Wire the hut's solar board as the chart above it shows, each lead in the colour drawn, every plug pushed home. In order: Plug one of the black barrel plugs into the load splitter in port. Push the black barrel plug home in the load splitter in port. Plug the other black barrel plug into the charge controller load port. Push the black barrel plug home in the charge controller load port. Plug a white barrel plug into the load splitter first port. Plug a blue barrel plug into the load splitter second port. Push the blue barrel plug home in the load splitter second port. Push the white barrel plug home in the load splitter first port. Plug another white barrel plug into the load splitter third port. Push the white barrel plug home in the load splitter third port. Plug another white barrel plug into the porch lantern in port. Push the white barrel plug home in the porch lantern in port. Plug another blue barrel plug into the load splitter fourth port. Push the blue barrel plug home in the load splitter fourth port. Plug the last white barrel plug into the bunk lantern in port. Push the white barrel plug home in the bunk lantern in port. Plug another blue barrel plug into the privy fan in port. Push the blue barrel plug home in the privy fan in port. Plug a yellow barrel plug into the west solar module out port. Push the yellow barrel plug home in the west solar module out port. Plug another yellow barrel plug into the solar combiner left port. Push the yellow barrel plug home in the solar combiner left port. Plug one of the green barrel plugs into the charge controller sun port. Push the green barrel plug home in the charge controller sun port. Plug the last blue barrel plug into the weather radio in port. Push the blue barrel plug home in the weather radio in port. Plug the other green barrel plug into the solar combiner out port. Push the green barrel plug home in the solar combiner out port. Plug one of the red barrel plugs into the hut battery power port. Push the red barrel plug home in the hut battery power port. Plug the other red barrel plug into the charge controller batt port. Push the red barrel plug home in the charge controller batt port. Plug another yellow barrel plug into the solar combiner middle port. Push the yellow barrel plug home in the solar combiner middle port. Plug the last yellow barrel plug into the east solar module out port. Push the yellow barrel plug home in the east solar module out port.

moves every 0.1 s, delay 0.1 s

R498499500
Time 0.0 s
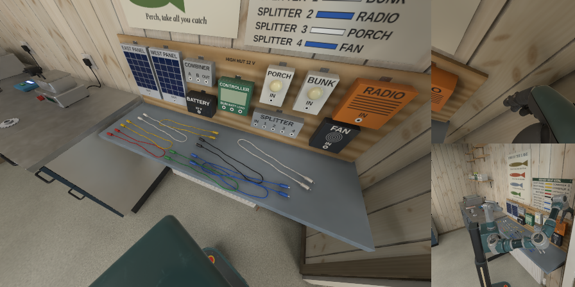C548 R636524306500600500567499574096t515488623i521606624m504606625r487607622l472604602e610528225 E543548

R498497500
R498492500e500493501
R498484500e500485500
R498476500e500478501
R498471499e499474502
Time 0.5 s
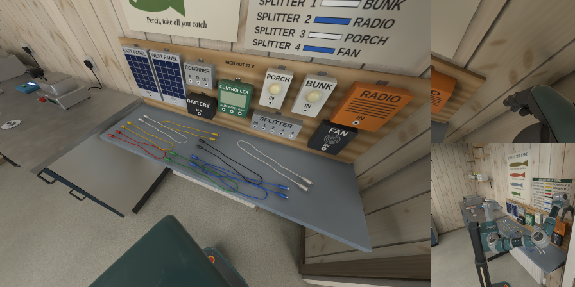C548 R636523306500600500567500574096t515488623i521606624m504606625r487607622l472604602e610527225 E543548

R498472500e499474502
R498474500e499476501
R498478500e500479501
R498479500e501480500
R498478500e501479500
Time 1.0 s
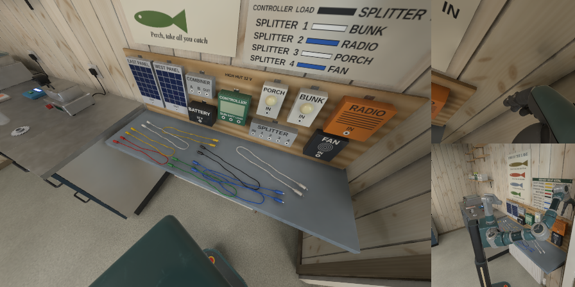C548 R636522306500600500567500574096t515488623i521606624m504606625r487607622l472604602e609527225 E543548

R498476500e500477500
R498477499e500478500
R498483499e502483499
R498491500e502491498
hold
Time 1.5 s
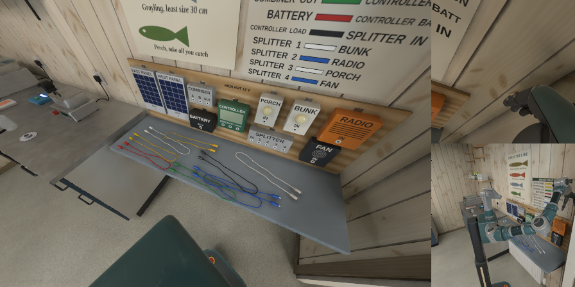C548 R636524306500600500567499574096t515488623i521606624m504606625r487607622l472604602e610528225 E543548

R498500500
hold
hold
hold
B499507504
B498519511
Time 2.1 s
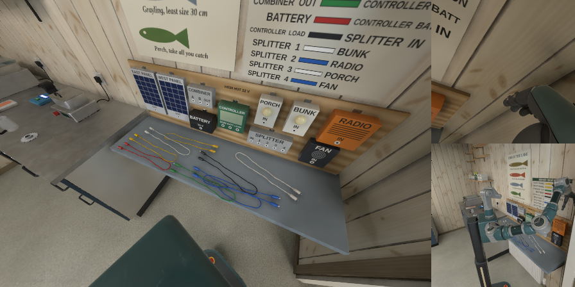C548 R636524306500600500567500574096t515488623i521606624m504606625r487607622l472604602e609528225 E543548

B497530516
B497530517
B498519510
hold
B500499499
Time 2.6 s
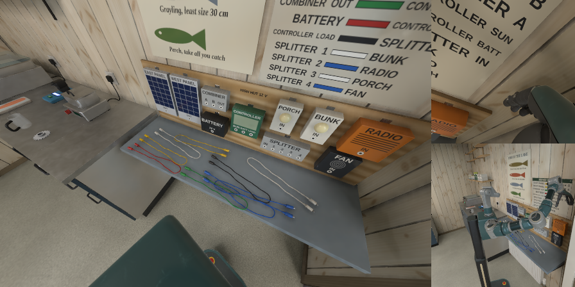C548 R637523306501600500567499574096t515488623i521606624m504606625r487607622l472604602e612527222 E543548

B500499500
B499502502
B499505503
B499507504
B500508504
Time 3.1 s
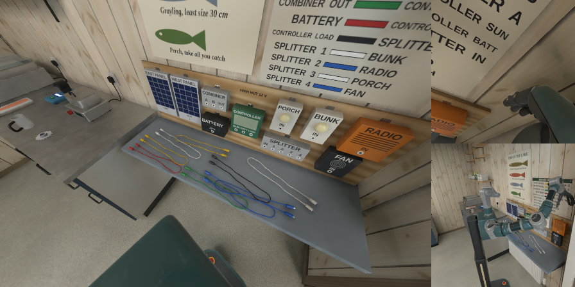C548 R636524307500600500567500574096t515488623i521606624m504606625r487607622l472604602e609527225 E543548

B499508504
B499508504
B499508505
B499509506
B499510506
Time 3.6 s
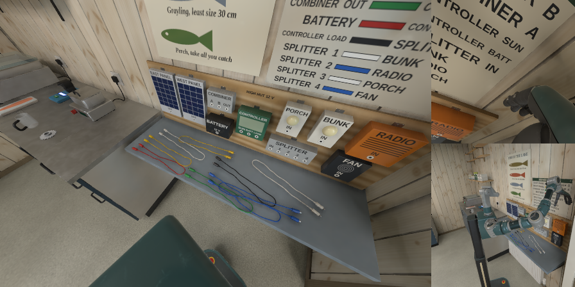C548 R636524306500600500567500574096t515488623i521606624m504606625r487607622l472604602e609528225 E543548

B499511506
B499511506
B499512506
B499512506
B499512506
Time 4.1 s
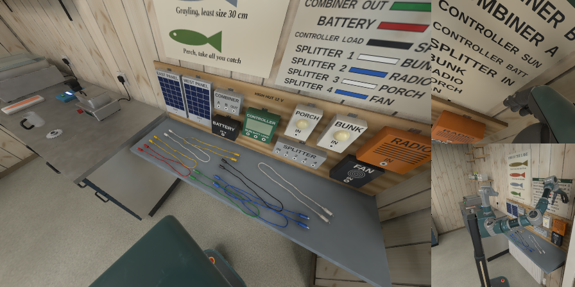C548 R636524306500600500567500574096t515488623i521606624m504606625r487607622l472604602e609528225 E543548

B499511506
B499511506
B499510506
B498510506
B498510506
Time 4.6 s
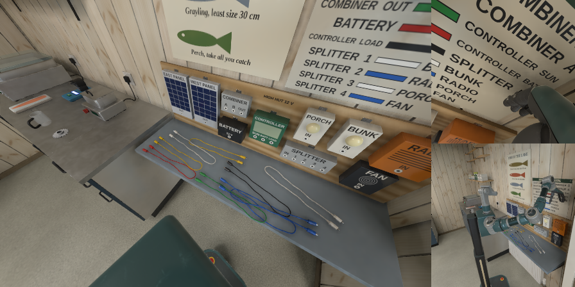C548 R636524306500600500567500574096t515488623i521606624m504606625r487607622l472604602e609527225 E543548

B499510505
B500509505
B500508504
B499507504
B499506503
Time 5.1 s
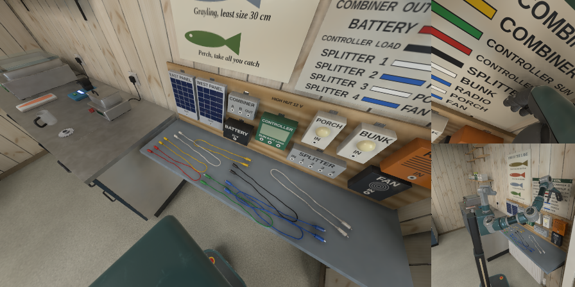C548 R636524306500600500567500574096t515488623i521606624m504606625r487607622l472604602e610527225 E543548

B499505503
B500504502
B500503502
hold
hold
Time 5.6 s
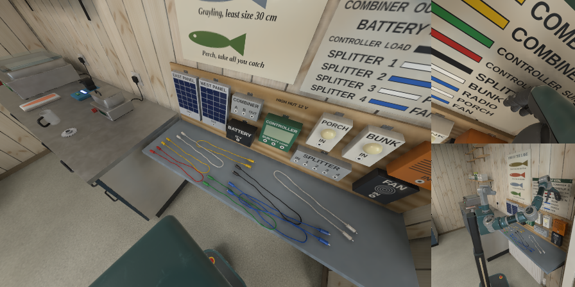C548 R636524306500600500567500574096t515488623i521606624m504606625r487607622l472604602e610528224 E543548

B500500500
B500501501
B499503502
B499504502
B499505502
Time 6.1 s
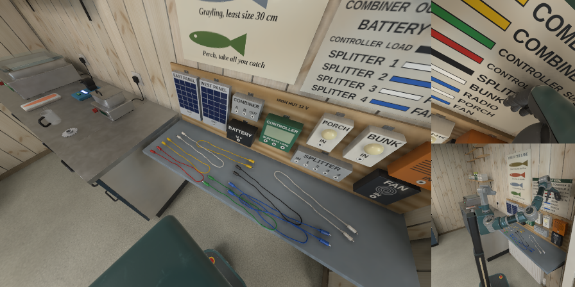C548 R636524306500600500567500574096t515488623i521606624m504606625r487607622l472604602e609528225 E543548

B500505502
B500505503
B500505503
B499505503
B499505503
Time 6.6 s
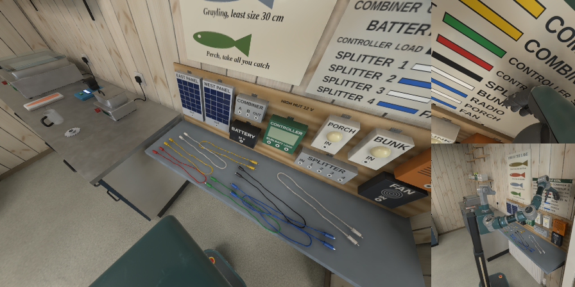C548 R636524306500600500567500574096t515488623i521606624m504606625r487607622l472604602e609527225 E543548

B499504502
B500503502
B500502501
hold
hold
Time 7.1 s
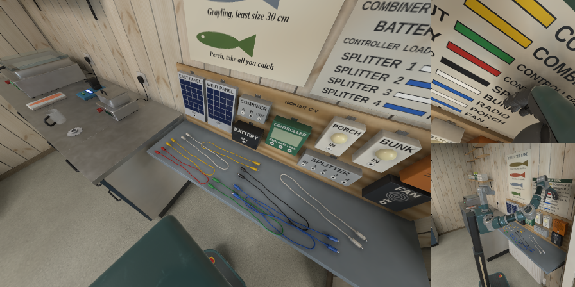C548 R636524306500600500567499574096t515488623i521606624m504606625r487607622l472604602e610528224 E543548

hold
hold
Rm500501500
hold
hold
Rm500502500
Rm500502499
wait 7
Rm500503500
hold
R495499497
R489500490
R480499480m500501500
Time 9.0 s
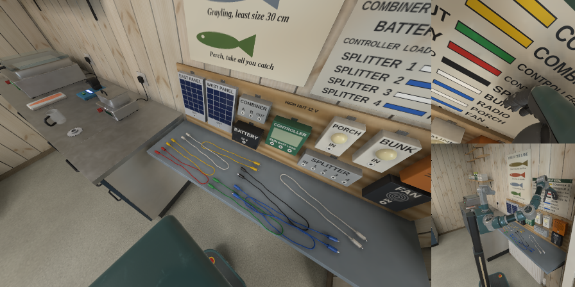C548 R635524305500600500568500574096t515488623i521606624m504608625r487607622l472604602e610528223 E543548

R472498469m500499500e507503471
R466498463m500498500e506499463
R464499461e503494459
R466499465e501495464
R471499471e499494469
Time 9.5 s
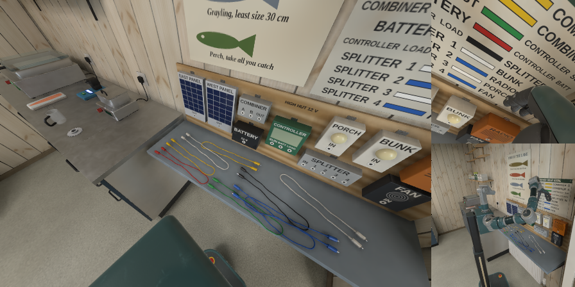C548 R620523288501600501568499574096t515488623i521606624m504607625r487607622l472604602e613527206 E543548

R477500478e498494475
R483500483
R489499489
R494499495
R497499499
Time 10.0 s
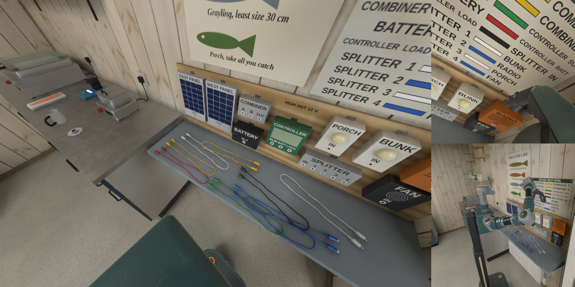C548 R613524280501600501567499574096t515488623i521606624m504607625r487607622l472604602e612526198 E543548

hold
hold
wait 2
R497498500
R496498500
hold
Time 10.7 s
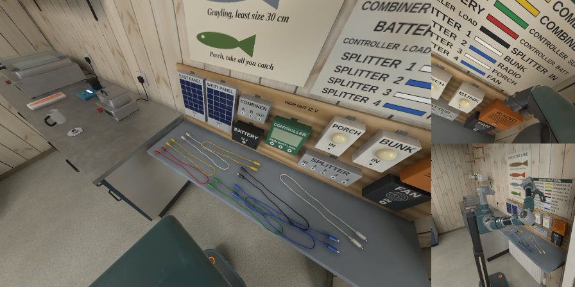C548 R613523280501600500568499574096t515488623i521606624m504607625r487607622l472604602e612525198 E543548

hold
hold
B500502501
B499510506
B497525515
B494541525
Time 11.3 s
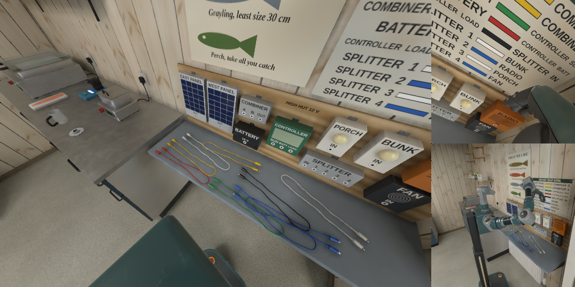C548 R612524280500600501568499574096t515488623i521606624m504607625r487607622l472604602e611525200 E543548

B492554532
B491560536
B492561536
B492555534
B494545527
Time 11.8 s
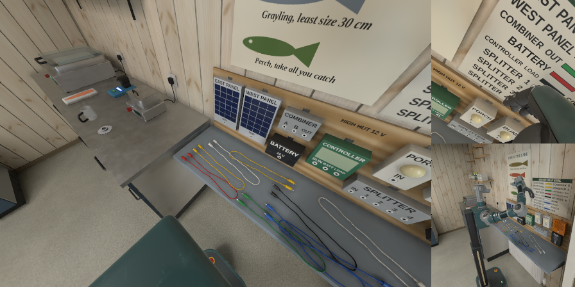C548 R612523280501600500567499574096t515488623i521606624m504607625r487607622l472604602e613525197 E543548

B496530519
B498514509
hold
hold
hold
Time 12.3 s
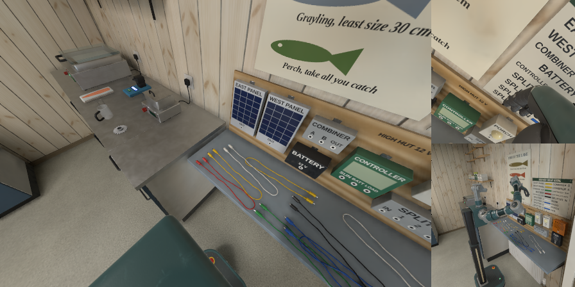C548 R613523279501600500568499574096t515488623i521606624m504607625r487607622l472604602e612526198 E543548

hold
hold
hold
hold
hold
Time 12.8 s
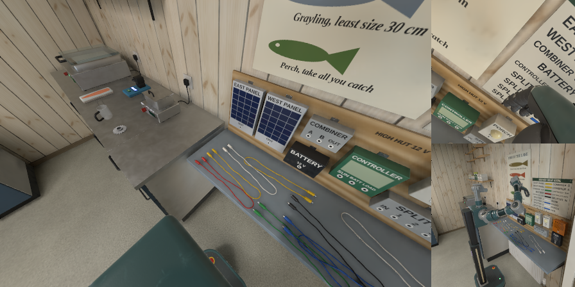C548 R613523280501600500567499574096t515488623i521606624m504607625r487607622l472604602e612525198 E543548

hold
hold
hold
R496500501501500501500
R494501503502499503500
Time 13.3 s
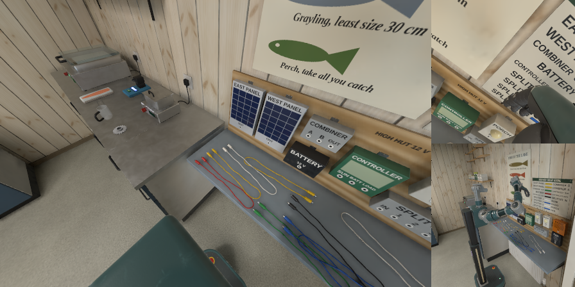C548 R612523280500600501567499574096t515488623i521606624m504607625r487607622l472604602e612526198 E543548

R492502505503499505500
R489503507504499508500
R486503509506499511500
R482503510508498514500
R479503511509498517500e505516502
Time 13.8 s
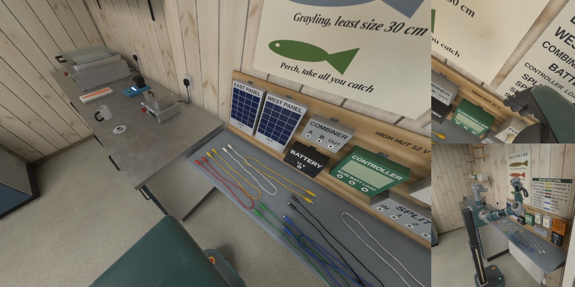C548 R607525284484598509565503576096t515488623i521606624m504607625r487607622l472604602e613529198 E543548

R476501511509498521500e506520503
R473499512510498524500
R472495511511498528500
R471491508511499531500e505524499
R471486505510499535500e505526500
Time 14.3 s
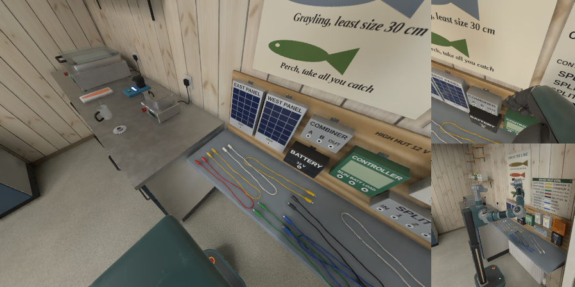C548 R591522290439575525557520580096t515488623i521606624m504607625r487607622l472604602e616538199 E543548

R472481502509500538500e504527499
R476475498508500541500e503527496
R481469493507499544500e502529496
R487464488506498547500e502532495
R494462484504497550500
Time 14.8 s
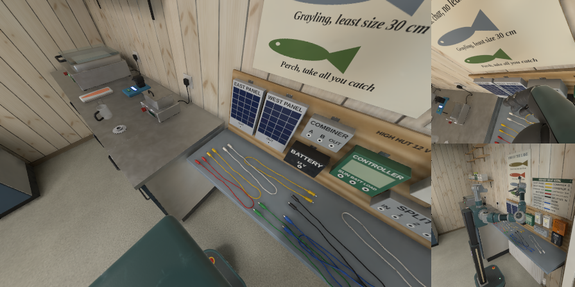C548 R580506288406517529534542584096t515488623i521606624m504607625r487607622l472604602e617551198 E543548

R501461480502494551500e499533493
R507464477500491551500e497537493
R513468476498489551500e496537495
R517474477497486551500
R520483479497484550500
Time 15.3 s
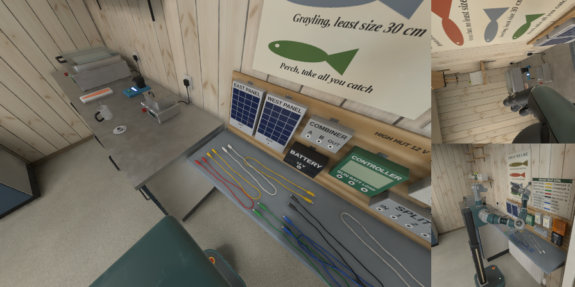C548 R586487276425436516476550583096t515488623i521606624m504607625r487607622l472604602e616569195 E543548

R523491482496482548500
R525501487495480547500e488539494
R528509491494479547500e485540493
R531518495493480547500e482541491
R534526498492479548500e479542490
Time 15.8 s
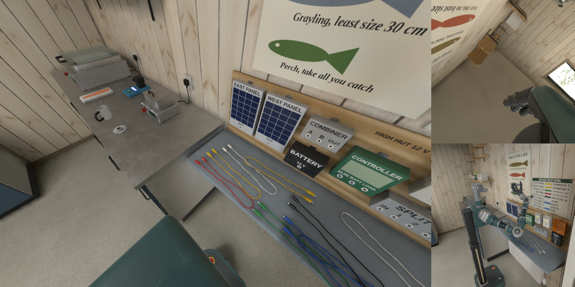C548 R604487269494401512422512561096t515488623i521606624m504607625r487607622l472604602e609589191 E543548

R537535501491479549500e476541489
R539544505489478551500e473541488
R538554509488477552500e470540488
R533564511488477552500e467539488
R525571513488477551500e464537488
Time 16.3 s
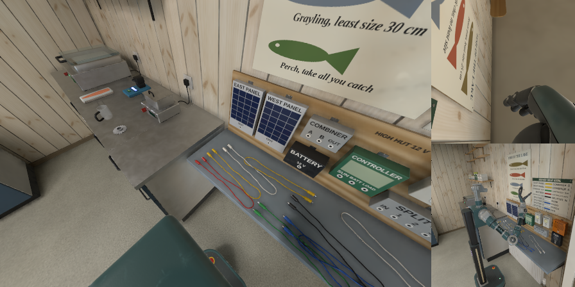C548 R628516275566441546426440530096t515488623i521606624m504607625r487607622l472604602e596609185 E543548

R514576513487476549500
R502579512487475548500
R491582507487475547500e456531488
R483581500487475545500e452528488
R479575492487477541500e453522485
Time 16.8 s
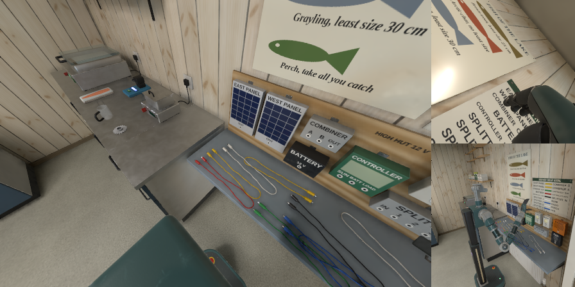C548 R628555280560507579475407527096t515488623i521606624m504607625r487607622l472604602e574625179 E543548

R481568482487482537500e456515483
R490564472486489533500e460511483
R500561462485496529500e465507484
R509559454483502527500e469504485
R515558446481507526500e473502487
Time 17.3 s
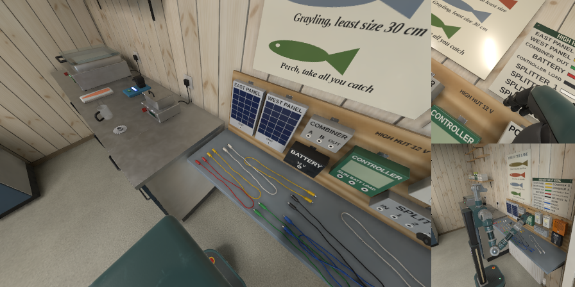C548 R626594262528557578526418550096t515488623i521606624m504607625r487607622l472604602e554631171 E543548

R516556439481511526500e476500488
R515554434482514525500e478499488
R511549433483516524500e480498488
R506544433484517523500e482498489
R501539435486517522500e484497490
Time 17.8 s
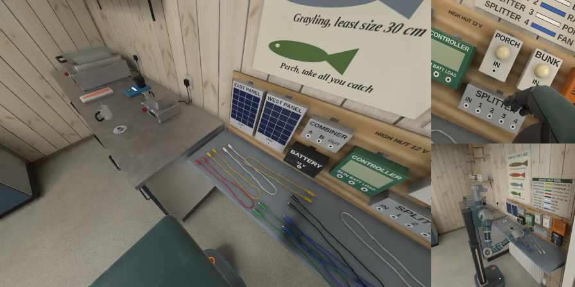C548 R631618231515583554566451557096t515488623i521606624m504607625r487607622l472604602e543631166 E543548

R496534438488516521500e485497491
R493528443490516519500e487497492
R491523448491515517500e489497493
R490519455492513515500e491497493
R490516462493511512500e492497494
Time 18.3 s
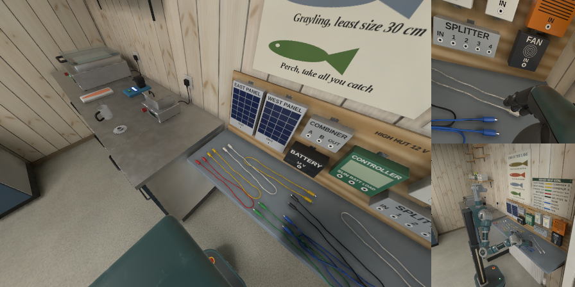C548 R628633202498593538590485541096t515488623i521606624m504607625r487607622l472604602e535629162 E543548

R490512469495510510500e493498495
R491508476496508508500e495498496
R493505483497506506500e498498497
R496503491498503503500e499499498
Re501499499
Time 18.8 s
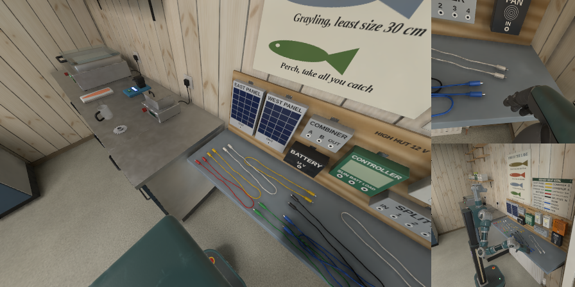C548 R624637190490594533595500530096t515488623i521606624m504607625r487607622l472604602e532629160 E543548

R499500500
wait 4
R501500502
hold
hold
hold
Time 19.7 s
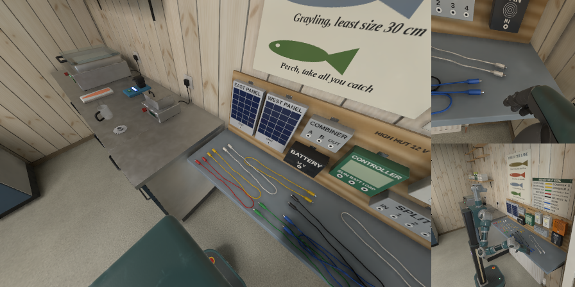C548 R624638190490594533595500530096t515488623i521606624m504607625r487607622l472604602e532629160 E543548

hold
Ri499500500m500495500r500499500
Ri497500500m500471496r500482501l500495503
Ri496500500m501446477r501452490l503467506
Ri495500500m502447460r502437461l507440489
Rm502468455r502455449l507442460
Rl502469454
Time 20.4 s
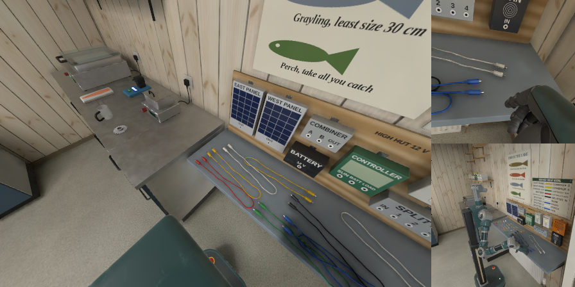C548 R624638190490594533595500530074t515488623i516605624m505549595r489547599l477556602e532629160 E543548

Rr501498480l501494469
Rm500499496l501501491
Rr500500495l501501496
Rr500500498l501500498
Rl500500498 E498500
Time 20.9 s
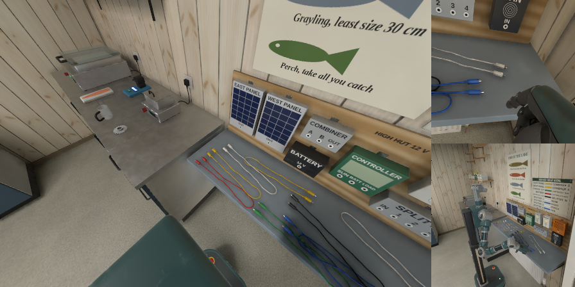C548 R624638190490594533595500530072t515488623i515605624m506543574r490540567l479539560e532629160 E543548

Rl500500499 E483496
E455489
E419480
E387472
E367466
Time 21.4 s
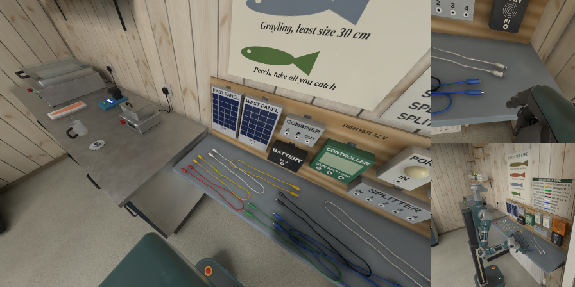C544 R630639221482594529585500553072t515488623i515605624m506543574r490540566l479539560e549630170 E528545

E362465
E373468
E398475
E435484
hold
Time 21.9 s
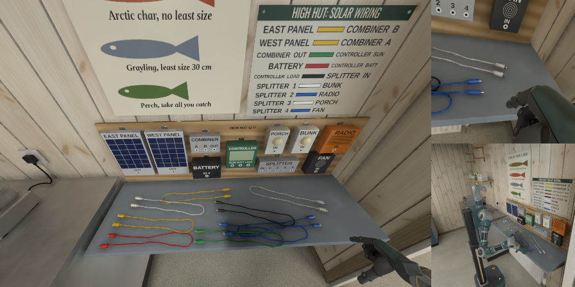C536 R610643294469594514539500592072t515488623i515605624m506543574r490540566l479539560e573633205 E494536

hold
hold
hold
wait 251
R491500503t500504501i500490502
R483500506499499499500t500510502i500484502
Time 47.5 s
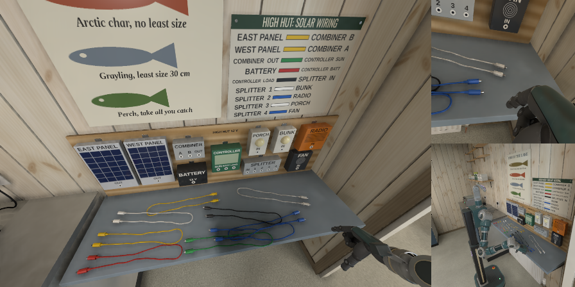C535 R607643299468594512535500594071t515488623i515605624m506543574r490540566l479539560e574634208 E491535

R471499511499498499500t500511501i500484501
R462499514499497498500t500513500i500488500
R450498518499496498500t500510500i500489500
R442497521499495497500t500511500i500488500e487509514
R438496523499494496500t500512500i500488500e487510518
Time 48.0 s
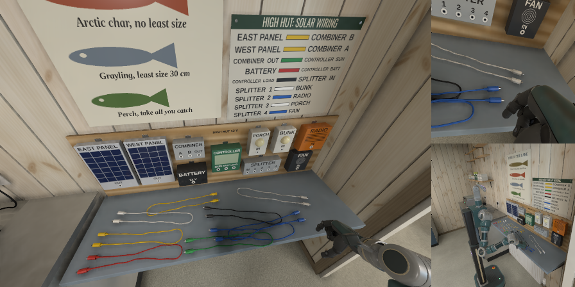C535 R589642306470595509531500595043t515505625i515582626m506543574r490540566l479539560e569637212 E491535

R437495523499494496500t500511500i500488500e489509522
R437494523499494496500t500510500i500489500e490509526
R437494523499494496500t500509500i500494500e488509531
R437494523499494496500t500510500i500496500e494507534
R437495522499495496500t500500499i500497499e502503536
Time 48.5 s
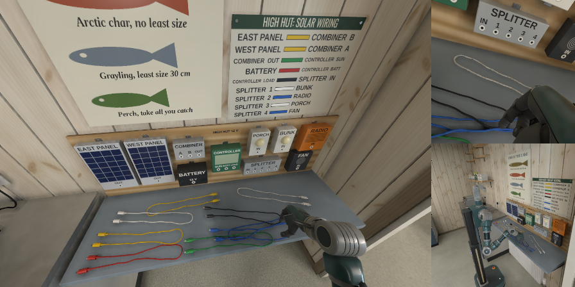C535 R558640317477597505521500598020t515520625i515567626m506543574r490540566l479539560e563642225 E491535

R437495522499495495500t500503499i500492498m500500499r500500498l500500499e497503540
R437495522499495495500t500504500i500499500m500500501r500500499l501500500
R435495522499495495500t500504500m500500501e480502547
R436497522499495495500t500504501r500500501l500500501e485498548
R437498521500496495500t500502499i500498499l499500500e490493551
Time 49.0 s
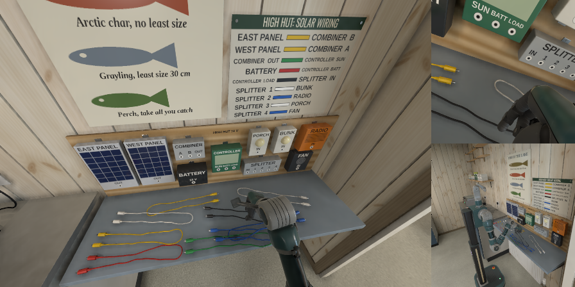C535 R526638328485599501513501599013t515526624i516565625m506543574r490540566l479539559e558642248 E491535

R437500521500496495500t500502500i500501500l499500500e486491550
R437504521500497494500l501500500e483487550
R439508520499498494500l501500500e484483549
R450515516500498494500e492483541
R464521511500499495500i499500500e494488526
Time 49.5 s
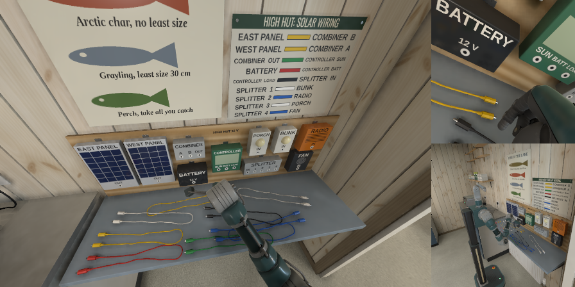C535 R496640339496600499508501600011t515528624i516566625m506543575r490540566l479539560e551635272 E491535

R481523505500499497500
R492520500
R499513498500500500500
hold
hold
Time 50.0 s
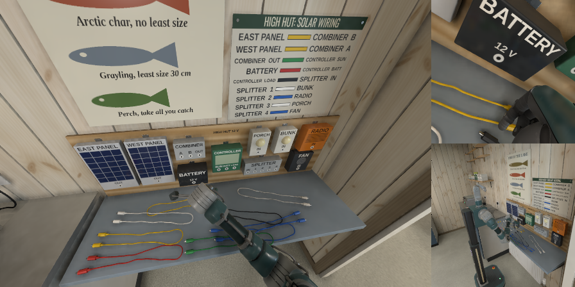C535 R489649341500600499507501600011t515528624i515566625m506543575r490540566l479539560e550635274 E491535

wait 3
R499499498
hold
hold
R500500498
hold
R500501499t499502500i500498500
R502505502500499500500t500504499i501495499m500500499r500500499
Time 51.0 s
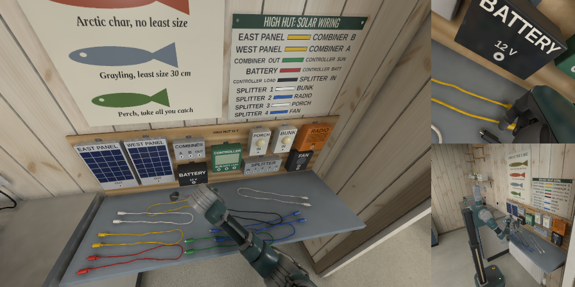C535 R489649341500600499507501600011t515528624i515566625m506543575r490540566l479539560e550635273 E491535

R505511504500498500500t500502500i500498500m500501500r500501500
R508516506501497500500t500503499i500496499m500500499r500500499
R508519506t500499500i500501500m500500501r500500501
R506519504501498500500i500501500r500499500
R502517502r500500501
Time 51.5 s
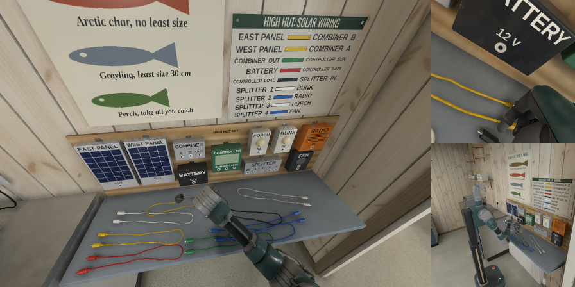C535 R492656344500600500504500600007t515531624i516562625m506543574r490540566l479539560e554636271 E491535

R500512500r500501500
R499508499r500501500
R499504499m500500499
hold
hold
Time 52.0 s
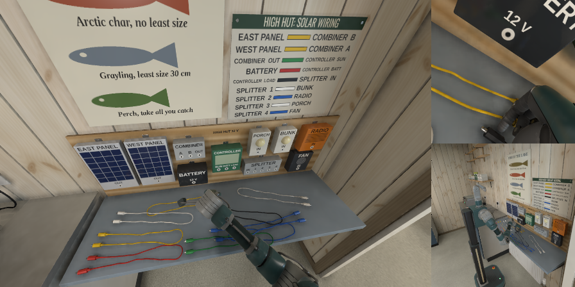C535 R492660345500600501503499600008t515530624i516563625m506544574r490541566l479539560e555636270 E491535

hold
R499502498499500500500i499501501
Rt500503501i500497501
hold
R500502498t500504500i501495500
R500502498t500506500i501493500
Ri501493500
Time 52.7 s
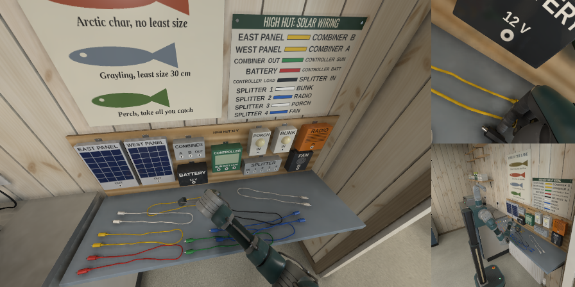C535 R493660345500600501503499600003t515534625i516560626m506543574r490541566l479539560e555636270 E491535

R499502497t500501500
R499502497t500504498i501492497r500500499
Rt501509496i502488495m500500497r500500497l500500497
R500501497499500504500t501511496l501500497
R501501497500500512500t501513496i502489496m500500497r500500497
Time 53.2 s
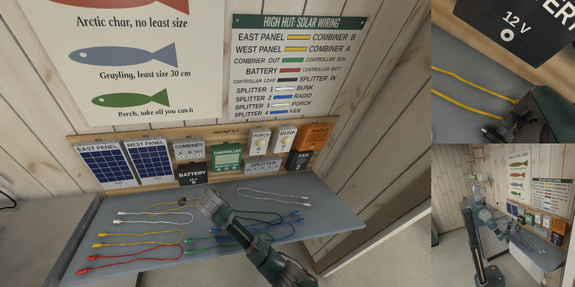C535 R493660345498600500503500600001t515534624i516557626m506544572r490541564l479539557e555636269 E491535

R503502498501500519500t501512497m500500497r500500497l501501497
R504502498501500521500t501511497m500500497
R503503499500500521500m500500497r500500497
R502503499500500521500m500500497r500500497l500500498
R502504499500500521500
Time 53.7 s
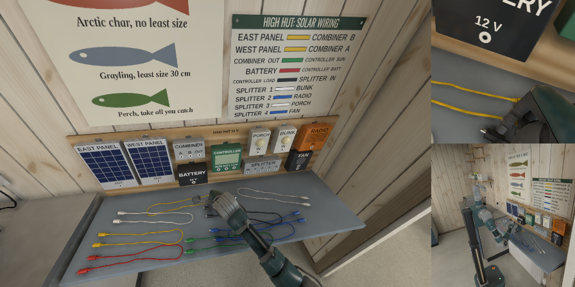C535 R493660345464593501503500600001t515534624i516557626m506544568r490540560l479540554e564638260 E491535

R502504498501501522500m500500497r500501497l500500498
R502505498501501522500
R502505498501500521500m500500497l500501498
R501505499500500519500m500501498r499501499
R500504499500500514500
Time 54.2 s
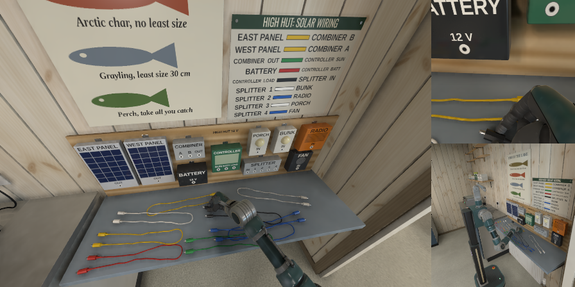C535 R493660345434575502503500600001t515535624i516557626m506544564r490541557l479541551e571638251 E491535

R500503499500500509500
R499502498m500500499r500501499l500501500
hold
hold
R498493498t501517494i502484494
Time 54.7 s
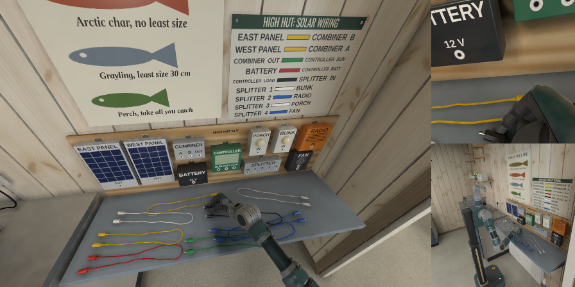C535 R494660345428569502503500600001t516534624i516557626m506545563r490543556l478542551e572638249 E491535

R499484499499500500500t502521492i503480492
R503473500493501499500
R511468502485502498500
R525468504477505498500i504479491
R538473505472508498500
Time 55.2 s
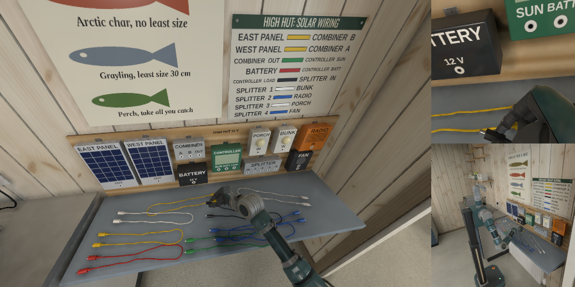C535 R498649345429570491506519598001t515535624i516557626m506545563r490543556l478542551e575635257 E491535

R548479506471514499500
R552484506473519500500
R552490506477523502500
R551493507481526502500
R546496508485529503500
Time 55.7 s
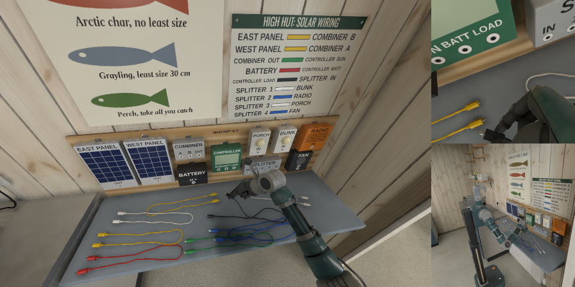C535 R523641348423562487535558574001t515535624i517557626m506545563r490543556l478542551e582629264 E491535

R542497509489531503500
R536499510492532502500
R532500510493532502500
R526500513495533502500
R521500515497532501500t504521492
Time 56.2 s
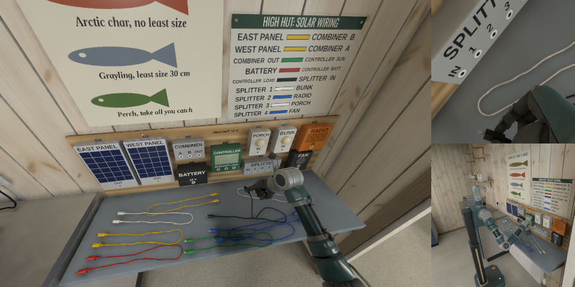C535 R542641356422558523562570536001t515535624i517557626m506545563r490543556l478542551e581630261 E491535

R513499517498528500500
R506500518498523500500
R500500518499515500500
R498499516500508499500
R498499509
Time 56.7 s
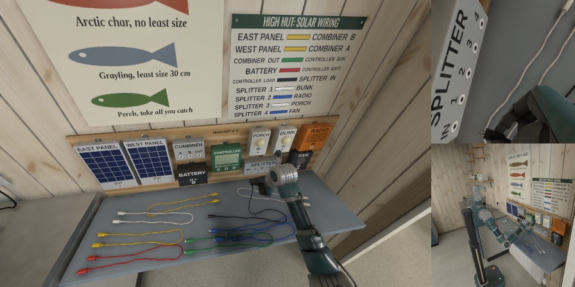C535 R546641366434559547570571510001t516535624i517557626m506545563r490543556l478542551e575631267 E491535

hold
R499499499
hold
R499499500
R498499504498497500500
R497498508497494500500
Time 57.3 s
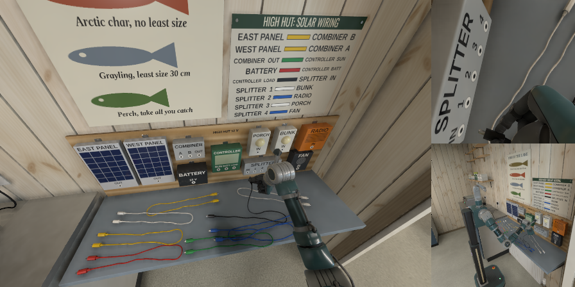C535 R546641367434559547570570510001t516535624i517557626m506545563r490543556l478542551e574631269 E491535

R496497510496493500500
R496497509496494499500
R497498507497496499500
R498498506
R499499504
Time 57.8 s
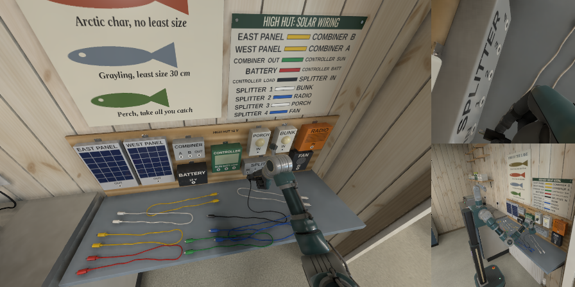C535 R544640371431562536570571512001t516535624i517557626m506545563r490543556l478542551e573627276 E491535

R498499503
R498498503502502501500
R497497503504503501500
R497496503504504501500t505521493i502479492
R496496503504504500500e501500499
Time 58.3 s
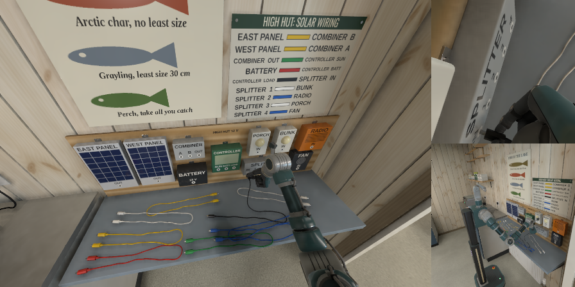C535 R544640374431561540569571513000t515536624i517557626m506545563r490543556l478542551e572627276 E491535

R497496503e502499500
Rt506518493i501476490
hold
hold
Rt508518493i504477491
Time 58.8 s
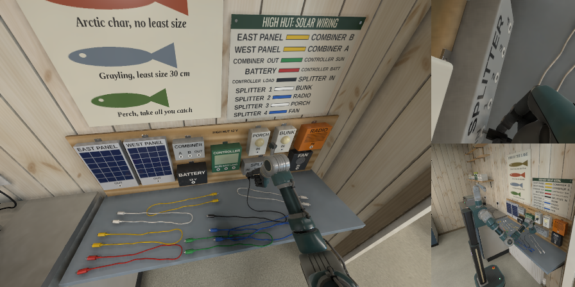C535 R543639374432560543570571512000t514537624i515559627m506545562r490543556l478542551e573627276 E491535

R499498502
R499496501
R498492501i496474488
Rt509516494i493474487
R496494500
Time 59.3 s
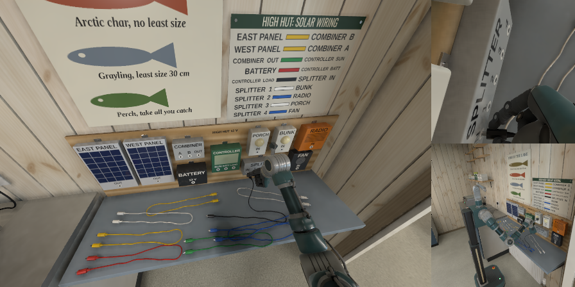C535 R544638374432560543570571512000t513538623i522559627m506545562r490543556l478542551e572627276 E491535

Rt512519492i502477490
Rt507522491i504481492
Rt499521492i503483493
Rt496519493i503482493
Rt494519493i501480492
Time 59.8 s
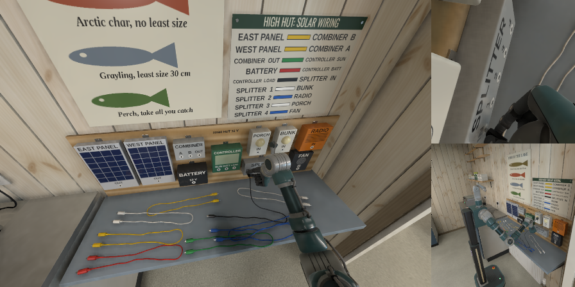C535 R544637374432559543570571512000t525536624i517557626m506545562r490543556l478542551e573627276 E491535

hold
hold
hold
R499500499
R499501500
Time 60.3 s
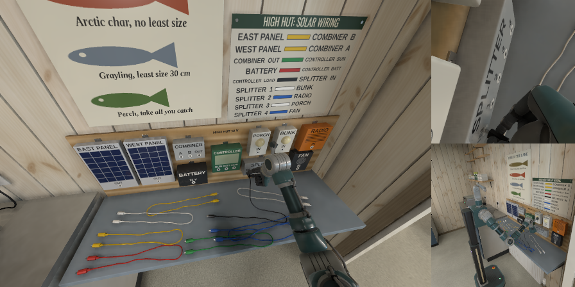C535 R544637374432559543570571512000t522536624i516558626m506545562r490543556l478542551e573627276 E491535

hold
Rt497519493i504478491
R499500500
hold
R498499500
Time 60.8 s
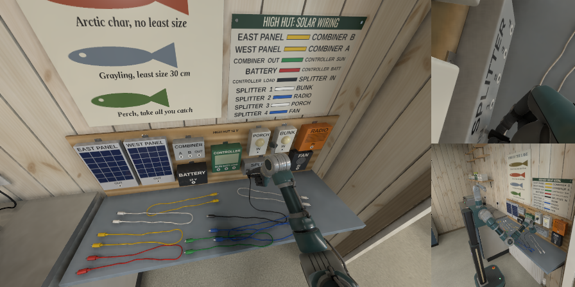C535 R544638375432559543570571512000t519536624i516558626m506545562r490543556l478542551e573627276 E491535

hold
Rt498522492i504475489
R499499500t498523490i505473487
Rt498524490
R499498502i505472487
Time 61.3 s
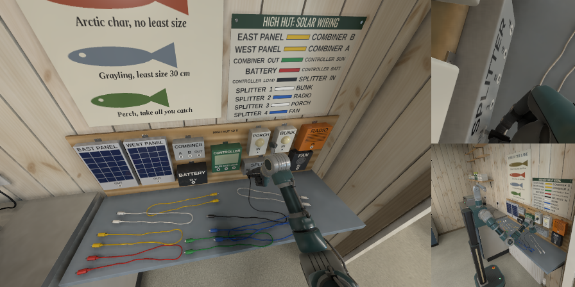C535 R544638375432559543570571512000t518536624i516558626m506545562r490543556l478542551e573627276 E491535

R498498503
R496497505
R495497505
hold
hold
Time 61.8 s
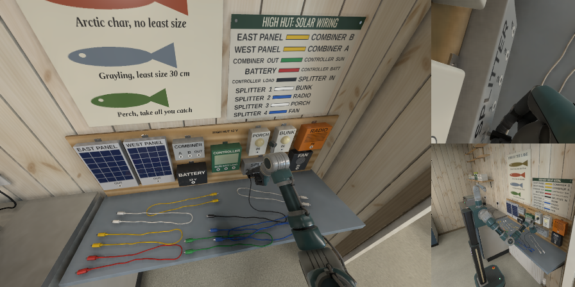C535 R543638376433560543570570512000t516537624i516558626m506545562r490543556l478542551e572626278 E491535

R496498503t502526488i506469484
Rt502528487i507467483
R496497505i507466482
R495497506t502528487
R495497506
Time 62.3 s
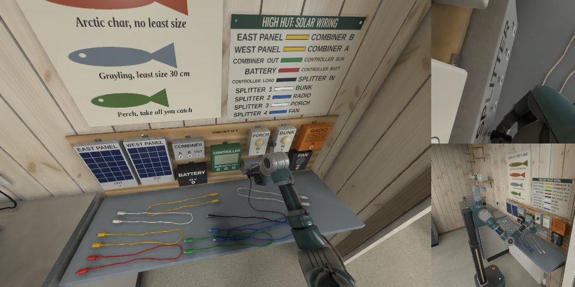C535 R543638377433560543570570511000t515538624i516559626m506545562r490543556l478542551e571626279 E491535

hold
hold
hold
R497498502t504523490i506469485
R499499499500500500500t503517494i504477491
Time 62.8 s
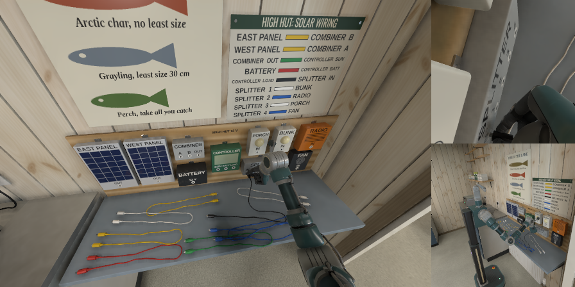C535 R543638377433560543570570511000t513538623i516559626m506545562r490543556l478542551e571626279 E491535

R499500498t501506498i501492498
R498501499t499500500i499500500
Rt499499500i498501500
R498501498t500499500i499502500
R499501492502501501500t500498499i499502499
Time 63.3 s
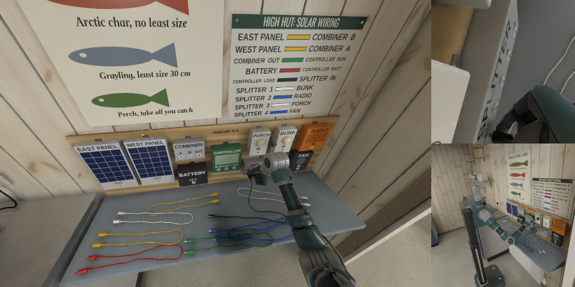C535 R544638376433560543570570511002t513536624i516561627m506545562r490543556l478542551e572626277 E491535

R501500486503503501500t501495500i499505499m500500502r500499501l500499501
R502500482504504501500t501493500i499505498r500497503l500500503
R502500483503504501500t501495501i499502499m500500505r500498506l500499504
R500501489502503500500t501498501i500499500m500497506r500499504l501497504
Rm500499507r500500503l501498505
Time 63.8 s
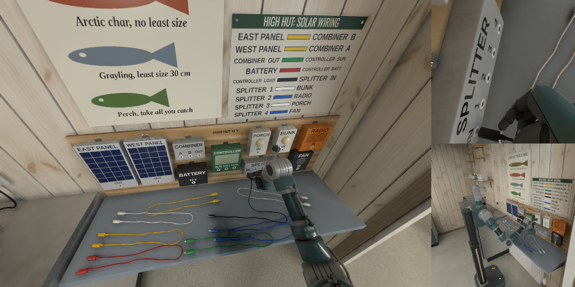C535 R545639370434557549570571511011t514529624i515566625m507544566r490540560l478541554e573630269 E491535

Rr500500502
Rm500501504r500500502
Rr500500502l500500502
R500500499m500500502r500500502
R500501500t500504500i500496500r500500503
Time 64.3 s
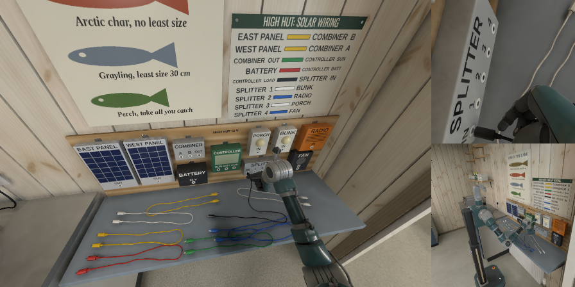C535 R545639370435557550570571511009t515529625i515564626m507543573r490540564l479539559e573631269 E491535

Rt500506500i500494500r500500502
Rt500506500i501493500
Rt500506500i501493500
Rt500506500i501493500
Rt500501499i501493499
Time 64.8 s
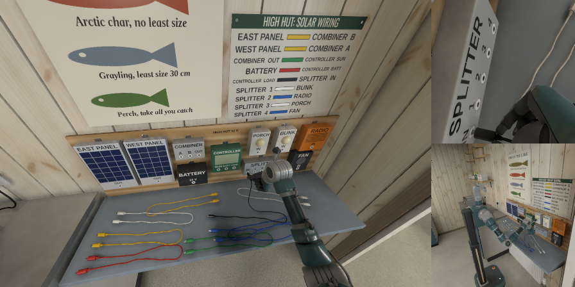C535 R545639370435557550570571511000t515535625i516557626m507543574r490540566l478539560e573631269 E491535

Rt502509497i502490496r500500499l500500499
Rt503517493i503483492m500500497r500500497l501500497
Rt503520493
Rt502516495i503485495m500500497r500500497
Rm500500497r500500497l501500497
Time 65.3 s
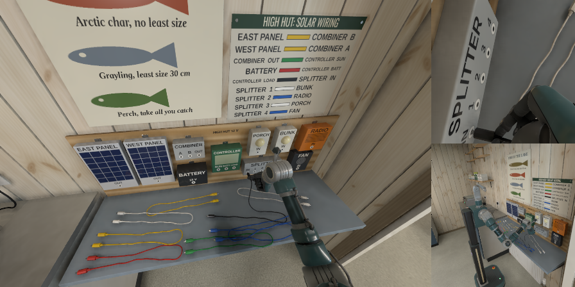C535 R545639370435557550570571511000t515538624i516554625m507543571r490540563l479539557e573631269 E491535

Rm500500497
R499499500t502518493i502481491m500500497r500500497
Rt502523491i502476489m500500497r500500497l500500498
R498499500t503526489i504473487m500500497l500500498
R496500499t504529487i505471485m500500497r500501498
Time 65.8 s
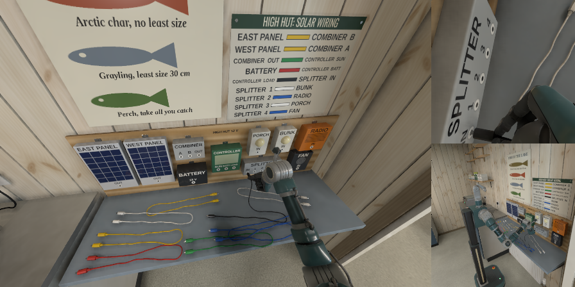C535 R545640370435557550570571510000t514539624i517554626m507543566r490540559l479539553e573631269 E491535

R495500501t505531485i506468483r500501498l500501498
R494500503m500501498
R495499505r499501499
R495498506l500501499
R495497506
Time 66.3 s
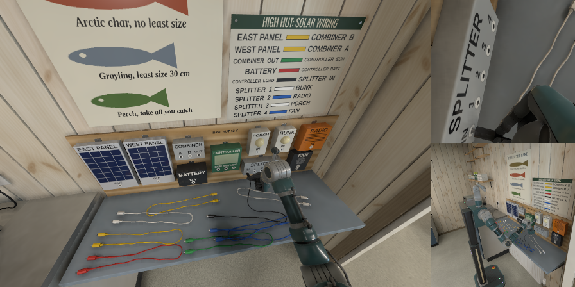C535 R544640371435558549570571510000t513540624i516554626m507544563r490541557l479540551e572631271 E491535

Rm500501499r500502499l500501500
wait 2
R496497506
R496496506
R495496507
R494496509
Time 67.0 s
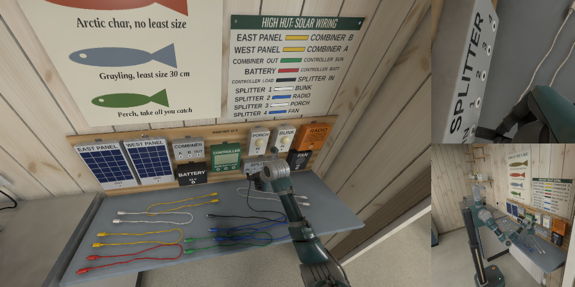C535 R544640371435558549570570509000t513541624i516555626m507545563r490543556l478541551e571630272 E491535

R494496510
R494495511
hold
hold
R495495511t507532483i508462478
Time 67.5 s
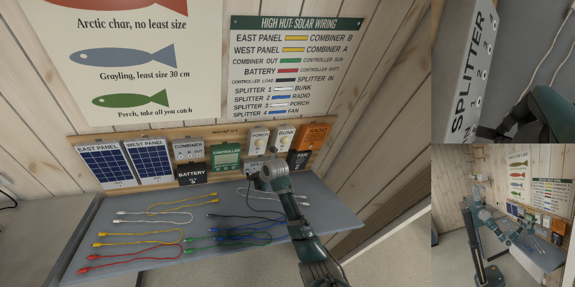C535 R543640372435559549570570509000t512542623i516556627m507545563r490543556l478541551e571630273 E491535

R495494511t508534481i509460476
R494493513t508535480i509459475
R494493514
R494493514t508533481
hold
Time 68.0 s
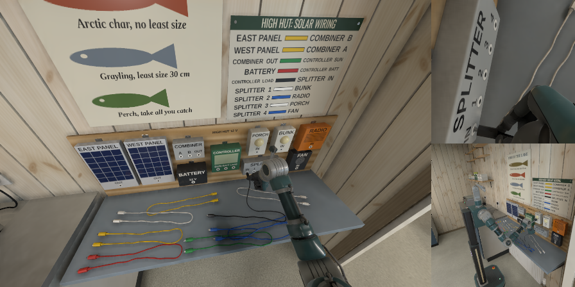C535 R543640373435559548571570508000t512545622i515559627m507545563r490543556l478541551e570630274 E491535

hold
R497494507t509534479i511452470
R498494502t510536477i512450468
Rt510536476i512450467
R496494506
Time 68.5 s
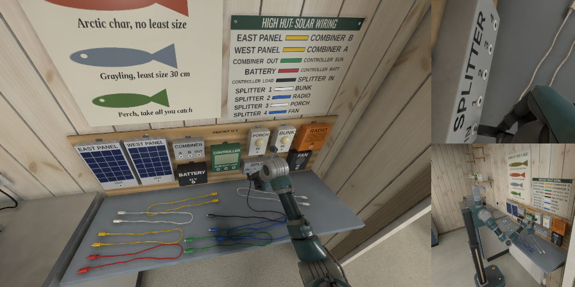C535 R543639371435558549570571509000t512547622i515560627m507545563r490543556l478541551e571630272 E491535

R496495508
R495494510
R495494512
R495494514
R495494515t509530479i512446466
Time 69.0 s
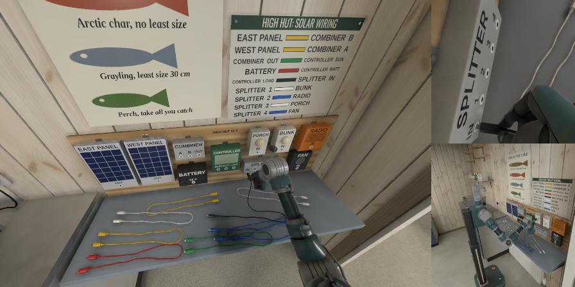C535 R542639373435559549570571508000t512552619i515564628m507545563r490543556l478541551e570630274 E491535

R494493516
hold
Rt510524483
hold
hold
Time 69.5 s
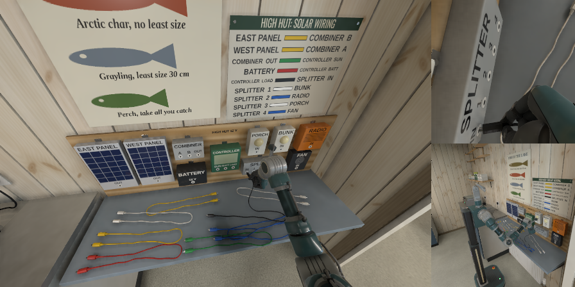C535 R542639374436559548571570507000t510557616i514568628m507546562r490543556l478541551e569629276 E491535

R497493504502499501500t509517490i511446473
R502494498501500500500t509513493i510452479e508498497
R502495498500500500500t507505497i507459484m500500502r500499502l500500501
Rt504489504i503481494m500499505r500498506l501498505
Rt504478506i499508500m500496509
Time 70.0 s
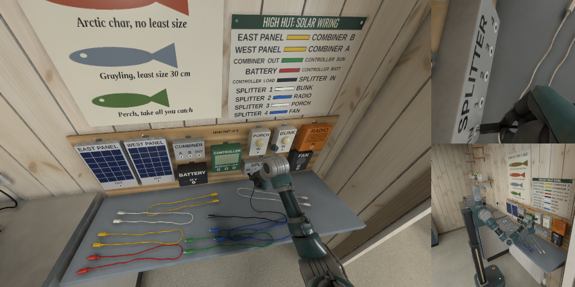C535 R544638372436560548571571506000t510552619i517550624m507546563r490542557l478541552e572629274 E491535

Rt505477505i497517502m500497509r500499507l501498506
Rt505481505i497516502m499499509
Rt502492501i499506500m499502507r500499503l500500503
Ri500501500m499501505r500500502
Rm500501504
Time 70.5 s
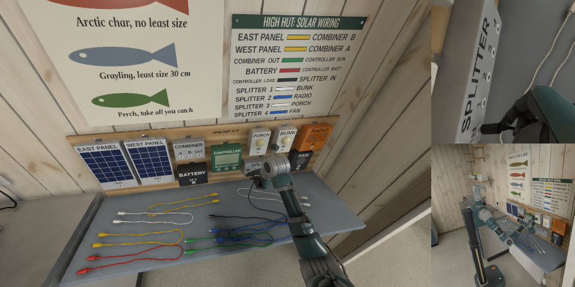C535 R544638372436559548570571507010t515529624i515566625m506544575r490540565l479539559e572629274 E491535

Ri500499500m500500502
hold
R499501498
R500502497
R501502496m500500499
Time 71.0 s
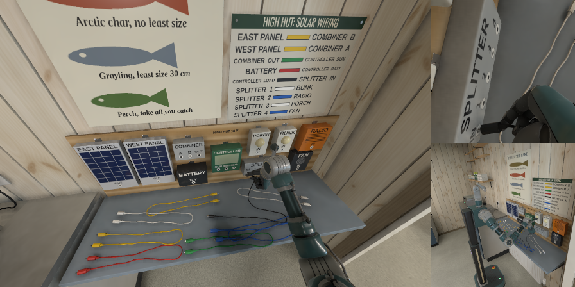C535 R544638372436559548570571507010t515529624i515565625m506544577r490540566l479539559e572629273 E491535

R501501496
Rm500499498
R500500498m500499498
hold
Rm500500498
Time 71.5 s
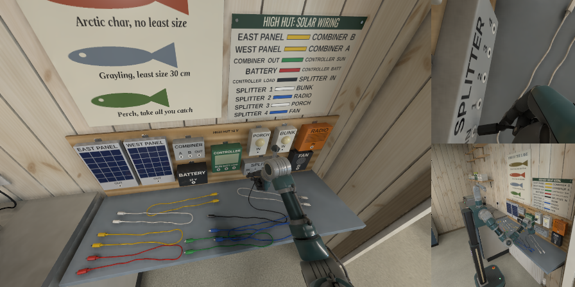C535 R545639371436559548570571507010t515529624i515564625m506543575r490540566l479539559e573629272 E491535

hold
hold
hold
hold
hold
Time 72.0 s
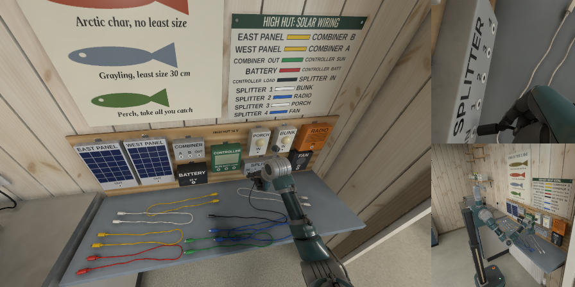C535 R545639371436559548570571507010t515529624i515564625m506544574r490540566l479539559e573629272 E491535

R502498501t500499500i500501500
R504497504
R504497507
R501498508t500503500i500498500m500500501
Rt500505500i500496500
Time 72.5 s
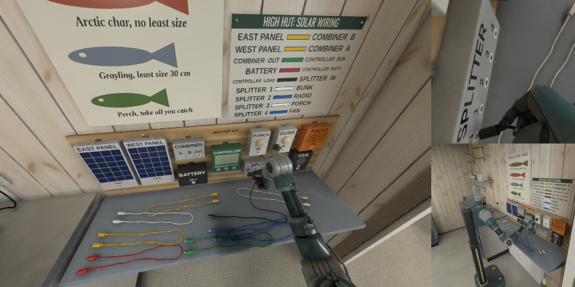C535 R546638373436559548570571507011t515528624i515565625m506544574r490540566l479539559e573628274 E491535

R498499501
Rt500504500i500496500
Rt500504500i501496500
Rt500504500i501496500
Rt500504500i501496500
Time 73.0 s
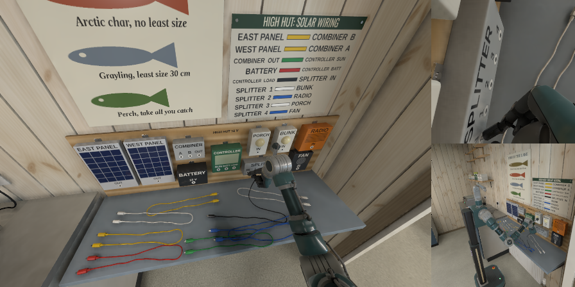C535 R546638374436559548570571507001t515535624i516559625m506544574r490540566l479539559e572628274 E491535

Rt500504500i500496500
Rt500504500i500495500
Rt499504500i499501500
Rt500505500
Rt500503499i501494499
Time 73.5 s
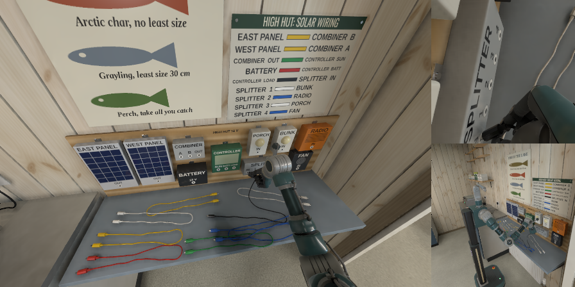C535 R546638374436559548570571507000t515540625i516556626m506544574r490540566l479539559e572628274 E491535

R499499500t501507497i502488497m500500498r500500498l500500498
Rt502511495i503484495m500500497r500500497
Rt502515494i503482493m500500497l501500497
Rt503516494i503482493m500500497r500500497
R498499500501501500500t504518493i504480491m500500497r500500497l501501497
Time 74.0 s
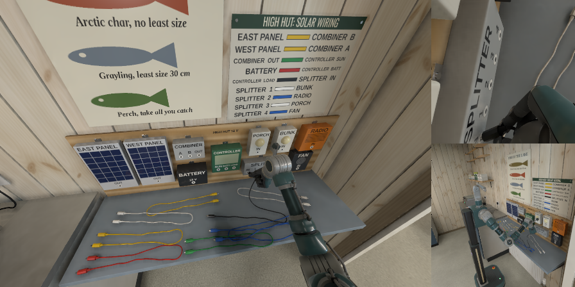C535 R546638374436559548570571507000t513543623i517552625m506543570r490540563l479539557e572628274 E491535

R497499499503504500500t504517493m500500497
R496500498504508501500m500500497r500500497l500500498
R495501497506512501500m500500497l500500498
R494502496507514501500m500500497r500501497l500500498
R493503496507515501500m500501498l500501498
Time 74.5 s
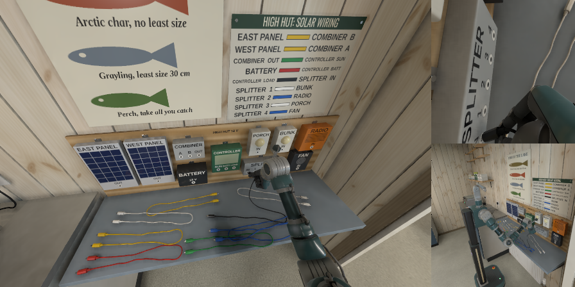C535 R545638374442555559570571502000t512544623i517551625m506544565r490540559l479540553e569632270 E491535

R494503497507514501500r500501498
R494502498507513501500t505515494i503483493m500501499r499501498l500501499
R495501498505511501500t505517493i503481491l500501499
R497500499503507500500t504511496i502487495
R499500499t505513495i502485493r500501499
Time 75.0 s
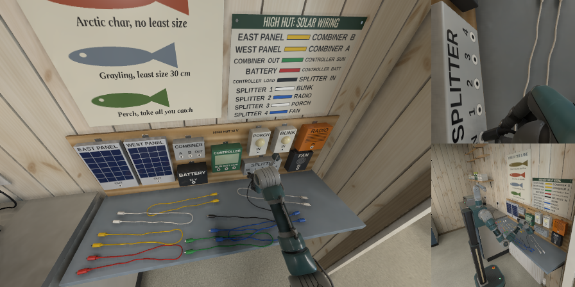C535 R544639373456547576568573495000t512544623i518551625m506545563r490542556l478541551e563636266 E491535

hold
Rt504510496i501489495r500501499
Rt504508498i499492497
Rt504506498i499492497
Ri502492497
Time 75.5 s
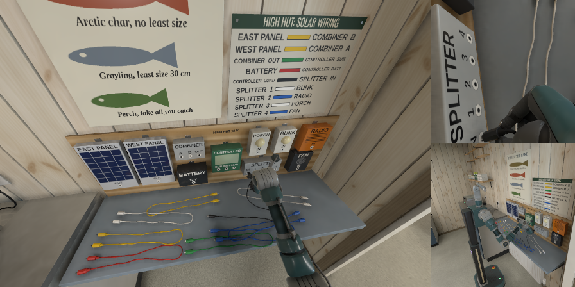C535 R544639373457547577569573494000t511543623i517551625m506545562r490543556l478542551e563636265 E491535

Rt505501499i501498498m500500502r500499502l500499501
Rt504493501i499507500m500499504r500499504l501498506
Rt504488501i498512500m500499507r500498508l501498505
Rt503488501i498511501m500499507l500499504
Rm500500506r500500504
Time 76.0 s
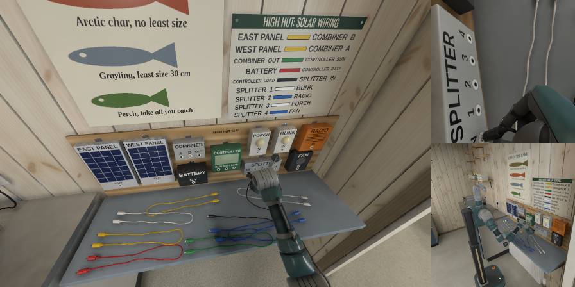C535 R544639373457547577569573494001t515535624i516559625m506544567r490541562l479539556e563636265 E491535

Rt500497500m500500505r500500502l500500502
Rm500500506r500500502
Rm499501506
Rm499500506l501500502
hold
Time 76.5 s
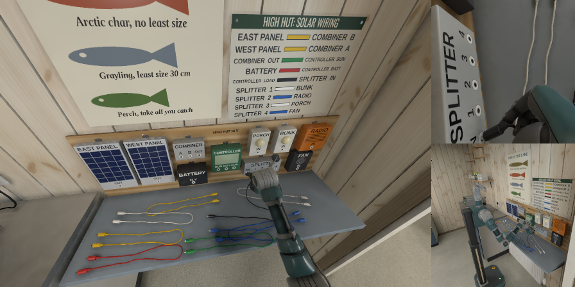C535 R544639373457547577569573494009t515530624i515564626m506544576r490541565l478539558e563636265 E491535

Rm500500502
Rm500500501
R499499500501501500500t500497500i500503500
R499499500504504500500e501502496
R500499500507507500500m500500499
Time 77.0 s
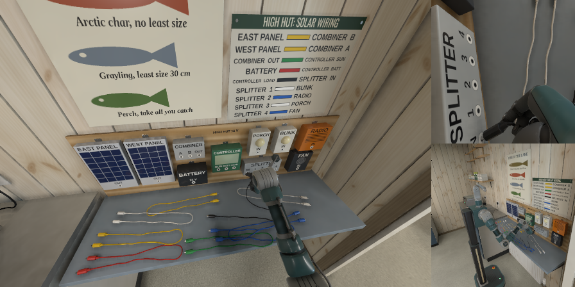C535 R544639373458546578568573494011t515528624i515565626m506544579r490541566l479539560e563637265 E491535

R501498499510510499500
R500497499511511499500m500500498
R500498499511511499500m500500498
R500498500509509499500m500500497
R501499499505506499500m500499497
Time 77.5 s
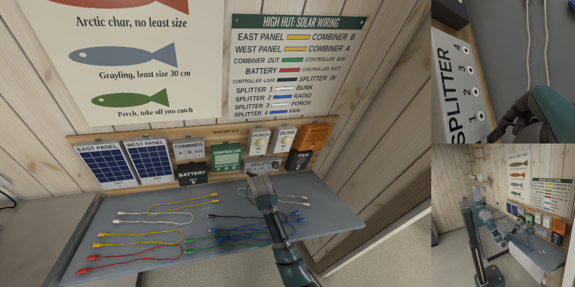C535 R545638374472533590568573494013t515527624i516566626m506545577r490541566l479539560e558640259 E491535

Rm501499497
hold
Rm500499498
Rm500499499
hold
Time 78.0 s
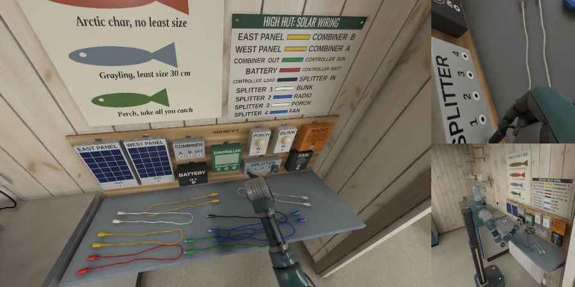C535 R546638374476530592568573494013t515527624i516566626m507544573r490541566l479539560e557640258 E491535

R499500500m500499501
Rt500503500i500496500m500500501
R500500500t500504500i500494500m500500501
Rt500504500i500494500
Rt500504500i501494500
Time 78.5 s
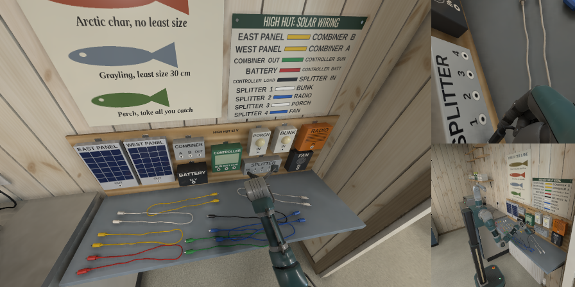C535 R546638374476530592568573494007t515530624i516561626m507543573r490541566l479539560e557640259 E491535

Rt500504500i501494500
Rt500504500i501494500
Rt500502500i500495499
Rt501508498i501490497m500500499r500500499l500500499
Rt501513496i502486495m500500497r500500497l500500497
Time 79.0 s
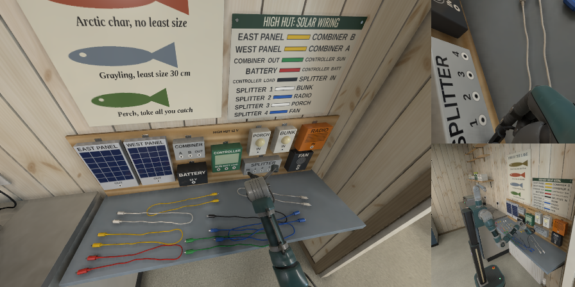C535 R546638374476530592568573494003t515532625i516557626m507543573r490541566l479539560e557640259 E491535

Rt502514496i503485495
Rt501510498i502489497m500500497r500500497
Rt501507498i501492497m500500497r500500497l501501498
Rt501508498m500500497l501501498
Rt501510498i501491497m500500497r500500497l500501498
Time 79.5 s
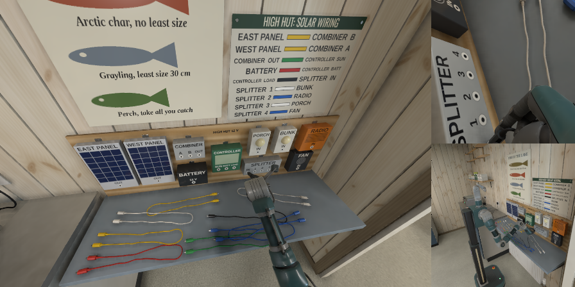C535 R546638374476530592568573494002t514532625i516555626m507543568r490541561l479540556e557640259 E491535

Rt501509498i501492498m500501498r500501498l500500498
Rl500501498
Rt502511497i502490497m500501499r500501499
Rt502513496i502489496m500500498r500501498l500501499
R498499500500499500500t502514496i502488496m500500498l500500498
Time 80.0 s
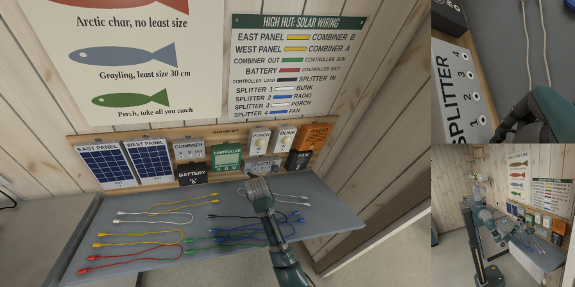C535 R546638374476530592568573494003t514532625i517555626m507545565r490542559l479541553e557640259 E491535

R498499500498496500500m500500498r499501498l500500498
R498500501496493499500
R498500502494490499500t502513497
R498501502494489499500
R497501502493488499500t501512497i501490496r500501499e517492509
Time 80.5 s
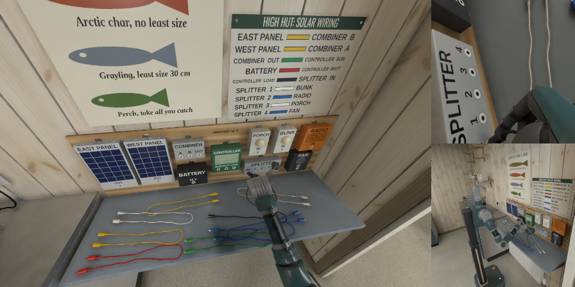C535 R546638375467536587569572497003t515532625i516555626m507545564r490543557l478541551e561638261 E491535

R496502502493488499500
R497501502493489499500i502490497
R498500500495491500500
R499499499497495500500
Rt502510497r500499501l500500501
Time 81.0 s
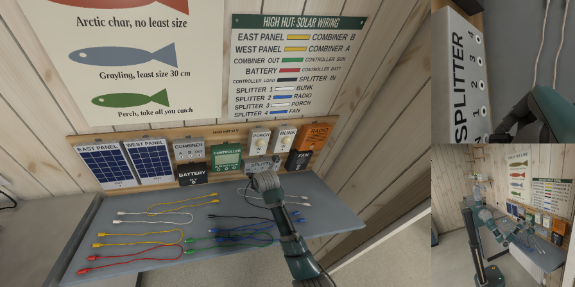C535 R544639374453545576570571502002t514533625i517556627m507545563r490543556l478541551e567635264 E491535

Rt502509498i501490497m500500501
Rt501507498i500492497m500500502r500499502l501500502
Rm500500503r500499502l501499502
Rm500499503r500499502l501499502
hold
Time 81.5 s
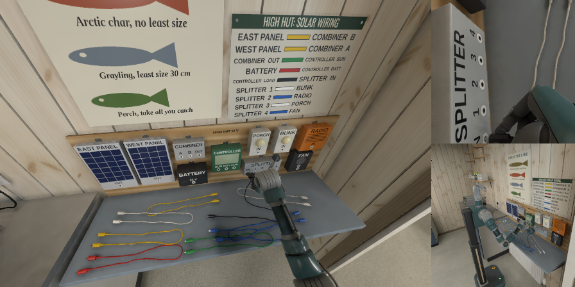C535 R544639374452545576570571502003t514532625i516556626m507544566r490542559l479541553e567635265 E491535

hold
hold
hold
hold
hold
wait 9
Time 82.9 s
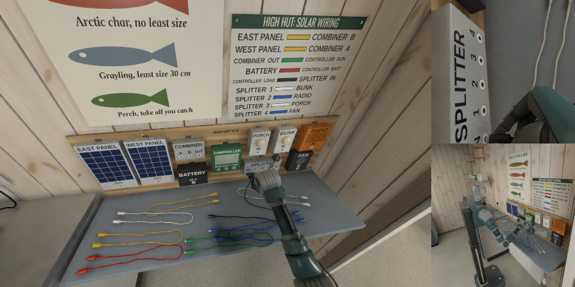C535 R544639374452545576570571502002t514532625i516556626m507544567r490541559l479540554e567635264 E491535

hold
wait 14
R499499501498496500500
R499499503496493499500t500510497i501491497r500500501
R500498505494490499500i502490497m500501499r500501500
R499498505494488499500t501511497i502489496r500501499l500501499
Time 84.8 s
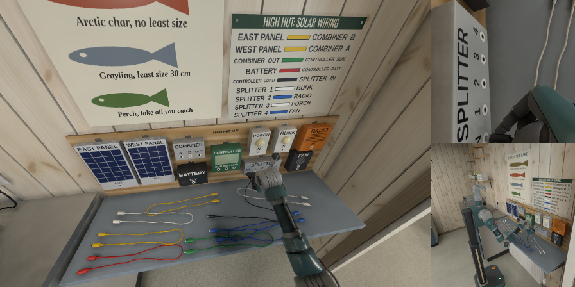C535 R544639375448548571571571504002t513533625i516556626m507544567r490541560l479540554e568633268 E491535

R499497505493488499500t502512497i502486496m500501498r500501498
R499497503493488499500t504513497i503484495m500500497r500501497l500501498
R498497502494489500500t504515496i503483494m500500497
R498498501495491500500t504515495i503480492
R497498501497494500500t504516495r500500499l500500499
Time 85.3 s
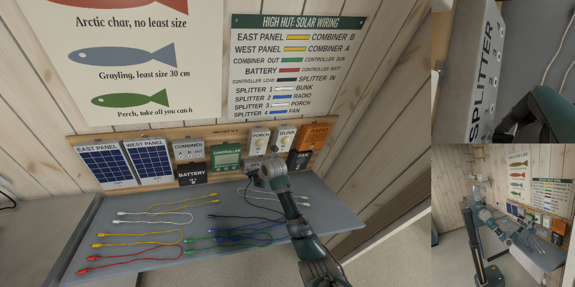C535 R544639376436556552570571510001t512534624i516556627m507545563r490543557l478541552e572629274 E491535

Ri504480492
Rt504517495
hold
hold
Rt506514495i496480491
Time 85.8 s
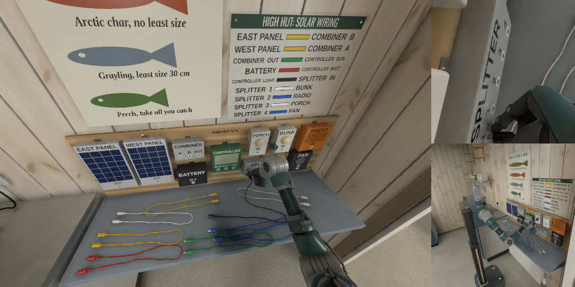C535 R544639376435558550570571510000t512537624i524556627m507545563r490543556l478541551e572628275 E491535

hold
Rt510514495
Rt513517495i502482493
hold
hold
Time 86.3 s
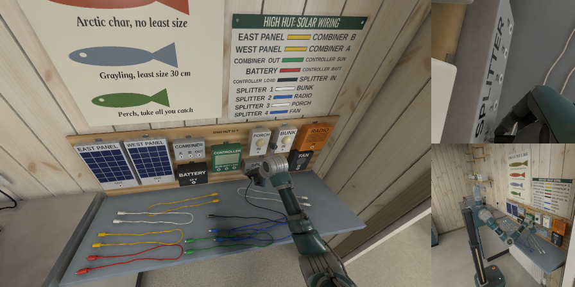C535 R543639376435557550570571511000t510534624i520554626m507545563r490543556l478541551e572628275 E491535

Ri499481492
Rt512517495
hold
Rt512519494i503483493
hold
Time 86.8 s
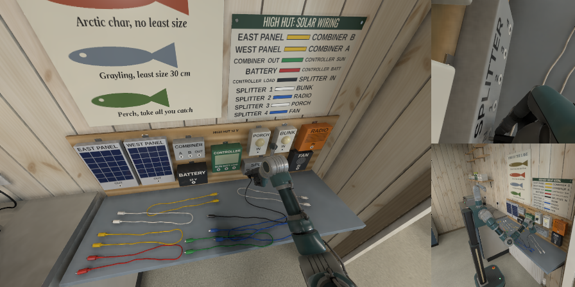C535 R543638376435557550570571511002t513533625i516555626m507545563r490543556l478541551e572628275 E491535

hold
Rt502518494i503484494
Rt498518494i503482493
hold
hold
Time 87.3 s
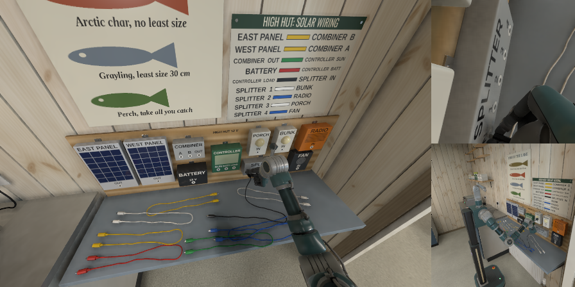C535 R544638376435557550570571511001t520534625i516556626m507545563r490543556l478541551e572628275 E491535

Rt498517494
R499500499t498523491i505476489
R500500500t498524491i505474489
R500500501t497521492i504477490
Rt497518494i504480492
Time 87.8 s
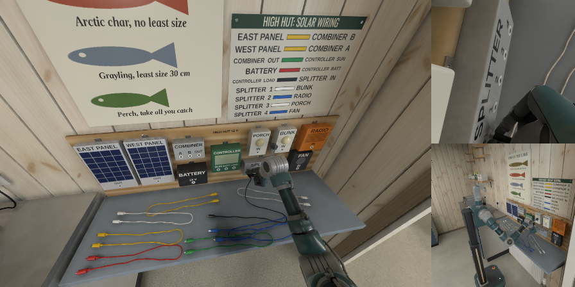C535 R544639377435557550570571511001t519534625i516556626m507545563r490543556l478541551e572628275 E491535

R499500501t498520492i504477490
Rt499523491i505474488
Rt499524491i505473488
Ri505474488
hold
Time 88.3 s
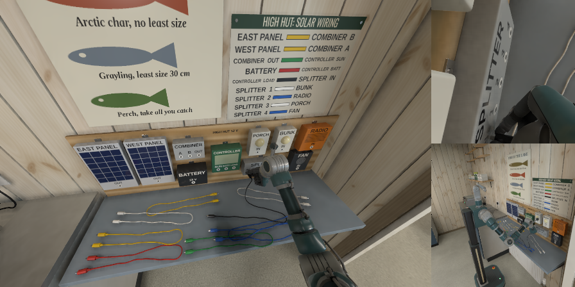C535 R544639377435557550570571511001t516534625i516556626m507545563r490543556l478541551e572628275 E491535

hold
R497499499502504500500e501501498
R497499498503508500500
R497499499503509500500
R496499500503508501500
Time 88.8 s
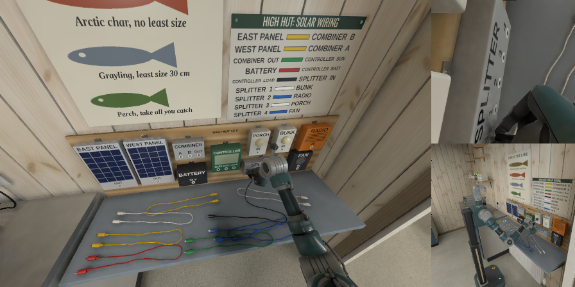C535 R544638377438556556570571507001t515534625i516556626m507545563r490543556l478541551e571629274 E491535

R497499501
R497499502501502500500
hold
hold
hold
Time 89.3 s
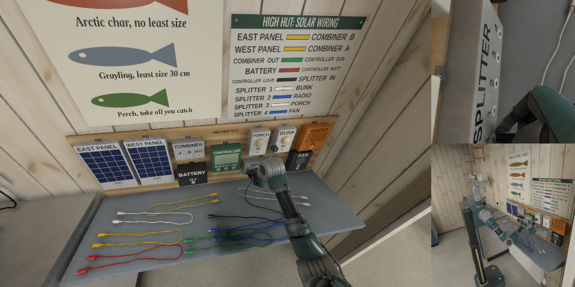C535 R544638378442555560571571504001t513535624i516556626m507545563r490543556l478541551e570630274 E491535

R498499499
R499499497t504522492i505474488
R500499495
R500499492
R500499492t503521492i505475489
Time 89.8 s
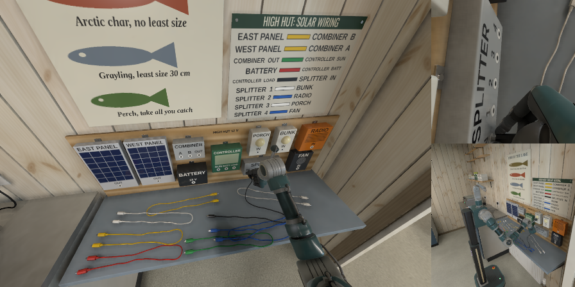C535 R545639376442554560571571505001t514534625i516555626m507545563r490543556l478541551e571630272 E491535

R500499492t501516495i503482493m500501499
Rt501511497i502487495r500501499l500501500
hold
hold
R503496492i502488496
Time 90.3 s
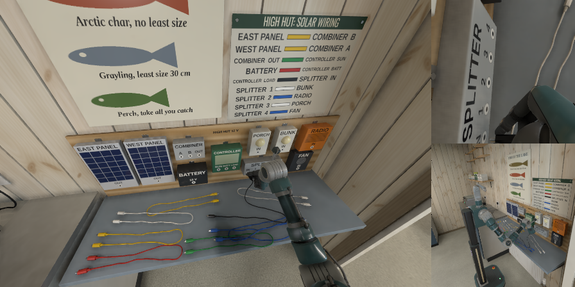C535 R545638374441554560570571505003t513532625i516555626m507546562r490543556l478542551e572631270 E491535

R507492485t501511497
R511489479500496498500i502489496m500499501r500499500
R512488477500491497500t501510497r500499501l501499501
R507490479500482494500
R501494483501474492500i502489497m500500501e528487492
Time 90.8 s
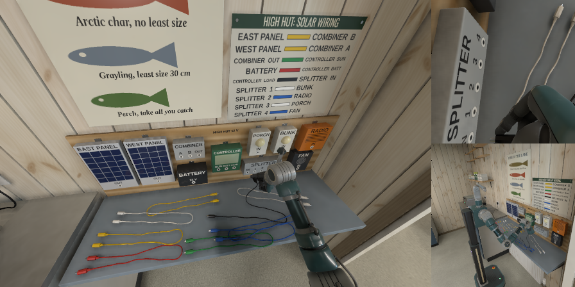C535 R549634365437557553572568514003t513532625i516555626m507545563r490543556l478541551e579630265 E491535

R493497487502469490500
R488500488503469490500r500500501
R483502489504469489500m500500501
R480503489505470489500i501490496
R477505490507470489500l500500501
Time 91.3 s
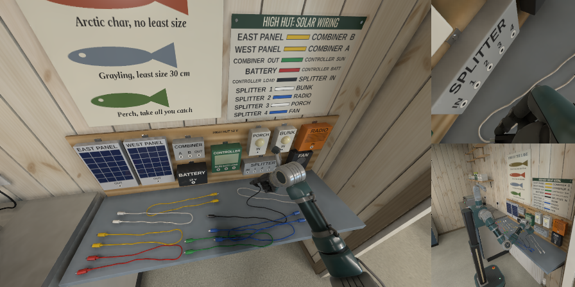C535 R544635359429567523567554551003t513532625i517555627m507545564r490543557l478541552e589624263 E491535

R474508490509471489500t502510498
R469512490512472488500
R465515489514473488500
R459522488517475488500
R457529488519479488500t501512497i502489497
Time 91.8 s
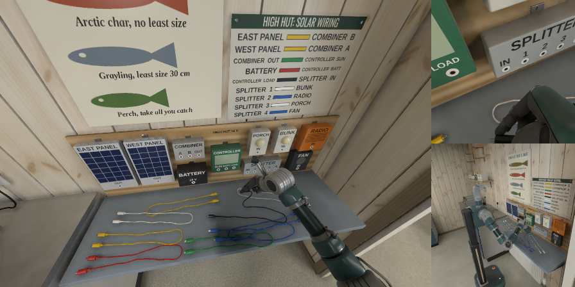C535 R530641353439579504541528587003t514532625i516555626m507545565r490543558l478541553e590624261 E491535

R464535489518486490500t501511497
R476536492516493492500t501512497i502488496m500500499r499500499l501500499
R488532495510497496500t501513496i502486495
R495525497t502516495i502484494
R500513499t502515496i502486495m500500499r500501499
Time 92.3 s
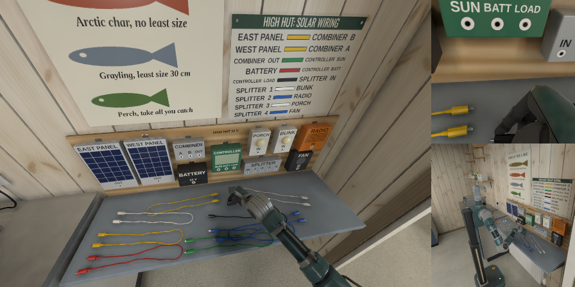C535 R517658350450585514526500596003t514532625i516555626m507545564r490542557l478541552e585631253 E491535

R500505499t502511497i502490497
Rt502512497
Rt501513497i502488496
Rt502515496i502486495
Rt501516495i502484494
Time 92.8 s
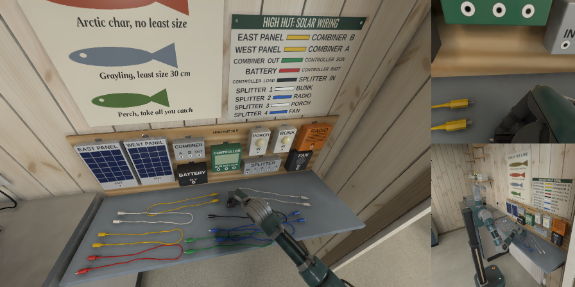C535 R517660350449585514526500596002t515532625i517555627m507545563r490543557l479541552e585631253 E491535

Rt501518495i502483494l500501499
R499500499t502519494i503482493
Ri503482493r500500499
hold
hold
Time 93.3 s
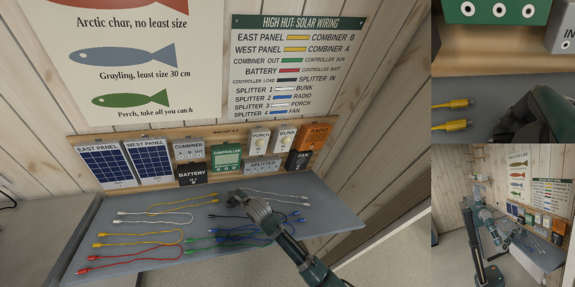C535 R517660350449585514526500596002t514533625i518555627m507545563r490543556l478542551e585631253 E491535

Rt502517495i503483494
Rt501510497i501492497m500499503r500499502l501499503
Rt501500499i500505499m499500506r500498507l501497505
Rt501495499i499512499m499498508r500498506l501498506
Rm500500505
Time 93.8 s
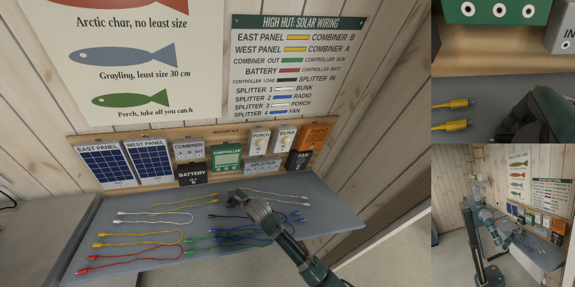C535 R517660350449585514526500596004t515532625i516558626m506544567r490541560l479540554e585631253 E491535

Rt500494500i499509499r500500503l500500502
Rt500496500i500504500m500500502l500500502
Rt500499500i500501500m500500502r500500502
Ri500499500m500500502r500500502l500500502
Rt500501500i500498500m500500502
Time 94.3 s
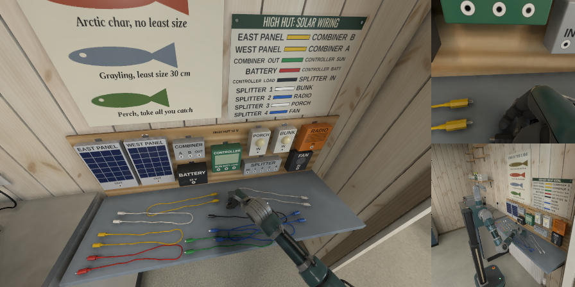C535 R517660350449585514527500596014t515527624i515568625m506543573r490541564l478540558e585631252 E491535

R499497499t500503500r500499501
R499491500t500507499i500495499m500500499r500499499l501500499
R499486500500500498500t500501500i499500500m500500501r500499501l501499500
R500483500498500494500t500498500r500500501
R499483499496500489500i500502501l500500501
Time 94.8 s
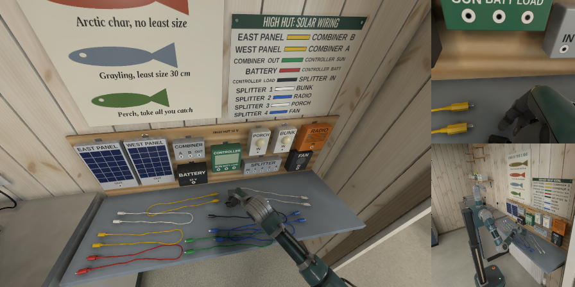C535 R517656350451586514527500596008t515531624i515565625m507543574r490540565l479539559e585630255 E491535

R498484499495500482500
R498487497494500477500
R500488497493500475500
R503490496493500476500
R504493495494500480500
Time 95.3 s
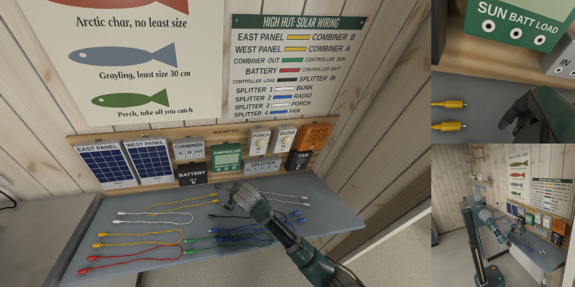C535 R519650349483598505527500596012t515528624i515566626m507543575r490540566l479539560e578628270 E491535

R504499494495500485500
R502507496
R500511498
R500508499
hold
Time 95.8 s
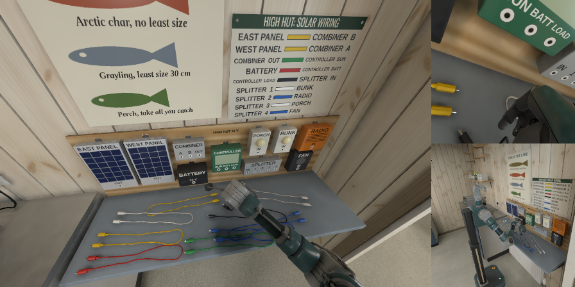C535 R521652348500600500527500596012t515528624i515566626m507543575r490540566l479539560e576627272 E491535

hold
hold
R494503498500505499500t500504500i500495499
R489507497500510499500t500504499m500500499r500500499l500500499
R484511496500513499500t500502500i500497500r499500500l501500500e478508504
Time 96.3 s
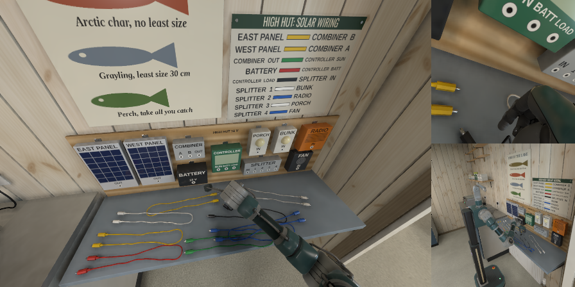C535 R519654347500600499534500594008t515530624i515563625m507543575r490540566l479539560e573629273 E491535

R485512496501514499500t500501500i500499500r500500499e479507503
R490513497501510500500t500505499i500495499m500500498r500500499l500500499
R496513498500505500500t500499500i500499500m500500501r501500500l500499500
R500511499t500503499i501496499m499500500l500500499
R500508499t500503499i501495498m500500498r500501498l500500498
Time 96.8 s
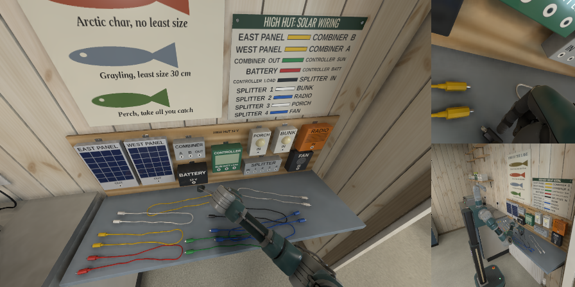C535 R515660347500600499547500588004t515532624i516560625m506543574r491540566l479539559e567632273 E491535

Ri501495498r500500497l501500497
Rt500505499i500495499m500500497l501500497
R499503499t501506499i501495499m500500497r500500497
Rt501507498i501494498m500500497l500500498
Rt501508498i501494498m500500497r499500497l500500498
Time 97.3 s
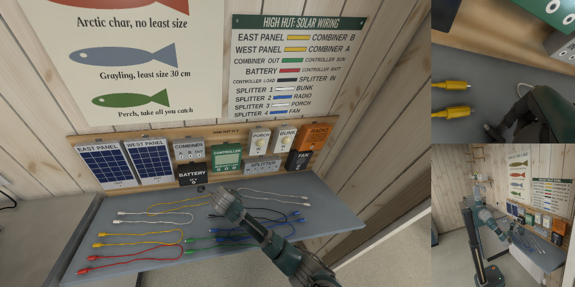C535 R515660347500600500547500588003t515533624i516557624m507544569r491541562l479539555e566632273 E491535

hold
R499502499m500500497r500500497l501501498
R499501499
R499501498501500501500
R500501498504500507500m500500497r500501498l500501499
R502501497508500514500
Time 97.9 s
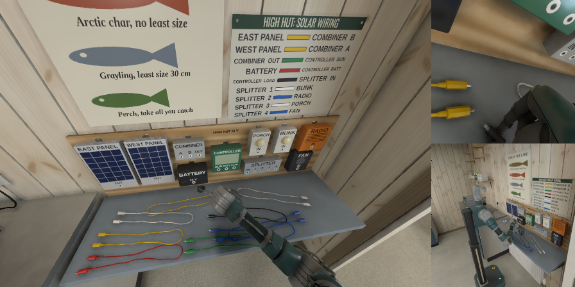C535 R515660347497600502547500588003t515533623i516557624m507544565r490541558l479540552e568632271 E491535

R503502496510500518500
R503502496510500519500m500501499r499501499l499501499
R502503497510500519500
R502504497510500519500
R502504497510500519500r500501499
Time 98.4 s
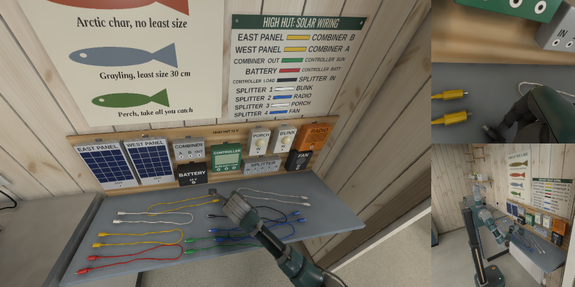C535 R516660347469594517547500588003t516533624i516557624m507545563r490542557l478542551e578633257 E491535

R502504497510500519500
R501505497510500519500
R501505497510500519500
R501504498508500515500
R501503498506500510500
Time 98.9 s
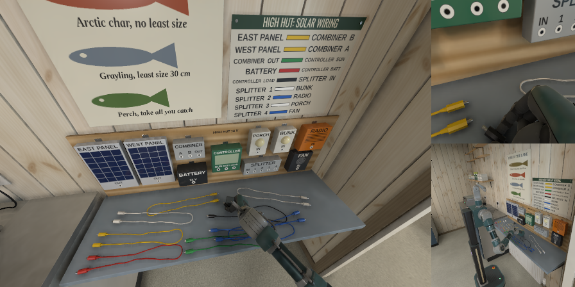C535 R516661347440574531546500589003t517533624i516557624m507545563r490543556l478542551e584633243 E491535

R499502499503500505500
R499502499
hold
hold
R499494499t500513496i502489496l501500500
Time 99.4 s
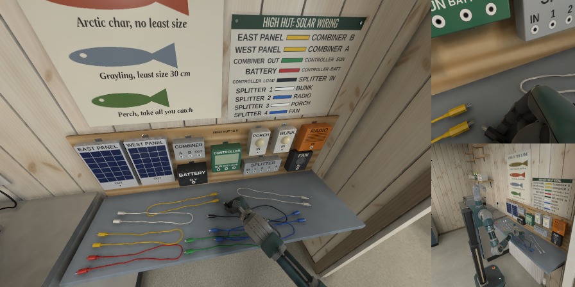C535 R516661347437570533546500589003t517533624i516557624m507545563r490543556l478542551e584633241 E491535

R499486499499500501500t501517494i503485494
R502477501495500503500t501517494
R505473503489501505500i502485494
R513473505481503507500
R519476507475505509500e520478534
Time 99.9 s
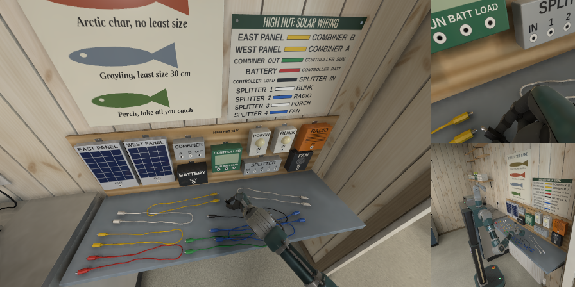C535 R517652347434570526547512587002t515534623i516557624m507545563r490543556l478542551e589629248 E491535

R525479508474508511500e517479532
R529482510475511511500
R531486511477515511500
R532488512481519511500
R530492513485523510500
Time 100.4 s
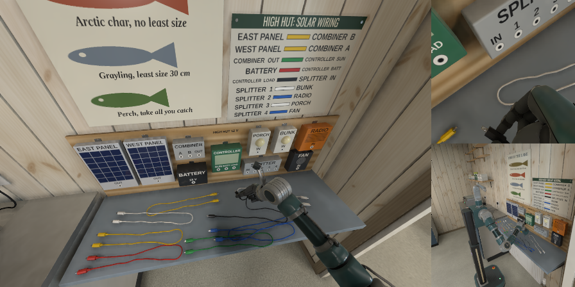C535 R531643352424564511555555563002t515534623i516557624m507545563r490543556l478542551e593622260 E491535

R528493514488526508500
R523495516491528505500
R518496518494528503500
R511497518496526502500
R505497518498521501500
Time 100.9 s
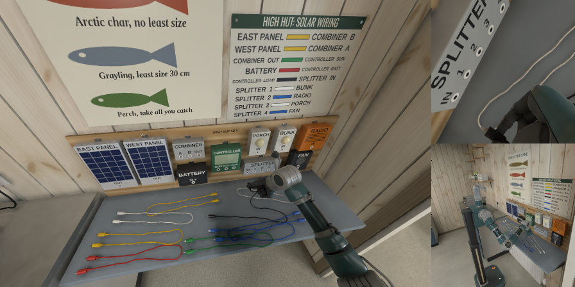C535 R544640362428558539568571520002t515534623i516557624m507545563r490543556l478542551e588624265 E491535

R501499517499513500500
R499500516500506499500
R498499510
hold
hold
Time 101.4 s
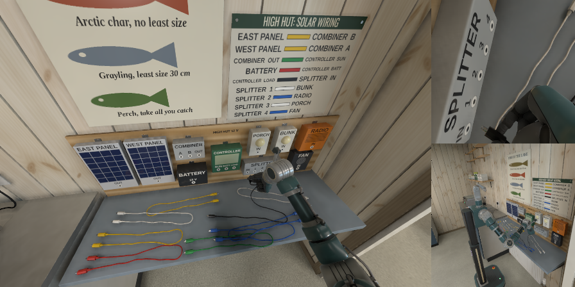C535 R545639369433558547570571511002t515534623i516557624m507545563r490543556l478542551e584624270 E491535

hold
R500499501499495499500
R500499503499489499500
R500498504499486499500
R499498503499487499500
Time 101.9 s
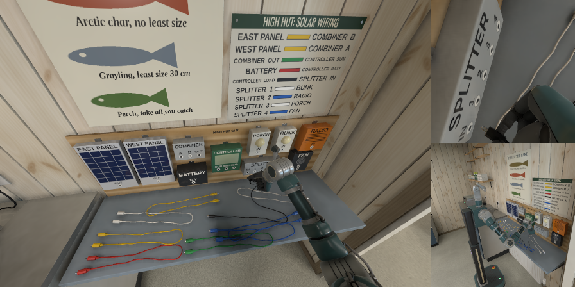C535 R545639370430560539569570517002t515534623i516557624m507545563r490543556l478542551e585622272 E491535

R499498503498489499500
R499498502499492499500
hold
R499499499500498500500
hold
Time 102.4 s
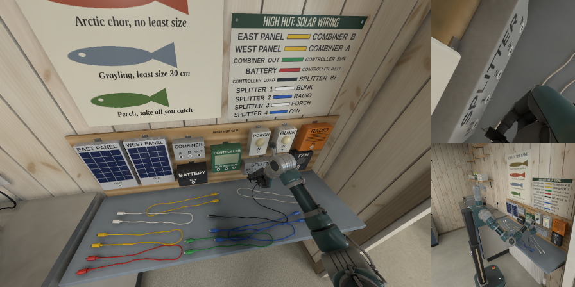C535 R544639371426561528567570525002t515534623i516557624m507545563r490543556l478542551e586620275 E491535

hold
R499499496e504498498
R500499493
R500499492
R500499494
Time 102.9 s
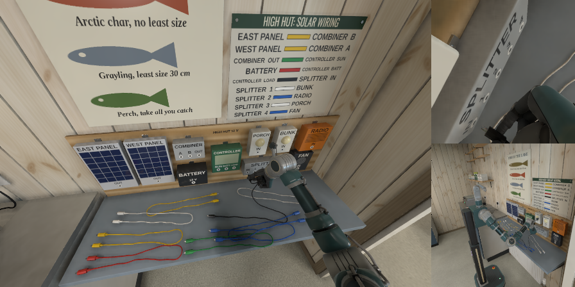C535 R545639369426561528567570525002t515534623i516557624m507545563r490543556l478542551e587620273 E491535

R499500496
hold
hold
hold
R502493498
R505486497
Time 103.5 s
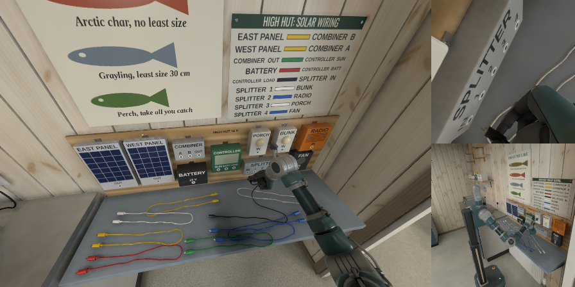C535 R545639368426561527567570525002t515534623i516557624m507545563r490543556l478542551e588620273 E491535

R509477496
R511471494
R515461493
R516458492
R510474493
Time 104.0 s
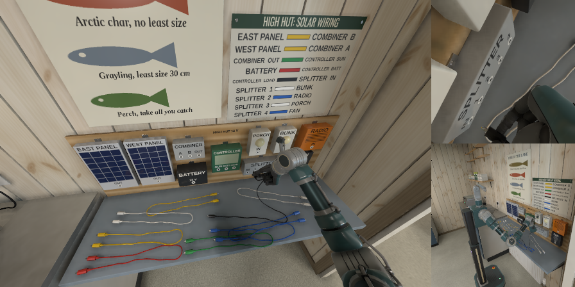C535 R551625366426561528567570525002t515534623i516557624m507545563r490543556l478542551e593614275 E491535

R500499495
R489525498
R482539500
R481542500
R485534501
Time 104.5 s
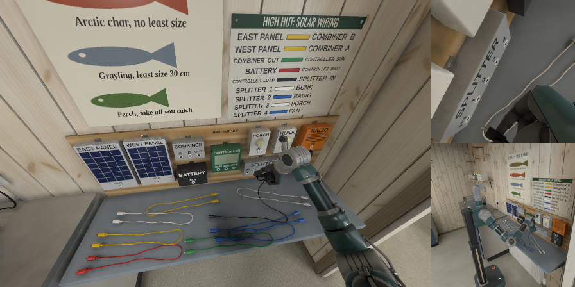C535 R548632365426561527567570525002t515534623i516557624m507545563r490543556l478542551e590619272 E491535

R491520505
R495508509
R497501508
hold
hold
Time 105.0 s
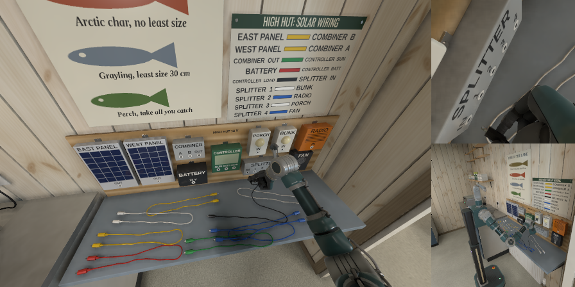C535 R545639368426561527567570525002t515534623i516557624m507545563r490543556l478542551e587620273 E491535

hold
hold
R498499504498502499500
R497499509497503499500
R496499510497502499500
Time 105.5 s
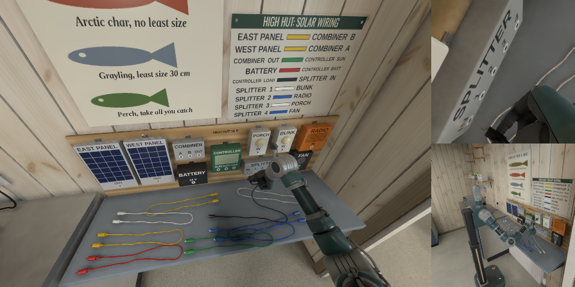C535 R544639370427562528568570523002t515534623i516557624m507545563r490543556l478542551e585620276 E491535

R497499508
R498499505499500500500
R499499504500501500500
R499498502503504501500
R499497502506506501500
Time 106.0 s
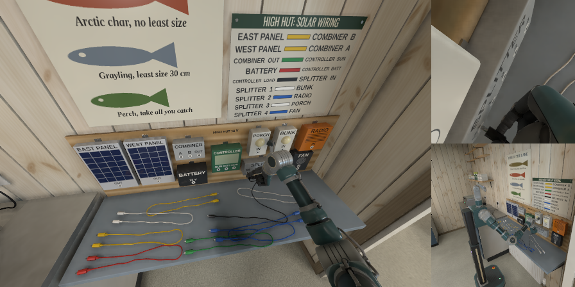C535 R544639373427563528568570520002t515534623i516557624m507545563r490543556l478542551e583619278 E491535

R499496502507507502500e503504491
R499496502507506502500
R500496502505504501500
hold
hold
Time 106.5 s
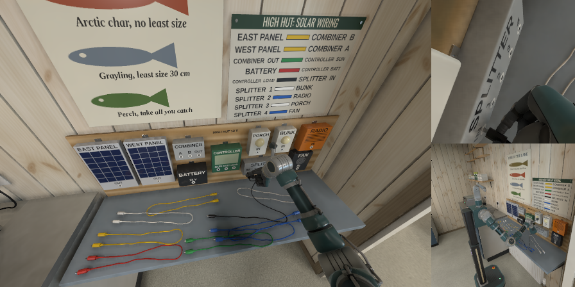C535 R543639374429558539568570520002t514534623i516557624m507545563r490543556l478542551e584621275 E491535

hold
R499497502t504521492i504480491
Rt504522492i504479491
R498496504
R497495506
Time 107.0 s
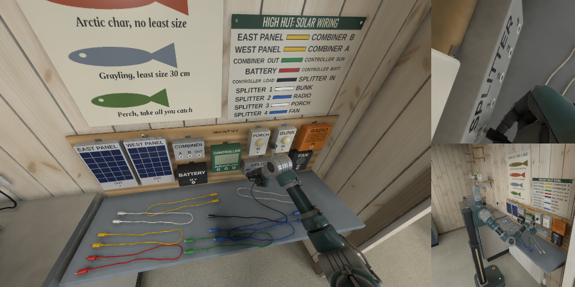C535 R543639374429558539568570520001t514535623i516557624m507545563r490543556l478542551e584621275 E491535

R497495506t504522491i504477490
hold
hold
hold
R499495504t505523491i503475489
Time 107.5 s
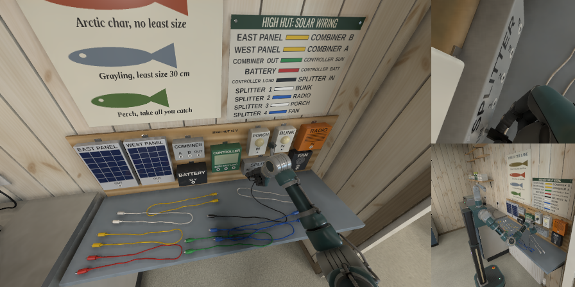C535 R543639375429559539569570520001t512536623i517558625m507545563r490543556l478542551e583621276 E491535

R500494504t506524490i504474488
R500494505
R499495506t506525490i505473487
hold
hold
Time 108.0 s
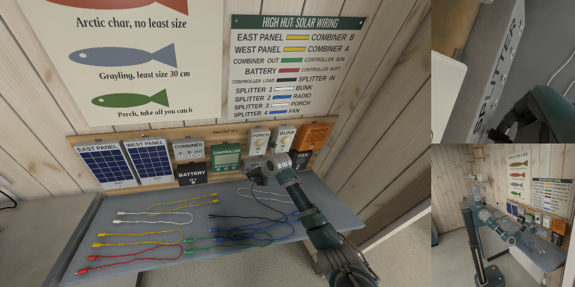C535 R543639376429559539569570520000t511537623i516558625m507545563r490543556l478542551e583621277 E491535

hold
R498494504
Rt507526489i505471487
hold
R497494505
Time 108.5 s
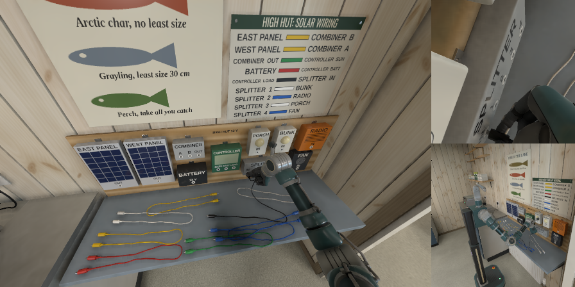C535 R543638376429559539569570519000t510537623i516559626m507545563r490543556l478542551e583621277 E491535

Rt508526489i506469485
hold
R497494504
hold
Rt508524490i506470486
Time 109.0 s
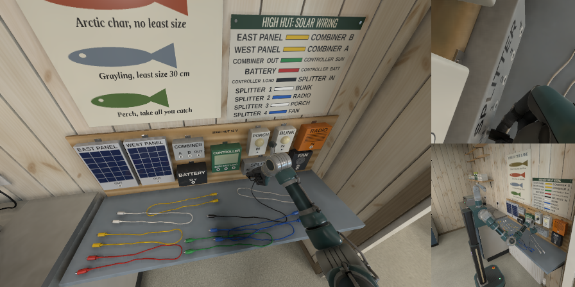C535 R543638376429559539569570519000t510538623i516559626m507545563r490543556l478542551e583621277 E491535

R499497501501500500500t507522491i505473488
R500499499t507520492i505474489
R500500499500501500500t506514495i503481493m500500502r500499502l500499501
R499500499t505502499i501495497m500499507r500496504l500499503
R499500499501500500500t504494501i499504500r500498508l501497506
R499499498501500500500t504493501i499506500m499499509r500499508l501498507
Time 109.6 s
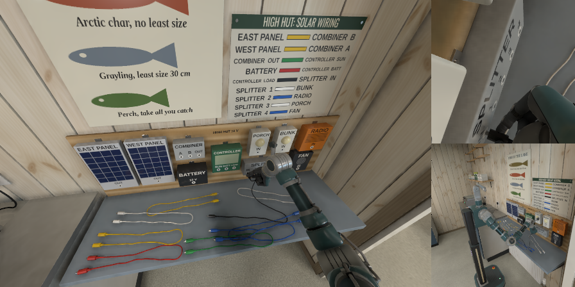C535 R544639375430559539569570518001t512535623i516559625m507544567r490540559l478541553e584621276 E491535

R500499494501504500500t503494501i499506500r500500506
R500500488501508501500m500499503r500500504
R500501485502510501500t500499500i500501500m500501501r500500503l500500501
R500501485502509501500r500500501
R500500490501506500500t500501500m500501501r500500499
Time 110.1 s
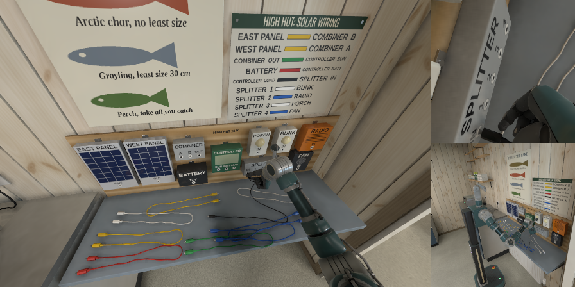C535 R545639371433558547570570513010t515529624i515565625m506543574r490540568l479539559e584624270 E491535

hold
hold
hold
hold
R497501499
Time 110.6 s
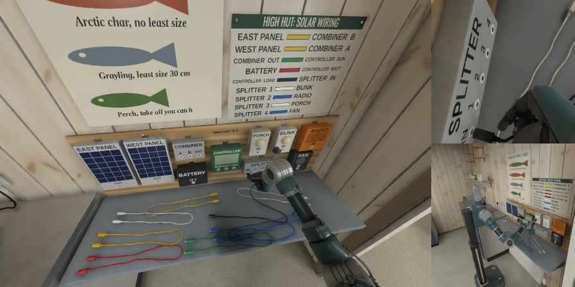C535 R545639370435557550570570510010t515530624i515565625m506544574r490540566l479539559e584624270 E491535

R496503500t500503500i500497500
Rt500505500i501495500
R498500500t500505500
Rt500505500i501495500
Rt500499500i500495500
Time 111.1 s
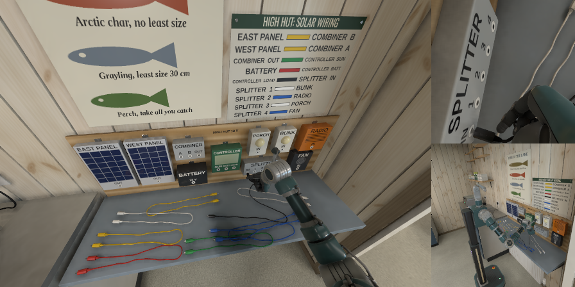C535 R544640370435557550570570510003t515534625i516560625m506544575r490540566l479539559e583624270 E491535

Rt500499500i500495500
R499500499i500495500
Ri500495500
Ri501495500
Rt501508498i501493498m500499499
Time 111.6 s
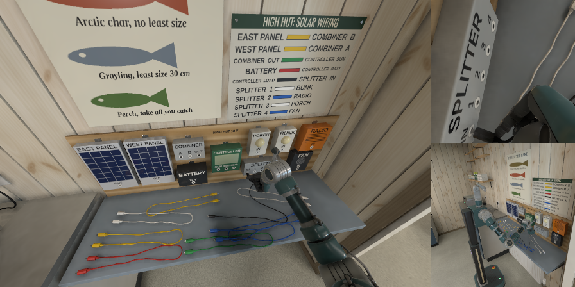C535 R544640370435557550570570510002t515532625i516554626m506544575r490540566l479539559e583625270 E491535

Rt502517495i503486494m500500497r500500497l500501498
Rt502518495i503485494l501500497
Rm500500497r500500497l501501497
Rt502518493i502482492m500500497r500500497l501501497
Rt502521492i502478490m500500497r500500497
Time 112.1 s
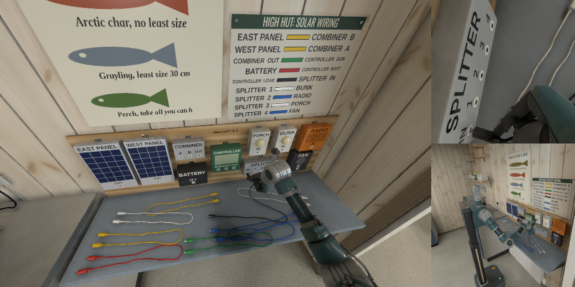C535 R544640370435558550570570510000t516536624i518553626m506544570r490540562l479540555e583625270 E491535

Rt502524490i503475488m500500497r500500497l500500498
Rt503527488i505473486m500500497r500500497l500500498
Rt504529487i506471484m500500497l500500498
Rt504531486i506469483m500500497r500501497l500501498
Rm500500497l500501498
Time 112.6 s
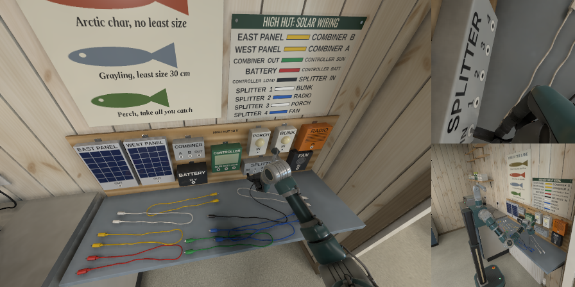C535 R544640370435558550570570510000t515537624i517552626m506544566r490540559l479540553e583625270 E491535

R499498501m500500497
R500497502
R500496503m500501499r500501499l500501499
R499495505
R498495507
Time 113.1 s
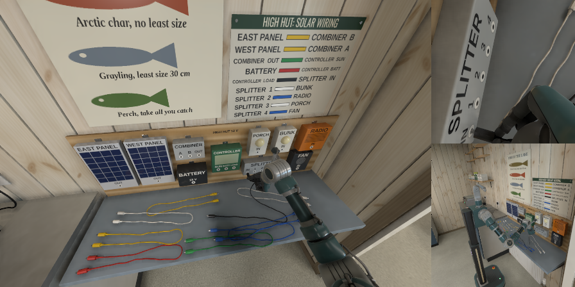C535 R544640371435558549570570510000t514538624i516553626m506545563r490541557l478542551e583624271 E491535

R497495509r499502499
hold
hold
hold
R496496507
R495496507
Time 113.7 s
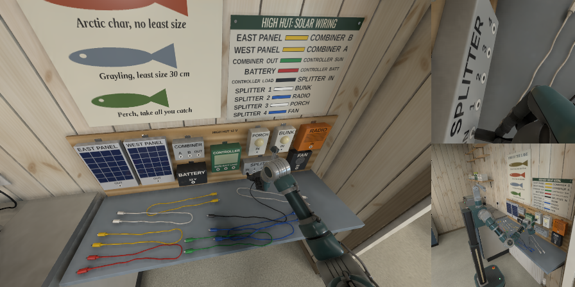C535 R544640372435559549571570509000t513539624i516554626m506546563r490543556l478542551e582624273 E491535

R494495510
R494495512
R494494512
hold
hold
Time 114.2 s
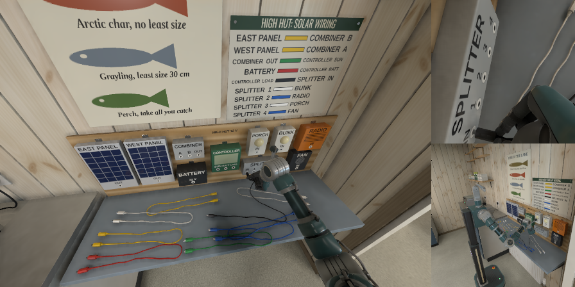C535 R543640373436559549571570509000t513539624i516554626m506546563r490543556l478542551e581624274 E491535

hold
R495494511t507531484i508463479
R495493512t507532484
R495493513i508462479
R494493514
hold
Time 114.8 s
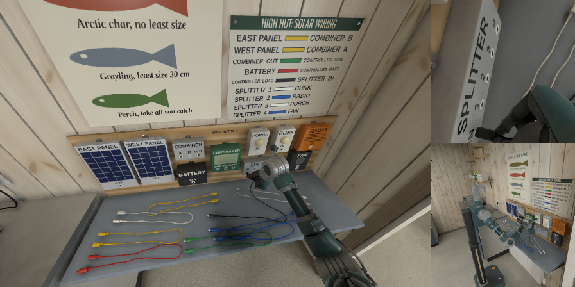C535 R544639373436559549571570509000t513541623i516555627m506546563r490543556l478542551e581624275 E491535

R494496512
hold
hold
R496498504502500501500t505526488i507466483
R499500498500500500500t504523490i506469486
R499500498t503515494i504478491m500499502r500499502l500499501
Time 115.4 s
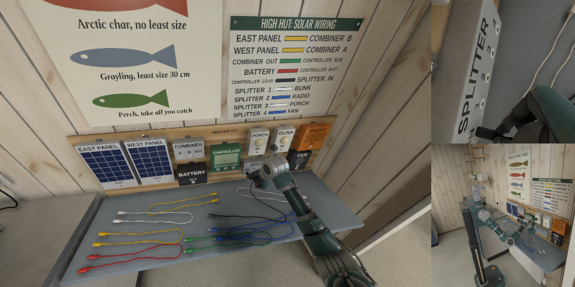C535 R544638373436559549571570508000t514540624i516555627m506546563r490543556l478542551e582624274 E491535

R498500498t502501498i501497497m500498507r500499503l501498505
R497499499t501490500i499510499m500500508r500498508l501498506
Rt501489500i499512499m500499509r500499505l501498507
Rt500489501i499513499m500499506
Rt500495501i499507500m500499505r500500502
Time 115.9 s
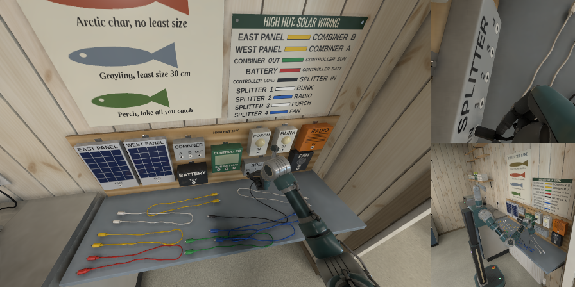C535 R544638371436559549571570508009t515530624i516563625m506544573r490541563l479539558e583624273 E491535

Rt500499500i500501500m500500503r500500502
Rt500501500r500500502l500500501
Rr500500502
R499499498m499500500
R503496493r500499501
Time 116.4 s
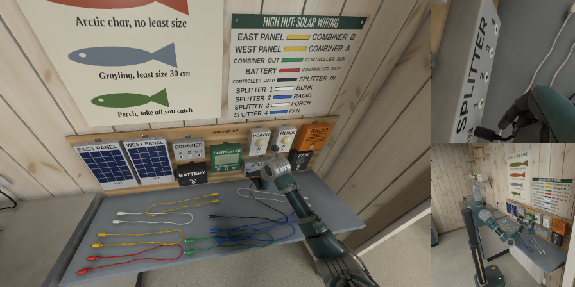C535 R544638371436559548571570508012t515528624i516566625m506544576r490541565l478539560e583624272 E491535

R508492487
R512488481500497498500m500500499
R513486479500492496500m500500498e523490488
R509487480500483492500i499500501
R502489483500476489500
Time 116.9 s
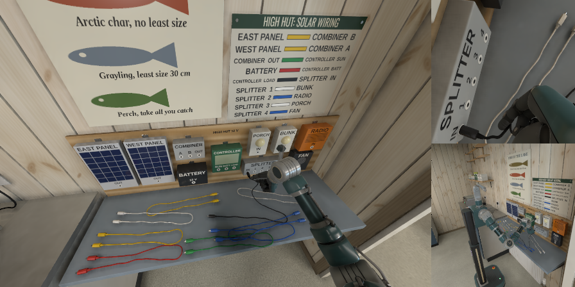C535 R549633362434564538574564520012t515528624i515566626m506544574r490540566l478539560e591620268 E491535

R495492484500472486500
R489493485501472486500
R485495486502472486500
R481495486503472486500
R478497486504472486500
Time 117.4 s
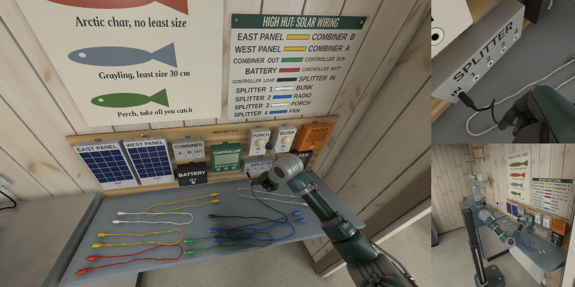C535 R544631355439579512570546554012t515528624i515566626m506544574r490540566l478539560e597613269 E491535

R475498485505472486500
R472499485505472486500
R469500485506472486500
R465502484507472486500
R461504482508473486500
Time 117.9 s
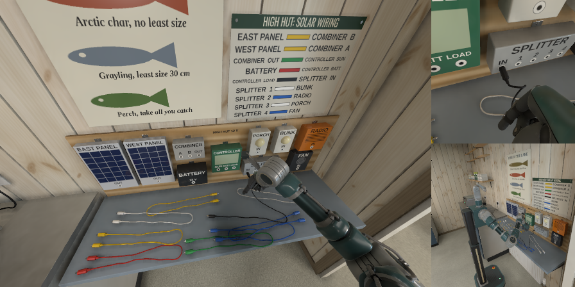C535 R529632346463593494540522589012t515528624i515566626m506544574r490540566l478539560e596611274 E491535

R455507480509474486500
R449510479509474485500
R444517478508477484500
R443524478507481484500e464515518
R452530482505487486500
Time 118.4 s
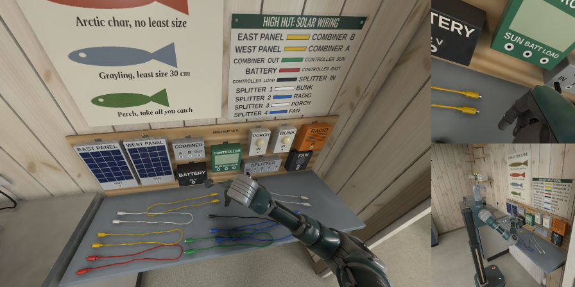C535 R506639336489599498508503600012t515528624i515566626m506544574r490540566l478539560e583617282 E491535

R467531488503493489500
R483528493501497494500
R494522497500499497500i500500499
R499513499
hold
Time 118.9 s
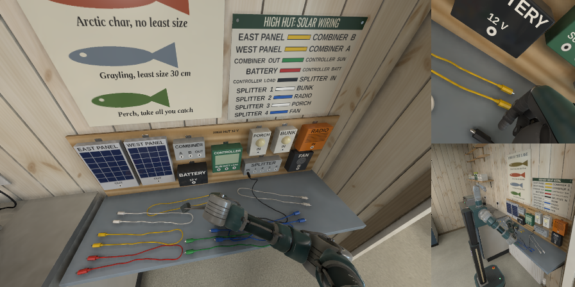C535 R498652333500600500501500600012t515528624i515566625m506544574r490540566l478539560e575622282 E491535

hold
hold
hold
R498505501501499500500
R496511502
R496516502500499500500
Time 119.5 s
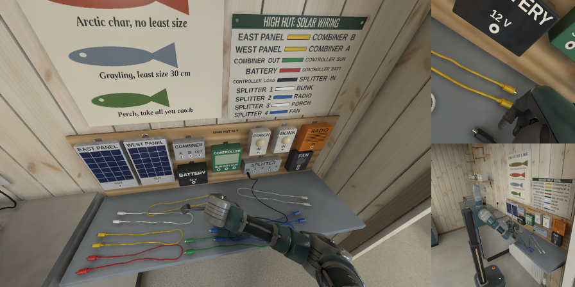C535 R498654334500600500500500600012t515528624i515566625m506544574r490540566l478539560e575622282 E491535

R497515501500499500500
R499512499
R499509498
hold
hold
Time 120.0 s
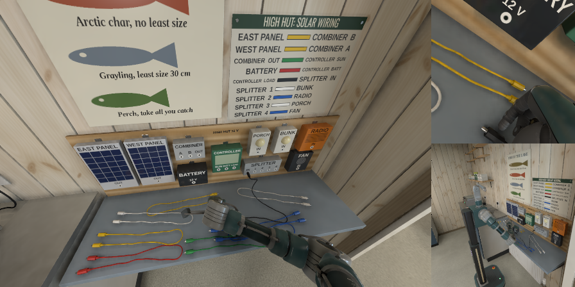C535 R497660335500600500500500600012t515528624i515566625m506544574r490540566l478539560e575623280 E491535

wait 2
R499502499
R499504499
R500504499
Rt500503500i500499501
Rt500505500i500497501
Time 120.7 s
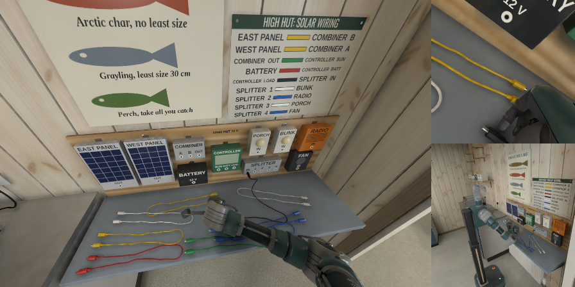C535 R497660335500600501500499600012t515527624i515565625m506544574r490540566l478539560e575624280 E491535

R500503499i500496500
R500502498t500505500i500495500
Rt500504500i501494500
Rt500504500
Rt500505500i501493500
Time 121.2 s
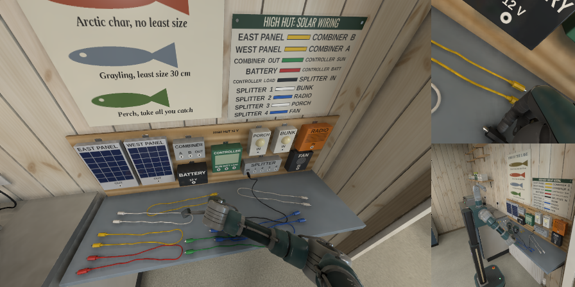C535 R497660335500600501500499600003t515534624i515562626m506544574r490540566l478539560e575623280 E491535

Rt500501500
R499502497t500504498i501492497
Rt501508497i502488496m501500497r500500497l501500497
R499502498499500501500t501511496i502488495
R501502498499500508500t501512496m500500497r500500497
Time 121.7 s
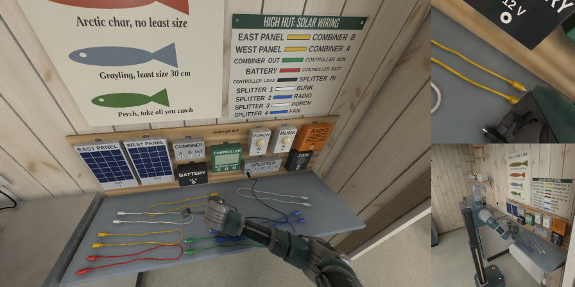C535 R497660335500600501500499600001t515535624i516558626m506544573r490540564l479539558e575624280 E491535

R502503498500500516500m500500497r500500497l501501497
R504503498500500520500t501511497m500500497
R504503498500500521500m500500497r500500497
R503503498499500522500m500500497r500501497l500500498
R503504498499500522500
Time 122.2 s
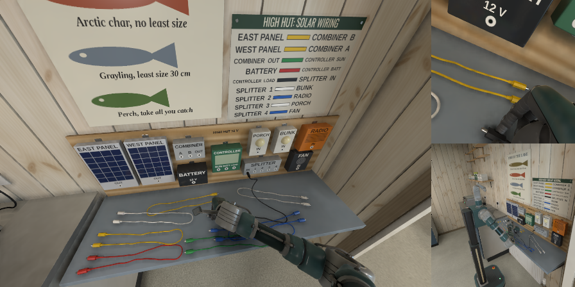C535 R497660335472596501499499600001t515535624i516558626m506544568r490540560l479540554e587622270 E491535

R503505498500500521500m500500497r500501497l500500498
R502505498500501521500
R502506498500501522500m500500497r500501498l500501498
R502506498500501521500
R502505498500500517500
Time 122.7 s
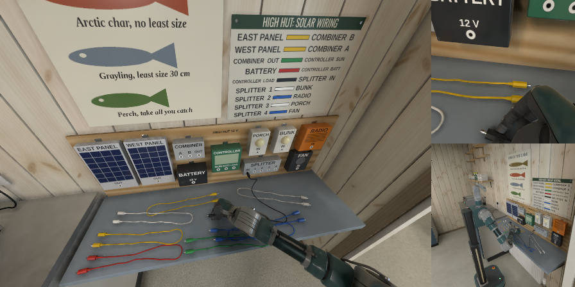C535 R498660335438579500500499600001t516535624i516558626m506544564r490541557l478540552e595620260 E491535

R501504498500500511500m500501499r499501499l500501499
R500503499500500506500
hold
hold
hold
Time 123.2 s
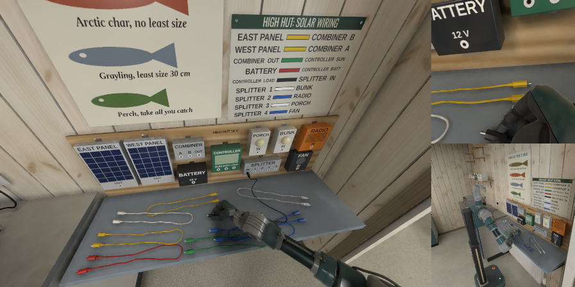C535 R498660335428569500499499600001t516535624i516558626m507545563r490542556l478542550e597620258 E491535

R499494498t501516494i502484494l500500501
R499485499499501500500t501520492i503480492
R501474500495506499500t502521492r500501500
R504469501491512499500l501500500
R509468503486519499500
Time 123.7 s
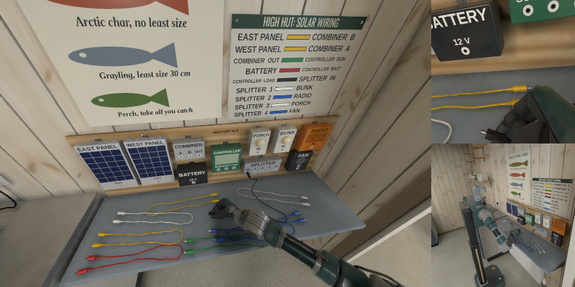C535 R499653335429570501505504600000t515536624i516558626m507545563r490543556l478542551e597619259 E491535

R514470506482524499500
R518472508480526501500e493500514
R520475510480526503500
R523478511481526505500
R523481512481526506500
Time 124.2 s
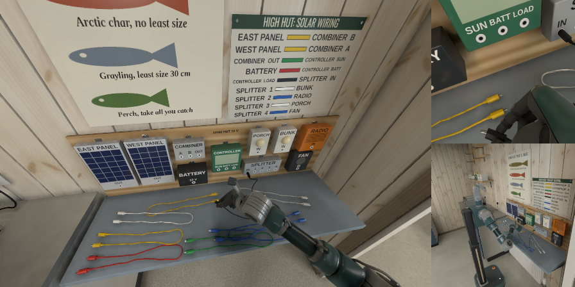C535 R507640339428569508543535583000t515536624i516558626m507545563r490543556l478542551e593620264 E491535

R523483513481526509500
R523484515482525511500
R523485516484525513500
R522487518486525514500
R520489521487526515500
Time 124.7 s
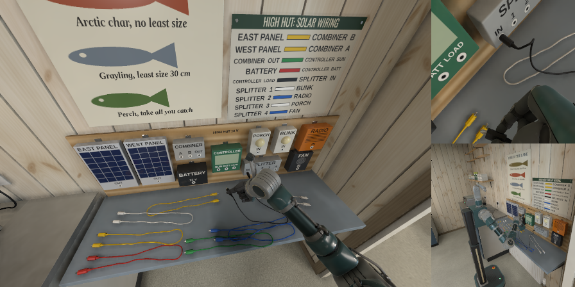C535 R519631348422559521562566543000t515536624i516558626m507545563r490543556l478542551e589621269 E491535

R517490523489525516500e491504507
R512493524492522516500
R507496524495518513500
R502498523497511508500
R498499519499506504500
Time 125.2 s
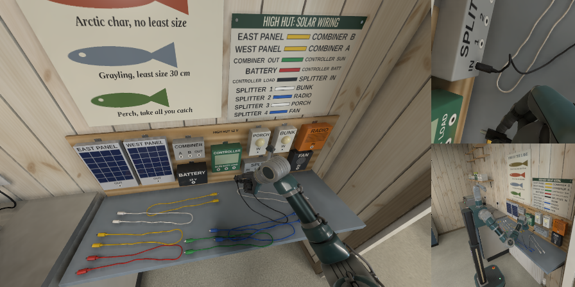C535 R526627361421543543551585508000t515536624i516558626m507545563r490543556l478542551e583623273 E491535

R498500511
R498499503
hold
hold
hold
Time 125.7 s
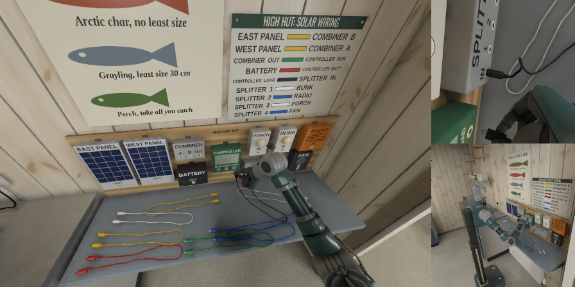C535 R526627365421542545550587506000t515536624i516558626m507545563r490543556l478542551e581623275 E491535

R499497502498496500500
R499495506495493500500
R499495508496494499500
R498497506498496499500
R498498504
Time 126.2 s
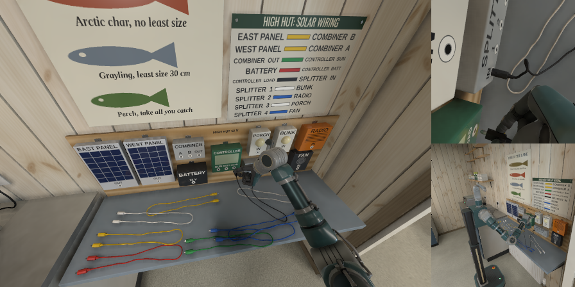C535 R525626367419545537550586506000t515536624i516558626m507545563r490543556l478542551e580620280 E491535

R498498503500500500500
R498499503501503500500
R499498503503505500500
R499497503503505500500
R499497502503504501500
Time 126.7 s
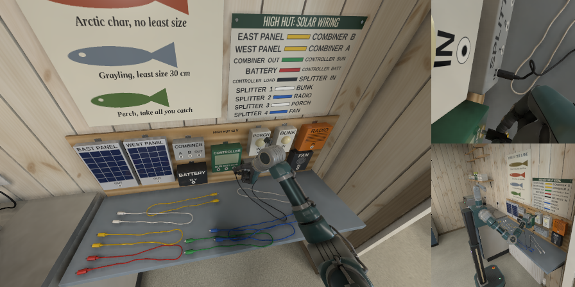C535 R525625369420544540550586506000t515537624i516559626m507545563r490543556l478542551e579620280 E491535

R498497502
R498498502501501500500
hold
Rt504519493i504479492
hold
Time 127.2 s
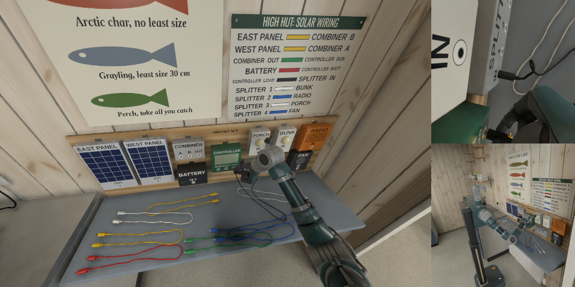C535 R525625370421543543550586505000t514537624i516559626m507545563r490543556l478542551e579621280 E491535

hold
R499498500t503516494
R499499499t502512496i500483494
R500500499500500500500t501504499i500494499
Rt499500500i500501500
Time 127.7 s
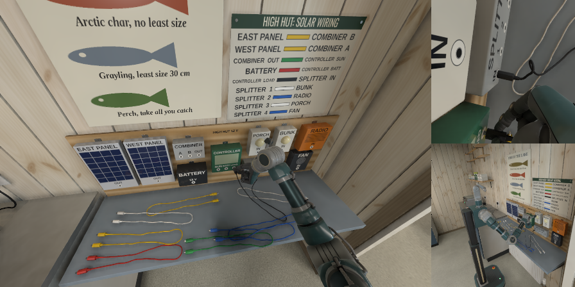C535 R525625370421543543550586505000t515537624i518560626m507545563r490543556l478542551e579621280 E491535

Rt500499500i501502500
R500500498501500500500t500499499i500502499
R500500494502501500500t500498500i500502500
R501500489503502500500t501495500i500504500m500499502r500499501l500499501
R501500487503502501500t500494500i498503499m500499505r500500503l500500503
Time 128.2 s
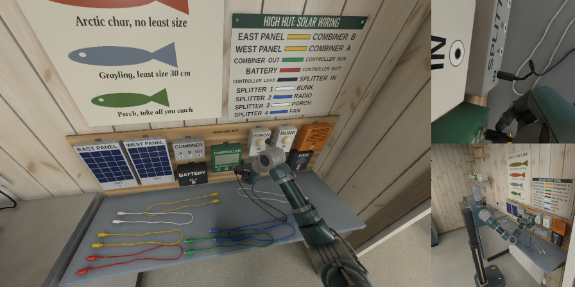C535 R526625369421543544550586506004t515534624i518563626m507545563r490543556l478542551e580622277 E491535

R500500488503502501500t500496500m500498507r500499504l500499503
R500500492i498500499m500499507r500497504l501498506
R499500496501501500500m500500506r500498506
R499500499i499499500r500500504l500500503
Rr500501503l500500502
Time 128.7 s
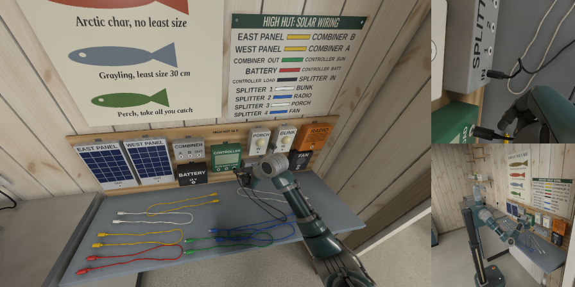C535 R526626365422540548549587507009t515530624i516565625m507543573r490540563l478539558e581624274 E491535

Rr500500502
R499500500m500500501
R499501501t500502500i500498500r500499502l501500501
Rt500504500i500496500r500500501
R499501499i500496500
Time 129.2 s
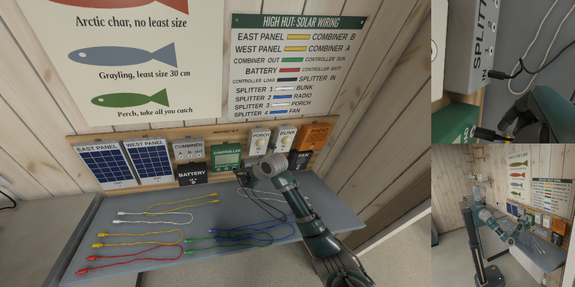C535 R526626366422540547549587508007t515531624i515563625m507543574r490540566l479539559e581624274 E491535

Rt500503500i500495500
Rt500503500i500495500
Rt500503500i500495500
Rt500503500i501495500
Rt500504500i501495500
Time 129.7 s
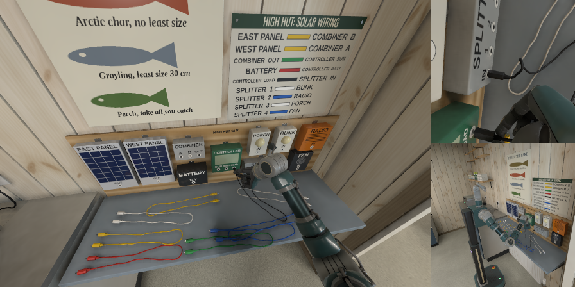C535 R526626366422540547549587508000t515536624i516556626m507544574r490540566l479539560e581624274 E491535

Rt501500500i500498499
Rt501509497i501490496m500500498r500500498l500500499
Rt502517493i503483492m500500497r500500497l500500497
Rt502518493i503482492m500500497
Rt501513496i502487495m500500497r500500497
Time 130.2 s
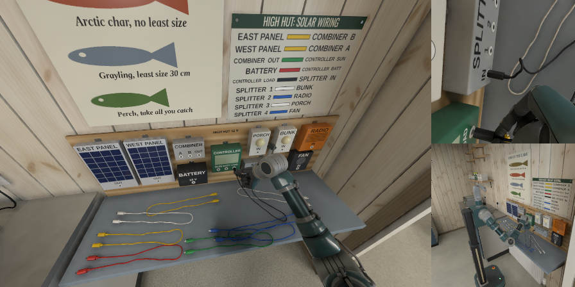C535 R526626366422540547549587507000t515537624i516554625m507544572r490540564l479540557e581624274 E491535

Rm500500497r500500497l501501498
Rm500500497l501501498
Rm500500497r500500497l501501498
Ri503486495m500500497l500500498
Rm500500497r500501497l500500498
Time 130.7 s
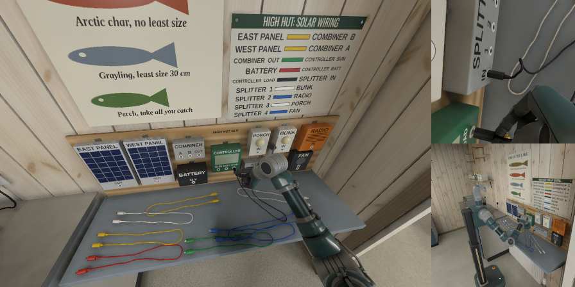C535 R526626366422540547549587507000t515537624i516554625m507544567r490540560l479541554e581624274 E491535

R499499499
R499498500t502517494i502482493m500500497r500501498l500501498
R499497502t502520492i502479490m500501498r500501498
R499496504t502523491i502476489m500501498
R498496506t503525489i504473486r500501499l500501499
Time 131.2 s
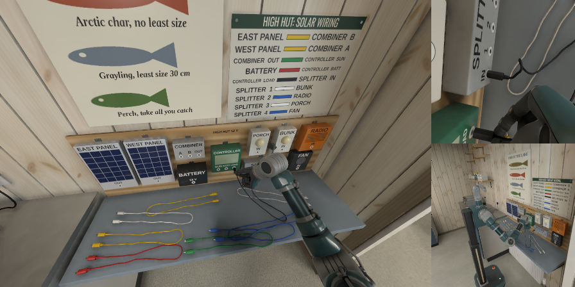C535 R526626366422541547549587507000t515538624i517554626m507545563r490542557l478541552e581623275 E491535

R496497507t504528487i505471484r499501499
R495497507t505529486i506469483
R496497507t505529486
R497497506r500501500
hold
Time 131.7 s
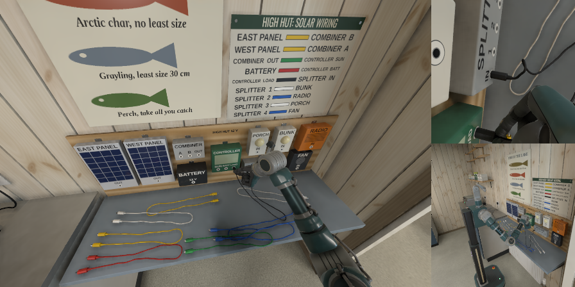C535 R526626368422541547550587507000t514539624i516554626m507545563r490543556l478542551e580623277 E491535

hold
R498498501501500500500t505526488i506472486
R500499498t504524490i505474488
R500500497500500500500t503516493i503483492m500500502r500499502l501499501
R499499498t502501499i501499498m500500504r500498506l501498505
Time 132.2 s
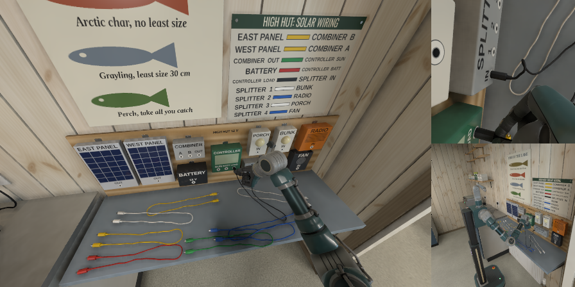C535 R526626367422541547550587507000t514538624i516553626m507545563r490543556l478542551e581623276 E491535

Rt501491500i499511499m500498508r500498505
Rt501490501i499513500m500499509r500498507
Rt500489501i498513501r500499505l500500502
Rt500495500i499505500m499500502
Rt500499500m499500501l500500502
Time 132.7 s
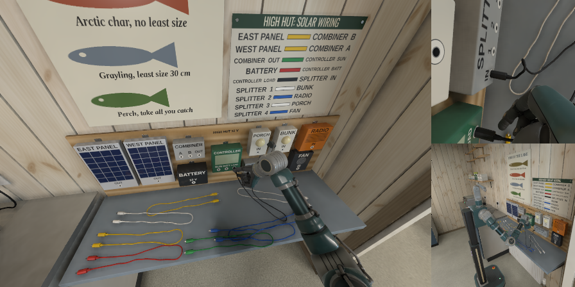C535 R526625367422541547550587507013t515527624i515566625m506543573r490540566l478540558e581623276 E491535

Ri500498500
Rm500500501
R500499498l500499501
R504497493
R510494486500499499500e514496491
R516491481500496497500l501500501
R520490479500492494500l501500501
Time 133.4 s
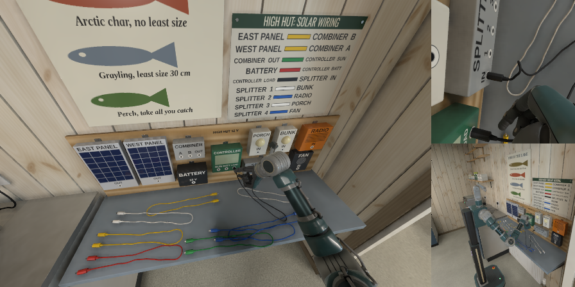C535 R529624363422542546550586507012t515527625i515566625m506543574r490540566l478539559e585622272 E491535

R523491482501484489500
R525494486502477484500
R528495491503473482500
R530497493503473482500
R532499494504473481500
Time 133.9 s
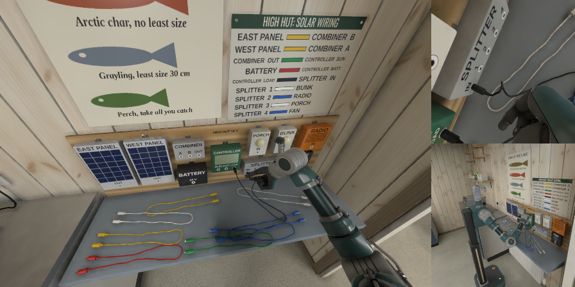C535 R542622356423560521563572529012t515527625i515566625m506543574r490540566l479539560e598611271 E491535

R533500495505473481500
R535502496506473482500
R537503497508473482500
R540505498509474482500
R543506498510474482500
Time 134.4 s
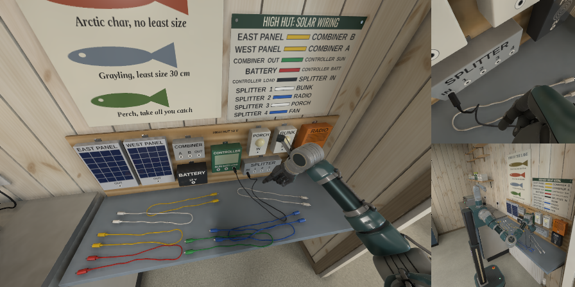C535 R561624353442582497560545566012t515527625i515566625m506543574r490540566l479539560e609599266 E491535

R547509499510474482500
R552512499511474482500
R557516500511476482500
R560520501511478482500
R560525503510481482500
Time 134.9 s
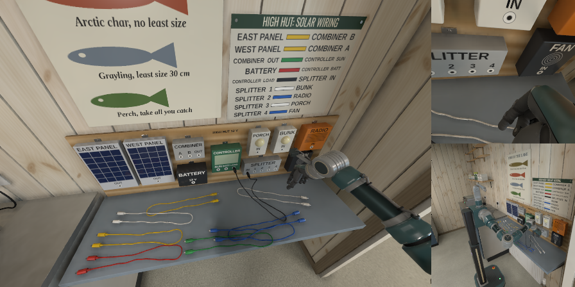C535 R588631354473596494534515593012t515527625i515566625m506543574r490540566l479539560e619587253 E491535

R557530504508485483500
R545533504504491486500
R531534503502495489500
R514529502501498493500
R504523500500499496500
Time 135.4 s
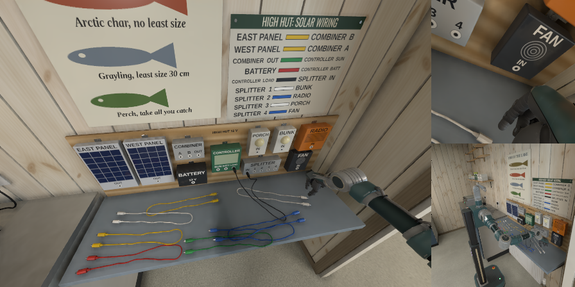C535 R613647357498600500517500598012t515528625i515566625m506543574r490540566l479539560e618590250 E491535

R499512499500500498500
hold
hold
hold
hold
R498499500e493516499
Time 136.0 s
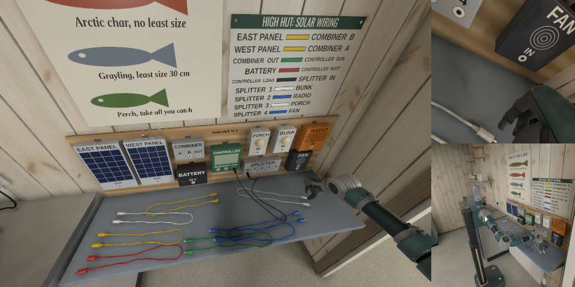C535 R613651357500600500517500599012t515528625i515566625m506543574r490540566l479539560e618592251 E491535

Re486531498
Re479540498
Re475541500
Re472540503
R498499499e470538506
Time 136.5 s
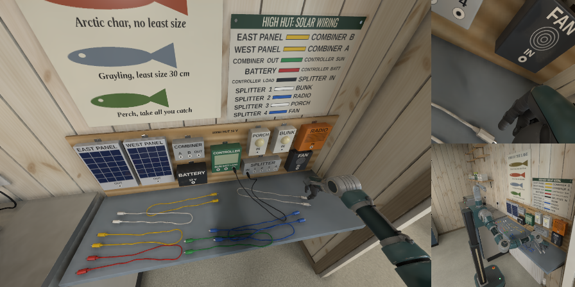C535 R613651357500600500517500598012t515527625i515566625m506543574r490540566l479539560e608610250 E491535

Re468535509
Re465532512
Re464528515
Re463525518
Re466519518
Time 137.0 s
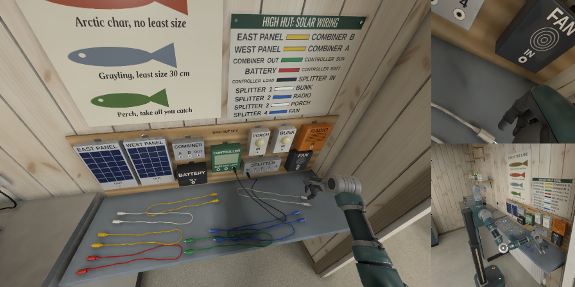C535 R613651357500600500518500598012t515527625i515566625m506543574r490540566l479539560e590626256 E491535

R498499500
hold
hold
hold
hold
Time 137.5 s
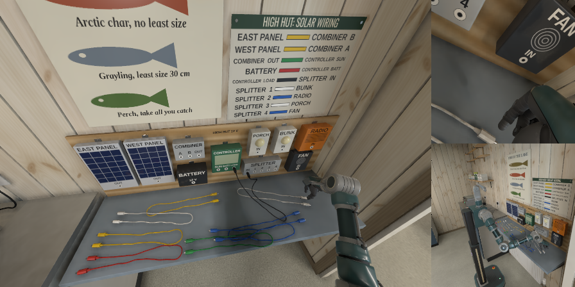C535 R613652357501600500518500598012t515528625i515566625m506543574r490540566l479539560e585628259 E491535

R497506502501499500500
R495512504
R495517504
R497516503
R498513500
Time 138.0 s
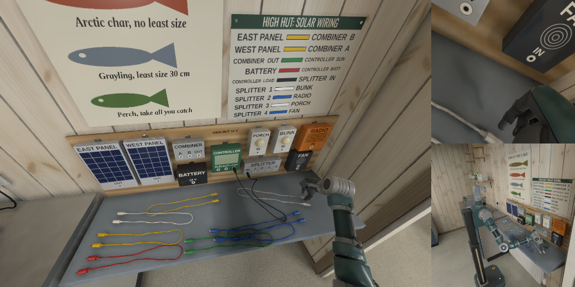C535 R612658359500600500517499599012t515528625i515566625m506543574r490540566l479539560e583629259 E491535

R499509499
hold
R499501499
hold
R499499499500500501500
hold
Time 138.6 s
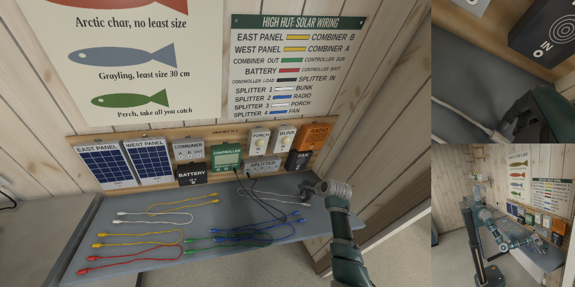C535 R612660359500600501517500599012t515527625i515566625m506543574r490540566l479539560e583630259 E491535

hold
R499500499
R499502499
R499504499
R499504498i500501500
Rt500503500i500498500
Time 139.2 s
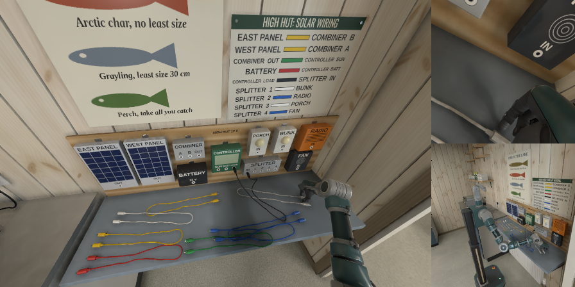C535 R612660360500600501517499599011t515528624i515565625m506543574r490540566l479539560e583630259 E491535

R499503498t500505500i501496500
Ri500496500
Rt500506500i501495500
R499502498t499505500i500494500
Rt500505500
Rt500505500i501493500
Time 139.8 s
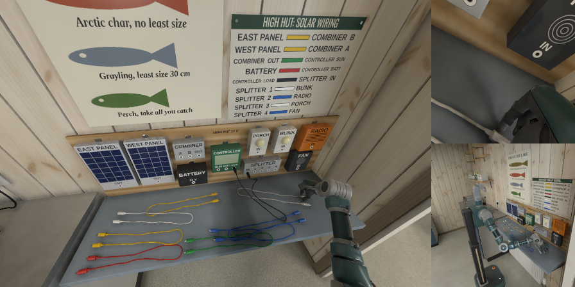C535 R612660360500600501517499599003t515534625i515562626m506543574r490540566l479539560e583630259 E491535

Rt500501500
Rt500504498i501493497
R498502497t501509497i502489496m500500497r500500497l500500498
R498502497499500498500t501512496i502488495
R497502498498500492500m500500497r500500497l501500497
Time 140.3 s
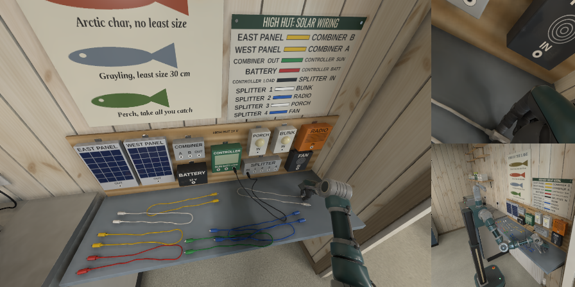C535 R612660359500600501517499599001t515536625i516559626m506544573r490540564l479539559e583630259 E491535

R496502498496500484500m500500497r500500497l501501497
R495502498496500480500t501510497i501490497m500500497r500500497
R495503499496500479500m500500497r500500497l500500498
R495504499496500479500m500500497r500500497l500500498
R496504499495500478500
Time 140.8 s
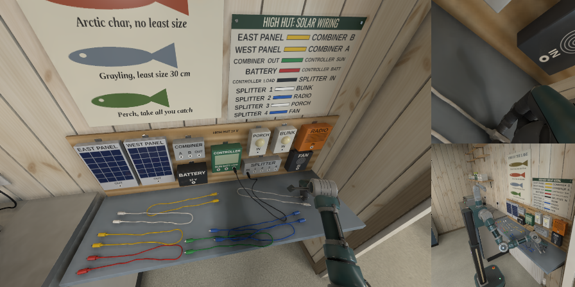C535 R612660360528596496517499599001t515536625i516559626m506544568r490540560l479540555e581631258 E491535

R496504499495500479500m500500497r500501497l500501498
R497505499496500479500
R497505498496500479500m500500497l500501498
R497504498496500479500
R497504498496500483500m500501498r500501499
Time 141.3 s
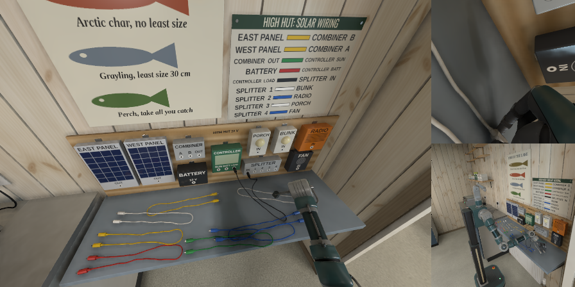C535 R611661360560579490517499599001t515536625i516559626m506544565r490541557l478541552e578633258 E491535

R498503499497500488500
hold
Rr499502499
hold
hold
R499493498t503517494i503485495
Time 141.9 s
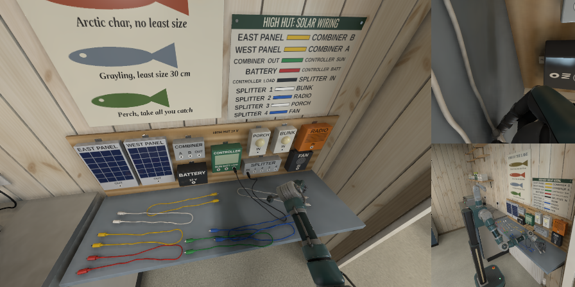C535 R611661360571570488517499599001t515536625i516559626m506545563r490543556l478541551e577633259 E491535

R499483498t503521492i503481493
R499469499500498499500i503481492
R498457499500496500500t503521492i503480492
R495444498500492500500
R491436496500486501500
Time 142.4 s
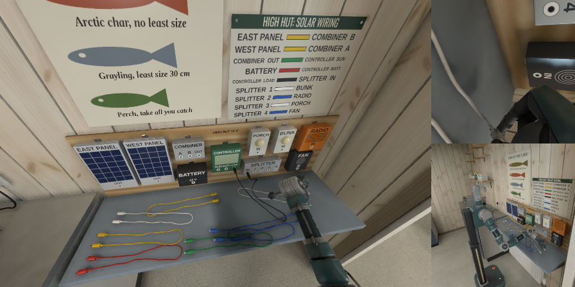C535 R610647359571570491513500599000t515536624i516558626m506545563r490543556l478541551e581631259 E491535

R482436494500479501500
R474442492500473502500
R467455492499469502500
R464466491499468502500
R462477492499467502500
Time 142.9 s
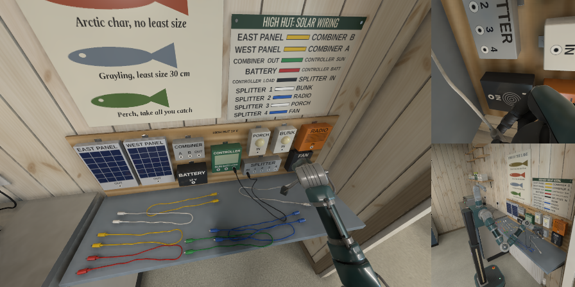C535 R599620357567571520471500596000t515536624i516558626m506545563r490543556l478541551e593624256 E491535

R461484493499467502500
R461491494498467503500
R460495495498467503500
R460500497498467502500
R460504499499467502500
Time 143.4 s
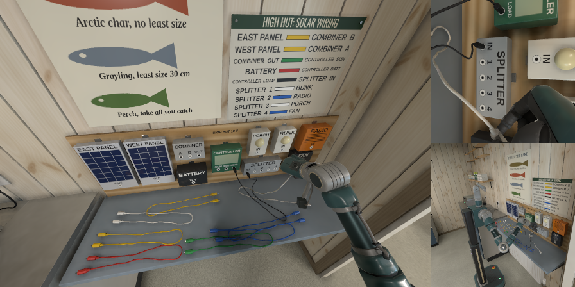C535 R576614356541573554420501560000t515536624i516558626m506545563r490543556l478541551e601617252 E491535

R462509501498468502500
R463513504498468502500e502495511
R465519509498467502500e497498518
R467525513498468502500e492500523
R475528517498472502500e488501526
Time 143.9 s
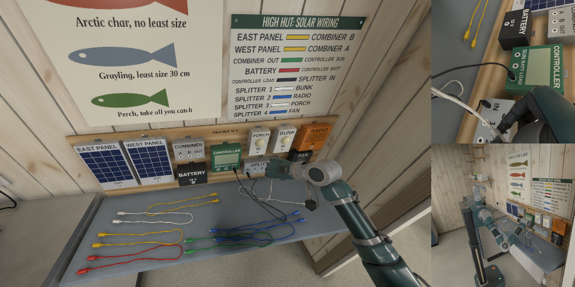C535 R558620359509576565401501513000t515536624i516558626m506545563r490543556l478541551e602614259 E491535

R482528519499478501500
R490521519500486500500
R494511517500493500500
R497503510
hold
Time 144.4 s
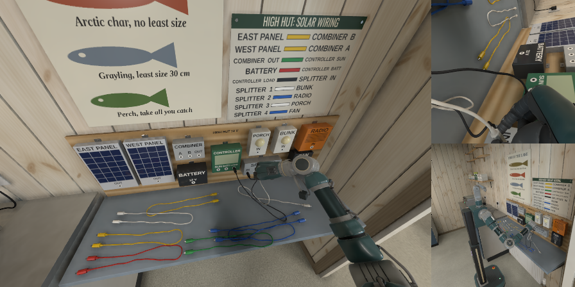C535 R551630368491577563401500485000t515536624i516558626m506545563r490543556l478541551e596615269 E491535

hold
R500499498
hold
hold
R501504502499500500500
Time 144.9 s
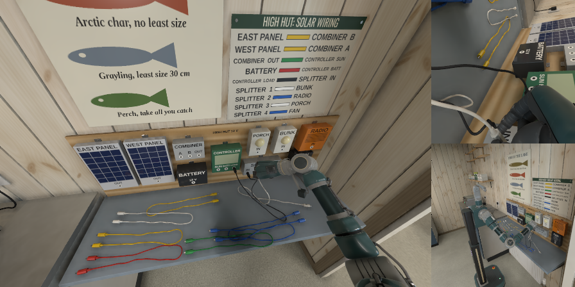C535 R551630368491577563401500485000t515536624i516558626m506545563r490543556l478541551e596615269 E491535

R502509505497499499500
R502512507496499499500
R502511507496499499500
R503511506496500500500
R502509505497500500500
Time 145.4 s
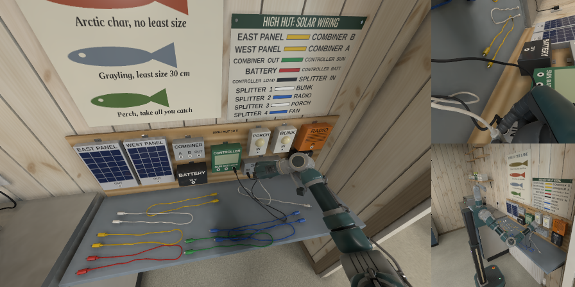C535 R552635371491580559401501484000t515536624i516558626m506545563r490543556l478541551e593615273 E491535

R501507505
R500503506499499499500
R499501505
R498499504501500500500
R499499503505500501500
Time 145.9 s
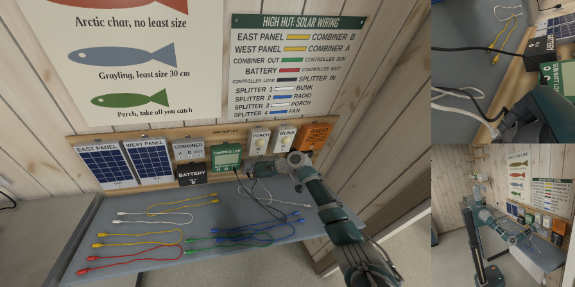C535 R553638375491582556401500483000t515536624i516558626m506545563r490543556l478541551e591614276 E491535

R500498502509500501500
R501498502510500501500
R501498502509501501500
R500498503506501501500
hold
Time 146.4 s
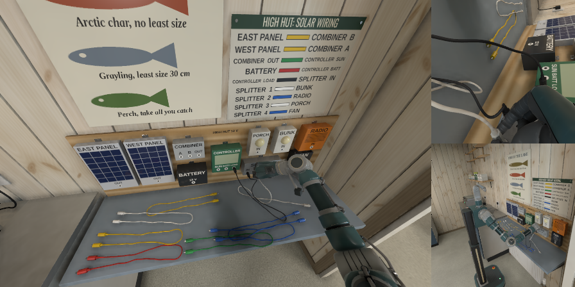C535 R553638376489574566401501483000t515536624i516558626m506545563r490543556l478541551e592617272 E491535

R500498502
hold
Rt504525490i504478491
R499498502t505531485i506472486
R498498502i506470485
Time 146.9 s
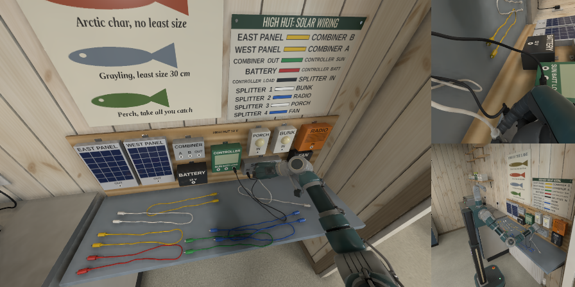C535 R553638376489573567401500483000t516537624i516559626m506545563r490543556l478541551e591617272 E491535

R497498503t504531485
R498498505
R500498506
R500498507
R500498507
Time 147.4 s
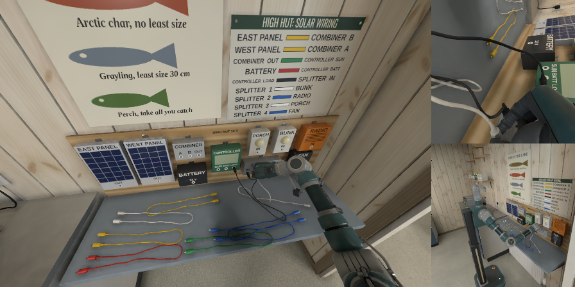C535 R553638377489574567401500483000t518537624i516559626m506545563r490543556l478541551e591617274 E491535

hold
hold
hold
R500499501t500525489i505475489
R500499498500500500500t500518493i503482493
R500499498t500506498i501494498
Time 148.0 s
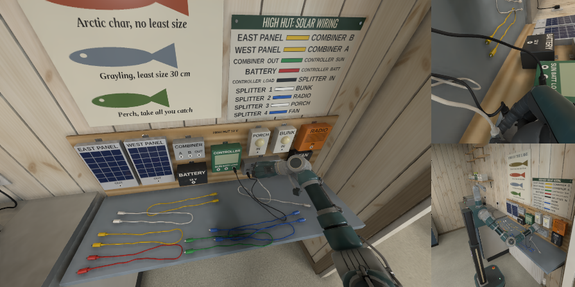C535 R553638377489573567401500483000t517537624i516559626m506545563r490543556l478541551e591617274 E491535

Rt501500500i500501500
Rt501499500
Rt501498500i500501500
Ri500501500
Rt500494499i499505499m500500502r500499501l500499501
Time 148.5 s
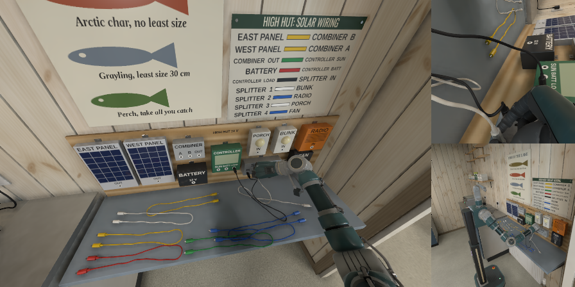C535 R553638377489574567401500483003t518535624i516561626m506545563r490543556l478541551e591617273 E491535

Rt498493500i499507499m500501504r500499502l500499504
Ri499504499m500499507r500498506l500499503
Ri500501500m500499504r500499504l501499506
Rt499499500m500498505r501497504
Rm500499504r500498503l501499504
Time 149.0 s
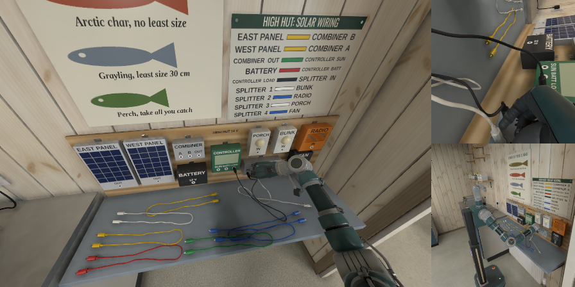C535 R553638377489574567401500483013t516528624i515567625m507544569r490541561l478540556e591617273 E491535

R499498497r500499503
R500495492m500500502r500500502
R501490484500501500500m500501502
R501485476497504499500r500501502
R499482470494507499500
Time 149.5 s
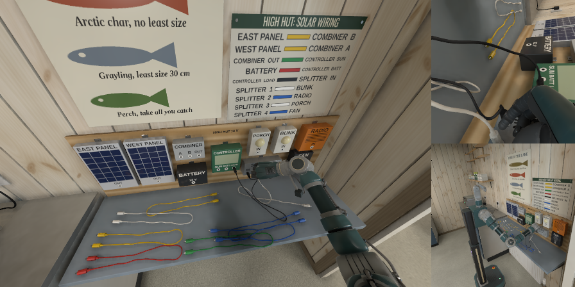C535 R553635373489574567401500484012t516528624i515566625m507543574r490539564l479539559e595616268 E491535

R491483467488514499500
R482486466483521500500
R473490467480526501500
R469494468481527503500e495506500
R466497468482528505500e488512501
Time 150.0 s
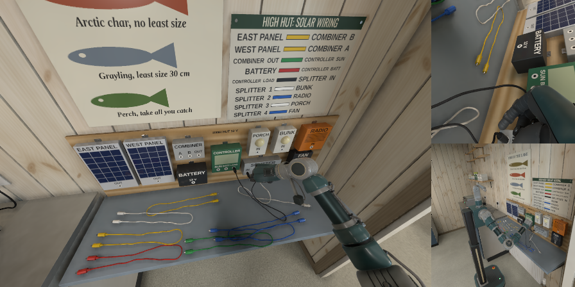C535 R547629356507588546401500516012t516528624i515566625m507544574r490540566l479539559e598615264 E491535

R464500468483528506500e483516501
R462502468485529507500e478518501
R460505469487529507500e474522499
R459507469489530508500e469525496
R458509469491531508500e465527493
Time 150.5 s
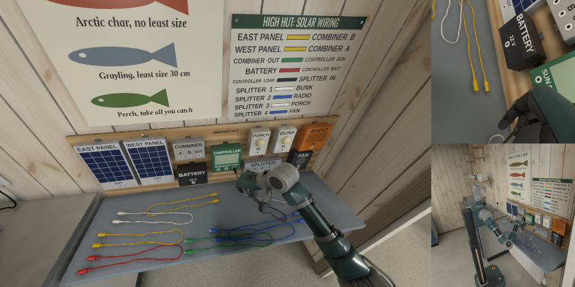C535 R529631339512598516421499561012t515528624i515566625m507544574r490540566l479539559e586626264 E491535

R458512469493531508500e460528488
R459515470495531507500
R461520472496532506500
R463523474497532505500
R471526480499528503500
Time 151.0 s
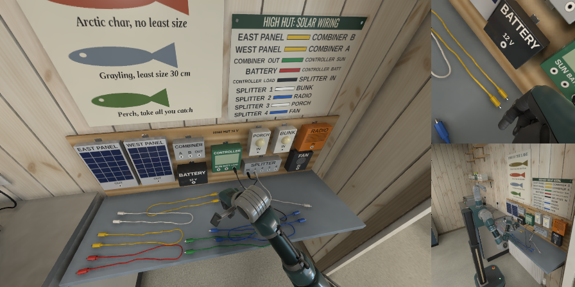C535 R508639324502600501464500593012t515528624i515566625m507544574r490540566l479539559e565639255 E491535

R480527486500523501500
R490525493500515500500
R496521497500507500500
R500513499
hold
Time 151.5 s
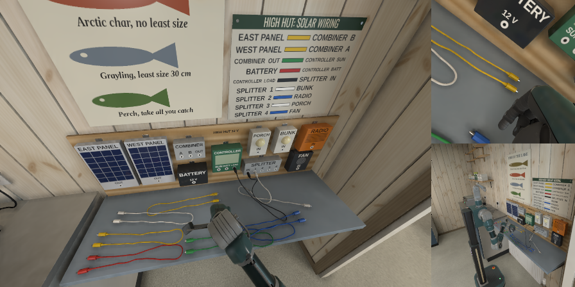C535 R501651319500600500492500600012t515528624i515566625m507544574r490540566l479539559e558643246 E491535

hold
hold
R497506500501501500500
R496513501
R496517501
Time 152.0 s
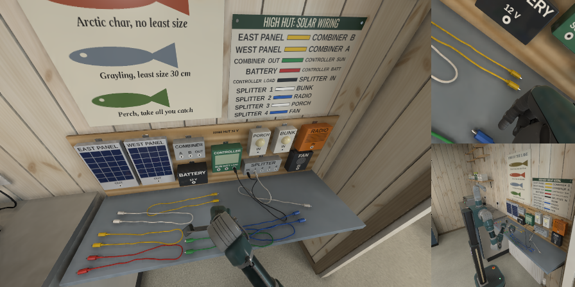C535 R501655320500600501493499600012t515528624i515566625m507544574r490540566l479539559e558643244 E491535

R498516500
R499512499
R499509499
hold
hold
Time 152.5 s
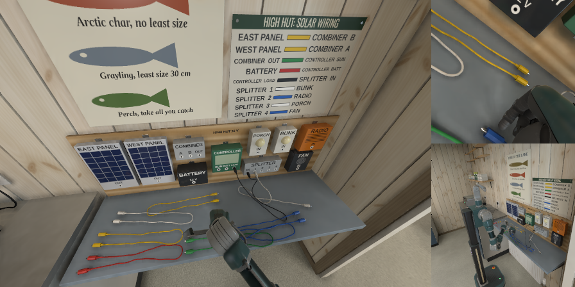C535 R500660320500600501493499600012t515528624i515566625m507544574r490540566l479539559e559643242 E491535

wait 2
R499501499
R499503499t499500500
R499505498
hold
R500503499t500504500i500496500
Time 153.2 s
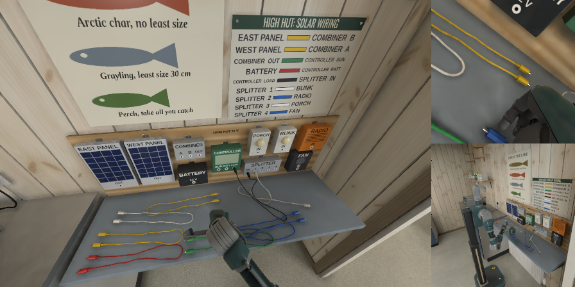C535 R500660320500600501493499600011t514528624i515566625m507544574r490540566l479539559e559643242 E491535

R500502500
R500502500500500499500i500496500
Rt500505500i500495500
Rt500504500
Rt500504500i500496500
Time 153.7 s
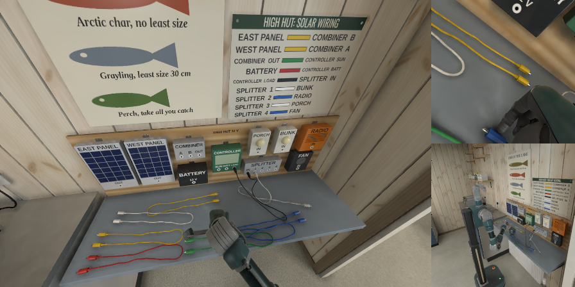C535 R500660320500600501493499600004t515533624i515561626m507544574r490540566l479539559e559643242 E491535

Rt500504500i501494500
Rt500499500i500496500
Rt501503499i501495498m500500499
Rt501508497i502491496m500500497r500500497l500501498
Rt501511497i502490496l501500497
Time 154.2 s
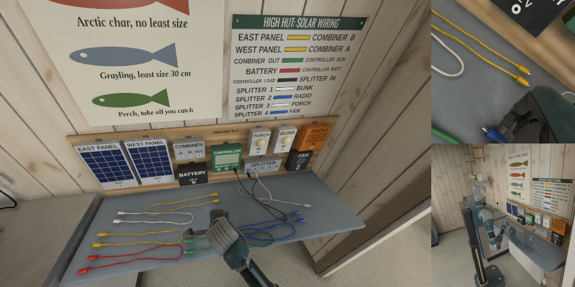C535 R500660320500600501493499600002t515534624i516558625m507544572r490540564l479539558e559643242 E491535

R499501498m500500497r500500497l501500497
R500501498499500504500m500500497r500500497l501501498
R501502498499500512500m500500497r500500497l501500498
R503503498498500519500m500500497l500500498
R503503498498500521500m500500497r500500497l500500498
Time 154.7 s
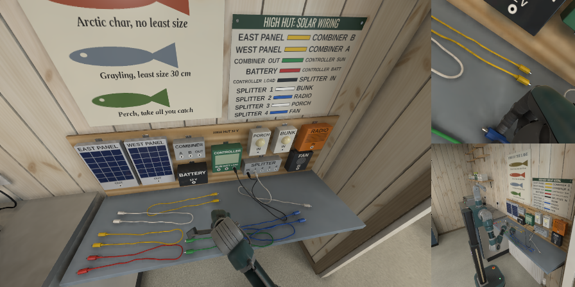C535 R501661320486599500493499600001t515535624i516558625m507544569r490540560l479540555e562642238 E491535

R503503499498501521500
R503503499499501521500m500500497r500501497l500501498
R503504499499500522500
R502504499499500522500t502509497m500500497l500501498
R502505499498500521500
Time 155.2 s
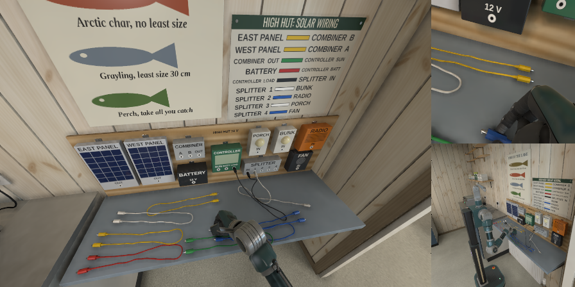C535 R501660320451587497493499600001t515535624i516558625m507544565r490541557l479541552e571640230 E491535

R502505499498500521500m500501498r499501499l500501499
R502504499499501519500
R501504499499501514500
R500503499499500509500r500502499
R499502499500500504500
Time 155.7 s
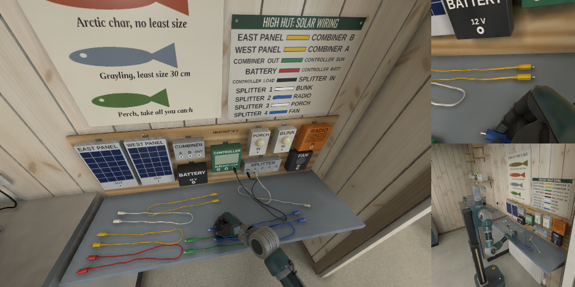C535 R501661320429570495493500600001t516535624i516559625m507545563r490542556l478542551e577636226 E491535

hold
hold
hold
R499493499t501514496i502485495r500500501
R499484500t502518494i503481493
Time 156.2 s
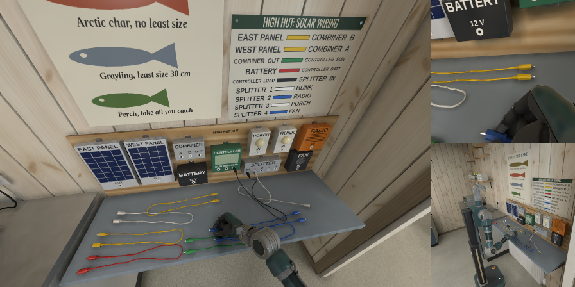C535 R501660320429570496494500600001t515535624i516558625m507545563r490543556l478542551e578636225 E491535

R499470502499501500500t502519493i503481492
R499459503498502499500i503481492r500500499
R501446505496504498500t502519493
R503437507493507498500
R510434511488512497500
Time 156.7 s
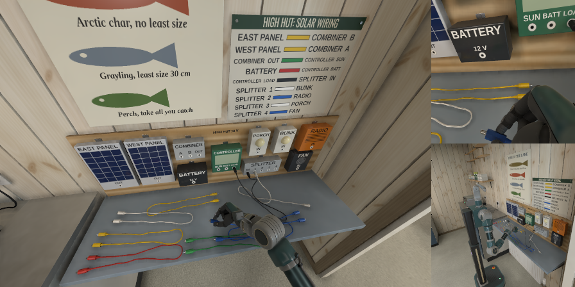C535 R502638322429571496500505600001t515536624i516558625m507545563r490543556l478542551e576638235 E491535

R518437514484515497500
R528446519481519497500
R535458521479522498500e506480564
R542471523478524500500e525470550
R546482525479524503500e540463534
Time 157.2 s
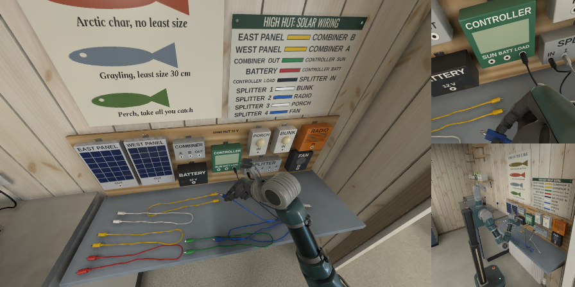C535 R519613332429571497536540584001t515536624i516558625m507545563r490543556l478542551e578631264 E491535

R551492527481525505500e546463517
R552499528483527506500e546464505
R553507529486528506500e545464495
R553514531488528506500e532474491
R552522532491528507500e514491490
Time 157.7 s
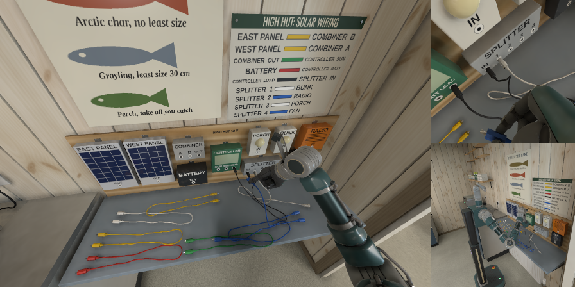C535 R543614347424564511560562551001t515536624i516558625m507545563r490543556l478542551e598613267 E491535

R548529533494529506500e500504492
R541537533496528505500e493511494
R533542532498526503500
R521543527499521501500
R510538522500516500500
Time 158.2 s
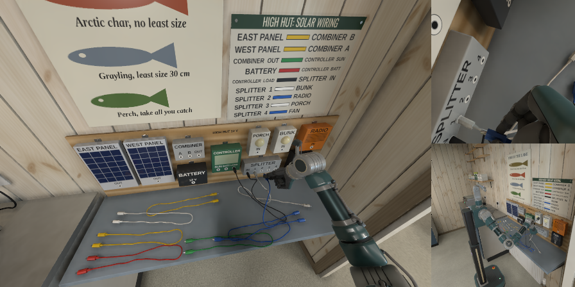C535 R563632365430559540569571516001t515536624i516558625m507545563r490543556l478542551e595618265 E491535

R502525518501509499500
R498512515501504499500
R497503509
hold
hold
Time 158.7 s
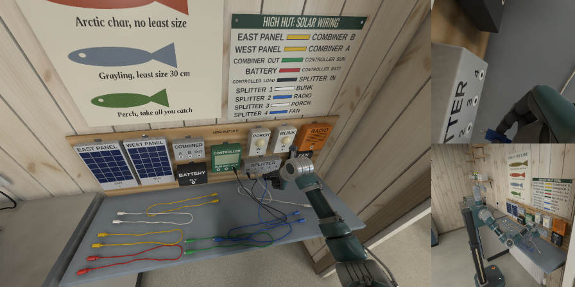C535 R564639372434559546570571510001t515536624i516558625m507545563r490543556l478542551e591620268 E491535

R499499499
R499499500
R498499504499499500500
R498498507498498500500
R498498508
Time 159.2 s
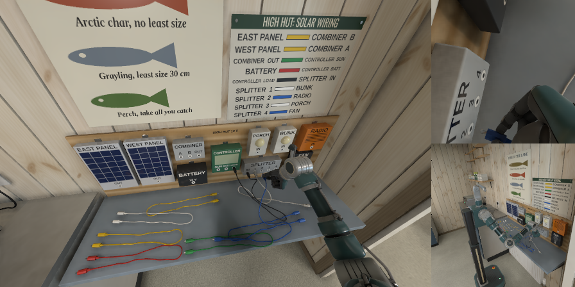C535 R563639374433559545570571510001t515536624i516558625m507545563r490543556l478542551e590619271 E491535

R498498506
R498499505
R499499504
R498498503503503500500
R498497502506506500500
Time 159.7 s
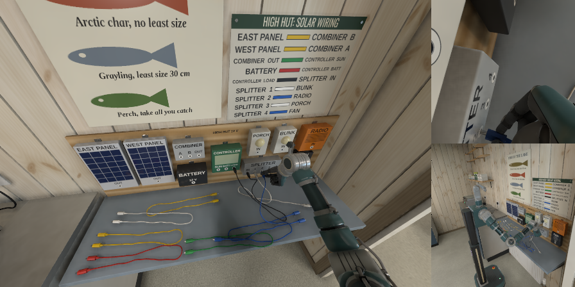C535 R563639377433559545570571510001t514536624i516558625m507545563r490543556l478542551e589619273 E491535

R497497502508507501500
R498496502507506501500
R498496502505504501500t504519493
hold
hold
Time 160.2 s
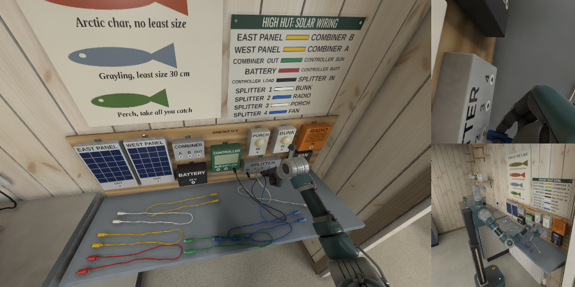C535 R563638378437554555570571510000t514537624i516559625m507545563r490543556l478542551e587622270 E491535

Rt505522491i504477490
R497498502t506528487i506471486
R497497504501500500500t506529487i506470485
R496496505i505469484
R496495505
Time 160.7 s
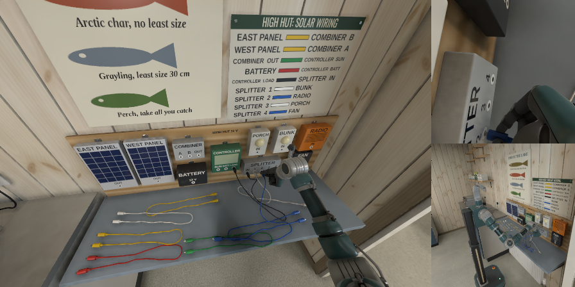C535 R562638378437555555570571510000t513537624i516559625m507545563r490543556l478542551e587621271 E491535

R496496506t507528487i506470485
R496496506
hold
hold
R498498502501500500500t507524489i505473487
R500499499t505517493i503480492
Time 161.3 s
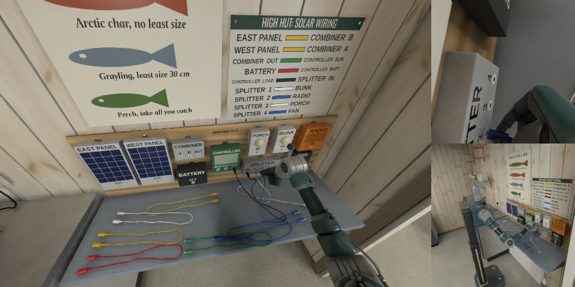C535 R562638379437555555570571510000t514538623i516559626m507545563r490543556l478542551e587621272 E491535

R501500499500500500500t501506498i501493498
R501500499t499500500i500501500
Rt499500500i500502500
R500499499t500499500i500502500
R500500495501500500500t501499500i500502500
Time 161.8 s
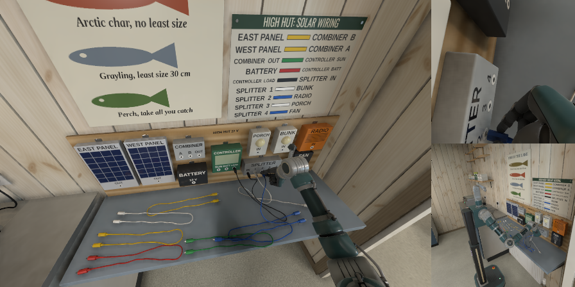C535 R563638378437555555570571509003t513535624i516561626m507545563r490543556l478542551e588621270 E491535

R501500490t501495500i500504500m500500502r500499501l500499501
R501500486501500500500t501494500i499503500r500499502
R501499487t501495500m500499507r500498506l501498505e508500489
R500500491t501498500m500497506r500499504l501499504
Rm499499507
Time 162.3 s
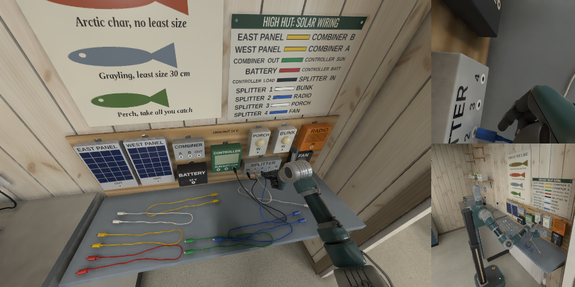C535 R564639373437554556570570510010t515529624i515565626m507544568r490541560l479540555e590622266 E491535

Ri500499500m499500505r500498503l501499503
Rr500498503
R498499499m500500502r500499503l500499503
R498500500r500500502
R497501501t500502501i500496500m500500501r500501502l500500502
Rt500504501i501494500
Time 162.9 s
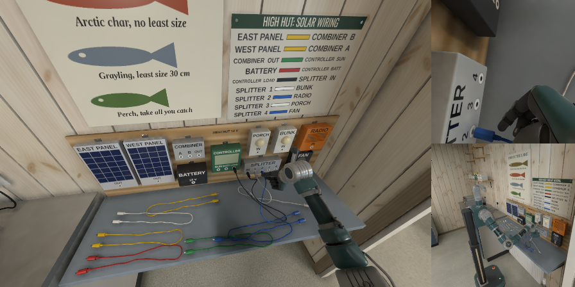C535 R564639373437554555570571510009t515529624i515564626m506543574r490539565l479538559e590622266 E491535

Rt500504500i501493500
Rt500506500i501493500
Rt500506500i501494500
Rt500505500i500494500
Rt501505498i501492497
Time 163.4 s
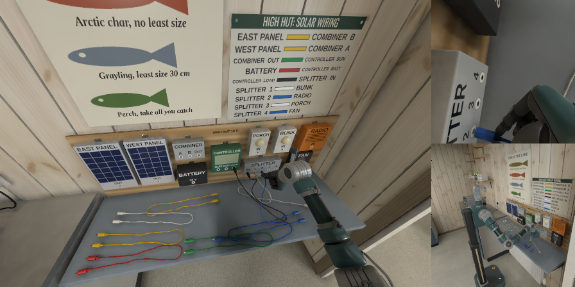C535 R563639374437554555570571510000t515535625i516556627m506543574r490540566l479539560e590622266 E491535

Rt502513495i503484494m500500497r500501498l500501498
Rt503521491i504479490r500500497l501500497
Rt503529488i505473487m500500497l501500497
Rt503532486i505470484m500500497r500500497l501501497
Rt503533485i506468482m500500497r500500497l501500497
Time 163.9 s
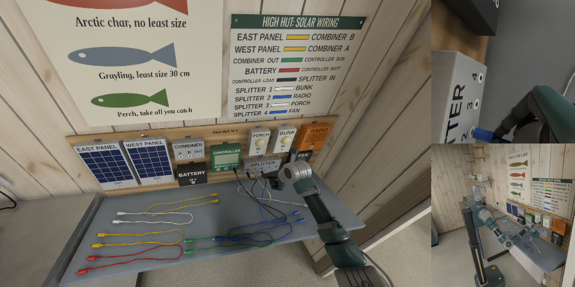C535 R563639373437555555570571510000t515537624i517552626m506543571r491540563l479539557e590622266 E491535

Rt504532485m500500497l500500498
Rm500500497r500500497l500500498
Rm500500497l500500498
hold
R499497501m500500497r499501498l500501498
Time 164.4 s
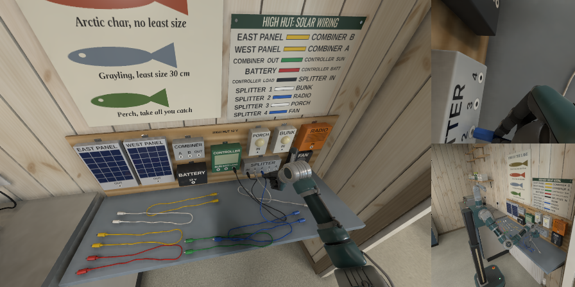C535 R563639373437555555570571510000t515538624i517552626m506544566r491540559l479539553e590622266 E491535

hold
R498496504
R497495506m500501499r500501499l500501499
R496495508
R495495510
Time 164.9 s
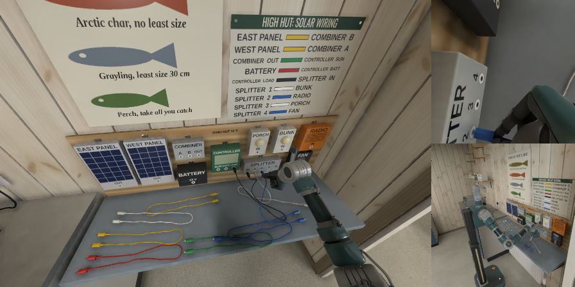C535 R563639374437555555570570510000t514538624i516553626m506544563r490541557l478541551e589622268 E491535

Rr500502499l500501500
hold
hold
hold
R498498501t504525489i506471486
R499499498501500500500t503523491i505474488
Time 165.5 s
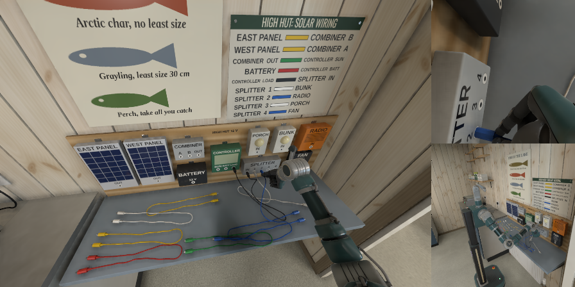C535 R563639375437555555570570509000t514539624i516554626m506544563r490543556l478542551e589622269 E491535

R499499498500500500500t502515494i503482492m500500502r500499502l501499501
Rt501501499i501499498m500500506r500499504l501499503
Rt500491500i497512499r500496507l501498507
Rt499490500i493513499m500499508r500498508
Rt499489500i495513499m500500506l500499504
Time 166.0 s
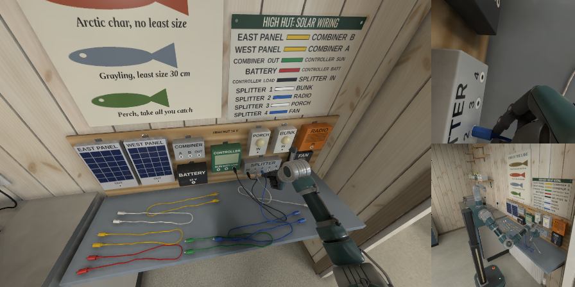C535 R563639374437555555570571509002t516535624i517559625m506544569r490540561l479540556e589622268 E491535

Rt500495500i498506500m500500502l500499502
Rt500499500i500501500m500500502
Rr500500501l500500501
Ri500498500
R500498498t500502500
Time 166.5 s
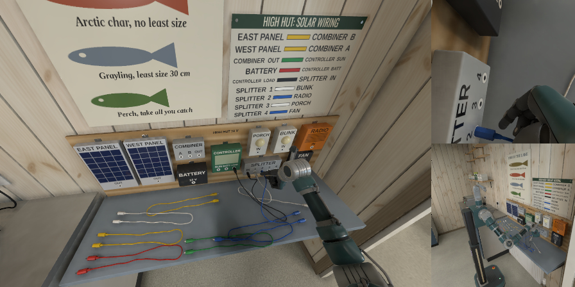C535 R563639374437555555570571509012t515528624i515567625m506544574r490540566l479539559e589622267 E491535

R503496492t500503500i500499500
R507492486t500507499i501494499m500500498r500500498l500500498
R510489480501500496500t499500500i500499500m499500500r499500500l501500500
R509487479501500490500t500503499i500496499m500500499r500500499l501500500
R501487484502499480500t500497501i499501501m500500501r500500501l500500501
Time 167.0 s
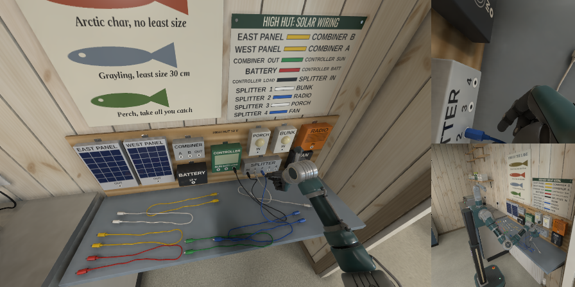C535 R567635368441558556574566510007t515531624i516563625m506543573r490540566l479539559e594620262 E491535

R490488493503498472500t500502500i500498500
R479489503503498467500t501506499i501494499m500500498r500501498l500500498
R472491510502498468500t500499500i500501500m500500501r500500501l500500501
R468499514501498475500r500500501
R470508515500499483500l500500501e477501528
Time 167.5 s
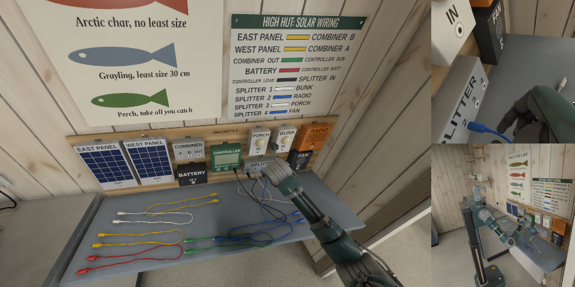C535 R559632370474578557597522514006t515532624i516563625m506543574r490540566l478539559e590618273 E491535

R479515510500499491500
R490517503
R498512498t500499500
hold
R499500499
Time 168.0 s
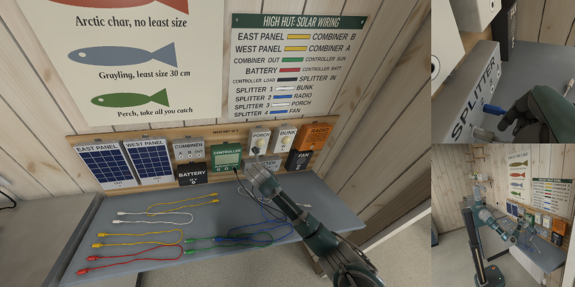C535 R554638372480580557598514515009t515530624i515564625m506543575r490540566l478539559e585619276 E491535

hold
hold
hold
R498500499
R497501500t500502500i500498500
Rt500504500i500496500
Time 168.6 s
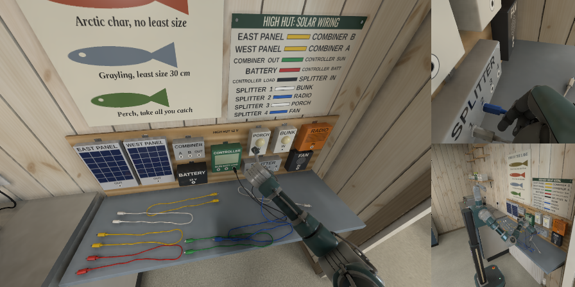C535 R553638372479580557598514515009t515530624i515564625m506543575r490540566l478539559e585620276 E491535

Rt500504500i500496500
Rt500504500i500495500
Rt500504500i500495500
Ri501495500
Rt500504500i501495500
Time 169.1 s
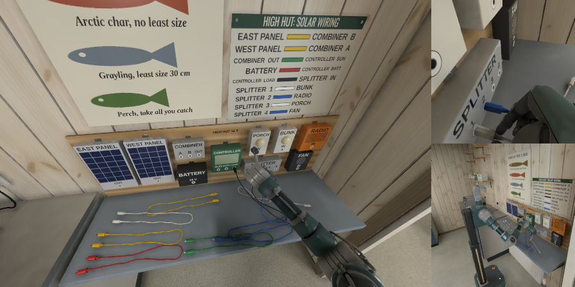C535 R553638372480580557598514515000t515536624i516557626m506543575r490540566l478539559e585620276 E491535

Rt500504500i500500499
Rt500500499i500498499
Rt501510496i502487495m500500498r500500498l501500499
Rt502520491i504476490m500500497r500500497l501500497
Rt502517494i504481493m500500497
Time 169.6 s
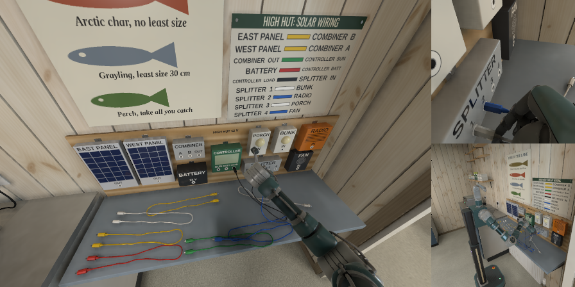C535 R553639372480580557598514515000t515538623i517554625m506543573r490540565l479539558e585620276 E491535

Rt501513495i502485494m500500497r500500497
Rt501516494i500482492m500500497r500500497l501500498
Rt500520492i497480490m500500497l501501498
Rt502518493i502481491m500500497r500500497l500500498
Rt503513495i503485494m500500497r500500497l500500498
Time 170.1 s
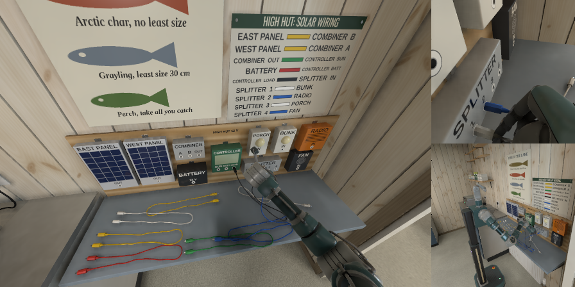C535 R553639372480580557598514515000t515539623i519554625m506544568r490540560l479540554e584620276 E491535

Rt503516494i503482492m500500497l500500498
Rt502519492i501479490m500500497r500501497l500501498
R499499500t502517494i503482492m500500497l500501498
R500499501t502513495i503485494m500500497
R501498503t502516494i503482492m500501498r499501499l500501499
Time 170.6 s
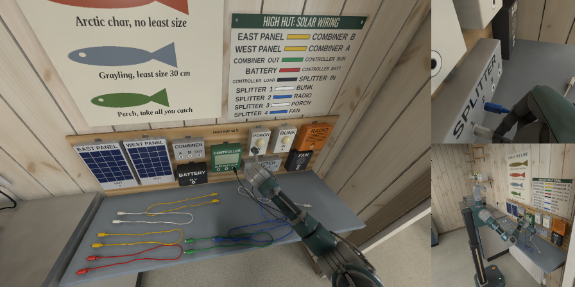C535 R553639373480580557598514515000t514538623i517554625m506544563r491541557l479541552e584620277 E491535

R500498505t503520492i504479490l500501499
R498498508t503522490i502476488r499501499
R495497512t502526489i499475487r500502499
R494498511t505528487i504472485
R495499510
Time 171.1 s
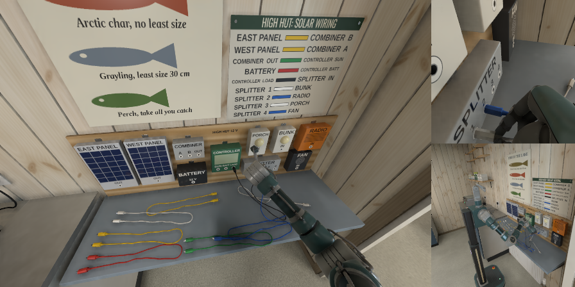C535 R553638375480580556598514514000t512539623i516554625m506545563r490543556l478542551e583620279 E491535

hold
Ri506471484
hold
R496499509t506524489i505473486
R498499503501500500500t506520492i504478490
R500499498500500500500t506518493i504480491
R500499497t505511496i503487494m500500502r500499502l500499501
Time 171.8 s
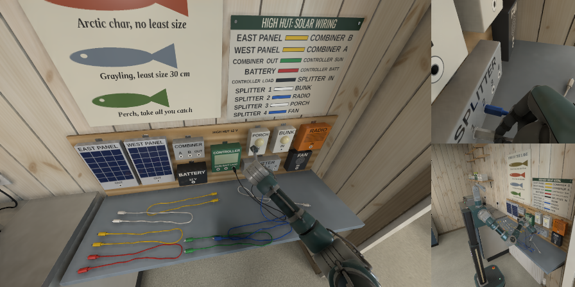C535 R554638374481581556598514513000t512539623i516554625m506545563r490543556l478542551e583620278 E491535

Rt503498500i500500499m500499507r500499504l501498506
Rt503490501i499510500r500497507l501498505
Rt502488501i498511500m500499509r500498508l501499507
Rt501489501i498511500r500499505
Rt500496500i499505500r500500502l500499502
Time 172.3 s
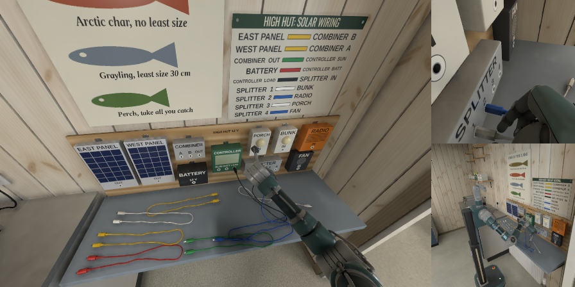C535 R554638373480581556598514514011t515528624i515565625m507543573r490540565l479539558e584620277 E491535

Ri500501500r500500501l500500501
Rt500501500r500500501
hold
R499499498
R500496494
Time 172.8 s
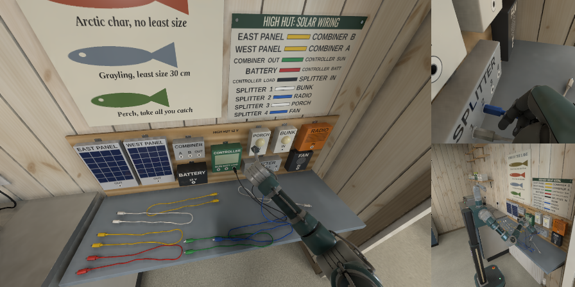C535 R554638373480581556598514514012t515528624i515566625m507543574r490540566l479539559e584620277 E491535

R502491489
R504485481e512495493
R505482474e516494489
R506486462e521496480
R506493454e523497472
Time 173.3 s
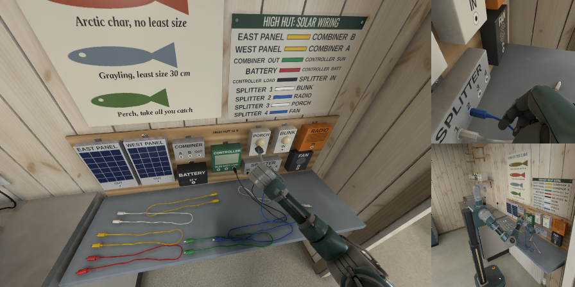C535 R556632362480580556598514514012t515528624i515566625m507543574r490540566l479539559e591618271 E491535

R505499455500500499500
R504503463
R502504473
R501502481500500500500
R500500489
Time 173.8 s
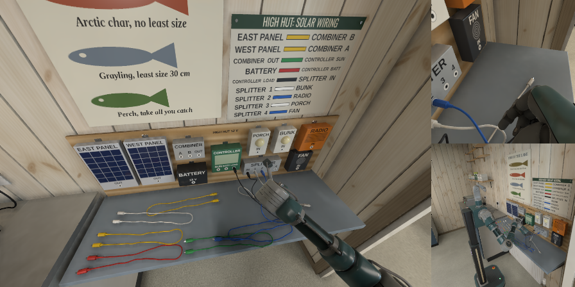C535 R559633346481580556598514514012t515528624i515566625m507543574r490540566l479539559e598618260 E491535

hold
hold
hold
B500503500
B500514500
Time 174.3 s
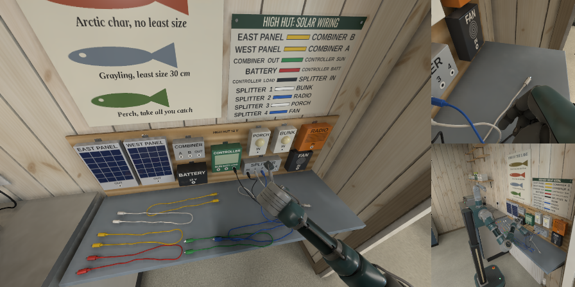C535 R558633344481580556598514514012t515528624i515566625m507543574r490540566l479539559e598618259 E491535

B500529500
B501544500
B501555500
B501562499
B501564499
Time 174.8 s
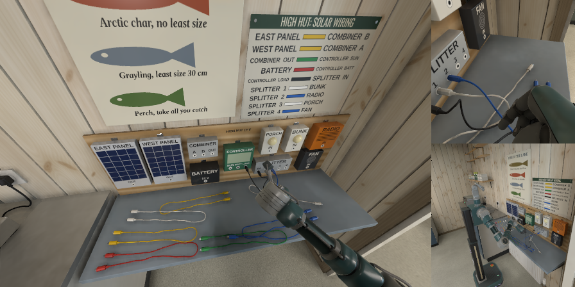C535 R558633344481580556598514514012t515528624i515566625m507543574r490540566l479539559e598618259 E491535

B501562500
B501556500
B500545500
B500532500
B500516500
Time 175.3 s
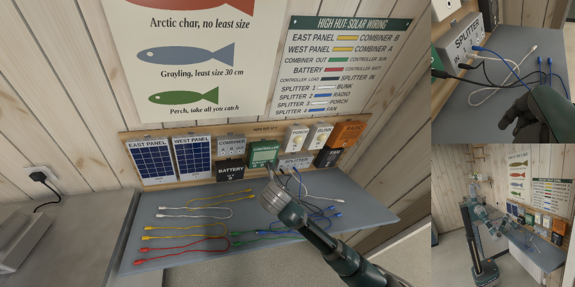C535 R560633345481580556598513514012t515528624i515566625m507543574r490540566l479539559e600618259 E491535

hold
hold
hold
hold
hold
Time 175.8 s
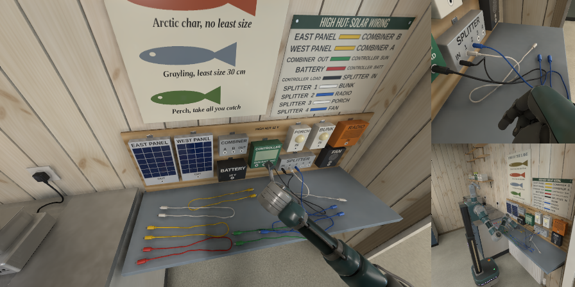C535 R559633344481580556598514514012t515528624i515566625m507543574r490540566l479539559e598618259 E491535

hold
hold
hold
R498500499
R491500498500497500500
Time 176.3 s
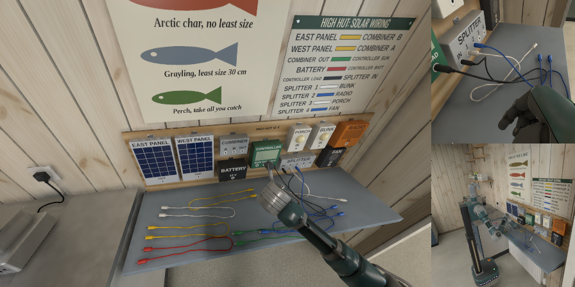C535 R558633344481580556598514514012t515528624i515566625m507543574r490540566l479539559e598618259 E491535

R482501498500493500500
R470502497500488499500
R459503498500484499500
R447503498500478499500e490504511
R438503498500472498500e489503515
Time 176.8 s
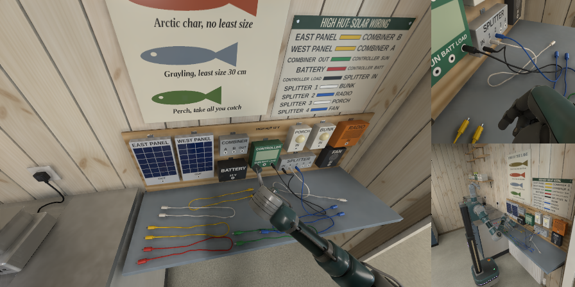C535 R542634344470581550592512536012t515528624i515566625m507543574r490540566l479539559e594620262 E491535

R433502498499469498500e485504518
R431502499498469497500e480505521
R431501500498469496500e476504525
R431501500498470495500e473503528
R431501500498471495500e468502531
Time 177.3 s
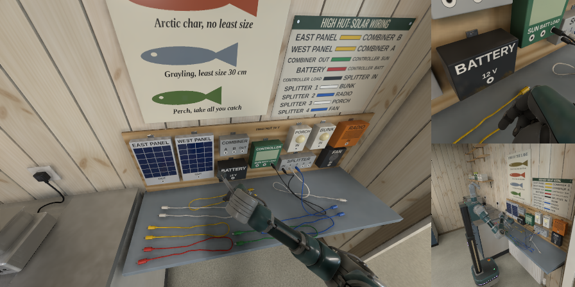C535 R507636343455585527562508578012t515528624i515566625m507543574r490540566l479539559e582623274 E491535

R430501500498472493500e462500533
R429501500498474491500e455497534
R429501501498476490500e449494534
R429503501498478488500e444491533
R429506501499480485500e439487530
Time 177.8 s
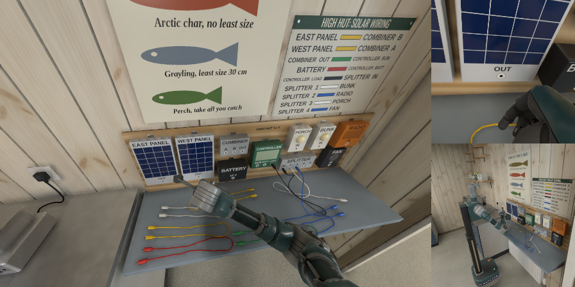C535 R468637342465594503520505598012t515528624i515566625m507543574r490540566l479539559e559621291 E491535

R429509501500483482500e432483527
R432513501501487480500e428480520
R444520501501491480500e434481512
R459524502501495482500e447480507
R479525502501498488500e470484506
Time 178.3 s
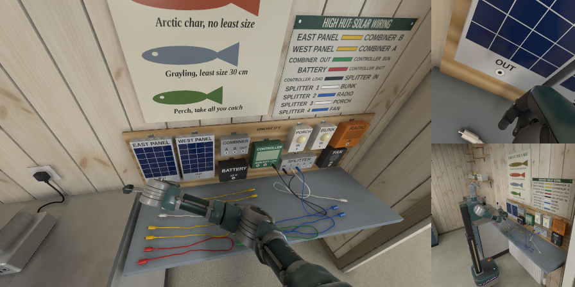C535 R443646343495600499503501600012t515528624i515566625m507543574r490540566l479539559e526611300 E491535

R493520501e489488506
R501513500501500499500e499495504
hold
R500500499500500500500
hold
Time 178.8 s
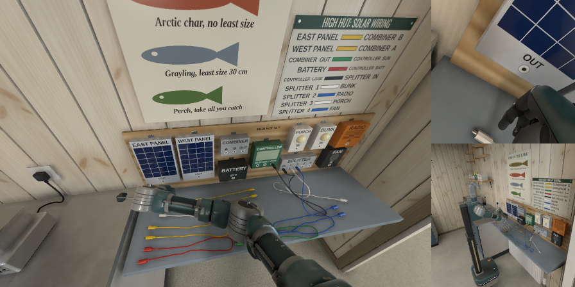C535 R441651343500600500503500600012t515528624i515566625m507543574r490540566l479539559e523608301 E491535

hold
Re497509493
R499500498e495517485
Re493521481
Re492519481
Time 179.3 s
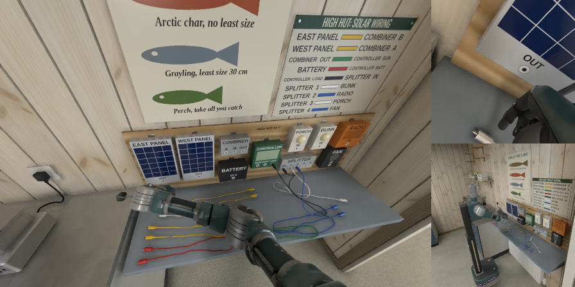C535 R441651343500600500503500600012t515528624i515566625m507543574r490540566l479539559e521614297 E491535

hold
hold
hold
R500506501500499500500
R499513503500498500500e504495505
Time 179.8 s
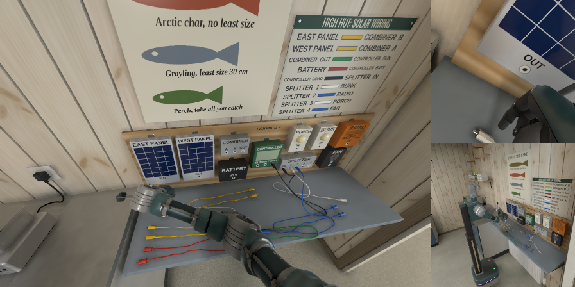C535 R441652343500600500502500600012t515528624i515566625m507543574r490540566l479539559e520616294 E491535

R500517502500498500500e505492509
R500515502e505491509
R500512500e503494506
R500508499e502495504
R500504498e501497503
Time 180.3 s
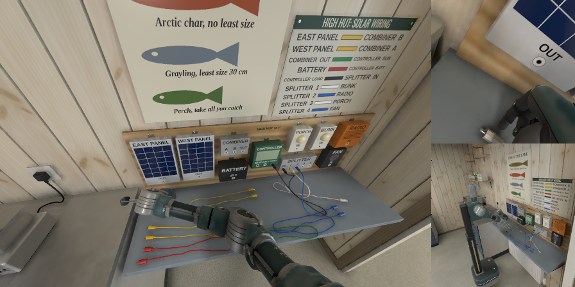C535 R441660344500600500501500600012t515528624i515566625m507543574r490540566l479539559e522613297 E491535

R500501499
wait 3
R500500499
hold
R501500499
R501500499
hold
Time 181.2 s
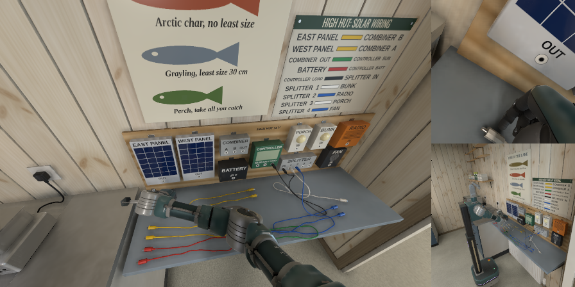C535 R441660344500600500501500600012t515528624i515566625m507543574r490540566l479539559e523613298 E491535

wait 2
R500502499
R500504499
R500505499
R500504499t500503500i500499500
R500503499t501507499i501494499m500500498r500500498l500500498
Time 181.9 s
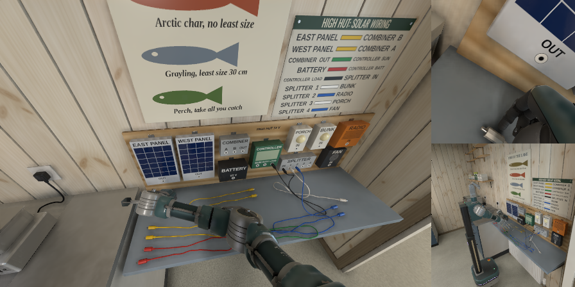C535 R441660345500600501500499600012t515528624i515566625m507543574r490540566l479539559e522613298 E491535

R500503499500500501500t501510498i501492498m500500497r500500497l501500497
R501503499500500508500t501510497i501492498m500500497
R504502499500500515500t501508498i501495499m500500497r500500497l501501497
R505502499500500520500i500496499m500500497r500500497
R505502499500500521500t500504499m500500497l500500498
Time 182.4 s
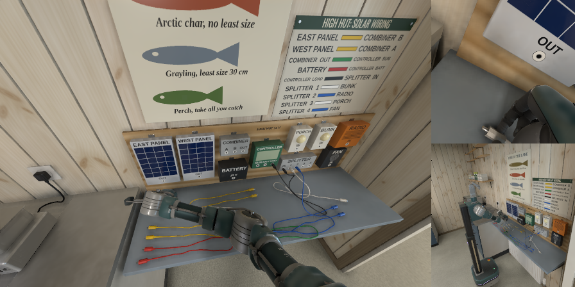C535 R441660345486599500500500600001t516535623i516560624m507543570r490540562l479540556e531617296 E491535

R504503498501500522500i500495499m500500497r500500497l500500498
R503504498501500522500t500505499m500500497l500500498
R502505498500500521500m500500497r500501497l500501498
R502505499500500521500i501494498m500500497l500501498
R502506499500501521500
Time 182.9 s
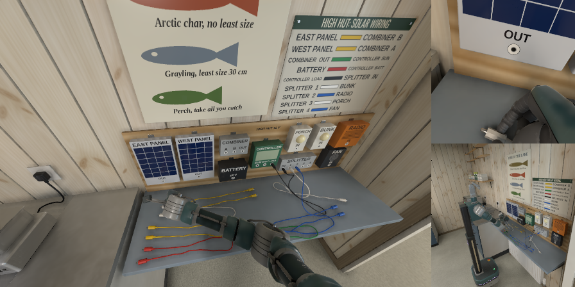C535 R441660345448585500500500600001t515535623i516559624m507543565r490541558l479541552e544625289 E491535

R502506498500501521500t500505499m500501498r499501499
R501506498500500517500
R501505498500500512500
Rm500501499r500501499l500501499
R499503498
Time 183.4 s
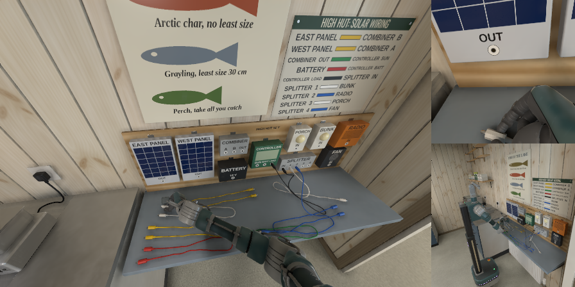C535 R442661345428570500500500600001t516536623i516559624m507544563r490542557l478541552e551630282 E491535

hold
hold
R499494498t499510497i502488496m500500501
R499484498t500514495i503484494
R499469499t500512496i502487496r500501500
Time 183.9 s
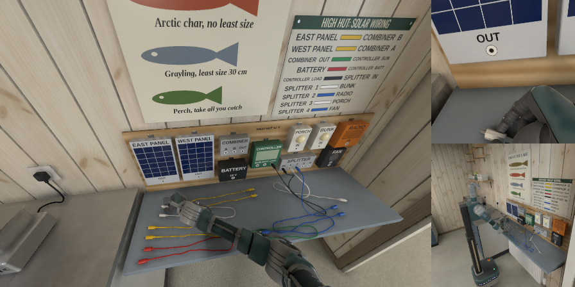C535 R442659345428570500501500600001t515535623i516559624m507545563r490542556l478542551e551629283 E491535

R500457499500501500500t502513496e503489514
R502443499499503499500t502514495i502487495e502485518
R505434498498504499500t502515495i502486494m500500499e500483521
R512430498497506498500t502516495i502484494e500481522
R521433499496508498500i502484494e502480522
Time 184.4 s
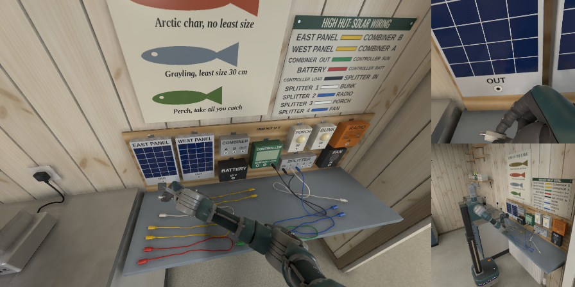C535 R444633344429570502505502600001t514536623i516558624m507545563r490543556l478542551e552622291 E491535

R533438500495510498500t503517494e507480519
R543446501494511497500e513480516
R553455502494513497500e521481512
R559463503494513498500
R565473504494513498500
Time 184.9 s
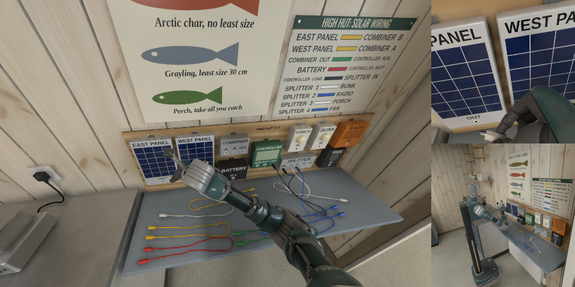C535 R465606345433573509524510596001t515536624i516558624m507545562r490543556l478542551e560613298 E491535

R568479504494514498500
R569485505494514499500e541489491
R569489505494513499500e544488486
R570494506494513499500e545489481
R570496505495513499500
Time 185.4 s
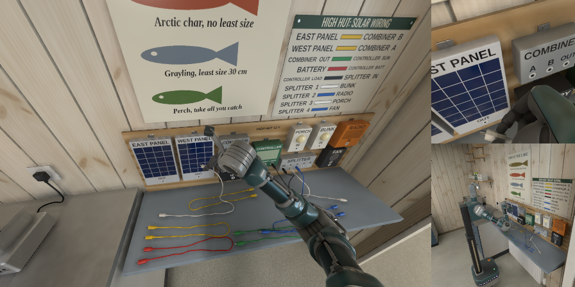C535 R499597348437576517546519587001t515536624i516558624m507545562r490543556l478542551e581608292 E491535

R570499505495513500500
R570501506496513500500
R569504507496513500500
R569506507496513500500
R569508507497513501500
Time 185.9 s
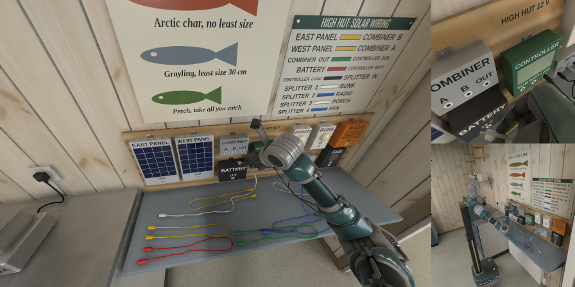C535 R535598353441577524564526572001t515536624i516558624m507545562r490543556l478542551e600603277 E491535

R568509507497513501500
R568512508497513500500e526487467
R567513509498513500500
R567516509498513500500
R566518509498513501500
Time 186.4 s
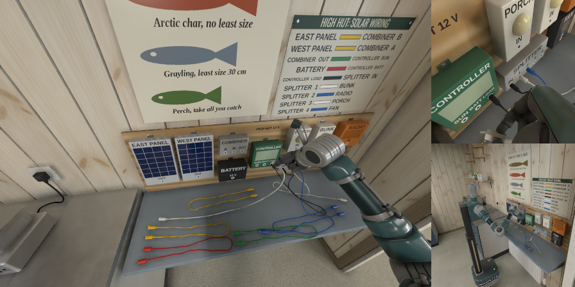C535 R574605359447577534579531553001t515536624i516558624m507545562r490543556l478542551e612598262 E491535

R565521510498513500500
R563524512499514500500
R561528513499514500500
R558532515499515500500
R553538517499515500500
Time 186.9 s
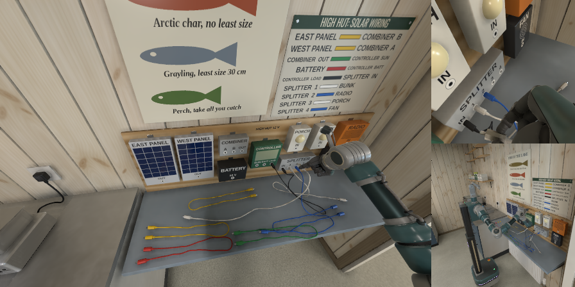C535 R604616365453578542587534535001t515536624i516558624m507545562r490543556l478542551e612599258 E491535

R546544519500514500500
R531544519500512499500
R516540518500510499500
R504526517501506499500
R498513516501503499500
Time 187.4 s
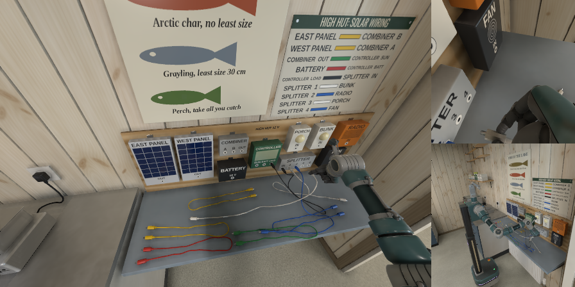C535 R622637375462578550593534516001t515536624i516558624m507545562r490543556l478542551e606605265 E491535

R497502510
hold
hold
R499499499
hold
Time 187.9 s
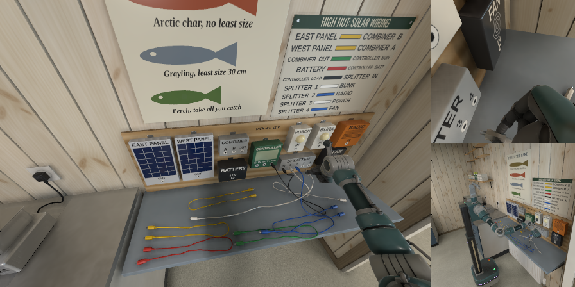C535 R622639379464578551593534515001t515536624i516558624m507545562r490543556l478542551e604606268 E491535

hold
R498498503499501500500
R498498507498501500500
R497497510497501500500
R497497510
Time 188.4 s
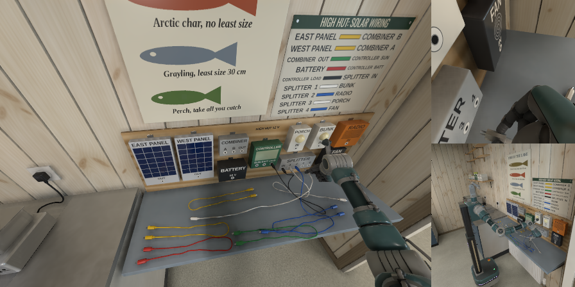C535 R621638382464579550593534513001t515536624i516558624m507545562r490543556l478542551e602605272 E491535

R497498507e497494512
R498499505499500500500e498494509
R499498503e497497508
R498498503
R497498504
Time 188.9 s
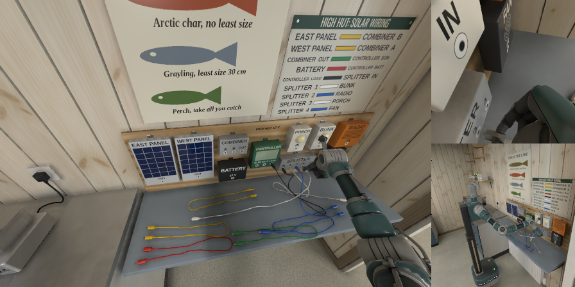C535 R621638385464580548593535512001t515536624i516558624m507545562r490543556l478542551e601603276 E491535

R497497504
R496497504
R495497504t504516495i503483493
R495498503501500500500
hold
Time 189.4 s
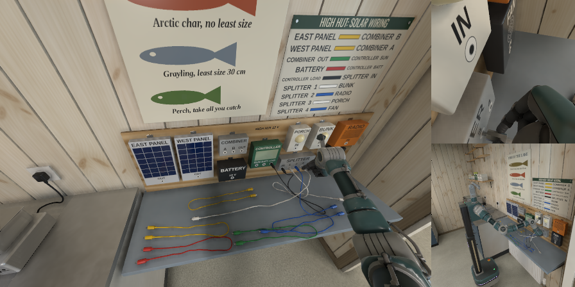C535 R620637387465580548593534511000t514536623i516558624m507545562r490543556l478542551e599603278 E491535

hold
Rt505519493i504479491
R496499503t506525489i505474487
R495498504t506526488i506473486
R494498506t506527488i506472486
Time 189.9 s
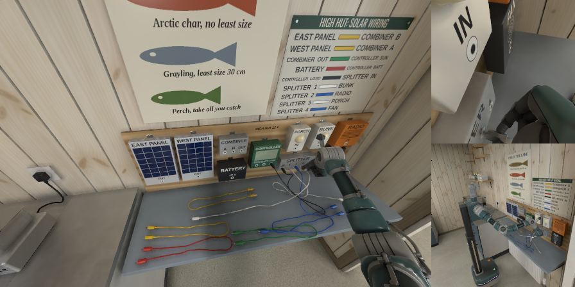C535 R620637387465580548593534511000t514537624i516558624m507545562r490543556l478542551e599603279 E491535

R493498507
R492498508i506471485
Ri506471486
hold
hold
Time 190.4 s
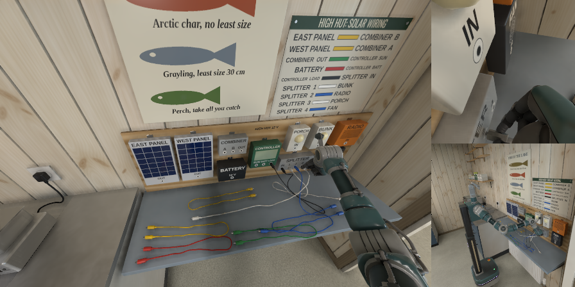C535 R619637388465580548593534511000t513537623i516559625m507545562r490543556l478542551e598603281 E491535

hold
hold
hold
hold
Rt508525488i506471485
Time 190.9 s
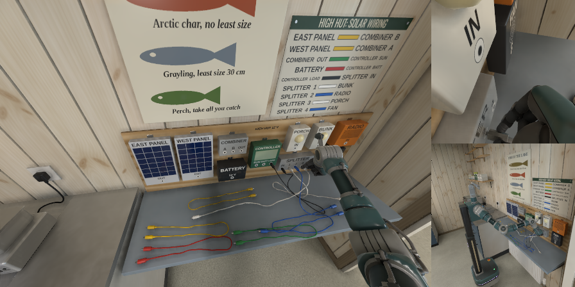C535 R619637388465581548593534510000t513538623i516559625m507545562r490543556l478542551e598603281 E491535

hold
R495500504t508522491i505474488
R498499501500500500500t507518493i504478490
R500500499t504509497i502489496
R500501500t499500500i499500500
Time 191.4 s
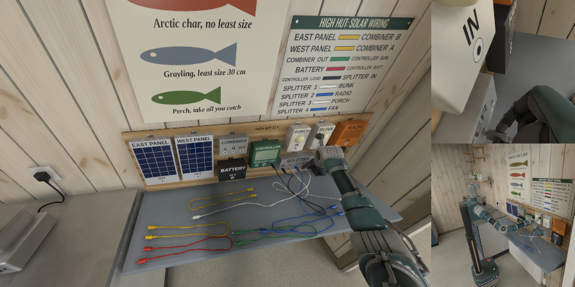C535 R620637387466581548594534510000t515537623i519559625m507545562r490543556l478542551e599603280 E491535

R499501501t498500500i497501500
R499501501t500499500i499502500
R500500497502500501500t501499500i500502500
R501499490504500501500t501498500
R501499486505500501500t500498499i499502500
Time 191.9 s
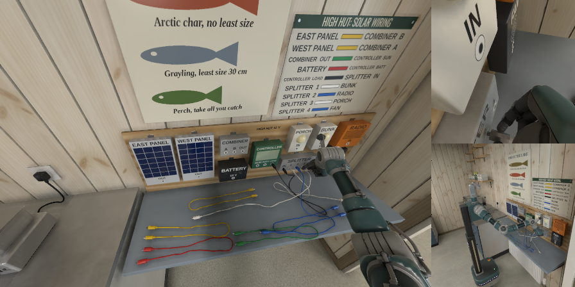C535 R621638386465579550593535511004t513534624i516562625m507545562r490543556l478542551e600603276 E491535

R501500485506499500500t500499499i500500499
R501499489505499500500i500499500
Rt501497501i500499500m500500502r500500503l500499501
Ri499501500m500498507r500498506l501498505
Rt501497501i499501500m500499505r500499504l500498504
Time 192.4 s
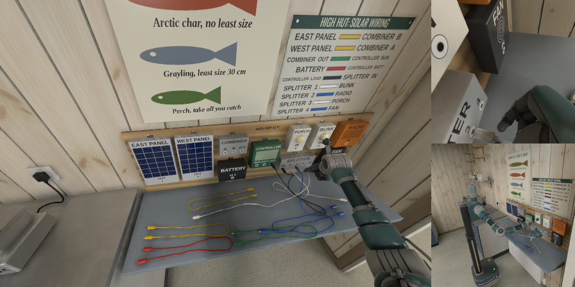C535 R621638383464576554593534514007t514532623i515563625m507544565r490542559l478541552e603605270 E491535

Rt501498501m499499508r500498506l501498506
R499499498r500498504
Rm499500505l501499504
R498498497r500500502
Rm500500502l500500501
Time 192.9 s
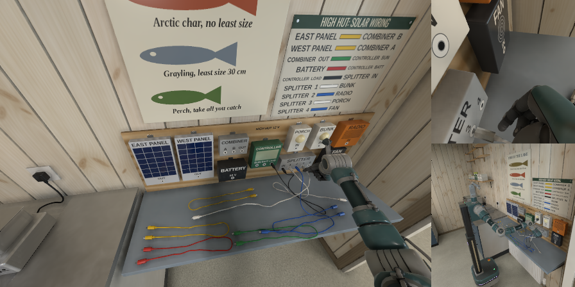C535 R621638382464576554593534514009t514530624i515564625m506543573r490540565l479539559e603605270 E491535

hold
hold
R499501500
R499502501t500503500i500498500
R499502500t500505500i500496500
Rt500505500
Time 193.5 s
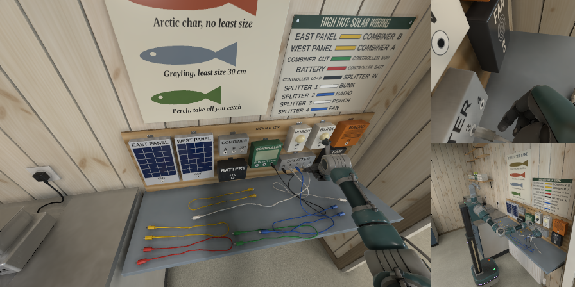C535 R621638383464576554593534514006t515532625i515562625m506543574r490540566l479539559e603606270 E491535

Rt500505500i500496500
Rt500505500i500496500
Rt500505500i500496500
Rt500505500i500496500
Rt500500499
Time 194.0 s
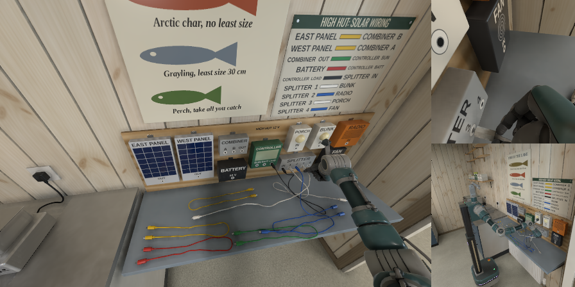C535 R621638383464576554593534514000t514537625i516558626m506543574r490540566l479539559e603606270 E491535

Rt502509497i502492497m500500499r500500499
Rt502515494i502486494m500500497r500500497l501500497
hold
Rt502515495m500500497r500500497
Rm500500497r500500497l501501497
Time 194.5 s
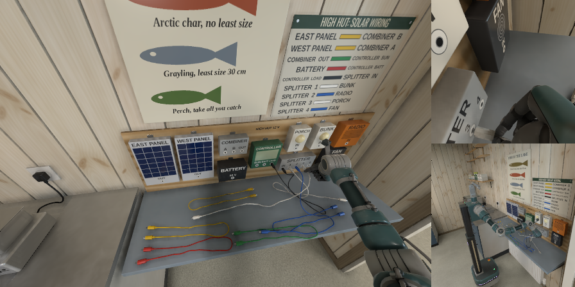C535 R621639383464576554593534514000t514539624i516555625m506543571r490540563l479539557e603606270 E491535

Rm500500497
Rm500500497r500500497
Ri502487495m500500497r500500497l500500498
hold
R499499500m500500497r500501497l500500498
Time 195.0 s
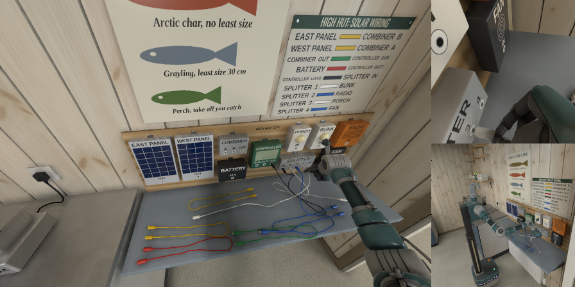C535 R621639383464576554593534514000t514540624i516556625m506544567r491540559l479540553e603606270 E491535

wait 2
Rt503517494i503484494m500501498r499501499l500501499
Rt503520492i503481492
Rt504523490i504479490m500501498r499501499
R498498500t504527487i505474487r500502499l500501500
R497497500t505530485i506472485
R496496502
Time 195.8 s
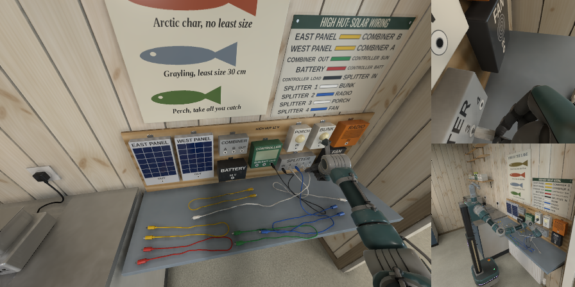C535 R621638383464576554593534514000t514540624i516555625m506545563r490543556l478541551e603606270 E491535

R495495503
R494495505
R493496506
R493497508
R492498509
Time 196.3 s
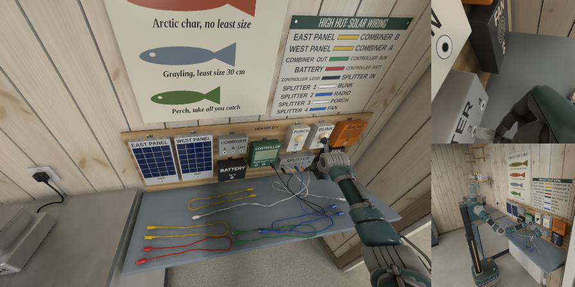C535 R620637384465577554593534513000t513541624i516556625m506545563r490543556l478541551e601605273 E491535

R492498509
hold
hold
hold
hold
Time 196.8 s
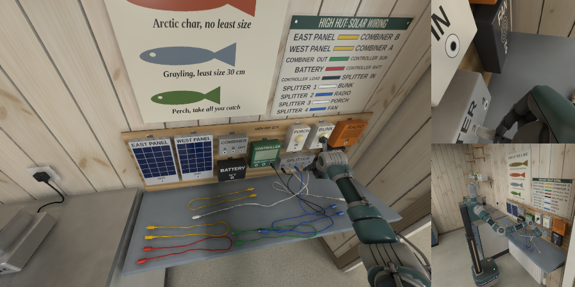C535 R620637385465577553593534513000t513541623i516556625m506545563r490543556l478541551e601605274 E491535

R497498502501500501500t505523490i505476489
R499499499500500500500t504520491i504479490
R499499499t503513495i503486494m500500502r500499502l500500501
Rt502498499i501499498m500499504r500499504l500499503
Rt501488501i499508500m500497508r500496507l500499505
Rt501487501i498509501m500499509r500498508l500499504
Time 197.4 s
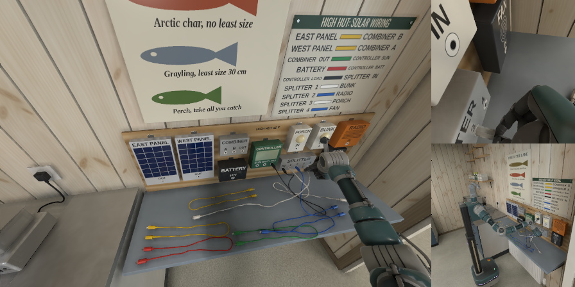C535 R621637384465577553593534512000t515539623i517557625m506544566r490542559l478541553e602605272 E491535

R498498500t500487501i498510501
Rt500495500l500500502
Ri500501500m500500502
Rt500501500i500499500r500500501
Ri500498500l501500501
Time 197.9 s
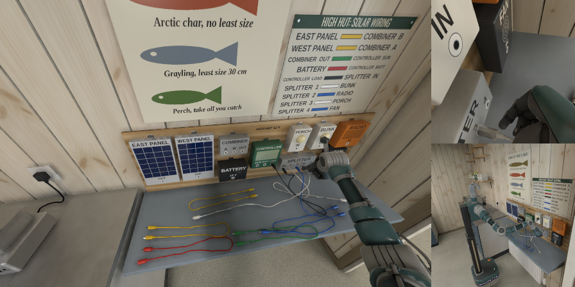C535 R620637384465577553593534513013t515527624i515567625m507543574r490540566l478540557e602605272 E491535

R499498498
R501494492
R504489485l500499501
R507485477500496499500e517490479
R506483471499490498500
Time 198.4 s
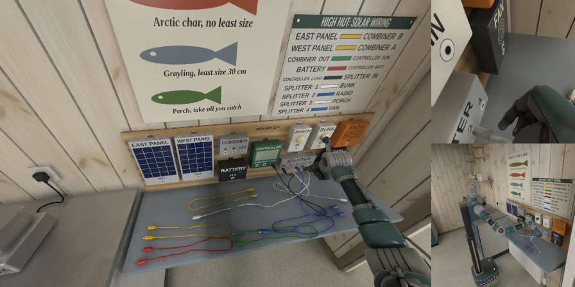C535 R622635380465577553593534513012t515528624i515566625m507543574r490540566l479540559e606604267 E491535

R496484468498481496500l500500501
R483487469497473494500
R470490471497469493500
R460493473497468492500
R451495475498468492500
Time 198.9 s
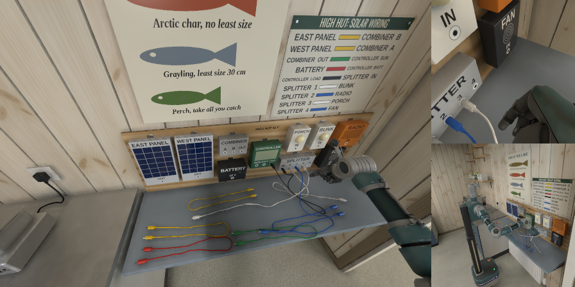C535 R614629365455583534584526548012t515528624i515566625m507543574r490540566l478539560e615597252 E491535

R445496476499468492500
R439498476500468492500
R435499476500469491500
R432501478501471491500
R432502479501473492500e501496505
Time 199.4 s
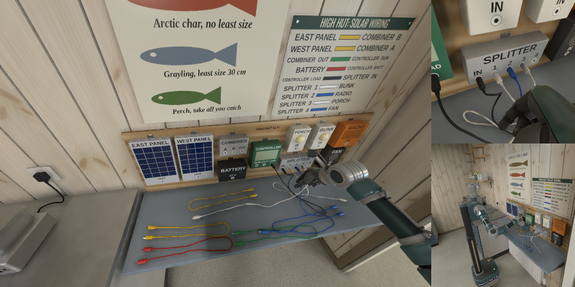C535 R585628352458590508550515585012t515528624i515566625m507543574r490540566l478539560e617595248 E491535

R431503481501476493500
R430503481502478493500
R430504482503479493500
R429505483503480493500
R429506484502482493500
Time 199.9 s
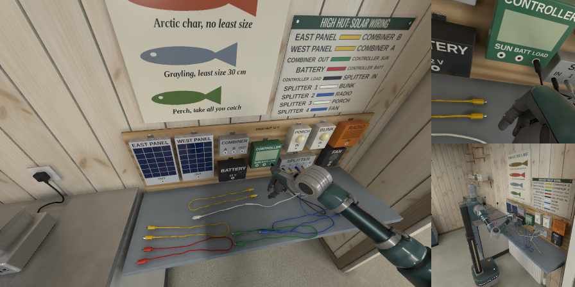C535 R551631342471596497513507599012t515528624i515566625m507543574r490540566l478539560e612600256 E491535

R429506484502484494500
R429508485503485494500
R430509486503487494500
R430511487503489493500
R430513488503490493500
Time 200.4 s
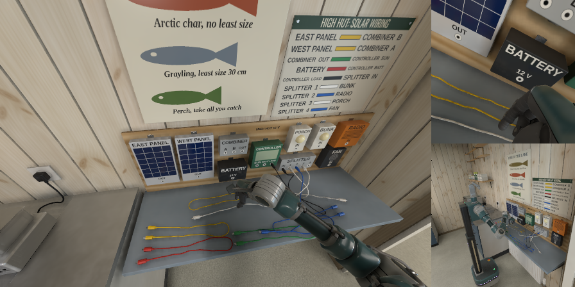C535 R516635334483598495488503599012t515528624i515566625m507543574r490540566l478539560e591617272 E491535

R430516490503491493500
R433519493503493492500
R444522498503495492500
R458524502503497494500
R477523504502498496500
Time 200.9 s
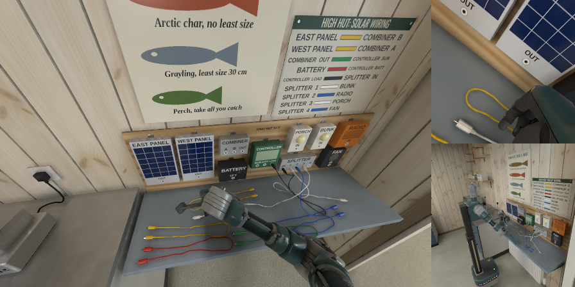C535 R486644332497600499476500597012t515528624i515566625m507543574r490540566l478539560e565626282 E491535

R491520503
R499512501
hold
hold
hold
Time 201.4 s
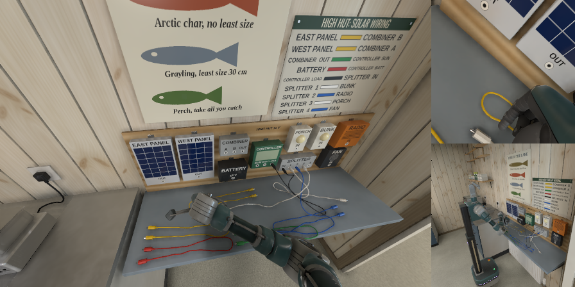C535 R482651333500600500475500597012t515528624i515566625m507543574r490540566l478539560e563627281 E491535

R496507500500501500500e499500502
R494514501
R495518500
R497516499
R499513499
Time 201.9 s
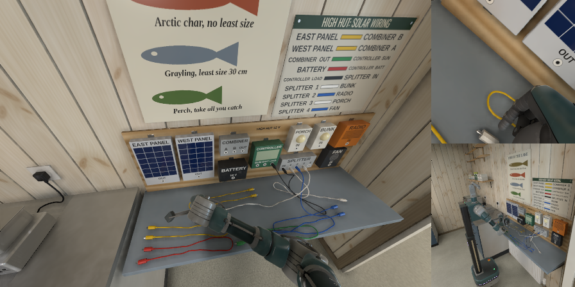C535 R480657333500600500475500597012t515528624i515566625m507543574r490540566l478539560e563628280 E491535

R499509499
R499505499
R499502499
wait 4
R500501499
hold
hold
hold
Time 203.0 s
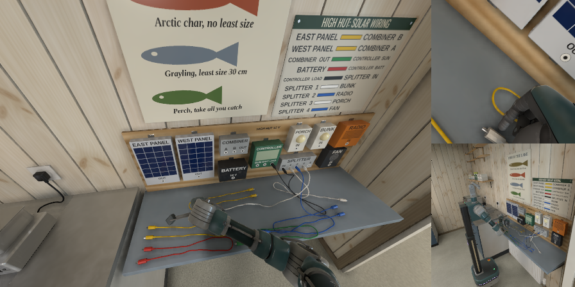C535 R480660334499600500475500597012t515528624i515566625m507543574r490540566l478539560e563629280 E491535

hold
Rt500505500i500495500
hold
Rt500505500i501495500
R500502498500500499500t500505500i501494500
Rt500504500i501494500
Rt500504500i501493500
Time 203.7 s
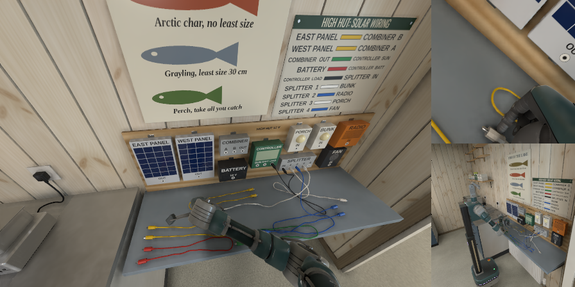C535 R480660334500600501476499597002t515534625i516561626m507543574r490540566l478539560e563629280 E491535

R499502498t500501500
Rt500505498i501492497m500500499r500500499l501500499
Rt501509497i502489496m500500497r500500497l501500497
Rt501511496i502489495
R500501498498500504500t501512496m500500497r500500497
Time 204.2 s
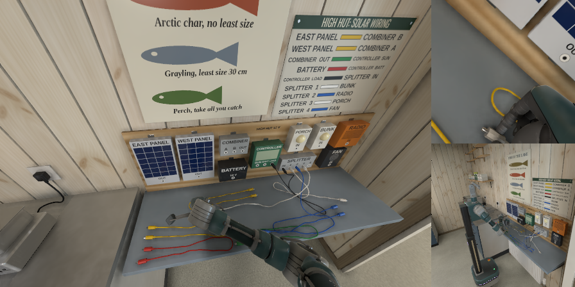C535 R480660334500600501476499597001t515535624i516558626m507543572r490540564l479539557e563629280 E491535

R501502498496500512500m500500497r500500497l500500498
R503502499495500518500t501510497i501489497m500500497r500500497l501500498
R503502499495500520500m500500497r500500497l501501498
R503502499495501521500m500500497r500500497l500501498
R503504499495501521500
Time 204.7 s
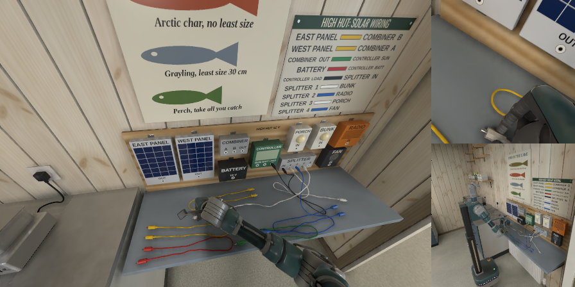C535 R480660334473596493476500597000t515535624i516558626m507543568r490540560l479540554e572629273 E491535

R502504499495500521500m500500497r500501497l500500498
R502504499494500521500
R502505499494500521500m500500497l500501498
R502505499495500521500
R501505499495501518500m500501498r499501499
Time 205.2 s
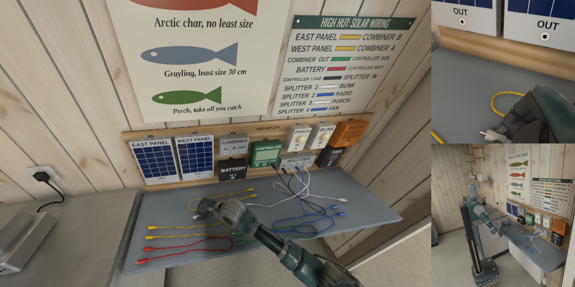C535 R481660334441579485475500597001t515535624i516558626m507544564r491541557l478541552e581629266 E491535

R501504499496501514500
R500503498498500508500
R499503498499500504500r500502499
hold
hold
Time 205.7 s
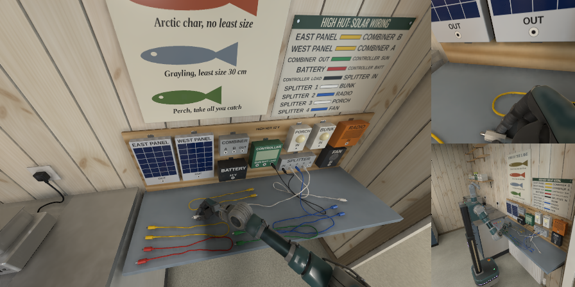C535 R481660334430569483476500597001t515535624i516558626m507545563r490543556l478542551e583628264 E491535

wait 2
R498493498t501513496i502487496
R498483498t502520493i503481492
R499468499501501500500t503521492i504480491
R501457500501503500500i504479491
R506445501500507500500
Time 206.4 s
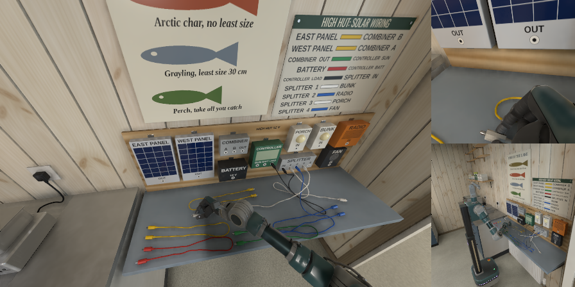C535 R481649334430570484477500597000t515536624i519557626m507545563r490543556l478542551e584627265 E491535

R514437502499511499500
R526437503499515499500
R537442505499518499500
R547450507498520499500t506520492m500501500
R554457509496521499500
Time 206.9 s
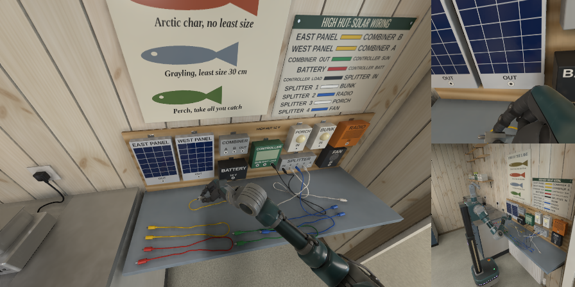C535 R496620337429570502504502600000t513537624i520557626m507545563r490543556l478542551e590622266 E491535

R558464510495521499500e529475496
R561469511494521500500t507520493
R563473512493521500500
R564476513492522500500
R564479514492522501500t507520492
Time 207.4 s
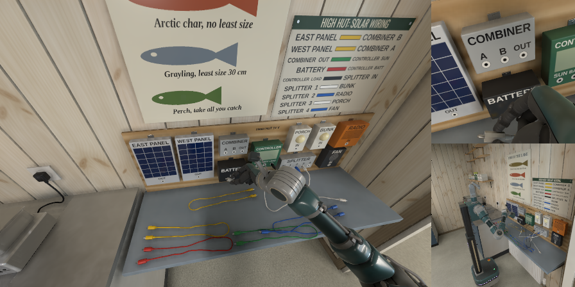C535 R524606343432571518537511592000t514536624i520557626m507545563r490543556l478542551e604610263 E491535

R565482515491521502500
R566485515490521503500
R566486516489521504500t507520492i499479491
R565490517489522506500
R565492519488522507500
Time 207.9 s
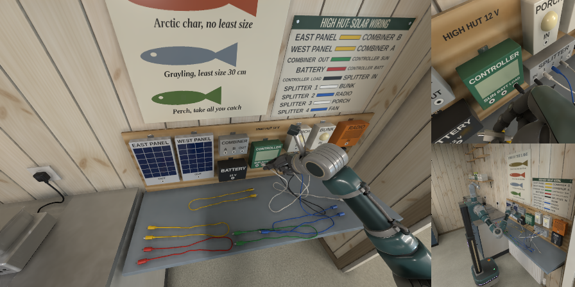C535 R558598352437572530566529569000t517536624i524557626m507545563r490543556l478542551e611600261 E491535

R566496520488522509500t507521492i495477489
R565499522488522511500
R563506525488523514500t509520492
R558512528488523516500t506521492i501481492
R544519528490520516500t501521491i503483493
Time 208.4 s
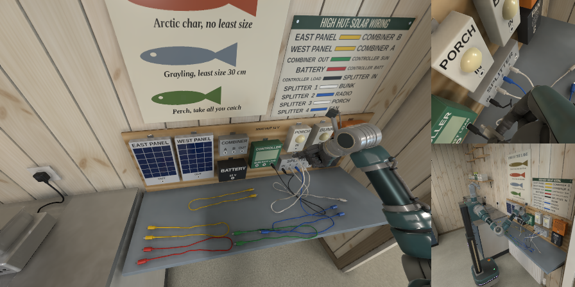C535 R591598365436566540577556531000t524536624i516556625m507545563r490543556l478542551e611595267 E491535

R527522526493516513500t496521492
R510518522496510508500
R501510518499505504500t495518493i504481492
R497503510
Rt495518493i503479492
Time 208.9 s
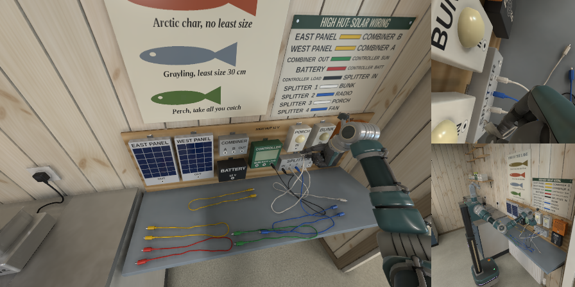C535 R601606377433559546570571511000t524538624i518559626m507545563r490543556l478542551e606595276 E491535

Ri500477491
hold
hold
R499499499t503519493i495476489
Rt508519493i493477489
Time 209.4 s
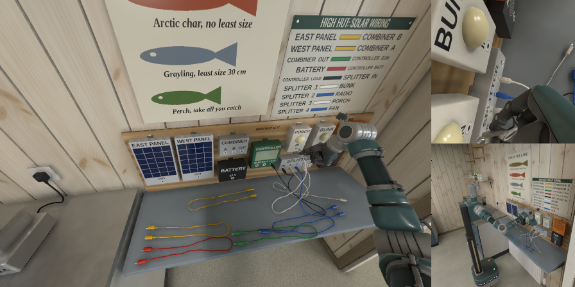C535 R601606377434559547570571511000t512538623i526556626m507545563r490543556l478542551e606595276 E491535

Rt511519493
Rt512520492i498479490
Ri501480491
hold
Rt504521492i495478489
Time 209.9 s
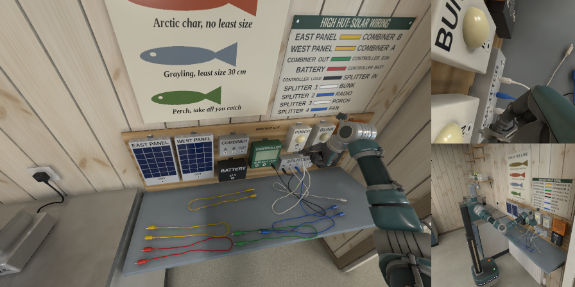C535 R601606377434559547570571511000t519536624i529555626m507545563r490543556l478542551e606595276 E491535

Rt507520492i490478489
hold
Ri501479491
Rt501521492i503482493
Rt497521492i503483493
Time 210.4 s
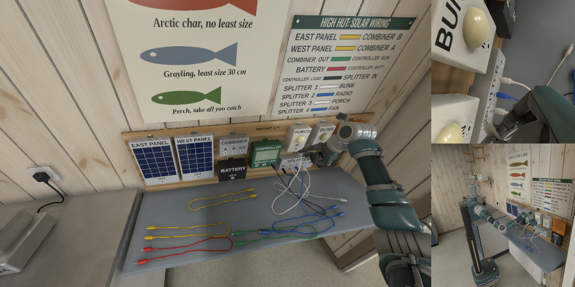C535 R601606377434559547570571511000t526536624i516556625m507545563r490543556l478542551e606595276 E491535

Rt495520492
hold
hold
Rt495519493i503480492
hold
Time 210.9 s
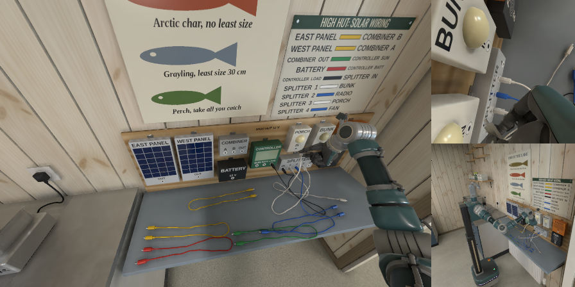C535 R601606377434559547570571511000t524537624i516558626m507545563r490543556l478542551e606595276 E491535

hold
hold
Rt497519492i504479491
hold
hold
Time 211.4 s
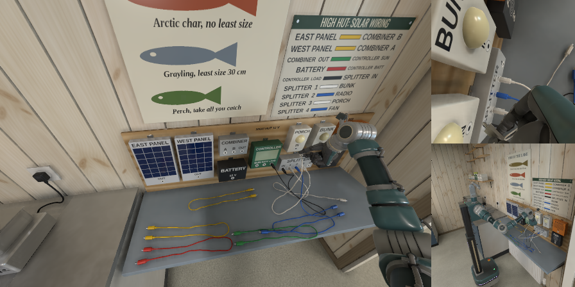C535 R601606377434559547570571511000t520537624i516558626m507545563r490543556l478542551e606595276 E491535

hold
hold
hold
R499493497
R500486496
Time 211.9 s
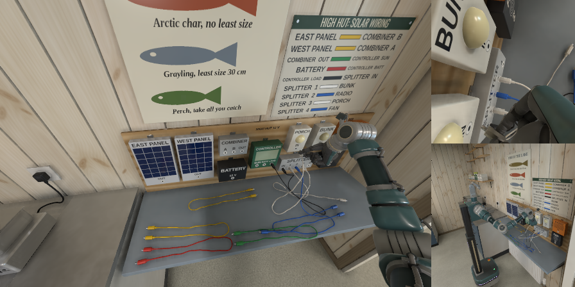C535 R601606377434559547570571511001t518536624i516558626m507545563r490543556l478542551e606595276 E491535

R500477494
R500470492t499520492
R500461490
R500458490
R500474492e505487502
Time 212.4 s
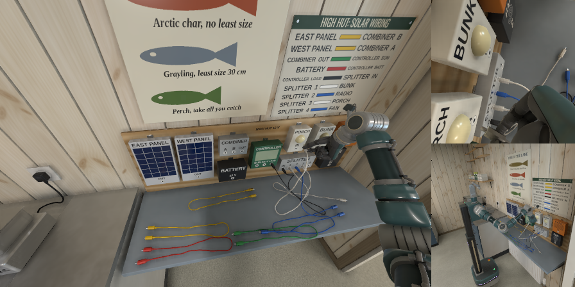C535 R602591374434559547570570511001t515536624i516558626m507545563r490543556l478542551e607589278 E491535

R499499495
R499525499
R499540502
R498542502
R498534502
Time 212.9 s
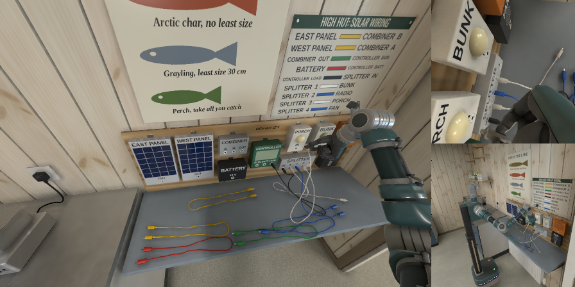C535 R602598374434559546570571511001t514536624i516558626m507545563r490543556l478542551e608593274 E491535

R498519506
R497508510
hold
R498499502
Rt504520493
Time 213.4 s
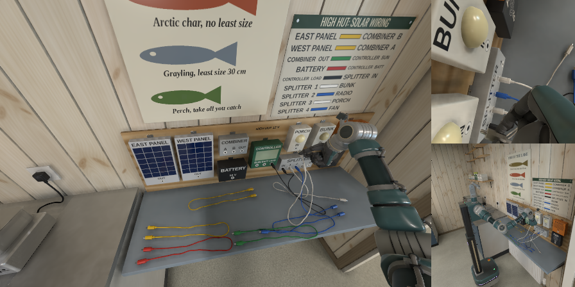C535 R601606377434559546570571511001t514536624i516558626m507545563r490543556l478542551e606595276 E491535

hold
hold
hold
hold
hold
R498499498
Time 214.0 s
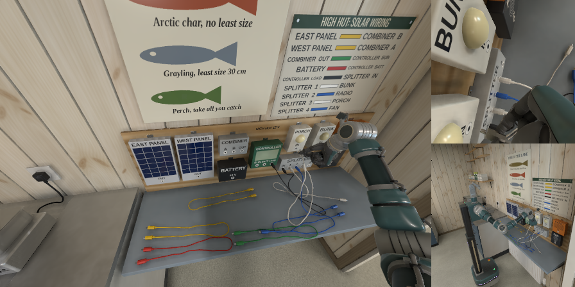C535 R601605377434559547570571511001t515536624i516558626m507545563r490543556l478542551e606595276 E491535

hold
hold
R499499499
R498500502498498500500
R497501507495495499500
R496501509494494499500
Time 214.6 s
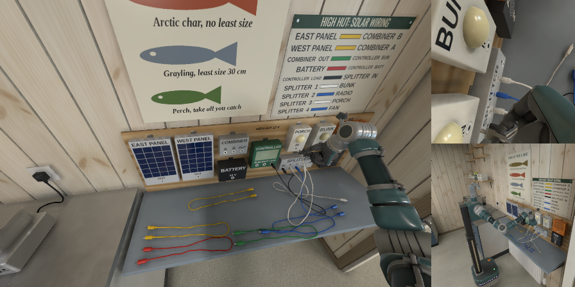C535 R601606378433560544570571511001t515536624i516558626m507545563r490543556l478542551e605594279 E491535

R496500509496495499500
R497500506498497499500
R498499504
R499498502502502500500
R499496501505505501500
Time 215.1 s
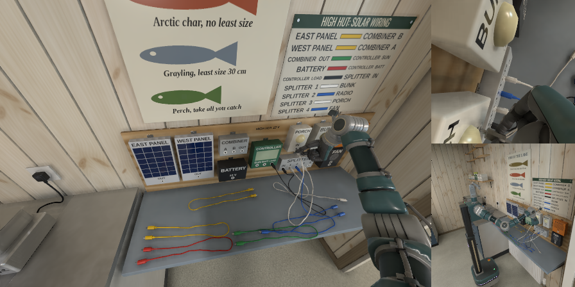C535 R600606382431563537570570511001t515536624i516558626m507545563r490543556l478542551e602591284 E491535

R499494501507507501500
R499494502507507501500
R499495502506505501500
hold
R498496502502501500500
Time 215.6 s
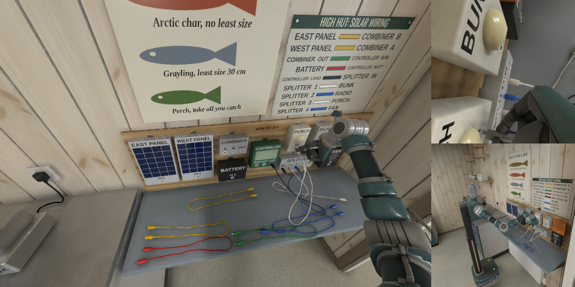C535 R600605383434558548570571511000t514537624i516559626m507545563r490543556l478542551e603594281 E491535

hold
R498496501
hold
hold
hold
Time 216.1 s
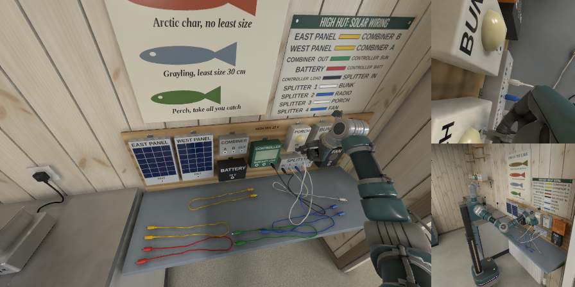C535 R600605383435558549570570510000t514537624i516559626m507545563r490543556l478542551e603594281 E491535

Rt506522491i505475489
R497496502t506524490i505473488
R497495503
R496495504
hold
R497496504
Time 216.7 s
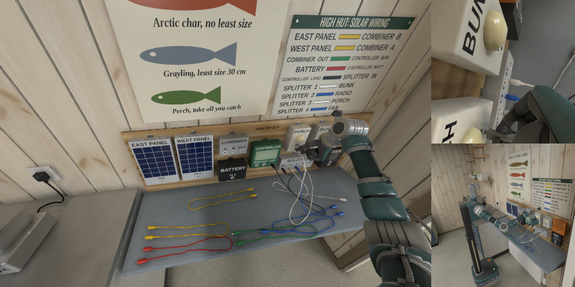C535 R599605384435558548570570510000t514537624i516559626m507545563r490543556l478542551e602594282 E491535

hold
hold
R497497503
hold
R498498501501500500500t505521492i504476490
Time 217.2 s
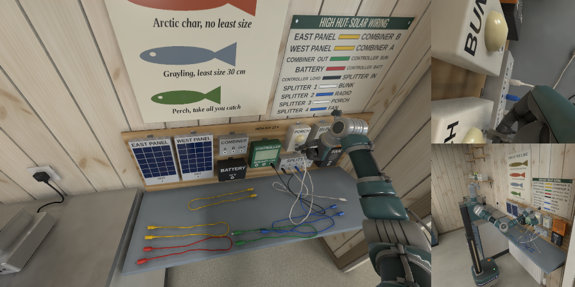C535 R599605384435558548570570510000t514537624i516559626m507545563r490543556l478542551e602594282 E491535

R500498499500500500500t504515494i503482493
R501499499t501505498i500494498
R501499500t499499500i499500500
R500499499t500499500i500501500
R500499498t501499500i500502500
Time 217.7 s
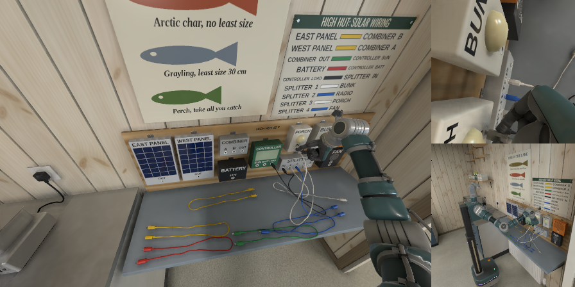C535 R600605383435558548570570510003t514535624i516561626m507545563r490543556l478542551e603594281 E491535

R500499494t500498500i499502500
R501499490t501495500i499505499m500500502r500499501l500499501
R501499487501500500500t500495500i499503499m500501504r500499502l500499504
R500499487t501496500m500499505r500498506l500499503
R499500491501500500500m499498507r500499504l501499506
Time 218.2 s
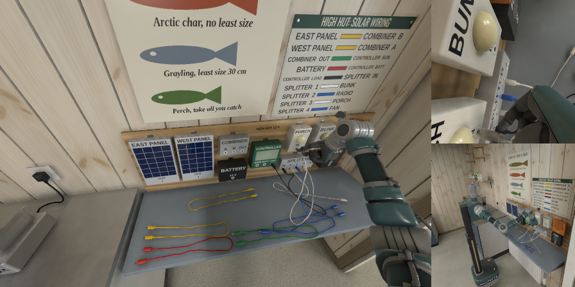C535 R601605379435558549570570511010t514530624i515565625m507546566r490542558l478540554e605595277 E491535

Ri500499500r500499507
Rm500499505r500499505l501499504
Rm500500502r500499503l500500502
Rm500500502r500500502l500500501
R499500499m500500502r500500501
R498501500t500502500i500497500
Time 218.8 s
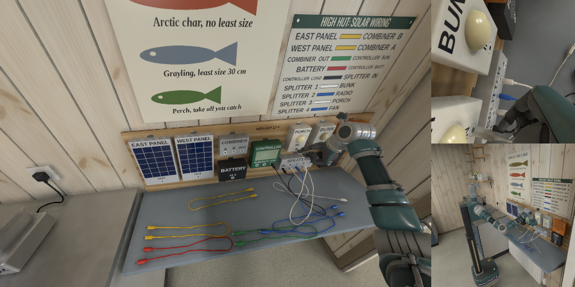C535 R601605378435558549570570511009t515529624i515564625m506543573r490540566l479539559e606595276 E491535

R498501500t500504500i501495500
Rt500504500i501495500
Rt500504500i501495500
Rt500504500i500495500
Rt500504500i500495500
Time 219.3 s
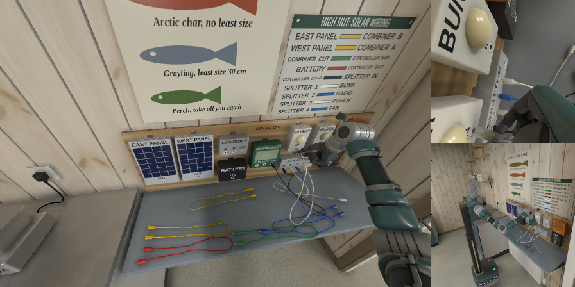C535 R601606379435558549570570511002t515534624i516558626m507543574r490540566l479539559e605595276 E491535

Rt500504500i501494500
Rt500501500i500498499
Rt501509497i502489496m500500498r500500499l500500499
Rt502514495i503485494m500500497r500500497l501500497
Ri502487495m500500497
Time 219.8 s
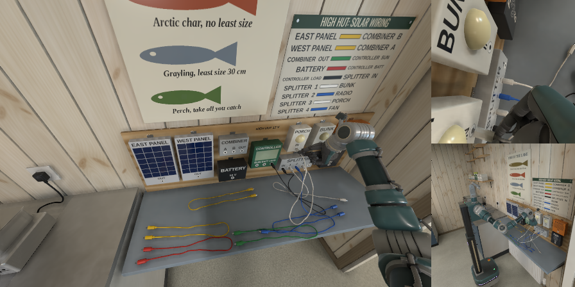C535 R601606379435558549570570511000t515537624i517554625m507543573r490540565l479539558e605595276 E491535

Rt501515495i502484494m500500497r500500497
Rt502518493i503481492m500500497r500500497l500500498
Rt501513495i502486494m500500497l500500498
Rt502517494i503483493m500500497r500500497l500500498
Rt502513495i503486494m500500497r500500497l500501498
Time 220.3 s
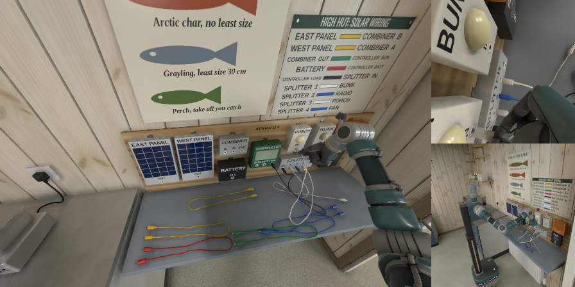C535 R601606379435558549570570511000t515538624i516554625m507543569r490540561l479540555e605595276 E491535

R499499499m500500497l500501498
R499499500t502516494i503482493m500500497r500501498l500501498
R499498502t502520493i503479491m500500497r500501498l500501498
R497497504t502522491i503476489m500501498
R496497506t503525489i504474486r499501499
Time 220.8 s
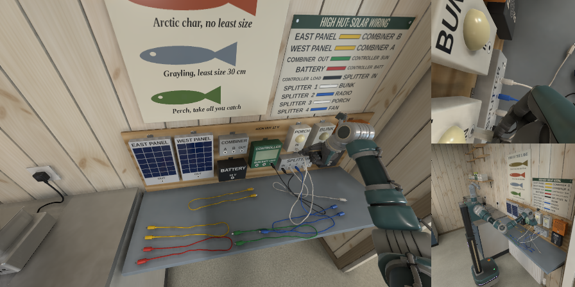C535 R601605379435558549570570510000t515538624i517554626m507544564r491541557l478541552e605595277 E491535

R495497507t504528487i506470484m500501499l500501499
R494498508t505529486i507469483r499501499
R492498509r500502499
Ri506469483
hold
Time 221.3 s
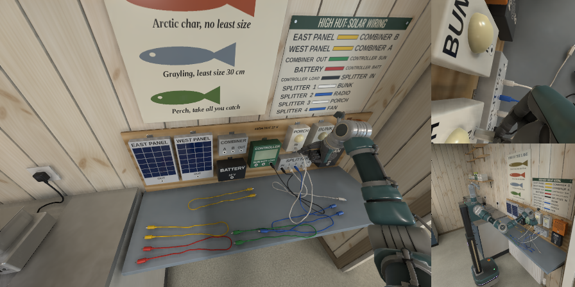C535 R600605381435558549571570510000t514539624i516554626m507545563r490543556l478542551e603595280 E491535

hold
hold
R497499501501500501500t504526488i505472485
R499499497500500500500t504523490i505474488
R499499497500500500500t503515494i503483492m500500502r500499502l500499501
Rt501501499i500499498m500500504r500499504l501498505
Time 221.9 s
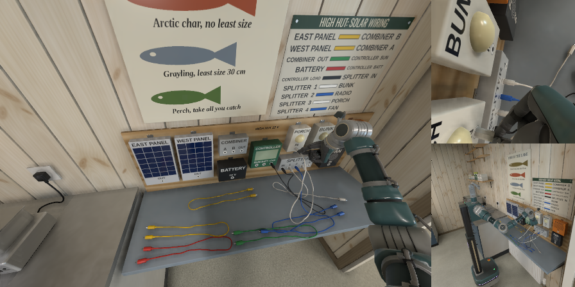C535 R601605380436559549571570509000t515539624i516554626m507545563r490543556l478542551e604595278 E491535

R498499499t500490500i499510499m500498508r500497507l501497506
R498499499t500489501i499512500m500499509r500498508l501498507
Rt501488501i499512500r500499505l500499504
Rt500495501i499506501m500500502r500500502
Rt500499500i500501500m499500501r500500501l500500501
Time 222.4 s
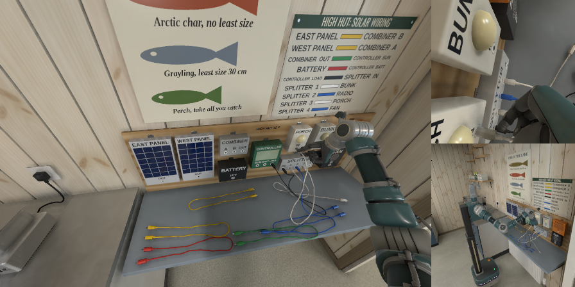C535 R601605380435558549570570509013t515527624i515567625m507544573r490540565l478539559e605595278 E491535

Rr500500501
Ri500498500
R499499498m500500501
R502497494
R506493489
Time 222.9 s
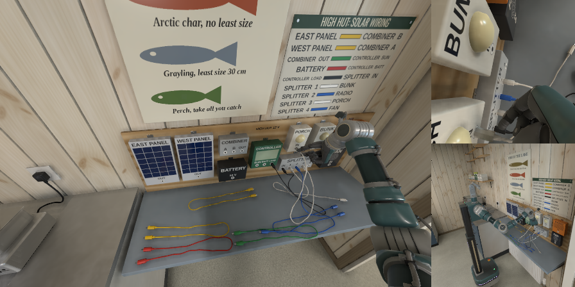C535 R601605380435558549570570509012t515527624i515566626m506543574r490540566l478539559e605595277 E491535

R512489481e512493486
R515487474
R514489463
R510494455501500501500
R504499455
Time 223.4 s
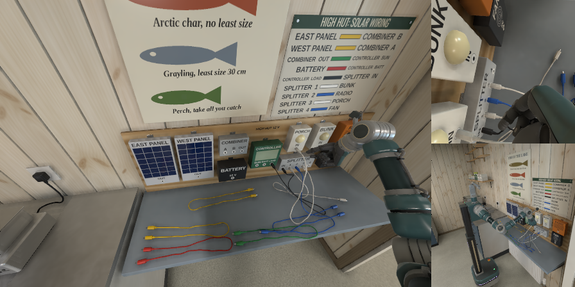C535 R608600365435558550570570510012t515527624i515566626m506543574r490540566l478539559e613593264 E491535

R501502461
R499503472
R499502480
R499500489
hold
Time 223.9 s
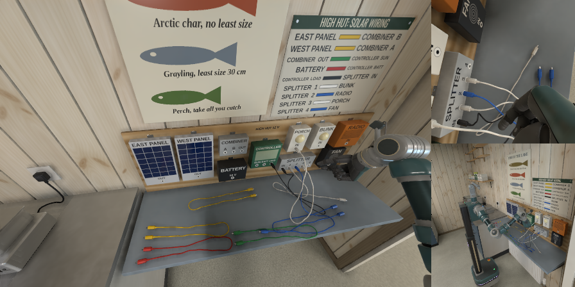C535 R609601352435557550570571510012t515527624i515566626m506543574r490540566l478539559e614599254 E491535

hold
hold
B500498500
B500495500
B500489500
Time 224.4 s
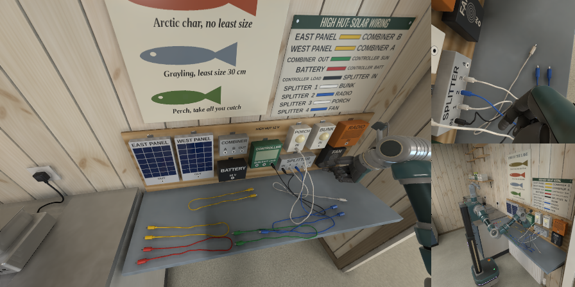C535 R609601352435557550570571510012t515527624i515566626m506543574r490540566l478539559e614599254 E491535

B500483500
B500477500
B500472500
B500467500
B500462500
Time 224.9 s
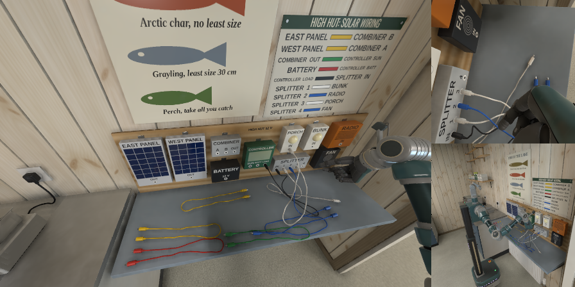C535 R609601352435557550570571510012t515527624i515566626m506543574r490540566l478539559e614599254 E491535

B499459500
B499456499
B499454499
B500452500
B500451500
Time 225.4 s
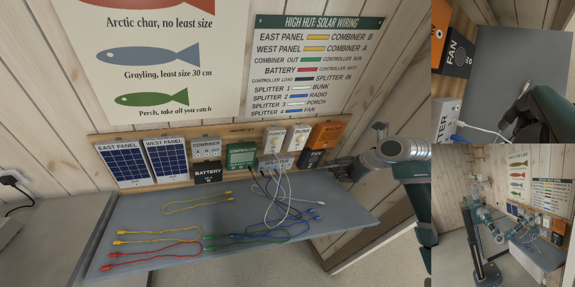C535 R609601352435557550570571510012t515527624i515566626m506543574r490540566l478539559e614599254 E491535

B500450500
B499450500
B499451500
B499453500
B500456500
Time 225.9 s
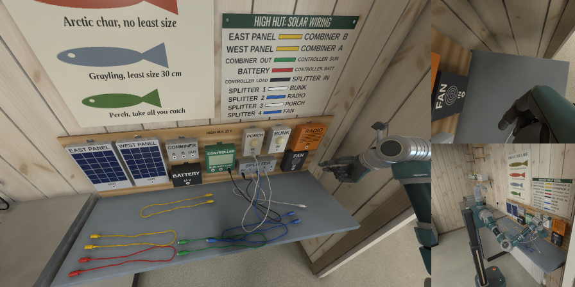C535 R609601352435557550570571510012t515527624i515566626m506543574r490540566l478539559e613599254 E491535

B500459500
B500463500
B500467500
B500472500
B500477500
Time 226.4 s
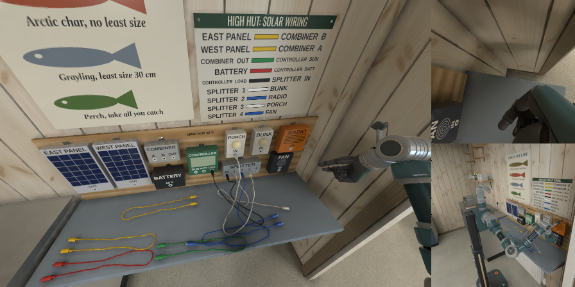C535 R608601352435557550570571510012t515527624i515566626m506543574r490540566l478539559e613599254 E491535

B500482500
B500488500
B500494500
hold
hold
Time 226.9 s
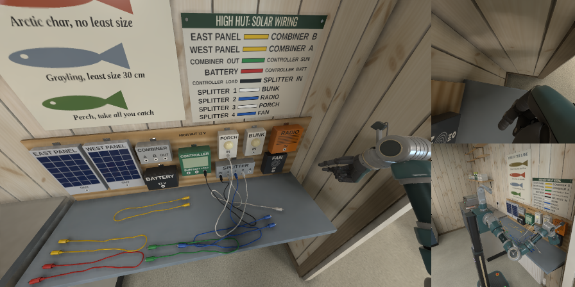C535 R608601352435557550570571510012t515527624i515566626m506543574r490540566l478539559e613599254 E491535

hold
hold
R497502498500496499500
R493505497500492497500
R489508496500487494500
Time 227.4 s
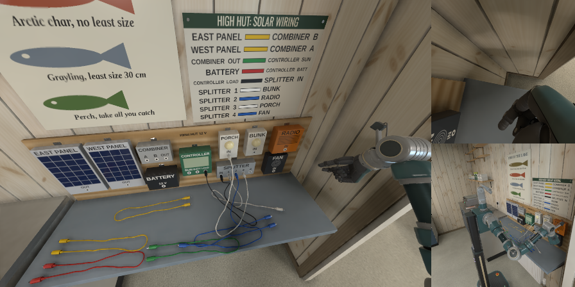C535 R608602351433559546571570514012t515527624i515566626m506543574r490540566l478539559e614599254 E491535

R486510495500483492500
R483512494500477490500
R480514494501473489500
R478514494502470488500
R478513493503470487500
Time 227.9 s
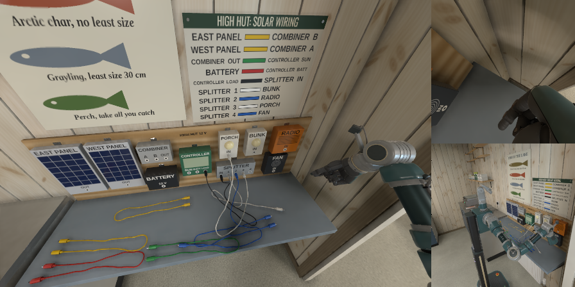C535 R599610348432570519570556544012t515527624i515566626m506543574r490540566l478539559e614598252 E491535

R478512493504470487500
R478513493505471487500
R477513493506471488500
R476514492506471488500
R476513491507471488500
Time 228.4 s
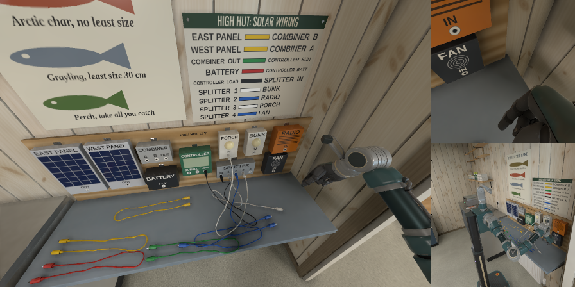C535 R588617344447584494549537579012t515527624i515566626m506543574r490540566l478539559e615598250 E491535

R475514490508471489500
R473516490509471489500
R472518489510471489500
R470520488511471489500
R468523487512472488500
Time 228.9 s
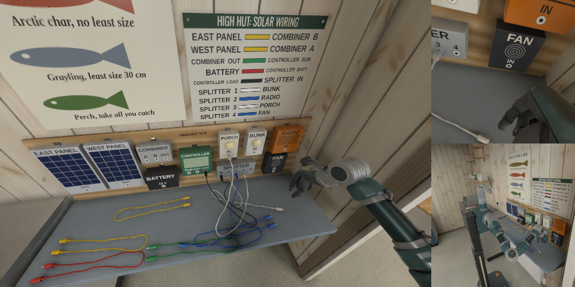C535 R576626339471595487508516598012t515527624i515566626m506543574r490540566l478539559e614602246 E491535

R464530485512474487500
R462537484512476486500
R468541486510483487500
R477540490507491489500
R488533494503497493500
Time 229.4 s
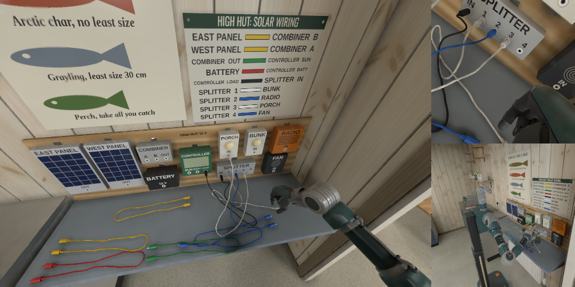C535 R562645334497600499475500597012t515527624i515566626m506543574r490540566l478539559e610609240 E491535

R495524497501499497500
R499513499
R500504499
hold
hold
Re497505498
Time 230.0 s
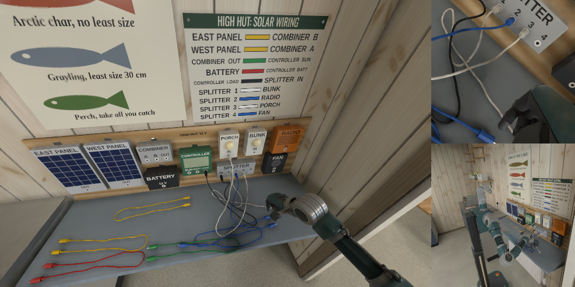C535 R561652333499600500474500597012t515527624i515566626m506543574r490540566l478539559e609611238 E491535

Re486518495
Re475528493
R498499499e469532493
Re467531495
Re466529497
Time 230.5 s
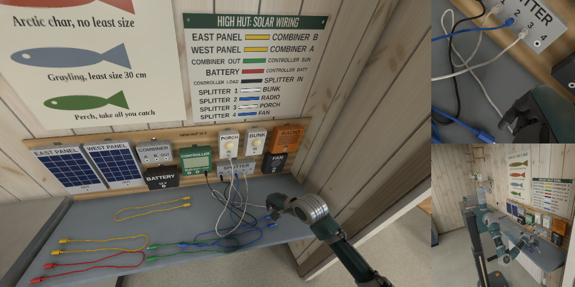C535 R561652333499600500474500597012t515527624i515566626m506543574r490540566l478539559e597624236 E491535

R499499500e465527499
R499499500501500499500e463525501
Re470519501
hold
hold
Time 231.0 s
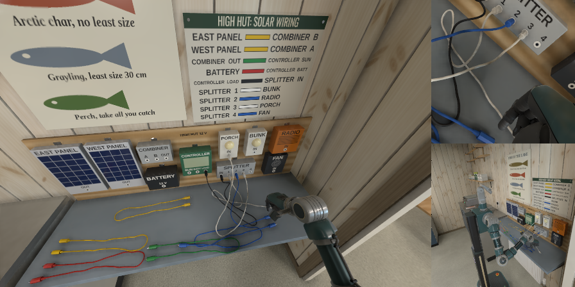C535 R561651333500600500475500597012t515527624i515566626m506543574r490540566l478539559e582635235 E491535

hold
R496506499500498500500
R493513500500496500500
R493517500499496500500
R495516500
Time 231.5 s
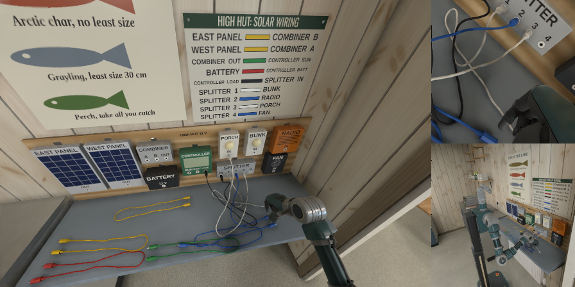C535 R560655333500600500471500596012t515527624i515566626m506543574r490540566l478539559e582635235 E491535

R497513499500499500500
R499510499
hold
R499501499
R499500499
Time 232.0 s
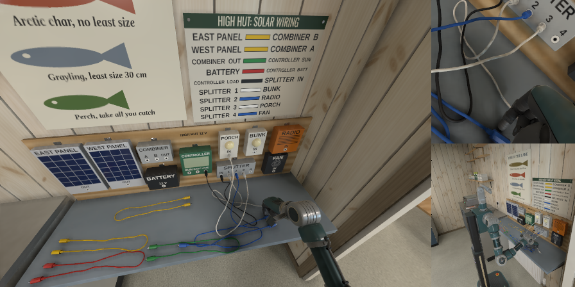C535 R559660334500600500470500595012t515527624i515566625m506543574r490540566l478539559e581635234 E491535

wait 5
R499501499
hold
hold
hold
hold
Rt500503500i500497500
Rt500505500i500495500
hold
Rt500504500i501494500
Rt500504500i501493500
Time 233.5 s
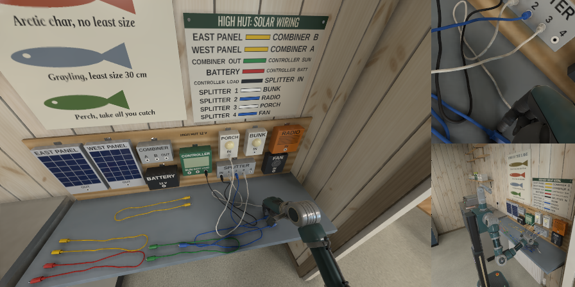C535 R559660334500600500470500595005t515532624i515562626m506543574r490540566l478539559e581635234 E491535

Rt500504500i501493500
Rt500504500i501492499
Rt500502499i501494498
Rt500506498i501490497m500500498r500500499l501500499
Rt501511496i502488495m500500497r500500497l501500497
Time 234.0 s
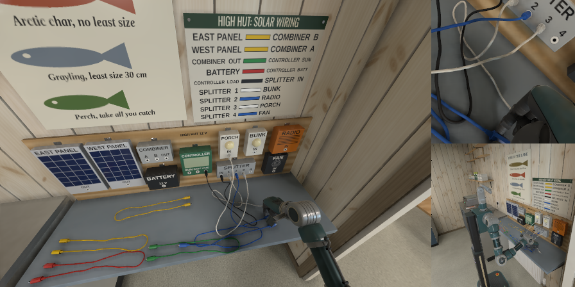C535 R559660334500600500470500595002t515534625i516558626m506543574r490540566l479539559e581635234 E491535

R499501498500500498500i502489496m500500497
R498501498502500492500i502488496m500500497r500500497
R497502498504500485500m500500497r500500497l501501497
R496502498506499480500m500500497
R496503497506499479500m500500497r500500497
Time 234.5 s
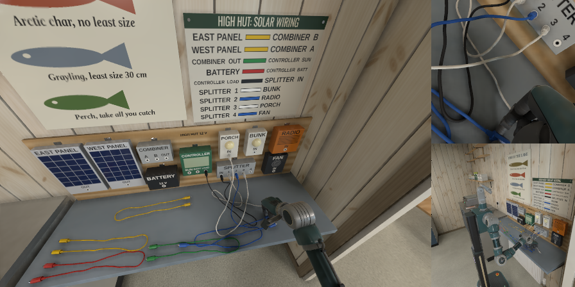C535 R559660334517598505470500595001t515534624i516557626m506544569r490540561l479540555e580636233 E491535

R496503497506500479500i501490497m500500497r500500497l500500498
R497503498506500479500
R497504498506500479500m500500497r500501498l500500498
R497504498506500479500
R496504498506500479500
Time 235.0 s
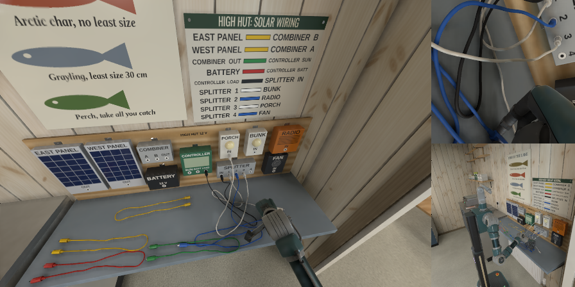C535 R559660334550585516470500595001t515534624i516557626m506544565r491541558l479540552e576638231 E491535

R497504498506500480500m500501498r499501499l500501499
R498504498505500484500
R498503499503500489500
R499502499502500494500t502511497i502489496m500500499r500501499l500501499
hold
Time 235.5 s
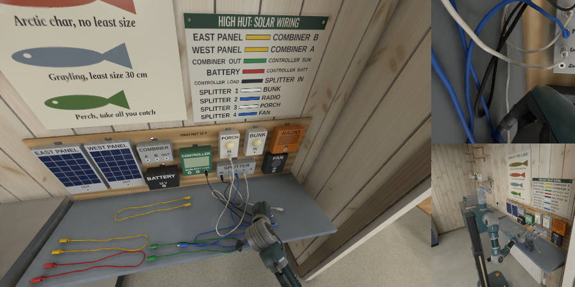C535 R558660334568570522470500595002t515534624i516557626m506545563r490542557l478541551e572639229 E491535

hold
R499494499t502514496i502487496r500501500
R499485500t503520493i503481493l500500501
R498471503500499500500t503521492i503480492
R496463507499496501500t503521492i504479491
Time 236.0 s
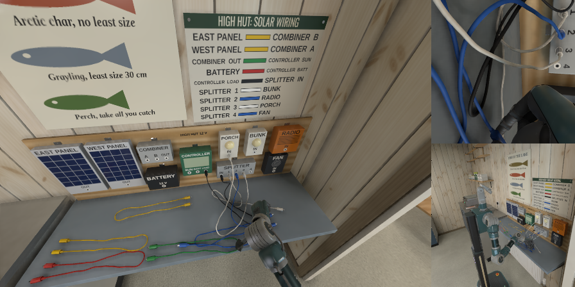C535 R558655334568570522469500595001t515535624i516557626m506545563r490543556l478542551e572639231 E491535

R491457515499488502500
R488458522498479503500
R488466525498473503500
R490475523498471503500
R491483520499470503500
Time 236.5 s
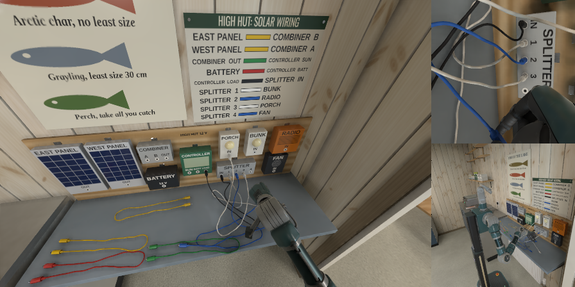C535 R553637345554573541438501579001t515535624i516557626m506545563r490543556l478542551e584633244 E491535

R492486518499470502500
R493489518498470502500
R494490518498470502500
R495492519498469502500
R496494518499469502500
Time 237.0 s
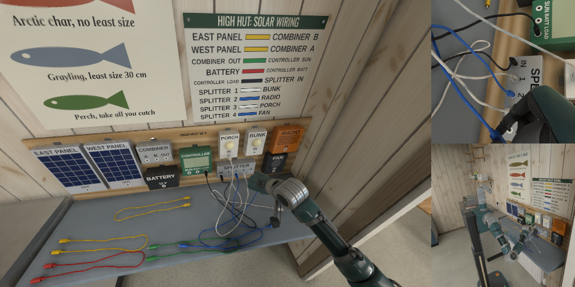C535 R548632355525575561407502537001t515535624i516557626m506545563r490543556l478542551e602616254 E491535

R497494520499470502500e515472523
R498495520499471502500e503483526
R498496520499474501500
R497498518499478501500
R496498516499486501500
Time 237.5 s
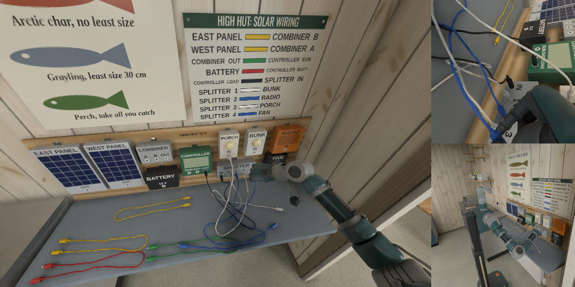C535 R545630366492577563401500488001t515535624i516557626m506545563r490543556l478542551e603608267 E491535

R496499514500493500500
R497499508
hold
R500499499
hold
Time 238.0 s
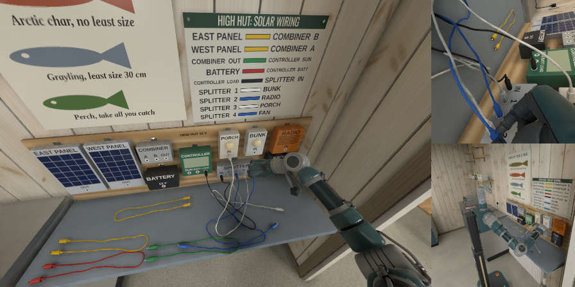C535 R544629369490577563401501484001t515535624i516557626m506545563r490543556l478542551e601608271 E491535

hold
hold
R501505501499500500500
R502511503498499500500
R503514504
R502513504498499500500
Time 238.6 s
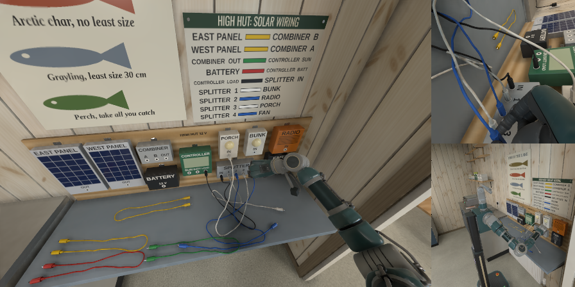C535 R545633370490578562401500484001t515535624i516557626m506545563r490543556l478542551e599609272 E491535

R502513504498499500500
R502511504498498500500
R501508504
R500504504
R499501504500500499500t504521492l500500499
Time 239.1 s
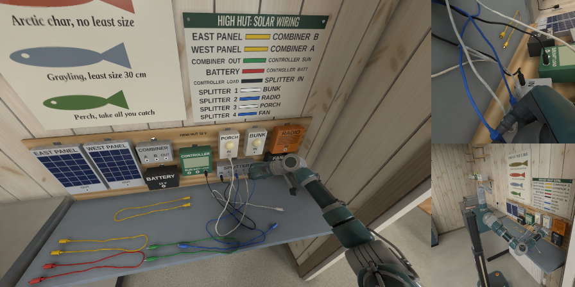C535 R546638373488580559402499481001t515535624i516557626m506545563r490543556l478542551e597610275 E491535

R499500504501500499500
R499499503505500500500
R500498503509500502500
R501497503510500502500
R501497503509500501500
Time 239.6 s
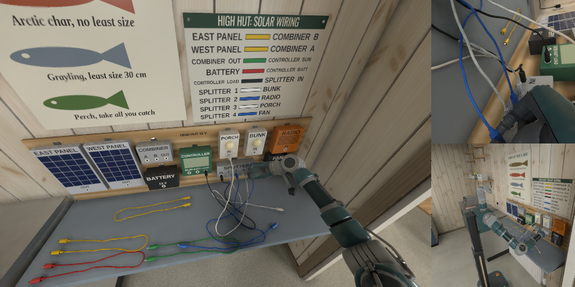C535 R547638375488575565402500481001t517535624i516557626m506545563r490543556l478542550e596611273 E491535

R501498504506501501500
hold
R500498503
hold
hold
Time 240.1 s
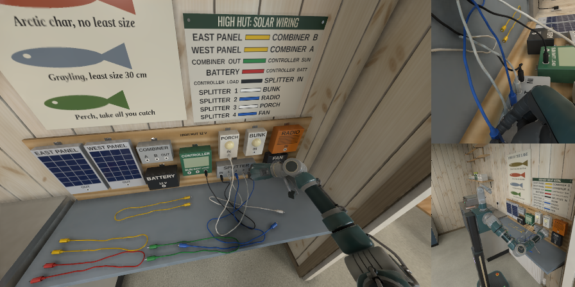C535 R547638376487571569402500481000t517536624i516557626m506545563r490543556l478542550e597612272 E491535

R500496503t501523491i504476490
R500494504t501525489i504474488
R500494505t502526489
R500496506
Rt501525490i504473488
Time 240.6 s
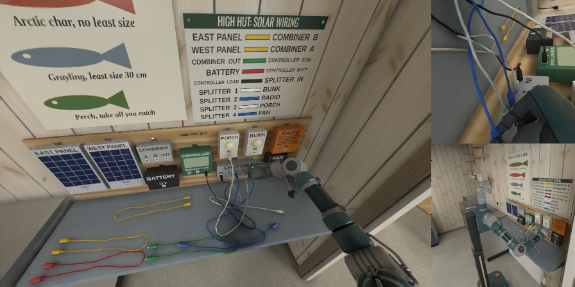C535 R547637376487571569402500481000t517536624i517558626m506545563r490543556l478542550e596612273 E491535

R500497505i504473487
hold
hold
hold
R500498502t500523490i505474488
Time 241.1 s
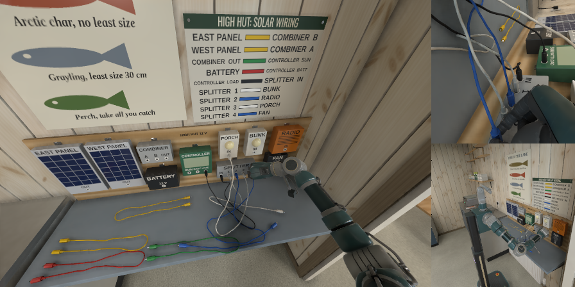C535 R547637377487571569402500481000t518536624i516558626m506545563r490543556l478542550e596612273 E491535

R500499499500500500500t500517494i504481493
R500500499t500506498i501493498
R500501499t500499500i499500500
R499500498t500499500i498501500
R499499498t500498500i499501500
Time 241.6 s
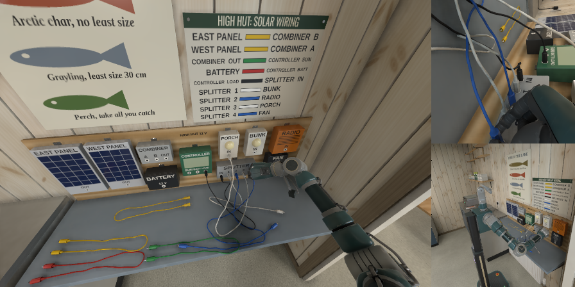C535 R547638376487571569402500481002t517535624i516559627m506545563r490543556l478542550e597612272 E491535

R500500494500502500500t500498500i499502499
R500500490500503500500t500495500i498506499m500500502r500499501l500499501
R500499487500503500500t499495500i498506498r500500503l501497503
R500498487500502500500t498497500i499503499m500499507r500498506l500499504
R500499491m500499504r500499503l501499503
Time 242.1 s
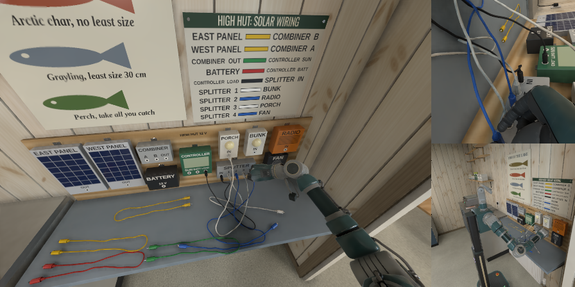C535 R547638372489572569401500484010t517529624i515565625m506545565r490543558l478540552e599612268 E491535

Rm500498505r500497504l501500505
Rm500499504r500498504
Ri500499500m500499504l501500504
Rl500500502
R499501499m500501502r500501501
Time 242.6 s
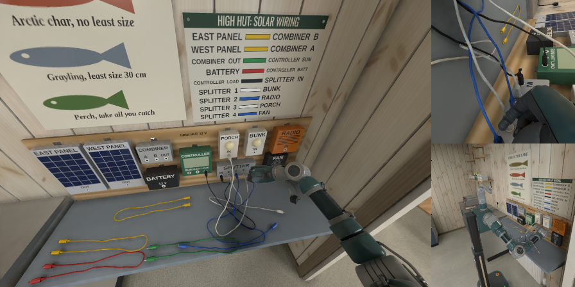C535 R547638371489572569401500485009t515529624i515565625m507542572r490539565l479539559e600612267 E491535

R499502500t500502500i500498500m500502502r500501501l500500501
Rt500505500i501496500
hold
Rt499504500i500496500
R500499499t500504500i500496500
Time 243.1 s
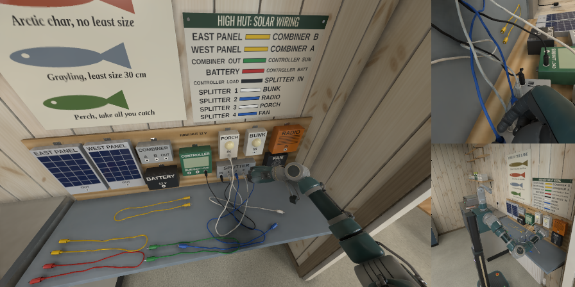C535 R547639371489572569401500485004t515534624i516561625m507544574r490540566l479539560e599612267 E491535

Ri500496500
Rt500503499i500497499
Rt501512496i502488496m500500498r500500498l500500498
Rt500502499i500498499m499500500r499500500l501500500
Rt501511496i502489496m500499498r500500499l500500499
Rt502521491i504480491m500500497r500500497l500500497
Rt503527488i505474487l501500497
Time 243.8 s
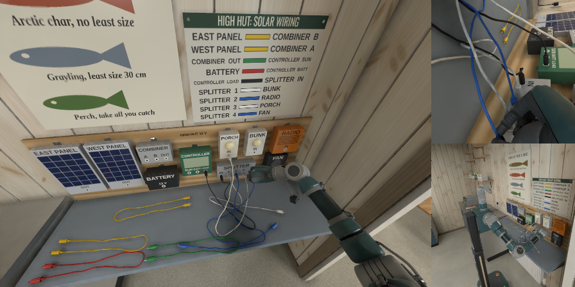C535 R548638371489572569401500485000t515539623i516556624m506544573r490540565l479539559e599612267 E491535

Rm500500497r500500497
Rt503524488i505476488m500500497r500500497l501501498
Rt502522490i504478489m500500497l500500498
Rt502520492i504480491m500500497r500500497l500500498
Rt502518493i503482492m500500497r500501497l500500498
Rt502515494i503484494m500500497l500501498
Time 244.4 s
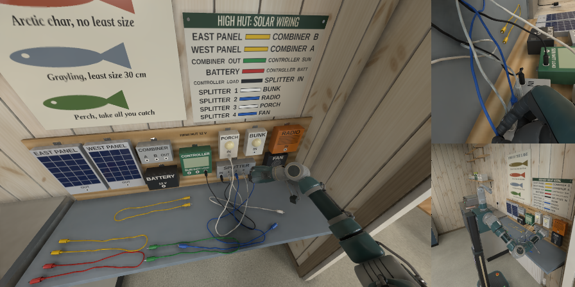C535 R548638371489572569401500485000t515540623i516555624m507544567r490540559l479540554e599612267 E491535

R499498500t501514495i502485495m500500497r500501498l500501498
R498497502t501512496i501487495r500501498
R499496504t501511496i502488495m500501498l500501499
R499496507t500509497i501491497r499501499l500501499
R500497509t499506498i500494498r499502499
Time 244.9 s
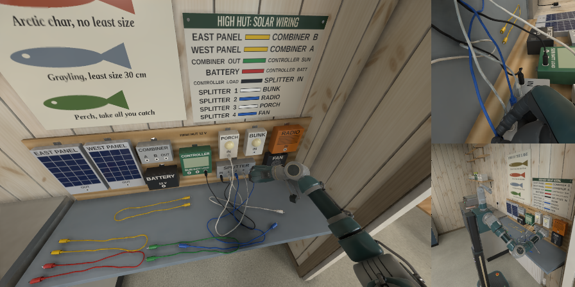C535 R547638372489572569401500485000t517539624i518555625m507545563r490542556l478541551e599612269 E491535

R500498510r499501500
Rt499505498i501494498m500500501l500500501
Rt499505499i501495499m500499502r500500501
Rr500500501
R500499506t499508498i501492498
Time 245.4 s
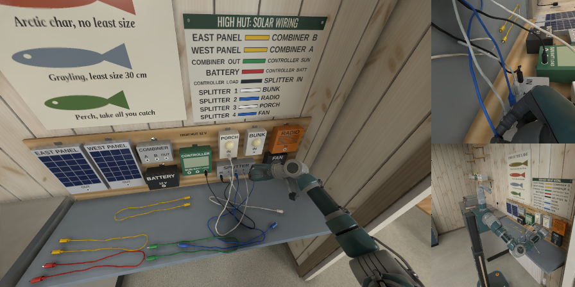C535 R547638374489572568401500484000t517539624i517555625m507544565r490542557l478542552e598612271 E491535

R500499506t498506498i500494498
R498498506t498504499i499496499r500500501l501499501
R497497506t498503499i499497499m500500502r500499502
R498497508t498503499i500498499m500500503r500499503l501499502
R499497510501501500500t498503499m500500504r500499503l501499503
R499497510i500499500m500500503r500499503
Rm500500503l500499502
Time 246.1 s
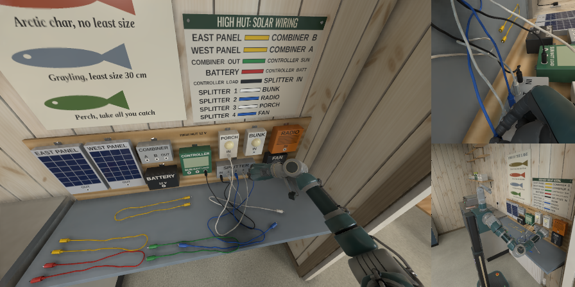C535 R547637375489573568401500484000t518538624i517555625m507544568r490541560l479540555e597612272 E491535

Rt497505499i499496499m500500501r500500501l500500501
Rt497504499i499497499
Rt497503499i499498499
R500499505501501500500i500499500
R501499500500501500500t497503499m500500501
R501499499t497500499i499502500r500500501l501500501
Rt498494500i499507500m500499503r500500502l500500502
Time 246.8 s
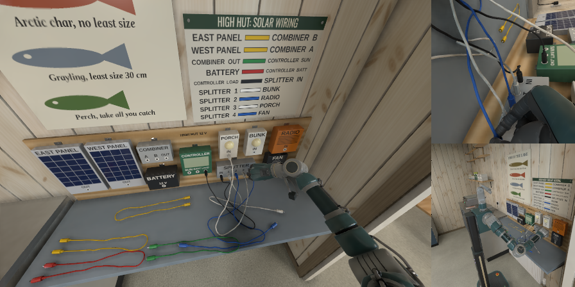C535 R547637373490573567401500485000t517537624i517556625m507544570r490541562l478540556e598612270 E491535

Rt498491500i498510500m500500504
Rt499491500i499510500m500500503r500500502l500500502
Ri499506500r500500502
Rt500498500i500502500
Rr500499501l501499501
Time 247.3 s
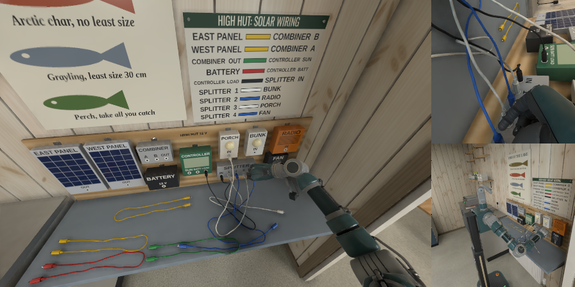C535 R547637373490573568401500485012t515528624i515566625m507544574r490541565l478540559e598612270 E491535

hold
hold
R499499498
R500495492
R501490485500501499500
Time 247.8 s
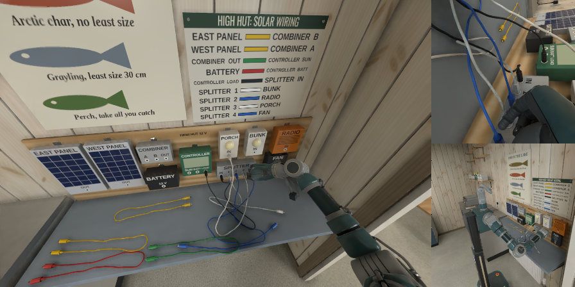C535 R548637372490573568401500485012t515528624i515566625m507544574r490540566l479539560e599611269 E491535

R502486478499504499500
R503486476498509499500
R503488478496519500500
R502491481494527500500
R503493485494531501500
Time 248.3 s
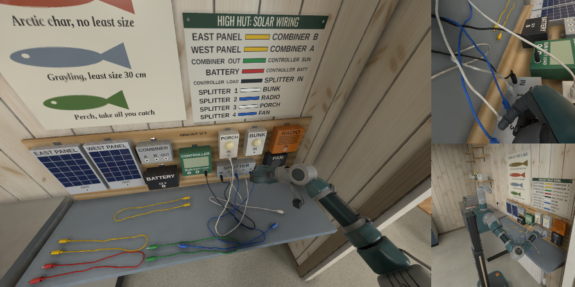C535 R550631362506577564400500509012t515528624i515566625m507544574r490540566l479539560e607607260 E491535

R505494487494532501500e498507491
R507497487493533502500e491515494
R508498488493533503500
R509499488493532504500
R511499489494532505500
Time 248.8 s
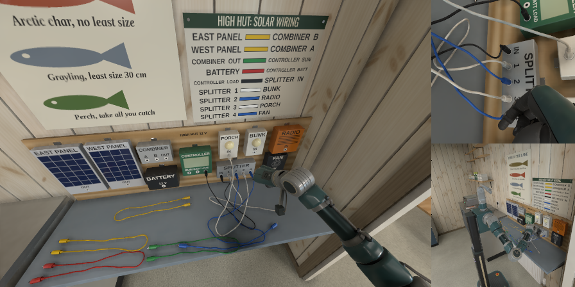C535 R555630355533584543420500560012t515528624i515566625m507544574r490540566l479539560e603613257 E491535

R513500489494532506500
R514502488494532507500
R515503488494532508500
R516505487495531509500e484516497
R519507486496530511500
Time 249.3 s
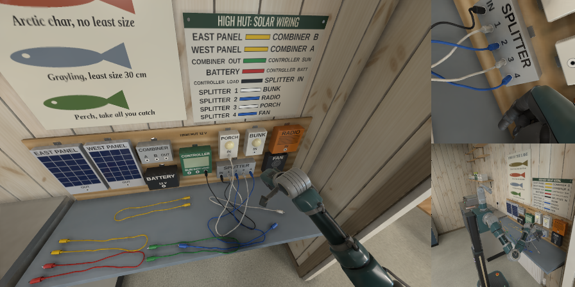C535 R563632349536592514464500593012t515528624i515566625m507544574r490540566l479539560e596621257 E491535

R522510485497530512500
R526515484498529515500
R527521483499526517500
R526528484501519518500
R521531487502512516500
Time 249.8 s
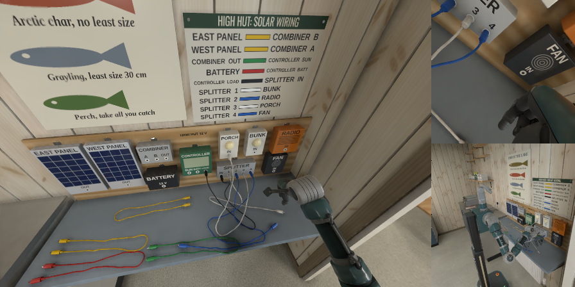C535 R575641341511599499510500600012t515528624i515566625m507544574r490540566l479539560e590628245 E491535

R512529492501506510500
R504522496501502505500
R499513499
hold
hold
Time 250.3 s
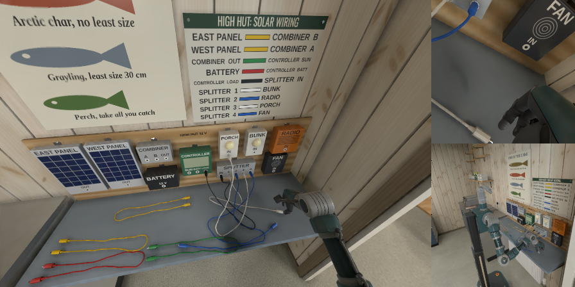C535 R578651339500600500515500599012t515528624i515566625m507544574r490540566l479539560e587631238 E491535

hold
hold
hold
R499498499
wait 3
R495506502
R491513505
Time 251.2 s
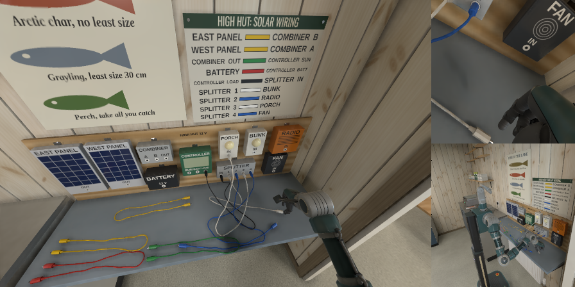C535 R578651339500600500515500599012t515528624i515566625m507544574r490540566l479539560e587631238 E491535

R490518505
R492517503500499500500
R496514500
R498510499
R499506499
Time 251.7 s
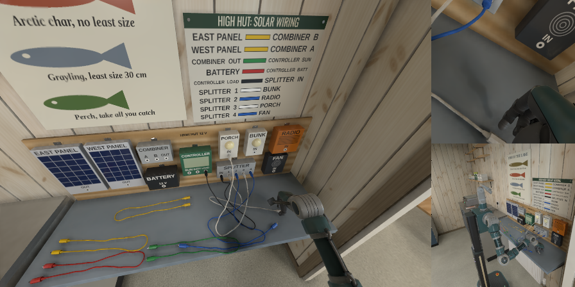C535 R575659341500600500514500599012t515528624i515566625m507544574r490540566l479539560e584633238 E491535

R499502499
hold
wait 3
Rt500505500i500497500
hold
Rt500505500i500496500
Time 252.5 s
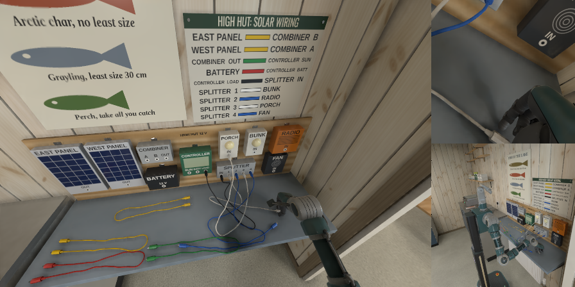C535 R575660341500600500514500599008t515531624i515565625m507544574r490540566l479539560e584633238 E491535

Rt500504500i501495500
Rt500504500
Rt500504500i501495500
Rt499504500i500495500
Rt499500500i500497500
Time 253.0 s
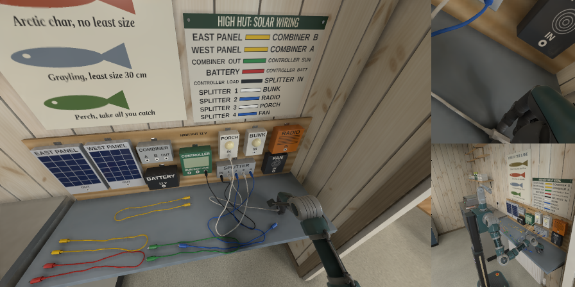C535 R575660341500600500514500599002t515536625i516561626m507544574r490540566l479539560e584633238 E491535

Rt500504498i500494498l500501499
Rt501509497i501490496m500500497r500500497l500500498
R499502498499500495500t502511496i502490496l501500497
R497501498498500488500m500500497r500500497l501500497
R496501499496500482500m500500497r500500497
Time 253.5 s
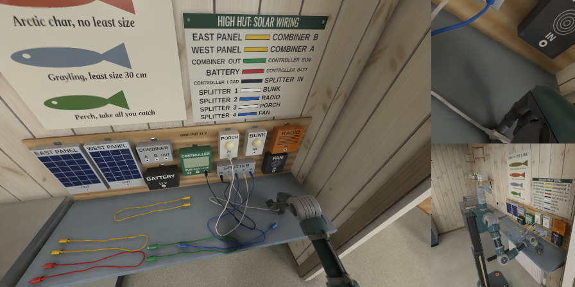C535 R575660341507600500514499599000t515537624i516560625m507544571r490540563l479539557e584633239 E491535

R496502499496500479500m500500497r500500497l501500497
R496503499496500478500i501490497m500500497r500500497
R496503499496500478500
R497504499496500479500m500500497r500501497l500500498
R497504499496500479500
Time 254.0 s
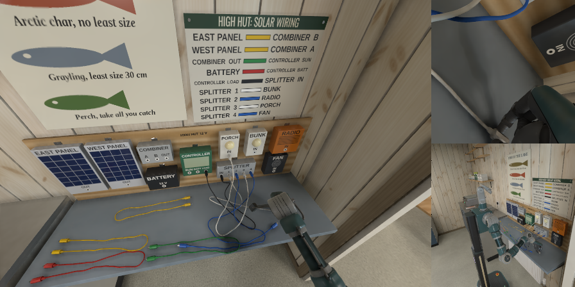C535 R574660342542591494514500599000t515536624i516559625m507544567r490540559l479539554e582634245 E491535

R497504498496500478500
R497504499496500478500t501510497m500500497r500501499l500501499
R498504499497500481500
R498503498498500486500
R499502498499500491500m500501499r499501499l500501499
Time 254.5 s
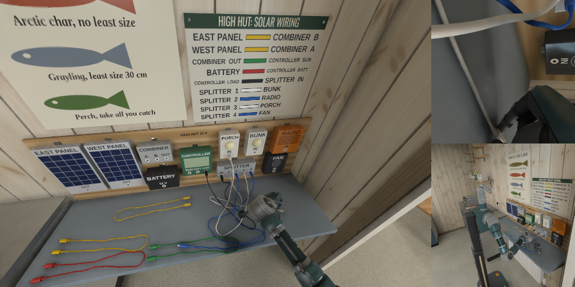C535 R574661341569572490514500599001t515536624i516559625m507544563r491541557l479540552e579635250 E491535

R500501498499500496500
hold
Rr500502499l500501499
hold
hold
R500493499
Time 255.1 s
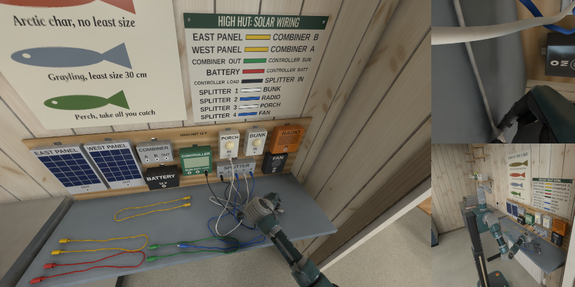C535 R574661341571569490514500599001t515536624i516559625m507545563r490543556l478542551e578635251 E491535

R499484499499499500500t502515495i503486495l500500501
R498472499498493500500t502519493i503482493
R496466499496486501500t502520493i503481493
R492460499494478501500t502519493
R487457501493473502500l501500500
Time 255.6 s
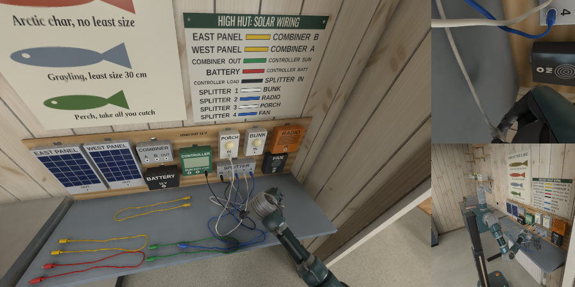C535 R573647342572570499496505600000t515537624i516560625m507545563r490543556l478542551e584631252 E491535

R483456502493470501500
R482458504493469501500e529475511
R481460505493469500500
R481461505494469500500
R481462506494468499500
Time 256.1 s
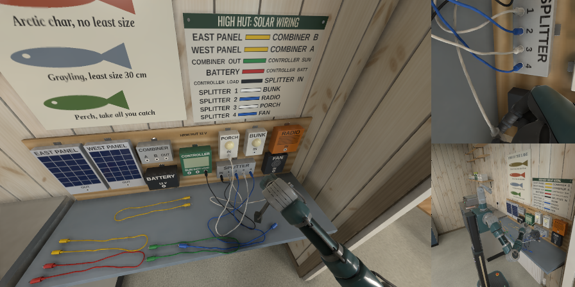C535 R563627345565571528446517582000t515537624i516560625m507545563r490543556l478542551e597619258 E491535

R481463508495468499500
R481465510496468499500
R480466511496469499500
R481467513496469499500
R481469516497468500500
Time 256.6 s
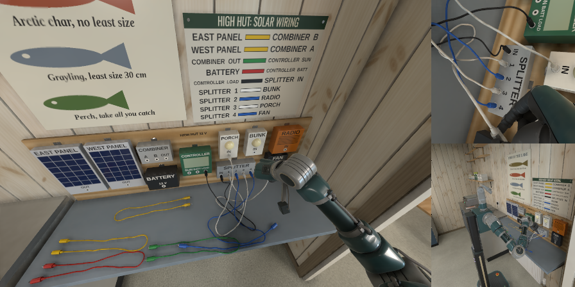C535 R553609351544572553412525540000t515537624i516560625m507545563r490543556l478542551e603606269 E491535

R482472519497468500500e496485525
R483474522498469500500e490488529
R486480524498472500500
R489487524499477500500
R493493522499486500500
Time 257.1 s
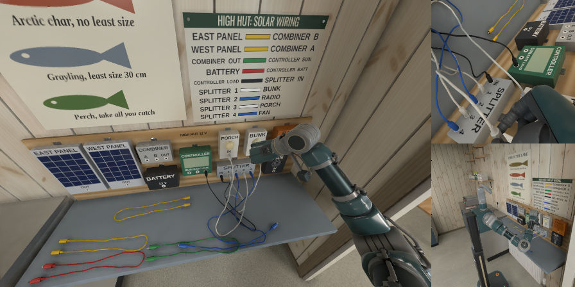C535 R544598362514574566404526491000t515537624i516560625m507545563r490543556l478542551e599600282 E491535

R496497518500493500500
R497499510
hold
R499499499
hold
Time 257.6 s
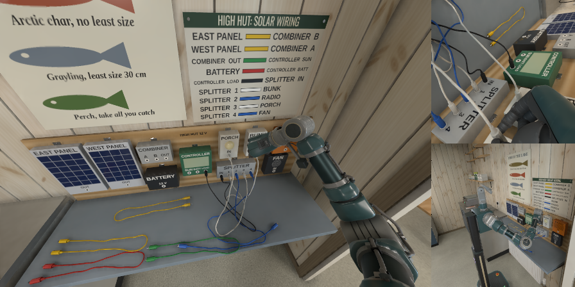C535 R543597368510574566405526485000t515537624i516560625m507545563r490543556l478542551e596599286 E491535

R500500500
R502505502500499500500
R505510504501498500500
R507513505501498500500
R507513505501498500500
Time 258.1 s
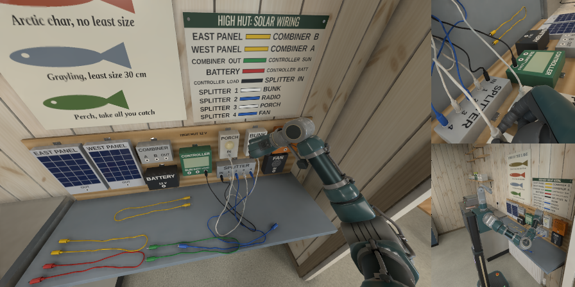C535 R545601370509574567405526484000t515537624i516560625m507545563r490543556l478542551e597600285 E491535

R506512505
R506511505501499500500
R504507505501499500500
R501504505
R499501505500499500500
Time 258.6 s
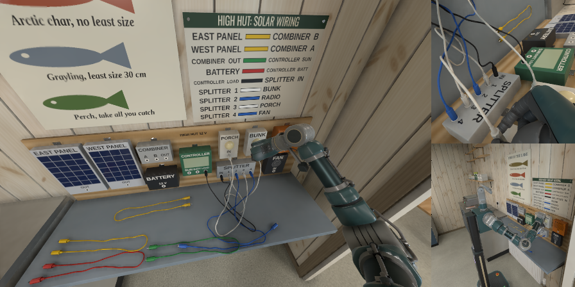C535 R548606373507573568405526482000t515537624i516560625m507545563r490543556l478542551e596601284 E491535

R498500504
R499497503504499501500
R499497502509498502500
R500496502510498502500
R500496502509498501500
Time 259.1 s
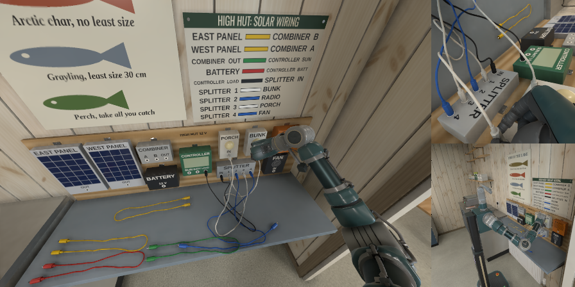C535 R548605375504567574405526482000t516538624i516560625m507545563r490543556l478542551e597603282 E491535

hold
hold
hold
R498497502t501522491i505476489
R497497502i505475489
R497497504t501523490
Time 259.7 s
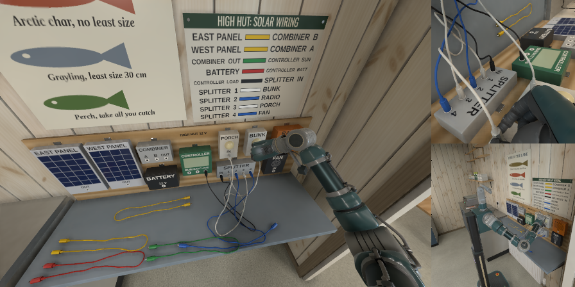C535 R547605375503565576405526481000t517537624i516559625m507545563r490543556l478542551e597603281 E491535

R498497506t500523490
R499497506
R499497505
hold
hold
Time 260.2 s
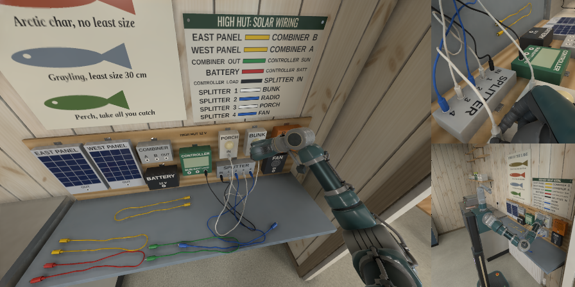C535 R547605376503565576405526481000t518538624i516559625m507545563r490543556l478542551e597603283 E491535

R500499502501500500500t498521491i505476489
R500499499500500500500t498515494i503482493
R499499499t499505498i501494498
R498499499t501500500i500501500
Rt501499500i500502500
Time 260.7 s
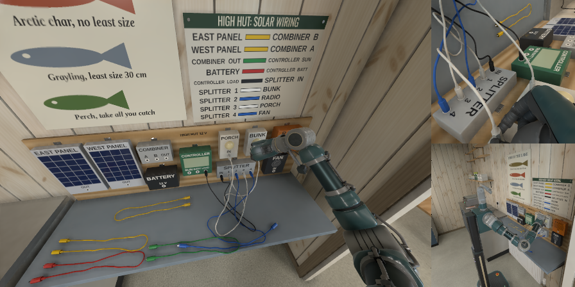C535 R547605375503565576405526481001t517536624i516560625m507545563r490543556l478542551e597603281 E491535

R498499498t500499500i500502500
R499499493500501500500t500498500i500502500
R500499489500502500500t500497500i500503500
R500500486501503500500i500501500
R500500487501503500500t500498500m500500501r500499501l500500501
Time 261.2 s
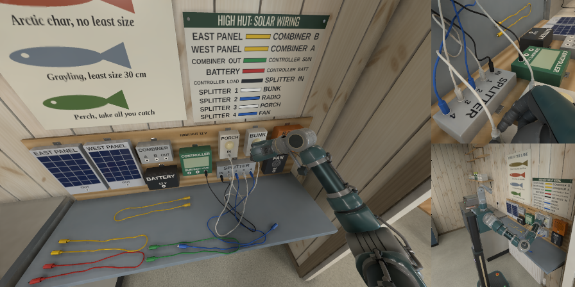C535 R547605373504565576405526483006t518533624i516563625m507545563r490543556l478542551e599603278 E491535

R500500491t498498500i499500500m500498504r500498503l501498503
Rt498498500m500497505r500496505l501497504
Rt498498500m499500505r500498506l500499503
R499499499m499500504l500499502
Rt499499500r500499503l500500502
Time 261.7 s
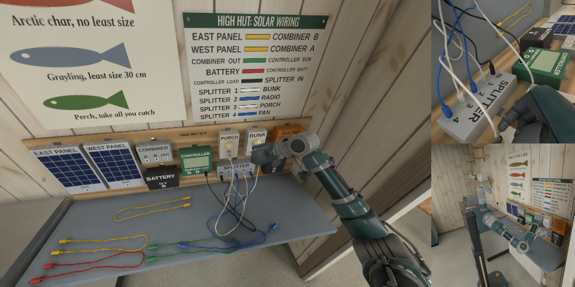C535 R547605370506564576405526485008t516530624i515564625m506543568r490540562l478540555e600604277 E491535

R499500498m500500502r500500502
R500501499t499502500i500497500m500500505r500500503l501500504
Rt500504500i501495500
Rt500504500
Rt500504500i501495500
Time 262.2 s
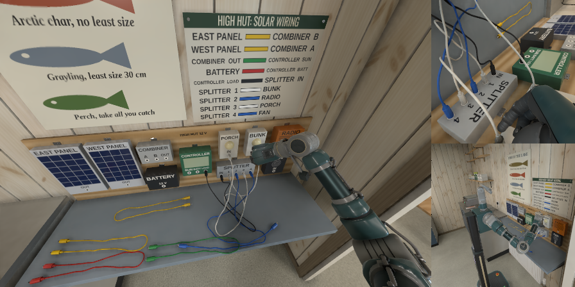C535 R548605370506564576405526485004t515532624i516561625m506543574r490540566l479539559e600604277 E491535

Rt500504500
Rt500501499i500498499
Rt501511497i502488496m500500498r500500498l500500498
Rt502519492i504480491m500500497r500500497l500500497
Rt503525489i505475487m500500497r500500497
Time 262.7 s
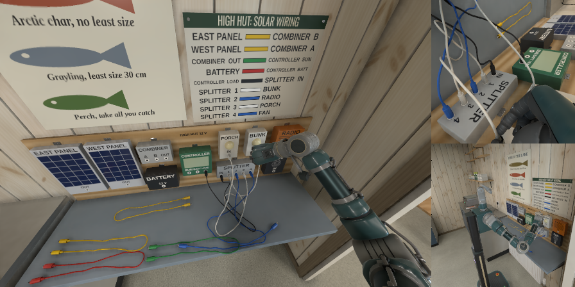C535 R548605370506564576405526485000t516538623i517555625m506543573r490540565l479539559e600604277 E491535

Rt502525488i501475486m500500497r500500497l501500497
Rt502520491i496483491m500500497r500500497
Rt505521491i501481491m500500497r500500497l501501498
Rm500500497r500500497l500501498
Rt506519492i502485493m500500497l500500498
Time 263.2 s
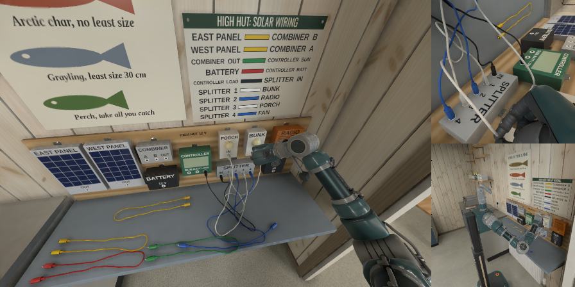C535 R548606370506565576405526485000t511540622i518548622m506543569r490540560l479540555e600604277 E491535

Rt506516494i502489495m500500497r500501497l500500498
R498499502t506512496i501492497m500500497l500501498
Rt505509498i499496499m500500497
Rt503506499i496499500m500501498r499501499l500501499
R498498502t504505499i498499500m500501500
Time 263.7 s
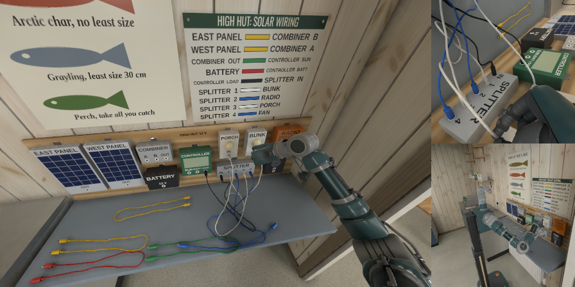C535 R548606370506565576405526485000t511539623i519549623m506543564r490541557l479541552e600604277 E491535

R496499504t504499500i498505501m500500504r500499502l501499502
R495499505t504493501i498513502m500501507r500499506l501498505
Rt504491501i498515502m500501508l500499504
Rt502492501i497512501m500500502r500500504l500499503
R499498498501500500500t501494500i498505500m500500502r500500502l500500502
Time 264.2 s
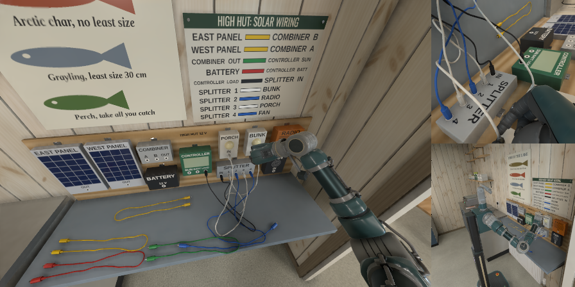C535 R547606371506565576405526485007t515531624i516561625m506545571r490540562l479539556e599604278 E491535

Rt500498500m500500502r500500502
Rt500501500m500500502r500500502l500500502
Rm500500502r500500502
Rm500499501r500500502l500500502
R499500499
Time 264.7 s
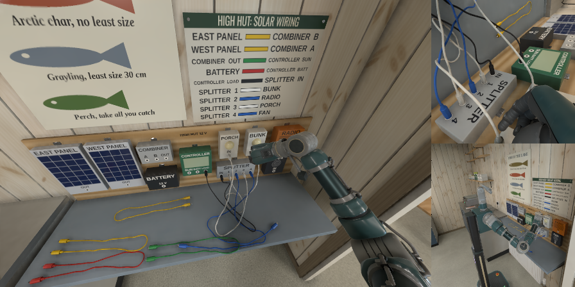C535 R547605371506564577405526485010t515529625i515565625m506544574r490540566l478539559e600604277 E491535

R501500498m500499501
R502500497t500503500i501498500m500500501
R501500497t500505500i501495500
Rt500505500
Rt500505500i500495500
Rt500501500i500499500
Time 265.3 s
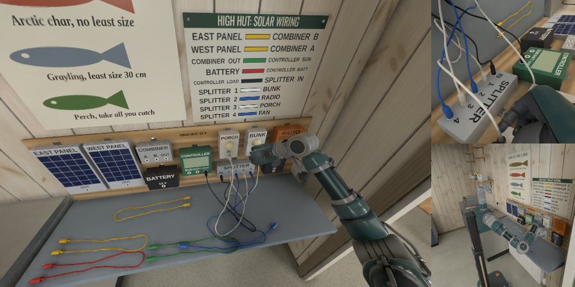C535 R547606370506564577405526485003t515534625i516560625m506544574r490540566l478539560e600604276 E491535

Rt500509497i501492497m500500498r500500499l501500499
Rt500502500i500498500m499500500r500501500l501500500
Rt500507498i501493498m500500499r500500499l500500499
Rt501515494i502485494m500500497r500500497l500500498
Rt502523490i504478490
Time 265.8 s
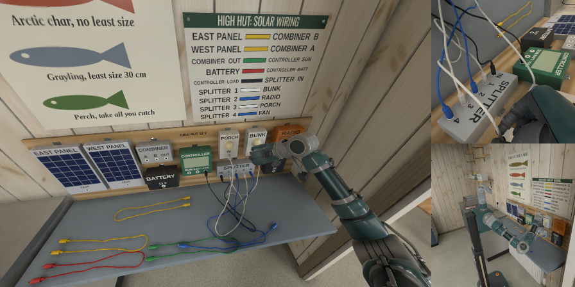C535 R547606370506564577405526485000t515539624i516556625m506544574r490540566l479539559e600604276 E491535

Rt502519492i503481492m500500497r500500497l501501497
Rt502514494i503486494m500500497r500500497
Rt500503499i498498499m500500497l501501498
Rt500498501i494504501m500500497r500500497l500500498
Rt501499501m500500497l500500498
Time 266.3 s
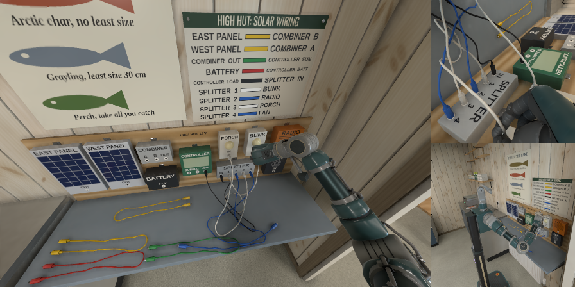C535 R547606370506564577405526485000t514543622i518552623m506544568r490540561l479540555e600604276 E491535

Rr500501498
Rl500501499
R498499498t501498500i500503500m500500501r500501501l500500501
R497498498t501492501i499507501m500500505r500500504l500499504
Rt500489501i498510501m500500504l500499504
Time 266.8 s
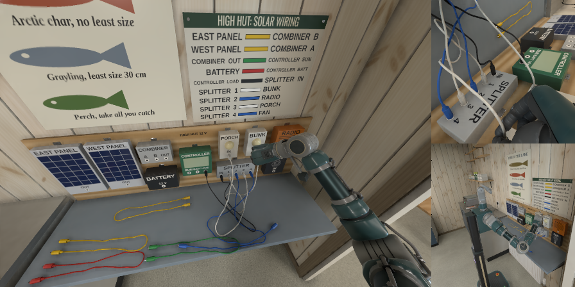C535 R547606370506564577405526485000t516539623i517555624m506544568r491541560l479540555e600604276 E491535

Ri498509501l500500503
R499500498m500500502r500500502l500500502
Rt500498500m500500502r500500502
Rm500500502
Rm500500502r500500502l500500501
hold
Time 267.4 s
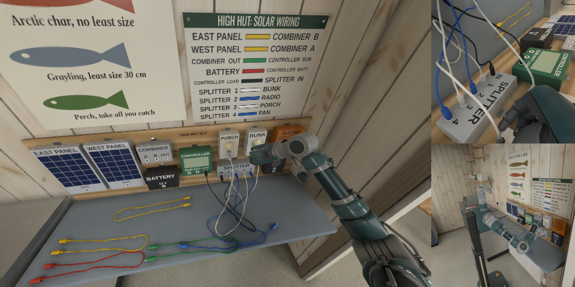C535 R547606370506564577405526485009t515530624i515565625m507544573r491541566l478540559e600604276 E491535

R499500499m500500502
R500501500t500502500i500498500l501499501
Rt500504500i501496500
Rt500504500
Rt500504500i501496500
Rt500504500i500496500
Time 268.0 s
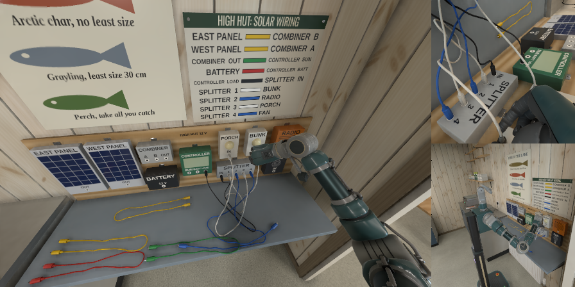C535 R547606370506564577405526485003t515534624i516561625m507544574r491541566l479539560e600604276 E491535

hold
Rt500502499i500498499l500500499
Rt501512496i502488496m500500498r499500498l500500498
Rt500502500i500499500m499500500r499500500l500500499
Rt501511497i502490497m500500498r500500498l500501499
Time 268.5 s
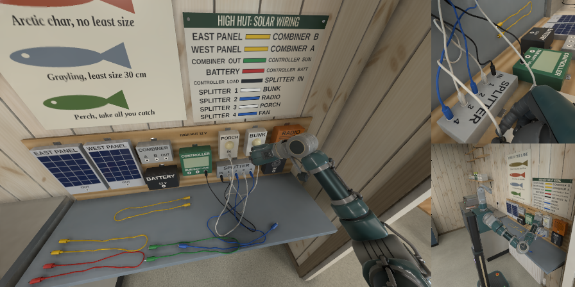C535 R547606370506564577405526485000t516539623i516555624m506544573r490540565l479539559e600604276 E491535

Rt502518493i503483493m500500497r500500497l501500497
hold
Rt501514494i502486494m500500497r500500497l501500497
Rt501511496i502489496m500500497r500500497l500500498
Rt500502500i500499500m500500497l500500498
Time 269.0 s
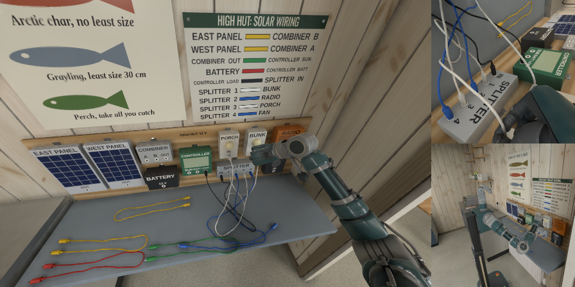C535 R547606370506564577405526485000t516543622i517551623m506544569r490540561l479539555e600604276 E491535

Rt499495502i499505502m500500505r500500505l500500504
Rt499500500i499500500m500499504r500500505l500500504
Rt499493501i498506501m500500502r500500502l500500502
R498500498t499488501i498509501m500500502r500500502l500500502
R497500497t500486501
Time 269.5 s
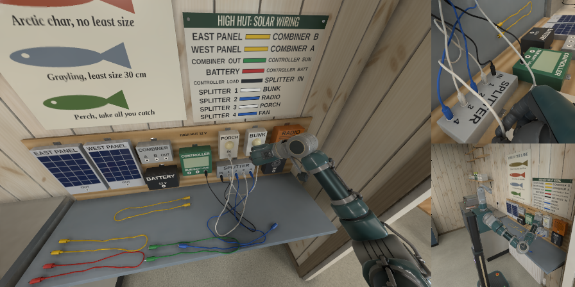C535 R547606370506564577405526485000t515536624i516558625m506544572r490540564l479539558e600604276 E491535

R497500497500499500500t500492500i499506500
Rt500498500
Rt500501500
hold
Rt500501500
hold
R499498499
R500497500
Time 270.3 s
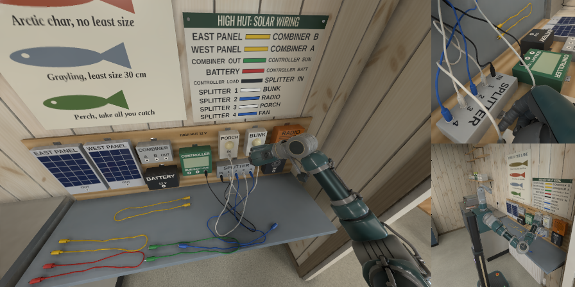C535 R546606370505564577405526484009t515529624i515564625m506544574r490540566l479539560e600604276 E491535

R500495501t500503500i500497500
Rt500505500i501495500
Rt500505500
Rt500505500i501495500
Rt500503499i500497499
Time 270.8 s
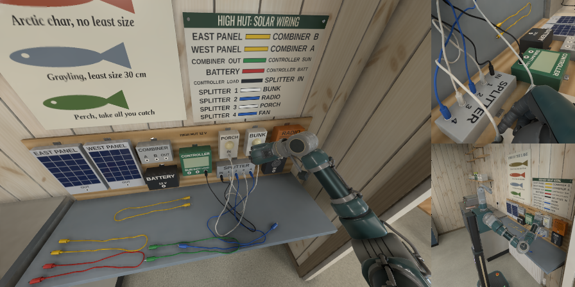C535 R547605370505564577405526484002t515534624i516559625m506544574r490540566l479539560e600604277 E491535

Rt501512496i502488496m500500498r500500498l500500498
Rt500503499i500497499m499500500r499500500l501500500
Rt501511496i502489496m500500498r500500498l500500499
Rt502521492i504479491m500500497r500500497l501501498
Rt503527487i505473486l501500497
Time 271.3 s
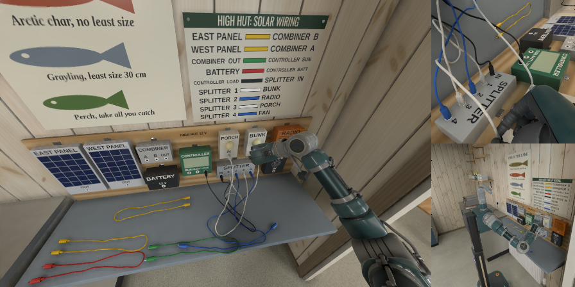C535 R547605370505564577405526485000t516539623i516555624m506544572r490540564l479539558e600604277 E491535

Rt502523490i504478489m500500497r500500497l501501497
Rt501515495i503485494m500500497r500500497l500500498
Rt500508498i501492497m500500497l500500498
Rt499507498m500500497r500500497l500500498
Ri500492497m500500497l500501498
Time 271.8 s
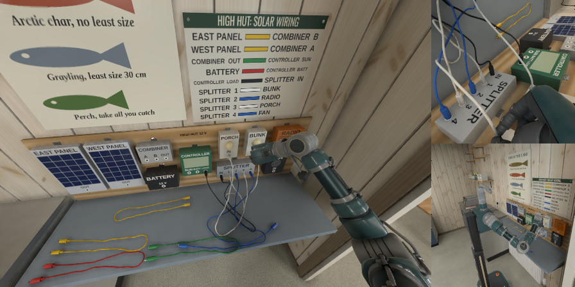C535 R547605370505564577405526485000t516539624i517555625m506544567r490540560l479540554e600604277 E491535

Rm500500497r500501497l500501498
R500498500m500500497l500501498
R501497501
R501497503t500509497i502490497m500501498r500501499l500501499
R501497505
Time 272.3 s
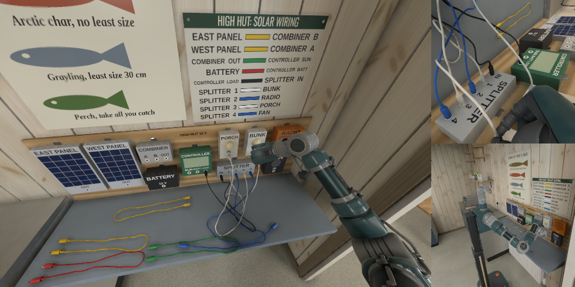C535 R547605371505564576405526484000t516539624i516555625m506544564r490541557l478541552e600604278 E491535

R501498506
R501499507t499508498i501492497r499502499
R500500508t499506498i500493497
R500499509t499505498i500495498m500500501r499501500
Rt499504499i500496499m500500502r500500501l501500501
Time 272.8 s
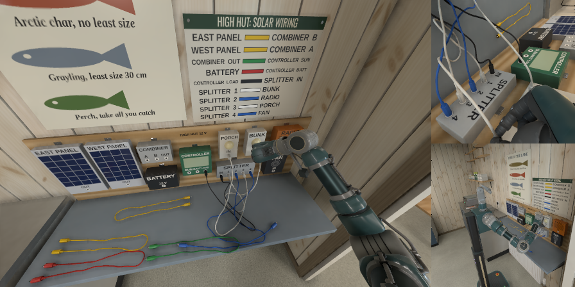C535 R547604373505565576405526484000t517539624i517554624m506545563r490543556l478542551e599603280 E491535

Rt499505499i500495499m500499502r500499502l501499501
R500500508t499510497i501491497r500500501
Rt499509497i501493497m500500499
R499500508t499506498i500496498r500501499l500501499
R497500505t499504499i500498499m500501500r500501500l500501500
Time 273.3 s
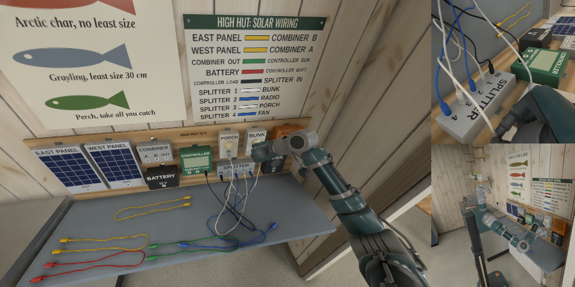C535 R548604373504565576405526484000t517539624i517554624m506545564r490542557l479541552e599603280 E491535

R494499503t499506498i500495498m500499502r500499502l500500501
R495500505t500516494i502485494m500499503l501499502
R497499508t502527487i505474487m500499501r500499501
R499500510t501532483i506470483m500501499r500501499l500500499
R500500513m500501498r500501498
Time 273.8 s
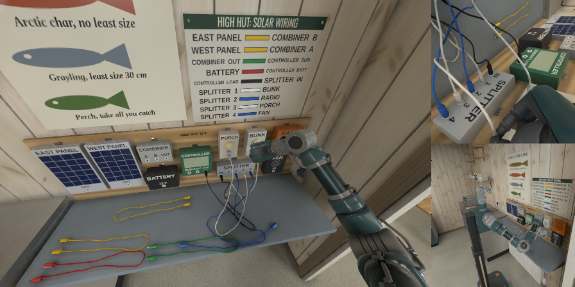C535 R546604373505565576405526484000t519541623i517552624m507544566r490542559l479541553e598603281 E491535

R501501515t501530484m500501498r500501498l500501498
R501502516m500500498r500501498
R501502515501501500500
hold
hold
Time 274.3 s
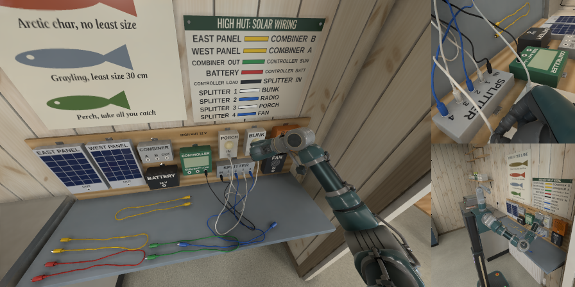C535 R546604375504565576405525483000t519542623i518552624m507545563r490543556l478542551e597603284 E491535

R501501506501501500500t500523489i504476487l500500499
R502499499t499520491i503479489e503502494
R501499498500500500500t499512495i502486494m500500502r500499501l500499501
Rt498497500i499501499m500499507r500496504l500499503
Rt498487502i498512501m500500507r500498508l501497506
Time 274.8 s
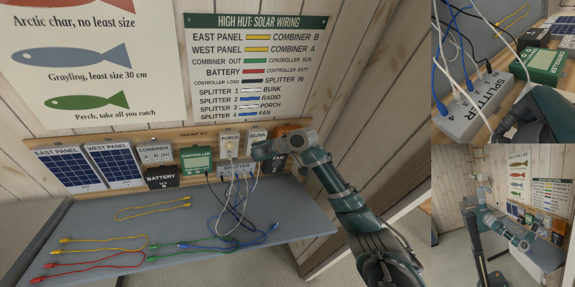C535 R547603372504566575405525483000t517542623i518553624m507544565r490542557l478541552e598603280 E491535

Rt497484502i497514501m500499508r500499507l501498507
Rt498484502i498515502r500500505
Rt499494500i499506500m500499503
Rt500499500i500501500m500500502r500500502l500500501
Rt500502500i500498500l500500501
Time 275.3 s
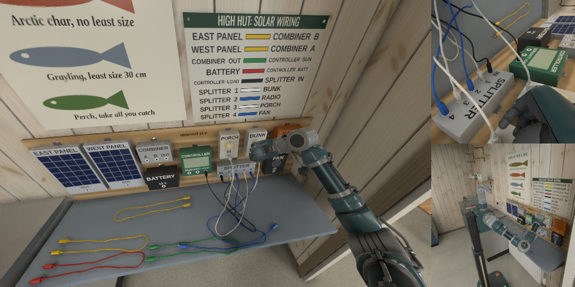C535 R547603372504566575405525483014t515527624i515567625m507543574r490540565l479539559e598603280 E491535

hold
R499498497
R499495492
R500492484500501500500
R500488472500504500500
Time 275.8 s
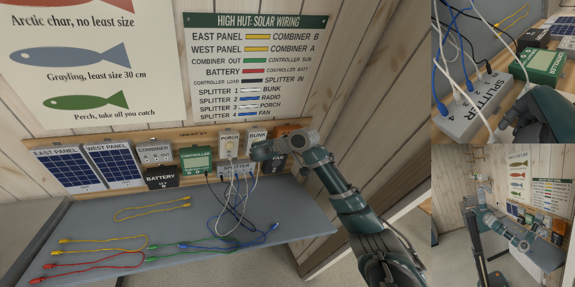C535 R547602369505566575405525484012t515528624i515566626m507543575r490540566l478539560e600603278 E491535

R501487462500508500500
R505497455498517500500
R509510452495525501500e517503464
R512523456492530503500e511509464
R514529462490530505500e506513467
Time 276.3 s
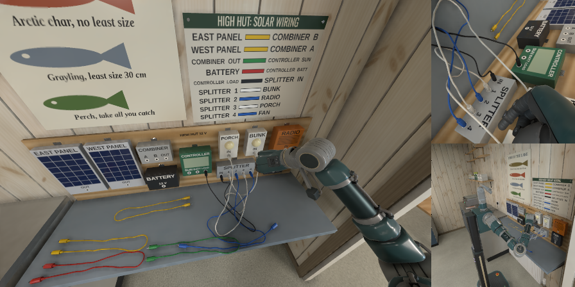C535 R552604349526570566404523514012t515528624i515566626m507543575r490540566l478539560e608603264 E491535

R515533468488529507500e502515470
R514535471487527510500e497518471
R514536474486526512500e494520471
R514536477486525514500e491521470
R514536480487524515500e488522469
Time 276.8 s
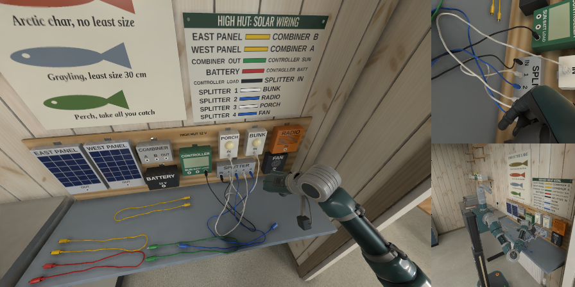C535 R560622334535588533416514553012t515528624i515566626m507543575r490540566l478539560e606612249 E491535

R514537481487523517500e485523467
R513539483488522519500
R511539486489520520500
R509536490491517519500
R506532494493513516500
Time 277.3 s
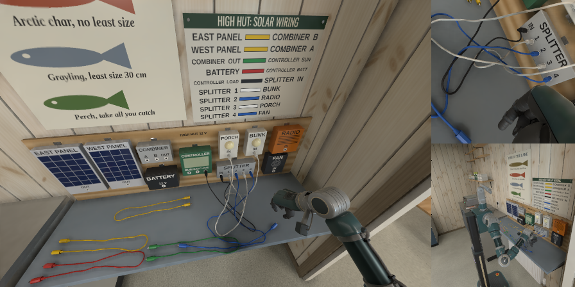C535 R566644325507600503439502579012t515528624i515566626m507543575r490540566l478539560e597623233 E491535

R503526497496508510500
R500520498499504505500
R499511499
hold
hold
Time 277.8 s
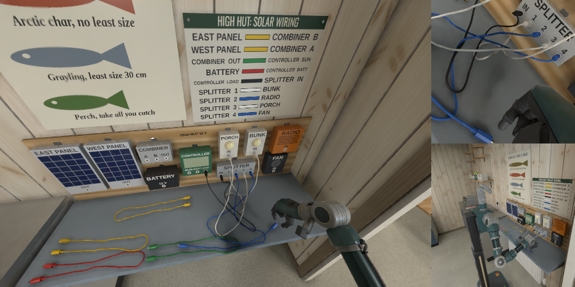C535 R567651325500600500444500583012t515528624i515566626m507543575r490540566l478539560e593627229 E491535

hold
R494505498500499500500
R490512498500498499500
R489517497
R493517498
R496515498500499500500e493505497
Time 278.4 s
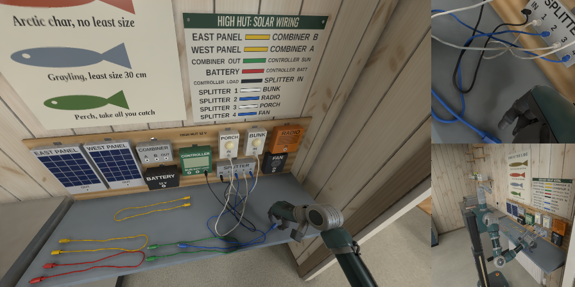C535 R564657324501600500442500582012t515528624i515566626m507543575r490540566l478539560e592628227 E491535

R498510499
R499505500500500500500
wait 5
R499502499
R499503499
hold
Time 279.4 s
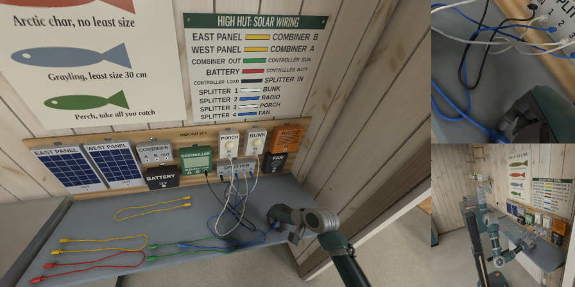C535 R563660324500600500442500581011t515528624i515565625m507543575r490540566l478539560e590629227 E491535

Rt500503500i500497500
R500502499t500505500i500495500
Rt500505500
R500502498t500505500i501494500
R500501498t500505500i501493500
Rt500505500i501492500
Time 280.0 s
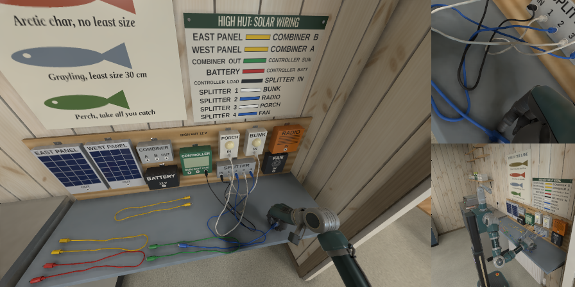C535 R563660324500600501442500581004t515534625i515562626m507543575r490540566l478539560e590629227 E491535

Rt500505500i501492499
Rt500503499i501493498m500500499
Rt501508497i502489496m500500497r500500498l500501498
Rt501511496i502487495r500500497l501500497
R499502499500500499500i502489496m500500497l501501497
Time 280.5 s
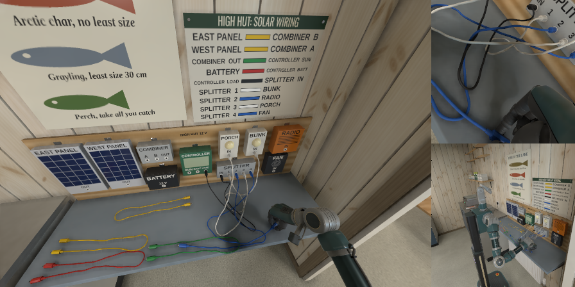C535 R564660324500600500442500581001t515535625i516559626m507543573r490540565l478539559e590629227 E491535

R498502498504500493500t501513496i502488496m500500497r500500497l501501497
R497502497509500487500t501512496m500500497r500500497
R496502496512500483500m500500497l500500498
R496503496512500482500m500500497r500500497l500500498
R496504497512499482500
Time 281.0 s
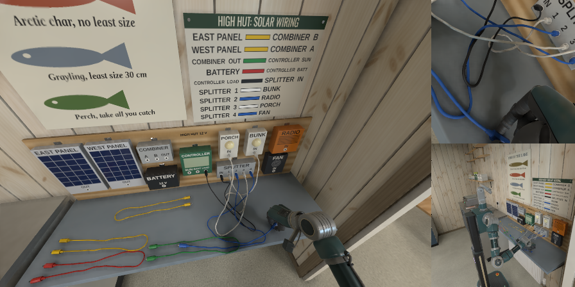C535 R563660324517598513442500581001t515535624i516558626m507544568r490540561l479540555e587630221 E491535

R496504498512499482500m500500497r500501497l500501498
R497505498512500482500
R497505498512500482500m500500497r500501498l500501498
R497505497512500482500
R497504498512500483500
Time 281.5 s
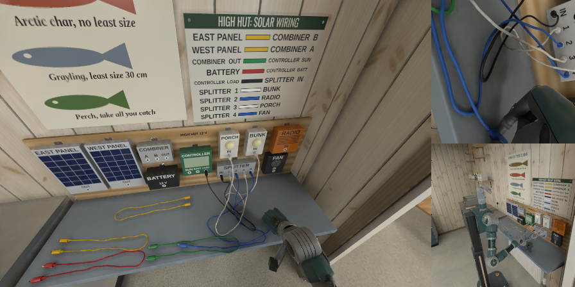C535 R563660324545583532442500581001t515535624i516558626m507544564r490541557l478541552e579633212 E491535

R498504498509500486500t502512497m500501499r499501499
R498503499506500490500
R499503500503500495500
R499502500
hold
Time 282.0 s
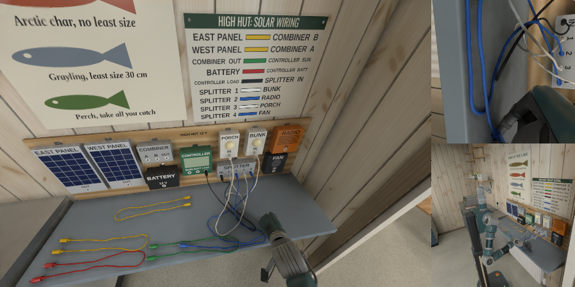C535 R563660324558570542442500581001t514535625i516558626m507545563r490542557l478541551e572634207 E491535

R499502500500500499500
hold
hold
R500494500t503516495i502487496r500501499
R500485501t504522492i503481493r500501500
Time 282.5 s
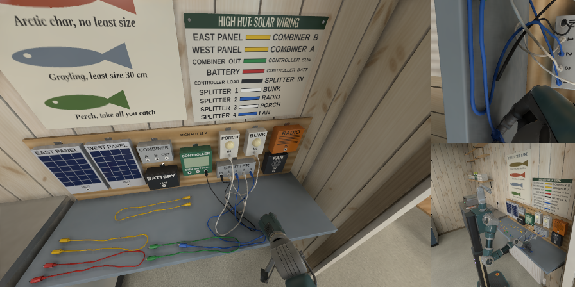C535 R563660324559569542442500581001t514535625i516558626m507545563r490542556l478541551e572634207 E491535

R501473504498499499500t504523491i504479492
R503465509495497498500i504478491
R509461522491493496500r500500499
R515462536489487494500i499477490
R519469544489480494500e552474566
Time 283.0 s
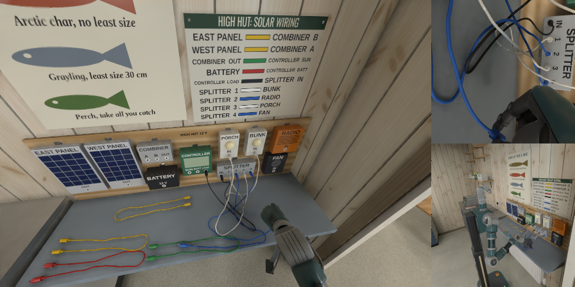C535 R566645330559570540437510577000t513538624i522558627m507545563r490543556l478541551e586632226 E491535

R519478544490475495500t507520492e549465554
R517485541493472497500e542462542
R515488537495471498500e536462534
R512492535497471499500e527465530
R511494534498471500500e519470530
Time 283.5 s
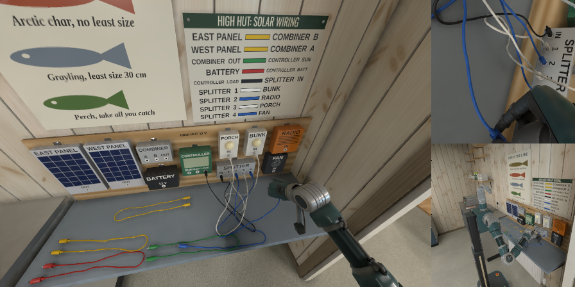C535 R573636351544572553411525539000t515537624i518559627m507545563r490543556l478541551e605614248 E491535

R509496534498470500500e510477532
R507496533498471500500
R503497530499474500500t505521492
R501498526500479501500
R498499521500487501500
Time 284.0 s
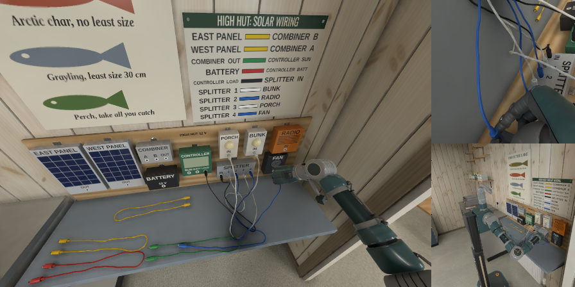C535 R576634368516574566404526493000t517537624i518559627m507545563r490543556l478541551e605606265 E491535

R497498517500494500500
R496499509
R498499503
hold
hold
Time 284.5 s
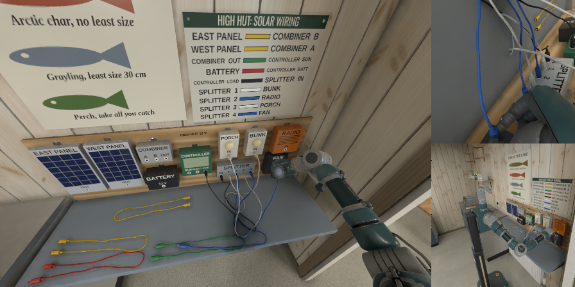C535 R575634375510574566405526485000t518537625i518559627m507545563r490543556l478541551e603606270 E491535

hold
hold
R499500498
hold
hold
hold
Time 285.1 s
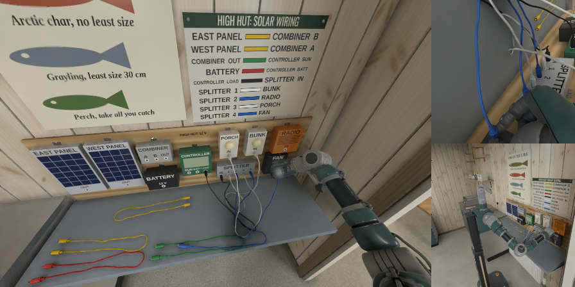C535 R575634375510574566405526485000t518537625i518559627m507545563r490543556l478541551e603606270 E491535

R502504502499498500500
R505509505497496499500
R507512507497495499500
R507511507497495499500
R507511505497496499500
R506509505497497499500
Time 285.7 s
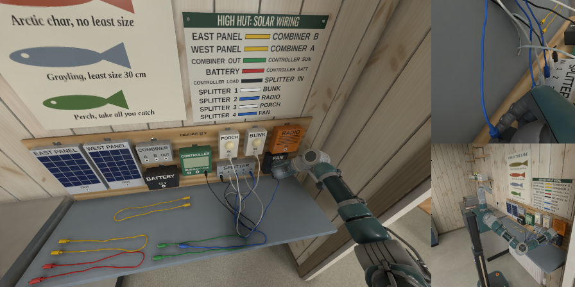C535 R578640378506577563406526478000t519537625i518559627m507545563r490543556l478541551e599605276 E491535

R503507505498498499500
R501503505499498499500
R500500504
R499499504
R499498503504499501500
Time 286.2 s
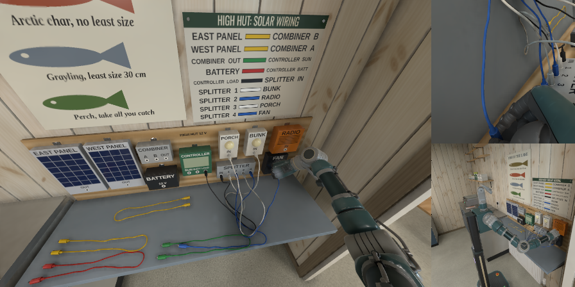C535 R580642380505579562407526474000t519537625i518559627m507545563r490543556l478541551e597605280 E491535

R499498503509498503500t500521492
R500498503510498503500
R501498503509498502500
hold
hold
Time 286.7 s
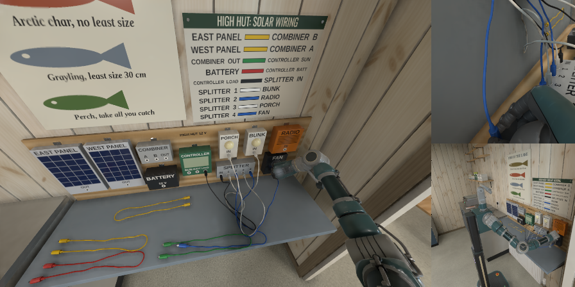C535 R580642382500571570407526474000t520537624i518559627m507545563r490543556l478541551e598607277 E491535

hold
R498495504t499524490i502472488
R498494504t499525489i503471487
R498494505502500500500
R499496505
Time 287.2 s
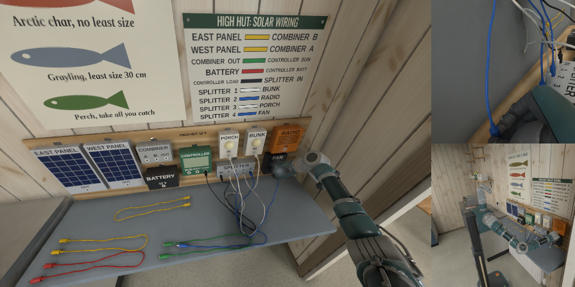C535 R580641382500571570407526474000t520538624i516559627m507545563r490543556l478541551e597607277 E491535

R499496506t498524490
hold
hold
Rt496523490
R499497504t495522490i505472487
R499498502501500500500t494520492i505473489
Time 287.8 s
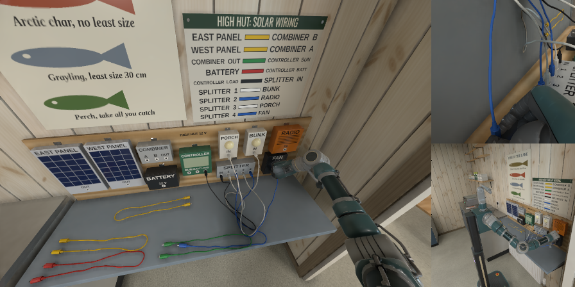C535 R579641383500571570407526473000t521538624i516559627m507545563r490543556l478541551e597607278 E491535

R500499500500500500500t495515495i503480493
R500500499t498505498i500493498
R500501499t501500500i500501500
R499501500501500500500t501499500
R499501499t501499500i500502500
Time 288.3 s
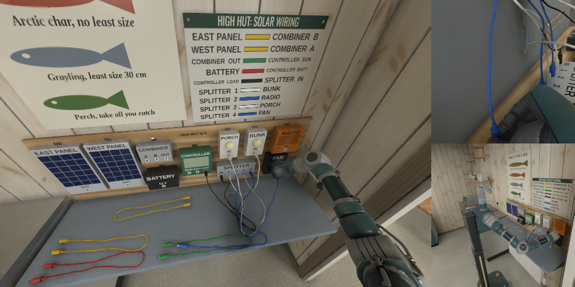C535 R580642382500571570407526473001t521537625i515561627m507545563r490543556l478541551e598607277 E491535

R499501494501503500500t500498500i500502500
R500500488502507500500t499495499i499505499m500500502r500499501l500499501
R500499484502509500500t496493500m500499505r500497503l501498503
R500499485502508501500t496495500i500502499m500499504r500498506l500498505
R500499490501505501500t496498500m499499506r500499504l500499503
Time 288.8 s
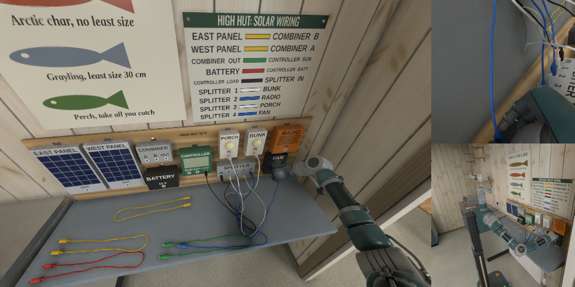C535 R580642377507569572405526483010t518530624i515566626m507544567r490540559l479539554e601609269 E491535

Ri500499500m499500505r500500503l500500502
R499499499t498500500m499500505r500500502l501500502
Rm500500502r500500502
Rm500500502r500500502
R498499499m500500502r500500502l500500502
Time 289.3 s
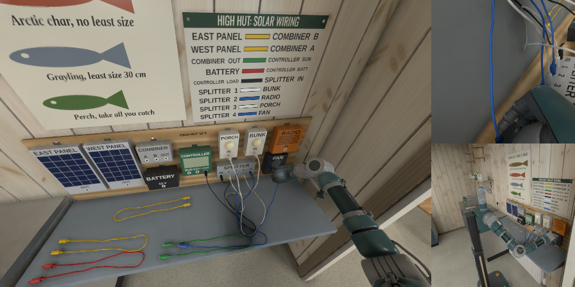C535 R580642376507569572405526485010t515530624i515565626m506543573r490540563l479539557e602609268 E491535

R498500500t500502500i501495499r500500503l500500502
Rt500505500i501493500l500500502
hold
Rt500504500i500495500
Rt500501500i500498499
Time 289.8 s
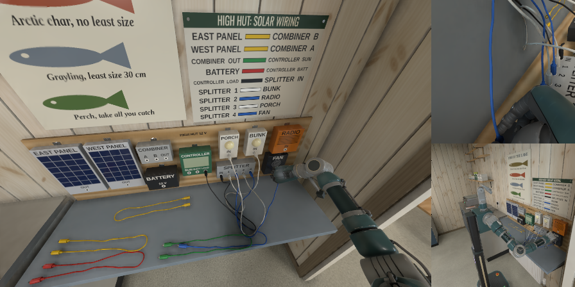C535 R580642377507569572405526485001t515535624i516558626m506543574r490540566l478539559e601609268 E491535

Rt500507498i501491497m500500499r500500499l500500499
Rt501515495i503484494m500500497r500500497l501500497
R499499499t502522491i504478490
Rt502522491i504478490m500500497r500500497
Rt502520492i503480491m500500497r500500497l501501497
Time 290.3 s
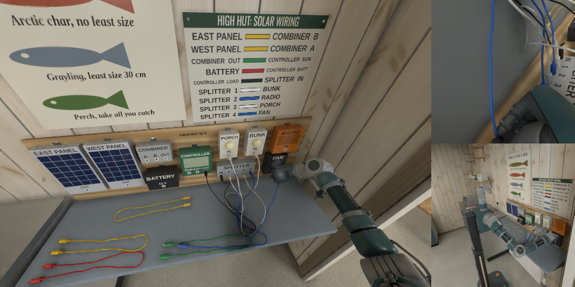C535 R580643377507569572405526485000t516538623i517553624m506543571r490540563l479539557e601609268 E491535

Rt502518493i503481492m500500497
Rt501515495i502485494m500500497r500500497
R498499499t501513496i502488495m500500497r500500497l500500498
Rt501510497i502491497m500500497l500500498
R498498501t500507498i501493498m500500497r500501497l500500498
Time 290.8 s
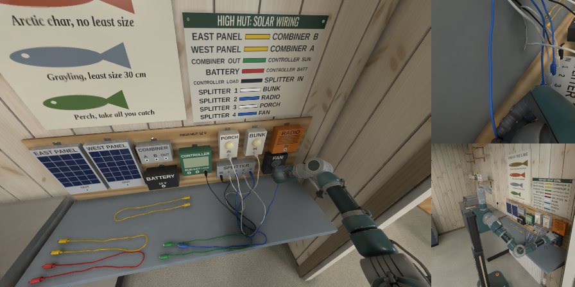C535 R580642377507569572405526485000t516537624i517553625m506544567r490540559l479540553e601609268 E491535

R498498503t500505498i500495498l500501499
R498498505t500504499i500496499m500501499r499502500
R499498507t499503499m500500501l500500501
R499498508i500497499m500500503r500500503l500500502
R499498509t498502500i500497499m500500504r500499503l500499503
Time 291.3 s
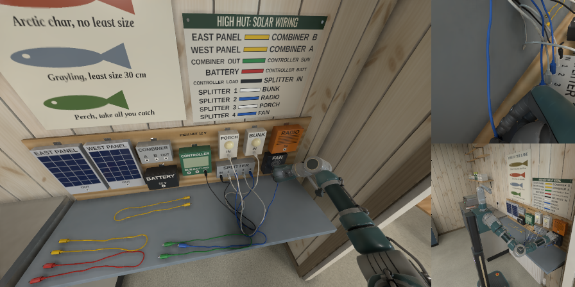C535 R579642379507570571405526484000t518537624i517555626m506544566r490542559l478541553e600609271 E491535

Rt497501500m500500504r500499503l500499503
R500498506i500498499m500500503r500500503
Rm500500502l501500502
Rm500500502r500500502
Rt497501500l501500502
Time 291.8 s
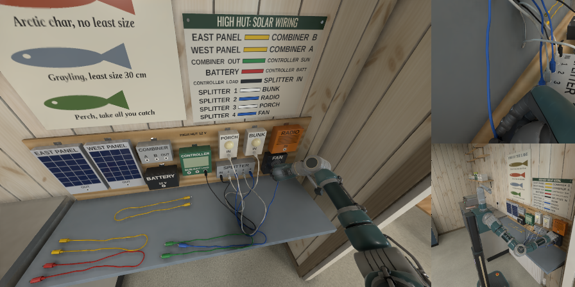C535 R580642380507570571405526484000t518536625i517554625m506544571r490541564l479540558e600609272 E491535

Rt497504499i500496499l500500501
R498499504m500500499r500500499l500500499
R497498505m500500498r500500498
R497498507
R497498509t497503499i500498500
hold
Ri500499500m500500501r500500501
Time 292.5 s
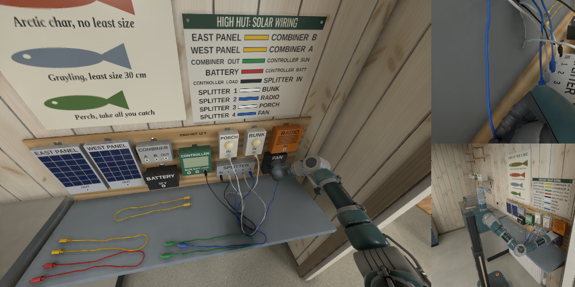C535 R579642380507570571405526484000t519535625i517554625m506544570r490541562l479540556e599609273 E491535

Rt496503499l500500501
Rm500500502
R499499508r500500501
R500499503501500500500t496503500r500500501l501500501
R500499499500500500500t496502500i499500500m500500501r500500501
R500499499t496500500i499503500m500500501r500500501
Rt497496499i499508500m500500502r500500502l500500502
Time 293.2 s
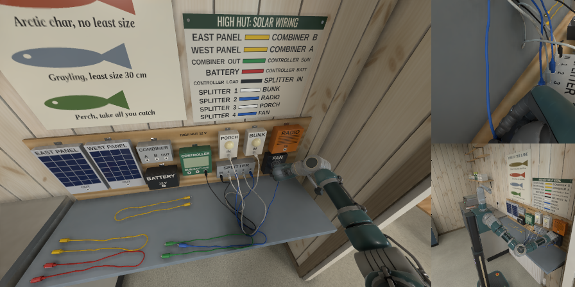C535 R580642379507571571405526484000t518535625i517554625m506544572r490541564l479540558e600609271 E491535

Rt497494499i499511500m500500502
Rt497493500i499510500
Rt497494500i499506500
Rt498498500
Rt499500500
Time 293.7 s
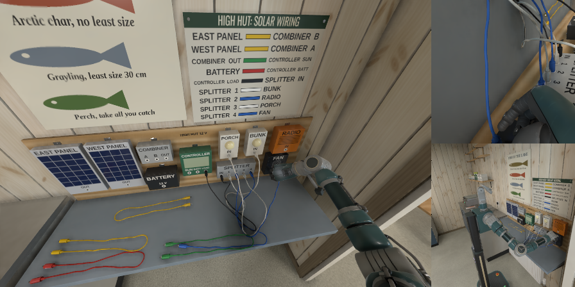C535 R580642379507570571405526484012t515527624i515565625m506544574r490541566l479539559e600609271 E491535

Rt500501500
hold
R499498497
R499495491
R499491483
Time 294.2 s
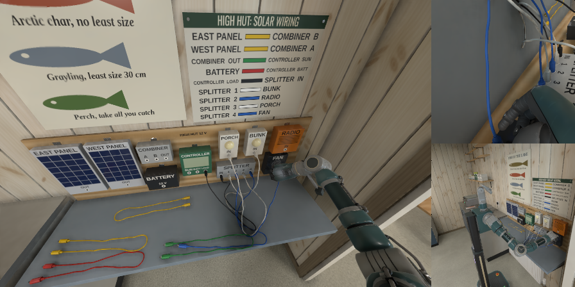C535 R580641378507570571405526484012t515528624i515565625m506544574r490541566l479539559e601608269 E491535

R498486472498501500500
R496483462495502501500
R484483452489504502500
R469485448483506503500
R453488452480509504500
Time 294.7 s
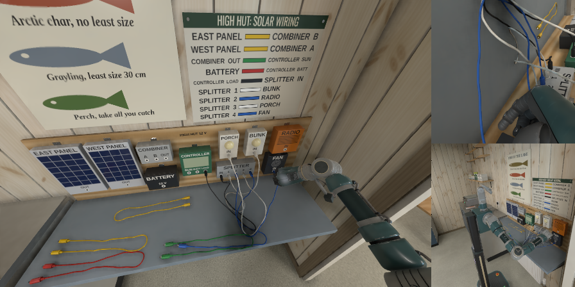C535 R576635361509577563404523486012t515528624i515565625m506544574r490541566l479539559e610604258 E491535

R444491461480511505500
R437494468481512505500
R434496473482513505500
R432498477484515506500
R432500480486517506500
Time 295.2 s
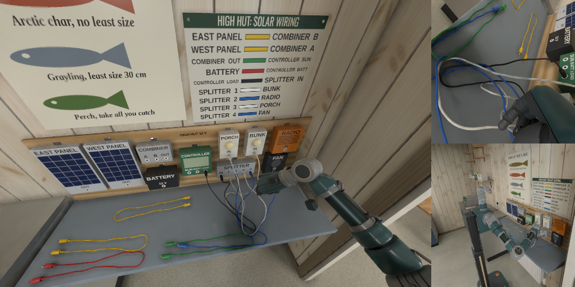C535 R543633341511595530401511502012t515528624i515565625m506544574r490541566l479539559e605608265 E491535

R431502482488519506500
R430503484489520506500e460529520
R430504487491522506500e454531517
R430506489492524506500e449530514
R430509492494527506500e446529510
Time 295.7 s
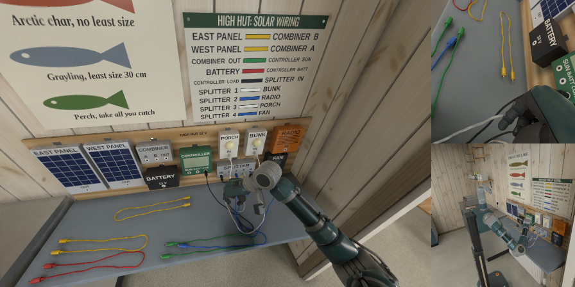C535 R512634333508599510406505532012t515528624i515565625m506544574r490541566l479539559e583622274 E491535

R430511494496530505500e441528506
R434514498498532504500e438526501
R438516504499533504500
R447522516499533503500
R457524528500531501500e457501511
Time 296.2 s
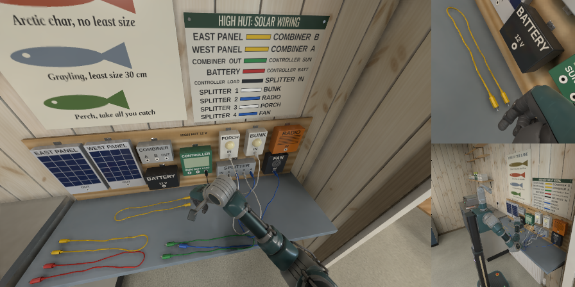C535 R479641332501600500435501576012t515528624i515565625m506544574r490541566l479539559e552634275 E491535

R473520537501522500500e480486526
R487513541501512500500e497479533
R497512531501506500500e505482525
R500513516e506491512
R501509504
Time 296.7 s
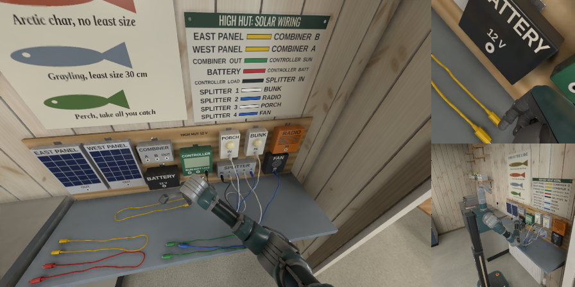C535 R468650348501600500458501591012t515528624i515565625m506544574r490541566l479539559e548627286 E491535

hold
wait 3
R500500499
R500500499
hold
hold
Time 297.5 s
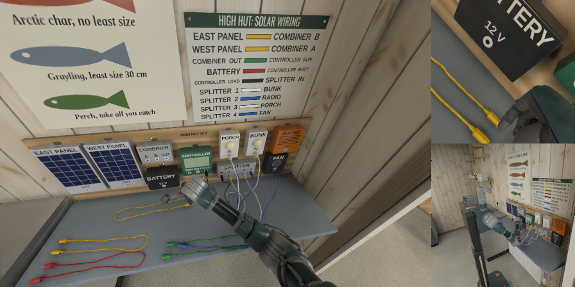C535 R469651349501600500459500591012t515528624i515565625m506544574r490541566l479539559e548627286 E491535

Re496503495
Re488510487
Re480515481
R498500499e477515479
Re479511482
hold
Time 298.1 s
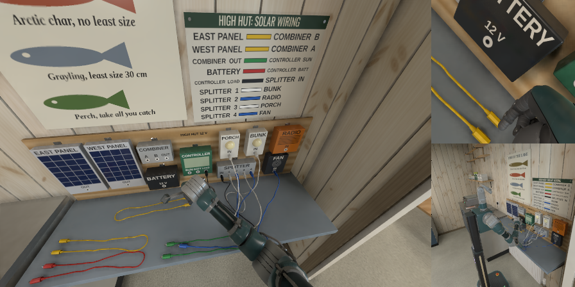C535 R469652349500600500459500591012t515528624i515565625m506544574r490541566l479539559e540633278 E491535

hold
R500499499
hold
hold
R494506498500499500500e503499503
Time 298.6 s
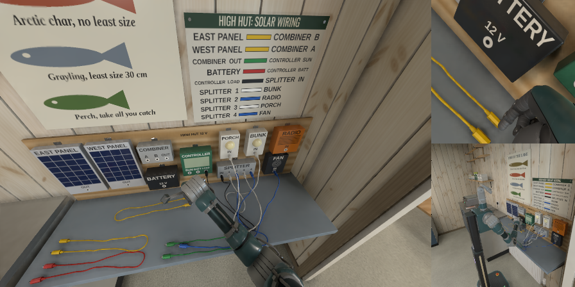C535 R469652349501600500459500591012t515528624i515565625m506544574r490541566l479539559e539633277 E491535

R490512497500498501500e506497506
R490516497e510495508
R493516497e510495508
R497514498e507497504
R498510499
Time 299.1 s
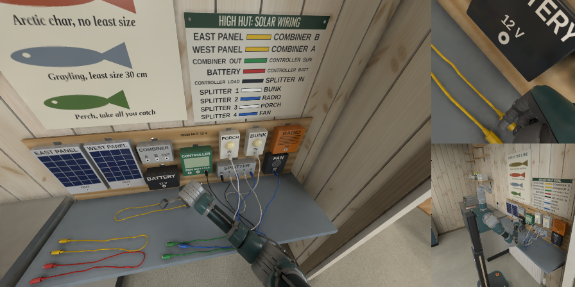C535 R465659348500600500457500590012t515528624i515565625m506544574r490541566l479539559e543631280 E491535

R499505499
hold
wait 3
R499502498t500505500i500496500
hold
Rt500505500i500496500
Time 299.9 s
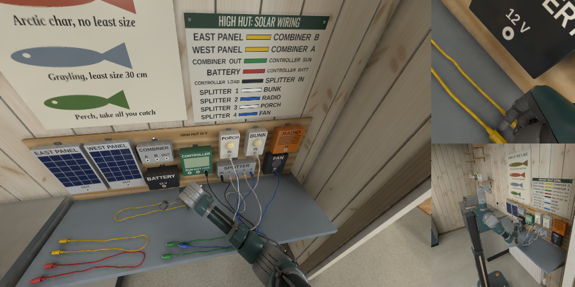C535 R465660349499600500457499590009t515530624i515565625m506544574r490541566l479539559e543632280 E491535

R500502498t501505500i501494500
Rt500504500i501494500
R500502498t500504500i501493500
Ri501492499
Rt500504499i501493498
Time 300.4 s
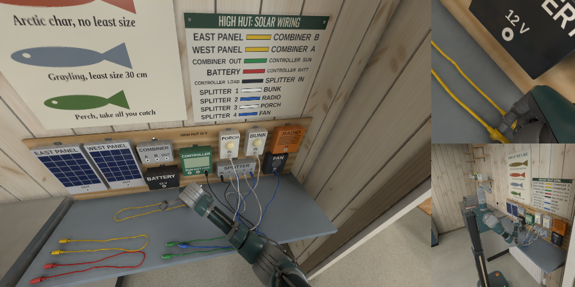C535 R465660349499600501457499590002t515535625i515561627m506544574r490541566l479539559e543632280 E491535

Rt501508497i502490496m500500497r500500498l500500498
R500502498t501511496i502489496r500500497
R499502498502499495500m500500497l501500497
R498502497505499488500t501511497i501489497m500500497r500500497
R497502497508500483500m500500497r500500497l501501498
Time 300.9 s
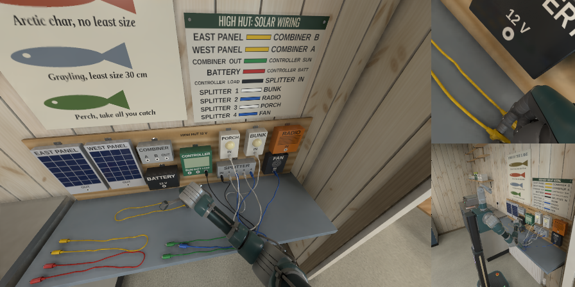C535 R465660349503600502456499590001t515536624i516559626m506544571r490541563l479540557e541631281 E491535

R497502497509500480500t502511497m500500497l500500498
R497503498509500480500m500500497r500500497l500500498
R497504498509500480500
R497504498509500480500m500500497r500501497l500501498
R498504498509500480500
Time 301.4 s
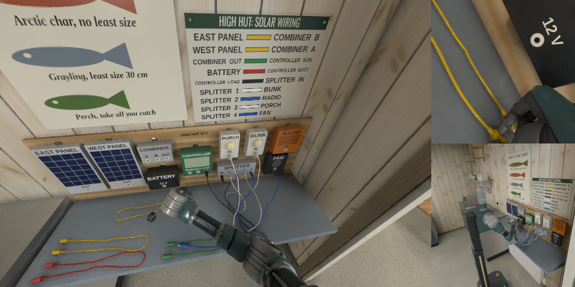C535 R465660349534592518456499590001t515536625i516559626m506544567r490541559l479540554e533629284 E491535

R498504498509500480500m500500497l500501498
R498504498509501480500r499501498l500501498
R499504498508501482500
R500503498506500486500
R500502499504500491500
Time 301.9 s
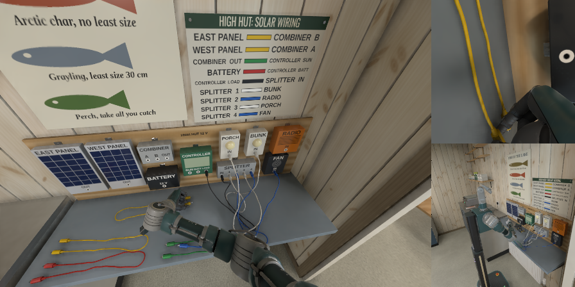C535 R464661348561573530457499590001t515536625i516559626m507544564r490542556l478542551e524626285 E491535

hold
hold
R501493499t502514495i502488496m500501499r500501500e503495508
R501485498500499500500t503520492i503482493m500501500e507491514
R502477492499494499500t503521492i503480492e514493513
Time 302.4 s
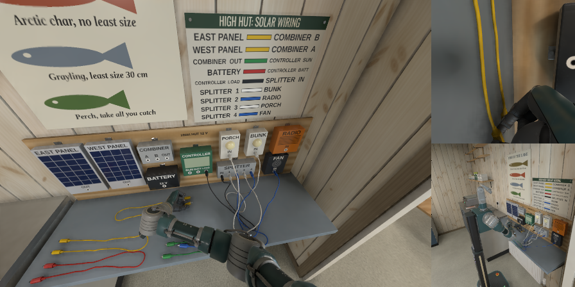C535 R465659348565569531457500590001t515536624i516559626m507545563r490542556l478542551e524624288 E491535

R503475484498488498500t503521492i504480492
R504475479497480497500m500500499
R504477478496475497500
R504480479496472496500
R504483480496471496500t504520492i500479491
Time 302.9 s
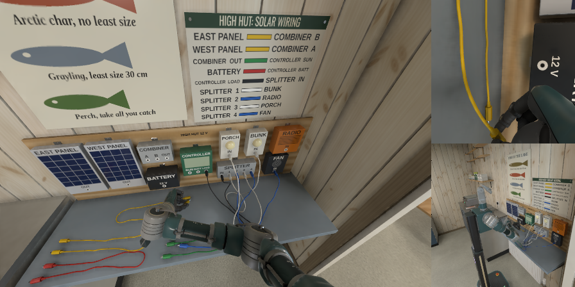C535 R466647340556569547432505573000t514537624i520559626m507545563r490543556l478542551e539623291 E491535

R504485481495470495500
R504485482495471496500
R504485484496475496500
R503486486497479497500
R501488490497485498500
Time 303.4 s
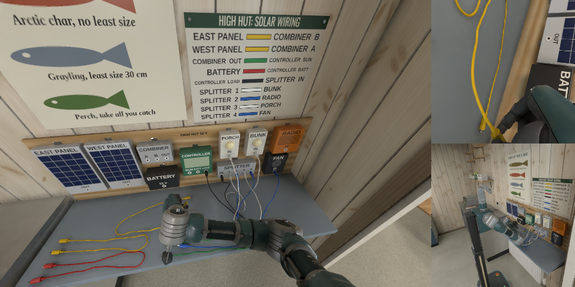C535 R467639332533569565407515532000t515537624i516559626m507545562r490543556l478542551e554619295 E491535

R501490493498490499500
R500494497499495499500
hold
R499500499
R499500499500500500500
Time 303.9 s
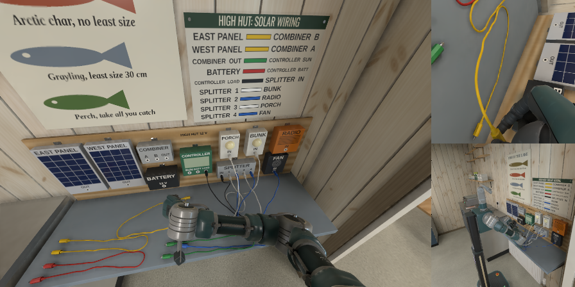C535 R467636330526569567403518519000t515537624i516559626m507545562r490543556l478542551e557617296 E491535

B500501500
R500500499 B500507500
B500518500
B500532500
B500544500
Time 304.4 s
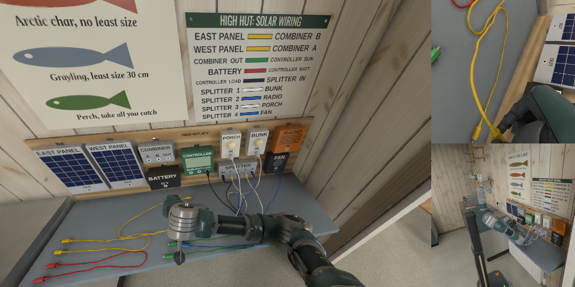C535 R466636330526570567403517519000t515537624i516559626m507545562r490543556l478542551e555617296 E491535

B501554500
B501560500
B501564499
B500565499
B501562499
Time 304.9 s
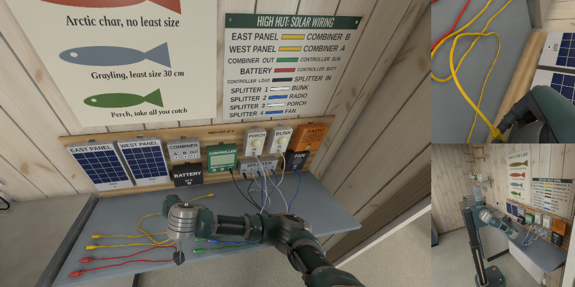C535 R467636330526570567403518519000t515537624i516559626m507545562r490543556l478542551e557617296 E491535

B501557500
B501549500
B500539500
Rt505520492 B500526500
B500513500
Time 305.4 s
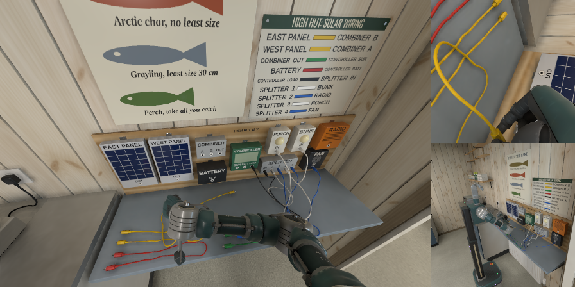C535 R468636330526569567404518519000t515537624i516559626m507545562r490543556l478542551e559617296 E491535

hold
hold
hold
hold
hold
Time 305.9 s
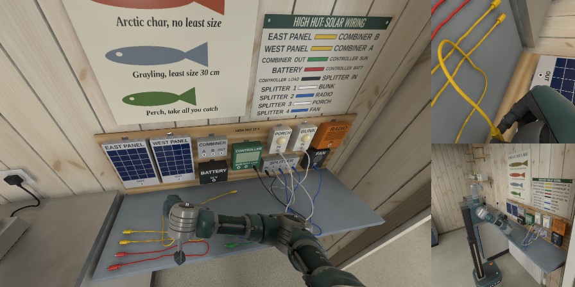C535 R467636330526570567403517519000t517537624i516559626m507545562r490543556l478542551e557617296 E491535

hold
hold
Rt502521492i503480492
hold
hold
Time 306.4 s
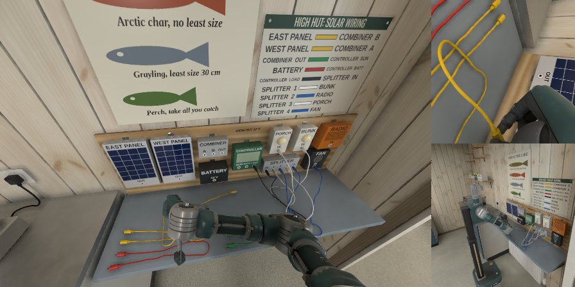C535 R467636330526570567403517519000t517537624i516559626m507545562r490543556l478542551e557617296 E491535

hold
R496498505
R491496512499499500500
R485492521498497502500
R481489527497494504500
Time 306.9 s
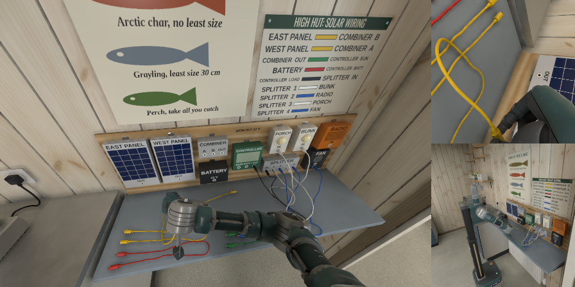C535 R464635335524571566403517517000t517537624i516559626m507545562r490543556l478542551e555615298 E491535

R480488533496487508500
R481489536496481511500
R487491535496480511500
R491493530497482510500
R494496524499489506500t501520492
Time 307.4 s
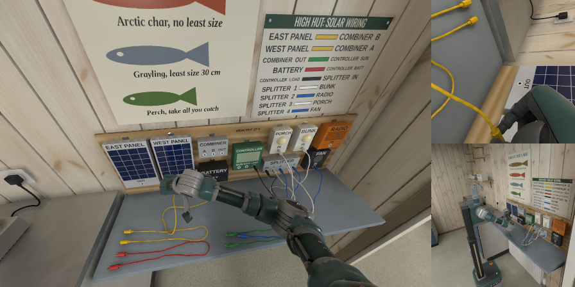C535 R455630352495577564401503489000t517537624i516559626m507545562r490543556l478542551e558607303 E491535

R496499518500495503500
R497499510
hold
hold
hold
hold
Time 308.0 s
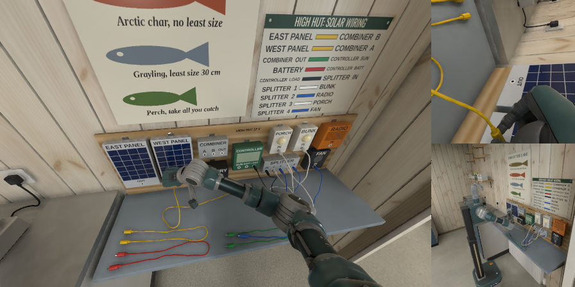C535 R454630357490576564401500484000t516537624i516559626m507545562r490543556l478542551e558605304 E491535

R501505500498498500500
R503510502497495499500
R504513503496494499500
R503512503496494499500
R503511502496494499500
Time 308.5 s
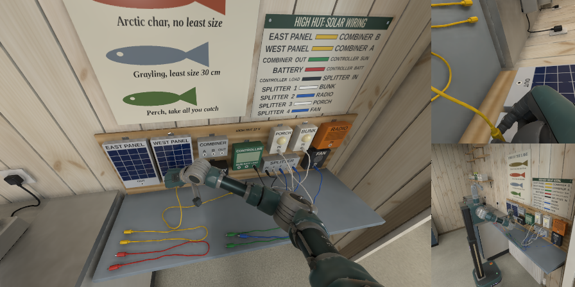C535 R455634358486580559403500477000t516537624i516559626m507545562r490543556l478542551e559604305 E491535

R503509502497495499500
R502507503498497500500
R500504504499498500500
R498501504
R498499504
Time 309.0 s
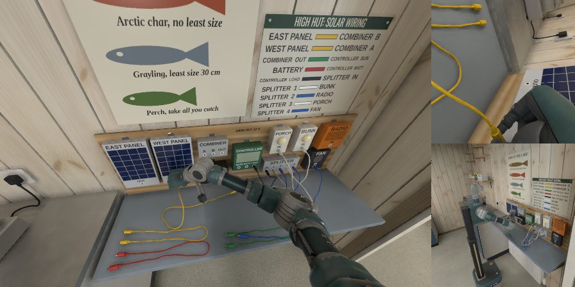C535 R456638360484582555404500472000t516537624i516559626m507545562r490543556l478542551e559603305 E491535

R500500504504500501500
R502500504509500502500
R503500505510501503500
R502500505509501502500
hold
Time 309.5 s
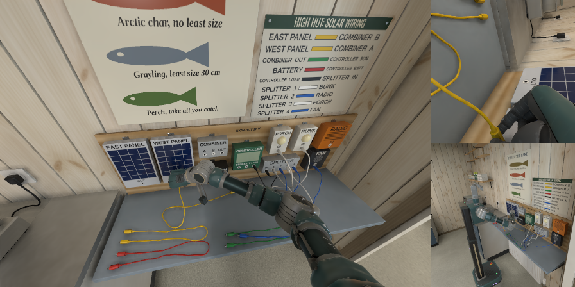C535 R457638362481574564404500472000t517537624i516559626m507545562r490543556l478542551e561605304 E491535

R501499505503500501500
hold
Rt499520492i504479491
hold
Rt499522491i504476490
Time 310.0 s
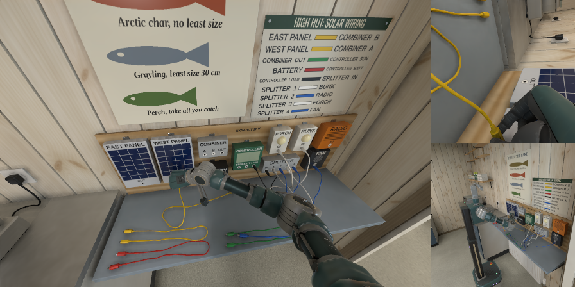C535 R457638362480574565404500471000t517537624i517559626m507545562r490543556l478542551e561605304 E491535

R500497504t499524490i503474489
R500495504i503473488
R500495505
R500496507
R500498507
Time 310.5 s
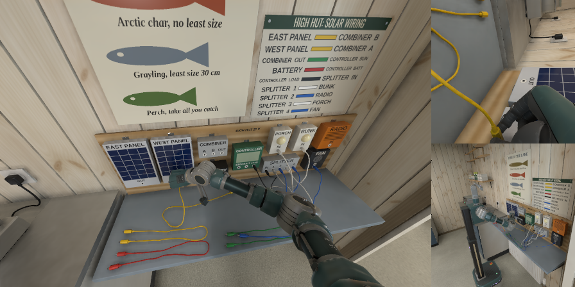C535 R457637363480574565404500471000t517538624i517559626m507545562r490543556l478542551e561605304 E491535

hold
hold
R500499502501500500500t499522491i504475489
R499500499500500500500t499516494i502481493
R499500498t500506498i501494498
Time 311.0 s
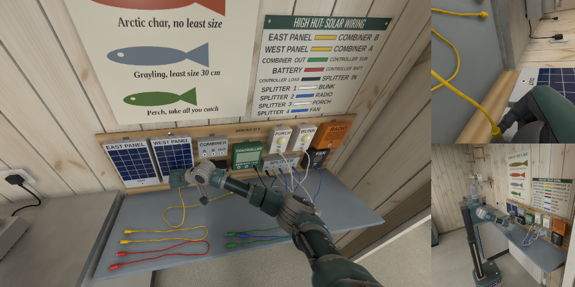C535 R457637362480574564404499471000t516538624i516559626m507545562r490543556l478542551e561605304 E491535

R498499498t501500500i501500500
Rt501499500i501501500
R498499498t500499500i500502500
R499500494500504500500t500498500i500502500e501500500
R499500489500507499500t500495500i500505500m500500502r500499501l500499501
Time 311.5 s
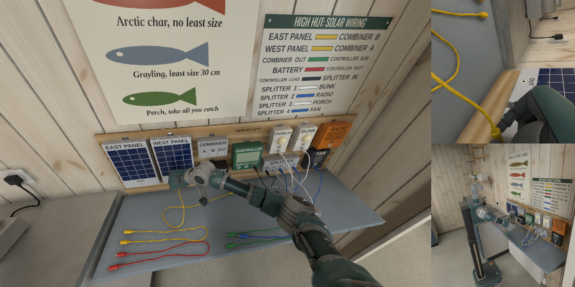C535 R456637361481574564404499473004t517534625i516562626m507545562r490543556l478542551e561605303 E491535

R500500486500509499500t499494499i499503499r500497503
R499500487500509500500t498496500m500499507r500498506l501498505
R500500492500506500500m500500506l501499503
Ri500499500m500499507r500500503l501498504
Ri500499500m500499505r500500502l500500504
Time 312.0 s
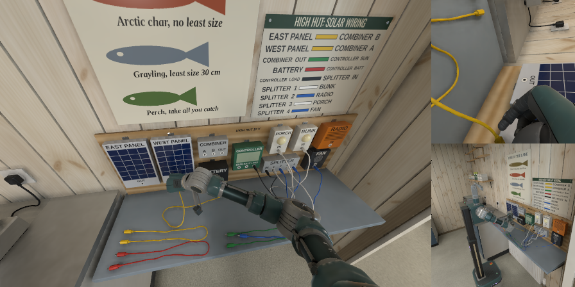C535 R457637357489574566401500484010t515529624i515565625m507544570r490540562l479539555e561609301 E491535

Rr500500502l500500504
R499500499m499500502r500500502
R499501500m499500502r500500502
R499501501t500503500i500498500r500500502
Rt500506500i500496500r500500502
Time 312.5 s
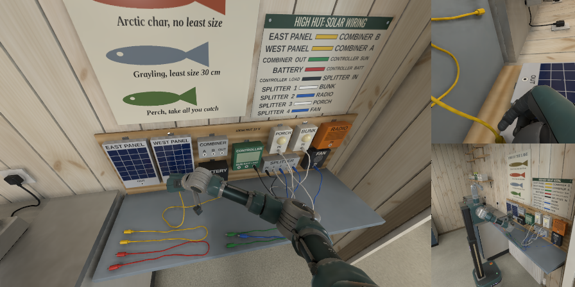C535 R457638358489574566401500484009t515530625i516564625m506543574r490540565l478539559e561609301 E491535

Ri500496500
Rt500505500i500495500
Rt500503500i500495500
Rt500504499i500496499m500500499
Rt501514495i502487495m500500497r500500498l501500498
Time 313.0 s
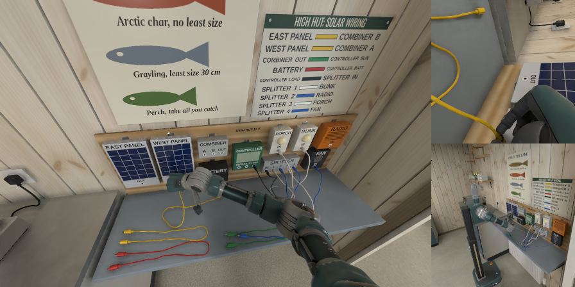C535 R457638358489574566401500484000t515536625i516558625m506543574r490540566l478539559e561608301 E491535

Rt500502499i501498499m500501500r500500499l501500500
Rt500505499i501495499m500500499r500500499l500500499
Rt500508498i501492498m500500497r500500497l500500497
Rt500509497i501491497l501500497
R499500499i501492497m500500497r500500497
Rt500506498i501494498m500500497r500500497l501501498
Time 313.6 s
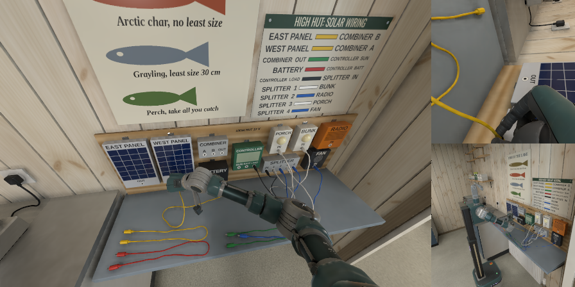C535 R457638358489574566401500484000t515538624i516555625m506544569r490540561l479540555e561608301 E491535

Rt500505499i501496499m500500497l500500498
Rt500504499m500500497r500501498l500501498
Ri500497499
R499499500t500504499l500501500
R499498502m500500501l500500501
R499498504r500501501
R500498506
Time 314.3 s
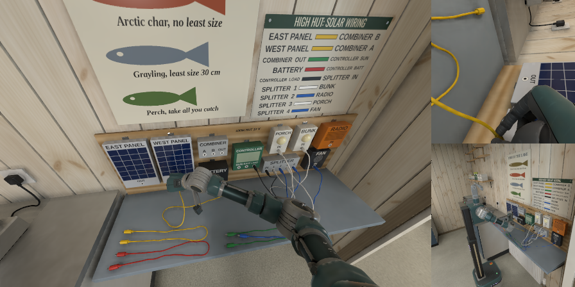C535 R457637358489575566401500484000t516538624i516556625m506544567r490541560l479541554e561608302 E491535

R501499508t499503499
R502499509501501500500i500498500m500500501r500500501l500500501
R502500511
R502500513t498504499i500497499
hold
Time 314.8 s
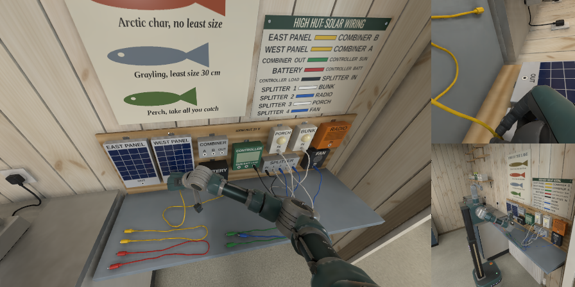C535 R457638360489575565401500484000t518537624i517555625m506544569r490541561l478540555e560608303 E491535

Rt497503499i500498499
R502499512t497504499
Rt497506498i500495499
R502498511t497508497i500494498m500500499r500500498l501500499
R499496507m500500498
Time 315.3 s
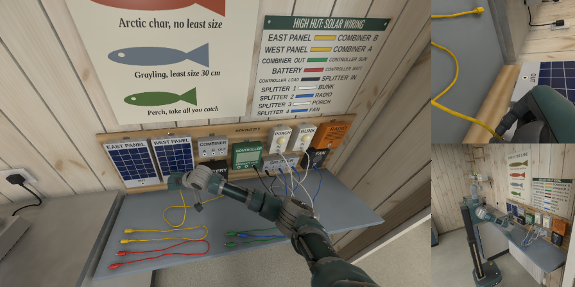C535 R457638360489575565401500483000t518538624i517555625m506544569r490541561l478540555e560608303 E491535

R496493503
R497494505t498509498i501493498m501500500r499500500
R499497508t498510497i501492497m500500501r500500501l500500501
R502500510t498511497i501491497
R503500513t497511496i501489496r500500501
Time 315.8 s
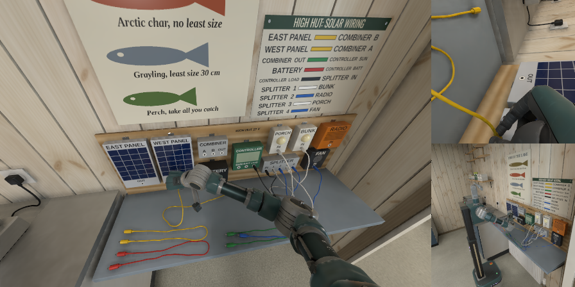C535 R456636360489575565401500484000t519539624i517555625m506544568r490541561l479540555e559607304 E491535

R504501515t498512496i502488496
R504502517t498513495i502487495
R505503519t498514495i502486495
R504502517t498516494i502485494r500500499l500500499
hold
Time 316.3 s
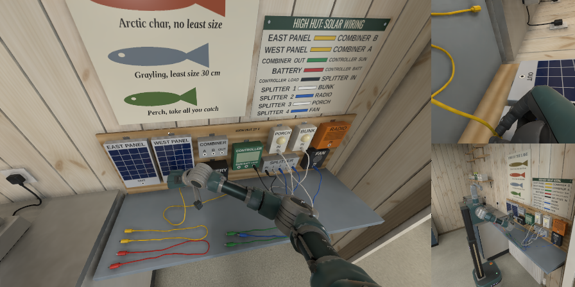C535 R457636362488575565401499483000t519539624i518555625m506544568r490541561l479540555e560607305 E491535

R504502517t498518493i502483493m500500499
hold
Rt497520492i500481492r500501499
R503503513t496520491i498480490m500500499l501500499
R501502506501501499500t496521491i499478490m500500498r500501498
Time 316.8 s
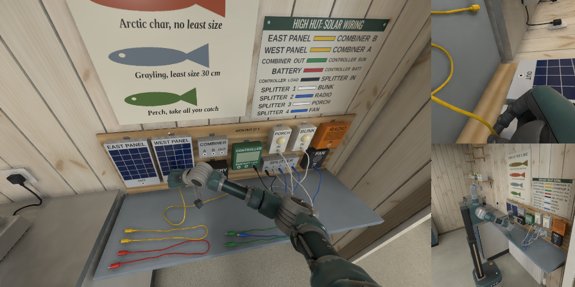C535 R457636362488575565401499483000t519540624i517555625m506544567r490542560l478540554e560607305 E491535

R499498501501501500500l500500498
R499498500t499513494i502487494m500500501r499500500l501500500
Rt498499499i500501499m500500502r500500502l500500502
Rt497489500i498511500m500499508r500498507l500499506
Rt497488501i498512501l500499505
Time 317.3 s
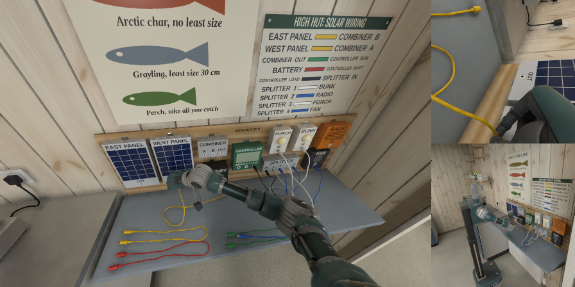C535 R457636360488575565401499483000t518537623i517555624m506544569r490541561l479540555e560607303 E491535

Rt497488501i498514502m500500505l500499504
R499499500500500500500t499495501i498509501r500500502
Rt500499500i500502500m500500501
Rt500501500i500498500
hold
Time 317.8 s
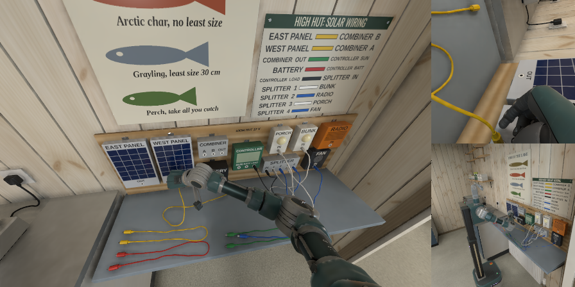C535 R457636360488575565401499484013t515527624i515568625m506543574r490540566l478539559e560607302 E491535

R500499497
R500495492
R501490484
R503486476500504500500
R506484470500510499500
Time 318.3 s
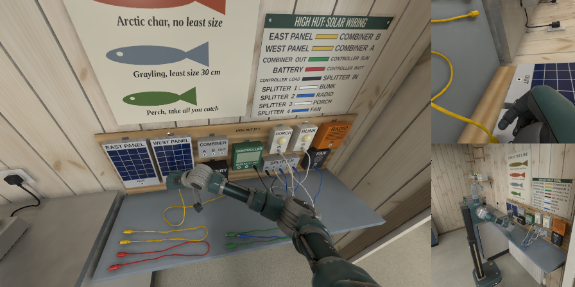C535 R458633355489575565401499485012t515528624i515566626m506543574r490540566l478539559e562608301 E491535

R510485471500520499500
R516488476500528500500
R522492484499533500500
R527495490498534501500
R531498495497534501500
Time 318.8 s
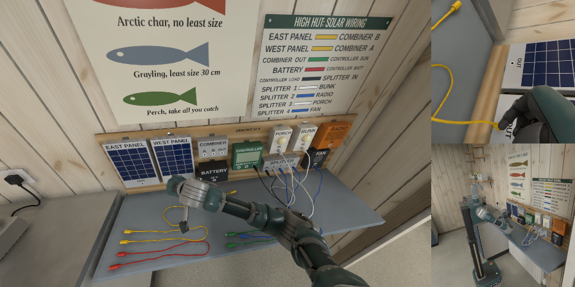C535 R470627344521577560407498536012t515528624i515566626m506543574r490540566l478539559e559616296 E491535

R535499499497533502500
R540501503496533504500
R544503506496533506500
R550506510495532508500
R555509513494530510500
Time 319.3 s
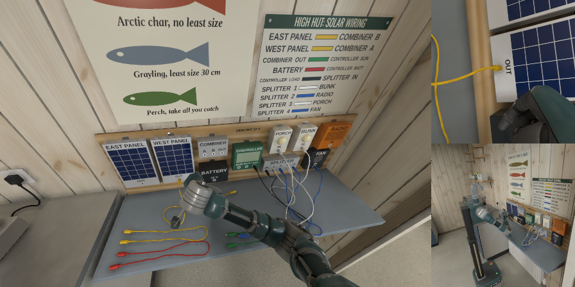C535 R490629346539584538437494577012t515528624i515566626m506543574r490540566l478539559e560622290 E491535

R560513517495528515500
R563517520496525519500
R563522524496520523500e545502468
R559526526498514525500
R545530526499507524500
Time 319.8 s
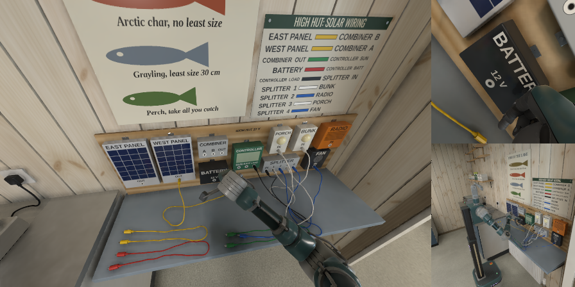C535 R520639357517597517475487596012t515528624i515566626m506543574r490540566l478539559e579624276 E491535

R530531523500502521500
R514526516501500513500
R504520509501500506500
R497512503501500502500
hold
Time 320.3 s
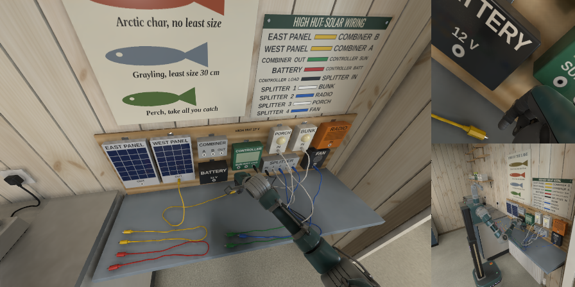C535 R528651365497599517480483596012t515528624i515566626m506543574r490540566l478539559e584625268 E491535

hold
hold
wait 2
R494506501500492500500t500502500i500497500
R489512504500485500500t501506499i501493499m500500498r500500499l501500499
R489516505500486500500t500501500i500498500m500501500r499500500l501500500
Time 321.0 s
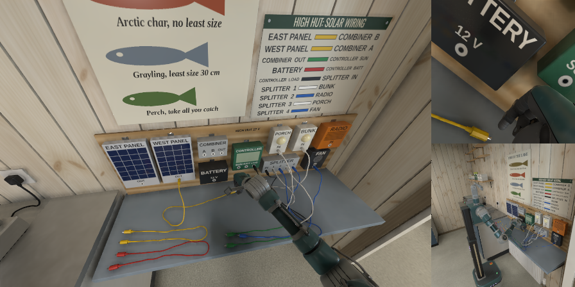C535 R526653365496598517473483595010t515529624i515565626m506543574r490540566l478539559e585624269 E491535

R491516504500490500500t500505499i500495499m500500499r500500499l500500499
R495515502t499499500i499502500m500500501r500500501l500500501
R497510501500498500500t500501500i500498500
R499505500t500502501i501497501
R499504499
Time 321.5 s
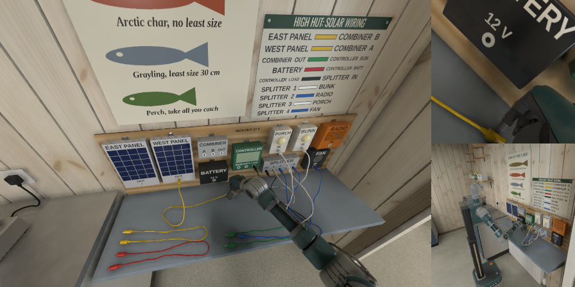C535 R523659368494598516462483591006t515532624i515561625m506543574r490540566l479539560e584624271 E491535

Rt500504500i500495500
Rt500505500i500493500
Rt500502499i500497499
Rt500505498i501493497m500500499r500500499l500500499
Rt501509497i502489495m500500497r500500497l501500497
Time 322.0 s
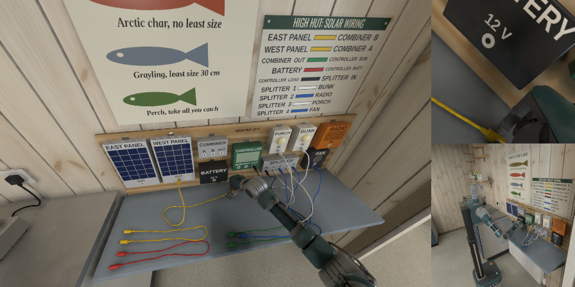C535 R523659368493598516462483591001t515534625i516557627m506543574r490540566l479539560e584624271 E491535

hold
Ri502491496m500500497r500500497
Rm500500497r500500497l501500497
hold
Rm500500497r500500497
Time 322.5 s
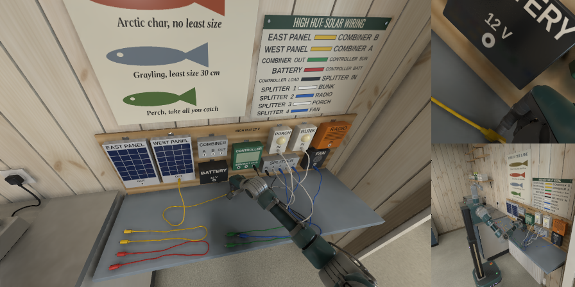C535 R523659368494598516462483591001t515535624i516557626m506544570r490540562l479539556e584624271 E491535

Rm500500497r500500497l500500498
hold
R500504498m500500497r500501497l500501498
R501503495
R503502491m500500497l500501499
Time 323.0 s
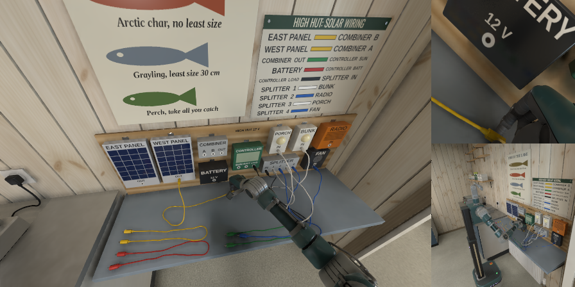C535 R523659368494598516462483591000t515536624i516558626m507544565r490541558l479540552e584624271 E491535

R506501486t501505499i501491498m500501498r499501499l500501499
R508501482
R509501482i501490497m500500501r500501500l500501500
R508501483
R507501486
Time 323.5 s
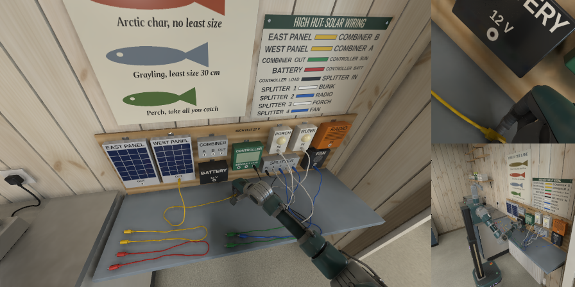C535 R527659361494598516462482591001t515535624i516557626m507544564r490542557l478541552e590623265 E491535

R504501490t500505499i501493498l500500501
R502501494t500502500i500498500l500499500
Rt500499500i500501500m500500499l500500499
Rt500498500i500501500l500500499
Rt500497500i500501499
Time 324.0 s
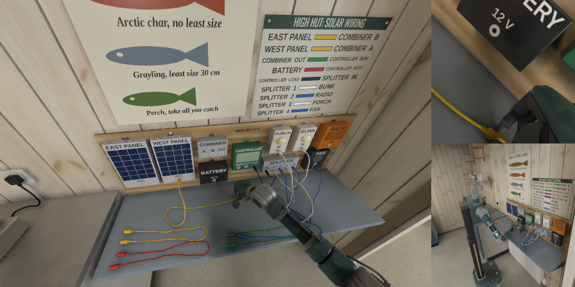C535 R528659358494598516462483591002t515535624i516560626m507544564r490542557l478541552e591623263 E491535

Rt500496500i500501499
R500501498t500492500i499506499m500500502r500499501l500500501
Rt500489500i499508499r500500503
Rt500489501i499506500m500499507r500499504l501498505
Rt500489501i500502500m500500505l501499503
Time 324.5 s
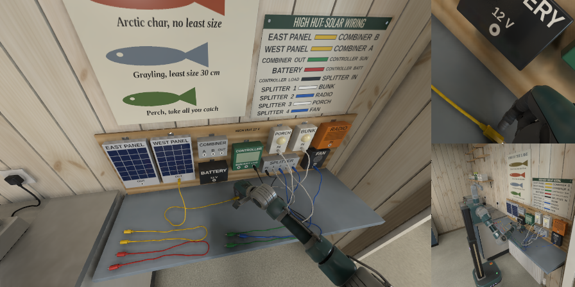C535 R528659358494598516462483591011t515529623i515567625m507544567r490541560l478541553e591623263 E491535

Ri500499500r500498504
Rt499491501m500500502l500500502
Rm499500502r500499503
R500496497t499493502
R500491496m500500502r500500502l500500502
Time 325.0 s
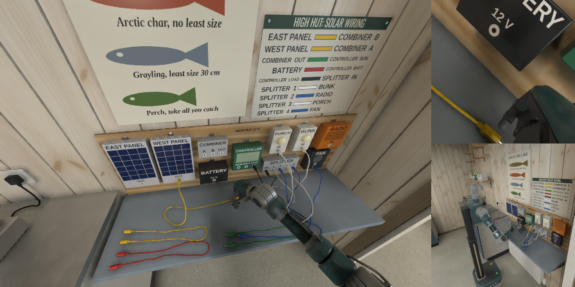C535 R528659358494599516462483591017t515523624i515567625m506543571r490539564l478540557e592622263 E491535

R501485497498503499500t500497501m500500502r500501501
R502483498494507498500t501506500m500500502
R502485499491510497500t501508499r500501501l501499501
R502491500490511497500
R502495500492509497500
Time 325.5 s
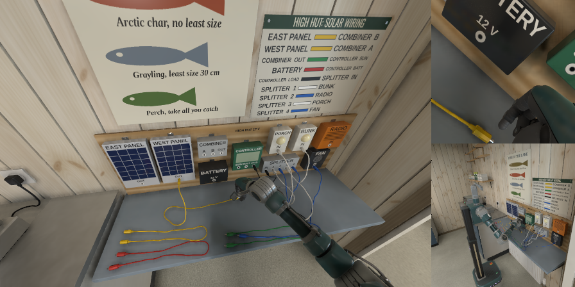C535 R530653357498600506473494596013t515526624i515567625m506543573r491540566l479539559e589622268 E491535

R502496500494507497500
hold
hold
R500499499500500500500
hold
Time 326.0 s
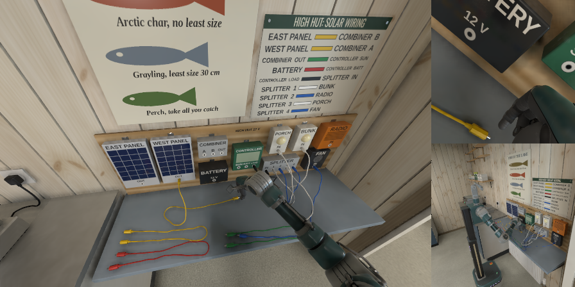C535 R531652357501600500478500598013t516527624i515567625m506543573r491540566l479539559e587622270 E491535

R499500499
R494503500500498500500
R489507500500496500500
R486510501500495500500
R486513501500495500500
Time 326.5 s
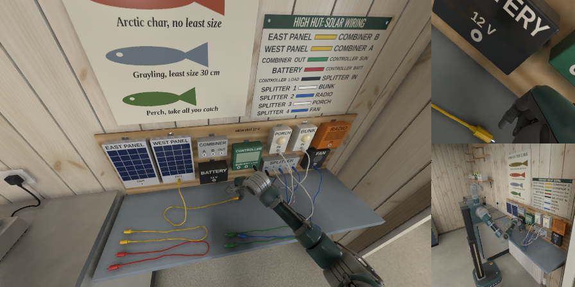C535 R528654358501600500474500597013t515527624i515567625m506543573r491540566l479539559e586622271 E491535

R489514500500496501500
R495513499
R498510498
R499507499
R499504499
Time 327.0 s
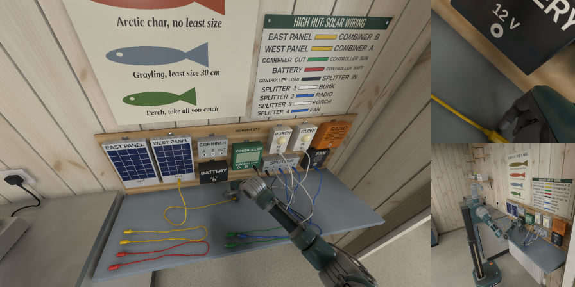C535 R525660358500600500471500596012t515527624i515566625m506543573r491540566l479539559e584624270 E491535

hold
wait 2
R499502498t500504499i501496499r499500499
Rt500509498i501492498m500500497r500500497l500500498
hold
R499501497501500495500t500506499m500500497r500500497l501500497
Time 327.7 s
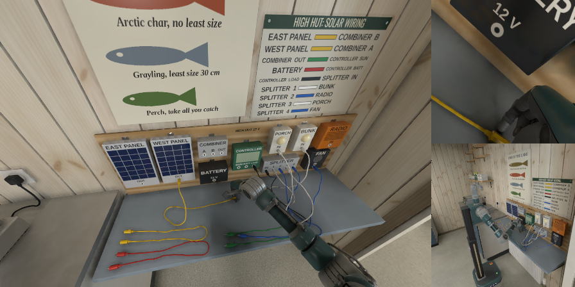C535 R525660358499600500471500596003t516534623i516560623m506543571r490540564l479539558e584624270 E491535

R497501497503500488500t500504499i500496499m500500497r500500497
R496501497505500482500m500500497l501501497
R496502498506500479500t500504499i500495499m500500497r500500497
R496503498506500479500m500500497r500500497l500500498
R497503498506500479500m500500497l500500498
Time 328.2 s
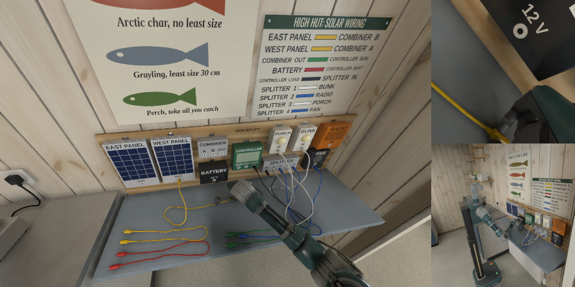C535 R524660358527596509471499596001t515534623i516559623m506543567r491540560l479540554e578626274 E491535

R497504498506500479500t501505499i501496499m500500497r500501497l500500498
R497504498506500479500
R498504498505500479500
R498505497505500479500m500501499r499501499l500501499
R498504497505500481500
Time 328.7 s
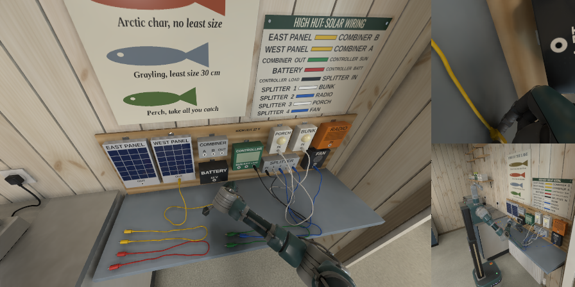C535 R524660358558579518471500596001t515534623i516558623m506543564r490541557l479540552e571627278 E491535

R499504498504500486500
R500503498502500491500t500506498m500501499r500501499l500501499
hold
hold
hold
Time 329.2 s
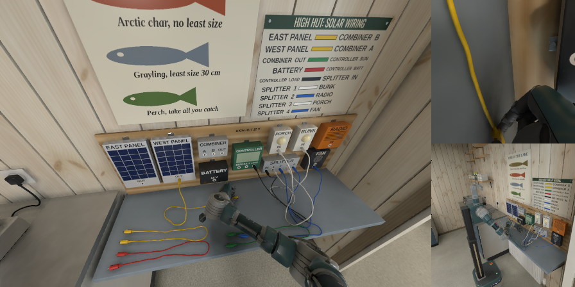C535 R524661358569570521471500596002t515535623i516559624m507545563r490542556l478541551e568628279 E491535

R499499499500500500500
hold
hold
R500500499t501505499i500495499r500501500
hold
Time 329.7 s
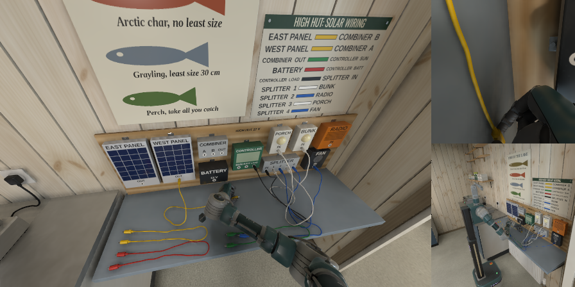C535 R524661358568570521471500596002t515535623i516559624m507545563r490542556l478541551e567628279 E491535

Rt501502500i500498500
Rt500500499i501500500r500499500
Rt500499500i501501500
Ri501502500
R499500499i500501500
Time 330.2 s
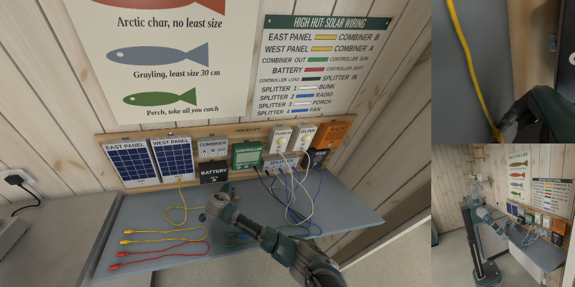C535 R524661358568570521471500596004t515533623i517560624m507545562r490542556l478541551e567628279 E491535

hold
hold
Rt500500499i500501500
R499495499i500502500
R500488499
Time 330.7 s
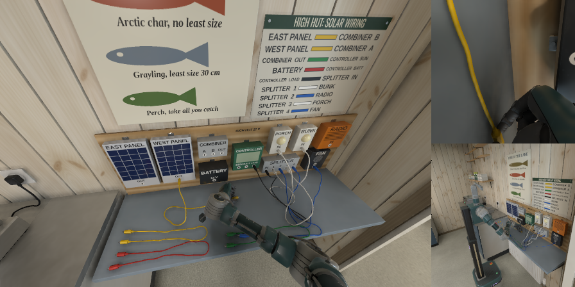C535 R524660358568570521471500596005t515533623i516561624m507545562r490542556l478541551e567628279 E491535

R502483498499500504500
R503483497496500511500t500497501i499501501m500499505r500499504l500499501
R506487496494500520500t500496502i499503501m500499506l500498505
R507490497492500526500m500499509r500499507l500499504
R509494498491501530500t500498501i499502500l501499506
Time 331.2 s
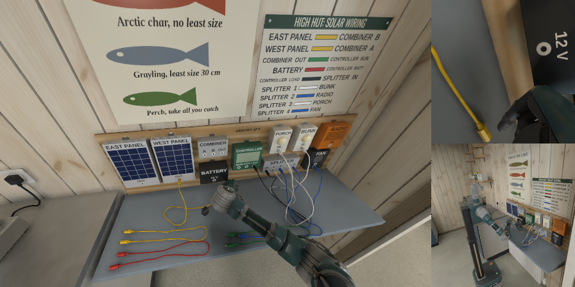C535 R525654356549586515470500596009t515529624i516564625m507544569r490541561l478540554e574626276 E491535

R509495500491501531500t500499500m500500505r500499504
R508496501492501528500t500499500i500501500r500500502l501499504
R507496501493500524500m500500502r500500502l500500502
R505498501495500518500
R504499502496500513500
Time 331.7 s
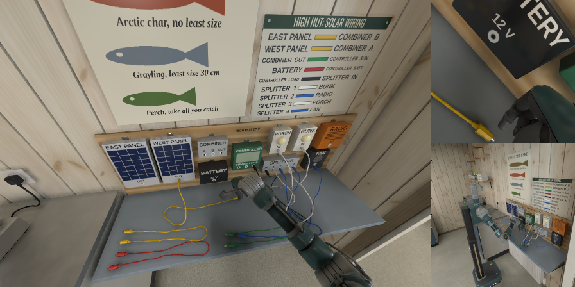C535 R528653357507600502471500596011t515528624i515566625m507543574r490540566l479539559e583625270 E491535

R502499501498500507500
R501499500499500503500
hold
R499499499
hold
hold
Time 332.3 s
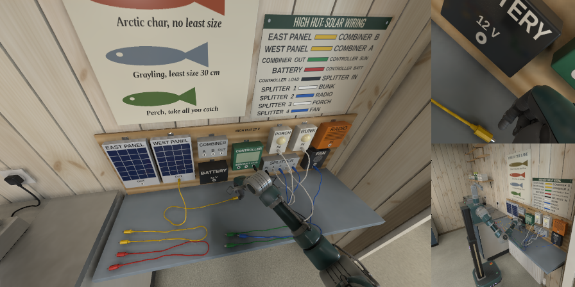C535 R528652357500600500471500596011t515528624i515566625m507543574r490540566l479539559e584624270 E491535

R493505500
R488511501
R487515501
R492516501
R496514499
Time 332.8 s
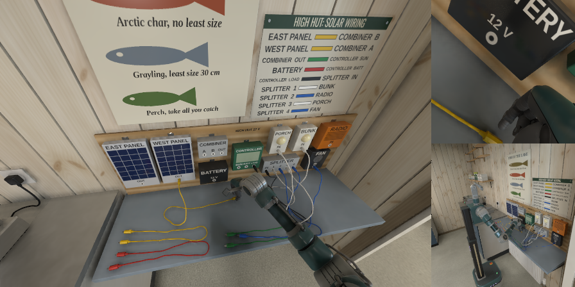C535 R524658358500600500471500596011t515528624i515566625m507543574r490540566l479539559e581626270 E491535

R499510499
R499505499
hold
Rt500501500i499502501
Rt501505499i500498500m500500499r500500499
Rt501510498i501493499m500500497r500500497l500500497
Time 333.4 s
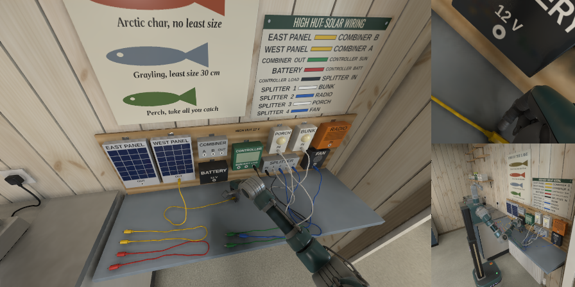C535 R524660359500600500471500596011t515528624i515565625m507543574r490540566l479539559e580627270 E491535

R500502498i501493498l501500497
Rt500499501i500500501m499500501r500500501l500500501
Rt499495501i499503501
Rt500499500i499500500l500500502
Rt501507498i501494498m500500497r500500497l500501498
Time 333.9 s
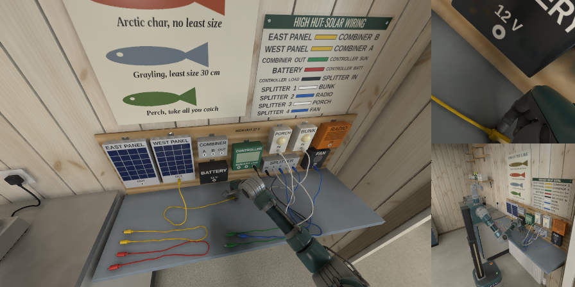C535 R524660359500600500471500596005t515532624i516562625m506543573r490540565l479539559e580627270 E491535

Rt501509498i501492498l501500497
Rl501500497
R499501497500500498500m500500497r500500497l501501498
R498501497502500492500m500500497l500500498
R497501497504500485500t500506498m500500497r499500497l500500498
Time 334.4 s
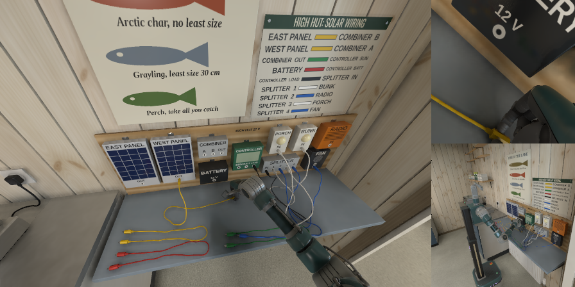C535 R524660359502600501471500596001t516536623i516560624m506543569r491540561l479540556e580627270 E491535

R496502497506500480500i501494498m500500497r499500497l500500498
R496503497506500479500m500500497l500501498
R496503497506500479500
R497504498505499479500m500501497r500501498l500501498
R497504498505499479500
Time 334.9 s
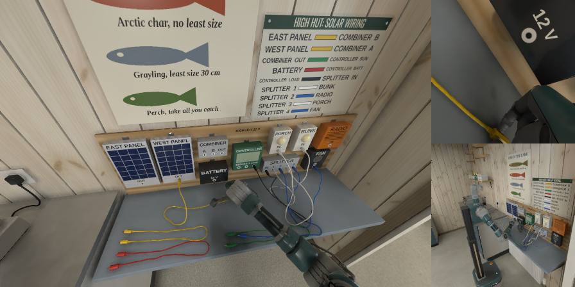C535 R524660358534593511471499596001t515536623i516559624m506543565r490540558l478541553e574628274 E491535

R497504498506500479500
R498504497506500479500m500501499r500502499l500501499
R498504498506500479500
R499504498505500483500
R499503498503500488500
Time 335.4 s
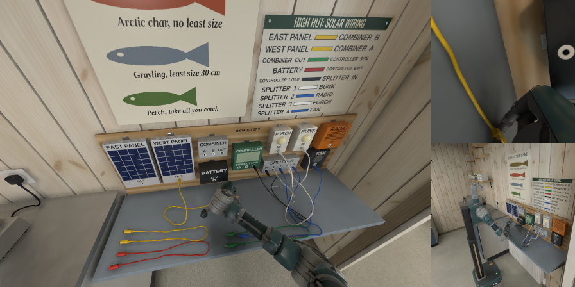C535 R523661358563575520470499595002t515535623i516559624m506545563r490543556l478542551e567629277 E491535

hold
hold
hold
R501494499t502512496i501490497m500500501
R500485499t503516494i503486495
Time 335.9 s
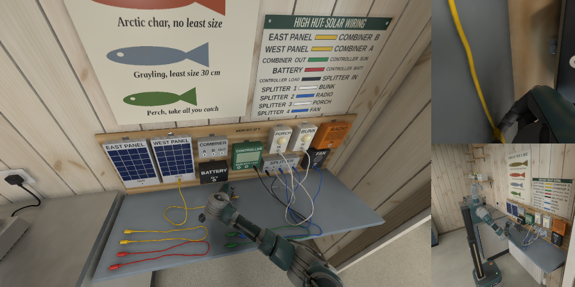C535 R523661358568570522470500595002t515536623i516559624m506545562r490543556l478542551e566629277 E491535

R498471497i503485495
R494461494500499500500
R487451490500496501500t502515495m500500499
R480444487499493502500i501484494e497490516
R474441484499488502500
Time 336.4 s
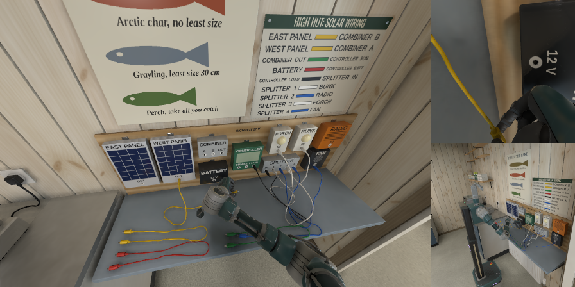C535 R520643355567570524467500594000t516537623i517559624m506545563r490543556l478542551e565627281 E491535

R471442484499483502500
R470445485498478502500
R471448486498474502500
R473453489498471501500
R475458492498470501500
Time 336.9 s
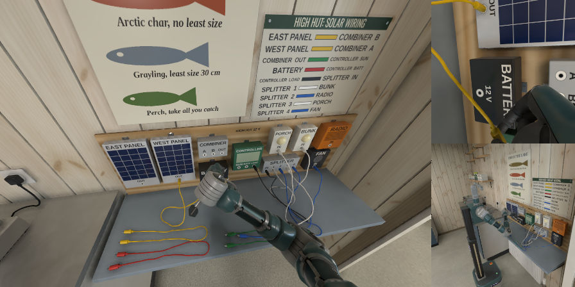C535 R504613348550573546431500573001t516537623i516559624m506545562r490543556l478542551e564620290 E491535

R478464495498470501500
R480469497498470502500
R483473500498469502500
R484476504498469501500
R486479508498470501500
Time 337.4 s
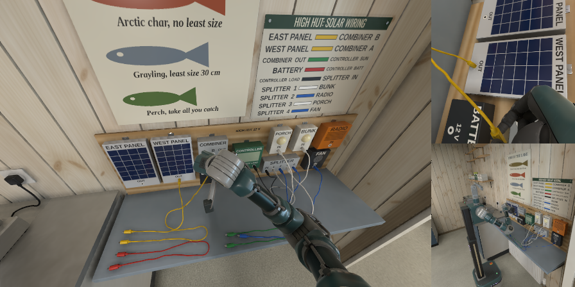C535 R494598348519575563404501527000t516537623i516559624m506545562r490543556l478542551e567612296 E491535

R488483512498471501500
R491488515498474501500
R494493517499479501500
R495496517499486501500
R496499515
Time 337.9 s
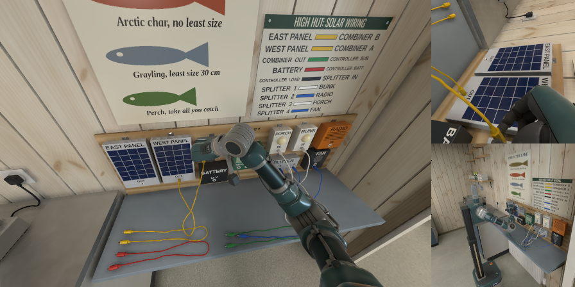C535 R489592355493577564401501489000t516537623i516559624m506545562r490543556l478542551e569605300 E491535

R497499509500498500500
hold
hold
hold
hold
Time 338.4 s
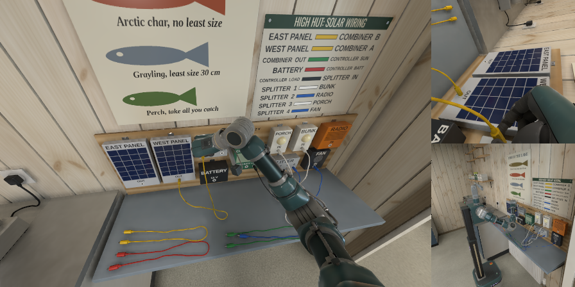C535 R488592359491577563401501485001t516537623i516559624m506545562r490543556l478542551e568605301 E491535

hold
R499500499
hold
hold
hold
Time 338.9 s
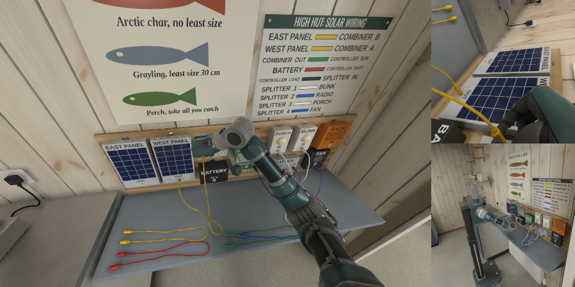C535 R488592359491577563401501485001t516537623i516559624m506545562r490543556l478542551e568605301 E491535

hold
hold
hold
hold
hold
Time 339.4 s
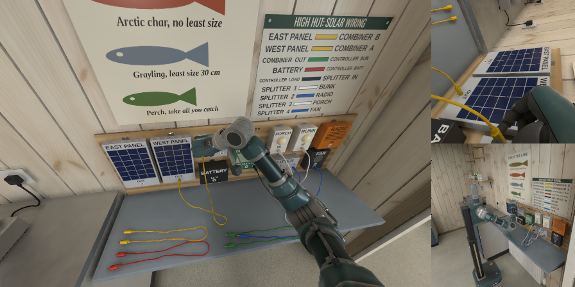C535 R488592359491577563401501485001t516537623i516559624m506545562r490543556l478542551e568605301 E491535

hold
hold
hold
hold
hold
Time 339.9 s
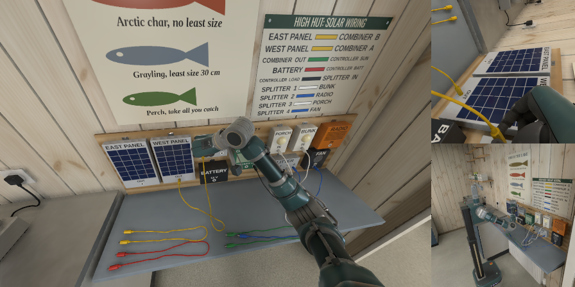C535 R488592359491577563401501485001t516537623i516559624m506545562r490543556l478542551e568605301 E491535

hold
hold
hold
hold
hold
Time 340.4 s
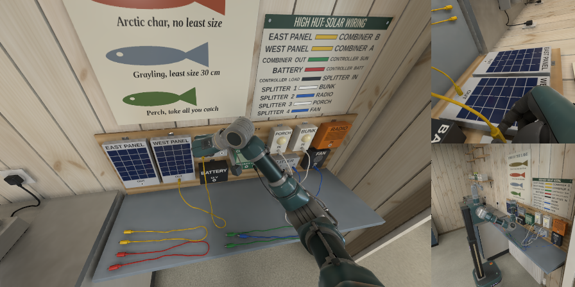C535 R488592359491577563401501485001t516537623i516559624m506545562r490543556l478542551e568605301 E491535

hold
hold
hold
hold
hold
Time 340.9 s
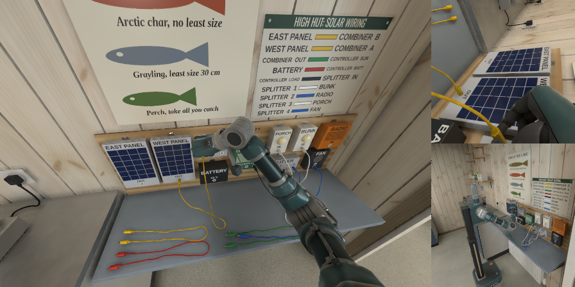C535 R488592359491577563401501485001t516537623i516559624m506545562r490543556l478542551e568605301 E491535

R500505500500498500500
R502510502499497500500
R503514503498496500500
R503513503498496500500
R502512502499496500500
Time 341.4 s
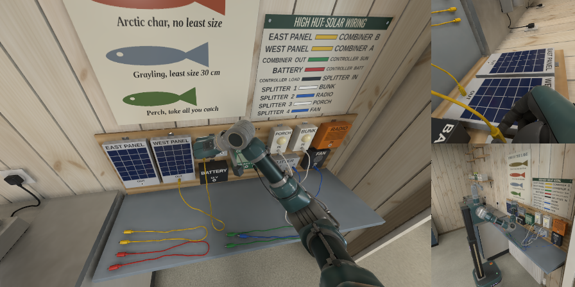C535 R489596360488578562402500481001t516537623i516559624m506545562r490543556l478542551e570606300 E491535

R501511502499497500500
R500508502499498500500
R499504504
R499501504500499500500
R498499504501499500500
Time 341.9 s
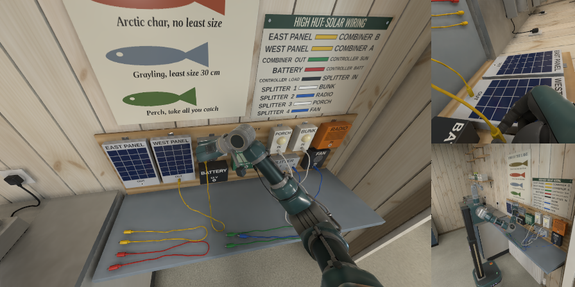C535 R489601362486579560403500477001t516537623i516559624m506545562r490543556l478542551e570607299 E491535

R499499503505500501500
R500499503508500502500
R501499502510500502500
R501499503509500501500
hold
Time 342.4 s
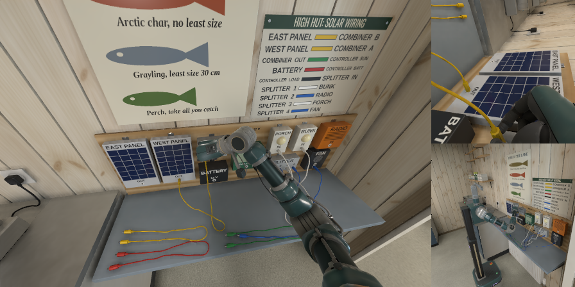C535 R489600364484572568403500476000t517537623i516559624m506545562r490543556l478542551e572609297 E491535

R500499503
hold
hold
R500498502t500517493i503482492
R499497502t500519492i504480491
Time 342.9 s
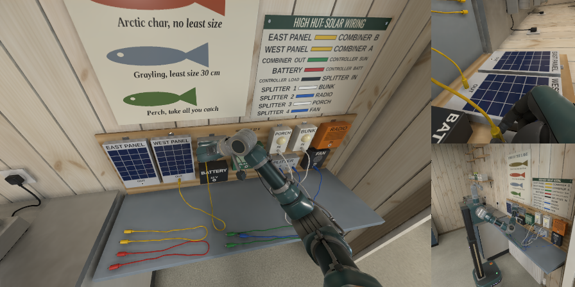C535 R490600365484570569403501476000t517537623i516559624m506545562r490543556l478542551e572609297 E491535

R500497504t500520492
R500498505
R500499504501500501500i501480491
hold
hold
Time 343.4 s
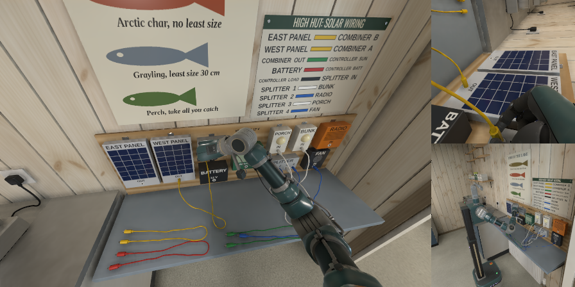C535 R489600365483570569403500476000t518537623i518559624m506545562r490543556l478542551e572609297 E491535

hold
hold
hold
R500499501t499518493i502482493
R499499499500500500500t499513495i501487495
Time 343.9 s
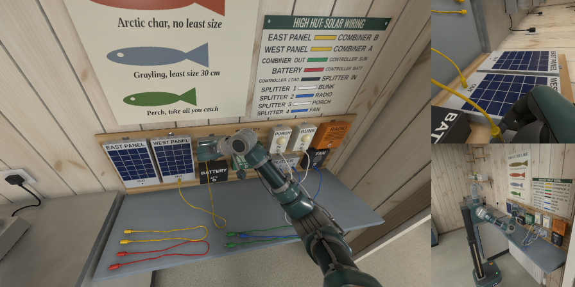C535 R489600365483570569403500476000t517537623i516559624m506545562r490543556l478542551e572609297 E491535

R499499498t500504499i501495499
R498499498t501500500i501500500
Rt501499500i501501500
R498499498t500499500i500501500
R499499493500503500500
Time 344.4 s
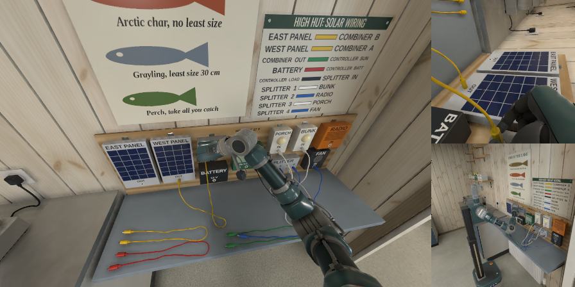C535 R489600364483570569403500476004t518534624i517561625m506545562r490543556l478542551e572609296 E491535

R500499488499505500500
R501500485498506499500t500501499
R501500486498506499500
R500500491
R499500496500502500500t499497501i500501500m500500502r500498503l500499501
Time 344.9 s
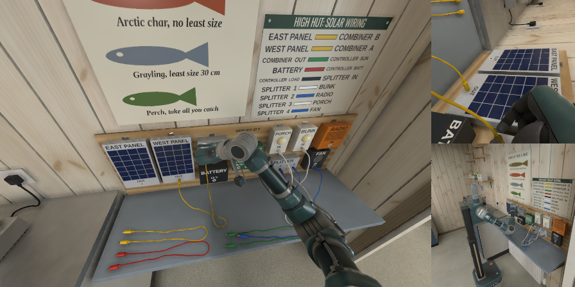C535 R490600359489572569401500484003t518535623i516561625m506545562r490543556l478542551e573611295 E491535

Rt498496501i499502500m500499507r500498506l501498505
Rt498496501m500499505r500499505l500498504
R499499499t498497501i499502501m500499507r500500503l501498506
Rm500501504r500500502
Rm500501504r500500502l501500504
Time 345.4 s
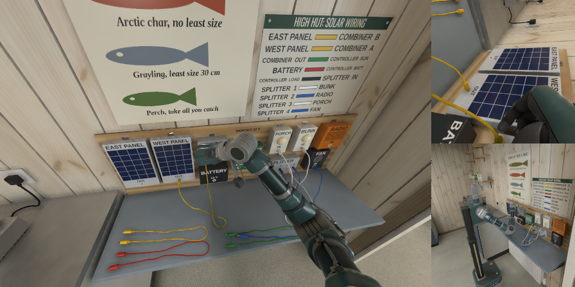C535 R490600359489572569401500485009t515530624i515564626m506544570r490541562l478539557e573611295 E491535

R499499498m500500502r500500502
Rm500500502r500500502l500500501
Rr500500502
Rm500500502
hold
R499500499r500499501
R498501500
R498502501t500506500i501494500
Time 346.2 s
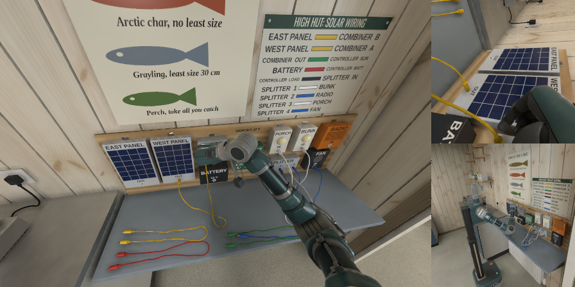C535 R490600359489572569401500485009t515529625i515564626m507544574r490540566l478539559e573611295 E491535

hold
Rt500506500i501494500
Rt500504499i500495499
Rt501512496i502487496m500500498r500501498l501500498
Rt500501500i500499500m500499500r500501500l501500500
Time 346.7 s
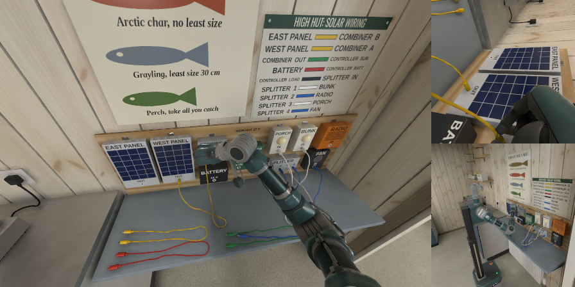C535 R490600360489572569401500485000t515537624i516557625m507544574r490540566l478539559e573611295 E491535

Rr500500501
Rl500500501
Ri500501500
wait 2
R499498500
R499497502i500499500
R499497503
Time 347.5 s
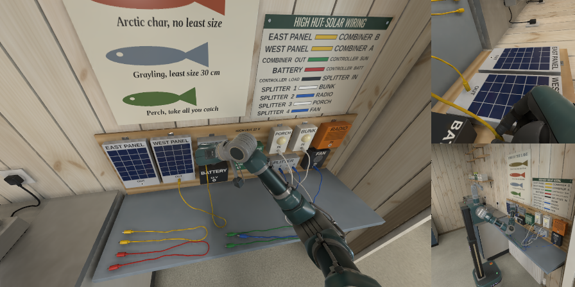C535 R490600360489572569401500485000t515537625i516557626m507543574r490540566l479539559e572610295 E491535

R500497504t499501500
R500498506
R500499507
R500500509t497502499
R500501508
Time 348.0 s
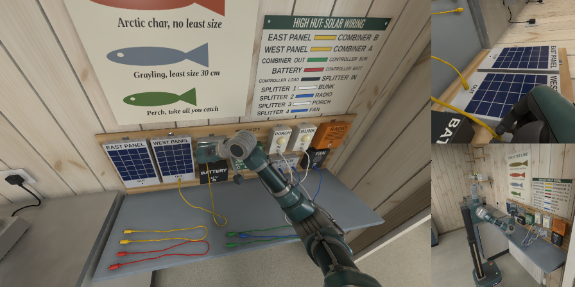C535 R490599362489572569401500485000t519536625i516558626m507543574r490540566l479539559e572610297 E491535

R500501506t494503499i500497499
Rt497504498i500496498
Ri500495498
Rt499505498
Rt501504499
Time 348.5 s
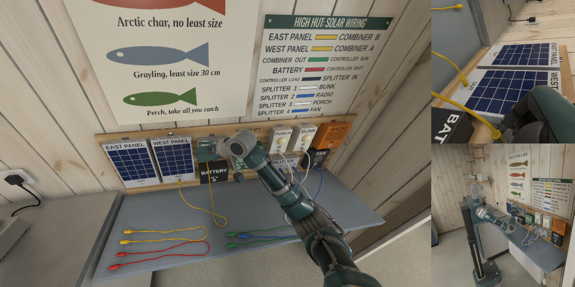C535 R490600363489572569401500485001t514535624i516560626m507543574r490540566l479539559e572609296 E491535

Rt503509498i502489497m500500498r500500498l500500499
R499499498t503516495i503483494m500500497r500500497l501500497
R499500497t502514496i502485495r500500498l501500498
R499500497t500504499i500495499m500500501r500500501l500500501
R499500497500499500500t500499500i500501500r500500502
Rt500498500i500502500m500500502r500500502
Rt500497500i500502500
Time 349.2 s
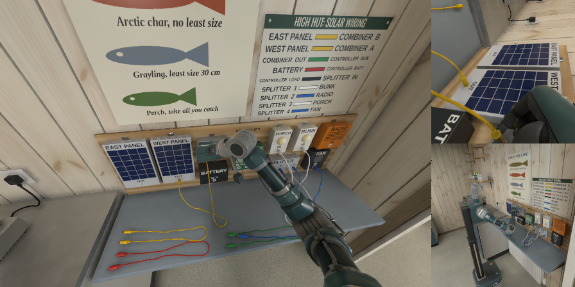C535 R490600363489572569401500484002t513535625i515561626m507543573r490540566l479539559e572610296 E491535

Rt501497500i500503500
Rt500496500i499504500
Rt501497500i499503499
R499499499i500501499
Rt501499500
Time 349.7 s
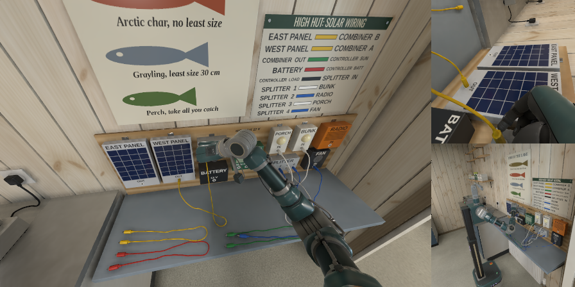C535 R490600363489572569401500484008t514530624i515564626m507543574r490540566l479539559e572610296 E491535

Rt501499500
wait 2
R499500496
R498500493
R498500491
R498499492
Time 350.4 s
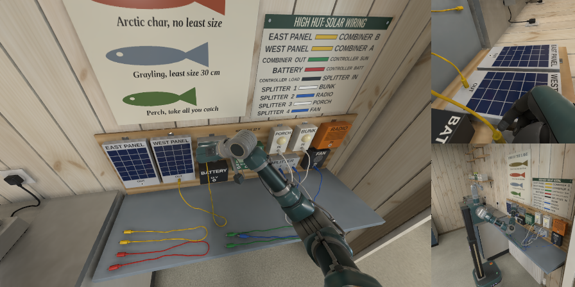C535 R490600361489572569401500484009t515529624i515564625m507543574r490540566l479539559e572610295 E491535

R499499495
hold
hold
R499501499
R499502499t500503500i500498500
Rt500505500i500496500
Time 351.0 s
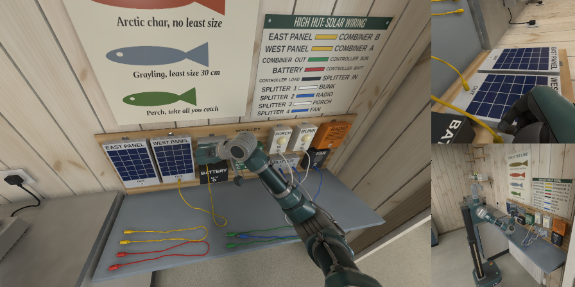C535 R490600360489572569401500484009t515530624i515564625m507543574r490540566l479539559e573610295 E491535

Rt500505500
R499500499t500505500i500496500
Rt500504500i500496500
Rt501506498i501494498r500500499
Rt501515494i502486494m500500497r500500497l500501498
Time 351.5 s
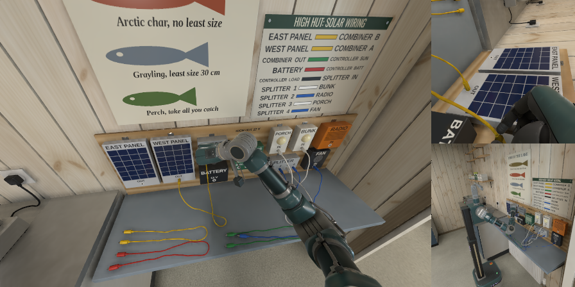C535 R490600360489572569401500484001t515535625i516559625m507543574r490540566l479539559e573610295 E491535

Rt501515494l501500497
Rt500510496i501492497m500500497r500500497l501501497
Rt500510496i501492497m500500497r500500497l501501498
Rt501511496i502491497m500500497r500500497l501500498
Rm500500497r500500497l500500498
Rm500500497r500500497l500500498
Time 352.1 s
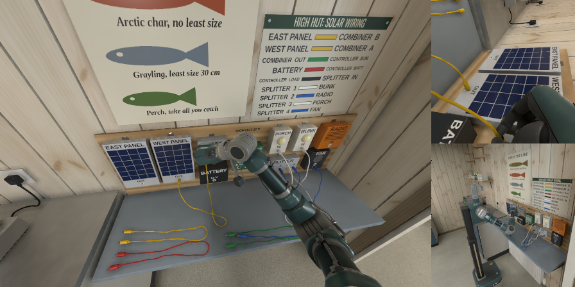C535 R490600360489572569401500484000t516538623i517556624m507544569r491540561l479540555e573610295 E491535

hold
R499499500m500500497r500501498l500501498
R499498502
R499497503
R499498505t500514495i501488495m500501498r499501498l500501499
R500499507t500517494i502485494l500501499
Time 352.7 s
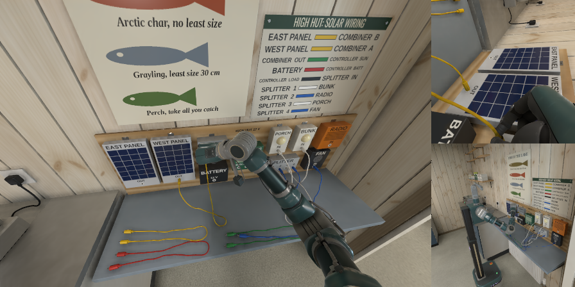C535 R490600361488572569401500484000t517539623i517556624m507544565r491541558l479541552e572610296 E491535

R501500509t500520492i502482492r499501499
R501500510t501522491i503480491r500502499
R501501510t501522490i503479490
Rt502523489i505478489r500501500
Rt501524489i503477489
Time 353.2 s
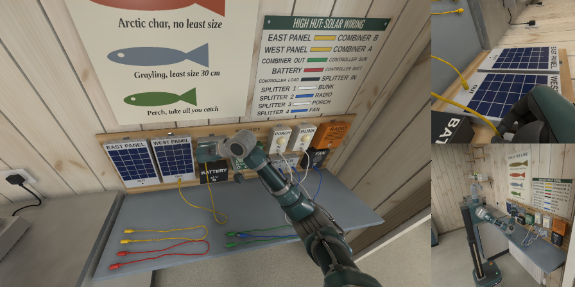C535 R490600363488572568401499483000t518540623i518555624m507545563r490543556l478542551e572610297 E491535

hold
hold
R501501503500501499500t501520491i503481491
R501500499t500517493i502483493
R501499498500500500500t500510496i502489496m500500502r500499502l501499501
Rt500497499i500501499m500500504r500497504l501497503
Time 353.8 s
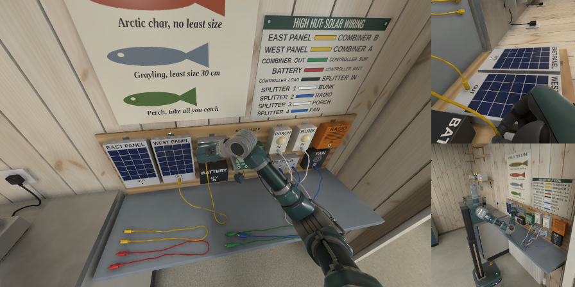C535 R490600362488572568401500483000t516541623i518556625m507545563r490543556l478542551e573609296 E491535

Rt499489501i498508500m500497508r500498508l501498507
R500499499t499487502i498510501m499498508r500499507
Rt499489502i498510501m499500506l500500504
Rt499495501i498505501m500501504r500500502l500500502
Rt500499500i499500500m500501502r500500501
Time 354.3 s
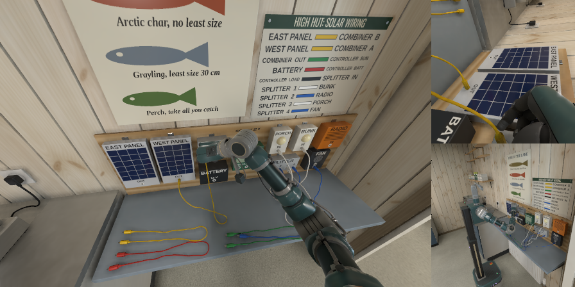C535 R491599361488572568401500483012t515528625i516567625m506543573r490540565l479539558e573609296 E491535

Rr500500501
hold
R499499497
R500496492
R501491485500501500500
R503486476499504499500
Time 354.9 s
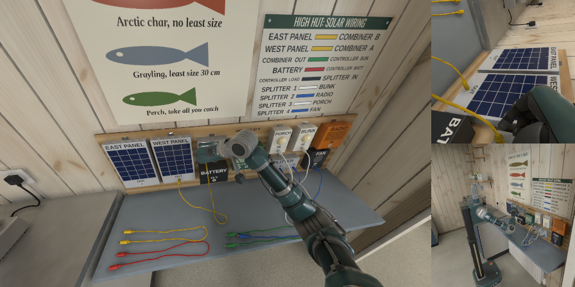C535 R491599360488572568401500483012t515527625i515566626m506543574r490540566l479539559e574609295 E491535

R505485469496509499500
R507491465492517499500e499502499
R510502465489524500500
R512512467487528501500
R514519470487529502500
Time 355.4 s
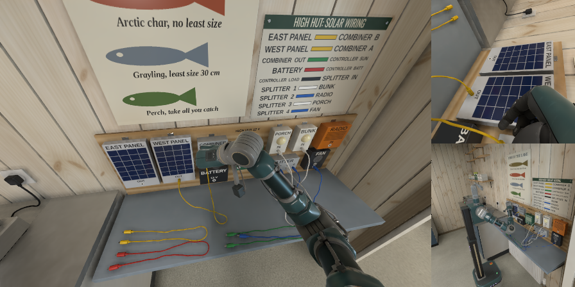C535 R496596344505580560400499509012t515527625i515566626m506543574r490540566l479539559e574611294 E491535

R514524472487529503500
R515528474488529504500
R515531475488529505500
R516533476489530507500
R516535478489530508500e502526467
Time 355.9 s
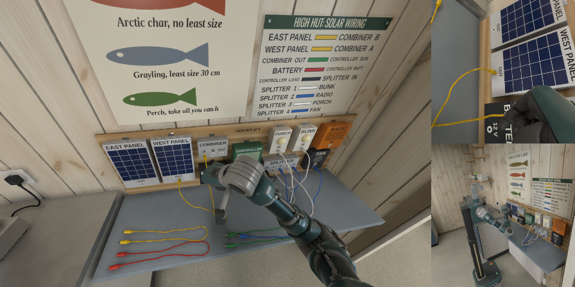C535 R504610330522592533418499557012t515527625i515566626m506543574r490540566l479539559e574620285 E491535

R517537479490529509500e504526462
R517540480492529509500
R517541481493529510500
R516543482494529511500
R514545483495528511500
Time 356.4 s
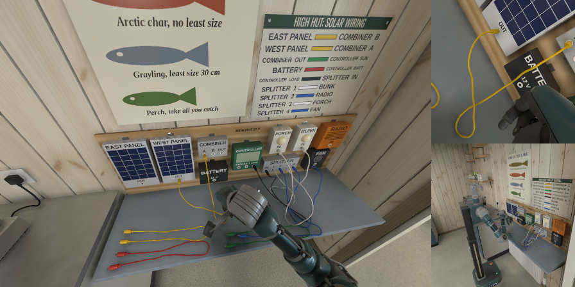C535 R513630320515599507457500590012t515527625i515566626m506543574r490540566l479539559e577632262 E491535

R511542487497525510500
R507537491498520509500
R503529496499512505500
R501522498500506502500
R499512499
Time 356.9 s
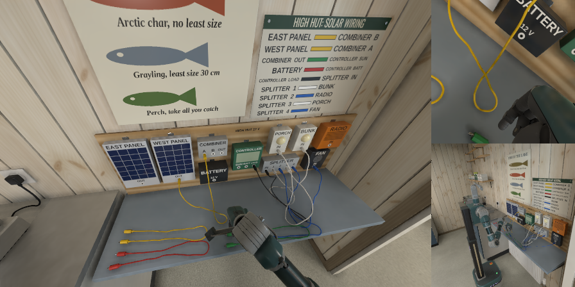C535 R517649316501600499490501599012t515527625i515566626m506543574r490540566l479539559e578636243 E491535

hold
R499500499
hold
R499500500
R499507501500498500500
R499514503500495501500
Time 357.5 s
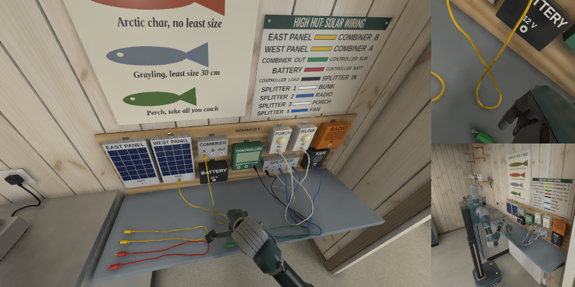C535 R517652316501600500491500600012t515527625i515566626m506543574r490540566l479539559e578636242 E491535

R500518502
R500518501501497500500
R499515499
R499510499
hold
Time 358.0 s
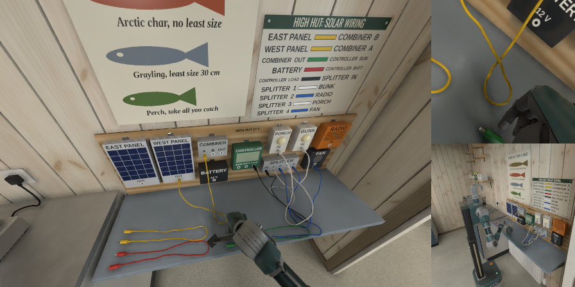C535 R517660317500600501485499599012t515527625i515566625m506543574r490540566l479539559e581635239 E491535

hold
hold
R499502499499500500500
Rt500503500i500497500
Rt500506500i501495500
hold
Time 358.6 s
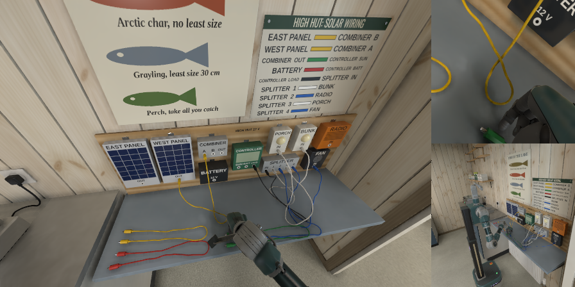C535 R517660317500600501485499599010t515529625i515565625m506543574r490540566l479539559e581635239 E491535

R500501498t500505500i501494500
Rt500505500i501494500
Rt499505500i500493500
R499502498t499505500i500493500
R499502498t500503499i501494498
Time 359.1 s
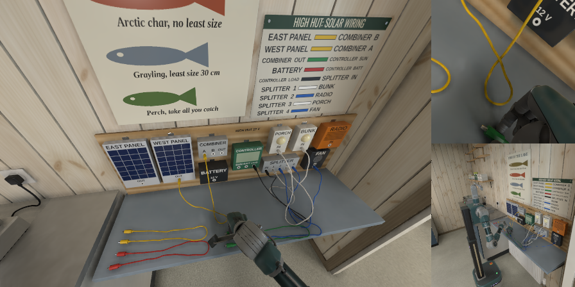C535 R517660317500600501485499599002t515535625i515561627m506543574r490540566l479539559e581635239 E491535

Rt501507497i502491496m500500498r500500498l500500499
Rt501511496i502488495m500500497r500500497l500500497
R499501498499500501500m500500497l501500497
R501501498498500508500m500500497r500500497
R502502498497500516500m500500497r500500497l501501498
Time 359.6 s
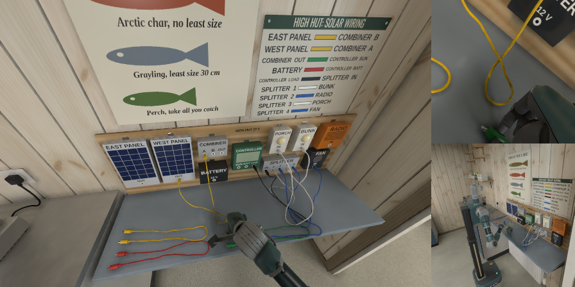C535 R517660317496600500485500599001t515536625i516559626m506544571r490540563l479539556e582635238 E491535

R504502498497500520500t502511497m500500497l500500498
R503502499497500521500m500500497r500500497l500500498
R503503499497500521500m500500497l500500498
R502504499496501521500m500500497r500501497l500501498
R502504499496501521500
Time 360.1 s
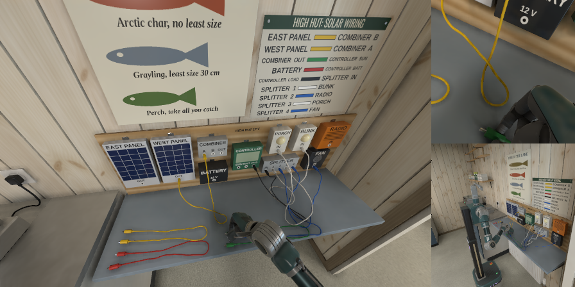C535 R518660317465593495484499599000t515536625i516559626m506544567r490540559l479540553e591629231 E491535

R502504499496500521500m500500497l500501498
R502505499497500522500r500501498
R502505499497501521500
R501504499497501517500m500501498r499501499l500501499
R500503499498500511500
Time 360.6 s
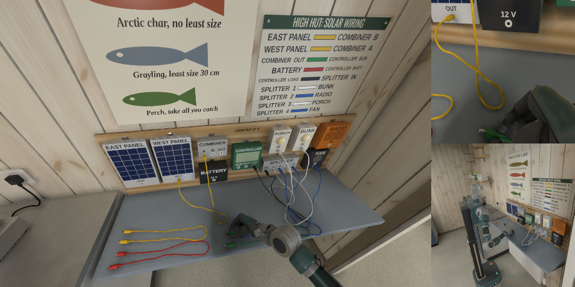C535 R518660317433573490485500599001t516536625i516559626m506544563r490542556l478541551e598623227 E491535

R499502499499500506500
hold
hold
R497496498t500514495i502487496m500500501r500501500
R495489498t501520492i503481493
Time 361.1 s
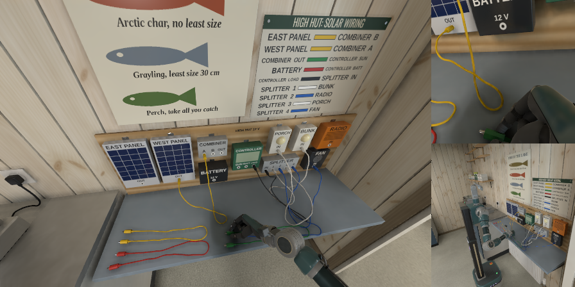C535 R518661317429569489485500599001t516536625i516559626m507545562r490542556l478542551e599622227 E491535

R491480498t502521492i504480492
R486473499i504479491
R476469498500500501500
R466468497
R460469496500500502500
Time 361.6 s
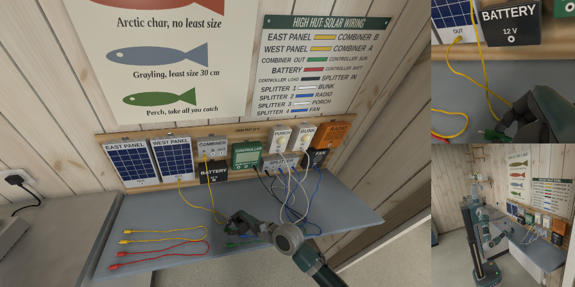C535 R511649316428569489485500599000t515537624i518559626m507545563r490543556l478542551e595626229 E491535

R459469497500500502500
R459470497500499502500
R459470496500499502500
R459470496499500503500t504520492i502479492m500500499
R459469496
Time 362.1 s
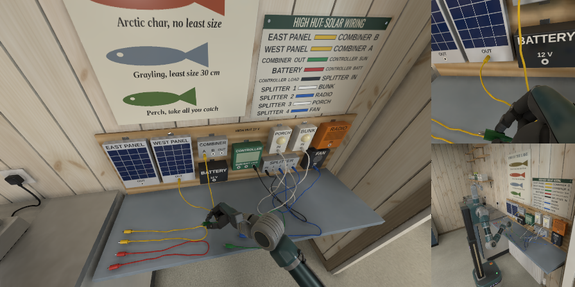C535 R491634314426566489485500599000t515537624i518559626m507545563r490543556l478542551e579636239 E491535

R459469496500500502500e459515524
R460470496500500502500e457512524
R460470495500499502500t506520492i500478490
R460470496500499502500
R459470496500500502500e470497538
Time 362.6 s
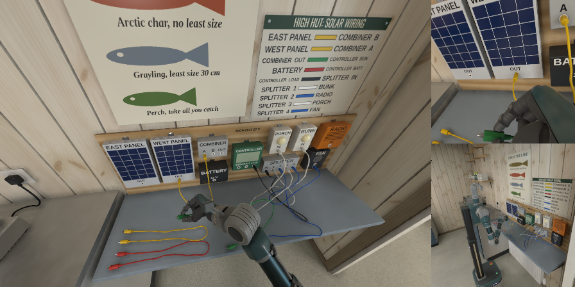C535 R471618313424563488484500599000t515537624i517559626m507545562r490543556l478542551e558642252 E491535

R459470496500500502500i503480492e482489549
R460470496500500502500e488482556
R462471496500500502500e487478556
R466475496499500502500t501520492e487476549
R471479496e489476541
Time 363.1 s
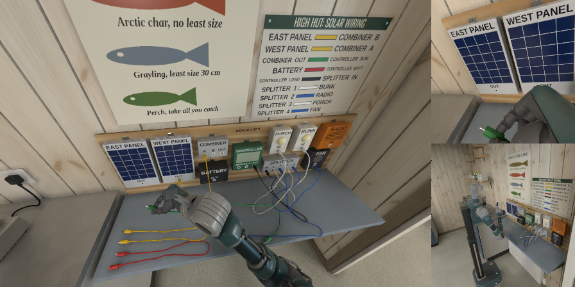C535 R451603311421560488485500599000t518536624i516558626m507545562r490543556l478542551e549633278 E491535

R479484497500500501500e491481529
R486489498e493487519
R492494498500500501500e496494509
hold
Rt500520492
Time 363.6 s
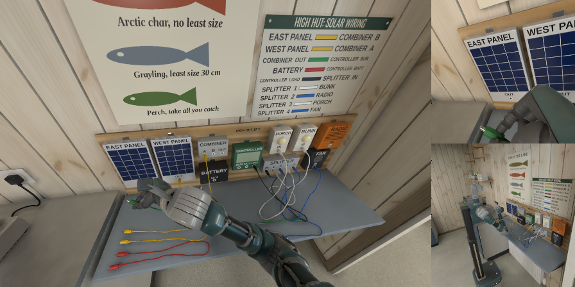C535 R443597310420559487485500599000t518536624i516558626m507545562r490543556l478542551e546627287 E491535

hold
hold
hold
R499501499
hold
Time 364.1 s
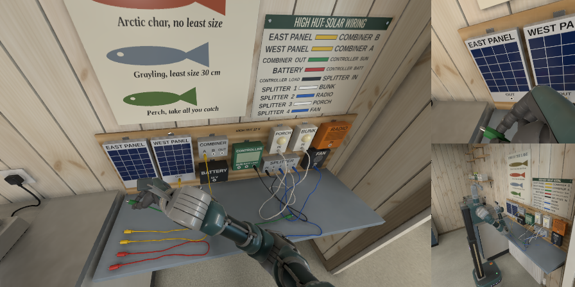C535 R443597310420559487484500599000t517537624i516558626m507545562r490543556l478542551e546627286 E491535

hold
hold
R493499499e499494508
R486498498t500520492i504479491e495488514
R476495498e484488515
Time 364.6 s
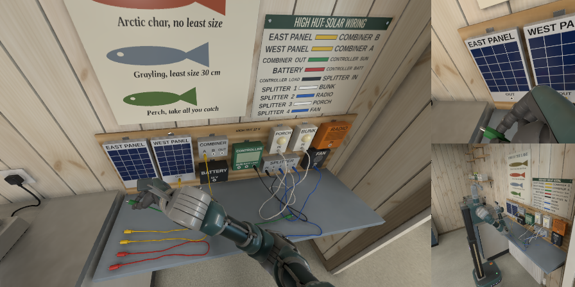C535 R441597310420559487484500599000t517537624i516558626m507545562r490543556l478542551e545625289 E491535

R467493497e471491510
R457491495e458491507
R450490495e454487508
R446490495e458475517
R447490496e466463525
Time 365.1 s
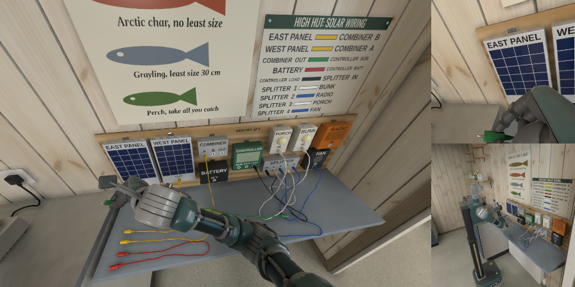C535 R419593308420559487484501599000t513537624i519558626m507545562r490543556l478542551e526618295 E491535

R454490497501501500500t506520492e473459526
R463492497e479461522
R473494497e486468517
R482495498e491475512
R491497499e496486507
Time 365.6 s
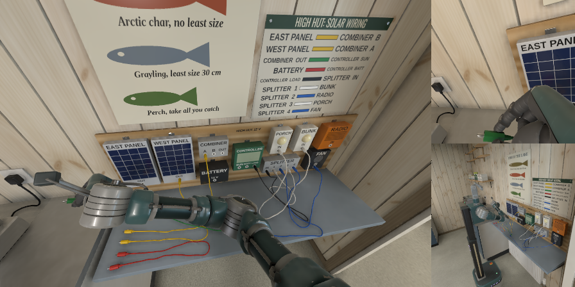C535 R402589307420559488485500599000t514537624i519558626m507545562r490543556l478542551e516600304 E491535

Rt506520492
hold
hold
Rt507520492
hold
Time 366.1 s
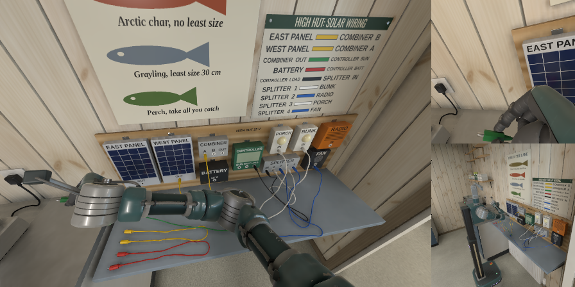C535 R401589307420559488485500599000t515537624i519558626m507545562r490543556l478542551e515599305 E491535

R501500499
hold
hold
hold
hold
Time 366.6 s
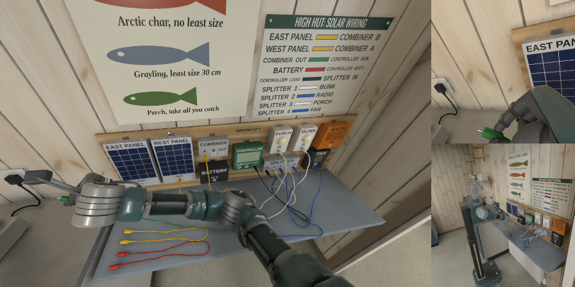C535 R401589307420559488485500599000t519536624i519558626m507545562r490543556l478542551e516599305 E491535

hold
R508497499499501499500e507492506
R518495500497503499500e515484513
R531495504495505498500e526478518
R541499508493508497500e531485515
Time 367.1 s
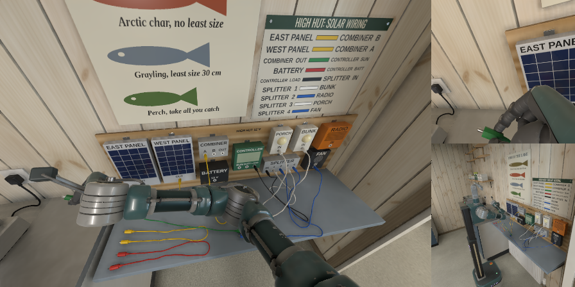C535 R408588308421560488488504599000t519536624i519558626m507545562r490543556l478542551e521594309 E491535

R553503513490511497500e540496510
R561507515487514497500e544507504
R566511517486515497500e547511499
R566513517485516497500e548512496
R566515518485517498500e550513492
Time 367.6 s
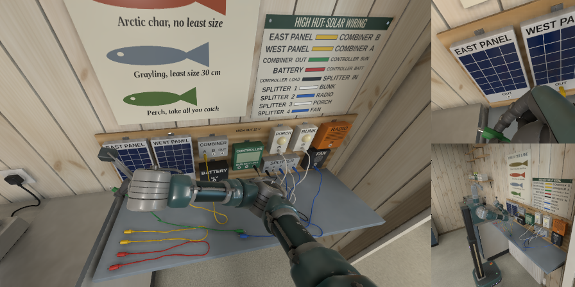C535 R437592316421561494512525596000t519536624i519558626m507545562r490543556l478542551e543596311 E491535

R566516518485517498500e551512488
R565517518486517499500e553512484
R565517518486518500500e554510481
R564518518486518501500e554509477
R563519518487518502500e554506473
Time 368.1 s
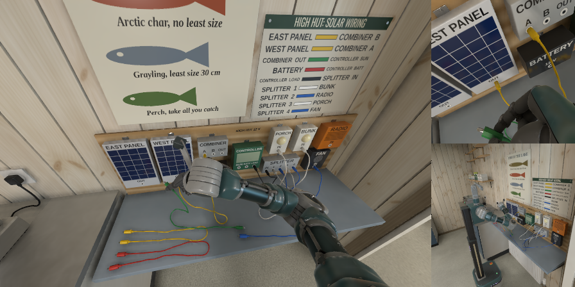C535 R471600327421561503539548578000t519536624i519558626m507545562r490543556l478542551e569601303 E491535

R563520519488519502500e553503469
R562520519489519503500e549502466
R561520520490519503500e544503464
R561521522491520503500
R560521524492521503500
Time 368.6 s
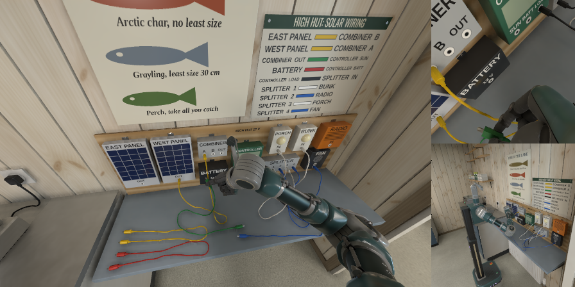C535 R502610338421558518558564551000t519536624i519558626m507545562r490543556l478542551e593603286 E491535

R558522525493521503500
R555523529494522502500
R550524532495522501500
R538522534496521501500
R523518533497517500500
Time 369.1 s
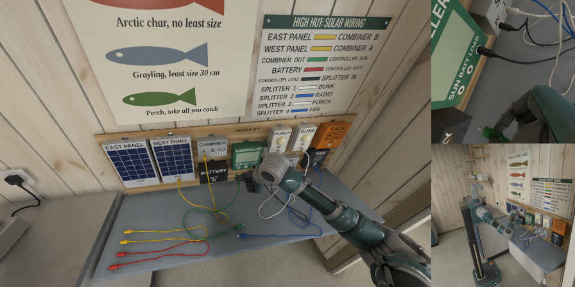C535 R529622355429558540568570520000t519536624i519558626m507545562r490543556l478542551e602602276 E491535

R508511528498511500500
R500505521
R498500512500502499500
hold
hold
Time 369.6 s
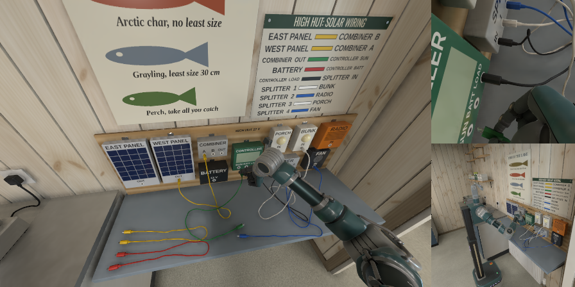C535 R532625365433559546570571511000t519536624i519558626m507545562r490543556l478542551e597604281 E491535

hold
hold
hold
R498499499
hold
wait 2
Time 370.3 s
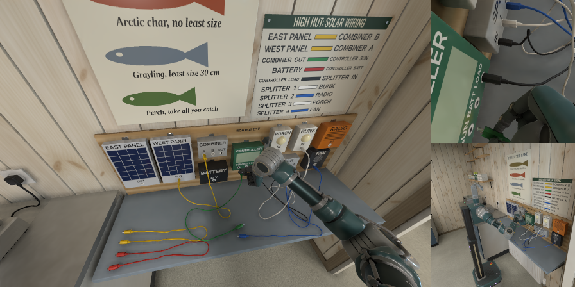C535 R531625365434559546570570511000t519536624i519558626m507545562r490543556l478542551e597604281 E491535

R498499499496496500500
R498499500492492499500
R498499501491491499500e496491512
R498499501493493499500
R499499500496496500500
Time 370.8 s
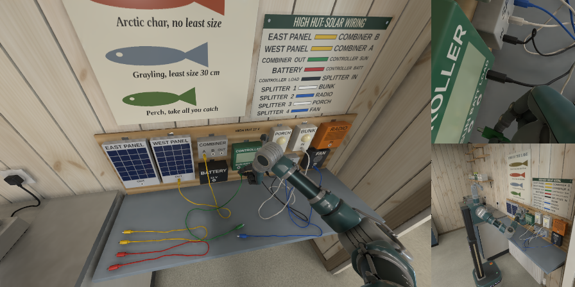C535 R531625365430564532570571511000t519536624i519558626m507545562r490543556l478542551e595601285 E491535

hold
hold
R498498502497499499500
R498498506495498498500
R498498507496498498500
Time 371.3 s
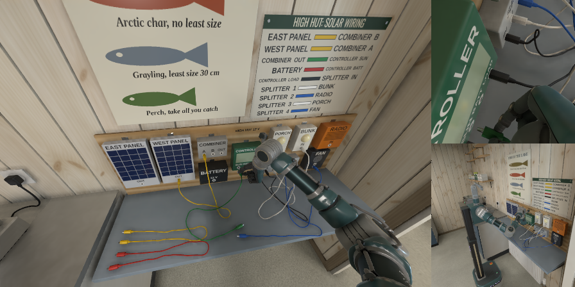C535 R530625367430566527570571509000t519536624i519558626m507545562r490543556l478542551e593601288 E491535

R499499505499500499500
R498498502503503500500
R498497502506506501500
R498497502507507501500
R497498502507506501500
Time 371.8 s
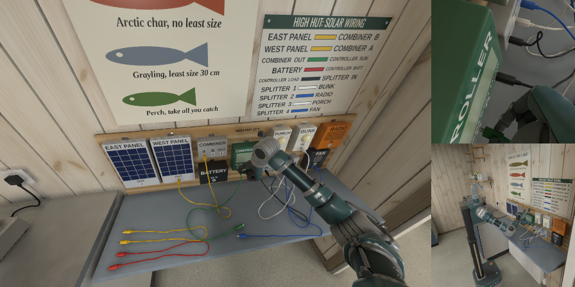C535 R530625369432565534571570508000t519536624i519558626m507545562r490543556l478542551e593601288 E491535

R498498502
R498497502502502500500
hold
R498498502
R499498502
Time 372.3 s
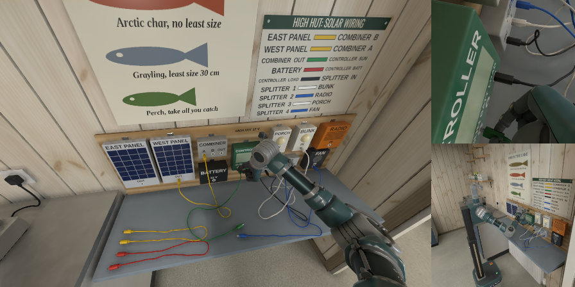C535 R530625369433563538571570508000t518537624i519559626m507545562r490543556l478542551e593602287 E491535

Rt504523491i502475489
Rt505530486i503469484
R500498502
R500499503t505531485
R499499504
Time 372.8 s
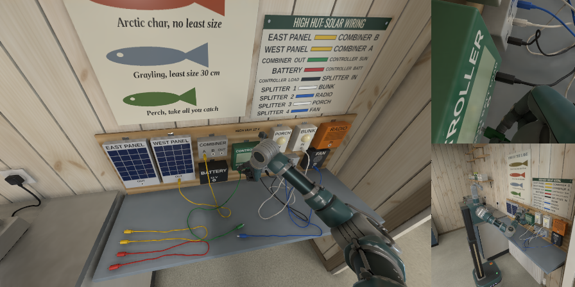C535 R530625369432563538571570508000t518537624i516558626m507545562r490543556l478542551e593602288 E491535

R498498505
R498498506
R498498506
hold
hold
R500498505
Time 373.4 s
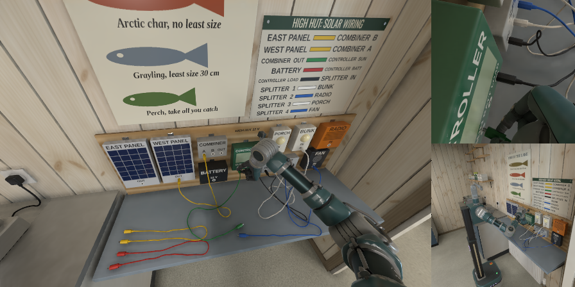C535 R529625370433563538571570508000t517537624i516558626m507545562r490543556l478542551e592602289 E491535

R501498505
R501498506
R499498507
hold
hold
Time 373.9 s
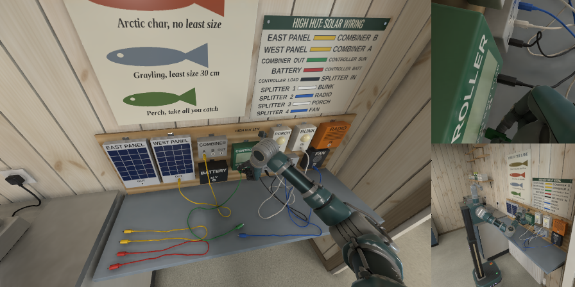C535 R530624371433564537571570508000t516537624i516559626m507545562r490543556l478542551e592602289 E491535

R499499502t506528487i506470485
R499499499500500500500t504520492i504478491
R500500499t501507498i501492498
R501501499t499500500i500501500
R501501499t499499500i499501500
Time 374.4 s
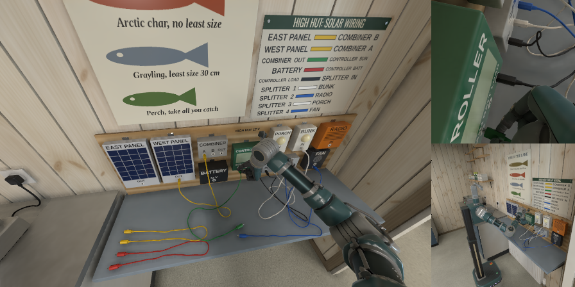C535 R530625370432564537571570508001t516536624i516559626m507545562r490543556l478542551e592602287 E491535

R501500498501501500500t500499500i500502500
R500500495504502500500t501498499i500502499
R500500490507504501500t501495499i500505499m500500502r500499501l500499501
R500500487508505501500t500495500i499504500r500499504
R501500487507505501500i499502500m500499507l501498505
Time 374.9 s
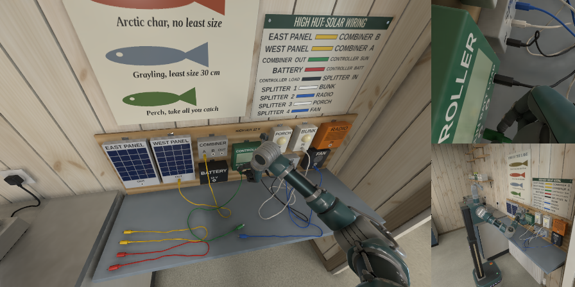C535 R531625367433560544570570510007t516532624i515564625m507545563r490542557l478541551e596603283 E491535

R500500492505503501500m500497506r500499507l501499503
Rm500499507l501499506
Ri500499500m500501504r500499505
Rm499501504r500500502l500499504
Rr500500502l500500502
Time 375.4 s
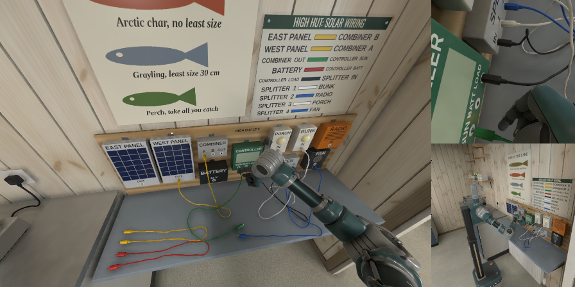C535 R531625366435557550570571511010t516529624i515565626m507544572r490540565l479539558e597604280 E491535

R498501499r500500501
R497503500t499502500i500496500m500500501
R497503500t500505500i501494500
Ri501494500
Rt500504500i501494500
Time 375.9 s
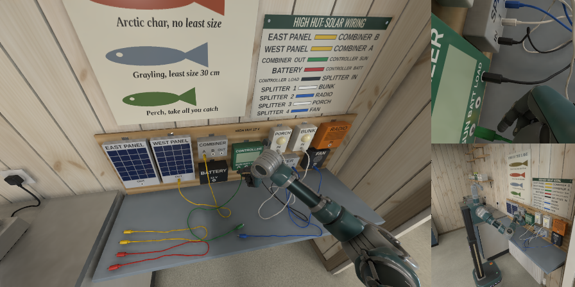C535 R531626366434557549570571511003t515533624i516560626m506543574r490540566l478539559e597605280 E491535

Rt500504500i501494500
Rt499504500i500494500
Rt500504500i500498499
Rt500505498i501492497
Rt502512495i503485493m500500497r500500497l501500498
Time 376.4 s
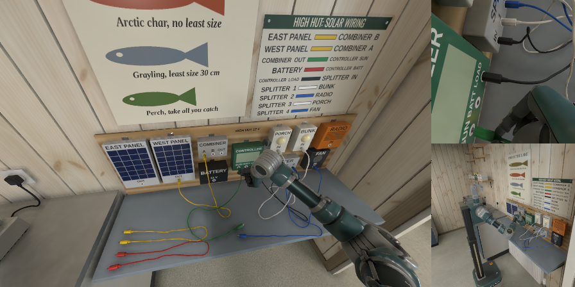C535 R531626366435557549570571511000t515536625i516555627m506543574r490540566l478539559e597605281 E491535

Rt502517494i503483493
Rt502520494i504480492m500500497r500500497l501500497
Rt501516495i503483494m500500497r500500497
Rt502518494i504480492m500500497r500500497l501500498
Rt502521492i504476490m500500497r500500497l500500498
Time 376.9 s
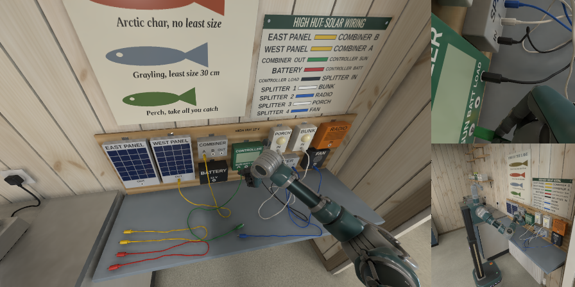C535 R531626366435557549570571511000t515537624i516554626m506544570r490540562l479539556e597605281 E491535

Rt503524490i505474488m500500497r500500497l500500498
R499499500t503529487i506469484m500500497l500500498
R499498501t504532485i507467482m500500497r500501497l500501498
R500497502m500500497l500501498
R500496504m500501498l500501498
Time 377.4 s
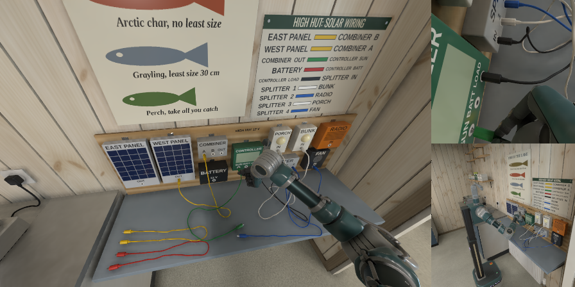C535 R531626366434557549570571511000t515538624i516553626m506544565r490541558l479540553e597605281 E491535

R499496506i507467482m500501498r500501498
R498496509
R496497510
Rr499502499l500501499
hold
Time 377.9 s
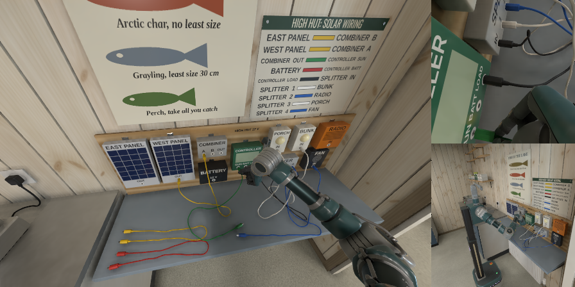C535 R531626368435558549570570510000t513539624i516554626m506545563r490542556l478541551e595605283 E491535

R496497508
hold
Rt506532484i508464480
R495497508t506533483i508463479
hold
R494496510e498497505
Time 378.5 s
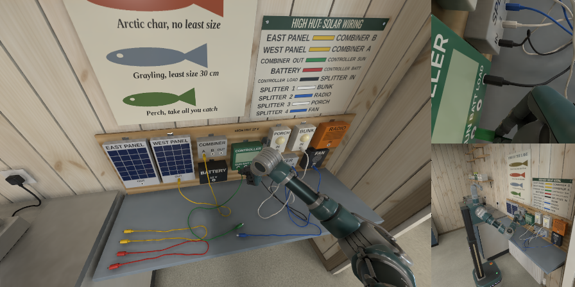C535 R531625368435558549570570510000t514539624i516554626m506545563r490543556l478542550e595605283 E491535

R494497510
R494496512
R494496514
R494496514
hold
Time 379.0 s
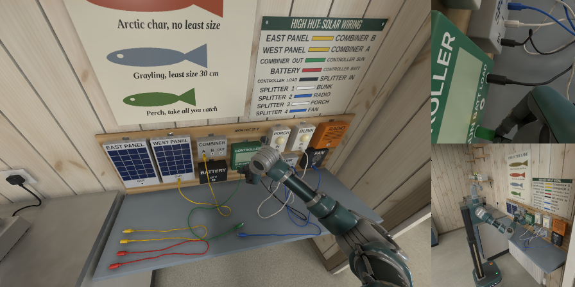C535 R530625370435559548571570509000t513540624i516554626m506545563r490543556l478542550e594604286 E491535

hold
R497498505501500500500t505527488i507467484
R499499498500500500500t505524490i506470486
R499499497t503516493i504479491m500500502r500499502l500499501
Rt502501498i501498498m500498507r500497506l501499503
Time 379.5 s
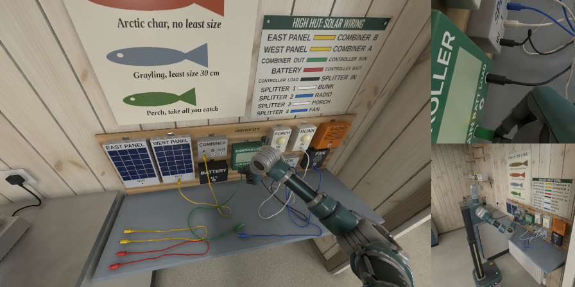C535 R531625367435560548571570509000t514539624i516554626m506545563r490543556l478542551e595604283 E491535

Rt501490500i499510499m500500508r500497509l501498508
Rt501489501i499512499m500499508l501499505
Rt500488501i499512499m500500505
Rt500495501i499507500r500500502l500500502
Ri500501500m500500502
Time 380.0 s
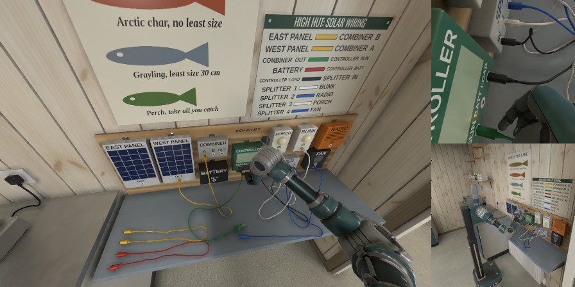C535 R531625367435559548571570509013t515527624i515567625m506543573r490540565l478540557e596604283 E491535

Rt500501500
Rl500500501
R500499498
R503496493
R508492487500499499500
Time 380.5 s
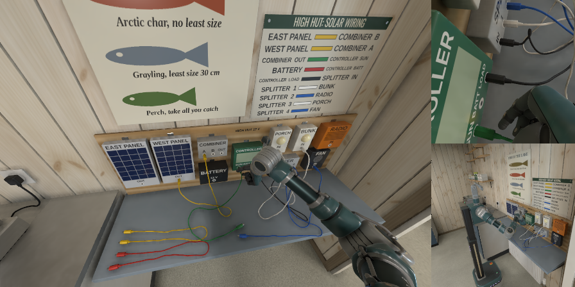C535 R531625366435559548571570509012t515528624i515566625m506543574r490540566l478540559e597603282 E491535

R512488481500497498500
R514486479500492496500
R512489479499484492500
R509491481500476489500
R505494482500472487500
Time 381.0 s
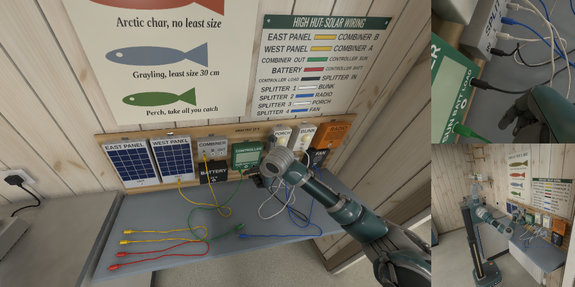C535 R537620356433566534574563524012t515528624i515566625m506543574r490540566l478540559e605596277 E491535

R502496481501471486500
R500499480502471486500
R498501480503471486500
R497502479504472486500e511486492
R496504478505472486500
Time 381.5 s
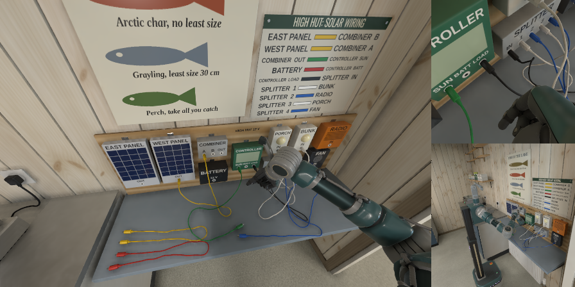C535 R538620346442581505566542563012t515528624i515566625m506543574r490540566l478540559e610590274 E491535

R495505477506472487500
R494507476506472487500
R492509474507472487500
R490512472508472486500
R489516469509473486500
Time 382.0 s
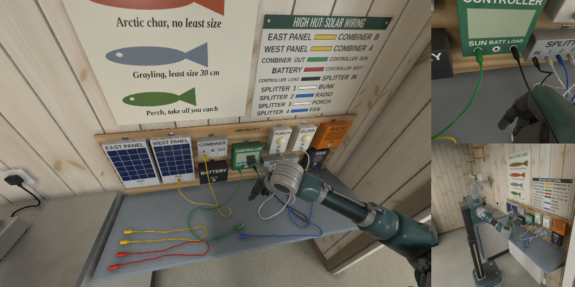C535 R536625333465593493534520592012t515528624i515566625m506543574r490540566l478540559e614585269 E491535

R488521466509474485500
R485529462509476484500
R483537460508478483500
R485541467506485485500
R490540477503492489500
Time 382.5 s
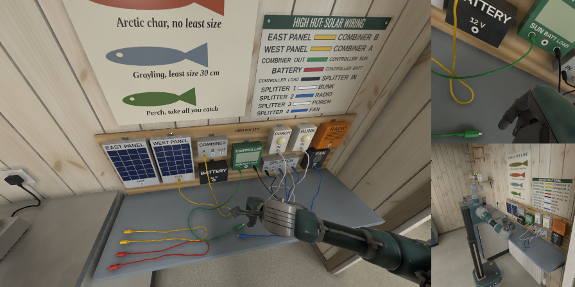C535 R531641316494600499499501600012t515528624i515566625m506543574r490540566l478540559e613593266 E491535

R494532488501497493500
R497523495
R499512499
hold
R500500499
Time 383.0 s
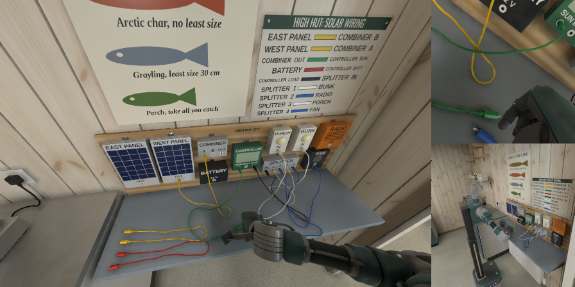C535 R530652313500600499496501600012t515528624i515566625m506543574r490540566l478540559e610599265 E491535

hold
hold
Re499505494
R498500500e497515487
R498500499e494522480
Re492524477
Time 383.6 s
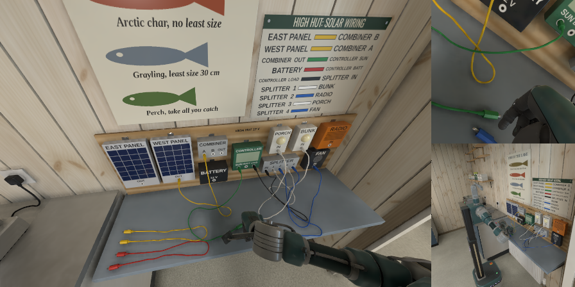C535 R529652313500600499497501600012t515528624i515566625m506543574r490540566l478540559e609604260 E491535

Re490525475
Re488527475
Re484528473
R498499499e481529472
Re477529471
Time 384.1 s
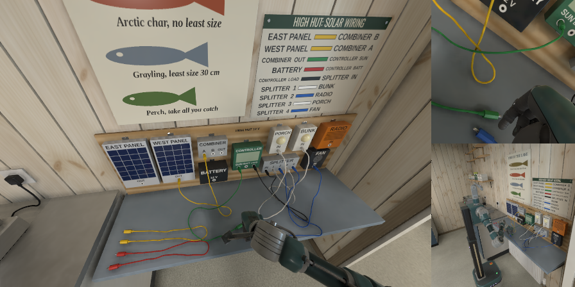C535 R530652313500600499497501600012t515528624i515566625m506543574r490540566l478540559e601618247 E491535

Re473529471
Re475524475
hold
hold
hold
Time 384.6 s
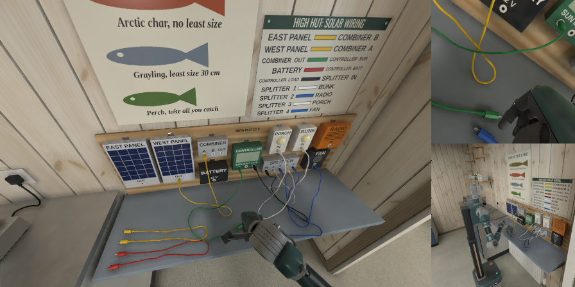C535 R530652313500600499497501600012t515528624i515566625m506543574r490540566l478540559e592628239 E491535

hold
R499507502
R499514505501501500500
R499518504
R499517502
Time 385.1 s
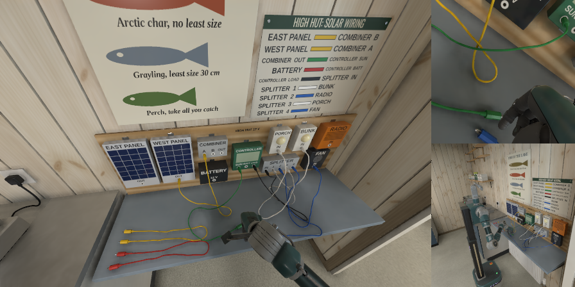C535 R530656315500600500498500600012t515528624i515566625m506543574r490540566l478540559e592628237 E491535

R499514500
R500510500
R499505499
hold
Rt500503499i500498500
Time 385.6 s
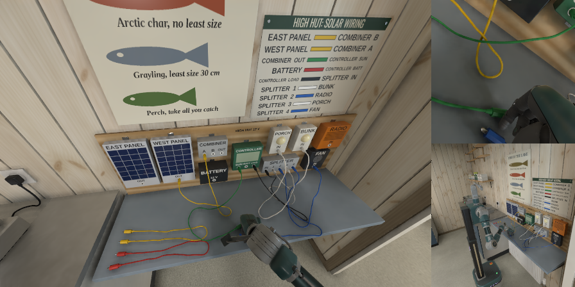C535 R530660316500600501498499600012t515528624i515566625m506543574r490540566l478540559e591629236 E491535

Rt501508498i501494499m500500497r500500498l501500499
Rt501510498i501491498r500500497l501500497
Rt500497501i500500501m500500501r500500501l501499501
Rt499497501i499502501m500500502
Rt499498501i499502501r500500502l500500502
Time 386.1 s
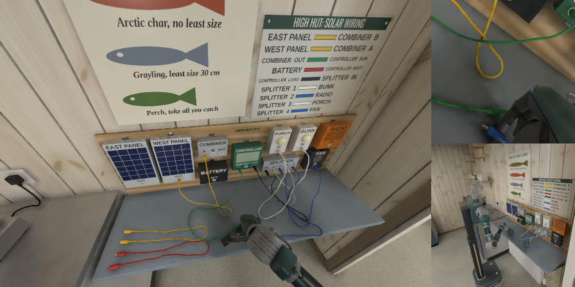C535 R530660316500600501498499600006t515531624i516561625m506543574r490540566l479539559e591629236 E491535

Rt500507499i500496499m500501498r500501498l500501499
Rt501510498i501493498m500500497r500500497l501500497
R500501499500500501500i501492498m500500497r500500497l501500497
R501501499499500508500i501492498m500500497r500500497
R502502498499500516500t500506498m500500497r500500497l500500497
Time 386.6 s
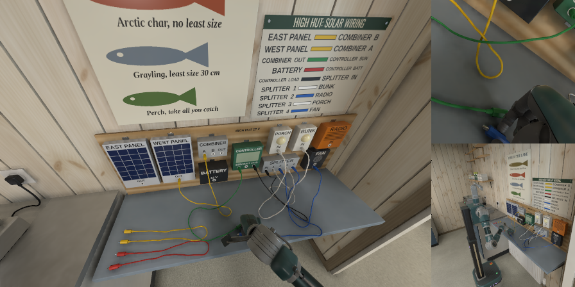C535 R530660316496600501498499600001t515536624i516560624m506543571r490540563l479539557e593628235 E491535

R504502498499500520500t500507498m500500497r500500497
R504503498500501521500m500500497r500500497l500500498
R503503499499501521500m500500497r500501497l500501498
R503504499499500522500
R503504499499500522500t501506498m500500497r500501498l500501498
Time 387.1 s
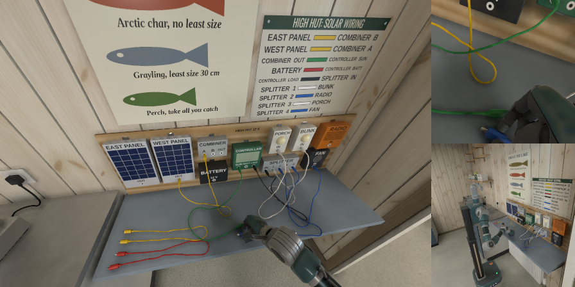C535 R530660316457590499498500600000t515536623i516560625m507544566r490541558l479540553e601619226 E491535

R502505499500500522500
R502505499500501521500
R502505499500501520500m500501498r500501499l500501499
R501504499499500516500
R501504499499500511500
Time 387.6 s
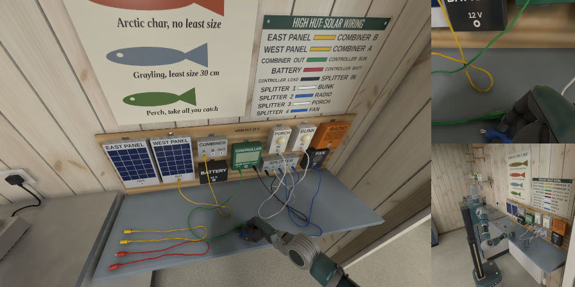C535 R531661316432573499498499600001t516536623i516560625m507545563r490542557l478541551e610609225 E491535

R500503499500500506500r500501499
hold
hold
hold
R498493499t500512496i502488496m500500501
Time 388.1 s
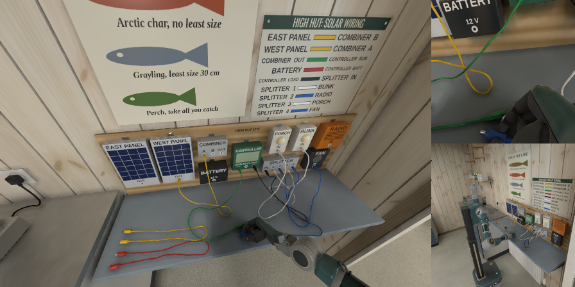C535 R531661316428569499498499600001t516536623i516559625m507545563r490542556l478542551e612606227 E491535

R498483500t501516495i503484494
R498469505499502500500t501516494r499501500
R498459510499505499500i503483493
R502447515499511498500t501516494m500500499
R509439519499517497500t502516494
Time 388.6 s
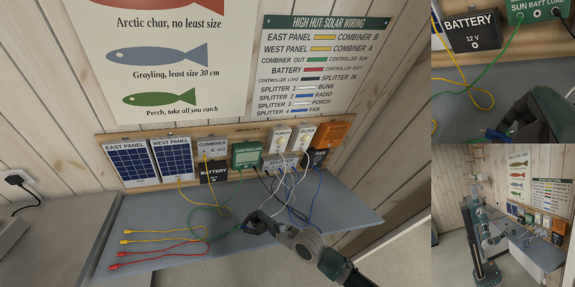C535 R531645319429570503505500600000t515537623i516559624m507545563r490543556l478542551e610608224 E491535

R521439522499523496500
R531444524498527496500
R541451525497529496500
R547456525497529496500
R552463526496528497500
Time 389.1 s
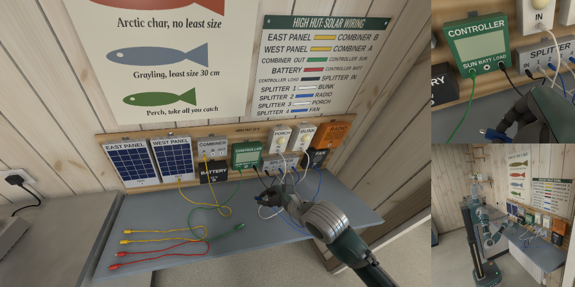C535 R549618332442575531549503587000t515537623i516559624m507545562r490543556l478542551e607614231 E491535

R555468526496527497500
R558472526496525497500e512483528
R559475526496524498500e513479525
R560478526496522499500e512478523
R561481526497521499500e511479520
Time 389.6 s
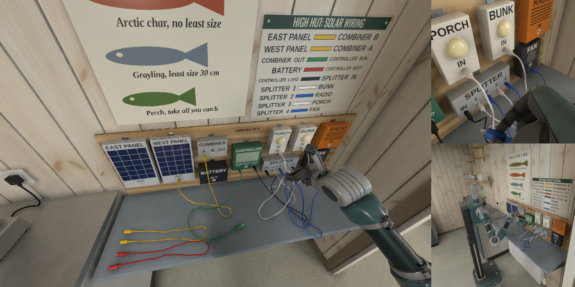C535 R579604346460579547581507558000t515537623i516559624m507545562r490543556l478542551e612606245 E491535

R561483526497519499500e510478519
R562485526497518499500e509477519
R562488526497516500500e508476519
R563491527498514500500e507476518
R563494528498512501500e506476519
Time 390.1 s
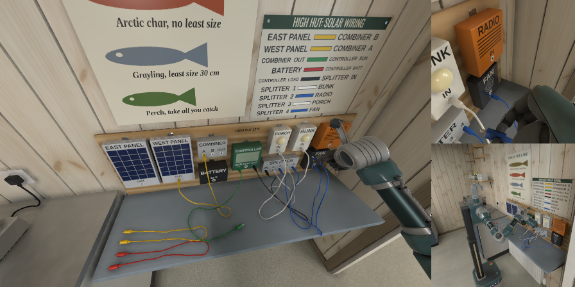C535 R611597361475582552595509531000t515537623i516559624m507545562r490543556l478542551e616593254 E491535

R563497528498511501500
R562502529499510501500
R559508530499508501500
R546517528499505501500
R531522525
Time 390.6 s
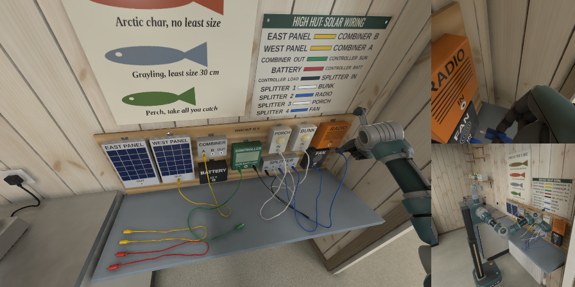C535 R642600376480583552598514516000t515537623i516559624m507545562r490543556l478542551e614586268 E491535

R514518521
R502511517501500499500
R496504510t503516494
hold
hold
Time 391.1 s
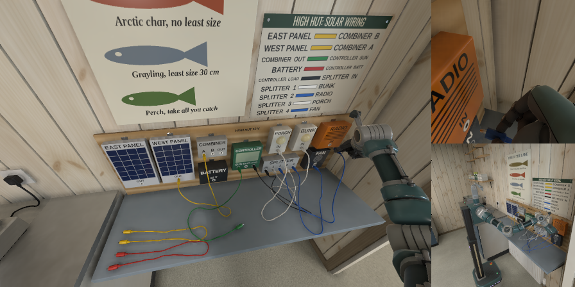C535 R646605383480583553598514515000t516537623i516559624m507545562r490543556l478542551e609588276 E491535

hold
hold
R499500505497500500500
R498499510495500500500
R496498512495500500500
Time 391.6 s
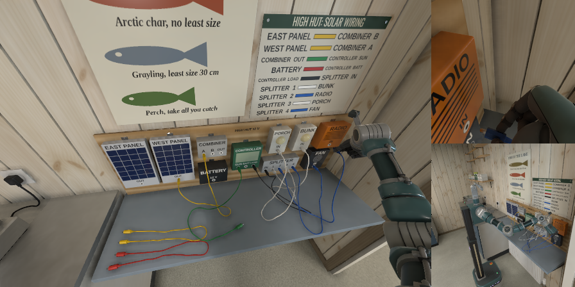C535 R645605385480584550598514515000t516537623i516559624m507545562r490543556l478542551e607587280 E491535

R496498509
R498498505499500499500
R498498503
R497498503
R495497504501500500500
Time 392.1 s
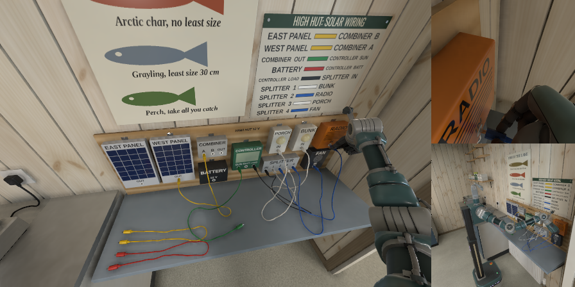C535 R645605389481586547598514514000t515537623i516559624m507545562r490543556l478542551e604585285 E491535

R495497504
R495498504
R495499503
hold
hold
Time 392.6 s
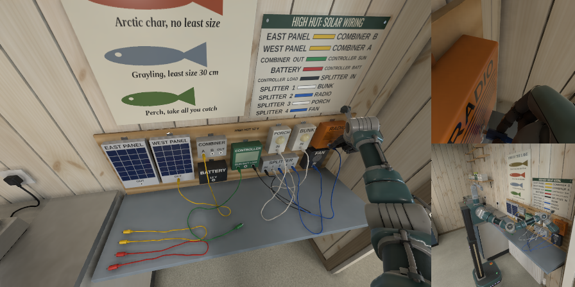C535 R644605390481586548598514514000t514537623i516559624m507545562r490543556l478542551e603585287 E491535

hold
R496498502t506524490i505475489
Rt506526488i505473487
R495498504
R494499506t506526488
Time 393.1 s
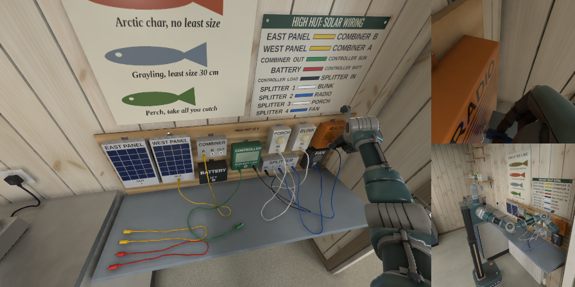C535 R644604391481586548598514514000t515538623i516559624m507545562r490543556l478542551e602585287 E491535

R492499507i506472486
R491499508
hold
R492500507
hold
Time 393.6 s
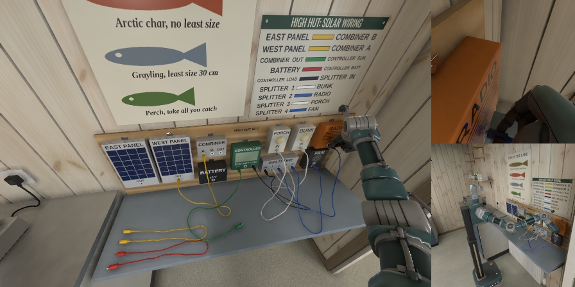C535 R643604392482586548598514513000t514538623i516560625m507545562r490543556l478542551e601584289 E491535

hold
R493500507
R495500504t507521491i505476489
R498499500501500500500t507519493i504478491
R501500498500500500500t503510497i502489496
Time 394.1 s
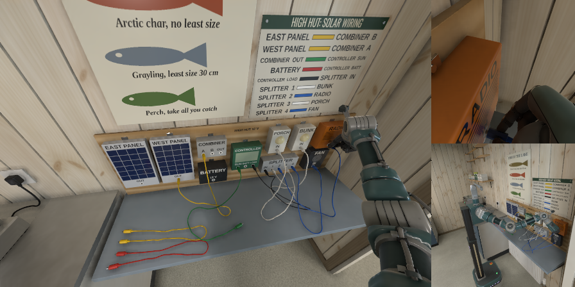C535 R644604391482586548598514513000t515538623i516559625m507545562r490543556l478542551e602584288 E491535

R502500499t499500500i500499500
R501500500t499500499i500501500
Rt500499499i500502500
R500500496502500501500t501499500i500502500
R501500490505500501500t501499500
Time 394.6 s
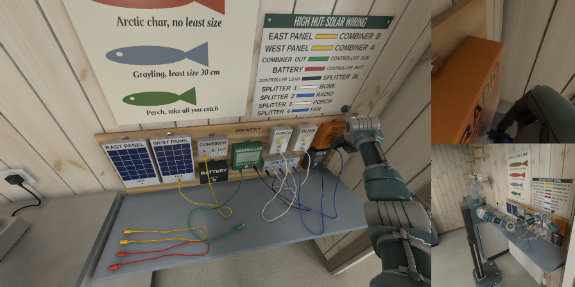C535 R645605390481586548598514513003t514535623i516562625m507545562r490543556l478542551e603584287 E491535

R502500486507500501500
R501499485508500501500i500499500e514508474
R500499488506500501500
hold
Rt500497501i499500500m500500502r500500503l500499501
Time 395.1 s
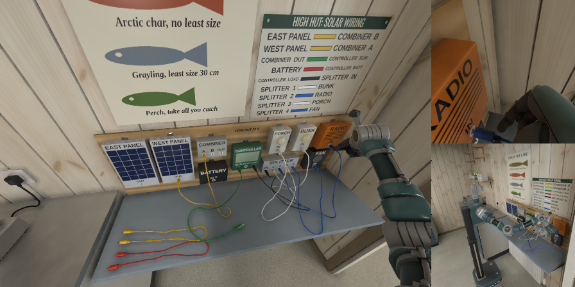C535 R646605386480580556598514514004t514534623i516562625m507545562r490543556l478542551e608588277 E491535

Rt501496501i500501500m500499507r500498506l501498505
Ri500502500m500499505r500499504l500499504
Rm499499508r500498506l500499503
Rt500498500l500500502
R499498497m500500505
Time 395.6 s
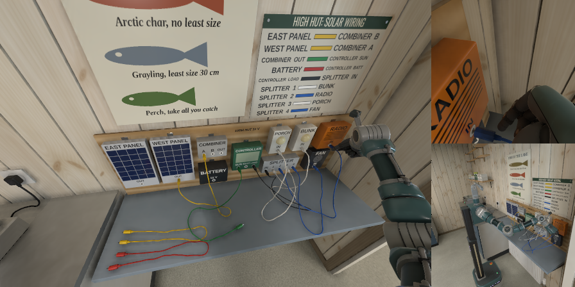C535 R646605386480580556598514515008t515530624i516564625m506543571r490541564l478540556e608588277 E491535

Rr500500502l501500502
Rm500501502
Rl501500502
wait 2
R498500499l500500501
R498501500t500501500i500499500
Rt500504500i500497500
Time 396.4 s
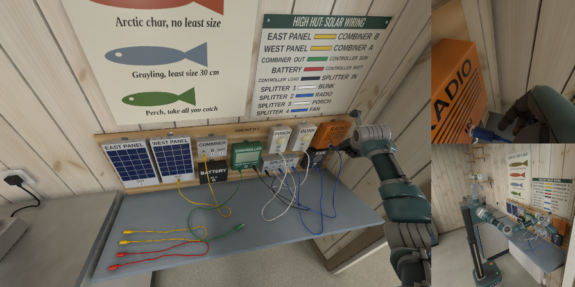C535 R646605386480580556598514515009t515529624i516564625m506544574r490541566l479540559e608588277 E491535

R499500499
Ri500497500
Rt500503500i500496500
hold
Rt500503500i500496500
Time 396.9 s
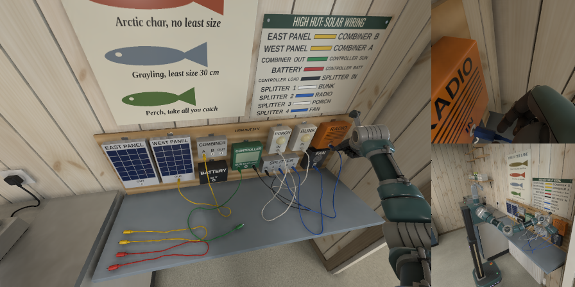C535 R646605386480580556598514515002t515535624i516559625m506544574r490541566l478540559e608588277 E491535

Rt500503500i501496500
Ri501496500
Rt500503500i500497500
Rt500503499i500496499
Rt501511496i502489495m500500497r500500498l501500498
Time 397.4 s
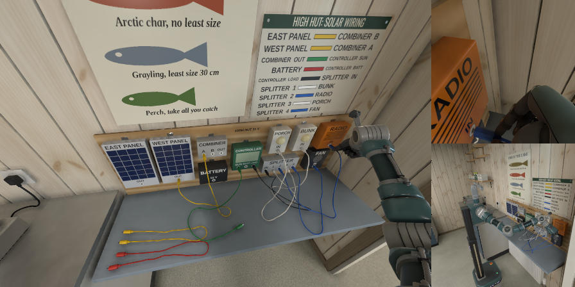C535 R646605386480580556598514515000t515537624i516556626m506544574r490541566l478540559e608588277 E491535

Rt501513495i502487494r500500497
Rt501513496i502487495m500500497l501500497
Rm500500497r500500497
Rm500500497r500500497l500500498
Rm500500497l500500498
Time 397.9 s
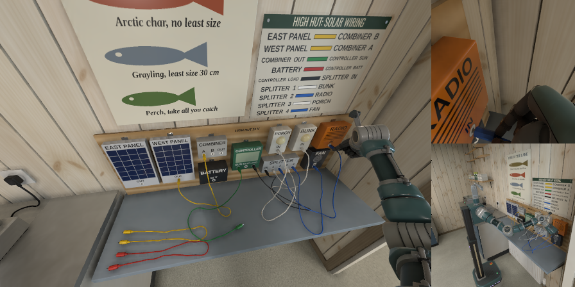C535 R646605386480580556598514515000t515538624i516554625m506544569r490540562l479540556e608588277 E491535

Ri502487495m500500497r500500497l500500498
hold
Rm500500497r500501497l500501498
R498499499
Rt501513496m500500497r500501498l500501498
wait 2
R497498501t502513495i503486495m500501499r500501499l500501499
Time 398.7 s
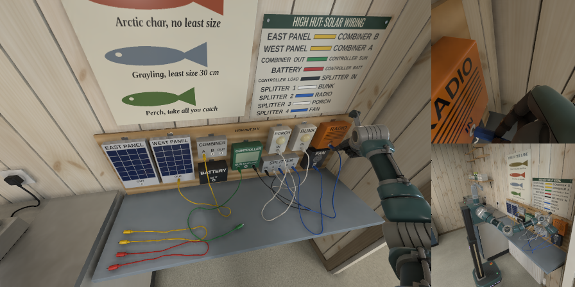C535 R646605386480580556598514515000t515538624i516555625m506544564r490541557l478541552e608588277 E491535

R496497502t502515494i503484494
R495496503t502518493i503481492r500501499
R494496505501499500500t503520492i504478490r500501499
R492497507t503523490i502475488
R490499509t502525488i500472485
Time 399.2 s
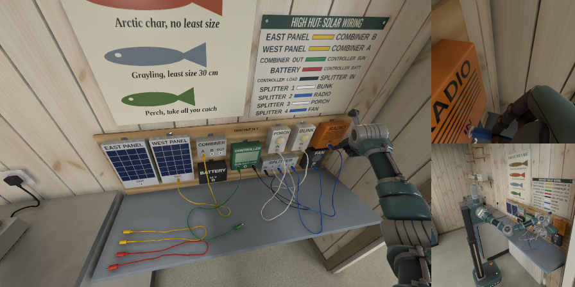C535 R645604387480580556598514514000t515540624i518555626m506545563r490543556l478542551e607588280 E491535

R491500509t505528487i506470484
R490501510
R490502511
Ri506469484
Rt504519491i505475488
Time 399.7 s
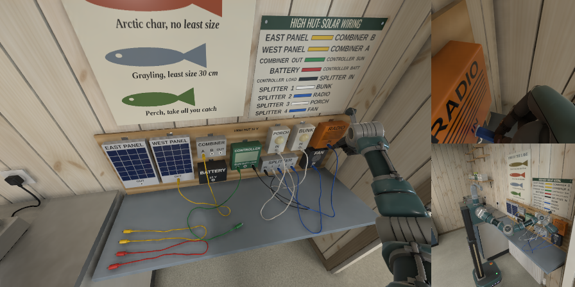C535 R644603389481580556598514514000t514545622i516553625m506545563r490543556l478542551e606588282 E491535

Rt503514494i504479491m500499501r500500501l501500501
Rt503508497i503485494m500499502r500500502l501499502
Rt503503499i502490497m500499503r500499503
Rt503500500i501492497m500499504r500499503l500499503
R494505504m500499504r500499503l500499503
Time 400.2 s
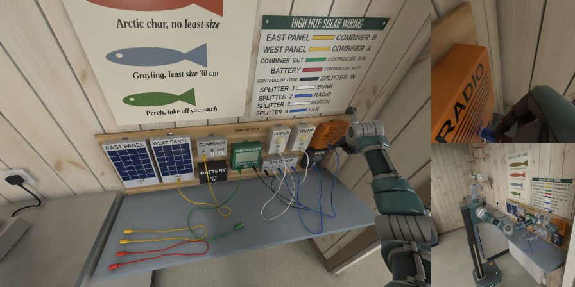C535 R644603390481580557598514515000t513546622i517555626m506544565r490542558l479541553e606588282 E491535

R496503500500500500500i501490497
R498500496t502501500i501491497r500499502
R498499496t502497501i501496498m500500502r500500502l501500501
Rt501489501i499505499m500500504r500499503l501499503
Rt501485502i499510500m500500505r500499504l500499504
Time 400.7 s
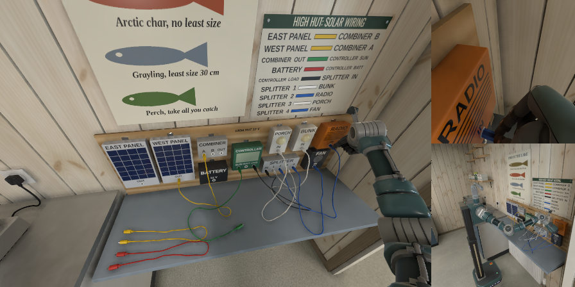C535 R644602388481580557598513514000t514542623i516556626m506543570r490541562l479540556e607587279 E491535

Rt500487501i499510499m500500502l500499503
Ri499509500m500500502
Ri499506500
Ri500501500
Ri500499500
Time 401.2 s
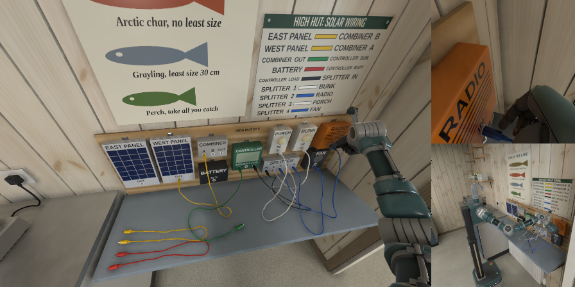C535 R644602388480580557598514515012t515528624i515568625m507543574r490540565l479539559e607588279 E491535

R499499498i500498500
R499498497
R501494491
R503489484500499500500
R504485478500496500500
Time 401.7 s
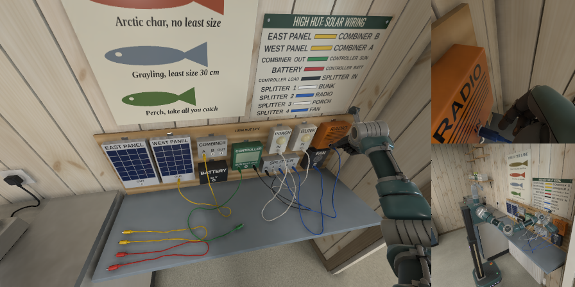C535 R645600384480580557598514516012t515528624i515566625m507543574r490540565l479539559e609587276 E491535

R502484475500490500500
R494488475500480499500
R485494476500472499500
R476499477500468499500
R470503477500468499500
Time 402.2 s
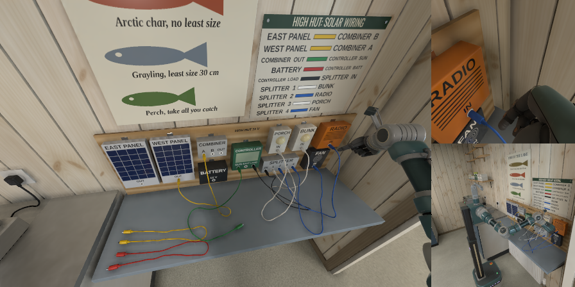C535 R640596374463581546587512548012t515528624i515566625m507543574r490540565l479539559e617585262 E491535

R463506477500468498500
R458510477499467498500
R453513477499467497500
R449515476499468497500
R444517475499468496500
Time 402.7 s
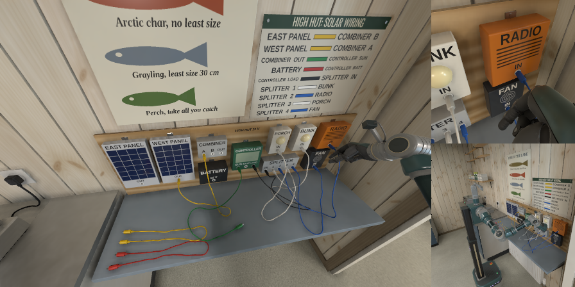C535 R618602361449583520548509587012t515528624i515566625m507543574r490540565l479539559e617592254 E491535

R441518474499469495500
R439520474500471494500
R438522474500473494500
R438523475500475494500
R438523476501476493500
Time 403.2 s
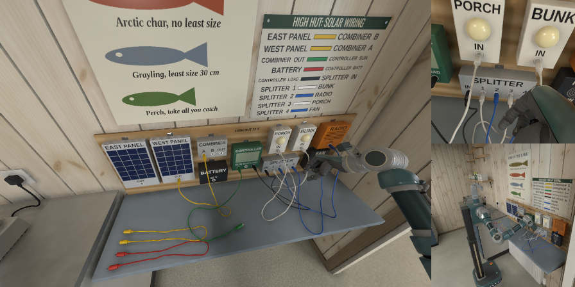C535 R588613348455589495502506600012t515528624i515566625m507543574r490540565l479539559e614600249 E491535

R438524476502479492500
R439525476503481492500
R439526476503483492500
R439526476504484491500
R440528476505487490500
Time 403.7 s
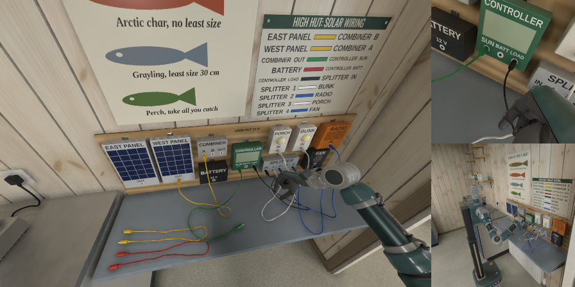C535 R559626336472595487470504595012t515528624i515566625m507543574r490540565l479539559e611606247 E491535

R441530477506488490500
R441533478506490489500
R445535479507492488500
R455534482508495488500
R467532486507497490500
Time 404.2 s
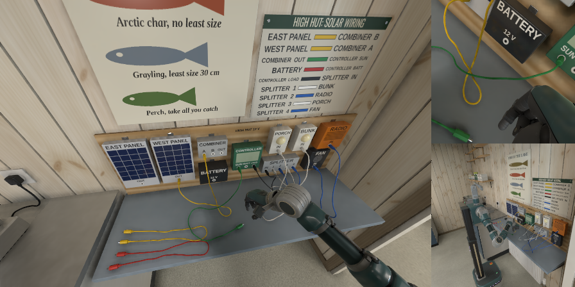C535 R532643326494600496456501590012t515528624i515566625m507543574r490540565l479539559e603616249 E491535

R482527492505499493500
R493521497
R499512499501500499500
hold
hold
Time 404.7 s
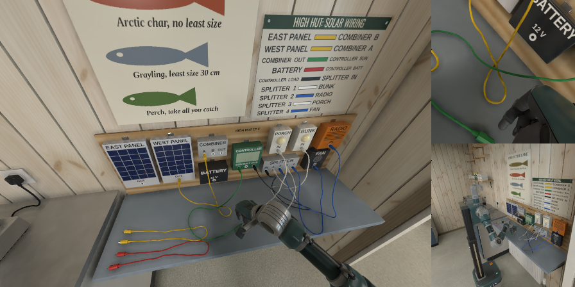C535 R528652324500600500455500589012t515528624i515566625m507543574r490540565l479539559e599621247 E491535

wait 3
R500500499
hold
hold
R499500499
R496505499500499500500
R493511498500498500500
R492515498
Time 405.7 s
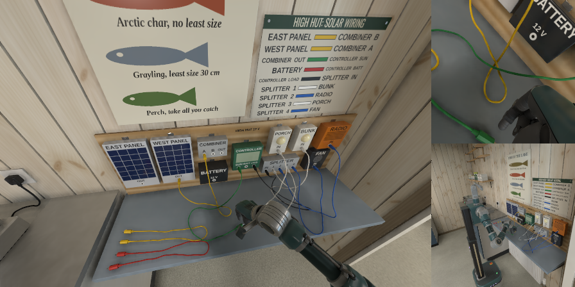C535 R527654324500600500454500589012t515528624i515566625m507543574r490540565l479539559e598622247 E491535

R495516498
R498513499
R499509499
R499504499
hold
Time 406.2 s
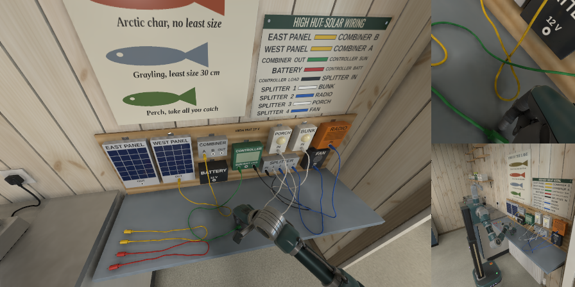C535 R526660324500600501453499588012t515528624i515565625m507543574r490540565l479539559e596624245 E491535

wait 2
R499502498
Rt500504500i500496500
R499501498
Rt500504500
Rt500504500i501495500
Rt500504500i501495500
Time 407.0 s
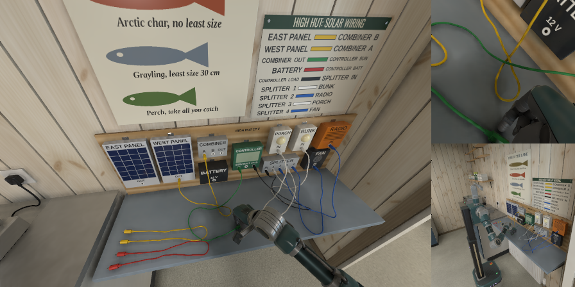C535 R526660324500600501453499588007t515532624i515564625m507543574r490540565l479539559e597624245 E491535

Rt500504500i501494500
Rt500504500i501494500
Rt500504500i501493499
Rt500502499i500495498
Rt500506498i501491497m500500498r500501499l500501499
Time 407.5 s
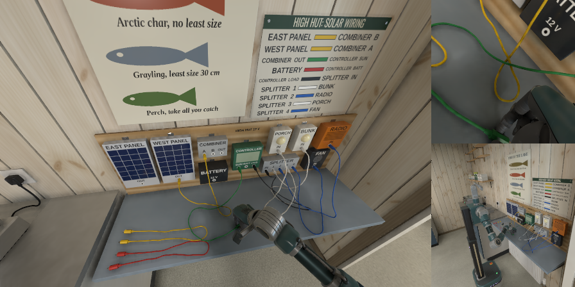C535 R526660324500600501453499588001t515535625i516560627m507543574r490540565l479539559e597624245 E491535

Rt501510496i502489496m500500497r500500497l501500497
R500501498
R499501498501500495500t501510497m500500497r500500497l501501497
R498502497505499488500m500500497r500500497l501500497
R496502496508499483500m500500497
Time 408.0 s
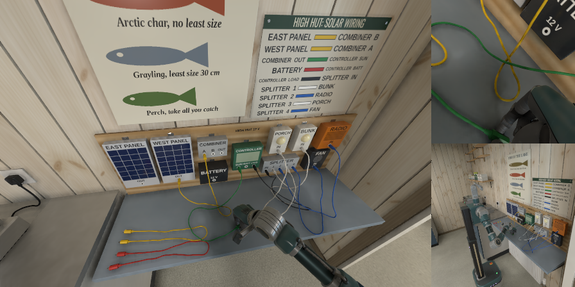C535 R526660324503600502453500588001t515536624i516559626m507543571r491540562l479540556e595625246 E491535

R496502496509500481500m500500497r499500497l500500498
R496503497510500480500
R497504497510500480500m500500497r500501497l500501498
R497504497510500480500
R497504497509500481500m500500497r500501498l500501498
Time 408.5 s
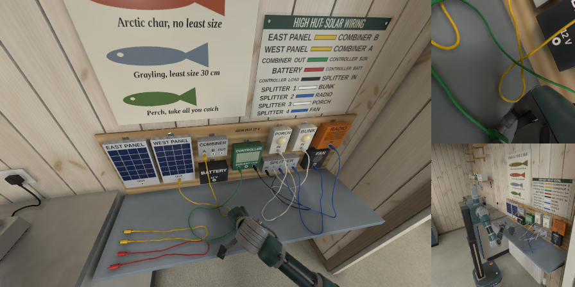C535 R525660324535592519453499588001t515535624i516558625m507544566r490540558l479540553e587631248 E491535

R497504497509500481500
R498504498509500480500
R498504498508500482500t502510497m500501498r500502499l500501499
R499503498507500487500
R500503499504500492500
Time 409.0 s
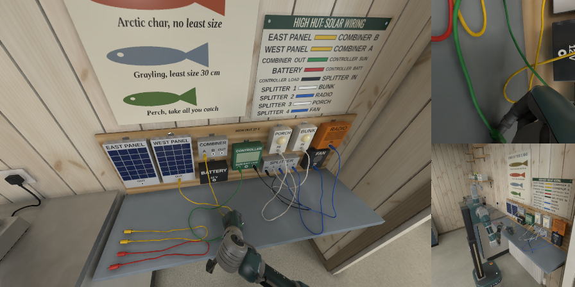C535 R525660324560573532453500588001t515535624i516558625m507544563r490542556l478541551e580635248 E491535

R500502499
hold
hold
R500493499t503516495i502485495r499500500l500500501
R500484499t504520493i503481493
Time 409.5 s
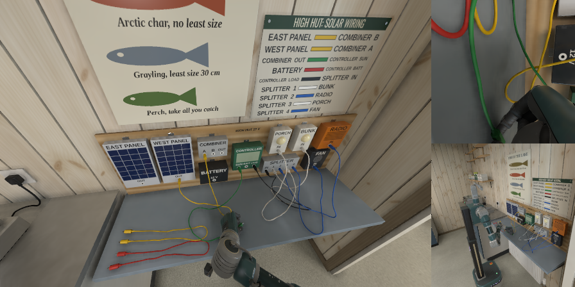C535 R525660324564569534453500588001t515535624i516558625m507545563r490543556l478542551e579635249 E491535

R501471503500499500500
R504461506500497500500t503520492
R509449513500496501500i503480492e509489523
R513442518499496502500e510486530
R516438521499496501500e509484533
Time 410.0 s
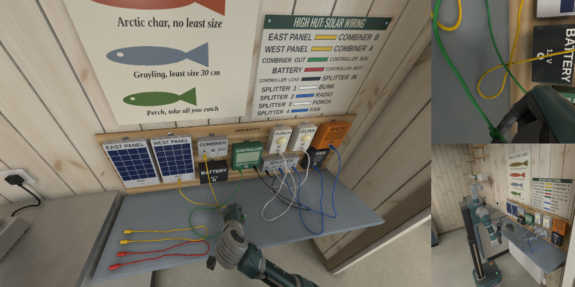C535 R528642327561570536449500586000t516537624i516558626m507545563r490543556l478542551e582631257 E491535

R518439520499496501500e508482533
R520439520499494501500
R522439519499492501500
R524440519500489500500
R524440518500486500500
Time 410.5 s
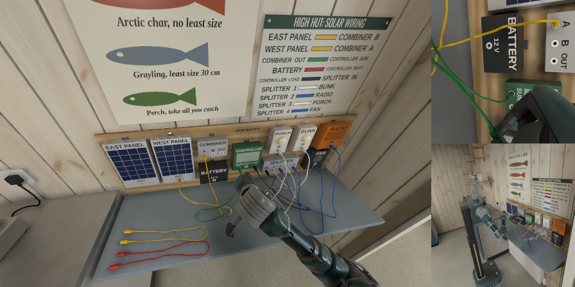C535 R538611338556572541440500580000t516537624i516559626m507545563r490543556l478542551e588620273 E491535

R524440518499485501500
R524440518499484501500
R522440519499483501500
R518440519499481501500
R507444520499477501500
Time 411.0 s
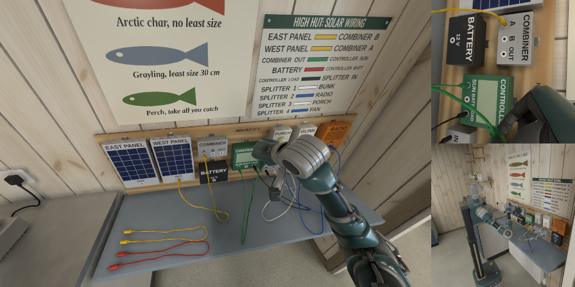C535 R549581348542573554420501560000t516537624i516558626m507545563r490543556l478542551e596602284 E491535

R492453520499473502500e492474527
R469477516498473501500e483489525
R450503510498475501500e475504520
R440523505499478500500
R441531502499481500500
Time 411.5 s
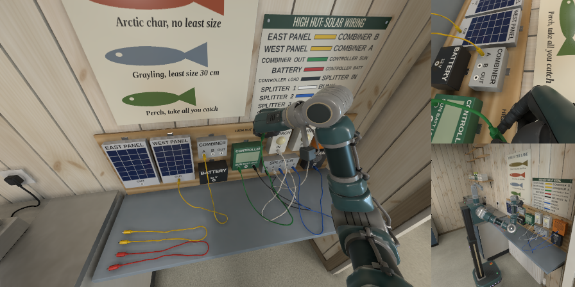C535 R536568357514575564402501521000t516537624i516558626m507545563r490543556l478542551e586598295 E491535

R444535501499483500500
R447537501499483501500
R455535503499483501500t502519493l500500499
R466530506499485501500
R482521509499491501500
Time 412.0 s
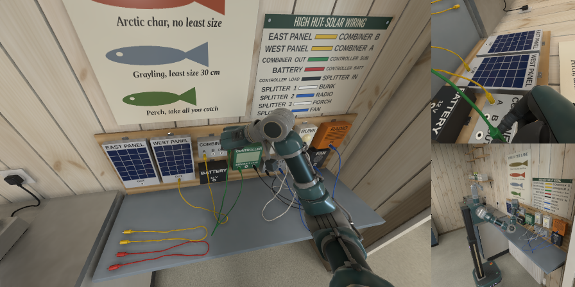C535 R510586359495576564400501490000t516537624i516558626m507545563r490543556l478542551e576607296 E491535

R493514511e492507499
R499506507500499500500
R499502502
hold
hold
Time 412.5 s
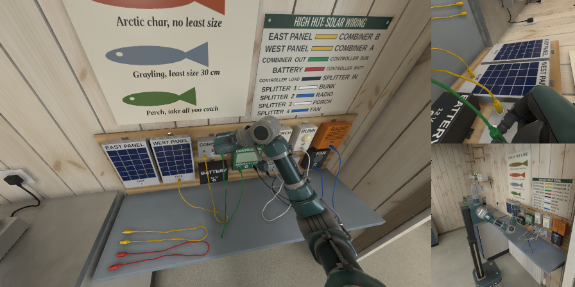C535 R507591362491577563401501485000t516536624i516558626m507545563r490543556l478542550e574608296 E491535

hold
hold
hold
hold
hold
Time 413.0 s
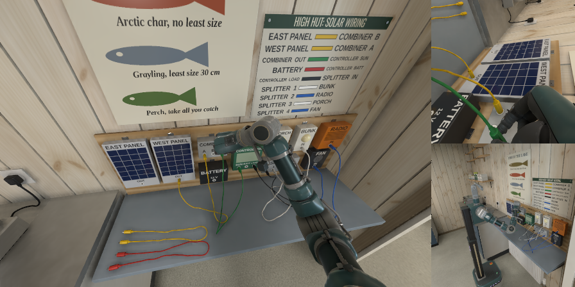C535 R507591362491577563401501485000t516536624i516558626m507545563r490543556l478542550e574608296 E491535

hold
hold
hold
hold
hold
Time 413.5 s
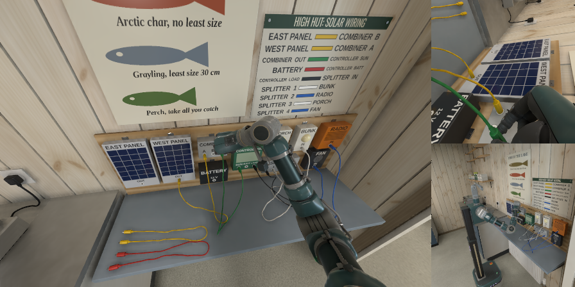C535 R507591362491577563401501485000t516536624i516558626m507545563r490543556l478542550e574608296 E491535

hold
R500505500499499500500
R501511502499498500500t501519493r500501500
R502514504498497500500
R502514504498497500500
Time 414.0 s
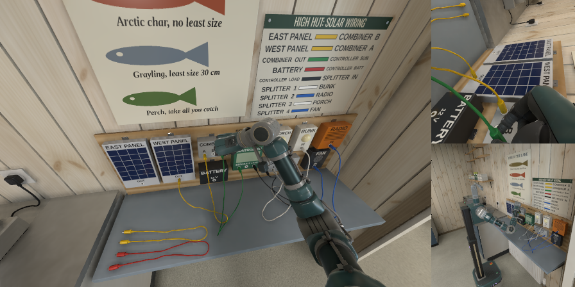C535 R508595364489578562402500482000t515536624i516558626m507545563r490543556l478542550e575609295 E491535

R502513503498498500500
R501512502498498499500
R500508503
R499504504499499500500
R498501504
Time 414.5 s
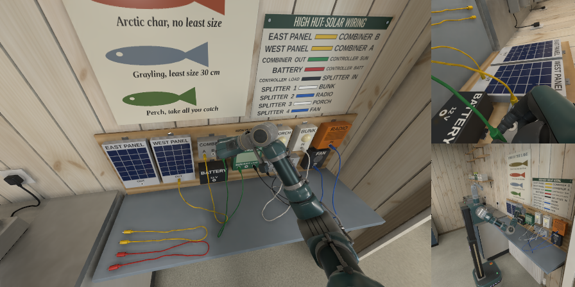C535 R508600366488580559402500479000t515536624i516558626m507545563r490543556l478542550e575610294 E491535

R498500503501499500500
R499499503505500501500
R500499503509500502500
R500498503510500502500
R500498503509500501500
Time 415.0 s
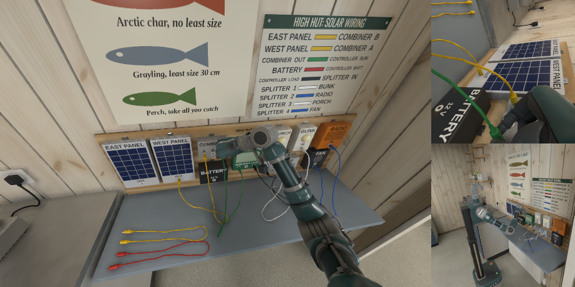C535 R508600368485574566402500479000t517537624i516558626m507545563r490543556l478542550e575612293 E491535

R500499504
hold
hold
hold
R500498503t499523490i504475489
R500497503t499524490
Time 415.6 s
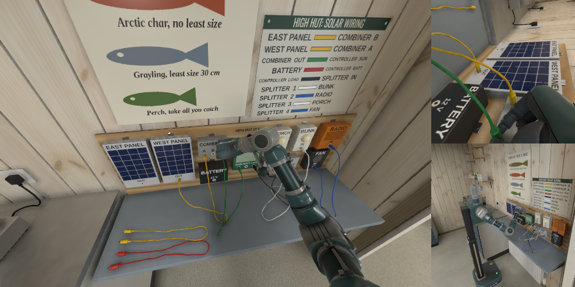C535 R508600369485571568402500478000t517537624i516559626m507545563r490543556l478542550e576613292 E491535

R499497504i504474488
hold
R499498503
hold
hold
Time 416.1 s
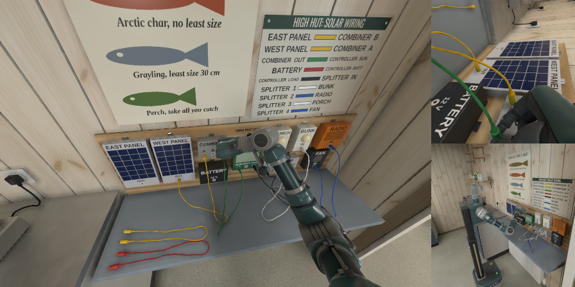C535 R508599369485571568402500479000t517537624i517558626m507545563r490543556l478542550e575612292 E491535

hold
R499499500t499521491i503476489
R499499499t499516494i502482493
R499499498500500500500t500505498i500494498
R498499498t500499500i499501500
Ri500501500
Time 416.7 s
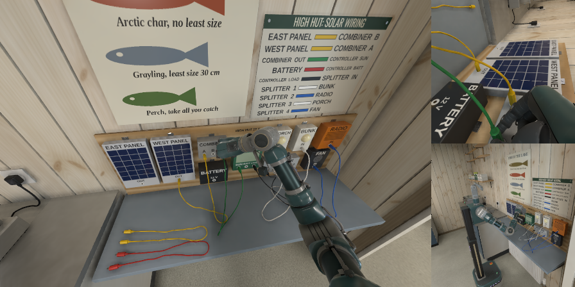C535 R508600368485572568402500479001t516536624i516559626m507545563r490543556l478542550e576613292 E491535

R499499498t500499500i500502500
R499499493500502500500t500499500i500502500
R500500488500503500500t500496500i500505500m500500502r500499501l500499501
R501500485500504500500t499495500i499504500r500500503l501497503
R501500485500504500500m500498507r500499504l501499504
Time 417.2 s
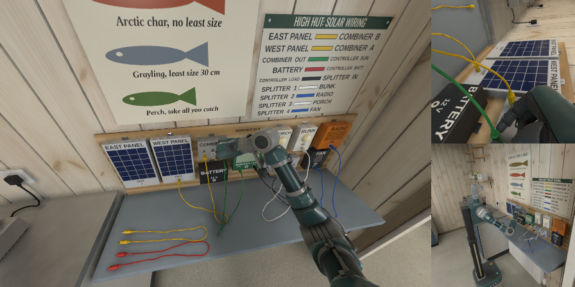C535 R509600365488571569402500482008t516531624i516564626m507545564r490543557l478540552e577614289 E491535

R500500490500503500500t499498500i499500499m500498508r500497505l501498504
Rm500500506r500498506l501500505
Rm499501504r500500503
Rm499500502r500501503l500500503
Rm500500502r500500502l500500502
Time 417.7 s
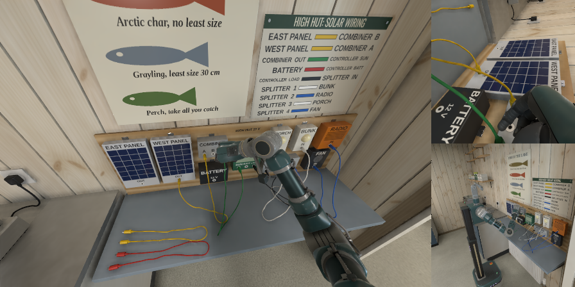C535 R509600363489572569401500485010t515529624i516564625m506543572r490541564l479539558e578615288 E491535

R500499500m500500502
R500500501t500503500i500499500r500499501
R500500501t500505500i500497500
hold
Rt500504500i500496500
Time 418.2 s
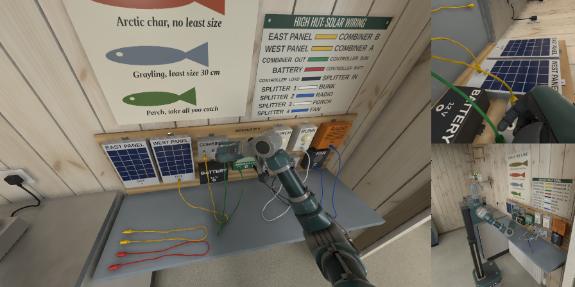C535 R509600364489572569401500485005t515533624i516562625m506543574r490540566l478539559e578614288 E491535

Rt500504500i500496500
Ri500496500
Rt499500500i500499500
Rt500508498i501492498m500500499r500500499l501500499
Rt501518493i503483493m500500497r500500497l501500497
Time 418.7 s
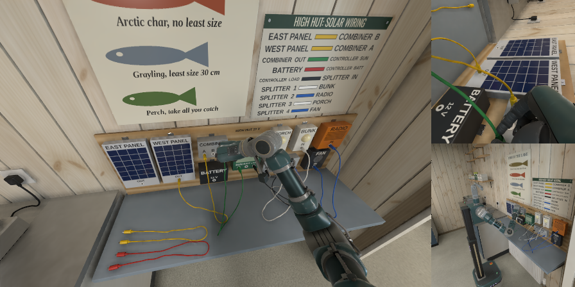C535 R509600364489572569401500485000t515537624i516558625m506543574r490540566l479539559e578614288 E491535

Rt503526489i505476489
Rt503520491i504480491m500500497r500500497
Rt502519492i503482492m500500497r500500497l501500498
Rt502518492m500500497l501501498
Rt502517493i503483493m500500497r500500497l500501498
Rt502515494i503485494m500500497l500500498
Ri503486494m500500497r500501497l500500498
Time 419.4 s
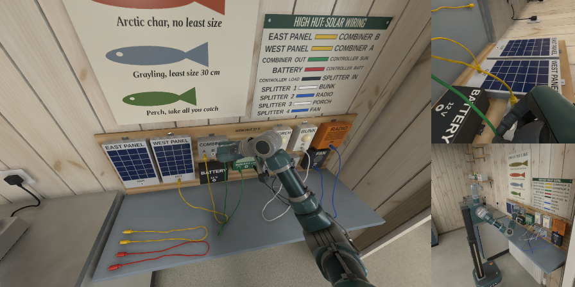C535 R509600364489572569401500485000t515540623i516555625m506544568r490540560l479540554e578614288 E491535

Rt501513495i502487495m500500497l500501498
R499499499t501511496i501488496m500500497r500501498
R498499501i501489496r500501498l500501499
R498498503t501510497m500501498l500501499
R498498504t501509497i502491497r500501499
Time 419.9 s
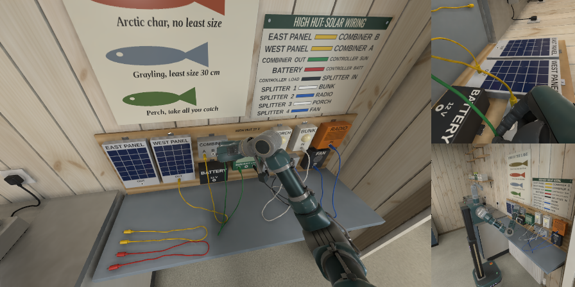C535 R509600364489572569401500485000t516540624i516555625m506544564r490542557l478541552e577614289 E491535

R499499506t500508497i501492497r499501499
R499500507t500507498i501493498
R500501508i500494498
R500501509i501493498r500501500
R500501510
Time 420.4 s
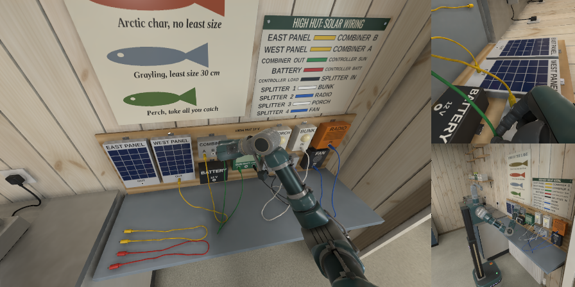C535 R509599366489572568401500484000t517539624i517555625m506545563r490542556l478542551e577614291 E491535

Rt499507498i500494498
Rt499506498i500495498
Ri500496498m500500501
Rt499505498i500496499r500500501l501500501
Rt499507497i501494498
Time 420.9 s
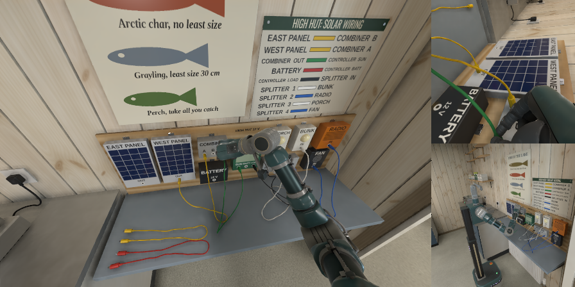C535 R509599367488572568401500484000t517539624i517555624m506545564r490543557l479542552e577613292 E491535

R501501506t499510497i501491497
R501500501500501500500m500500499r500500499l500500499
R501499498t499508498i500493498m500500501r500499500l501500500e500502498
R500499499500500499500t499500499i500500499m500500502r500499502l500500501
Rt499491500i499507500m500499508r500499505l500499504
Rt499488501i499509501m500499505r500498508l501498507
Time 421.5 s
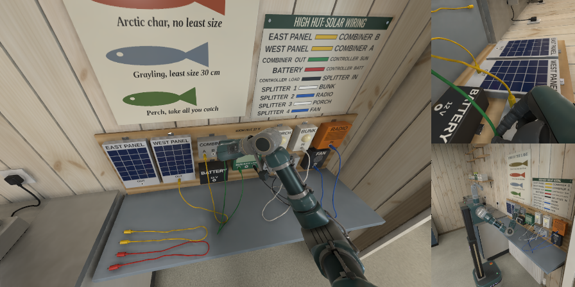C535 R509599365489572568401500484000t516538623i516558624m507544567r490542559l478541553e577614290 E491535

Rt499488501i499510501l501498505
Rt500494501m500500502r500499504l500499503
Rt500498500i500502500r500500502l500500502
Ri500499500m500500502l500500501
Rm500500502
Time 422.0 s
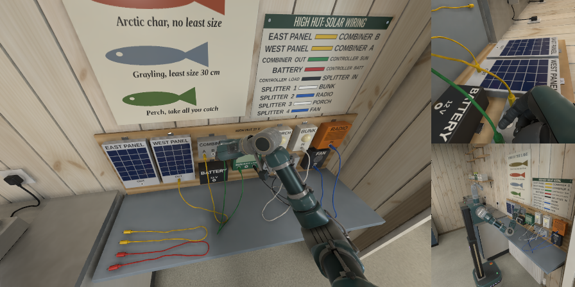C535 R509599365489572568401500484012t515528624i515566625m507544572r490540566l479540559e577614290 E491535

Rm500500502
R500498496m500500502
R501495491
R501490484
R502486477
R504486468
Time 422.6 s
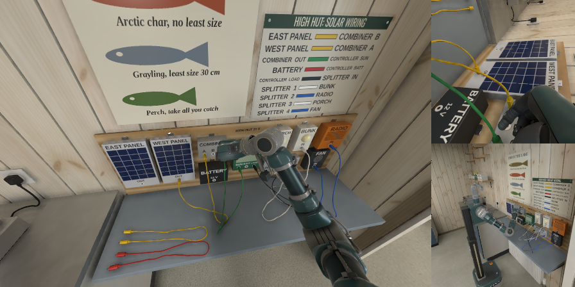C535 R510596360489572568401500484012t515528624i515566625m507543574r490540566l479540559e579613289 E491535

R505490459
R505496456e514507481
R504501461500501500500
R503503469
R502502478
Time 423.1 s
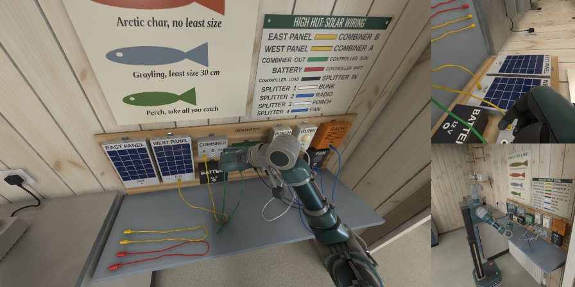C535 R513594342490572569401500485012t515528624i515566625m507543574r490540566l479540559e586616281 E491535

R501501486
hold
hold
R499500499
hold
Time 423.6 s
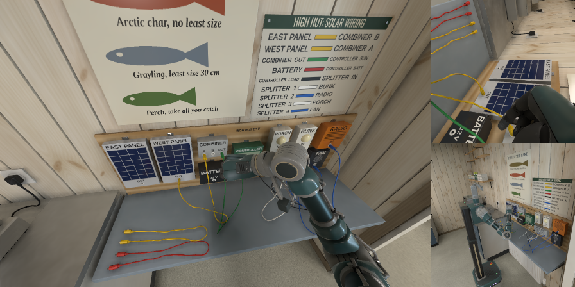C535 R514594337490572569401500485012t515528624i515566625m507543574r490540566l479540559e587616279 E491535

B500504500
B500515500
B500532500
B500547500
B500557501
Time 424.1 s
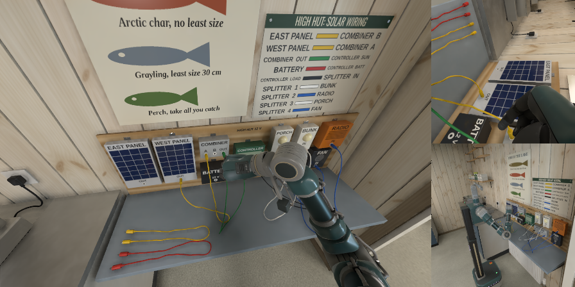C535 R512595337489572569401500485012t515528624i515566625m507543574r490540566l479540559e582616278 E491535

B500559501
B501553500
B501542499
B500526500
hold
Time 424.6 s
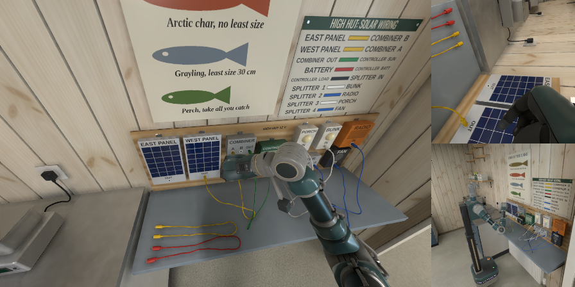C535 R515594337490572569401501485012t515528624i515566625m507543574r490540566l479540559e589616278 E491535

hold
hold
hold
hold
hold
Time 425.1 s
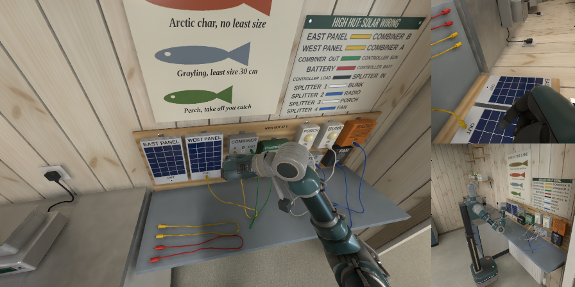C535 R514595337490572569401500485012t515528624i515566625m507543574r490540566l479540559e586616278 E491535

hold
hold
hold
hold
R493504496498502500500
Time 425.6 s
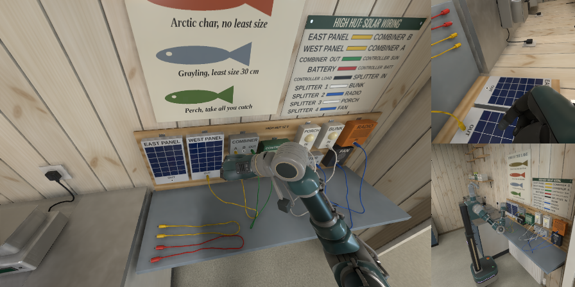C535 R514594337490572569401500485012t515528624i515566625m507543574r490540566l479540559e587616278 E491535

R486509492496505499500
R476514488492509499500
R469518485489513499500
R461523482485518500500e461514514
R456525479483522501500e451517513
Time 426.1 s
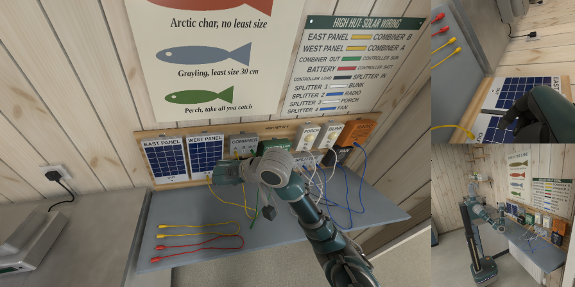C535 R504601332500580560400500499012t515528624i515566625m507543574r490540566l479540559e576620283 E491535

R454525478482524502500e447518509
R456524479483525503500e448517503
R458524479484526505500
R459524479486527506500e460513494
R461525480487527507500e474505498
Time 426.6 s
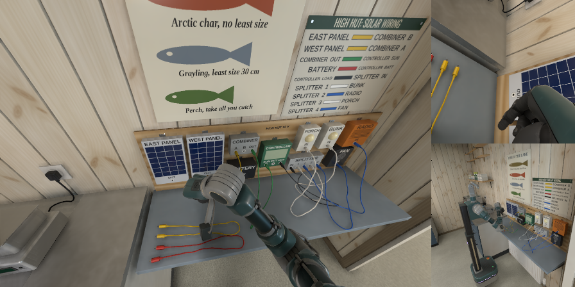C535 R483615321513595529409500541012t515528624i515566625m507543574r490540566l479540559e551628284 E491535

R462525481489528508500e483499504
R463525481491529508500e486497506
R463526481493529508500e483496506
R464527481495529508500e482496506
R465529481496530508500e476501499
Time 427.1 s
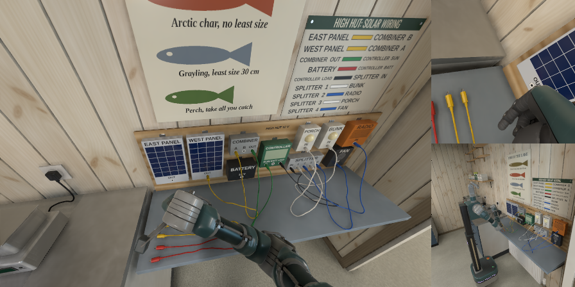C535 R464629311509599506439500580012t515528624i515566625m507543574r490540566l479540559e542627286 E491535

R468530483497530506500e469509486
R471532483498530505500e466515475
R478532486500526503500
R485531491501522502500
R493527496500514501500
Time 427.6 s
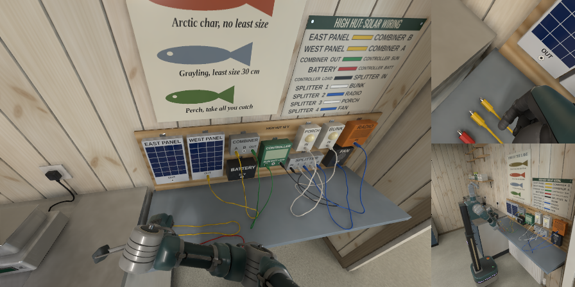C535 R451644303501600500484500599012t515528624i515566625m507543574r490540566l479540559e529633277 E491535

R498521498
R500512499500502500500
hold
hold
hold
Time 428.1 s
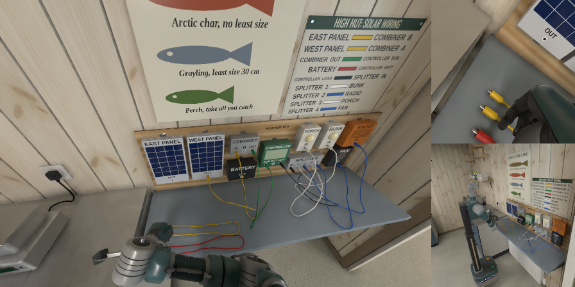C535 R449652303500600500494500600012t515528624i515566625m507543574r490540566l479540559e528634274 E491535

R499506501500499500500
R498514502500498500500
R498518502
R499517501
R500513500
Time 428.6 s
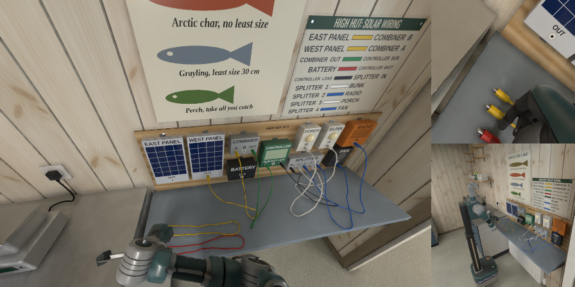C535 R449658304500600500492500600012t515528624i515566625m507543574r490540566l479540559e530635272 E491535

R500510499e504500501
hold
hold
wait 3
R499502499t500505500i500496500
hold
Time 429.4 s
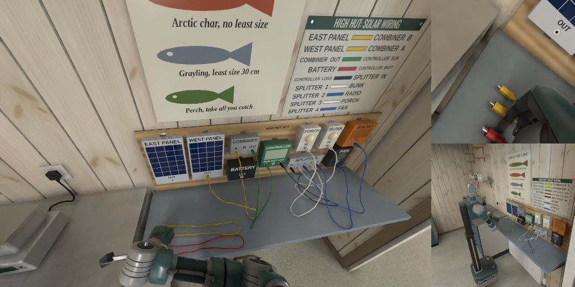C535 R448660304500600500492500600011t515528624i515565625m507543574r490540566l479540559e531635273 E491535

R500501498i500496500
Rt500504500i501495500
Rt500504500i501494500
Rt500504500i501494500
Rt500504500i501493499
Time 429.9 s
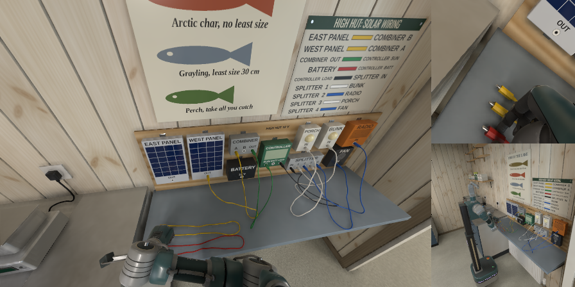C535 R449660304500600500492500600002t515535625i516561626m507544574r490540566l479540559e531635273 E491535

R499502498t500501500i501495499
Rt500506498i501492497m500500499r500500499l500500499
Rt501510496i502488496m500500497r500500497l500500497
R500501498499500504500t501511496
R502501498499500512500m500500497r500500497
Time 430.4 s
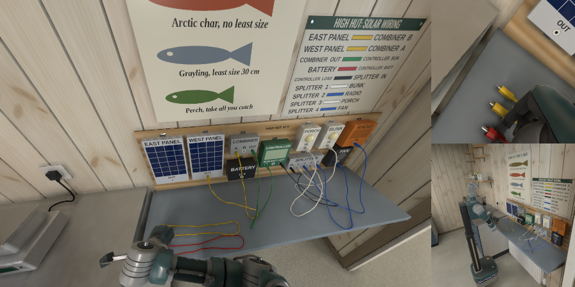C535 R448660304498600500492500600001t515536624i516559626m507544572r490540564l479540557e531635272 E491535

R504502498499500519500m500500497r500500497l501501498
R504502499498500521500m500500497l501501498
R504503499498500521500m500500497r500500497l501501498
R503503499498500521500m500500497r500500497l500500498
R503504498498500522500
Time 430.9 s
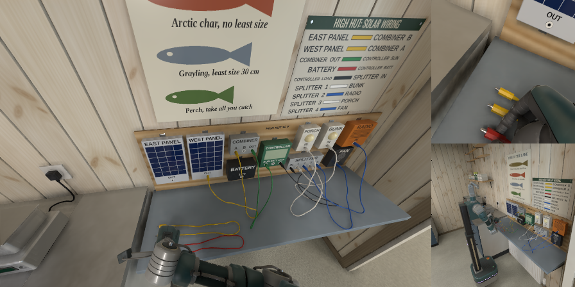C535 R449660304465594498492500600001t515536624i516559626m507544567r490540560l479541554e547639266 E491535

R503504499498500522500m500500497r500501497l500500498
R502505499498500521500
R502505499498500521500
R501505498498501519500m500501498r499501499l500501499
R501504498499501514500
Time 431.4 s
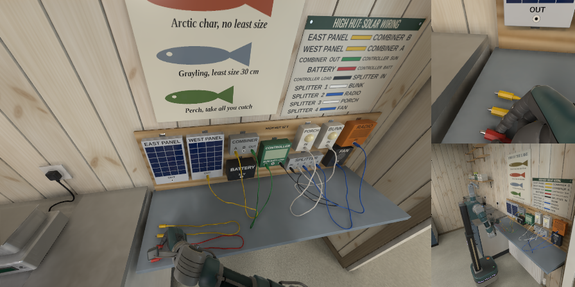C535 R449660304434575495492500600001t516536624i516559626m507544564r490541557l479541552e561640256 E491535

R500503499500500508500
R499503499500500504500r500502499
hold
hold
R497495498t501512496i502487495
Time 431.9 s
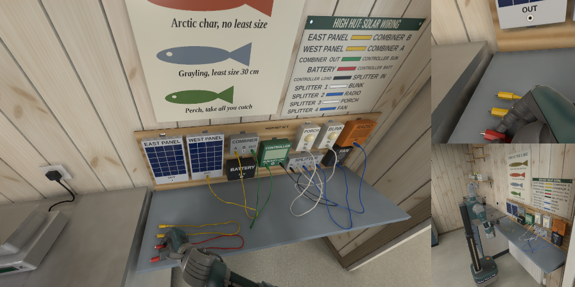C535 R449661304428569495492500600001t516536624i516559626m507545563r490543556l478542551e563640254 E491535

R497488498t502519493i503481492
R500478500498503500500t502520493i503480492
R507472502495508499500e495500504
R517465505490515499500
R527461508485521499500
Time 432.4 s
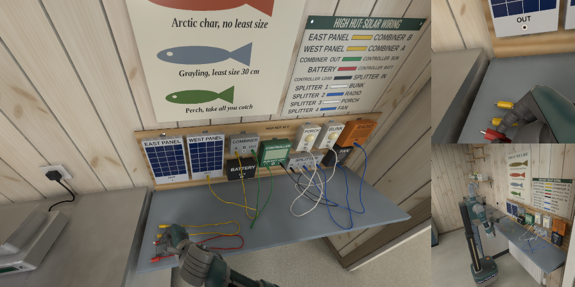C535 R452650305428569497503507600000t515536624i516558626m507545563r490543556l478542551e561640255 E491535

R536462510483523499500
R541465512484523498500
R545472514484523500500e494501504
R547478515484523504500e499500501
R550486515483523508500e505501493
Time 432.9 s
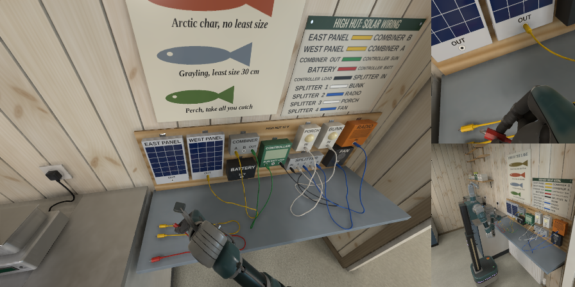C535 R473634312427568506540535585000t516536624i516558626m507545563r490543556l478542551e557641254 E491535

R551492514483523510500e506502487
R551497514483524511500e506502485
R550501514483524511500e504502485
R550504513483524511500e502502485
R549506512484524511500e500502487
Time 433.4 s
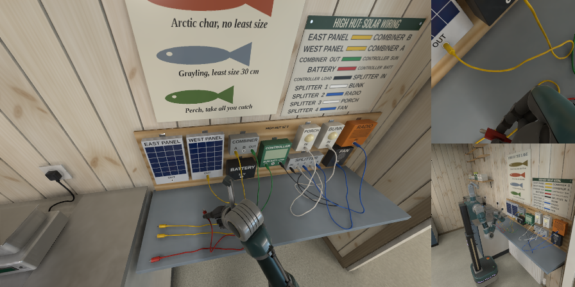C535 R499632320420557519558566548000t516536624i516558626m507545563r490543556l478542551e559642247 E491535

R549508511486522510500
R549508511489520510500
R551509511492517510500
R553509512495515509500
R553509514497514508500
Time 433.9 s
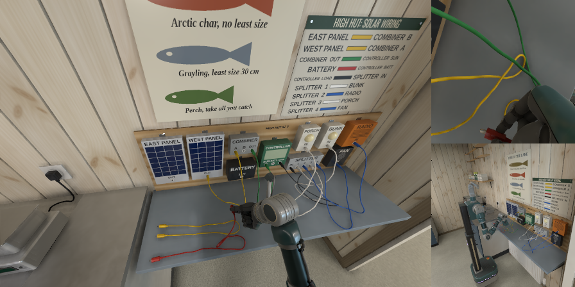C535 R525636328419546536554583515000t516536624i516558626m507545563r490543556l478542551e561643240 E491535

R551507518498512507500
R543505528499508504500i504479492e514495514
R531504538
R507503545
R485503546
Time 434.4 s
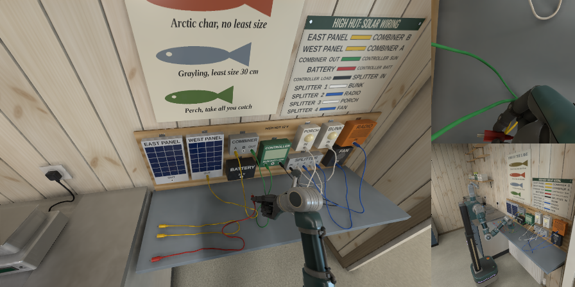C535 R543639344420542544549587507000t513537624i522557626m507545563r490543556l478542551e565640249 E491535

R476502542
R480501535
R489500526
R495500518
R498500509
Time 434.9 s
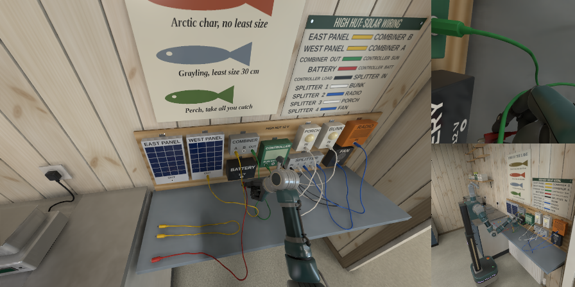C535 R536640361421542544550586507000t512537624i522557626m507545563r490543556l478542551e561637263 E491535

hold
hold
hold
R499499499
hold
Rt505516495i497483493
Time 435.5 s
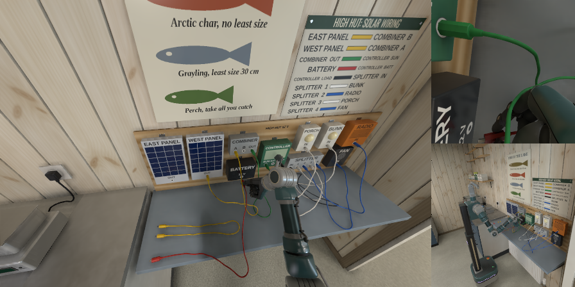C535 R536639361421542544550586507000t512537624i522557626m507545563r490543556l478542551e560637264 E491535

Rt504514496i496485494
Rt504512496i496486494
Rt504512496i499486495
Ri501487496
Rt504512497i502488496
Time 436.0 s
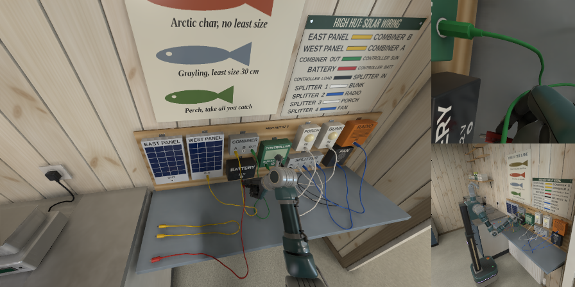C535 R536639361421542544550586507001t512536624i516558626m507545563r490543556l478542551e560637264 E491535

hold
Rt503511497
hold
hold
R500498503495498499500i502489497
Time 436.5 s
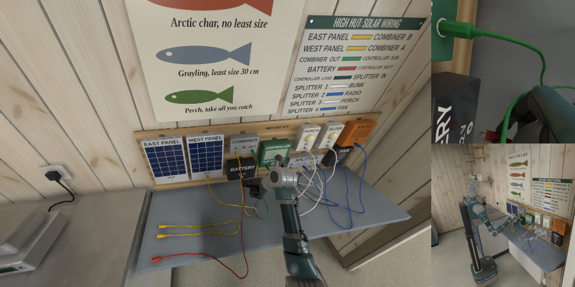C535 R536639361421542544550586507001t514535625i516558626m507545563r490543556l478542551e560637264 E491535

R501497507490497499500
R501497509491497499500
R500498507494499499500
R499498505
R499498504
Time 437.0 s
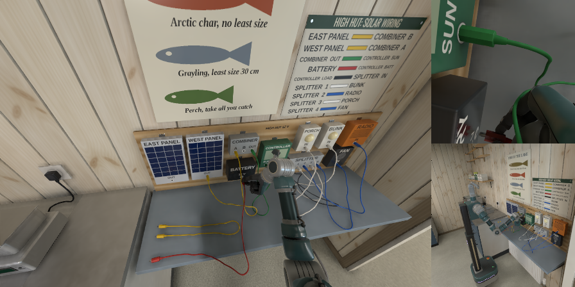C535 R536639365420548537551586499001t514535625i516558626m507545563r490543556l478542551e561633273 E491535

R499499503
R499497503
R499497503
R498497503
hold
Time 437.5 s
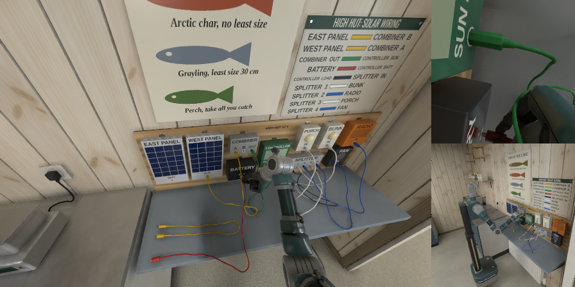C535 R536638367420548536551586498001t513536625i516558627m507545563r490543556l478542551e561632275 E491535

R498498502
hold
hold
hold
hold
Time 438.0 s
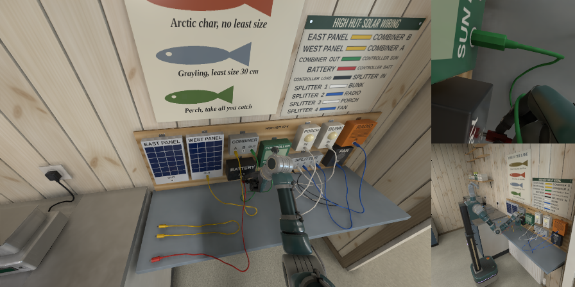C535 R536638367420548536551586498001t513536624i516559627m507545563r490543556l478542551e561632276 E491535

Rt503514496i502484495
Rt504523491i504475489m500500501r500499501l500500501
R498498502t506532485i507466482
R498497504t506532485i507465482
R497496505r500501499l500500499
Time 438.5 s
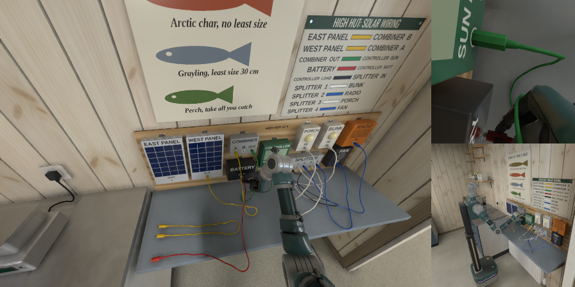C535 R536638367420548536551586498000t511538624i516558627m507545564r490542557l478542552e560632276 E491535

R497496505m500500499
hold
hold
hold
R498498501t507528488i506468485
R499499499501500500500t507526489i506470486
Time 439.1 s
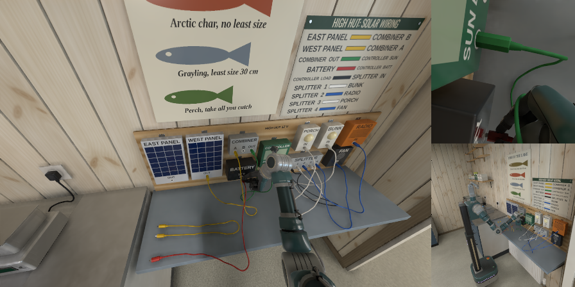C535 R536638368420549536551586498000t511538624i516559627m507545563r490543556l478542551e560631277 E491535

R499500499500500500500t506518493i504478490m500500502r500499502l501500501
R498500499t504503498i501493496m499500504r500497504l501499503
R498499499t503493500i499504498m499497508r500498508l501497506
R499499499502500500500t503491500i498506499m499499509r500499505l501498507
R500499494505502501500t504492501i499506500r500500503
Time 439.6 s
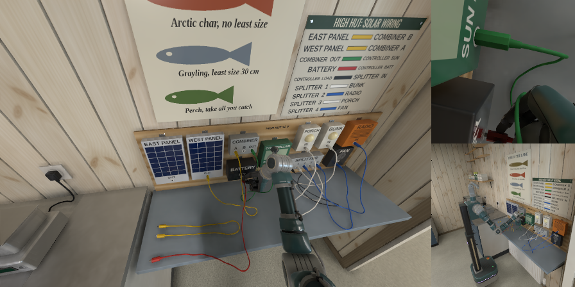C535 R536638367420549536551586498005t514532624i516562625m506543571r490541563l479539557e561632276 E491535

R501500488508503501500t501496501r500500502
R501501485510504501500t500499500i499501500r500500502l500500501
R501501486510504501500i500499500m500500501r500500502l500500501
R500501491507503501500t500501500r500500502
R499500496
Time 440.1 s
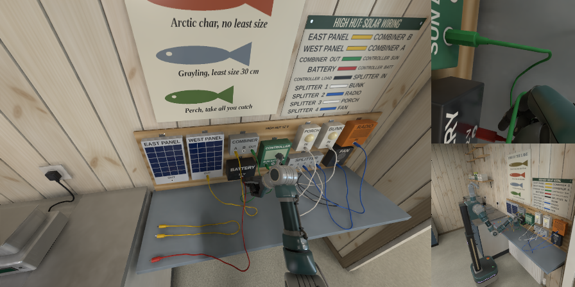C535 R537639363422541547550586507010t515529624i515564625m506544574r490541565l479539560e560637264 E491535

Re504499499
hold
hold
hold
R498500499
Rt500503500i500498500
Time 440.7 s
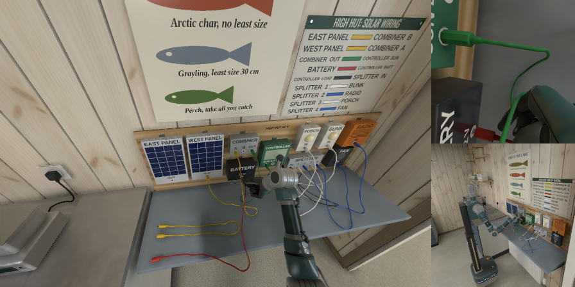C535 R537639363422541548550586508010t515529624i515564625m506544574r490541566l479539560e561637264 E491535

Rt500505500i500496500
Rt500505500i500496500
Rt499505500i500495500
Rt500505500i501495500
Rt500505500i501495500
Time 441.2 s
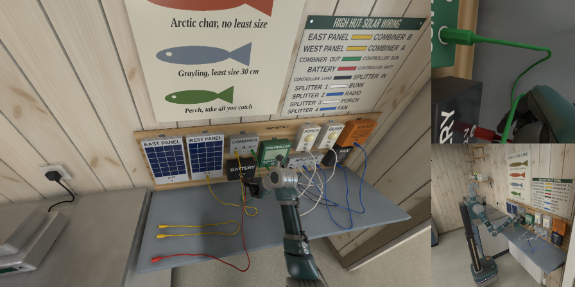C535 R537639363422541548550586508001t515535625i516559625m506544574r490541566l479539560e561637264 E491535

Rt500505500i500495500
Rt500502499i500498499
R499500499t501512496i502488496m500500498r500500499l500500499
Rt503522491i504478491m500500497r500500497l500500497
Rt502517494i503484494l501500497
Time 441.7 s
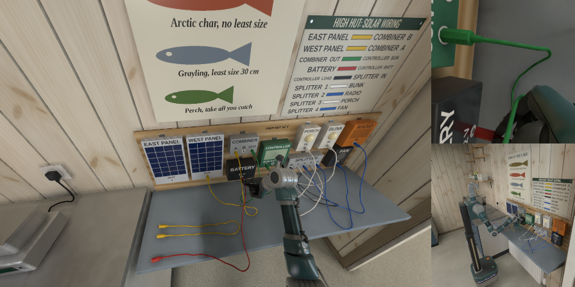C535 R537639363422541548550586508000t515539624i517555625m506544572r490541564l479539558e561637264 E491535

Rm500500497r500500497
R499499499m500500497r500500497l501501497
Rm500500497
Rm500500497r500500497
Rm500500497r500500497l500500498
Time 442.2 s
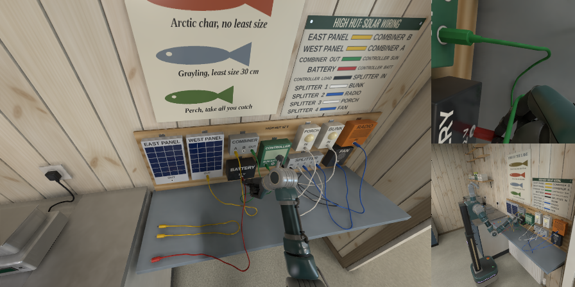C535 R537639363422541547550586508000t515539624i517555626m506544568r490541561l479540555e561637264 E491535

hold
R499498500m500500497r500501497l500500498
R499497501
R498497503t502517494i502483494m500500497l500501499
R497497505t502520492i502480492m500501498r499501499l500501499
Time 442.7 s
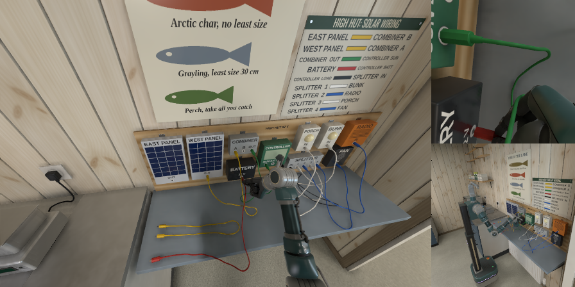C535 R537639363422541547550586507000t515539624i517555626m506544564r491541557l479540552e561637265 E491535

R496497506t503523491i504477490
R495496508t503526489i503474487r499501499l500501499
R495496508t503529487i502472485r500501499
Rt505531485i506469483
R496498505
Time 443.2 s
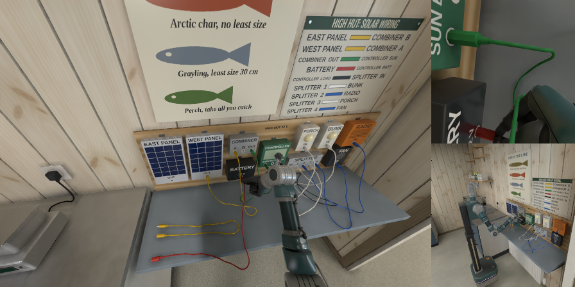C535 R536638365422541547550586507000t513541624i516555626m506545563r490543556l478542551e560637267 E491535

R496498505
hold
R496498504t505528487i506471485
R498499501t505523490i505475489
R499499497500500500500t504521491i504478490
R499499497t503513494i503485493m500500502r500499502l500499501
Rt502499499i501499498m500499507r500498506l501499503
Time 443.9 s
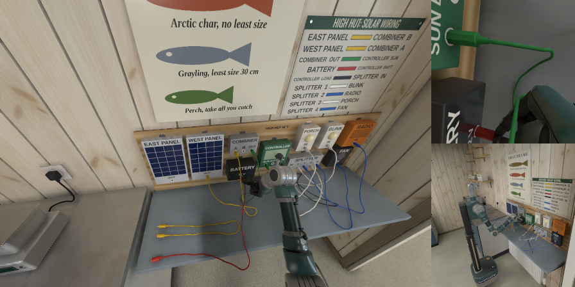C535 R537638364422542547550586506000t514540624i517555626m506545563r490542556l478542551e560637265 E491535

Rt501489500i498509499m500499506l501498507
Rt501488500i498511500m500499508l500499505
Rt500488500i498510500r500500502l500499502
Rt500495500i499505500r500500502l500500502
Ri500501500m500500502r500500502
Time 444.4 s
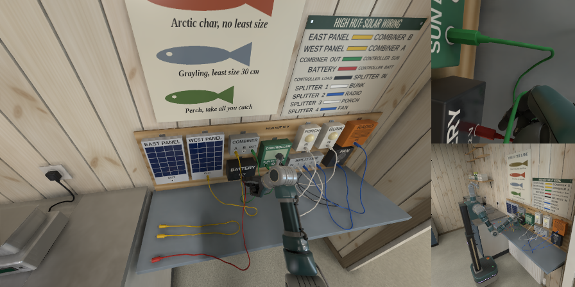C535 R536638364422541547550586507013t515527624i515567625m506544573r490541563l478540557e561637265 E491535

Rr500500502
Rr500500502l500500501
R500500498i500499500r500500502
R505497493
R511494486l501499501
R518490476501498500500
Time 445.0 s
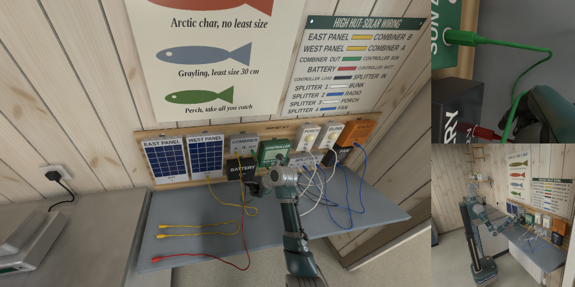C535 R538638362422542547550586507012t515527624i515566625m506543574r490541566l478540559e562637263 E491535

R521489466501494499500
R518489453503489497500
R508491442506484494500e536498453
R487493439510479492500e534497447
R469495443512476490500
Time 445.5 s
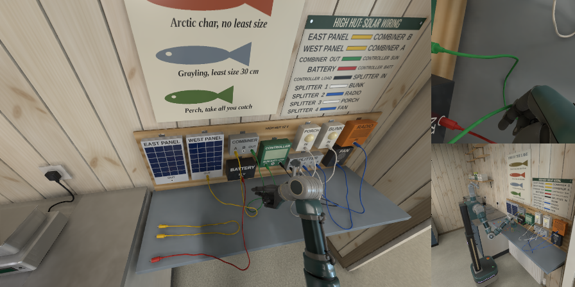C535 R545633340418544536553582520012t515527624i515566625m506543574r490541566l479539560e575637244 E491535

R458498456511473491500
R456499469509471491500
R455500479507469492500
R454500482506469492500
R451501484506468492500
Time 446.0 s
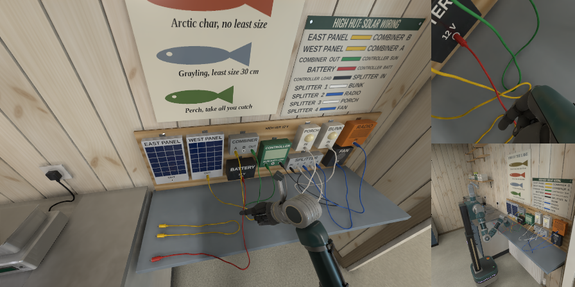C535 R522633320417555499543566562012t515527624i515566625m506543574r490541566l479539560e579636240 E491535

R448501484507468492500
R445502485507469492500
R443503485507469492500
R440504484507469492500
R438505483508470491500
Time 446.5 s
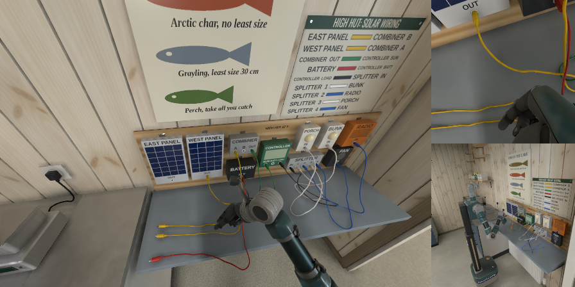C535 R495635311437569465510553584012t515527624i515566625m506543574r490541566l479539560e573635258 E491535

R434506480512476487500
R432508476517483483500
R432509474521486481500
R434510474523486481500e445491533
R442513476523486480500e449484535
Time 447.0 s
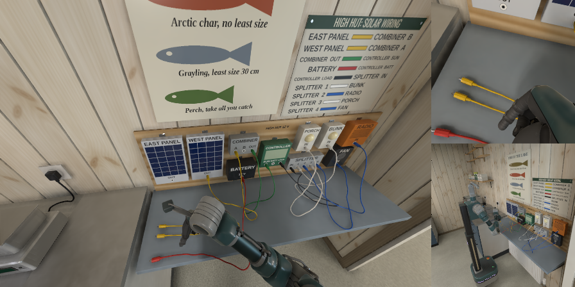C535 R466639301468590470494530595012t515527624i515566625m506543574r490541566l479539560e548634276 E491535

R451515479523487481500e452483528
R465516483520488484500
R477515487515491487500
R490517493508495492500
R497518498
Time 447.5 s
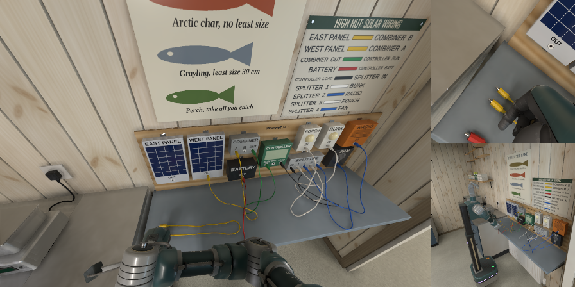C535 R448648294500600500479500598012t515527624i515566625m506543574r490541566l479539560e531629283 E491535

R501513500
hold
hold
R500500498
hold
hold
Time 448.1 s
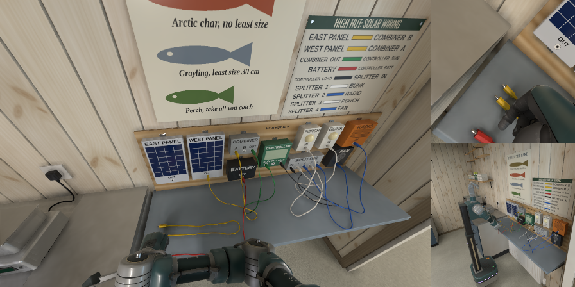C535 R448652294500600500478500598012t515527624i515566625m506543574r490541566l479539560e532630282 E491535

hold
R500500499
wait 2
R498507500500499500500
R497514502500498500500
R497518502
R498517501
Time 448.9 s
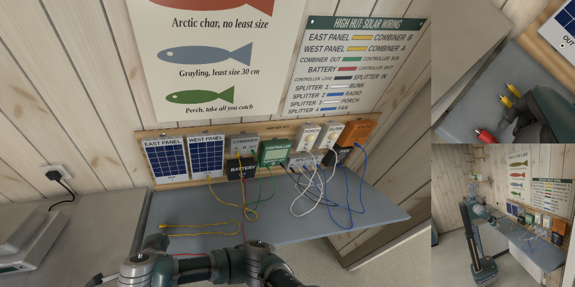C535 R448656295500600500477500597012t515527624i515566625m506543574r490541566l479539560e533630282 E491535

R499514499e504500500
R500510499e504499501
Re502500501
hold
hold
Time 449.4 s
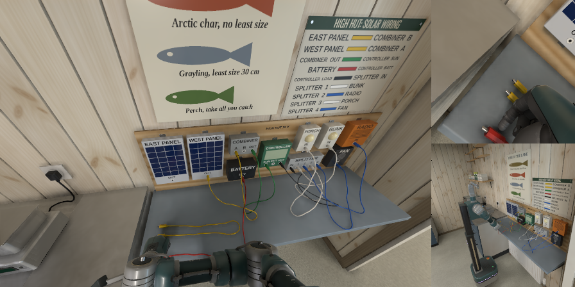C535 R447660295500600500477500597012t515527624i515565625m506543574r490541566l479539560e534630282 E491535

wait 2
R500502499
Rt500502500i500499500
Rt500504500i500497500
R500501499
Rt500504500i500497500
Rt500503500i500496500
Rt500503500i500496500
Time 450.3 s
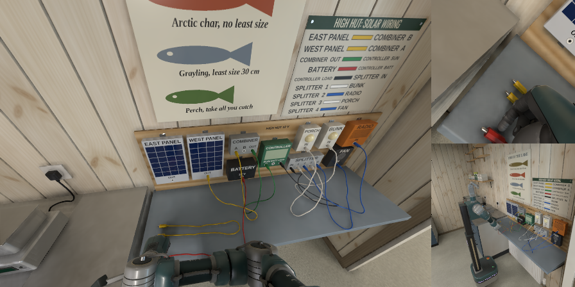C535 R447660295500600500477500597007t515532624i515564625m506543574r490541566l479539560e534630282 E491535

Rt500503500i501495500
Rt500503500i501494500
Rt500503500i501494500
Rt500504500i501493499
Rt500501499i501495498
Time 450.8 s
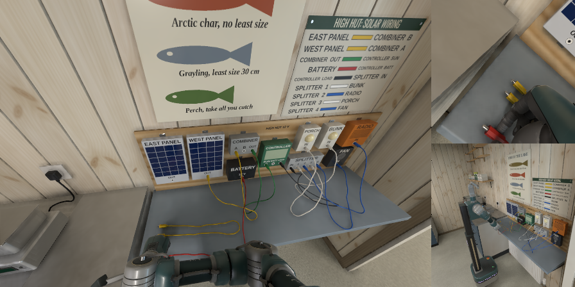C535 R447660295499600500477499597002t515535624i516561627m506543574r490541566l479539560e534630282 E491535

Rt500506498i501491497m500500498r500500498l500501498
R500501498499499501500t501510497i502488496m500500497r500500497l501500497
R501501498498499508500i502490497
R502502498496500515500t501510497m500500497r500500497l501500497
R504502499495501519500i501490497m500500497r500500497
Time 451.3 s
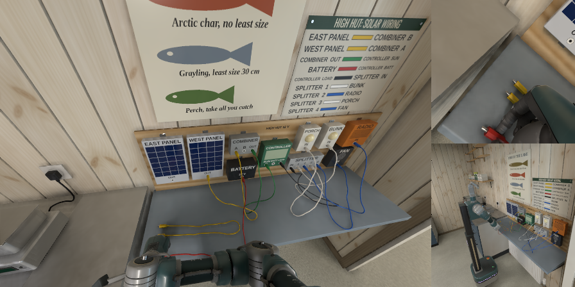C535 R448660295493600499476500597001t515535624i517558626m506544572r490540563l479539557e540632280 E491535

R504503499495500520500m500500497l500500498
R503503500495500521500m500500497r500500497l500500498
R503504499495500521500
R503505499495500521500m500500497r500501497l500501498
R502505499494500521500
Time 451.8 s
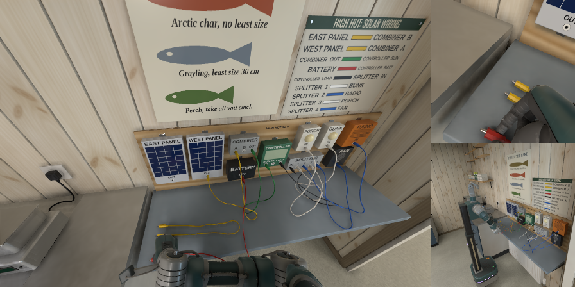C535 R448660295459591490476499597001t515536624i516558626m506544568r490540559l479539554e557634274 E491535

R502506499494500521500m500500497l500501498
R502505499495500520500m500500497r499501498
R502505499496501516500
R500504499497501511500
Rm500501499r500502499l500501499
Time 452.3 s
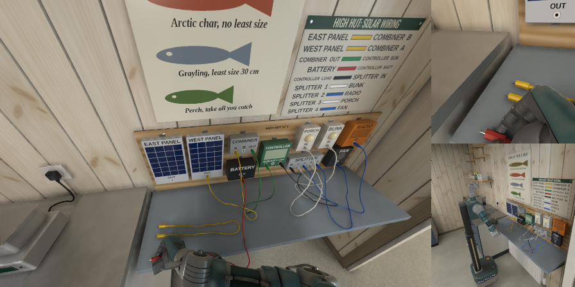C535 R448660295432572484476500597001t516535624i516558626m506544563r490542556l479540551e569634266 E491535

R499503498
hold
hold
R499495498t501515495i502485495l500500501
R499486498t502519492i503481492
R501479500500506500500t502520492
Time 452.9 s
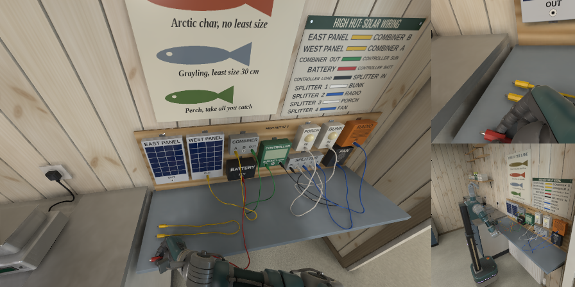C535 R448659295430570483476500597001t515536624i516558626m507545563r490543556l478541551e569634266 E491535

R506477501500514500500i504480492e495507486
R517477504499522500500
R528477508499528500500
R538480513499531499500
R544481516499532499500e498507472
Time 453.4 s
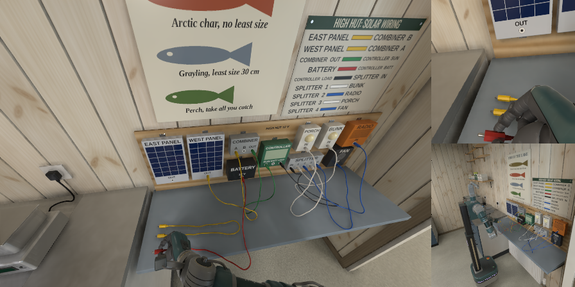C535 R457648299428569505509502600000t514537623i520558626m506545563r490543556l478541551e567639253 E491535

R550483520498531499500t506519493l500500499e501504479
R554484523498531499500e503502484
R556486525498529499500e504501488
R557486525499527499500e505499493
R558488526498525499500t507519493i499479491e508498498
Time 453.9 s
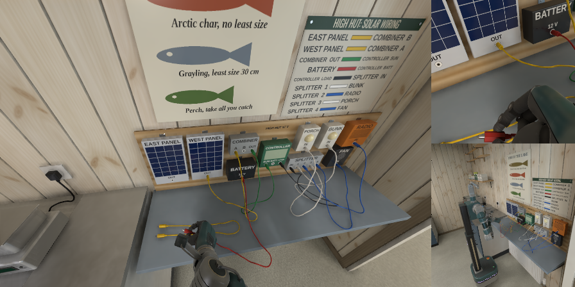C535 R484640311440571538557505582000t514537623i520558626m506545563r490543556l478541550e569640246 E491535

R558488527498524499500e509496502
R557489528498522499500e510495505
R557490528498520499500i503481492e511493507
R557490528497519499500e513493508
R557490529497517499500e514492510
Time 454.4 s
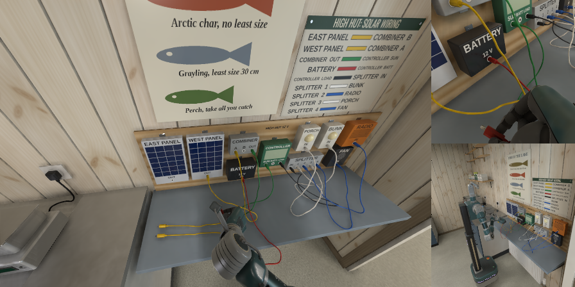C535 R517634327460573555586508551000t520537624i516558626m507545563r490543556l478541550e575637248 E491535

R556491530497516499500e515491511
R556491530497514500500t500519492e515490512
R556491531497513500500e516489512
R556492531497512500500e515489514
R555492533497510500500t499519493i504480492e515487516
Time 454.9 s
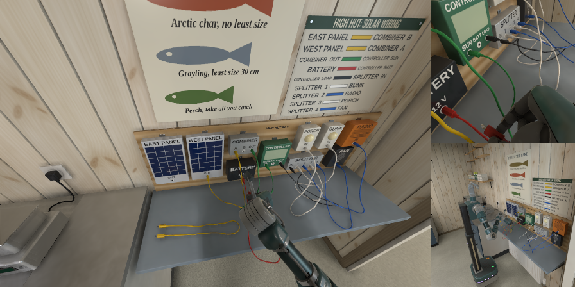C535 R543630342473576559595510531000t520537624i516559626m507545563r490543556l478541550e582632254 E491535

R555492534496509500500e514486517
R554492537496507500500t498518493i504479491e512485521
R550493538496506500500e510484524
R540494537496504500500e506485526
R528495534496502500500e502486526
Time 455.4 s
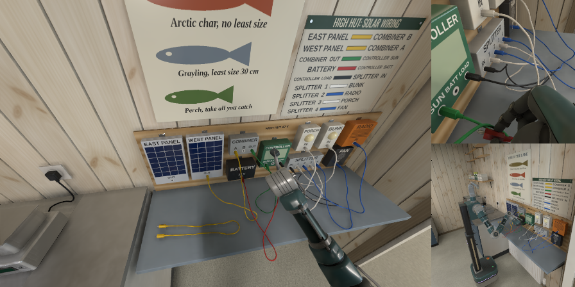C535 R571627361480580556598513517000t515537624i520558626m506545563r490543556l478541550e587624265 E491535

R513497528497501500500e497490523
R503498521
R497499511
R498499503
hold
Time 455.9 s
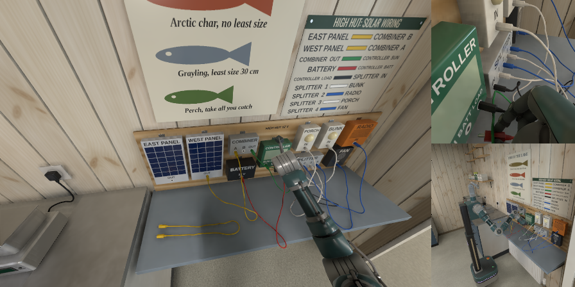C535 R576626372480582553598514515000t514537624i520558626m506545563r490543556l478541550e586622272 E491535

hold
hold
hold
R498499499
hold
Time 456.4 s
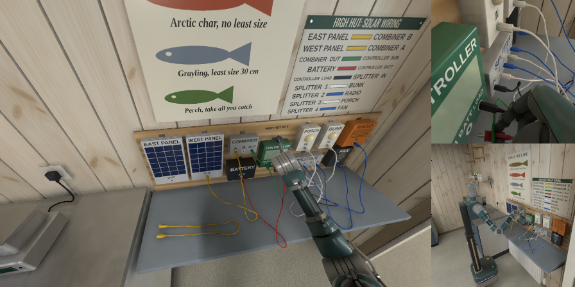C535 R576626372480582553598514515000t514537624i520558626m506545563r490543556l478541550e585622272 E491535

hold
hold
hold
hold
hold
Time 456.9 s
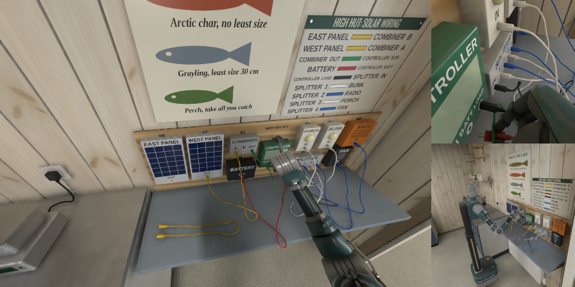C535 R575626372480582553598514515000t514537624i520558626m506545563r490543556l478541550e585622272 E491535

hold
hold
hold
hold
hold
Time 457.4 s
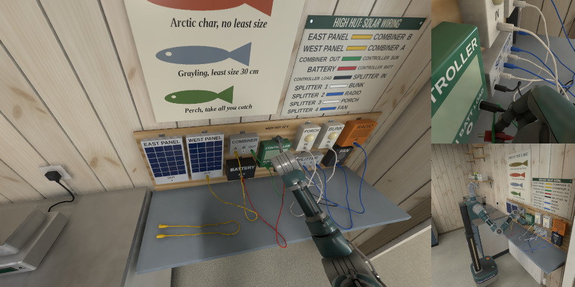C535 R575626372480582553598514515000t514537624i520558626m506545563r490543556l478541550e585622272 E491535

hold
hold
R499499495499500500500t503517494i500480492
R500499490498500500500t503515495i499482493
R501500484496499500500t502514496i498484494
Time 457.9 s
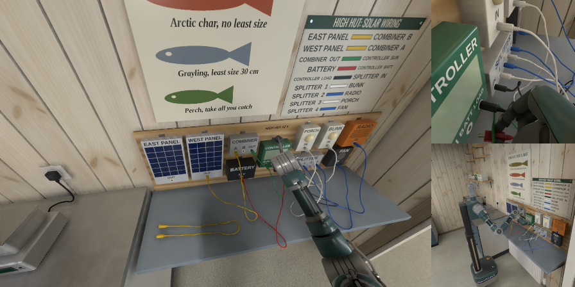C535 R575626371480583553598514515000t514537624i521558626m506545563r490543556l478541550e586622272 E491535

R502502479495499499500t503513496i498485494
R504503474494499499500
R506504470492499499500i502486495
R508505469491499499500t503513496e514497484
R509506470491499499500e515496484
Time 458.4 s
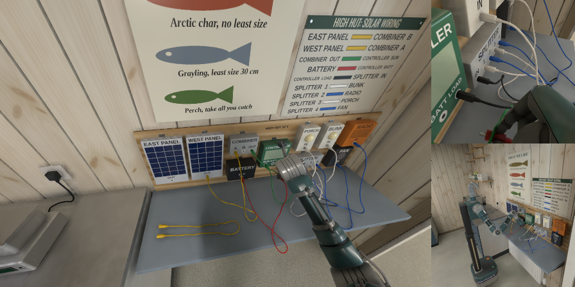C535 R578628359480588543598514515001t514535624i516558626m507545563r490543556l478541550e591622265 E491535

R508506473492499499500
R507505478494499499500
R505503483495499499500
R503502488t502512496i502487495
R501500494498500499500
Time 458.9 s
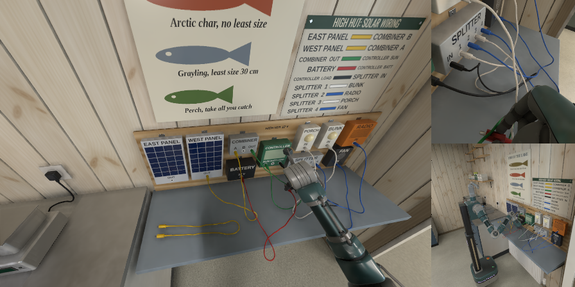C535 R582631348481593533598514515001t514535624i516558626m507545563r490543556l478541550e595621259 E491535

R500500497
hold
hold
hold
R500500495498498501500
R501502490496495501500
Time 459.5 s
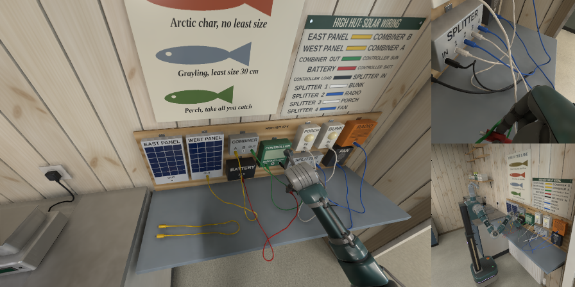C535 R582631347482593532598514515001t514535624i516558625m507545563r490543556l478541550e595621259 E491535

R503505483493492501500
R503507479491490502500
R503508476491490502500
R503508476493491501500
R502506480494493501500
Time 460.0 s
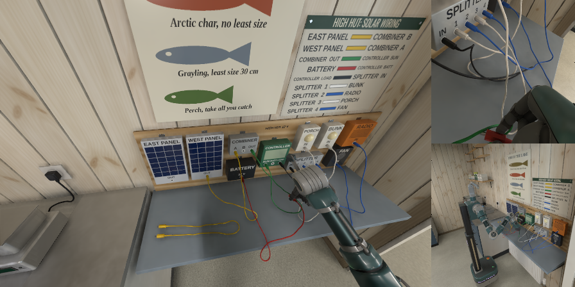C535 R584635337476596516594519527001t514535624i516558625m507545563r490543556l478541550e600619251 E491535

R501504486496496501500e507495489
R500502493498498500500
hold
hold
hold
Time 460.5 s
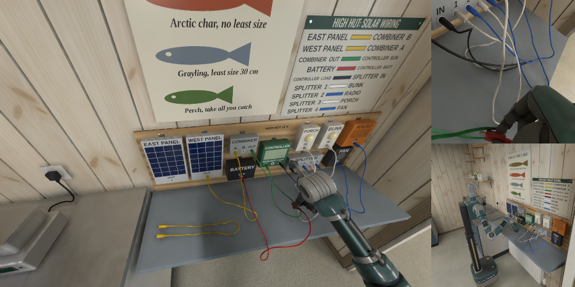C535 R584637333475596510593521532001t514535624i516558625m507545563r490543556l478541550e602618248 E491535

hold
R500498493t502514496i502486496
R501495488501500500500
R503490482502500501500
R505483481504500502500e510492478
R506473486509500503500e513488478
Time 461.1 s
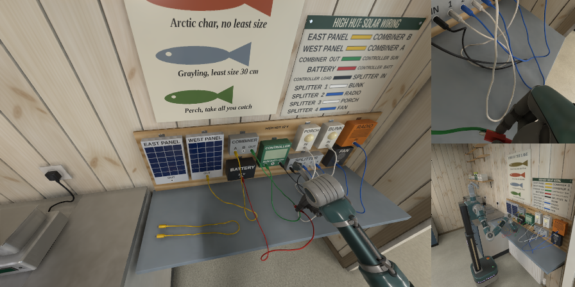C535 R586633327473596513592521532001t514535625i516558626m507545563r490543556l478541550e603617242 E491535

R506464496513501504500e508493485
R503463510514503504500e502499501
R499468522513506502500e499500516
R494477532512507501500e498498525
R490486537511508500500e496499529
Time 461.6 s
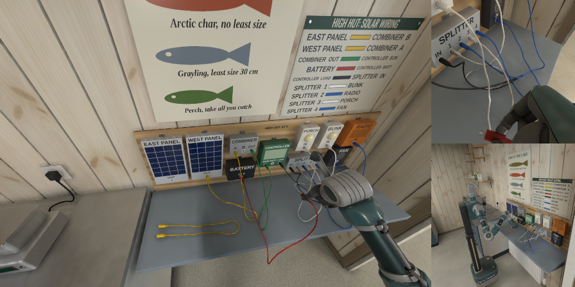C535 R587617334471589535593519531001t514535625i516558626m507545563r490543556l478541550e605615245 E491535

R487495539509508499500
R485502538508508499500
R485509537507508499500
R484514536505507500500
R485517536504507500500
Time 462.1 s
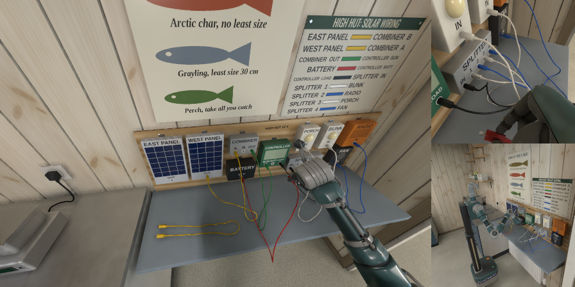C535 R580619354477584550597515520001t514535625i516558626m507545563r490543556l478541550e598617260 E491535

R487517535503506499500e481506525
R490514531502503499500e485503521
R493509526e489500518
R496504520
R497501514
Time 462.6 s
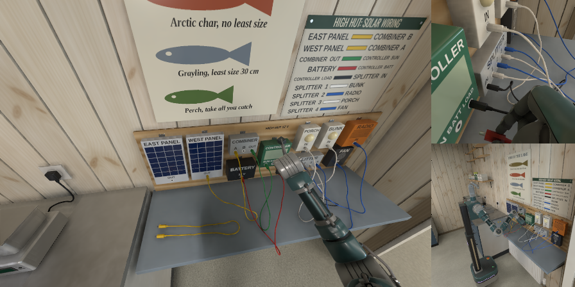C535 R576625370480582553598514515001t514535625i516558626m507545563r490543556l478541550e591618271 E491535

R498499507
R499499501
hold
hold
hold
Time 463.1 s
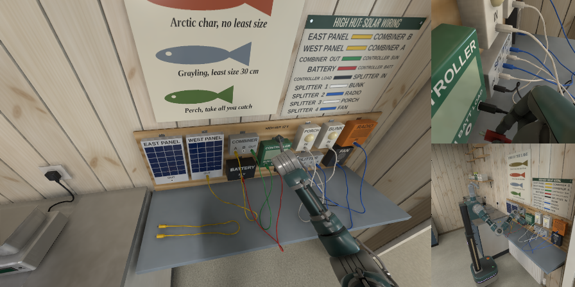C535 R576625372480582553598514515001t514535625i516558626m507545563r490543556l478541550e590618272 E491535

hold
R498498503497502500500
R497497508494504499500
R496497509495503499500
R496499507
R498499504499500500500
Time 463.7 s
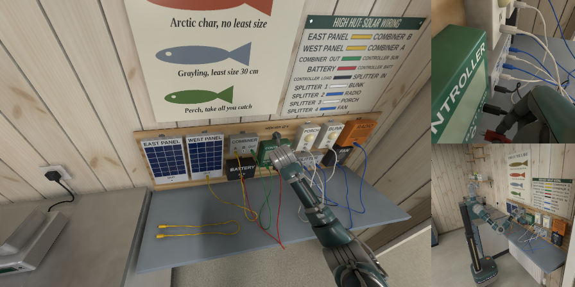C535 R575625375483586549598514511001t514535625i516558626m507545563r490543556l478541550e586617278 E491535

R499498503
R498498503
R496498504
R496498504
R496498504
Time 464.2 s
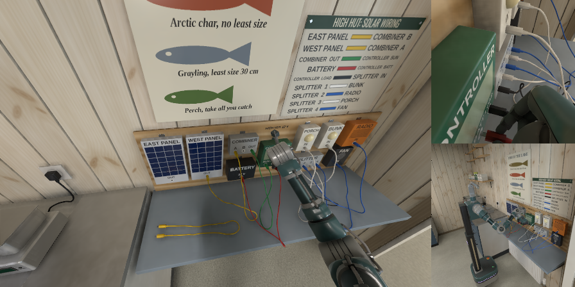C535 R574625377483586548598514510001t513536624i516558626m507545563r490543556l478541550e585616281 E491535

hold
R497498502501500500500
hold
Rt506513496i503485494
R497499501
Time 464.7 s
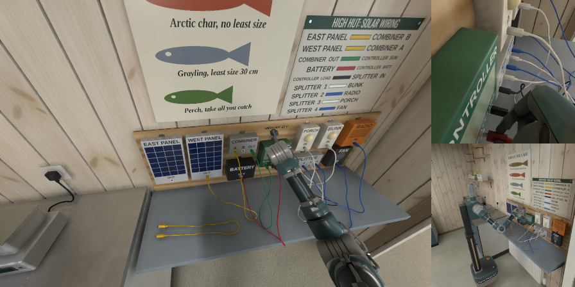C535 R574624378483586548599514510001t512536624i516559626m507545563r490543556l478541550e584616282 E491535

Rt506516494i503481492l501500501
Rt507525490i505472487m500500501r500499501
R496498502t508530486i507468483
R495498503i507467483
R495498504r500500499
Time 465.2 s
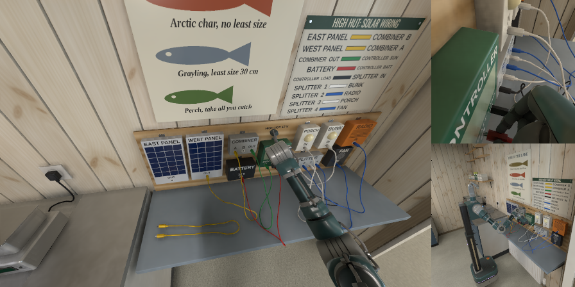C535 R574624378483586548599514510000t513537624i516559626m507545563r490543557l478541551e584616282 E491535

R495498505m500500499
R495498506
hold
R495499505
hold
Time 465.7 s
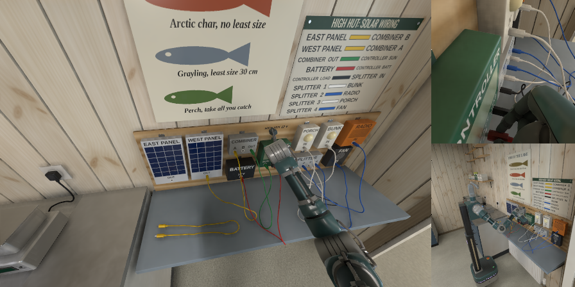C535 R573624379483586548599514509000t512538623i516559626m507545563r490543556l478541551e583616283 E491535

hold
R498499501501500500500t509524489i506470486
R500499499t507518493i504478491
R501501499500500500500t502506498i501492498
R500502499t499500500i500501500
Rt499499500i500501500
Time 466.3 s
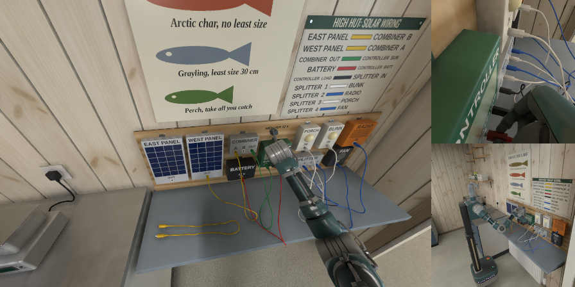C535 R574624378484586548599514509001t512537624i515560626m507545563r490543556l478541551e584616282 E491535

R500500499501500500500t500499500i500502500
R501500494504499501500t501498500
R502500489506498501500t501495500i499505499m500500502r500499501l500499501
R502500485508497501500t502494500i499504499r500497503l500499504e515505477
R501500486508497500500t502496500i499502499m500499507r500498506l500499503
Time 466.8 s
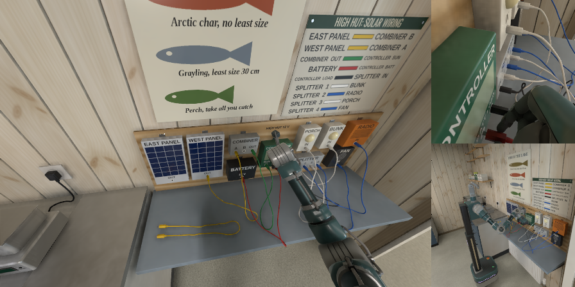C535 R575624375482583552598514511007t512533624i515564626m507545564r490542557l478541552e588618275 E491535

R501500491505498500500m500499504r500499504l501499506
Rt501499501i500499500m500499507r500500503
Rm500500505r500500502l501499504
Rt501500500m499500505r500500502l500500502
Rr500500502
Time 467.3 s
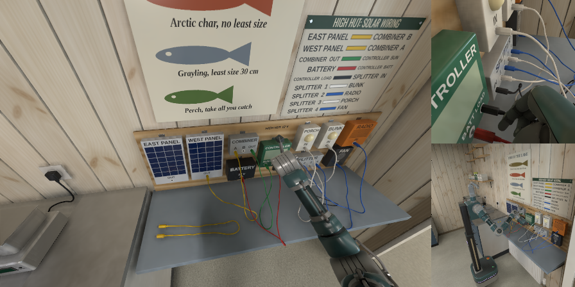C535 R575625373480580557598514515010t514529625i515565626m507543572r490540563l479539559e590619272 E491535

R498500498r500500502l500500501
R498502499t500503500i500496500m500500501r500500503
Rt500504500i500494500
hold
Rt500504500i501494500
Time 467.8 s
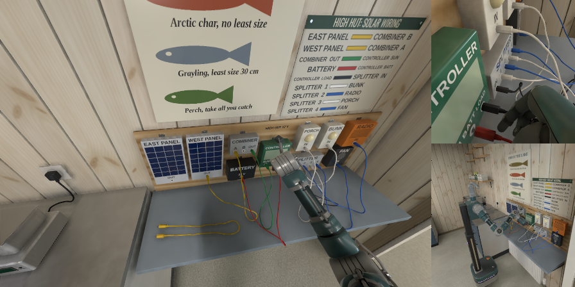C535 R575625373480580557598514515005t515532624i515561626m506543574r490540566l478539560e589619272 E491535

Rt500504500i501494500
Ri501494500
Rt500504500i500499499
Rt501504499i501494498
Rt501512496i502486495m500500498r500500497l500500498
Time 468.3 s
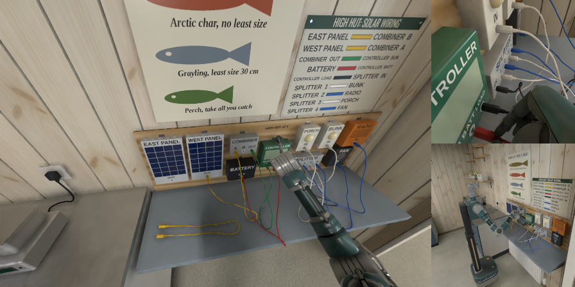C535 R575625373480580557598514515000t515536625i516556626m506543574r490540566l479539560e589619272 E491535

Rt502516493i503480492m500500497l501500497
Rt502513495i503484494m500500497r500500497
Rt502515494i501481492m500500497r500500497l501501497
Rt500518493i496480491m500500497r500500497
Rt502516494i501482492m500500497r500500497l500500498
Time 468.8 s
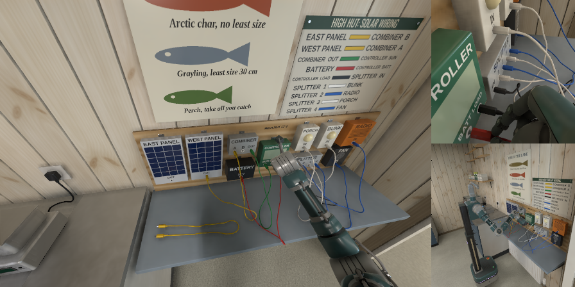C535 R575625373480580557598514514000t514538623i516553625m506544570r490540562l479540556e589619273 E491535

Rt502509497i502489496m500500497r500500497l500500498
Rt502505499i501493498m500500497r500501498l500500498
Rm500500499l500501499
Rm500500501r499501501l500500501
R499496500t502507498m500500502r499500502l500500502
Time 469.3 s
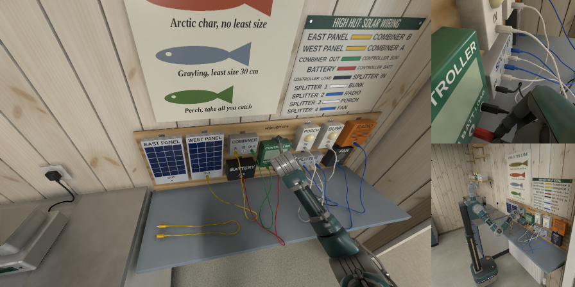C535 R575625373480580557598514514000t514537624i516553626m506544567r490541559l479540553e589619272 E491535

R500494500i502492497m500500502r500500502
R499494503m500500502r500500502
R497496505i501492497l501500501
R495498507
R494499508
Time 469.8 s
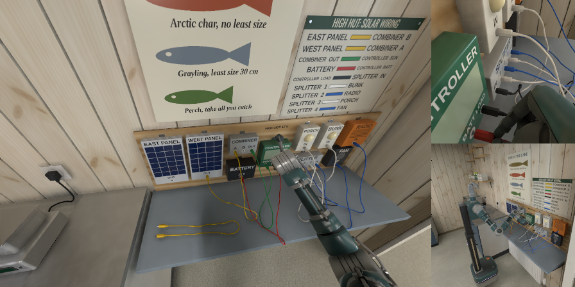C535 R575624374481580556598514514000t513538624i516553626m506544569r490541562l479540556e588618275 E491535

hold
hold
hold
R497502505m500500501
R497503503
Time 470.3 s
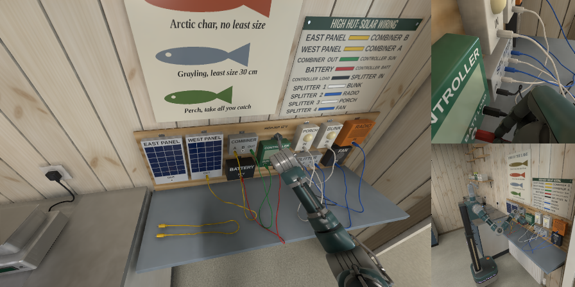C535 R575623375481580556598514514000t513538624i516553626m506544570r490541562l479540556e588618276 E491535

R496503505
R494502508
R493501510
R492501512
R492501514
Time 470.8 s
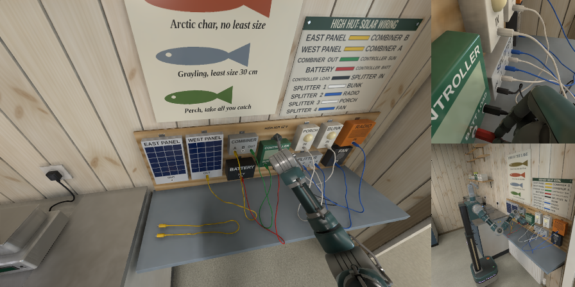C535 R574624376481580556598514514000t514538624i516554626m506544570r490541562l479540556e587619277 E491535

R493501513
R493503510
hold
hold
R497502502
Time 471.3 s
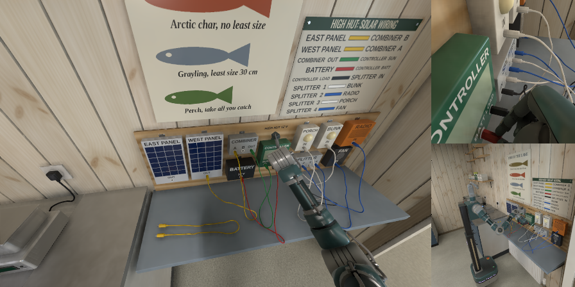C535 R573623378481580556598513514000t508540623i516556627m506544570r490541562l479540556e586618278 E491535

R499499498500500500500t506503500i501491498
R499499497t501501500i500497499
Rt499500500i500501500
Rt499498500i500501500
Rt500497500i500503500
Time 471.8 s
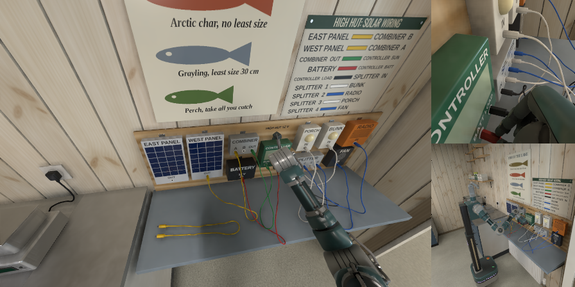C535 R574623376481580556598513514000t507539623i516557627m506544570r490541562l479540556e587618276 E491535

Rt500497500i499504500
Rt501493500i499509499m500500501r500500501
Rt504492501i498515499m500500502r500500502l500500502
Rt505494501i499511495m500500502
Rt506497501i500504498m500500502r500500502
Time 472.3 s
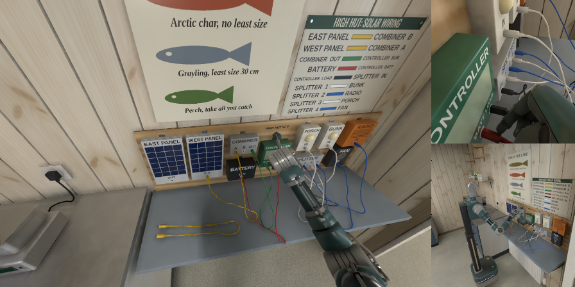C535 R574623375481580556598513514009t510531623i515567626m506544572r490541563l479540557e587618275 E491535

Ri501497500m500500502r500500502l500499501
Ri500495502
Rl500499501
R500501497
R501502496
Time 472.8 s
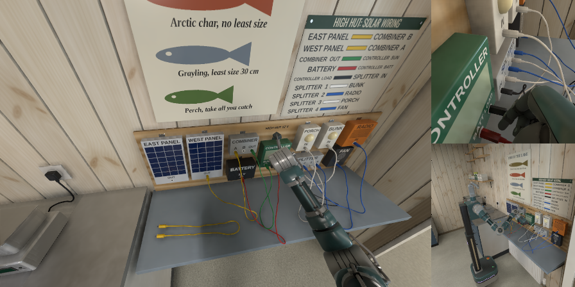C535 R574623375481580556598513514009t514530624i515565626m506543574r490541565l478539559e587618275 E491535

R502502495
R502502495
hold
hold
hold
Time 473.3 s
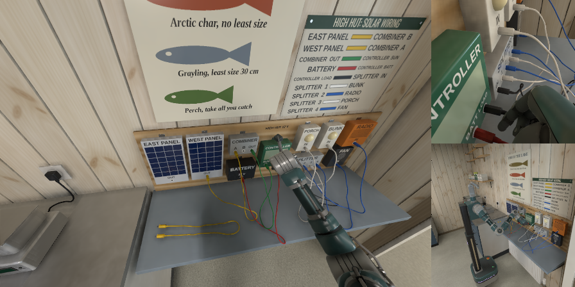C535 R575625374481580556598513514009t514530624i515564626m506544574r490541565l478539559e588619273 E491535

R498500499
R497501499t501501501i501496500
R497501498t501503501i501493500
Rt501504500
Rt500506500i500493500
Rt500506500i501493500
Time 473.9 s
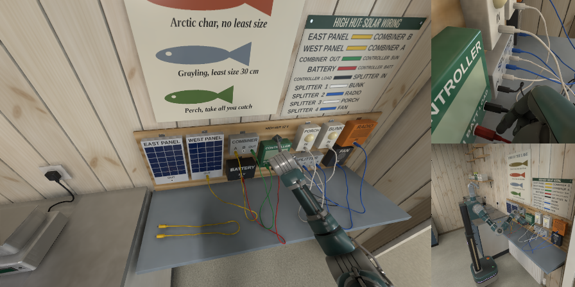C535 R574625374481580556598513514002t515533625i516558626m506544574r490541565l478539559e588619273 E491535

Ri501493499
Rt500505500i500498499
Rt501511496i502486495m500500499
Rt502523490i505475489m500500497r500500497l501501498
Rt502520492i504476491
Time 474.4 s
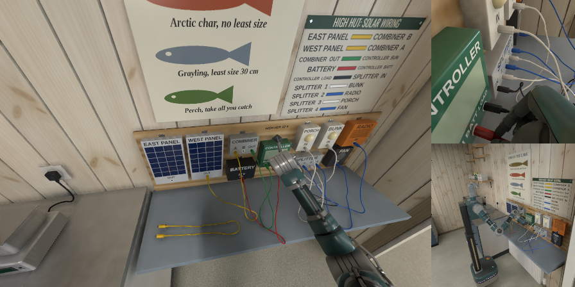C535 R574625374481580556598513514000t515538625i516555626m506544574r490541565l478539559e588619273 E491535

R499499500t501516494i503480493m500500497r500500497l501501497
Rt502521492i504476490m500500497r500500497l501500498
R498498502t502525490i504473488m500500497l500500498
R498497505t501528488i502471485m500500497r500500497l500500498
R497498506t503531486i505468483m500500497l500500498
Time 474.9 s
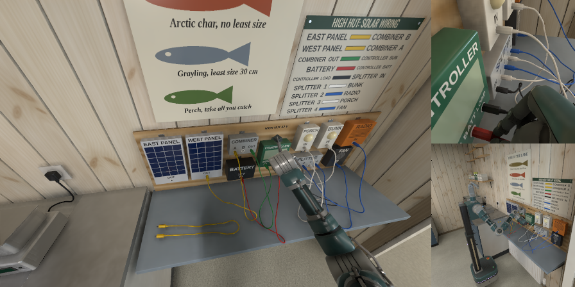C535 R575625374481581556598513514000t514537625i516552626m506544568r490541561l479540555e587619274 E491535

R496498507t505532485i507467482m500500497r500501497l500501498e500496506
R494499509m500500497l500501498
R493499510t505532485m500500497r500501498l500501498
R493499510
Rm500501498r499501498l500501499
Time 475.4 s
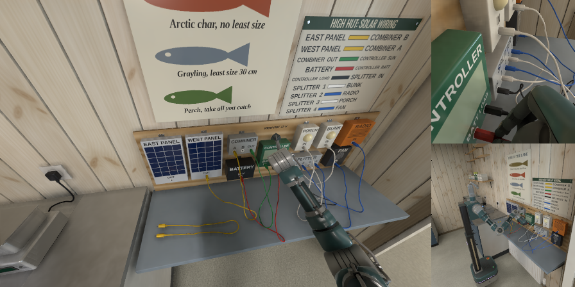C535 R574625376482581556598513513000t513538624i516553626m506544564r490542557l478541552e586618277 E491535

hold
hold
R497499503501499500500t505526489i506471486r500501499
R500499497500500500500t505523490i505474488
R500499497t503516494i503482493m500500503r500500502l501499501
Rt502501498i500499498m500499506r500499503l500499503
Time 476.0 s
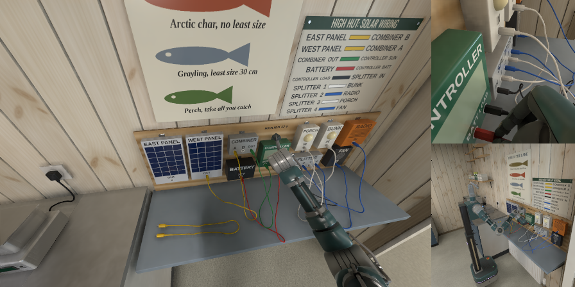C535 R575625374483581555598513512000t514538624i516553626m506545563r490543556l478542551e588618275 E491535

Rt501491500i498513500m500499510r500498508l501498504
Rt499489500i495513499m500499508r500499505l501498507
Rt499489501i497512499m500500506
Rt500495500i499505499m500500502r500500502
Rt500499500i500501500m500500501r500500502
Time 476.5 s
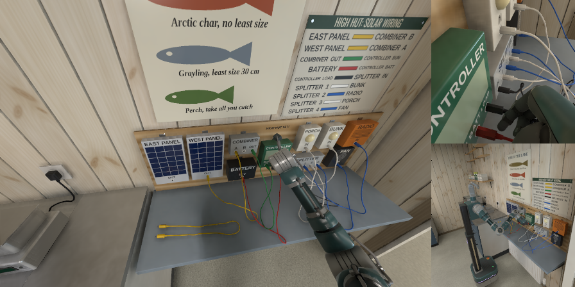C535 R575625374482581555598513513013t515527624i515567625m506544574r490541563l479539559e588618274 E491535

Rt500501500i500499500r500500502
Rt500501500r500500502
R499499498i500499500
R500494493r500499501
R502488486
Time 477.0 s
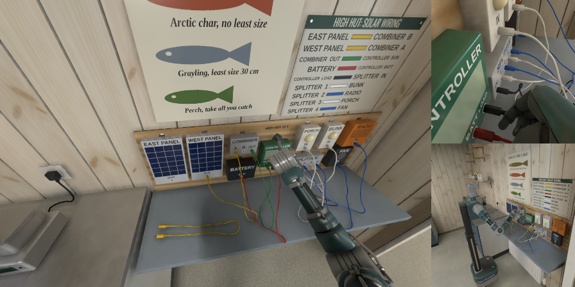C535 R575624374482581555598513513012t515528624i515566625m506543574r490541566l479539559e589618274 E491535

R505483475500497501500
R507481464499494502500
R508479451499488504500e530493460
R505480443499483506500e532493449
R497481444498478507500
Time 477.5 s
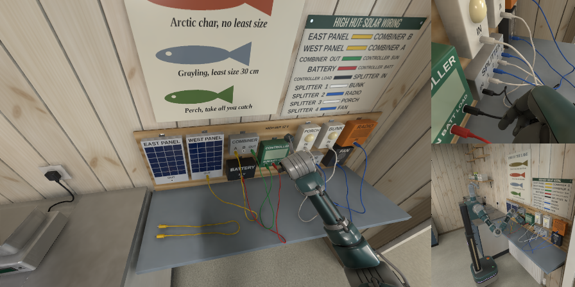C535 R578616357473581552596517524012t515528624i515566625m506543574r490540566l479539559e600616258 E491535

R487483451497475508500
R478485462497472509500
R472488469497470509500
R466490474497469509500
R462491477497469509500
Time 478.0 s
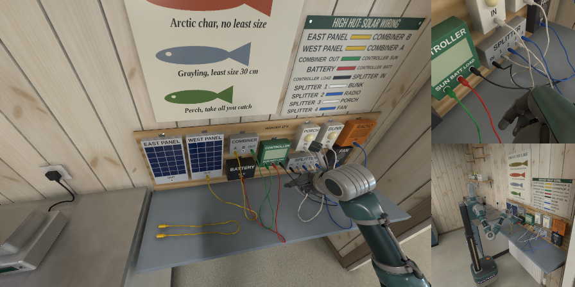C535 R569608335443577529572530562012t515528624i515566625m506543574r490540566l479539559e603617246 E491535

R457493480497469510500
R452496482497470509500
R446500485499474506500
R440503487502479502500
R435508488504485498500
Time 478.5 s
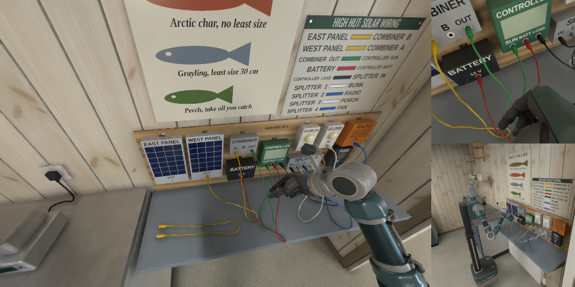C535 R541607324429570491527539588012t515528624i515566625m506543574r490540566l479539559e601618251 E491535

R433512490506489496500
R433517494507491495500
R433520497507491495500e469516526
R434522499507491495500e462519526
R434523499507491495500
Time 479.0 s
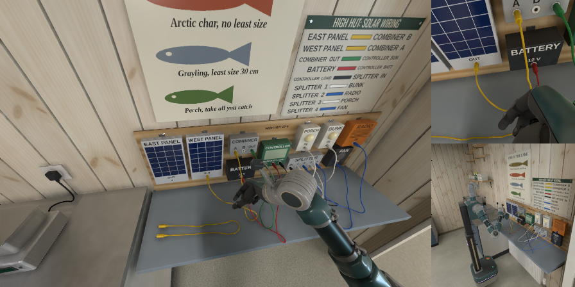C535 R512615321436576487514529595012t515528624i515566625m506543574r490540566l479539559e588624264 E491535

R436525500507492495500
R436525501507493494500
R435526501507493490500
R434525501507494485500
R435526501507495481500
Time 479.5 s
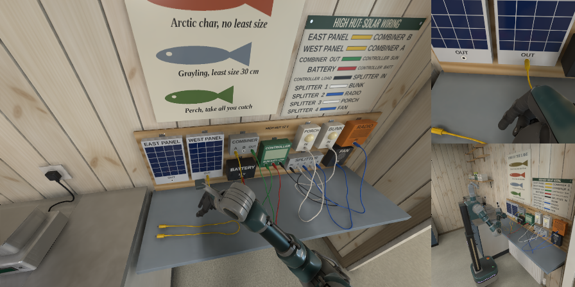C535 R480628321449585488504516599012t515528624i515566625m506543574r490540566l479539559e563631276 E491535

R435526501507495479500e439490535
R436528500507494477500e439480537
R441529500507494475500e437478530
R454528499507495477500e444483517
R469524498506496481500
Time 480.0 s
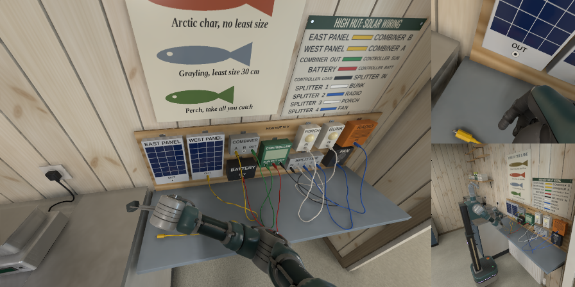C535 R450643322487599496498504600012t515528624i515566625m506543574r490540566l479539559e532623290 E491535

R486521499504498489500
R497518499
R502512499
R502505499
hold
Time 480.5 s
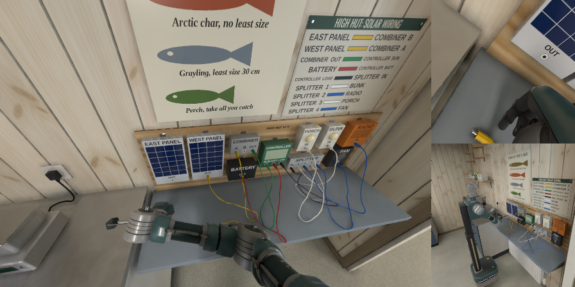C535 R445652322500600500496500600012t515528624i515566625m506543574r490540566l479539559e528623290 E491535

hold
hold
Re497508489
R499499499500499500500e492516477
Re489520470
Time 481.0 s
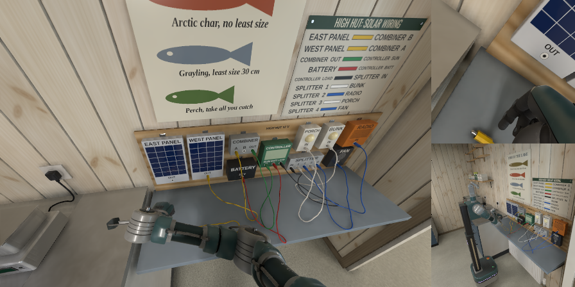C535 R445652322500600500495500600012t515528624i515566625m506543574r490540566l479539559e526626285 E491535

R499500498e487519469
Re486517468
Re489511476
hold
hold
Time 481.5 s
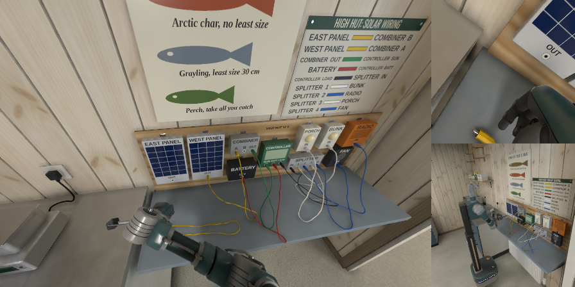C535 R445652322500600500495500600012t515528624i515566625m506543574r490540566l479539559e521633273 E491535

hold
hold
R500506501e504498505
R499513502e508496510
R500518502e510495513
R500516500e509495513
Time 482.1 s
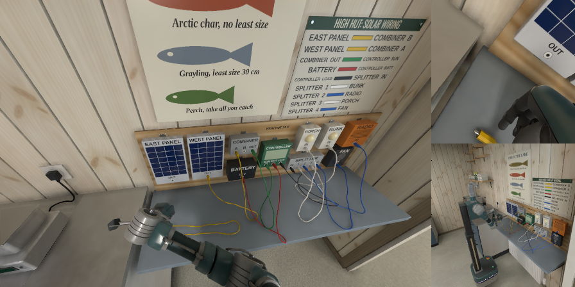C535 R445655323500600500495500600012t515528624i515566625m506543574r490540566l479539559e524632276 E491535

R500513499e508496511
R500509499e505497508
hold
hold
hold
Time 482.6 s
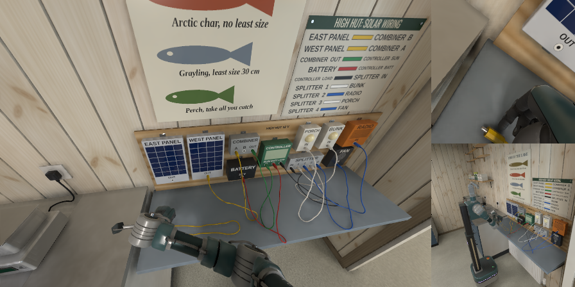C535 R445660324500600500495500600012t515528624i515566625m506543574r490540566l479539559e526630279 E491535

hold
R500501499
hold
R501502499
Ri499500500
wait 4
Rt500505500i500496500
R501501499
hold
Rt500504500i501495500
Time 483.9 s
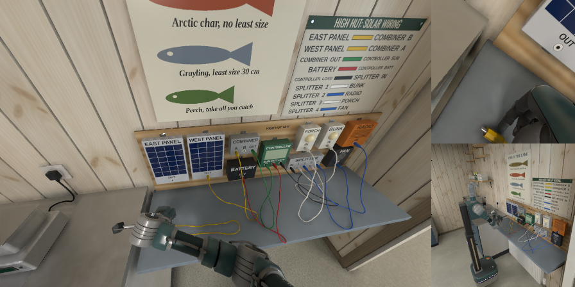C535 R445660324500600501495499600006t515532624i515563625m506543574r490540566l479539559e527630279 E491535

Rt500504500i501495500
Rt500504500i501495500
Rt500504500i501494500
Rt500501500i500497499
R499502498t501505498i501493497m500500499r500500499l500500499
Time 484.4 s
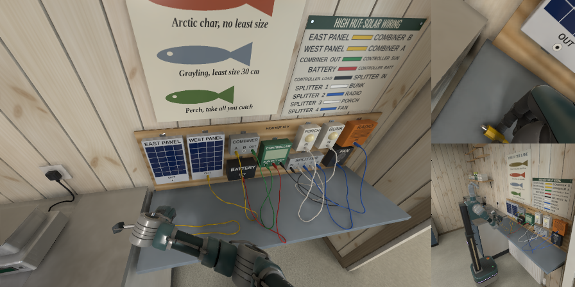C535 R445660324500600501495499600002t515535625i516561627m506543574r490540566l479539559e526630279 E491535

Rt501509497i502489496m500500497r500500497l500500497
R500501498499500504500t501510496
R502501498499500512500m500500497r500500497
R503502498499500519500m500500497r500500497l501501498
R504502498499500521500m500500497l501501498
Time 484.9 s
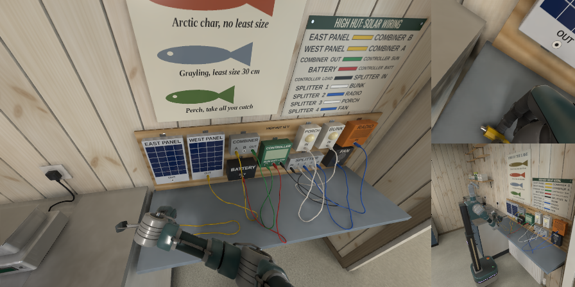C535 R446660324486599500495500600000t515536624i516559625m506544570r490540562l479539556e532633277 E491535

R504503499499500521500m500500497r500500497l501501498
R503503499499500521500m500500497r500500497l500500498
R502504498499500522500
R502504498498500522500t501509498m500500497r500501497l500500498
R502505499498500522500
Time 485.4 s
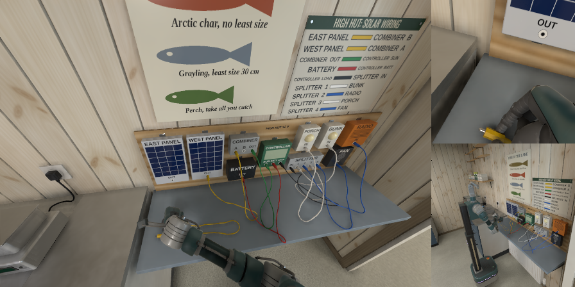C535 R446660324451587498495500600000t515536624i517559625m507544566r490540558l479540553e546638268 E491535

R502505499499500521500m500500497l500501498
R501505498499500519500
R501504498500501514500m500501498r500501499l500501499
R500503498500501509500
hold
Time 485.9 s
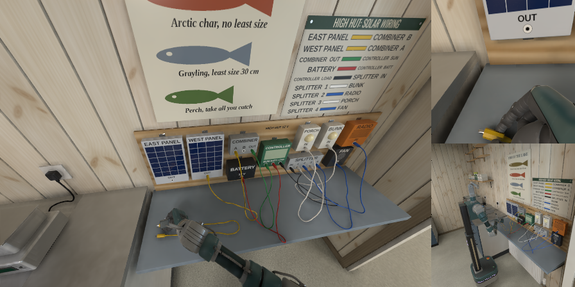C535 R446660324429570497495500600001t516536624i517559626m507545563r490542556l478541551e554640261 E491535

Rr499502499
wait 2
R498500498
R498495499e501493501
R498487499e501485501
R499478499e501478501
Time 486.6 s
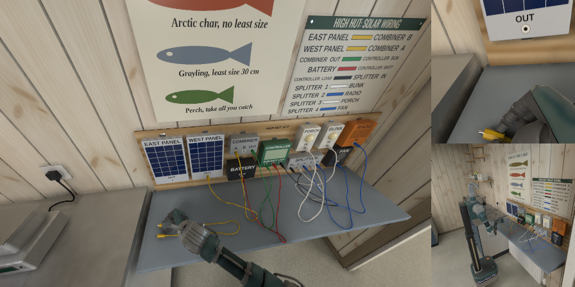C535 R446661324428570497495500600001t515536624i517559626m507545563r490543556l478541551e554639260 E491535

R499473498e500477501
R499473498e500477501
R499475499e500477501
R500477499e500477501
R500478499e500477500
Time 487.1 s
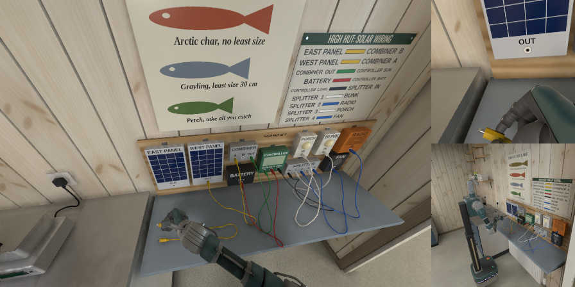C535 R446659324428569497495500600001t515536624i517559626m507545563r490543556l478541551e555640261 E491535

R499478499e500477500
R499477499e500477501
R499477499e500478501
R499479499e500478500
R499479499t502510497e500478500
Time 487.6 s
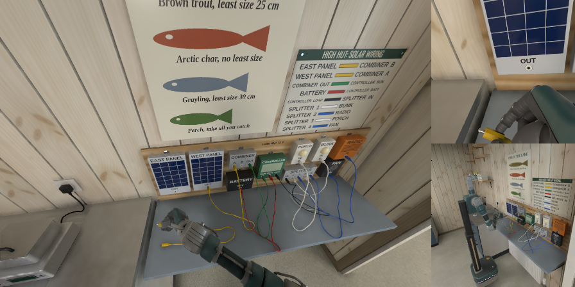C535 R446659324428570497495500600001t515536624i517559626m507545563r490543556l478541551e555639261 E491535

R499482499e500478499
R499487499e500481499
Re500490499
hold
hold
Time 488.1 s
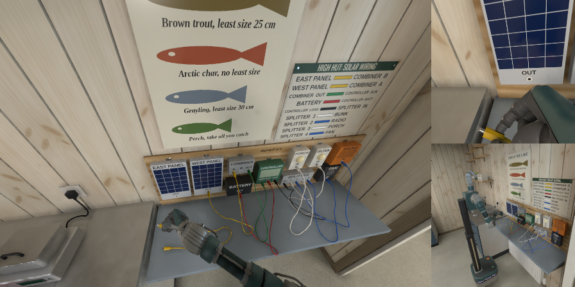C535 R446661324428570497495500600001t516536624i517559626m507545563r490543556l478541551e555640260 E491535

hold
hold
R505494499499502500500t502512496i501489496
R512488500498505500500t502515495i502486495
R520481502496509500500i502485495
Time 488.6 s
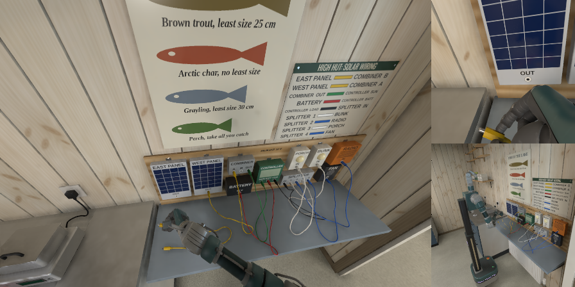C535 R449659324428569498498501600001t516536624i516559625m507545563r490543556l478541551e556640259 E491535

R527476503495512501500t502516494
R536470504493515501500
R543465505493518500500
R548463506492519500500e511499496
R550465507492519500500e511498499
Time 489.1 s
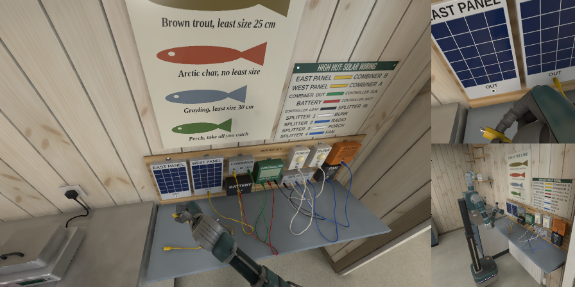C535 R468644327428569510525513596000t516537624i516559626m507545563r490543556l478541551e560641255 E491535

R552469508493519500500e512497500
R553472507494519500500t502514495i502484494e511497500
R554475507497520499500e512497499
R555477508499520497500e512497499
R556481510500521497500e512496499
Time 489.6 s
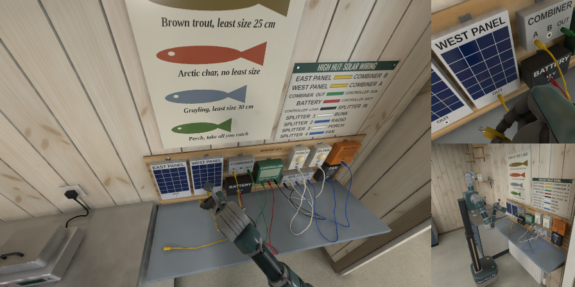C535 R498629333436571530558520579000t516537624i516559626m507545563r490543556l478541551e566639254 E491535

R556484511500521497500e513496500
R556488513500522496500e511496502
R555491516500524496500e507496505
R552496523498526495500e501496513
R547502529496528494500e493496522
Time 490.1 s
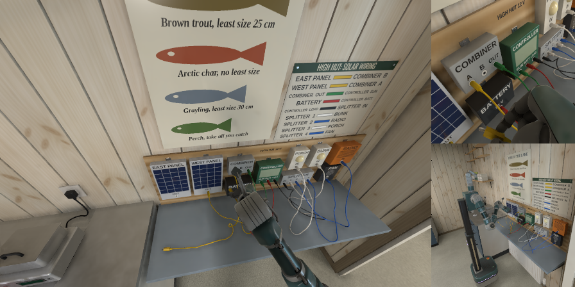C535 R524625341454574549583517552000t516537624i516559626m507545563r490543556l478541551e570637256 E491535

R534509537493528494500e481495534
R520514541492527494500e474493540
R507515541493519496500
R499514536496510498500
R497509527
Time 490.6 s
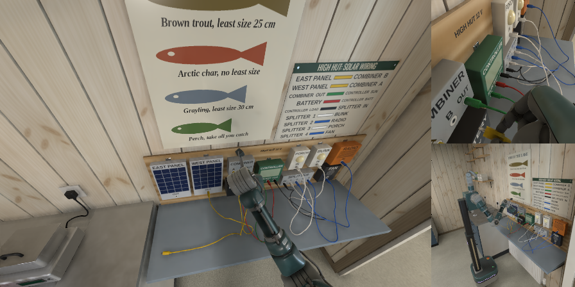C535 R535632361479582553598515517000t516537624i516559626m507545563r490543556l478541551e559634272 E491535

R496503519500501499500
R497499510
hold
Rt501514495
hold
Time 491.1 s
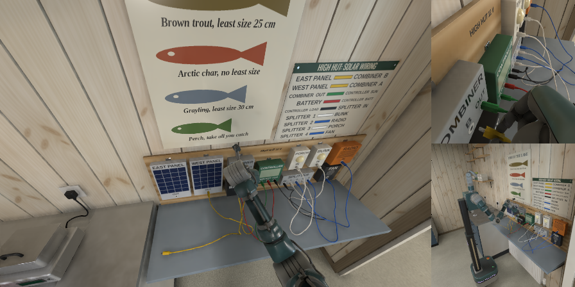C535 R534633366480582553598514516000t516537624i516559626m507545563r490543556l478541551e557633275 E491535

hold
Ri502484494
hold
R498499499
hold
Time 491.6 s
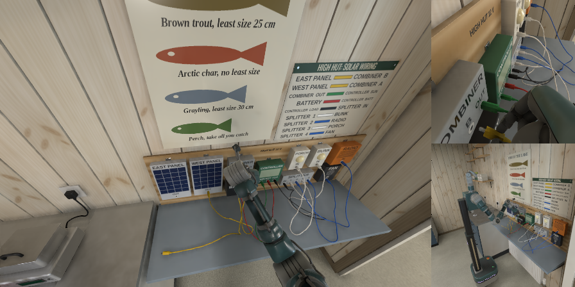C535 R534633366480582553598514516000t516537624i516559626m507545563r490543556l478541551e557633275 E491535

hold
hold
R499499501495498499500
R499499504491497498500
R499499506491497499500
R498500506494498499500
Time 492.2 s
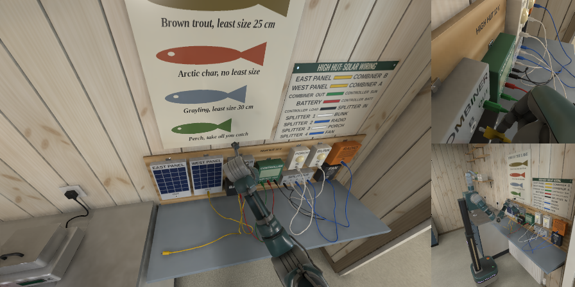C535 R534633368479587545597514518000t516537624i516559626m507545563r490543556l478541551e555630280 E491535

R499499505
R498498504
R498499502502501500500
R497498502505501501500
R497498503506501501500
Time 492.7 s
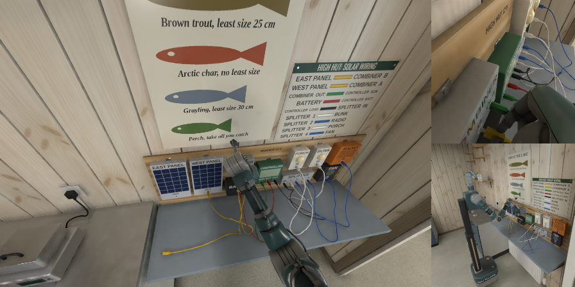C535 R534633370480587545598514517000t515537624i516559626m507545563r490543556l478541551e554630281 E491535

R497497503505500501500
Re503499501
hold
hold
hold
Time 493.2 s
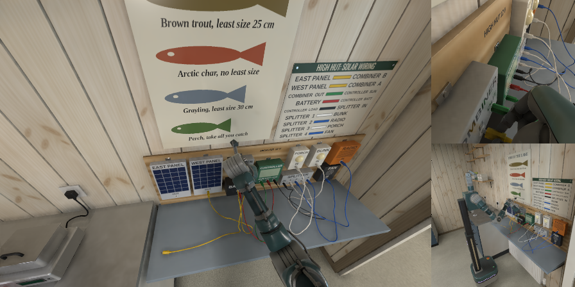C535 R533632371479585548597514517000t514537624i515560626m507545563r490543556l478541551e555630281 E491535

hold
hold
hold
hold
hold
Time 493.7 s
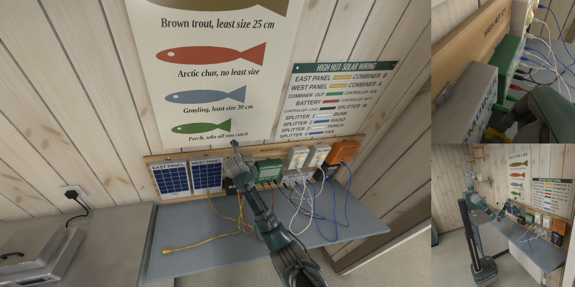C535 R533632371479585548597514517000t514537624i515560626m507545563r490543556l478541551e555630282 E491535

hold
hold
Rt504521491i505475489m500500501r500500501
R497499502501500500500t505528487i506469484
R497499503i506468484
R496499505t505528487
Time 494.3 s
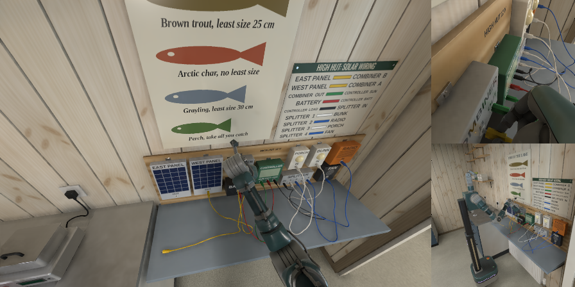C535 R533632371480585548598514517000t514538623i516559626m507545563r490543556l478541551e554630282 E491535

R495498506m500500499r500500499
R495498506
hold
R495499505
hold
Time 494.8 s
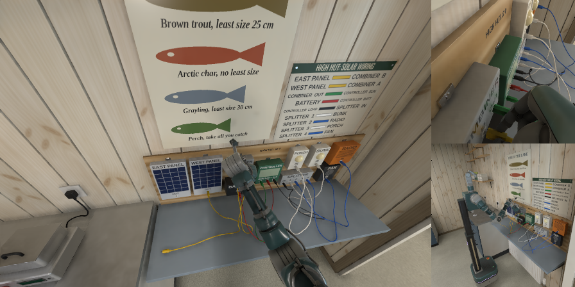C535 R533632372480586548598514517000t513538623i516560626m507545562r490543556l478541551e553629283 E491535

hold
hold
R497499502t507527487
R499499499500500500500t505519492i504477490
R501500499t501507498i501492498
R501500500t499500500i499500500
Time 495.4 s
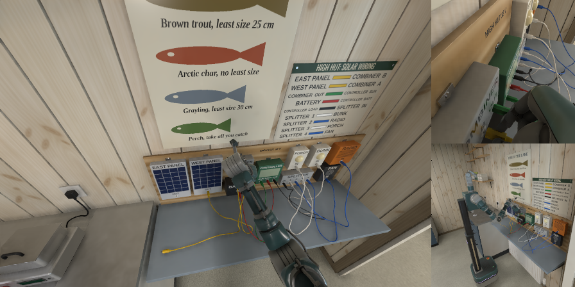C535 R533632371480586547598514516000t515538623i518560626m507545562r490543556l478541551e554629282 E491535

Rt499499500i498501500
R499499498501500500500t500498500i499501500
R500500494503501501500t500498499i499502499
R501500489506501501500t500495500i499503499m500500502r500499501l500499501
R502501487507502501500t501495500r500499502l501498503
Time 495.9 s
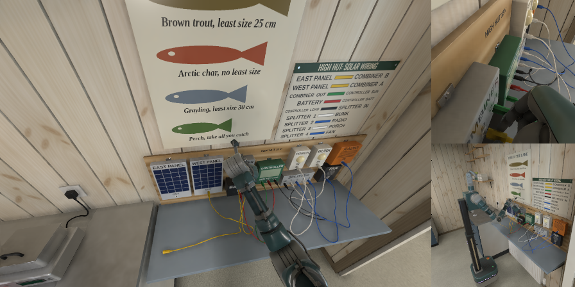C535 R534632370480584550598514516003t513535623i515563626m507545562r490543556l478541551e556631278 E491535

R501500487507502501500t502495501i500501500m500500505r500498506l501498505
R500500492m500497506r500499504
Rm500499507
Rr500498503l500500502
Rm499501504r500498503
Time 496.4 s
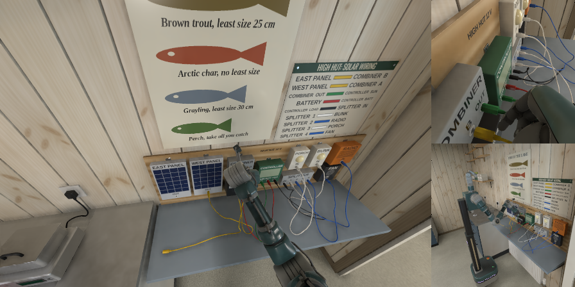C535 R535632367480580556598514515009t515530624i515565626m507543570r490541561l479539556e557633275 E491535

Rr500499503l500500502
R499501499m500500502r500500502
R499502499t500502500i500496500m500500502r500501502l501500502
R499502499t500504500i500494500
hold
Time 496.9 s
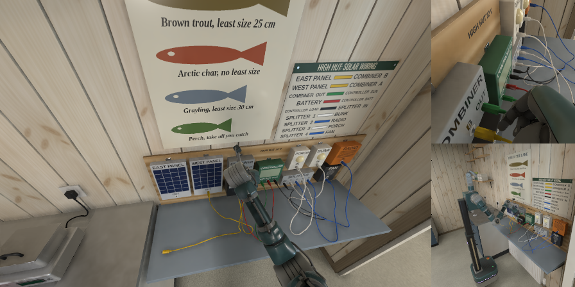C535 R535633367480580556598514515008t515530624i515563626m506543574r490540565l479539559e557633274 E491535

Rt500504500i501494500
Rt500504500i501494500
Ri501494500
Rt500504500
Rt501504499i501494498
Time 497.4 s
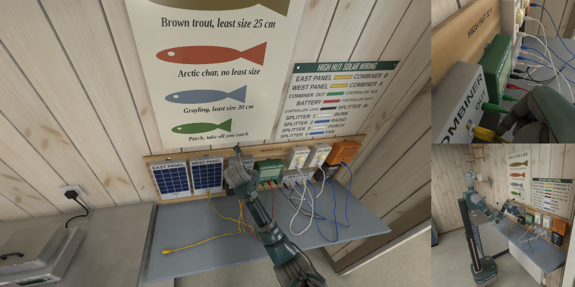C535 R535633367480580556598514515000t515535624i516555626m506543575r490540566l479539559e557633274 E491535

Rt501511496i502487495m500500497r500500498l500500498
Rt502513495i503485494r500500497
R499499499501500500500t502515495i503484494m500500497l501500497
Rm500500497r500500497
Rt501517494i502481492m500500497r500500497l501501498
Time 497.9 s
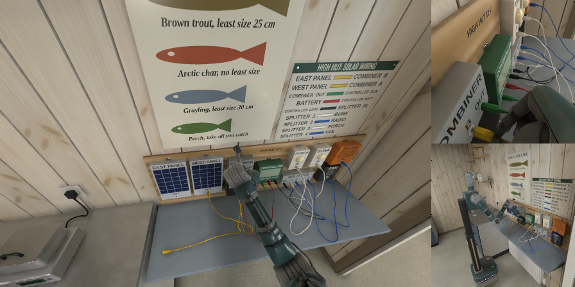C535 R535633367480580557598514515000t516537624i518553626m506543571r490540563l479539557e557634274 E491535

Rt501520492i502478490m500500497l500500498
Rt502523491i503475488m500500497r500500497l500500498
Rt503527488i504471485m500500497l500500498
R498498500t503529486i505469483m500500497r500501497l500501498
R498498501t503530486m500500497l500501498
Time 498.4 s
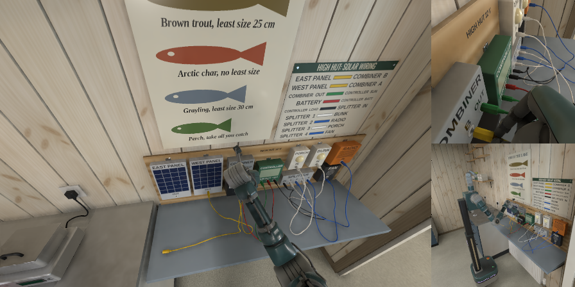C535 R535633367480580557598514515000t515538624i517552626m506543566r490540559l479540553e557633274 E491535

R497497503
R496497505m500501498r500501499l500501499
R495497507
R494498508
R494499508i507468483m500501499r499501499l500501499
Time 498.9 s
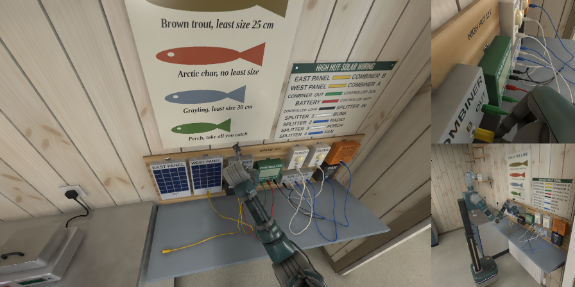C535 R534632369480580556598514514000t514538624i516553626m506544563r490541557l478541552e555633277 E491535

hold
hold
hold
hold
Rt506532484i508464480r500501499
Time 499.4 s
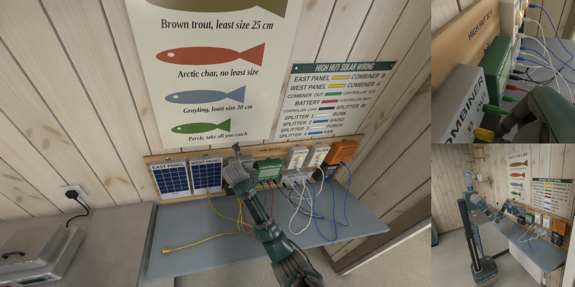C535 R534632369481580556598514514000t514539624i516554626m506545563r490542556l478542551e555633277 E491535

R495499508i508463479
R494499510t506532483
R493500512t505529485i507467480
R493501514t504524488i506470483e500496507
R492503513m500500501r500500501
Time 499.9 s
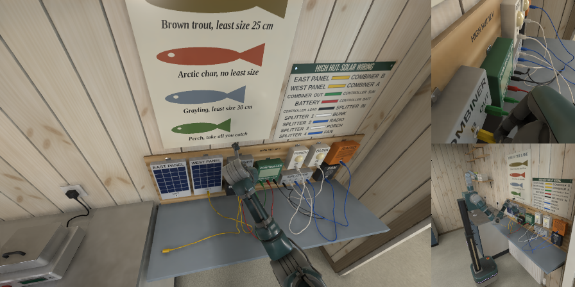C535 R533631371481580557598514514000t508545621i517550625m506545563r490543556l478542551e554632279 E491535

R493503510t510520491i506473486l501499501
Rt511515494i504477488
Rt508503499i502486493m500499502r500500501l501499502
Rt508498502i502492497m500499503r500499502
Rt507493504i500497499m500499504r500499503l500499502
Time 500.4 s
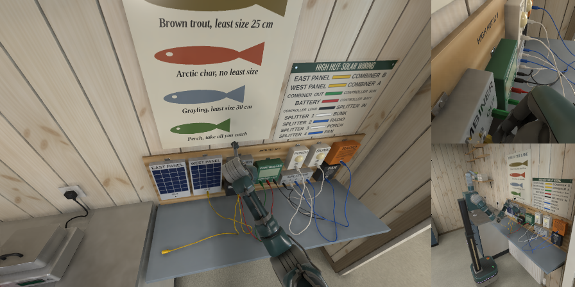C535 R533631372481580557598514514000t510552619i520545624m506545564r490542558l479541552e554631279 E491535

Ri499497499m500499504r500499503l500499503
Rm500499503r500499503
Rm500499503l501500502
R499499499500500500500r500500502
Rm500500502
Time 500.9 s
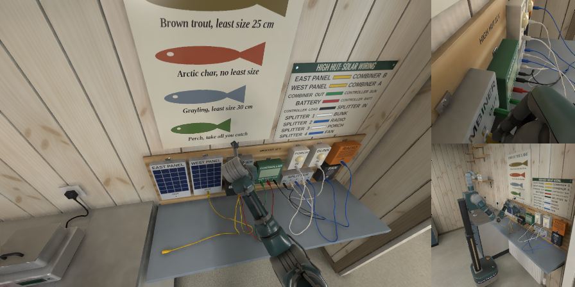C535 R533631372481580558598514514000t509551619i519546624m506543569r490541562l479540556e554631279 E491535

R498500499t506494503l500500501
Ri499497499
hold
hold
R497500498
R498498498
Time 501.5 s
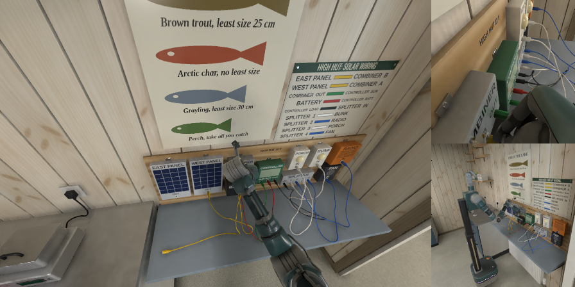C535 R534630372481579558598513514000t508550620i517546624m506544570r490541562l479540556e555631279 E491535

R499496498
R499495499
R499496499t507494503i500501500
R499497499t507488504i498510502m500500502r500499502l500500501
Rt507482504i497518502m500500504r500500502l500499503
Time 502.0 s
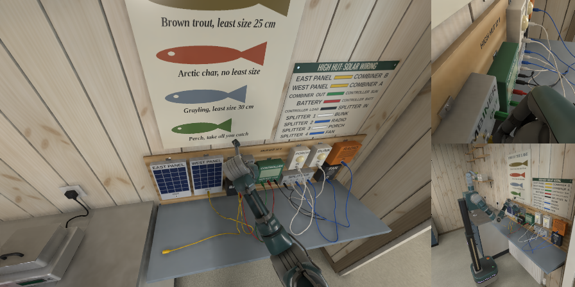C535 R534629372481580557598514514000t508548620i518545623m506543570r490541563l478540557e555631279 E491535

Rt507481504i497520502r500500502
Rr500500502
hold
hold
R499500498
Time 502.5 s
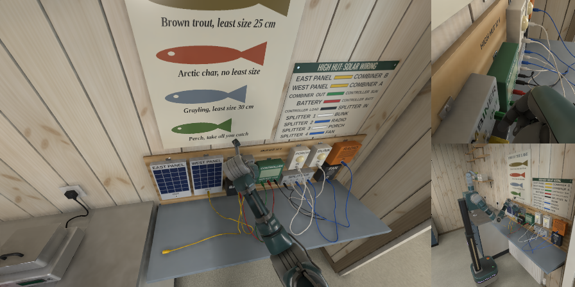C535 R534629372481580557598514514009t515530624i515564625m506544574r490541566l478539559e555631279 E491535

R499501491
R499504482499499500500
R500506482
R500507490
R499507497
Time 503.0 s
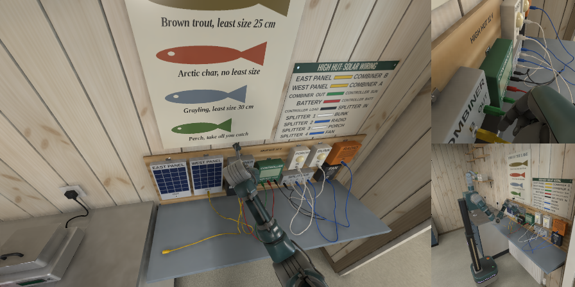C535 R534631367480580557598514515009t515529624i515564625m506544574r490541566l478539559e557633275 E491535

R498507499
R499505499
hold
hold
hold
hold
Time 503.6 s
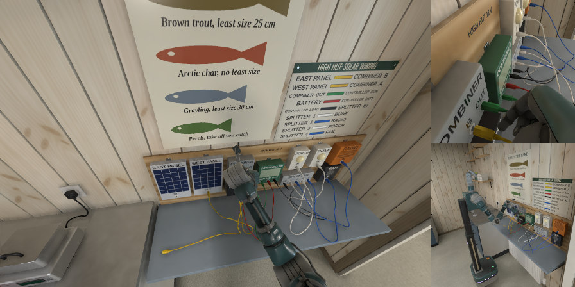C535 R534633367480580556598514515009t515529624i515564625m506544574r490541566l478539559e557633274 E491535

R499500500t500503500i500499500
Rt500505500i500497500
Rt500505500
Rt500505500i500496500
Rt500504500i500496500
Rt500504500
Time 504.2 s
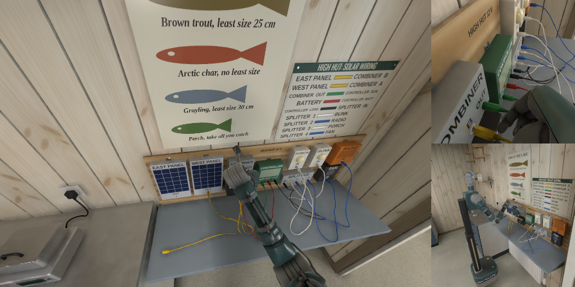C535 R535633367480580556598514515001t515536624i516560625m506544574r490541566l478539559e557633274 E491535

Rt500504500i500496500
Rt500504500i500496500
Rt500499500i500496500
Rt501505498i501495498
Rt502516494i503486494m500500498r500500498l501500498
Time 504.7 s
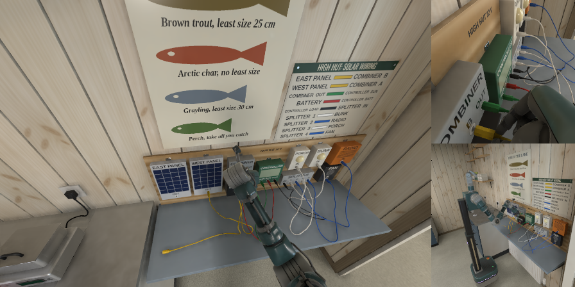C535 R535633367480580556598514515000t515537625i516556626m506544574r490541566l478539559e557633274 E491535

Rt503526489i504479490m500500497r500500497
Ri504478490m500500497l501501497
Rt502515495i502486495m500500497r500500497
Rt502513495i502487495m500500497r500500497l501500497
Rt502513495m500500497l500500498
Rm500500497r500500497l500500498
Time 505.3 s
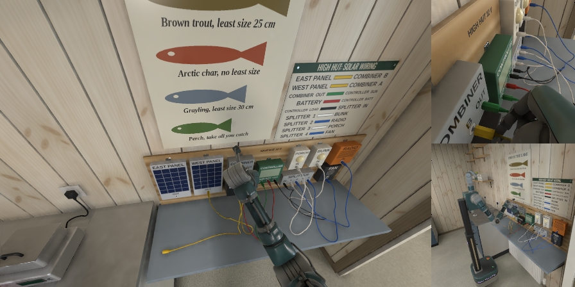C535 R535633367480580556598514515000t515540624i517556625m506544569r490541561l479540555e557633274 E491535

Rm500500497l500500498
R499498499
R498497499m500500497r500501498l500501498
R497497501
R496498503t502515494i502485494m500501497r500501498
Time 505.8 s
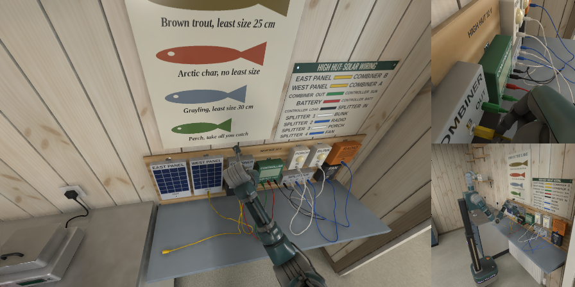C535 R534633367480580556598514515000t515540624i517556625m506544565r490541558l479540552e556633275 E491535

R496498504t502518493i503482493l500501499
R496498506t503521491i504479491r499501499
R495498507t504524490i505476489l500501499
R494499509t504526488i505473487r499501499
Rt505528486i506471485r500501499
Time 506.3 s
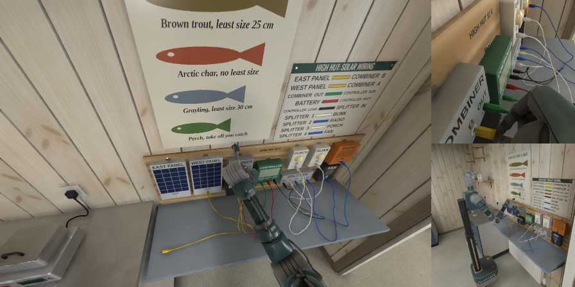C535 R533632369481581556598514514000t513542623i516557625m506545563r490542556l478542551e554633278 E491535

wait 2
Rt506529485i507468483
Rt506530485
R494500509
R493500511i507468482
R492500512
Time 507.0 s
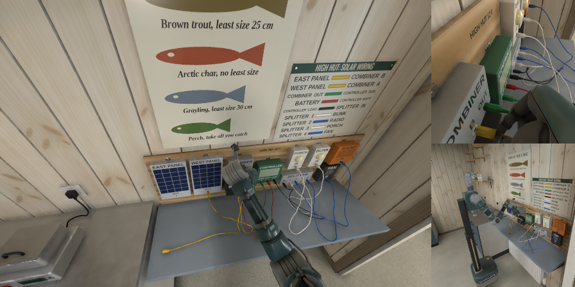C535 R533632370481581556598514514000t514542623i516557626m506545563r490543556l478542551e553632279 E491535

R493499510
R493499510
hold
hold
R497499503501499500500t505523489i505472487e505499500
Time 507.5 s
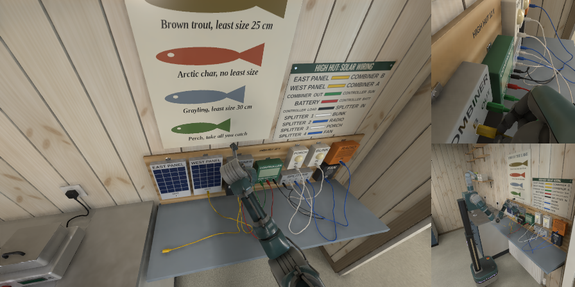C535 R532633371481581556598514513000t513543623i516558626m506545563r490543556l478542551e553632279 E491535

R499499498500499500500t505520491i505475489e507500497
R499499497t503513494i503482492m500500502r500499502l500499501e506500497
Rt502497499i501496498m500500504r500498507l501499503
Rt501487501i499506500m500499509r500498506l501498507
Rt501485501i499508500m500499505l501499505
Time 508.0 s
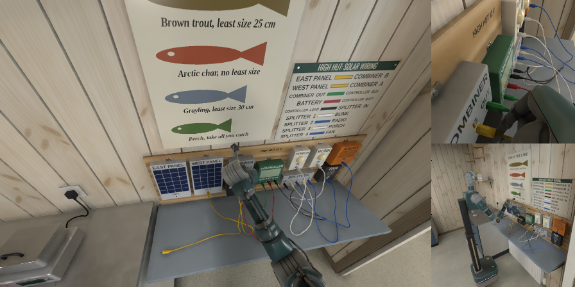C535 R533633368481581555598514514000t515539623i516560625m506544567r490541561l479540554e555632277 E491535

R498499499500500500500t500487502i499508500m500500503r500500502l500499502
R500500499t500494501m500500502r500500502l500500502
Rt500499500i500501500r500500502
Ri500499500m500500502r500500502
Rm500500502r500500502l500500501
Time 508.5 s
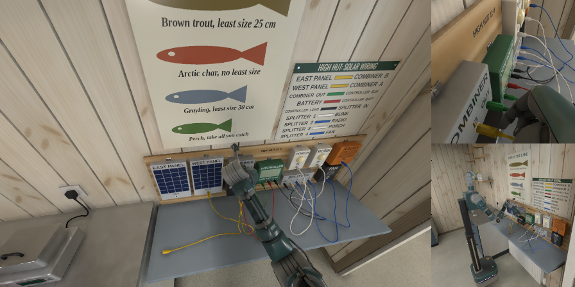C535 R533633368481581555598514514013t515528624i515567625m507544572r490541564l478540558e555632276 E491535

R499498497
R500494493
R502489487m500500501r500500501l501499501
R505484478500496501500
R507482469500491501500
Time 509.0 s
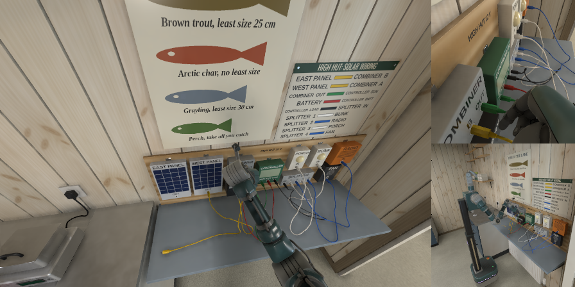C535 R535628362479581555598514517012t515528624i515566625m507544574r490540566l479539560e557633274 E491535

R506482459500482502500e530505474
R503484452500475503500e538504466
R493489451499470501500
R481496456497469498500
R467503463495469495500
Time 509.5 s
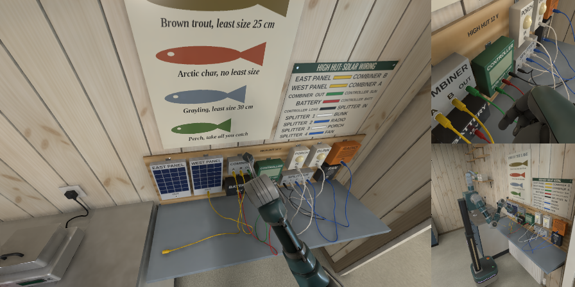C535 R532623341458581540583516554012t515528624i515566625m507544574r490540566l479539560e572635261 E491535

R458508469495470494500
R450513473495470493500e502499502
R446517475495471493500e496499508
R443521477495475492500e486502511
R441525479496481492500e476505511
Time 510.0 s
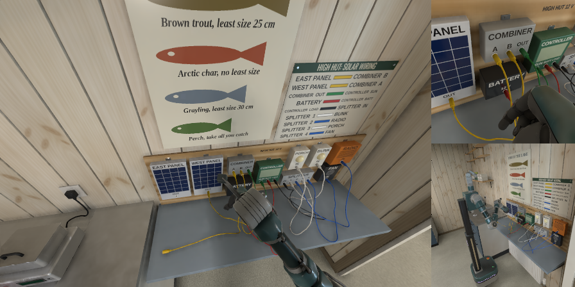C535 R508630327457590511549513586012t515528624i515566625m507544574r490540566l479539560e571635262 E491535

R441528481498487491500
R442531482499491490500
R443533483500492490500
R444535485500492490500
R446537486500492490500e463503505
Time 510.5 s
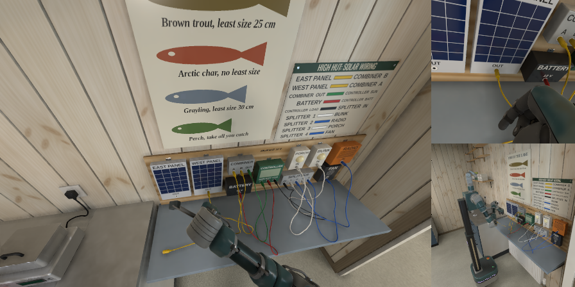C535 R480647318472596502534508594012t515528624i515566625m507544574r490540566l479539560e553639265 E491535

R447539487500492490500e464501506
R448542487501486490500e469499506
R449543488502480491500e474498506
R453543488502475491500e479496507
R459542490502473491500e482495509
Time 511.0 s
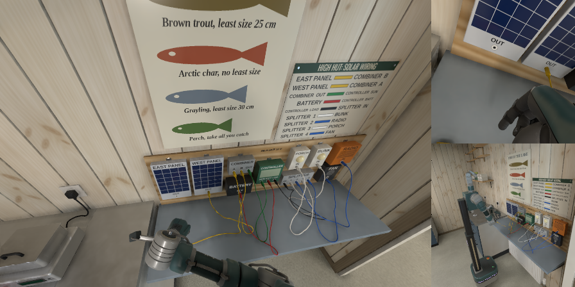C535 R455668312490599499508502600012t515528624i515566625m507544574r490540566l479539560e538638268 E491535

R470536492502475492500
R481529495501481494500
R492523497501489497500
R498519499
R501511499500499500500
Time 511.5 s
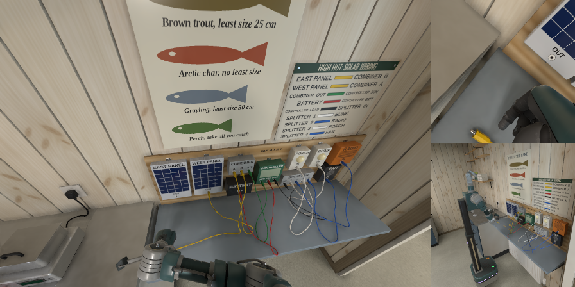C535 R446683310500600500480500598012t515528624i515566625m507544574r490540566l479539560e534637270 E491535

hold
R500500499
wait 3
R498507501
R497513503
R497517503
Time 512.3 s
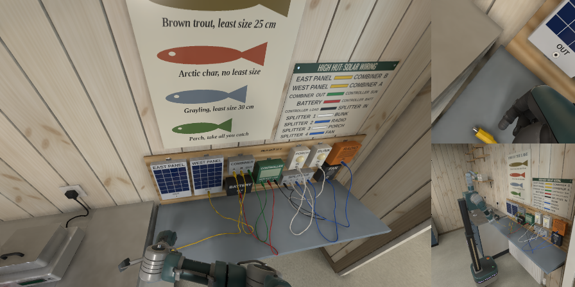C535 R446686310500600500480500598012t515528624i515566625m507544574r490540566l479539560e533637270 E491535

R498516502
R499514500
R499509499
R500505499e500499502
Re501499503
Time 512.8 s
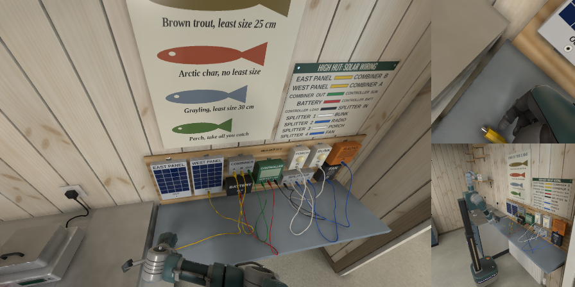C535 R445693311500600500480500598012t515528624i515566625m507544574r490540566l479539560e532637269 E491535

hold
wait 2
R500501499
Rt500504500i500496500
R500501499500501500500
Rt500504500i501495500
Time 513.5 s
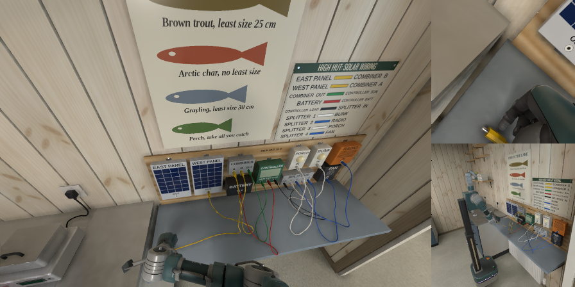C535 R445693311500600500481500598008t515531624i515564626m507544574r490540566l479539560e532637269 E491535

R500501498500500500500t500504500i501495500
Rt500504500i501494500
Rt500504500i501494500
Rt500504500i501494500
Rt500501500i500496499
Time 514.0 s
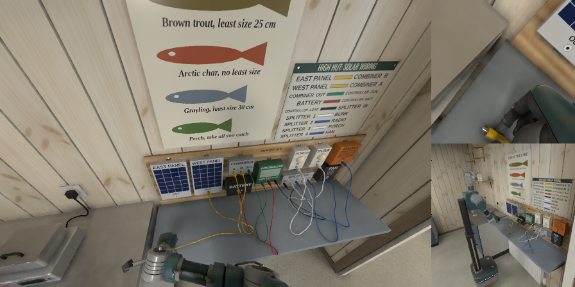C535 R445692311500600500480500598002t515535625i516560627m507544574r490540566l479539560e532637269 E491535

Rt500505498i501492497m500500499r500500499l500500499
Rt501509497i502489496m500500497r500500497l500500497
R500502499499500504500t501510496l501500497
R502502499497500512500t501511497m500500497r500500497
R503502499496500518500m500500497r500500497l501501497
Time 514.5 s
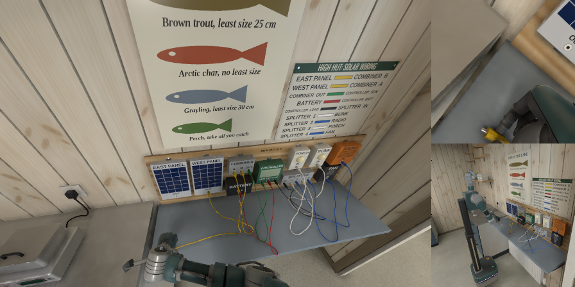C535 R445693312493600499480500598001t515535624i517558626m507544571r490540563l479539557e536638269 E491535

R504502499496500521500m500500497
R503503499496500521500t501510497i501490497m500500497r500500497
R503503499496500521500m500500497r500500497l500500498
R503504499496500521500
R502505499496500521500m500500497r500501497l500500498
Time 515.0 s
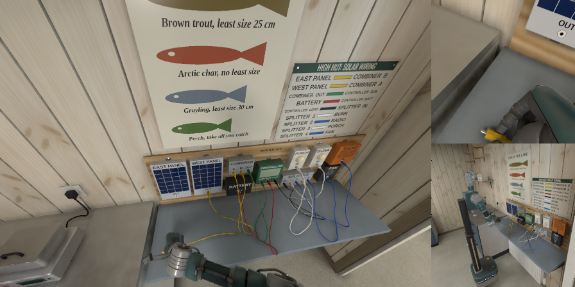C535 R446693312458591492480499598001t515535624i516558626m507544566r490540559l479540553e549639264 E491535

R502505498495501521500
R502505499495501521500
R502505499496500519500m500501498r499501499l500501499
R501504498498500514500
R500503498498500509500
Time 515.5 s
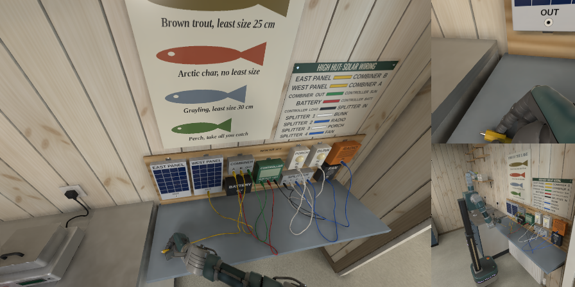C535 R446693312432572487480500598001t516535624i516558626m507545563r490542557l479541552e557640259 E491535

Rr500501499l500501499
hold
R498502498i501488496r500501499
hold
R498498498t501514495i503484494
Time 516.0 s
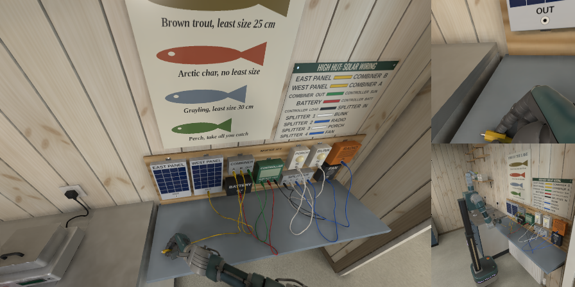C535 R446693312429569486480500598001t516535624i516558626m507545563r490543556l478542551e557640259 E491535

R499490498t501515495i503483494
R499479500497501498500t501516495
R499472505491501495500
R500471511483503492500
R501473519476507490500e494480547
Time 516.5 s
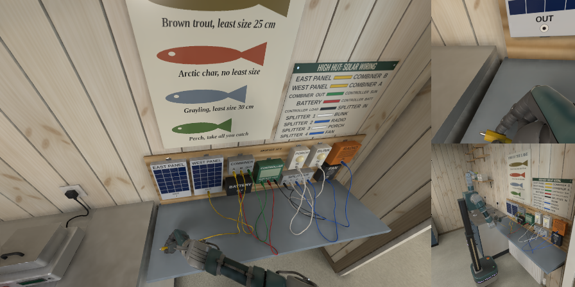C535 R446683314433571479483513598001t515535624i516558626m507545563r490543556l478542551e559636267 E491535

R501477523473512490500e486482541
R502481526473516491500e481486531
R502486526476521494500e479493518
R503490527480525497500e480497509
R503493525484529499500e482501502
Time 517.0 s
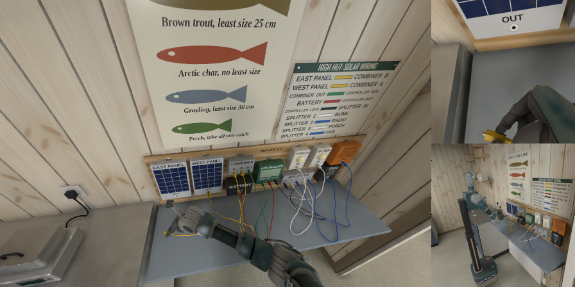C535 R448674327431566470519557580001t515535624i516558626m507545563r490543556l478542551e551631280 E491535

R503494524488531501500e483503498
R502496523491532502500
R501497521493532502500
R500498520495532502500
R500498519497533502500
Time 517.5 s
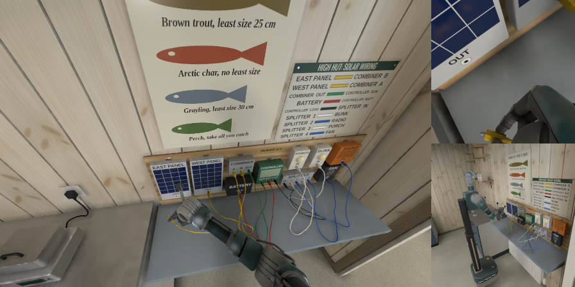C535 R449672339421561499551568553001t515535624i516558626m507545563r490543556l478542551e541633277 E491535

R499498519498533502500e475503493
R498499518499533501500e472500495
R497498518500531501500e473496502
R496499516500527500500e479491510
R497499516501520500500e488487519
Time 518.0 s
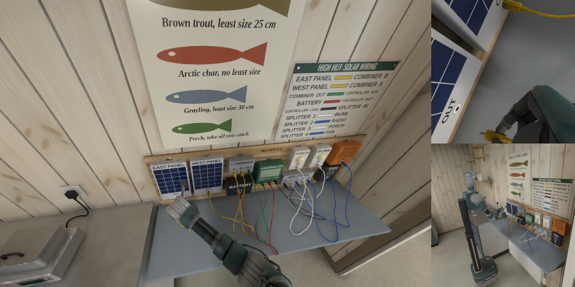C535 R448672350429559539569570518001t515535624i516558626m507545563r490543556l478542551e530633276 E491535

R498500516501511500500e494486522
R499500513500505500500e497488517
R499499506e498493509
hold
Ri503483493
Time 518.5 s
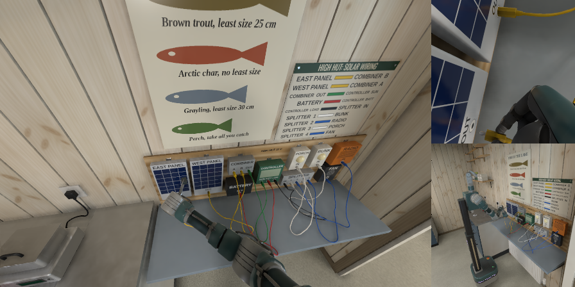C535 R448672356434559547570570510001t515535624i516558626m507545563r490543556l478542551e528628282 E491535

hold
R500500499
hold
R502499502498500500500
R504497504495501500500
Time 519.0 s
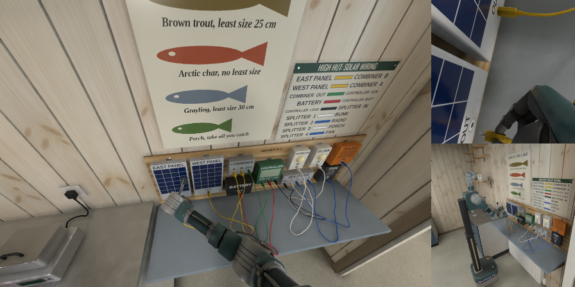C535 R448672356434559546570570510001t514535624i517557626m507545563r490543556l478542551e528628283 E491535

R504496506495501499500
R502497506497501499500e499492510
R500498505e500493510
R500499504499500500500
R499498503500500500500
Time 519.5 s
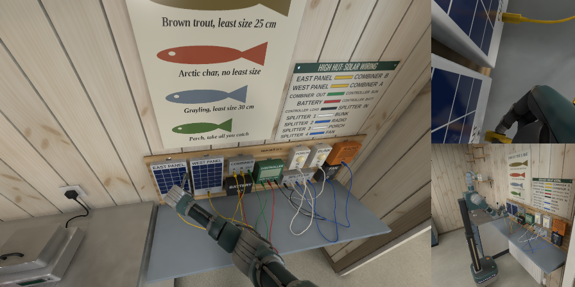C535 R449671359435562544571570505001t514535624i517557626m507545563r490543556l478542551e527625286 E491535

R498497504501501500500e499495506
R498497504502502500500t504516494i502484494e499495506
R498497504
R498497504
hold
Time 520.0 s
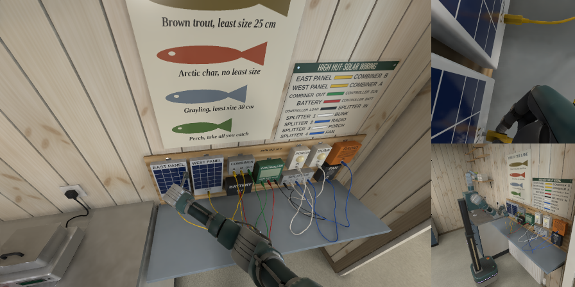C535 R449670361436562545571570505000t514536624i516558626m507545563r490543556l478542551e527624288 E491535

hold
hold
R499496502t505517494i504480492
R498494502t506523491i505474488
R498494504
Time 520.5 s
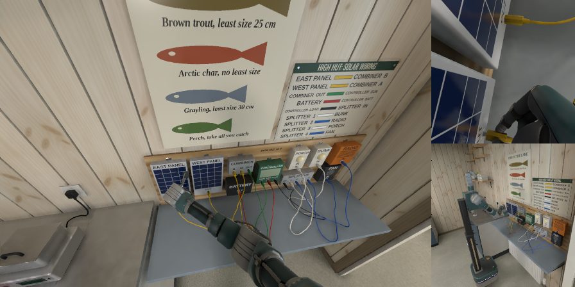C535 R449670361436562545571570505000t515537624i519559626m507545563r490543556l478542551e527624289 E491535

R496495505i503473487
R497496504t505523490i505474488
hold
hold
hold
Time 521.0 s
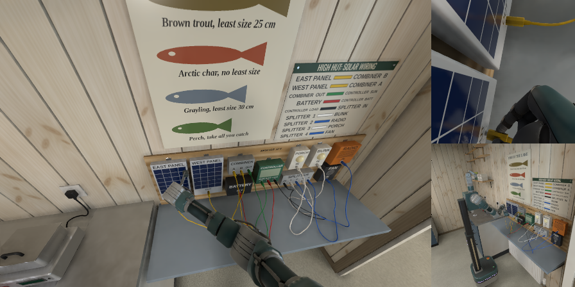C535 R449669361436562545571570504000t514537623i516559626m507545563r490543556l478542551e526623289 E491535

R497498503502500501500
R498498502t506520492i505475489
R500499500500500500500t505518493i504477490
R500500500t502509497i502488496
R501502500t499500500i499500500
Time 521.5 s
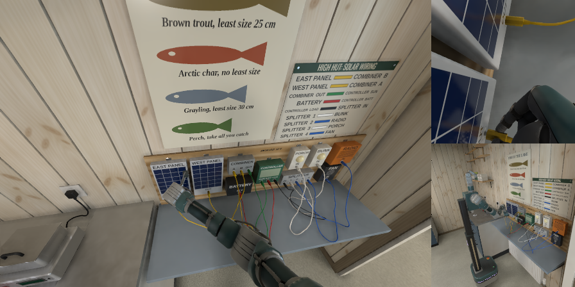C535 R449669361436563545571570504000t515537624i519559626m507545563r490543556l478542551e527624289 E491535

R500502500t499499500i497501500
Rt500499500i499502500
R500501496501500500500t501499500i499502500
R501500492504499500500t501498500i499503500
R502501488505499501500t501495500i499504499m500498503r500500503l500499503
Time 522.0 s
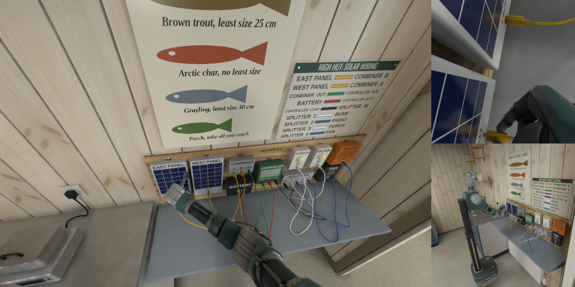C535 R450670360436561546571570506004t514534624i515562626m507545563r490543556l478542551e528625287 E491535

R502501487506499501500t501495500i500503499m500498505r500499504
R500500489505500501500i500501499m499499508r500498507l501498506
Rl500499504
Rm500500504r500500504l500500502
Rm500500502r500500502l500500502
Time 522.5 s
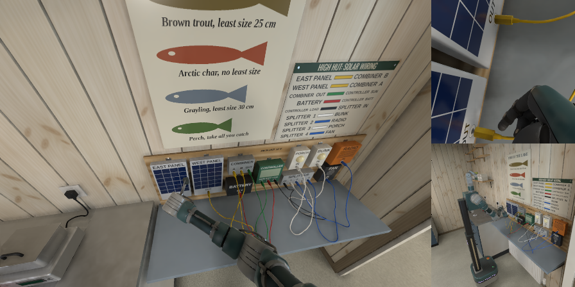C535 R450670356435557550570571511009t515529624i515565625m506543571r490541563l478540557e531628284 E491535

R500499499m500500502r500500502
R500500499m500500502
R500501499m500500502r500500502l501500501
R500502499t500504500i500496500m500501502l501500502
hold
Ri500496500
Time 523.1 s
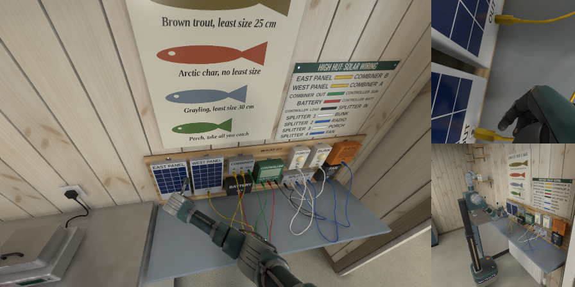C535 R450671356435557550570571511006t515532624i515562625m506544574r490541566l479539560e531628284 E491535

Rt500503500i500495500
Rt500503500
Ri501495500
Rt500503500i501495500
Rt500503500i501495500
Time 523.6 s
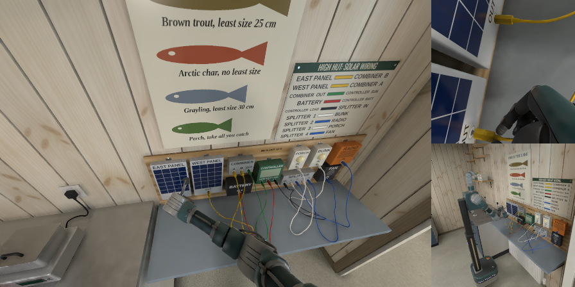C535 R450671356435557550570571511000t515536624i516556626m506544575r490541566l479539560e531628284 E491535

Rt500504501i500499500
Rt501508497i501491496m500500499r500500499l500500499
Rt502517493i503481491m500500497r500500497l500500497
Rt504528487i506471486
Rt502520492i502479491m500500497r500500497l501500497
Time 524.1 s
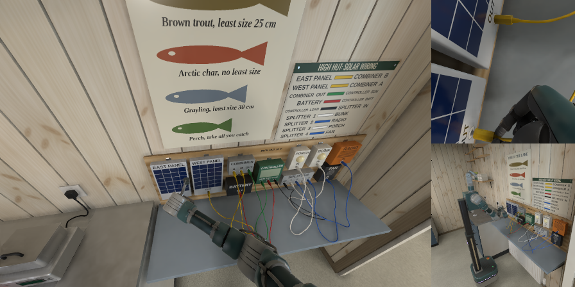C535 R450671356435558549570570510000t516538624i520554625m506544573r490541564l479539558e531628284 E491535

Rt501520492i500478490m500500497r500500497l501501498
Rt502519493i502480492m500500497l501501498
Rt503521492i503478490m500500497r500500497l500500498
Rt503524490i503476488m500500497l500500498
Rt504528488i505473486m500500497r500500497l500500498
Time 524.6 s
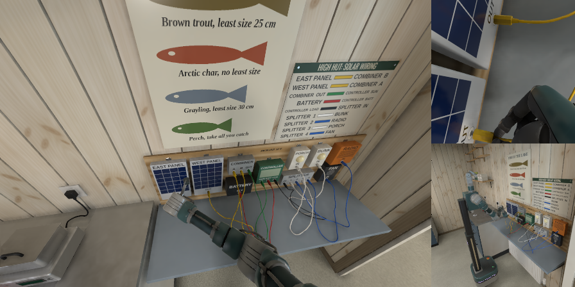C535 R450671356435557550570571511000t514537624i516552626m506544568r490541560l479540555e531628284 E491535

Rt504525490i505476488m500500497l500500498
R498499500t504529487i505472485m500500497r500501497l500501498
R498498501t505531485i506470483m500500497
R497497502t505528487i506472485m500501498l500501499
R496497505t505531485i506470483r499501499l500501499
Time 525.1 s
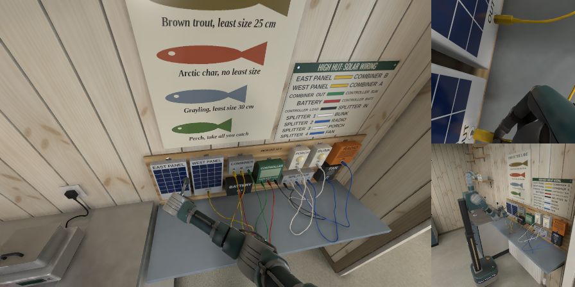C535 R450671356435558549570571510000t514537624i517552625m506544564r490541557l479541552e531628284 E491535

R496497507
R496496510r499501499
R496496510r500501499
hold
hold
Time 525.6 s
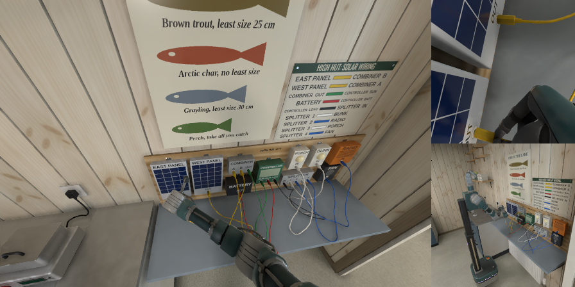C535 R449670359435558549570570510000t513538624i517552625m506545563r490542556l478542551e529627286 E491535

hold
hold
R498499501t505525489i505475487e503497503
R500499497500500500500t504523491i504477489e505499501
Rt503516494i503485493m500500502r500499502l500499501
Rt502502498i500501498m500499507r500498506l501499503
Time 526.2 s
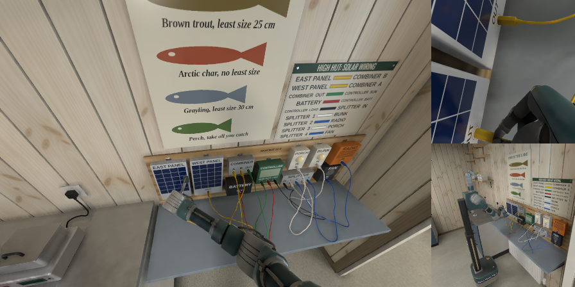C535 R450670357435558549570570510000t514537624i517552626m506545563r490543556l478542551e531627285 E491535

R499499498t501492500i498512500m500500508r500497507l501498507
Rt500490500i498514500m500500506r500499507l500498505
R500500498t500490501i497513500m500499505l500499502
Rt500495500i499505500r500501503l500500502
Rt500499500m500500502r500500502
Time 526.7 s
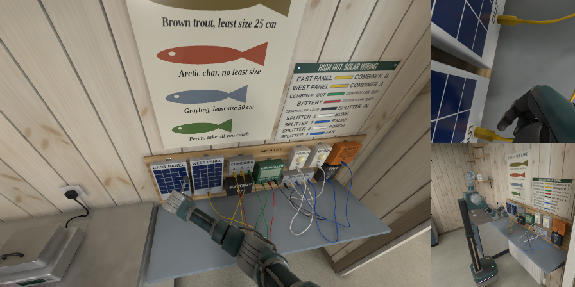C535 R450670357435558549570570510012t515528624i515567625m507544573r490540564l478539557e531627285 E491535

Rm500500501
Ri500499500l500500501
R500499498t500496500i500503500
R503496494t500491500i500509500
R508493488500499500500t500489500i500511500l501500501
R514488479500498499500
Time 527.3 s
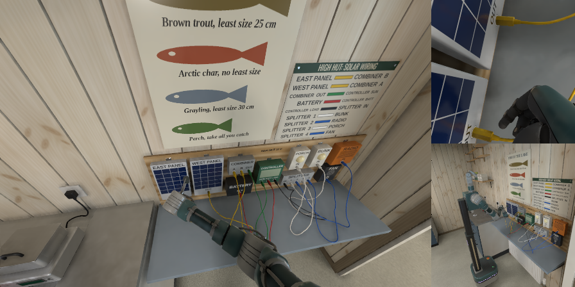C535 R451669356435558549570570510021t515522624i515572625m507543574r490540566l478540559e533628284 E491535

R518484471499496496500
R519481461499490489500e523502498
R517481453498484483500e520498503
R513483447499480480500e515497505
R509485444499479480500e510498503
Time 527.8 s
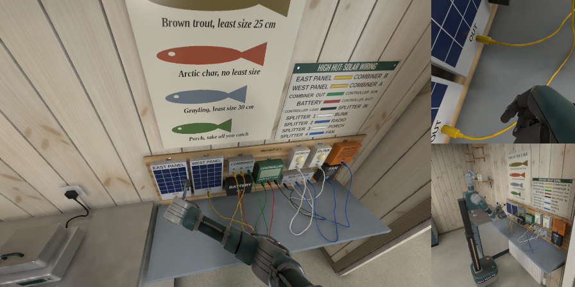C535 R460662338439569537579558521029t515516624i515578625m507543574r490540566l479540560e544630283 E491535

R507487441500479482500e507499501
R505489440501480485500e505501498
R505490439501482489500e505503495
R505491440501484492500e504503496
R504491446500487496500e504490514
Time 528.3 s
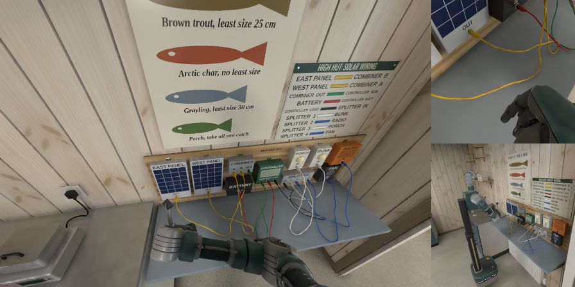C535 R465656308449584520579537549029t515516624i515578625m507543574r490540566l479540560e547630282 E491535

R503493456500490498500e502473534
R504495469500494499500e498468538
R504497479500496499500e496475528
R502498487e496487514
hold
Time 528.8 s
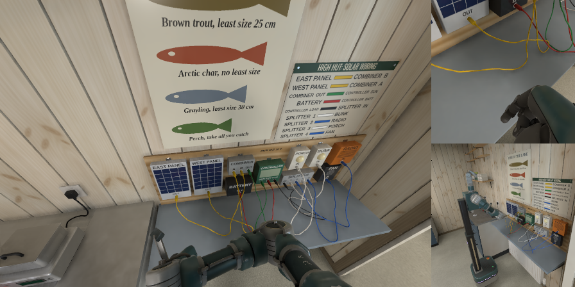C535 R467653290449585514573534559029t515516624i515578625m507543574r490540566l479540560e547619295 E491535

hold
hold
hold
hold
hold
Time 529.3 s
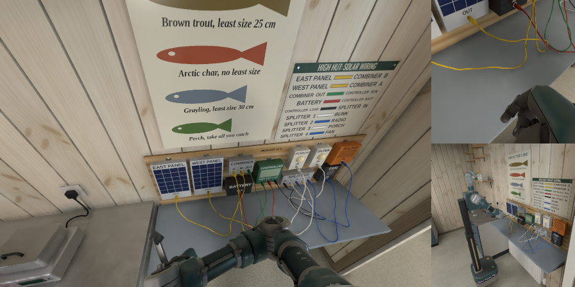C535 R467653289449585513573534559029t515516624i515578625m507543574r490540566l479540560e547619295 E491535

R499501499
hold
hold
hold
hold
hold
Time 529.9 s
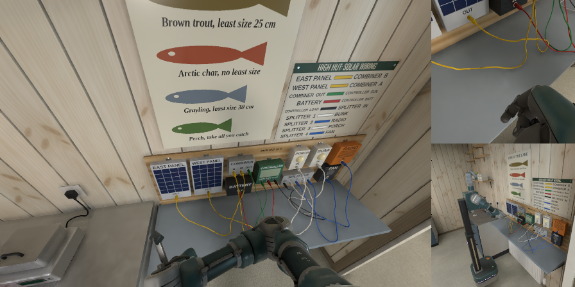C535 R467654289449585513573535559029t515516624i515578625m507543574r490540566l479540560e547619295 E491535

hold
hold
hold
hold
hold
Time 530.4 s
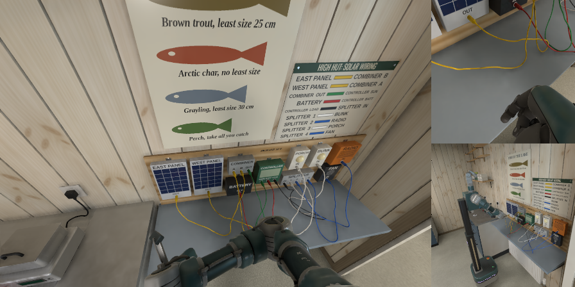C535 R467654289449585513573535559029t515516624i515578625m507543574r490540566l479540560e547619295 E491535

done
